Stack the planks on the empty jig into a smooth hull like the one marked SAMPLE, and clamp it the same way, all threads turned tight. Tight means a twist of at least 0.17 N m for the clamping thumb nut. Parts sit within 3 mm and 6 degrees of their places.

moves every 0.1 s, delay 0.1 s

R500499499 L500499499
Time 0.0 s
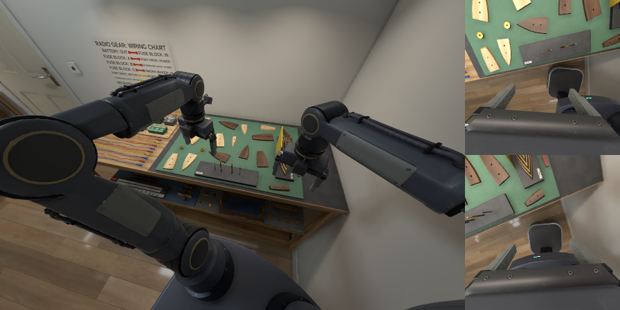C548 R549606318500600500587500451110e581538247 L471604351500600500587500451110e441535279 E530548

R500497499 L500497499
R500490498e500491500 L500490498e500491500
R500481498e500482500 L500481498e500482500
R500475499e500477500 L500474499e500477500
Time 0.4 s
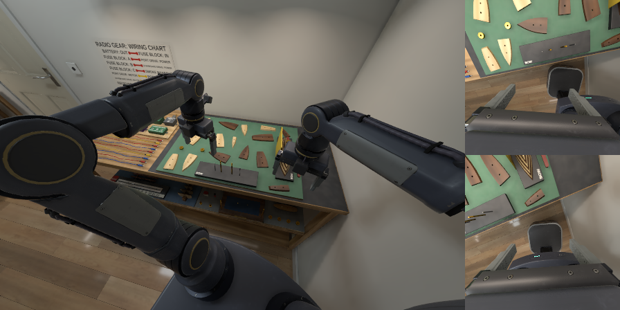C548 R549606317500600500587500451110e581539247 L471603351500600500587500451110e441536279 E530548

R501473499e500478500 L500472499e500478500
R500475499e500479500 L501475499e500479500
R500479499e500479500 L500479498e500479500
R500484498e500479501 L500484498e500479501
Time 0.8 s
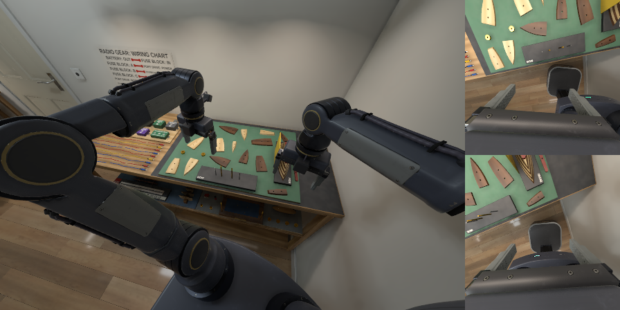C548 R549604318500600500587500451110e581539246 L471602351500600500587500451110e441536279 E530548

R500491498e501485501 L500491499e500485501
R501497499
hold
hold
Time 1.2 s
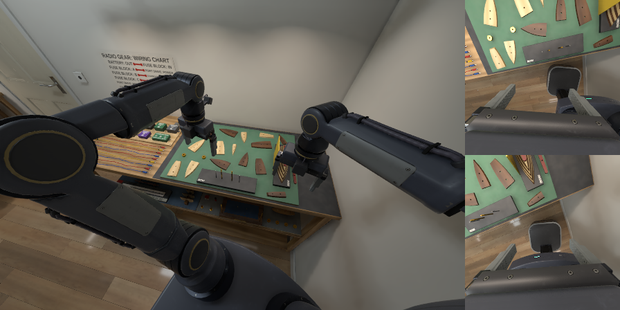C548 R550607318500600500587500450110e581538247 L471604351500600500587500451110e441535280 E530548

hold
R504491491500500500460 L505495489500500500460
R511484483500500500460 L512493478500500500460
R523485466501500500460 L523501462501500500460
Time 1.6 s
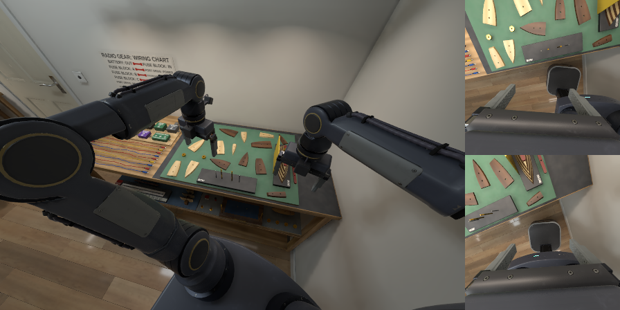C548 R552603315500600500587500450105e582537243 L473603347500600500587500451109e439536277 E530548

R534492452501500500460 L531515451
R540501444500500500470 L532531448500500500466
R541509444 L528542454
R540517445 L522552464
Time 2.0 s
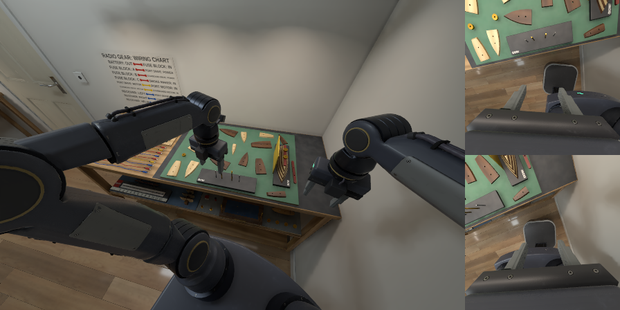C548 R567603294500600501587501451060e583535218 L485614328499600501587501451060e435537271 E530548

R538522447 L514554475
R535530450 L508545486
R532538454 L503529494
R526545463 L501513498
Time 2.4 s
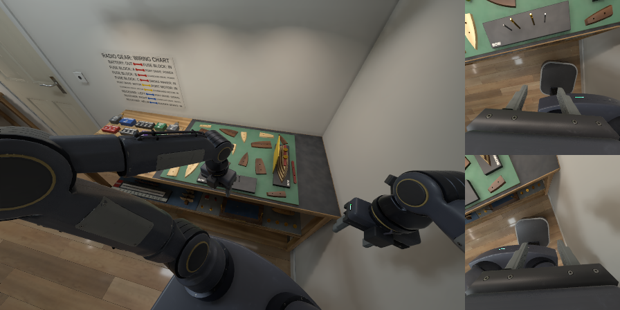C548 R580614276500600501587501451060e579536201 L490631322500600500587500451060e437536276 E530548

R519549472 L500504499
R511540485
R504526494
R501513498
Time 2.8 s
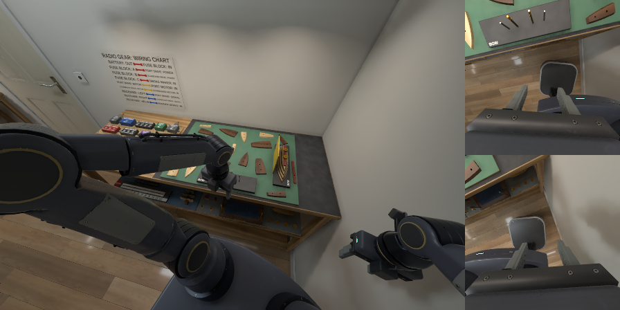C548 R587632266500600500587500451060e576536198 L490634321500600500587500451060e438536277 E530548

hold
hold
hold
hold
B500501499
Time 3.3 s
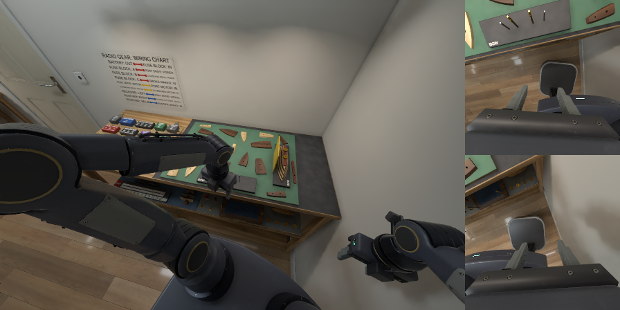C548 R587634266500600500587500451060e576536199 L490634321500600500587500451060e438536277 E530548

B502507493
B507519482
B512533470
B517544459
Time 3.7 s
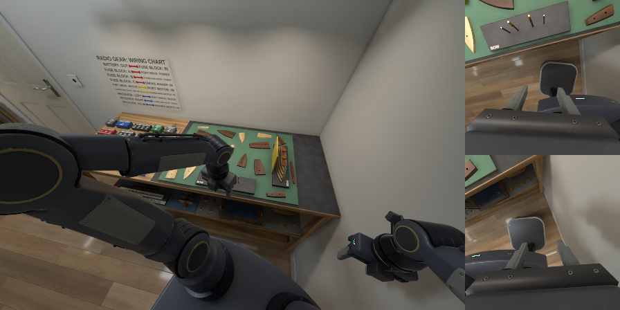C548 R587634266500600500587500451060e575536200 L489633322500600501587500451060e437536278 E530548

B520552450
B523557445
B523558444
B522555447
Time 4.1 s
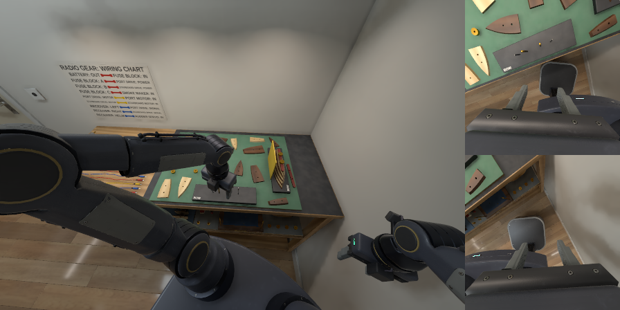C548 R587634266500600500587500451060e579536198 L490633322500600500587500451060e439536274 E530548

B518548454
B514538464
B509525476
L502499497 B504512488
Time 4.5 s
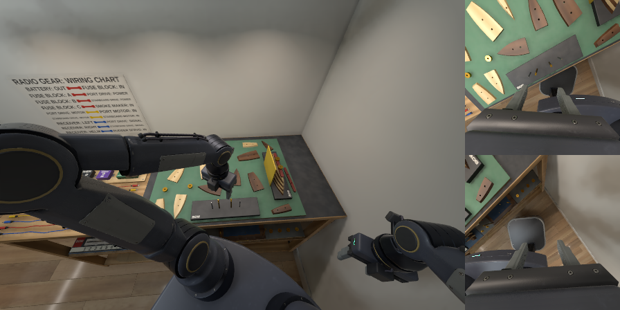C548 R588633266500600500587500451060e577536198 L490634321500600500587500451060e439536276 E530548

hold
hold
hold
hold
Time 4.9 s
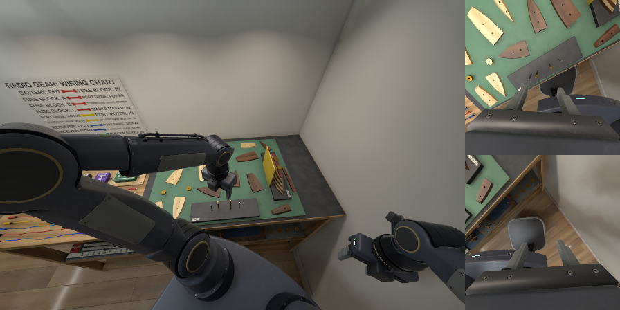C548 R587634266500600500587500451060e576536199 L490634321500600500587500451060e438536278 E530548

hold
hold
hold
L498492506500496500517
L496486516500491500500
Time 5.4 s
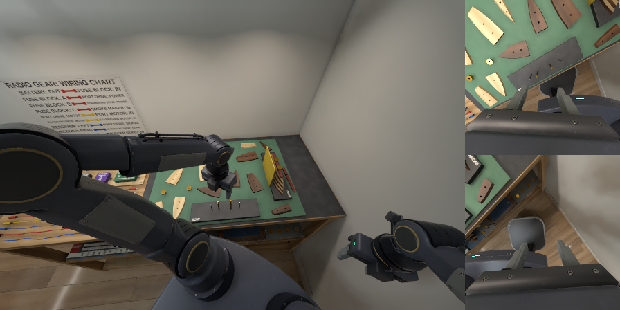C548 R587634266500600500587500451060e576536199 L490633321500600500587500451060e438536277 E530548

L492485535500480500500
L488489552500471500500
L485495564500465500500
L485500567500463500500
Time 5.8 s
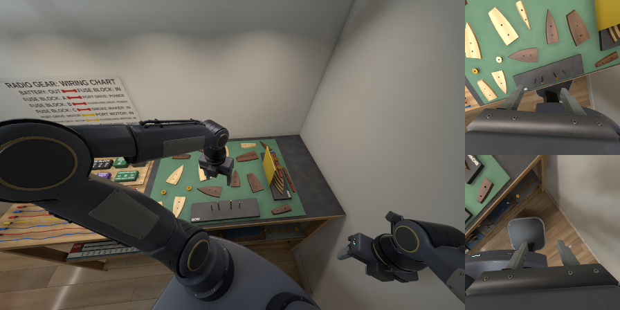C548 R587634266500600500587500451060e576536199 L486628338500600500598500481077e443535286 E530548

L485505566500463500500
L484509567501463501500
L485513566501464501500
L485515566501463500500
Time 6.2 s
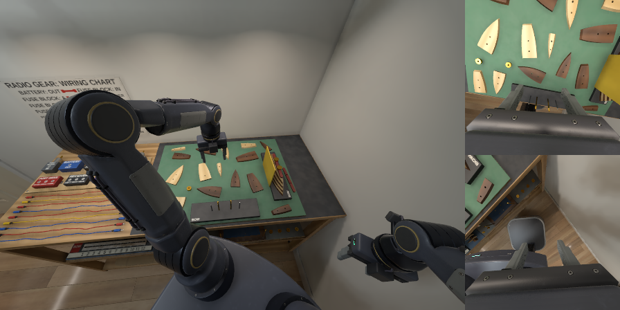C548 R587634266500600500587500451060e576536199 L480630363500600499596500528077e449537300 E530548

L485519565501463500500
L486522562501465500500
L487527562501466500500
L487531559501467500500
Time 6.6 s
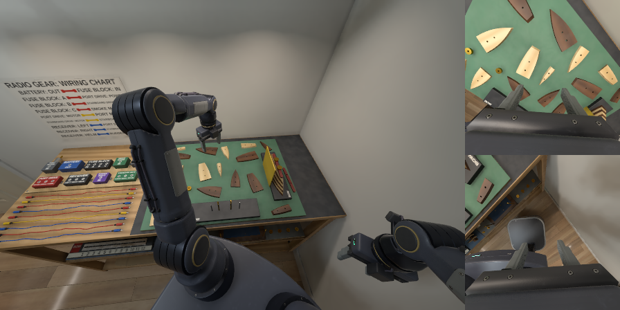C548 R587634266500600500587500451060e576536198 L474638390500600499569501572077e457547321 E530548

L488537555501469500500
L488544550501471500500
L491550540501477500500
L494552529501483500500
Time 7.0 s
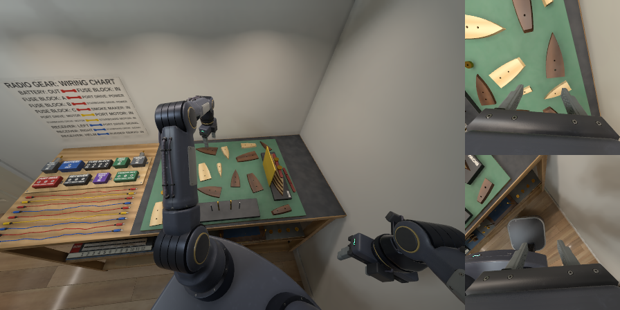C548 R587634266500600500587500451060e576536198 L468653413500600499531501595077e463565341 E530548

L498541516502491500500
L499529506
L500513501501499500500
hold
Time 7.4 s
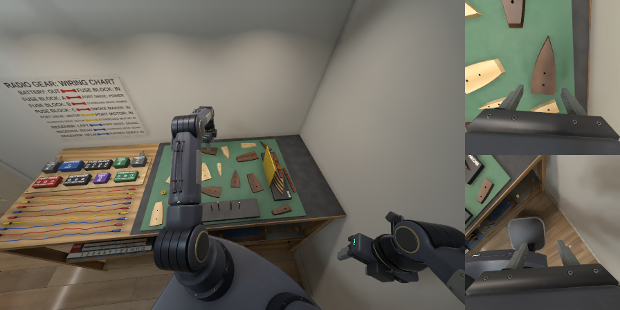C548 R587634266500600500587500451060e576536198 L467670421500600500516500599077e464580349 E530548

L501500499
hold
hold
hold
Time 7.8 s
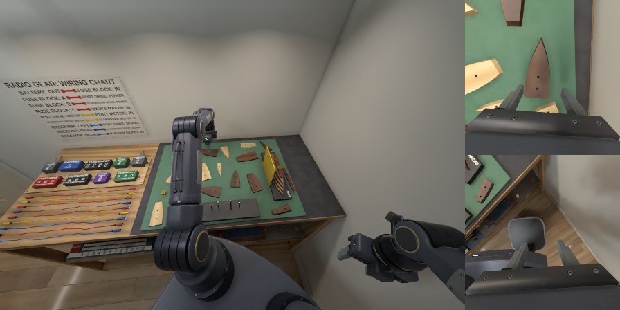C548 R587634266500600500587500451060e576536198 L467672421500600500515500599077e464581350 E530548

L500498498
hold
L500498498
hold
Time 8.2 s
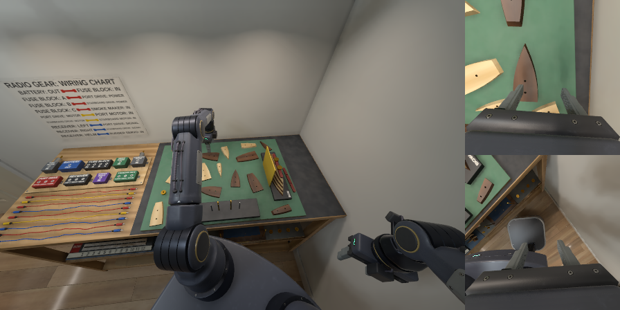C548 R587634266500600500587500451060e576536198 L467671421500600500515500599077e464581349 E530548

hold
L502495494
L505492488500499500500
L509492478500498500500
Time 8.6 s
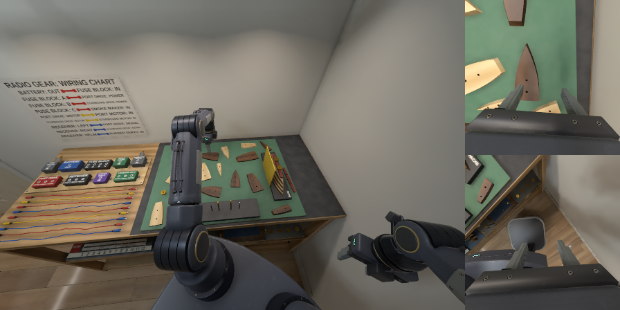C548 R587634266500600500587500451060e576536198 L468670419500600500515500599077e465578348 E530548

L511495471500497500500
L509500476
L506503485500499500500
L502503493
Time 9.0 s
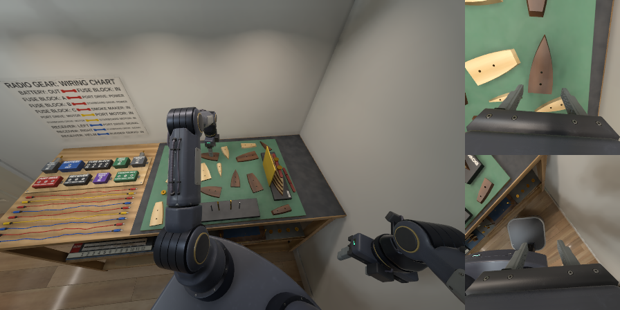C548 R587634266500600500587500451060e576536198 L471670410500600500512500599077e466570344 E530548

hold
hold
L501508499
L502517499
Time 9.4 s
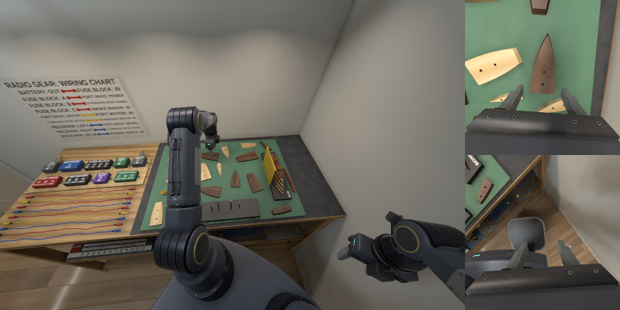C548 R587634266500600500587500451060e576536198 L472671410500600500512500599077e466570344 E530548

L502522499
L501520500
L501517499
L500511499
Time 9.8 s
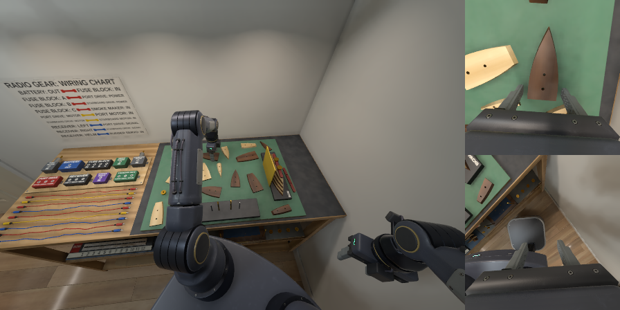C548 R587634266500600500587500451060e576536198 L472680410500600500512500599077e467575347 E530548

L500506499
hold
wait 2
L500498499
L500497499500501500460
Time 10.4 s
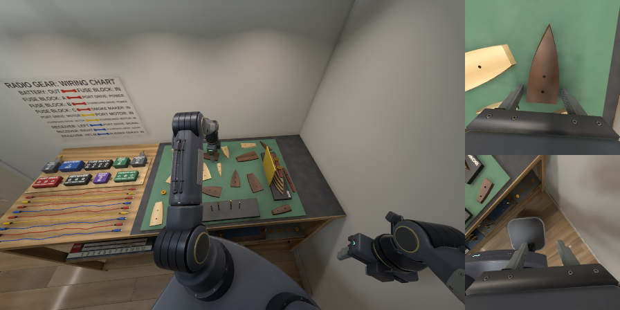C548 R587634266500600500587500451060e576536198 L472682410500600500512500599077e467576347 E530548

L500497499500501500460
L500498499500500500460
hold
hold
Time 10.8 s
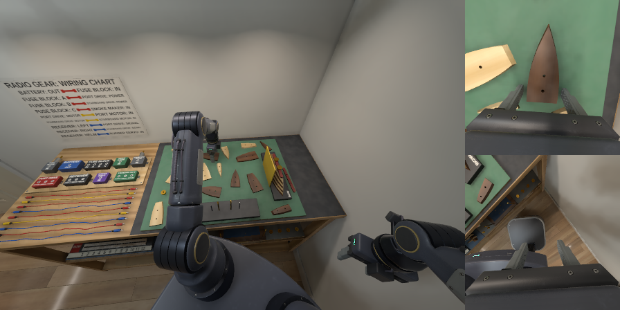C548 R587634266500600500587500451060e576536198 L472681410500600500512500599069e467575347 E530548

L500499499500500500460
L500499499500500500490
L500499499500500500490
L499499499500500500490
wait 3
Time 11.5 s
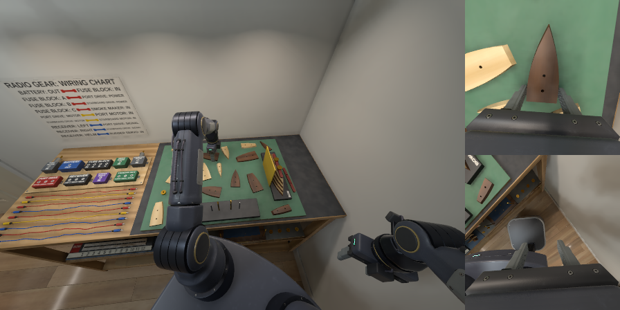C548 R587634266500600500587500451060e576536198 L472681410500600500512500599064e467575347 E530548

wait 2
L500487499e497493496
L501474496e496484491
L502458486501499500500e496469481
L505451472500498500500e497458471
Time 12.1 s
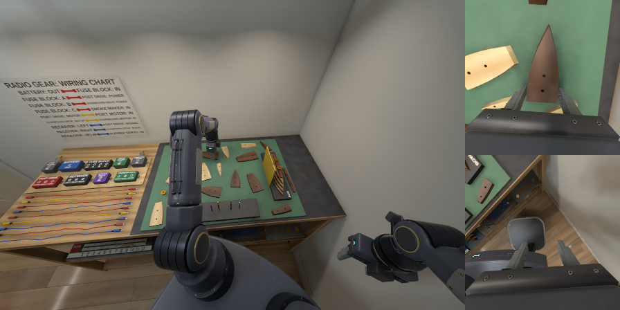C548 R587634266500600500587500451060e576536198 L472676409500600500512500599064e466572345 E530548

L507451458500497500500e496453462
L509458446499496501500e495453457
L509470439499496501500
L510475436499496500500
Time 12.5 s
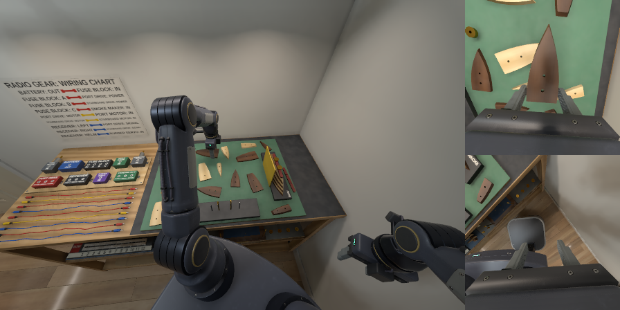C548 R587634266500600500587500451060e576536198 L475656391500600501507499600064e463549326 E530548

L510481434499495500500
L510485433499495500500
L510489433499495500500
L511492431499495500500
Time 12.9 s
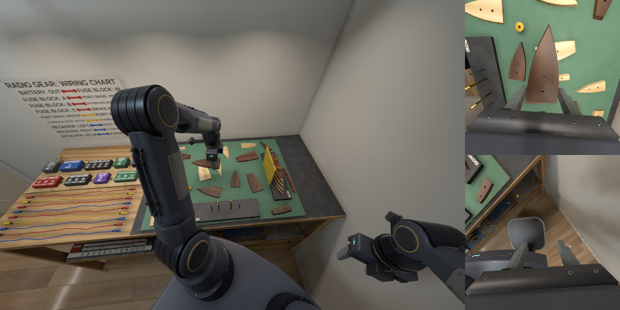C548 R587634266500600500587500451060e576536199 L479649368500600501501499600064e459540311 E530548

L511496430499495500500
L510501432499495500500
L510507435499495500500
L509512442499496500500
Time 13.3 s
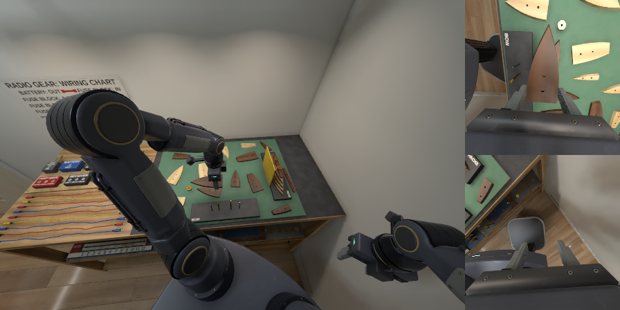C548 R587634266500600500587500451060e576536199 L484648340500600500494500600064e450535294 E530548

L506515459500497500500
L503514478
L501509491
hold
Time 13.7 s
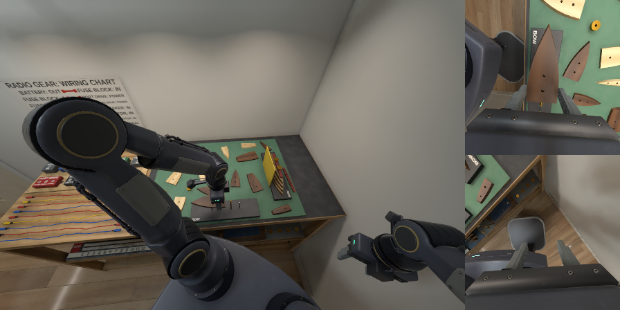C548 R587634266500600500587500451060e577536199 L487653322500600500490500599064e447535291 E530548

L500500499
hold
L499500500
L498500502
L497501503
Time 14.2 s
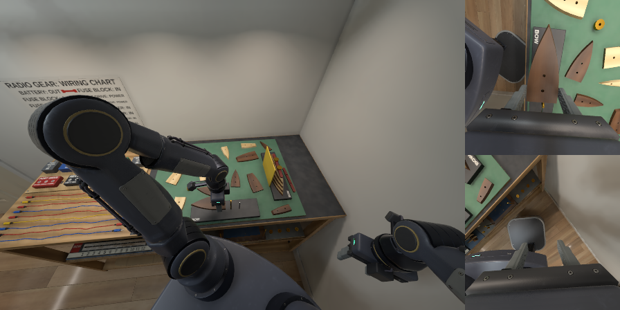C548 R587634266500600500587500451060e576536199 L487654322500600500490500599064e448535291 E530548

L497501503
hold
L499501501
hold
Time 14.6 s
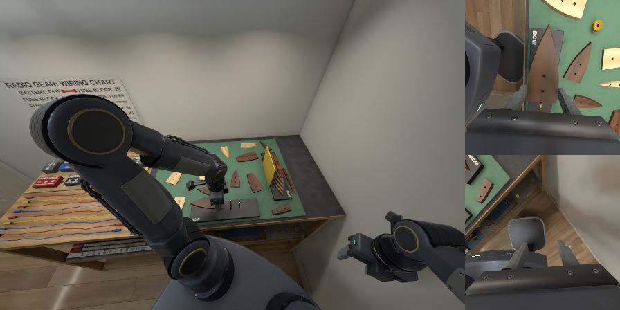C548 R587634266500600500587500451060e576536199 L486655323500600500490500599064e448535292 E530548

L500502500
L500503499
L499503499
L499502499
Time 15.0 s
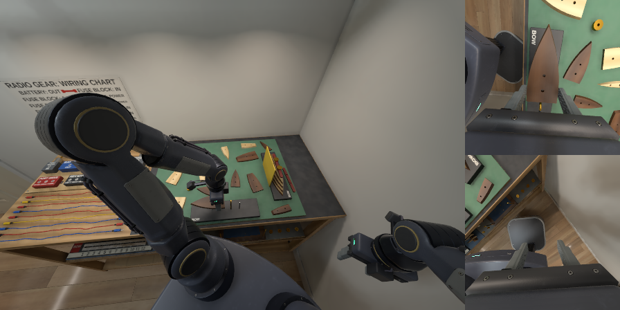C548 R587634266500600500587500451060e576536199 L486656323500600500490500599064e449535293 E530548

hold
hold
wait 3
L499501500
hold
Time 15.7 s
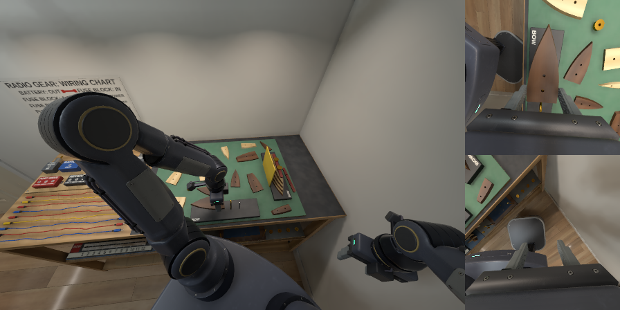C548 R587634266500600500587500451060e576536199 L486656323500600500490500599064e450535293 E530548

hold
hold
L500500499
L501502499
L501506499
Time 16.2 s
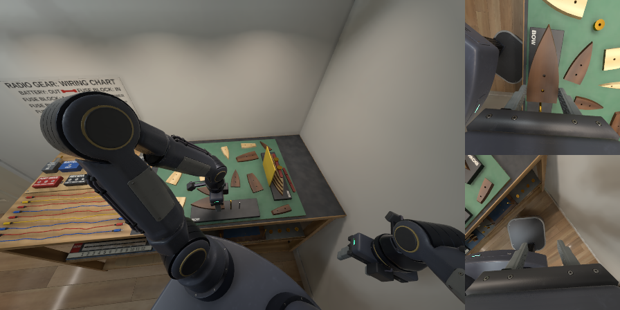C548 R587634266500600500587500451060e576536199 L486657323500600500490500599064e450535294 E530548

L500509499
L500509500
L500508499
L500507499
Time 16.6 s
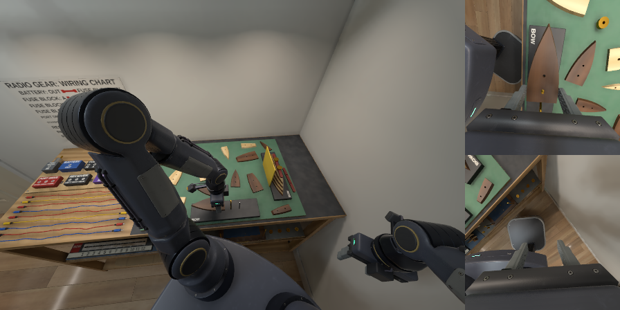C548 R587634266500600500587500451060e576536199 L486661323500600500490500599064e454535298 E530548

L500507500
L500512499
L500518499
L500521499
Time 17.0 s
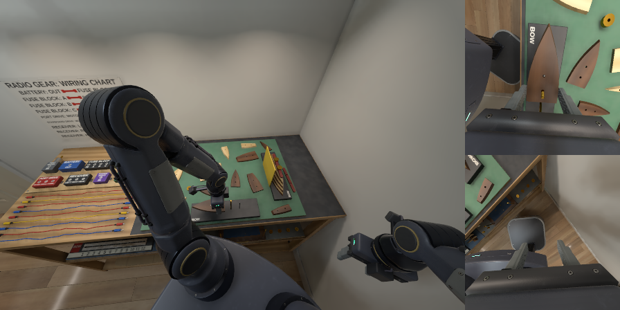C548 R587634266500600500587500451060e577536199 L486666323500600500490500600064e460536303 E530548

L500521499
L500521499
L500520499
L500514499
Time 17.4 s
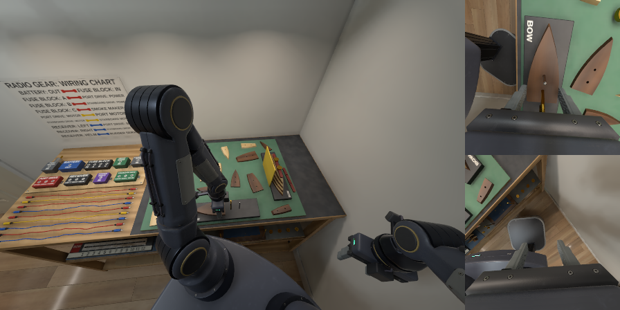C548 R587634266500600500587500451060e576536199 L486675323500600500490500600064e471541313 E530548

L500507499
hold
L499500499
hold
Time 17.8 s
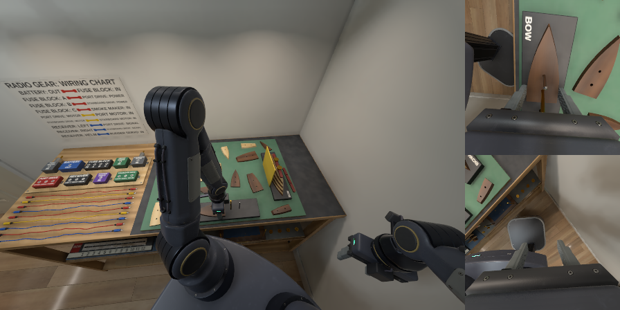C548 R587634266500600500587500451060e576536199 L486677323500600500490500599064e474542315 E530548

hold
L499500499500500500511
hold
hold
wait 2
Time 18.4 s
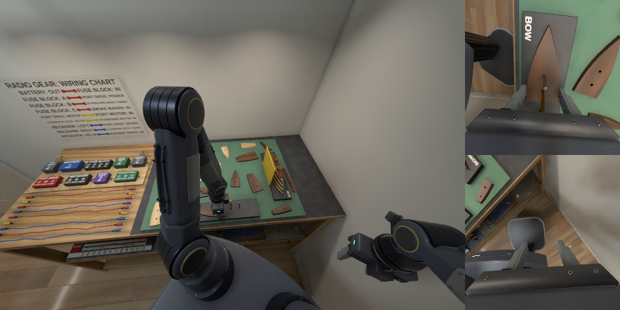C548 R587634266500600500587500451060e576536199 L486677323500600500490500599075e473542315 E530548

hold
L500493500
L500482500
L500466499
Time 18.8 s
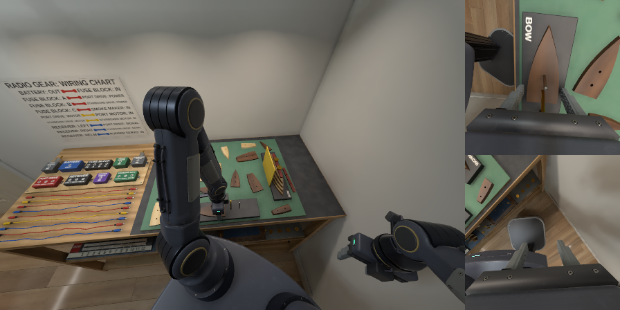C548 R587634266500600500587500451060e576536199 L486675323500600500490500600075e469540312 E530548

L499451499
L502447503500500500510
L506456510
L514468525499498500500
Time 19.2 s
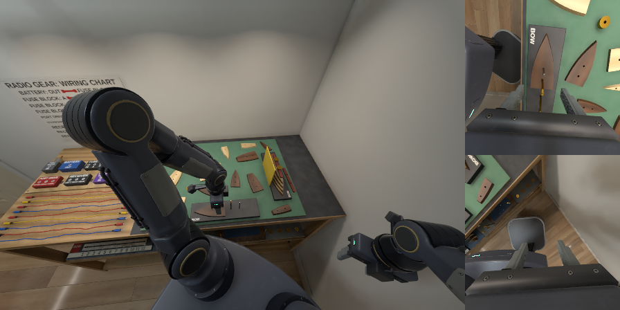C548 R587634266500600500587500451060e577536199 L486659324500600500490500599075e453535296 E530548

L524478543499496500500
L530487556500496500503
L533493560500496500500
L533498560500495500500
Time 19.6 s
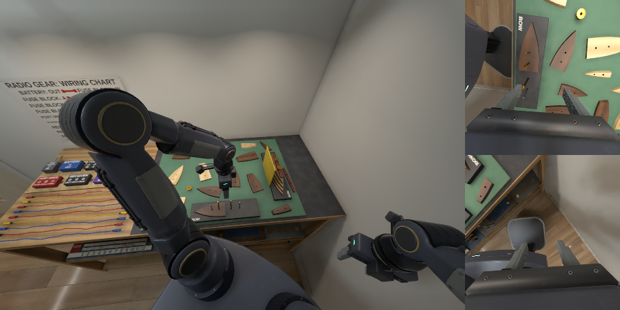C548 R587634266500600500587500451060e576536199 L494648339500600500486500599085e456535299 E530548

L532501559501495500500
L532503559501496500500
L532506560501496500500
L532509559501496500500
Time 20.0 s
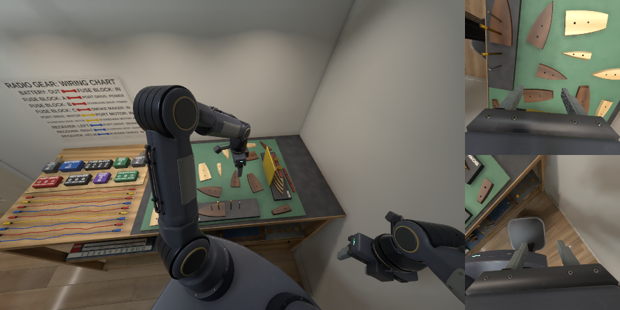C548 R587634266500600500587500451060e576536199 L508648365500600499479501598078e472542315 E530548

L532511559501495500500
L530515557501495500500
L529520556501496500500
L528526552501496500500
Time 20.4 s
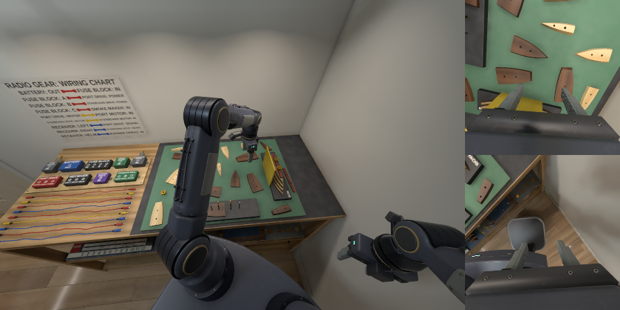C548 R587634266500600500587500451060e576536198 L523654392499600499472501596078e490562334 E530548

L525533547501496499500
L517534534
L509529519
L503518507501499500500
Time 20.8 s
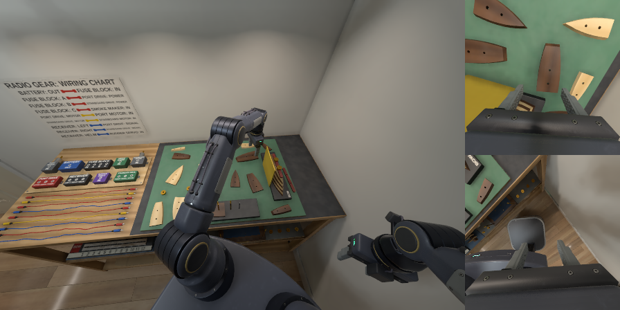C548 R587634266500600500587500451060e576536198 L532667409500600499468501595078e499583344 E530548

L500507501
hold
hold
hold
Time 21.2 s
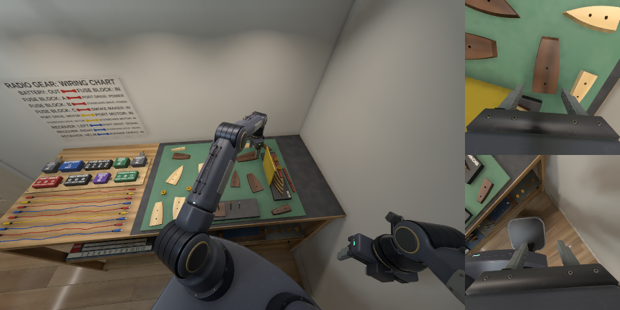C548 R587634266500600500587500451060e576536198 L533671410500600500467500595078e499585345 E530548

L499507502501501500500
L498515503
L498520503500501500500
L498519502
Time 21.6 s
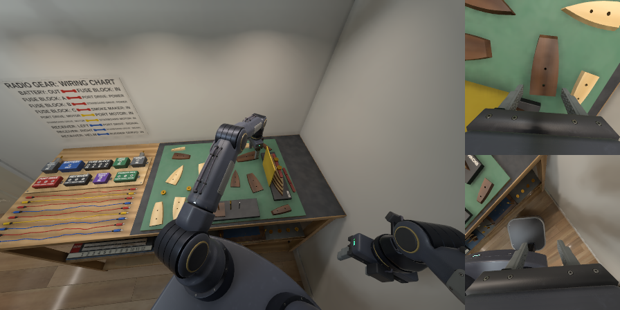C548 R587634266500600500587500451060e576536198 L532675411500600500468500595078e499587346 E530548

L499515501
L500510500
L500505499
hold
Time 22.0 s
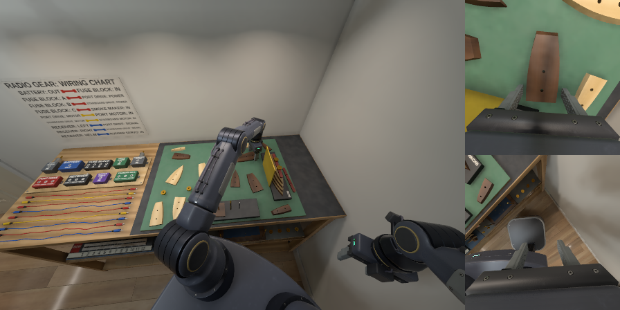C548 R587634266500600500587500451060e576536198 L532681412500600500469500595078e500592347 E530548

hold
L499499499500500500460
L499499499500500500460
L499499499500500500460
hold
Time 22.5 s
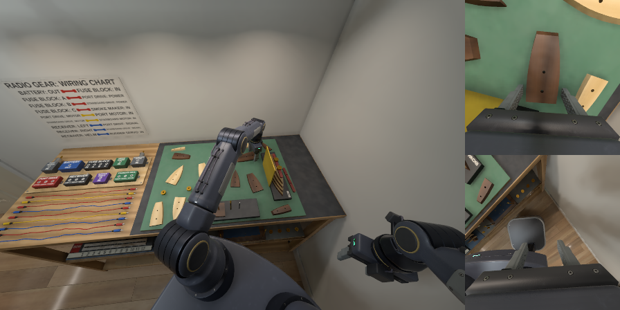C548 R587634266500600500587500451060e576536198 L532681412500600500469500595068e500592347 E530548

L500499499500500500460
L500499499500500500490
L500499499500500500490
L499499499500500500490
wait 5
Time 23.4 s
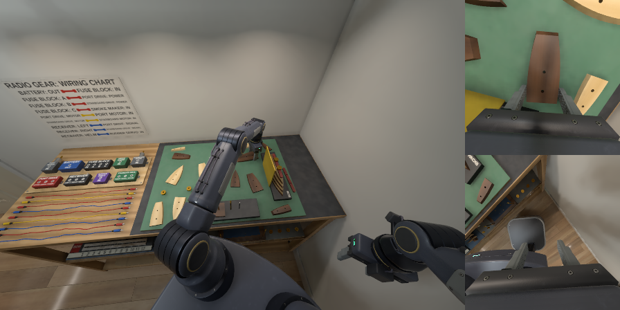C548 R587634266500600500587500451060e576536198 L532681412500600500469500595064e500592347 E530548

L500487499
L499474497500503500500
L495459487501514500500
L490452474500527500500
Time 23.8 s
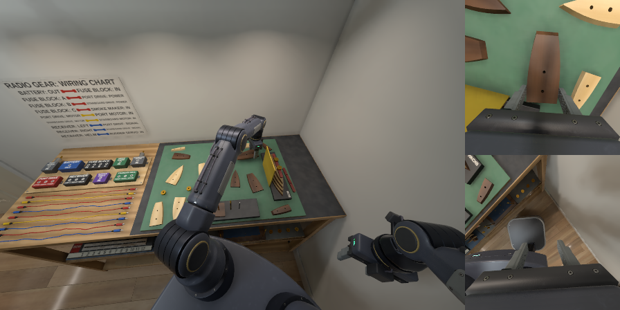C548 R587634266500600500587500451060e576536198 L532675411500600500472500596064e500589346 E530548

L485454462500540500500e472442479
L482462454499549500500
L480471450499554500500
L481477450499554501500
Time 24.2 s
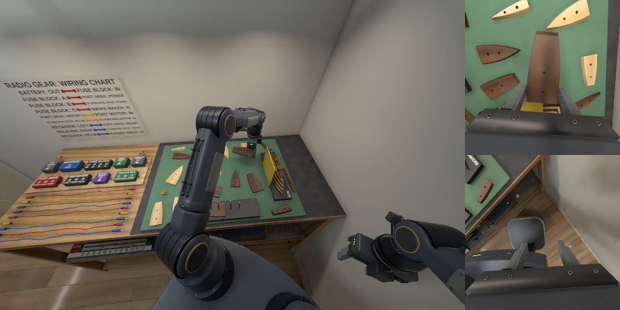C548 R587634266500600500587500451060e576536198 L525656393500600501540499592064e486561335 E530548

L481483450499555501500
L481486450499555500500
L479488449499555500500
L480490450500554500500
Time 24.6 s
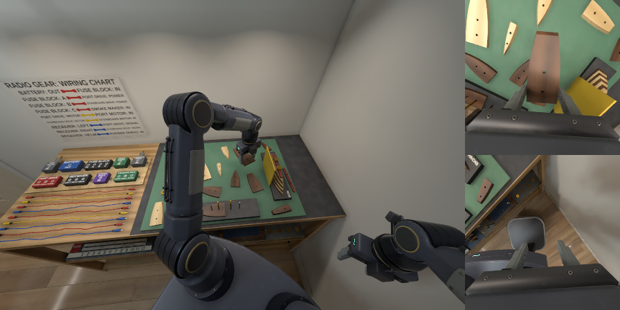C548 R587634266500600500587500451060e576536198 L517650373500600501593500536064e472548325 E530548

L481492450500555500500
L481494450500554501500
L481496451499553501500
L481499451499554501500
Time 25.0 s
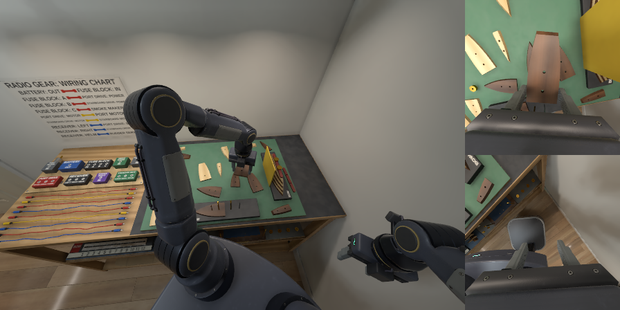C548 R587634266500600500587500451060e576536199 L511647354500600501595500469064e462543316 E530548

L480501450499555500500
L480504450500554500500
L482508454500549500500
L485511462500542500500
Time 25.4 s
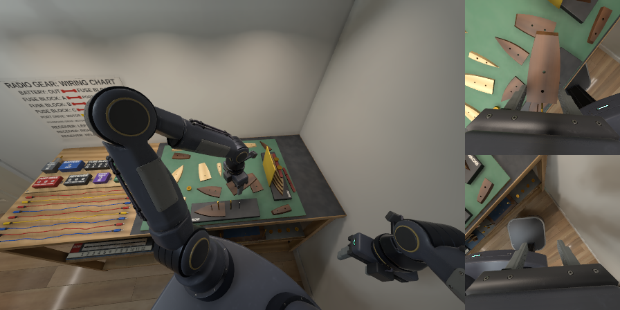C548 R587634266500600500587500451060e576536199 L502649332500600501538501407064e451538304 E530548

L490513474499529500500
L494513485499517500500
L498508493
L499503497500502500500
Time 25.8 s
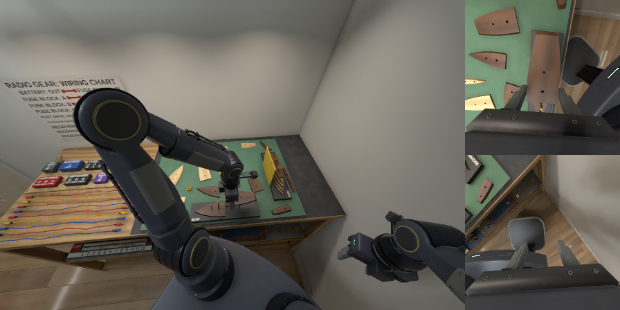C548 R587634266500600500587500451060e576536199 L499654324500600500509500400064e451538303 E530548

hold
hold
L499501500
L499503500
L499504499
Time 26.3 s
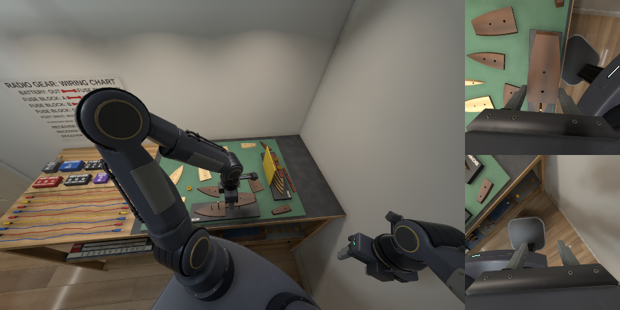C548 R587634266500600500587500451060e576536199 L499655324500600500509500400064e451538303 E530548

L499503499
L499502499
L499502499
hold
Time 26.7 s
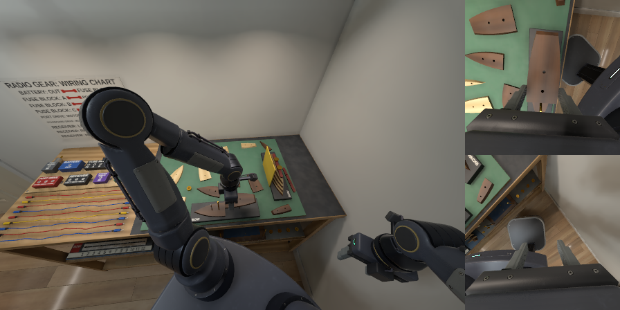C548 R587634266500600500587500451060e576536199 L499656324500600500509500400064e451538305 E530548

hold
hold
L500505500
L500510500
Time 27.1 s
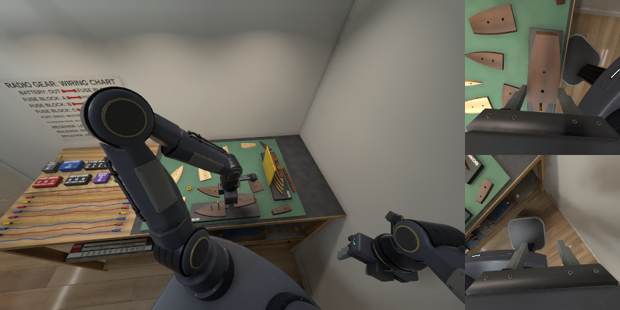C548 R587634266500600500587500451060e576536199 L499657325501600500509500400064e452539306 E530548

L500511499e503505513
L500509499
L499507499
L499510499
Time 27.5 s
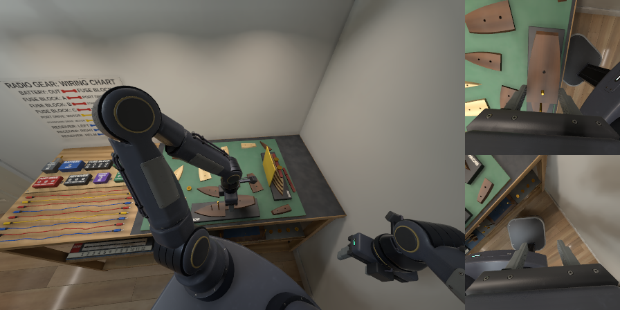C548 R587634266500600500587500451060e576536199 L499660325500600500509500400064e453540309 E530548

L499518499
L500521500
L500520499
L500520499
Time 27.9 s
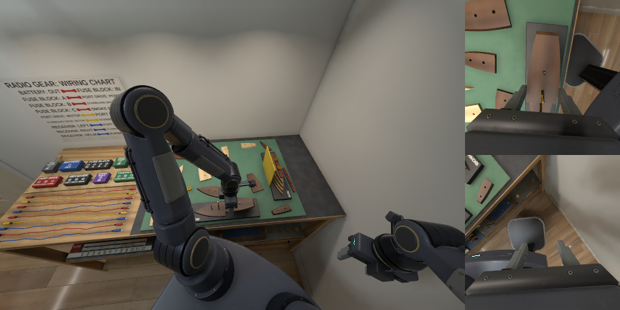C548 R587634266500600500587500451060e576536199 L499669324500600500509500400064e458544317 E530548

L500521499
L500520499
L499513500
L499506500
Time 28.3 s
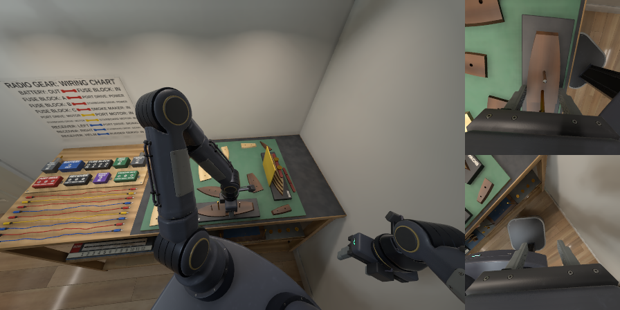C548 R587634266500600500587500451060e576536199 L499676324500600500509500400064e463547323 E530548

hold
L500500499
hold
hold
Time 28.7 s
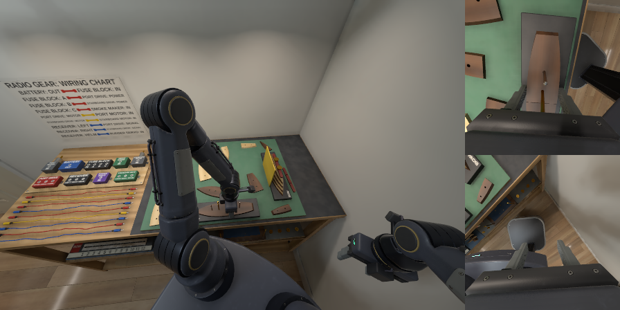C548 R587634266500600500587500451060e576536199 L499677324500600500509500400064e465548324 E530548

L499500499500500500511
hold
hold
hold
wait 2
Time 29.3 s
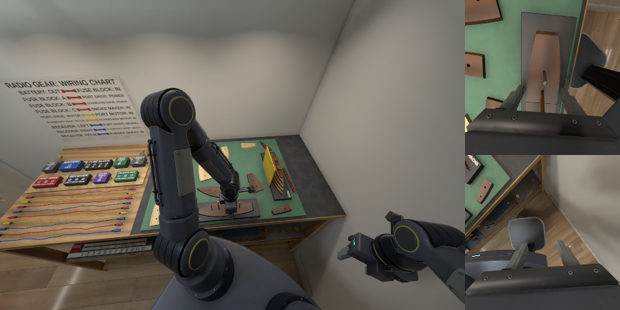C548 R587634266500600500587500451060e576536199 L499677324500600500509500400075e465548324 E530548

L500497500
L500488500
L500477500
L500461499
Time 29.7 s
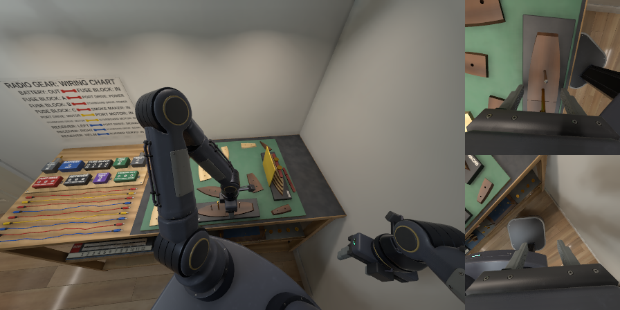C548 R587634266500600500587500451060e576536199 L499674324500600500509500400075e463547322 E530548

L499449499
L495452500500498500500
L489461504500495500508
L473472514500489500500
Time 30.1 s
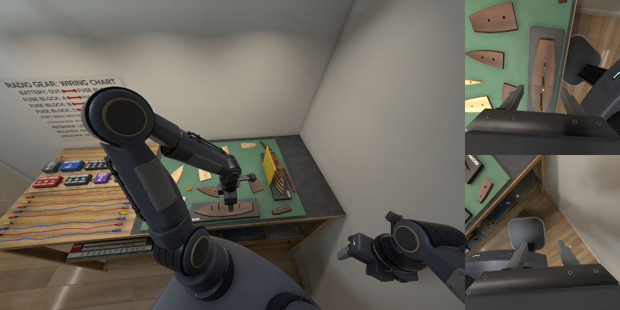C548 R587634266500600500587500451060e576536199 L498655325500600500511500401075e451539306 E530548

L457480523500482500500
L446488528500477500500
L443494528500476500500
L442499530500475500493
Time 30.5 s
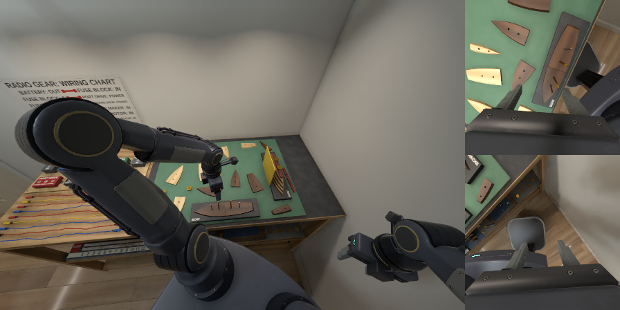C548 R587634266500600500587500451060e576536199 L477648336501600500540500409083e444536289 E530548

L442502530500475501500
L441505530500475501500
L441508530500475501500
L443511529500476501500
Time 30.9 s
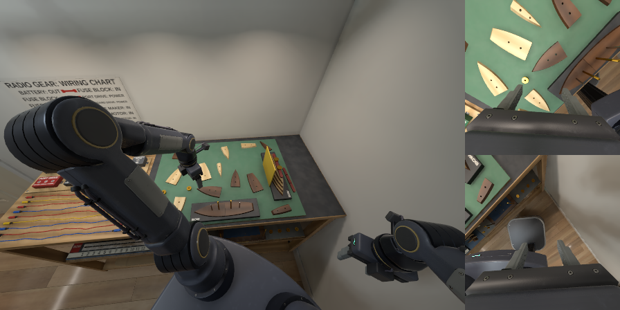C548 R587634266500600500587500451060e576536199 L453649348501600500570499429076e443537292 E530548

L443515529500476501500
L444520529500476501500
L448524527500478501500
L455531523500481501500
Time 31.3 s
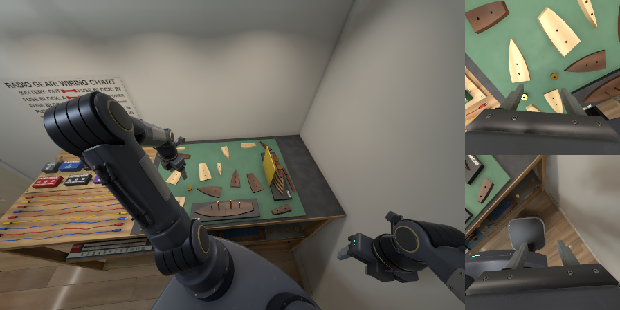C548 R587634266500600500587500451060e577536199 L430657360501600499590499456076e440543306 E530548

L463535518501484501500
L479530510501491501500
L491522504501496500500
L499511501
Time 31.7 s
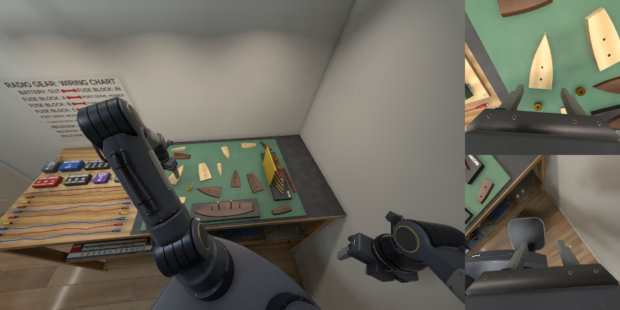C548 R587634266500600500587500451060e577536198 L419670365500600500596500470076e436551317 E530548

L500504499
hold
hold
hold
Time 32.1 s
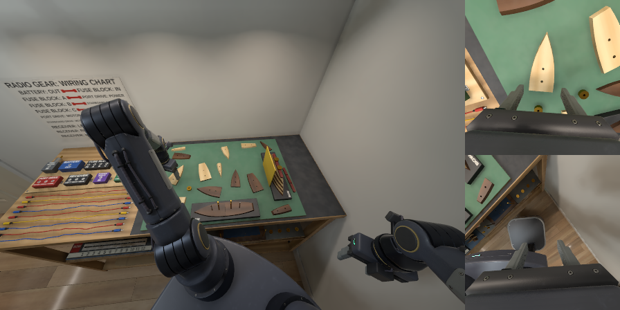C548 R587634266500600500587500451060e577536199 L419671365500600500596500470076e436552318 E530548

hold
L501499499
hold
L501499499
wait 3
L500507501
L500515502500501500500
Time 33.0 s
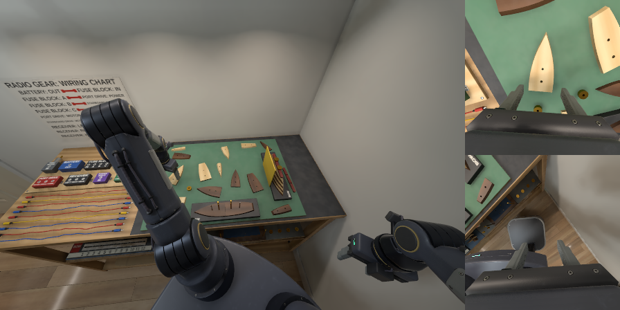C548 R587634266500600500587500451060e577536199 L420671365500600500596500470076e436552318 E530548

L499520503
L499519502500501500500
L500515500e494510508
L500510499e495507505
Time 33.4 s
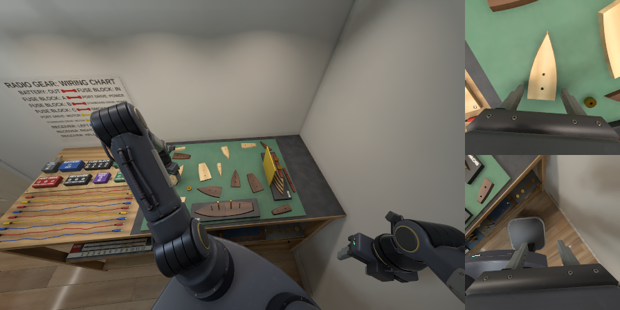C548 R587634266500600500587500451060e577536198 L419679367500600500595499469076e435556323 E530548

L500505499e498504502
Le500501501
hold
L500499499500500500460
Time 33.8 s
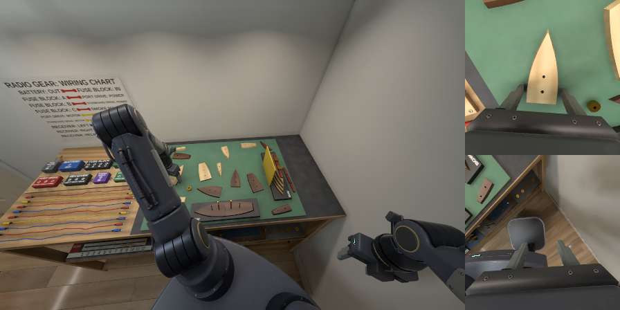C548 R587634266500600500587500451060e577536199 L419681367500600500595500469076e433558324 E530548

L500499498500500500460
L500499499500500500460
hold
hold
L500499499500500500460
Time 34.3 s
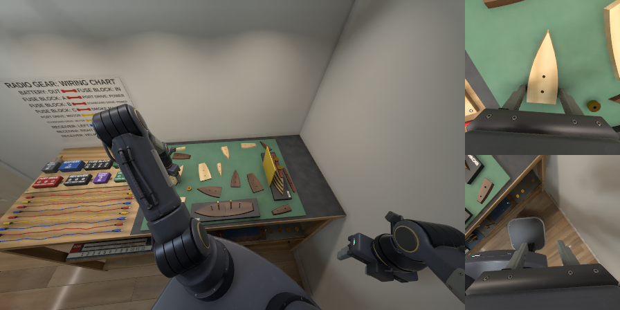C548 R587634266500600500587500451060e577536199 L419681367500600500595500469063e433558324 E530548

L500499499500500500490
L500499499500500500490
L501499499500500500490
hold
hold
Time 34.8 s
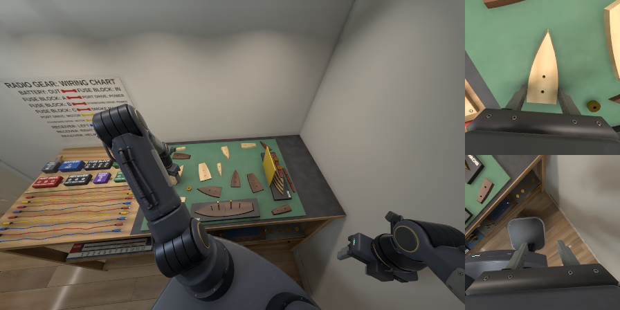C548 R587634266500600500587500451060e577536199 L419681367500600499595499469062e433558325 E530548

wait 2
L500488499
L501476498501499500500
L508460493501493501500
L518451487500485500500
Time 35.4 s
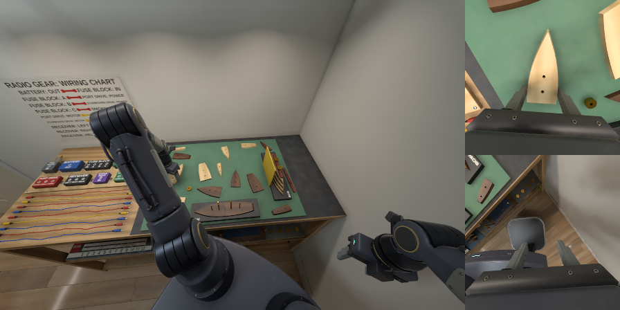C548 R587634266500600500587500451060e577536198 L420677366500600500595500470062e434556322 E530548

L531451479499475500500
L540458472499467500500
L546467468500461500500
L549474466500457499500
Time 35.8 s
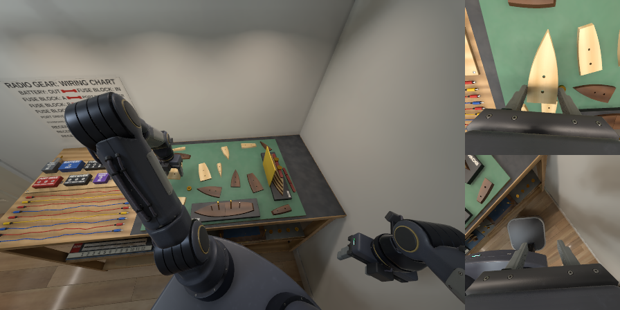C548 R587634266500600500587500451060e577536199 L433657358499600500600501509062e444540302 E530548

L551480465499456499500
L551485465499456499500
L549490466500458499500
L550493466500457499500
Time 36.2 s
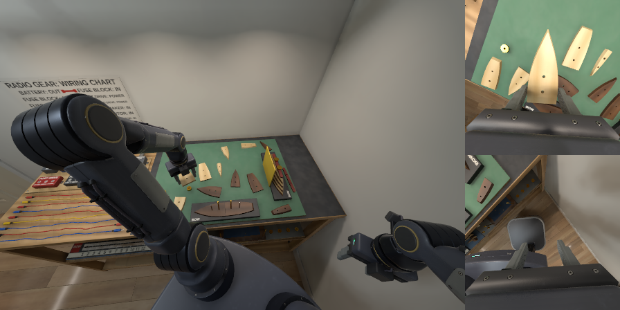C548 R587634266500600500587500451060e577536199 L454649344500600500575500566062e444535287 E530548

L548496468500458500500
L548500468500459500500
L545504470500462499500
L541510473500465499500
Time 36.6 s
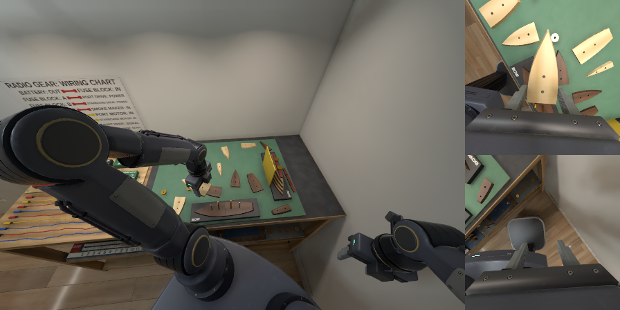C548 R587634266500600500587500451060e576536199 L474648331499600501526499596062e442535284 E530548

L532514479500472499500
L520515487500483499500
L510512493499491499500
L503506497
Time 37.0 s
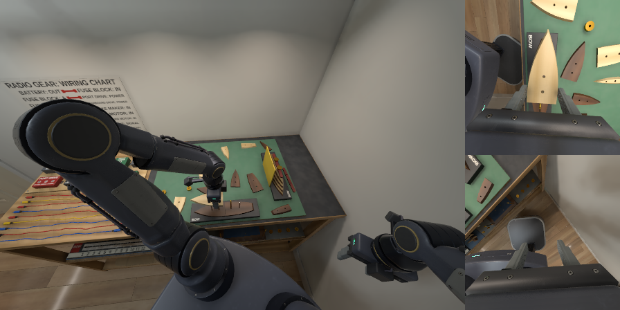C548 R587634266500600500587500451060e576536199 L485654323500600501493499600062e446536292 E530548

hold
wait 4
L499500500
hold
hold
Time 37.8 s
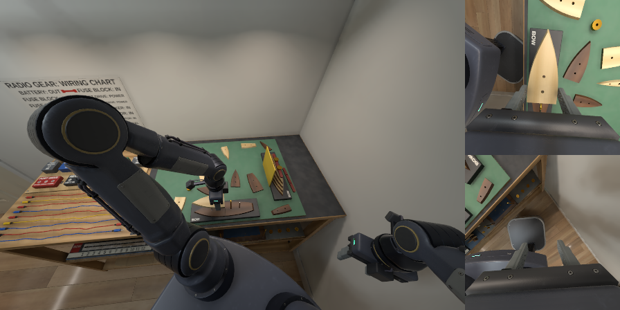C548 R587634266500600500587500451060e576536199 L486655323500600500491500600062e446536292 E530548

hold
L499502499
L499503499
L500504499
L500503500501500500500
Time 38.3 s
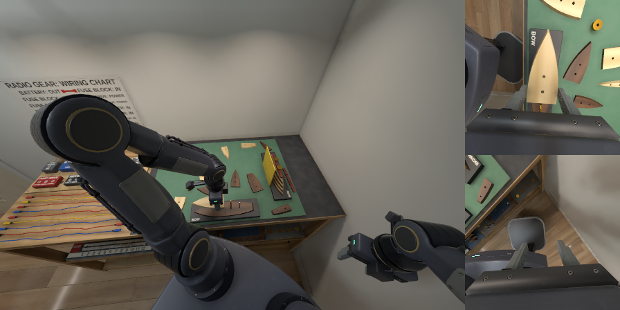C548 R587634266500600500587500451060e576536199 L485656323500600500491500600062e446536293 E530548

L500503500
L499502499
hold
L500500499
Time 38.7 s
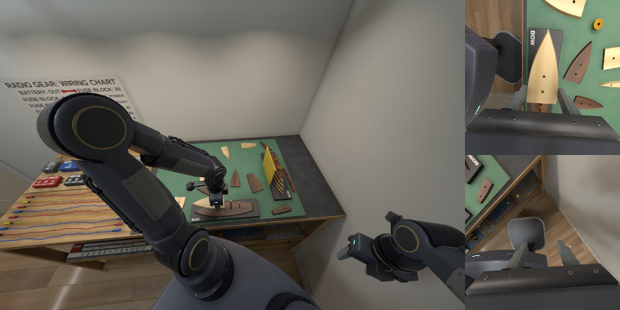C548 R587634266500600500587500451060e576536199 L485657323500600501491499600062e447536295 E530548

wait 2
L500501500
L501502500
L500505500
L500508499
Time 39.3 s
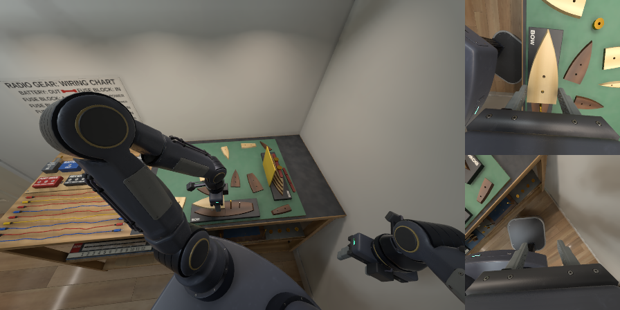C548 R587634266500600500587500451060e576536199 L486657323500600501491499600062e448536296 E530548

L500510499
L500509499
L500507500
L500509500
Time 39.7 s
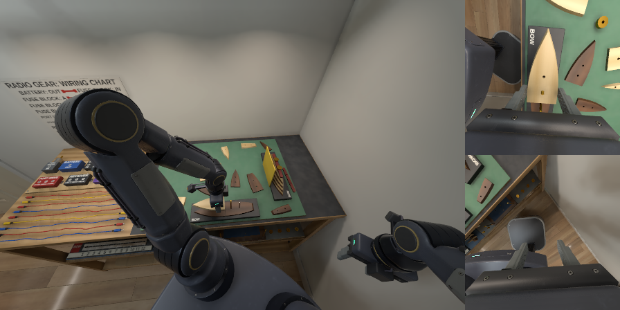C548 R587634266500600500587500451060e576536199 L486661323500600501491499600062e450537299 E530548

L500515500e507507519
L501523500
L501527500
L501525500e529510528
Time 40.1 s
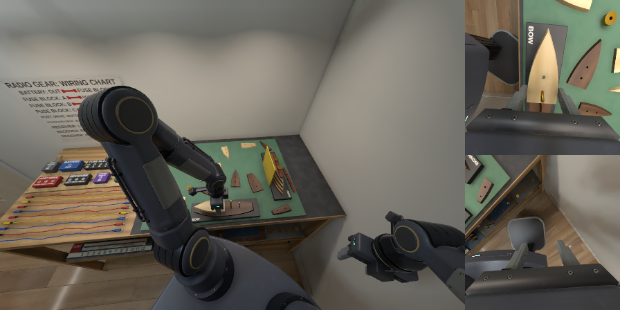C548 R587634266500600500587500451060e577536199 L486669323500600500491500600062e456541311 E530548

L500517499e525506517
L500508499e516502507
Le506501501
L500500500
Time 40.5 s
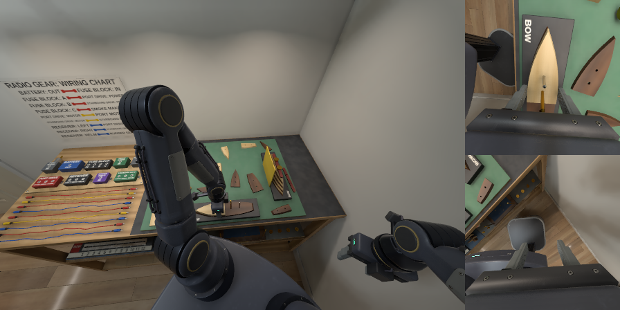C548 R587634266500600500587500451060e576536199 L485675323500600501491499600062e463542316 E530548

hold
hold
L500500500500499500512
hold
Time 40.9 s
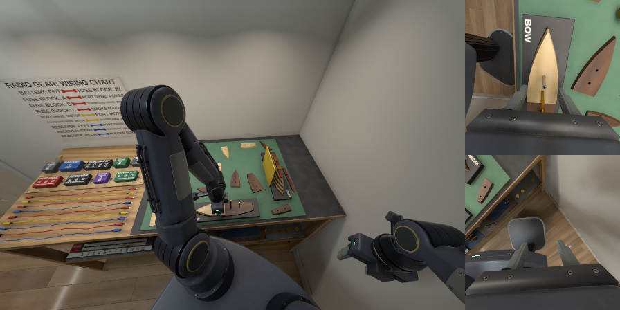C548 R587634266500600500587500451060e576536199 L486675323500600501491499600062e463542316 E530548

L500500499500500500500
hold
hold
hold
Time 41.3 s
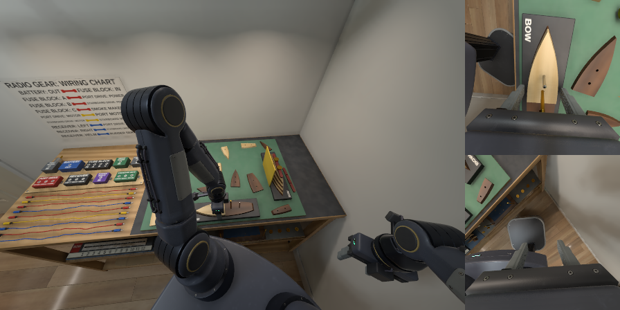C548 R587634266500600500587500451060e576536199 L486675323500600501491499600074e463542316 E530548

L499493500
L499481500e483490478
L499466500e472484461
L500452499
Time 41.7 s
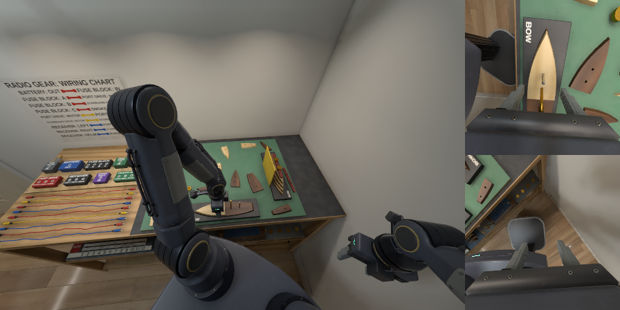C548 R587634266500600500587500451060e576536199 L485668323500600501491499600074e456539307 E530548

L498451503500503500510
L494460510500509500500
L488474525499520500500
L480485542499533500500
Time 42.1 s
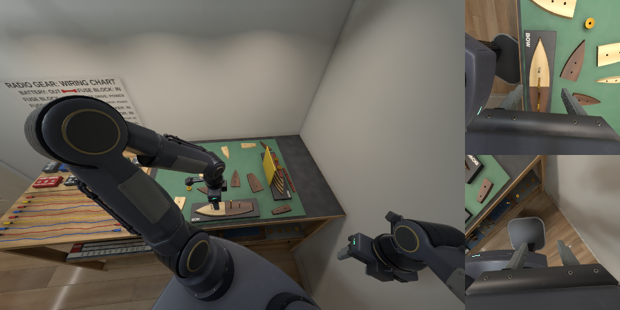C548 R587634266500600500587500451060e577536199 L483651329501600501505499600084e445535291 E530548

L475495553500541501493
L473503558500544501500
L473510559500545500500
L471518560500547500500
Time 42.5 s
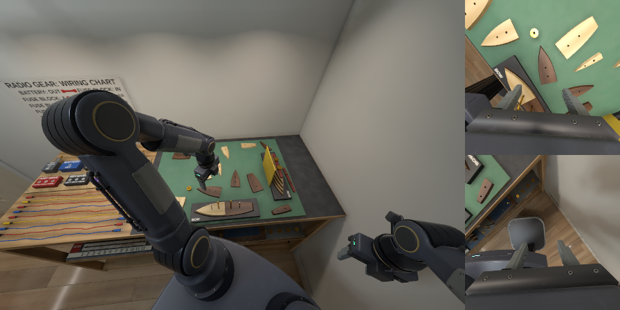C548 R587634266500600500587500451060e576536199 L474651349500600500555500584080e447537297 E530548

L473526554501544500500
L478535546501537501500
L485537532501526501500
L492532518501515500500
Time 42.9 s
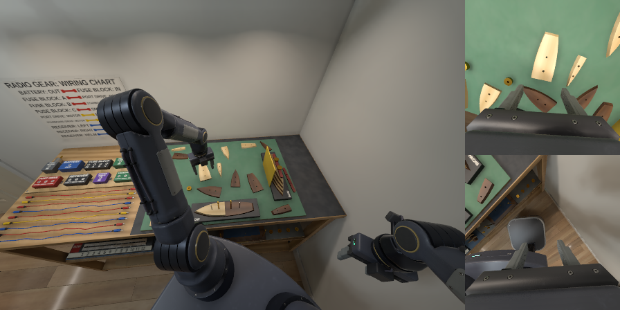C548 R587634266500600500587500451060e576536198 L463665371500600499593500538077e449548321 E530548

L496522507501507500500
L500510501
L501502499
hold
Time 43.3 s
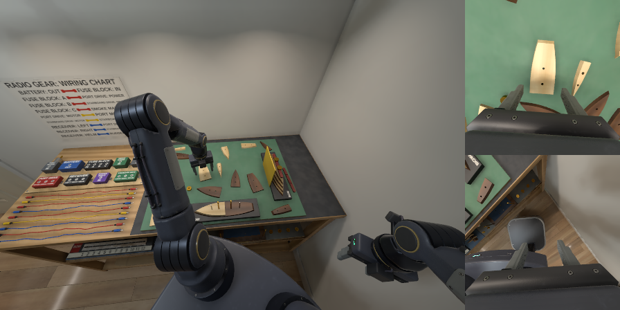C548 R587634266500600500587500451060e576536198 L462671373500600499595500532077e449552325 E530548

hold
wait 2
L500499498
hold
hold
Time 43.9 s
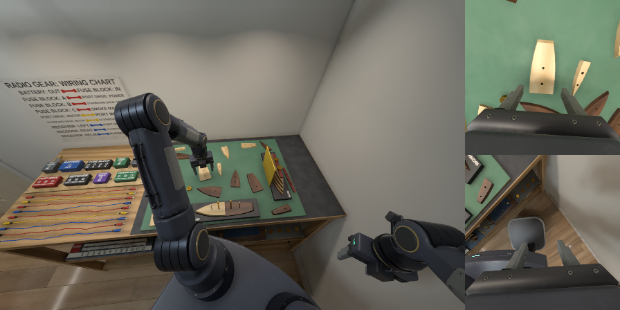C548 R587634266500600500587500451060e576536199 L462671373500600500595500532077e449552325 E530548

hold
L500507499
L500515498
L499519498
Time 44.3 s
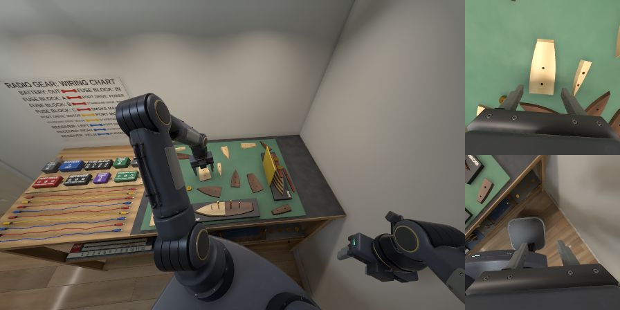C548 R587634266500600500587500451060e576536199 L462674373500600500595500532077e450553327 E530548

L499518499
L500515499
L500511499
hold
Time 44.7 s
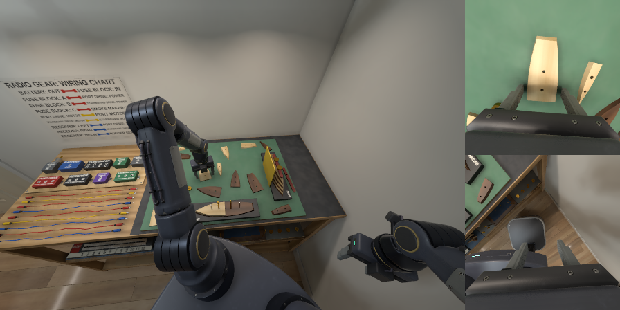C548 R587634266500600500587500451060e576536198 L462680373500600499595500532077e450556331 E530548

L499501499
L500499499
L500500499501500500460
L500500499501500500460
L500499499500500500460
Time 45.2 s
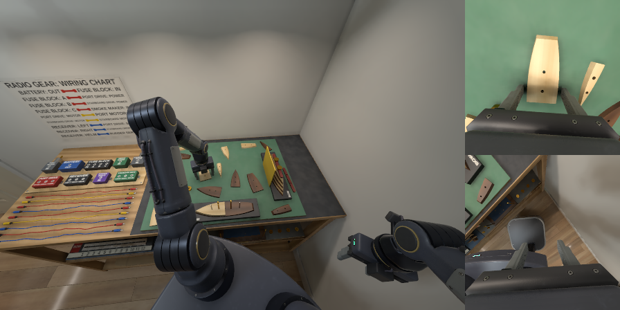C548 R587634266500600500587500451060e576536198 L462681373500600500595500532077e451557331 E530548

L500499499500500500460
L500499499500500500490
L500499499500500500490
L500499500500500500490
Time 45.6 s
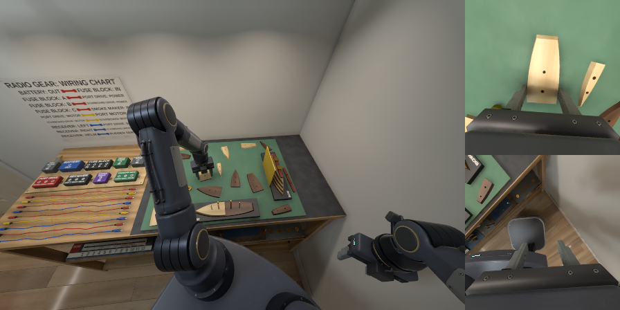C548 R587634266500600500587500451060e576536198 L462681372500600500595500532063e451557331 E530548

hold
L500499499
hold
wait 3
L500489499e495495493
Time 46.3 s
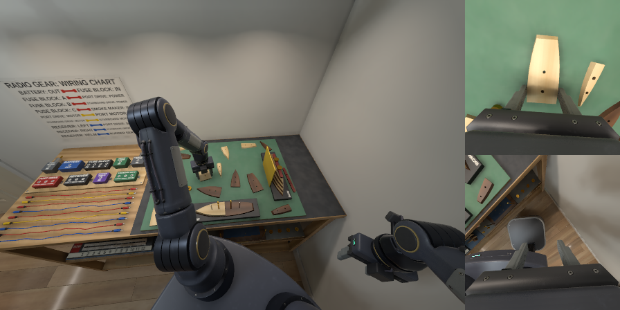C548 R587634266500600500587500451060e576536198 L462681373500600500595500532063e451557331 E530548

L501476498500501500500
L505460492500507500500
L512451484500516500500
L519451473500527500500
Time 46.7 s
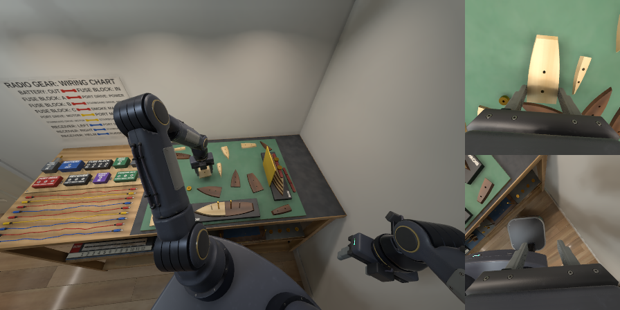C548 R587633266500600500587500451060e576536198 L464669371500600500597500525063e449552325 E530548

L526458464500537500500
L531466457500545500500
L533475454499547500500
L534481452499549500500
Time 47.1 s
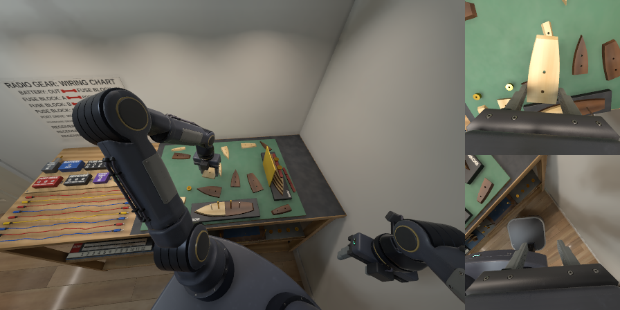C548 R587634266500600500587500451060e576536199 L475653356500600501596500471063e447541308 E530548

L535487452499550500500
L535493452499551500500
L534498454499549500500
L530505459500542500500
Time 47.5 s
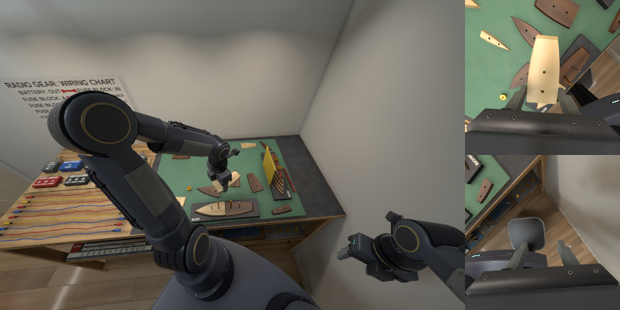C548 R587634266500600500587500451060e576536199 L491648334499600500545500411063e447537298 E530548

L525510466500535499500
L516514478499523499500
L508513489499512499500
L503509495
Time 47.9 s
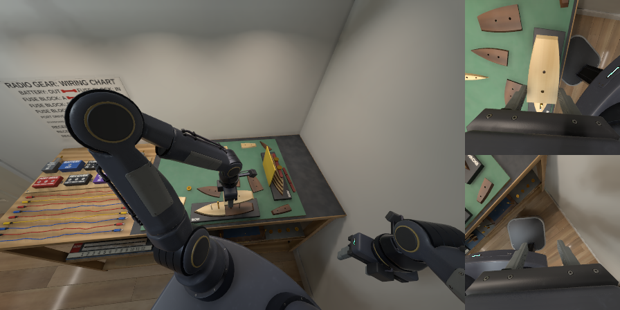C548 R587634266500600500587500451060e576536199 L498654324500600500510500400063e449538303 E530548

L501503498500501500500
hold
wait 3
L499499500
hold
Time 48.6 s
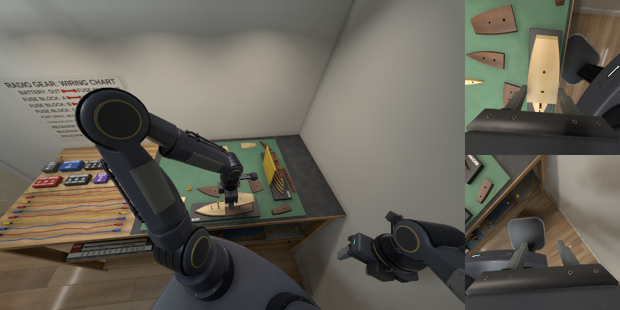C548 R587634266500600500587500451060e576536199 L499654324500600500509500400063e450538304 E530548

L499500500
hold
hold
hold
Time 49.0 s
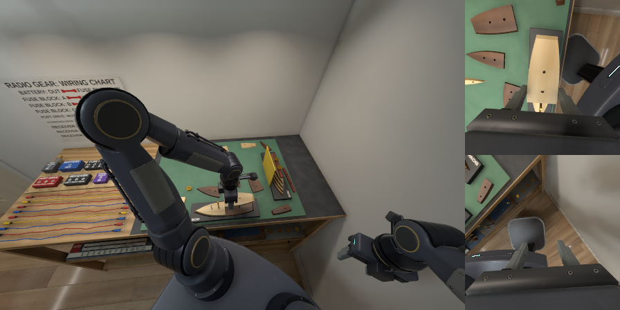C548 R587634266500600500587500451060e576536199 L499655324500600500509500400063e450538304 E530548

L500501499
L500502499
L500503499
L500503499
L500503499
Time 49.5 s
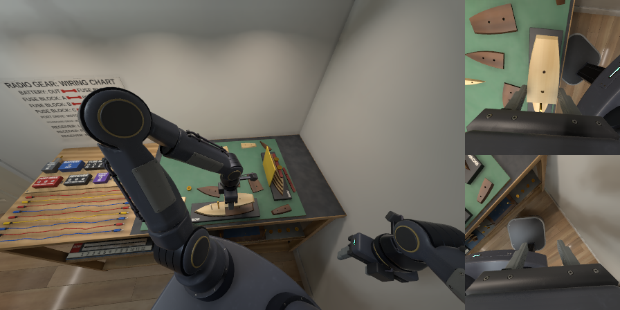C548 R587634266500600500587500451060e576536199 L499656324500600500509500400063e450539305 E530548

L499503499
hold
hold
hold
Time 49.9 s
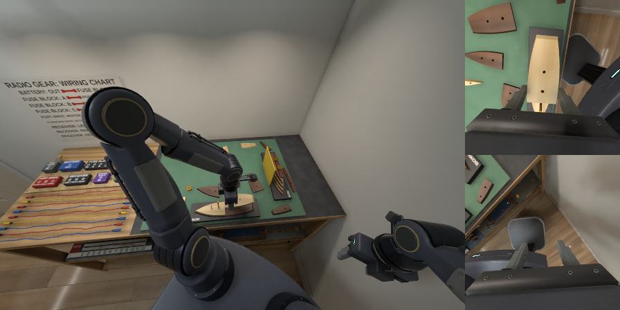C548 R587634266500600500587500451060e576536199 L499657324500600500509500400063e451539306 E530548

L500505499
L500510499
L500511499
L500509499
L500507499
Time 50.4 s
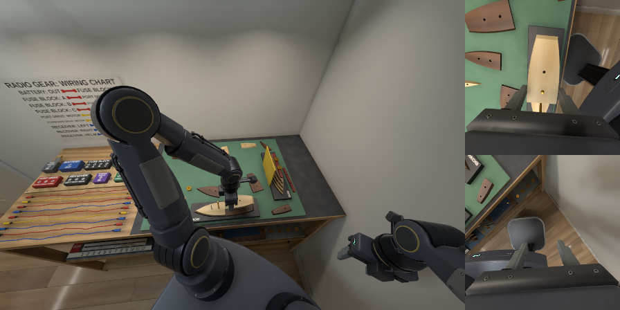C548 R587634266500600500587500451060e576536199 L499660324500600500509500400063e453540310 E530548

L499507499
L499514500
L500523500e512511524
L500528500
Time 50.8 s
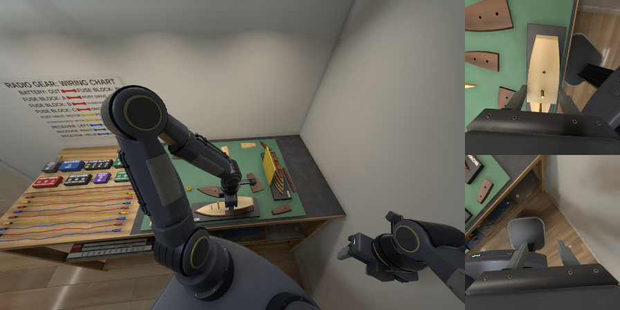C548 R587634266500600500587500451060e576536199 L499664324500600500509500400063e455542313 E530548

L500526499
L500516499
L499508499
hold
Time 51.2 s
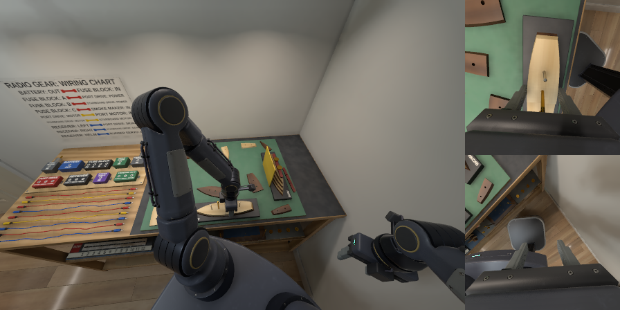C548 R587634266500600500587500451060e576536199 L499675324500600500509500400063e462547323 E530548

hold
hold
L500499499500500500511
hold
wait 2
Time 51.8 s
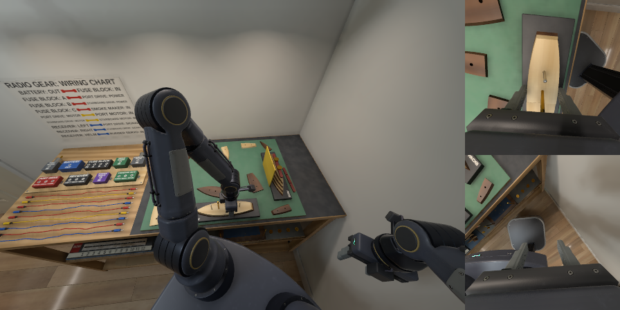C548 R587634266500600500587500451060e576536199 L499675324500600500509500400067e463547323 E530548

hold
hold
L499494499
L499485499
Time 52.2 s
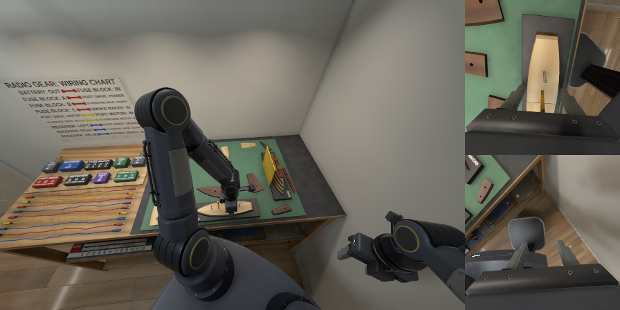C548 R587634266500600500587500451060e576536199 L499674324500600500509500400074e462547322 E530548

L499472500
L500458500
L499455500500501500500
L497462502
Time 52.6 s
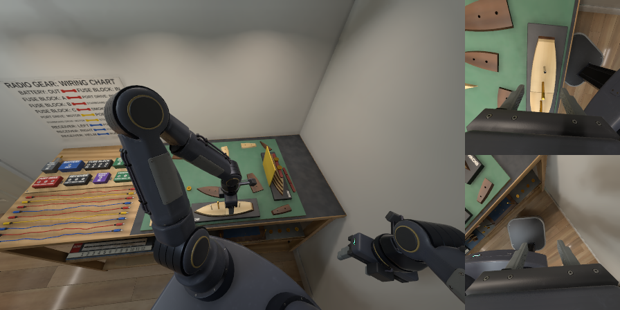C548 R587634266500600500587500451060e576536199 L499659325500600500509500400074e452540309 E530548

L488474511500503500487
L475483525500507500500
L464493535500510500500
L459501541500511500500
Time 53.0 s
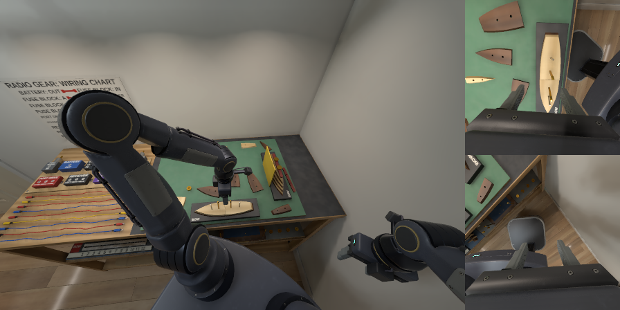C548 R587634266500600500587500451060e576536199 L492652332500600500502500400074e447538300 E530548

L459509541500511500500
L463518537500510500500
L473527527501508500500
L486535513
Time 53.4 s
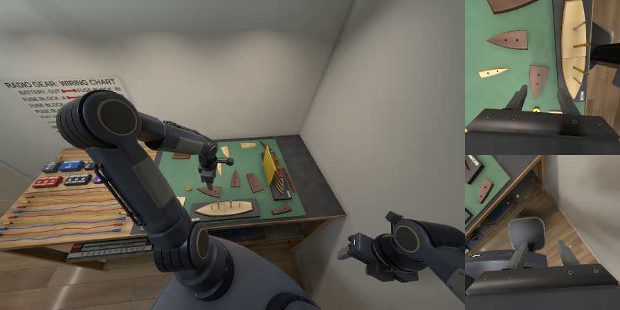C548 R587634266500600500587500451060e576536199 L475659348501600499486499401061e444541307 E530548

L496534504
L500526500
L501516499
hold
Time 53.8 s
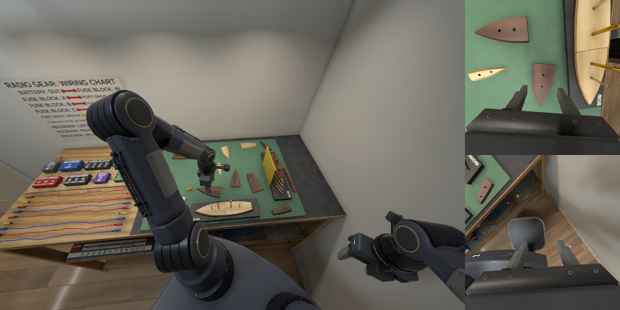C548 R587634266500600500587500451060e576536198 L474670350501600500485500401061e445546316 E530548

hold
hold
hold
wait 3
L499507499500501500500
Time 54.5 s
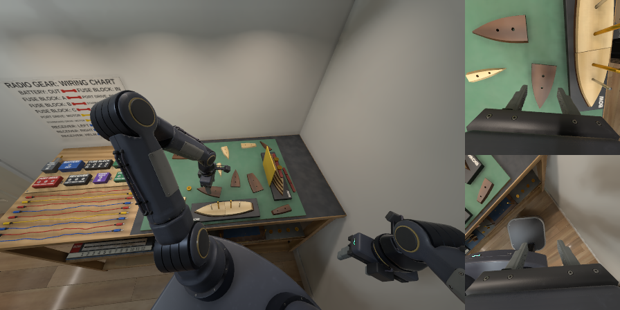C548 R587634266500600500587500451060e576536199 L474670350500600500485500401061e445547317 E530548

L499515499
L499520499
L499519500
L499515500
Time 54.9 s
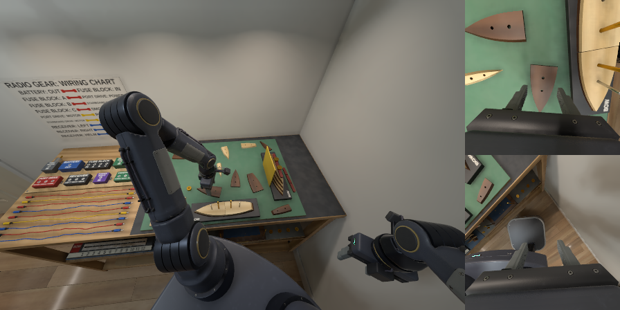C548 R587634266500600500587500451060e576536199 L474677350500600500484500401061e447550323 E530548

L499511499
hold
hold
hold
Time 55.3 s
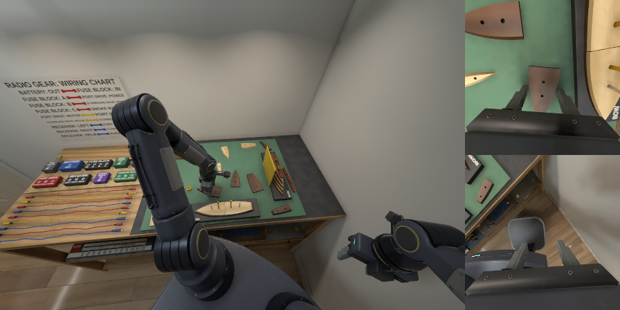C548 R587634266500600500587500451060e576536198 L474681350501600500484500401061e448552325 E530548

L500500499500491501500e500501501
L500500500500479501500
L499500500500466500500
L499499500500458500500
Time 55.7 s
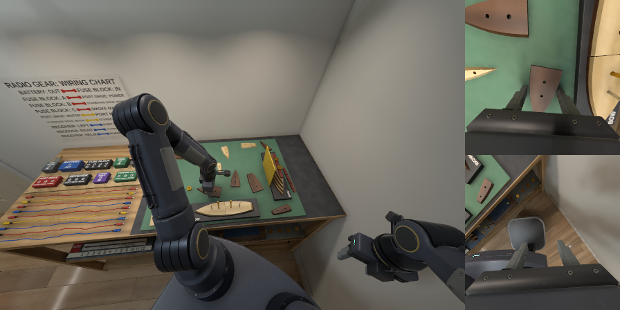C548 R587633266500600500587500451060e576536199 L474681350500600500498500400061e448552326 E530548

L500499500500460500500
L499499503500470500500
L495500511500492500500
L491500521500513500500
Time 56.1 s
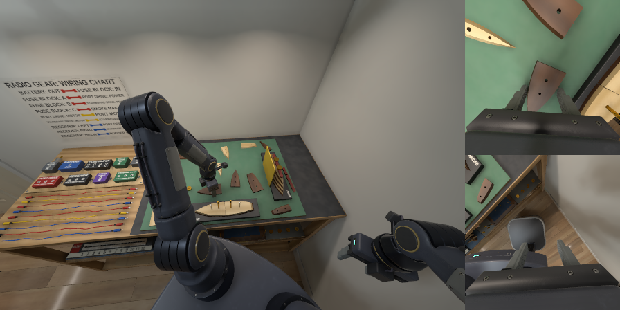C548 R587633266500600500587500451060e576536199 L473681351500600500549500413061e452551326 E530548

L488500531500516500500
L486499536500509500500
L484499542
L482499545
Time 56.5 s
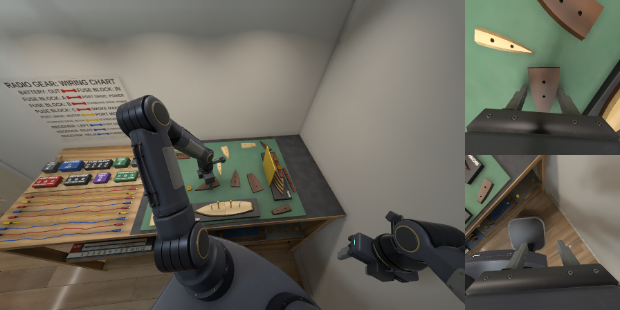C548 R587633266500600500587500451060e576536198 L468681365500600499535499407061e446557330 E530548

L482499547501500500500
L482499547
L484500541501498500500
L487500532501494500500
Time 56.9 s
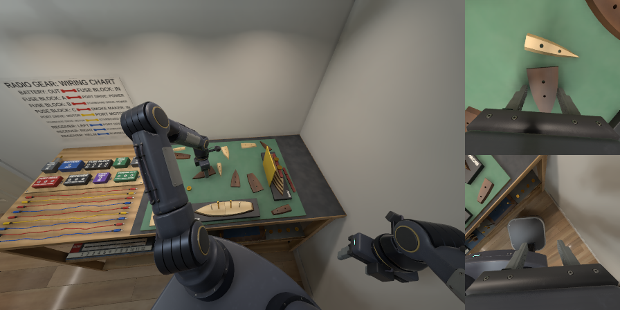C548 R587633266500600500587500451060e576536198 L460681384500600499536499407061e443565335 E530548

L493499518501480500500
L497499505500465500500
L500499500500455500500
L500499499501451500500
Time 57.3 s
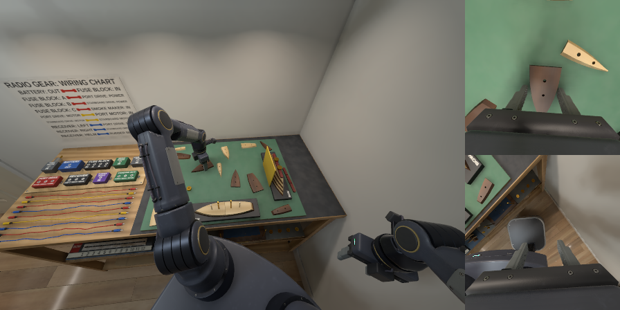C548 R587633266500600500587500451060e576536198 L458681391500600499559499419061e444567337 E530548

L500499500501450501500
L500499499500450500500
L500499499500451500500
L499499499500454500497
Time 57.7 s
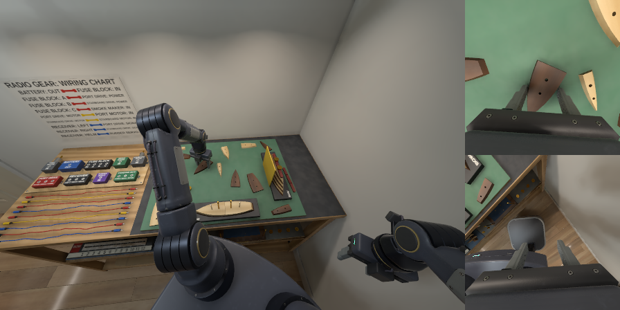C548 R587633266500600500587500451060e576536198 L458681391500600500599500486061e451564338 E530548

L499499499500464500490
L499499499500476500490
L500499499500488500500
L500500499500496500507
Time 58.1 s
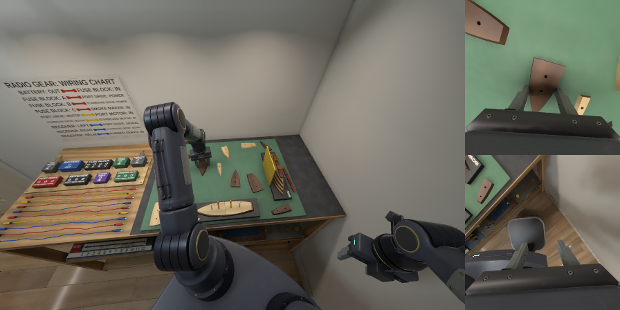C548 R587633266500600500587500451060e576536198 L457681391500600500595500530053e454564338 E530548

hold
hold
hold
hold
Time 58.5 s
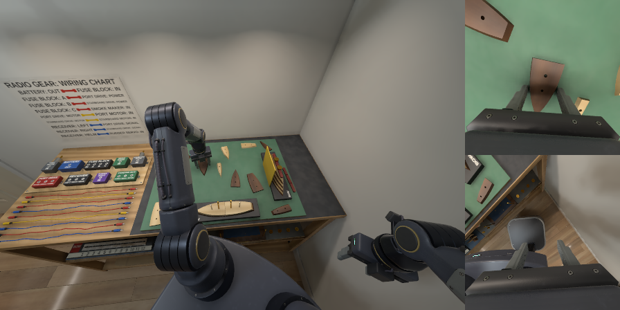C548 R587633266500600500587500451060e576536198 L457681391500600500594500533060e455564338 E530548

L499499500500507500500
L499499501500513500500
L498499504500510500500
L498499507
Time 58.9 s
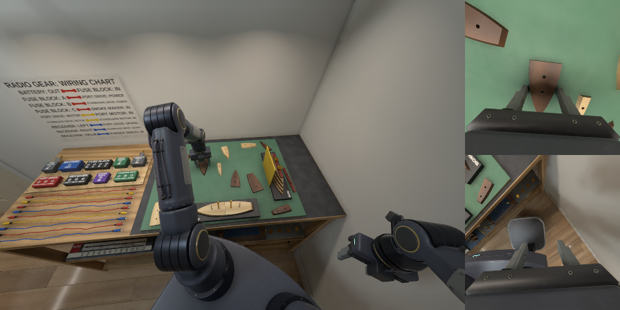C548 R587633266500600500587500451060e576536198 L457681392500600500597500522060e454564339 E530548

L498499507
L498499505500499500500
L494499501500493500500
L487499497501487500500
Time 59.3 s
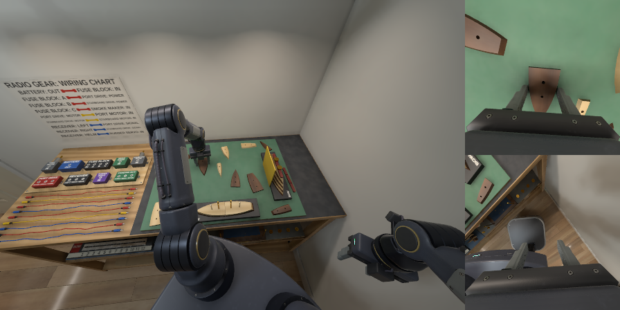C548 R587633266500600500587500451060e576536198 L456681394500600500597500525060e453566340 E530548

L481499492501483500500
L477500489500483500500
L474500487500492500500
L473499487500505500500
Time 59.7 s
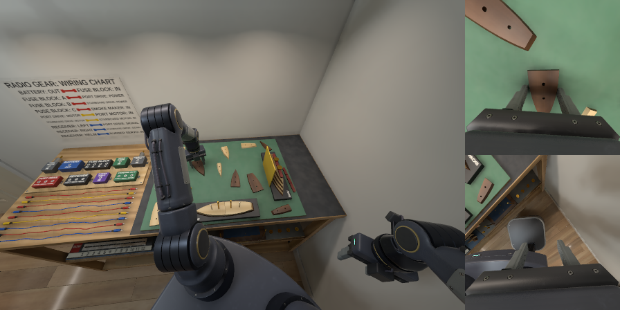C548 R587633266500600500587500451060e576536198 L448681391500600500590500544060e452565338 E530548

L470499488500522500500
L468499490500533500500
L468499493500532501500
L471499497500524501500
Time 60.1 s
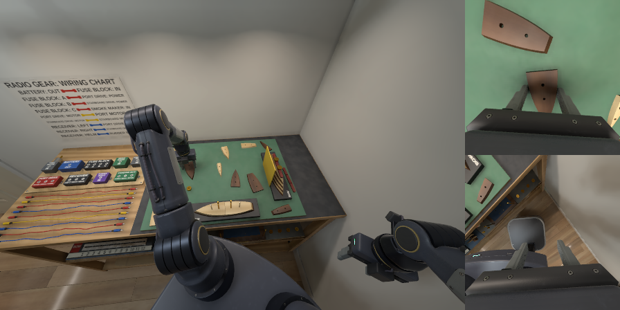C548 R587633266500600500587500451060e577536198 L434681387500600500600500507060e441564334 E530548

L472499500500510500500
L469499500500496500500e483507497
L465500497500479500500
L461500493500465500500
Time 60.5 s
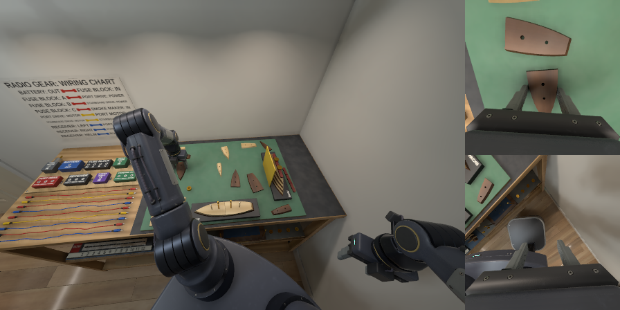C548 R587633266500600500587500451060e577536198 L421681387500600500599500511060e434567333 E530548

L464499489500461500500
L468498486500463500500
L477498487501472501500
L486499490500483501500
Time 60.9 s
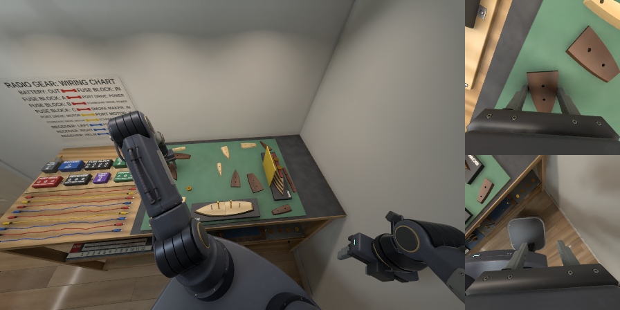C548 R587633266500600500587500451060e577536198 L408681382500600500582500558060e432567332 E530548

L495499494500492500500
hold
L500499499
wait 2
L502499497
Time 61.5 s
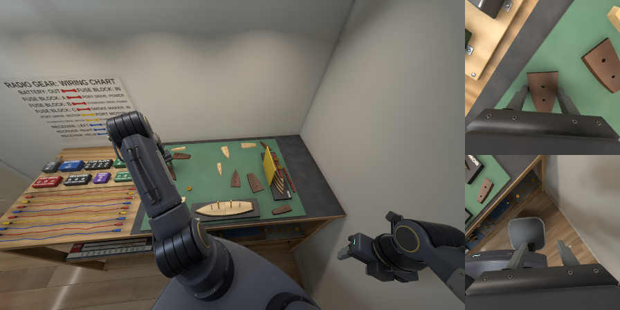C548 R587633266500600500587500451060e577536198 L406681381500600500577500563060e432567331 E530548

L503499494500499500500
L500499492500495500500
L494499490500489500500
L486499483500479500500
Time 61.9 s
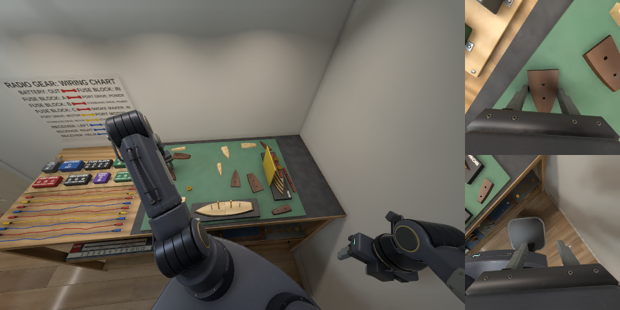C548 R587633266500600500587500451060e577536198 L406681379500600500574500567060e432566331 E530548

L480499475500470500500
L481499468500464500500
L483499463500461500500
L489499466500465501500
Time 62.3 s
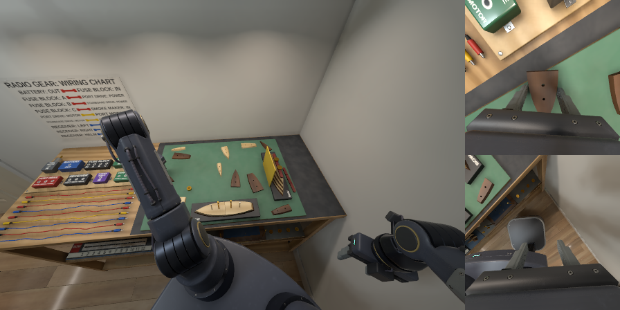C548 R587633266500600500587500451060e577536198 L399681368500600500538500593060e431563327 E530548

L494499470500471501500
L498499479500479500500
L499499486500487500514
L500499493
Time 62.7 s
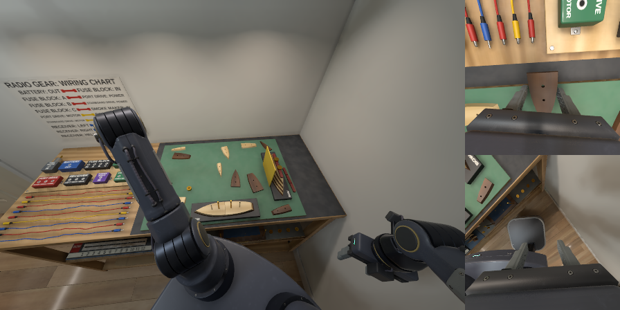C548 R587633266500600500587500451060e577536199 L396681358500600500500500600060e431560325 E530548

L501499497500499500500
hold
L500499499
L500499500500500500500
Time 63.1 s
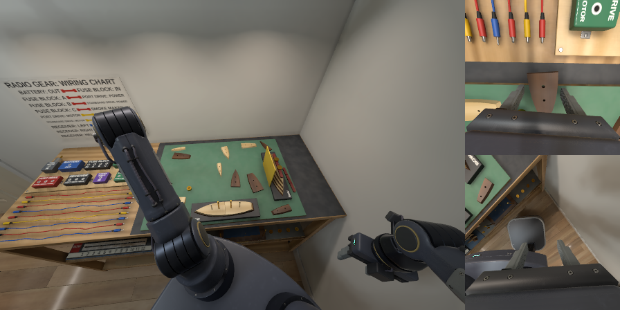C548 R587633266500600500587500451060e577536199 L396681357500600500498500600074e432560325 E530548

hold
hold
hold
L493499498500496500500
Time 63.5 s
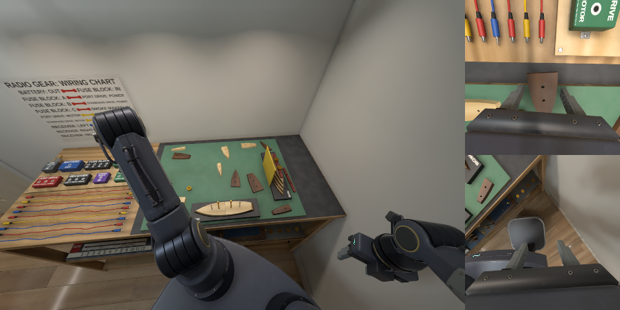C548 R587633266500600500587500451060e577536199 L396681357500600500498500600074e432560325 E530548

L486499498500493500500
L484499497500493500500
L488500498500494500500
L494501499
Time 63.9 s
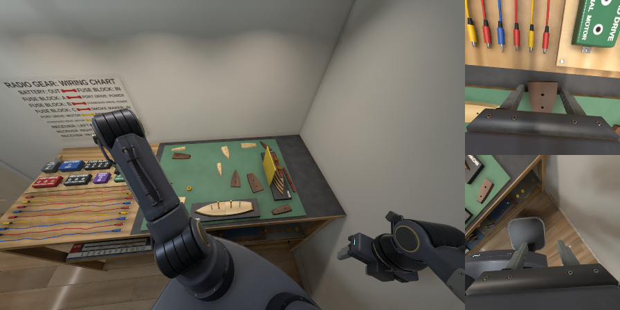C548 R587633266500600500587500451060e577536199 L391681356500600500488500599074e430562325 E530548

L499503499
L501502499
L501501499
hold
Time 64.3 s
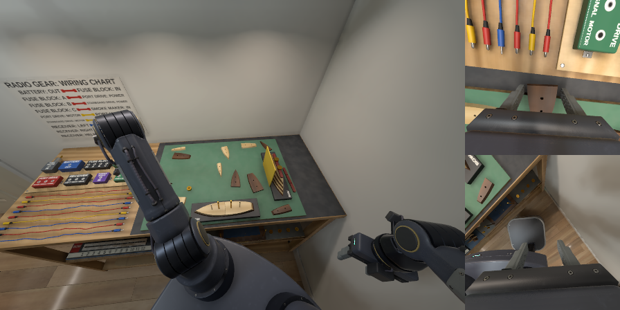C548 R587633266500600500587500451060e577536198 L390682356500600500487500599074e429563326 E530548

hold
L501499499500500500460
L501499499500500500460
L500499499500500500460
hold
L500499499500500500460
L501499499500500500490
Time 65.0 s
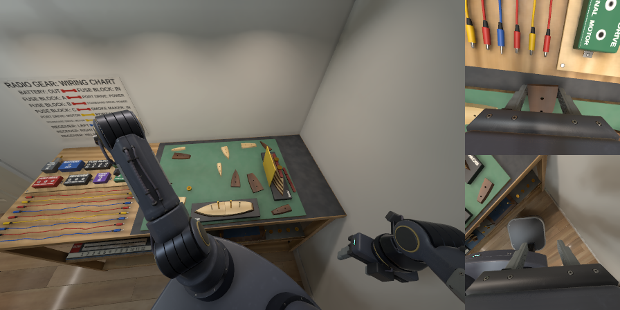C548 R587633266500600500587500451060e577536199 L390682356500600500487500599061e429563326 E530548

L501499499501500500490
L500499499501500500490
L500499499
hold
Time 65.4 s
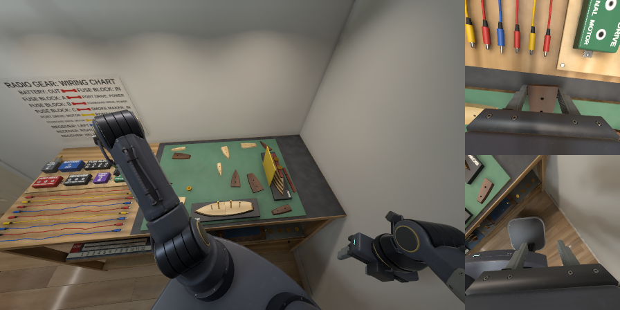C548 R587633266500600500587500451060e577536199 L391682356500600500487500599060e429562326 E530548

hold
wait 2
L501488499
L502474498500502500500
L511460495500510500500
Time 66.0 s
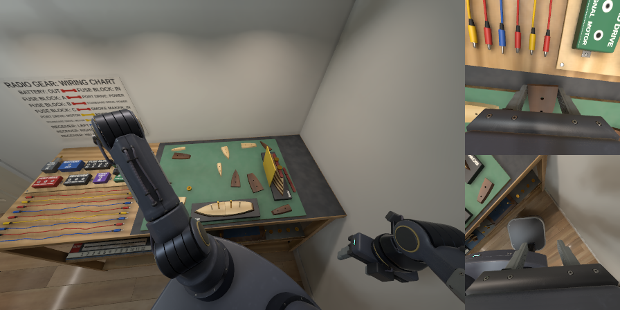C548 R587633266500600500587500451060e577536198 L391677356500600500488500599060e431559323 E530548

L523453491500521500500
L537455487500534500500
L548462483499545500500
L555471480499551500500
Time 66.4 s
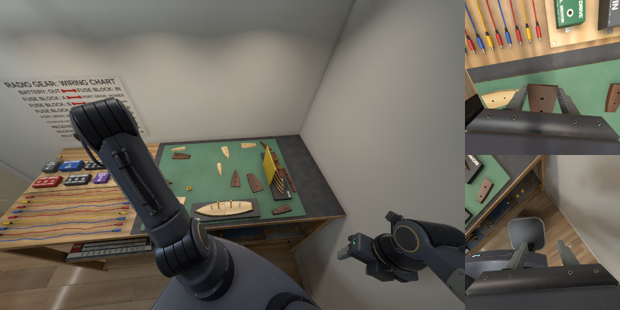C548 R587633266500600500587500451060e577536199 L402662353500600501524499597060e436548313 E530548

L558476479499553500500
L557482480499552499500
L556485481499553499500
L557488480500554499500
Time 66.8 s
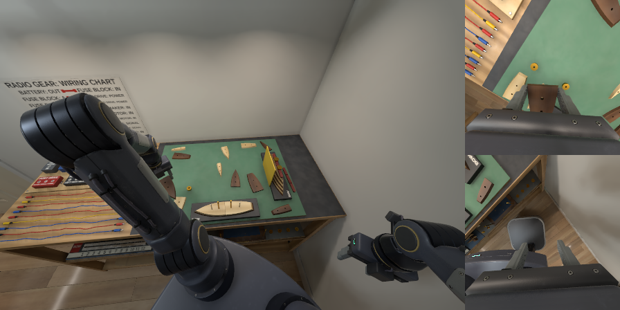C548 R587633266500600500587500451060e577536199 L428652344500600500590500545060e443536291 E530548

L556491480500553499500
L556493480500552500500
L557495480500553500500
L557497480499553499500
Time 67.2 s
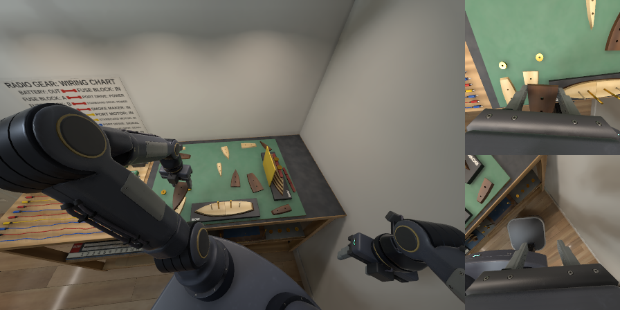C548 R587633266500600500587500451060e576536199 L452648336499600501595501469060e443534281 E530548

L556499481499552499500
L557501480499553499500
L556504480500552500500
L550509483500546499500
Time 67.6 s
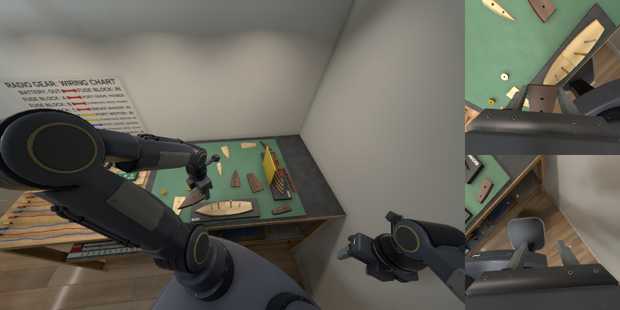C548 R587633266500600500587500451060e576536199 L475649328499600500547500412060e443535283 E530548

L542512486499539499500
L528514490499526499500
L517514494500515499500
L507509497500506499500
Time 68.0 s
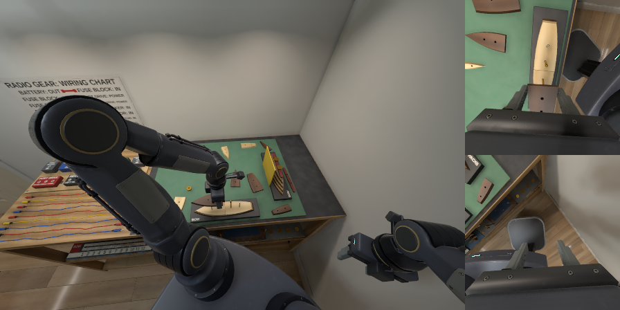C548 R587633266500600500587500451060e576536199 L487654324500600500509500400060e446536293 E530548

hold
hold
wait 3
L499500500
hold
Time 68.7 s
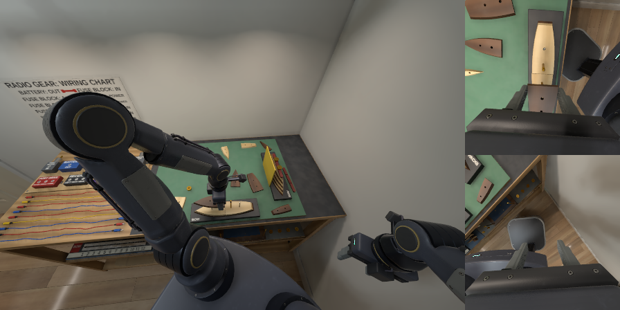C548 R587633266500600500587500451060e576536199 L488655323500600500506499400060e447536296 E530548

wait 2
L500501499
L500503499
L500504499
L499503499
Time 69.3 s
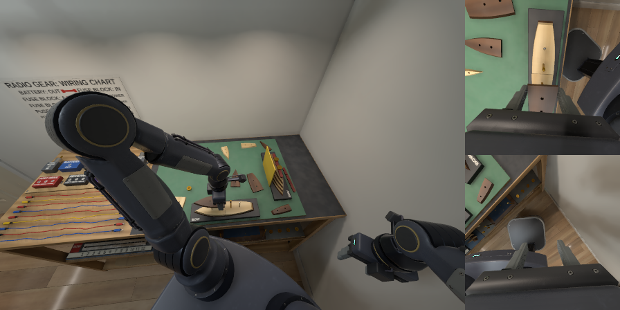C548 R587633266500600500587500451060e576536199 L489656323500600499506499400060e447537297 E530548

L499502499
L500502499
hold
hold
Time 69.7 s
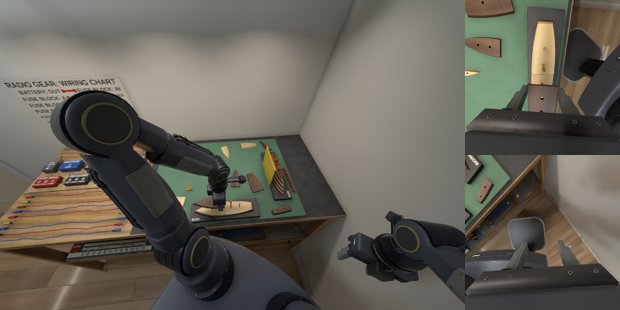C548 R587633266500600500587500451060e576536199 L489658323500600499506499400060e448537298 E530548

hold
L500501500
L500503500
L500506500
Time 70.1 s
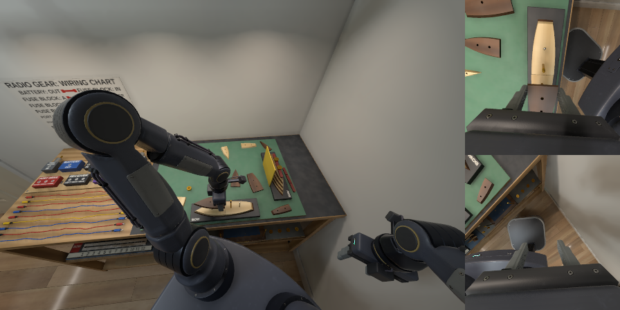C548 R587633266500600500587500451060e576536199 L489658323500600499506499400060e448537299 E530548

L500508499
L500509499
L500508499
L500507500
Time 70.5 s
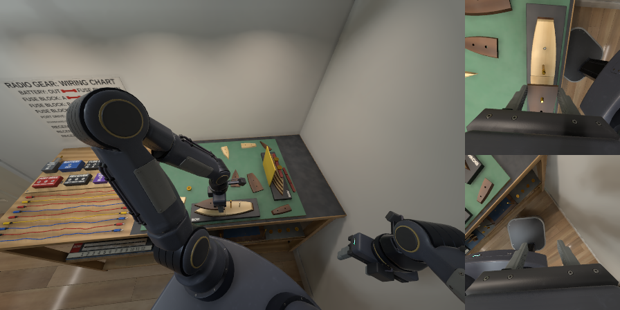C548 R587633266500600500587500451060e576536199 L489662323500600499506499400060e450538303 E530548

L500507500
L500512500e505506516
L501518499e509509524
L501522499
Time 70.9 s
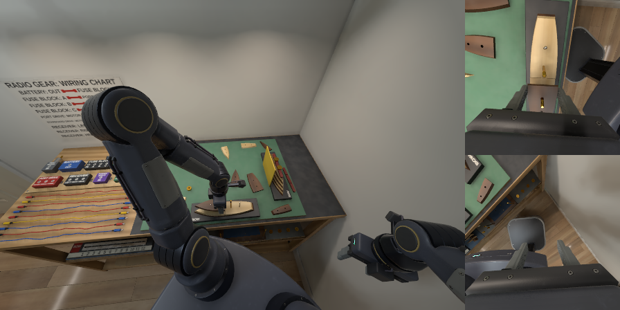C548 R587634266500600500587500451060e576536199 L489666324500600499506499400060e452539307 E530548

L500520500
L500514500
L500507499
hold
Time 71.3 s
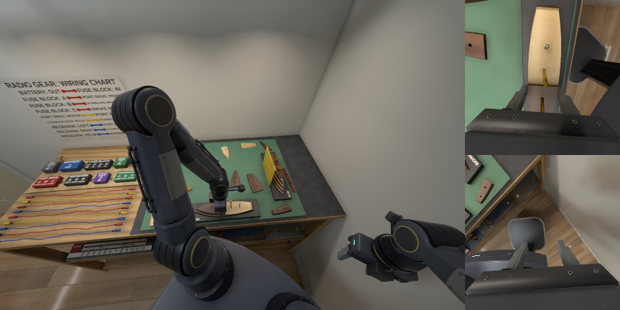C548 R587634266500600500587500451060e576536199 L488674323500600499506499400060e457544317 E530548

hold
L500500499500500500511
hold
hold
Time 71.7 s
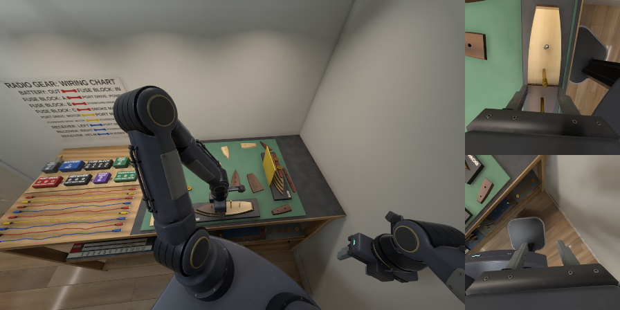C548 R587634266500600500587500451060e576536199 L488674323500600500506500400060e458544317 E530548

hold
hold
hold
L499498500
L499489500
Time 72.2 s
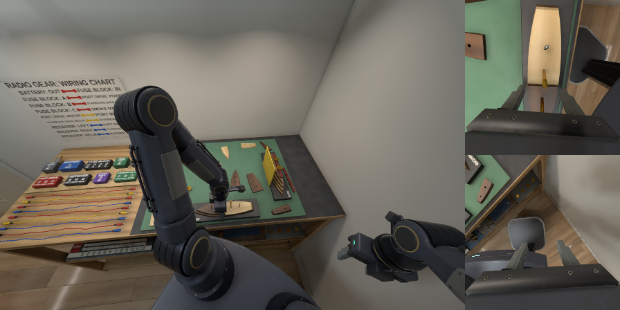C548 R587634266500600500587500451060e576536199 L489674323500600500506500400071e458544317 E530548

L500478500
L499463499
L501454499500500500476
L509456498500499500500
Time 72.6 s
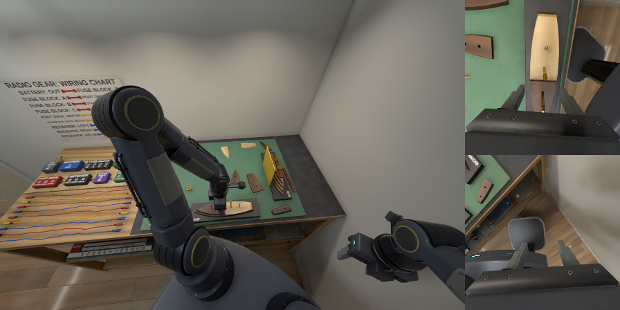C548 R587634266500600500587500451060e576536199 L488663324500600500506500400071e449538301 E530548

L521466498500498500500
L538478499500496500500
L554487499500494500500
L563496499499493500500
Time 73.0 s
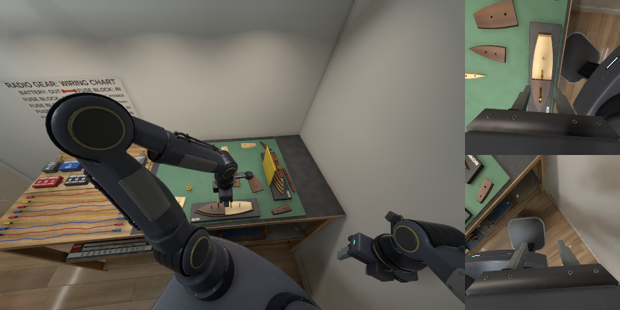C548 R587634266500600500587500451060e577536199 L497650324500600500510500400047e448536297 E530548

L563502499499493500500
L563507498500493500500
L563512498501493499500
L561518498500493499500
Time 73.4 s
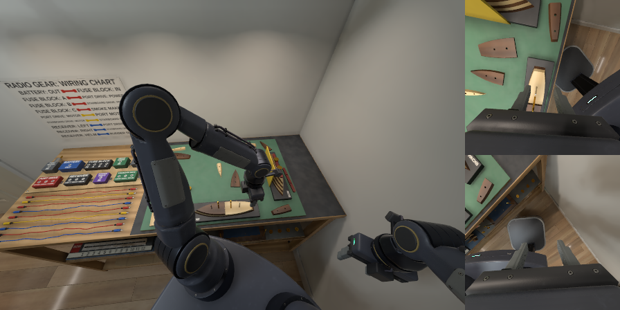C548 R587634266500600500587500451060e576536199 L527651323499600500521500402047e471542316 E530548

L557523498500494499500
L549531499501495499500
L537536499501496499500
L522532500500497499500
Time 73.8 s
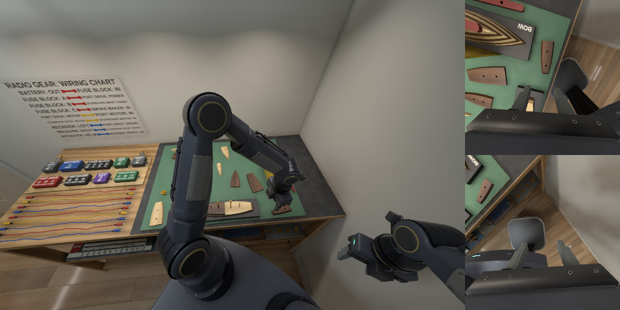C548 R587634266500600500587500451060e576536199 L549662322499600500529500404047e494552323 E530548

L509522500
L501511501
hold
hold
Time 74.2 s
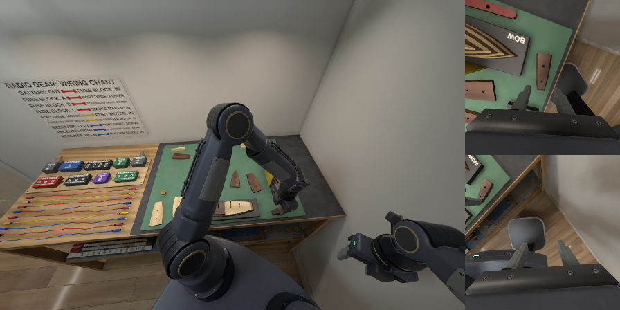C548 R587634266500600500587500451060e576536198 L553671322500600500531500405047e499556325 E530548

hold
hold
L493502498500500500460
L486504496500500500460
L481507494500501500460
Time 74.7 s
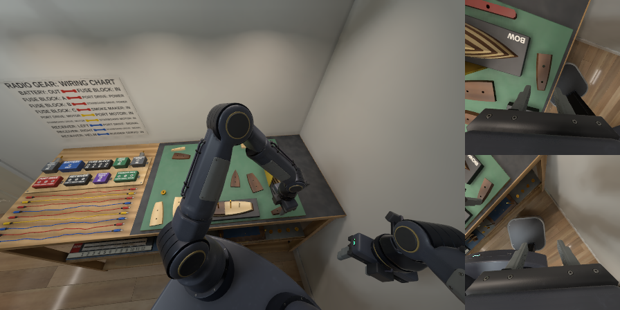C548 R587634266500600500587500451060e576536199 L553671322500600500531500405047e498556325 E530548

L481510494
L484512495500500500462
L489512497
L493509498
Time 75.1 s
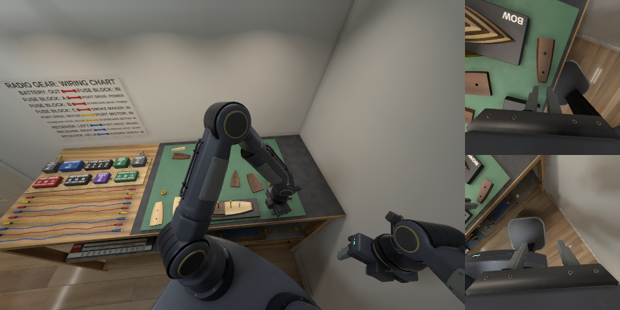C548 R587634266500600500587500451060e576536199 L545676320500600500530500405005e498555325 E530548

L497506499
L499506499
L499507500
L500507500
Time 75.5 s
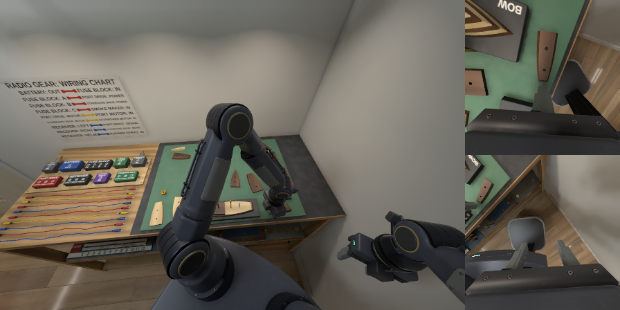C548 R587634266500600500587500451060e576536199 L544678320500600500530500405000e499556325 E530548

L500506499
hold
hold
hold
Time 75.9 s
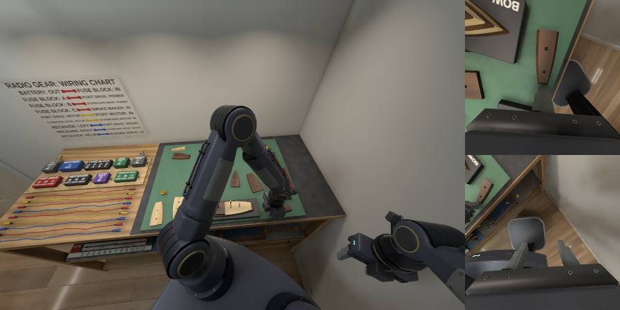C548 R587634266500600500587500451060e576536199 L544681320500600500530500405000e501557325 E530548

hold
L505500502
L511500504
L519499506
L525499507
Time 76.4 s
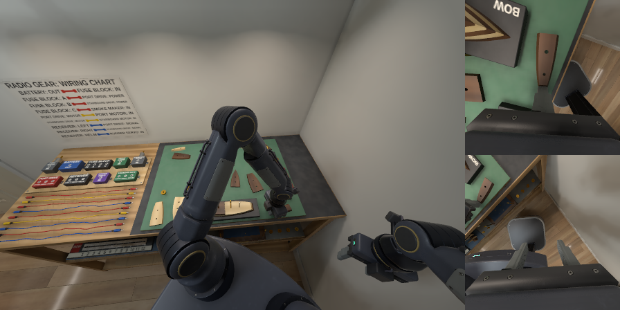C548 R587634266500600500587500451060e576536199 L547681321500600500530500405000e503559326 E530548

L522500506
L514500504e506508504
L506500501e502505503
hold
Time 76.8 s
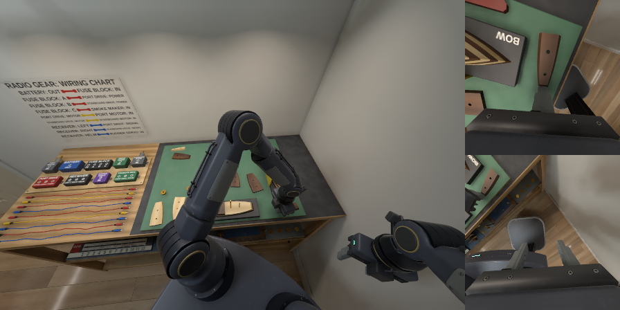C548 R587634266500600500587500451060e576536199 L555681323500600499530500405000e505562327 E530548

hold
L499499500
L499498500
L499488500
L498476500
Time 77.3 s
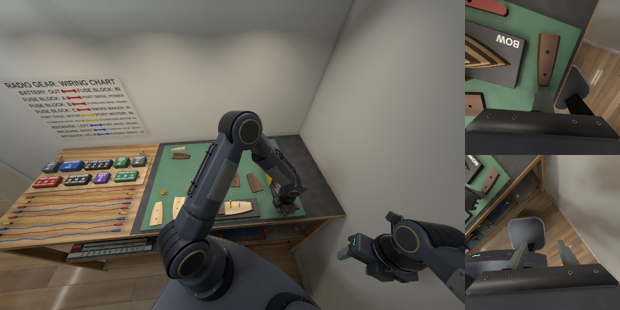C548 R587634266500600500587500451060e576536198 L556681323500600500530500405000e505562328 E530548

L493458501
L486446502
L476442504
L465444505
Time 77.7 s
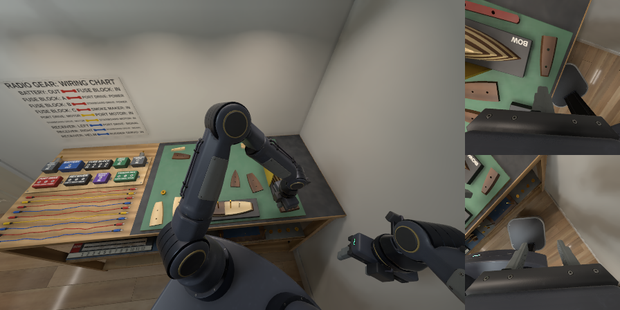C548 R587634266500600500587500451060e576536198 L553665324500600500530500405000e495554324 E530548

L456451507
L451457508
L446464509
L442468510
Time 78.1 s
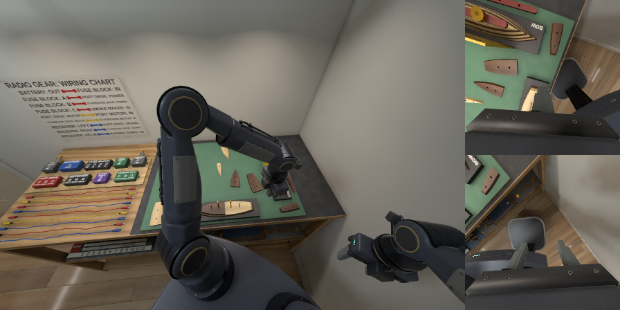C548 R587634266500600500587500451060e576536199 L537644327501600500530500405000e472542316 E530548

L439473510
L437476511
L435481511
L436485511
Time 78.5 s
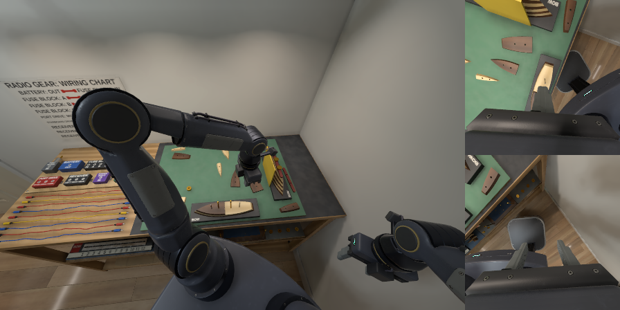C548 R587634266500600500587500451060e576536199 L509631332501600500530500405000e447536294 E530548

L434489511
L435494511
L437501511
L443507509
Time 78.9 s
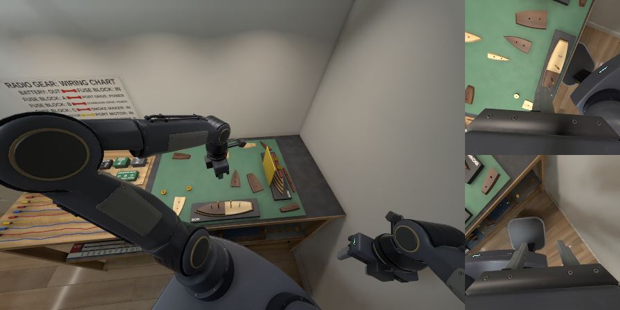C548 R587634266500600500587500451060e577536199 L483628337501600500530499405000e441535278 E530548

L459512507
L477514504
L492510502
hold
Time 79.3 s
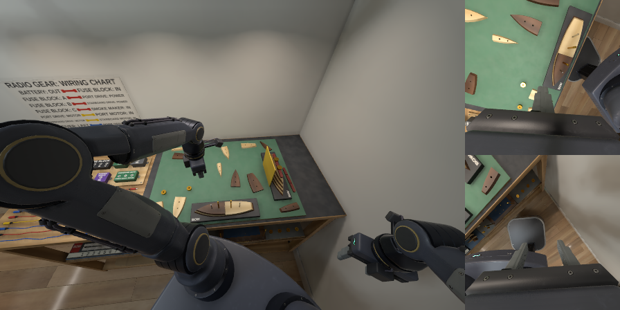C548 R587634266500600500587500451060e577536199 L468633339500600499530499405000e442535277 E530548

hold
hold
L499500499 B500500503
B500501512
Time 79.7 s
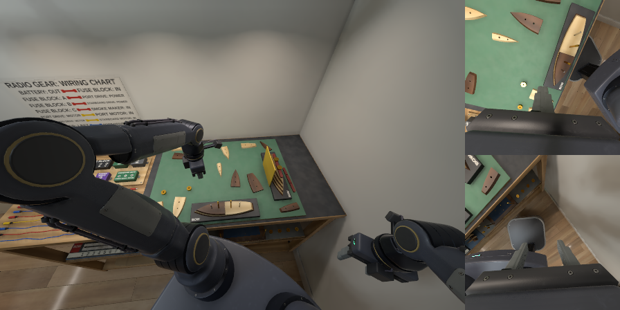C548 R587634266500600500587500451060e576536199 L468633339500600500530500405000e441535277 E530548

B499501526
B499502540
B498502551
B498503561
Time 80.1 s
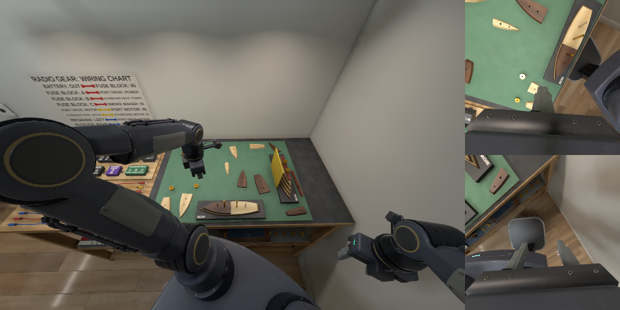C548 R587634266500600500587500451060e576536198 L468633339500600500530500405000e442535278 E530548

B498503569
B498503576
B497503578
B497503577
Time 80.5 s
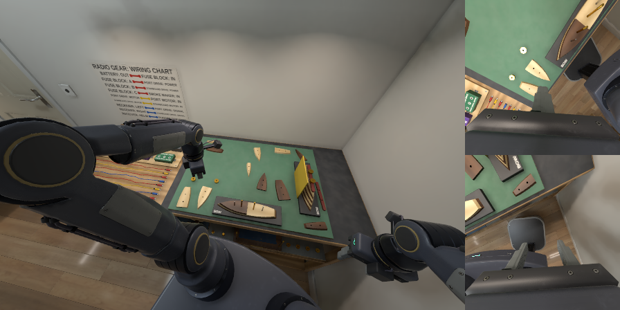C548 R587634266500600500587500451060e576536199 L468633339500600500530500405000e441535277 E530548

L500499499 B498503575
B498503571
B498503562
B499502551
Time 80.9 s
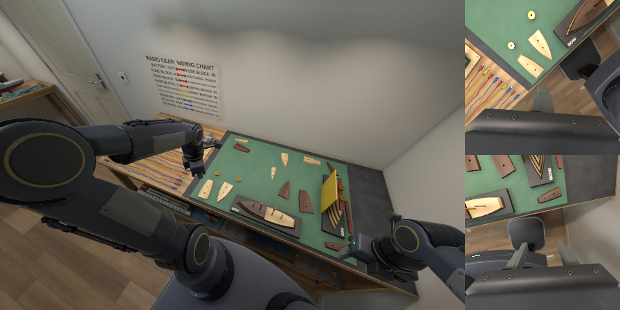C548 R587634266500600500587500451060e577536199 L468633339500600500530500405000e441535277 E530548

B499501542
B499501527
B499501512
hold
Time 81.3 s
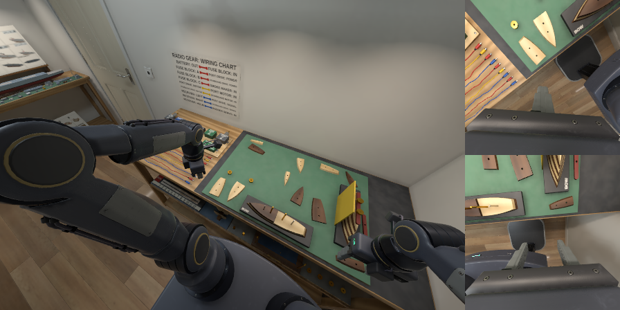C548 R587634266500600500587500451060e577536199 L468633339500600500530500405000e441535277 E530548

hold
hold
E494501
E473504
E442508
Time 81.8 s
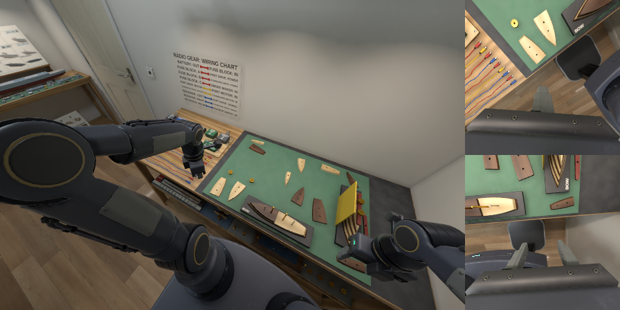C548 R587634266500600500587500451060e577536199 L467633339500600500531500405000e441535277 E530548

E412512
E398514
E404514
E430510
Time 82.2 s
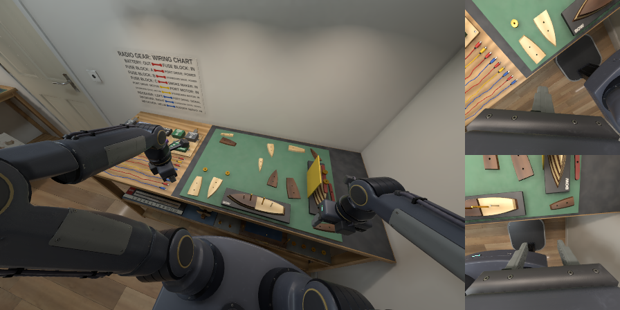C550 R573633290500600500598500478060e582535222 L437632325500600500557500418000e430534258 E513550

hold
hold
hold
hold
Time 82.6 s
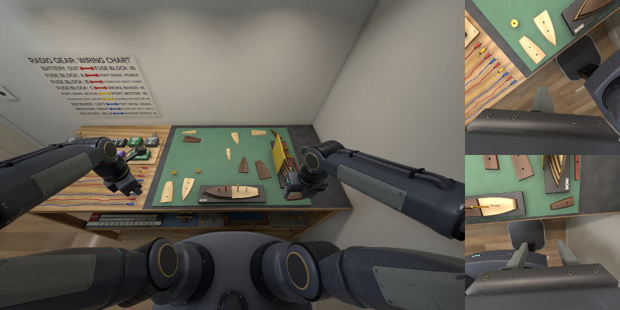C552 R556632306500600500600500502060e581535242 L416631308500600500575500433000e425533241 E499552

hold
hold
L506496503500496500540
L513494509500491500540
L526501519500484500540
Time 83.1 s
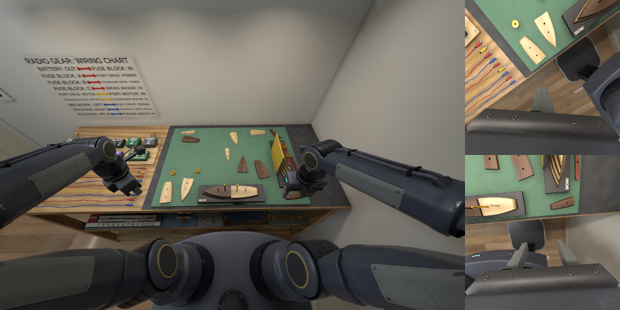C552 R556632306500600500600500502060e581535243 L418630309500600500579500438005e425533241 E499552

L537513528500476500540
L541527531500473500540
L539537529501474500535
L535546525501477500500
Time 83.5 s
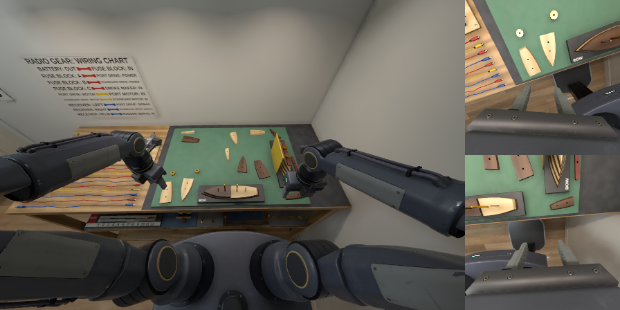C552 R556632306500600500600500502060e581535243 L431638319500600499594500465055e421534253 E499552

L528552520501482500500
L519554513500488500500
L512551508500492499500
L506540503501495499500
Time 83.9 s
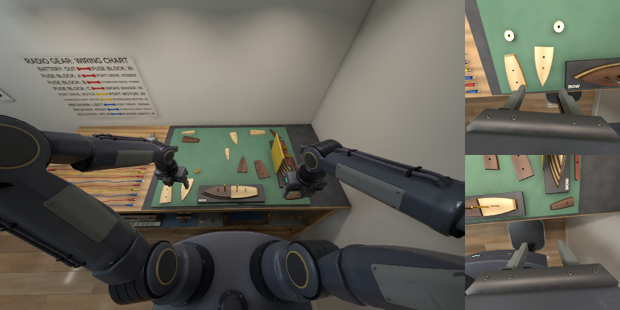C552 R556632306500600500600500502060e581535242 L443662327500600499599500489069e420542285 E499552

L501525500
L500512499
hold
hold
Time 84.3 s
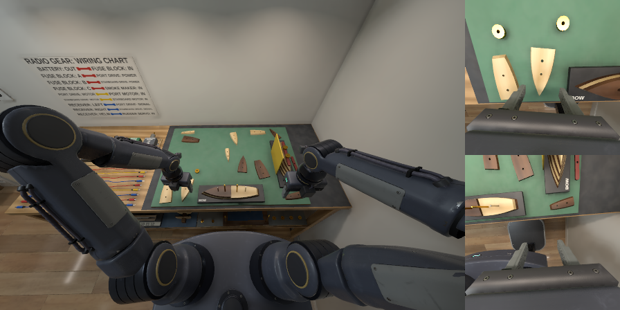C552 R556632306500600500600500502060e581535242 L443669328500600500600500491069e421545291 E499552

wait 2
L499502496500500500468
L498504492
L497507490
L497510490
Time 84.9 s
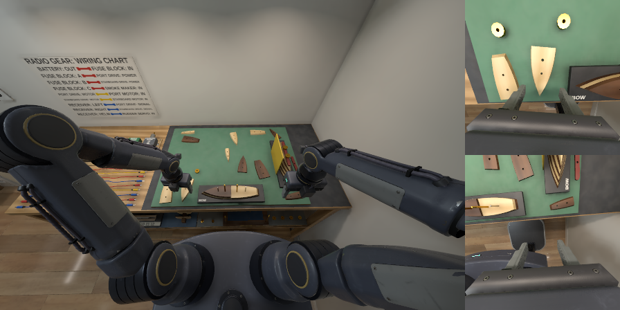C552 R556632306500600500600500502060e581535242 L443670327500600500600500491069e421545291 E499552

L498512491
L499512493
L499509496
L500506498
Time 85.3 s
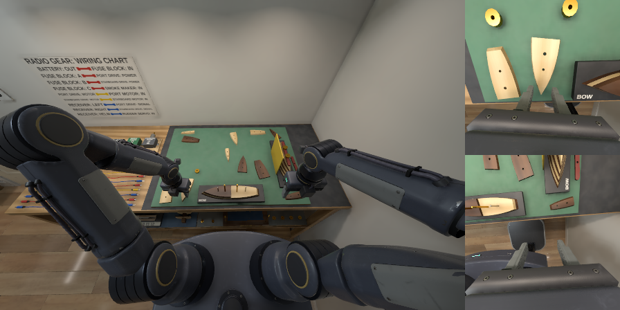C552 R556632306500600500600500502060e581535242 L442675323500600500600500491037e422547294 E499552

L499506499
L500507500
L500507499
L500505499
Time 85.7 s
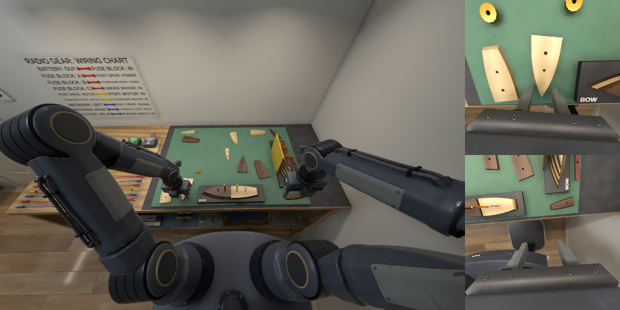C552 R556632306500600500600500502060e581535242 L442678323500600500600500491037e422549297 E499552

L500502499
hold
L500500499
hold
L500500500
L501499506500499500500
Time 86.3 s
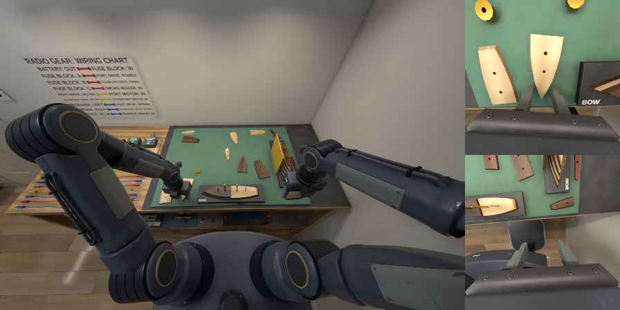C552 R556632306500600500600500502060e581535242 L442679323500600500600500491037e423549298 E499552

L503499515500496500500
L505499526500485500500
L507500533500474501500
L506500538500469501500
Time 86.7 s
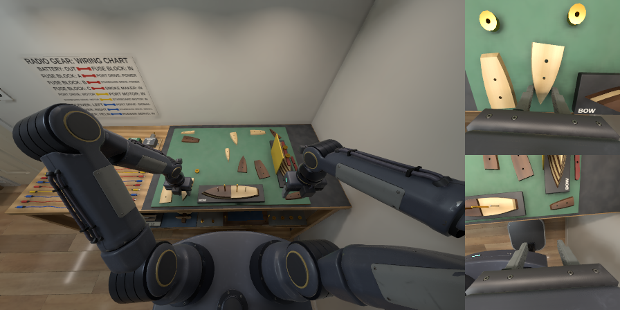C552 R556632306500600500600500502060e581535243 L443679329500600500600500500037e423551300 E499552

L502500537501470500500
L496499534501477500500
L493499529500484500500
L490499531500481500500
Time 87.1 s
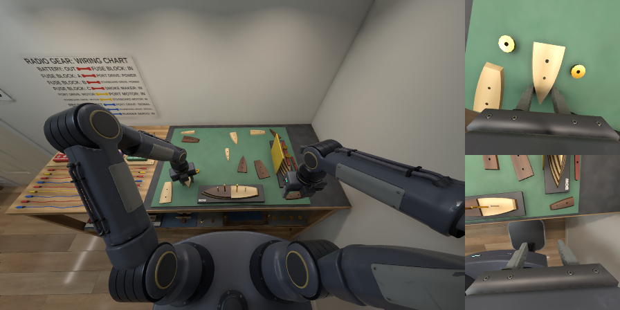C552 R556632306500600500600500502060e581535242 L443679346500600500591501542037e427555307 E499552

L488500535501472500500e499514513
L482500539501465500500
L476500540501461500500
L469499538500460500500
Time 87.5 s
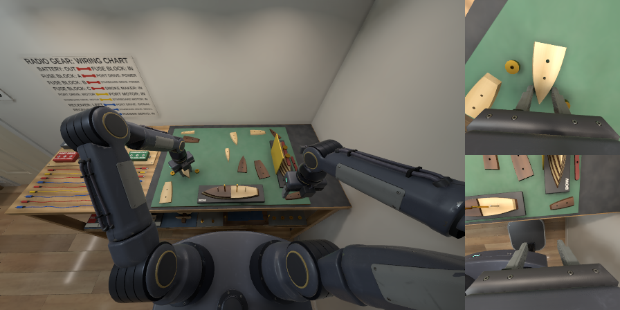C552 R556632306500600500600500502060e581535242 L437679362500600500565500576037e427562313 E499552

L466499532500461500500
L464500525501464500500
L468500517501470500500
L475499510500477500500
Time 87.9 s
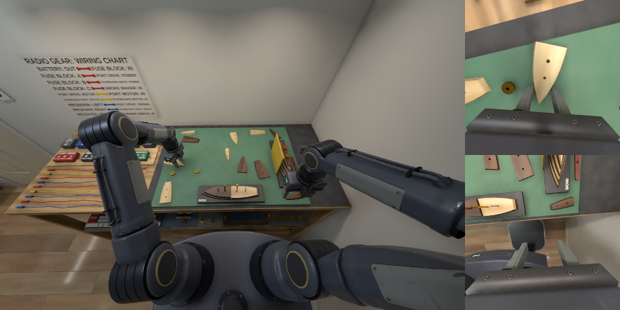C552 R556632306500600500600500502060e581535242 L423679374500600500517500599037e426568317 E499552

L484499506500486500533
L493494502501494501500
L497489500501498501500
L494488499
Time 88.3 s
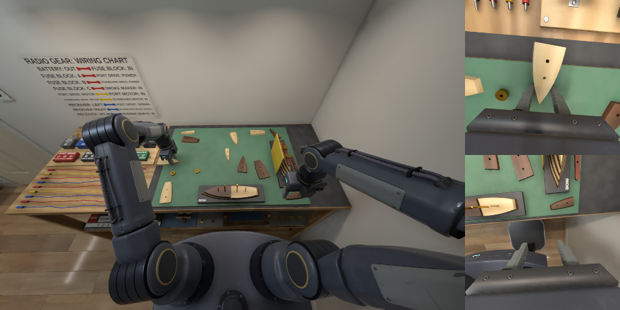C552 R556632306500600500600500502060e581535242 L417678376500600500498500600051e425568317 E499552

L487491499
L474495499
L465497499
L469500499
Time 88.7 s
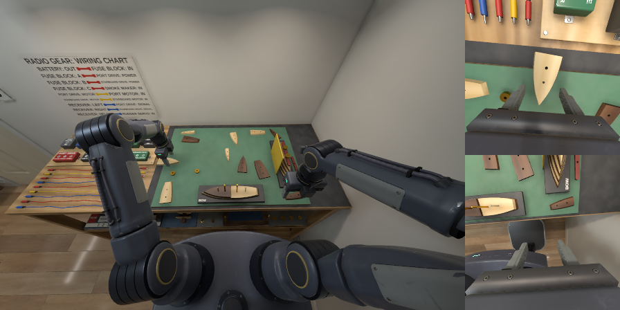C552 R556632306500600500600500502060e581535242 L411675376500600500498500600070e423568316 E499552

L481501499
L492501499
hold
hold
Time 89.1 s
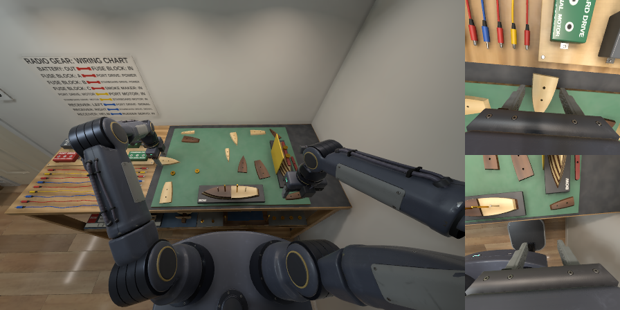C552 R556632306500600500600500502060e581535242 L402675376500600500498500600070e418570315 E499552

L500499499
hold
hold
L500499498
L500498498
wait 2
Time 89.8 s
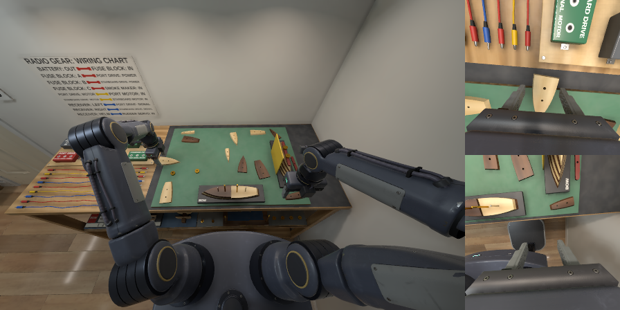C552 R556632306500600500600500502060e581535242 L402675376500600500498500600070e418570315 E499552

hold
L497503501500501500500
L495506503500502500500
L495508502
L497507501500501500500
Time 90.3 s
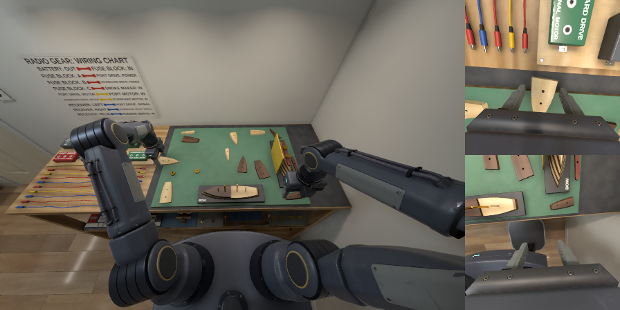C552 R556632306500600500600500502060e581535242 L400677377500600500500500600070e418572316 E499552

L499507500
L500507500
L500505499
hold
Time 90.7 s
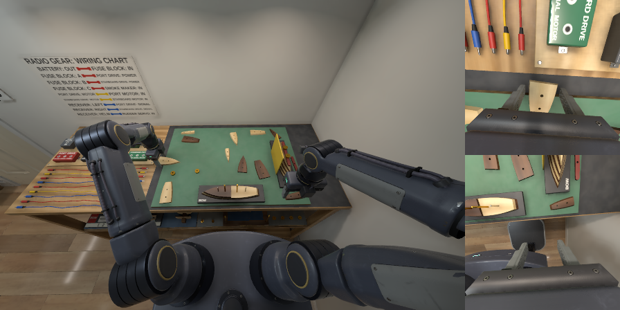C552 R556632306500600500600500502060e581535242 L400681377500600499501501600070e417575317 E499552

hold
L500499499500500500460
L501499499500500500460
L501499499500500500460
hold
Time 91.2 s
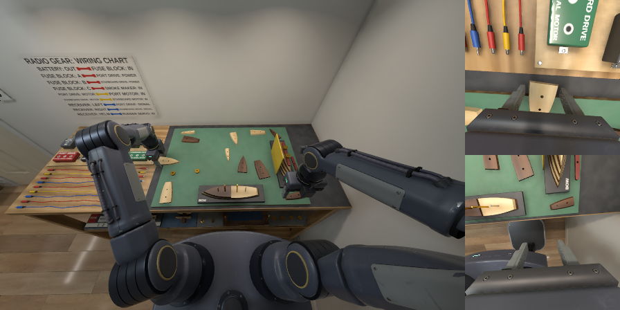C552 R556632306500600500600500502060e581535242 L400681377500600499501501600067e417574317 E499552

L500499500500500500460
L500499500501500500490
L500499499501500500490
L500499498500500500490
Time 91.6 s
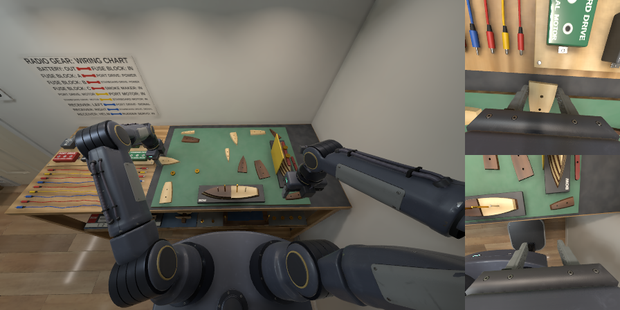C552 R556632306500600500600500502060e581535242 L400681377500600500501500600056e417574317 E499552

hold
hold
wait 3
L500488500
L502475499500501500500
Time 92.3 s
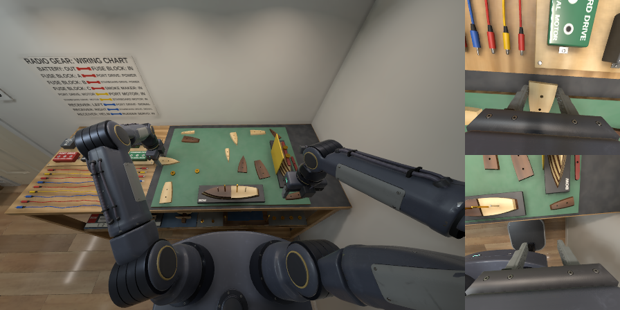C552 R556632306500600500600500502060e581535242 L400681377500600500501500600056e417574317 E499552

L510460495500509500500
L521454490500519500500
L535455485500531500500e506465475
L547461480500541500500
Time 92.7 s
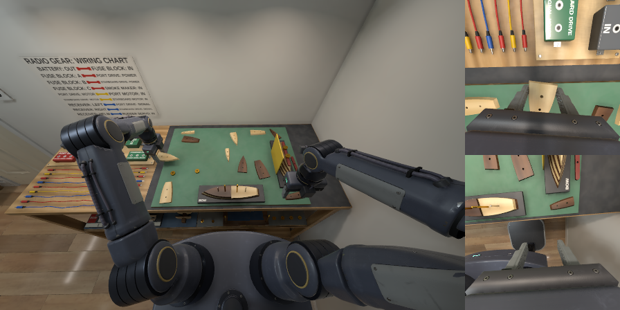C552 R556632306500600500600500502060e581535242 L404667376500600500514500599056e419565312 E499552

L554469477499548500500
L556475476499551500500
L558480475499553500500
L557484475500552500500
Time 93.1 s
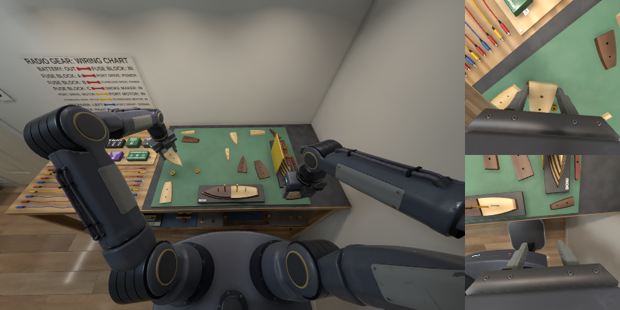C552 R556632306500600500600500502060e581535242 L428652366499600500578500563056e423550299 E499552

L557487475499551499500
L557490475499552499500
L556492475500551500500
L556494476500551500500
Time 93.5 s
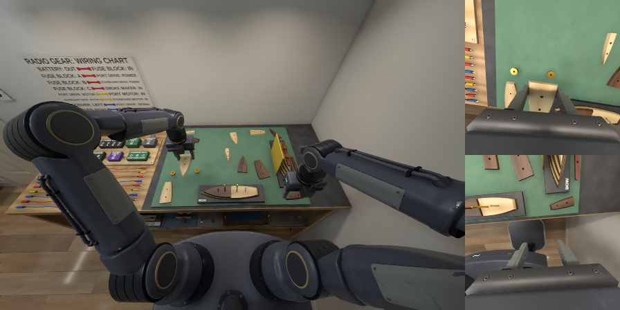C552 R556632306500600500600500502060e581535242 L449648357500600500600500501056e425546296 E499552

L558496475500552500500e508501505
L557499475499551500500
L555501476500551500500
L554504476500550499500
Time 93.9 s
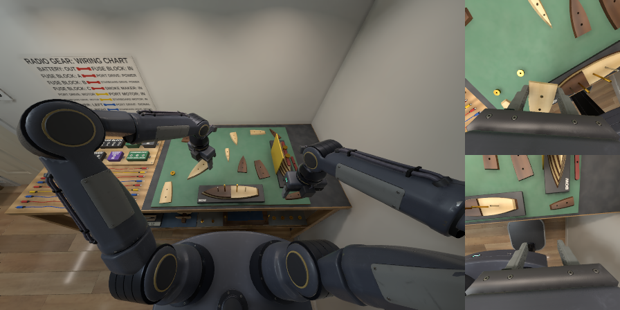C552 R556632306500600500600500502060e581535242 L473646347499600500574501433056e429546297 E499552

L548508479500544499500
L541512482500537500500
L526513488500524500500
L514512493500513499500
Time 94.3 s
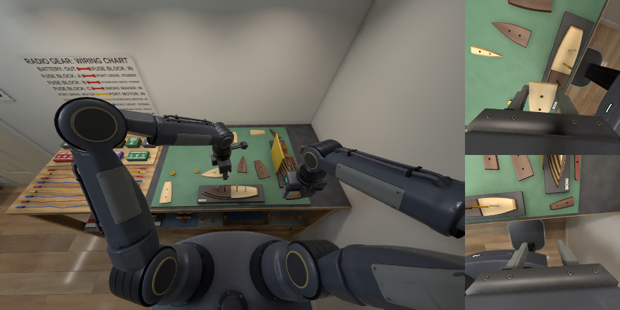C552 R556632306500600500600500502060e581535242 L495650338499600501513501401056e438550305 E499552

L505507497500505499500
hold
hold
hold
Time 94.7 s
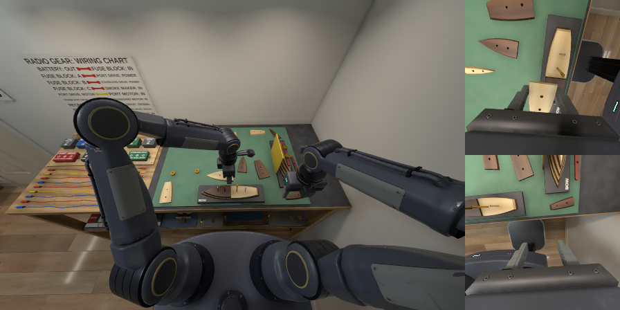C552 R556632306500600500600500502060e581535242 L497653337500600500506500400056e439551307 E499552

L499500499
L499500498
L497500491
L495499484
L494499479500499500500
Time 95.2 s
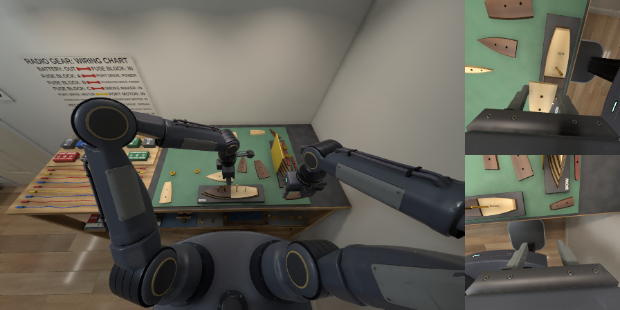C552 R556632306500600500600500502060e581535242 L496653334500600501506501400056e438550305 E499552

L494500479
L495501483
L497501489
L499501495
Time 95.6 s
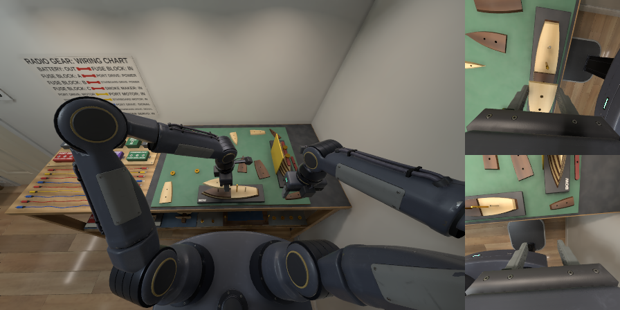C552 R556632306500600500600500502060e581535242 L494653328500600501507501400056e437548302 E499552

L499502498
L499502499
L499502499
L500502499
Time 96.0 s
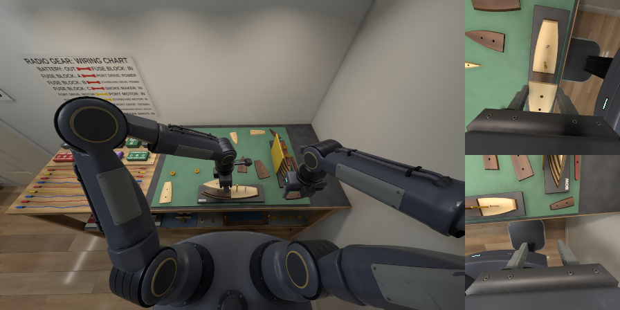C552 R556632306500600500600500502060e581535242 L494654327500600500507500400056e437548302 E499552

L500503499
L500503499
L500502499
L500501499
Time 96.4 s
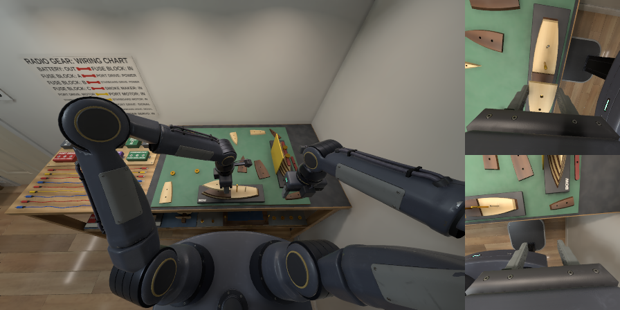C552 R556632306500600500600500502060e581535242 L494656327500600500507500400056e438548303 E499552

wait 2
L499499499
hold
L500501499500499500500
L500502499
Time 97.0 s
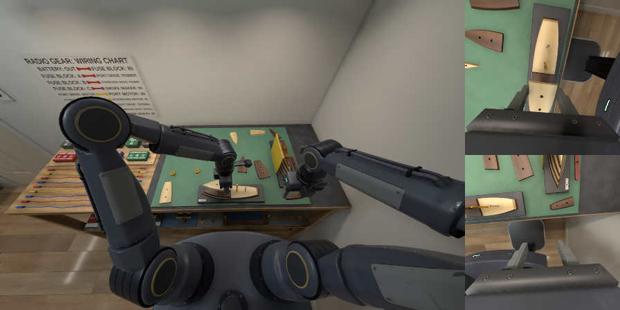C552 R556632306500600500600500502060e581535242 L494656327500600500507500400056e438548303 E499552

L500505500
L499508499
L499509499
L500508499
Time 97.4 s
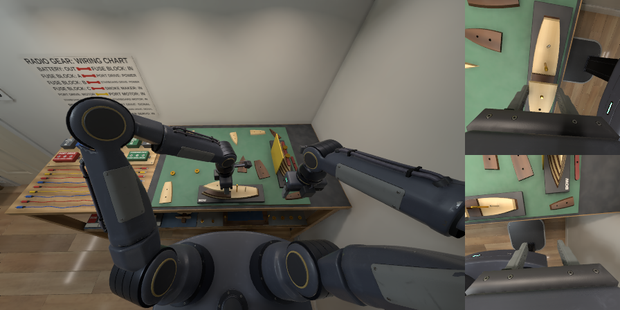C552 R556632306500600500600500502060e581535242 L494659327500600500508500400056e439550305 E499552

L500507499
L500507499
L500510499
L500515499
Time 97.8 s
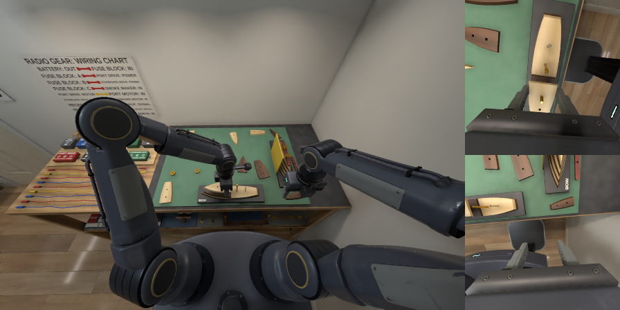C552 R556632306500600500600500502060e581535242 L494662327500600500508500400056e440551306 E499552

L500517499e504510511
L499516499
L499511499
L499506499
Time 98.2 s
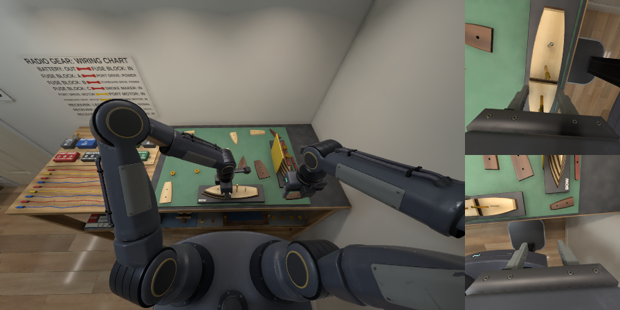C552 R556632306500600500600500502060e581535242 L494670327500600500508500400056e442555311 E499552

hold
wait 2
L499500499500500500511
hold
hold
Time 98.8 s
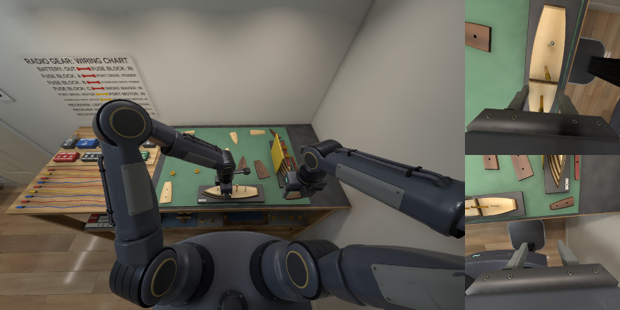C552 R556632306500600500600500502060e581535242 L494670327500600500508500400056e442555311 E499552

hold
hold
L500499499
L500493499
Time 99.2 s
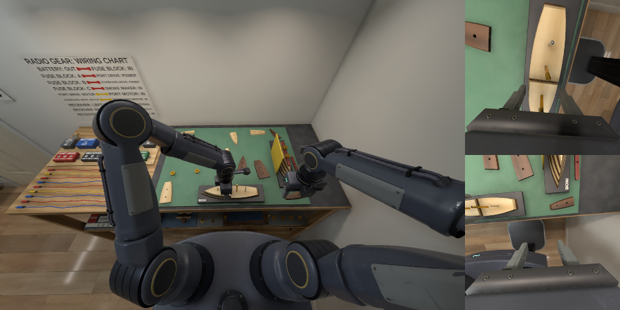C552 R556632306500600500600500502060e581535242 L494670327500600500508500400067e442555311 E499552

L500483499
L500471499
L499460499
L501459503500496500525
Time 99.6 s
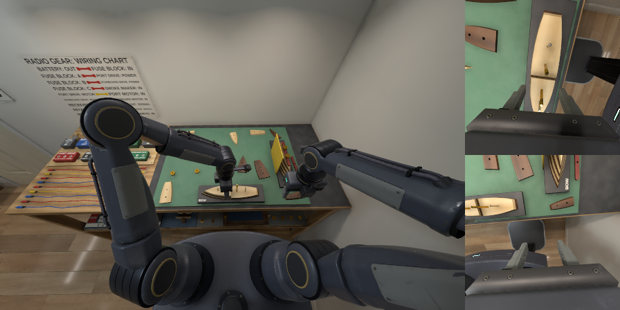C552 R556632306500600500600500502060e581535242 L494662327500600500508500400067e440552308 E499552

L504467510500490500500
L509480523500479500500
L514489537500465500500
L518498547500455500500
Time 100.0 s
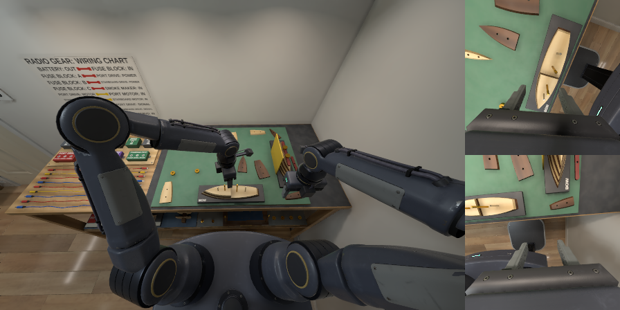C552 R556632306500600500600500502060e581535243 L497649337500600500537500407077e440548304 E499552

L520504551500451500500
L520512552500450500500
L520519550500451500500
L518527545501456500500e533533526
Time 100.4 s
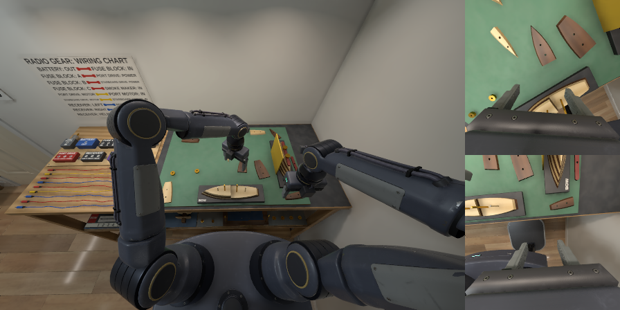C552 R556632306500600500600500502060e581535242 L506654358500600499589500454092e455557313 E499552

L514534536501465500500
L508534524501476500500
L503526512501488500500
L501516503501496499500
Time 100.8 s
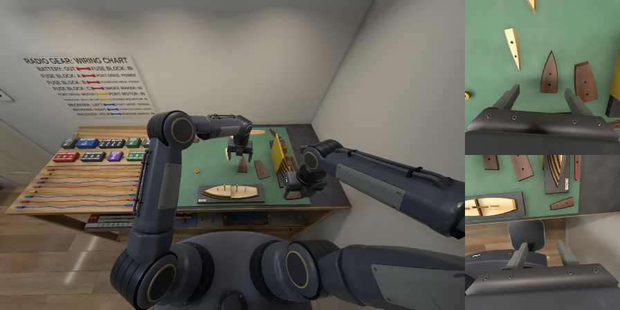C552 R556632306500600500600500502060e581535242 L510667369499600499599501490092e463569321 E499552

L499507500
hold
hold
hold
hold
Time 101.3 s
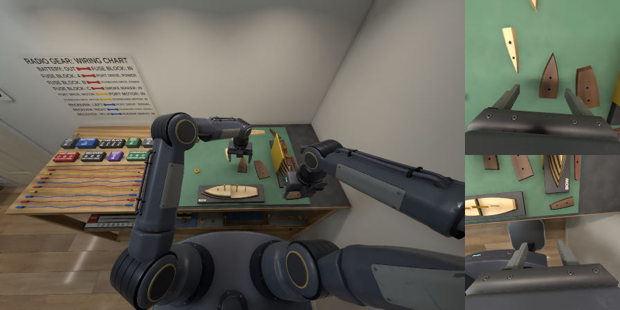C552 R556632306500600500600500502060e581535242 L510669370500600500600500490092e463569321 E499552

L499507499
L499516499500499500500
L498520499
L498519499
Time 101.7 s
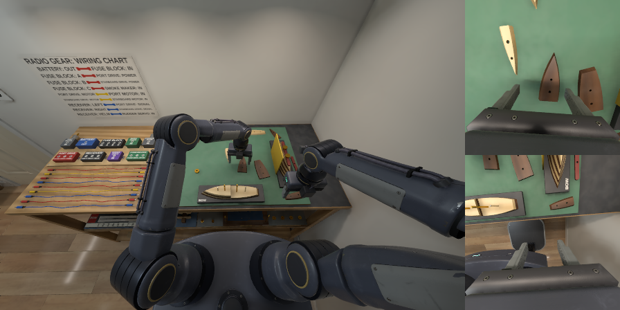C552 R556632306500600500600500502060e581535242 L510673370500600500600500491092e464571322 E499552

L499515499
L499511498
L499504499
L499501499
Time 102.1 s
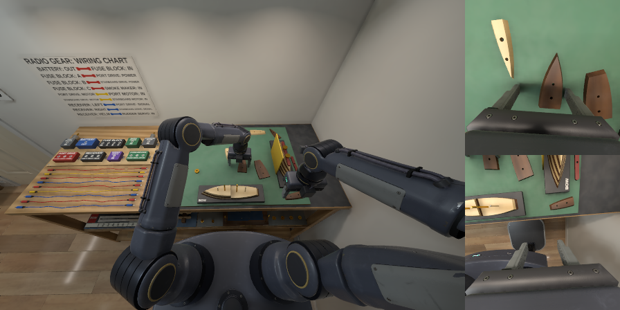C552 R556632306500600500600500502060e581535242 L510679370500600500600500491092e465575324 E499552

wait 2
L500499499500500500460
L500499499500500500460
L499499499500500500460
L499500499
hold
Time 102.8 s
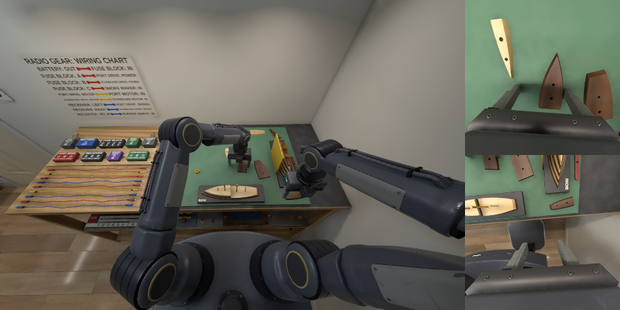C552 R556632306500600500600500502060e581535242 L510679370500600500600500491077e465575324 E499552

L499500499500500500474
hold
hold
hold
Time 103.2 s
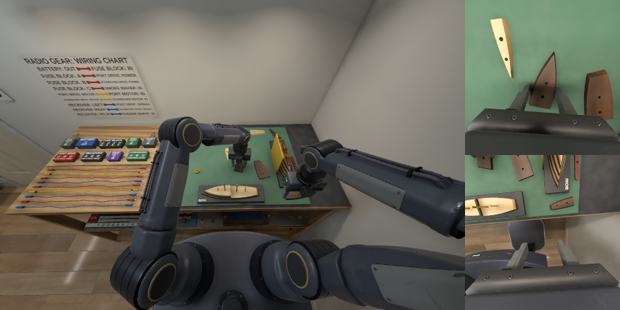C552 R556632306500600500600500502060e581535242 L510679370500600500600500491051e465575324 E499552

hold
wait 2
L500490499
L499480498501501500512
L499473491501505500500
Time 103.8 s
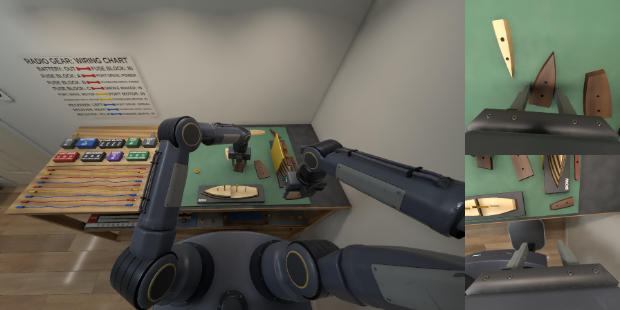C552 R556632306500600500600500502060e581535242 L510677370500600500600500491051e465574324 E499552

L497474483500509500500
L497483482500510500500
L497493485500508500500
L498499491
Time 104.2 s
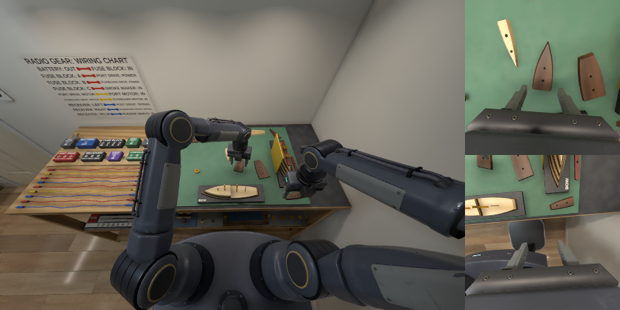C552 R556632306500600500600500502060e581535242 L509669363500600500598500479063e462565319 E499552

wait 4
L499500499
hold
hold
hold
L498501495500501500468
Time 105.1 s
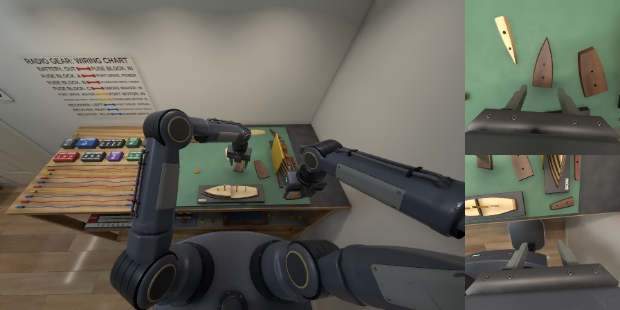C552 R556632306500600500600500502060e581535242 L509669363500600500598500478063e461565319 E499552

L497504491
L496507487500500500500
L497510486
L498512488
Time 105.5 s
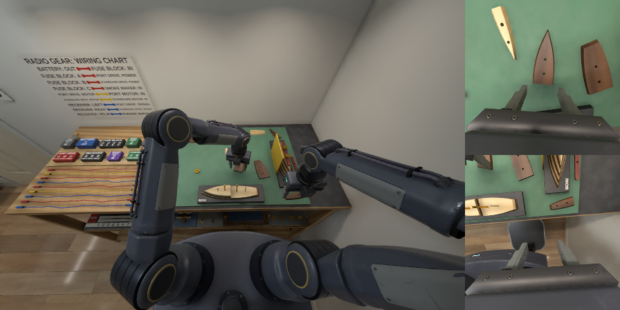C552 R556632306500600500600500502060e581535242 L508671359500600500597500477060e461564318 E499552

L498512492
L498509495
L499506498
L499506499
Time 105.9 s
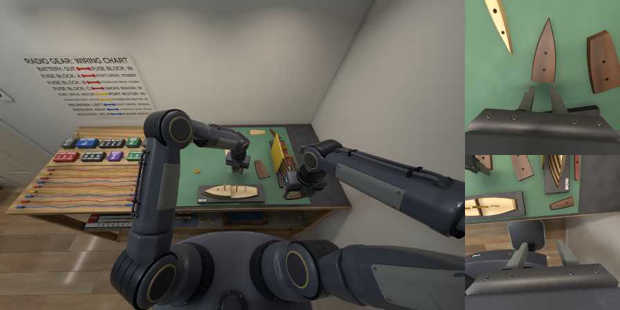C552 R556632306500600500600500502060e581535242 L507676356500600500597500477031e462565319 E499552

L499507499
L499507499
L499505499
L499503500
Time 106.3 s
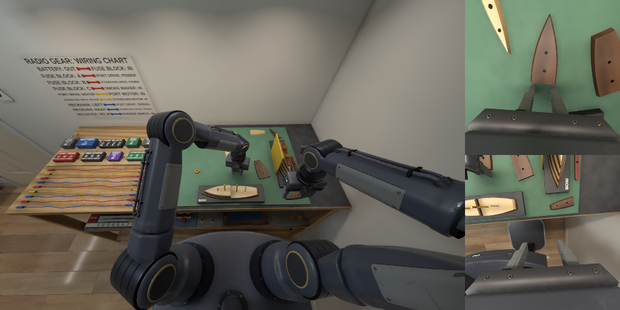C552 R556632306500600500600500502060e581535242 L507679356500600500597500477031e463567320 E499552

hold
L500499499
hold
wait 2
L500499505
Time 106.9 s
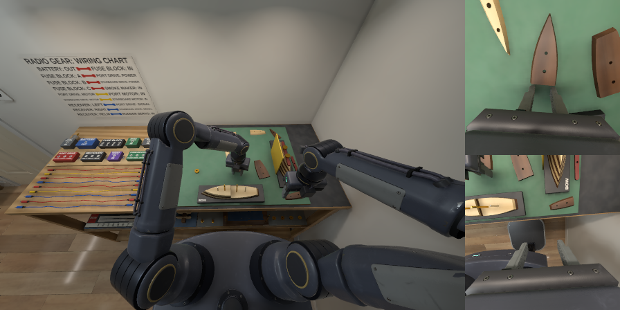C552 R556632306500600500600500502060e581535242 L507679356500600500597500477031e463567320 E499552

L502499511
L504500519
L505500523
L504500521
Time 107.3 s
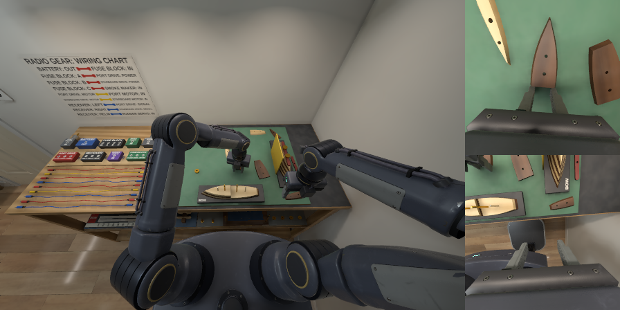C552 R556632306500600500600500502060e581535242 L509679364500600500597500477031e464571322 E499552

L503499513
L501499506
hold
hold
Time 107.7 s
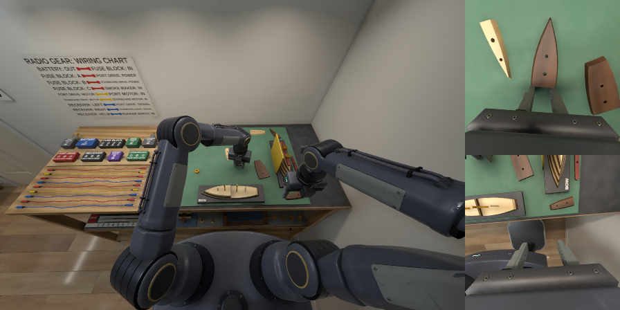C552 R556632306500600500600500502060e581535242 L510679368500600500597500477031e465574324 E499552

hold
L500488499
L500477503500500500503
L504470517e497500501
L508472534
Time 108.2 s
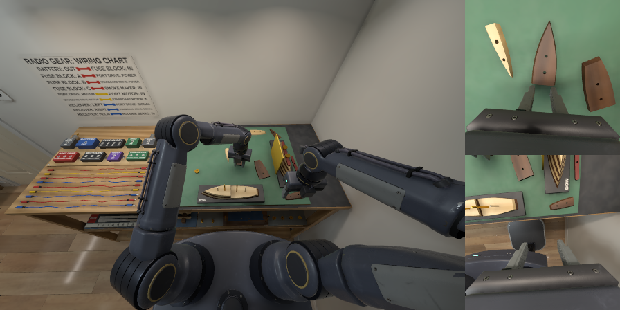C552 R556632306500600500600500502060e581535242 L510675368500600500597500477031e464572322 E499552

L509482544
L511491546
L509499539
L506505526
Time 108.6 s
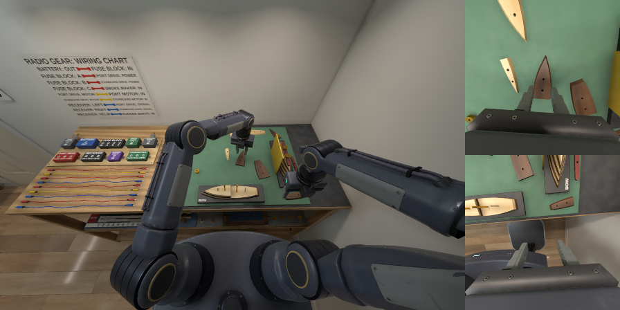C552 R556632306500600500600500502060e581535242 L514667387500600499597500477034e471586327 E499552

L503507514
L501504506
hold
hold
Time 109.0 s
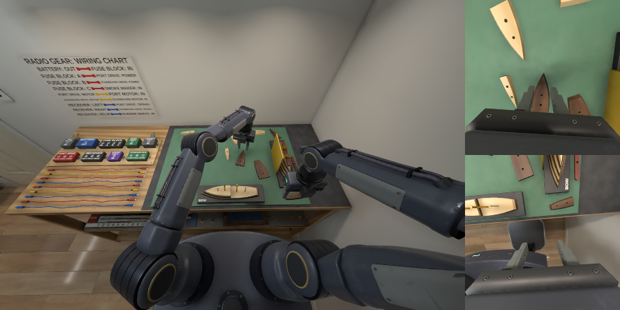C552 R556632305500600500600500502060e581535242 L516669393500600499597500477034e475593328 E499552

hold
L499507499
L500515498
L500520498
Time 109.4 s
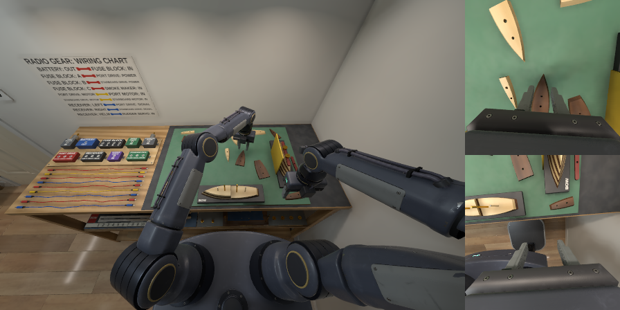C552 R556632306500600500600500502060e581535242 L516671393500600500597500477034e475593328 E499552

L500519498
L499515499
L499510499
L499505499
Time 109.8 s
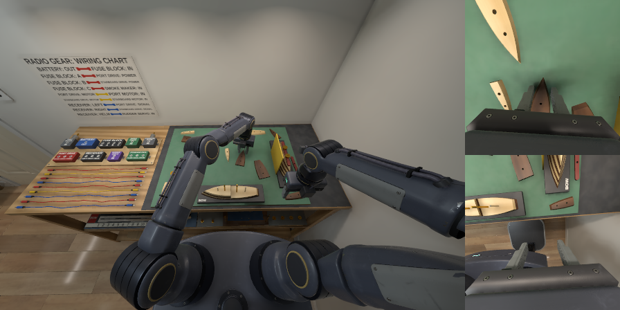C552 R556632305500600500600500502060e581535242 L516679393499600500597500477034e476598329 E499552

hold
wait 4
L499498499
hold
hold
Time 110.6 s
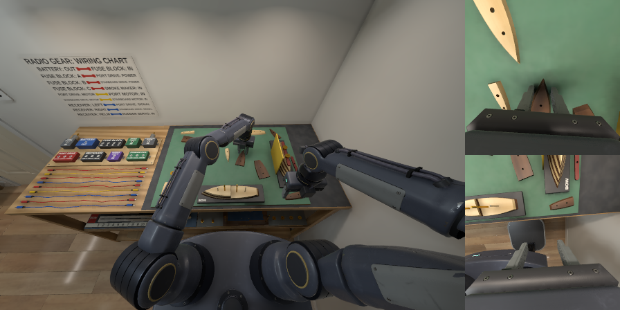C552 R556632305500600500600500502060e581535242 L516679393500600500597500477034e475598329 E499552

hold
L498499492500501500500
L497499484500505500500
L497499476500516499500
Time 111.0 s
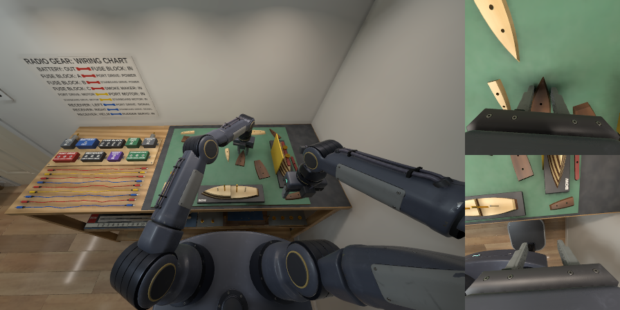C552 R556632305500600500600500502060e581535242 L515679390499600500597501475034e474594329 E499552

L497499471500529499500
L494499467500538500500
L490499465500542500500
L484499466500544500500e472479497
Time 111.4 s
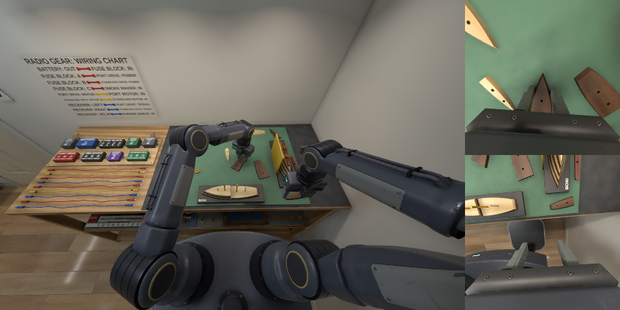C552 R556632306500600500600500502060e581535242 L513679377500600500573500431034e466582327 E499552

L479500468500544500500e469484498
L474500472499544500500
L471500476499544500500
L470500482500541500500
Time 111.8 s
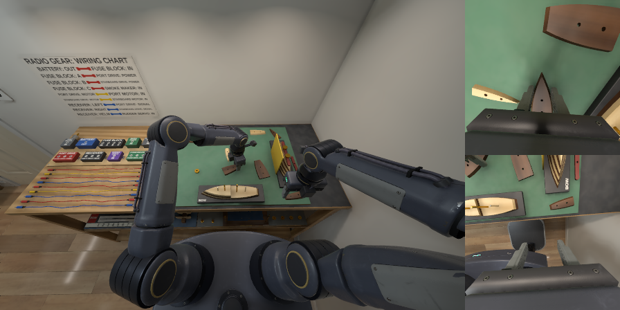C552 R556632306500600500600500502060e581535242 L505679367500600500525500403034e456577326 E499552

L469500487500537500500
L468500494500525500500
L466500501499514500500
L461500507
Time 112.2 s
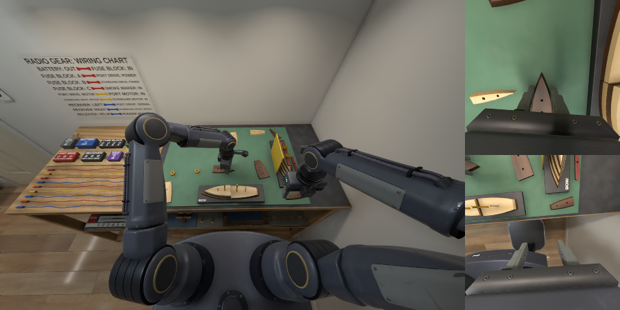C552 R556632306500600500600500502060e581535242 L493679363500600501480501402034e443574325 E499552

L455500510
L452500511500500500500
L452500511
L452500511e470504493
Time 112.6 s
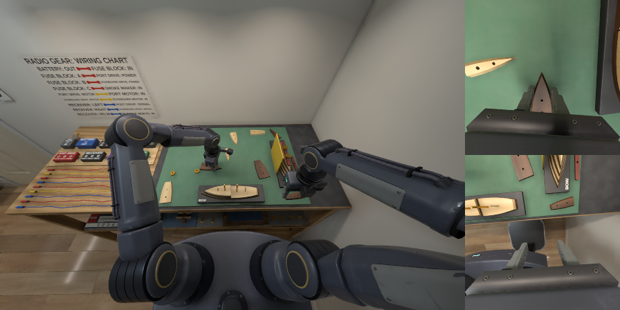C552 R556632306500600500600500502060e581535242 L474679367501600500477500403034e431573322 E499552

L452500511
L453500510
L452500510
L452499511
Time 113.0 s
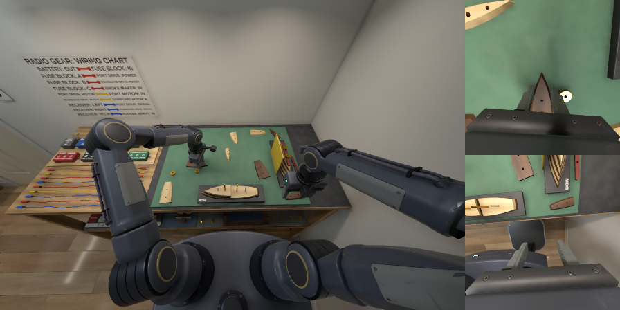C552 R556632306500600500600500502060e581535242 L452679372501600500477500403034e417575318 E499552

L452500511
L452500511
L453500510
L454500510
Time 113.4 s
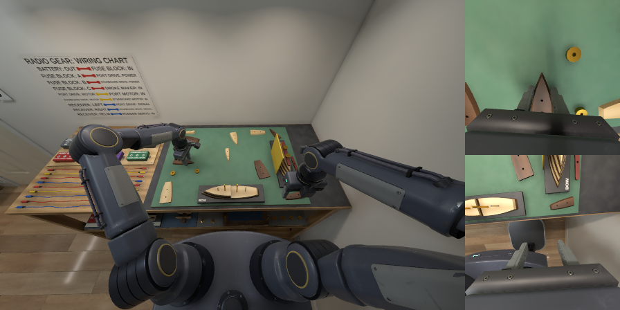C552 R556632306500600500600500502060e581535242 L434679376501600500477500403034e411577316 E499552

L460500510500498501500
L468500510500491501500
L477500509501483500500
L484499507501482500500
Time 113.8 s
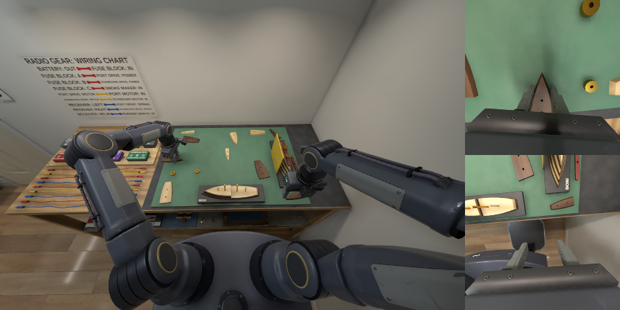C552 R556632306500600500600500502060e581535242 L418679381500600500489500401034e406581314 E499552

L490499504500486500530
L496494502500493500500
L498490500
L496488499e497497496
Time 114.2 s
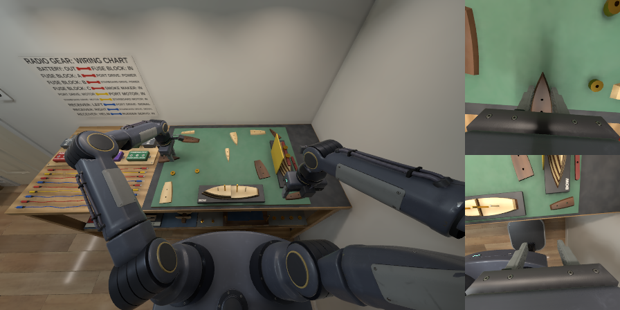C552 R556632306500600500600500502060e581535242 L415677382500600500502500400034e406581314 E499552

L489490499e494500495
L476493499
L469497499
L473500498
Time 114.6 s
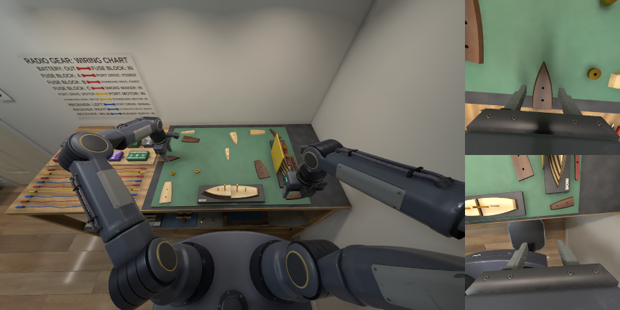C552 R556632306500600500600500502060e581535242 L407674382500600500502500400064e402581312 E499552

L482501499
L492501499
hold
hold
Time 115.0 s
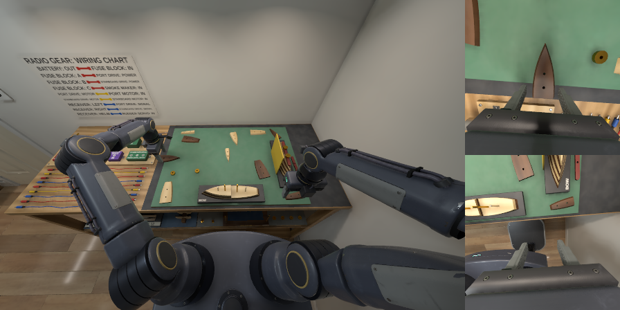C552 R556632306500600500600500502060e581535242 L402675382501600500502500400064e401583311 E499552

hold
hold
hold
L502499499
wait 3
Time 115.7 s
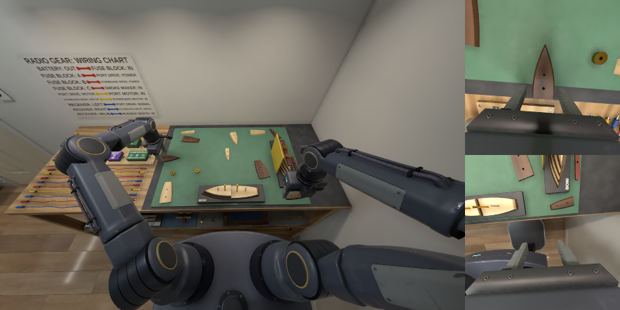C552 R556632306500600500600500502060e581535242 L402675382500600500502500400064e401582311 E499552

L496502498500499500500
L492505497500498500500
L491507497500498500500
L495507498500498500500
L498508498
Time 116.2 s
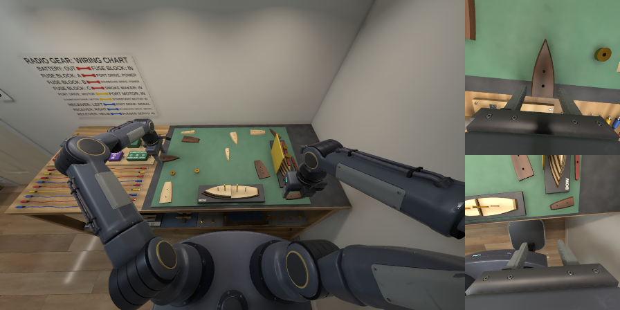C552 R556632306500600500600500502060e581535242 L399677381500600500504500400064e400584311 E499552

L500508499
L501505499
hold
hold
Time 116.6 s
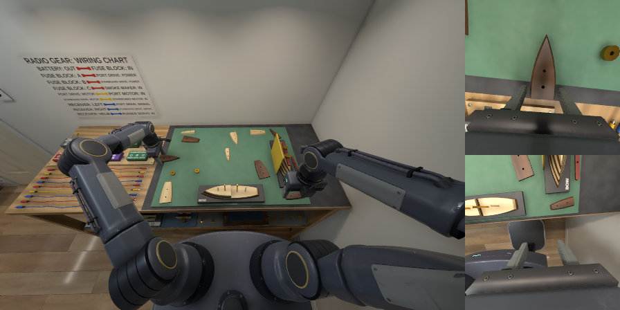C552 R556632306500600500600500502060e581535242 L399680381500600500505500400064e400586312 E499552

L500498499500500500460
L500499499500500500460
L500499499500500500460
hold
L501499499501500500460
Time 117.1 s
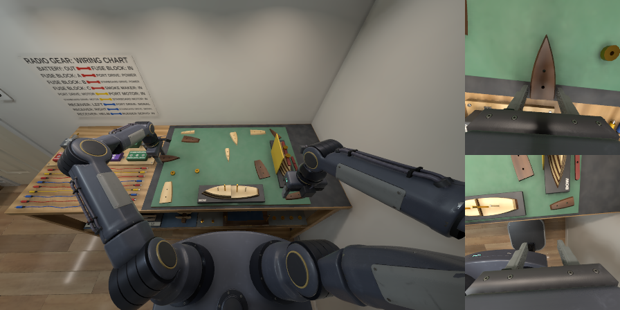C552 R556632306500600500600500502060e581535242 L399680381500600500505500400052e400586312 E499552

L501499499501500500490
L501499499500500500490
L500499500500500501490
hold
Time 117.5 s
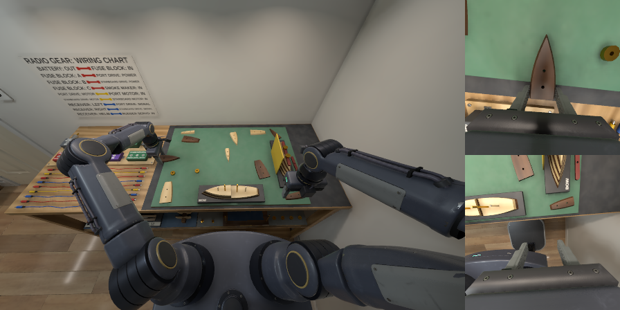C552 R556632306500600500600500502060e581535242 L399680381500600500505500400051e400585311 E499552

hold
hold
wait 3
L501488499
L502475498500499500500
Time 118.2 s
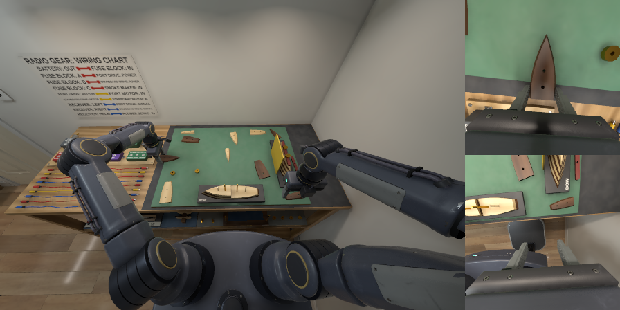C552 R556632306500600500600500502060e581535242 L399680381500600500505500400051e400585312 E499552

L511460493500491500500
L521454487500481500500
L534456480500469500500
L545462474500459499500
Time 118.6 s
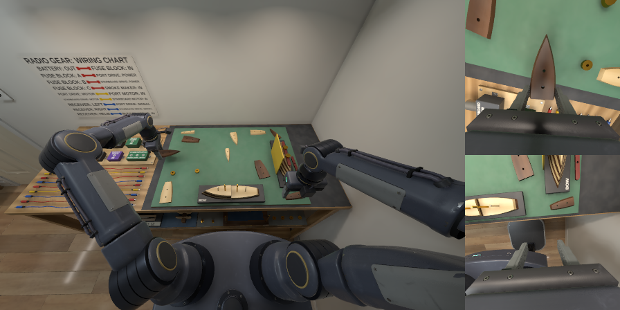C552 R556632306500600500600500502060e581535242 L407662377499600501530501405051e404570305 E499552

L553469469499452499500e521460482
L555476468499450500500e523465484
L557481467499448500500
L557485467500447499500
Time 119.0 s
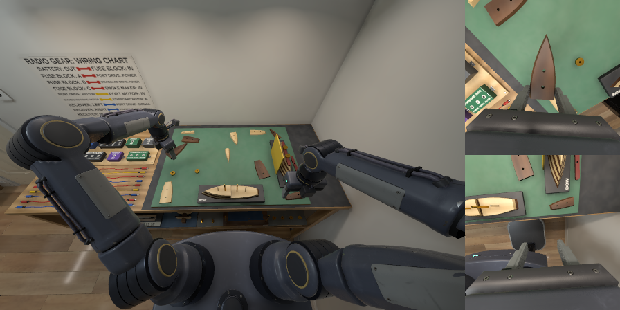C552 R556632306500600500600500502060e581535242 L429652364499600500585501447051e414554298 E499552

L557487467500447499500
L556489468499448500500
L556492468499448500500
L556495468500448500500
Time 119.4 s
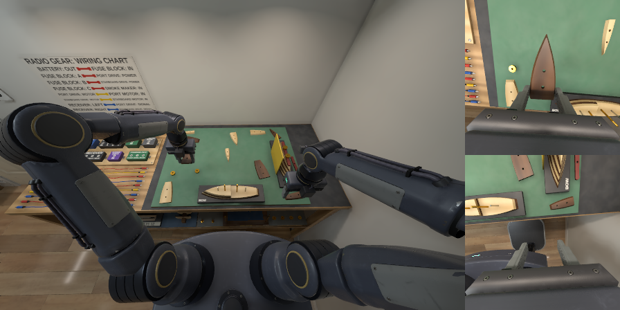C552 R556632306500600500600500502060e581535242 L450648353499600500599501512051e423546294 E499552

L556496467500447499500
L557498466500446499500
L555501467500447500500
L555505468500448500500
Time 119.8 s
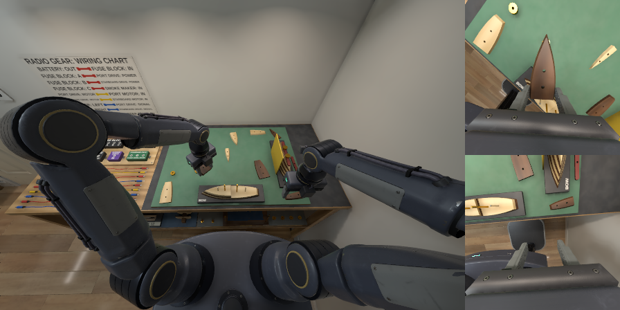C552 R556632306500600500600500502060e581535242 L477647338500600500556500583051e440539289 E499552

L549509471500454500500
L540511476500462499500e531500501
L526513484500474499500e522502503
L514513491500485499500e515503505
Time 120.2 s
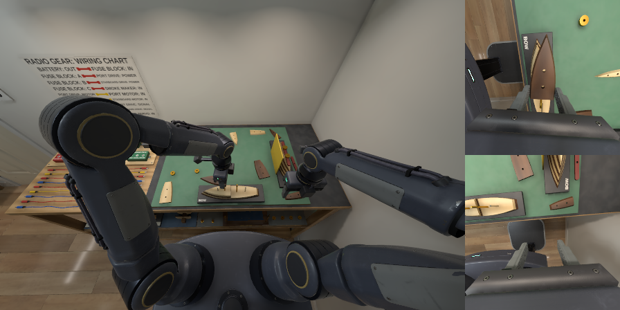C552 R556632306500600500600500502060e581535243 L494652328500600500505500600051e453538290 E499552

L505508496500494500500e507502503
hold
hold
hold
hold
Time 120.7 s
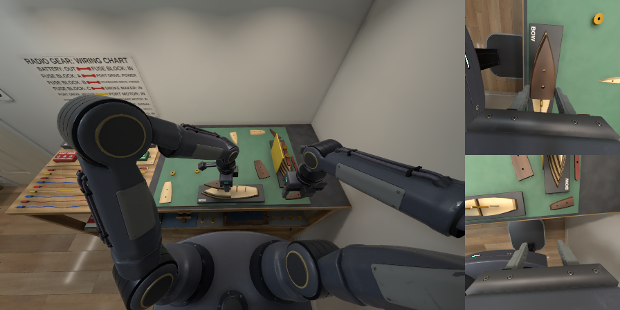C552 R556632306500600500600500502060e581535242 L495654328500600500500500600051e455539290 E499552

hold
L498500499
hold
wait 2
L500501499
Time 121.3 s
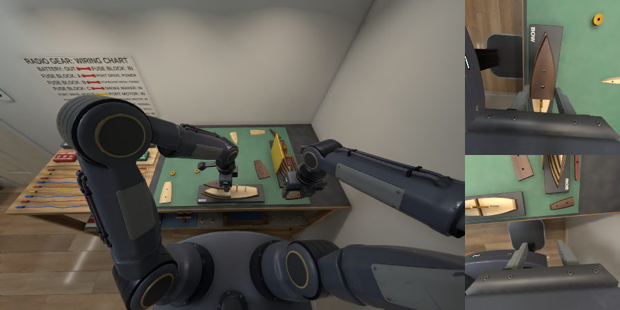C552 R556632306500600500600500502060e581535242 L495654328500600499500501600051e455539290 E499552

L501503499
L501503499
L500503499
L499503499
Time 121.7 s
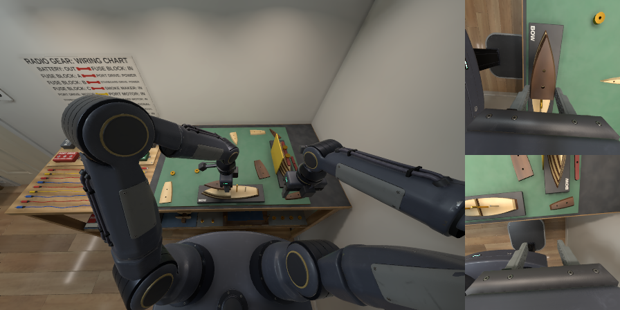C552 R556632306500600500600500502060e581535242 L495655328500600499500501600051e456539291 E499552

hold
L499501499
hold
hold
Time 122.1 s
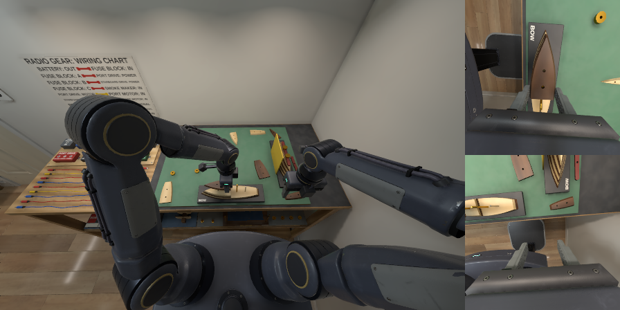C552 R556632306500600500600500502060e581535242 L495656328500600499500501600051e456540292 E499552

hold
L500500498
L501502498
L501505499
L500508499
L500509499
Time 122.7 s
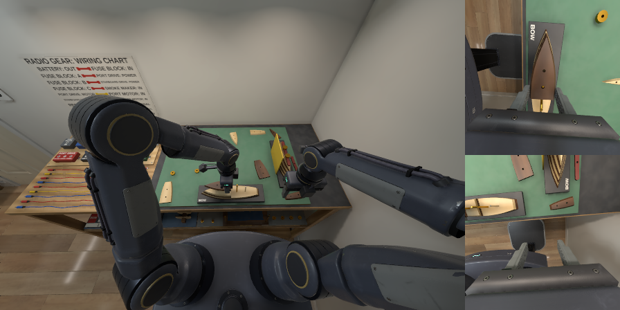C552 R556632306500600500600500502060e581535242 L495657327500600499500501600051e457540292 E499552

L500508499
L500506499
L500509499
L500515499
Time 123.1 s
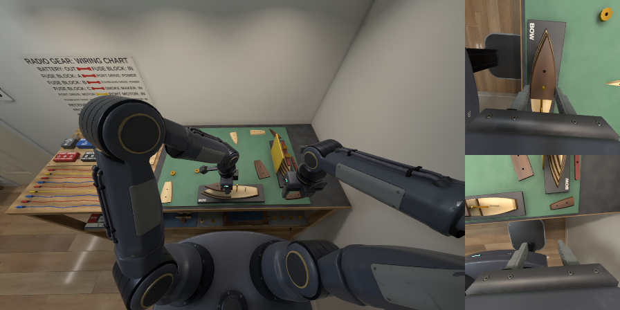C552 R556632306500600500600500502060e581535243 L495661328500600500500500600051e459541294 E499552

L500520499
L500516499
L500507499
L499501499
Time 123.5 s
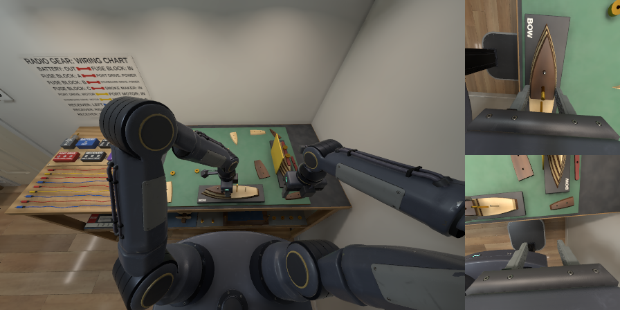C552 R556632306500600500600500502060e581535242 L495668327500600499500501600051e462544298 E499552

hold
hold
L500500499500499500511
hold
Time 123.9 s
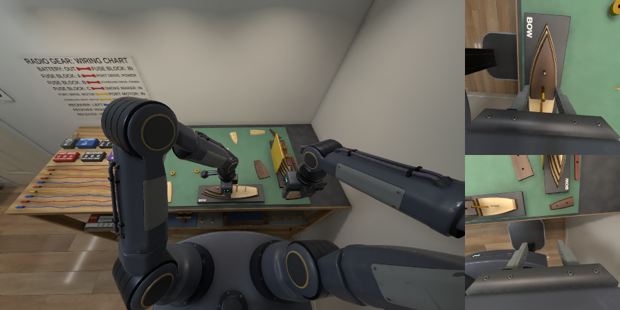C552 R556632306500600500600500502060e581535242 L495668328500600500499500600051e462544298 E499552

hold
hold
hold
L499500499
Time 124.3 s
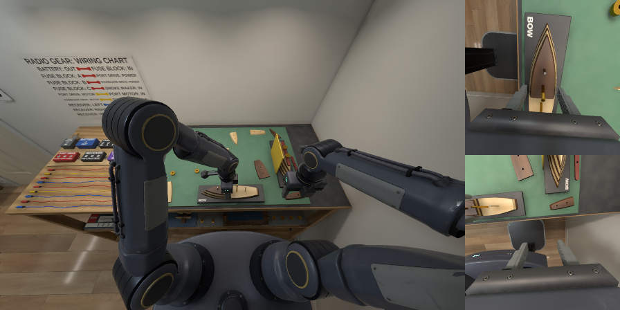C552 R556632306500600500600500502060e581535242 L495668327500600500499500600062e463545298 E499552

L499498499
L499489499
L499478499
L500466499
L500460501500502500464
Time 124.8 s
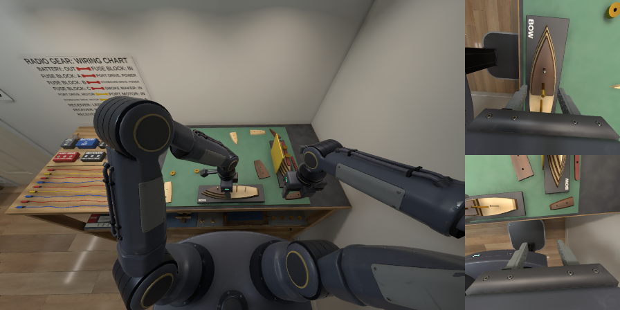C552 R556632306500600500600500502060e581535242 L495662327500600500499500600062e459541293 E499552

L499463512500509500500
L498473525500517500500
L498484542500527500500
L498490555500536500500e491519532
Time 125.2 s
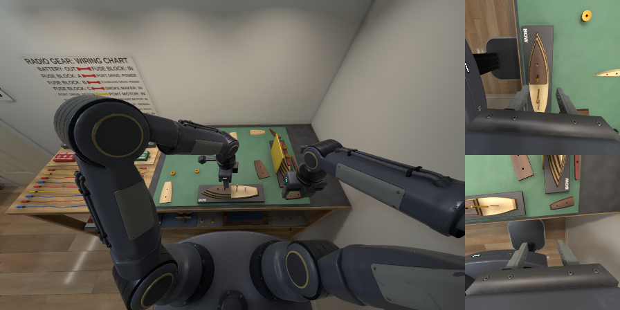C552 R556632306500600500600500502060e581535243 L495649333500600500511500599049e454539291 E499552

L498497560500540500500
L497502563500542500500
L498509561501542500500
L498514560501541500500
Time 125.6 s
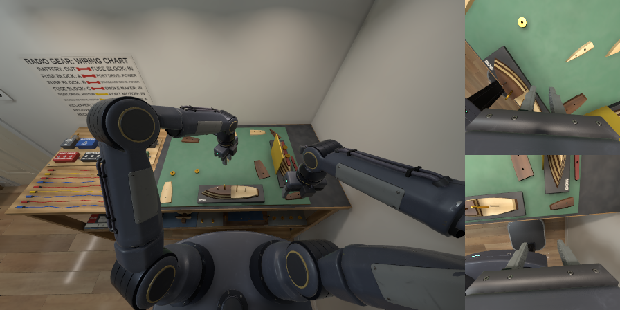C552 R556632306500600500600500502060e581535242 L494648360500600499568501573026e451553310 E499552

L498520557501539500500
L498526554500537499500
L499532544501531499500
L499535534501524500500
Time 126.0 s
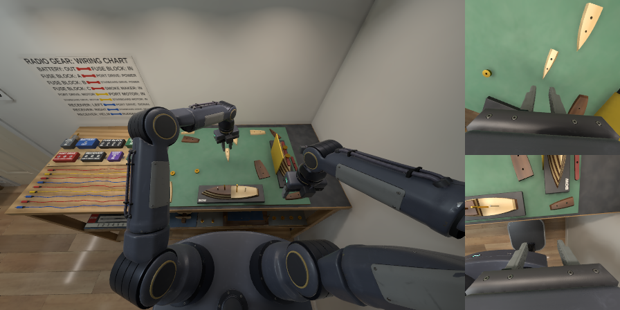C552 R556632306500600500600500502060e581535242 L494655381500600499594500533026e453567321 E499552

L499529518501513500500
L500521507501506500500
L500510501
L500503500
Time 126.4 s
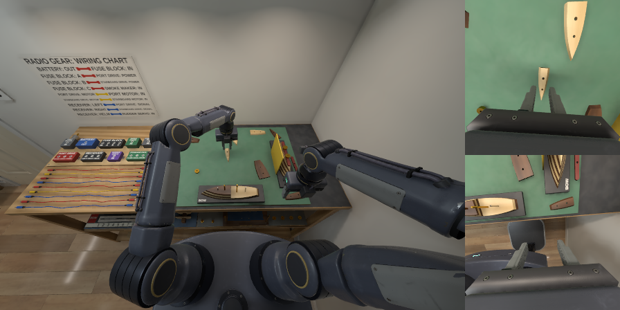C552 R556632305500600500600500502060e581535242 L493669391500600499600500510026e456582328 E499552

hold
hold
L500507499
L500515499
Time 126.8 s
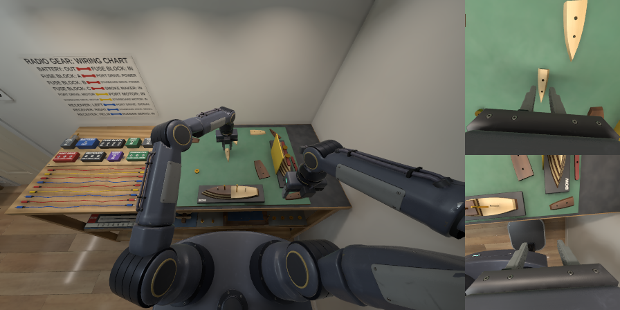C552 R556632306500600500600500502060e581535242 L493670391500600500600500510026e456582328 E499552

L500520498
L500519499
L500516499
L499511499
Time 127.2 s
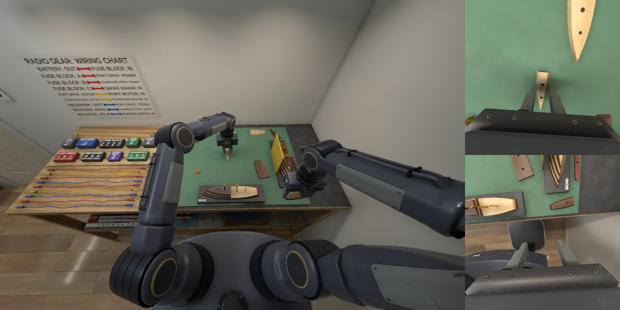C552 R556632305500600500600500502060e581535242 L493678391500600500599500510026e457586330 E499552

L499505499
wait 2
L500499499
L500499499500498500500
L500499499500489500500
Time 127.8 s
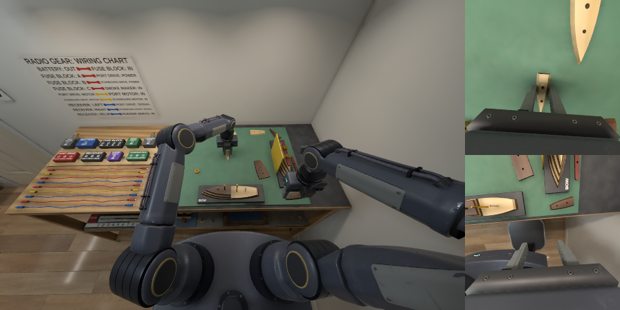C552 R556632305500600500600500502060e581535242 L493679391500600500599500510026e457587330 E499552

L499499499500479500500e500501500
L499499499501465500500
L498499499500455500500
L499499498500450500500
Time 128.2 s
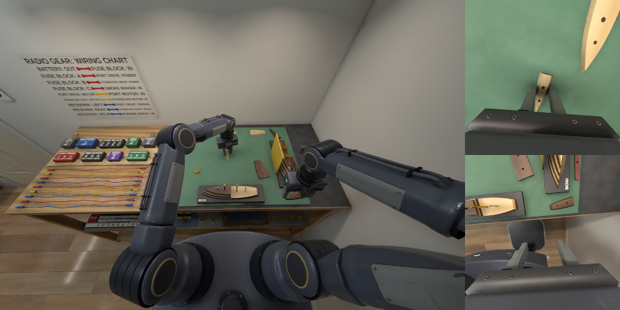C552 R556632305500600500600500502060e581535242 L493679391500600500589500546026e459586330 E499552

L499500498500452500500
L500500499500462500500
L499500499500475500500
L499500499500487500500
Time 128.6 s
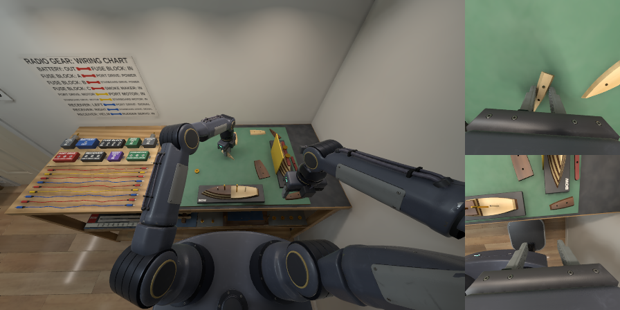C552 R556632306500600500600500502060e581535242 L493679391500600500546500589026e462585329 E499552

hold
hold
hold
L495499489
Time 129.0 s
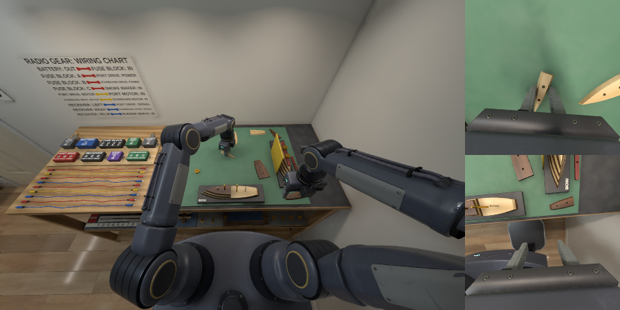C552 R556632306500600500600500502060e581535242 L493679391500600500540500592026e462585329 E499552

L489499478
L483499465
L479500456e479467486
L478499452
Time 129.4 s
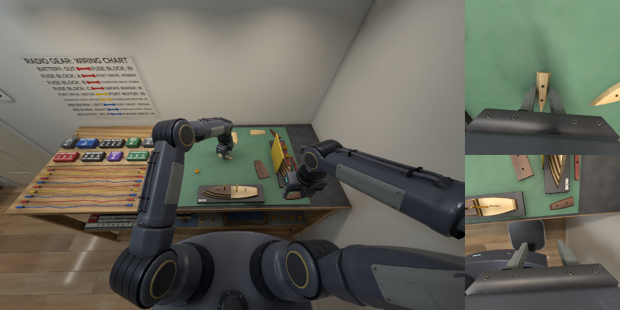C552 R556632305500600500600500502060e581535242 L489679383500600500540500592026e458577326 E499552

L478499451
L478499451
L480499454
L484499464
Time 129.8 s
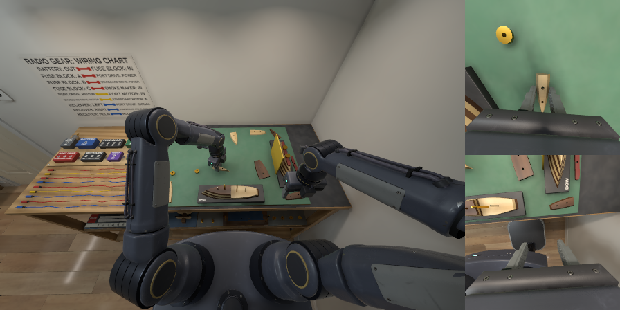C552 R556632306500600500600500502060e581535242 L479679361500600500540500592026e450561316 E499552

L490500476500500500514
L495500488
L498500495
hold
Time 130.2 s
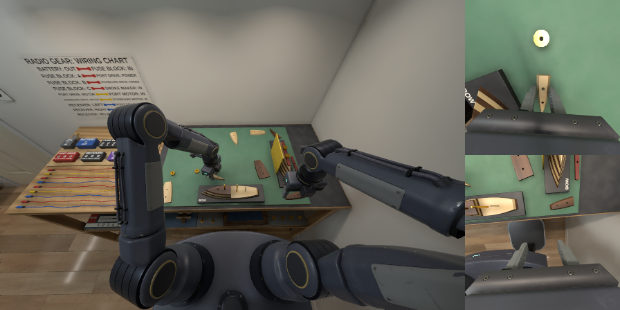C552 R556632306500600500600500502060e581535242 L476679352500600501540499592026e449558314 E499552

hold
hold
hold
hold
L500488499
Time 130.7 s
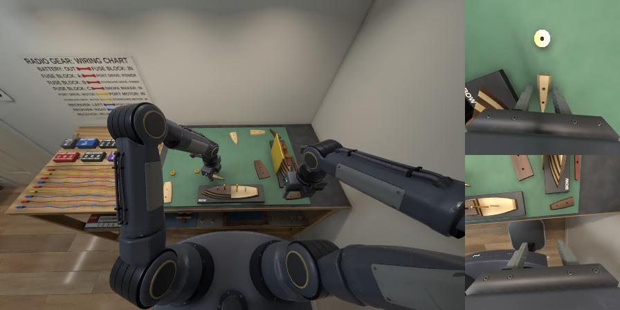C552 R556632306500600500600500502060e581535242 L476679352500600500540500592040e449558314 E499552

L499475499
L497457495e485478478
L494446491500501500500
L488440484500502500500
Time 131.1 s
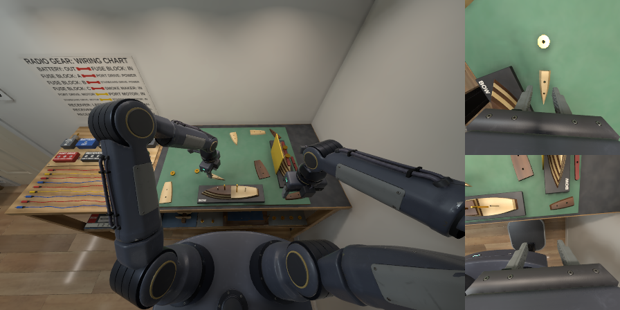C552 R556632306500600500600500502060e581535242 L475667351500600500540500592040e446552309 E499552

L483442476499503500500
L478446468500504500500
L474451462500505500500
L471460457499505500500
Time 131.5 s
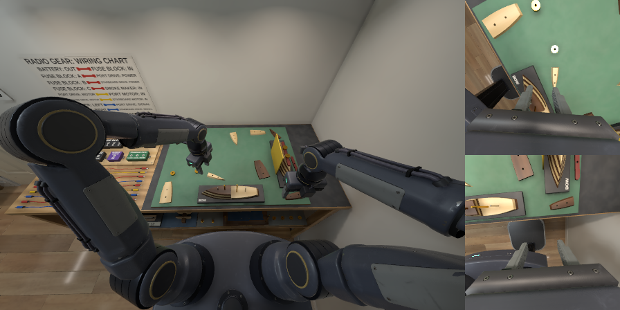C552 R556632306500600500600500502060e581535242 L468644341500600501544499590040e436540289 E499552

L467465453499506500500
L466473451499506500500
L465479448499507501500
L464488448499507501500
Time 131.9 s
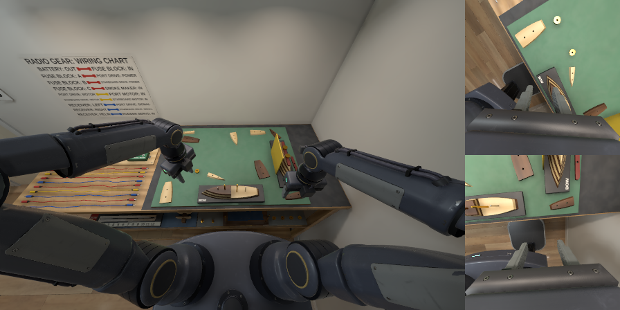C552 R556632306500600500600500502060e581535243 L453629319500600501553499585040e423533257 E499552

L467497452499506500500
L477506466499504500500
L487511481
L495509493
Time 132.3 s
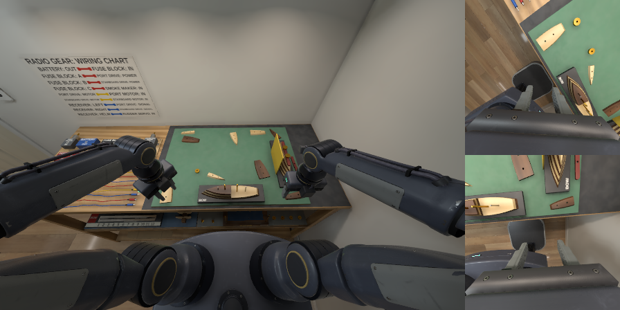C552 R556632306500600500600500502060e581535243 L443630305500600500558499581040e420535241 E499552

hold
hold
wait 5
B500500498
B500499489
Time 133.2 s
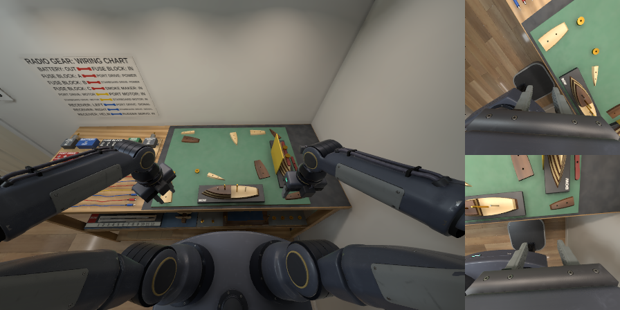C552 R556632306500600500600500502060e581535243 L443631304500600500558500581040e420535240 E499552

B500499475
B500498461
B501497449
B501496438
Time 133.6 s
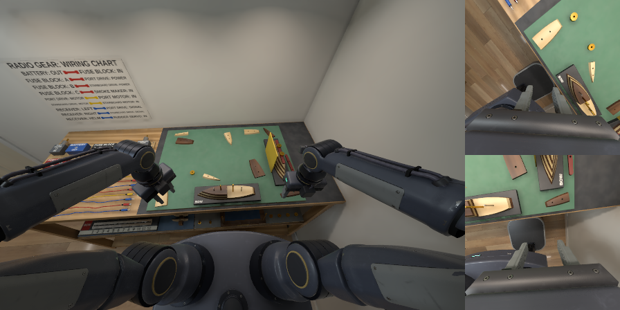C552 R556632306500600500600500502060e581535243 L443631304500600500558500581040e420535240 E499552

B501496430
B500496425
B500496423
B500496422
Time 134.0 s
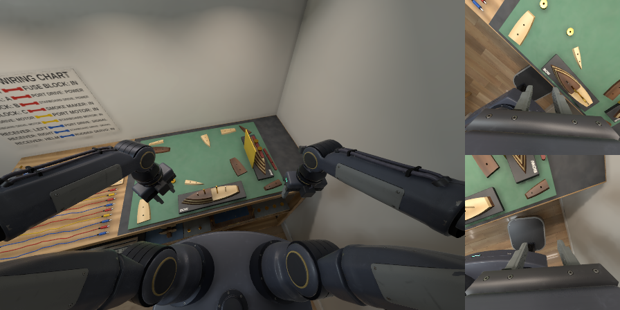C552 R556632306500600500600500502060e581535243 L443631304500600500558500581040e420535240 E499552

B501496424
B501497431
B500497437
B500497446
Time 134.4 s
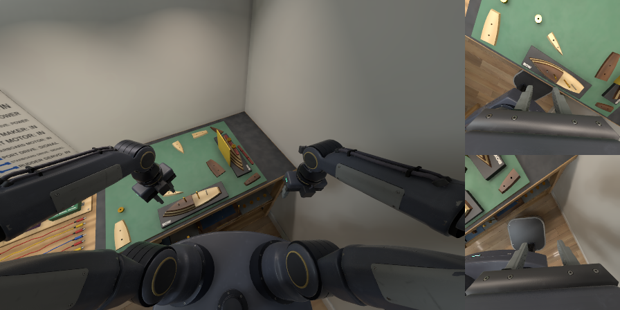C552 R556632306500600500600500502060e581535243 L442631304500600500558500581040e420535240 E499552

B500497457
B500498471
B500499484
hold
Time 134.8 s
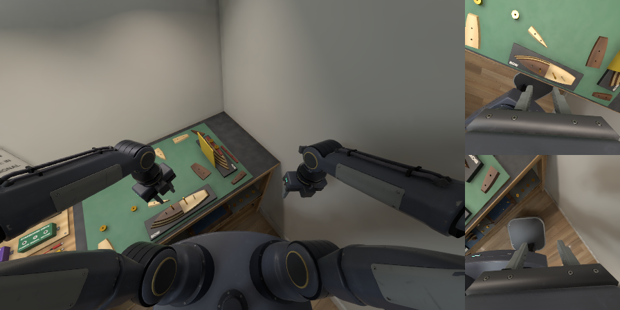C552 R556632306500600500600500502060e581535242 L442631304500600500558500581040e420535240 E499552

hold
hold
hold
E503500
E521500
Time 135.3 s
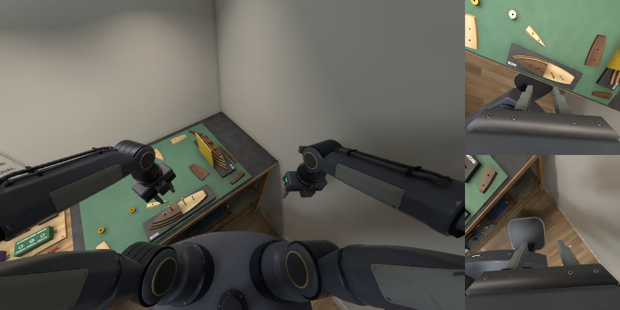C552 R556632306500600500600500502060e581535243 L443631304500600500558500581040e420535240 E499552

E552500
E587500
E611500
E619500
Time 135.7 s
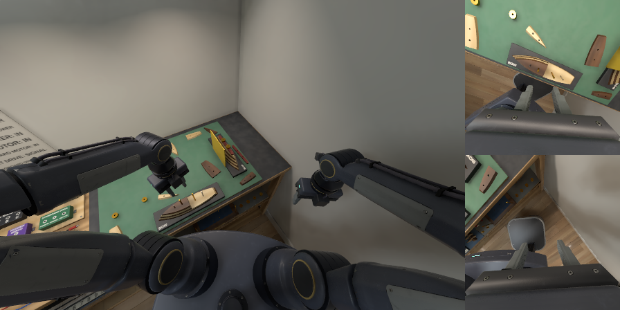C552 R571632292500600500598500480060e582535225 L461631316500600500575500566040e425535258 E512552

E606500
E575500
hold
hold
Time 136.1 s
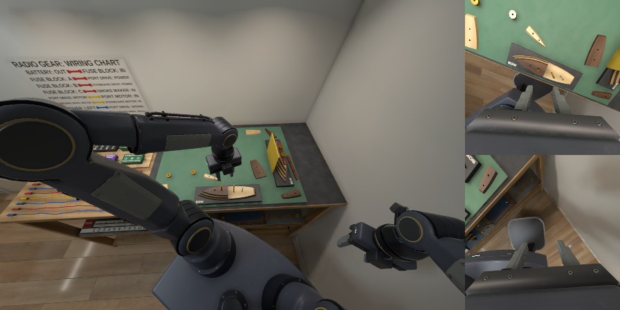C552 R590632260500600500583500444060e574535194 L497631325500600500595500532040e441535285 E534552

hold
hold
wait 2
L501499500500500500522
L506493504
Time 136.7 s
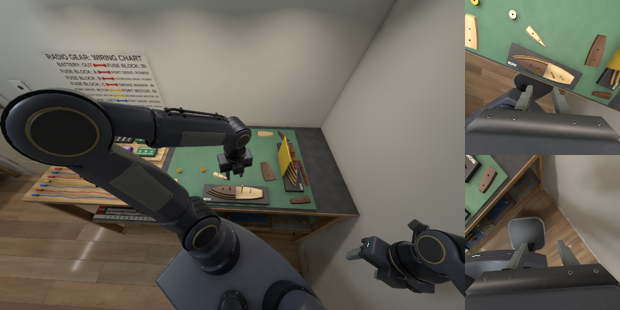C552 R592632255500600500579500439060e572535190 L503631325500600500596500527040e445535289 E538552

L514488511
L530492523500501500500
L544500534500502500500
L550511539500502500500
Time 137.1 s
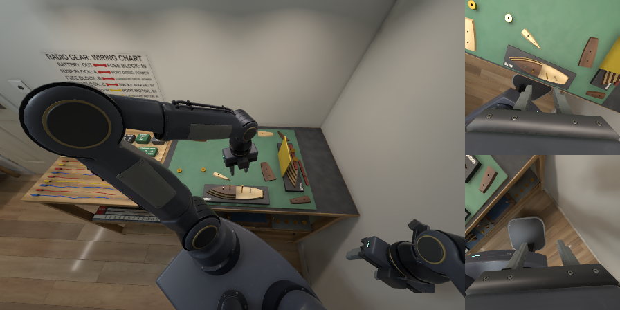C552 R592632255500600500579500439060e572535190 L510628330500600500596500526050e451534294 E538552

L549520539500502500500
L547528537501502500500
L544535534501502499500
L539543531
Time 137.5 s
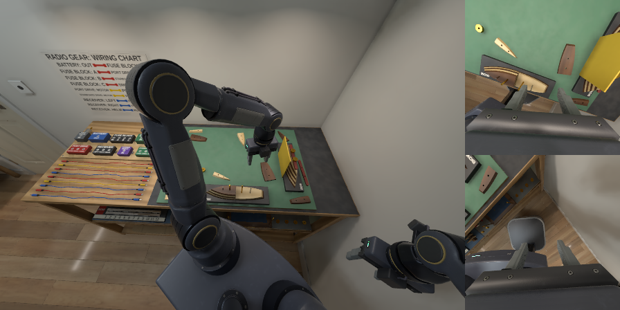C552 R592632255500600500579500439060e571535189 L530636346499600499597501523062e473536312 E538552

L533549526501501499500
L525555520
L517555513
L508543507
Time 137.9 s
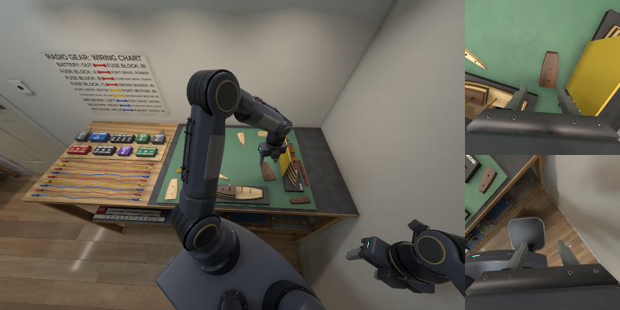C552 R592632254500600500579500439060e571535189 L544656357499600499598501522062e492547327 E538552

L502528503
L499513501
hold
hold
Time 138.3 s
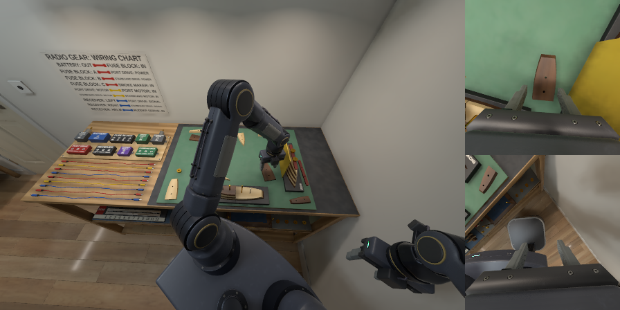C552 R592632254500600500579500439060e571535189 L546669359500600500598500522062e500553332 E538552

hold
L501501499500501500500
L502504499
L503508498500501500500
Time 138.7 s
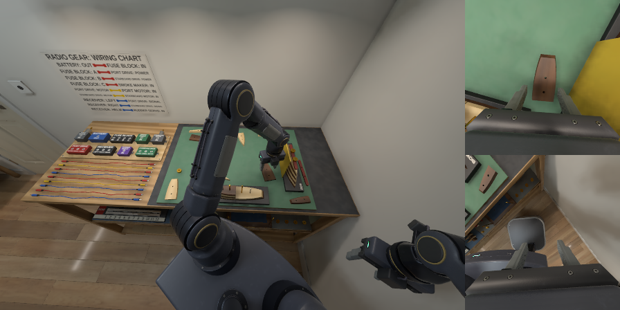C552 R592632254500600500579500439060e571535189 L547670359500600500598500521062e500554332 E538552

L503510498
L502511499500501500500
L501512499
L500513499
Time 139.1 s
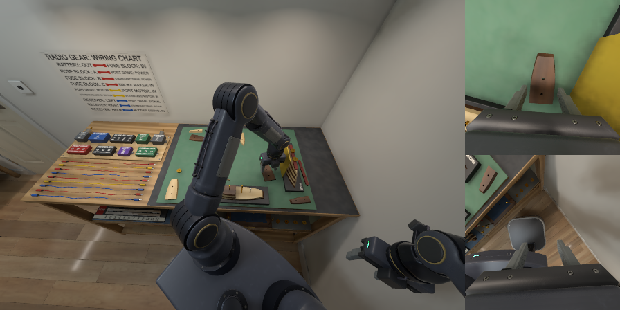C552 R592632254500600500579500439060e571535189 L548675359500600500598500520062e503557334 E538552

L500512499
L499509500
L499507500
hold
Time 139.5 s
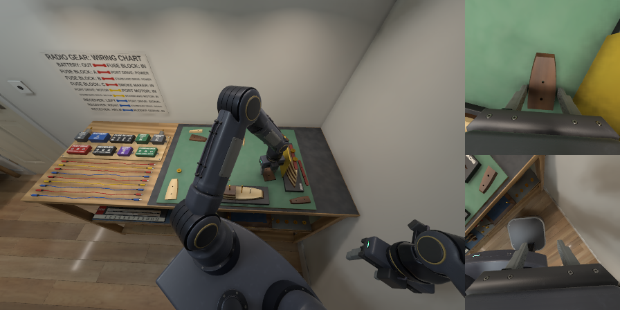C552 R592632254500600500579500439060e571535189 L548679359500600500598500520062e505559335 E538552

hold
hold
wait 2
L492499499500507500500
L484499498500516500500
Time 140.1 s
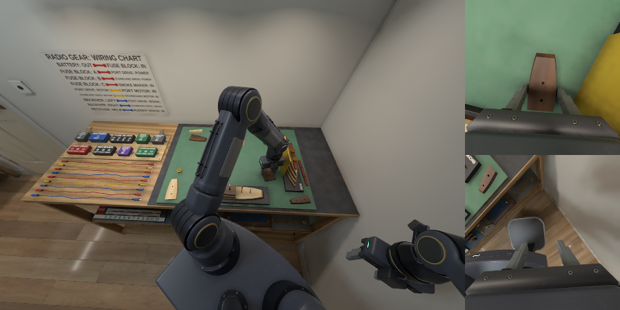C552 R592632254500600500579500439060e571535189 L548679359500600500598500519062e505559336 E538552

L471500500500530499500
L461500503500541500500
L459499508500543500500e460499513
L463499512500538500500
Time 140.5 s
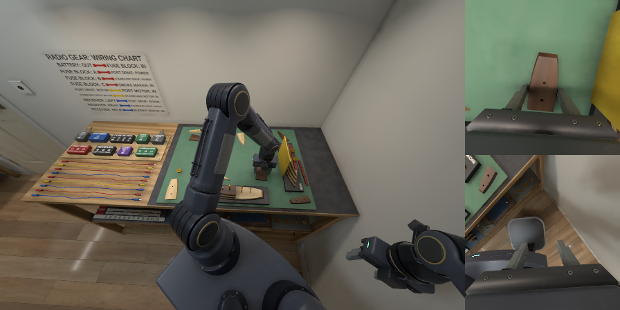C552 R592632254500600500579500439060e571535189 L536679359500600500596500473062e492558339 E538552

L465500518500525500500
L466500521500511500500
L461499525500504500500
L457499527
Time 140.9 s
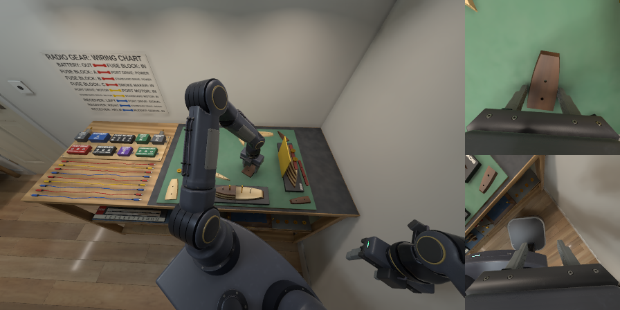C552 R592632254500600500579500439060e571535189 L523680366500600500584500445062e482559342 E538552

L455499529
L456500528
L456500528
L458499527500498500500
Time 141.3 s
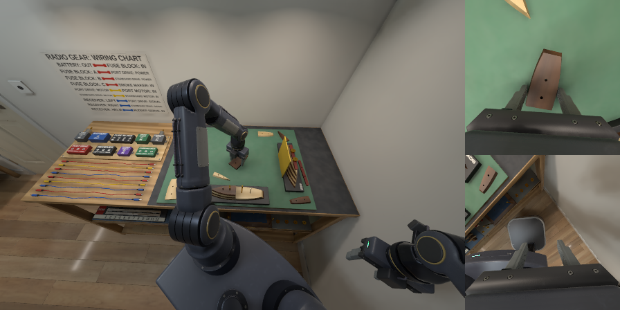C552 R592632254500600500579500439060e571535189 L505680378500600500583499444062e470560343 E538552

L464499523500493500500
L472499517501488500500
L480499511501485501500
L486499506500486501500e495502500
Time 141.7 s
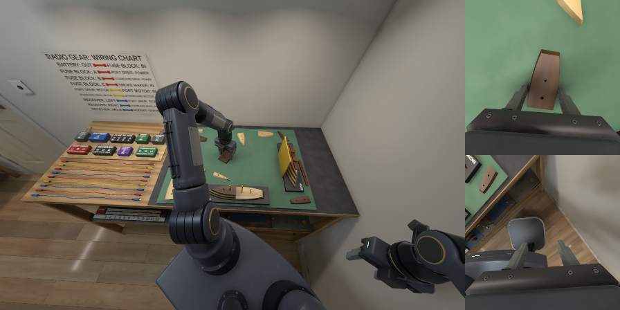C552 R592632254500600500579500439060e572535189 L489680388501600500589500455062e462562344 E538552

L494499502500492500500
L497500500
hold
hold
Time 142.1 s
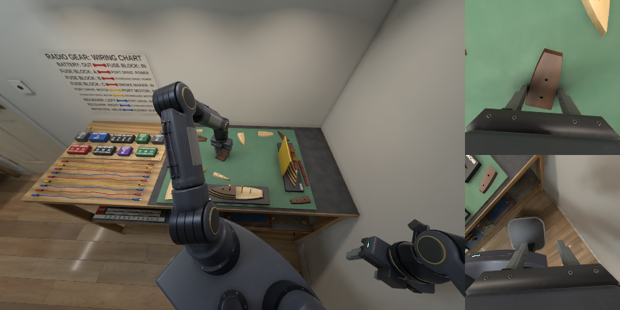C552 R592632254500600500579500439060e572535189 L486679389500600500593500464062e461562344 E538552

hold
hold
L501499498
L501499498500499500500
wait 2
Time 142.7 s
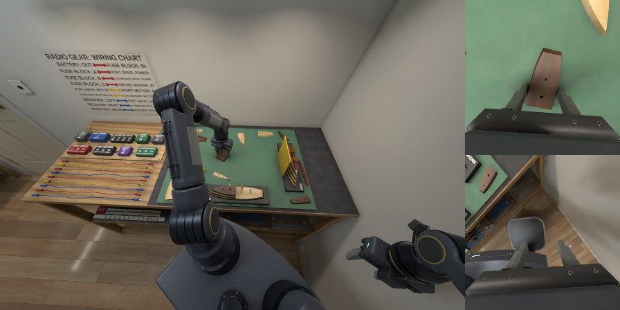C552 R592632254500600500579500439060e571535189 L487679389500600500593500464062e461562344 E538552

L501499499500507500500
L502499499500513500500
L503499501500511500500
L503499503
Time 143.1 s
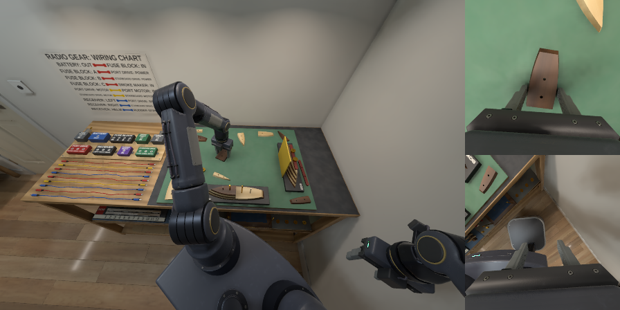C552 R592632254500600500579500439060e571535189 L487679389500600500589500454062e461563344 E538552

L502500503
L500499503500499500500
L495499503500493500500
L488499505501485500500
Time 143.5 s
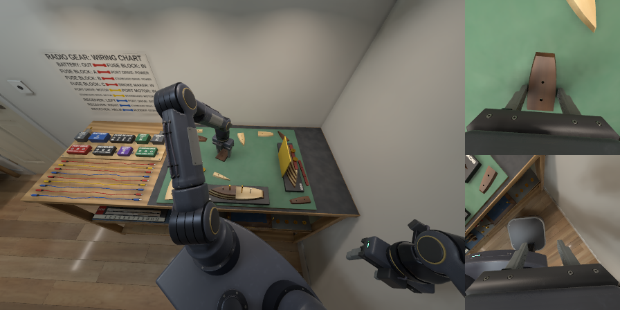C552 R592632254500600500579500439060e571535189 L488679391500600500588500453062e461563344 E538552

L475500506501472500500
L465499506500461500500
L458499502500454500500
L457499497500453500500
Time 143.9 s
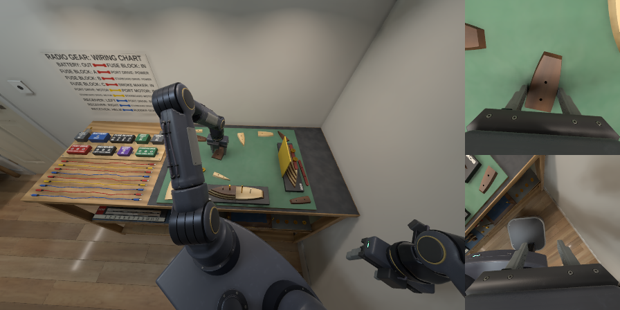C552 R592632254500600500579500439060e571535189 L477679393500600500600500496062e459562343 E538552

L461499490500455500500
L468499486500462500500
L477499487500471501500
L486499490500483501500
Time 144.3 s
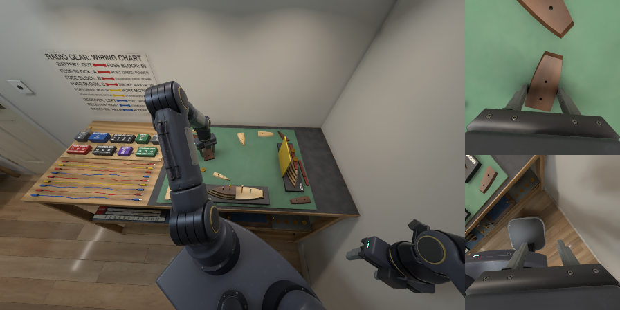C552 R592632254500600500579500439060e572535189 L461679389500600500584500554062e456559340 E538552

L494499495500492500500
hold
hold
hold
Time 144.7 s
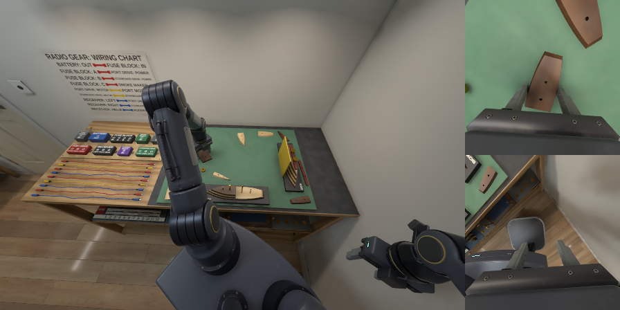C552 R592632255500600500579500439060e572535189 L459679388500600500577500564062e456559340 E538552

L495499496500507500500
L488499493500515500500
L477499488500527500500e478499491
L469500486500537500500
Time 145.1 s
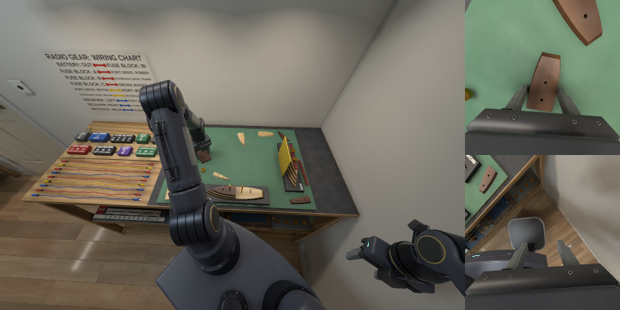C552 R592632254500600500579500439060e571535189 L456679386500600500586500551062e451559338 E538552

L462499489500543500500
L459499494500546500500
L462499500500543500500
L467499504500538500500
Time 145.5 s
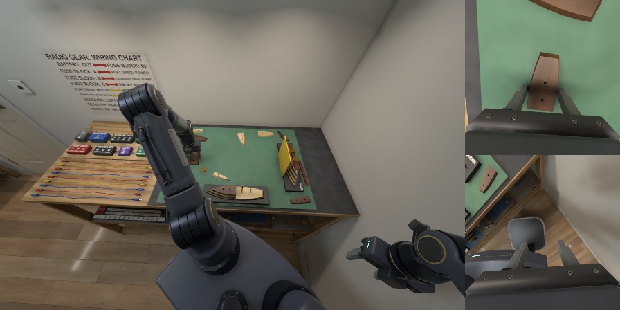C552 R592632255500600500579500439060e572535189 L442679383500600500600500500062e442559334 E538552

L477499505500527500500
L486500504501517500500
L494500502501508500500
hold
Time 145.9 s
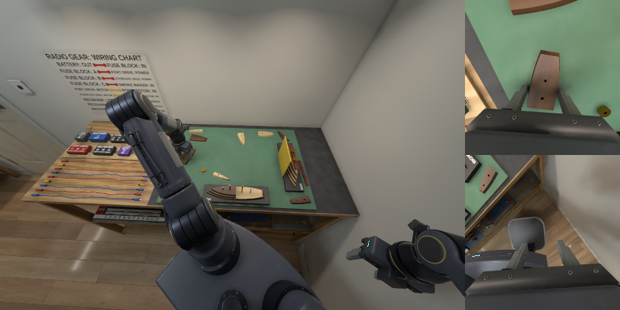C552 R592632255500600500579500439060e572535189 L431679385501600500590499457062e435563332 E538552

hold
hold
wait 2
L501498499
hold
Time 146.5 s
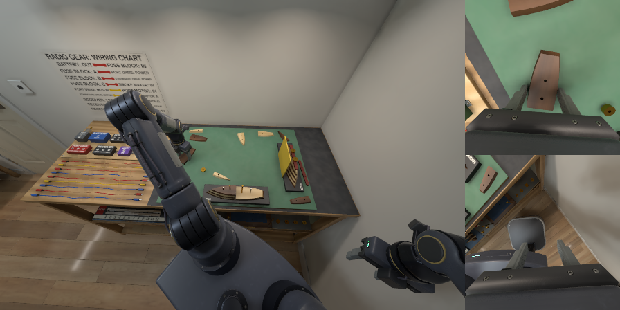C552 R592632255500600500579500439060e572535189 L431679385500600500590500457062e435563332 E538552

hold
hold
L501499502
L501499504500501500500
L497499505500507500500
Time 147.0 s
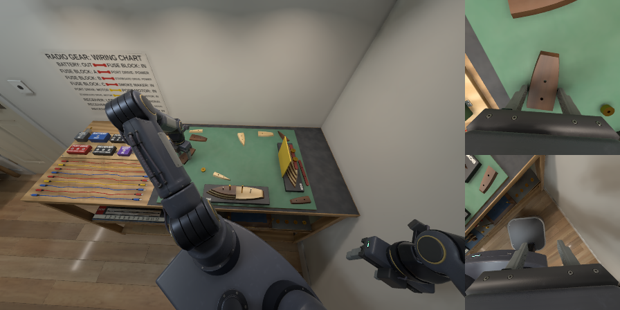C552 R592632255500600500579500439060e572535189 L432679386500600500590500457062e435563332 E538552

L489499507500514500500
L479499515500526500500
L472500523500537500500
L472500531500543500500
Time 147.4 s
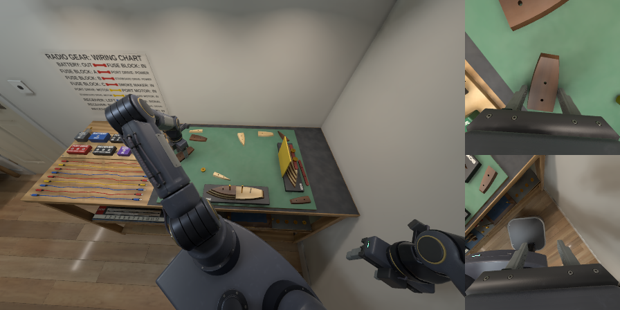C552 R592632255500600500579500439060e572535189 L426679391500600500575500434062e432566333 E538552

L476499535501545500500
L483499534501543500500
L490499529501538501500
L496499521501528501500e497522509
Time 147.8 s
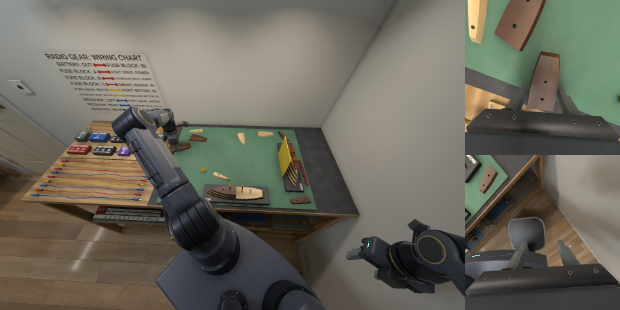C552 R592632254500600500579500439060e572535189 L417679405501600499523499403062e427579338 E538552

L499499514501519500512
L500499506500509500500
hold
hold
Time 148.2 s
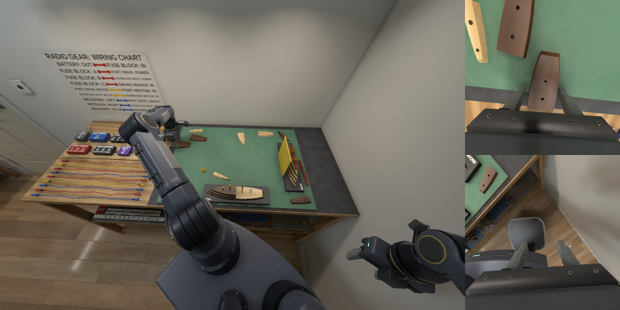C552 R592632254500600500579500439060e572535189 L416679410500600499499499400073e426586341 E538552

hold
hold
L492499498501502500500
L485499498501504500500
L483499498500504500500
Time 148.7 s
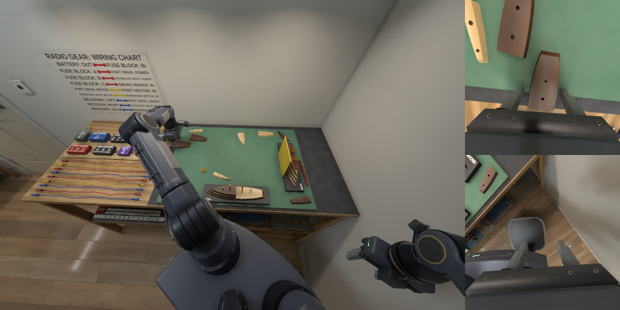C552 R592632254500600500579500439060e572535189 L415679410500600500498500400074e426586340 E538552

L487499498500504500500
L494501498
L498502499
L501502499
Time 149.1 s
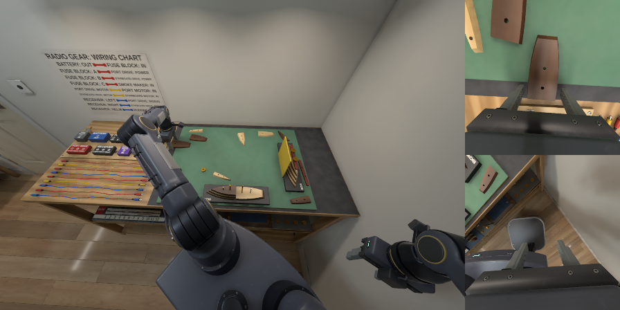C552 R592632254500600500579500439060e572535189 L410680410500600500493500400074e424588340 E538552

hold
L501500499
hold
L500499499500500500460
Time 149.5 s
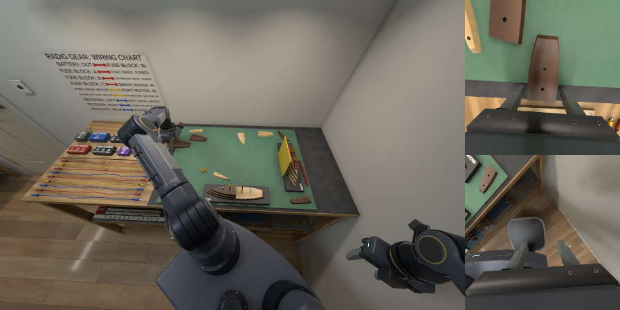C552 R592632254500600500579500439060e572535189 L410680410500600500493500400074e424588340 E538552

L500498499500500500460
L501498499500500500460
hold
L500499499500500500460
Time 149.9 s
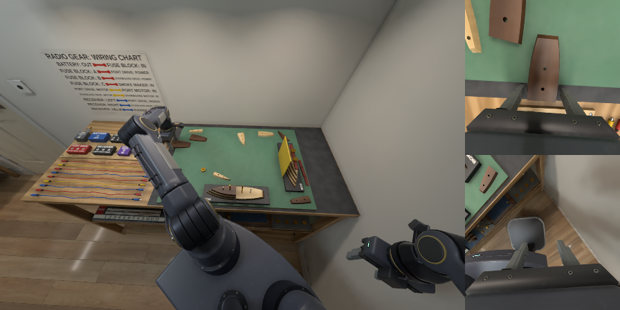C552 R592632254500600500579500439060e572535189 L410680410500600500493500400064e424589340 E538552

L500499499500500500490
L500499498500500500490
L500499498500500500490
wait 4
L501488499
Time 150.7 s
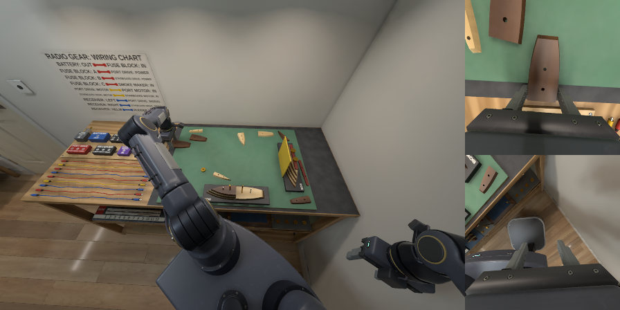C552 R592632254500600500579500439060e572535189 L410680410500600500493500400060e424589340 E538552

L502475498
L511461491
L521453481
L533456471
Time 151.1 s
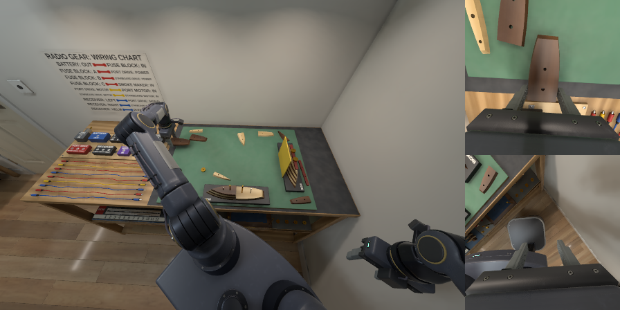C552 R592632254500600500579500439060e572535189 L413669407500600500493500400060e426576335 E538552

L542463464
L546473460499499500500
L549478459
L550482458500499499500
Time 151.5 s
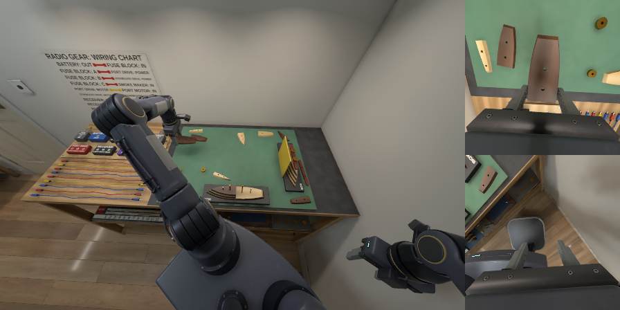C552 R592632254500600500579500439060e572535189 L427656395499600500493500400060e431560326 E538552

L552484456e518467471
L552487456
L552489456
L551491457499499499500
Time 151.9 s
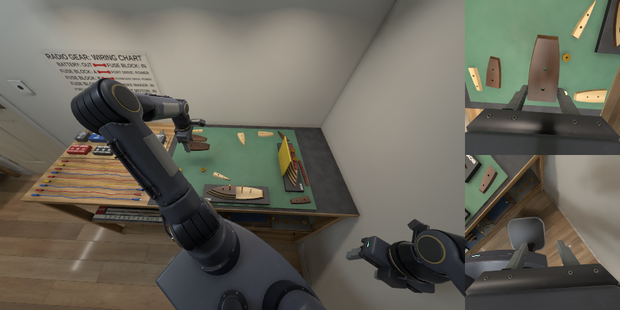C552 R592632255500600500579500439060e572535190 L449650378500600501494501400060e439546314 E538552

L551492457
L552494456
L552496457
L553497456
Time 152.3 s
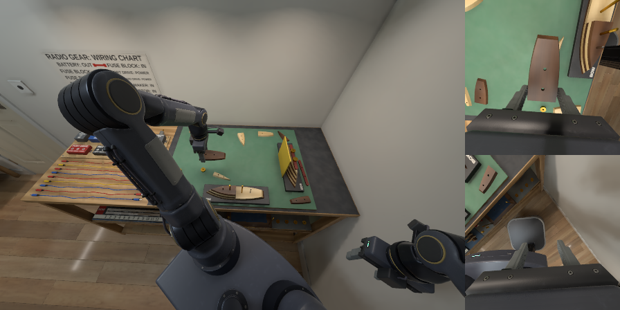C552 R592632255500600500579500439060e572535190 L472647358500600500495500400060e449537303 E538552

L552499456500499500500
L551501457
L552504457
L549508460499500499500
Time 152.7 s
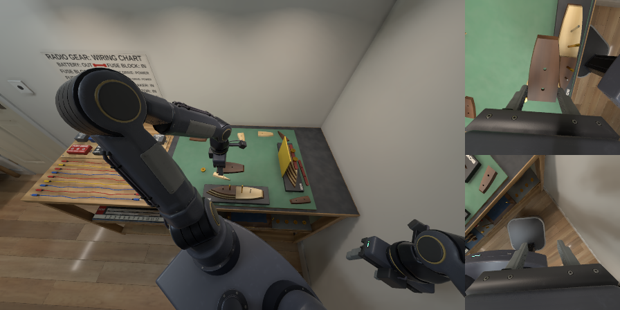C552 R592632255500600500579500439060e572535190 L494647340499600501496501400060e451536303 E538552

L544512464e504514539
L531514475e506515538
L518514485e507513529
L507509493500499499500e505507515
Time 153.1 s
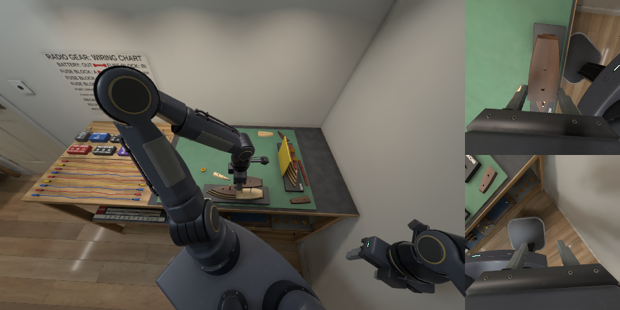C552 R592632255500600500579500439060e571535190 L509651328499600500496500400060e453541315 E538552

hold
L500499500
hold
hold
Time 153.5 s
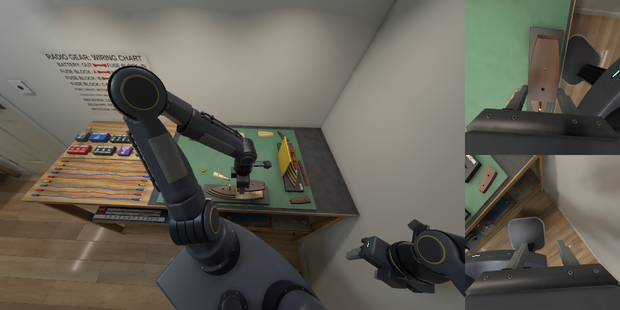C552 R592632255500600500579500439060e572535190 L511654327500600500497500400060e454542319 E538552

L499500500500501500500
L498500500
L498500500500501500500
L498500499
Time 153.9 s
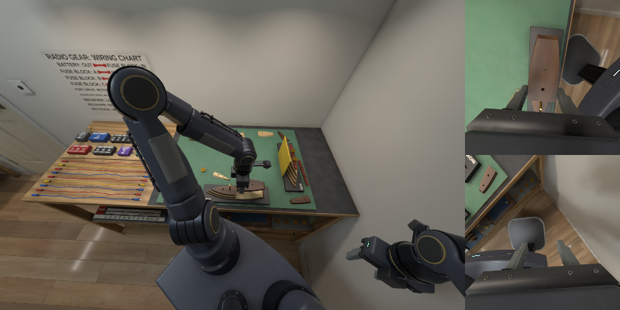C552 R592632255500600500579500439060e572535190 L511654327500600500496500400060e454542318 E538552

L499501499
L499502499
L500503499
L500503499
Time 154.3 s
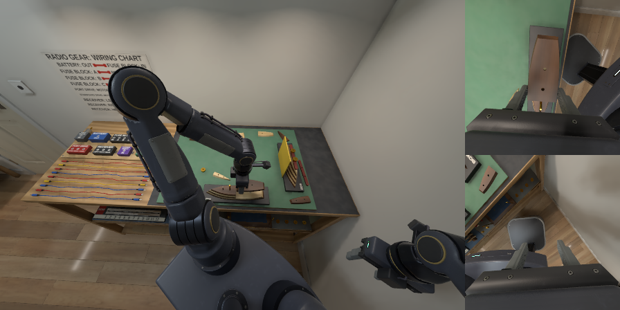C552 R592632255500600500579500439060e572535190 L510655327500600500496500400060e454543319 E538552

L499503499
L499502500
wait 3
L499501499
L498501500
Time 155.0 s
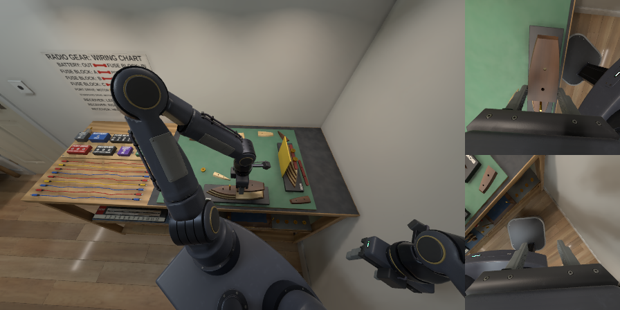C552 R592632255500600500579500439060e572535190 L511655327500600500496500400060e454543320 E538552

L497501500
hold
L498500499
hold
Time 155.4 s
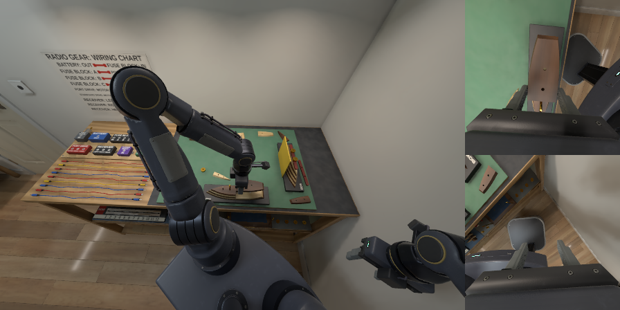C552 R592632255500600500579500439060e572535190 L510656327500600500496500400060e454543320 E538552

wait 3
L498500499
hold
hold
L498501499
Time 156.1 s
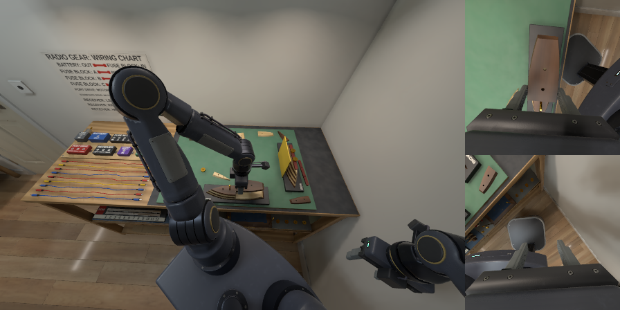C552 R592632255500600500579500439060e571535190 L510656327501600500496500400060e453543319 E538552

L499502499
hold
hold
hold
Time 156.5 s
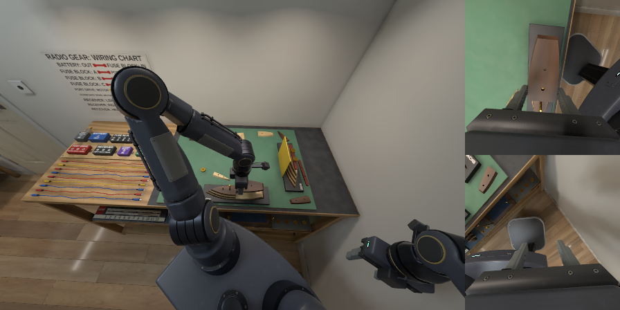C552 R592632255500600500579500439060e571535190 L510656327500600500496500400060e454543320 E538552

L499505499
L499510499
L499511500
L499509500
L499507499
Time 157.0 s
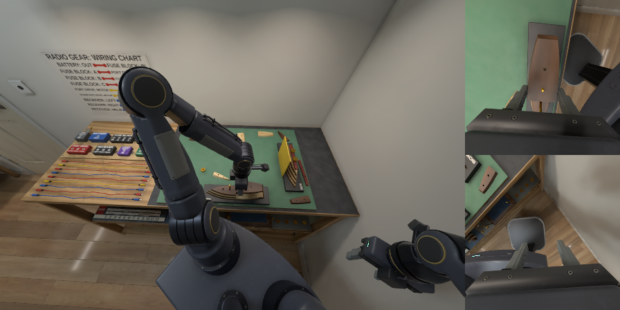C552 R592632255500600500579500439060e571535190 L510660327500600500496500400060e455545324 E538552

L499509499
L499513499
L499518499
L499521499
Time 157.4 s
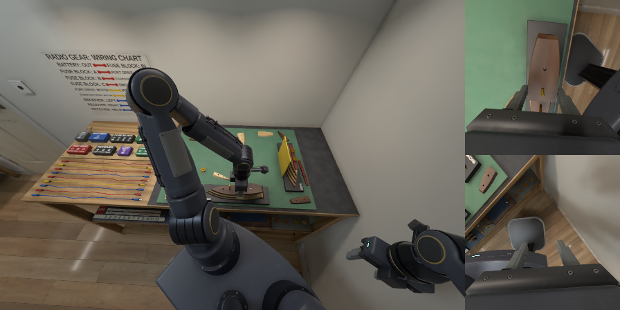C552 R592632255500600500579500439060e571535190 L510663327500600500496500400060e457547328 E538552

L499520499
L499514499
L499507500
hold
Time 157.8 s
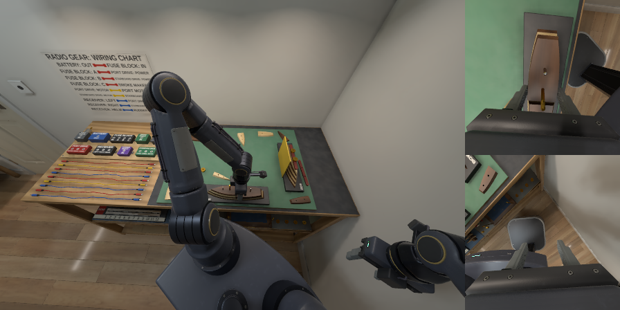C552 R592632255500600500579500439060e571535189 L510672327500600500496500400060e461553335 E538552

hold
L499500499500500500511
hold
hold
hold
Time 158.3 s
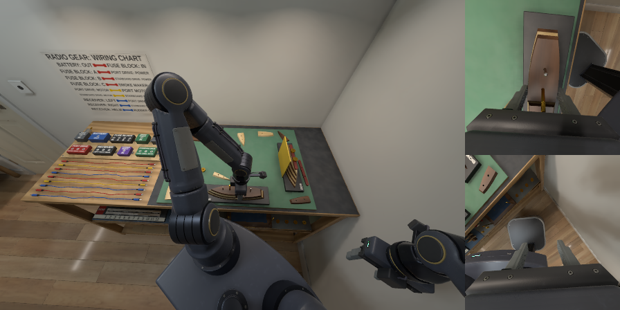C552 R592632255500600500579500439060e571535190 L510672327500600500496500400064e461553335 E538552

hold
hold
L500497499
L500487500
L499474500
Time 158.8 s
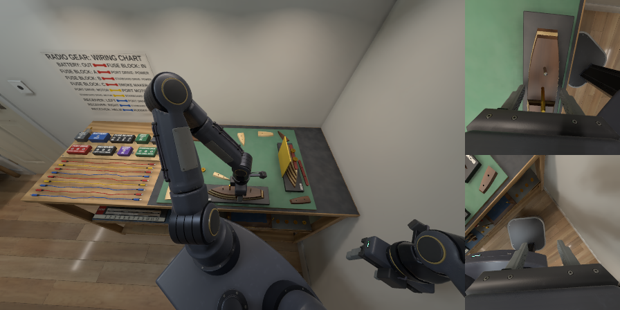C552 R592632254500600500579500439060e571535189 L510670327500600500496500400071e460551333 E538552

L499460499
L497451499500499500468
L487456502500493500500
L473466506500485500500
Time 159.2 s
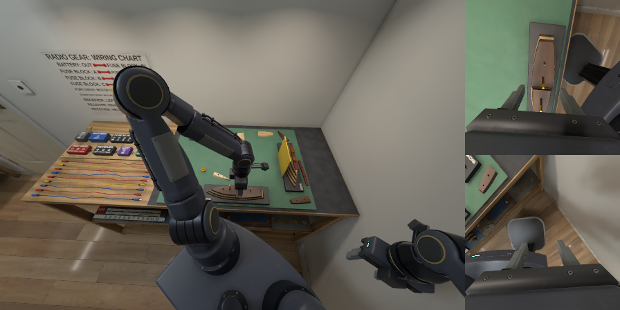C552 R592632255500600500579500439060e572535190 L508653327500600500499500400070e453540314 E538552

L455479510499475500500
L441487514499467500500
L433493516500462500500
L432497517500462501500
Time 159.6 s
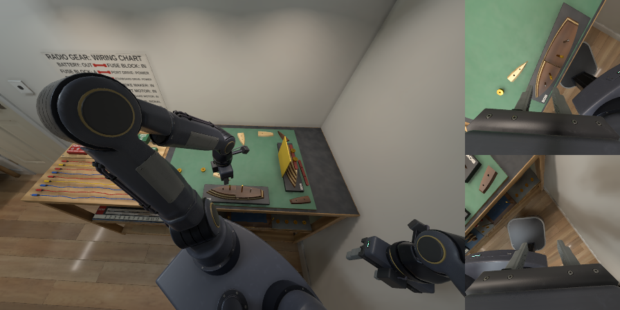C552 R592632255500600500579500439060e572535190 L485646333501600500542499409039e455532288 E538552

L433502517500462501500
L431506517500461501500
L433510516500463501500
L433514517500463501500
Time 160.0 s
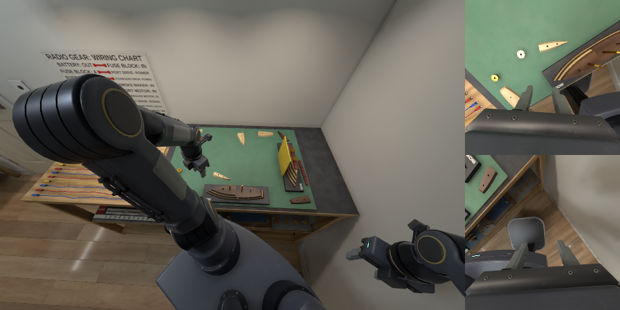C552 R592632255500600500579500439060e572535190 L458648340501600500583499445039e456531288 E538552

L435519516500463501500
L436524515500464501500
L445532513500469501500
L455537511500474501500e467524535
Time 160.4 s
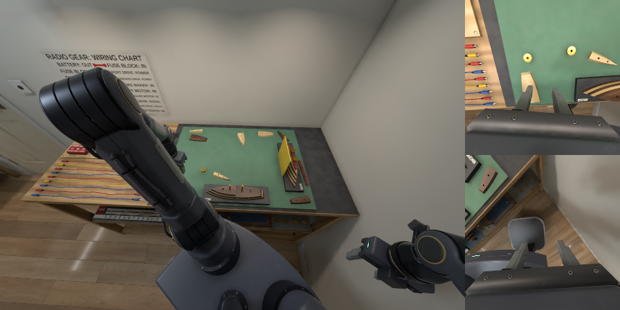C552 R592632255500600500579500439060e572535190 L432658346501600500600499491039e448537302 E538552

L472534507500484501500
L488525503500493501500
L498513500
L500505499
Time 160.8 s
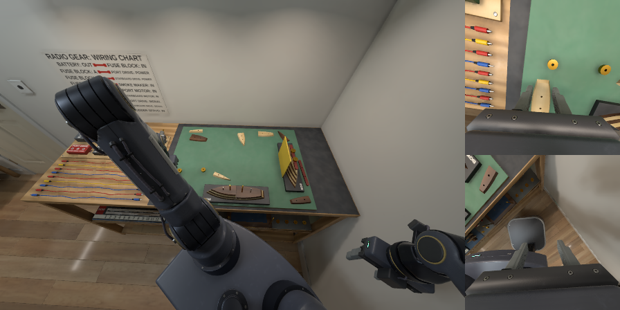C552 R592632255500600500579500439060e572535189 L425668348500600500600500506039e440543309 E538552

hold
L501500499500500500500
L501501500
L501508501
L500515502
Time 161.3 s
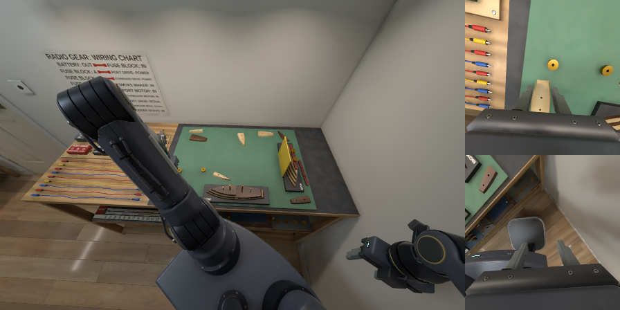C552 R592632255500600500579500439060e572535190 L425669348500600500600500506039e439544311 E538552

L500519501500501500500
L500519501
L501515500
L501511499
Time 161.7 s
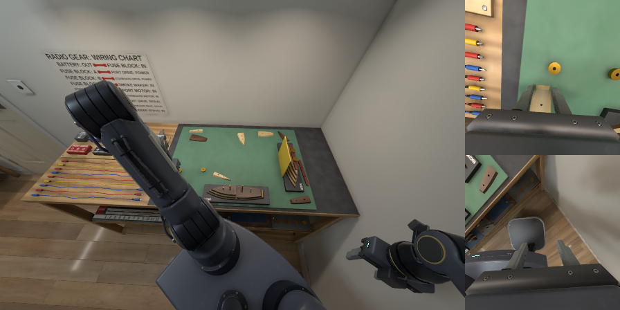C552 R592632255500600500579500439060e572535190 L425677349500600500600500505039e436549316 E538552

L500505499
hold
hold
hold
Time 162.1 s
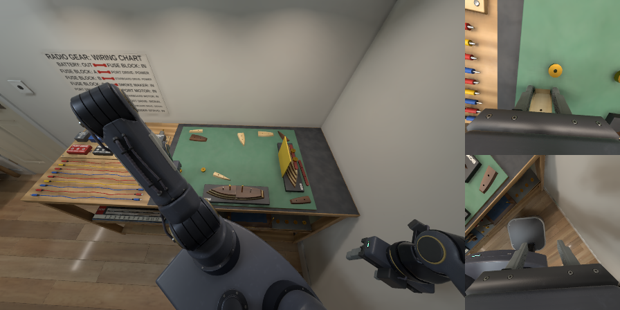C552 R592632255500600500579500439060e572535190 L425679349500600500600500506039e435550317 E538552

hold
hold
L501499499
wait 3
L501499494
L501499487
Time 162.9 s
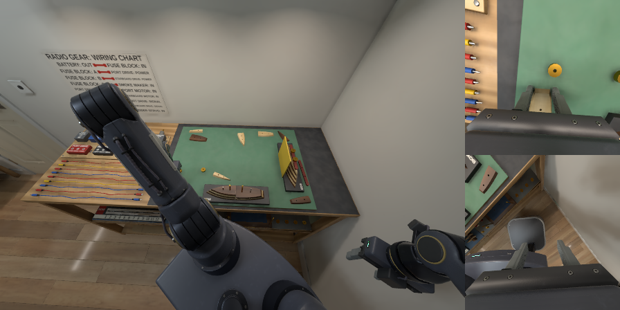C552 R592632255500600500579500439060e572535189 L425679348500600500600500505039e435550317 E538552

L501500477
L502500470
L504500471500503500497
L504500476500506500509
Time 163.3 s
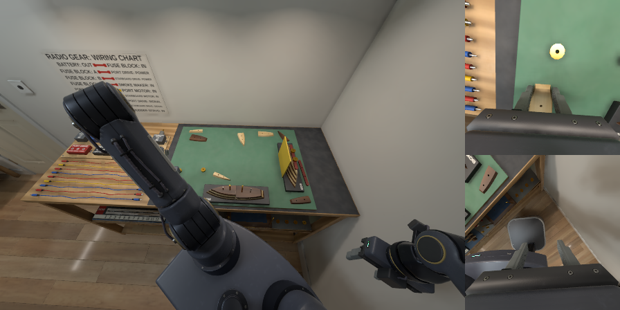C552 R592632255500600500579500439060e572535190 L426679339500600500600500505040e436548314 E538552

L504500483500507500500
L503499489500507500530
L501494495
L500490498
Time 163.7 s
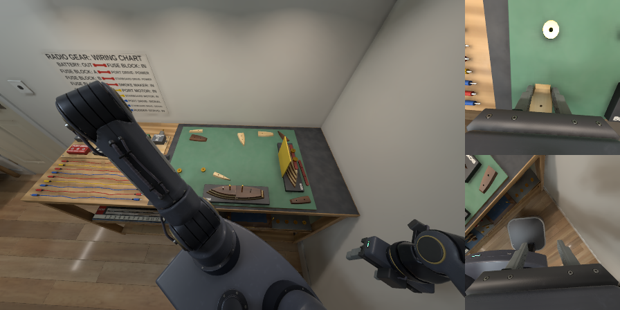C552 R592632255500600500579500439060e572535190 L427679333500600500600500495044e436546311 E538552

L500489492
L500490482
L499494467
L498498457
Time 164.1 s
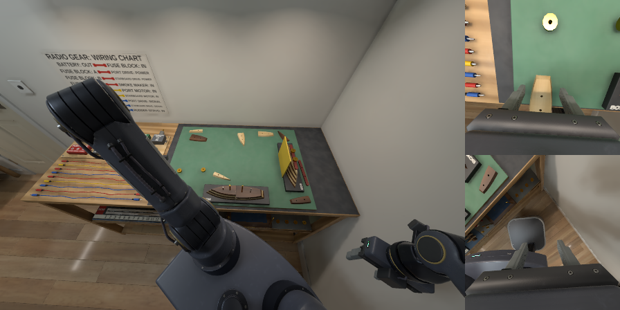C552 R592632255500600500579500439060e572535190 L427675326500600500600500495070e439542305 E538552

L498500461
L499501475
L499501488
hold
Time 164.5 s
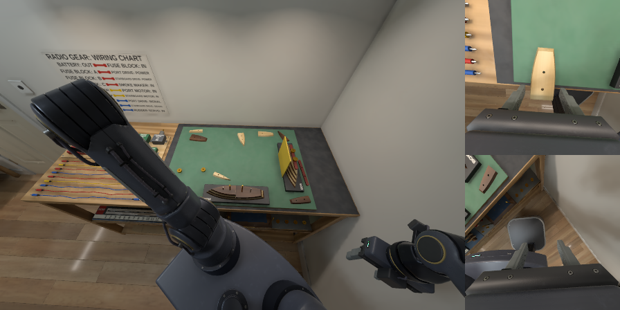C552 R592632255500600500579500439060e572535190 L426675315500600500600500495070e439541301 E538552

hold
hold
L500503497
L501506495
L501507495
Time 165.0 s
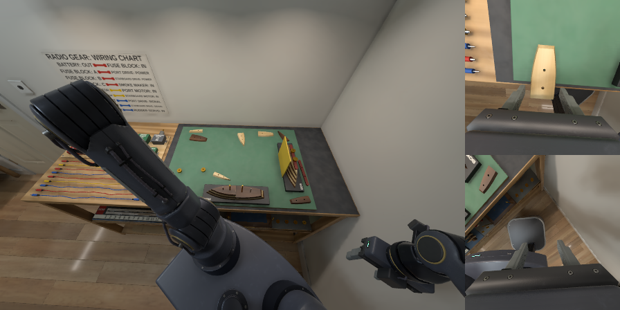C552 R592632255500600500579500439060e572535190 L426677314500600500600500495070e437541302 E538552

L500508496500499500500
L500508498
L501508499
L500505500
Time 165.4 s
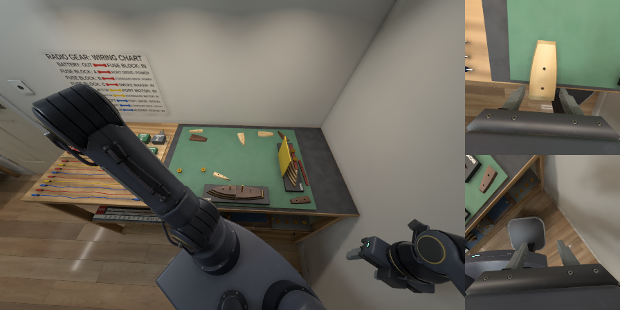C552 R592632255500600500579500439060e572535190 L427680313500600500600500496070e435543303 E538552

hold
hold
L500499499500500500460
L500499499500500500460
L500499500500500500460
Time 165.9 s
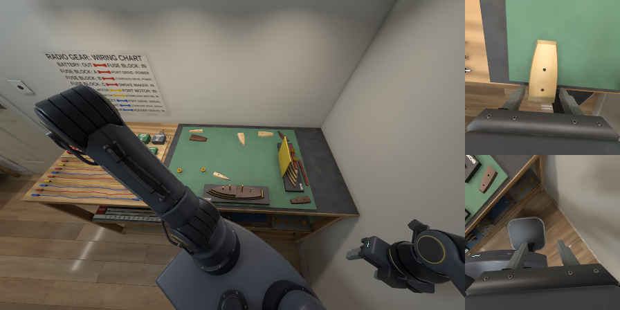C552 R592632255500600500579500439060e572535190 L426681313500600500600500496070e434545305 E538552

hold
hold
L500500499500500500460
L501500499500500500490
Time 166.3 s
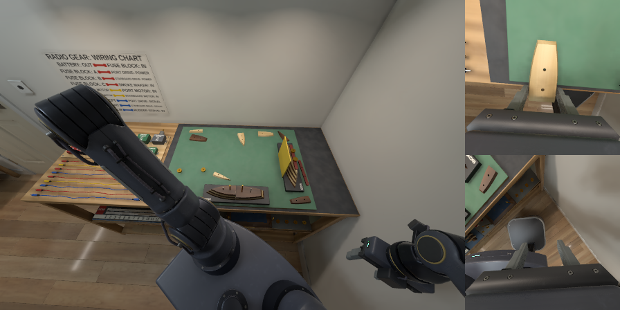C552 R592632255500600500579500439060e572535190 L426681313500600500600500496056e434544304 E538552

L501500499500500500490
L500500499500500500490
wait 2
L500500500
hold
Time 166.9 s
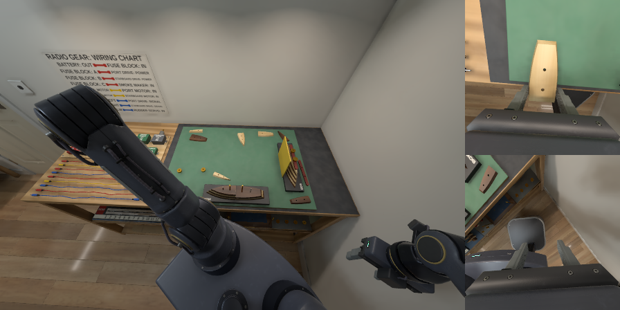C552 R592632255500600500579500439060e572535190 L426681313500600500600500496056e434544304 E538552

hold
L500488500
L501475502500501500500
L505460512500503500500
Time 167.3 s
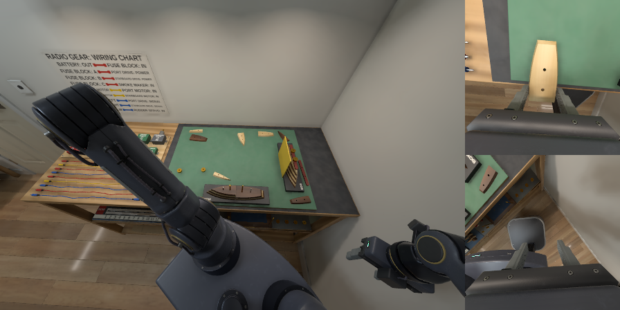C552 R592632255500600500579500439060e572535190 L427676313500600500600500496056e439541301 E538552

L509453526500507500500
L514455540500511499500
L519462550500514499500
L522468556500516499500
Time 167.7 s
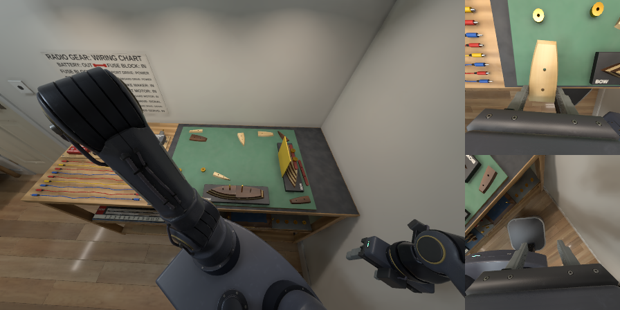C552 R592632255500600500579500439060e572535190 L431658328500600500598500482056e455533294 E538552

L526471558500518500500
L531475556500521500500
L535477552501523499500
L541479547501526499500
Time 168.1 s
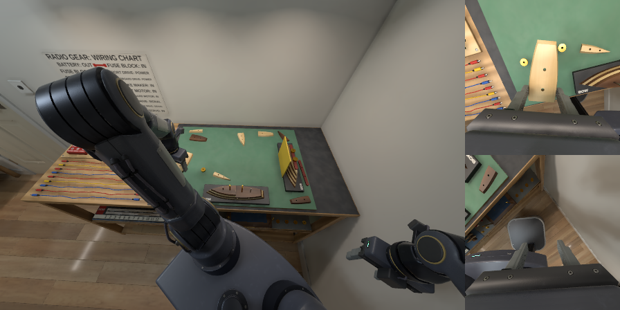C552 R592632255500600500579500439060e572535190 L442648349499600499591500458056e453533295 E538552

L549480541501529500500e482510516
L557482527500532500500
L561484511500533499500
L564488492501533499500
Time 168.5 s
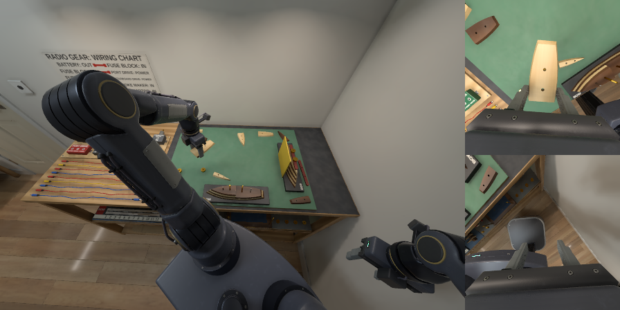C552 R592632255500600500579500439060e572535189 L467639363500600499560500420056e447537301 E538552

L562493476501530500500
L557497463500527500500
L553499456499525499500
L547502452499521499500
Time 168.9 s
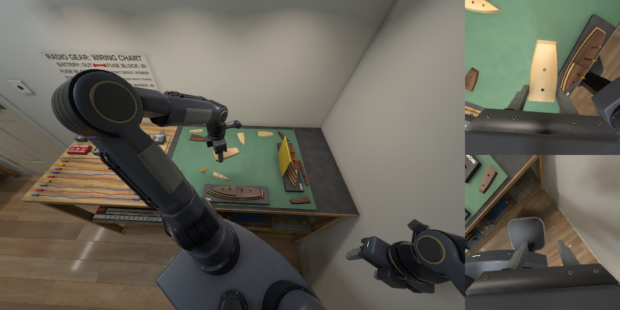C552 R592632255500600500579500439060e572535190 L491638351499600500523500403056e449536300 E538552

L545505449500519499500
L540508450500517499500
L533513455499513499500e494512528
L522523470499508499500e493520544
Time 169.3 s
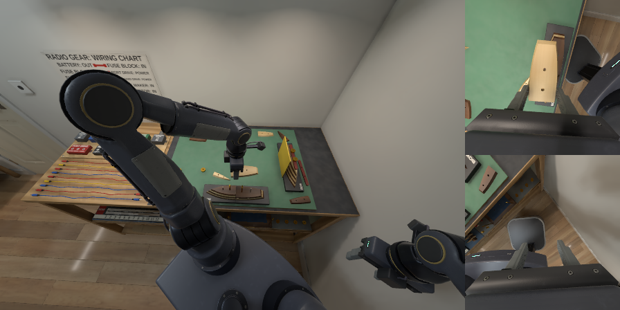C552 R592632255500600500579500439060e571535190 L507641331499600501499500400056e449537305 E538552

L511530485499504499500
L504530494
L501524497
L500513498
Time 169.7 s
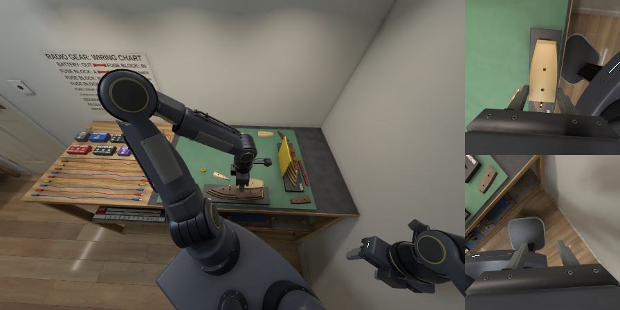C552 R592632255500600500579500439060e571535189 L511652327500600499495499400056e449545321 E538552

hold
hold
hold
L499501500
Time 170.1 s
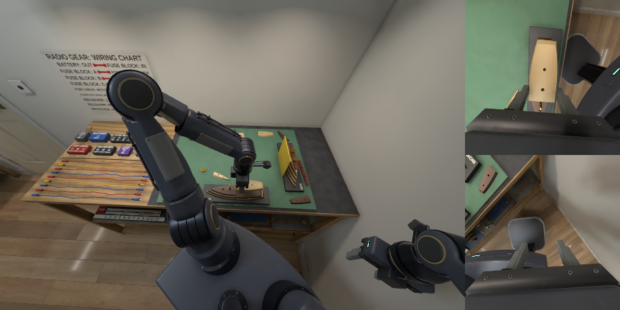C552 R592632255500600500579500439060e572535190 L511654327500600500495500400056e450546322 E538552

L499503500
L499503500
L499503499
L499503499
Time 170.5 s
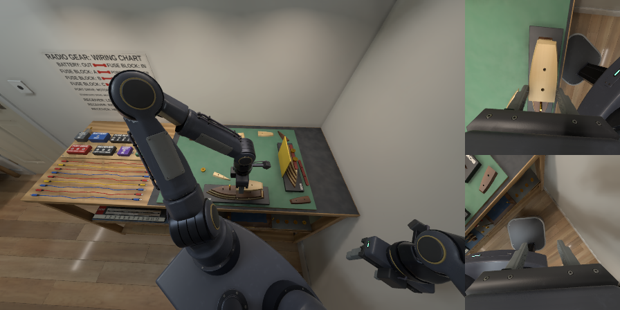C552 R592632255500600500579500439060e572535190 L510655327500600500495500400056e450546323 E538552

L499503499
hold
hold
hold
L500505499
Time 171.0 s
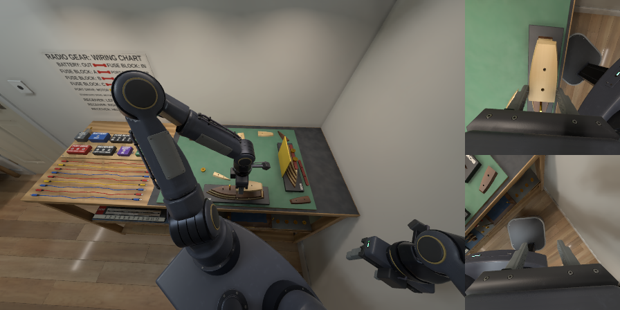C552 R592632255500600500579500439060e572535190 L510656327500600500495500400056e450547324 E538552

L500510499
L500511499
L500509499
L500507499
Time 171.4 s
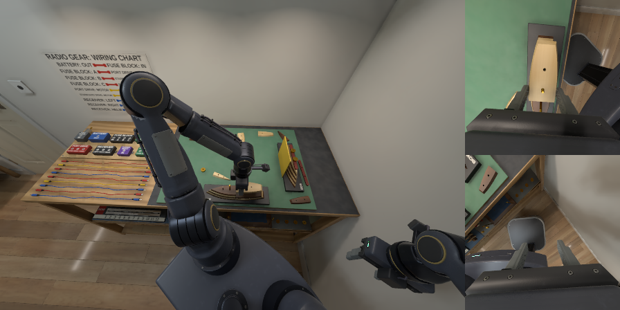C552 R592632255500600500579500439060e572535190 L511659327500600500495500400056e452549328 E538552

L500510499
L500515499500500500500
L500517499
L500517499e506514518
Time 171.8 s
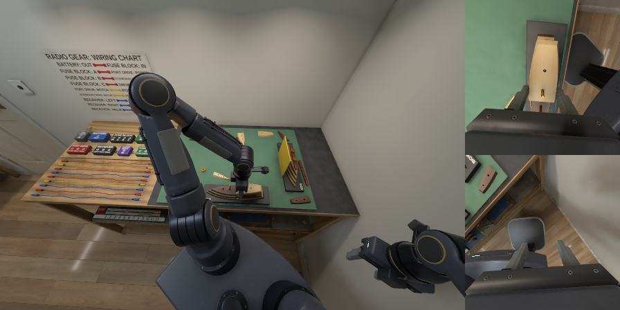C552 R592632255500600500579500439060e572535189 L510665327500600500495500400056e454553333 E538552

L500516499
L500511499
L500505499
L500502499
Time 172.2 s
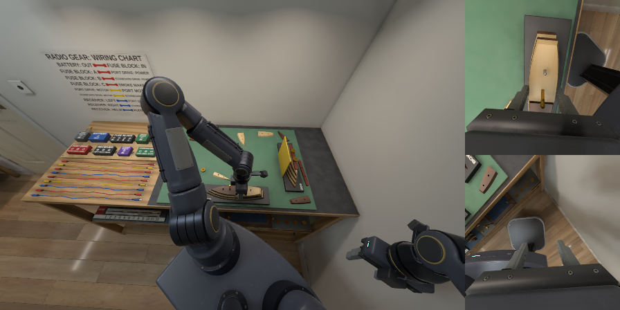C552 R592632255500600500579500439060e572535189 L510670327500600500495500400056e455557337 E538552

hold
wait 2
L500499499500500500511
hold
hold
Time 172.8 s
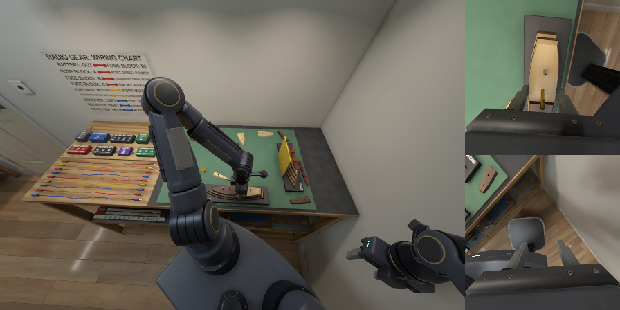C552 R592632255500600500579500439060e572535190 L510670327500600500495500400056e456557338 E538552

hold
hold
L499500500
L499494500
L500483500
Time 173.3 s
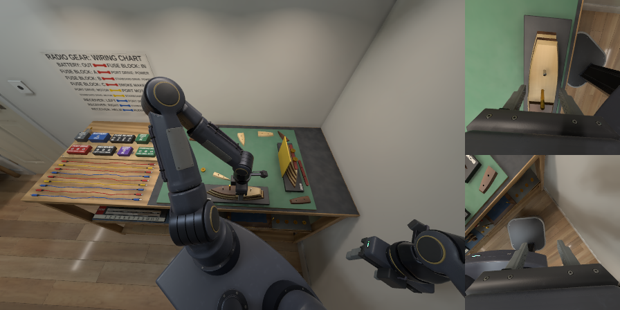C552 R592632255500600500579500439060e572535190 L510670327500600500495500400067e455556337 E538552

L500469499
L499456499
L494456507500500500484
L485464520500501500500e482479457
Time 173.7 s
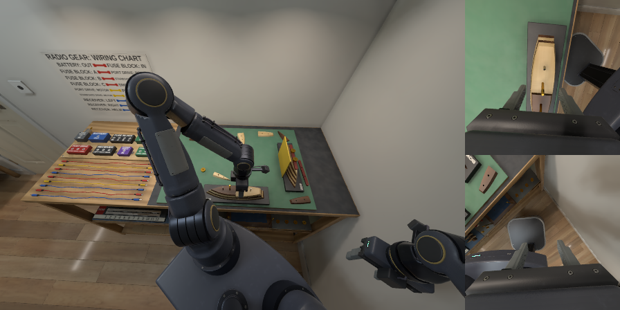C552 R592632255500600500579500439060e572535190 L510656327500600500495500400067e450545321 E538552

L475477535500502500500e485488468
L467485547499503500500e488494478
L462491553500503501500e489501490
L460495556500504501500e487507502
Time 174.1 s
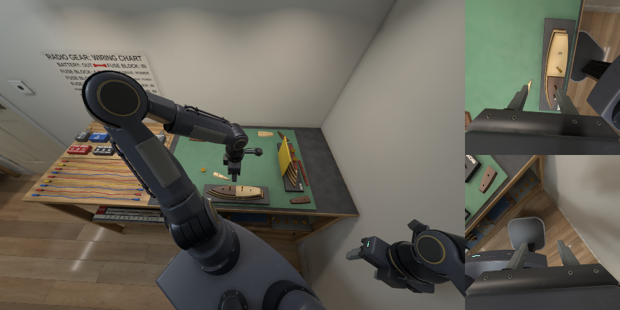C552 R592632255500600500579500439060e572535190 L500647343500600499492499400051e444542312 E538552

L461498555501504500500e484513511
L460500557501503500500
L461502555501503501500
L460504556500503501500
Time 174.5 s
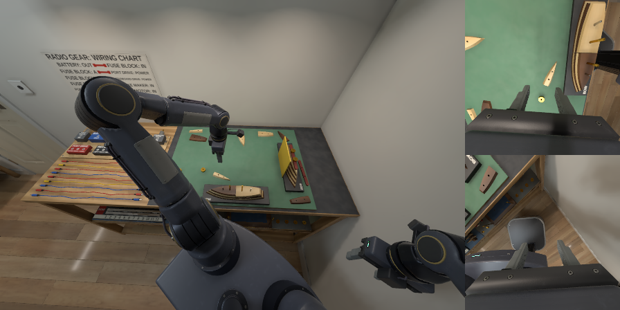C552 R592632255500600500579500439060e572535190 L486646363501600500488500401051e439547315 E538552

L462506555501503500500
L461508556501503500500e485532526
L463509554501504501500e487535527
L462512554501504501500
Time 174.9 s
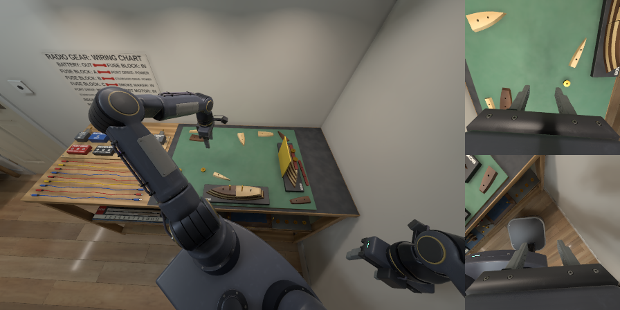C552 R592632255500600500579500439060e572535189 L467649390501600499483500401051e431562328 E538552

L464515553501503501500
L464519553501503500500
L467524549501503500500
L470530544501502501500
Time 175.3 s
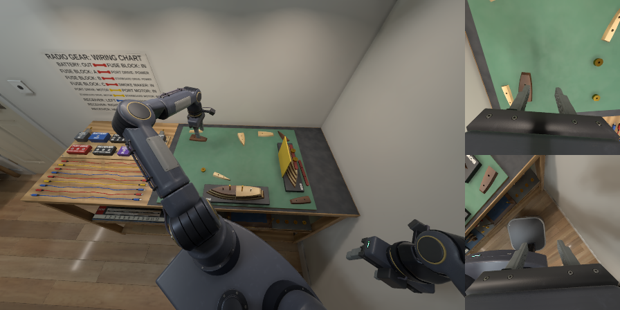C552 R592632254500600500579500439060e572535189 L453655409501600499479500402051e430574338 E538552

L478531533501502501500
L489526517
L497517506
L501507501
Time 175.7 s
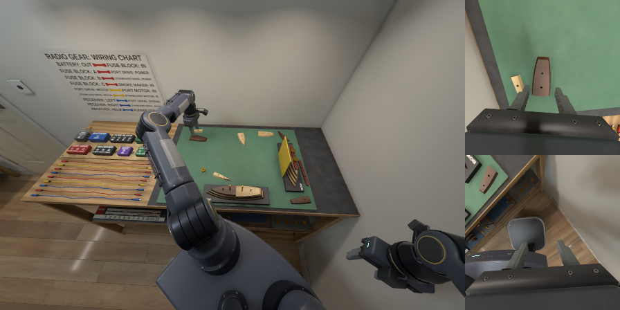C552 R592632254500600500579500439060e572535189 L443667423501600499476499403051e434590347 E538552

hold
hold
hold
L500499499
L500500499
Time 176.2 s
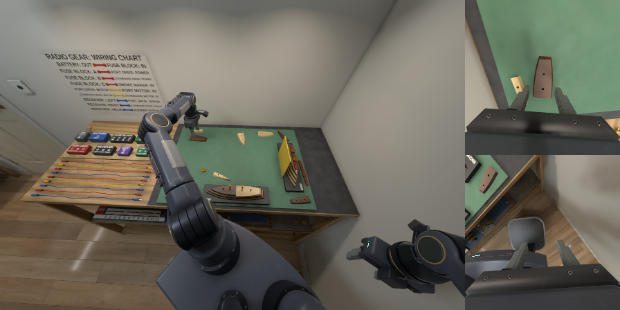C552 R592632254500600500579500439060e572535189 L443669424500600500476500403051e434591348 E538552

L500507498500499500500e497507500
L500514497
L499519497500499500500
L500518498500499500500
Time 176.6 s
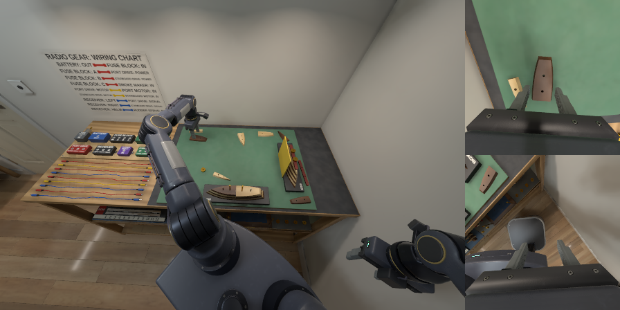C552 R592632254500600500579500439060e572535189 L443674423500600500477500403051e433595348 E538552

L500515498
L500510499
L500504499
hold
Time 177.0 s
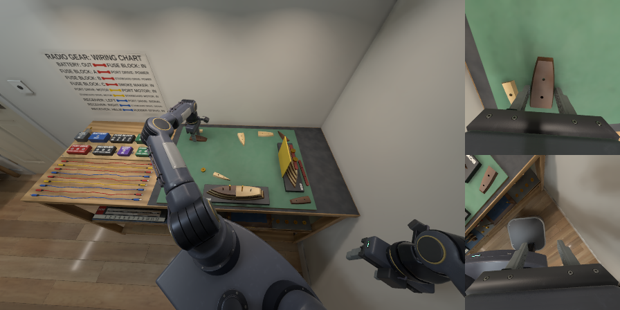C552 R592632254500600500579500439060e572535189 L443680423500600500478500403051e433597349 E538552

hold
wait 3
L501498498
hold
hold
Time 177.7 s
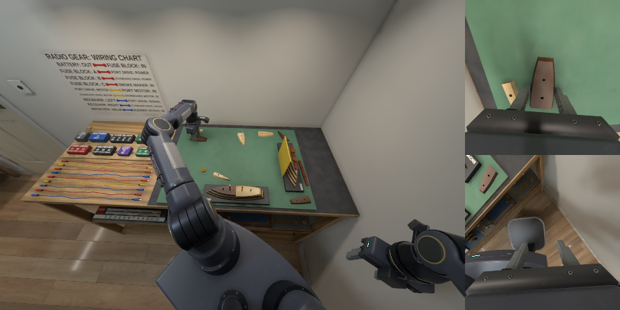C552 R592632254500600500579500439060e572535189 L443679423500600500478500403051e433597349 E538552

hold
L498499490
L496499481500501500500
L493499475500509500500
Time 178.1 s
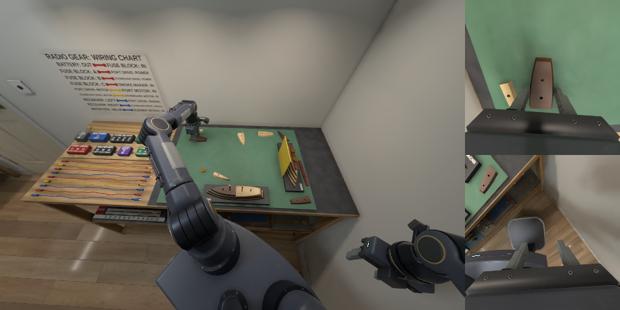C552 R592632254500600500579500439060e572535189 L443679419500600500477500403051e430594346 E538552

L492499473500518500500
L488499471500529500500e478488479
L484498469500534500500e476490477
L481499471500528500500
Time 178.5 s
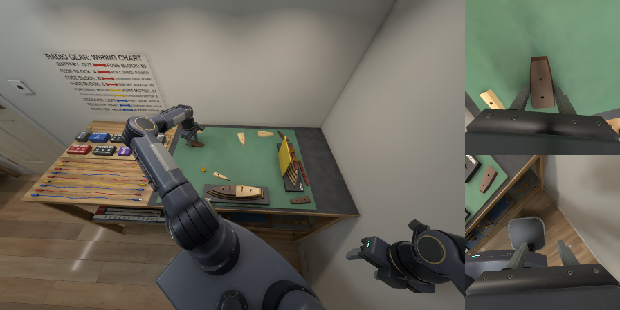C552 R592632254500600500579500439060e572535189 L438679408500600500443500418051e422589338 E538552

L479499473500516500500
L474499470
L469498465
L470499466500499500500
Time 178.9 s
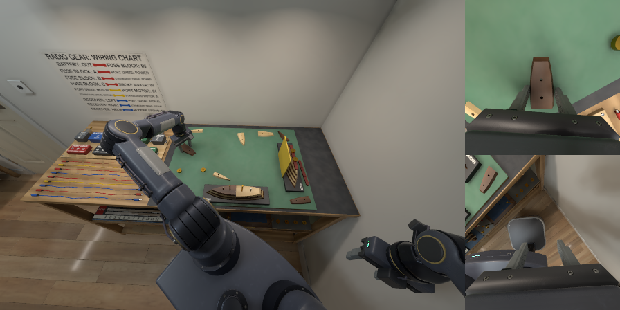C552 R592632254500600500579500439060e572535189 L427679396500600500432500427051e414583328 E538552

L472499469500495500500e485490474
L476499470500482500500
L479499468499469500500
L485499468500464500500
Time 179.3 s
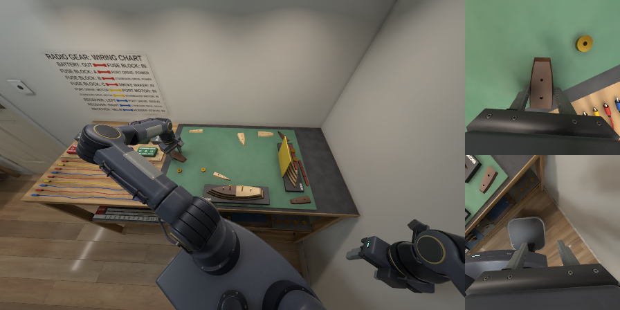C552 R592632255500600500579500439060e572535190 L417679383500600500451500413051e410578318 E538552

L489499468500464500500
L493499474500472500500
L496499483500483500513
L500499492500492500500
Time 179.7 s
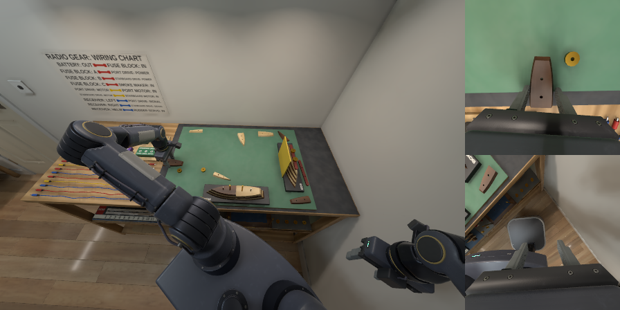C552 R592632255500600500579500439060e572535190 L414679374500600500488500401051e411571313 E538552

L500499497
hold
hold
hold
hold
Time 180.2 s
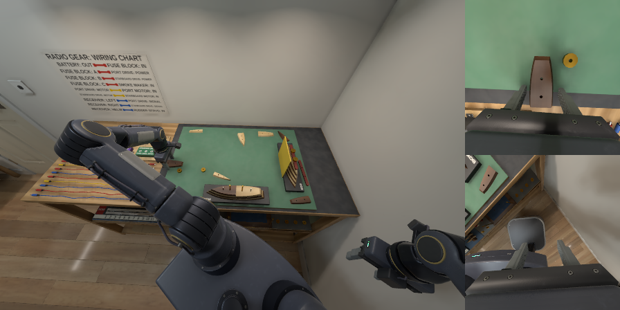C552 R592632255500600500579500439060e572535190 L413679372500600500492500400064e412570312 E538552

hold
L500500500
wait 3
L494499500500498500500
L488499500500496500500
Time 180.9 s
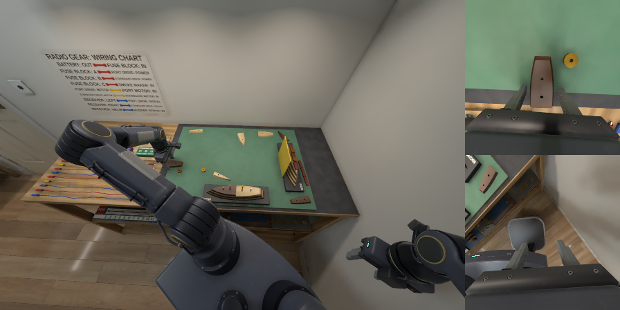C552 R592632255500600500579500439060e572535190 L412679373500600500493500400064e411571313 E538552

L486499500500495500500
L490500500500496500500
L495501500
L499502499
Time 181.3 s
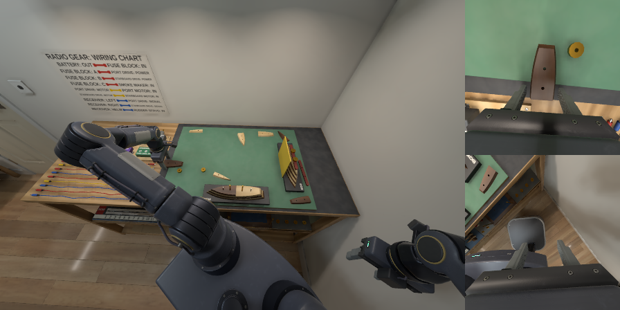C552 R592632255500600500579500439060e572535190 L408680373500600500498500400064e411571312 E538552

L501502500
hold
L501500499
hold
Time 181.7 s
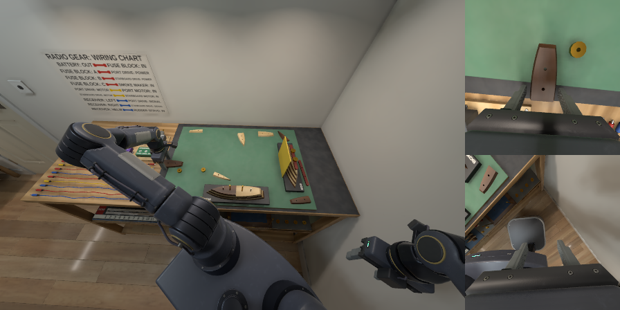C552 R592632255500600500579500439060e572535190 L408681373500600500498500400064e410572313 E538552

L500499499500500500460
L500499499500500500460
L500499499500500500460
hold
hold
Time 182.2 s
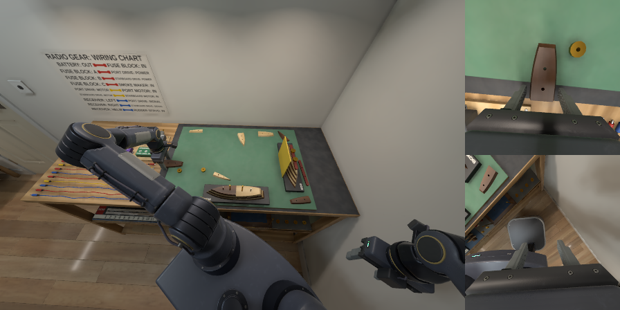C552 R592632255500600500579500439060e572535190 L408681373500600500498500400052e410572313 E538552

L501499499500500500460
L501499500500500500490
L501499500500500500490e497503498
L500499499500500500490e497503498
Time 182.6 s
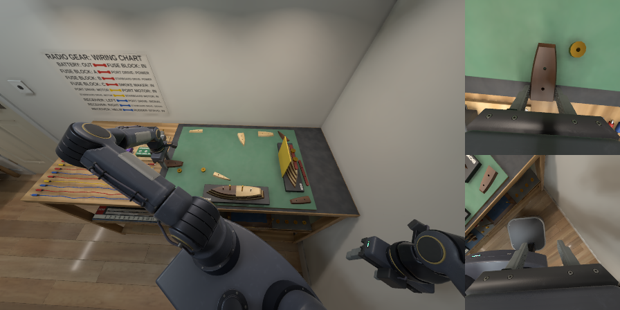C552 R592632255500600500579500439060e572535190 L408681373500600500498500400051e410573312 E538552

hold
hold
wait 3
L501488499
L503475501
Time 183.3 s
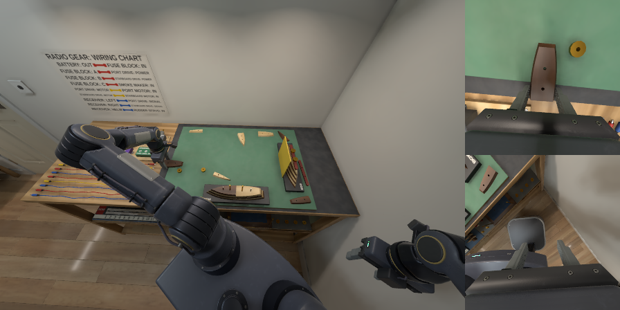C552 R592632255500600500579500439060e572535190 L408681373500600500498500400051e410573312 E538552

L514463508
L528459516
L542463523
L552469528
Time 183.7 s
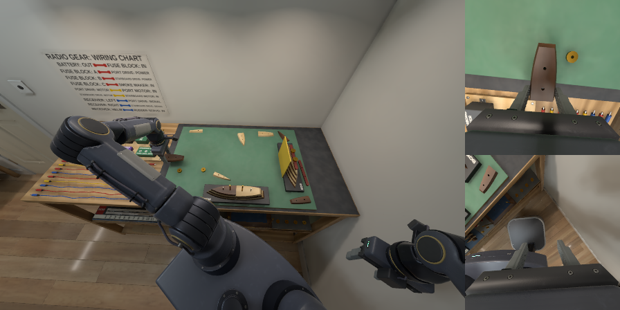C552 R592632255500600500579500439060e572535190 L416666378500600500498500400051e417564313 E538552

L556476527500501500500e516497520
L559479526
L562481522
L564483518
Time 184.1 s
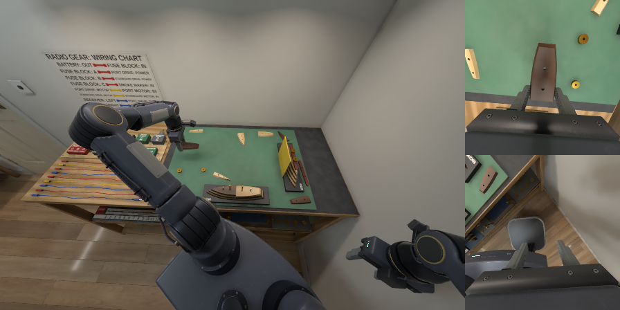C552 R592632255500600500579500439060e572535190 L436657388499600500497500400051e422563320 E538552

L564484511
L565486503
L565488493500501499500e519497513
L565489483e518496509
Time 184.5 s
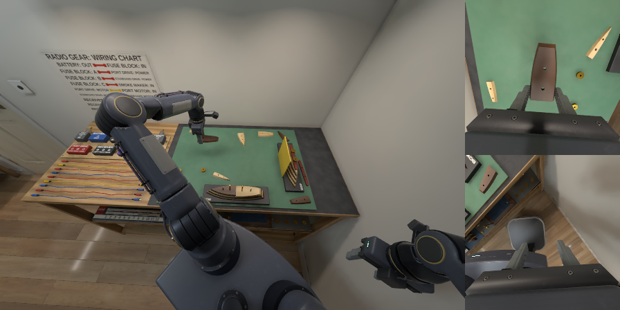C552 R592632254500600500579500439060e572535189 L466650393499600500497500400051e434562330 E538552

L560491470e517491503
L553493460e516486497
L546495451500501500500e514482492
L540497445e513482488
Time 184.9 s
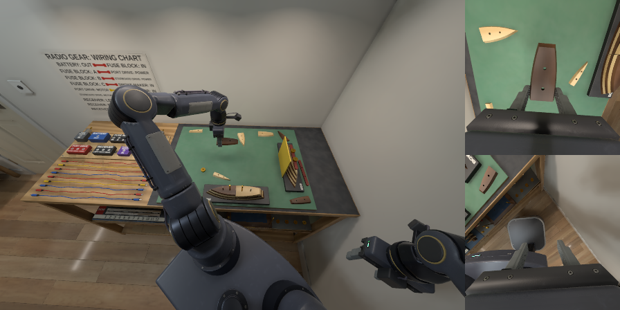C552 R592632254500600500579500439060e572534189 L490647381500600500497500400051e440556329 E538552

L533499440e511482485
L527501437e510482484
L522503434e509482483
L517505434
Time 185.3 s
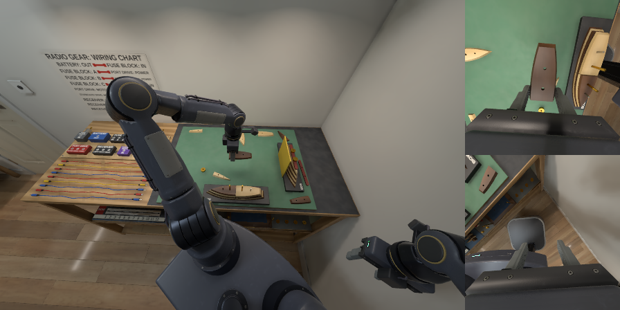C552 R592632255500600500579500439060e572535190 L504647356499600500496500400051e445548323 E538552

L514508435
L511511441
L507513457
L503511476
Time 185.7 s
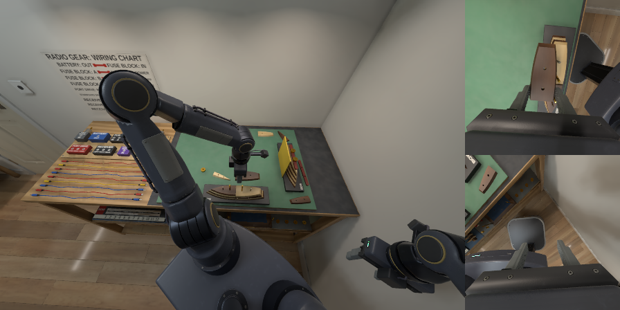C552 R592632255500600500579500439060e572535190 L509650333499600500496500400051e449544320 E538552

L501507489
hold
L500500499
hold
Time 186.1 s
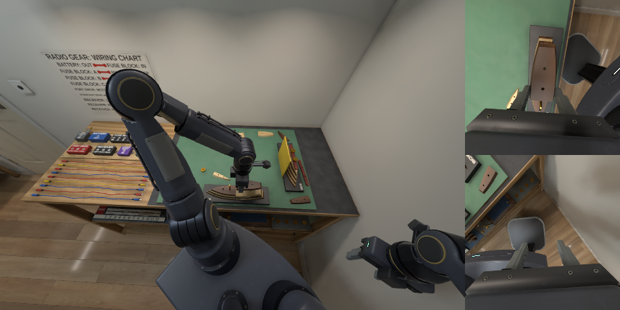C552 R592632255500600500579500439060e572535190 L510654327500600500496500400051e450545321 E538552

hold
L499501500500501500500
L499503500
L499504499
L500503499
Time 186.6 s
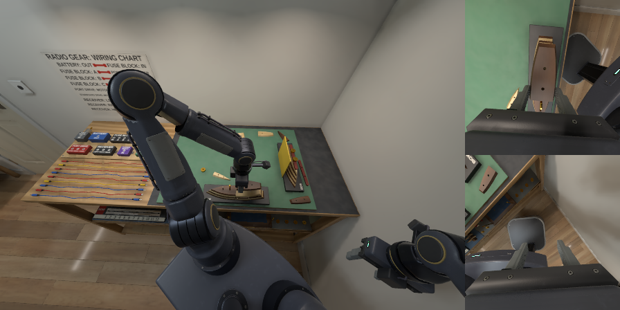C552 R592632255500600500579500439060e572535190 L510655327500600499495499400051e450546323 E538552

L500503499
hold
L500502499
hold
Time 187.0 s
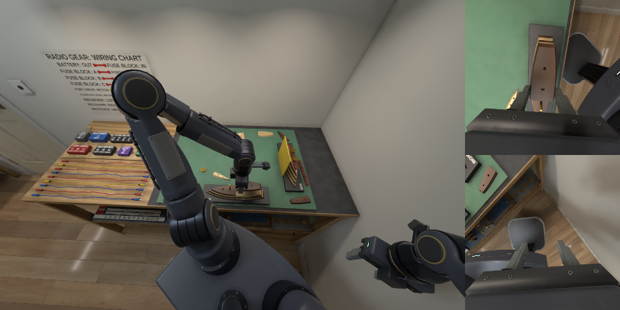C552 R592632255500600500579500439060e572535190 L510656327500600500495500400051e451546324 E538552

hold
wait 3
L499499499
hold
hold
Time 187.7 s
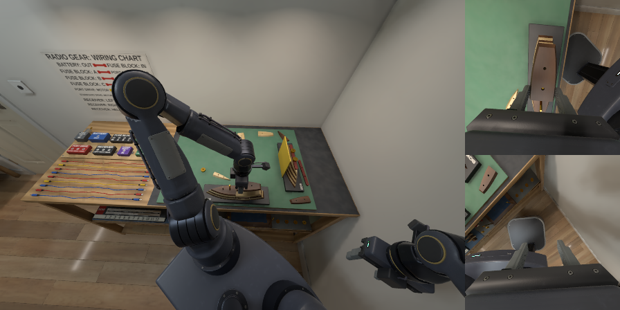C552 R592632255500600500579500439060e572535190 L510656327500600500495500400051e451546324 E538552

hold
L499505499
L499510499
L500511499
L500509499
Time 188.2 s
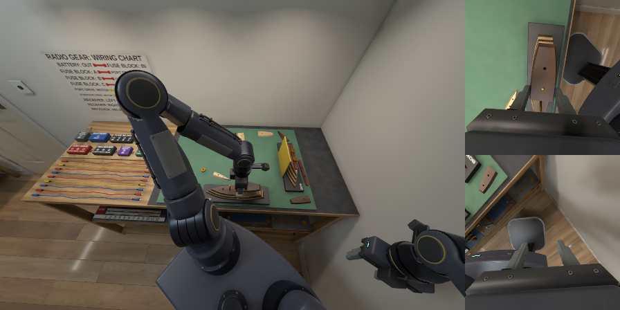C552 R592632255500600500579500439060e572535190 L510659327500600499495499400051e452548327 E538552

L500507499
L500508499
L499514499e503512515
L499520499e505516521
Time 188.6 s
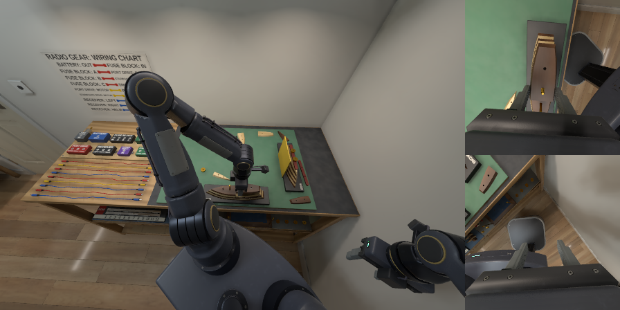C552 R592632255500600500579500439060e572535190 L510663327500600500495500400051e453551331 E538552

L500516499
L500508499
hold
hold
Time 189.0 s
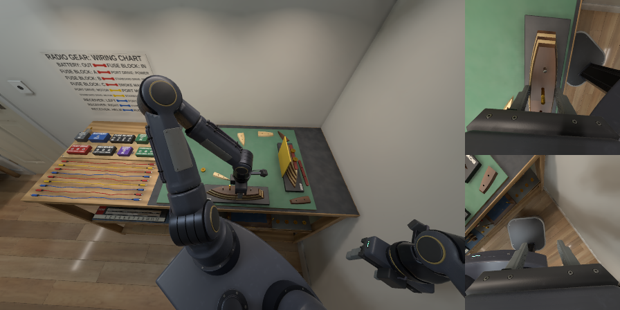C552 R592632255500600500579500439060e572535190 L510668327500600500495500400051e455555336 E538552

hold
L499500499500500500511
hold
hold
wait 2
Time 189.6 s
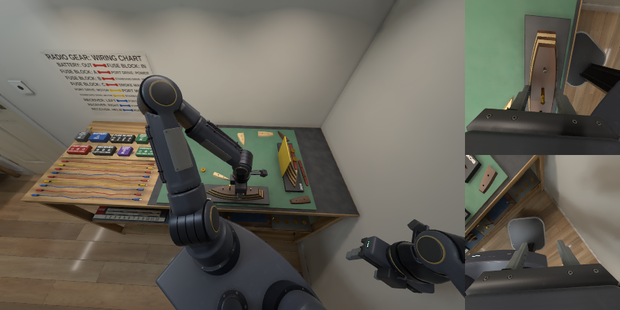C552 R592632255500600500579500439060e572535190 L510668327500600500495500400058e455555336 E538552

hold
L500497499
L500488499
L500477500
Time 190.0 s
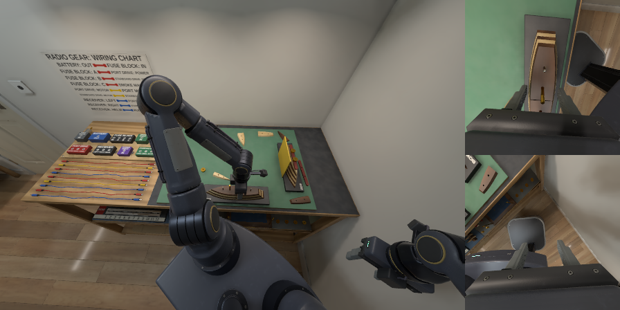C552 R592632255500600500579500439060e572535189 L510667326500600500495500400062e454554334 E538552

L500465500
L500459502500498500482
L501465515500491500500
L502474532500483500500
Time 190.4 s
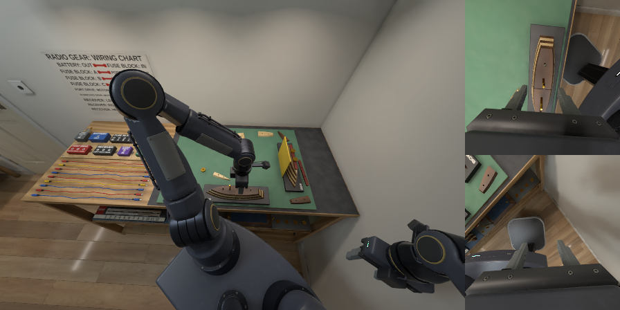C552 R592632255500600500579500439060e572535190 L510652330500600500501500400059e450544320 E538552

L503483549499475500500e496506506
L503489559500470500500e498514520
L503494564500467500500
L504497565501466500500
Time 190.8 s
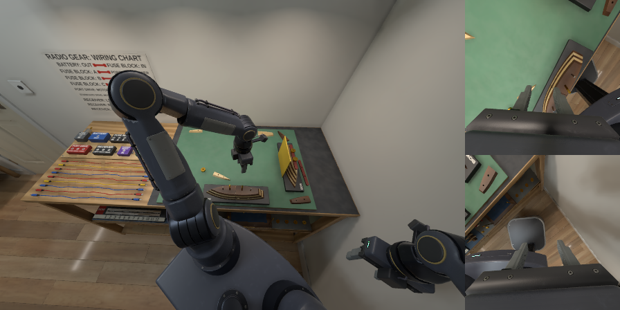C552 R592632255500600500579500439060e572535189 L511646349500600499534499406044e449546323 E538552

L504501565501466500500
L504503565501466500500
L504506565501466500500
L504508564501466501500e518529532
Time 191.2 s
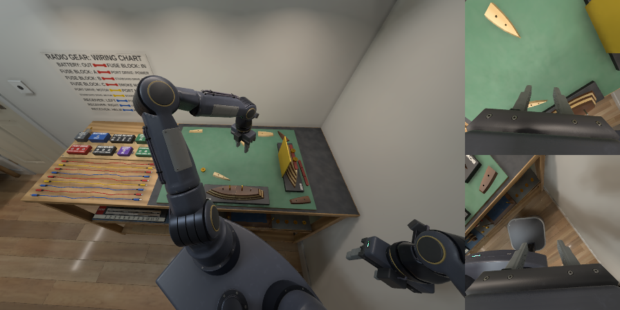C552 R592632255500600500579500439060e572535189 L513647380501600499579499438044e455557338 E538552

L504511564501466501500
L504514564501466500500
L505518561501468500500
L505523559501469500500
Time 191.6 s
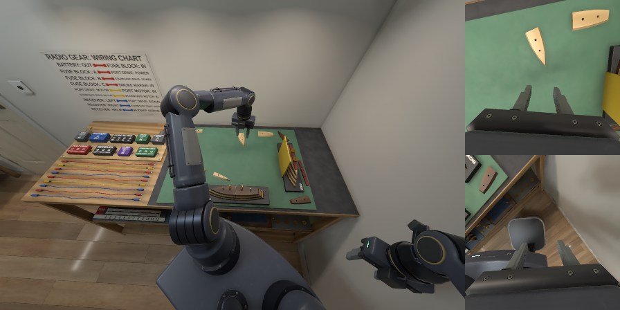C552 R592632254500600500579500439060e571535189 L515653406500600499598499482044e465572351 E538552

L504530551501473500500
L503533542502478501500
L502530526502486501500
L502522511501494500500
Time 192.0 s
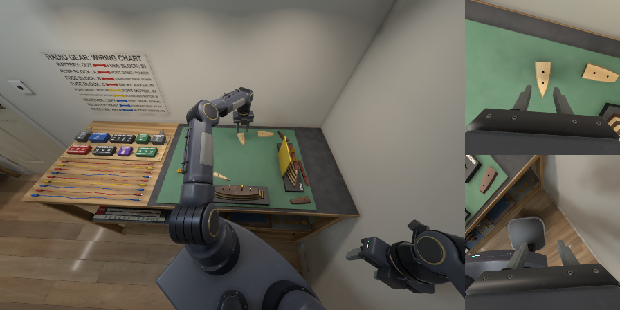C552 R592632254500600500579500439060e571535189 L516665423500600499599500512044e475586357 E538552

L501511502
L500503500501500500500
hold
hold
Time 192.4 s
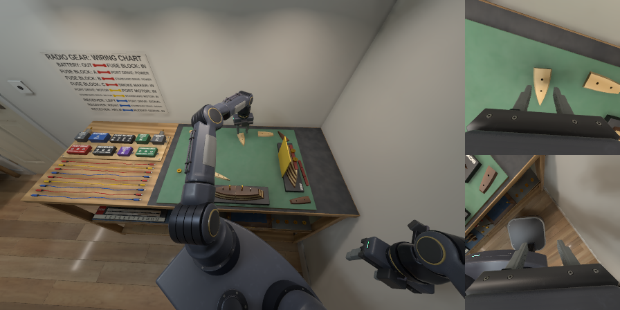C552 R592632254500600500579500439060e571535189 L516669425500600500599500515044e478591359 E538552

L500507499
L499515498e497510502
L498520498500499500500
L498518499
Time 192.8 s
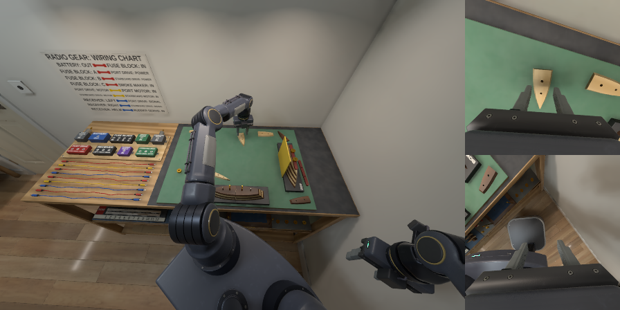C552 R592632254500600500579500439060e571535189 L516673424500600500599500515044e477593359 E538552

L499515499
L500510499
L500505499
hold
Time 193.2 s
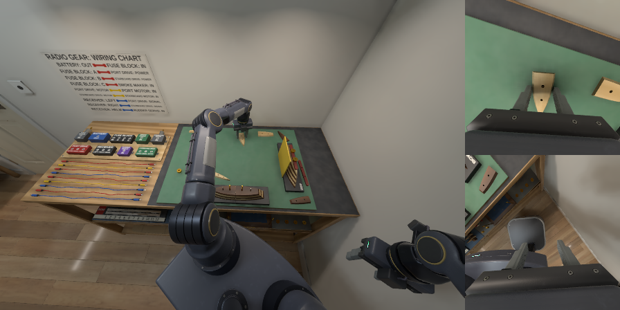C552 R592632254500600500579500439060e571535189 L515680425500600500599500516044e477597360 E538552

hold
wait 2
L490499497
L479499496
L465499494
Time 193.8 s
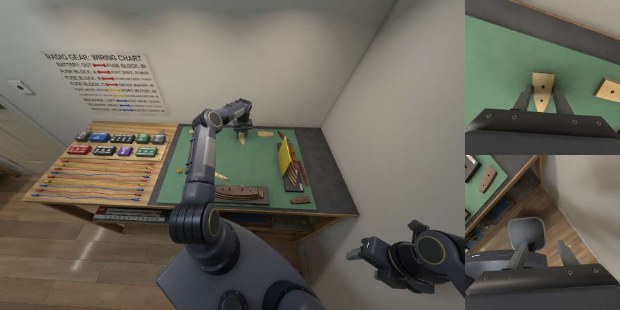C552 R592632254500600500579500439060e571535189 L514680424500600500599500516044e476596360 E538552

L455499492
L449499491
L449499491
L450499491e465491490
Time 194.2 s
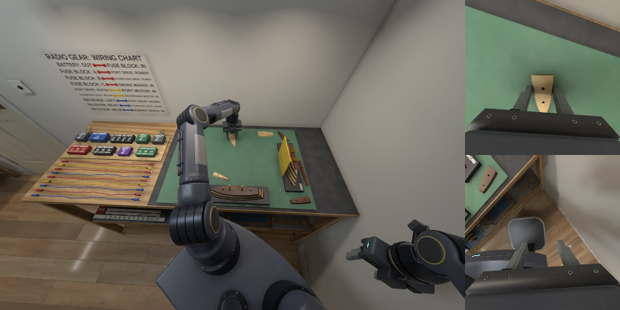C552 R592632254500600500579500439060e571535189 L497680422500600500599500516044e463590358 E538552

L449499491
L449499491
L450499490
L451499491
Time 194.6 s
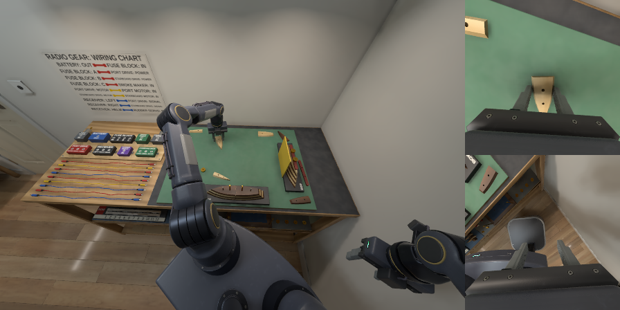C552 R592632254500600500579500439060e572535189 L476680418500600500599500516044e449586353 E538552

L454498492
L465499493
L477499495
L490499498
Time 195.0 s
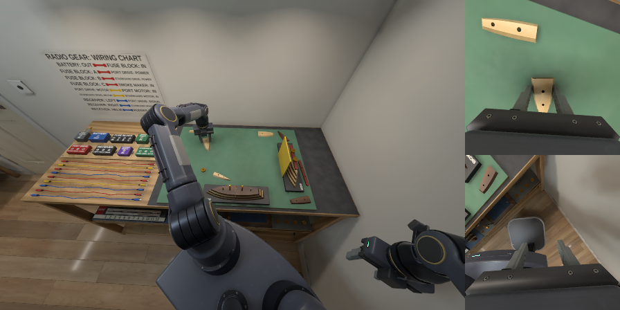C552 R592632254500600500579500439060e572535189 L457680415500600500599500516044e439584348 E538552

L497499499
hold
hold
L501499498500494500500
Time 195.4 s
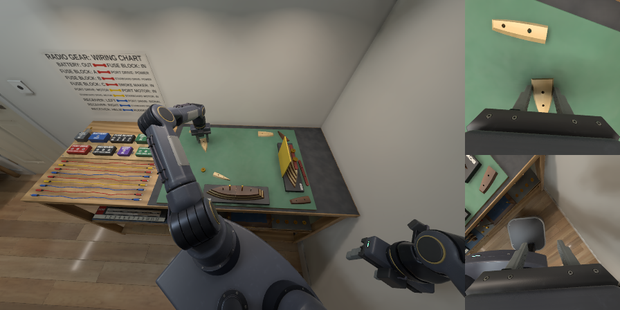C552 R592632254500600500579500439060e572535189 L455680415500600500599500516044e439584348 E538552

L501499497500488500500
L502498495500491500500
L502498493e496497496
L501499492
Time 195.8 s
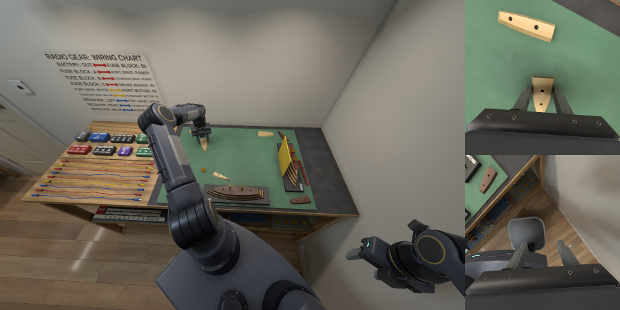C552 R592632254500600500579500439060e572535189 L455680414500600500596500527044e439583348 E538552

L500499494
L493499494
L484499494
L470499491
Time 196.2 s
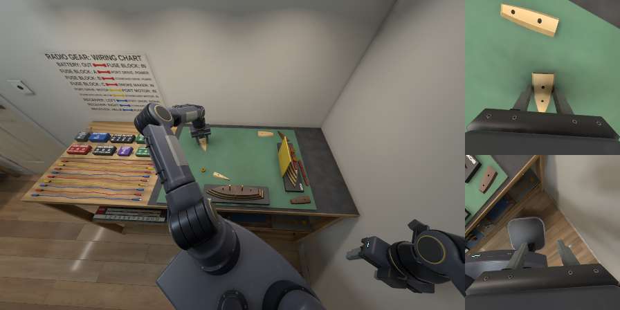C552 R592632254500600500579500439060e572535189 L452680411500600500596500527044e436581345 E538552

L462499488
L460499487500499500500
L462498488501497500500
L467499488500487500500
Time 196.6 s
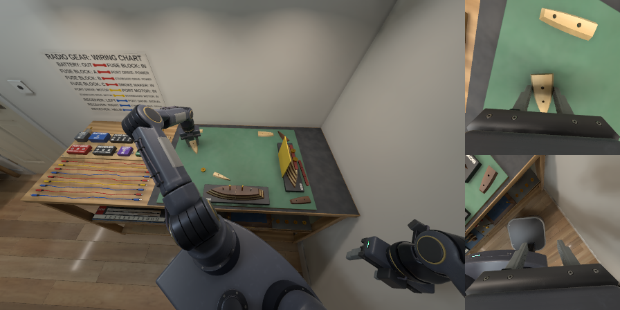C552 R592632254500600500579500439060e572535189 L439679407500600500596500528044e431580342 E538552

L469499486500475500500
L472499485500469501500e491493488
L475499483500471501500
L482500485500477500500
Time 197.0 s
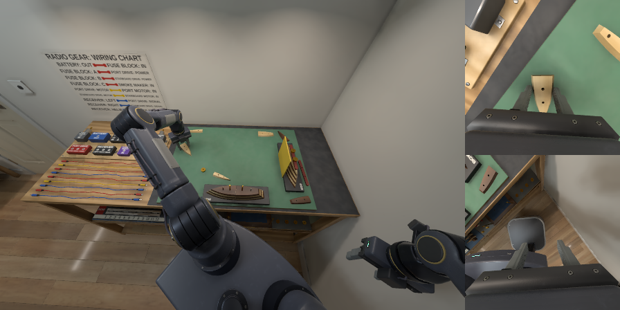C552 R592632254500600500579500439060e572535189 L426680402500600500581500559044e427578337 E538552

L490498490500485500500
L496499494500493500500
hold
hold
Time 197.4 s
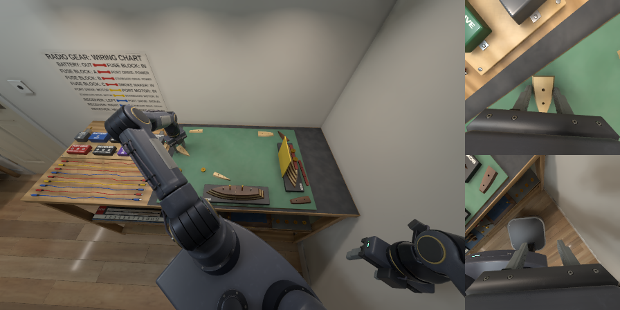C552 R592632255500600500579500439060e572535189 L422680398500600500569500573044e426575334 E538552

L500499499500500500500
L500499499500499500500
L501499499500495500500
L502499500500492500500
L503499499500493500500
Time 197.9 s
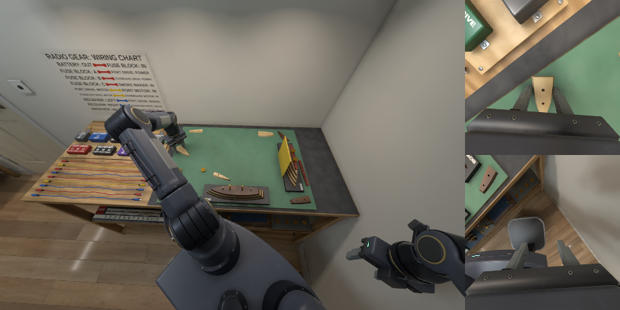C552 R592632254500600500579500439060e572535189 L422680398500600500565500576044e426575335 E538552

L503499497
L503499496
L502498496500499500500
L498498492500495500500
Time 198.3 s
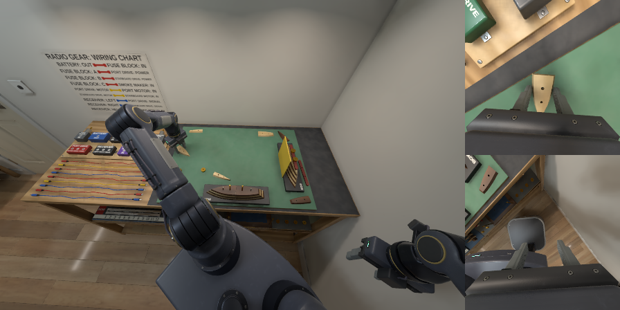C552 R592632254500600500579500439060e572535189 L423680398500600500562500579044e427574335 E538552

L492499485500490500500
L485499473500481500500
L482499464500474500500
L484499459500472500500
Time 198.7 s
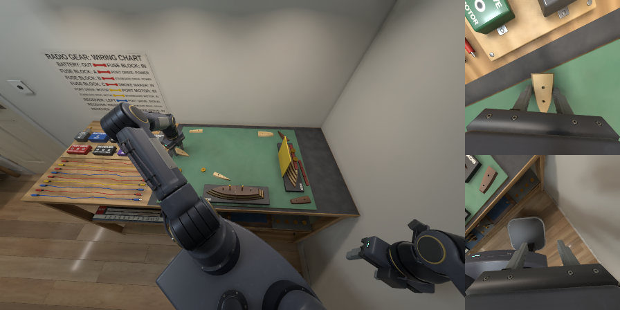C552 R592632254500600500579500439060e572535189 L419680390500600500545500589044e426569330 E538552

L488499462500474500500
L493499470500480500500e499486486
L497499481500488500514e499492491
L499499490500494500500e500496495
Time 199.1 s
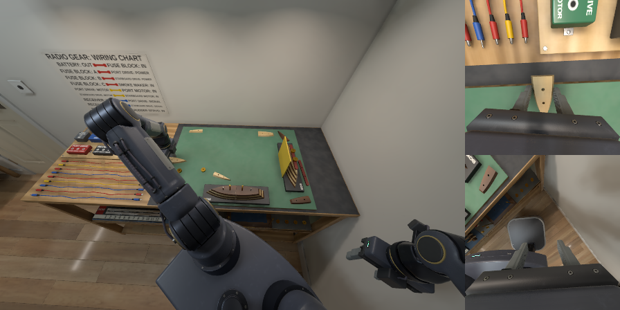C552 R592632255500600500579500439060e572535190 L415680377500600500513500599044e426563324 E538552

hold
hold
hold
hold
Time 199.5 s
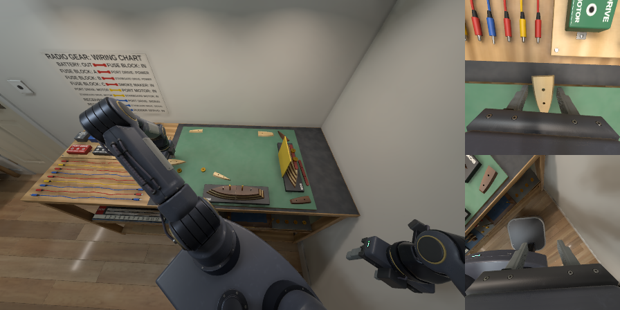C552 R592632255500600500579500439060e572535189 L415679375500600500510500600058e426562324 E538552

hold
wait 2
L493499499500497500500
L486499500500494500500
L484499500500494500500
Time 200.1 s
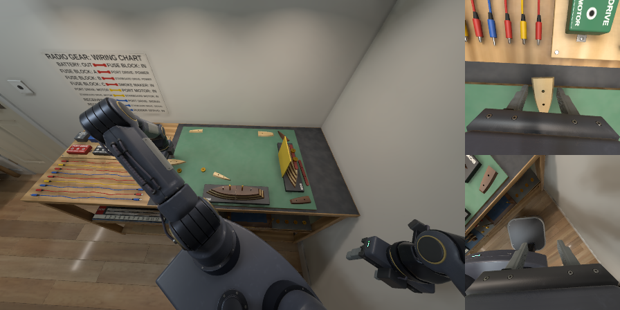C552 R592632255500600500579500439060e572535189 L413679375500600500507500600058e425563324 E538552

L489500499500496500500
L494501499
L499502499
L500502499
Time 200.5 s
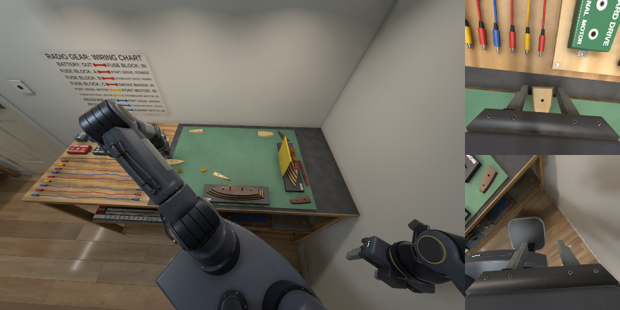C552 R592632255500600500579500439060e572535189 L409680375500600500502500600058e424564324 E538552

L501502499
hold
hold
L500499499500500500460
L500499499500499500460
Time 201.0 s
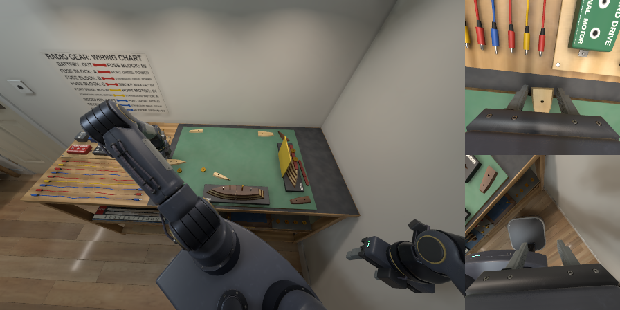C552 R592632255500600500579500439060e572535189 L409681375500600500502500600058e424565324 E538552

L501499499500499500460
hold
L500499499500501501460
L500499499500501501490
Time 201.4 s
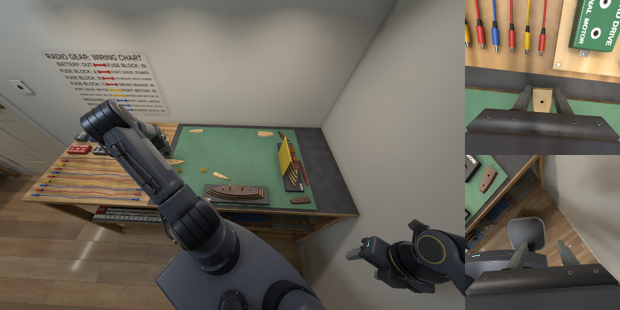C552 R592632255500600500579500439060e572535189 L409681375500600500501500600044e424565324 E538552

L500499499500500500490
L500499499500500500490
hold
hold
hold
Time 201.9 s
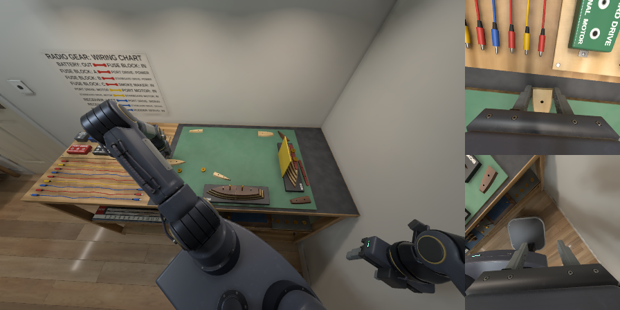C552 R592632255500600500579500439060e572535189 L409681375500600499502501600044e424565324 E538552

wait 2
L501487499
L503474498501501500500
L511460494501510500500
L521454488500520500500
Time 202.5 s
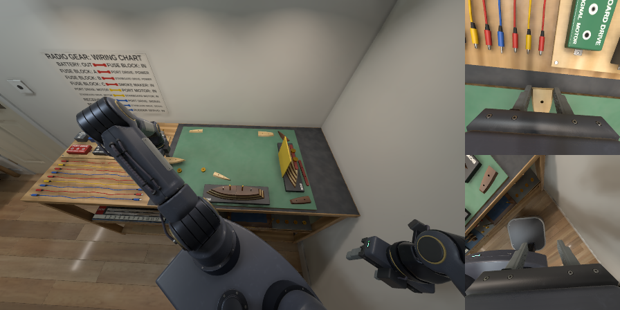C552 R592632254500600500579500439060e572535189 L411672374500600501508500600044e427558320 E538552

L535456481499533500500e519466471
L546462475499545499500
L551471472499551500500
L554476472500553500500
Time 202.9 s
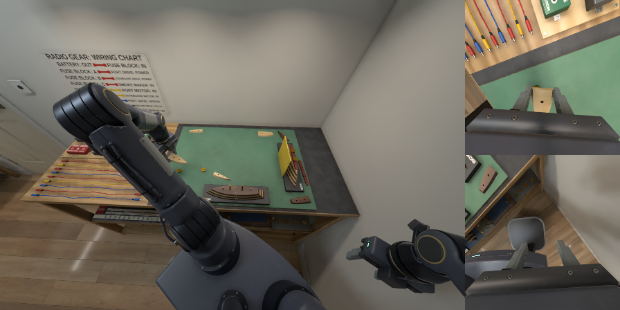C552 R592632255500600500579500439060e572535190 L425657367500600500554500584044e434547311 E538552

L555482472500552499500
L555486471499553499500
L555489471499554500500
L554491472500553500500
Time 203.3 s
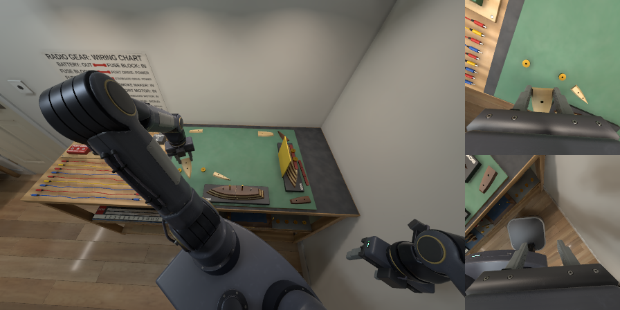C552 R592632255500600500579500439060e572535190 L448650355499600500598501522044e446537300 E538552

L554492472500552499500
L555494471499553499500
L556497471499554500500
L555499472500554500500
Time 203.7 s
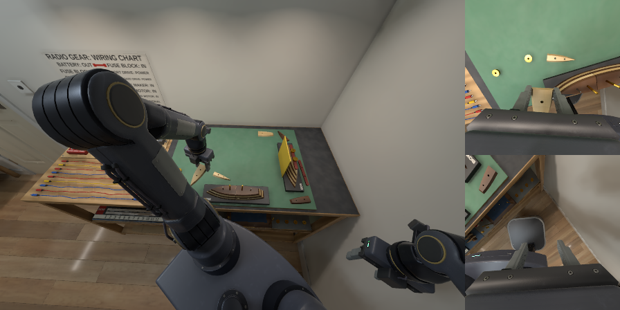C552 R592632255500600500579500439060e572535190 L470647344499600500586501449044e455532292 E538552

L555502472500554499500
L554505472499553499500
L548509475499547499500e478515539
L541512479500539499500e477523553
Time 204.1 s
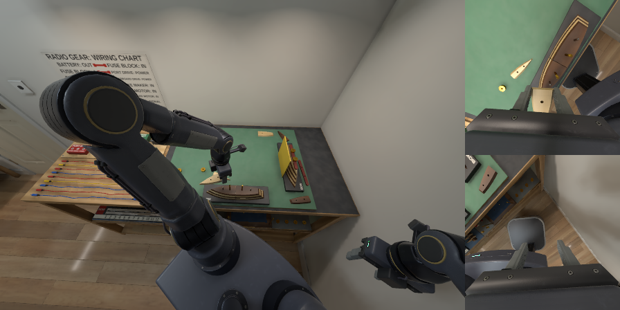C552 R592632255500600500579500439060e571535190 L495649331499600501518501402044e451535299 E538552

L528514486500526499500
L516513492500515499500
L507509496
hold
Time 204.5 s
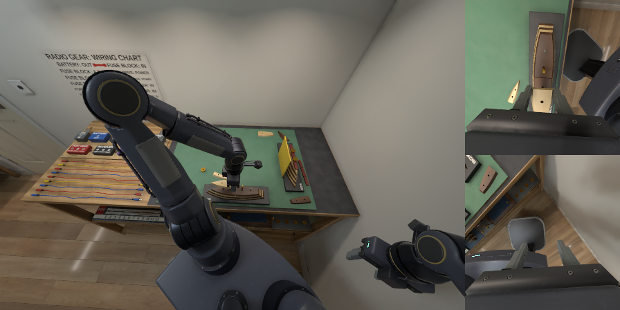C552 R592632255500600500579500439060e571535189 L503654327500600501492501400044e446543314 E538552

L500500499500500500500
hold
hold
L499501500
L499502500
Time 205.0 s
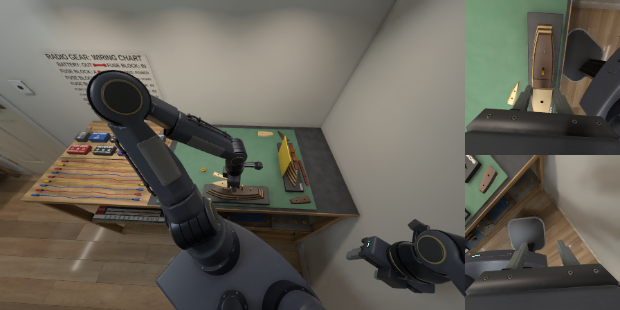C552 R592632255500600500579500439060e572535190 L503654327500600500492500400044e446543315 E538552

L499503500
L500503499
L500503499
L500502499
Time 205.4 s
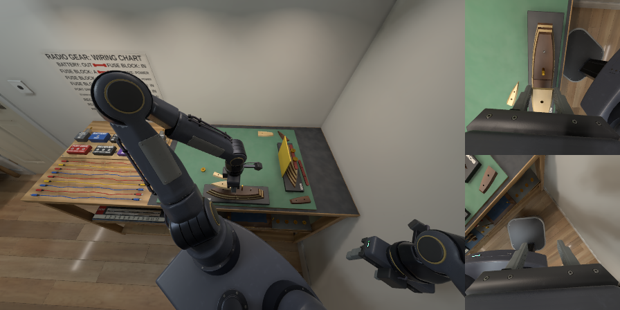C552 R592632255500600500579500439060e572535190 L503656327500600500492500400044e446544317 E538552

hold
hold
L499500500
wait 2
L500501499500499500500
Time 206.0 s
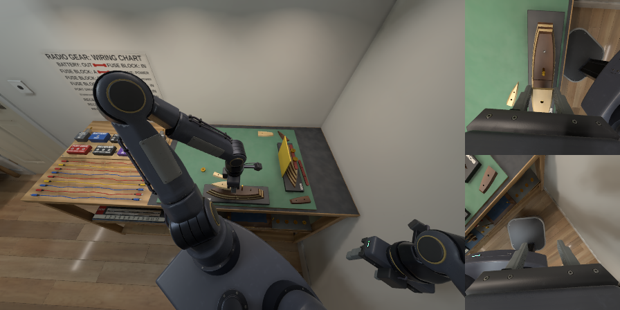C552 R592632255500600500579500439060e572535190 L503656327500600500492500400044e446544318 E538552

L501502499
L500505499
L499508499
L500509499
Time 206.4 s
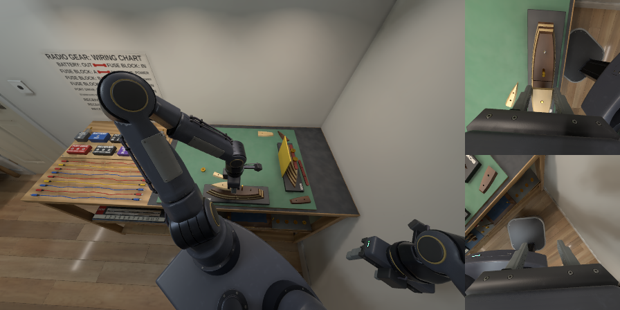C552 R592632255500600500579500439060e572535190 L503658327500600500493500400044e447545319 E538552

L500508499
L499507500
L499507499
L500509499
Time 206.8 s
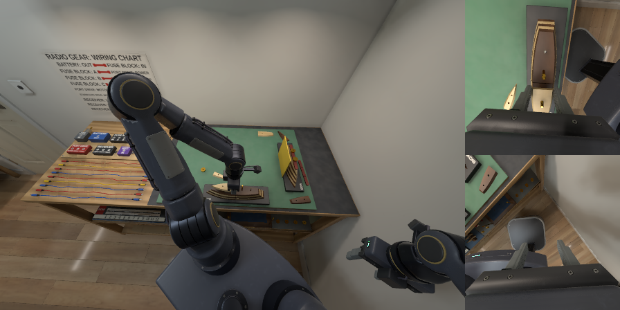C552 R592632255500600500579500439060e572535189 L503662327500600500493500400044e447548324 E538552

L500512499
L500510499
L499505500
hold
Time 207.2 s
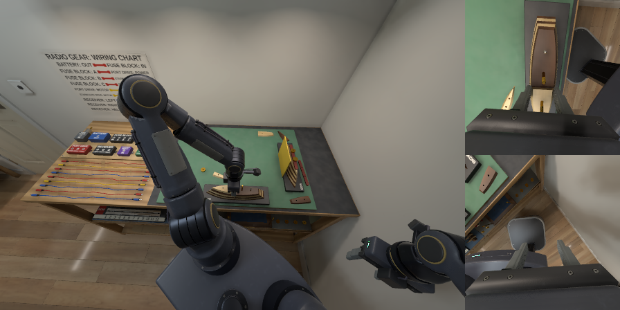C552 R592632255500600500579500439060e572535189 L503666327500600500493500400044e448551329 E538552

hold
hold
L500500499500500500511
hold
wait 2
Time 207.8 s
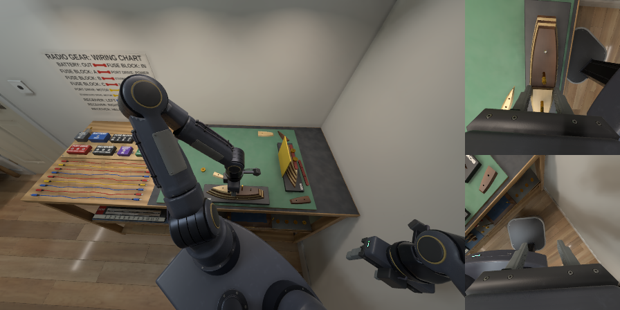C552 R592632255500600500579500439060e572535189 L503666327500600500493500400048e448551329 E538552

hold
hold
L499493499
L499482500
L499468500e493476463
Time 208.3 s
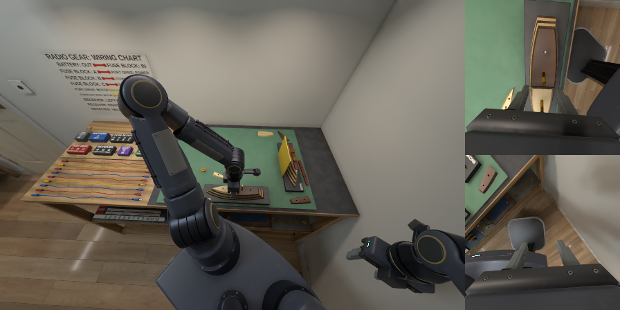C552 R592632254500600500579500439060e572535189 L503664327500600500493500400055e448549325 E538552

L499454499e497467442
L499446498500498500500
L500449495500495500500
L501454494499493500500e538472414
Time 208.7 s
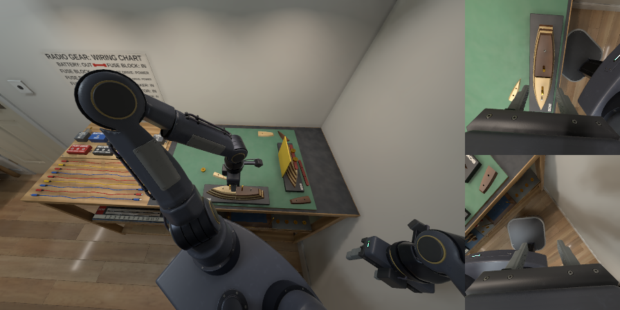C552 R592632255500600500579500439060e572535190 L503645327500600501495501400055e453533294 E538552

L502462494499492500500
L502473494499491499500
L500487496500493500500
L499495498
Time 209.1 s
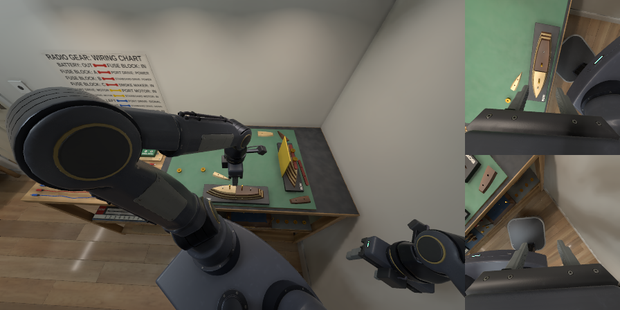C552 R592632255500600500579500439060e571535190 L503633325500600500505500400055e460530277 E538552

L499499499500499500500
hold
hold
B500500501
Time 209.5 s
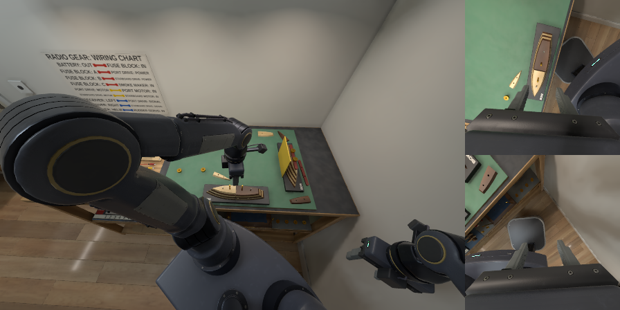C552 R592632255500600500579500439060e572535190 L503631324500600500509500400055e461530274 E538552

B500499506
B500499512
B499498519
B499498525
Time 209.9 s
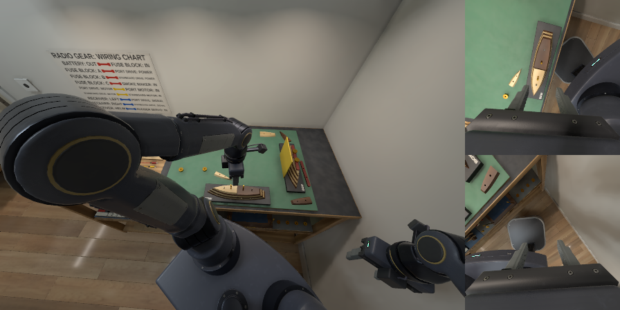C552 R592632255500600500579500439060e571535190 L503631324500600500509500400055e461530274 E538552

B499497531
B499497538
B499496544
B498496550
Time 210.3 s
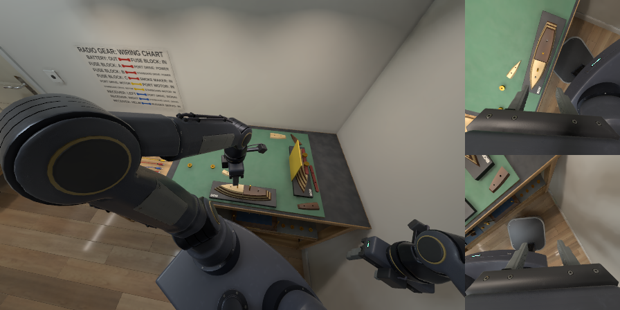C552 R592632255500600500579500439060e571535189 L503631324500600500509500400055e461530275 E538552

B498495555
B498495559
B499494564
B498494568
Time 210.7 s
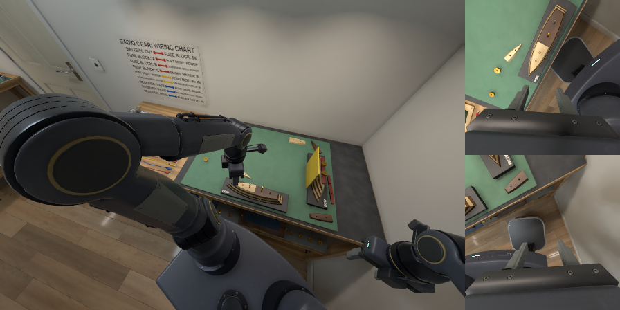C552 R592632255500600500579500439060e572535190 L503631324500600500509500400055e461530274 E538552

B498494573
B498493576
B498493579
B498493583
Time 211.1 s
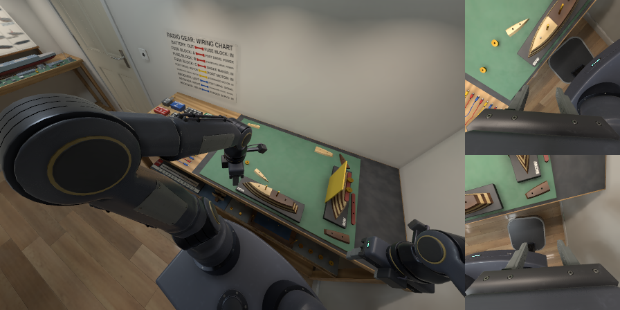C552 R592632255500600500579500439060e570535188 L503631324500600500509500400055e462530276 E538552

B498493583
B497492587
B497492588
B498492589
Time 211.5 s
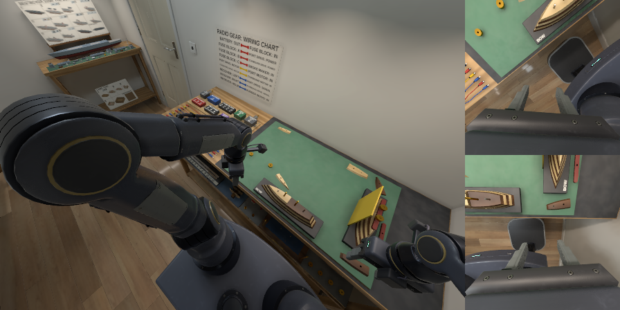C552 R592632255500600500579500439060e570535188 L503631324500600500509500400055e462530276 E538552

B498492590
B498492588
B497492589
B497492586
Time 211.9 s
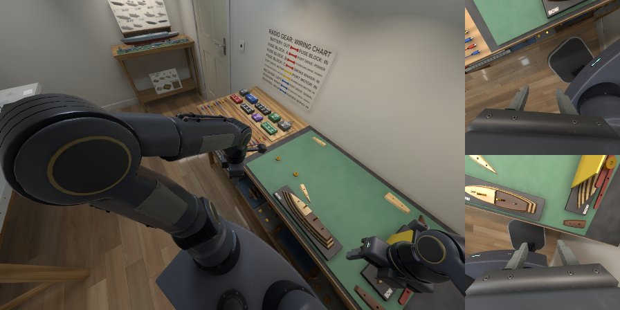C552 R592632255500600500579500439060e572535190 L503631324500600500509500400055e461530274 E538552

B498492587
B498493583
B498493581
B498493578
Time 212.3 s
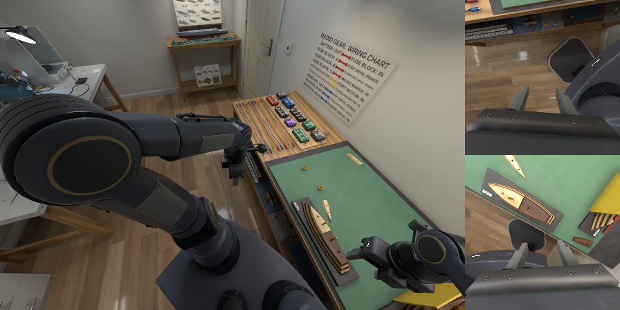C552 R592632255500600500579500439060e572535190 L503631324500600500509500400055e461530274 E538552

B498493573
B498494572
B498494567
B498495562
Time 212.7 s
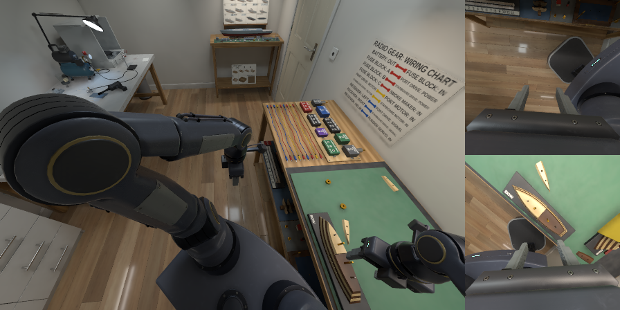C552 R592632255500600500579500439060e572535190 L503631324500600500509500400055e461530274 E538552

B498495558
B499495552
B499496547
B499496542
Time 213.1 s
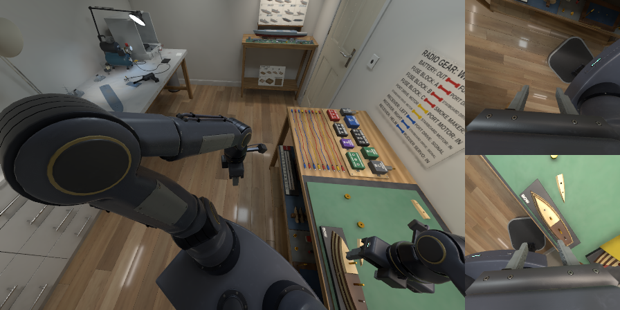C552 R592632255500600500579500439060e571535190 L503631324500600500509500400055e461530274 E538552

B499497535
B499497530
B499498523
B499499516
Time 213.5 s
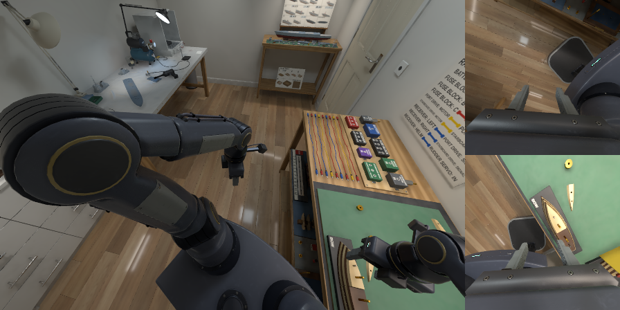C552 R592632255500600500579500439060e572535190 L503631324500600500509500400055e461530274 E538552

B500499510
hold
hold
hold
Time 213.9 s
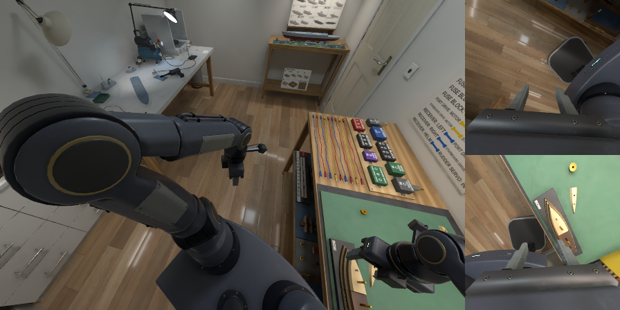C552 R592632255500600500579500439060e571535190 L503631324500600500509500400055e461530274 E538552

hold
E498500
E485500
E462500
E431500
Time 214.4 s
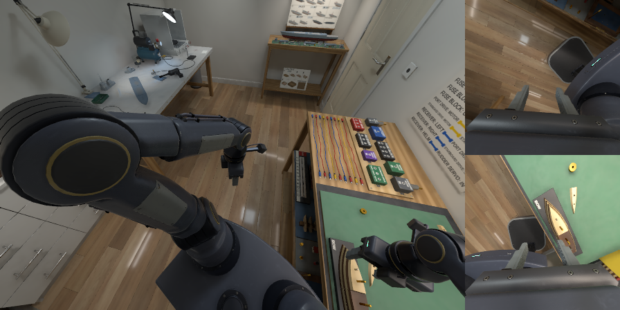C552 R591632256500600500580500440060e572535191 L502631324500600500510500400055e460530274 E537552

E401500
E374500
E353500
E339500
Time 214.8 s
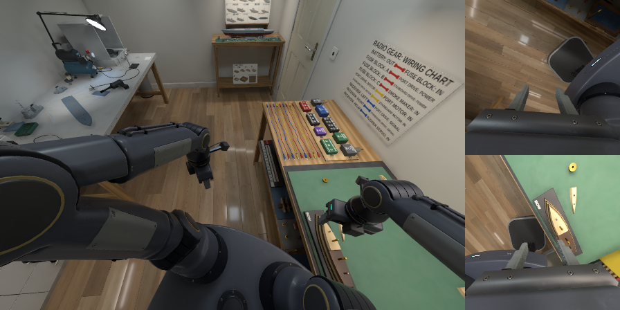C552 R577632285500600500596500472060e581535218 L469631319500600500544500410055e447530257 E517552

E332500
E334500
E346500
E364500
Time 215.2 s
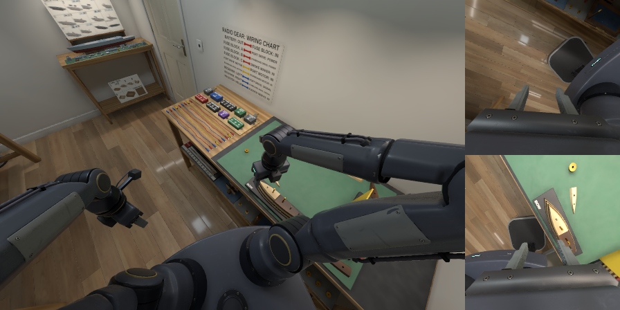C552 R516632322500600500589500546060e567535277 L416631271500600500594500466055e444530211 E473552

E388500
E419500
E452500
hold
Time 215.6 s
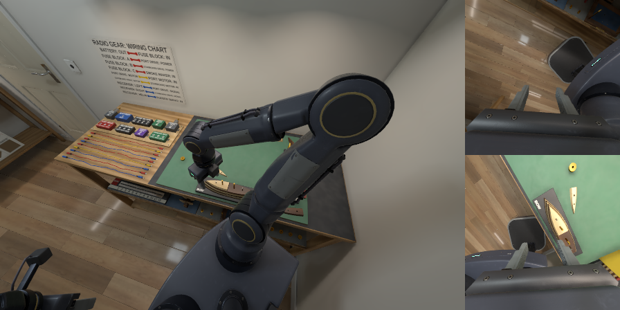C552 R476632320500600500561500580060e541535300 L407631231500600500600500509055e457530189 E448552

hold
hold
hold
hold
hold
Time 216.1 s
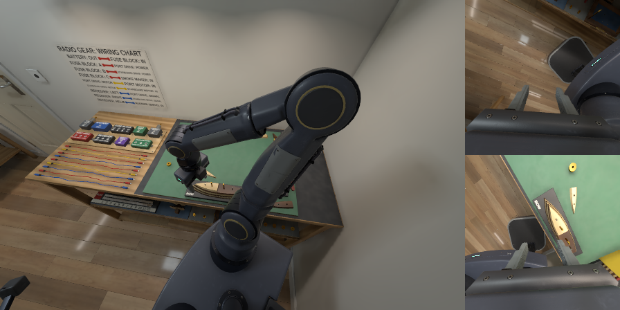C552 R469632317500600500554500584060e535535303 L407631223500600500599500517055e460530185 E443552

R507493505500501500475
R515487512500503500500
R530486525500506500500
R542489536500508500500
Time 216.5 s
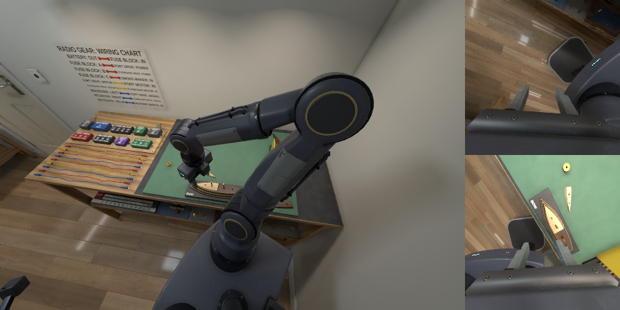C552 R473629321500600500556500583047e538535300 L407631223500600500599500517055e460530185 E443552

R550492543500510500500
R552496544500510499500
R552500544500510499500
R552502544501510499500
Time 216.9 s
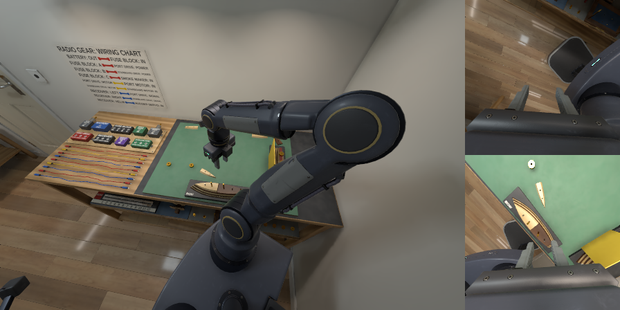C552 R495626341499600499569501573035e545537290 L407631223500600500599500517055e460530185 E443552

R551504544501510499500
R551505544501510499500
R551507545501509499500
R552509545501510499500
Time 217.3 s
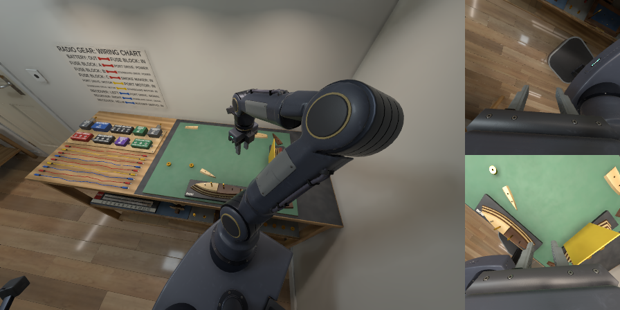C552 R516628359499600500578501563035e539534293 L407631223500600500599500517055e460530185 E443552

R551511545500510500500
R551512545500510500500
R551513544501510499500
R550515544501510499500
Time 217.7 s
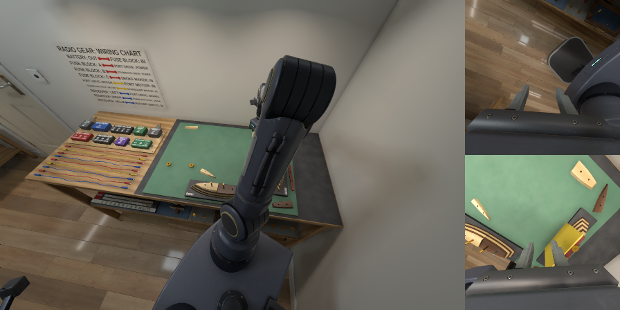C552 R535633375499600499585502552035e526533307 L407631223500600500599500517055e460530185 E443552

R550518544501509499500
R550521543501509499500
R550524542501509499500
R547527540501509500500
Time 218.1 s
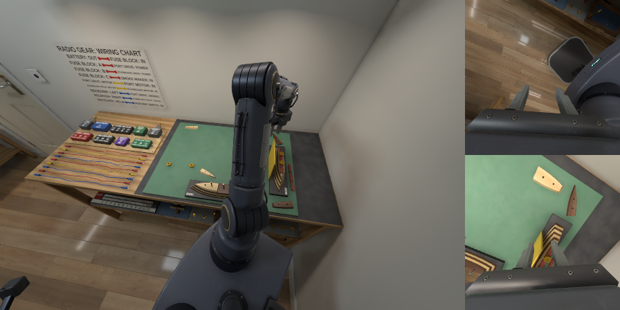C552 R558641395500600499592500539035e515550339 L407631223500600500599500517055e460530185 E443552

R545533540501509500500
R541538536501508500500
R535545530501507500500
R526547522501506500500
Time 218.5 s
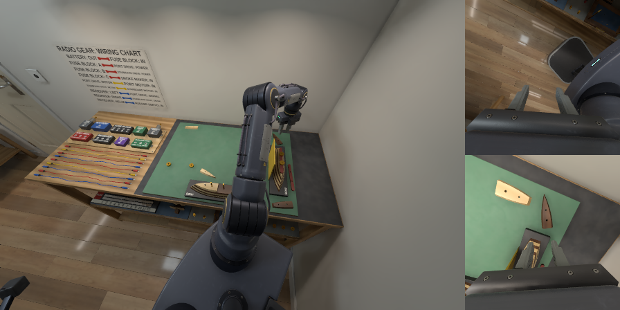C552 R574654409500600499596501529035e523567353 L407631223500600500599500517055e460530185 E443552

R515539513
R506527506
R501513501
R499505500
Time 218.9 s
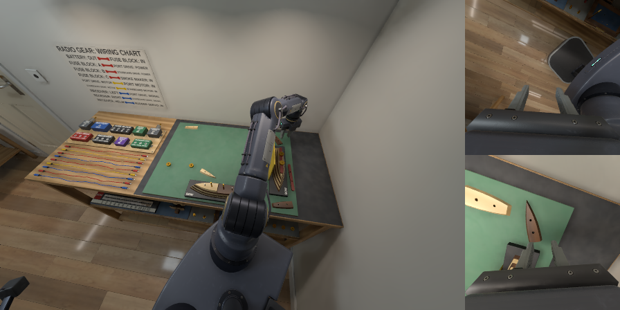C552 R580669414499600499597501525035e530583360 L406631223500600500599500517055e460530185 E443552

hold
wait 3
R499499498
hold
hold
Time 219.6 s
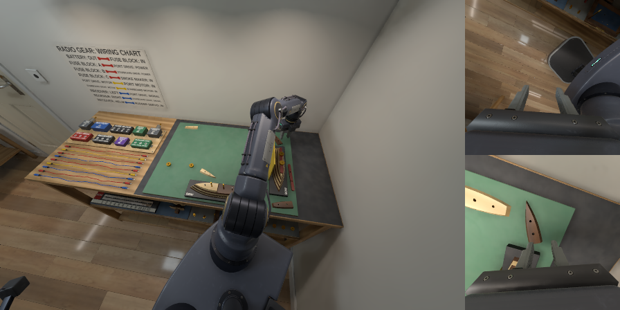C552 R579669414500600500597500525035e530583360 L407631223500600500599500517055e460530185 E443552

hold
R492496504500498500500
R485495509500496500500
R482497511500495500500
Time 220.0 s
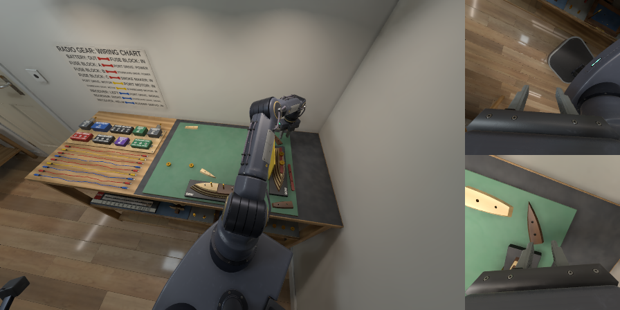C552 R576668416500600500596500528035e529583360 L407631223500600500599500517055e460530185 E443552

R486502509500495499500
R492502505
R497501501
hold
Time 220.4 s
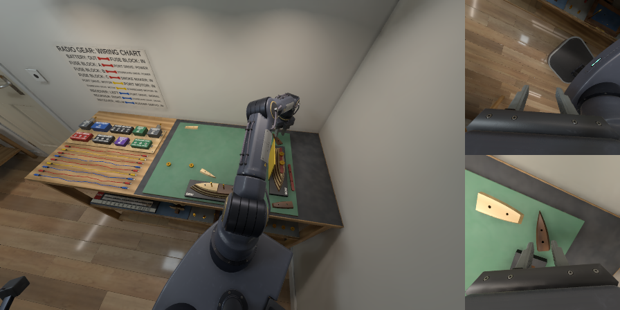C552 R572669419501600500595500532035e527584361 L407631223500600500599500517055e460530185 E443552

hold
R500508499
R500517499501500501500
R501521498
R501520498
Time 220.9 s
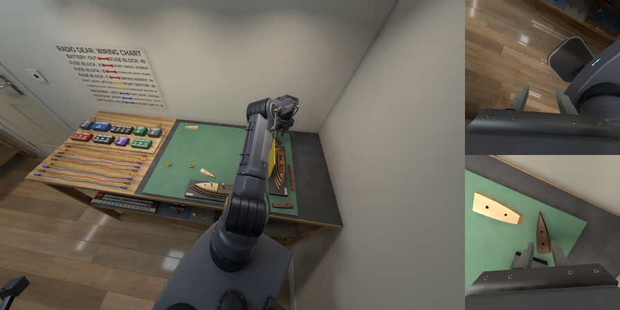C552 R572673419500600500595500532035e527585361 L407631223500600500599500517055e460530185 E443552

R500516499e499512504
R500512499
R500506499
hold
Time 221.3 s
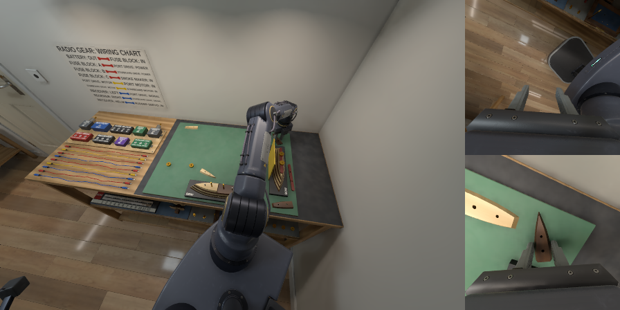C552 R572680419500600500595500532035e527590363 L407631223500600500599500517055e460530185 E443552

hold
hold
R500498499
R500497499500501500500
R500496499500509500500
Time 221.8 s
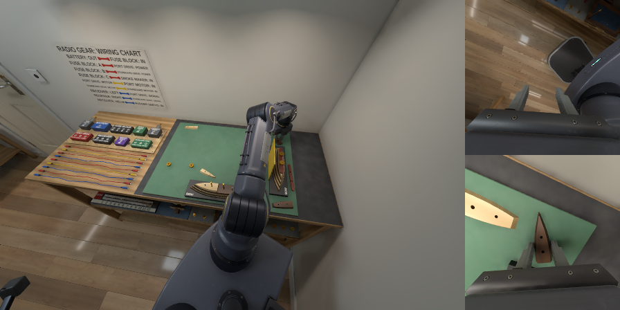C552 R572680419500600500595500532035e527590363 L407631223500600500599500517055e460530185 E443552

R499497499500519500500
R499498499500532500500
R500499498500541500500
R501499498500538500500
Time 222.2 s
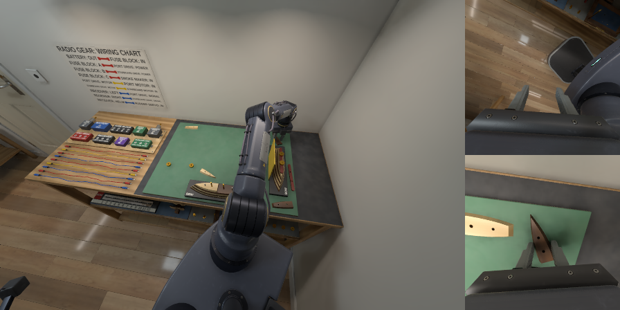C552 R572679419500600500599500490035e526590363 L407631223500600500599500517055e460530185 E443552

R503500498500527500500
R511500497500507500500
R519500495500492500500
R516499496500501500500
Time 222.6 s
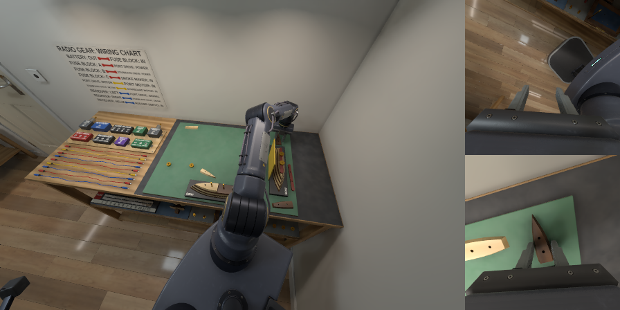C552 R575679418500600500596500472035e527591363 L407631223500600500599500517055e460530185 E443552

R507499497500519500500
R502498499500527500500
R504499497500525500500e498506502
R512500493500507500500
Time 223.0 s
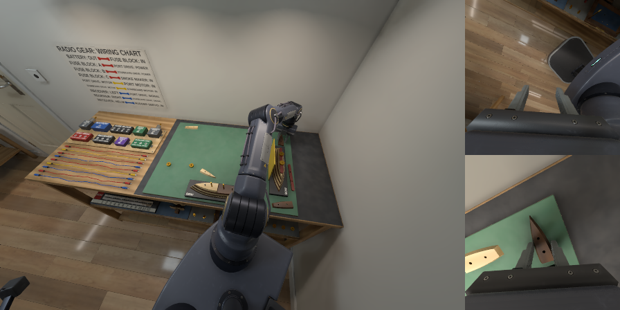C552 R579679418500600500584500446035e529594363 L407631223500600500599500517055e460530185 E443552

R521500488500490500500
R530499484500487500500
R531499484501491500500
R523499488501487500500
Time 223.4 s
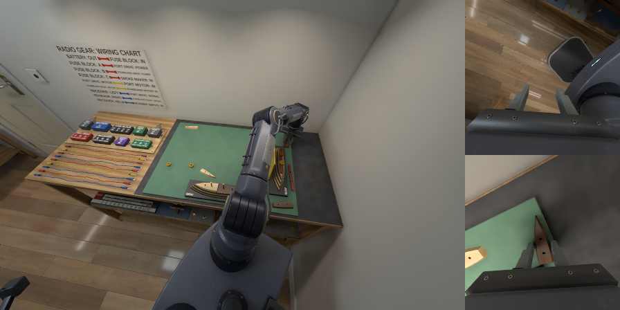C552 R590680412500600500590500457035e536594361 L407631223500600500599500517055e460530185 E443552

R511499494500477500500
R504498497500464499500
R501499498500456499500
R500499499500453500500
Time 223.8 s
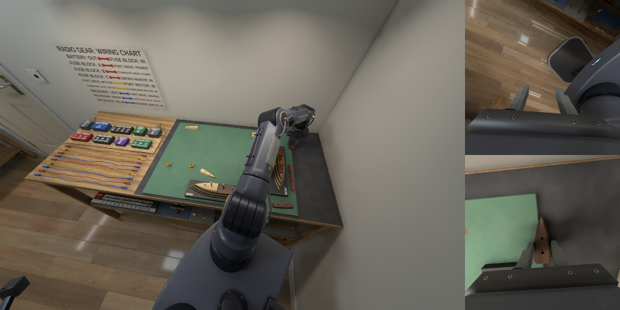C552 R593679411500600500600500502035e539593360 L407631223500600500599500517055e460530185 E443552

R500499500500451500500
R500499499500451500500e503500499
R500499499500450500500
R500500499500451500500
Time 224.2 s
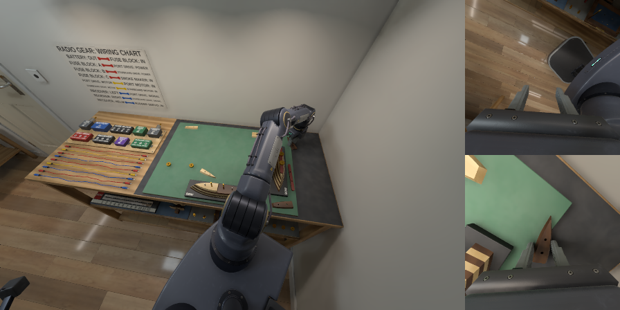C552 R593679411500600500575500567035e541593359 L407631223500600500599500517055e460530185 E443552

R500500500500451500500
R499500500500453500500
R500500500500456500500
R499499499500465501500
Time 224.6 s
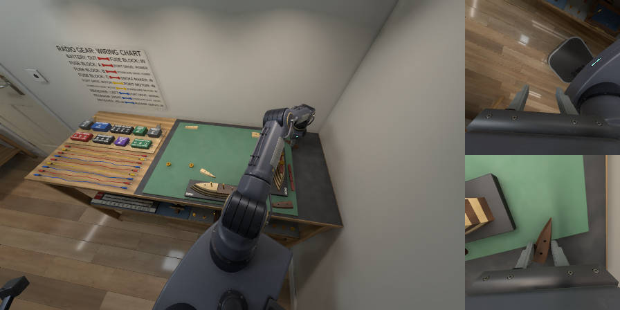C552 R593679411500600500523500597035e542592358 L407631223500600500599500517055e460530185 E443552

R500499499500478501514
R500498499500489500500
R500499499
hold
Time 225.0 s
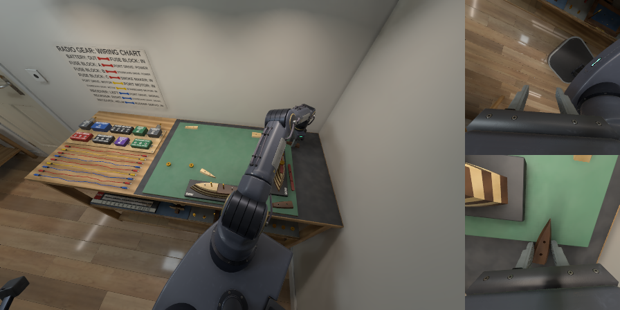C552 R593679411500600499494501600036e544592358 L407631223500600500599500517055e460530185 E443552

hold
hold
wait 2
R500490499
R500480499501501500500
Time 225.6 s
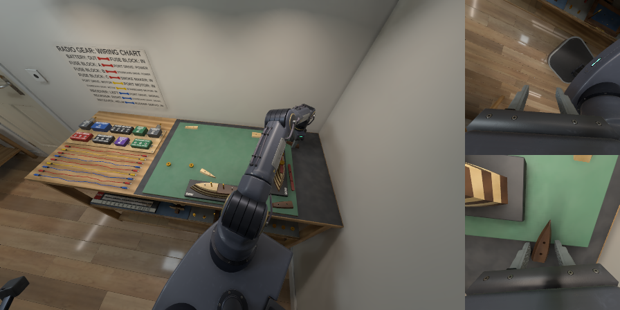C552 R593679411500600499495501600049e544592358 L407631223500600500599500517055e460530185 E443552

R504473498501508500500
R508474497500515500500
R510482497500517500500
R507494497500513500500
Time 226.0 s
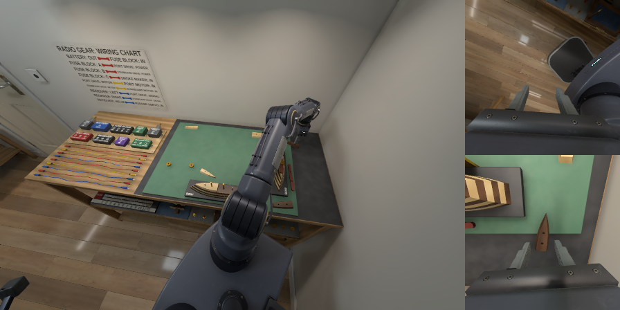C552 R596669411500600500512500599049e544587356 L407631223500600500599500517055e460530185 E443552

R504499498500508500500
hold
hold
hold
R501502498500501502500
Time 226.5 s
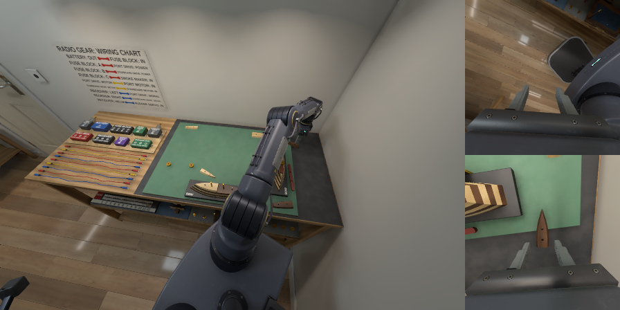C552 R597669410500600500519500598049e545588356 L407631223500600500599500517055e460530185 E443552

R501505498500503505500
R502510498501504506500
R502513499501504506500
R502515498501504505500
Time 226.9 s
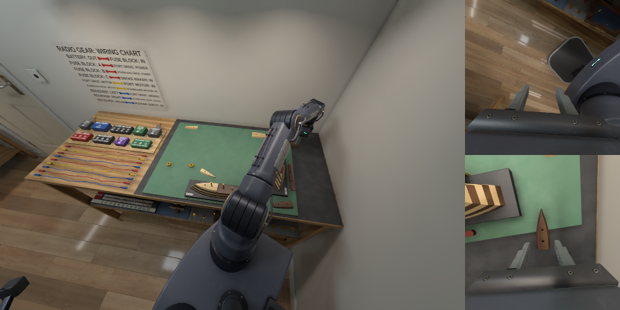C552 R597672410493600501523501597049e548591355 L407631223500600500599500517055e460530185 E443552

R501516499501503504500
R500516499
R499515499500500501500
R499511499
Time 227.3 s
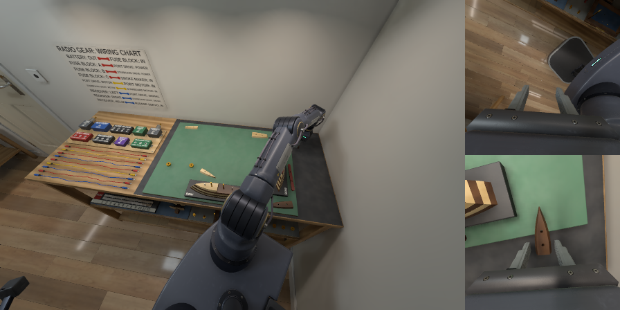C552 R598680410489599502526501597049e552599355 L407631223500600500599500517055e460530185 E443552

R500508499
R500504499
hold
hold
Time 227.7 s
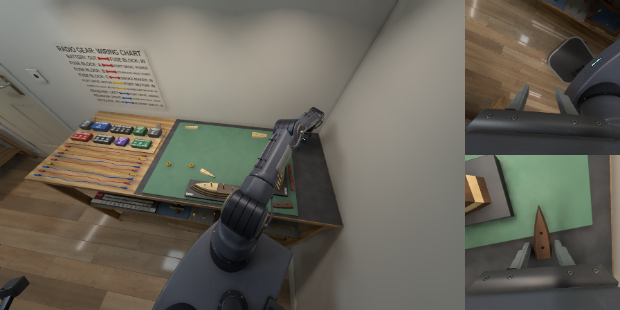C552 R598682410488599501526502597049e553601355 L407631223500600500599500517055e460530185 E443552

R499499499500500500460
R500499499500500500460
R500499499500500500460
hold
R499499499500500500464
hold
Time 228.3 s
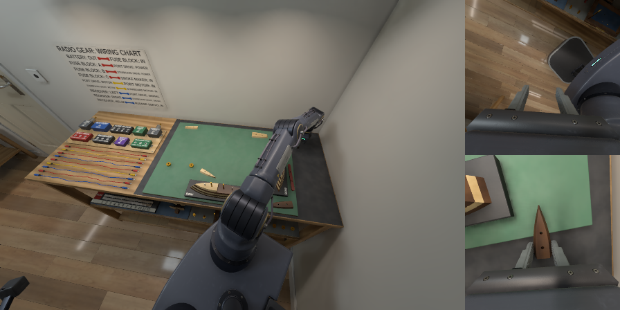C552 R598682410488599501526502597035e553601355 L407631223500600500599500517055e460530185 E443552

hold
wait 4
R500488499
R498475499e493485500
R488462500
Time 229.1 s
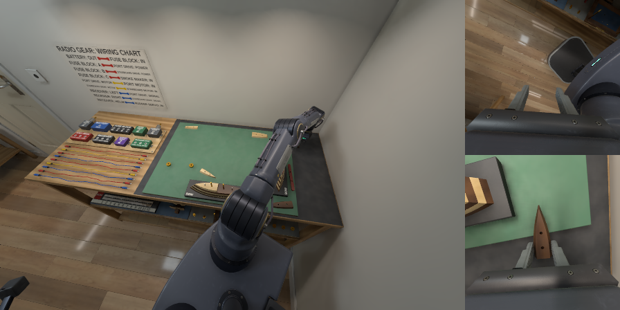C552 R598679410488599501526502597035e553600355 L406631223500600500599500517055e460530185 E443552

R475457500500500499500
R459458500500499498500
R447466498499499498500
R439473496499499498500
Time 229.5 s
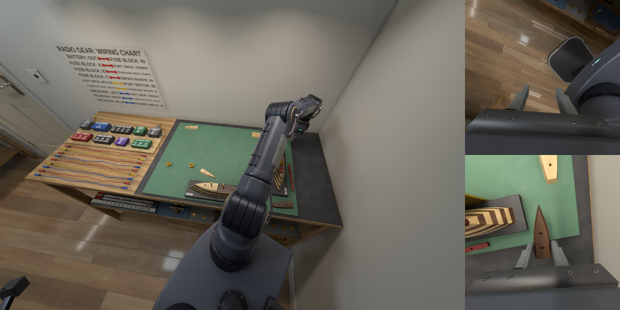C552 R582662410491600502525501597035e538577355 L407631223500600500599500517055e460530185 E443552

R437478494499498498500
R437481491499498497500
R436483487499498497500e461464481
R436485483e465466477
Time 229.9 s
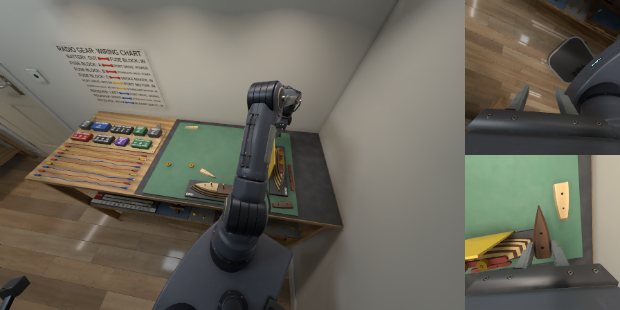C552 R556654407495600501523500597035e521559348 L407631223500600500599500517055e460530185 E443552

R438487479499499498500
R439489475499498497500
R442491472499498497500
R442492467499498497500
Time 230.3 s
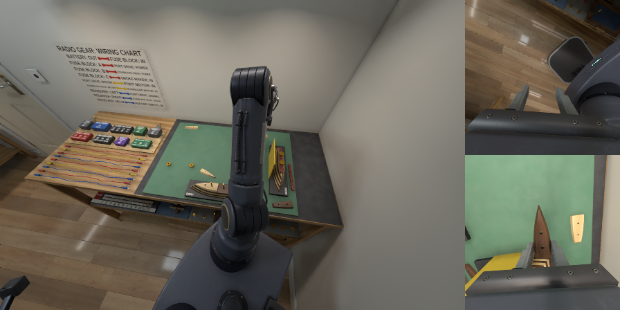C552 R534650399498600500521500598035e513549339 L407631223500600500599500517055e460530185 E443552

R445493463
R448494458500499498500
R451495455500498497500
R454496452499498497500
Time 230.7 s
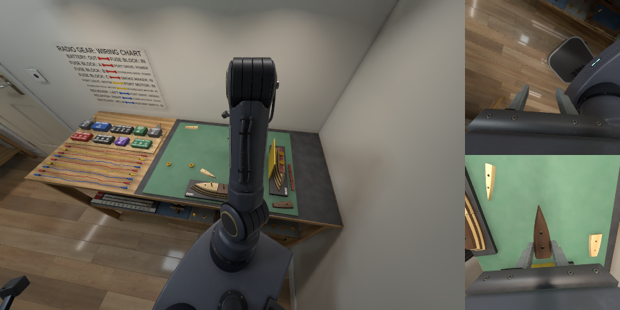C552 R511647383502600500519499598035e510539325 L407631223500600500599500517055e460530185 E443552

R457498450499498498500
R460500446499499498500
R463501444499499497500
R467502443499499497500
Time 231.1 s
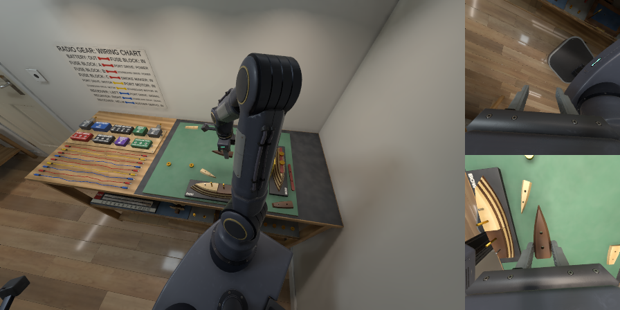C552 R493647362506600500516499599035e516534314 L407631223500600500599500517055e460530185 E443552

R469505441500499498500
R473508442500499498500
R478511446499499498500
R485512461
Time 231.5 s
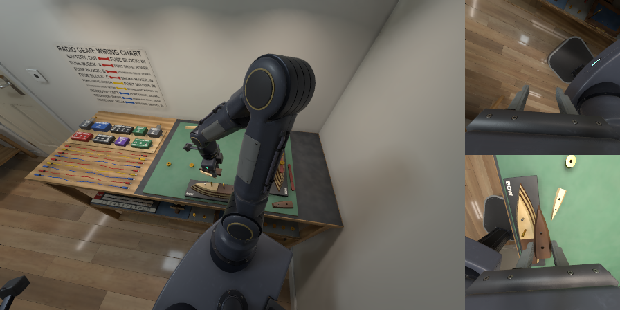C552 R481650338510600500514498599035e520533310 L407631223500600500599500517055e460530185 E443552

R492512478499500500500
R497508490
hold
hold
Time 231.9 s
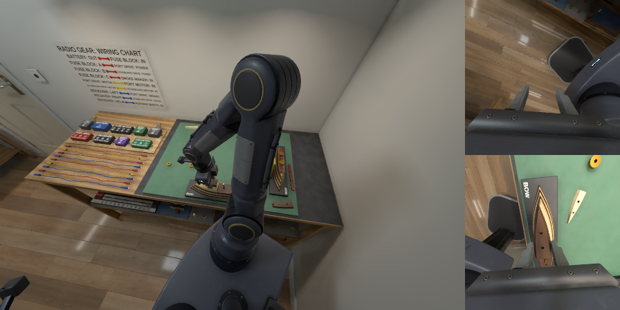C552 R478654330510599499514499599035e515533311 L407631223500600500599500517055e460530185 E443552

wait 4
R501500500
hold
hold
hold
R500500500
R499500502
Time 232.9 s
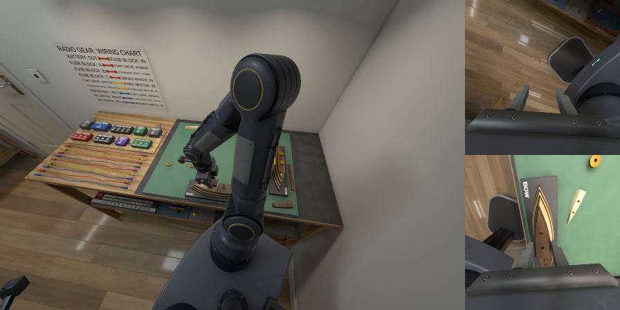C552 R478654330510599499514499599035e515533311 L407631223500600500599500517055e460530185 E443552

R499500502
hold
R500501500
R500502500
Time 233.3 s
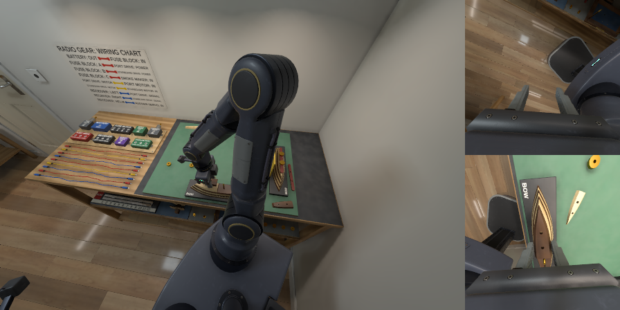C552 R478654331510599499514499599035e514533311 L407631223500600500599500517055e460530185 E443552

R500503500e493499499
R501503499
R501502499500499500500
R501502499
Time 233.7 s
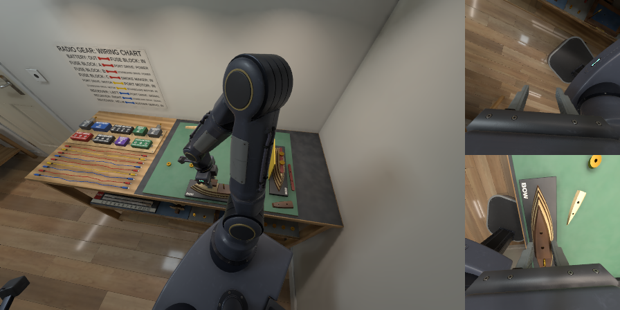C552 R478656331510599499514499599035e512533311 L407631223500600500599500517055e460530185 E443552

hold
hold
hold
R501501500
R501503500
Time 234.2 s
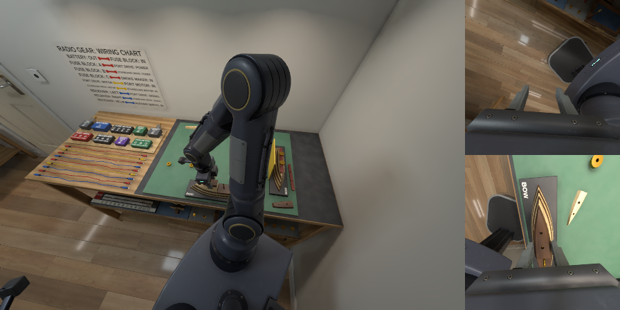C552 R478656331511599499513499599035e511533311 L407631223500600500599500517055e460530185 E443552

R501506499
R501508499
R501509499
R500508500
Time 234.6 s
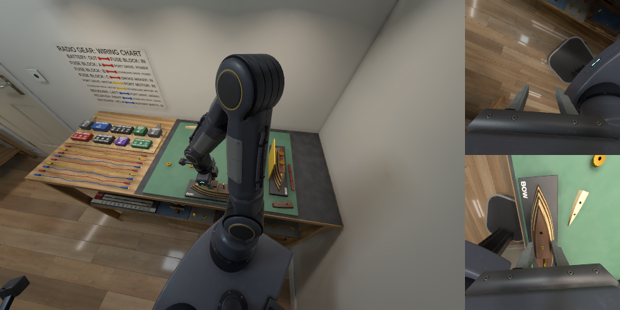C552 R478659331511599499513499599035e508533312 L407631223500600500599500517055e460530185 E443552

R500507499
R501506499
R501505499
R501505499
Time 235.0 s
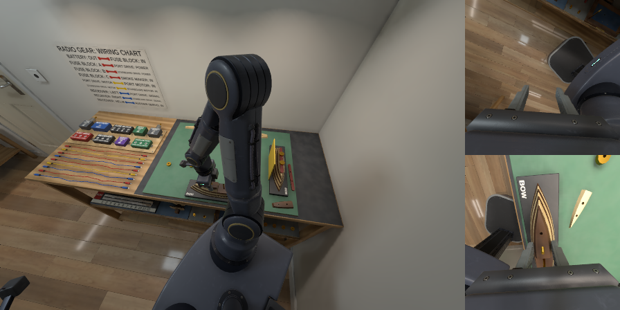C552 R478662331510599499513499599035e503534313 L407631223500600500599500517055e460530185 E443552

R501505499
R500504499
hold
hold
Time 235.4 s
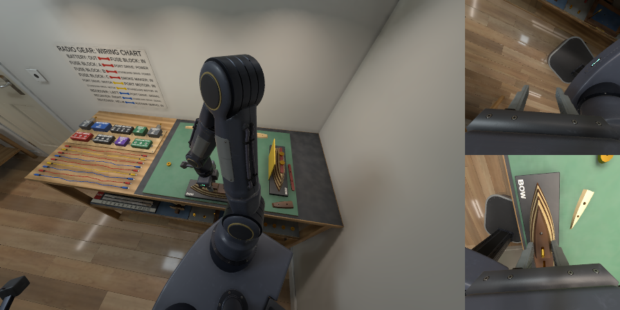C552 R478664331511599499513499599035e500535314 L407631223500600500599500517055e460530185 E443552

R500500500500500500511
hold
hold
hold
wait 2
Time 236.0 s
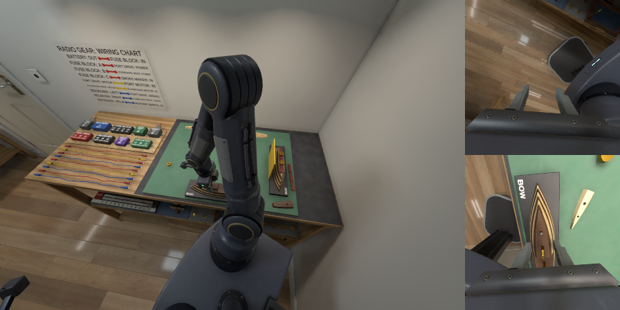C552 R478664331511599499513499599046e500535314 L407631223500600500599500517055e460530185 E443552

R501498499
R501491499
R501480499
R500464500
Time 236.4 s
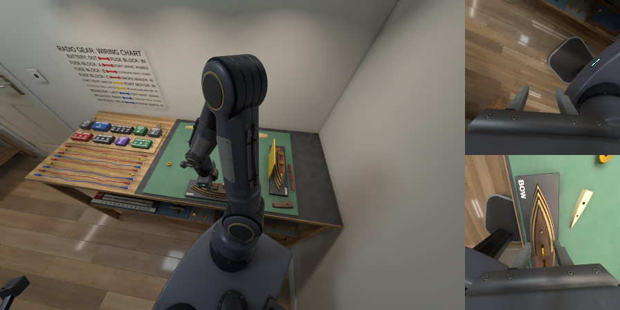C552 R478660331511599499513499599046e506534312 L407631223500600500599500517055e460530185 E443552

R501452500
R501447499
R501451499
R500464500
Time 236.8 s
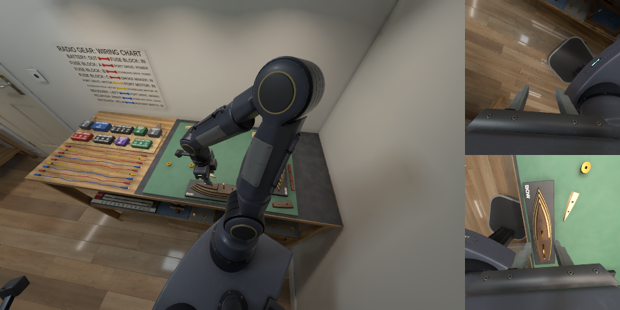C552 R477640331510599500513499599046e529534308 L407631223500600500599500517055e460530185 E443552

R500479500
R500491499
hold
R501499499
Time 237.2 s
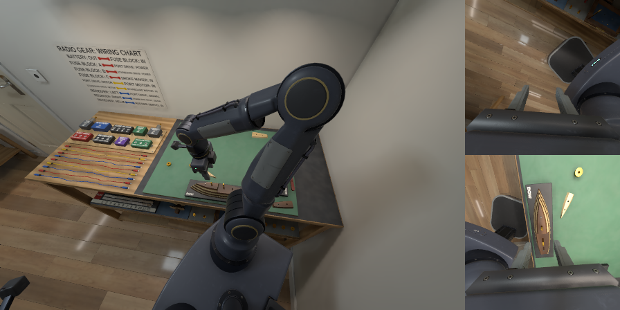C552 R477635331510599500513499599046e534535307 L407631223500600500599500517055e460530185 E443552

hold
hold
B500500499
B504503490
B511508474
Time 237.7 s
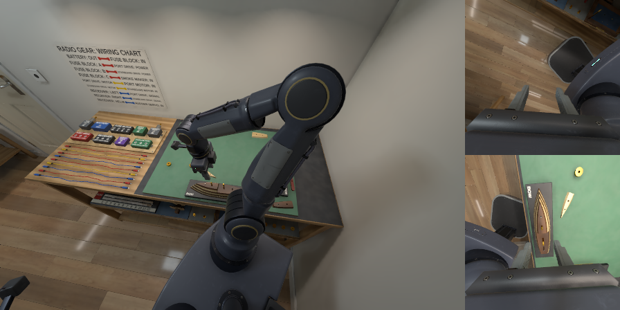C552 R478634331511599499513499599046e534535307 L407631223500600500599500517055e459530185 E443552

B519512455
B524515443
B526517437
B525517439
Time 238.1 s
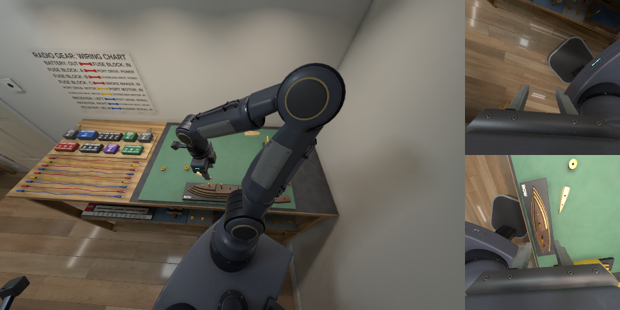C552 R478634331511599499513499599046e534535307 L407631223500600500599500517055e460530185 E443552

B522514448
B515510463
B507505482
hold
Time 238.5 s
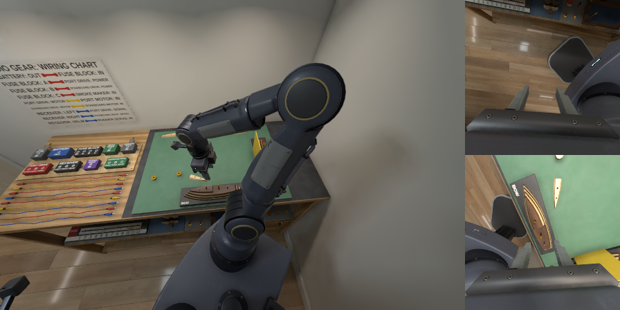C552 R478634331511599499513499599046e535535307 L407632223500600500599500517055e461530185 E443552

hold
hold
R499500500
hold
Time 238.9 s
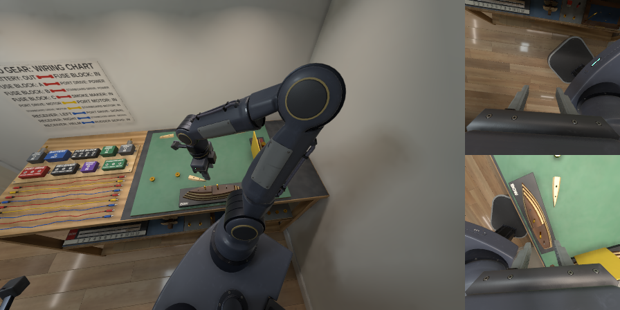C552 R478634331511599499513499599046e534535307 L407631223500600500599500517055e460530185 E443552

hold
hold
R503492506500500500505
R505486516500499501500
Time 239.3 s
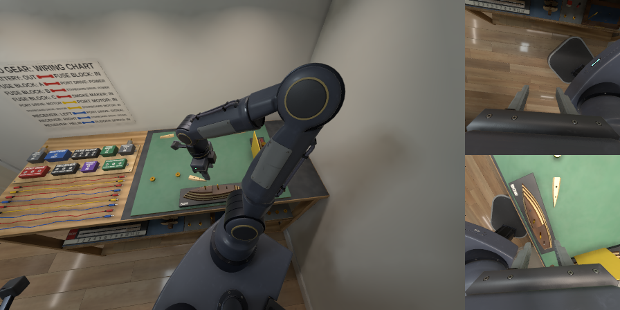C552 R478634331511599499513499599046e534535307 L407631223500600500599500517055e460530185 E443552

R510485535500498501500
R515488550500497501500
R517493559500496501493
R517498561501496502500
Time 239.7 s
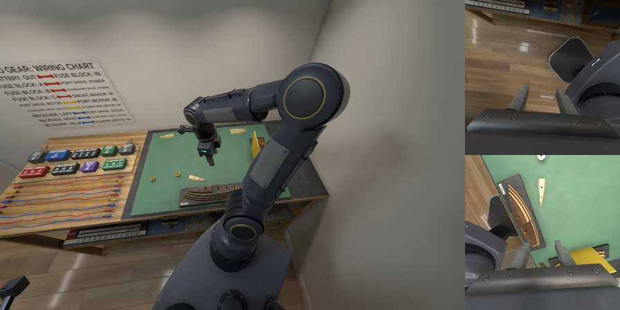C552 R483628350509600499509500600051e532535307 L407631223500600500599500517055e460530185 E443552

R518502563501496502500
R518505563501496502500
R518507563501496501500
R518509562501496501500
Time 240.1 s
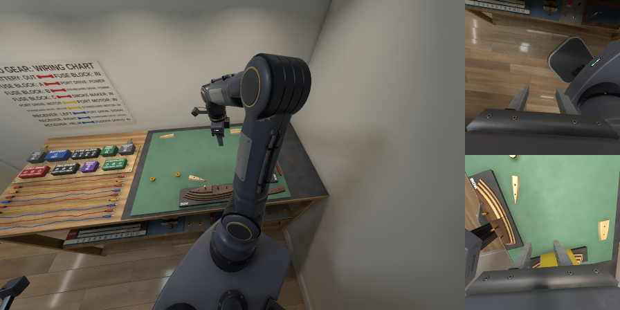C552 R489630373506600500504500600044e518533311 L407631223500600500599500517055e460530185 E443552

R519512563501496502500
R518515560501496502500
R518518561501496502500
R516520559501496502500
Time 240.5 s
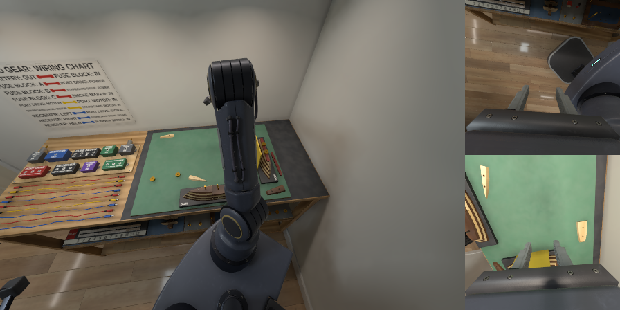C552 R497635399504600500499500600044e501541326 L407631223500600500599500517055e460530185 E443552

R517524558500496502500
R516527555500496502500
R515533553501497502500
R513539548501497502500
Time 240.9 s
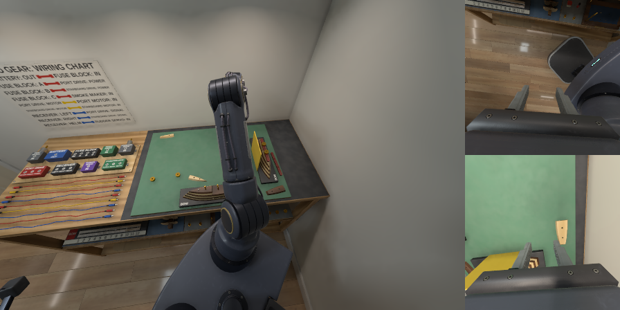C552 R504648426502600499492501600044e498565352 L407631223500600500599500517055e460530185 E443552

R511545538
R508547528501499501500
R504538516501499501500
R502526507
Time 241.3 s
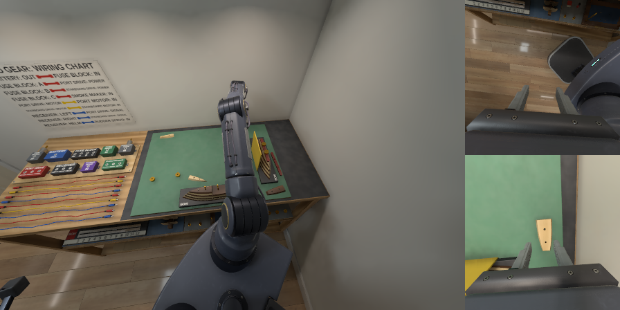C552 R508664438501600499490501599044e501583362 L407631223500600500599500517055e460530184 E443552

R500512501
hold
hold
hold
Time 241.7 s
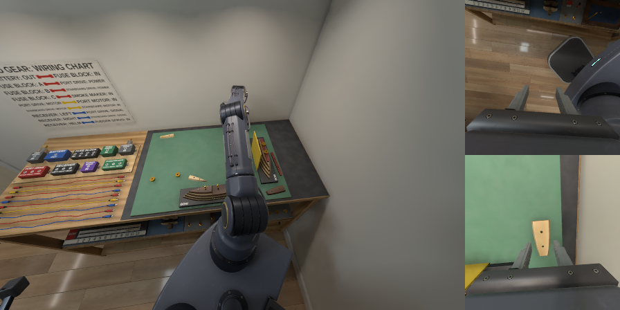C552 R508669439500600500489500599044e502590364 L407631223500600500599500517055e460530185 E443552

hold
hold
hold
R500498498
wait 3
R500507498
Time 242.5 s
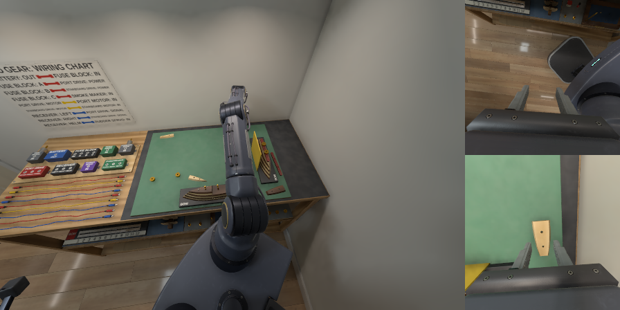C552 R508669439500600500489500599044e502589364 L407631223500600500599500517055e460530185 E443552

R501515498
R501520498e497511502
R500518499e497511502
R500515499e499510502
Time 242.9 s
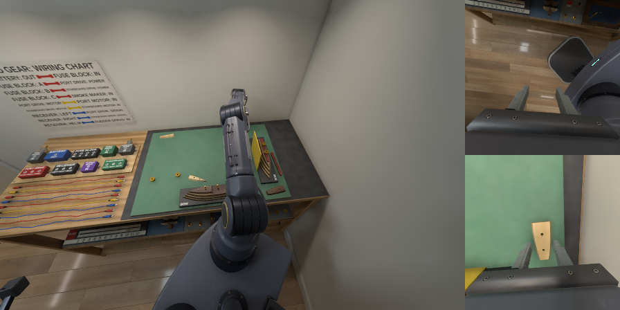C552 R508675439500600500489500599044e501593365 L407631223500600500599500517055e460530185 E443552

R500510499e500507501
R501505499e499504500
hold
hold
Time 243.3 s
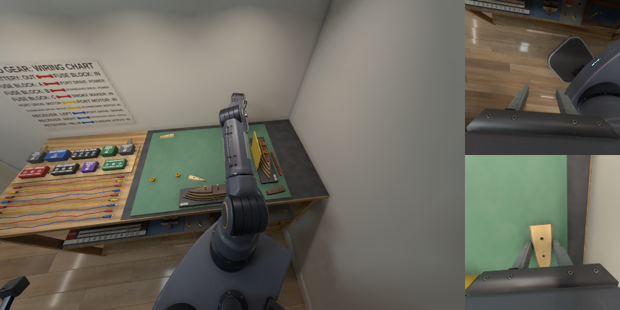C552 R508680439500600500489500599044e501595365 L407632223500600500599500517055e460530185 E443552

hold
R501498492501507500500
R500498484501516500500
R497498472500528500500
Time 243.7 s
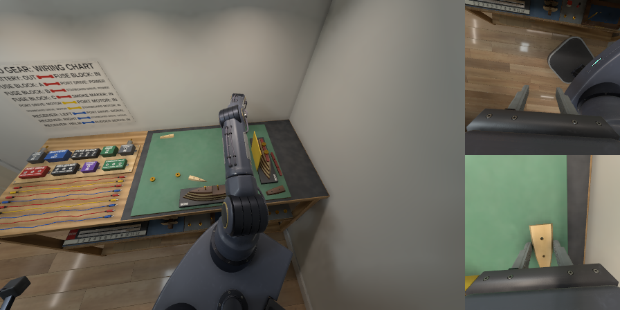C552 R508680437500600500496500600044e500591364 L407632223500600500599500517055e460530184 E443552

R492499462500539500500
R485499457500547500500
R479498459500548500500
R472499463499549500500e467481481
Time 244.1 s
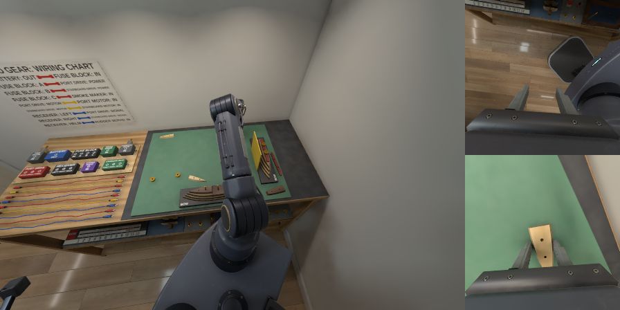C552 R505680425500600501543499590044e493579359 L407632223500600500599500517055e460530185 E443552

R468499468499549500500e465488481
R467499477500543500500e468494484
R469499483500535500500e472498486
R467499487499522500500
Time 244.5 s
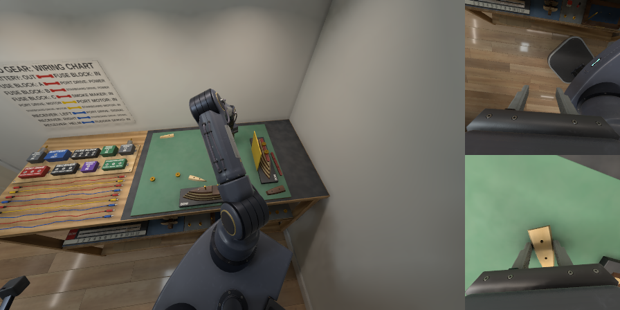C552 R493679412500600501591499542044e480572351 L407631223500600500599500517055e460530185 E443552

R461499489499510500500
R456499489500503500500
R457499489
R465500490
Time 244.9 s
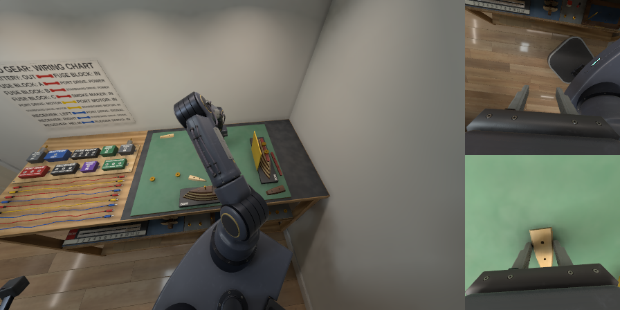C552 R475679407501600500597499523044e468572344 L407631223500600500599500517055e461530185 E443552

R477500493
R490499497
hold
hold
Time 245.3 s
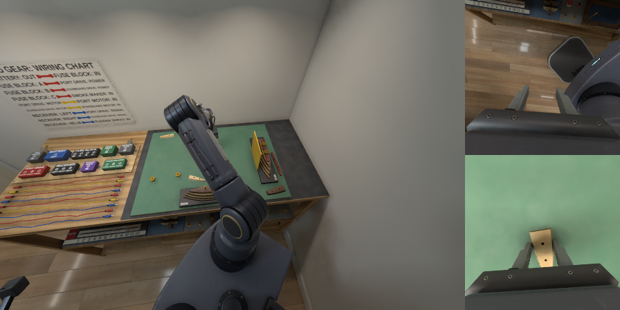C552 R466679405501600500597499523044e465572343 L407631223500600500599500517055e461530185 E443552

hold
hold
hold
R501499500
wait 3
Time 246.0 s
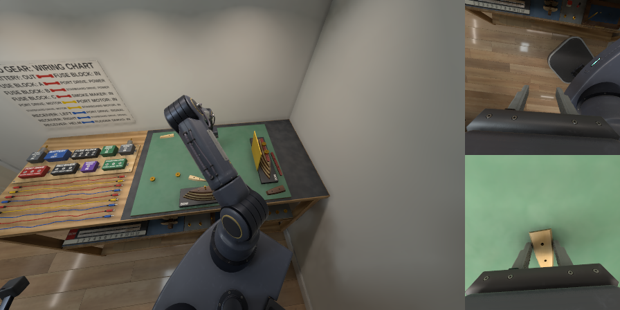C552 R466679405501600500597499523044e465573343 L407631223500600500599500517055e461530185 E443552

R501499499500495500500
R502499498500491500500
R503499497500493500500
R502499495
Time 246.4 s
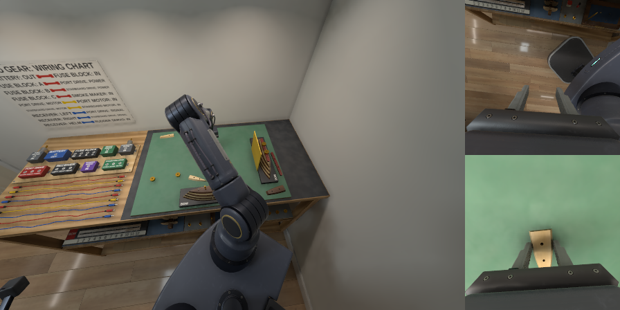C552 R467679405501600500595499531044e466572343 L407631223500600500599500517055e461530185 E443552

R501499494
R500499495500501501500
R496499496500506500500
R490499496500510500500
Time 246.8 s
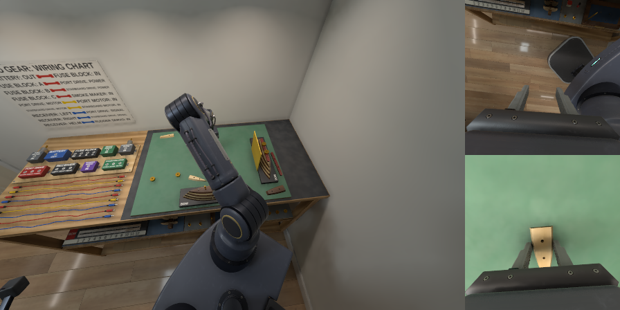C552 R467679403500600500595500530044e467571342 L407631223500600500599500517055e461530185 E443552

R479499494500509500500
R469499493500506500500e481506489
R460499492500503500500e478509487
R455500491
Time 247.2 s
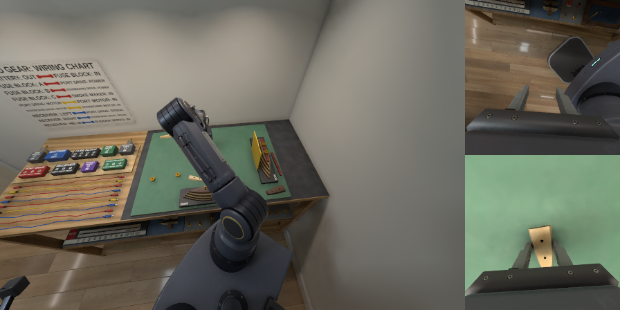C552 R457679401501600500598500519044e461573339 L407631223500600500599500517055e461530185 E443552

R452499490
R453499490
R453499490
R453500490
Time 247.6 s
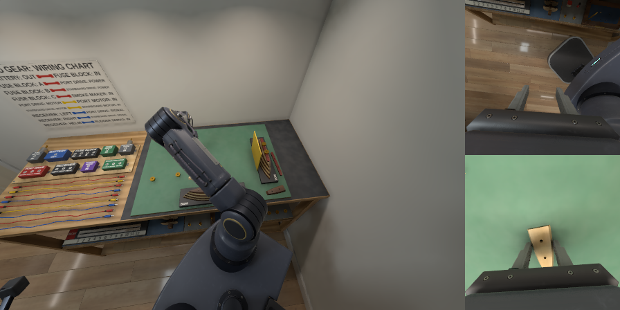C552 R434679397501600500598499519044e451578333 L407631223500600500599500517055e461530185 E443552

R453499490
R453499491
R452499491
R454500491501499501500
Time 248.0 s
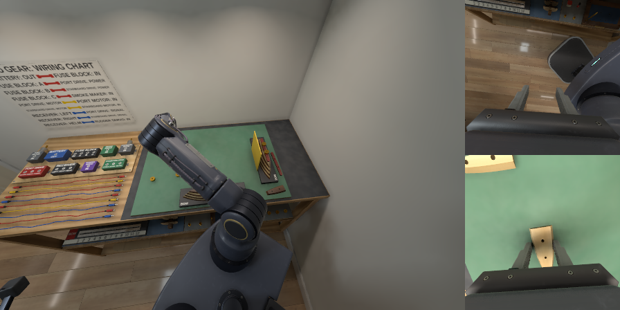C552 R414679393501600500598499519044e445586330 L407631223500600500599500517055e461530185 E443552

R462500491501494501500
R467499492500488500500
R472499491500480500500
R473500489500473501500
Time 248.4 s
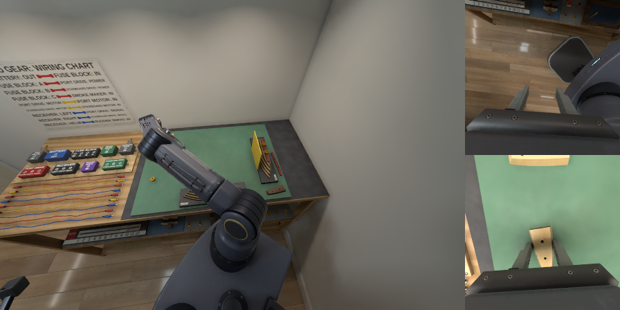C552 R401679390501600500595499530044e443591330 L407631223500600500599500517055e461530185 E443552

R479499489500476501500
R486499492500484500500
R494500496500493500500
hold
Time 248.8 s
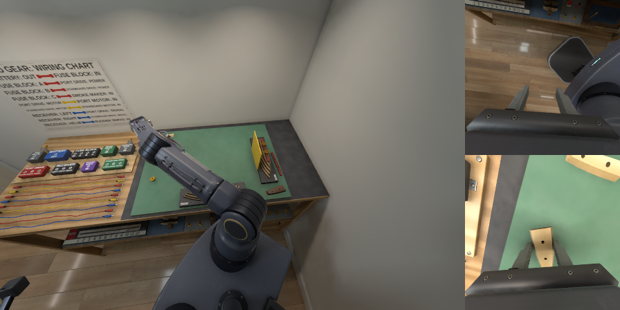C552 R393679386501600500582499557044e441596329 L407631223500600500599500517055e461530185 E443552

hold
R502499498e498499496
R503499496500499501500
R498499493500494500500
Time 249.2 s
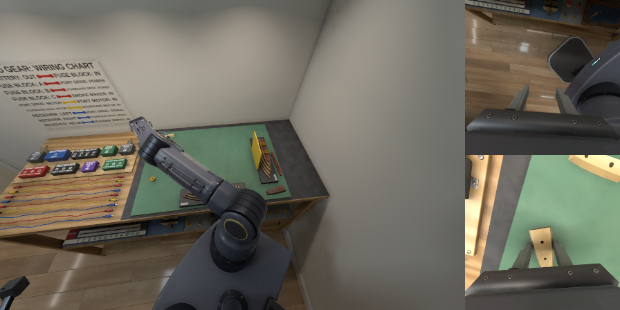C552 R393680385500600500582500557044e441596328 L407631223500600500599500517055e461530185 E443552

R492499490500487500500
R483499481500475500500
R477499472500465500500
R477499464500459500500
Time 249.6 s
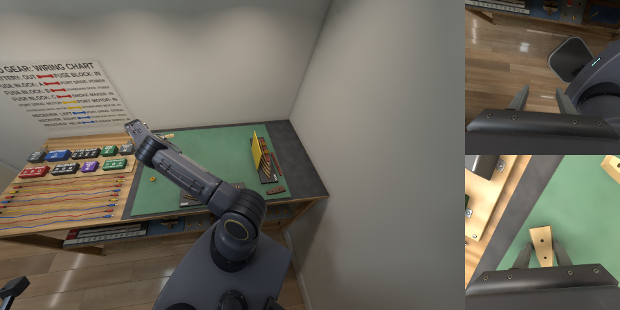C552 R388679380500600500565500576044e440596326 L407631223500600500599500517055e461530185 E443552

R481499459500456500500
R489499460500459500500
R495499465500465500500e494484478
R499499475500476500500
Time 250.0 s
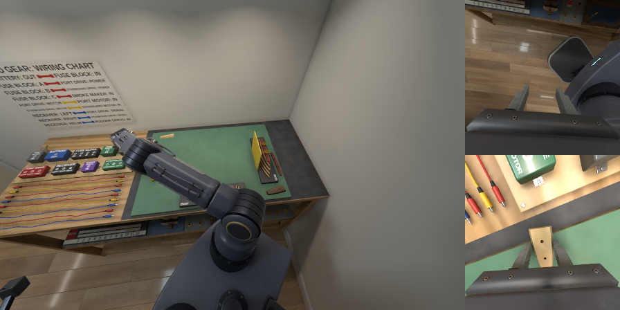C552 R381679364500600500510500599044e436591318 L407631223500600500599500517055e461530185 E443552

R501499484500485500514
R501499493500493500500
hold
hold
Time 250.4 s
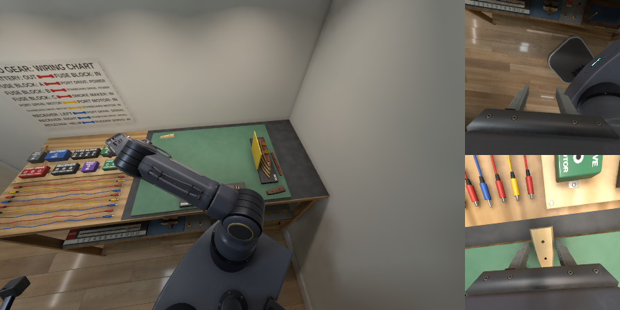C552 R381679359500600501491499600058e436587313 L407632223500600500599500517055e461530185 E443552

hold
hold
R494499499500498500500
R487499498500496500500
R486500498500496500500
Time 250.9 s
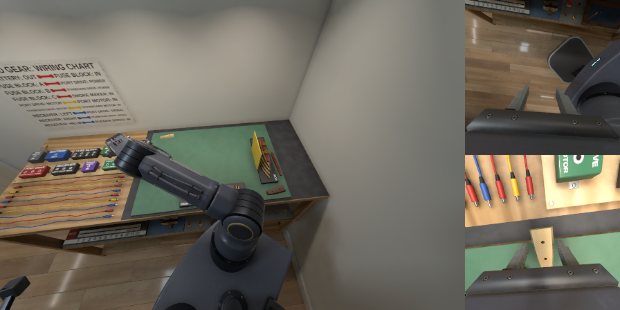C552 R379679358500600500489500599058e435590314 L407632223500600500599500517055e461530185 E443552

R489501499500497500500
R494501500500498501500
R499503500
R501502499
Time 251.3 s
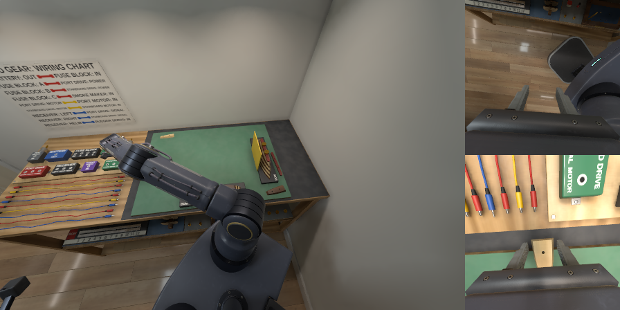C552 R375680358500600500485500599058e434593315 L407632223500600500599500517055e461530185 E443552

R502501499
R501500500
hold
hold
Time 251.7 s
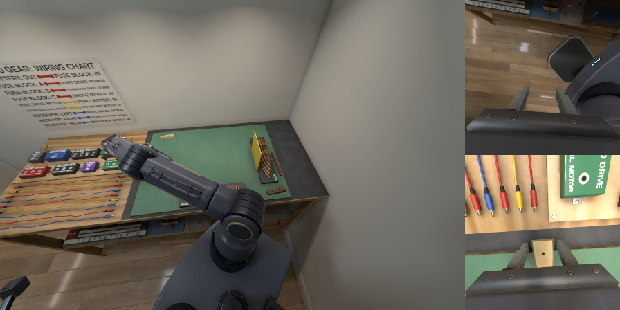C552 R375681358500600500485500599058e434594315 L407632223500600500599500517055e461530185 E443552

R501499499500500500460
R501499499500500500460
R501499499500500500460
hold
R501499500500500500460
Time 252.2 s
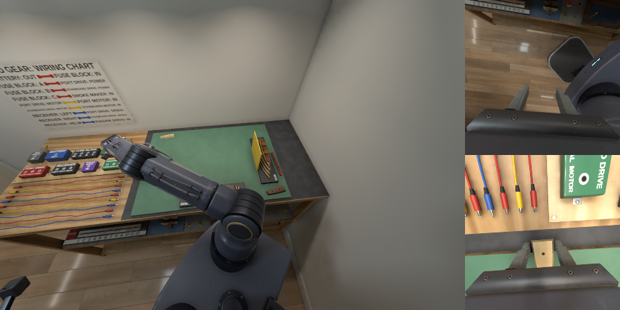C552 R375681358500600500485500599044e434594315 L407632223500600500599500517055e461530185 E443552

R501499500500500500490
R501499500500500500490
R501499500500500500490
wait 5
R501488499
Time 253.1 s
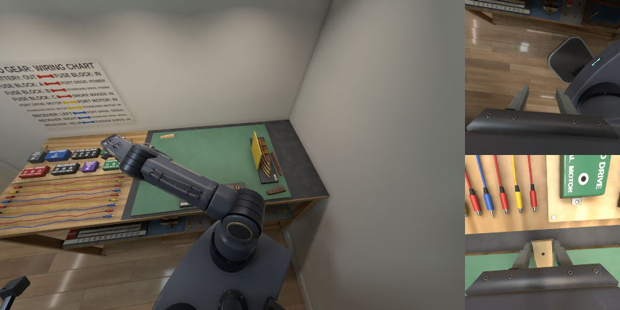C552 R375681358500600500485500599044e434594315 L407632223500600500599500517055e461530185 E443552

R503475499
R513458497
R527451494
R541452490e522440480
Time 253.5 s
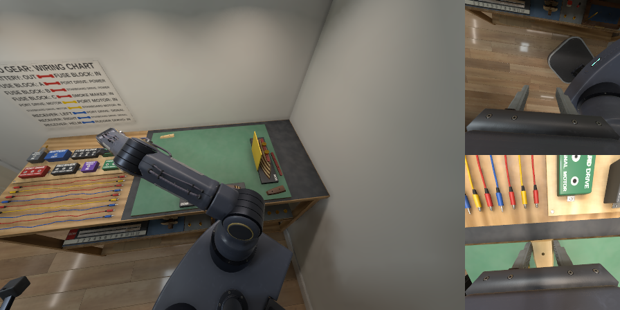C552 R380666357499600501485499599044e438579311 L407632223500600500599500517055e461530185 E443552

R552461487
R559469486500501499500
R564475485
R566481485500501499500
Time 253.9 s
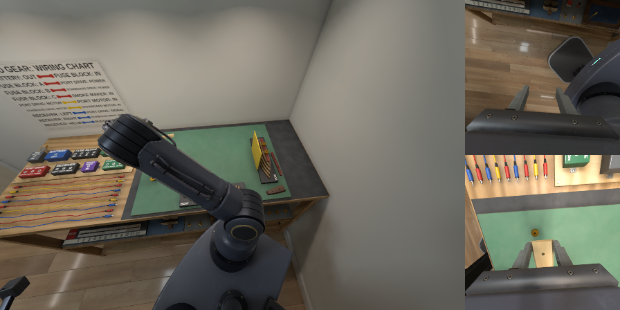C552 R400653353499600501486499599044e448560305 L407631223500600500599500517055e461530185 E443552

R567484485e541461487
R567487485499501499500e543466488
R566491484e544471490
R567494484500501499500e548474492
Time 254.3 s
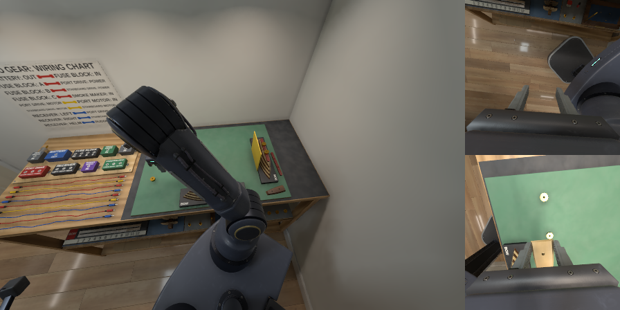C552 R430647346499600500487500599044e471540299 L407631223500600500599500517055e461530185 E443552

R568495484e551476494
R568498485e552480496
R567502485500501499500e552485498
R563508485e549490501
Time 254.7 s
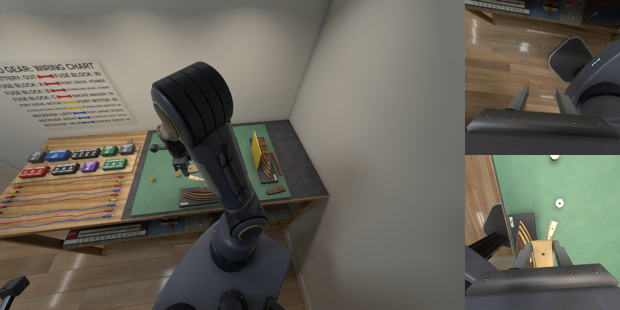C552 R454646340499600500488500599044e487533298 L407631223500600500599500517055e460530185 E443552

R556512487e541495503
R540515491e522498504
R522514495e503500505
R510509498e496500503
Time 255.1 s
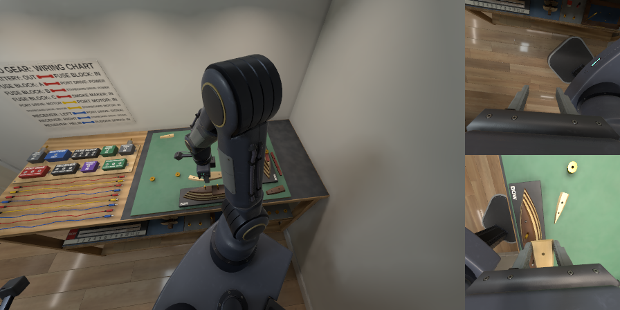C552 R474651335500600500488500599044e504530299 L407631223500600500599500517055e460530185 E443552

Re497500501
hold
hold
R505499494
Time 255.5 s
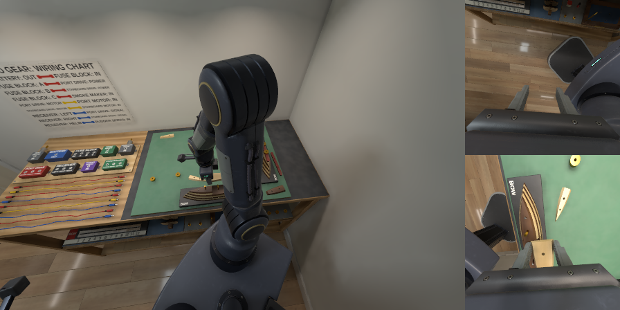C552 R475653335500600500489500599044e503530300 L407631223500600500599500517055e460530185 E443552

R509500488
R512500484500500501500
R512500484
R510501487
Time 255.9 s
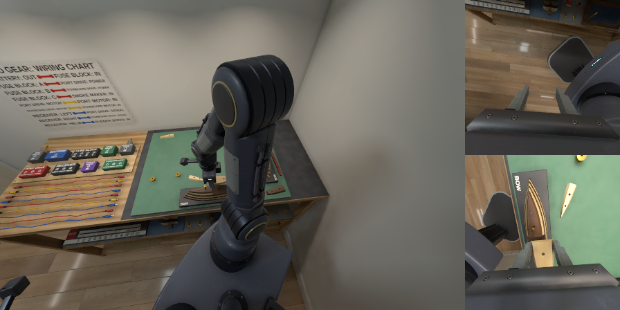C552 R479653331499600500489500599044e508530299 L407631223500600500599500517055e460530185 E443552

R507501491
R503501496
R501501498
R501502500
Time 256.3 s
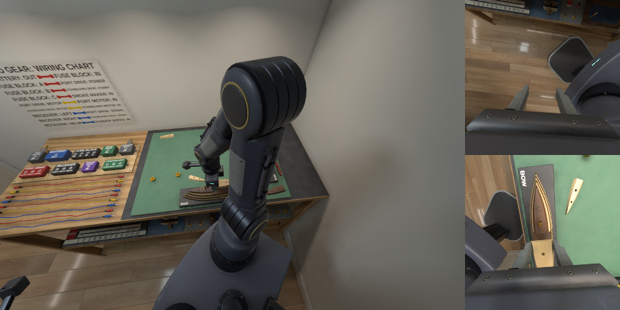C552 R481654328500600500489500599044e511530297 L407631223500600500599500517055e460530185 E443552

R501503500
R500503499
R500503499
R500503500
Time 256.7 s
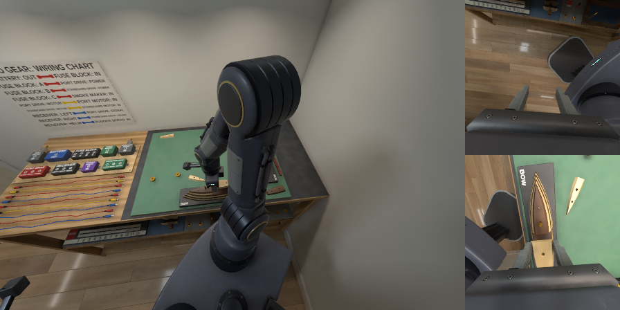C552 R481655328500600500489500599044e509530298 L407631223500600500599500517055e460530185 E443552

R501502500
R501501500
hold
hold
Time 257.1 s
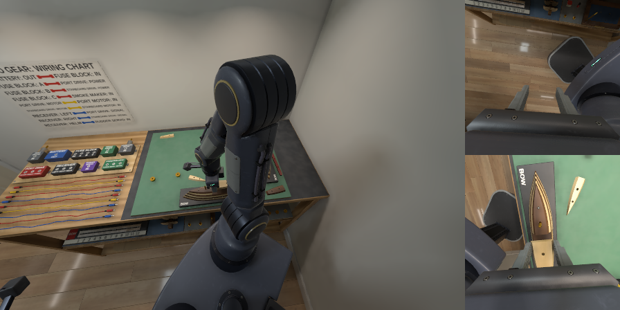C552 R481656328500600500489500599044e508530299 L407631223500600500599500517055e460530185 E443552

hold
hold
hold
R500500500
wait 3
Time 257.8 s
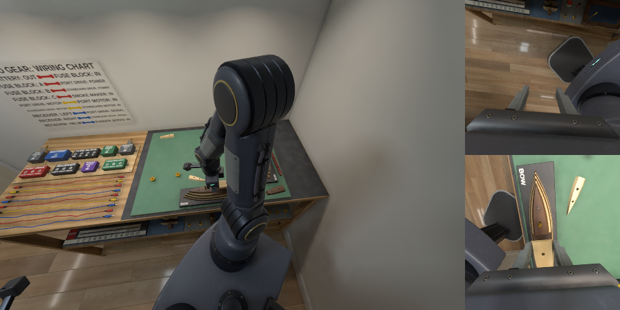C552 R481656328500600500489500599044e508530299 L407631223500600500599500517055e460530185 E443552

R499505500
R499510500
R500512500
R500509500
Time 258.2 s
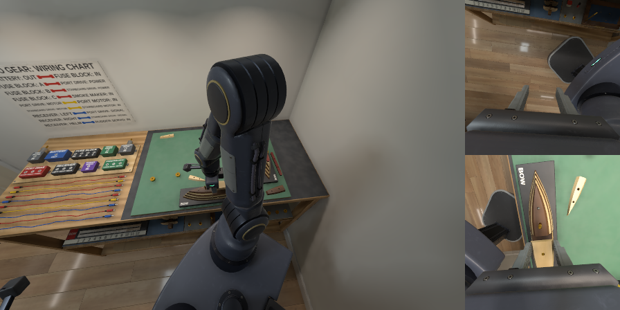C552 R481659328500600500489500599044e503531301 L407631223500600500599500517055e460530185 E443552

R500507500
R500508500
R500511500
R500512500
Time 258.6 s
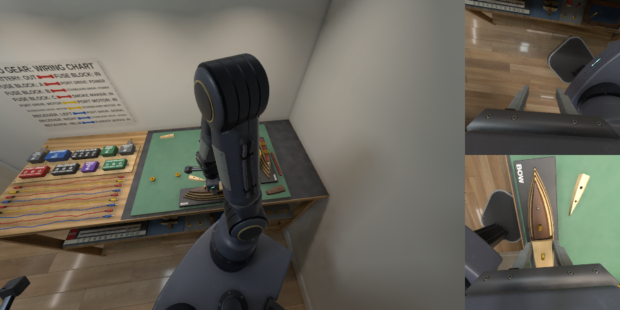C552 R481663328500600500489500599044e498532304 L407631223500600500599500517055e460530185 E443552

R499510500
R499506500
hold
hold
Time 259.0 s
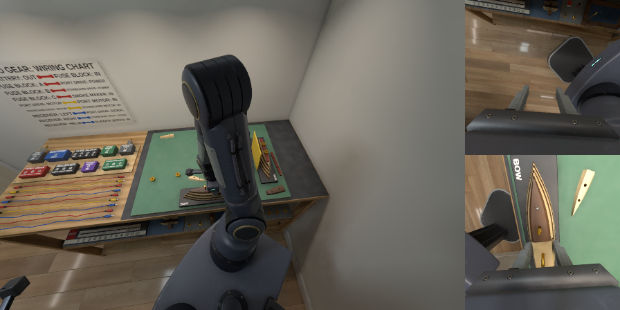C552 R481666328500600500489500599044e494533307 L407631223500600500599500517055e460530185 E443552

R499500500500500501511
hold
hold
hold
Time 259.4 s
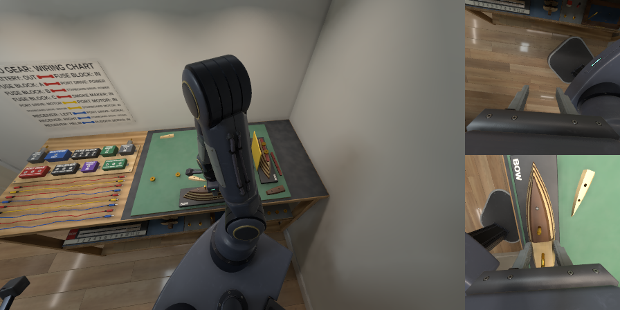C552 R481666328500600500489500599044e495533307 L407631223500600500599500517055e460530185 E443552

hold
hold
R501497499
R501489499
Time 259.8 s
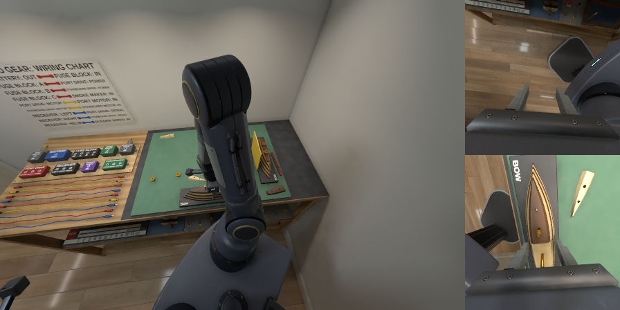C552 R481666328499600500489500599055e495533307 L407631223500600500599500517055e460530185 E443552

R501481499
R500479499
R501481500
R501481500
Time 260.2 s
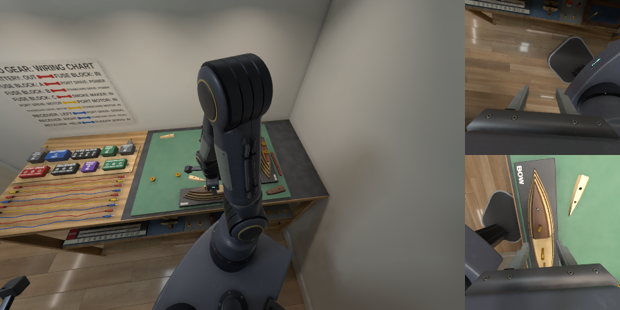C552 R481659328499600500489500599055e506530301 L407631223500600500599500517055e460530185 E443552

R501481500500500499500
R501482499e519498485
R501482499
R501473499e499496460
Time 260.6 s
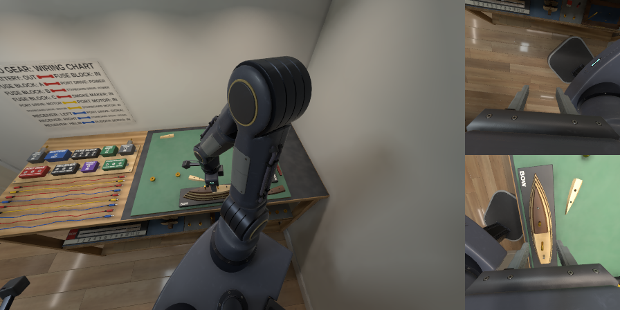C552 R481652328500600500489500599055e515529295 L407631223500600500599500517055e460530185 E443552

R500459500
R499459499
R500470499
R501485500
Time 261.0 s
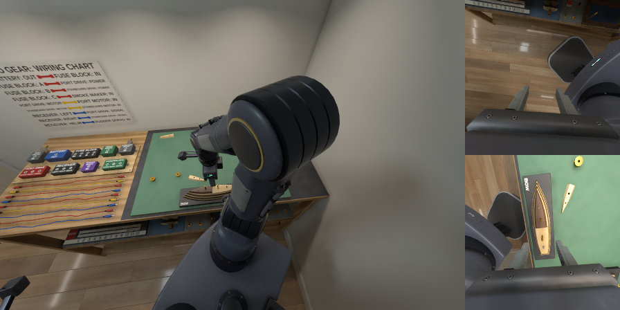C552 R481637328500600501489499599055e514529276 L407631223500600500599500517055e460530185 E443552

hold
R500499500
hold
hold
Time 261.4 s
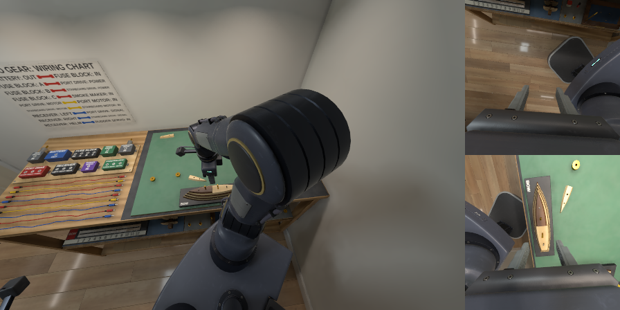C552 R481635328500600500489500599055e514529274 L407631223500600500599500517055e460530185 E443552

B503502500
B510508500
B519516500
B529524501
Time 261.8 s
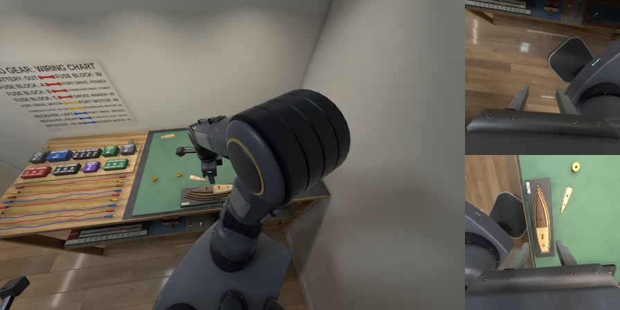C552 R480635328500600500489500599055e514529274 L406631223499600500599501517055e460530185 E443552

B537531501
B544537501
B548540501
B550542501
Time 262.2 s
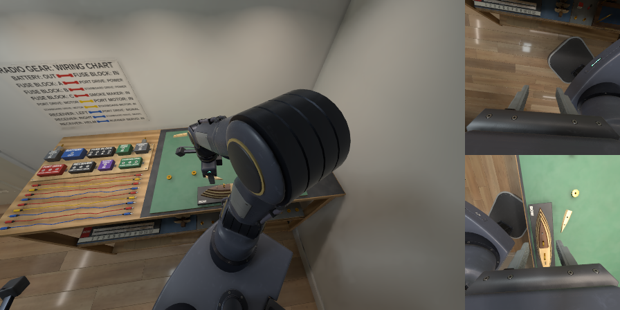C552 R481635328500600500489500599055e517529275 L407631223500600500599500517055e463530186 E443552

B551543501
B549541501
B546538501
B541534501
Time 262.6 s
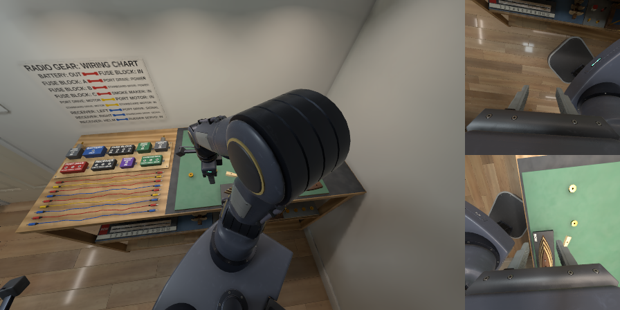C552 R481635328500600500489500599055e514529275 L407632223500600500599500517055e461530185 E443552

B534528500
B525521500
B515513500
hold
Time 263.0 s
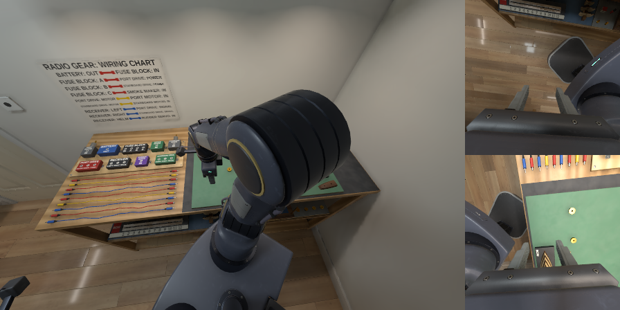C552 R481635328500600500489500599055e515529274 L407632223500600500599500517055e462530185 E443552

hold
hold
hold
hold
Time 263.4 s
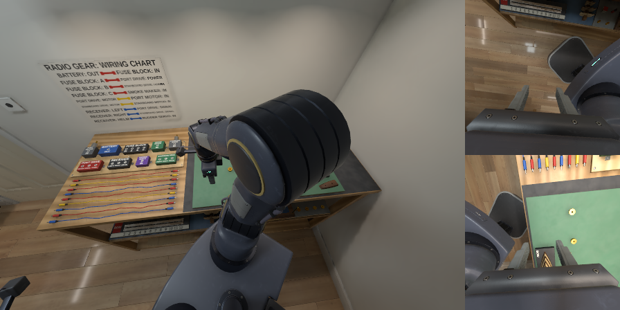C552 R481635328500600500489500599055e513529274 L407631223500600500599500517055e460530185 E443552

hold
hold
R506494500500506500493
R513489501500514500500
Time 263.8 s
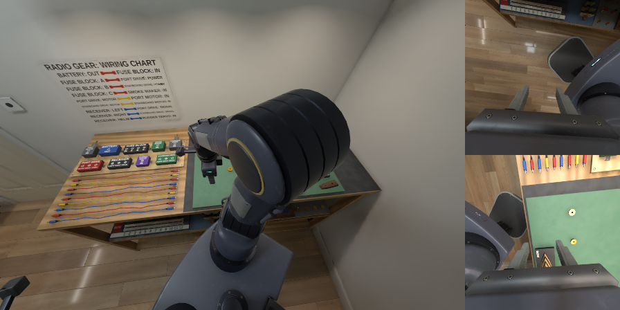C552 R481634328500600500492500600055e513529273 L407631223500600500599500517055e460530185 E443552

R525487502500529500500
R536489503500541500500
R543492504500548500500e471506479
R545495504500551500500e464506490
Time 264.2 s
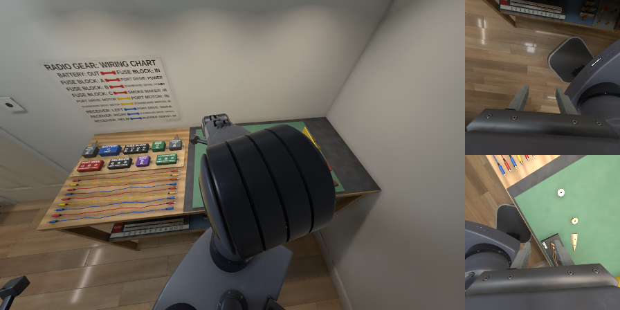C552 R493630329500600500535500594048e507531264 L407631223500600500599500517055e460530185 E443552

R541497504500547499500e446508502
R537498503500543499500e426513518
R533499503500539499500e423518536
R534500504500539500500e432521552
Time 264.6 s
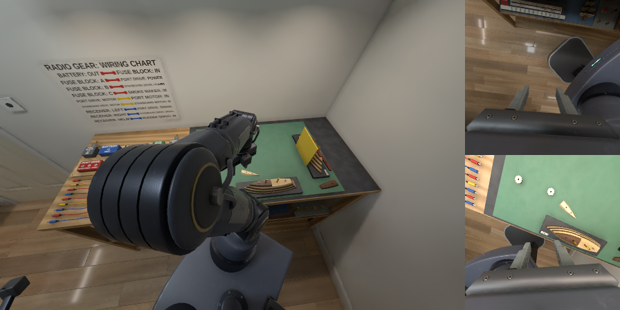C552 R509629331500600500586500552048e485535264 L407631223500600500599500517055e460530185 E443552

R536501504500540500500e450520561
R540501504500544500500e474514564
R543502504500548500500e497506560
R546502504500552500500
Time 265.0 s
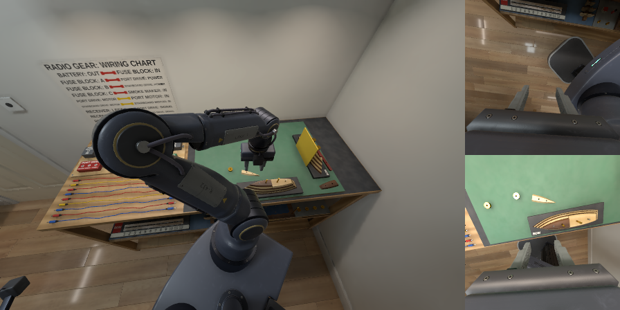C552 R524629332500600500600500493048e465542288 L407632223500600500599500517055e460530185 E443552

R546503503500552500500
R546503503500552499500
R546504504500552499500
R545505504500552500500
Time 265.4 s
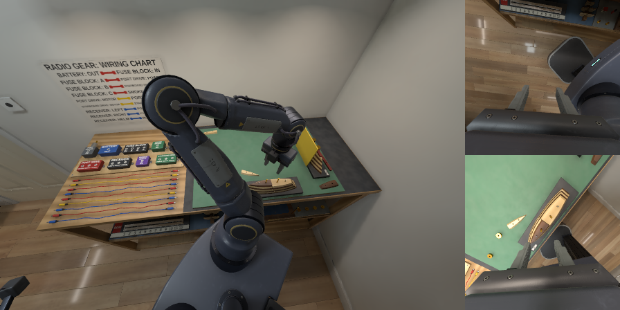C552 R543630334500600500566500425048e473542311 L407631223500600500599500517055e460530185 E443552

R545506504500552500500
R545506503500552500500
R545506504500552499500
R545507504500552499500
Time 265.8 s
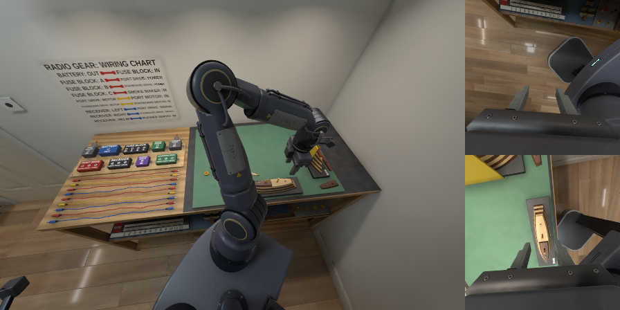C552 R562633336499600500497500400048e490542325 L407631223500600500599500517055e460530185 E443552

R544508503500551499500
R543508502500549499500e546500505
R539508502500545499500e543498498
R538507503501544499500
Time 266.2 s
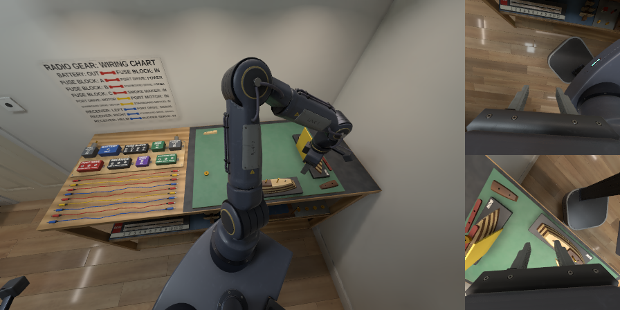C552 R582637338499600499426499433048e513543330 L407631223500600500599500517055e460530185 E443552

R539509503501545499500
R542512504500549499500
R544515504500551500500
R545516503500552500500
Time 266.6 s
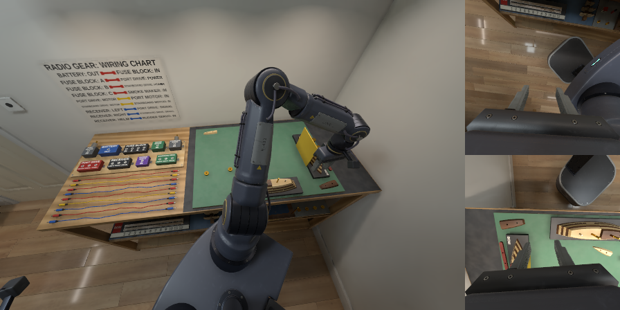C552 R599642340499600500400499496048e526557345 L407631223500600500599500517055e460530185 E443552

R545518502500552499500
R546521503500553499500
R544525504500552499500e539548511
R543530503500552499500e539549506
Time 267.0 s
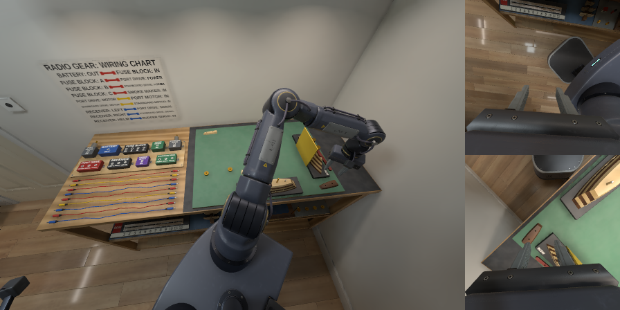C552 R618651342499600499424500565048e542577352 L407631223500600500599500517055e460530185 E443552

R537535502500544499500e534544501
R529537502501534499500e528537498
R517532501501521499500
R507524501500510499500
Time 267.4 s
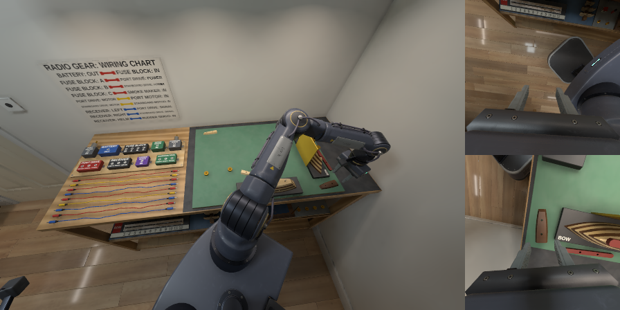C552 R630666343499600500466500594048e554593352 L406631223500600500599500517055e459530185 E443552

R502512500500503499500
hold
hold
hold
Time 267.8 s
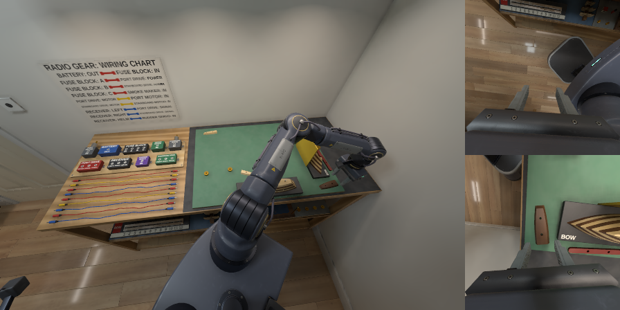C552 R631669343500600500469500595048e555595352 L407631223500600500599500517055e460530185 E443552

hold
hold
R499499499
R498499499
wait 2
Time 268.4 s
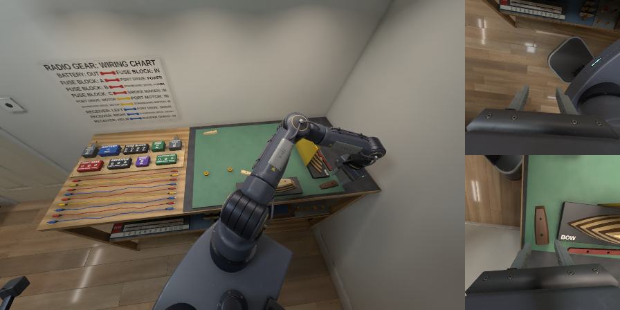C552 R631669343500600500468500595048e555594352 L407631223500600500599500517055e460530185 E443552

hold
R489494496500500500460
R477489492500501500460
R460491487500501500460
R450497484500501500500e463479512
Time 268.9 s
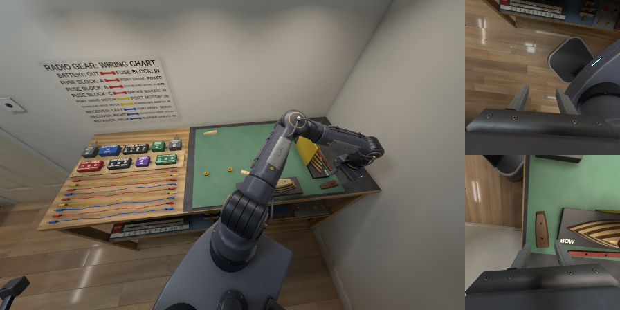C552 R626667342500600500469500595048e551591354 L406631223500600500599500517055e460530185 E443552

R456504486500501500500e469487510
R473508491499501500463
R488507495
hold
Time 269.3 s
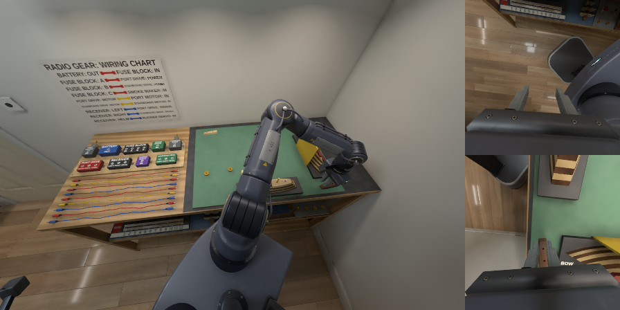C552 R610668337501600500470500595008e539585358 L407631223500600500599500517055e460530185 E443552

hold
hold
hold
hold
R499507499
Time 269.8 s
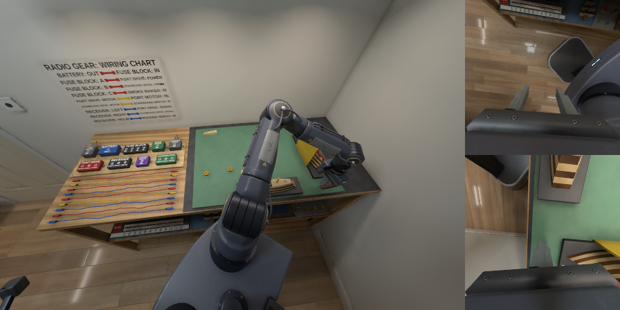C552 R609669336500600500470500596000e538585358 L407631223500600500599500517055e460530185 E443552

R499515499
R499520499501501500500
R500519499
R500515499
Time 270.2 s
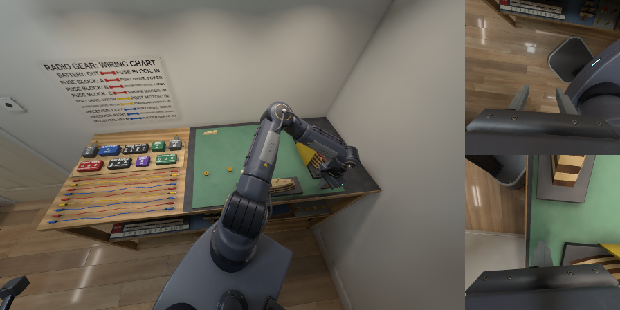C552 R609676336500600500471500596000e540589358 L407631223500600500599500517055e460530185 E443552

R500511499
hold
R499501499
hold
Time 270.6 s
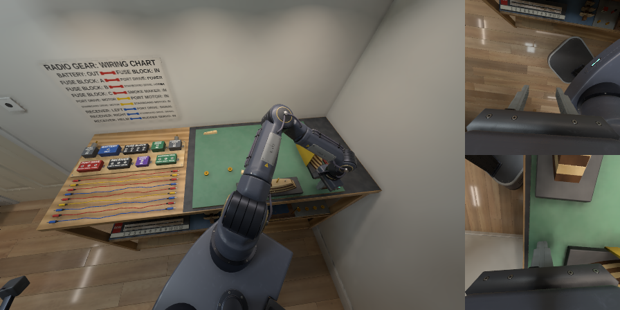C552 R609679336500600500471500596000e541590359 L407631223500600500599500517055e460530185 E443552

hold
R507499502
R516499504
R527499507
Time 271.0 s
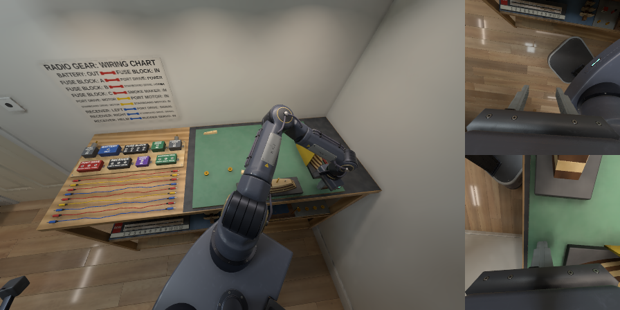C552 R611679337500600500471500596000e542591359 L407631223500600500599500517055e460530185 E443552

R533499509
R529499508
R519499505500500500540
R508494502500500500540e505504498
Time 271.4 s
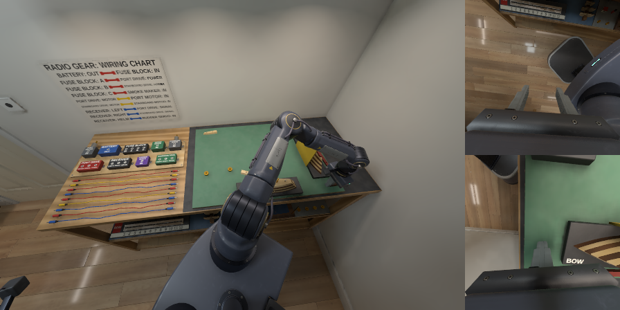C552 R624679341499600500471500596000e551596355 L407631223500600500599500517055e460530185 E443552

R503490500500500499540e500499500
R507488502500500499540e503498498
R517489504500500500540e513503493
R532494508500500500539e524513487
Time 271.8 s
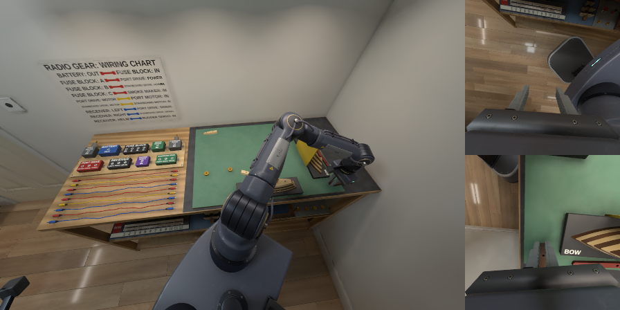C552 R626676342500600500471500596018e551596355 L407631223500600500599500517055e460530185 E443552

R541498511
R535500510
R522501506
R510501503
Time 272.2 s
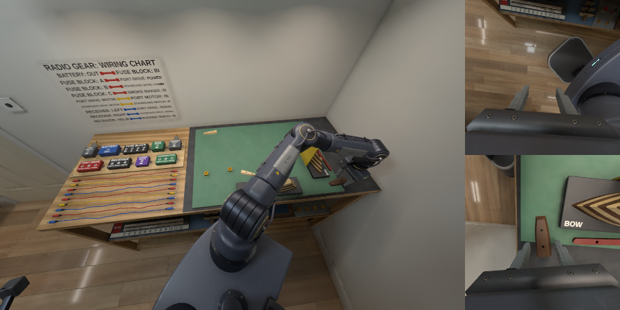C552 R640675346500600499471501596050e562602348 L406631223500600500599500517055e459530185 E443552

hold
hold
hold
R504502501501506500500
R509505501500511500500e509512493
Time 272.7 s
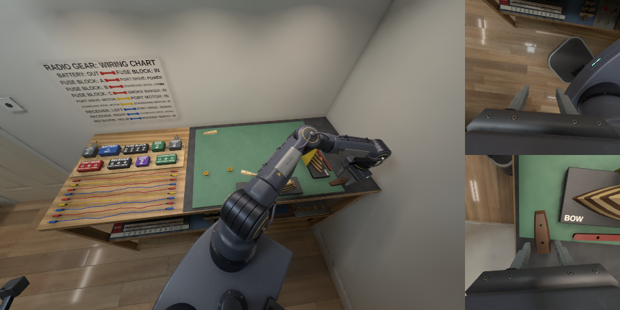C552 R642675346500600500471500596050e565603346 L406631223500600500599500517055e460530185 E443552

R509507499500511500500e508528496
R504506501500507500500e501537501 Le499500500
R500505503e498531501
R499504502501500499500e499519501
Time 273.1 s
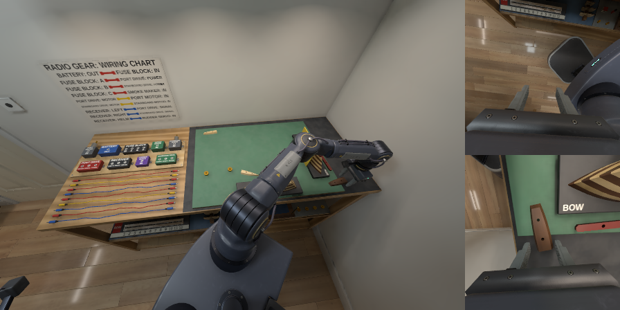C552 R645678347500600500485500599050e567616345 L406631223500600500599500517055e459530185 E443552

R499502500e500508501
Re500500501
R499499500500500500500
hold
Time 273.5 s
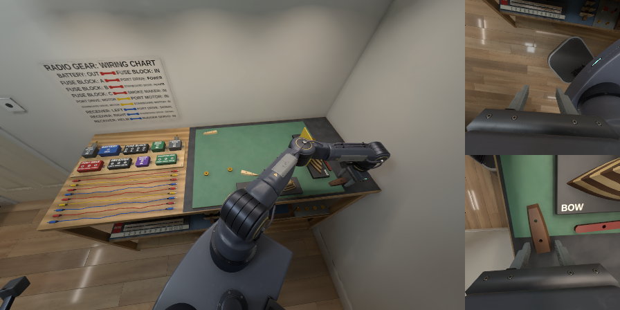C552 R645680347500600500484500599050e567618345 L407631223500600500599500517055e460530185 E443552

R499500499500499500500
R500501499500496500500
R500502499500492500500
R500502499499493500500
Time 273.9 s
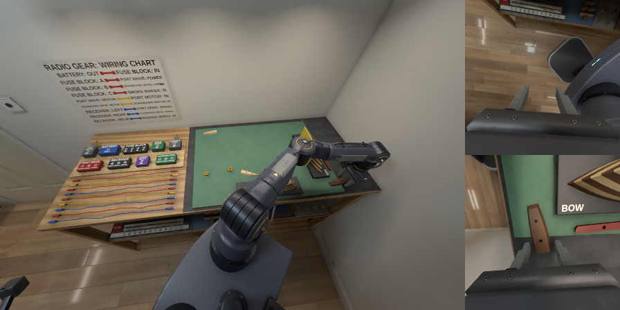C552 R645680347500600500482500598050e567618345 L406631223500600500599500517055e460530185 E443552

R499502499
R499500499500499500500
hold
hold
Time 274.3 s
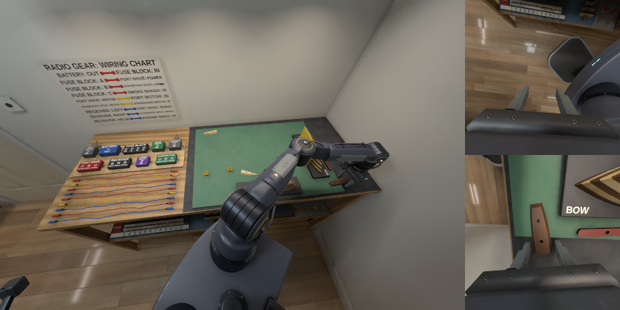C552 R645681347500600499476501597050e567618345 L406631223500600500599500517055e460530185 E443552

R499499500500500500460
R499499500500500500460
R499499500500500500460
R500499499
R500499499500500500460
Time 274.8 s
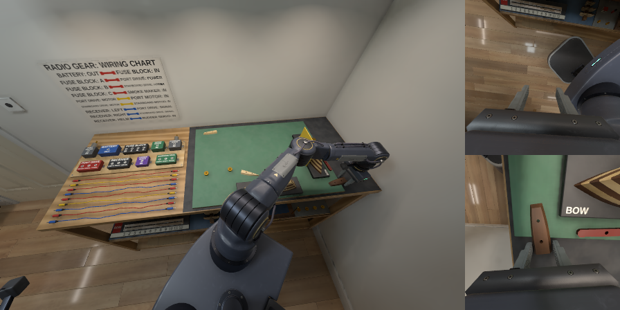C552 R645681347500600499476501597036e567618345 L406631223500600500599500517055e460530185 E443552

hold
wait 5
R499489500
R498476499500499500500
R490461498500492500500e491482509
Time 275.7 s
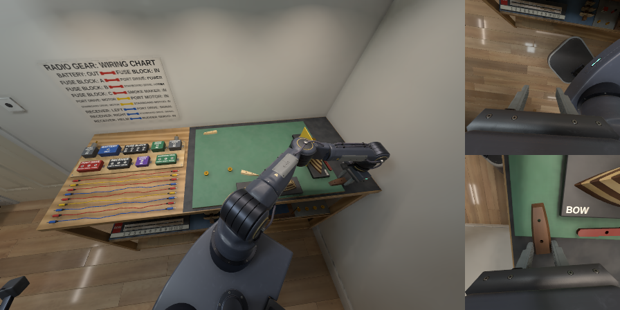C552 R645678347500600500476500597036e567615345 L406631223500600500599500517055e460530185 E443552

R480454497500483500500e482478516
R465454496500469500500e467477525
R454461494500459500500e458477528
R446469493499452501500e454479527
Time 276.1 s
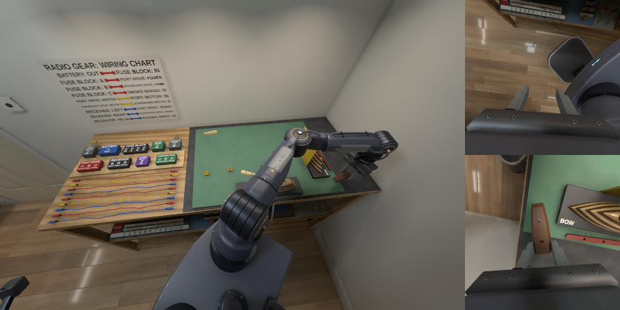C552 R635661346501600500446500584036e555606355 L406631223500600500599500517055e460530185 E443552

R443475492499449501500e450480524
R444481492499449501500e452482519
R443484492499448501500e449481516
R443488492499449501500e449482512
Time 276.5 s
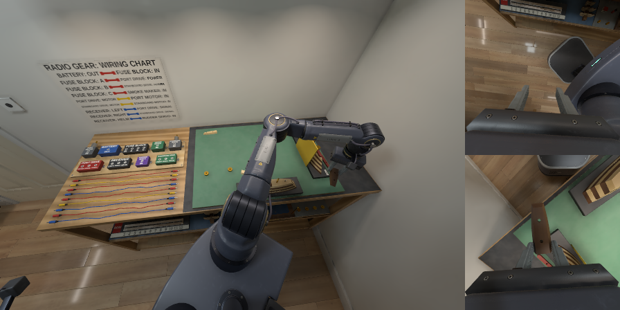C552 R613651343501600500404501528036e534598363 L407631223500600500599500517055e460530185 E443552

R442490492499448500500e447481508
R443492492499448501500e447482504
R445494492499449501500e448482500
R444497492500448501500e446481496
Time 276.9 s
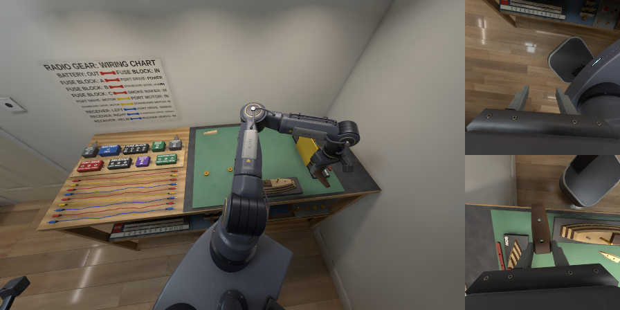C552 R592648341501600500406501465036e518592365 L407631223500600500599500517055e460530185 E443552

R443499492500448500500e444481491
R443502492499449500500e443484487
R445504492499450500500e444486483
R451508492499455500500e450490482
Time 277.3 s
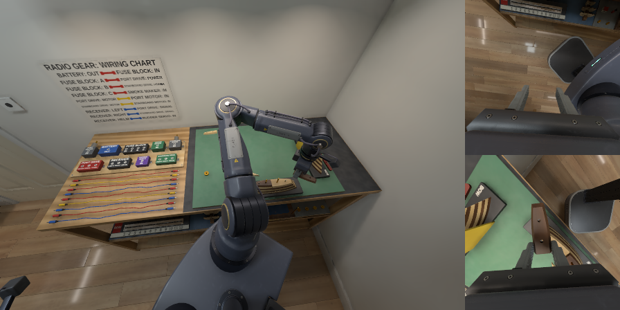C552 R566648338501600501462501407036e489583360 L407631223500600500599500517055e460530185 E443552

R460512493499463500500e460494483
R474514496500475501500e474497490
R485513498500486501500
R495507498
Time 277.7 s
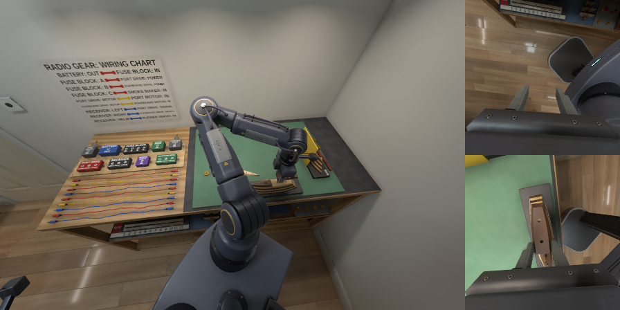C552 R552653336500600501508501400036e478581355 L407631223500600500599500517055e460530185 E443552

R499503499500498500500
R501500499
hold
R500499499
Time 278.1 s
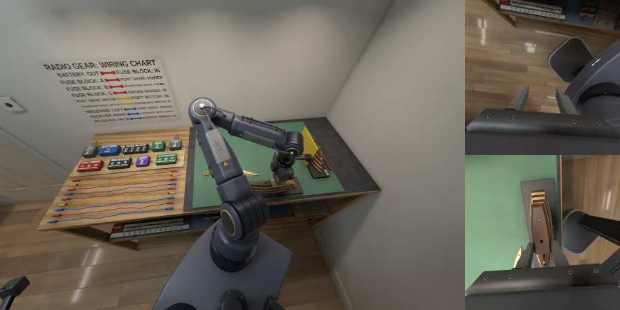C552 R551654335500600501511501401036e477581355 L407631223500600500599500517055e460530185 E443552

hold
R498500500500499500500
hold
hold
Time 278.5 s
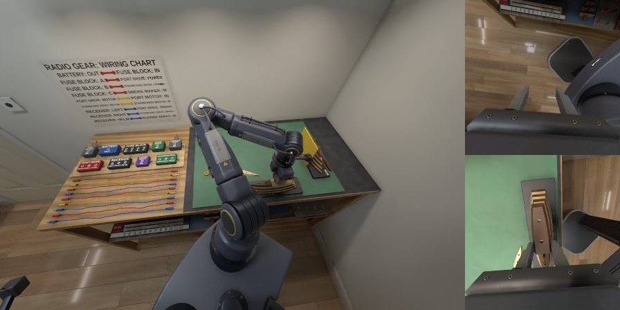C552 R550654336500600501512501401036e476582354 L407631223500600500599500517055e460530185 E443552

R500501499
R500502499
R501503499
R501503499
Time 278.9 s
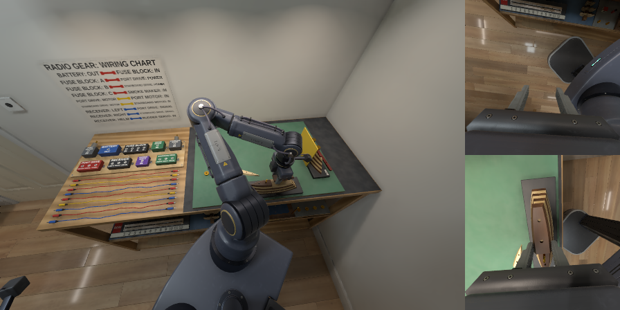C552 R551655336500600501512501401036e476582355 L407631223500600500599500517055e460530185 E443552

R500503499
R500502499
R500502499
hold
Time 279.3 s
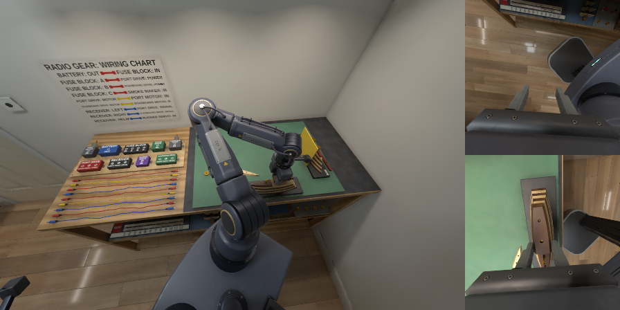C552 R551656336500600501512501401036e477582355 L407631223500600500599500517055e460530185 E443552

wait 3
R501500499
hold
hold
R501499499
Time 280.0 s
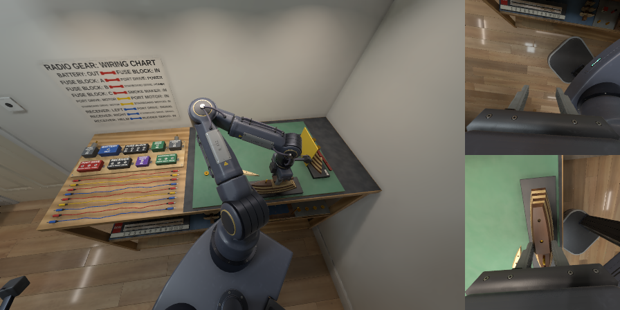C552 R551656336500600501512501401036e477582355 L407631223500600500599500517055e460530185 E443552

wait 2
R501505499
R501510499
R501511499
R501509499e502506503
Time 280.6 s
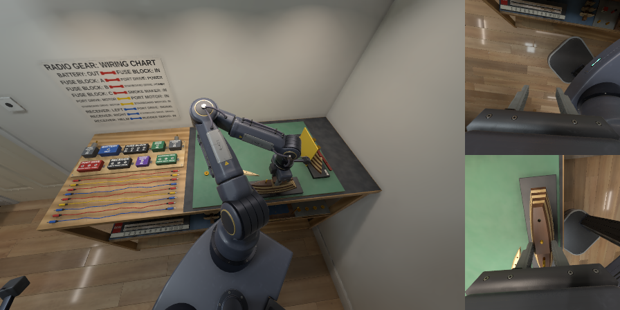C552 R551660336500600501512501401036e478583356 L407631223500600500599500517055e460530185 E443552

R501507499e501507503
R501508499
R501509499
R501510499
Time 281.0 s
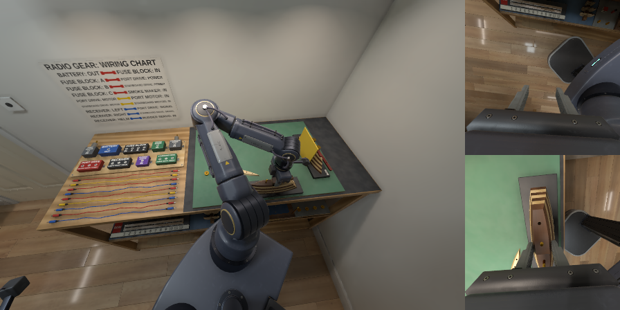C552 R551661336501600501512501401036e478584356 L407631223500600500599500517055e460530185 E443552

R500511499
R500512499
hold
hold
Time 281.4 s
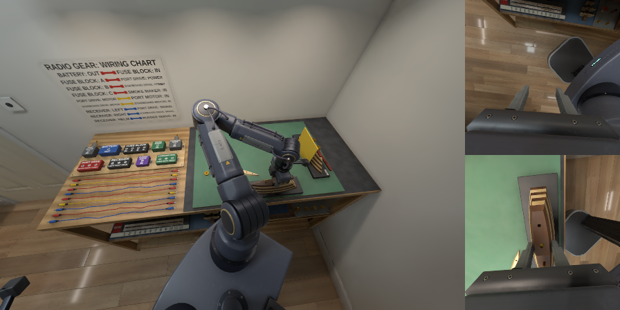C552 R551662336500600501512501401036e479585357 L407631223500600500599500517055e460530185 E443552

hold
R500508499499499500511
hold
hold
hold
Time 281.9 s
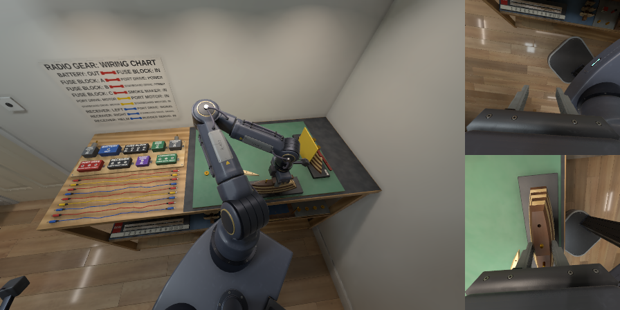C552 R551662336500600501513501401036e479585357 L407631223500600500599500517055e461530185 E443552

hold
hold
R503495499
R507489499
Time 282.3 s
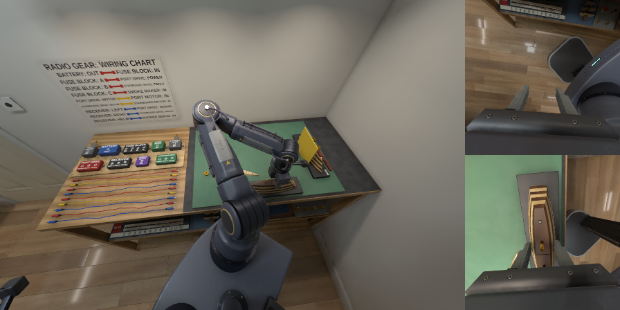C552 R551664336500600500513500401047e479585357 L407631223500600500599500517055e460530185 E443552

R513486500
R517486501
R518488502e516498505
R513492501
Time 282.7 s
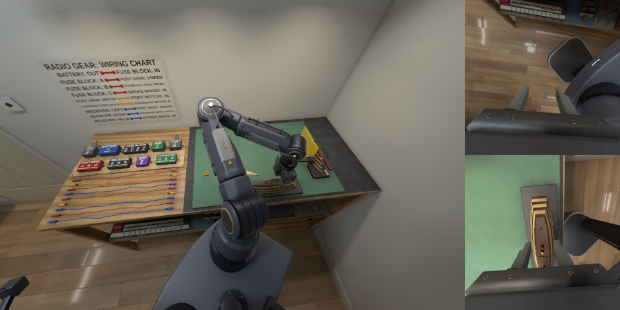C552 R557658337500600501513501401047e484583358 L407631223500600500599500517055e460530185 E443552

R507497500
R503499499
hold
hold
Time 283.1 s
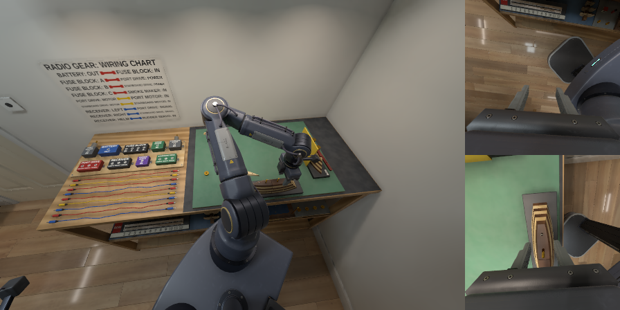C552 R559658337500600500513500401047e486583359 L407631223500600500599500517055e460530185 E443552

R500500499500500500460
R500500499500500500460
R500500499500500500460
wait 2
R500499499500500500463
hold
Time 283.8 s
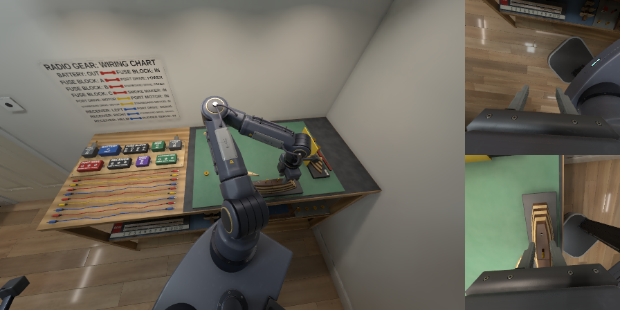C552 R559658337500600500513500401015e486583359 L407631223500600500599500517055e460530185 E443552

hold
hold
hold
R500501499
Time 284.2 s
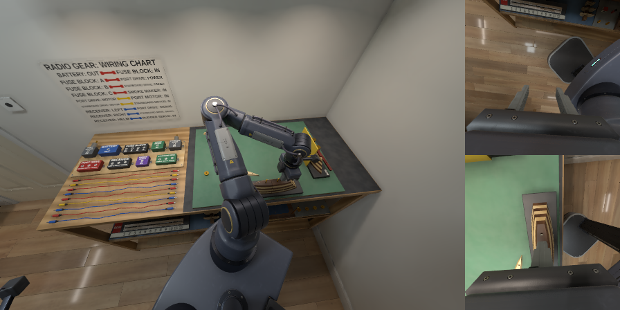C552 R559657337500600500513500401000e486583359 L407631223500600500599500517055e460530185 E443552

R500504499
R501506499
R501507499
R500507499
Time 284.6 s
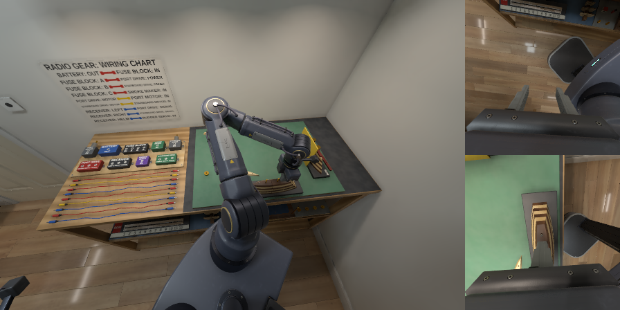C552 R559659337500600500513500401000e486584359 L407631223500600500599500517055e460530185 E443552

R500507499
R500505499
hold
hold
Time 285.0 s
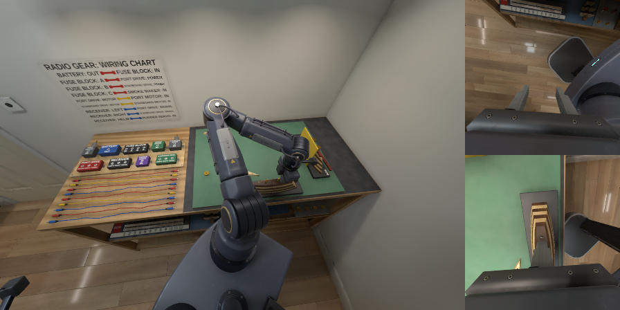C552 R559662337500600500513500401000e487585360 L407631223500600500599500517055e460530185 E443552

R500489499
R499477500500501500526e494492495
R494472503500502500500e487491492
R485474508500505500500e476497490
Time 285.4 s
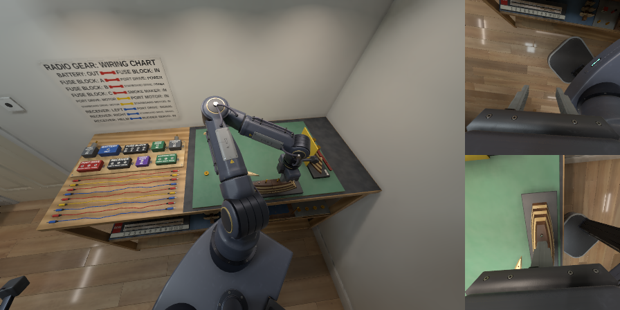C552 R559658337500600500512500401000e486583359 L407631223500600500599500517055e460530185 E443552

R467484518500510500500e457507484
R451495527500514500500e441518477
R443508531500516501500e437525472
R443518532500517501500e442530469
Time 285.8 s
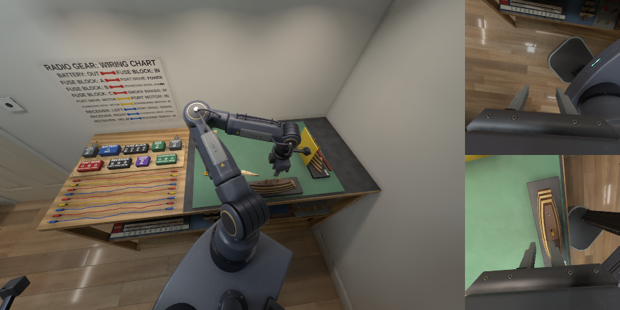C552 R543651346501600500497500400026e462588349 L407631223500600500599500517055e460530185 E443552

R451529527500515501500e453532472
R460537522500512500500
R476534513501508500500
R489526506501504501500
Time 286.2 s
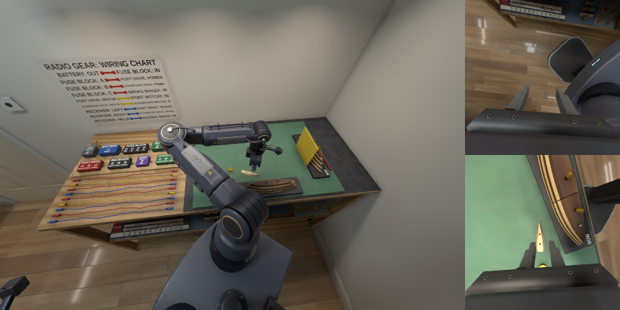C552 R524664356501600499477499403026e448600339 L407631223500600500599500517055e461530185 E443552

R498513501
hold
R501500499
hold
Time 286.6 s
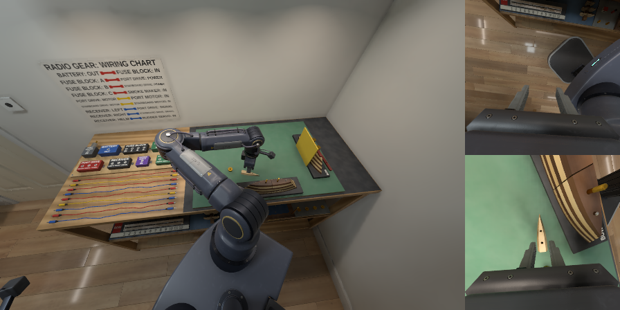C552 R523669357500600500475500403026e447601339 L407631223500600500599500517055e460530185 E443552

hold
hold
R500507500e500508501
R499515501e499512501
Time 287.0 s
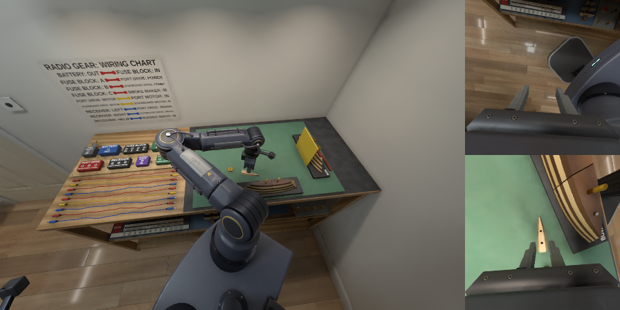C552 R523669357500600500475500403026e447601339 L407631223500600500599500517055e460530185 E443552

R499520501e498515501
R499519501500501500500
R500515500
R500511499
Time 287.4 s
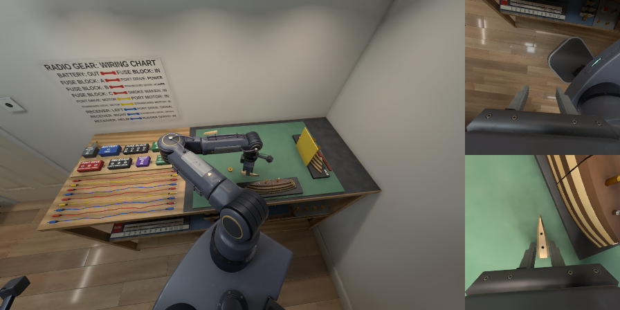C552 R522678358500600500474500403026e447607340 L407632223500600500599500517055e460530185 E443552

R501505498
hold
hold
hold
R501499507500492500500
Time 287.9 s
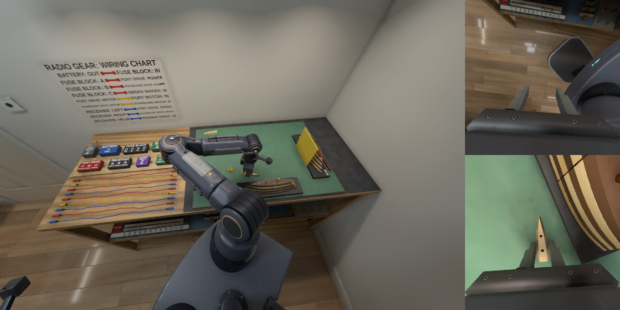C552 R522680358500600500474500403026e447608340 L407632223500600500599500517055e460530185 E443552

R503500515500483500500
R502500528500470500500e506504507
R499500538501458500500e508506508
R492499544501451500500e505504505
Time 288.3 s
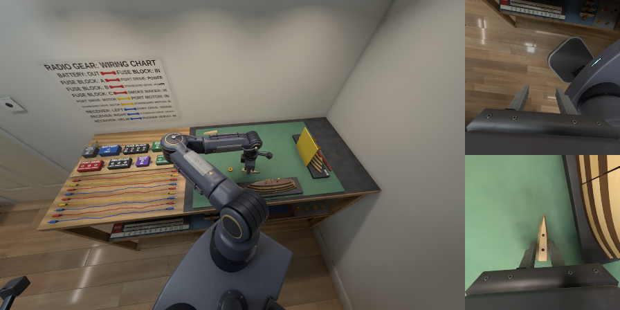C552 R522680366500600500505500400026e450610343 L407632223500600500599500517055e460530185 E443552

R485499543500450500500e502502502
R476499540500449500500e497502497
R469499534500449501500e494500494
R463499527501449501500e489501489
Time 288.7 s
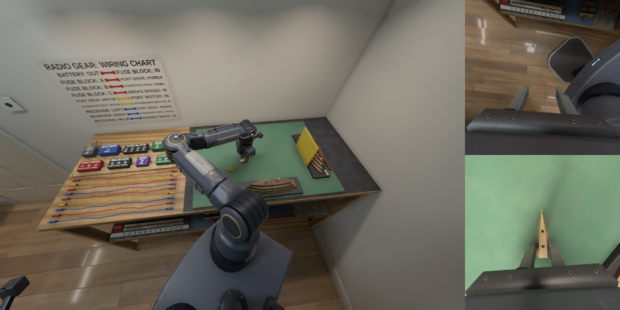C552 R514679384500600500571500430026e449610342 L407631223500600500599500517055e461530185 E443552

R459499520501450500500e486499485 Le498498500
R455500512501449500500e483498480
R455500504500450500500e483499479
R460499497500456500500e483499477 Le500500499
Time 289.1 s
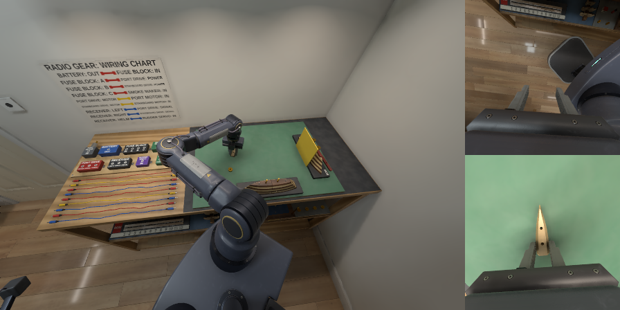C552 R497680392500600500600500496026e443610334 L407631223500600500599500517055e460529185 E443552

R467499494500465501500e486498480
R479500493500482501500
R488498495500496500500
hold
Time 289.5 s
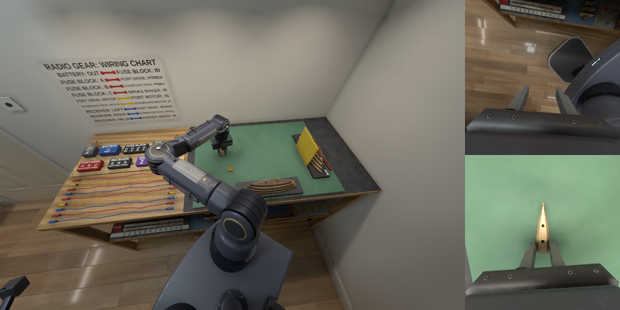C552 R485679390500600500594500535026e438609328 L407631223500600500599500517055e461530185 E443552

hold
R501500499
hold
hold
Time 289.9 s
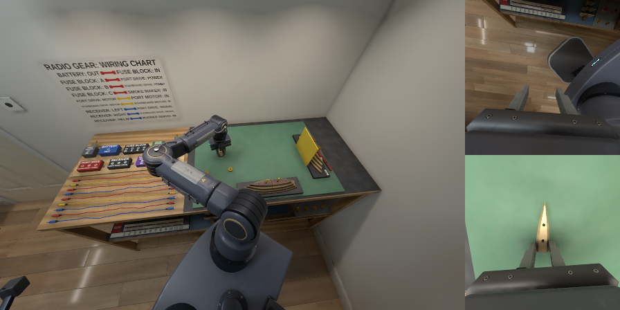C552 R484679389500600500594500534026e438609327 L407631223500600500599500517055e461530185 E443552

R501499500500506500500
R501499501500513500500
R500499504501512500500
R499500507
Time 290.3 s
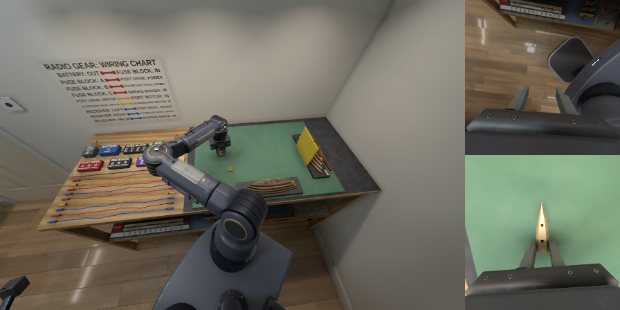C552 R484679390500600500597500524026e438608328 L407631223500600500599500517055e461530185 E443552

R499500509e503503505
R499499508e503504505
R495499504500504501500e501504502
R490499500500509501500
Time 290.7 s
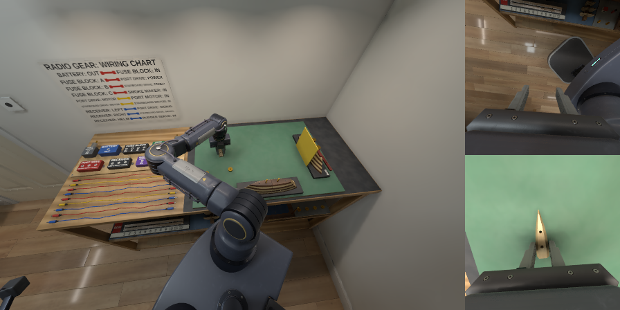C552 R483679393500600500598500521026e439610329 L407631223500600500599500517055e461530185 E443552

R480499498500518500500
R469499498500527500500
R460499502500533500500e491504485
R458499508500537500500e494505489
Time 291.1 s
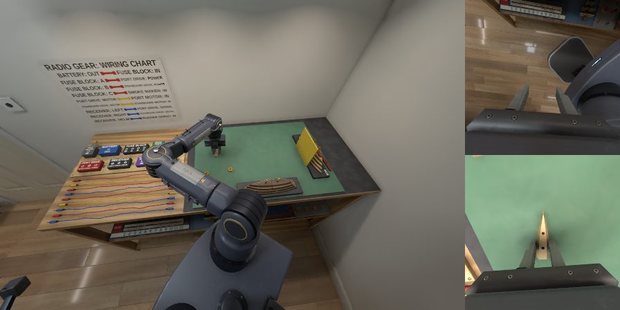C552 R473680393500600500600500491026e436610324 L407632223500600500599500517055e460530185 E443552

R459500514500539500500e498506497
R460499520500540500500e502504503
R466499522500536500500e506504511
R473500523501532501500
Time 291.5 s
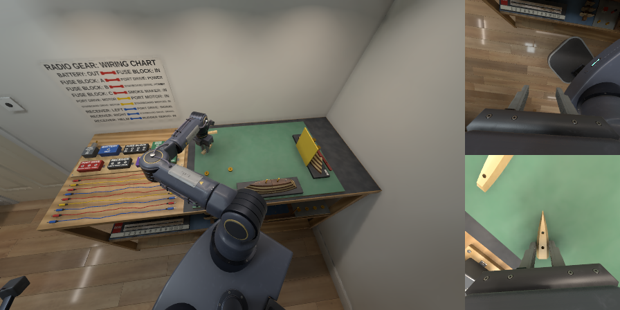C552 R456680400501600500580499440026e437612325 L407632223500600500599500517055e461530185 E443552

R482499519501524501500
R490499513501515501500
R495499507500507500500
R499499502500503500500
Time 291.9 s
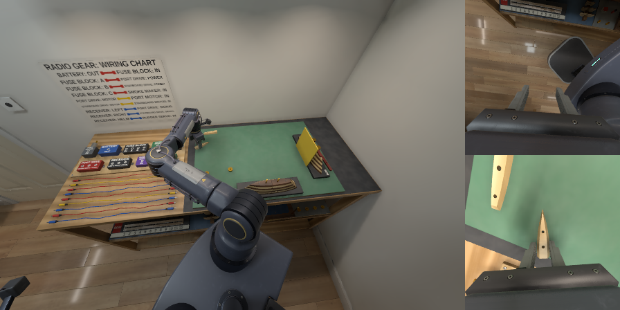C552 R449680407500600500559500419026e439612330 L407631223500600500599500517055e461530185 E443552

hold
hold
R502499500
R502499502
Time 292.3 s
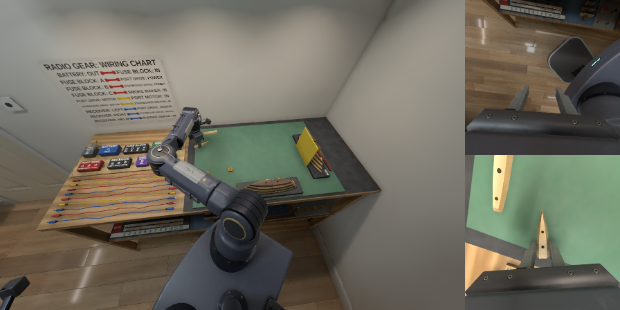C552 R449679407500600500557500418026e440612330 L407631223500600500599500517055e461530185 E443552

R499499506
R495499510500502500500
R491500516500511500500
R489500520501521500500e515507519
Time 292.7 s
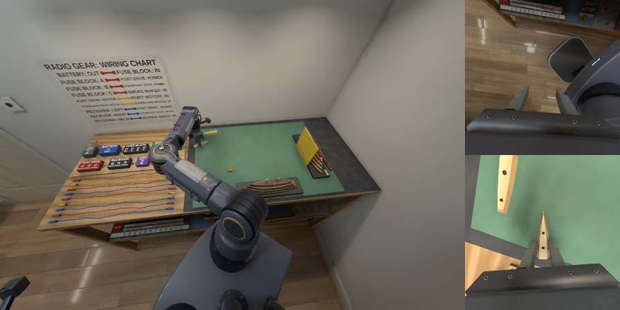C552 R448679410500600500557500418026e441612332 L407631223500600500599500517055e461530185 E443552

R490499523501526501500e517507521
R492500523501525501500
R495499518501519501500
R498499511500513500514
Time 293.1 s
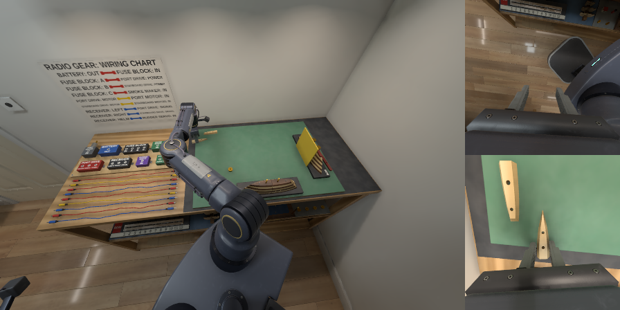C552 R443680420500600500524500403026e450614342 L407631223500600500599500517055e461530185 E443552

hold
R500499501
hold
hold
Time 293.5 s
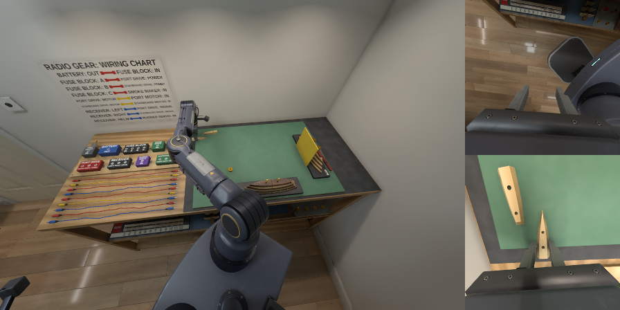C552 R443680422500600500516500401032e452614344 L407631223500600500599500517055e461530185 E443552

R501498499
hold
hold
hold
R494499498500503500500
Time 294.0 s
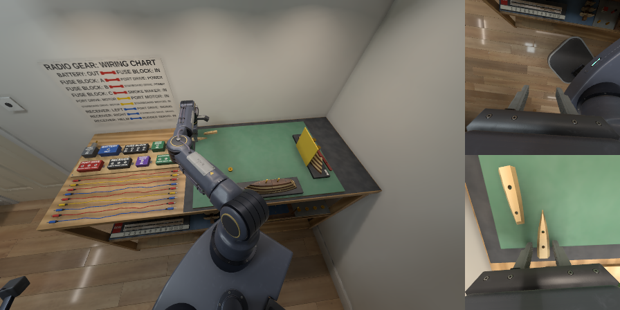C552 R443679422500600500516500401040e451614344 L407631223500600500599500517055e461530185 E443552

R488499497500505500500
R486500496500505500500
R490500496
R495501498501502500500
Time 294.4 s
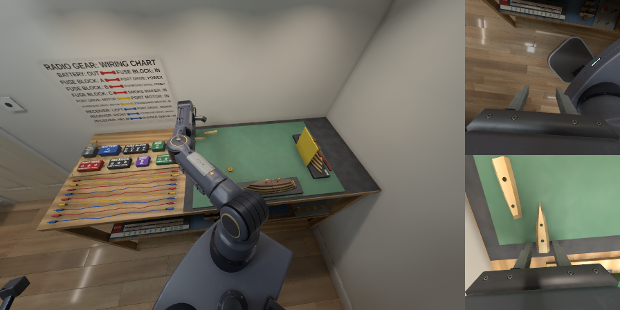C552 R439680421500600500511500401040e451614344 L407631223500600500599500517055e461530185 E443552

R499502499
R501503499500500500500
hold
hold
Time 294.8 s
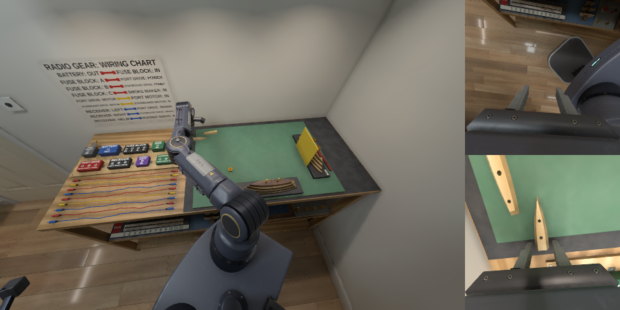C552 R437681421501600500510500400040e451615344 L407631223500600500599500517055e461530185 E443552

hold
R501499499500500501460
hold
hold
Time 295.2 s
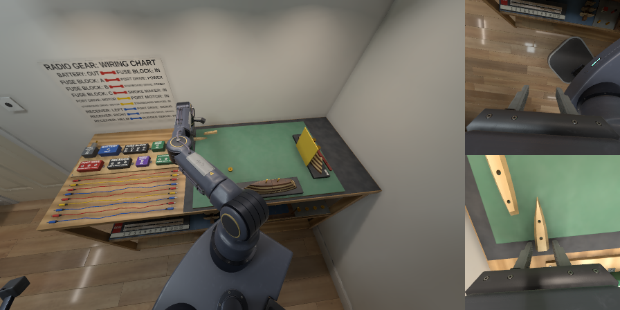C552 R438681421500600500510500400040e451615344 L407631223500600500599500517055e461530185 E443552

R500499499
hold
hold
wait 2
R501488499
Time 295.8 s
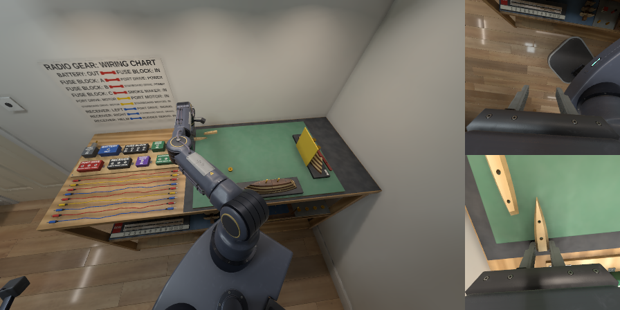C552 R437681421500600500510500400026e451615344 L407631223500600500599500517055e461530185 E443552

R502476498500499500500
R509463492500493500500e491483491
R518458484500485499500e484480482
R530459475500475500500e480476475
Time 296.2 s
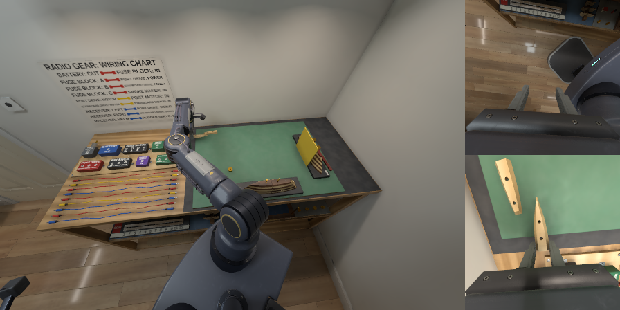C552 R440670419500600500517500401026e447608339 L407631223500600500599500517055e461530185 E443552

R540465467500467500500e479477470
R547471461500461500500e481478470
R548477460500459499500e486479474
R551482459499458499500e491481479
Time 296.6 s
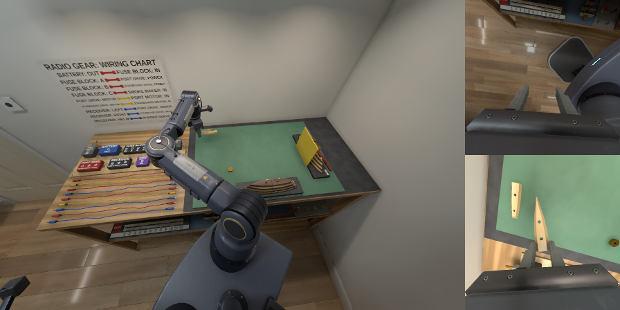C552 R454658408499600501554502416026e441601330 L407631223500600500599500517055e461530185 E443552

R552484458499457499500e494481482
R552487458499457499500e498480487
R552489458499456499500e500478488
R552491458500457499500e503478492
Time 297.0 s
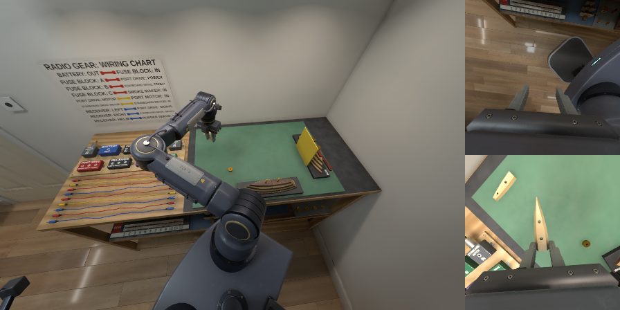C552 R475651391499600501593501462026e438592322 L407631223500600500599500517055e461530185 E443552

R553492458500457499500e506476495
R553493458499456499500e510472498
R553494457499455499500e515471502
R553496457500456499500e519469504
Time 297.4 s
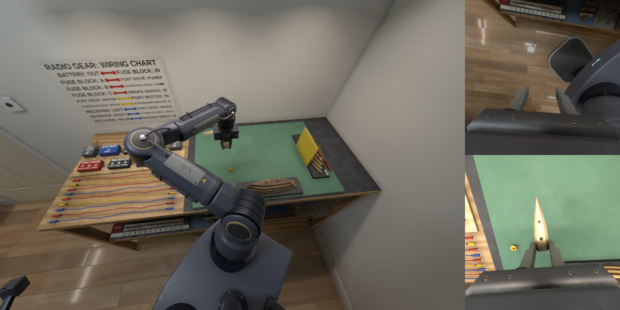C552 R496648374499600500597501523026e441581320 L407631223500600500599500517055e461530185 E443552

R553498458500457499500e524467507
R553499458500456499500e530465509
R554500458500456499500e538462511
R553503458500456499500e545461511
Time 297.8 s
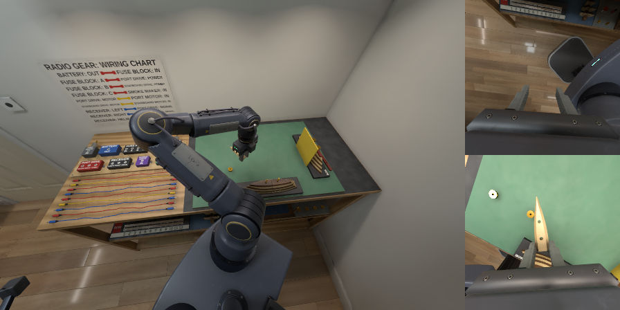C552 R517647357499600500565501576026e451567323 L407631223500600500599500517055e460530185 E443552

R551505459500458498500e553460508
R546508463500462498500e564454497
R539511469500468499500e573453485
R528513479500478499500e564464482
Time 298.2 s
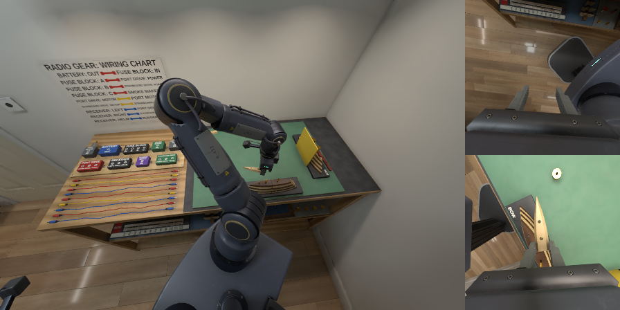C552 R539650339499600500505500600026e482544323 L407632223500600500599500517055e460530185 E443552

R517512489500488499500e545479487
R507506496500495499500e522491494
R502502499500498499500e507497498
hold
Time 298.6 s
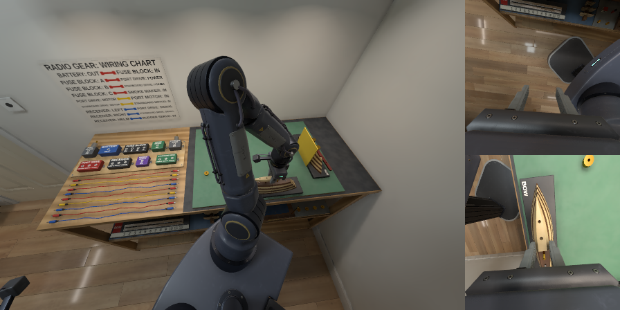C552 R545654335500600500489500599026e494538320 L407631223500600500599500517055e460530185 E443552

hold
R501501499500501500500
R501503499e510497496
R501504499e513495494
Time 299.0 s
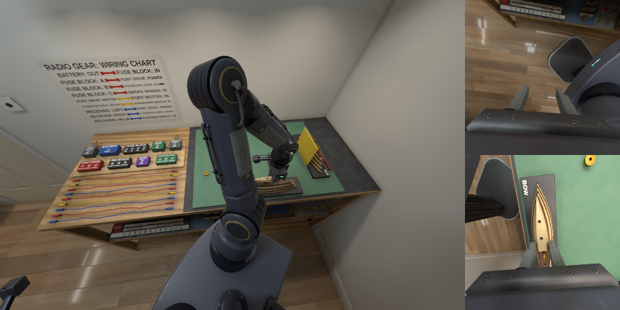C552 R545655335500600500489500599026e496538319 L407631223500600500599500517055e460530185 E443552

R501503500e512496495
R500502500e510497496
R500502500e509497496
R500502499
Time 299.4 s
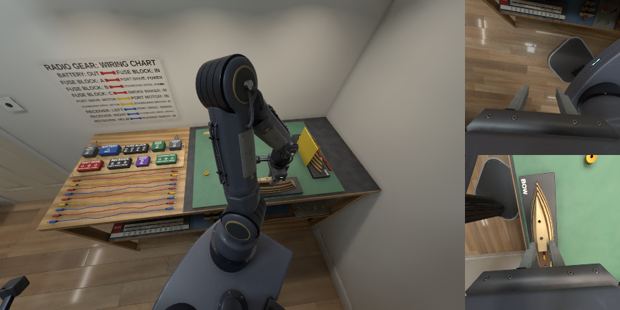C552 R545656335500600500490500599026e500536317 L407631223500600500599500517055e460530185 E443552

hold
hold
hold
R500500500
R501502500e509498497
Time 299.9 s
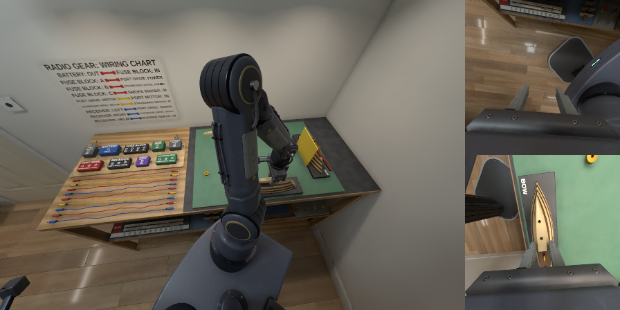C552 R545657335500600500490500599026e501536317 L407631223500600500599500517055e460530185 E443552

R501506499e518497495
R501509499e522497496
R500509499e521498497
R500508500e520498496
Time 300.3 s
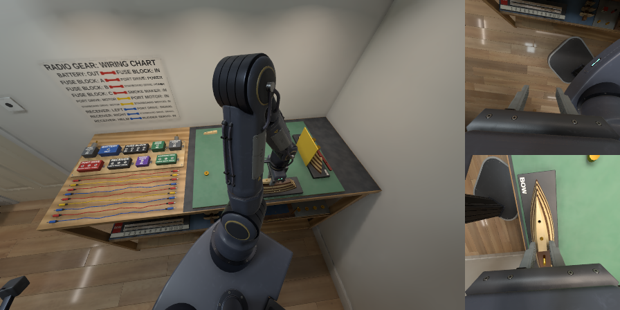C552 R545660335500600500490500599026e509535316 L407631223500600500599500517055e460530185 E443552

R500506500e517499496
R500504500e513499497
R500502500
R500501499
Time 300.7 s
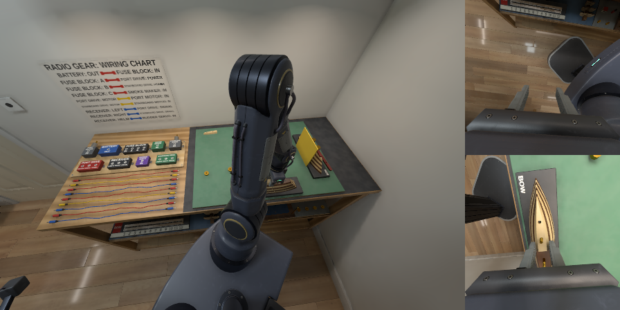C552 R545662335500600500489500599026e514534314 L407631223500600500599500517055e460530185 E443552

R500501499
hold
hold
R500500499500500500511
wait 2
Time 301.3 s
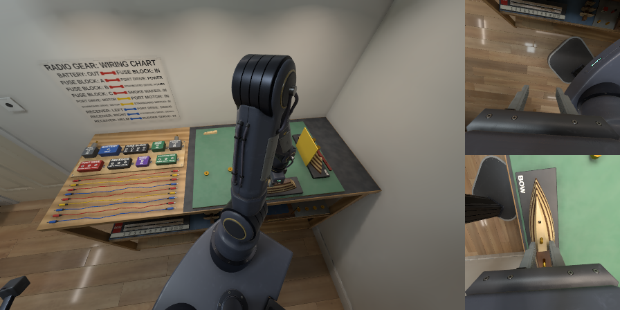C552 R545662335500600500490500599026e515534314 L407631223500600500599500517055e460530185 E443552

hold
hold
hold
R500498500
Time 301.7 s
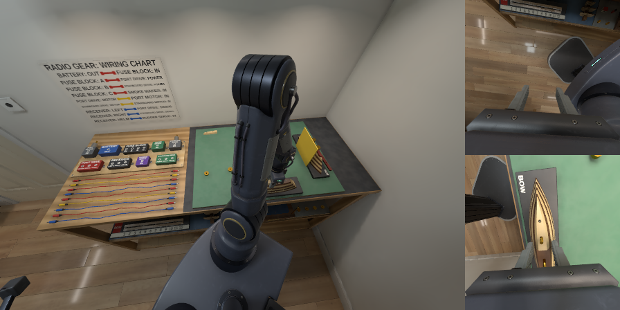C552 R545662335500600500490500599037e515534314 L407631223500600500599500517055e460530185 E443552

R500491499
R500482499
R500471499
R500457500
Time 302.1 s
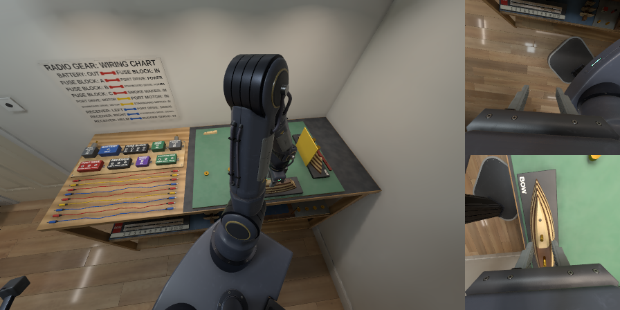C552 R545657335500600500490500599037e503534313 L407631223500600500599500517055e460530185 E443552

R496452505500500500489
R489458513
R479472525499499501500
R469483540499498501500
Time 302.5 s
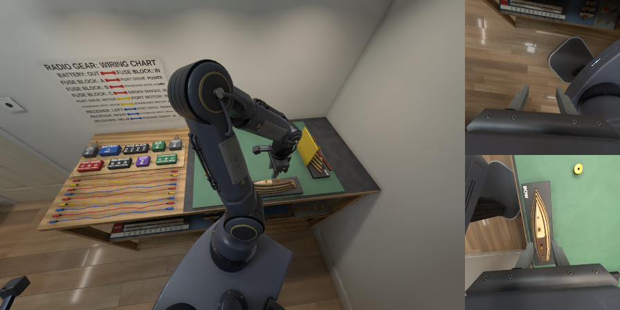C552 R543641338501600501489500599034e486537310 L407632223500600500599500517055e460530185 E443552

R461490550e480509502
R458495554500498500500e483510508
R458499553e487511513
R458502554501498501500e489512517
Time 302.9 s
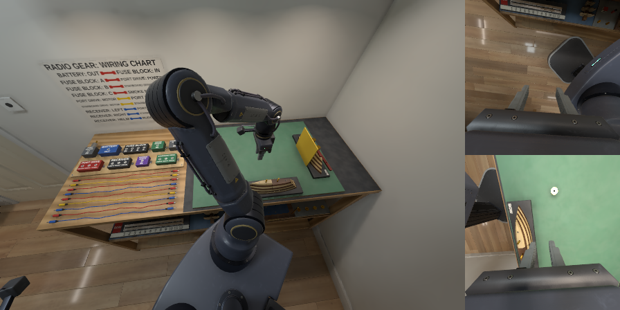C552 R526636359501600499486501599026e475541312 L407631223500600500599500517055e460530185 E443552

R458504554501498501500e488516522
R458505555e487520525
R457507555500498501500e487524528
R458509554e487527530
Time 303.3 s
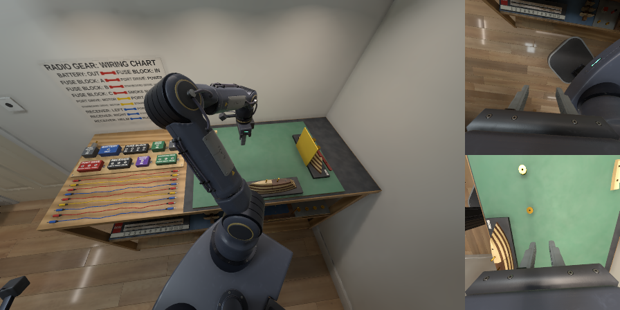C552 R508637382501600500484500599026e469550322 L407631223500600500599500517055e460530185 E443552

R460511553501498500500e488530531
R459514553501498500500e490534532
R460516552501498501500e494537533
R461518551e498540535
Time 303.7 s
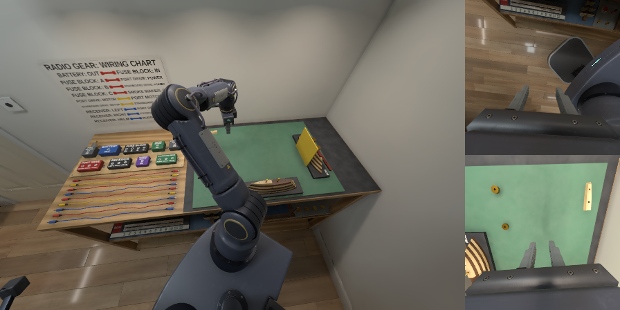C552 R490642404501600499481501598026e465564335 L407631223500600500599500517055e461530185 E443552

R461523552501499501500e501546537
R462527551501498501500e507551538
R466533546
R472539539501499501500
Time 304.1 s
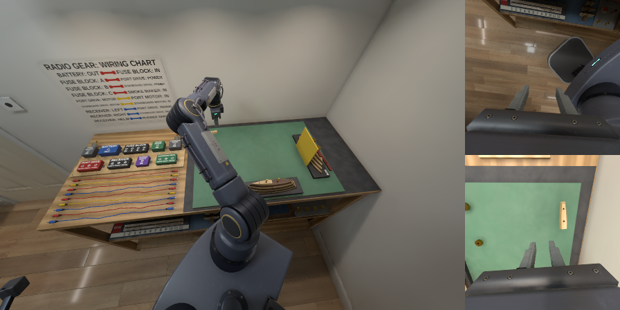C552 R475651423501600499478501598026e466578346 L407631223500600500599500517055e461530185 E443552

R480540529
R490533516
R496522506501500501500
R500509502
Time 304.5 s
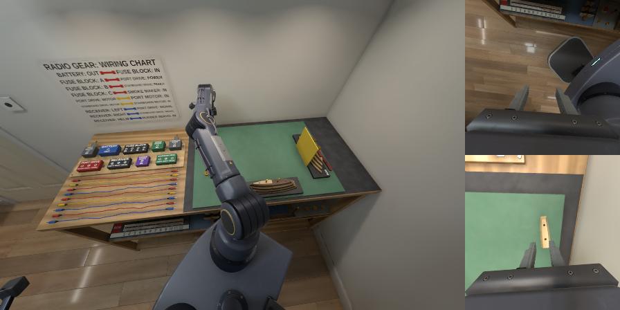C552 R466668435500600499477501597026e473599358 L407631223500600500599500517055e461530184 E443552

hold
hold
R501499499
hold
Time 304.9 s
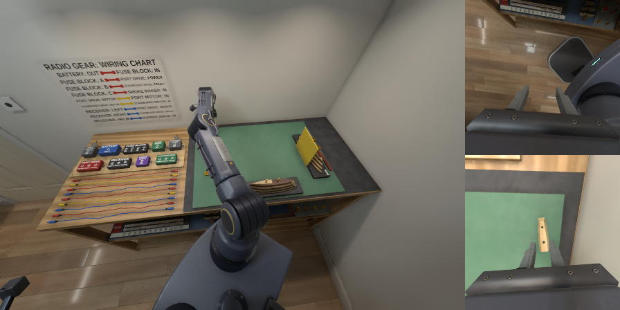C552 R466669436500600500477500597026e473600358 L407631223500600500599500517055e461530185 E443552

hold
R501505499
R501513500500499500500
R501518500
R500518500
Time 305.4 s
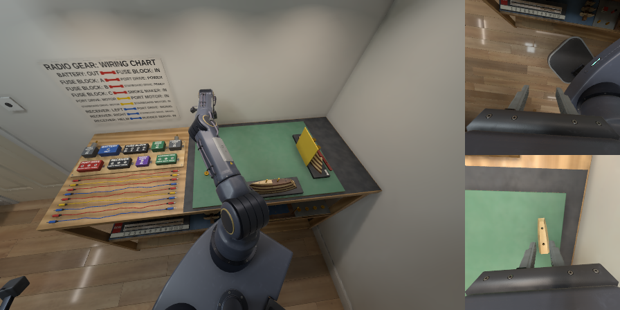C552 R466673436500600500476500597026e473602359 L407631223500600500599500517055e461530185 E443552

R500516499
R500512499
R500506499
hold
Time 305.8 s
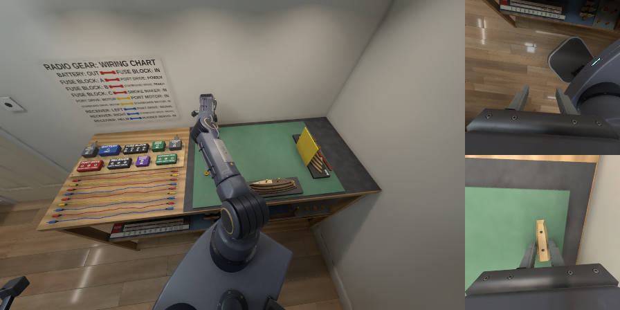C552 R466680436500600500476500597026e474606359 L407631223500600500599500517055e461530185 E443552

hold
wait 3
R500497499
hold
hold
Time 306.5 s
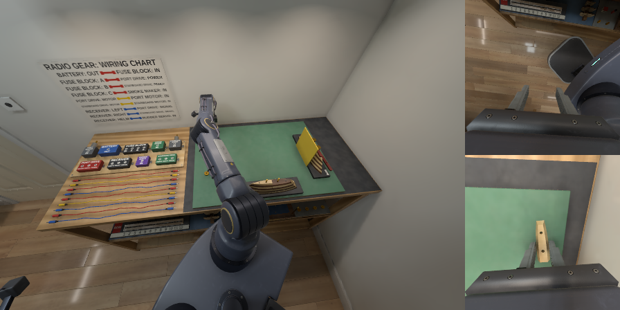C552 R466679436500600500476500597026e474606359 L407631223500600500599500517055e461530185 E443552

R501499498
hold
hold
R501499493500506500500
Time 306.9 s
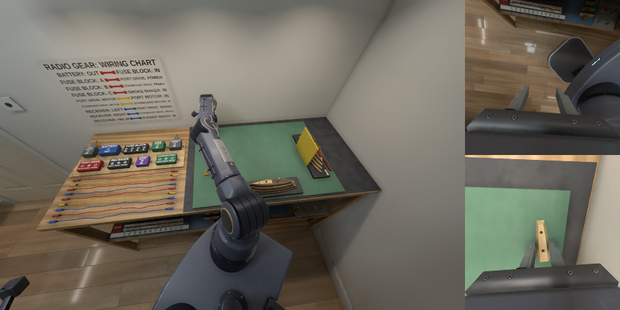C552 R466679436500600500476500597026e474606359 L407631223500600500599500517055e461530185 E443552

R502499486500514500500e481488489
R501499473500526500500e468479479
R499498462500538500500
R492498456500545499500
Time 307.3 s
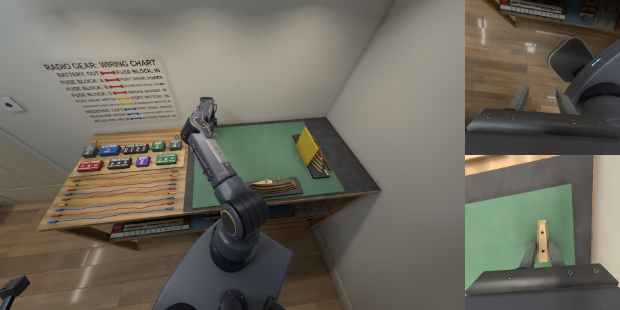C552 R466680428499600500503500600026e466601355 L407632223500600500599500517055e461530185 E443552

R485499454500549499500e463481465
R479499458500548500500e466489465
R475499464499545500500e472495469
R478499475499535500500e480500478
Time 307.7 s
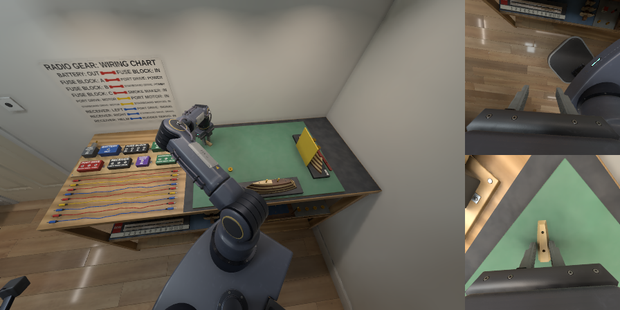C552 R458679410500600500572500570026e449591337 L407631223500600500599500517055e461530185 E443552

R485499485499522500500
R492500492499512500500
R497500497
R500499499500501500500
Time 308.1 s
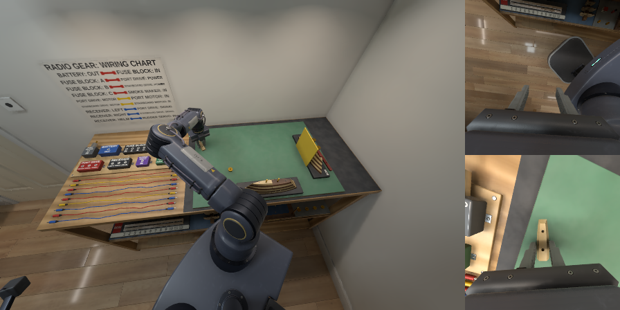C552 R453679406500600500585500553026e446591334 L407632223500600500599500517055e461530185 E443552

hold
hold
R500499500500505500500
R500500501500512500500
R500500501500524500500
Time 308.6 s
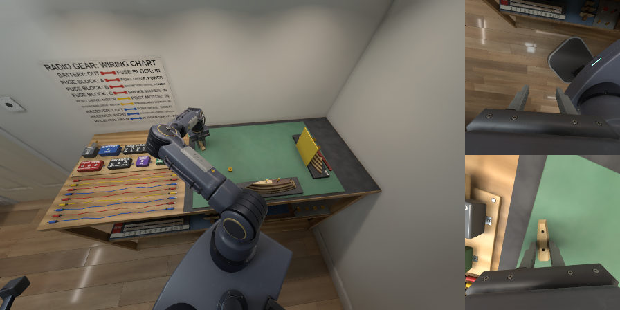C552 R453679406500600500588500548026e446592333 L407632223500600500599500517055e461530185 E443552

R500499500500535500500e496508497
R499499499500541500500
R499499499500544500500
R500500499500544500500
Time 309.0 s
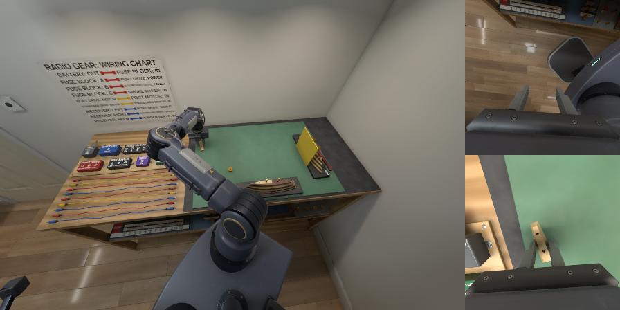C552 R453679406500600500600500492026e444594333 L407631223500600500599500517055e461530185 E443552

R500500499500544500500e496509498
R500500499500543500500
R500500499500540500500
R501500500500532500500
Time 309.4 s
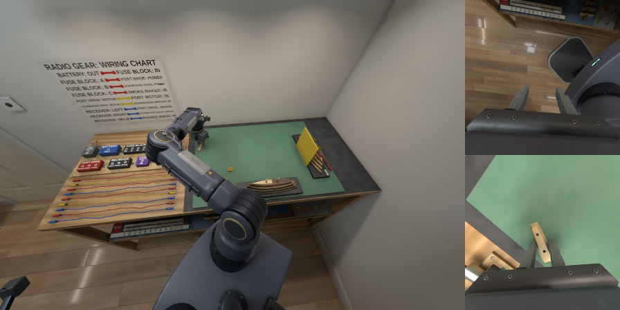C552 R453679406500600500581500442026e443596332 L407631223500600500599500517055e461530185 E443552

R501500500500522500500e498507499
R501500500500512500500
R500500499
hold
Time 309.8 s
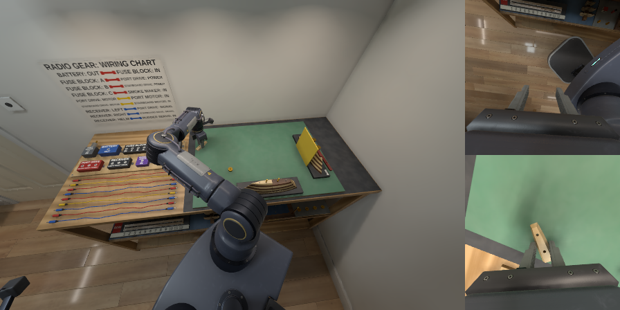C552 R453679406500600500561500421026e443598332 L407631223500600500599500517055e461530185 E443552

hold
R498500497
R495500496
R492500502
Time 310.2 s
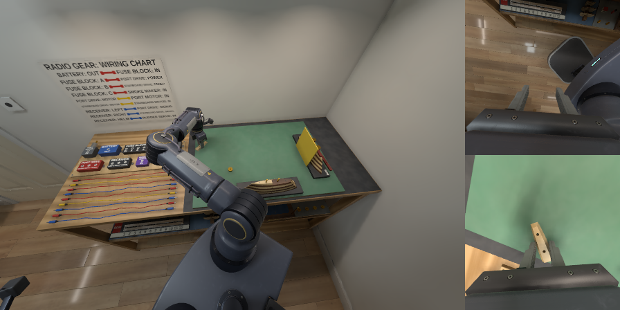C552 R452679406500600500562500421026e442598332 L407631223500600500599500517055e461530185 E443552

R490499510500502500500
R488499518500512500500
R487499523501523500500
R488499526501529500500
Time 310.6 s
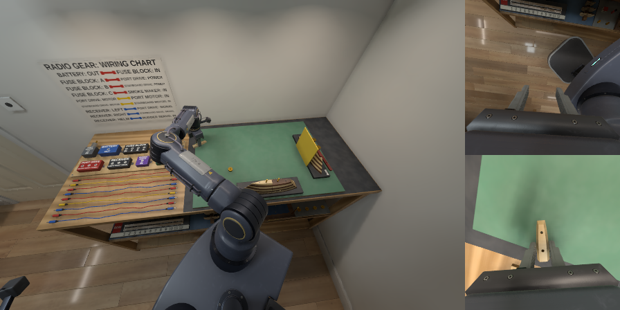C552 R447679411500600500552500415026e444600334 L407631223500600500599500517055e461530185 E443552

R490499526500529500500
R494499521500523501500
R497499514501515501514
R499499506501507501500
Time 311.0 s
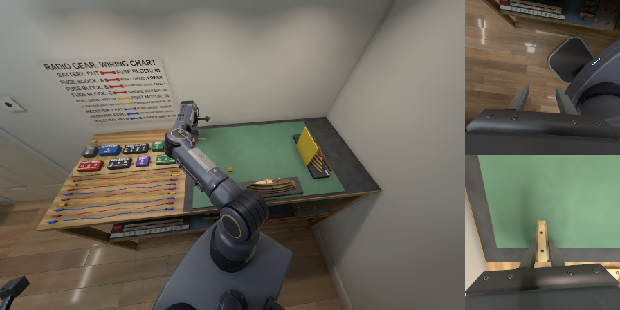C552 R443679421500600500516500401026e452606344 L407631223500600500599500517055e461530185 E443552

hold
hold
hold
hold
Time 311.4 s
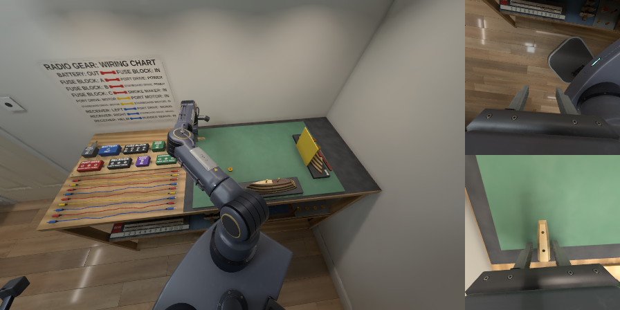C552 R443679422500600500514500401040e453607345 L407631223500600500599500517055e461530185 E443552

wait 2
R493499497500501500500
R486499496500503500500
R485499495500503500500
R489500496500503500500
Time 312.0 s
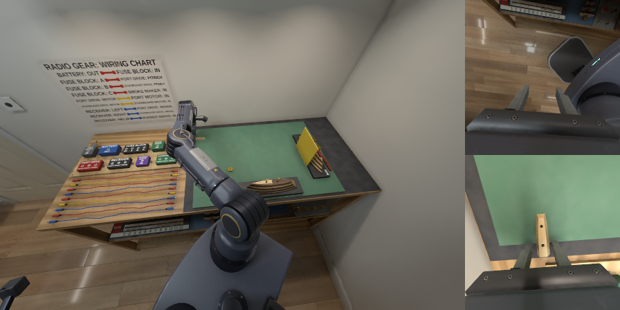C552 R440679421500600500512500401040e452607345 L407631223500600500599500517055e461530185 E443552

R494502497
R499503499
R501502499e499507500
R502501499e499506500
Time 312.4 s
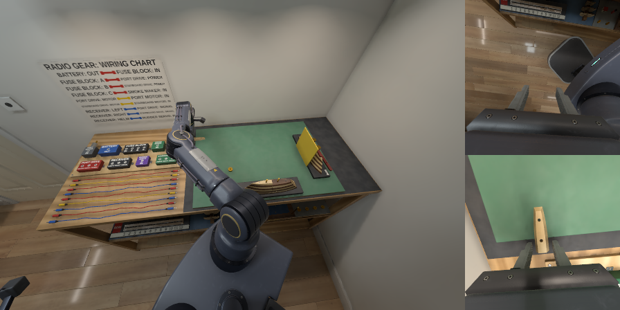C552 R437680420500600500510500401040e452608344 L407631223500600500599500517055e461530185 E443552

R501500499e500502499
hold
hold
R501499499500500500460
hold
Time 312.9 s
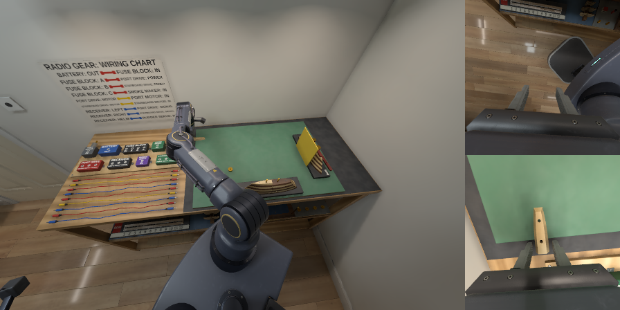C552 R438681420500600500510500401040e452609344 L407631223500600500599500517055e461530185 E443552

hold
hold
R500499499
hold
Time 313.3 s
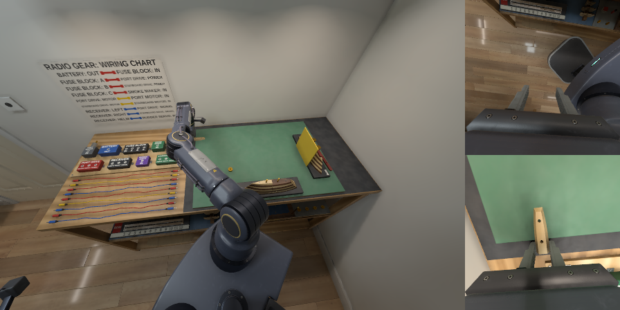C552 R438681420500600500510500401026e452609344 L407631223500600500599500517055e461530185 E443552

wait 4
R501500499
hold
hold
R501489499
R503477498
R510462492
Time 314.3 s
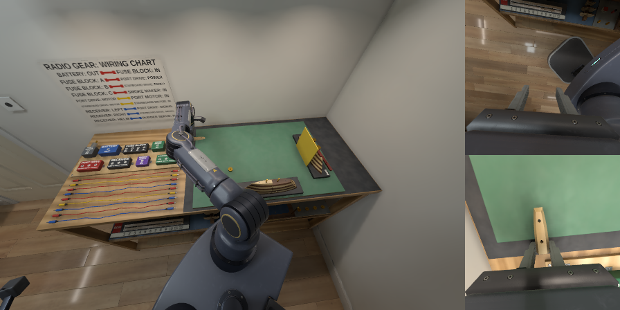C552 R438677420500600500510500401026e452606344 L407631223500600500599500517055e461530185 E443552

R521455483
R533457474e484463472
R543465467e485466470
R548473463e488469471
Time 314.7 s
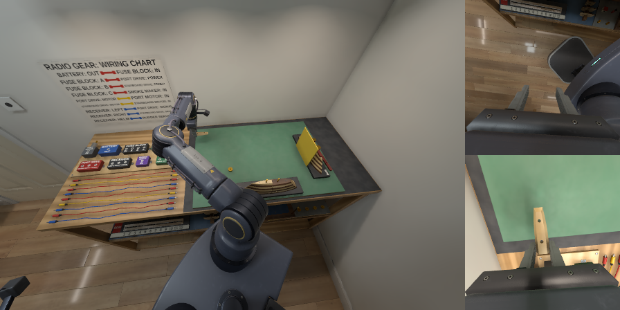C552 R448662413499600500510501401026e447595337 L407631223500600500599500517055e461530185 E443552

R551478461e492472474
R551482461e496475478
R552484460e499476481
R553487460e502477484
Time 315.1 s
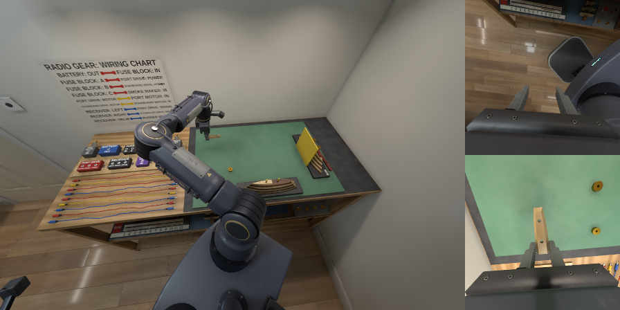C552 R468653397499600500510500401026e444582325 L407632223500600500599500517055e461530185 E443552

R553489460e505479488
R553491460e507480491
R554491460e509480494
R555493459e512481499
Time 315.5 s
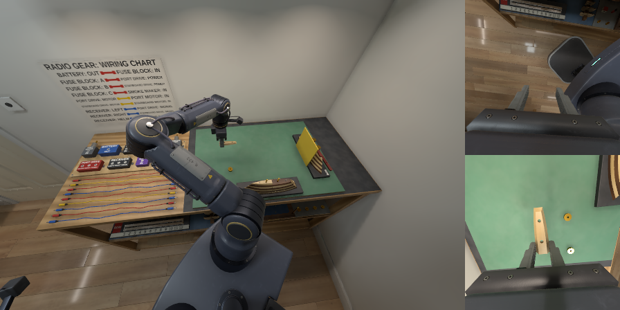C552 R493648379499600500510500401026e447570319 L407631223500600500599500517055e461530185 E443552

R553495460e514483502
R554496459e517483506
R555497459e521483510
R555498460e525483514
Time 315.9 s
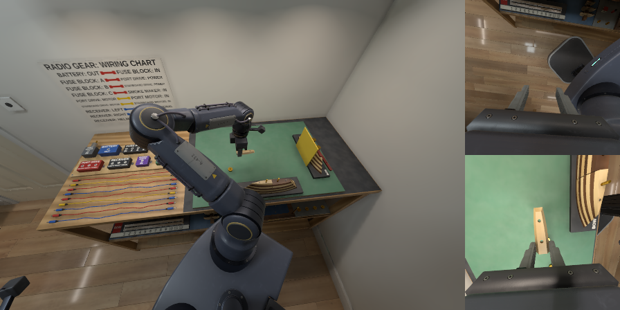C552 R515647363499600500510500401026e454563321 L407631223500600500599500517055e460530185 E443552

R555500459e530483517
R555502459e537482520
R555504459e543482521
R551507462e548484520
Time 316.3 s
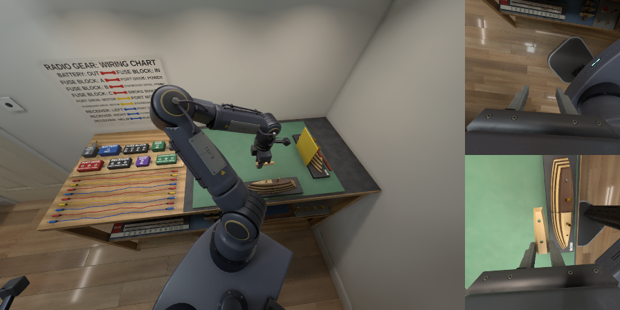C552 R534648348499600500510500401026e464557327 L407631223500600500599500517055e460530185 E443552

R546511465e551485518
R533513476e542490513
R519512487e528495508
R509508494e514499504
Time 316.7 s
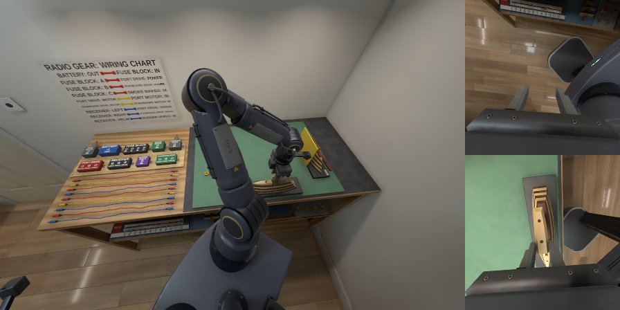C552 R550653336499600500510500401026e486550335 L407631223500600500599500517055e460530185 E443552

Re504500502
hold
hold
hold
hold
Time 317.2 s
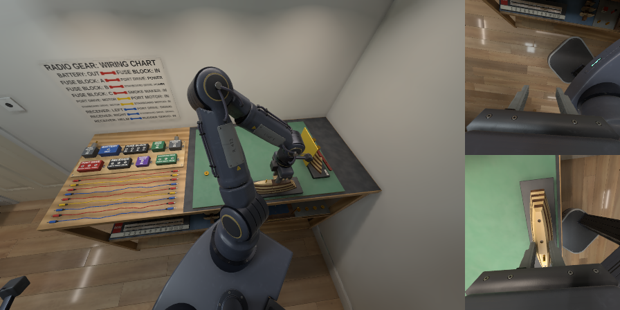C552 R551654336500600500510500401026e487550335 L407631223500600500599500517055e460530185 E443552

R500501499
R500503499500499500500
R500504500
R501503500
R501502499
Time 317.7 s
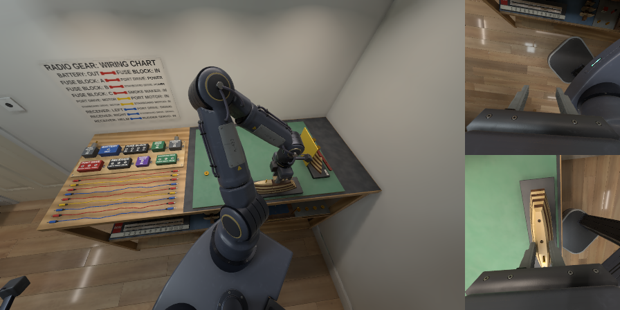C552 R551655336500600500511500401026e488550336 L407631223500600500599500517055e460530185 E443552

R500502499
hold
R501502499
hold
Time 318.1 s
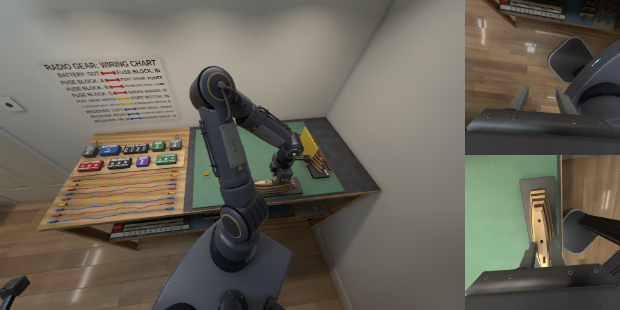C552 R551656336500600500511500401026e489550336 L407631223500600500599500517055e460530185 E443552

hold
R501505500
R501510500
R501511500
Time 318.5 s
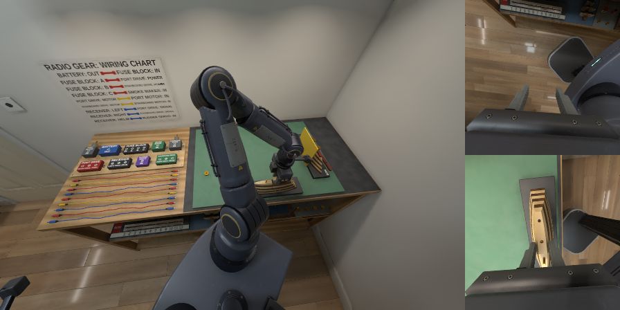C552 R551658336500600500511500401026e491550337 L407632223500600500599500517055e460530185 E443552

R501508499
R501506499
R501507499
R501507499
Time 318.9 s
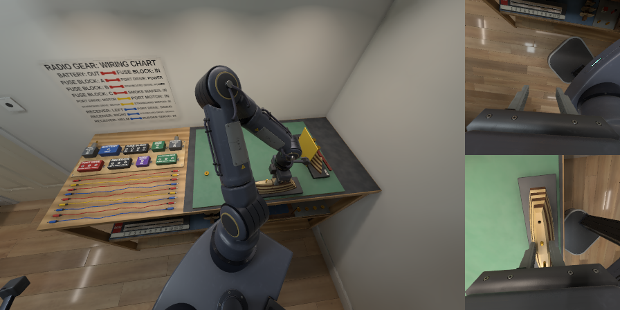C552 R551661336500600500511500401026e493550338 L407632223500600500599500517055e460530185 E443552

hold
hold
hold
R501501499
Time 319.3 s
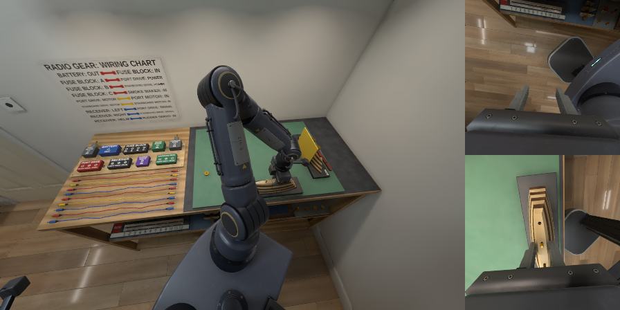C552 R551662336500600500511500401026e494550338 L407632223500600500599500517055e460530185 E443552

hold
R501501499500501500511
hold
R501501499500500500500
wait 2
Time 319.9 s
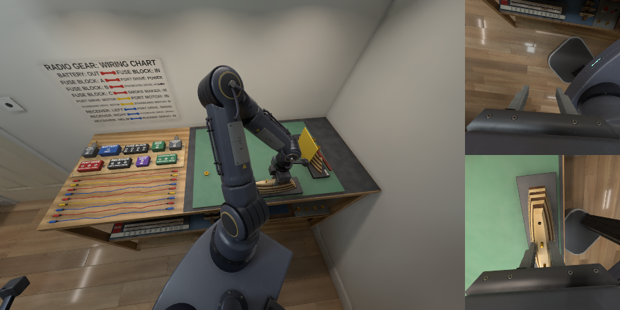C552 R551662336500600500511500401026e494550338 L407632223500600500599500517055e460530185 E443552

hold
R501498499
R505494500
R510491501
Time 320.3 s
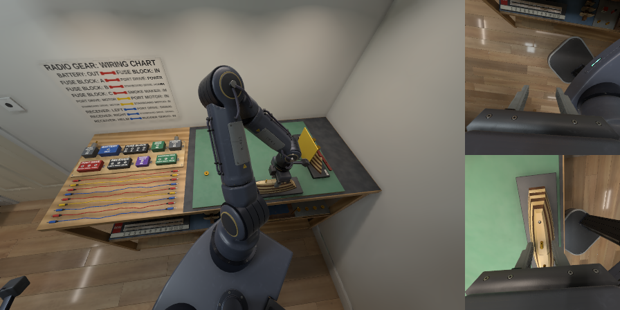C552 R551662336500600500511500401037e494550338 L407631223500600500599500517055e460530185 E443552

R514490501
R517491500
R515493500
R510496500
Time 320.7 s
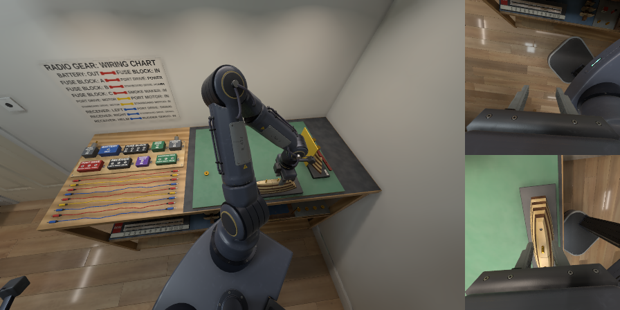C552 R556659336500600500511500401037e497550338 L407631223500600500599500517055e460530185 E443552

R505498500
hold
hold
R500500499500500500463
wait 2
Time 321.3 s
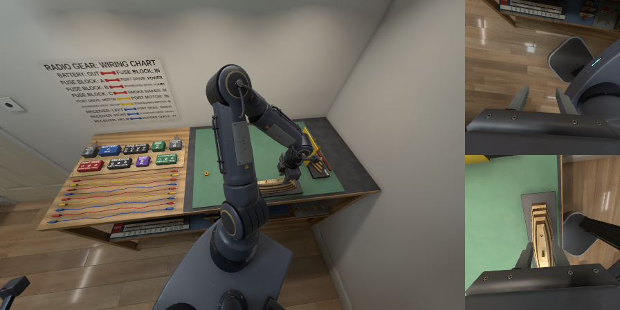C552 R559658337500600500511500401037e498550339 L407631223500600500599500517055e460530185 E443552

hold
hold
hold
hold
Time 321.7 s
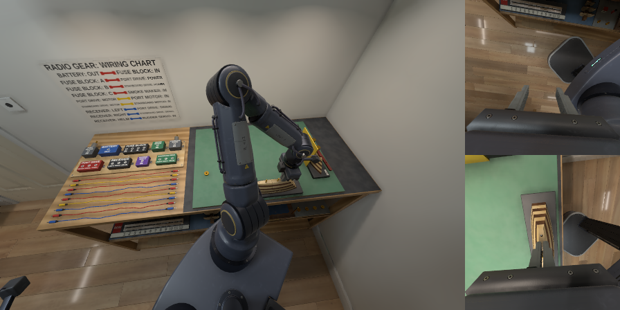C552 R559658337500600500511500401000e498550339 L407631223500600500599500517055e460530185 E443552

R500502499
R500505499
R500506499
R500505500
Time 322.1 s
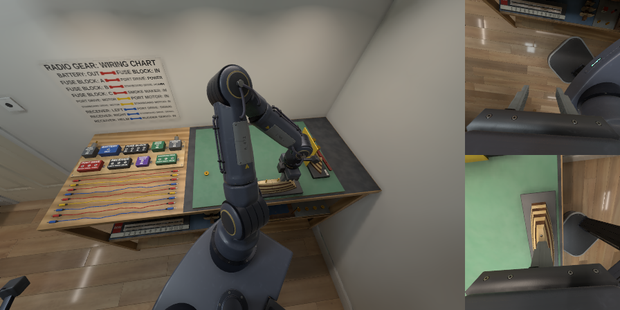C552 R559659337500600500511500401000e499550339 L407631223500600500599500517055e460530185 E443552

hold
R500501499
hold
hold
R500490499
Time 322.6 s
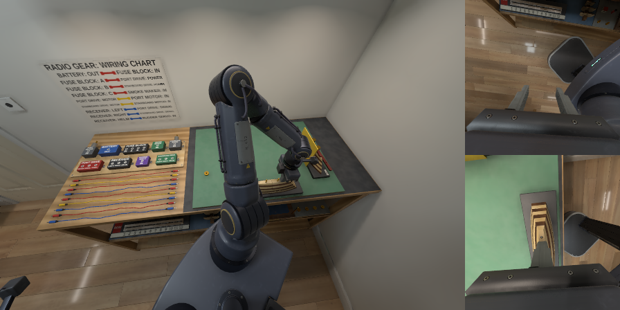C552 R559660337500600500511500401000e500551340 L407631223500600500599500517055e460530185 E443552

R502479500500501500524e487497493
R509472504501505500500e488500497
R519472508500511500500e497504504
R535477516500520500500e514510514
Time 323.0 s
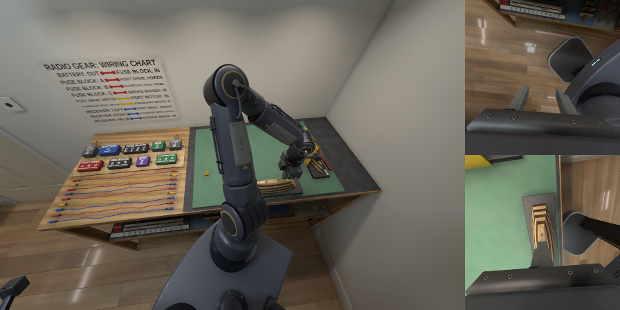C552 R561653337500600500508500400000e497550338 L407631223500600500599500517055e460530185 E443552

R549482524500528500500e529518524
R557488528500532500500e539526530
R559493528500533500500e543532529
R558498528501533500500e545537526
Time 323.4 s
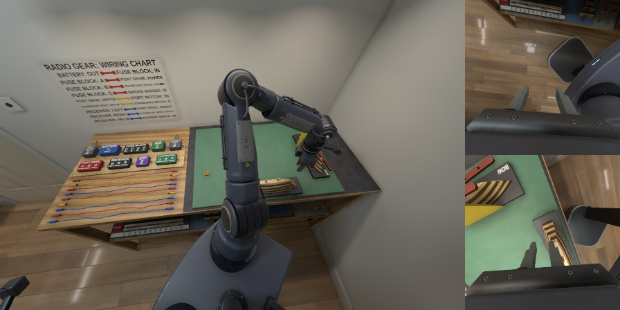C552 R582645348500600499466499406024e511561350 L407631223500600500599500517055e460530185 E443552

R558500528501533499500e547540522
R558503528501533499500e549540516
R558506528501533500500e553541509
R558510529501533499500
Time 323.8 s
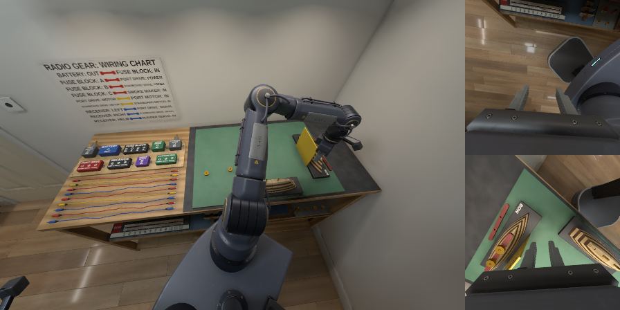C552 R603645359500600499431499428024e526573356 L407631223500600500599500517055e460530185 E443552

R556514528501532499500
R552520526501529499500
R544527521501525499500
R528536514501517499500
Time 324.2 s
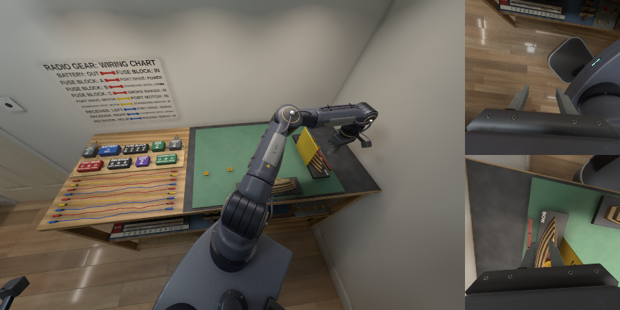C552 R628653371500600499404499471024e555594352 L407631223500600500599500517055e460530185 E443552

R512539507502507499500
R503534503502502499500
R500524501e501516503
R499511500
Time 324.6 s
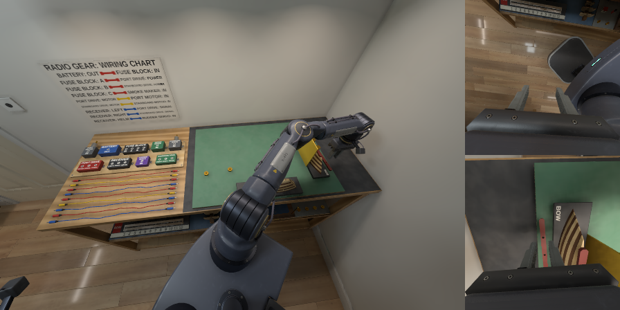C552 R634667374500600500402500482024e559603351 L406631223500600500599500517055e460530185 E443552

hold
R499499500500500500500
hold
hold
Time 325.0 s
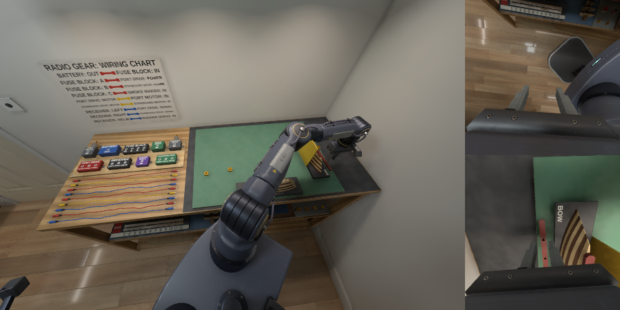C552 R634669374500600500402500482024e559604351 L406631223500600500599500517055e460530185 E443552

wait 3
R499499500
hold
hold
R499499499
hold
R499504499
R499511499
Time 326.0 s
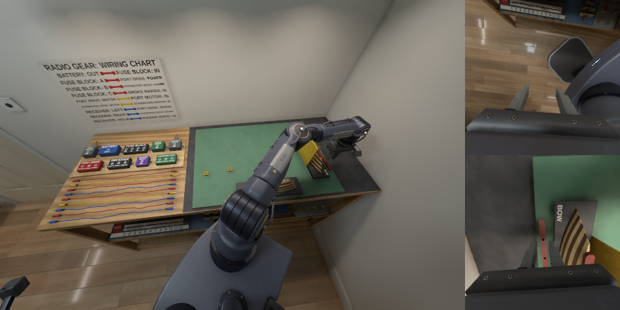C552 R633669374500600500402500482024e559604351 L406631223500600500599500517055e460530185 E443552

R499517500
R499519500
R499517499
R499513499
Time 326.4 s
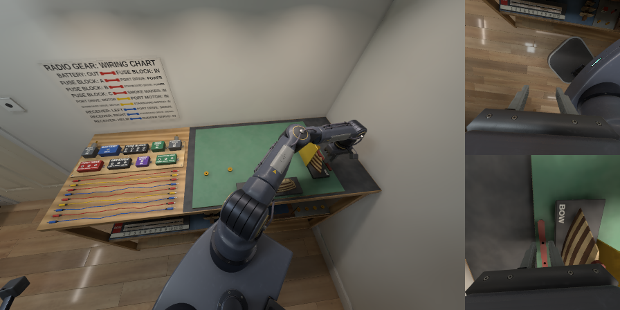C552 R633677374500600500402500482024e559608352 L406631223500600500599500517055e459530185 E443552

R499507500
R500503499
R500500499
hold
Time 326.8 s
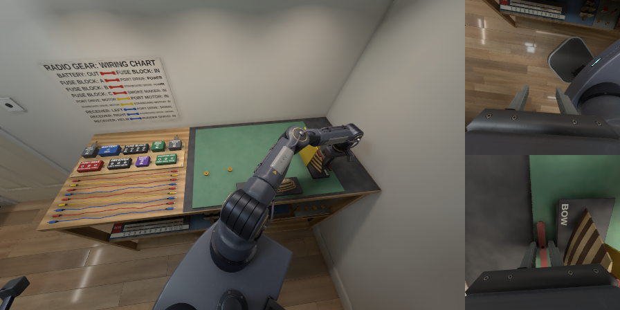C552 R633680374500600500402500482024e559609352 L406631223500600500599500517055e460530185 E443552

R499499499500500500476
hold
hold
hold
hold
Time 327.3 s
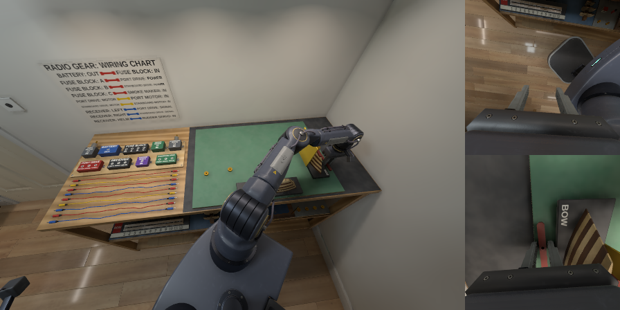C552 R633680374500600500402500482014e559609352 L406631223500600500599500517055e460530185 E443552

hold
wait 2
R500487500
R500473500
R500455499
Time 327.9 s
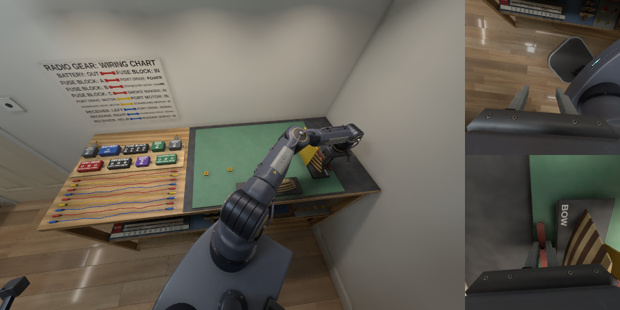C552 R633679374500600500402500482013e559608351 L406631223500600500599500517055e459530185 E443552

R499444499e498475497
R499436499e500473494
R499437499e503473490
R498442498500499500500e504474490
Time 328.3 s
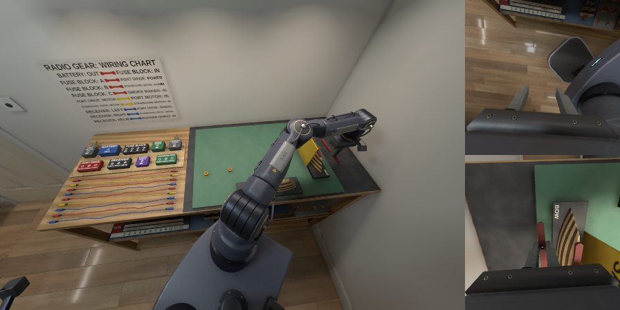C552 R633654374500600500402500482013e559595349 L407631223500600500599500517055e460530185 E443552

R494453496500497500500e499480495
R480464491500489500500e477475507
R464474484500481500500e456468517
R449483477500474500500e441463518
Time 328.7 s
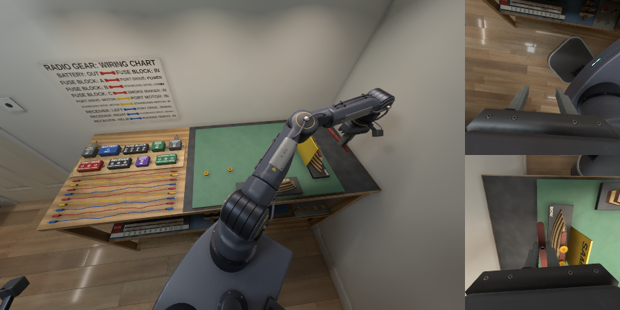C552 R628636372500600501404500471013e549583352 L406631223500600500599500517055e459530185 E443552

R443490472499470500500e437463511
R439496469499467501500e437462502
R440499469499467501500e441462493
R440503470499468500500e445462486
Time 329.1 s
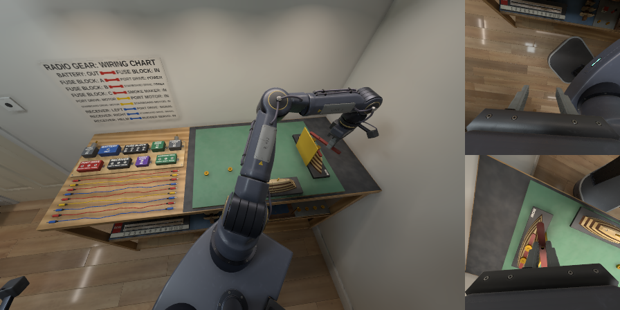C552 R605632361500600501425501434013e524567353 L407631223500600500599500517055e460530185 E443552

R439506470498467500500e447464479
R439509469498467500500e449467475
R441513470499468501500e453474473
R442517471499468501500e456480474
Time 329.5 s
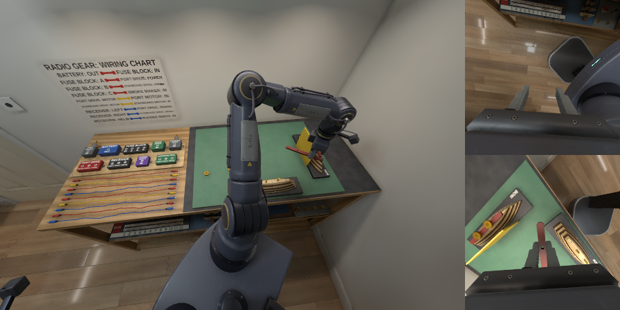C552 R583634350501600500458501409013e508556346 L407631223500600500599500517055e460530185 E443552

R443522472499469500500e458486476
R451528475499473500500e468491482
R461533480500479500500
R476529487500487500500
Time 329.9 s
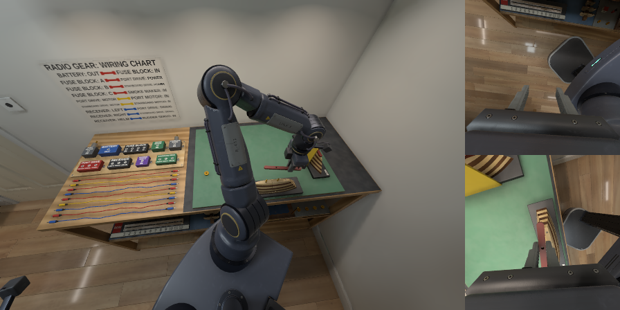C552 R559645338500600500503500400013e490549335 L407631223500600500599500517055e460530185 E443552

R489521494500494500500
R497512498
hold
hold
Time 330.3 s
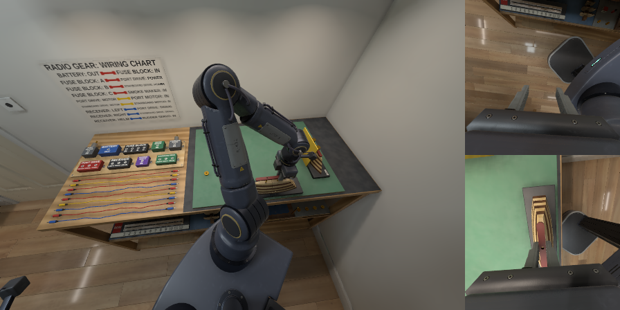C552 R554653336500600500512500401013e491548334 L407631223500600500599500517055e460530185 E443552

hold
hold
R501499499
R502500499
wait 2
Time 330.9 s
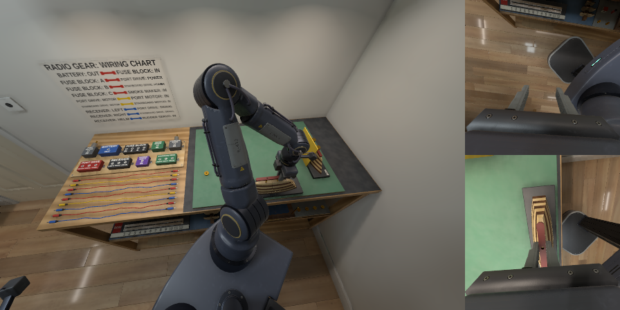C552 R555653336500600500512500401013e492548334 L407631223500600500599500517055e460530185 E443552

hold
R500501499
R500502499
R500503499
R500503499
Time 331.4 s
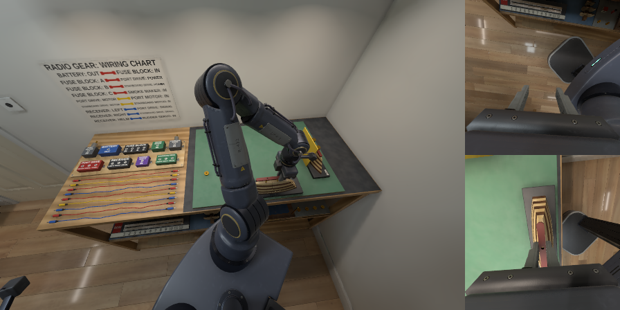C552 R555654336500600500512500401013e493548334 L407631223500600500599500517055e460530185 E443552

R500503499
R500503500
hold
hold
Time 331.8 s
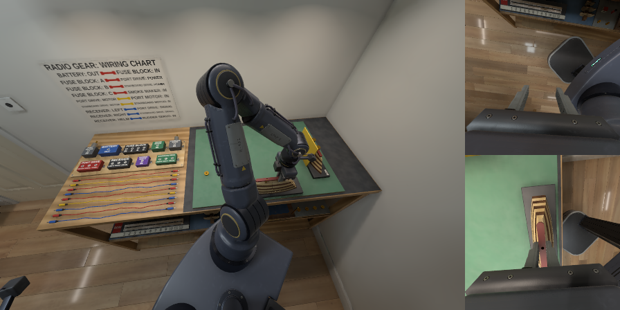C552 R554656336500600500512500401013e494548335 L407631223500600500599500517055e460530185 E443552

hold
R500505499
R500511499
R501511499
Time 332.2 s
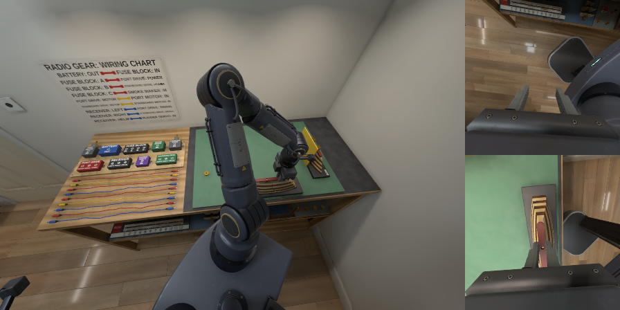C552 R555656336501600500512500401013e494548335 L407631223500600500599500517055e460530185 E443552

R501507499
R500504499
hold
hold
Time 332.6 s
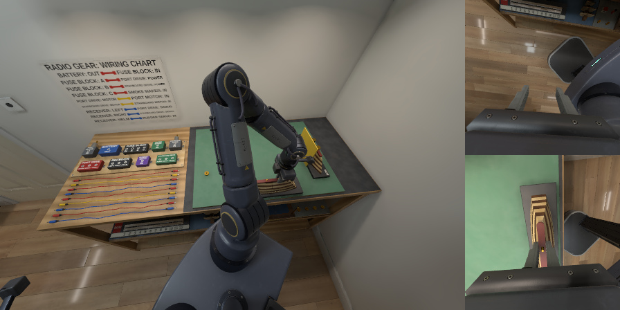C552 R555659337500600500511500401013e497548336 L407632223500600500599500517055e460530185 E443552

R501503499
R501501500
R502501500
R503501500
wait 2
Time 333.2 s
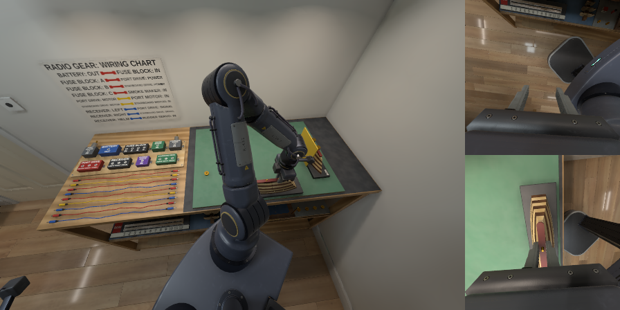C552 R555659336500600500512500401013e497548336 L407631223500600500599500517055e460530185 E443552

R502501500
R500501500
R499501499
R498501499
hold
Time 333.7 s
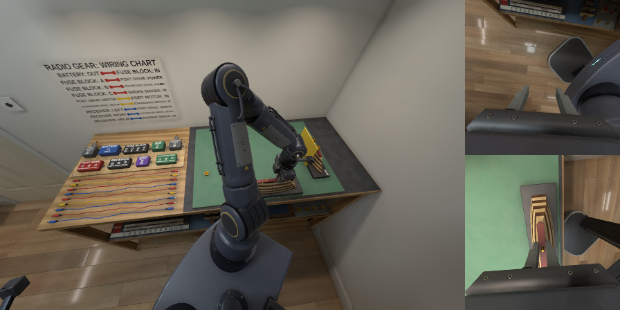C552 R555659336500600500512500401013e496548336 L407631223500600500599500517055e460530185 E443552

hold
hold
hold
R500501499
R501502499
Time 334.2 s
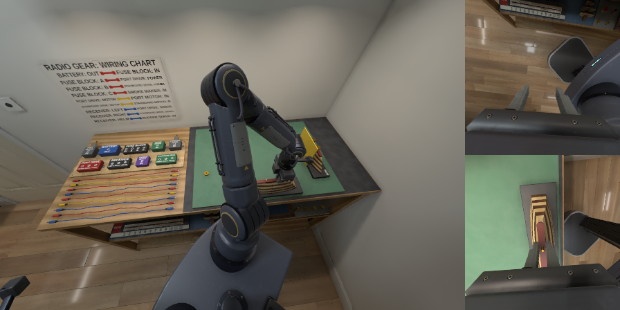C552 R554659336501600500512500401013e496548336 L407631223500600500599500517055e460530185 E443552

R501502499
hold
hold
R500500500500500500510
hold
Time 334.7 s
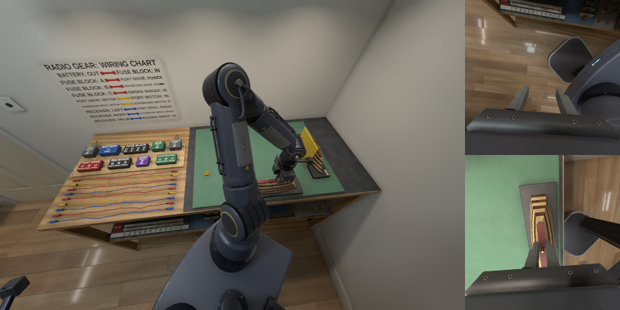C552 R554660336501600500512500401013e497548336 L407631223500600500599500517055e460530185 E443552

hold
hold
R501498499
R500489499
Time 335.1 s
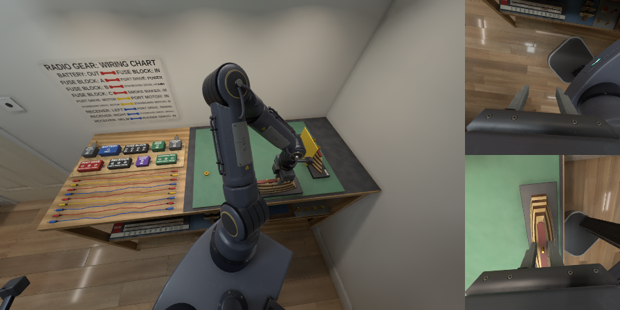C552 R554660336500600500512500401023e497548336 L407631223500600500599500517055e460530185 E443552

R499480499500499500514
R491475501500494500500e474499489
R481475503500487500500e465500485
R464479508500477500500e454501477
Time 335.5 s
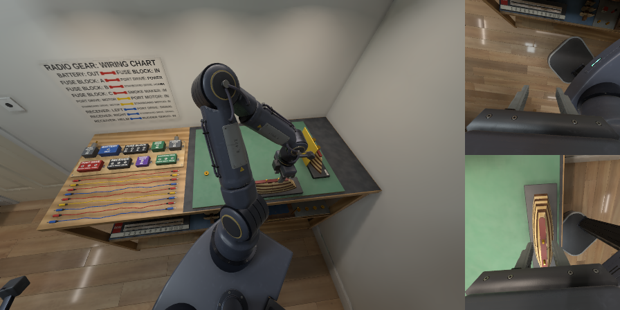C552 R552652337500600500517500401037e491547333 L407631223500600500599500517055e460530185 E443552

R449484511500467500500e447501466
R441491512500462500500e450502459
R438495513500459501500e456502454
R439499513499460501500e467501454
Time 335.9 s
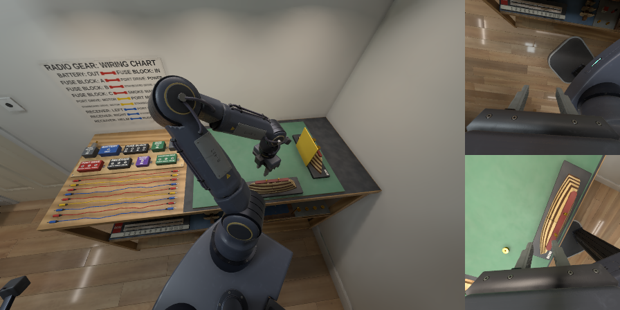C552 R528646342501600500566500425037e466548315 L407632223500600500599500517055e460530185 E443552

R437503514499459501500e476500455
R437506514500459501500e484498460
R439508513500460501500e490498469
R439511514500460501500e494498477
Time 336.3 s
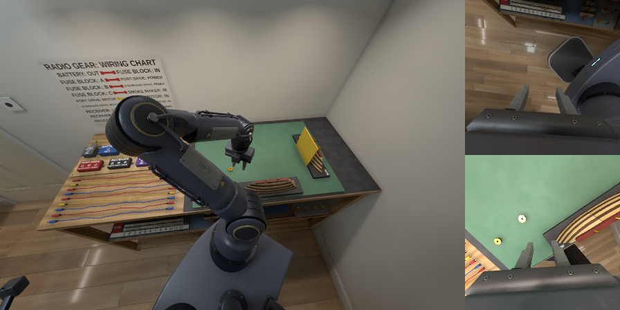C552 R502648348501600499596499474037e458548299 L407631223500600500599500517055e460530185 E443552

R440515514500460501500e496500487
R442520514500462501500e496503497
R443525513501463501500e493506505
R453530511501469501500e491510512
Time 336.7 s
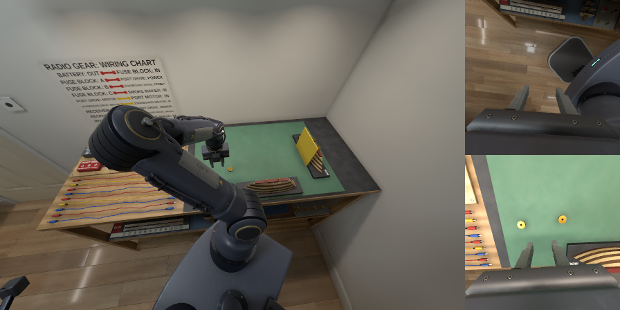C552 R480655353501600499598499522037e457549295 L407631223500600500599500517055e461530185 E443552

R463533508500476501500e490513518
R479529505500486501500e492513518
R492521503500494501500e495509514
R498512501e498505509
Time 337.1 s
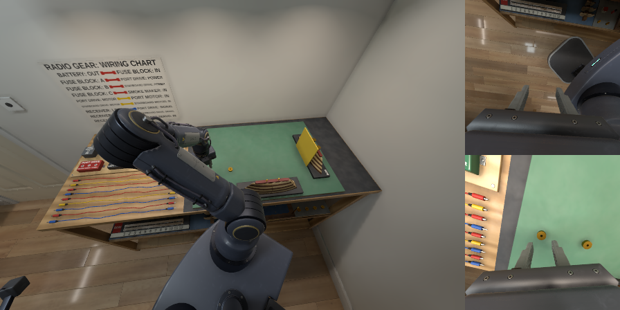C552 R467668356501600500586500551037e452555302 L407631223500600500599500517055e461530185 E443552

Re500501503
hold
hold
R501507500
R501516500
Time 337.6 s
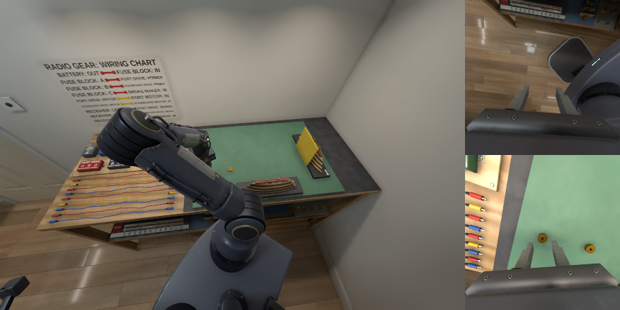C552 R467669356500600500586500551037e452555303 L407631223500600500599500517055e461530185 E443552

R501520500
R500519500
R500515499
R501511499e496507506
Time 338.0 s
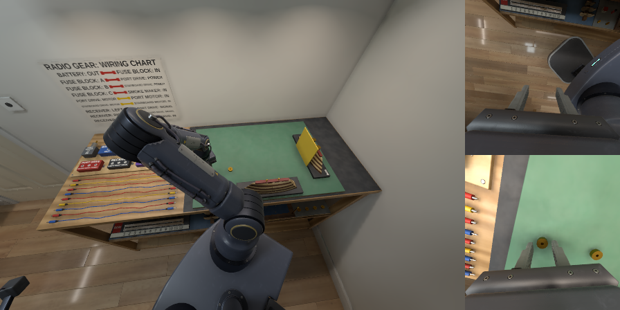C552 R467677356500600499586500551037e450559309 L407631223500600500599500517055e461530185 E443552

Re497504503
hold
hold
R500500500501500500463
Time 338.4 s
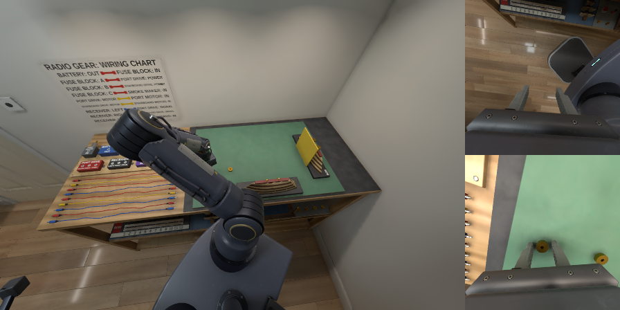C552 R467680356500600500586500551037e449560310 L407631223500600500599500517055e461530185 E443552

hold
hold
R501499499
hold
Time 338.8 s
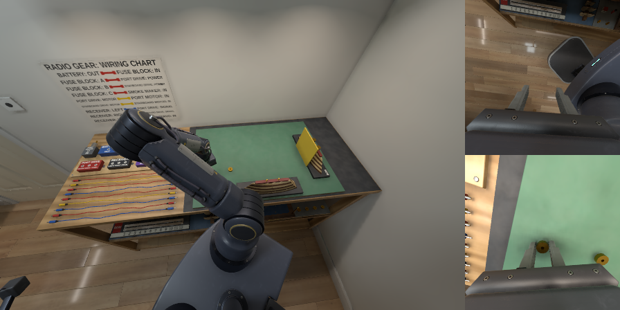C552 R467680356500600500586499551023e449561310 L407631223500600500599500517055e461530185 E443552

hold
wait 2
R501489500
R502476499500499501500
R508460497500497501500e513478478
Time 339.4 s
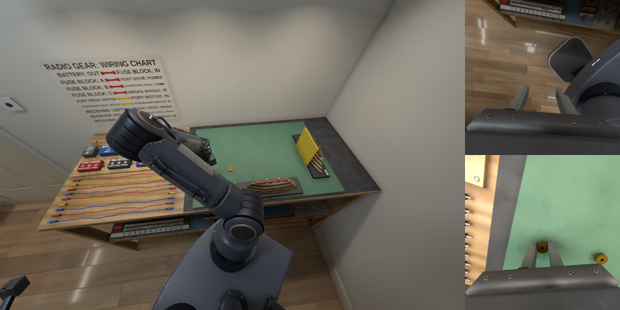C552 R467677356500600500586500551022e451557307 L407631223500600500599500517055e461530185 E443552

R516449495500494500500e519472471
R528448491500490499500e528469473
R539452488499486499500e535468476
R548460486499482499500e540470481
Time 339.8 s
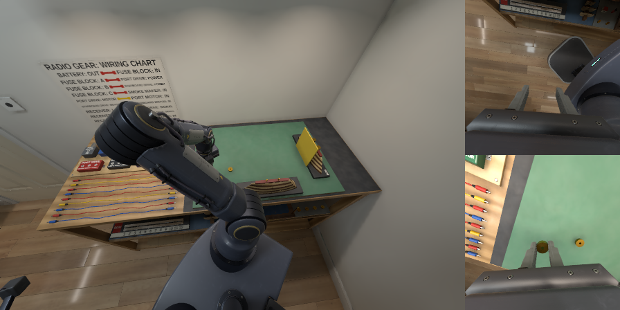C552 R475657354500600501580500560022e463544296 L407632223500600500599500517055e461530185 E443552

R553466484500480499500e541473482
R557473482500479500500e541477484
R558478482500478499500e537483486
R560484482500477499500e532487489
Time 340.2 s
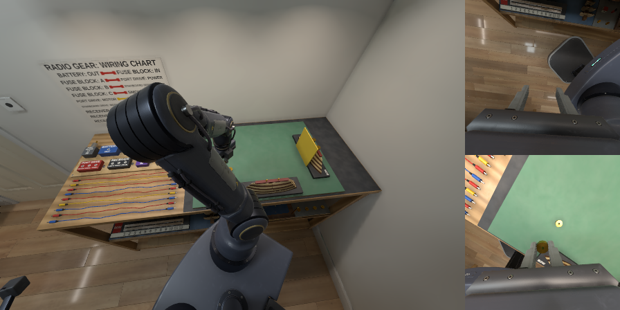C552 R494644348499600501563500578022e476536291 L407631223500600500599500517055e460530185 E443552

R561487482500477499500
R563492480500476499500e523493501
R562497481500477499500e512498512
R558505482500478499500e508500524
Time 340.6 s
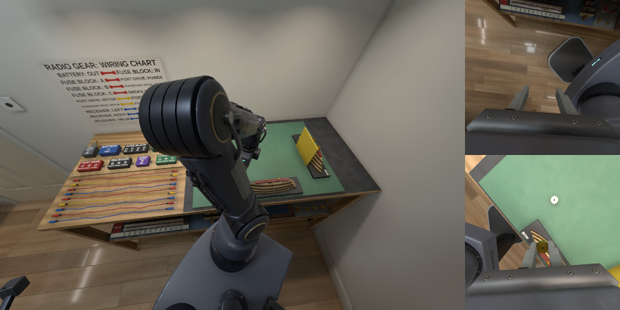C552 R522639340499600500530500595022e490531290 L407631223500600500599500517055e460530185 E443552

R551510485500481498500e511502530
R535513490500487498500e513501527
R518513495500493499500e511501519
R508509498e506501510
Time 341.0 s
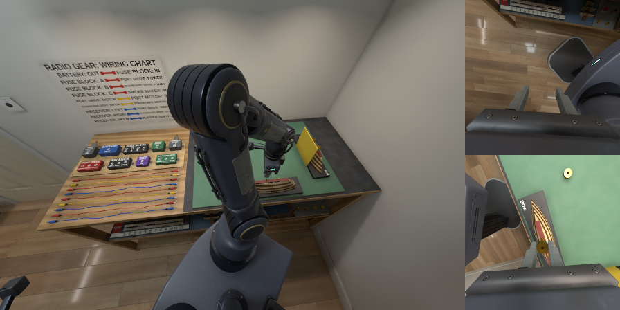C552 R538643335499600500509500600022e494531298 L407631223500600500599500517055e460530185 E443552

Re501501503
hold
hold
R500505499e502500505
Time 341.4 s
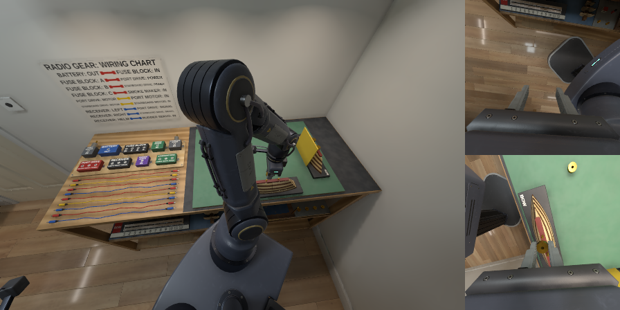C552 R540645335500600500507500600022e496532301 L407631223500600500599500517055e460530185 E443552

R500512499e506501510
R500517499e510501513
R500517500501500500500e513501512
R500513500e512500509
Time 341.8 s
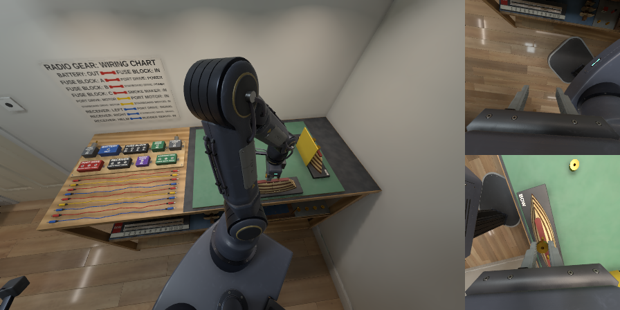C552 R540649334500600500506500600022e498532305 L407631223500600500599500517055e460530185 E443552

R500508499e510500504
R500505499
R500504500
R501503500
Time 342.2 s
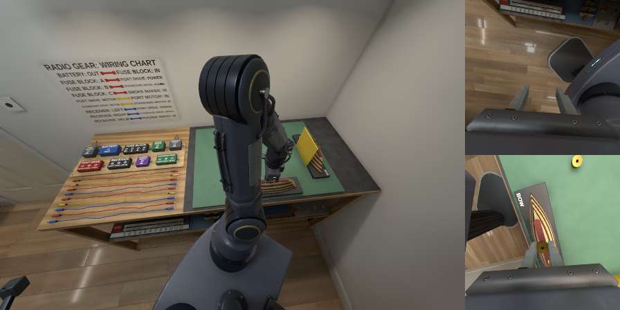C552 R540654335500600501506499600022e503532307 L407631223500600500599500517055e460530185 E443552

R501502499
hold
hold
hold
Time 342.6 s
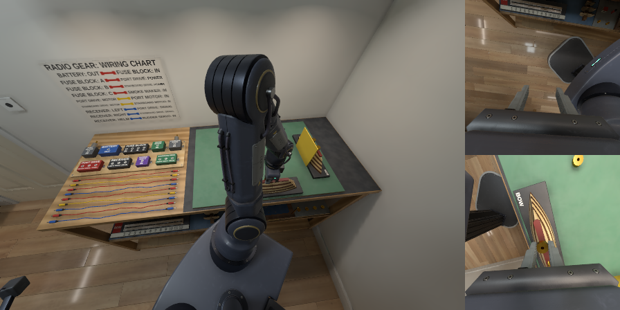C552 R540655335500600501506499600022e504532308 L407631223500600500599500517055e460530185 E443552

R500502500
R500504500499500500500
R500504499
R501503499500504500500
R501502499500524500500
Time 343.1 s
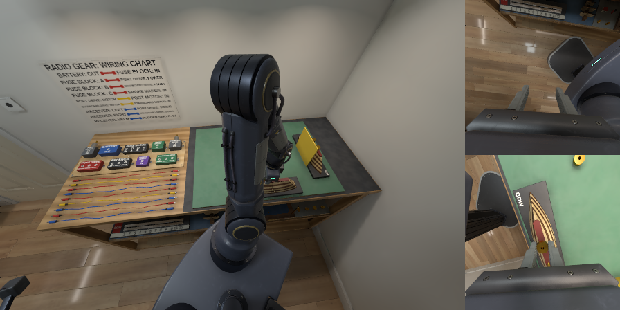C552 R540656335500600500507500600022e507532308 L407631223500600500599500517055e460530185 E443552

R501500500500545500500
R501500500500556500500
R501500500500559500500
R501500500500560500500
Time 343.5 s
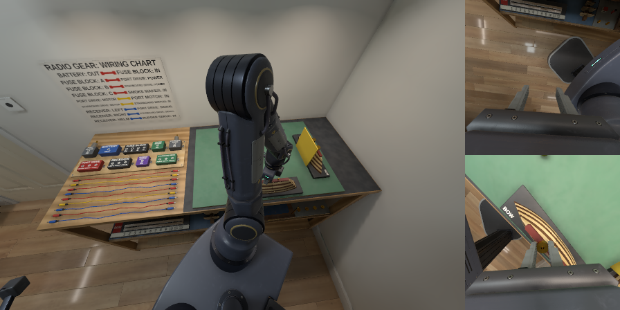C552 R540657335500600500565500576022e501534313 L407631223500600500599500517055e460530185 E443552

R501500500500558500500
R501500500500559500500e472515522
R501500500499558500500
R501500500499559500500
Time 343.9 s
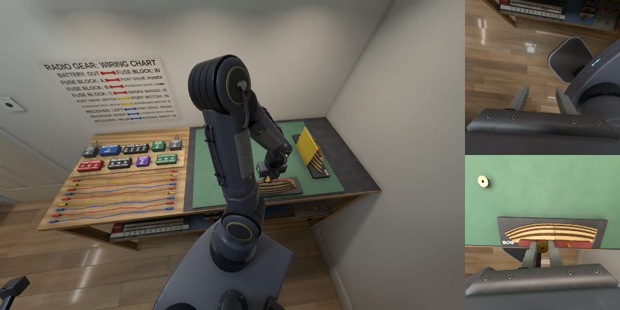C552 R540657335500600500600500503022e491539321 L407631223500600500599500517055e460530185 E443552

R501500500500560500500
R501500500500558500500
R501500500500559500500
R501500500500559499500e476529523
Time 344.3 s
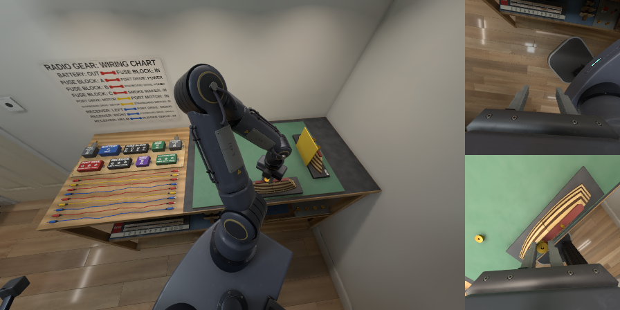C552 R540657335500600500568500427022e481548329 L407631223500600500599500517055e460530185 E443552

R501500500500559500500
R501500500500560500500
R501500500500560500500e482531519
R501500500500559500500
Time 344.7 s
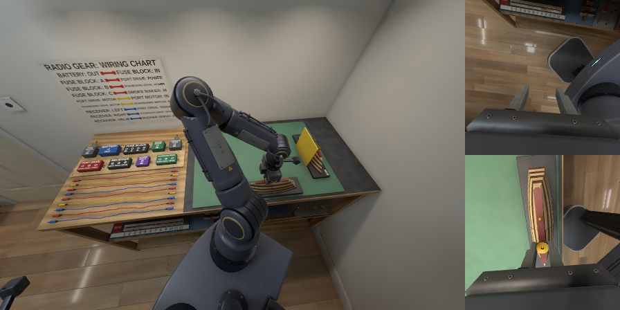C552 R540657335500600500501500400022e474557336 L407631223500600500599500517055e460530185 E443552

R501500500499558500500
R501500500499558500500
R501500500500558500500e491528515
R501500500500557500500
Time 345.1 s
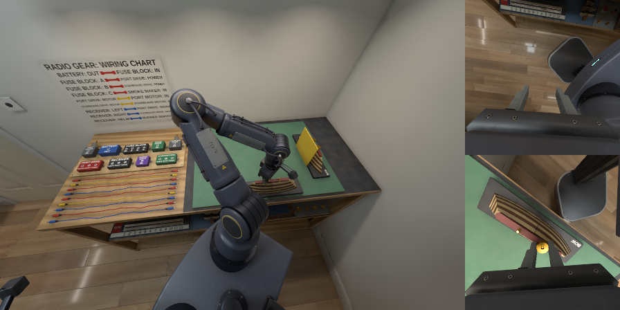C552 R540657335500600500419500442022e468571344 L407631223500600500599500517055e460530185 E443552

R501500500500559500500
R501500499500559500500e494526511
R501500499500554500500
R501500499500535500500
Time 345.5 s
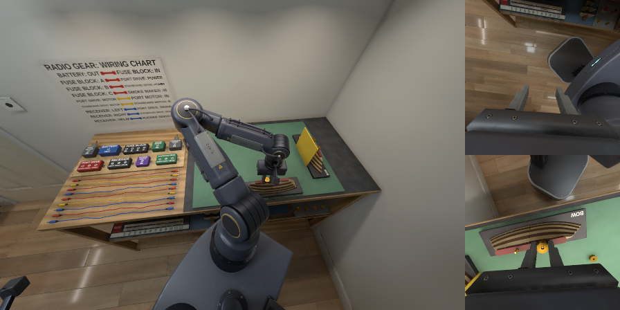C552 R540657335500600500402500522022e466581348 L407631223500600500599500517055e460530185 E443552

R501500499500514500500
hold
hold
R501500499500500500510
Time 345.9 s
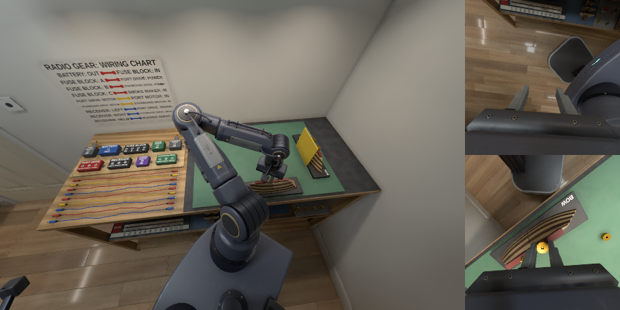C552 R540657335500600500409500542022e465582349 L407631223500600500599500517055e460530185 E443552

hold
hold
hold
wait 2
R500500500500496500500
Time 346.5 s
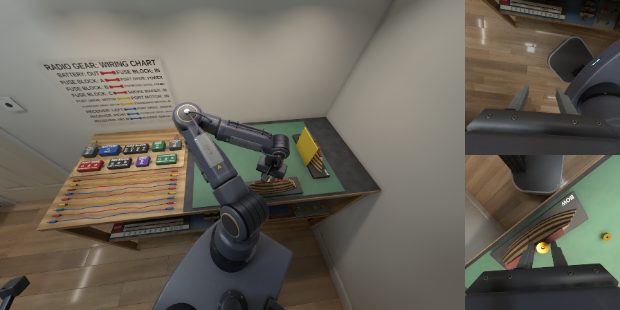C552 R540657334500600500409500542032e465582349 L407631223500600500599500517055e460530185 E443552

R500499500500477500500
R501498499500457500500e502484494
R501498498500446500500
R500499499500444500500
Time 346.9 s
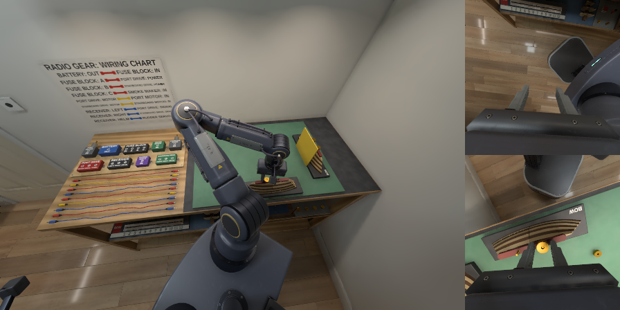C552 R540657335500600500400500491032e466576346 L407631223500600500599500517055e460530185 E443552

R500500499500445500500e505478489
R500500499500445500500
R501500499500444500500e508477488
R501499500500443500500
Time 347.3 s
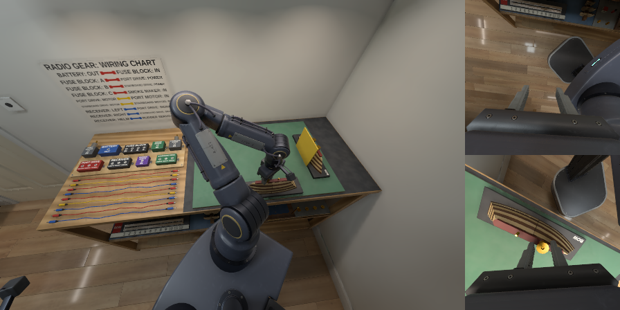C552 R540657334500600500430500428032e468569342 L407631223500600500599500517055e460530185 E443552

R501499499500445500500e511476487
R500499499500445500500
R500500499500445500500
R500500499500444500500e516476483
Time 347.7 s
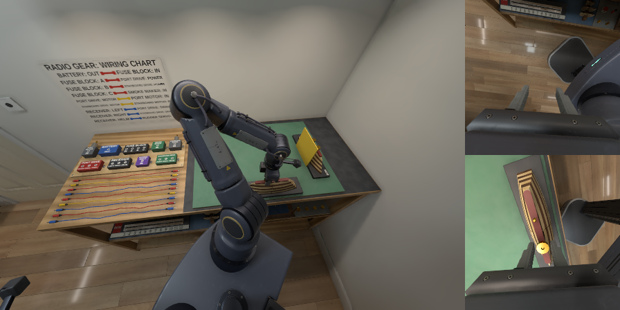C552 R540657335500600500504500400032e473558337 L407632223500600500599500517055e460530185 E443552

R500499499500444500500
R500499499500444500500
R501499499500444500500
R501500499500444500500e523479480
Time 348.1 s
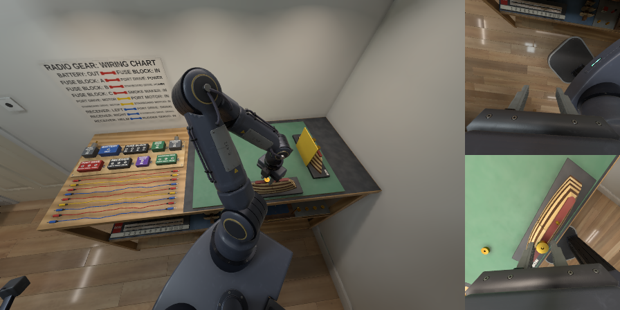C552 R540657335500600500575500434032e481548329 L407632223500600500599500517055e460530185 E443552

R501500500500445500500
R500500500500445500500
R500499500500444500500
R500499499500444500500
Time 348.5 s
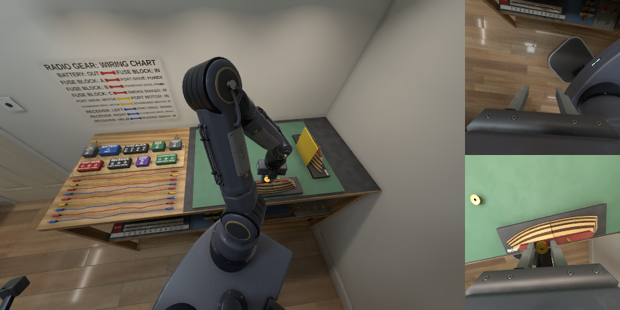C552 R540657335500600500600500508032e492539320 L407631223500600500599500517055e460530185 E443552

R500499499500445500500
R500500499500448500468
R501500499500467500500
hold
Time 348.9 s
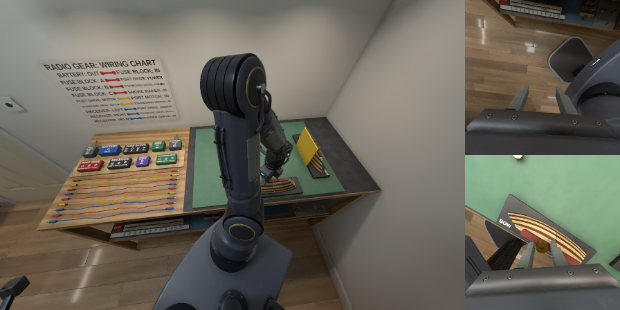C552 R540657335500600500564500577032e503534312 L407631223500600500599500517055e460530185 E443552

hold
hold
hold
R500499500501504499500
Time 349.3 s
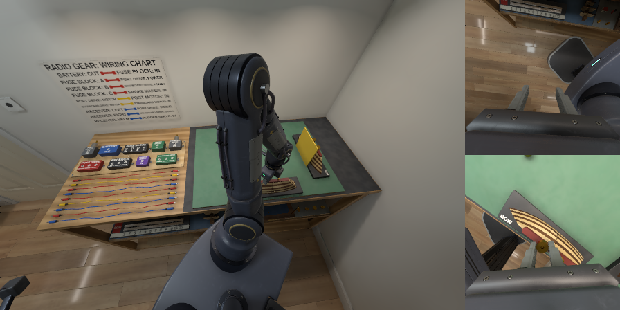C552 R540657334499600500563501578024e503534312 L407631223500600500599500517055e460530185 E443552

R500499500500524499500
R500499500500547500500e479508515
R500499500500558500500
R501499500500561500500
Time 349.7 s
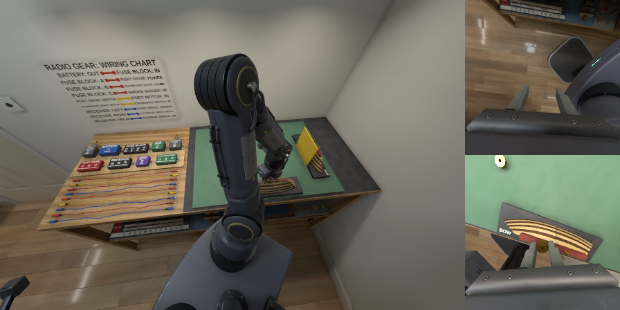C552 R540657334500600500590500544024e499535314 L407631223500600500599500517055e460530185 E443552

R501499500500562500500
R501499501500560500500e470521524
R501499501500561500500
R501499501500561500500
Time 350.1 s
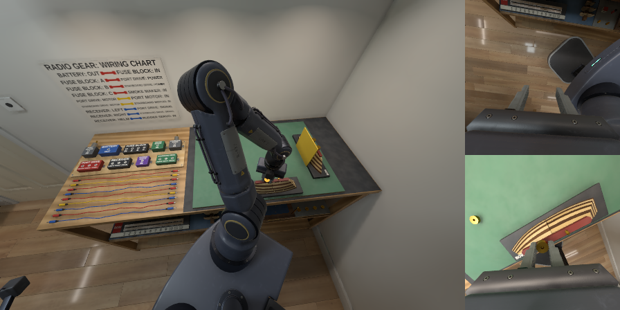C552 R540657334500600500591500458024e487542323 L407631223500600500599500517055e460530185 E443552

R502499500500561499500
R502499500500561499500e476530523
R502499500500561499500
R502499500500561500500
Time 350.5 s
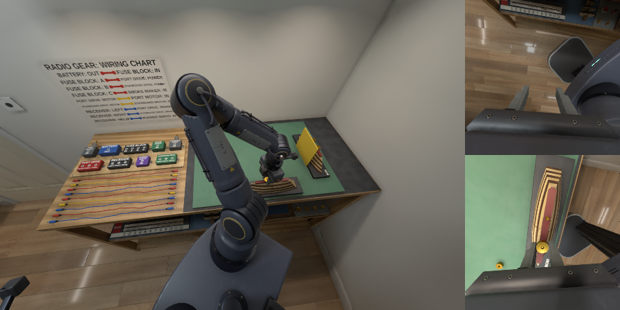C552 R540657334500600500525500403024e477553333 L407631223500600500599500517055e460530185 E443552

R502499500500560500500e484530519
R502500500500560499500
R502500499499561499500
R502500499500561500500e490528515
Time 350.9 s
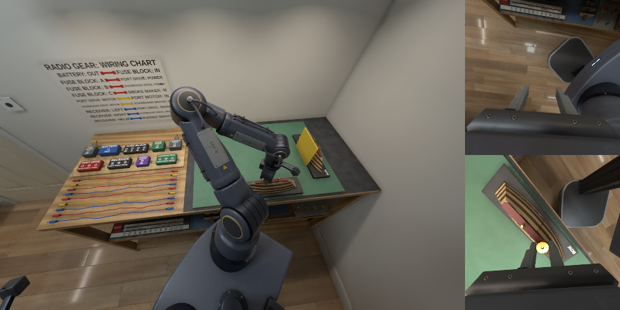C552 R540657335500600500443500418024e470565340 L407631223500600500599500517055e460530185 E443552

R502500499500562500500
R502499499500561500500
R501500499500561500500e494527512
R501500499500561500500
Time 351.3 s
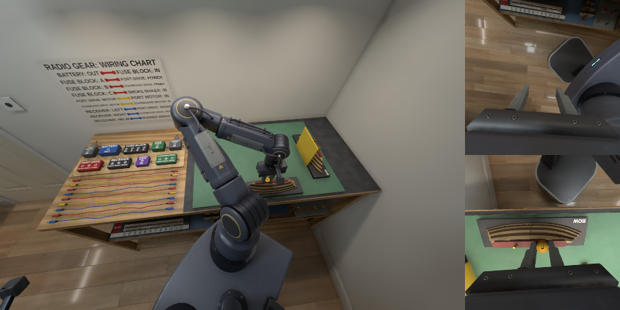C552 R540657335500600500400500502024e466578347 L407631223500600500599500517055e460530185 E443552

R501500499499562500500e496526510
R501500499499560500500
R501500499500560500500e498523508
R501499499500557499500
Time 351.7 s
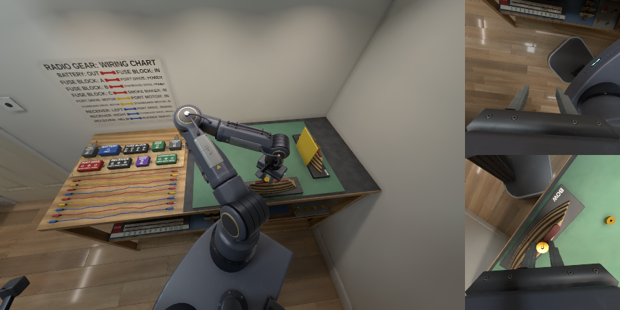C552 R540657335500600500430500571024e465585350 L407631223500600500599500517055e460530185 E443552

R501499499500537499500
R500499499500514500500
hold
hold
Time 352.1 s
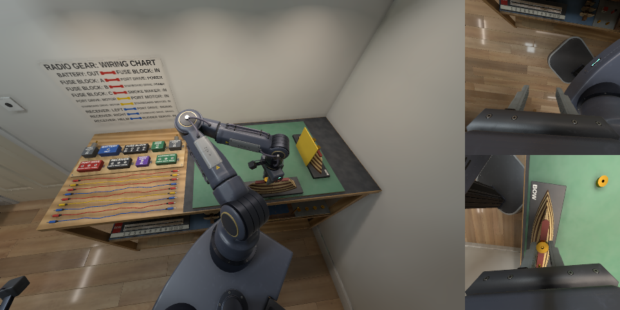C552 R540657335500600500467500594024e464591351 L407631223500600500599500517055e460530185 E443552

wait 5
R500499499500500500510
R500499499500500500509
hold
hold
hold
hold
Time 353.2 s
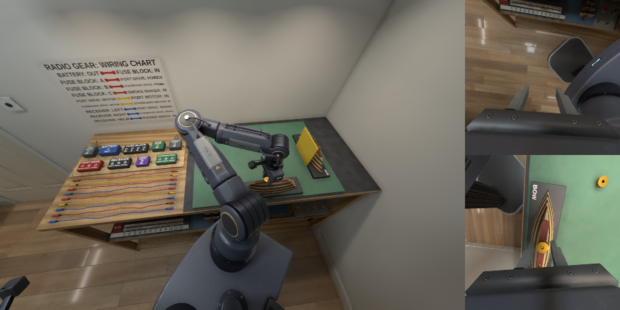C552 R540657335500600500467500594033e464591351 L407631223500600500599500517055e460530185 E443552

R500499499500487500500e500498499
R500499499500463500500
R500500499500446500500e501483494
R501500499500440500500
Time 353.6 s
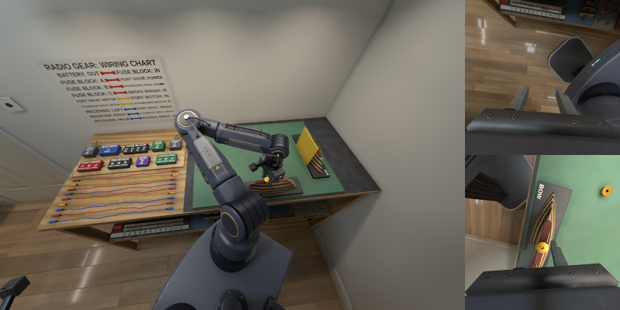C552 R540657334500600500447500584033e464589350 L407631223500600500599500517055e460530185 E443552

R501499499500440500500e503478492
R500499499500440501500
R500500499500440500500e505477490
R501500499501438500500
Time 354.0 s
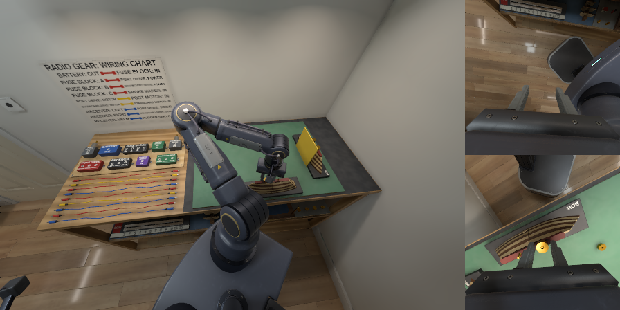C552 R540657334500600500401500514033e466580347 L407632223500600500599500517055e460530185 E443552

R501499499500439500500e506476489
R500499499500438500500
R500499499500439500500e508475487
R500499499500439500500
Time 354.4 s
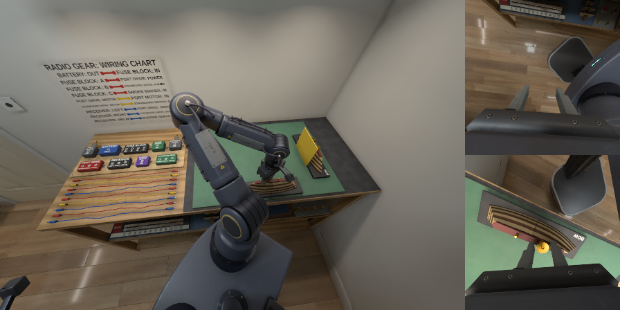C552 R540657334500600500434500424033e469566341 L407631223500600500599500517055e460530185 E443552

R501500499500439500500
R501500499500440500500e515474483
R500499499500440500500
R500499499500440500500
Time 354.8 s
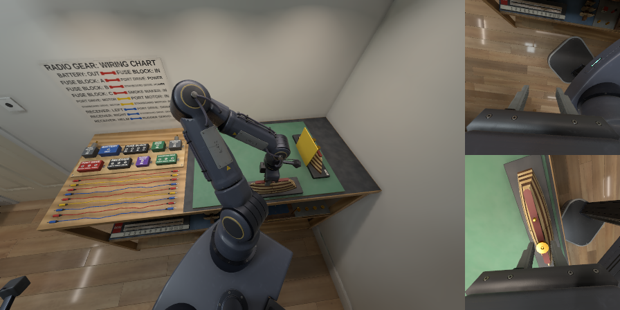C552 R540657334500600500506500400033e474557336 L407632223500600500599500517055e460530185 E443552

R501499499500438500500e521473480
R501500499500440500500
R500500500500439500500
R500499500500440500500
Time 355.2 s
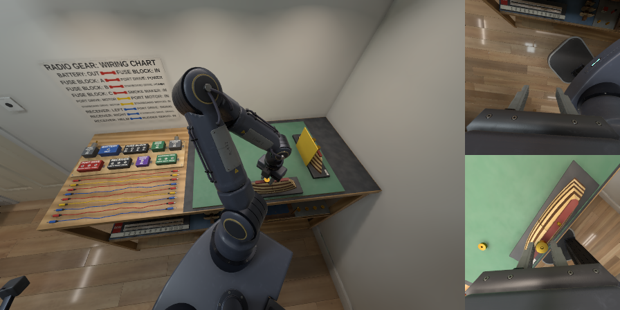C552 R540657334500600500586500449033e486543325 L407631223500600500599500517055e460530185 E443552

R501499499500439500500
R501499499500440500500e525484480
R500500499500440500500
R500500500500439500500
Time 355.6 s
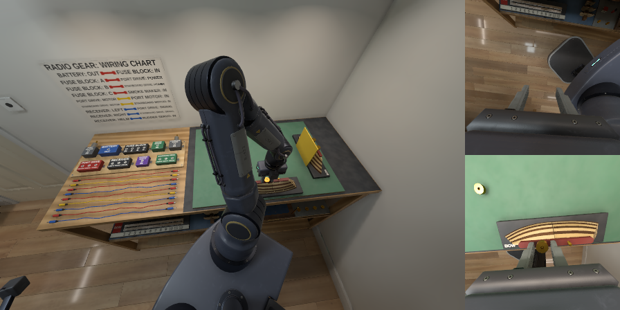C552 R540657335500600500597500523033e494537318 L407631223500600500599500517055e460530185 E443552

R500500499500453500468
R500499499500476500500
R500499499
hold
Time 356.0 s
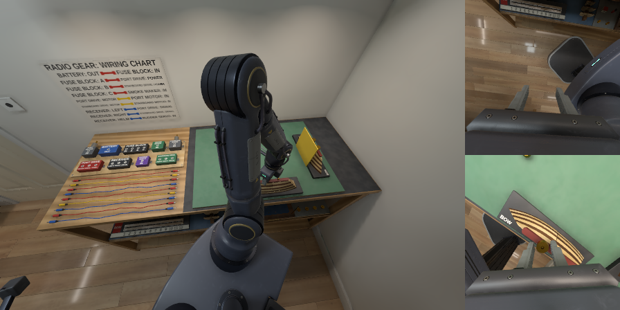C552 R540657335500600500563500578025e502534312 L407631223500600500599500517055e460530185 E443552

hold
hold
R500500500500513500500
R500500500500536500500
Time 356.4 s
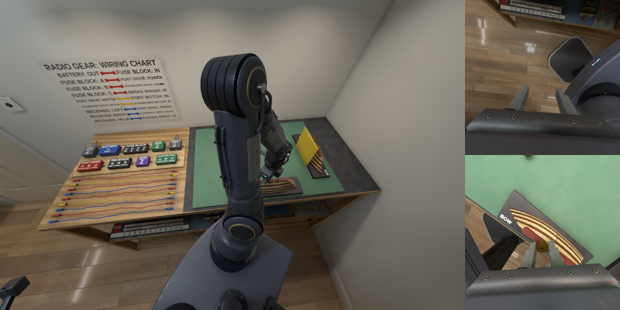C552 R540657334500600500564500577024e502534312 L407631223500600500599500517055e460530185 E443552

R500500500500554500500
R500500500500560499500e470514521
R500500500500562499500
R500500500500560500500
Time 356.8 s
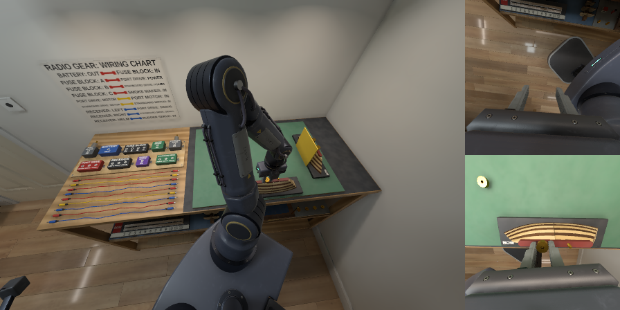C552 R540657334500600500600500500024e491539321 L407631223500600500599500517055e460530185 E443552

R500500500500559500500e471523523
R501500500500561500500
R501500500500562500500
R501500500500560500500
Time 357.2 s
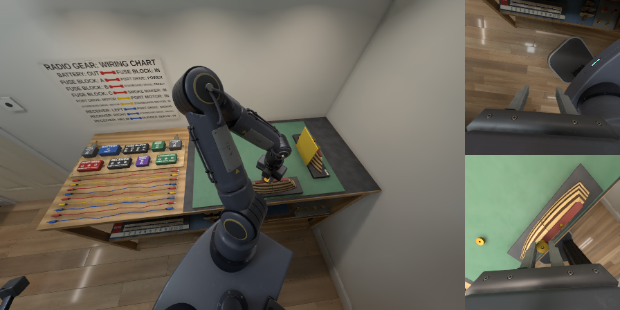C552 R540657334500600500564500423024e480549330 L407631223500600500599500517055e461530185 E443552

R501500500500560500500e478529522
R501500499500561500500
R501500499499561500500
R501500499499561500500
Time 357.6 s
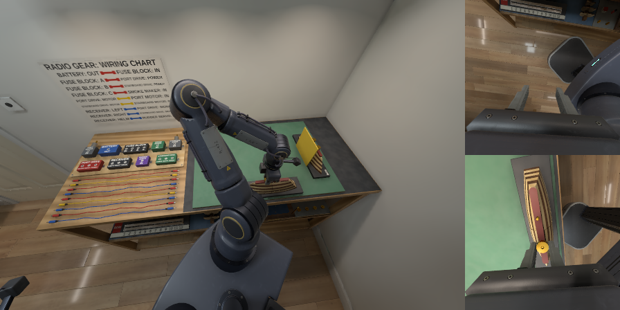C552 R540657334500600500482500402024e472561338 L407631223500600500599500517055e461530185 E443552

R501500499500561500500e487530517
R501500499500560500500
R501500499499560500500
R501500499499561500500e492527513
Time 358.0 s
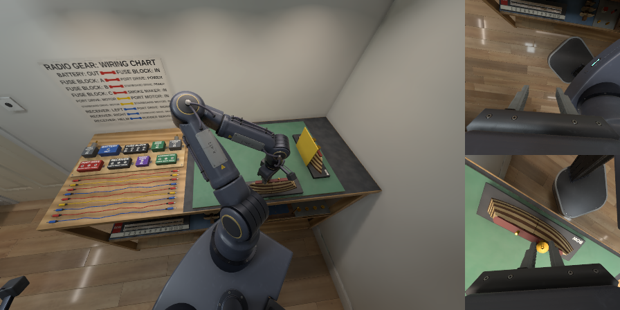C552 R540657335500600500413500451024e468572344 L407631223500600500599500517055e460530185 E443552

R501500499499560500500
R501500499499560500500e494526511
R501500499500560500500
R500500499500561500500e496525509
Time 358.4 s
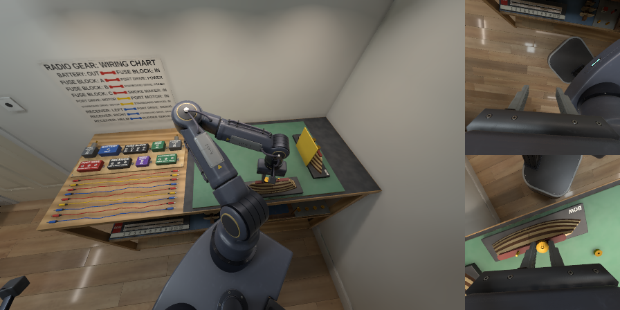C552 R540657335500600500406500535024e465582348 L407631223500600500599500517055e460530185 E443552

R500500499500561500500
R500500499500562500500e498525508
R500500499500547500500
R500500499500523500500
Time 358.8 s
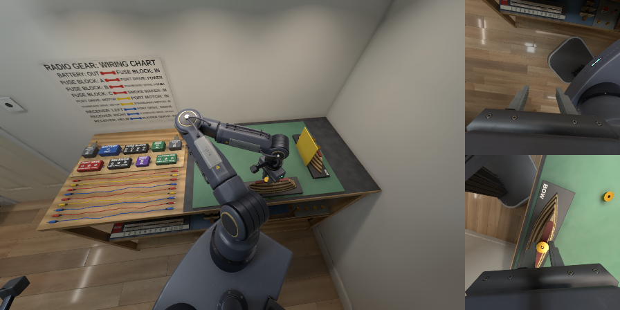C552 R540657335500600500456500590024e464590351 L407631223500600500599500517055e460530185 E443552

R500500499500507500500
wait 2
R500500499500500500510
R500500499500500500508
hold
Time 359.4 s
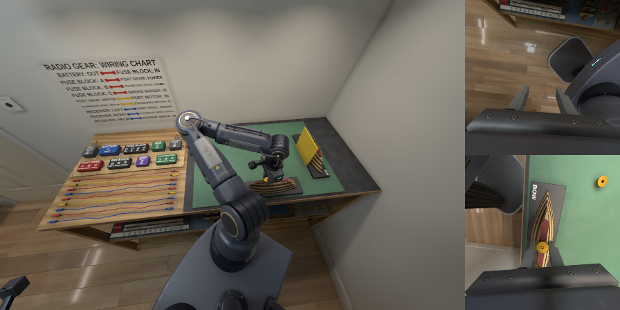C552 R540657335500600500467500595024e465592352 L407631223500600500599500517055e460530185 E443552

hold
hold
hold
R501499499500486500500
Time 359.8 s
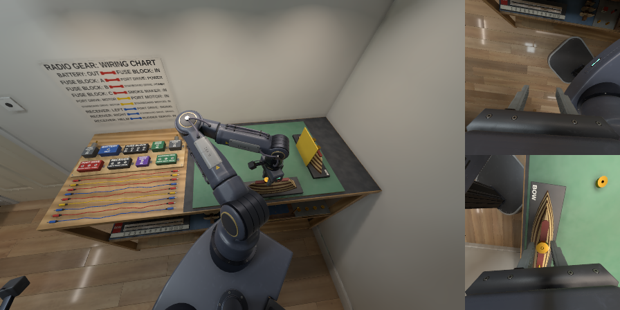C552 R540657334500600500467500594032e465592352 L407631223500600500599500517055e460530185 E443552

R501499499500463500500
R500499499500446500500e500482494
R500499499500440500500
R500499499500439500500e501479492
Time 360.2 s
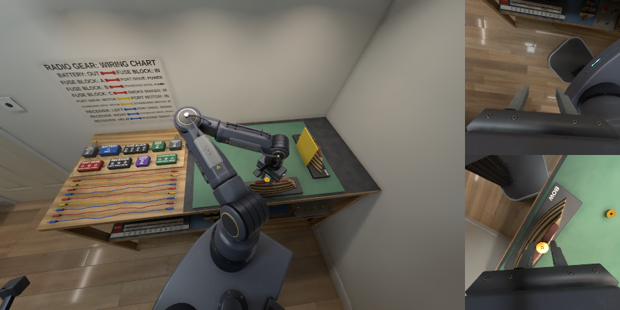C552 R540657334500600500416500555032e465585349 L407632223500600500599500517055e460530185 E443552

R501500499500438500500
R501500499500439500500e504477490
R500499499500441500500
R500499499500440500500e505476489
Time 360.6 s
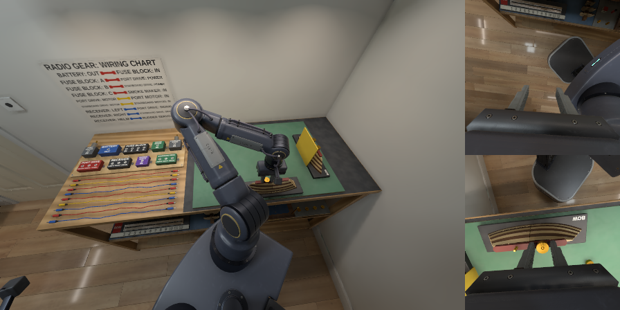C552 R540657334500600500405500470032e466575345 L407631223500600500599500517055e460530185 E443552

R500499499500440500500
R501500499500439500500e510475488
R501500499500439500500
R500499499500440500500e512474484
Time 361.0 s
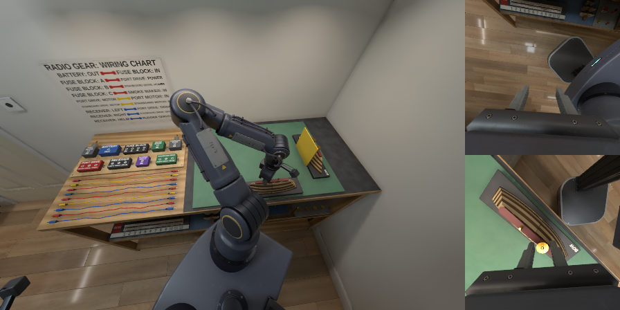C552 R540657334500600500452500412032e469567341 L407632223500600500599500517055e460530185 E443552

R500499499500439501500
R501499499500439500500e516474483
R501500500500440500500
R500500499500440500500
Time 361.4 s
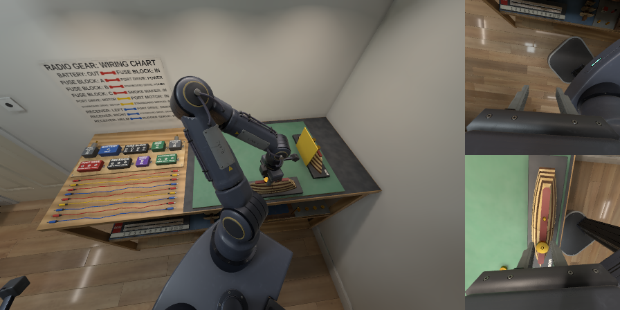C552 R540657334500600500547500412032e477553333 L407631223500600500599500517055e460530185 E443552

R500499499500439500500e522474478
R500499499500440500500
R500499500500439500500
R501500500500440500500e526480478
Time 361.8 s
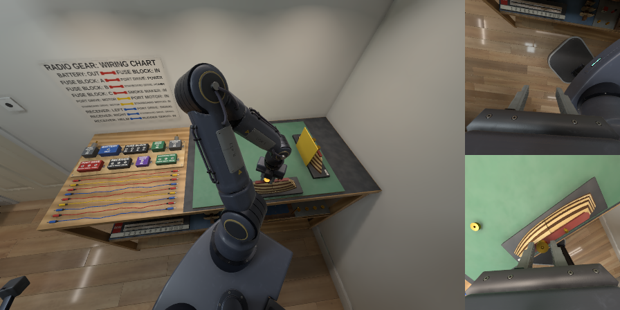C552 R540657334500600500595500470032e485544326 L407631223500600500599500517055e460530185 E443552

R501500499500440500500
R501500499500440500500
R500499499500440500500
R500499499500454500468
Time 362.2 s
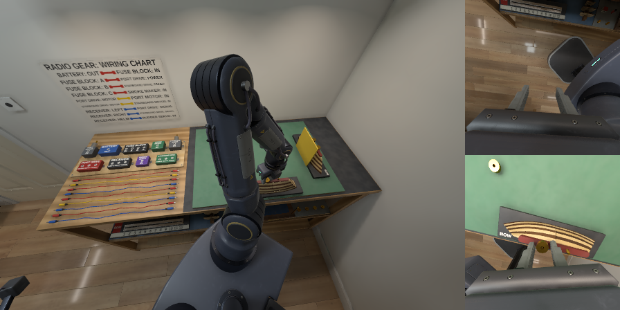C552 R540657335500600500584500553032e497536316 L407631223500600500599500517055e460530185 E443552

R500500500500475500500
R500500500
hold
hold
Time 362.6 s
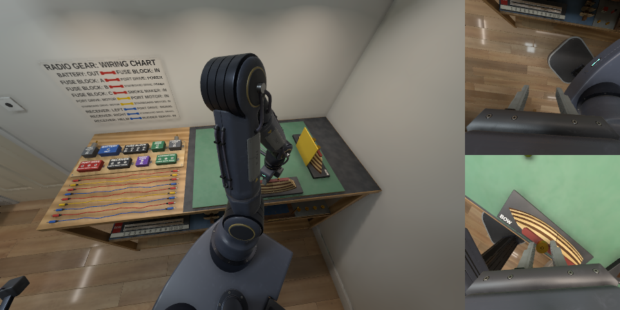C552 R540657335500600500563501578024e502534313 L407631223500600500599500517055e460530185 E443552

hold
R500499499501513500500
R500499499500536500500
R500499499500554500500e475511519
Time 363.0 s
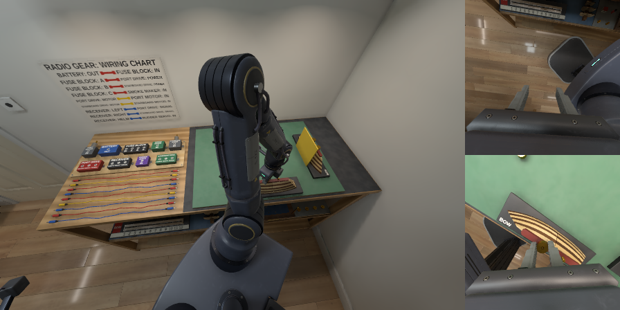C552 R540657335500600500579500561022e499535314 L407631223500600500599500517055e460530185 E443552

R500499499500560500500
R500499499499561500500
R500499499499560500500
R500499499500561500500e470524525
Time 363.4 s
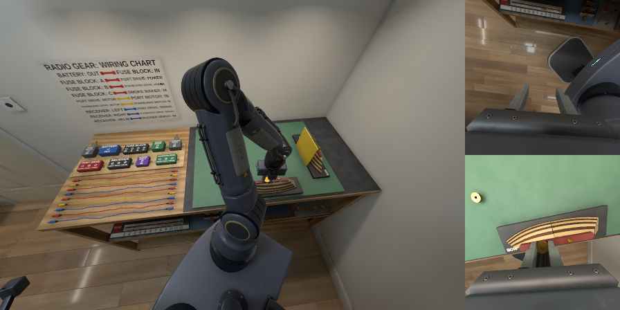C552 R540657335500600500599500489022e490540321 L407631223500600500599500517055e460530185 E443552

R500499499500560500500
R500499499499560500500
R500499499499561500500
R500499499500561500500e478530521
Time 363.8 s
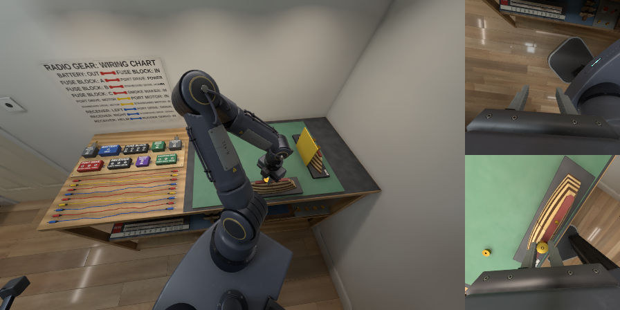C552 R540657334500600500556500417022e479550331 L407631223500600500599500517055e460530185 E443552

R500499499500560500500
R500499499500561500500
R500499499500561500500e485529516
R500499499500560500500
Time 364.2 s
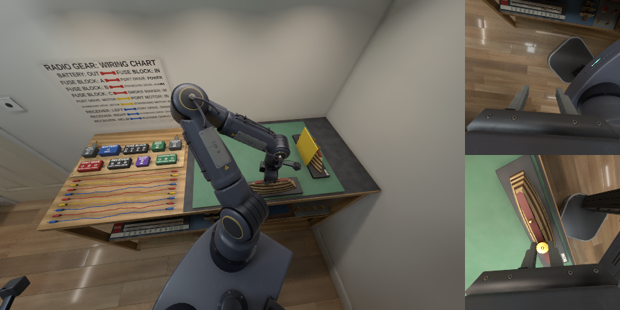C552 R540657334500600500462500408022e470565340 L407631223500600500599500517055e460530185 E443552

R500499499499561500500
R500499499499562500500e491528513
R500499499500560500500
R500499499500561500500e494527511
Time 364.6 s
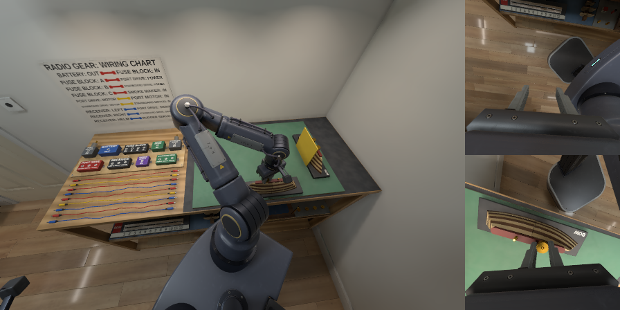C552 R540657334500600500408500461022e467573344 L407631223500600500599500517055e460530185 E443552

R500499499500560500500
R500499499500561500500
R500499499500561500500e497524509
R501499499500560500500
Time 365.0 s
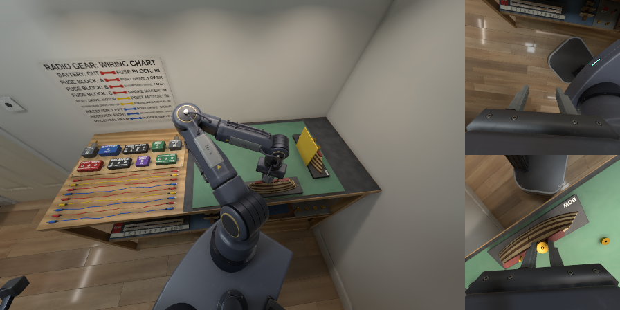C552 R540657334500600500411500546022e465583349 L407631223500600500599500517055e460530185 E443552

R500499499500560500500e499523507
R500499499500548500500
R500499499500525500500
hold
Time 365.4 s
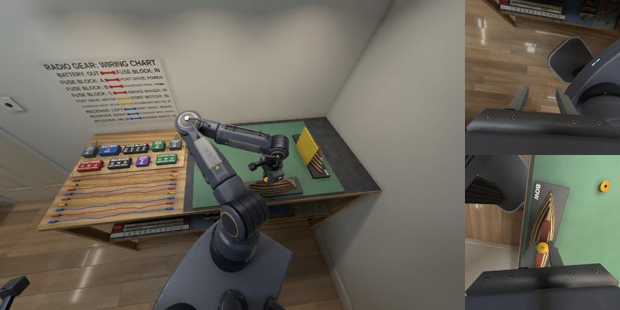C552 R540657334500600500466500594022e464592352 L407631223500600500599500517055e460530185 E443552

hold
R500499499500500500510
hold
hold
hold
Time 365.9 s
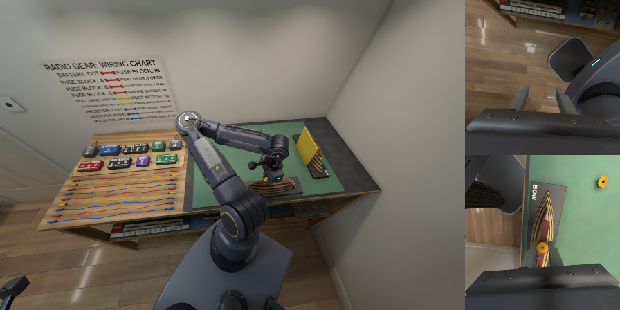C552 R540657334500600500467500594031e464592352 L407631223500600500599500517055e460530185 E443552

hold
R501500499
R501500499500496500500
R501500499500476500500
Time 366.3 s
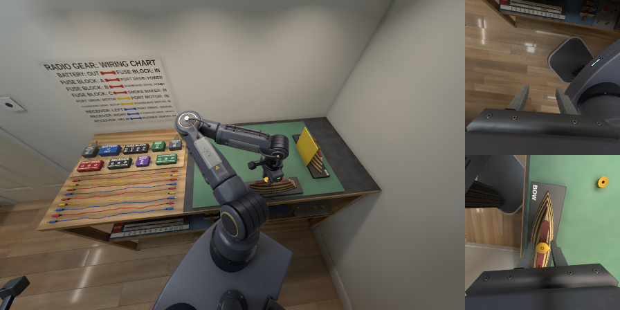C552 R540657334500600500465500594032e464592352 L407631223500600500599500517055e460530185 E443552

R501499499500454500500e501485496
R500499499500442500500
R500499499500439500500e501479492
R500499499500438500500
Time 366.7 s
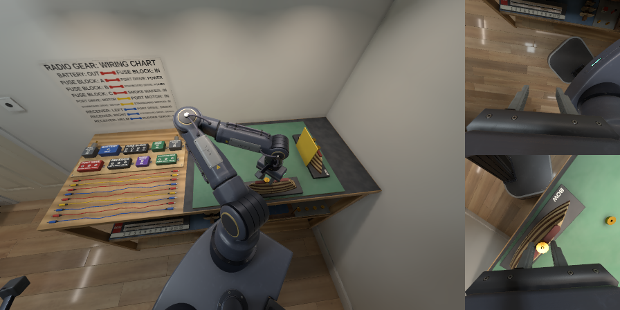C552 R540657334500600500410500544032e465584349 L407631223500600500599500517055e460530185 E443552

R501499499500440500500e504478492
R501500499500440500500
R501500500500440500500e505477490
R500499500500440500500
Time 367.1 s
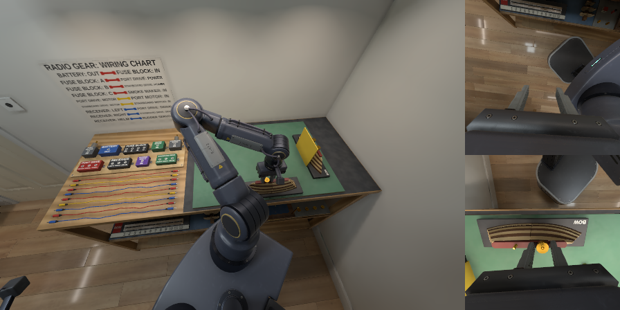C552 R540658335500600500408500460032e467575345 L407631223500600500599500517055e460530185 E443552

R500499499500439500500e507475488
R501499499500440500500
R501500499500440500500e511474487
R500500499500439500500
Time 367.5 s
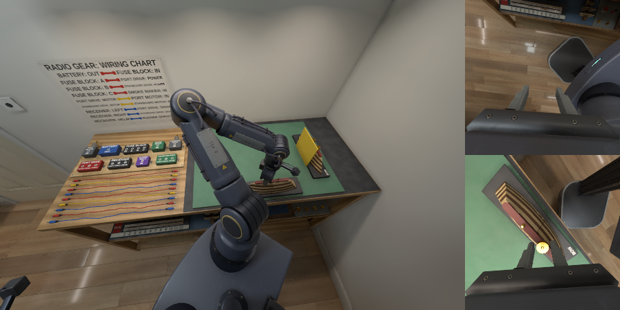C552 R540658335500600500472500404032e471564340 L407632223500600500599500517055e460530185 E443552

R500499499500439500500e514473483
R500499499500440500500
R501499499500439500500e519474481
R501500499500440500500
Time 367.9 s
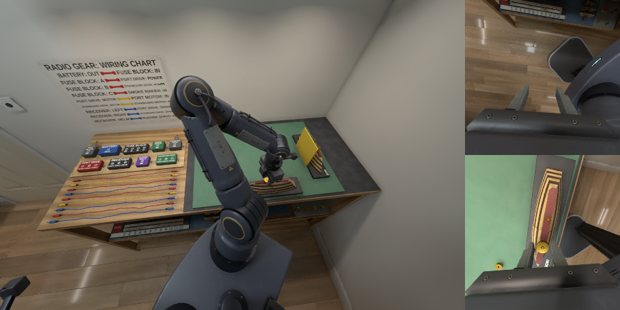C552 R540658335500600500547500412032e476555334 L407632223500600500599500517055e460530185 E443552

R500499499500439500500
R500499499500439500500e524476478
R500499499500439500500
R501500500500439500500
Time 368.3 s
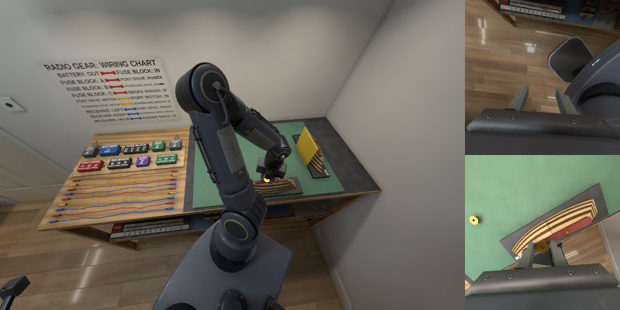C552 R540657334500600500598500480032e485544325 L407631223500600500599500517055e460530185 E443552

R501500500500440500500
R501500499500439500500
R500499499500440500500
R500499499500441500500
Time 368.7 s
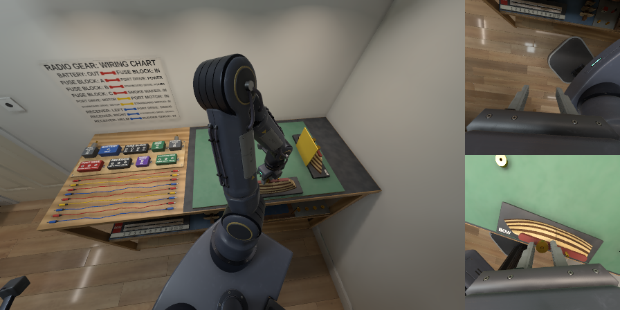C552 R540657335500600500578500563032e498536316 L407631223500600500599500517055e460530185 E443552

R500500500500444500468
R500500500500465500500
R500499499501486500500
R500499499
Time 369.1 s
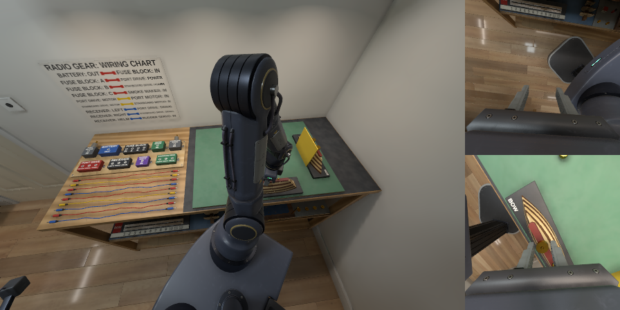C552 R540657335500600500524501597031e506533310 L407631223500600500599500517055e460530185 E443552

hold
hold
R500500499500505500500
R500500499500525500500e488504508
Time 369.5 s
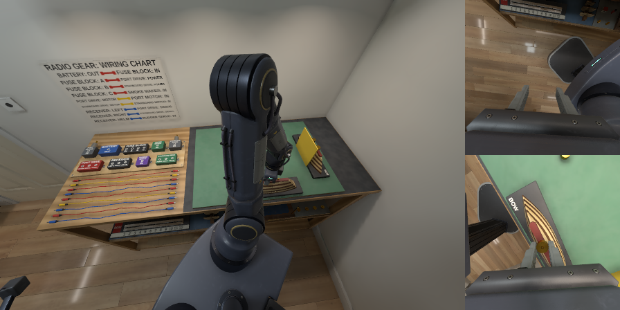C552 R540657335500600500526500597023e506533310 L407631223500600500599500517055e460530185 E443552

R500500499499547500500
R500500499499559500500
R500500499499561500500
R500500499500560500500
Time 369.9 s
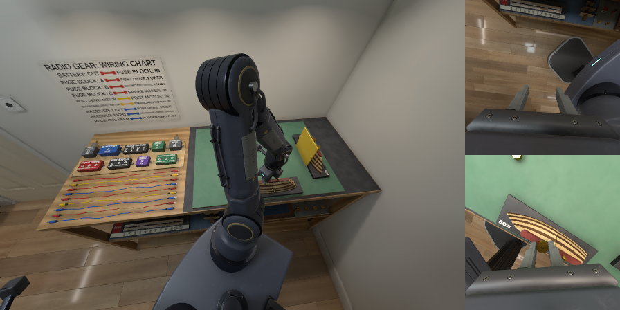C552 R540657335500600500585500552023e497536317 L407631223500600500599500517055e460530185 E443552

R500500499500560500500
R500500499499561500500
R500500499499560500500e470524525
R500500499500559500500
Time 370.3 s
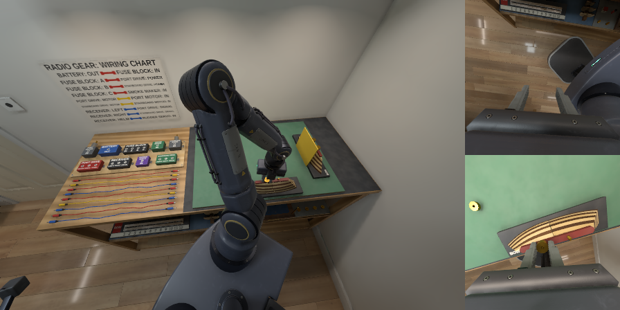C552 R540657334500600500595500468023e485544326 L407631223500600500599500517055e460530185 E443552

R501500500500560499500
R501500500500561500500e476528523
R501500500500560500500
R501500499500561500500
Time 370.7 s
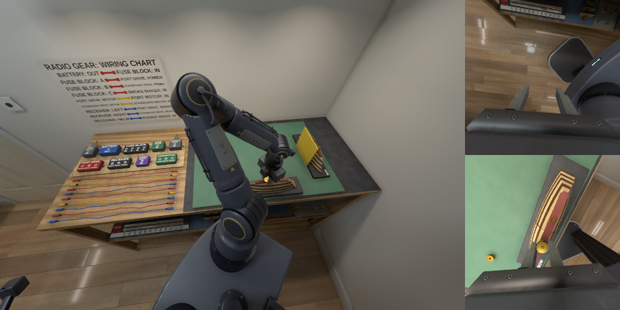C552 R540657334500600500536500407022e475555335 L407631223500600500599500517055e461530185 E443552

R501500499500560500500e483528519
R501500499499561500500
R501500499499560500500
R501500499499560500500e489528515
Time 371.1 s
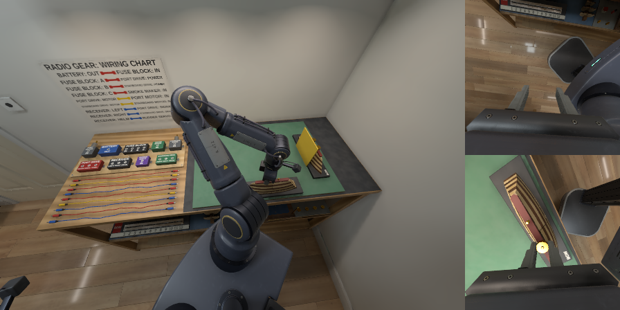C552 R540657334499600500461500408022e471564340 L407631223500600500599500517055e460530185 E443552

R501500499500561499500
R501500499499562499500
R501500499500561500500e494526511
R501500499500560500500
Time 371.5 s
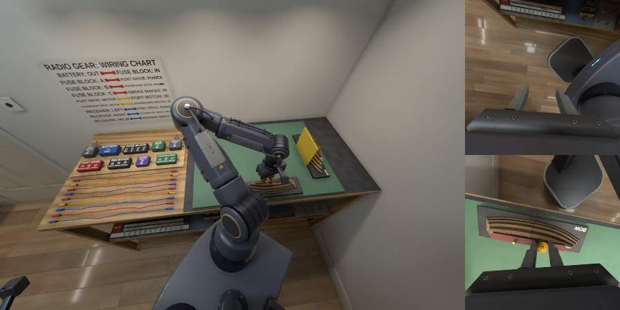C552 R540657335500600500402500482022e466578347 L407631223500600500599500517055e460530185 E443552

R501500499500560500500e496525510
R500500499500561500500
R500500499500557500500e497522507
R500500499500537500500
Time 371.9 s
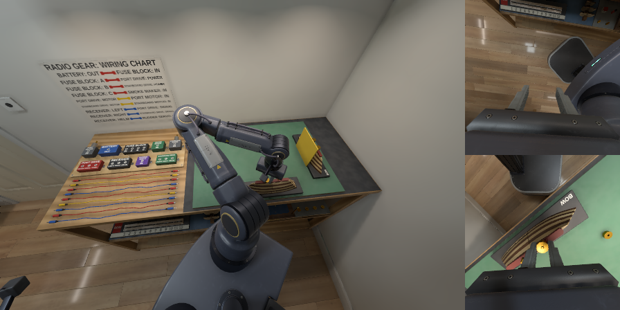C552 R540658335500600500416500554022e465585349 L407631223500600500599500517055e460530185 E443552

R500500499500515500500
hold
hold
R500500499500502500513
hold
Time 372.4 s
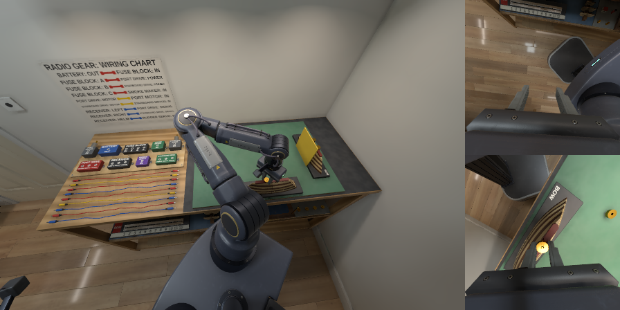C552 R540657335500600500429500571022e464588350 L407631223500600500599500517055e460530185 E443552

hold
hold
R501499499
hold
R501496499
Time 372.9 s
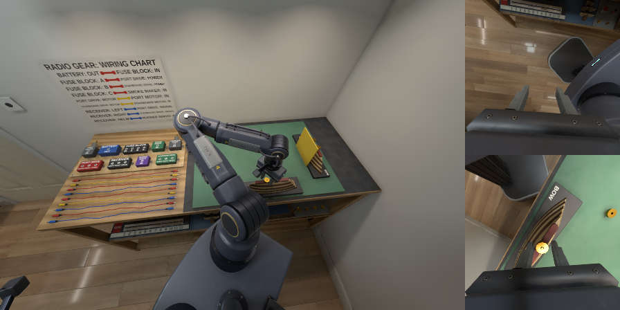C552 R540657335500600500430500572035e464589350 L407631223500600500599500517055e460530185 E443552

R500489499500499500500
R497482501500495500509
R491480506500484500500
R483483511500471500500e478490478
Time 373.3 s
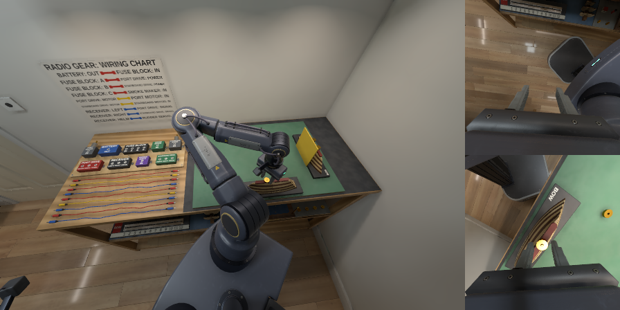C552 R539652335501600500427500568035e461585347 L407631223500600500599500517055e460530185 E443552

R475488516500459501500e472490472
R470493519500452500500e470489465
R469498520500450500493e473489464
R470501520500449500500e478490467
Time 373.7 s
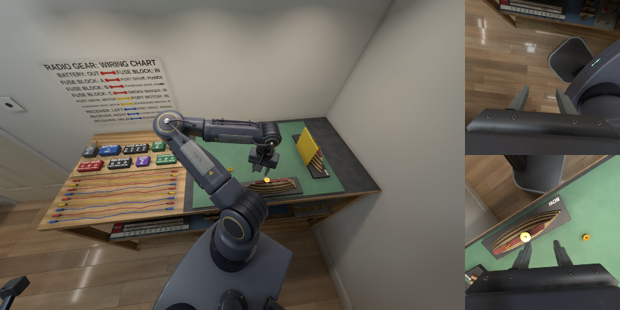C552 R530648341500600500403500522044e452582337 L407631223500600500599500517055e460530185 E443552

R470503521500449501500e483490470
R469506521500449501500e486490472
R469509520500448500500e489491474
R469513520501448500500e492492478
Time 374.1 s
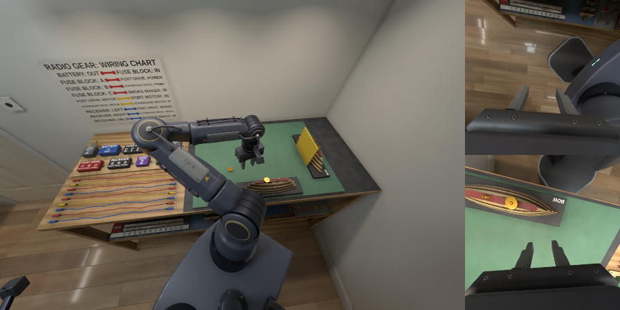C552 R515650351500600499418500442037e443577321 L407631223500600500599500517055e460530185 E443552

R470517520501449501500e494495484
R472522519500452501500e496499491
R475528517500458500500e497503497
R481531513500468500500e497507503
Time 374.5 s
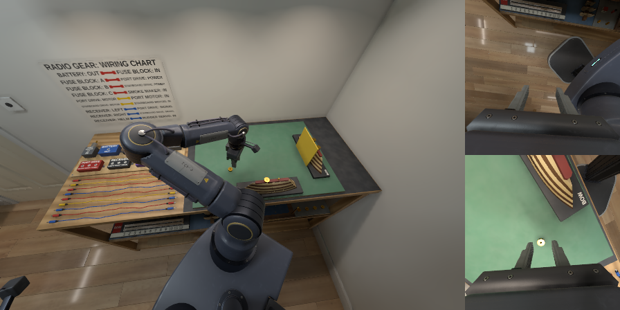C552 R504657359500600500470500405037e442576317 L407631223500600500599500517055e461530185 E443552

R489526507501481501500e498509506
R496519503501492501500e499508506
R499509500
R500502499500500500500
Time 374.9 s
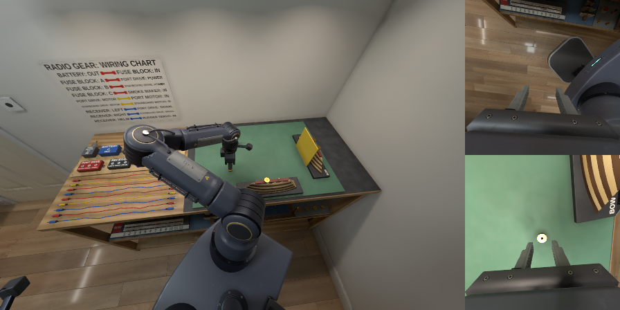C552 R498668363500600500501500400037e441580319 L407632223500600500599500517055e461530185 E443552

hold
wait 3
R501500500
R502500500
hold
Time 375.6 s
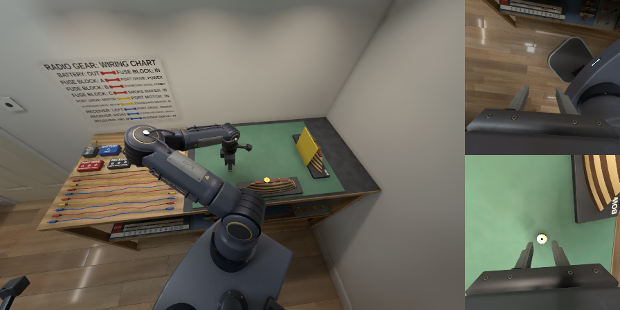C552 R498669363500600500501500400037e441580319 L407631223500600500599500517055e461530185 E443552

hold
hold
R500507499
R500516499
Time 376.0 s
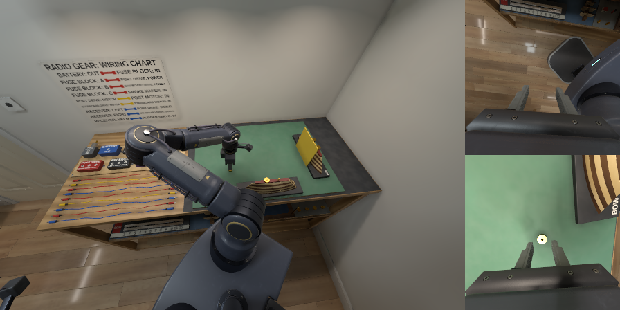C552 R498669363500600500501500400037e441580319 L407631223500600500599500517055e461530185 E443552

R501520499
R501519500
R501515500
R500510499
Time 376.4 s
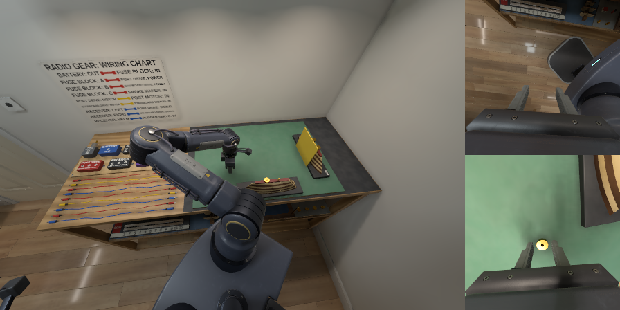C552 R498677363500600500501500400037e441583322 L407631223500600500599500517055e461530185 E443552

R500505499e498506501
hold
hold
R501499500500500500463
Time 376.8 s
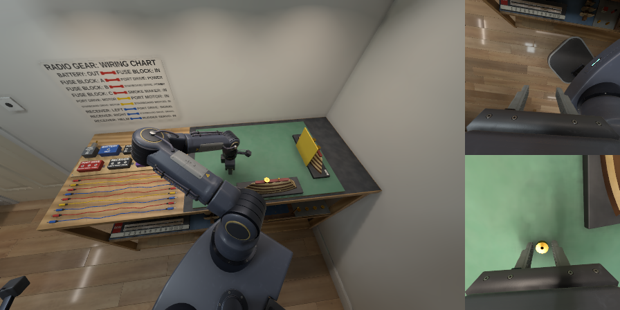C552 R498680363500600500501500400037e441586323 L407631223500600500599500517055e461530185 E443552

hold
hold
hold
hold
hold
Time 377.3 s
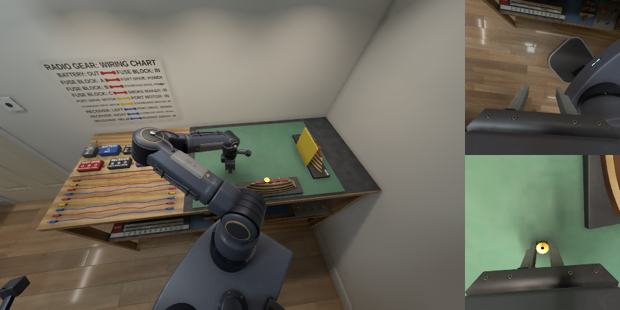C552 R498680363500600500501500400023e441586323 L407631223500600500599500517055e461530185 E443552

hold
hold
R501488499
R502474498500498500500
R507456496500489500500e505473486
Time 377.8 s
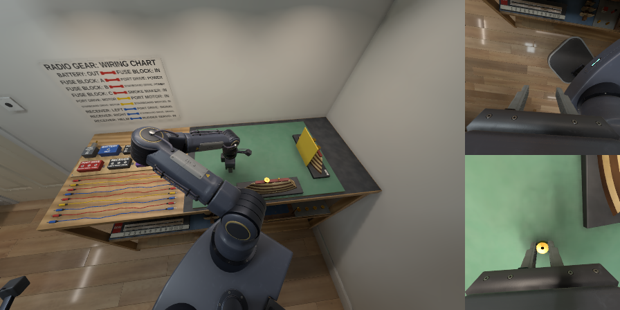C552 R498677363500600500501500400022e441585323 L407631223500600500599500517055e461530185 E443552

R514445492500478501500e510466485
R524445488500465500500
R532453484500455500500
R536463482500449500500e531455494
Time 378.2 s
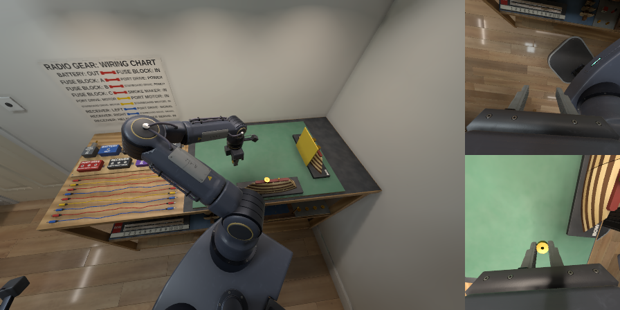C552 R507653359500600501546501411022e448565316 L407631223500600500599500517055e461530185 E443552

R538471482499447499500e535458495
R538477482499446499500e538461494
R537481482500447499500e541463491
R537485482500446499500e544465489
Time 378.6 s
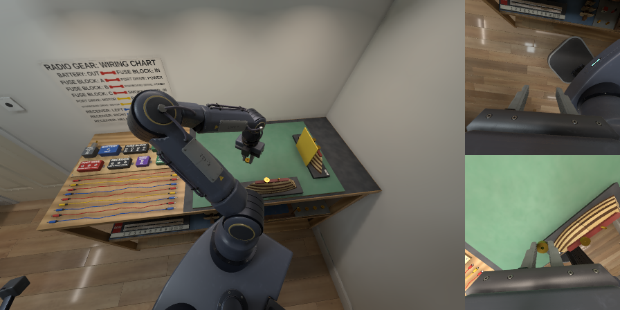C552 R522643351500600500595500468022e464548313 L407631223500600500599500517055e460530185 E443552

R537488482500446499500e546468488
R537491482500446500500e547473487
R537493482500447500500e546478487
R537497482500446499500e544482489
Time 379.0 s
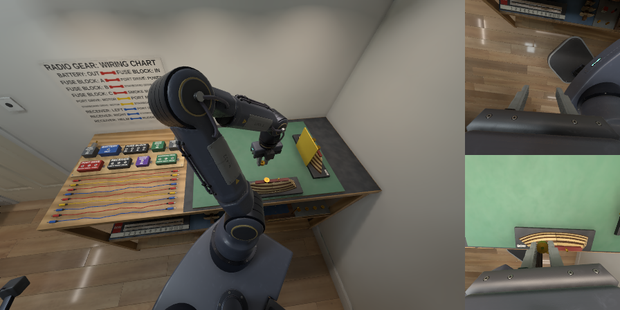C552 R535639345499600501594501534022e479539309 L407631223500600500599500517055e460530185 E443552

R536500483500448499500e540487493
R533505484500452499500e531494503
R529510486500457499500e524499511
R520513490500470499500e518501512
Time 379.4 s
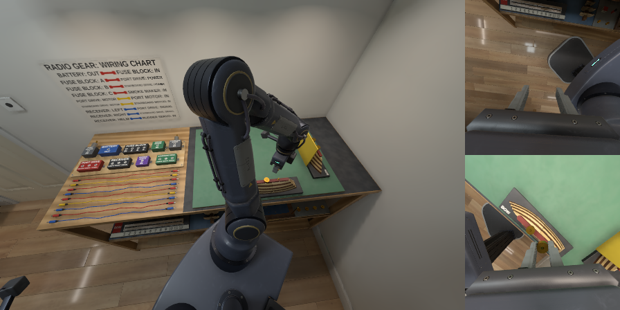C552 R549640338499600500548500588022e496533307 L407631223500600500599500517055e460530185 E443552

R512513494500483500500e515501509
R505508498501493500500e508501505
hold
hold
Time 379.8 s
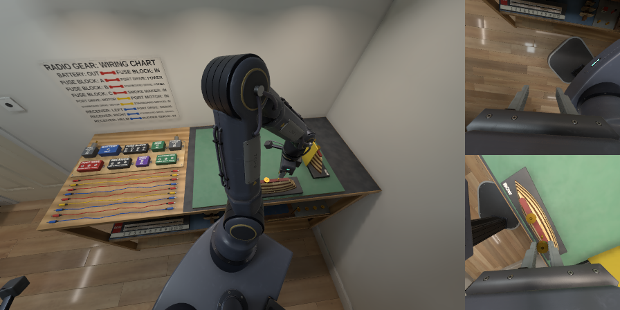C552 R554645336499600501527499596022e502533311 L407631223500600500599500517055e460530185 E443552

hold
R500499499
R500500499
R500506499
R500512499
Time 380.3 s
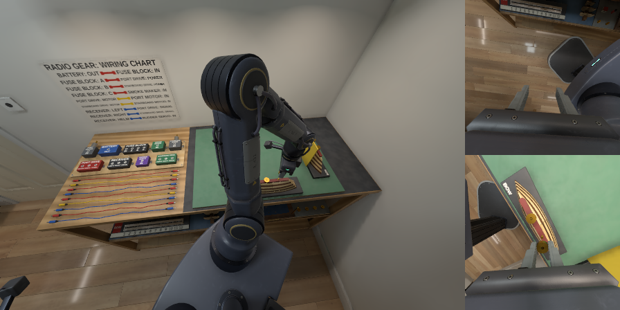C552 R554645336500600501527499596022e502533311 L407631223500600500599500517055e460530185 E443552

R500516499500499500500
R500516499
R500513499
R500509499
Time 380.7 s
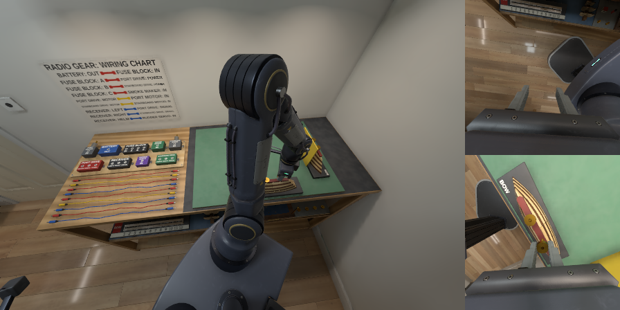C552 R554652336499600501527500596022e512533311 L407631223500600500599500517055e460530185 E443552

R500505500
R500504500
R500502499
R500502499
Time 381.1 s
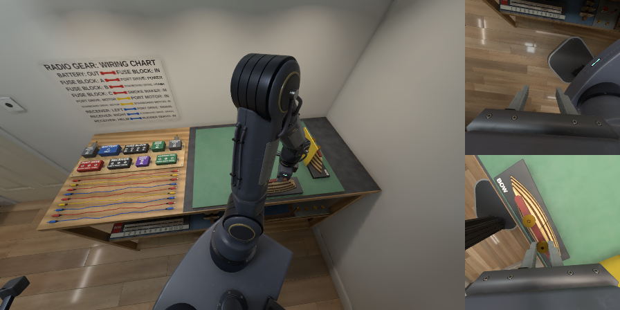C552 R554654336500600501527500596022e515533310 L407631223500600500599500517055e460530185 E443552

hold
hold
hold
R500502500
R500504500
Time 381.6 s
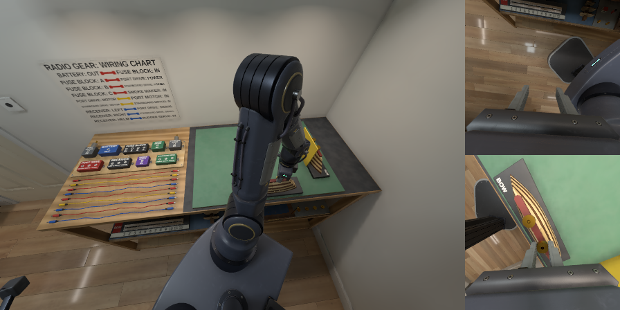C552 R554655336500600501527499596022e516533310 L407631223500600500599500517055e460530185 E443552

R500504499499500500500
R500503499499504500500
R501502500500523499500
R501500500500543499500
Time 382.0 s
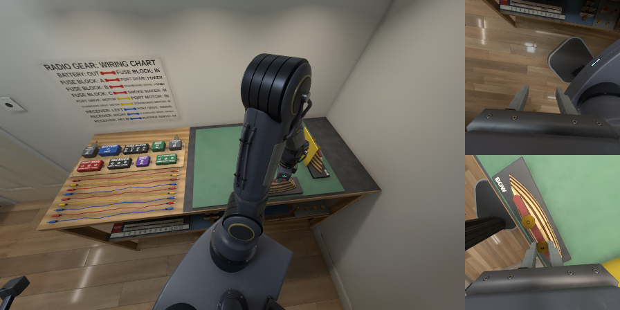C552 R554657336500600500532500595022e519533310 L407631223500600500599500517055e460530185 E443552

R501500500500554500500
R501500500500557500500
R501500500500557500500e497501503
R501500500500557500500
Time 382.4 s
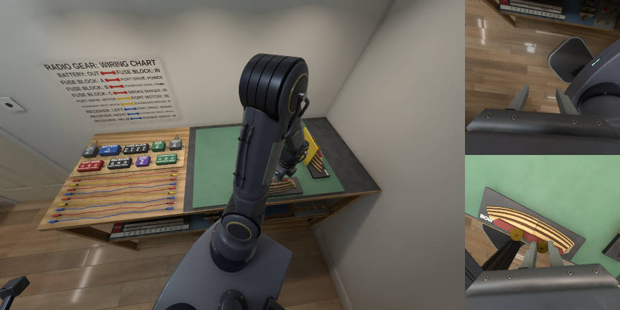C552 R554657336500600500589500546022e518534311 L407631223500600500599500517055e460530185 E443552

R501500500500557500500
R501500500500558500500
R501500500500557500500
R501500500499556500500
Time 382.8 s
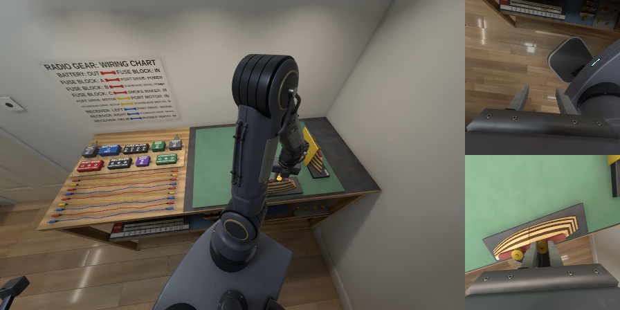C552 R554657336500600500597500476022e514534314 L407631223500600500599500517055e460530185 E443552

R501500500499557500500
R501500500500558500500
R501500500500558499500
R501500500500557499500
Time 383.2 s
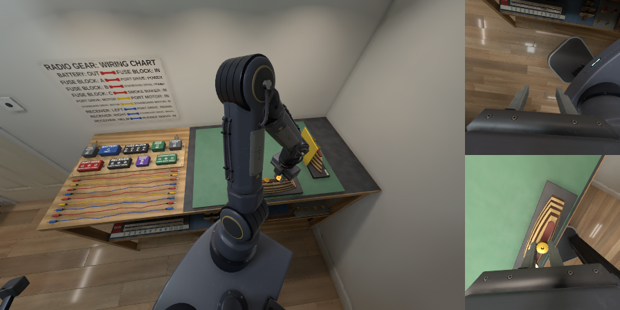C552 R554657336499600500539500408022e503540325 L407631223500600500599500517055e460530185 E443552

R501500499500557500500
R501500499500557500500
R501500499500556499500
R501500499499556499500
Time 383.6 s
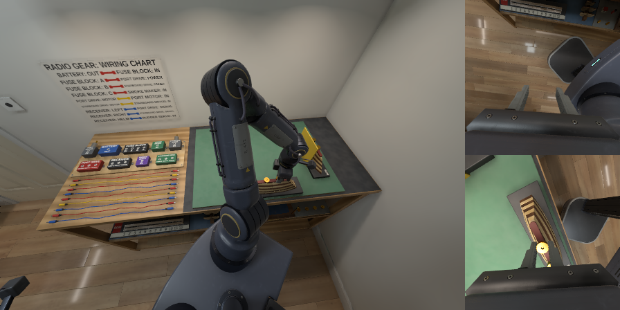C552 R554657336500600500459500409022e494548335 L407631223500600500599500517055e460530185 E443552

R501500499499556500500e481528526
R501500499500558500500
R501500499500557500500
R501500499500557500500
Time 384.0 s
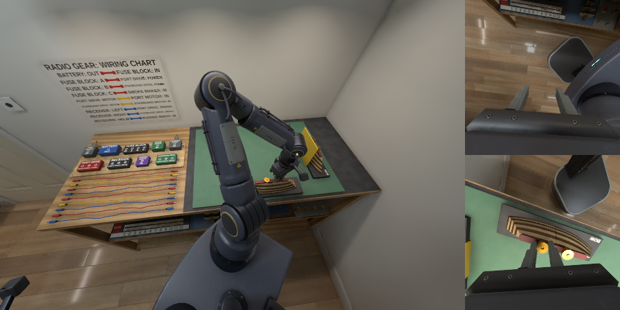C552 R554657336500600500410500457022e489556343 L407631223500600500599500517055e460530185 E443552

R501500499500557500500e488529519
R501500499499553500500
R501500499499535500500
hold
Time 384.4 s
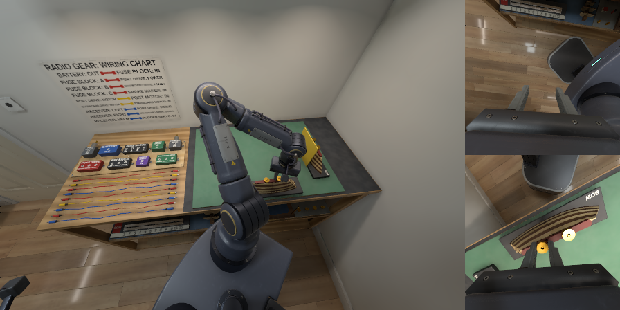C552 R554657336500600500406500535022e484567350 L407631223500600500599500517055e460530185 E443552

hold
hold
R501500499500500500510
hold
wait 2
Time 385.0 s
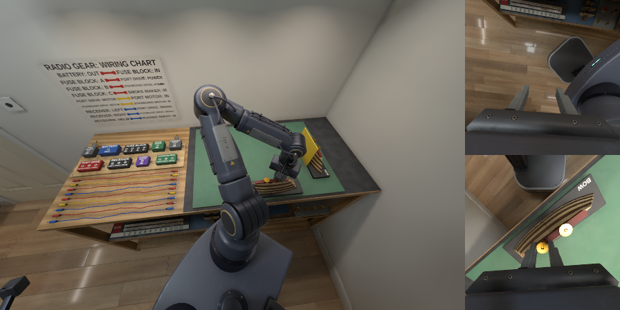C552 R554657336500600500411500546022e484569351 L407631223500600500599500517055e460530185 E443552

hold
hold
R500499499500488500500
R500499500500466500500
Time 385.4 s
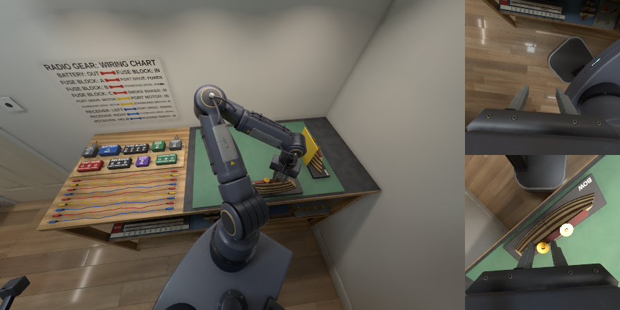C552 R554657336500600500409500541032e484568350 L407631223500600500599500517055e460530185 E443552

R500499500500449500500
R500499499501444500500e509476484
R501499499501443500500
R500499499500442500500
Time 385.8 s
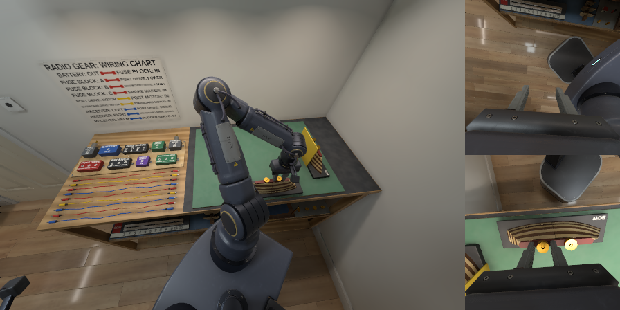C552 R554657336500600500403500476032e486561346 L407631223500600500599500517055e460530185 E443552

R500499499500443500500
R500499499500443500500
R500500499500444500500
R500500499500444500500e519479478
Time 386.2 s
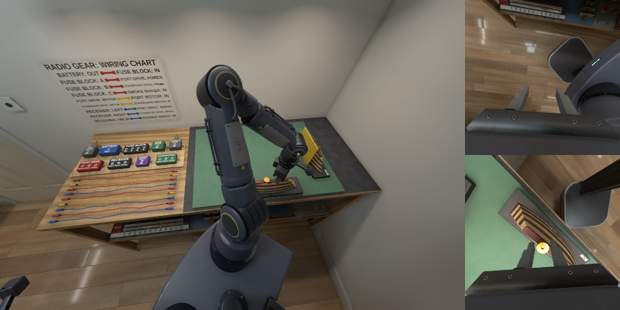C552 R554656336500600500452500412032e493550337 L407631223500600500599500517055e460530185 E443552

R500499499500442500500
R500499499500444500500
R500500500500443500500
R501500499500444500500
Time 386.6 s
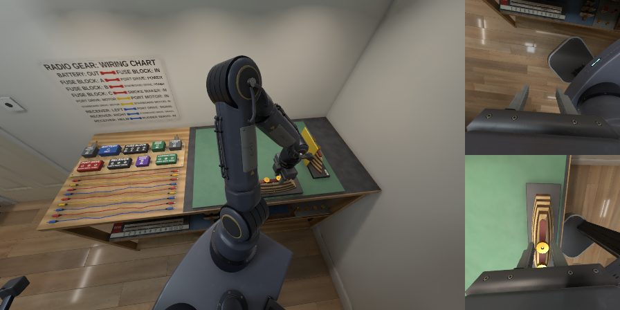C552 R554657336500600500531500405032e502541327 L407631223500600500599500517055e460530185 E443552

R501499500500442500500
R500499499500444500500
R500499499500444500500
R500500499500444500500
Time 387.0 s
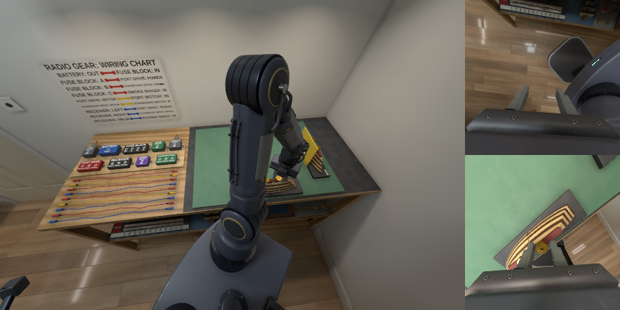C552 R554657336500600500591500459032e512535316 L407631223500600500599500517055e460530185 E443552

R500500500500444500500
R500500499500444500500
R500499499500444500500
R500499499500443500500
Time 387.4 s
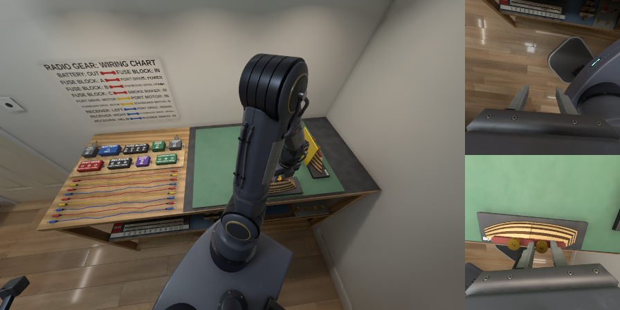C552 R554657336500600500592500539032e518534311 L407631223500600500599500517055e460530185 E443552

R500499500500456500468
R500500500501478500500
hold
R500499499500500500500
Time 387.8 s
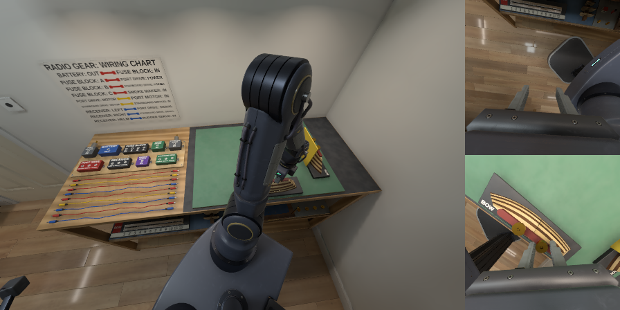C552 R554657336500600500562500579024e519533310 L407631223500600500599500517055e460530185 E443552

R501499500
hold
R501499500500512500500
R501499500500534500500
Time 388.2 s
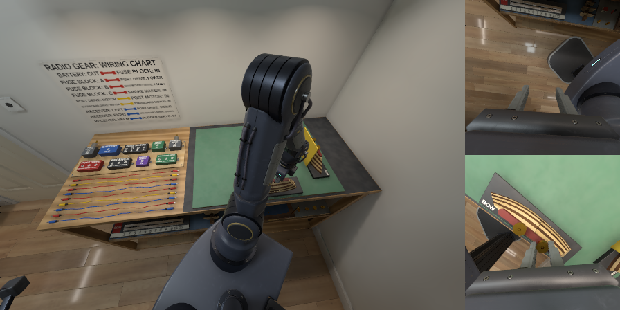C552 R554657336500600500566500575023e519533310 L407631223500600500599500517055e460530185 E443552

R501499500500551499500
R501499500500556499500
R501499500500557500500e494501506
R501499500500557500500
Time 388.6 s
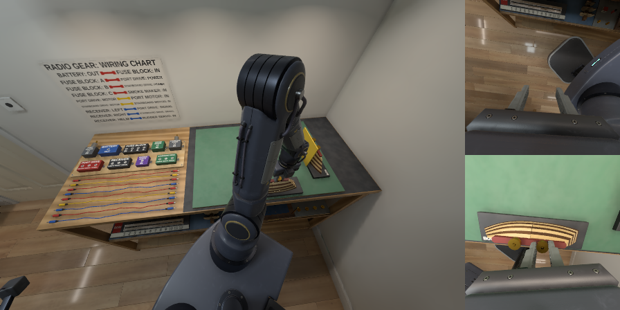C552 R554657336500600500598500520023e517534312 L407631223500600500599500517055e460530185 E443552

R501499500500558500500
R501499500500557500500
R501499500500558499500
R501499500500557499500
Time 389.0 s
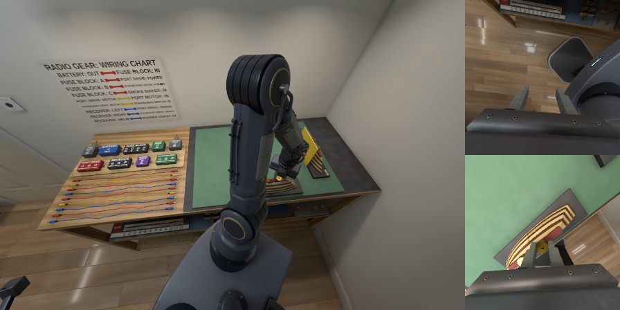C552 R554657336499600500582500442023e513535316 L407631223500600500599500517055e460530185 E443552

R501499500500558500500
R501499500500558500500
R501499500500558500500
R501499500500556499500
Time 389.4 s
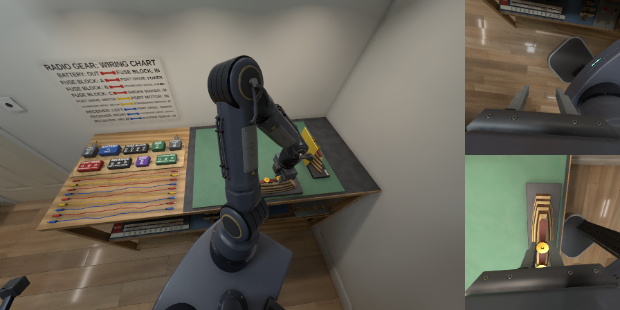C552 R554657336500600500502500400023e500542329 L407631223500600500599500517055e460530185 E443552

R501499500500556500500
R501499500500556500500
R501499500500556500500
R501499500500556500500
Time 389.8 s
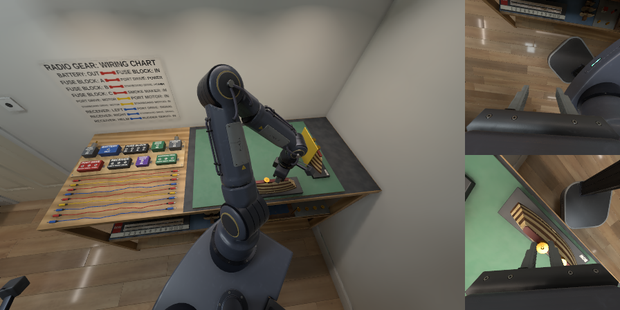C552 R554657336500600500429500429022e492552339 L407631223500600500599500517055e460530185 E443552

R501499500500557500500
R501499500500557500500e484529521
R501499500499556500500
R501499500499557500500
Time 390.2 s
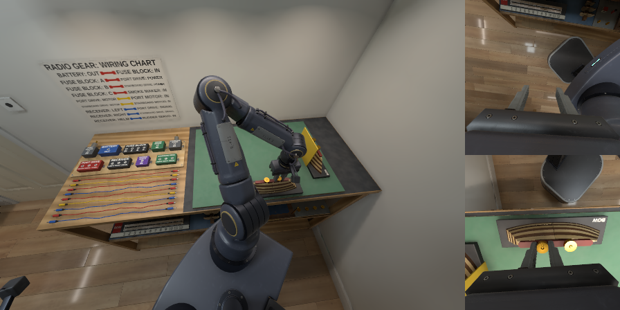C552 R554657336500600500400500503022e486563347 L407631223500600500599500517055e460530185 E443552

R501499500500557499500
R501499500500556499500
R501499500500555499500e494525512
R501499500500556499500
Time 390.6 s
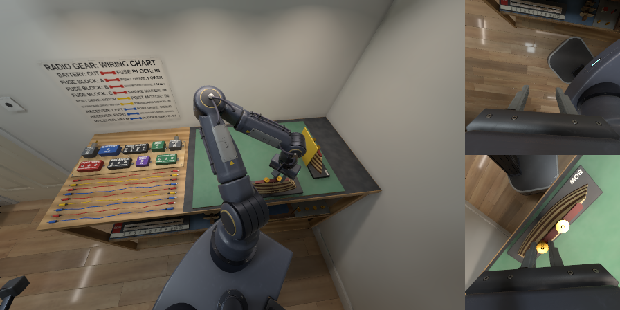C552 R554657336500600500434500575022e482573353 L407631223500600500599500517055e460530185 E443552

R501499500500544500500
R501499500500524500500
hold
hold
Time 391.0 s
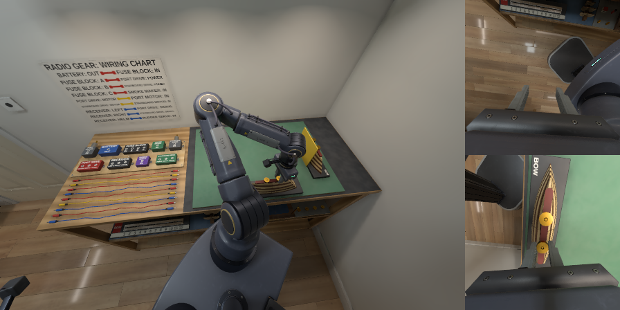C552 R554657336500600500469500595022e482577355 L407631223500600500599500517055e460530185 E443552

R501499500500499499510
hold
hold
hold
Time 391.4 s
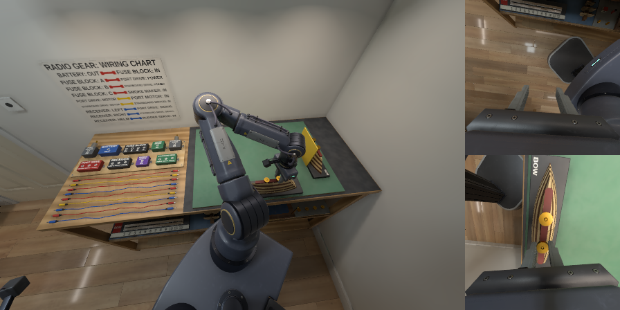C552 R554657336500600500469500595022e481577355 L407631223500600500599500517055e460530185 E443552

hold
hold
R500500498500496500500
R500500498500478500500e503494497
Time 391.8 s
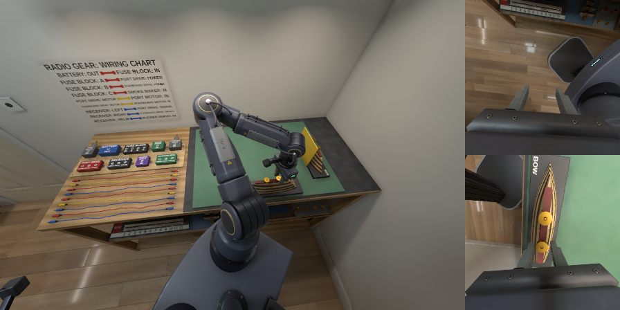C552 R554657336500600500468500595032e481577354 L407631223500600500599500517055e460530185 E443552

R500499499500457501500
R500499499500446501500e506479490
R500499499500444500500
R500499499500443500500
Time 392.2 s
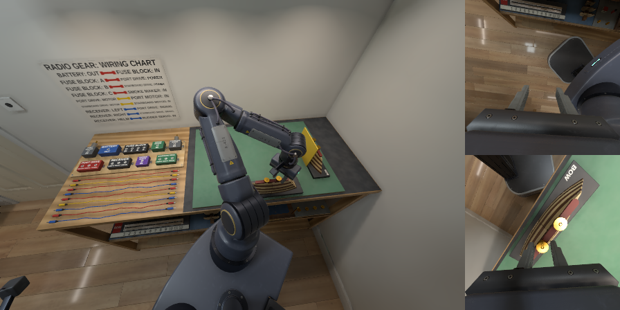C552 R554657336500600500414500552032e483569351 L407631223500600500599500517055e460530185 E443552

R501499499500443500500e508476487
R501500499501442500500
R500500499501444500500
R500499499500444500500e511477483
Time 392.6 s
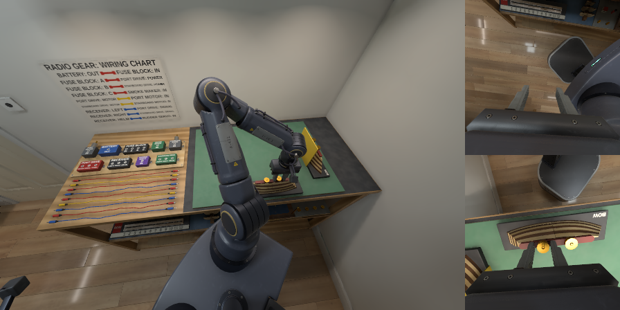C552 R554657336500600500402500482032e486561346 L407631223500600500599500517055e460530185 E443552

R500499499500443500500
R500499500500443500500
R500499499500445500500
R500499499500445500500
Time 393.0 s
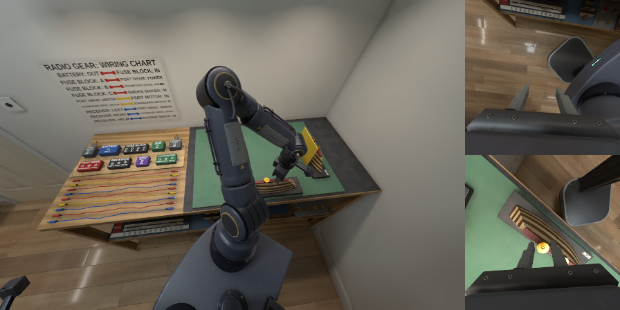C552 R554657336500600500446500416032e492551338 L407631223500600500599500517055e460530185 E443552

R500500499500444500500
R500500499500444500500
R500500499500444500500
R501499499500444500500e522486477
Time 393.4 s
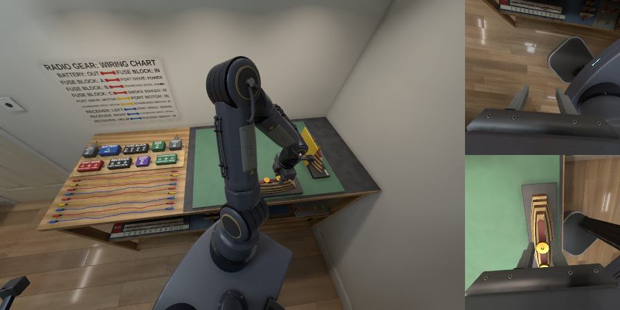C552 R554657336500600500533500406032e504539325 L407631223500600500599500517055e460530185 E443552

R501499500500443500500
R500499500500444500500
R500499499500444500500
R500500499500444500500
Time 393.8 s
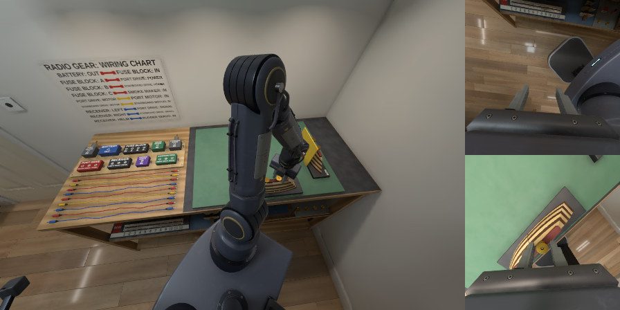C552 R554657336500600500587500451032e511536318 L407631223500600500599500517055e460530185 E443552

R500500499500444500500
R500500500500443500500
R500499500500445500500
R500499499500445500500
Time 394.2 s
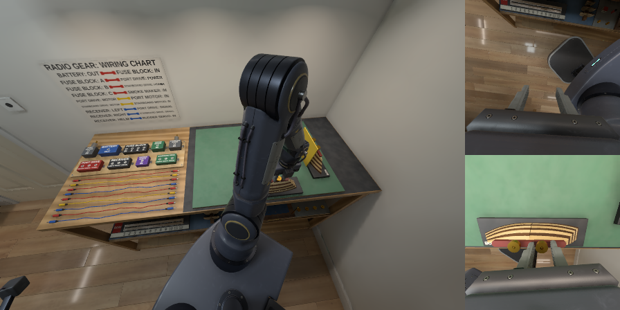C552 R554657336500600500592500539032e519533311 L407631223500600500599500517055e460530185 E443552

R500499499500447500468
R500500499500466500500
hold
hold
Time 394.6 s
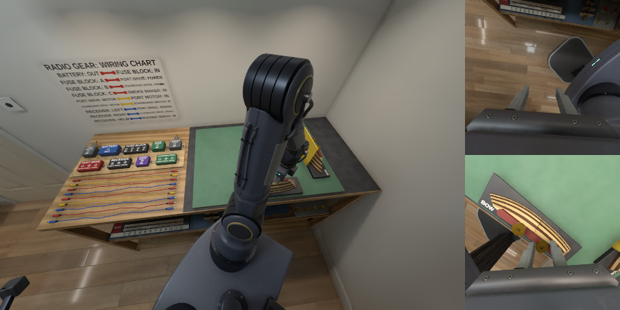C552 R554657336500600499561501579024e520533310 L407631223500600500599500517055e460530185 E443552

hold
hold
R500499500501504500500
R500499500501523500500
R500499500500543499500
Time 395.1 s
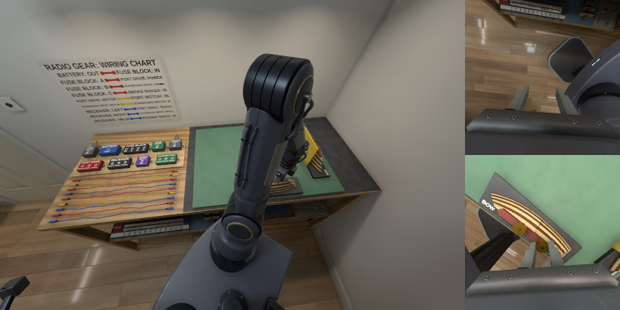C552 R554657336500600500563501578023e519533310 L407631223500600500599500517055e460530185 E443552

R500499500500554499500e496500503
R501499500500555500500
R501499500500556500500
R501499500500556500500
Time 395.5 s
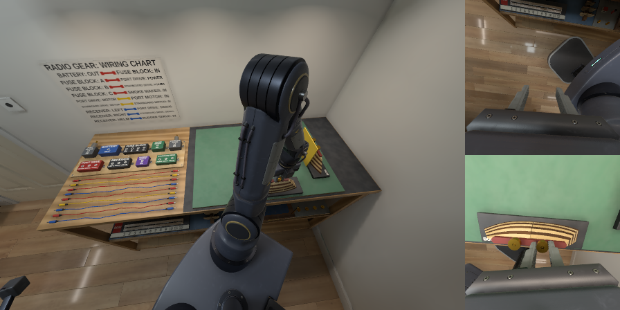C552 R554657336500600500600500509023e518534312 L407631223500600500599500517055e460530185 E443552

R501499500500557500500e482505516
R501499500500556499500
R501499500500557499500
R501499500500556499500
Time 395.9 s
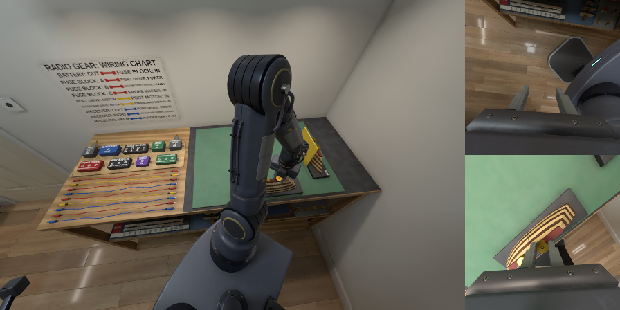C552 R554657336500600500581500441023e512535317 L407631223500600500599500517055e460530185 E443552

R502499500500557500500
R502499500500557500500
R502499500500557499500
R502499500500556499500
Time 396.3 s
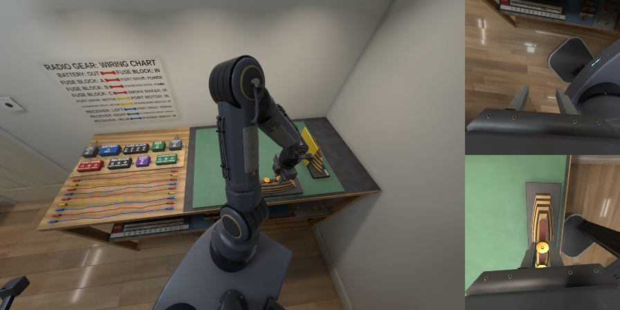C552 R554657336499600500502500400023e499543330 L407631223500600500599500517055e460530185 E443552

R501499500500556500500
R501499499500556500500
R501499499500556499500
R501499499500557499500e481529524
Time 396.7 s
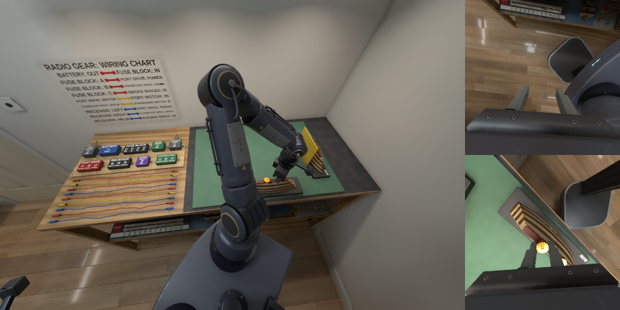C552 R554657336499600500437500422023e493550337 L407631223500600500599500517055e460530185 E443552

R501499499500557500500
R501499499500556500500
R501499499500557500500
R501500499500557500500e489528516
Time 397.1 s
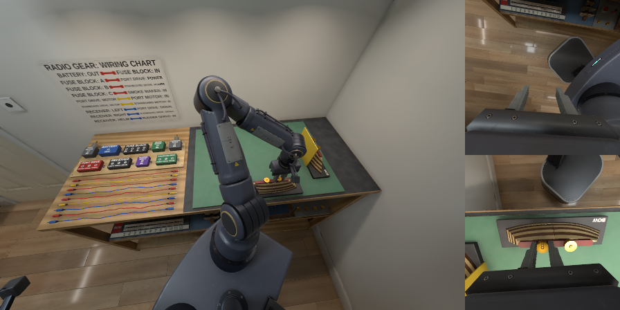C552 R554657336500600500400500493022e486561346 L407632223500600500599500517055e460530185 E443552

R501500499500556500500
R501500499499556500500
R501500499499557500500
R501499499500553500500e493523512
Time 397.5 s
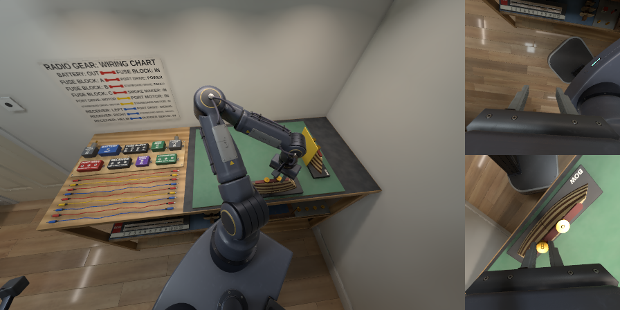C552 R554657336500600500433500575022e482573353 L407631223500600500599500517055e461530185 E443552

R501499499500535499500
hold
hold
R501499499500500500500
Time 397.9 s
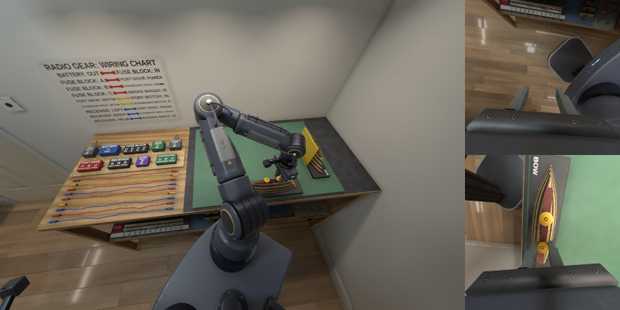C552 R554657336500600500469500595022e481578355 L407631223500600500599500517055e460530185 E443552

hold
R501499499500500500510
hold
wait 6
R500500499500496500500
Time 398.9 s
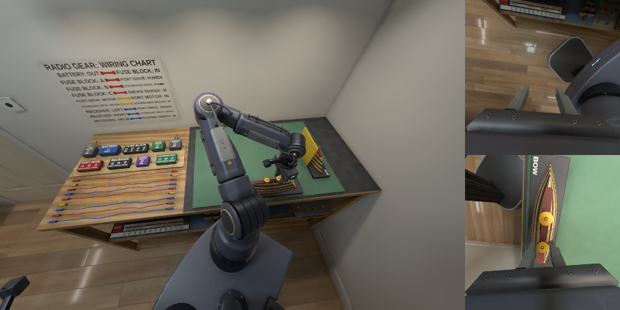C552 R554657336500600500469500595032e482578355 L407631223500600500599500517055e460530185 E443552

R500500499500477500500
R500500499500457500500
R500499499500446500500e504478489
R500499499500444500500
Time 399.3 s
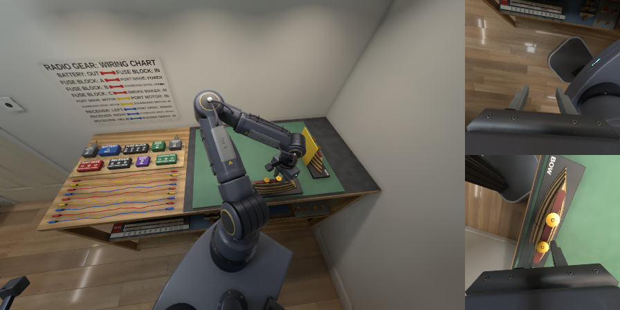C552 R554657336500600500434500575032e483571352 L407631223500600500599500517055e460530185 E443552

R500499499500443500500
R500499499500443500500e508477487
R500500499500443500500
R500500499500444500500
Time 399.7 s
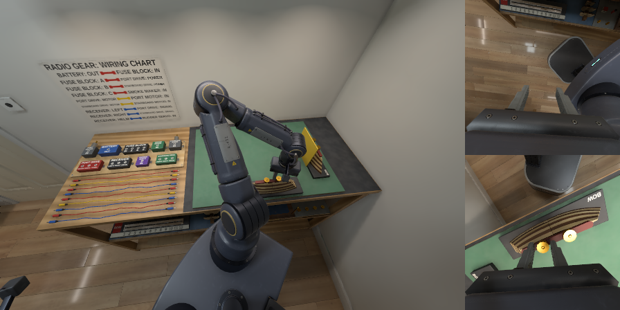C552 R554657336500600500400500503032e486562346 L407631223500600500599500517055e460530185 E443552

R500499499500443500500
R500499499500444500500
R500499500500443500500e516477480
R500500500500444500500
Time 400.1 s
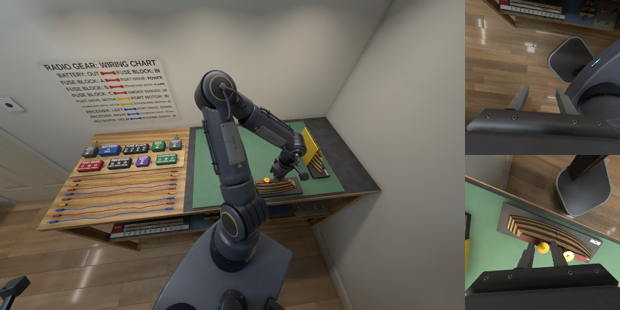C552 R554657336500600500423500437032e491553340 L407632223500600500599500517055e460530185 E443552

R500499499500444500500
R500499499500444500500
R500499499500443500500
R501500499500443500500
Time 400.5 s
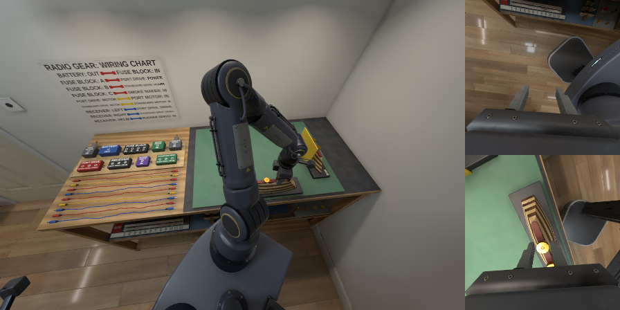C552 R554657336500600500504500400032e501541328 L407632223500600500599500517055e460530185 E443552

R500500499500444500500e523486476
R500499499500444500500
R500499499500444500500
R500499500500445500500
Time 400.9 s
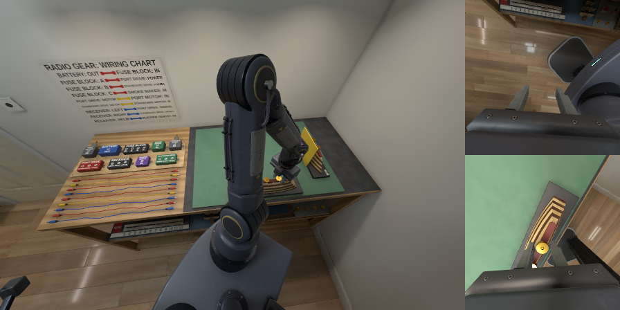C552 R554657336500600500575500434032e512535317 L407631223500600500599500517055e460530185 E443552

R500500500500444500500
R500500499500443500500
R501499499500444500500
R500499499500444500500
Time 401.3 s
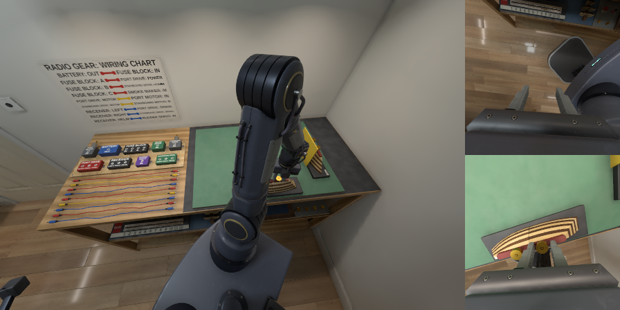C552 R554657336500600500600500500032e518534312 L407631223500600500599500517055e460530185 E443552

R499500499500445500500
R500500499500448499468
R500499500500467499500
R500499500500487500500
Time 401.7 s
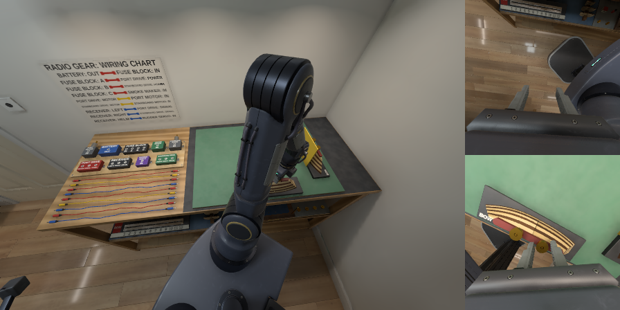C552 R554657336500600500565500576032e520533310 L407631223500600500599500517055e460530185 E443552

hold
R500500499500500500500
hold
R501500500500504500500
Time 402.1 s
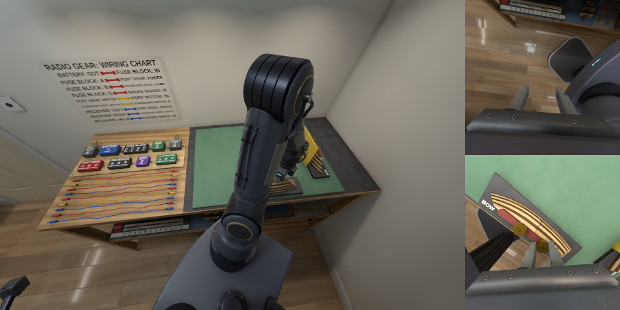C552 R554657336500600500562500579024e520533310 L407631223500600500599500517055e460530185 E443552

R501500500500523500500
R501500500500543500500
R501500500500555500500
R501499500500557499500
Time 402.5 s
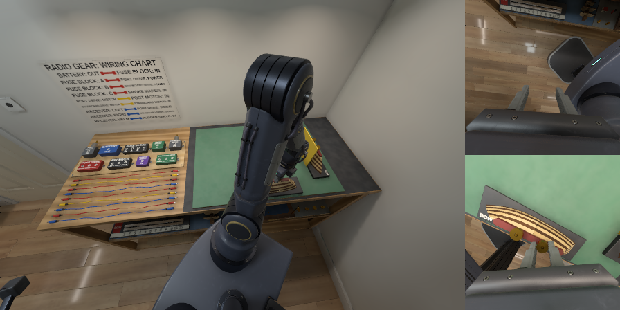C552 R554657336500600500583501556023e520533311 L407631223500600500599500517055e460530185 E443552

R501499500500557499500e490502507
R501500500500558500500
R501500500500557500500
R501500500500558499500
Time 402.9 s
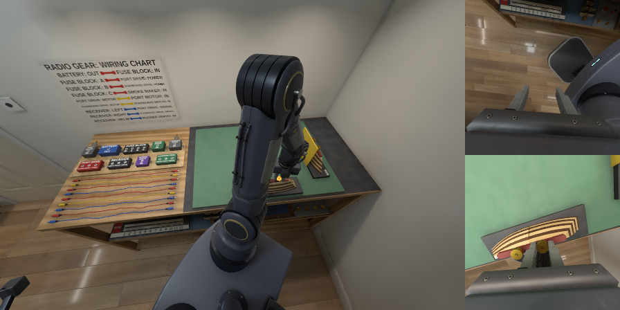C552 R554657336500600500598500479023e517534313 L407631223500600500599500517055e460530185 E443552

R501500500500556499500e474509524
R501500500500557499500
R501500500500557500500
R501500500500558500500
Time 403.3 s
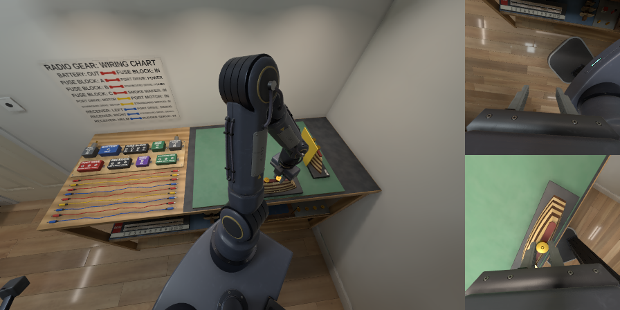C552 R554657336500600500553500415023e508537322 L407631223500600500599500517055e460530185 E443552

R501500500500557499500
R501500499499557499500
R501500499499558500500
R501500499500558500500
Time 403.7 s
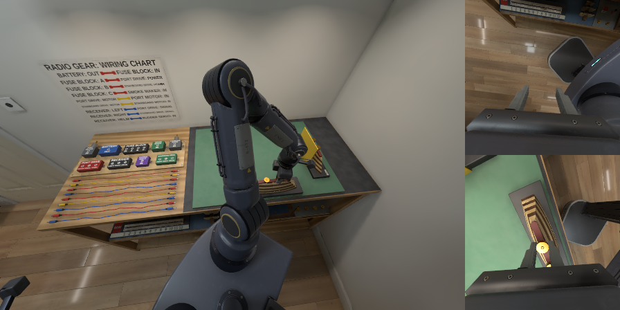C552 R554657336500600500474500403023e497545332 L407631223500600500599500517055e460530185 E443552

R501500499500557500500e480528525
R501500499500557500500
R501500499499556500500
R501500499499557500500
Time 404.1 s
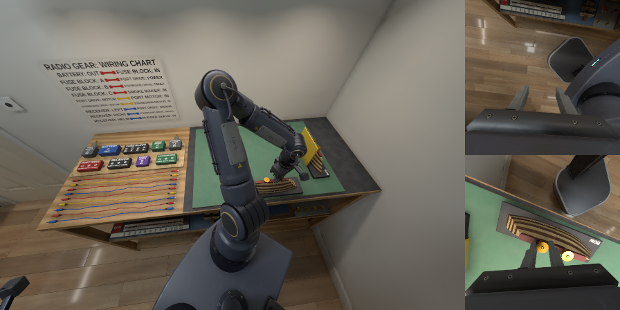C552 R554657336500600500411500454023e489555342 L407631223500600500599500517055e460530185 E443552

R501500499500557499500
R501500499500558499500
R501500499500557500500e491527516
R501500499500556500500
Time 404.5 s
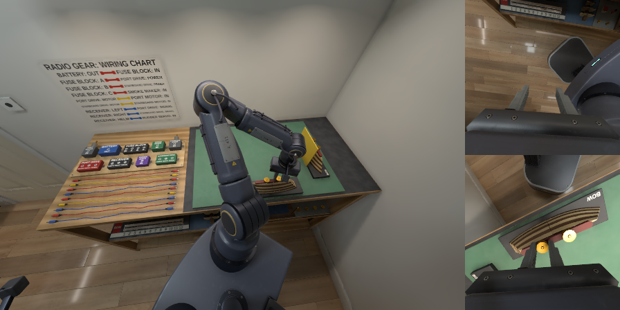C552 R554657336500600500410500543023e484568350 L407631223500600500599500517055e460530185 E443552

R501500499500556500500
R501500499500552500500
R501500499499534500500e496516508
hold
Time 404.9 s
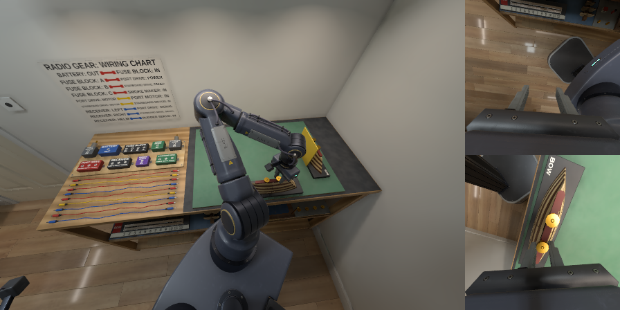C552 R554657336500600500457499590023e482575354 L407631223500600500599500517055e460530185 E443552

hold
R501500499500500499500
hold
R501500499500500500500
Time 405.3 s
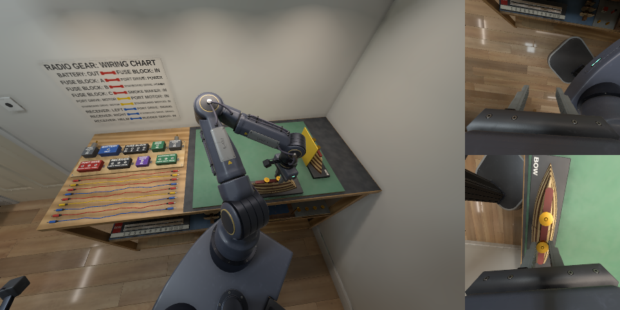C552 R554657336500600500469500595023e482577355 L407631223500600500599500517055e460530185 E443552

hold
R501500499500500500510
R501500499500500500509
hold
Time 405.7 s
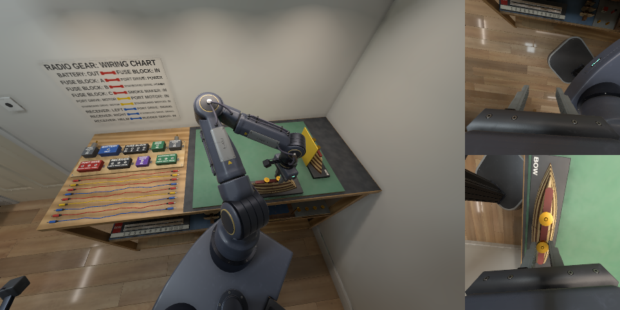C552 R554657336500600500469500595023e482577355 L407631223500600500599500517055e460530185 E443552

hold
R500499500500496500500
R500499500500477500500
R500499499500457500500
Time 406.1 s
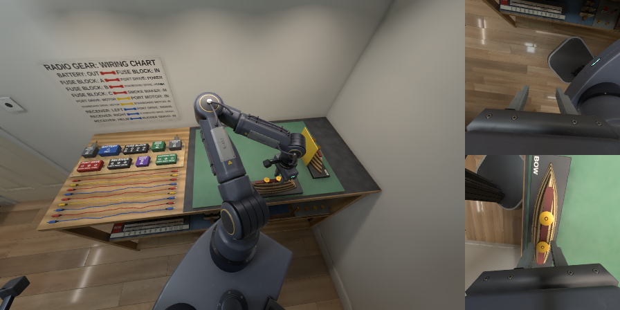C552 R554657336500600500464500593032e482576354 L407631223500600500599500517055e460530185 E443552

R500499498501446500500e504479490
R500499499501444500500
R500500499500444500500
R500500499500443500500
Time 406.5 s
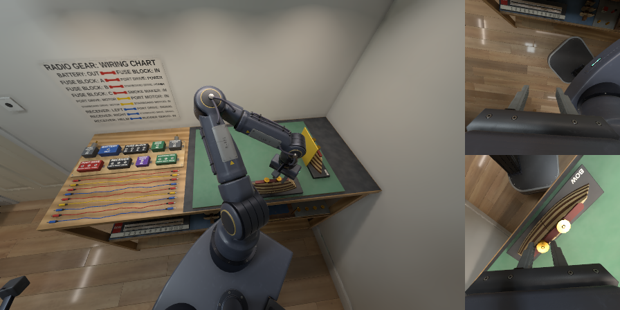C552 R554657336500600500414500551032e483569351 L407631223500600500599500517055e460530185 E443552

R500499499500443500500e509476485
R500499499500443500500
R500499499500442500500
R500499499500444500500
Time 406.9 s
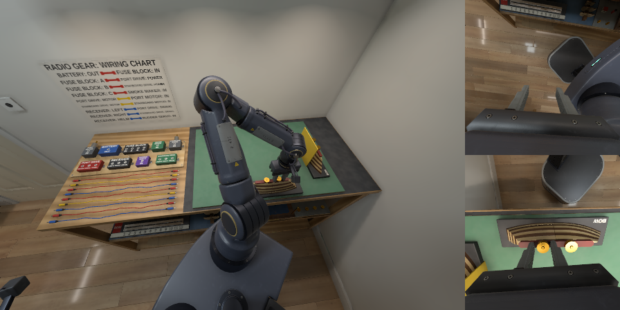C552 R554657336500600500404500471032e488558344 L407631223500600500599500517055e460530185 E443552

R500500499500445500500e516477480
R501500499500444500500
R501499499500444500500
R500499500500444500500
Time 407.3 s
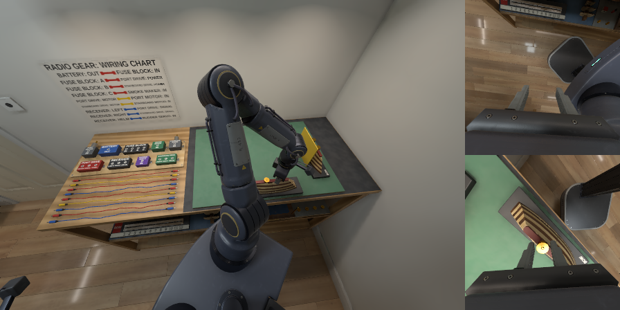C552 R554657336500600500456500410032e495548335 L407631223500600500599500517055e460530185 E443552

R500499500500445500500
R500499499500443500500e523483476
R500500499500443500500
R500500499500444500500
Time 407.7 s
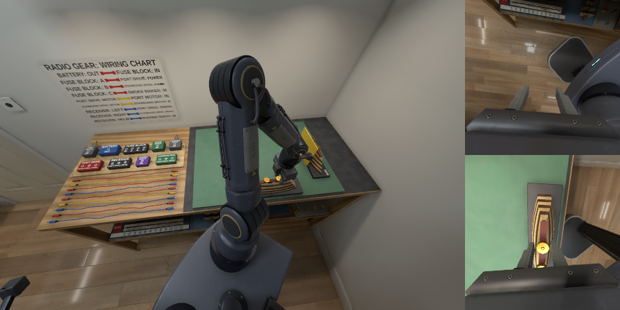C552 R554657336500600500535500406032e505539325 L407631223500600500599500517055e460530185 E443552

R500500499500444500500
R500499499500444500500
R500499499500444500500
R500499500500444500500
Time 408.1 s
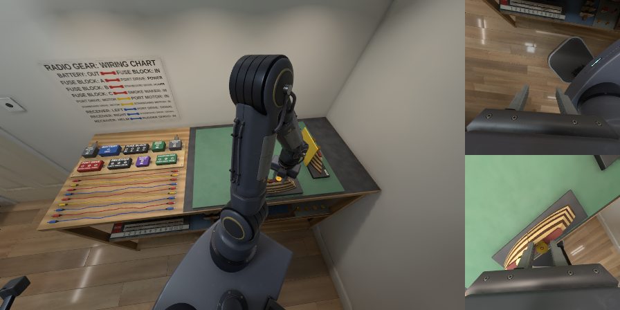C552 R554658336500600500592500462032e515535315 L407632223500600500599500517055e460530185 E443552

R500500500500444500500
R500500499500444500500
R500499499500443500500
R500499499500445500500
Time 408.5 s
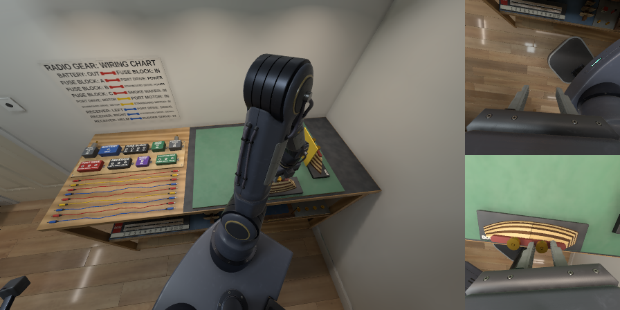C552 R554658336500600500586500551032e520533310 L407632223500600500599500517055e460530185 E443552

R500500500500443500500
R500500500500448500468
R500499499500466500500
hold
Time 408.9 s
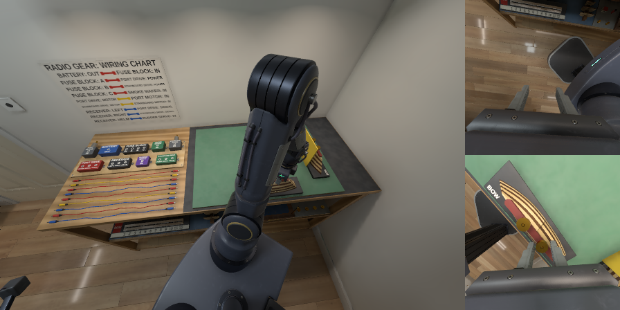C552 R554658336500600500534501594032e521533309 L407632223500600500599500517055e460530185 E443552

R500500499501498500500
hold
R500500500
R500500500500504500500
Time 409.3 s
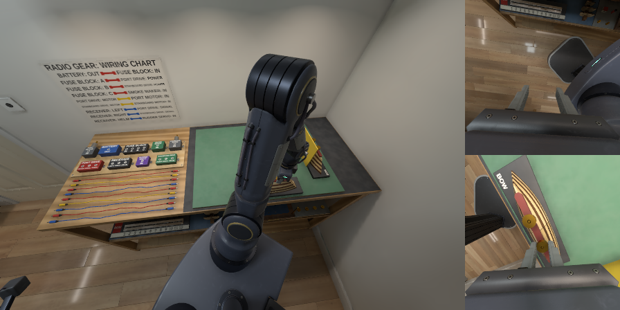C552 R554657336500600500522500597023e521533310 L407632223500600500599500517055e460530185 E443552

R500500500500523500500
R500500500500543500500
R500500500500554500500
R500500500500557500500
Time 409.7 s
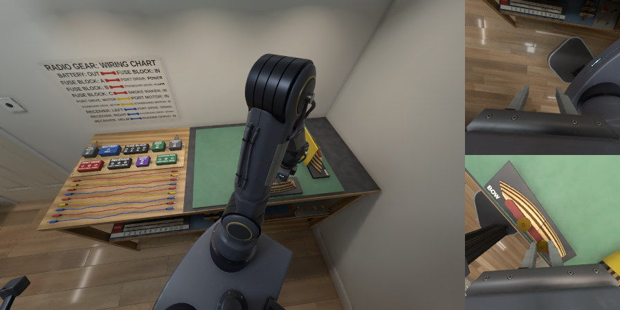C552 R554657336500600500551500586022e520533310 L407632223500600500599500517055e460530185 E443552

R500500500500557500500e497501502
R500500500499557500500
R501500501499556500500
R501500501500557500500
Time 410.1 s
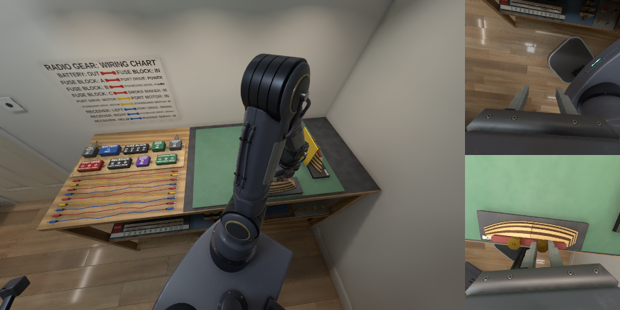C552 R554657336500600500597500522022e519534311 L407631223500600500599500517055e460530185 E443552

R501500501500558500500
R501500501500558499500
R501500501500558499500
R501500500500558499500
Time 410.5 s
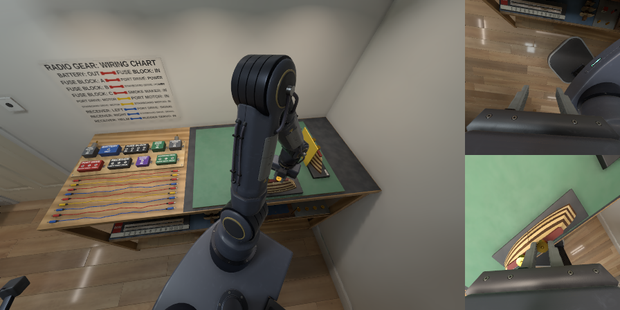C552 R554657336499600500583500445022e514535316 L407631223500600500599500517055e460530185 E443552

R502500500500557499500
R502500500500558499500
R502500500500556499500
R502500500499557499500
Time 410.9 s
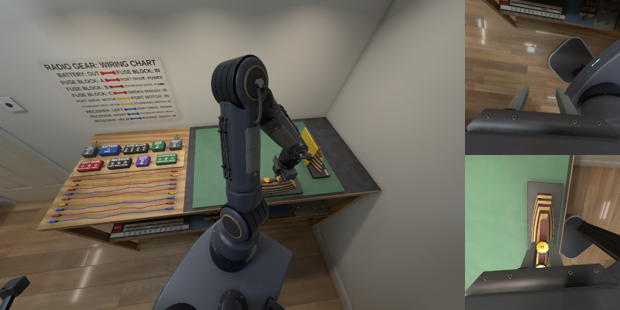C552 R554657336499600500516500401022e504540326 L407631223500600500599500517055e460530185 E443552

R502500499499556500500
R502500499500557500500e477527528
R502500499500557499500
R502500499499558499500
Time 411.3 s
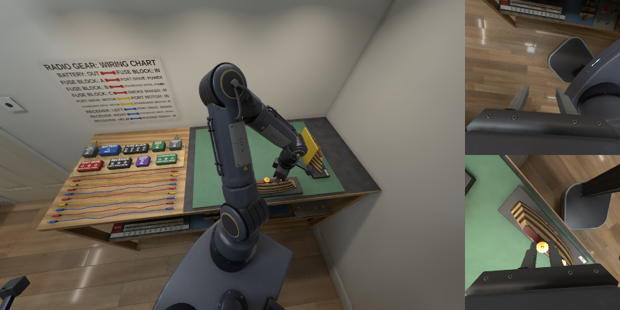C552 R554657336499600501432500427022e492552339 L407631223500600500599500517055e460530185 E443552

R502500499499558500500
R502500499500557500500
R501500499500557500500
R501500498499557500500
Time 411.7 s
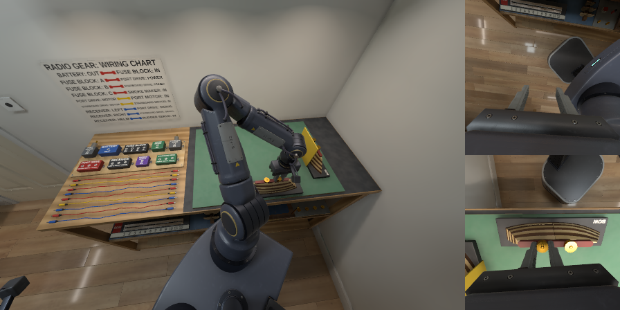C552 R554657336500600500400500500022e486562347 L407631223500600500599500517055e460530185 E443552

R501500498499557500500e489528517
R501500499500555499500
R501500499500537499500
hold
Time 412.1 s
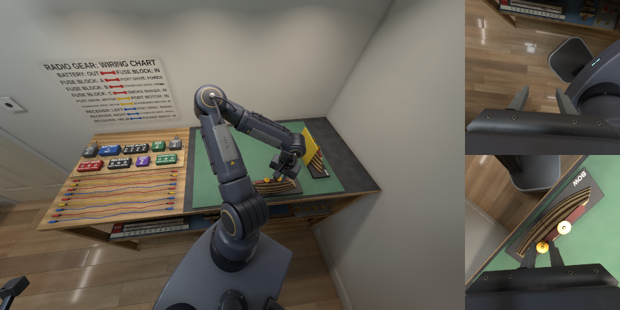C552 R554657336500600500427500569024e483571352 L407631223500600500599500517055e460530185 E443552

hold
R500500499500501500500
hold
hold
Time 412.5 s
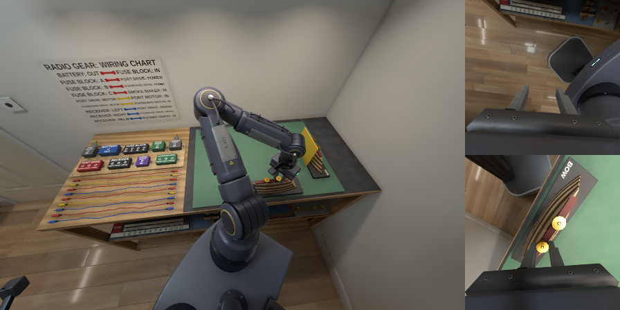C552 R554657336500600500431500573024e483571352 L407631223500600500599500517055e460530185 E443552

R500500499500511500500
R500500499500520500500
R500500499500516500500
hold
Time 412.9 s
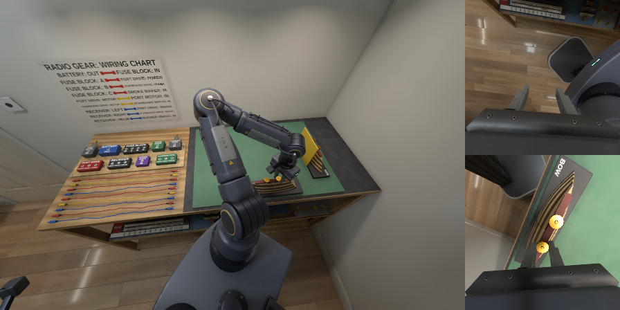C552 R554657336500600500445500584023e482573353 L407631223500600500599500517055e460530185 E443552

hold
hold
hold
R500500499500510500500
R500500499500519500500e498510505
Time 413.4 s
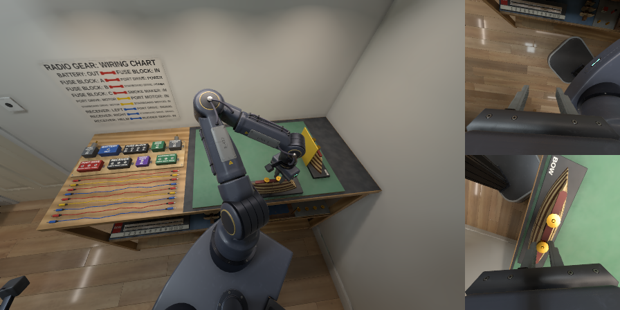C552 R554657336500600500448500585023e482574353 L407631223500600500599500517055e460530185 E443552

R501499499500516500500
hold
hold
hold
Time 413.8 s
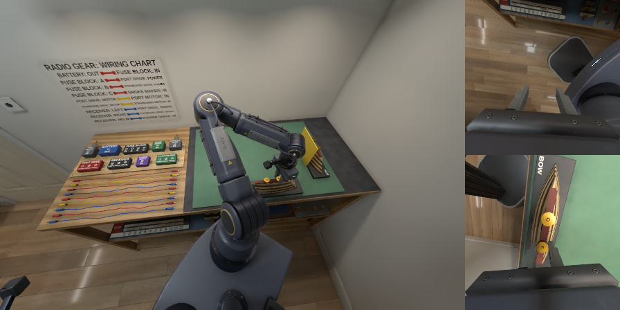C552 R554658336500600500463500593023e482576354 L407632223500600500599500517055e460530185 E443552

R501499499500502500513
hold
hold
R500500499
R500494499500500500500
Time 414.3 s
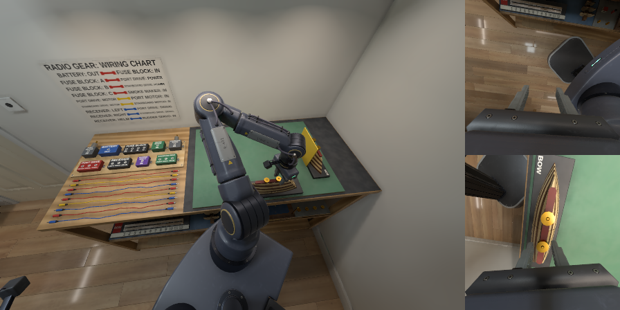C552 R554657336500600500464500593036e482576354 L407631223500600500599500517055e460530185 E443552

R499483499
R499468503
R499452510e487490488
R498444520e486492488
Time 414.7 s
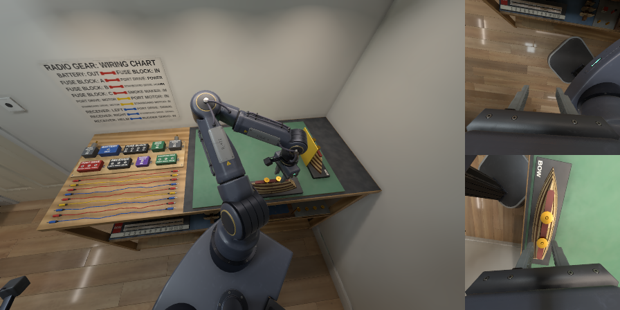C552 R554648337500600500464500593036e478573351 L407631223500600500599500517055e460530185 E443552

R497446531e488495491
R496454542
R495466549
R495481544
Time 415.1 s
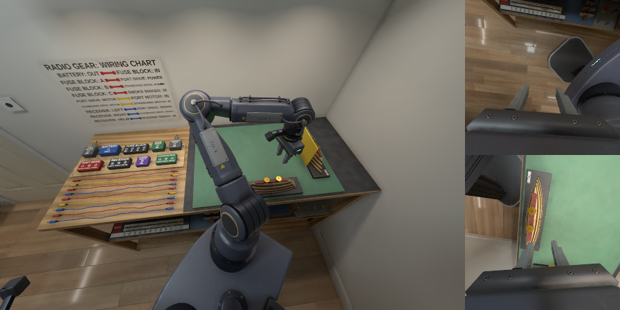C552 R552627352501600500464501593036e474571348 L407631223500600500599500517055e460530185 E443552

R496495531
R498502517
R499502507
hold
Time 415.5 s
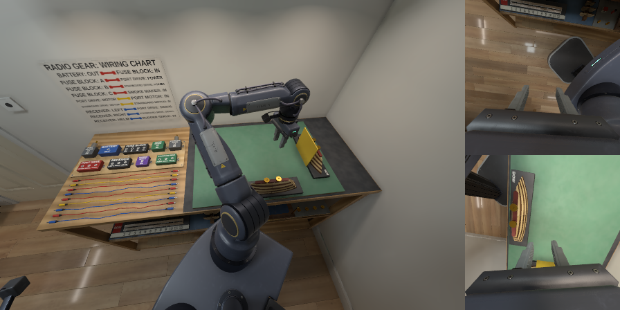C552 R551625363500600499464501593036e474572349 L407631223500600500599500517055e460530185 E443552

hold
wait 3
R500500498
hold
R501499498
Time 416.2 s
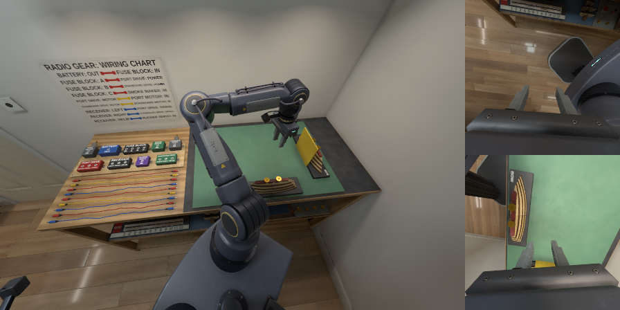C552 R551625364500600500464500593036e474573349 L407631223500600500599500517055e460530185 E443552

hold
hold
hold
hold
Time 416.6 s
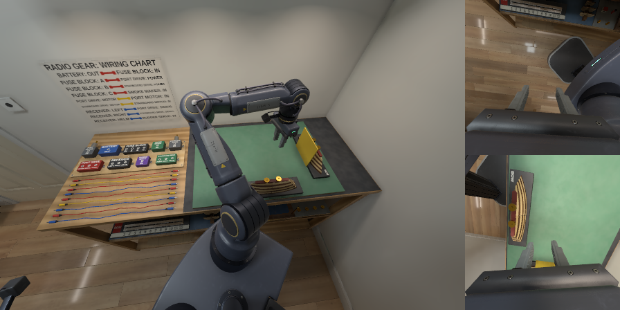C552 R551625363500600500464500593036e474572349 L407631223500600500599500517055e460530185 E443552

hold
hold
hold
hold
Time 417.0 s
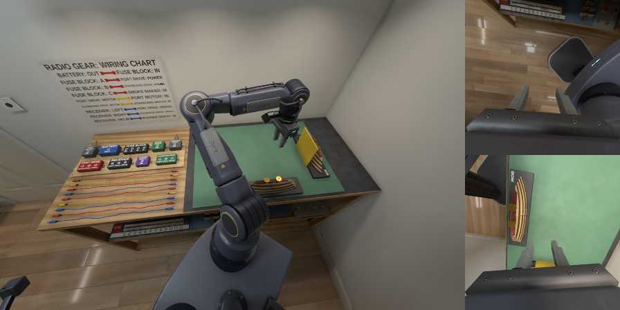C552 R551625363500600500464500593036e474572349 L407631223500600500599500517055e460530185 E443552

hold
hold
hold
hold
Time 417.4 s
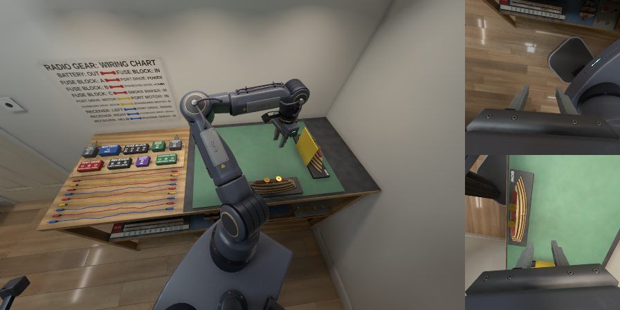C552 R551625363500600500464500593036e474572349 L407631223500600500599500517055e460530185 E443552

done
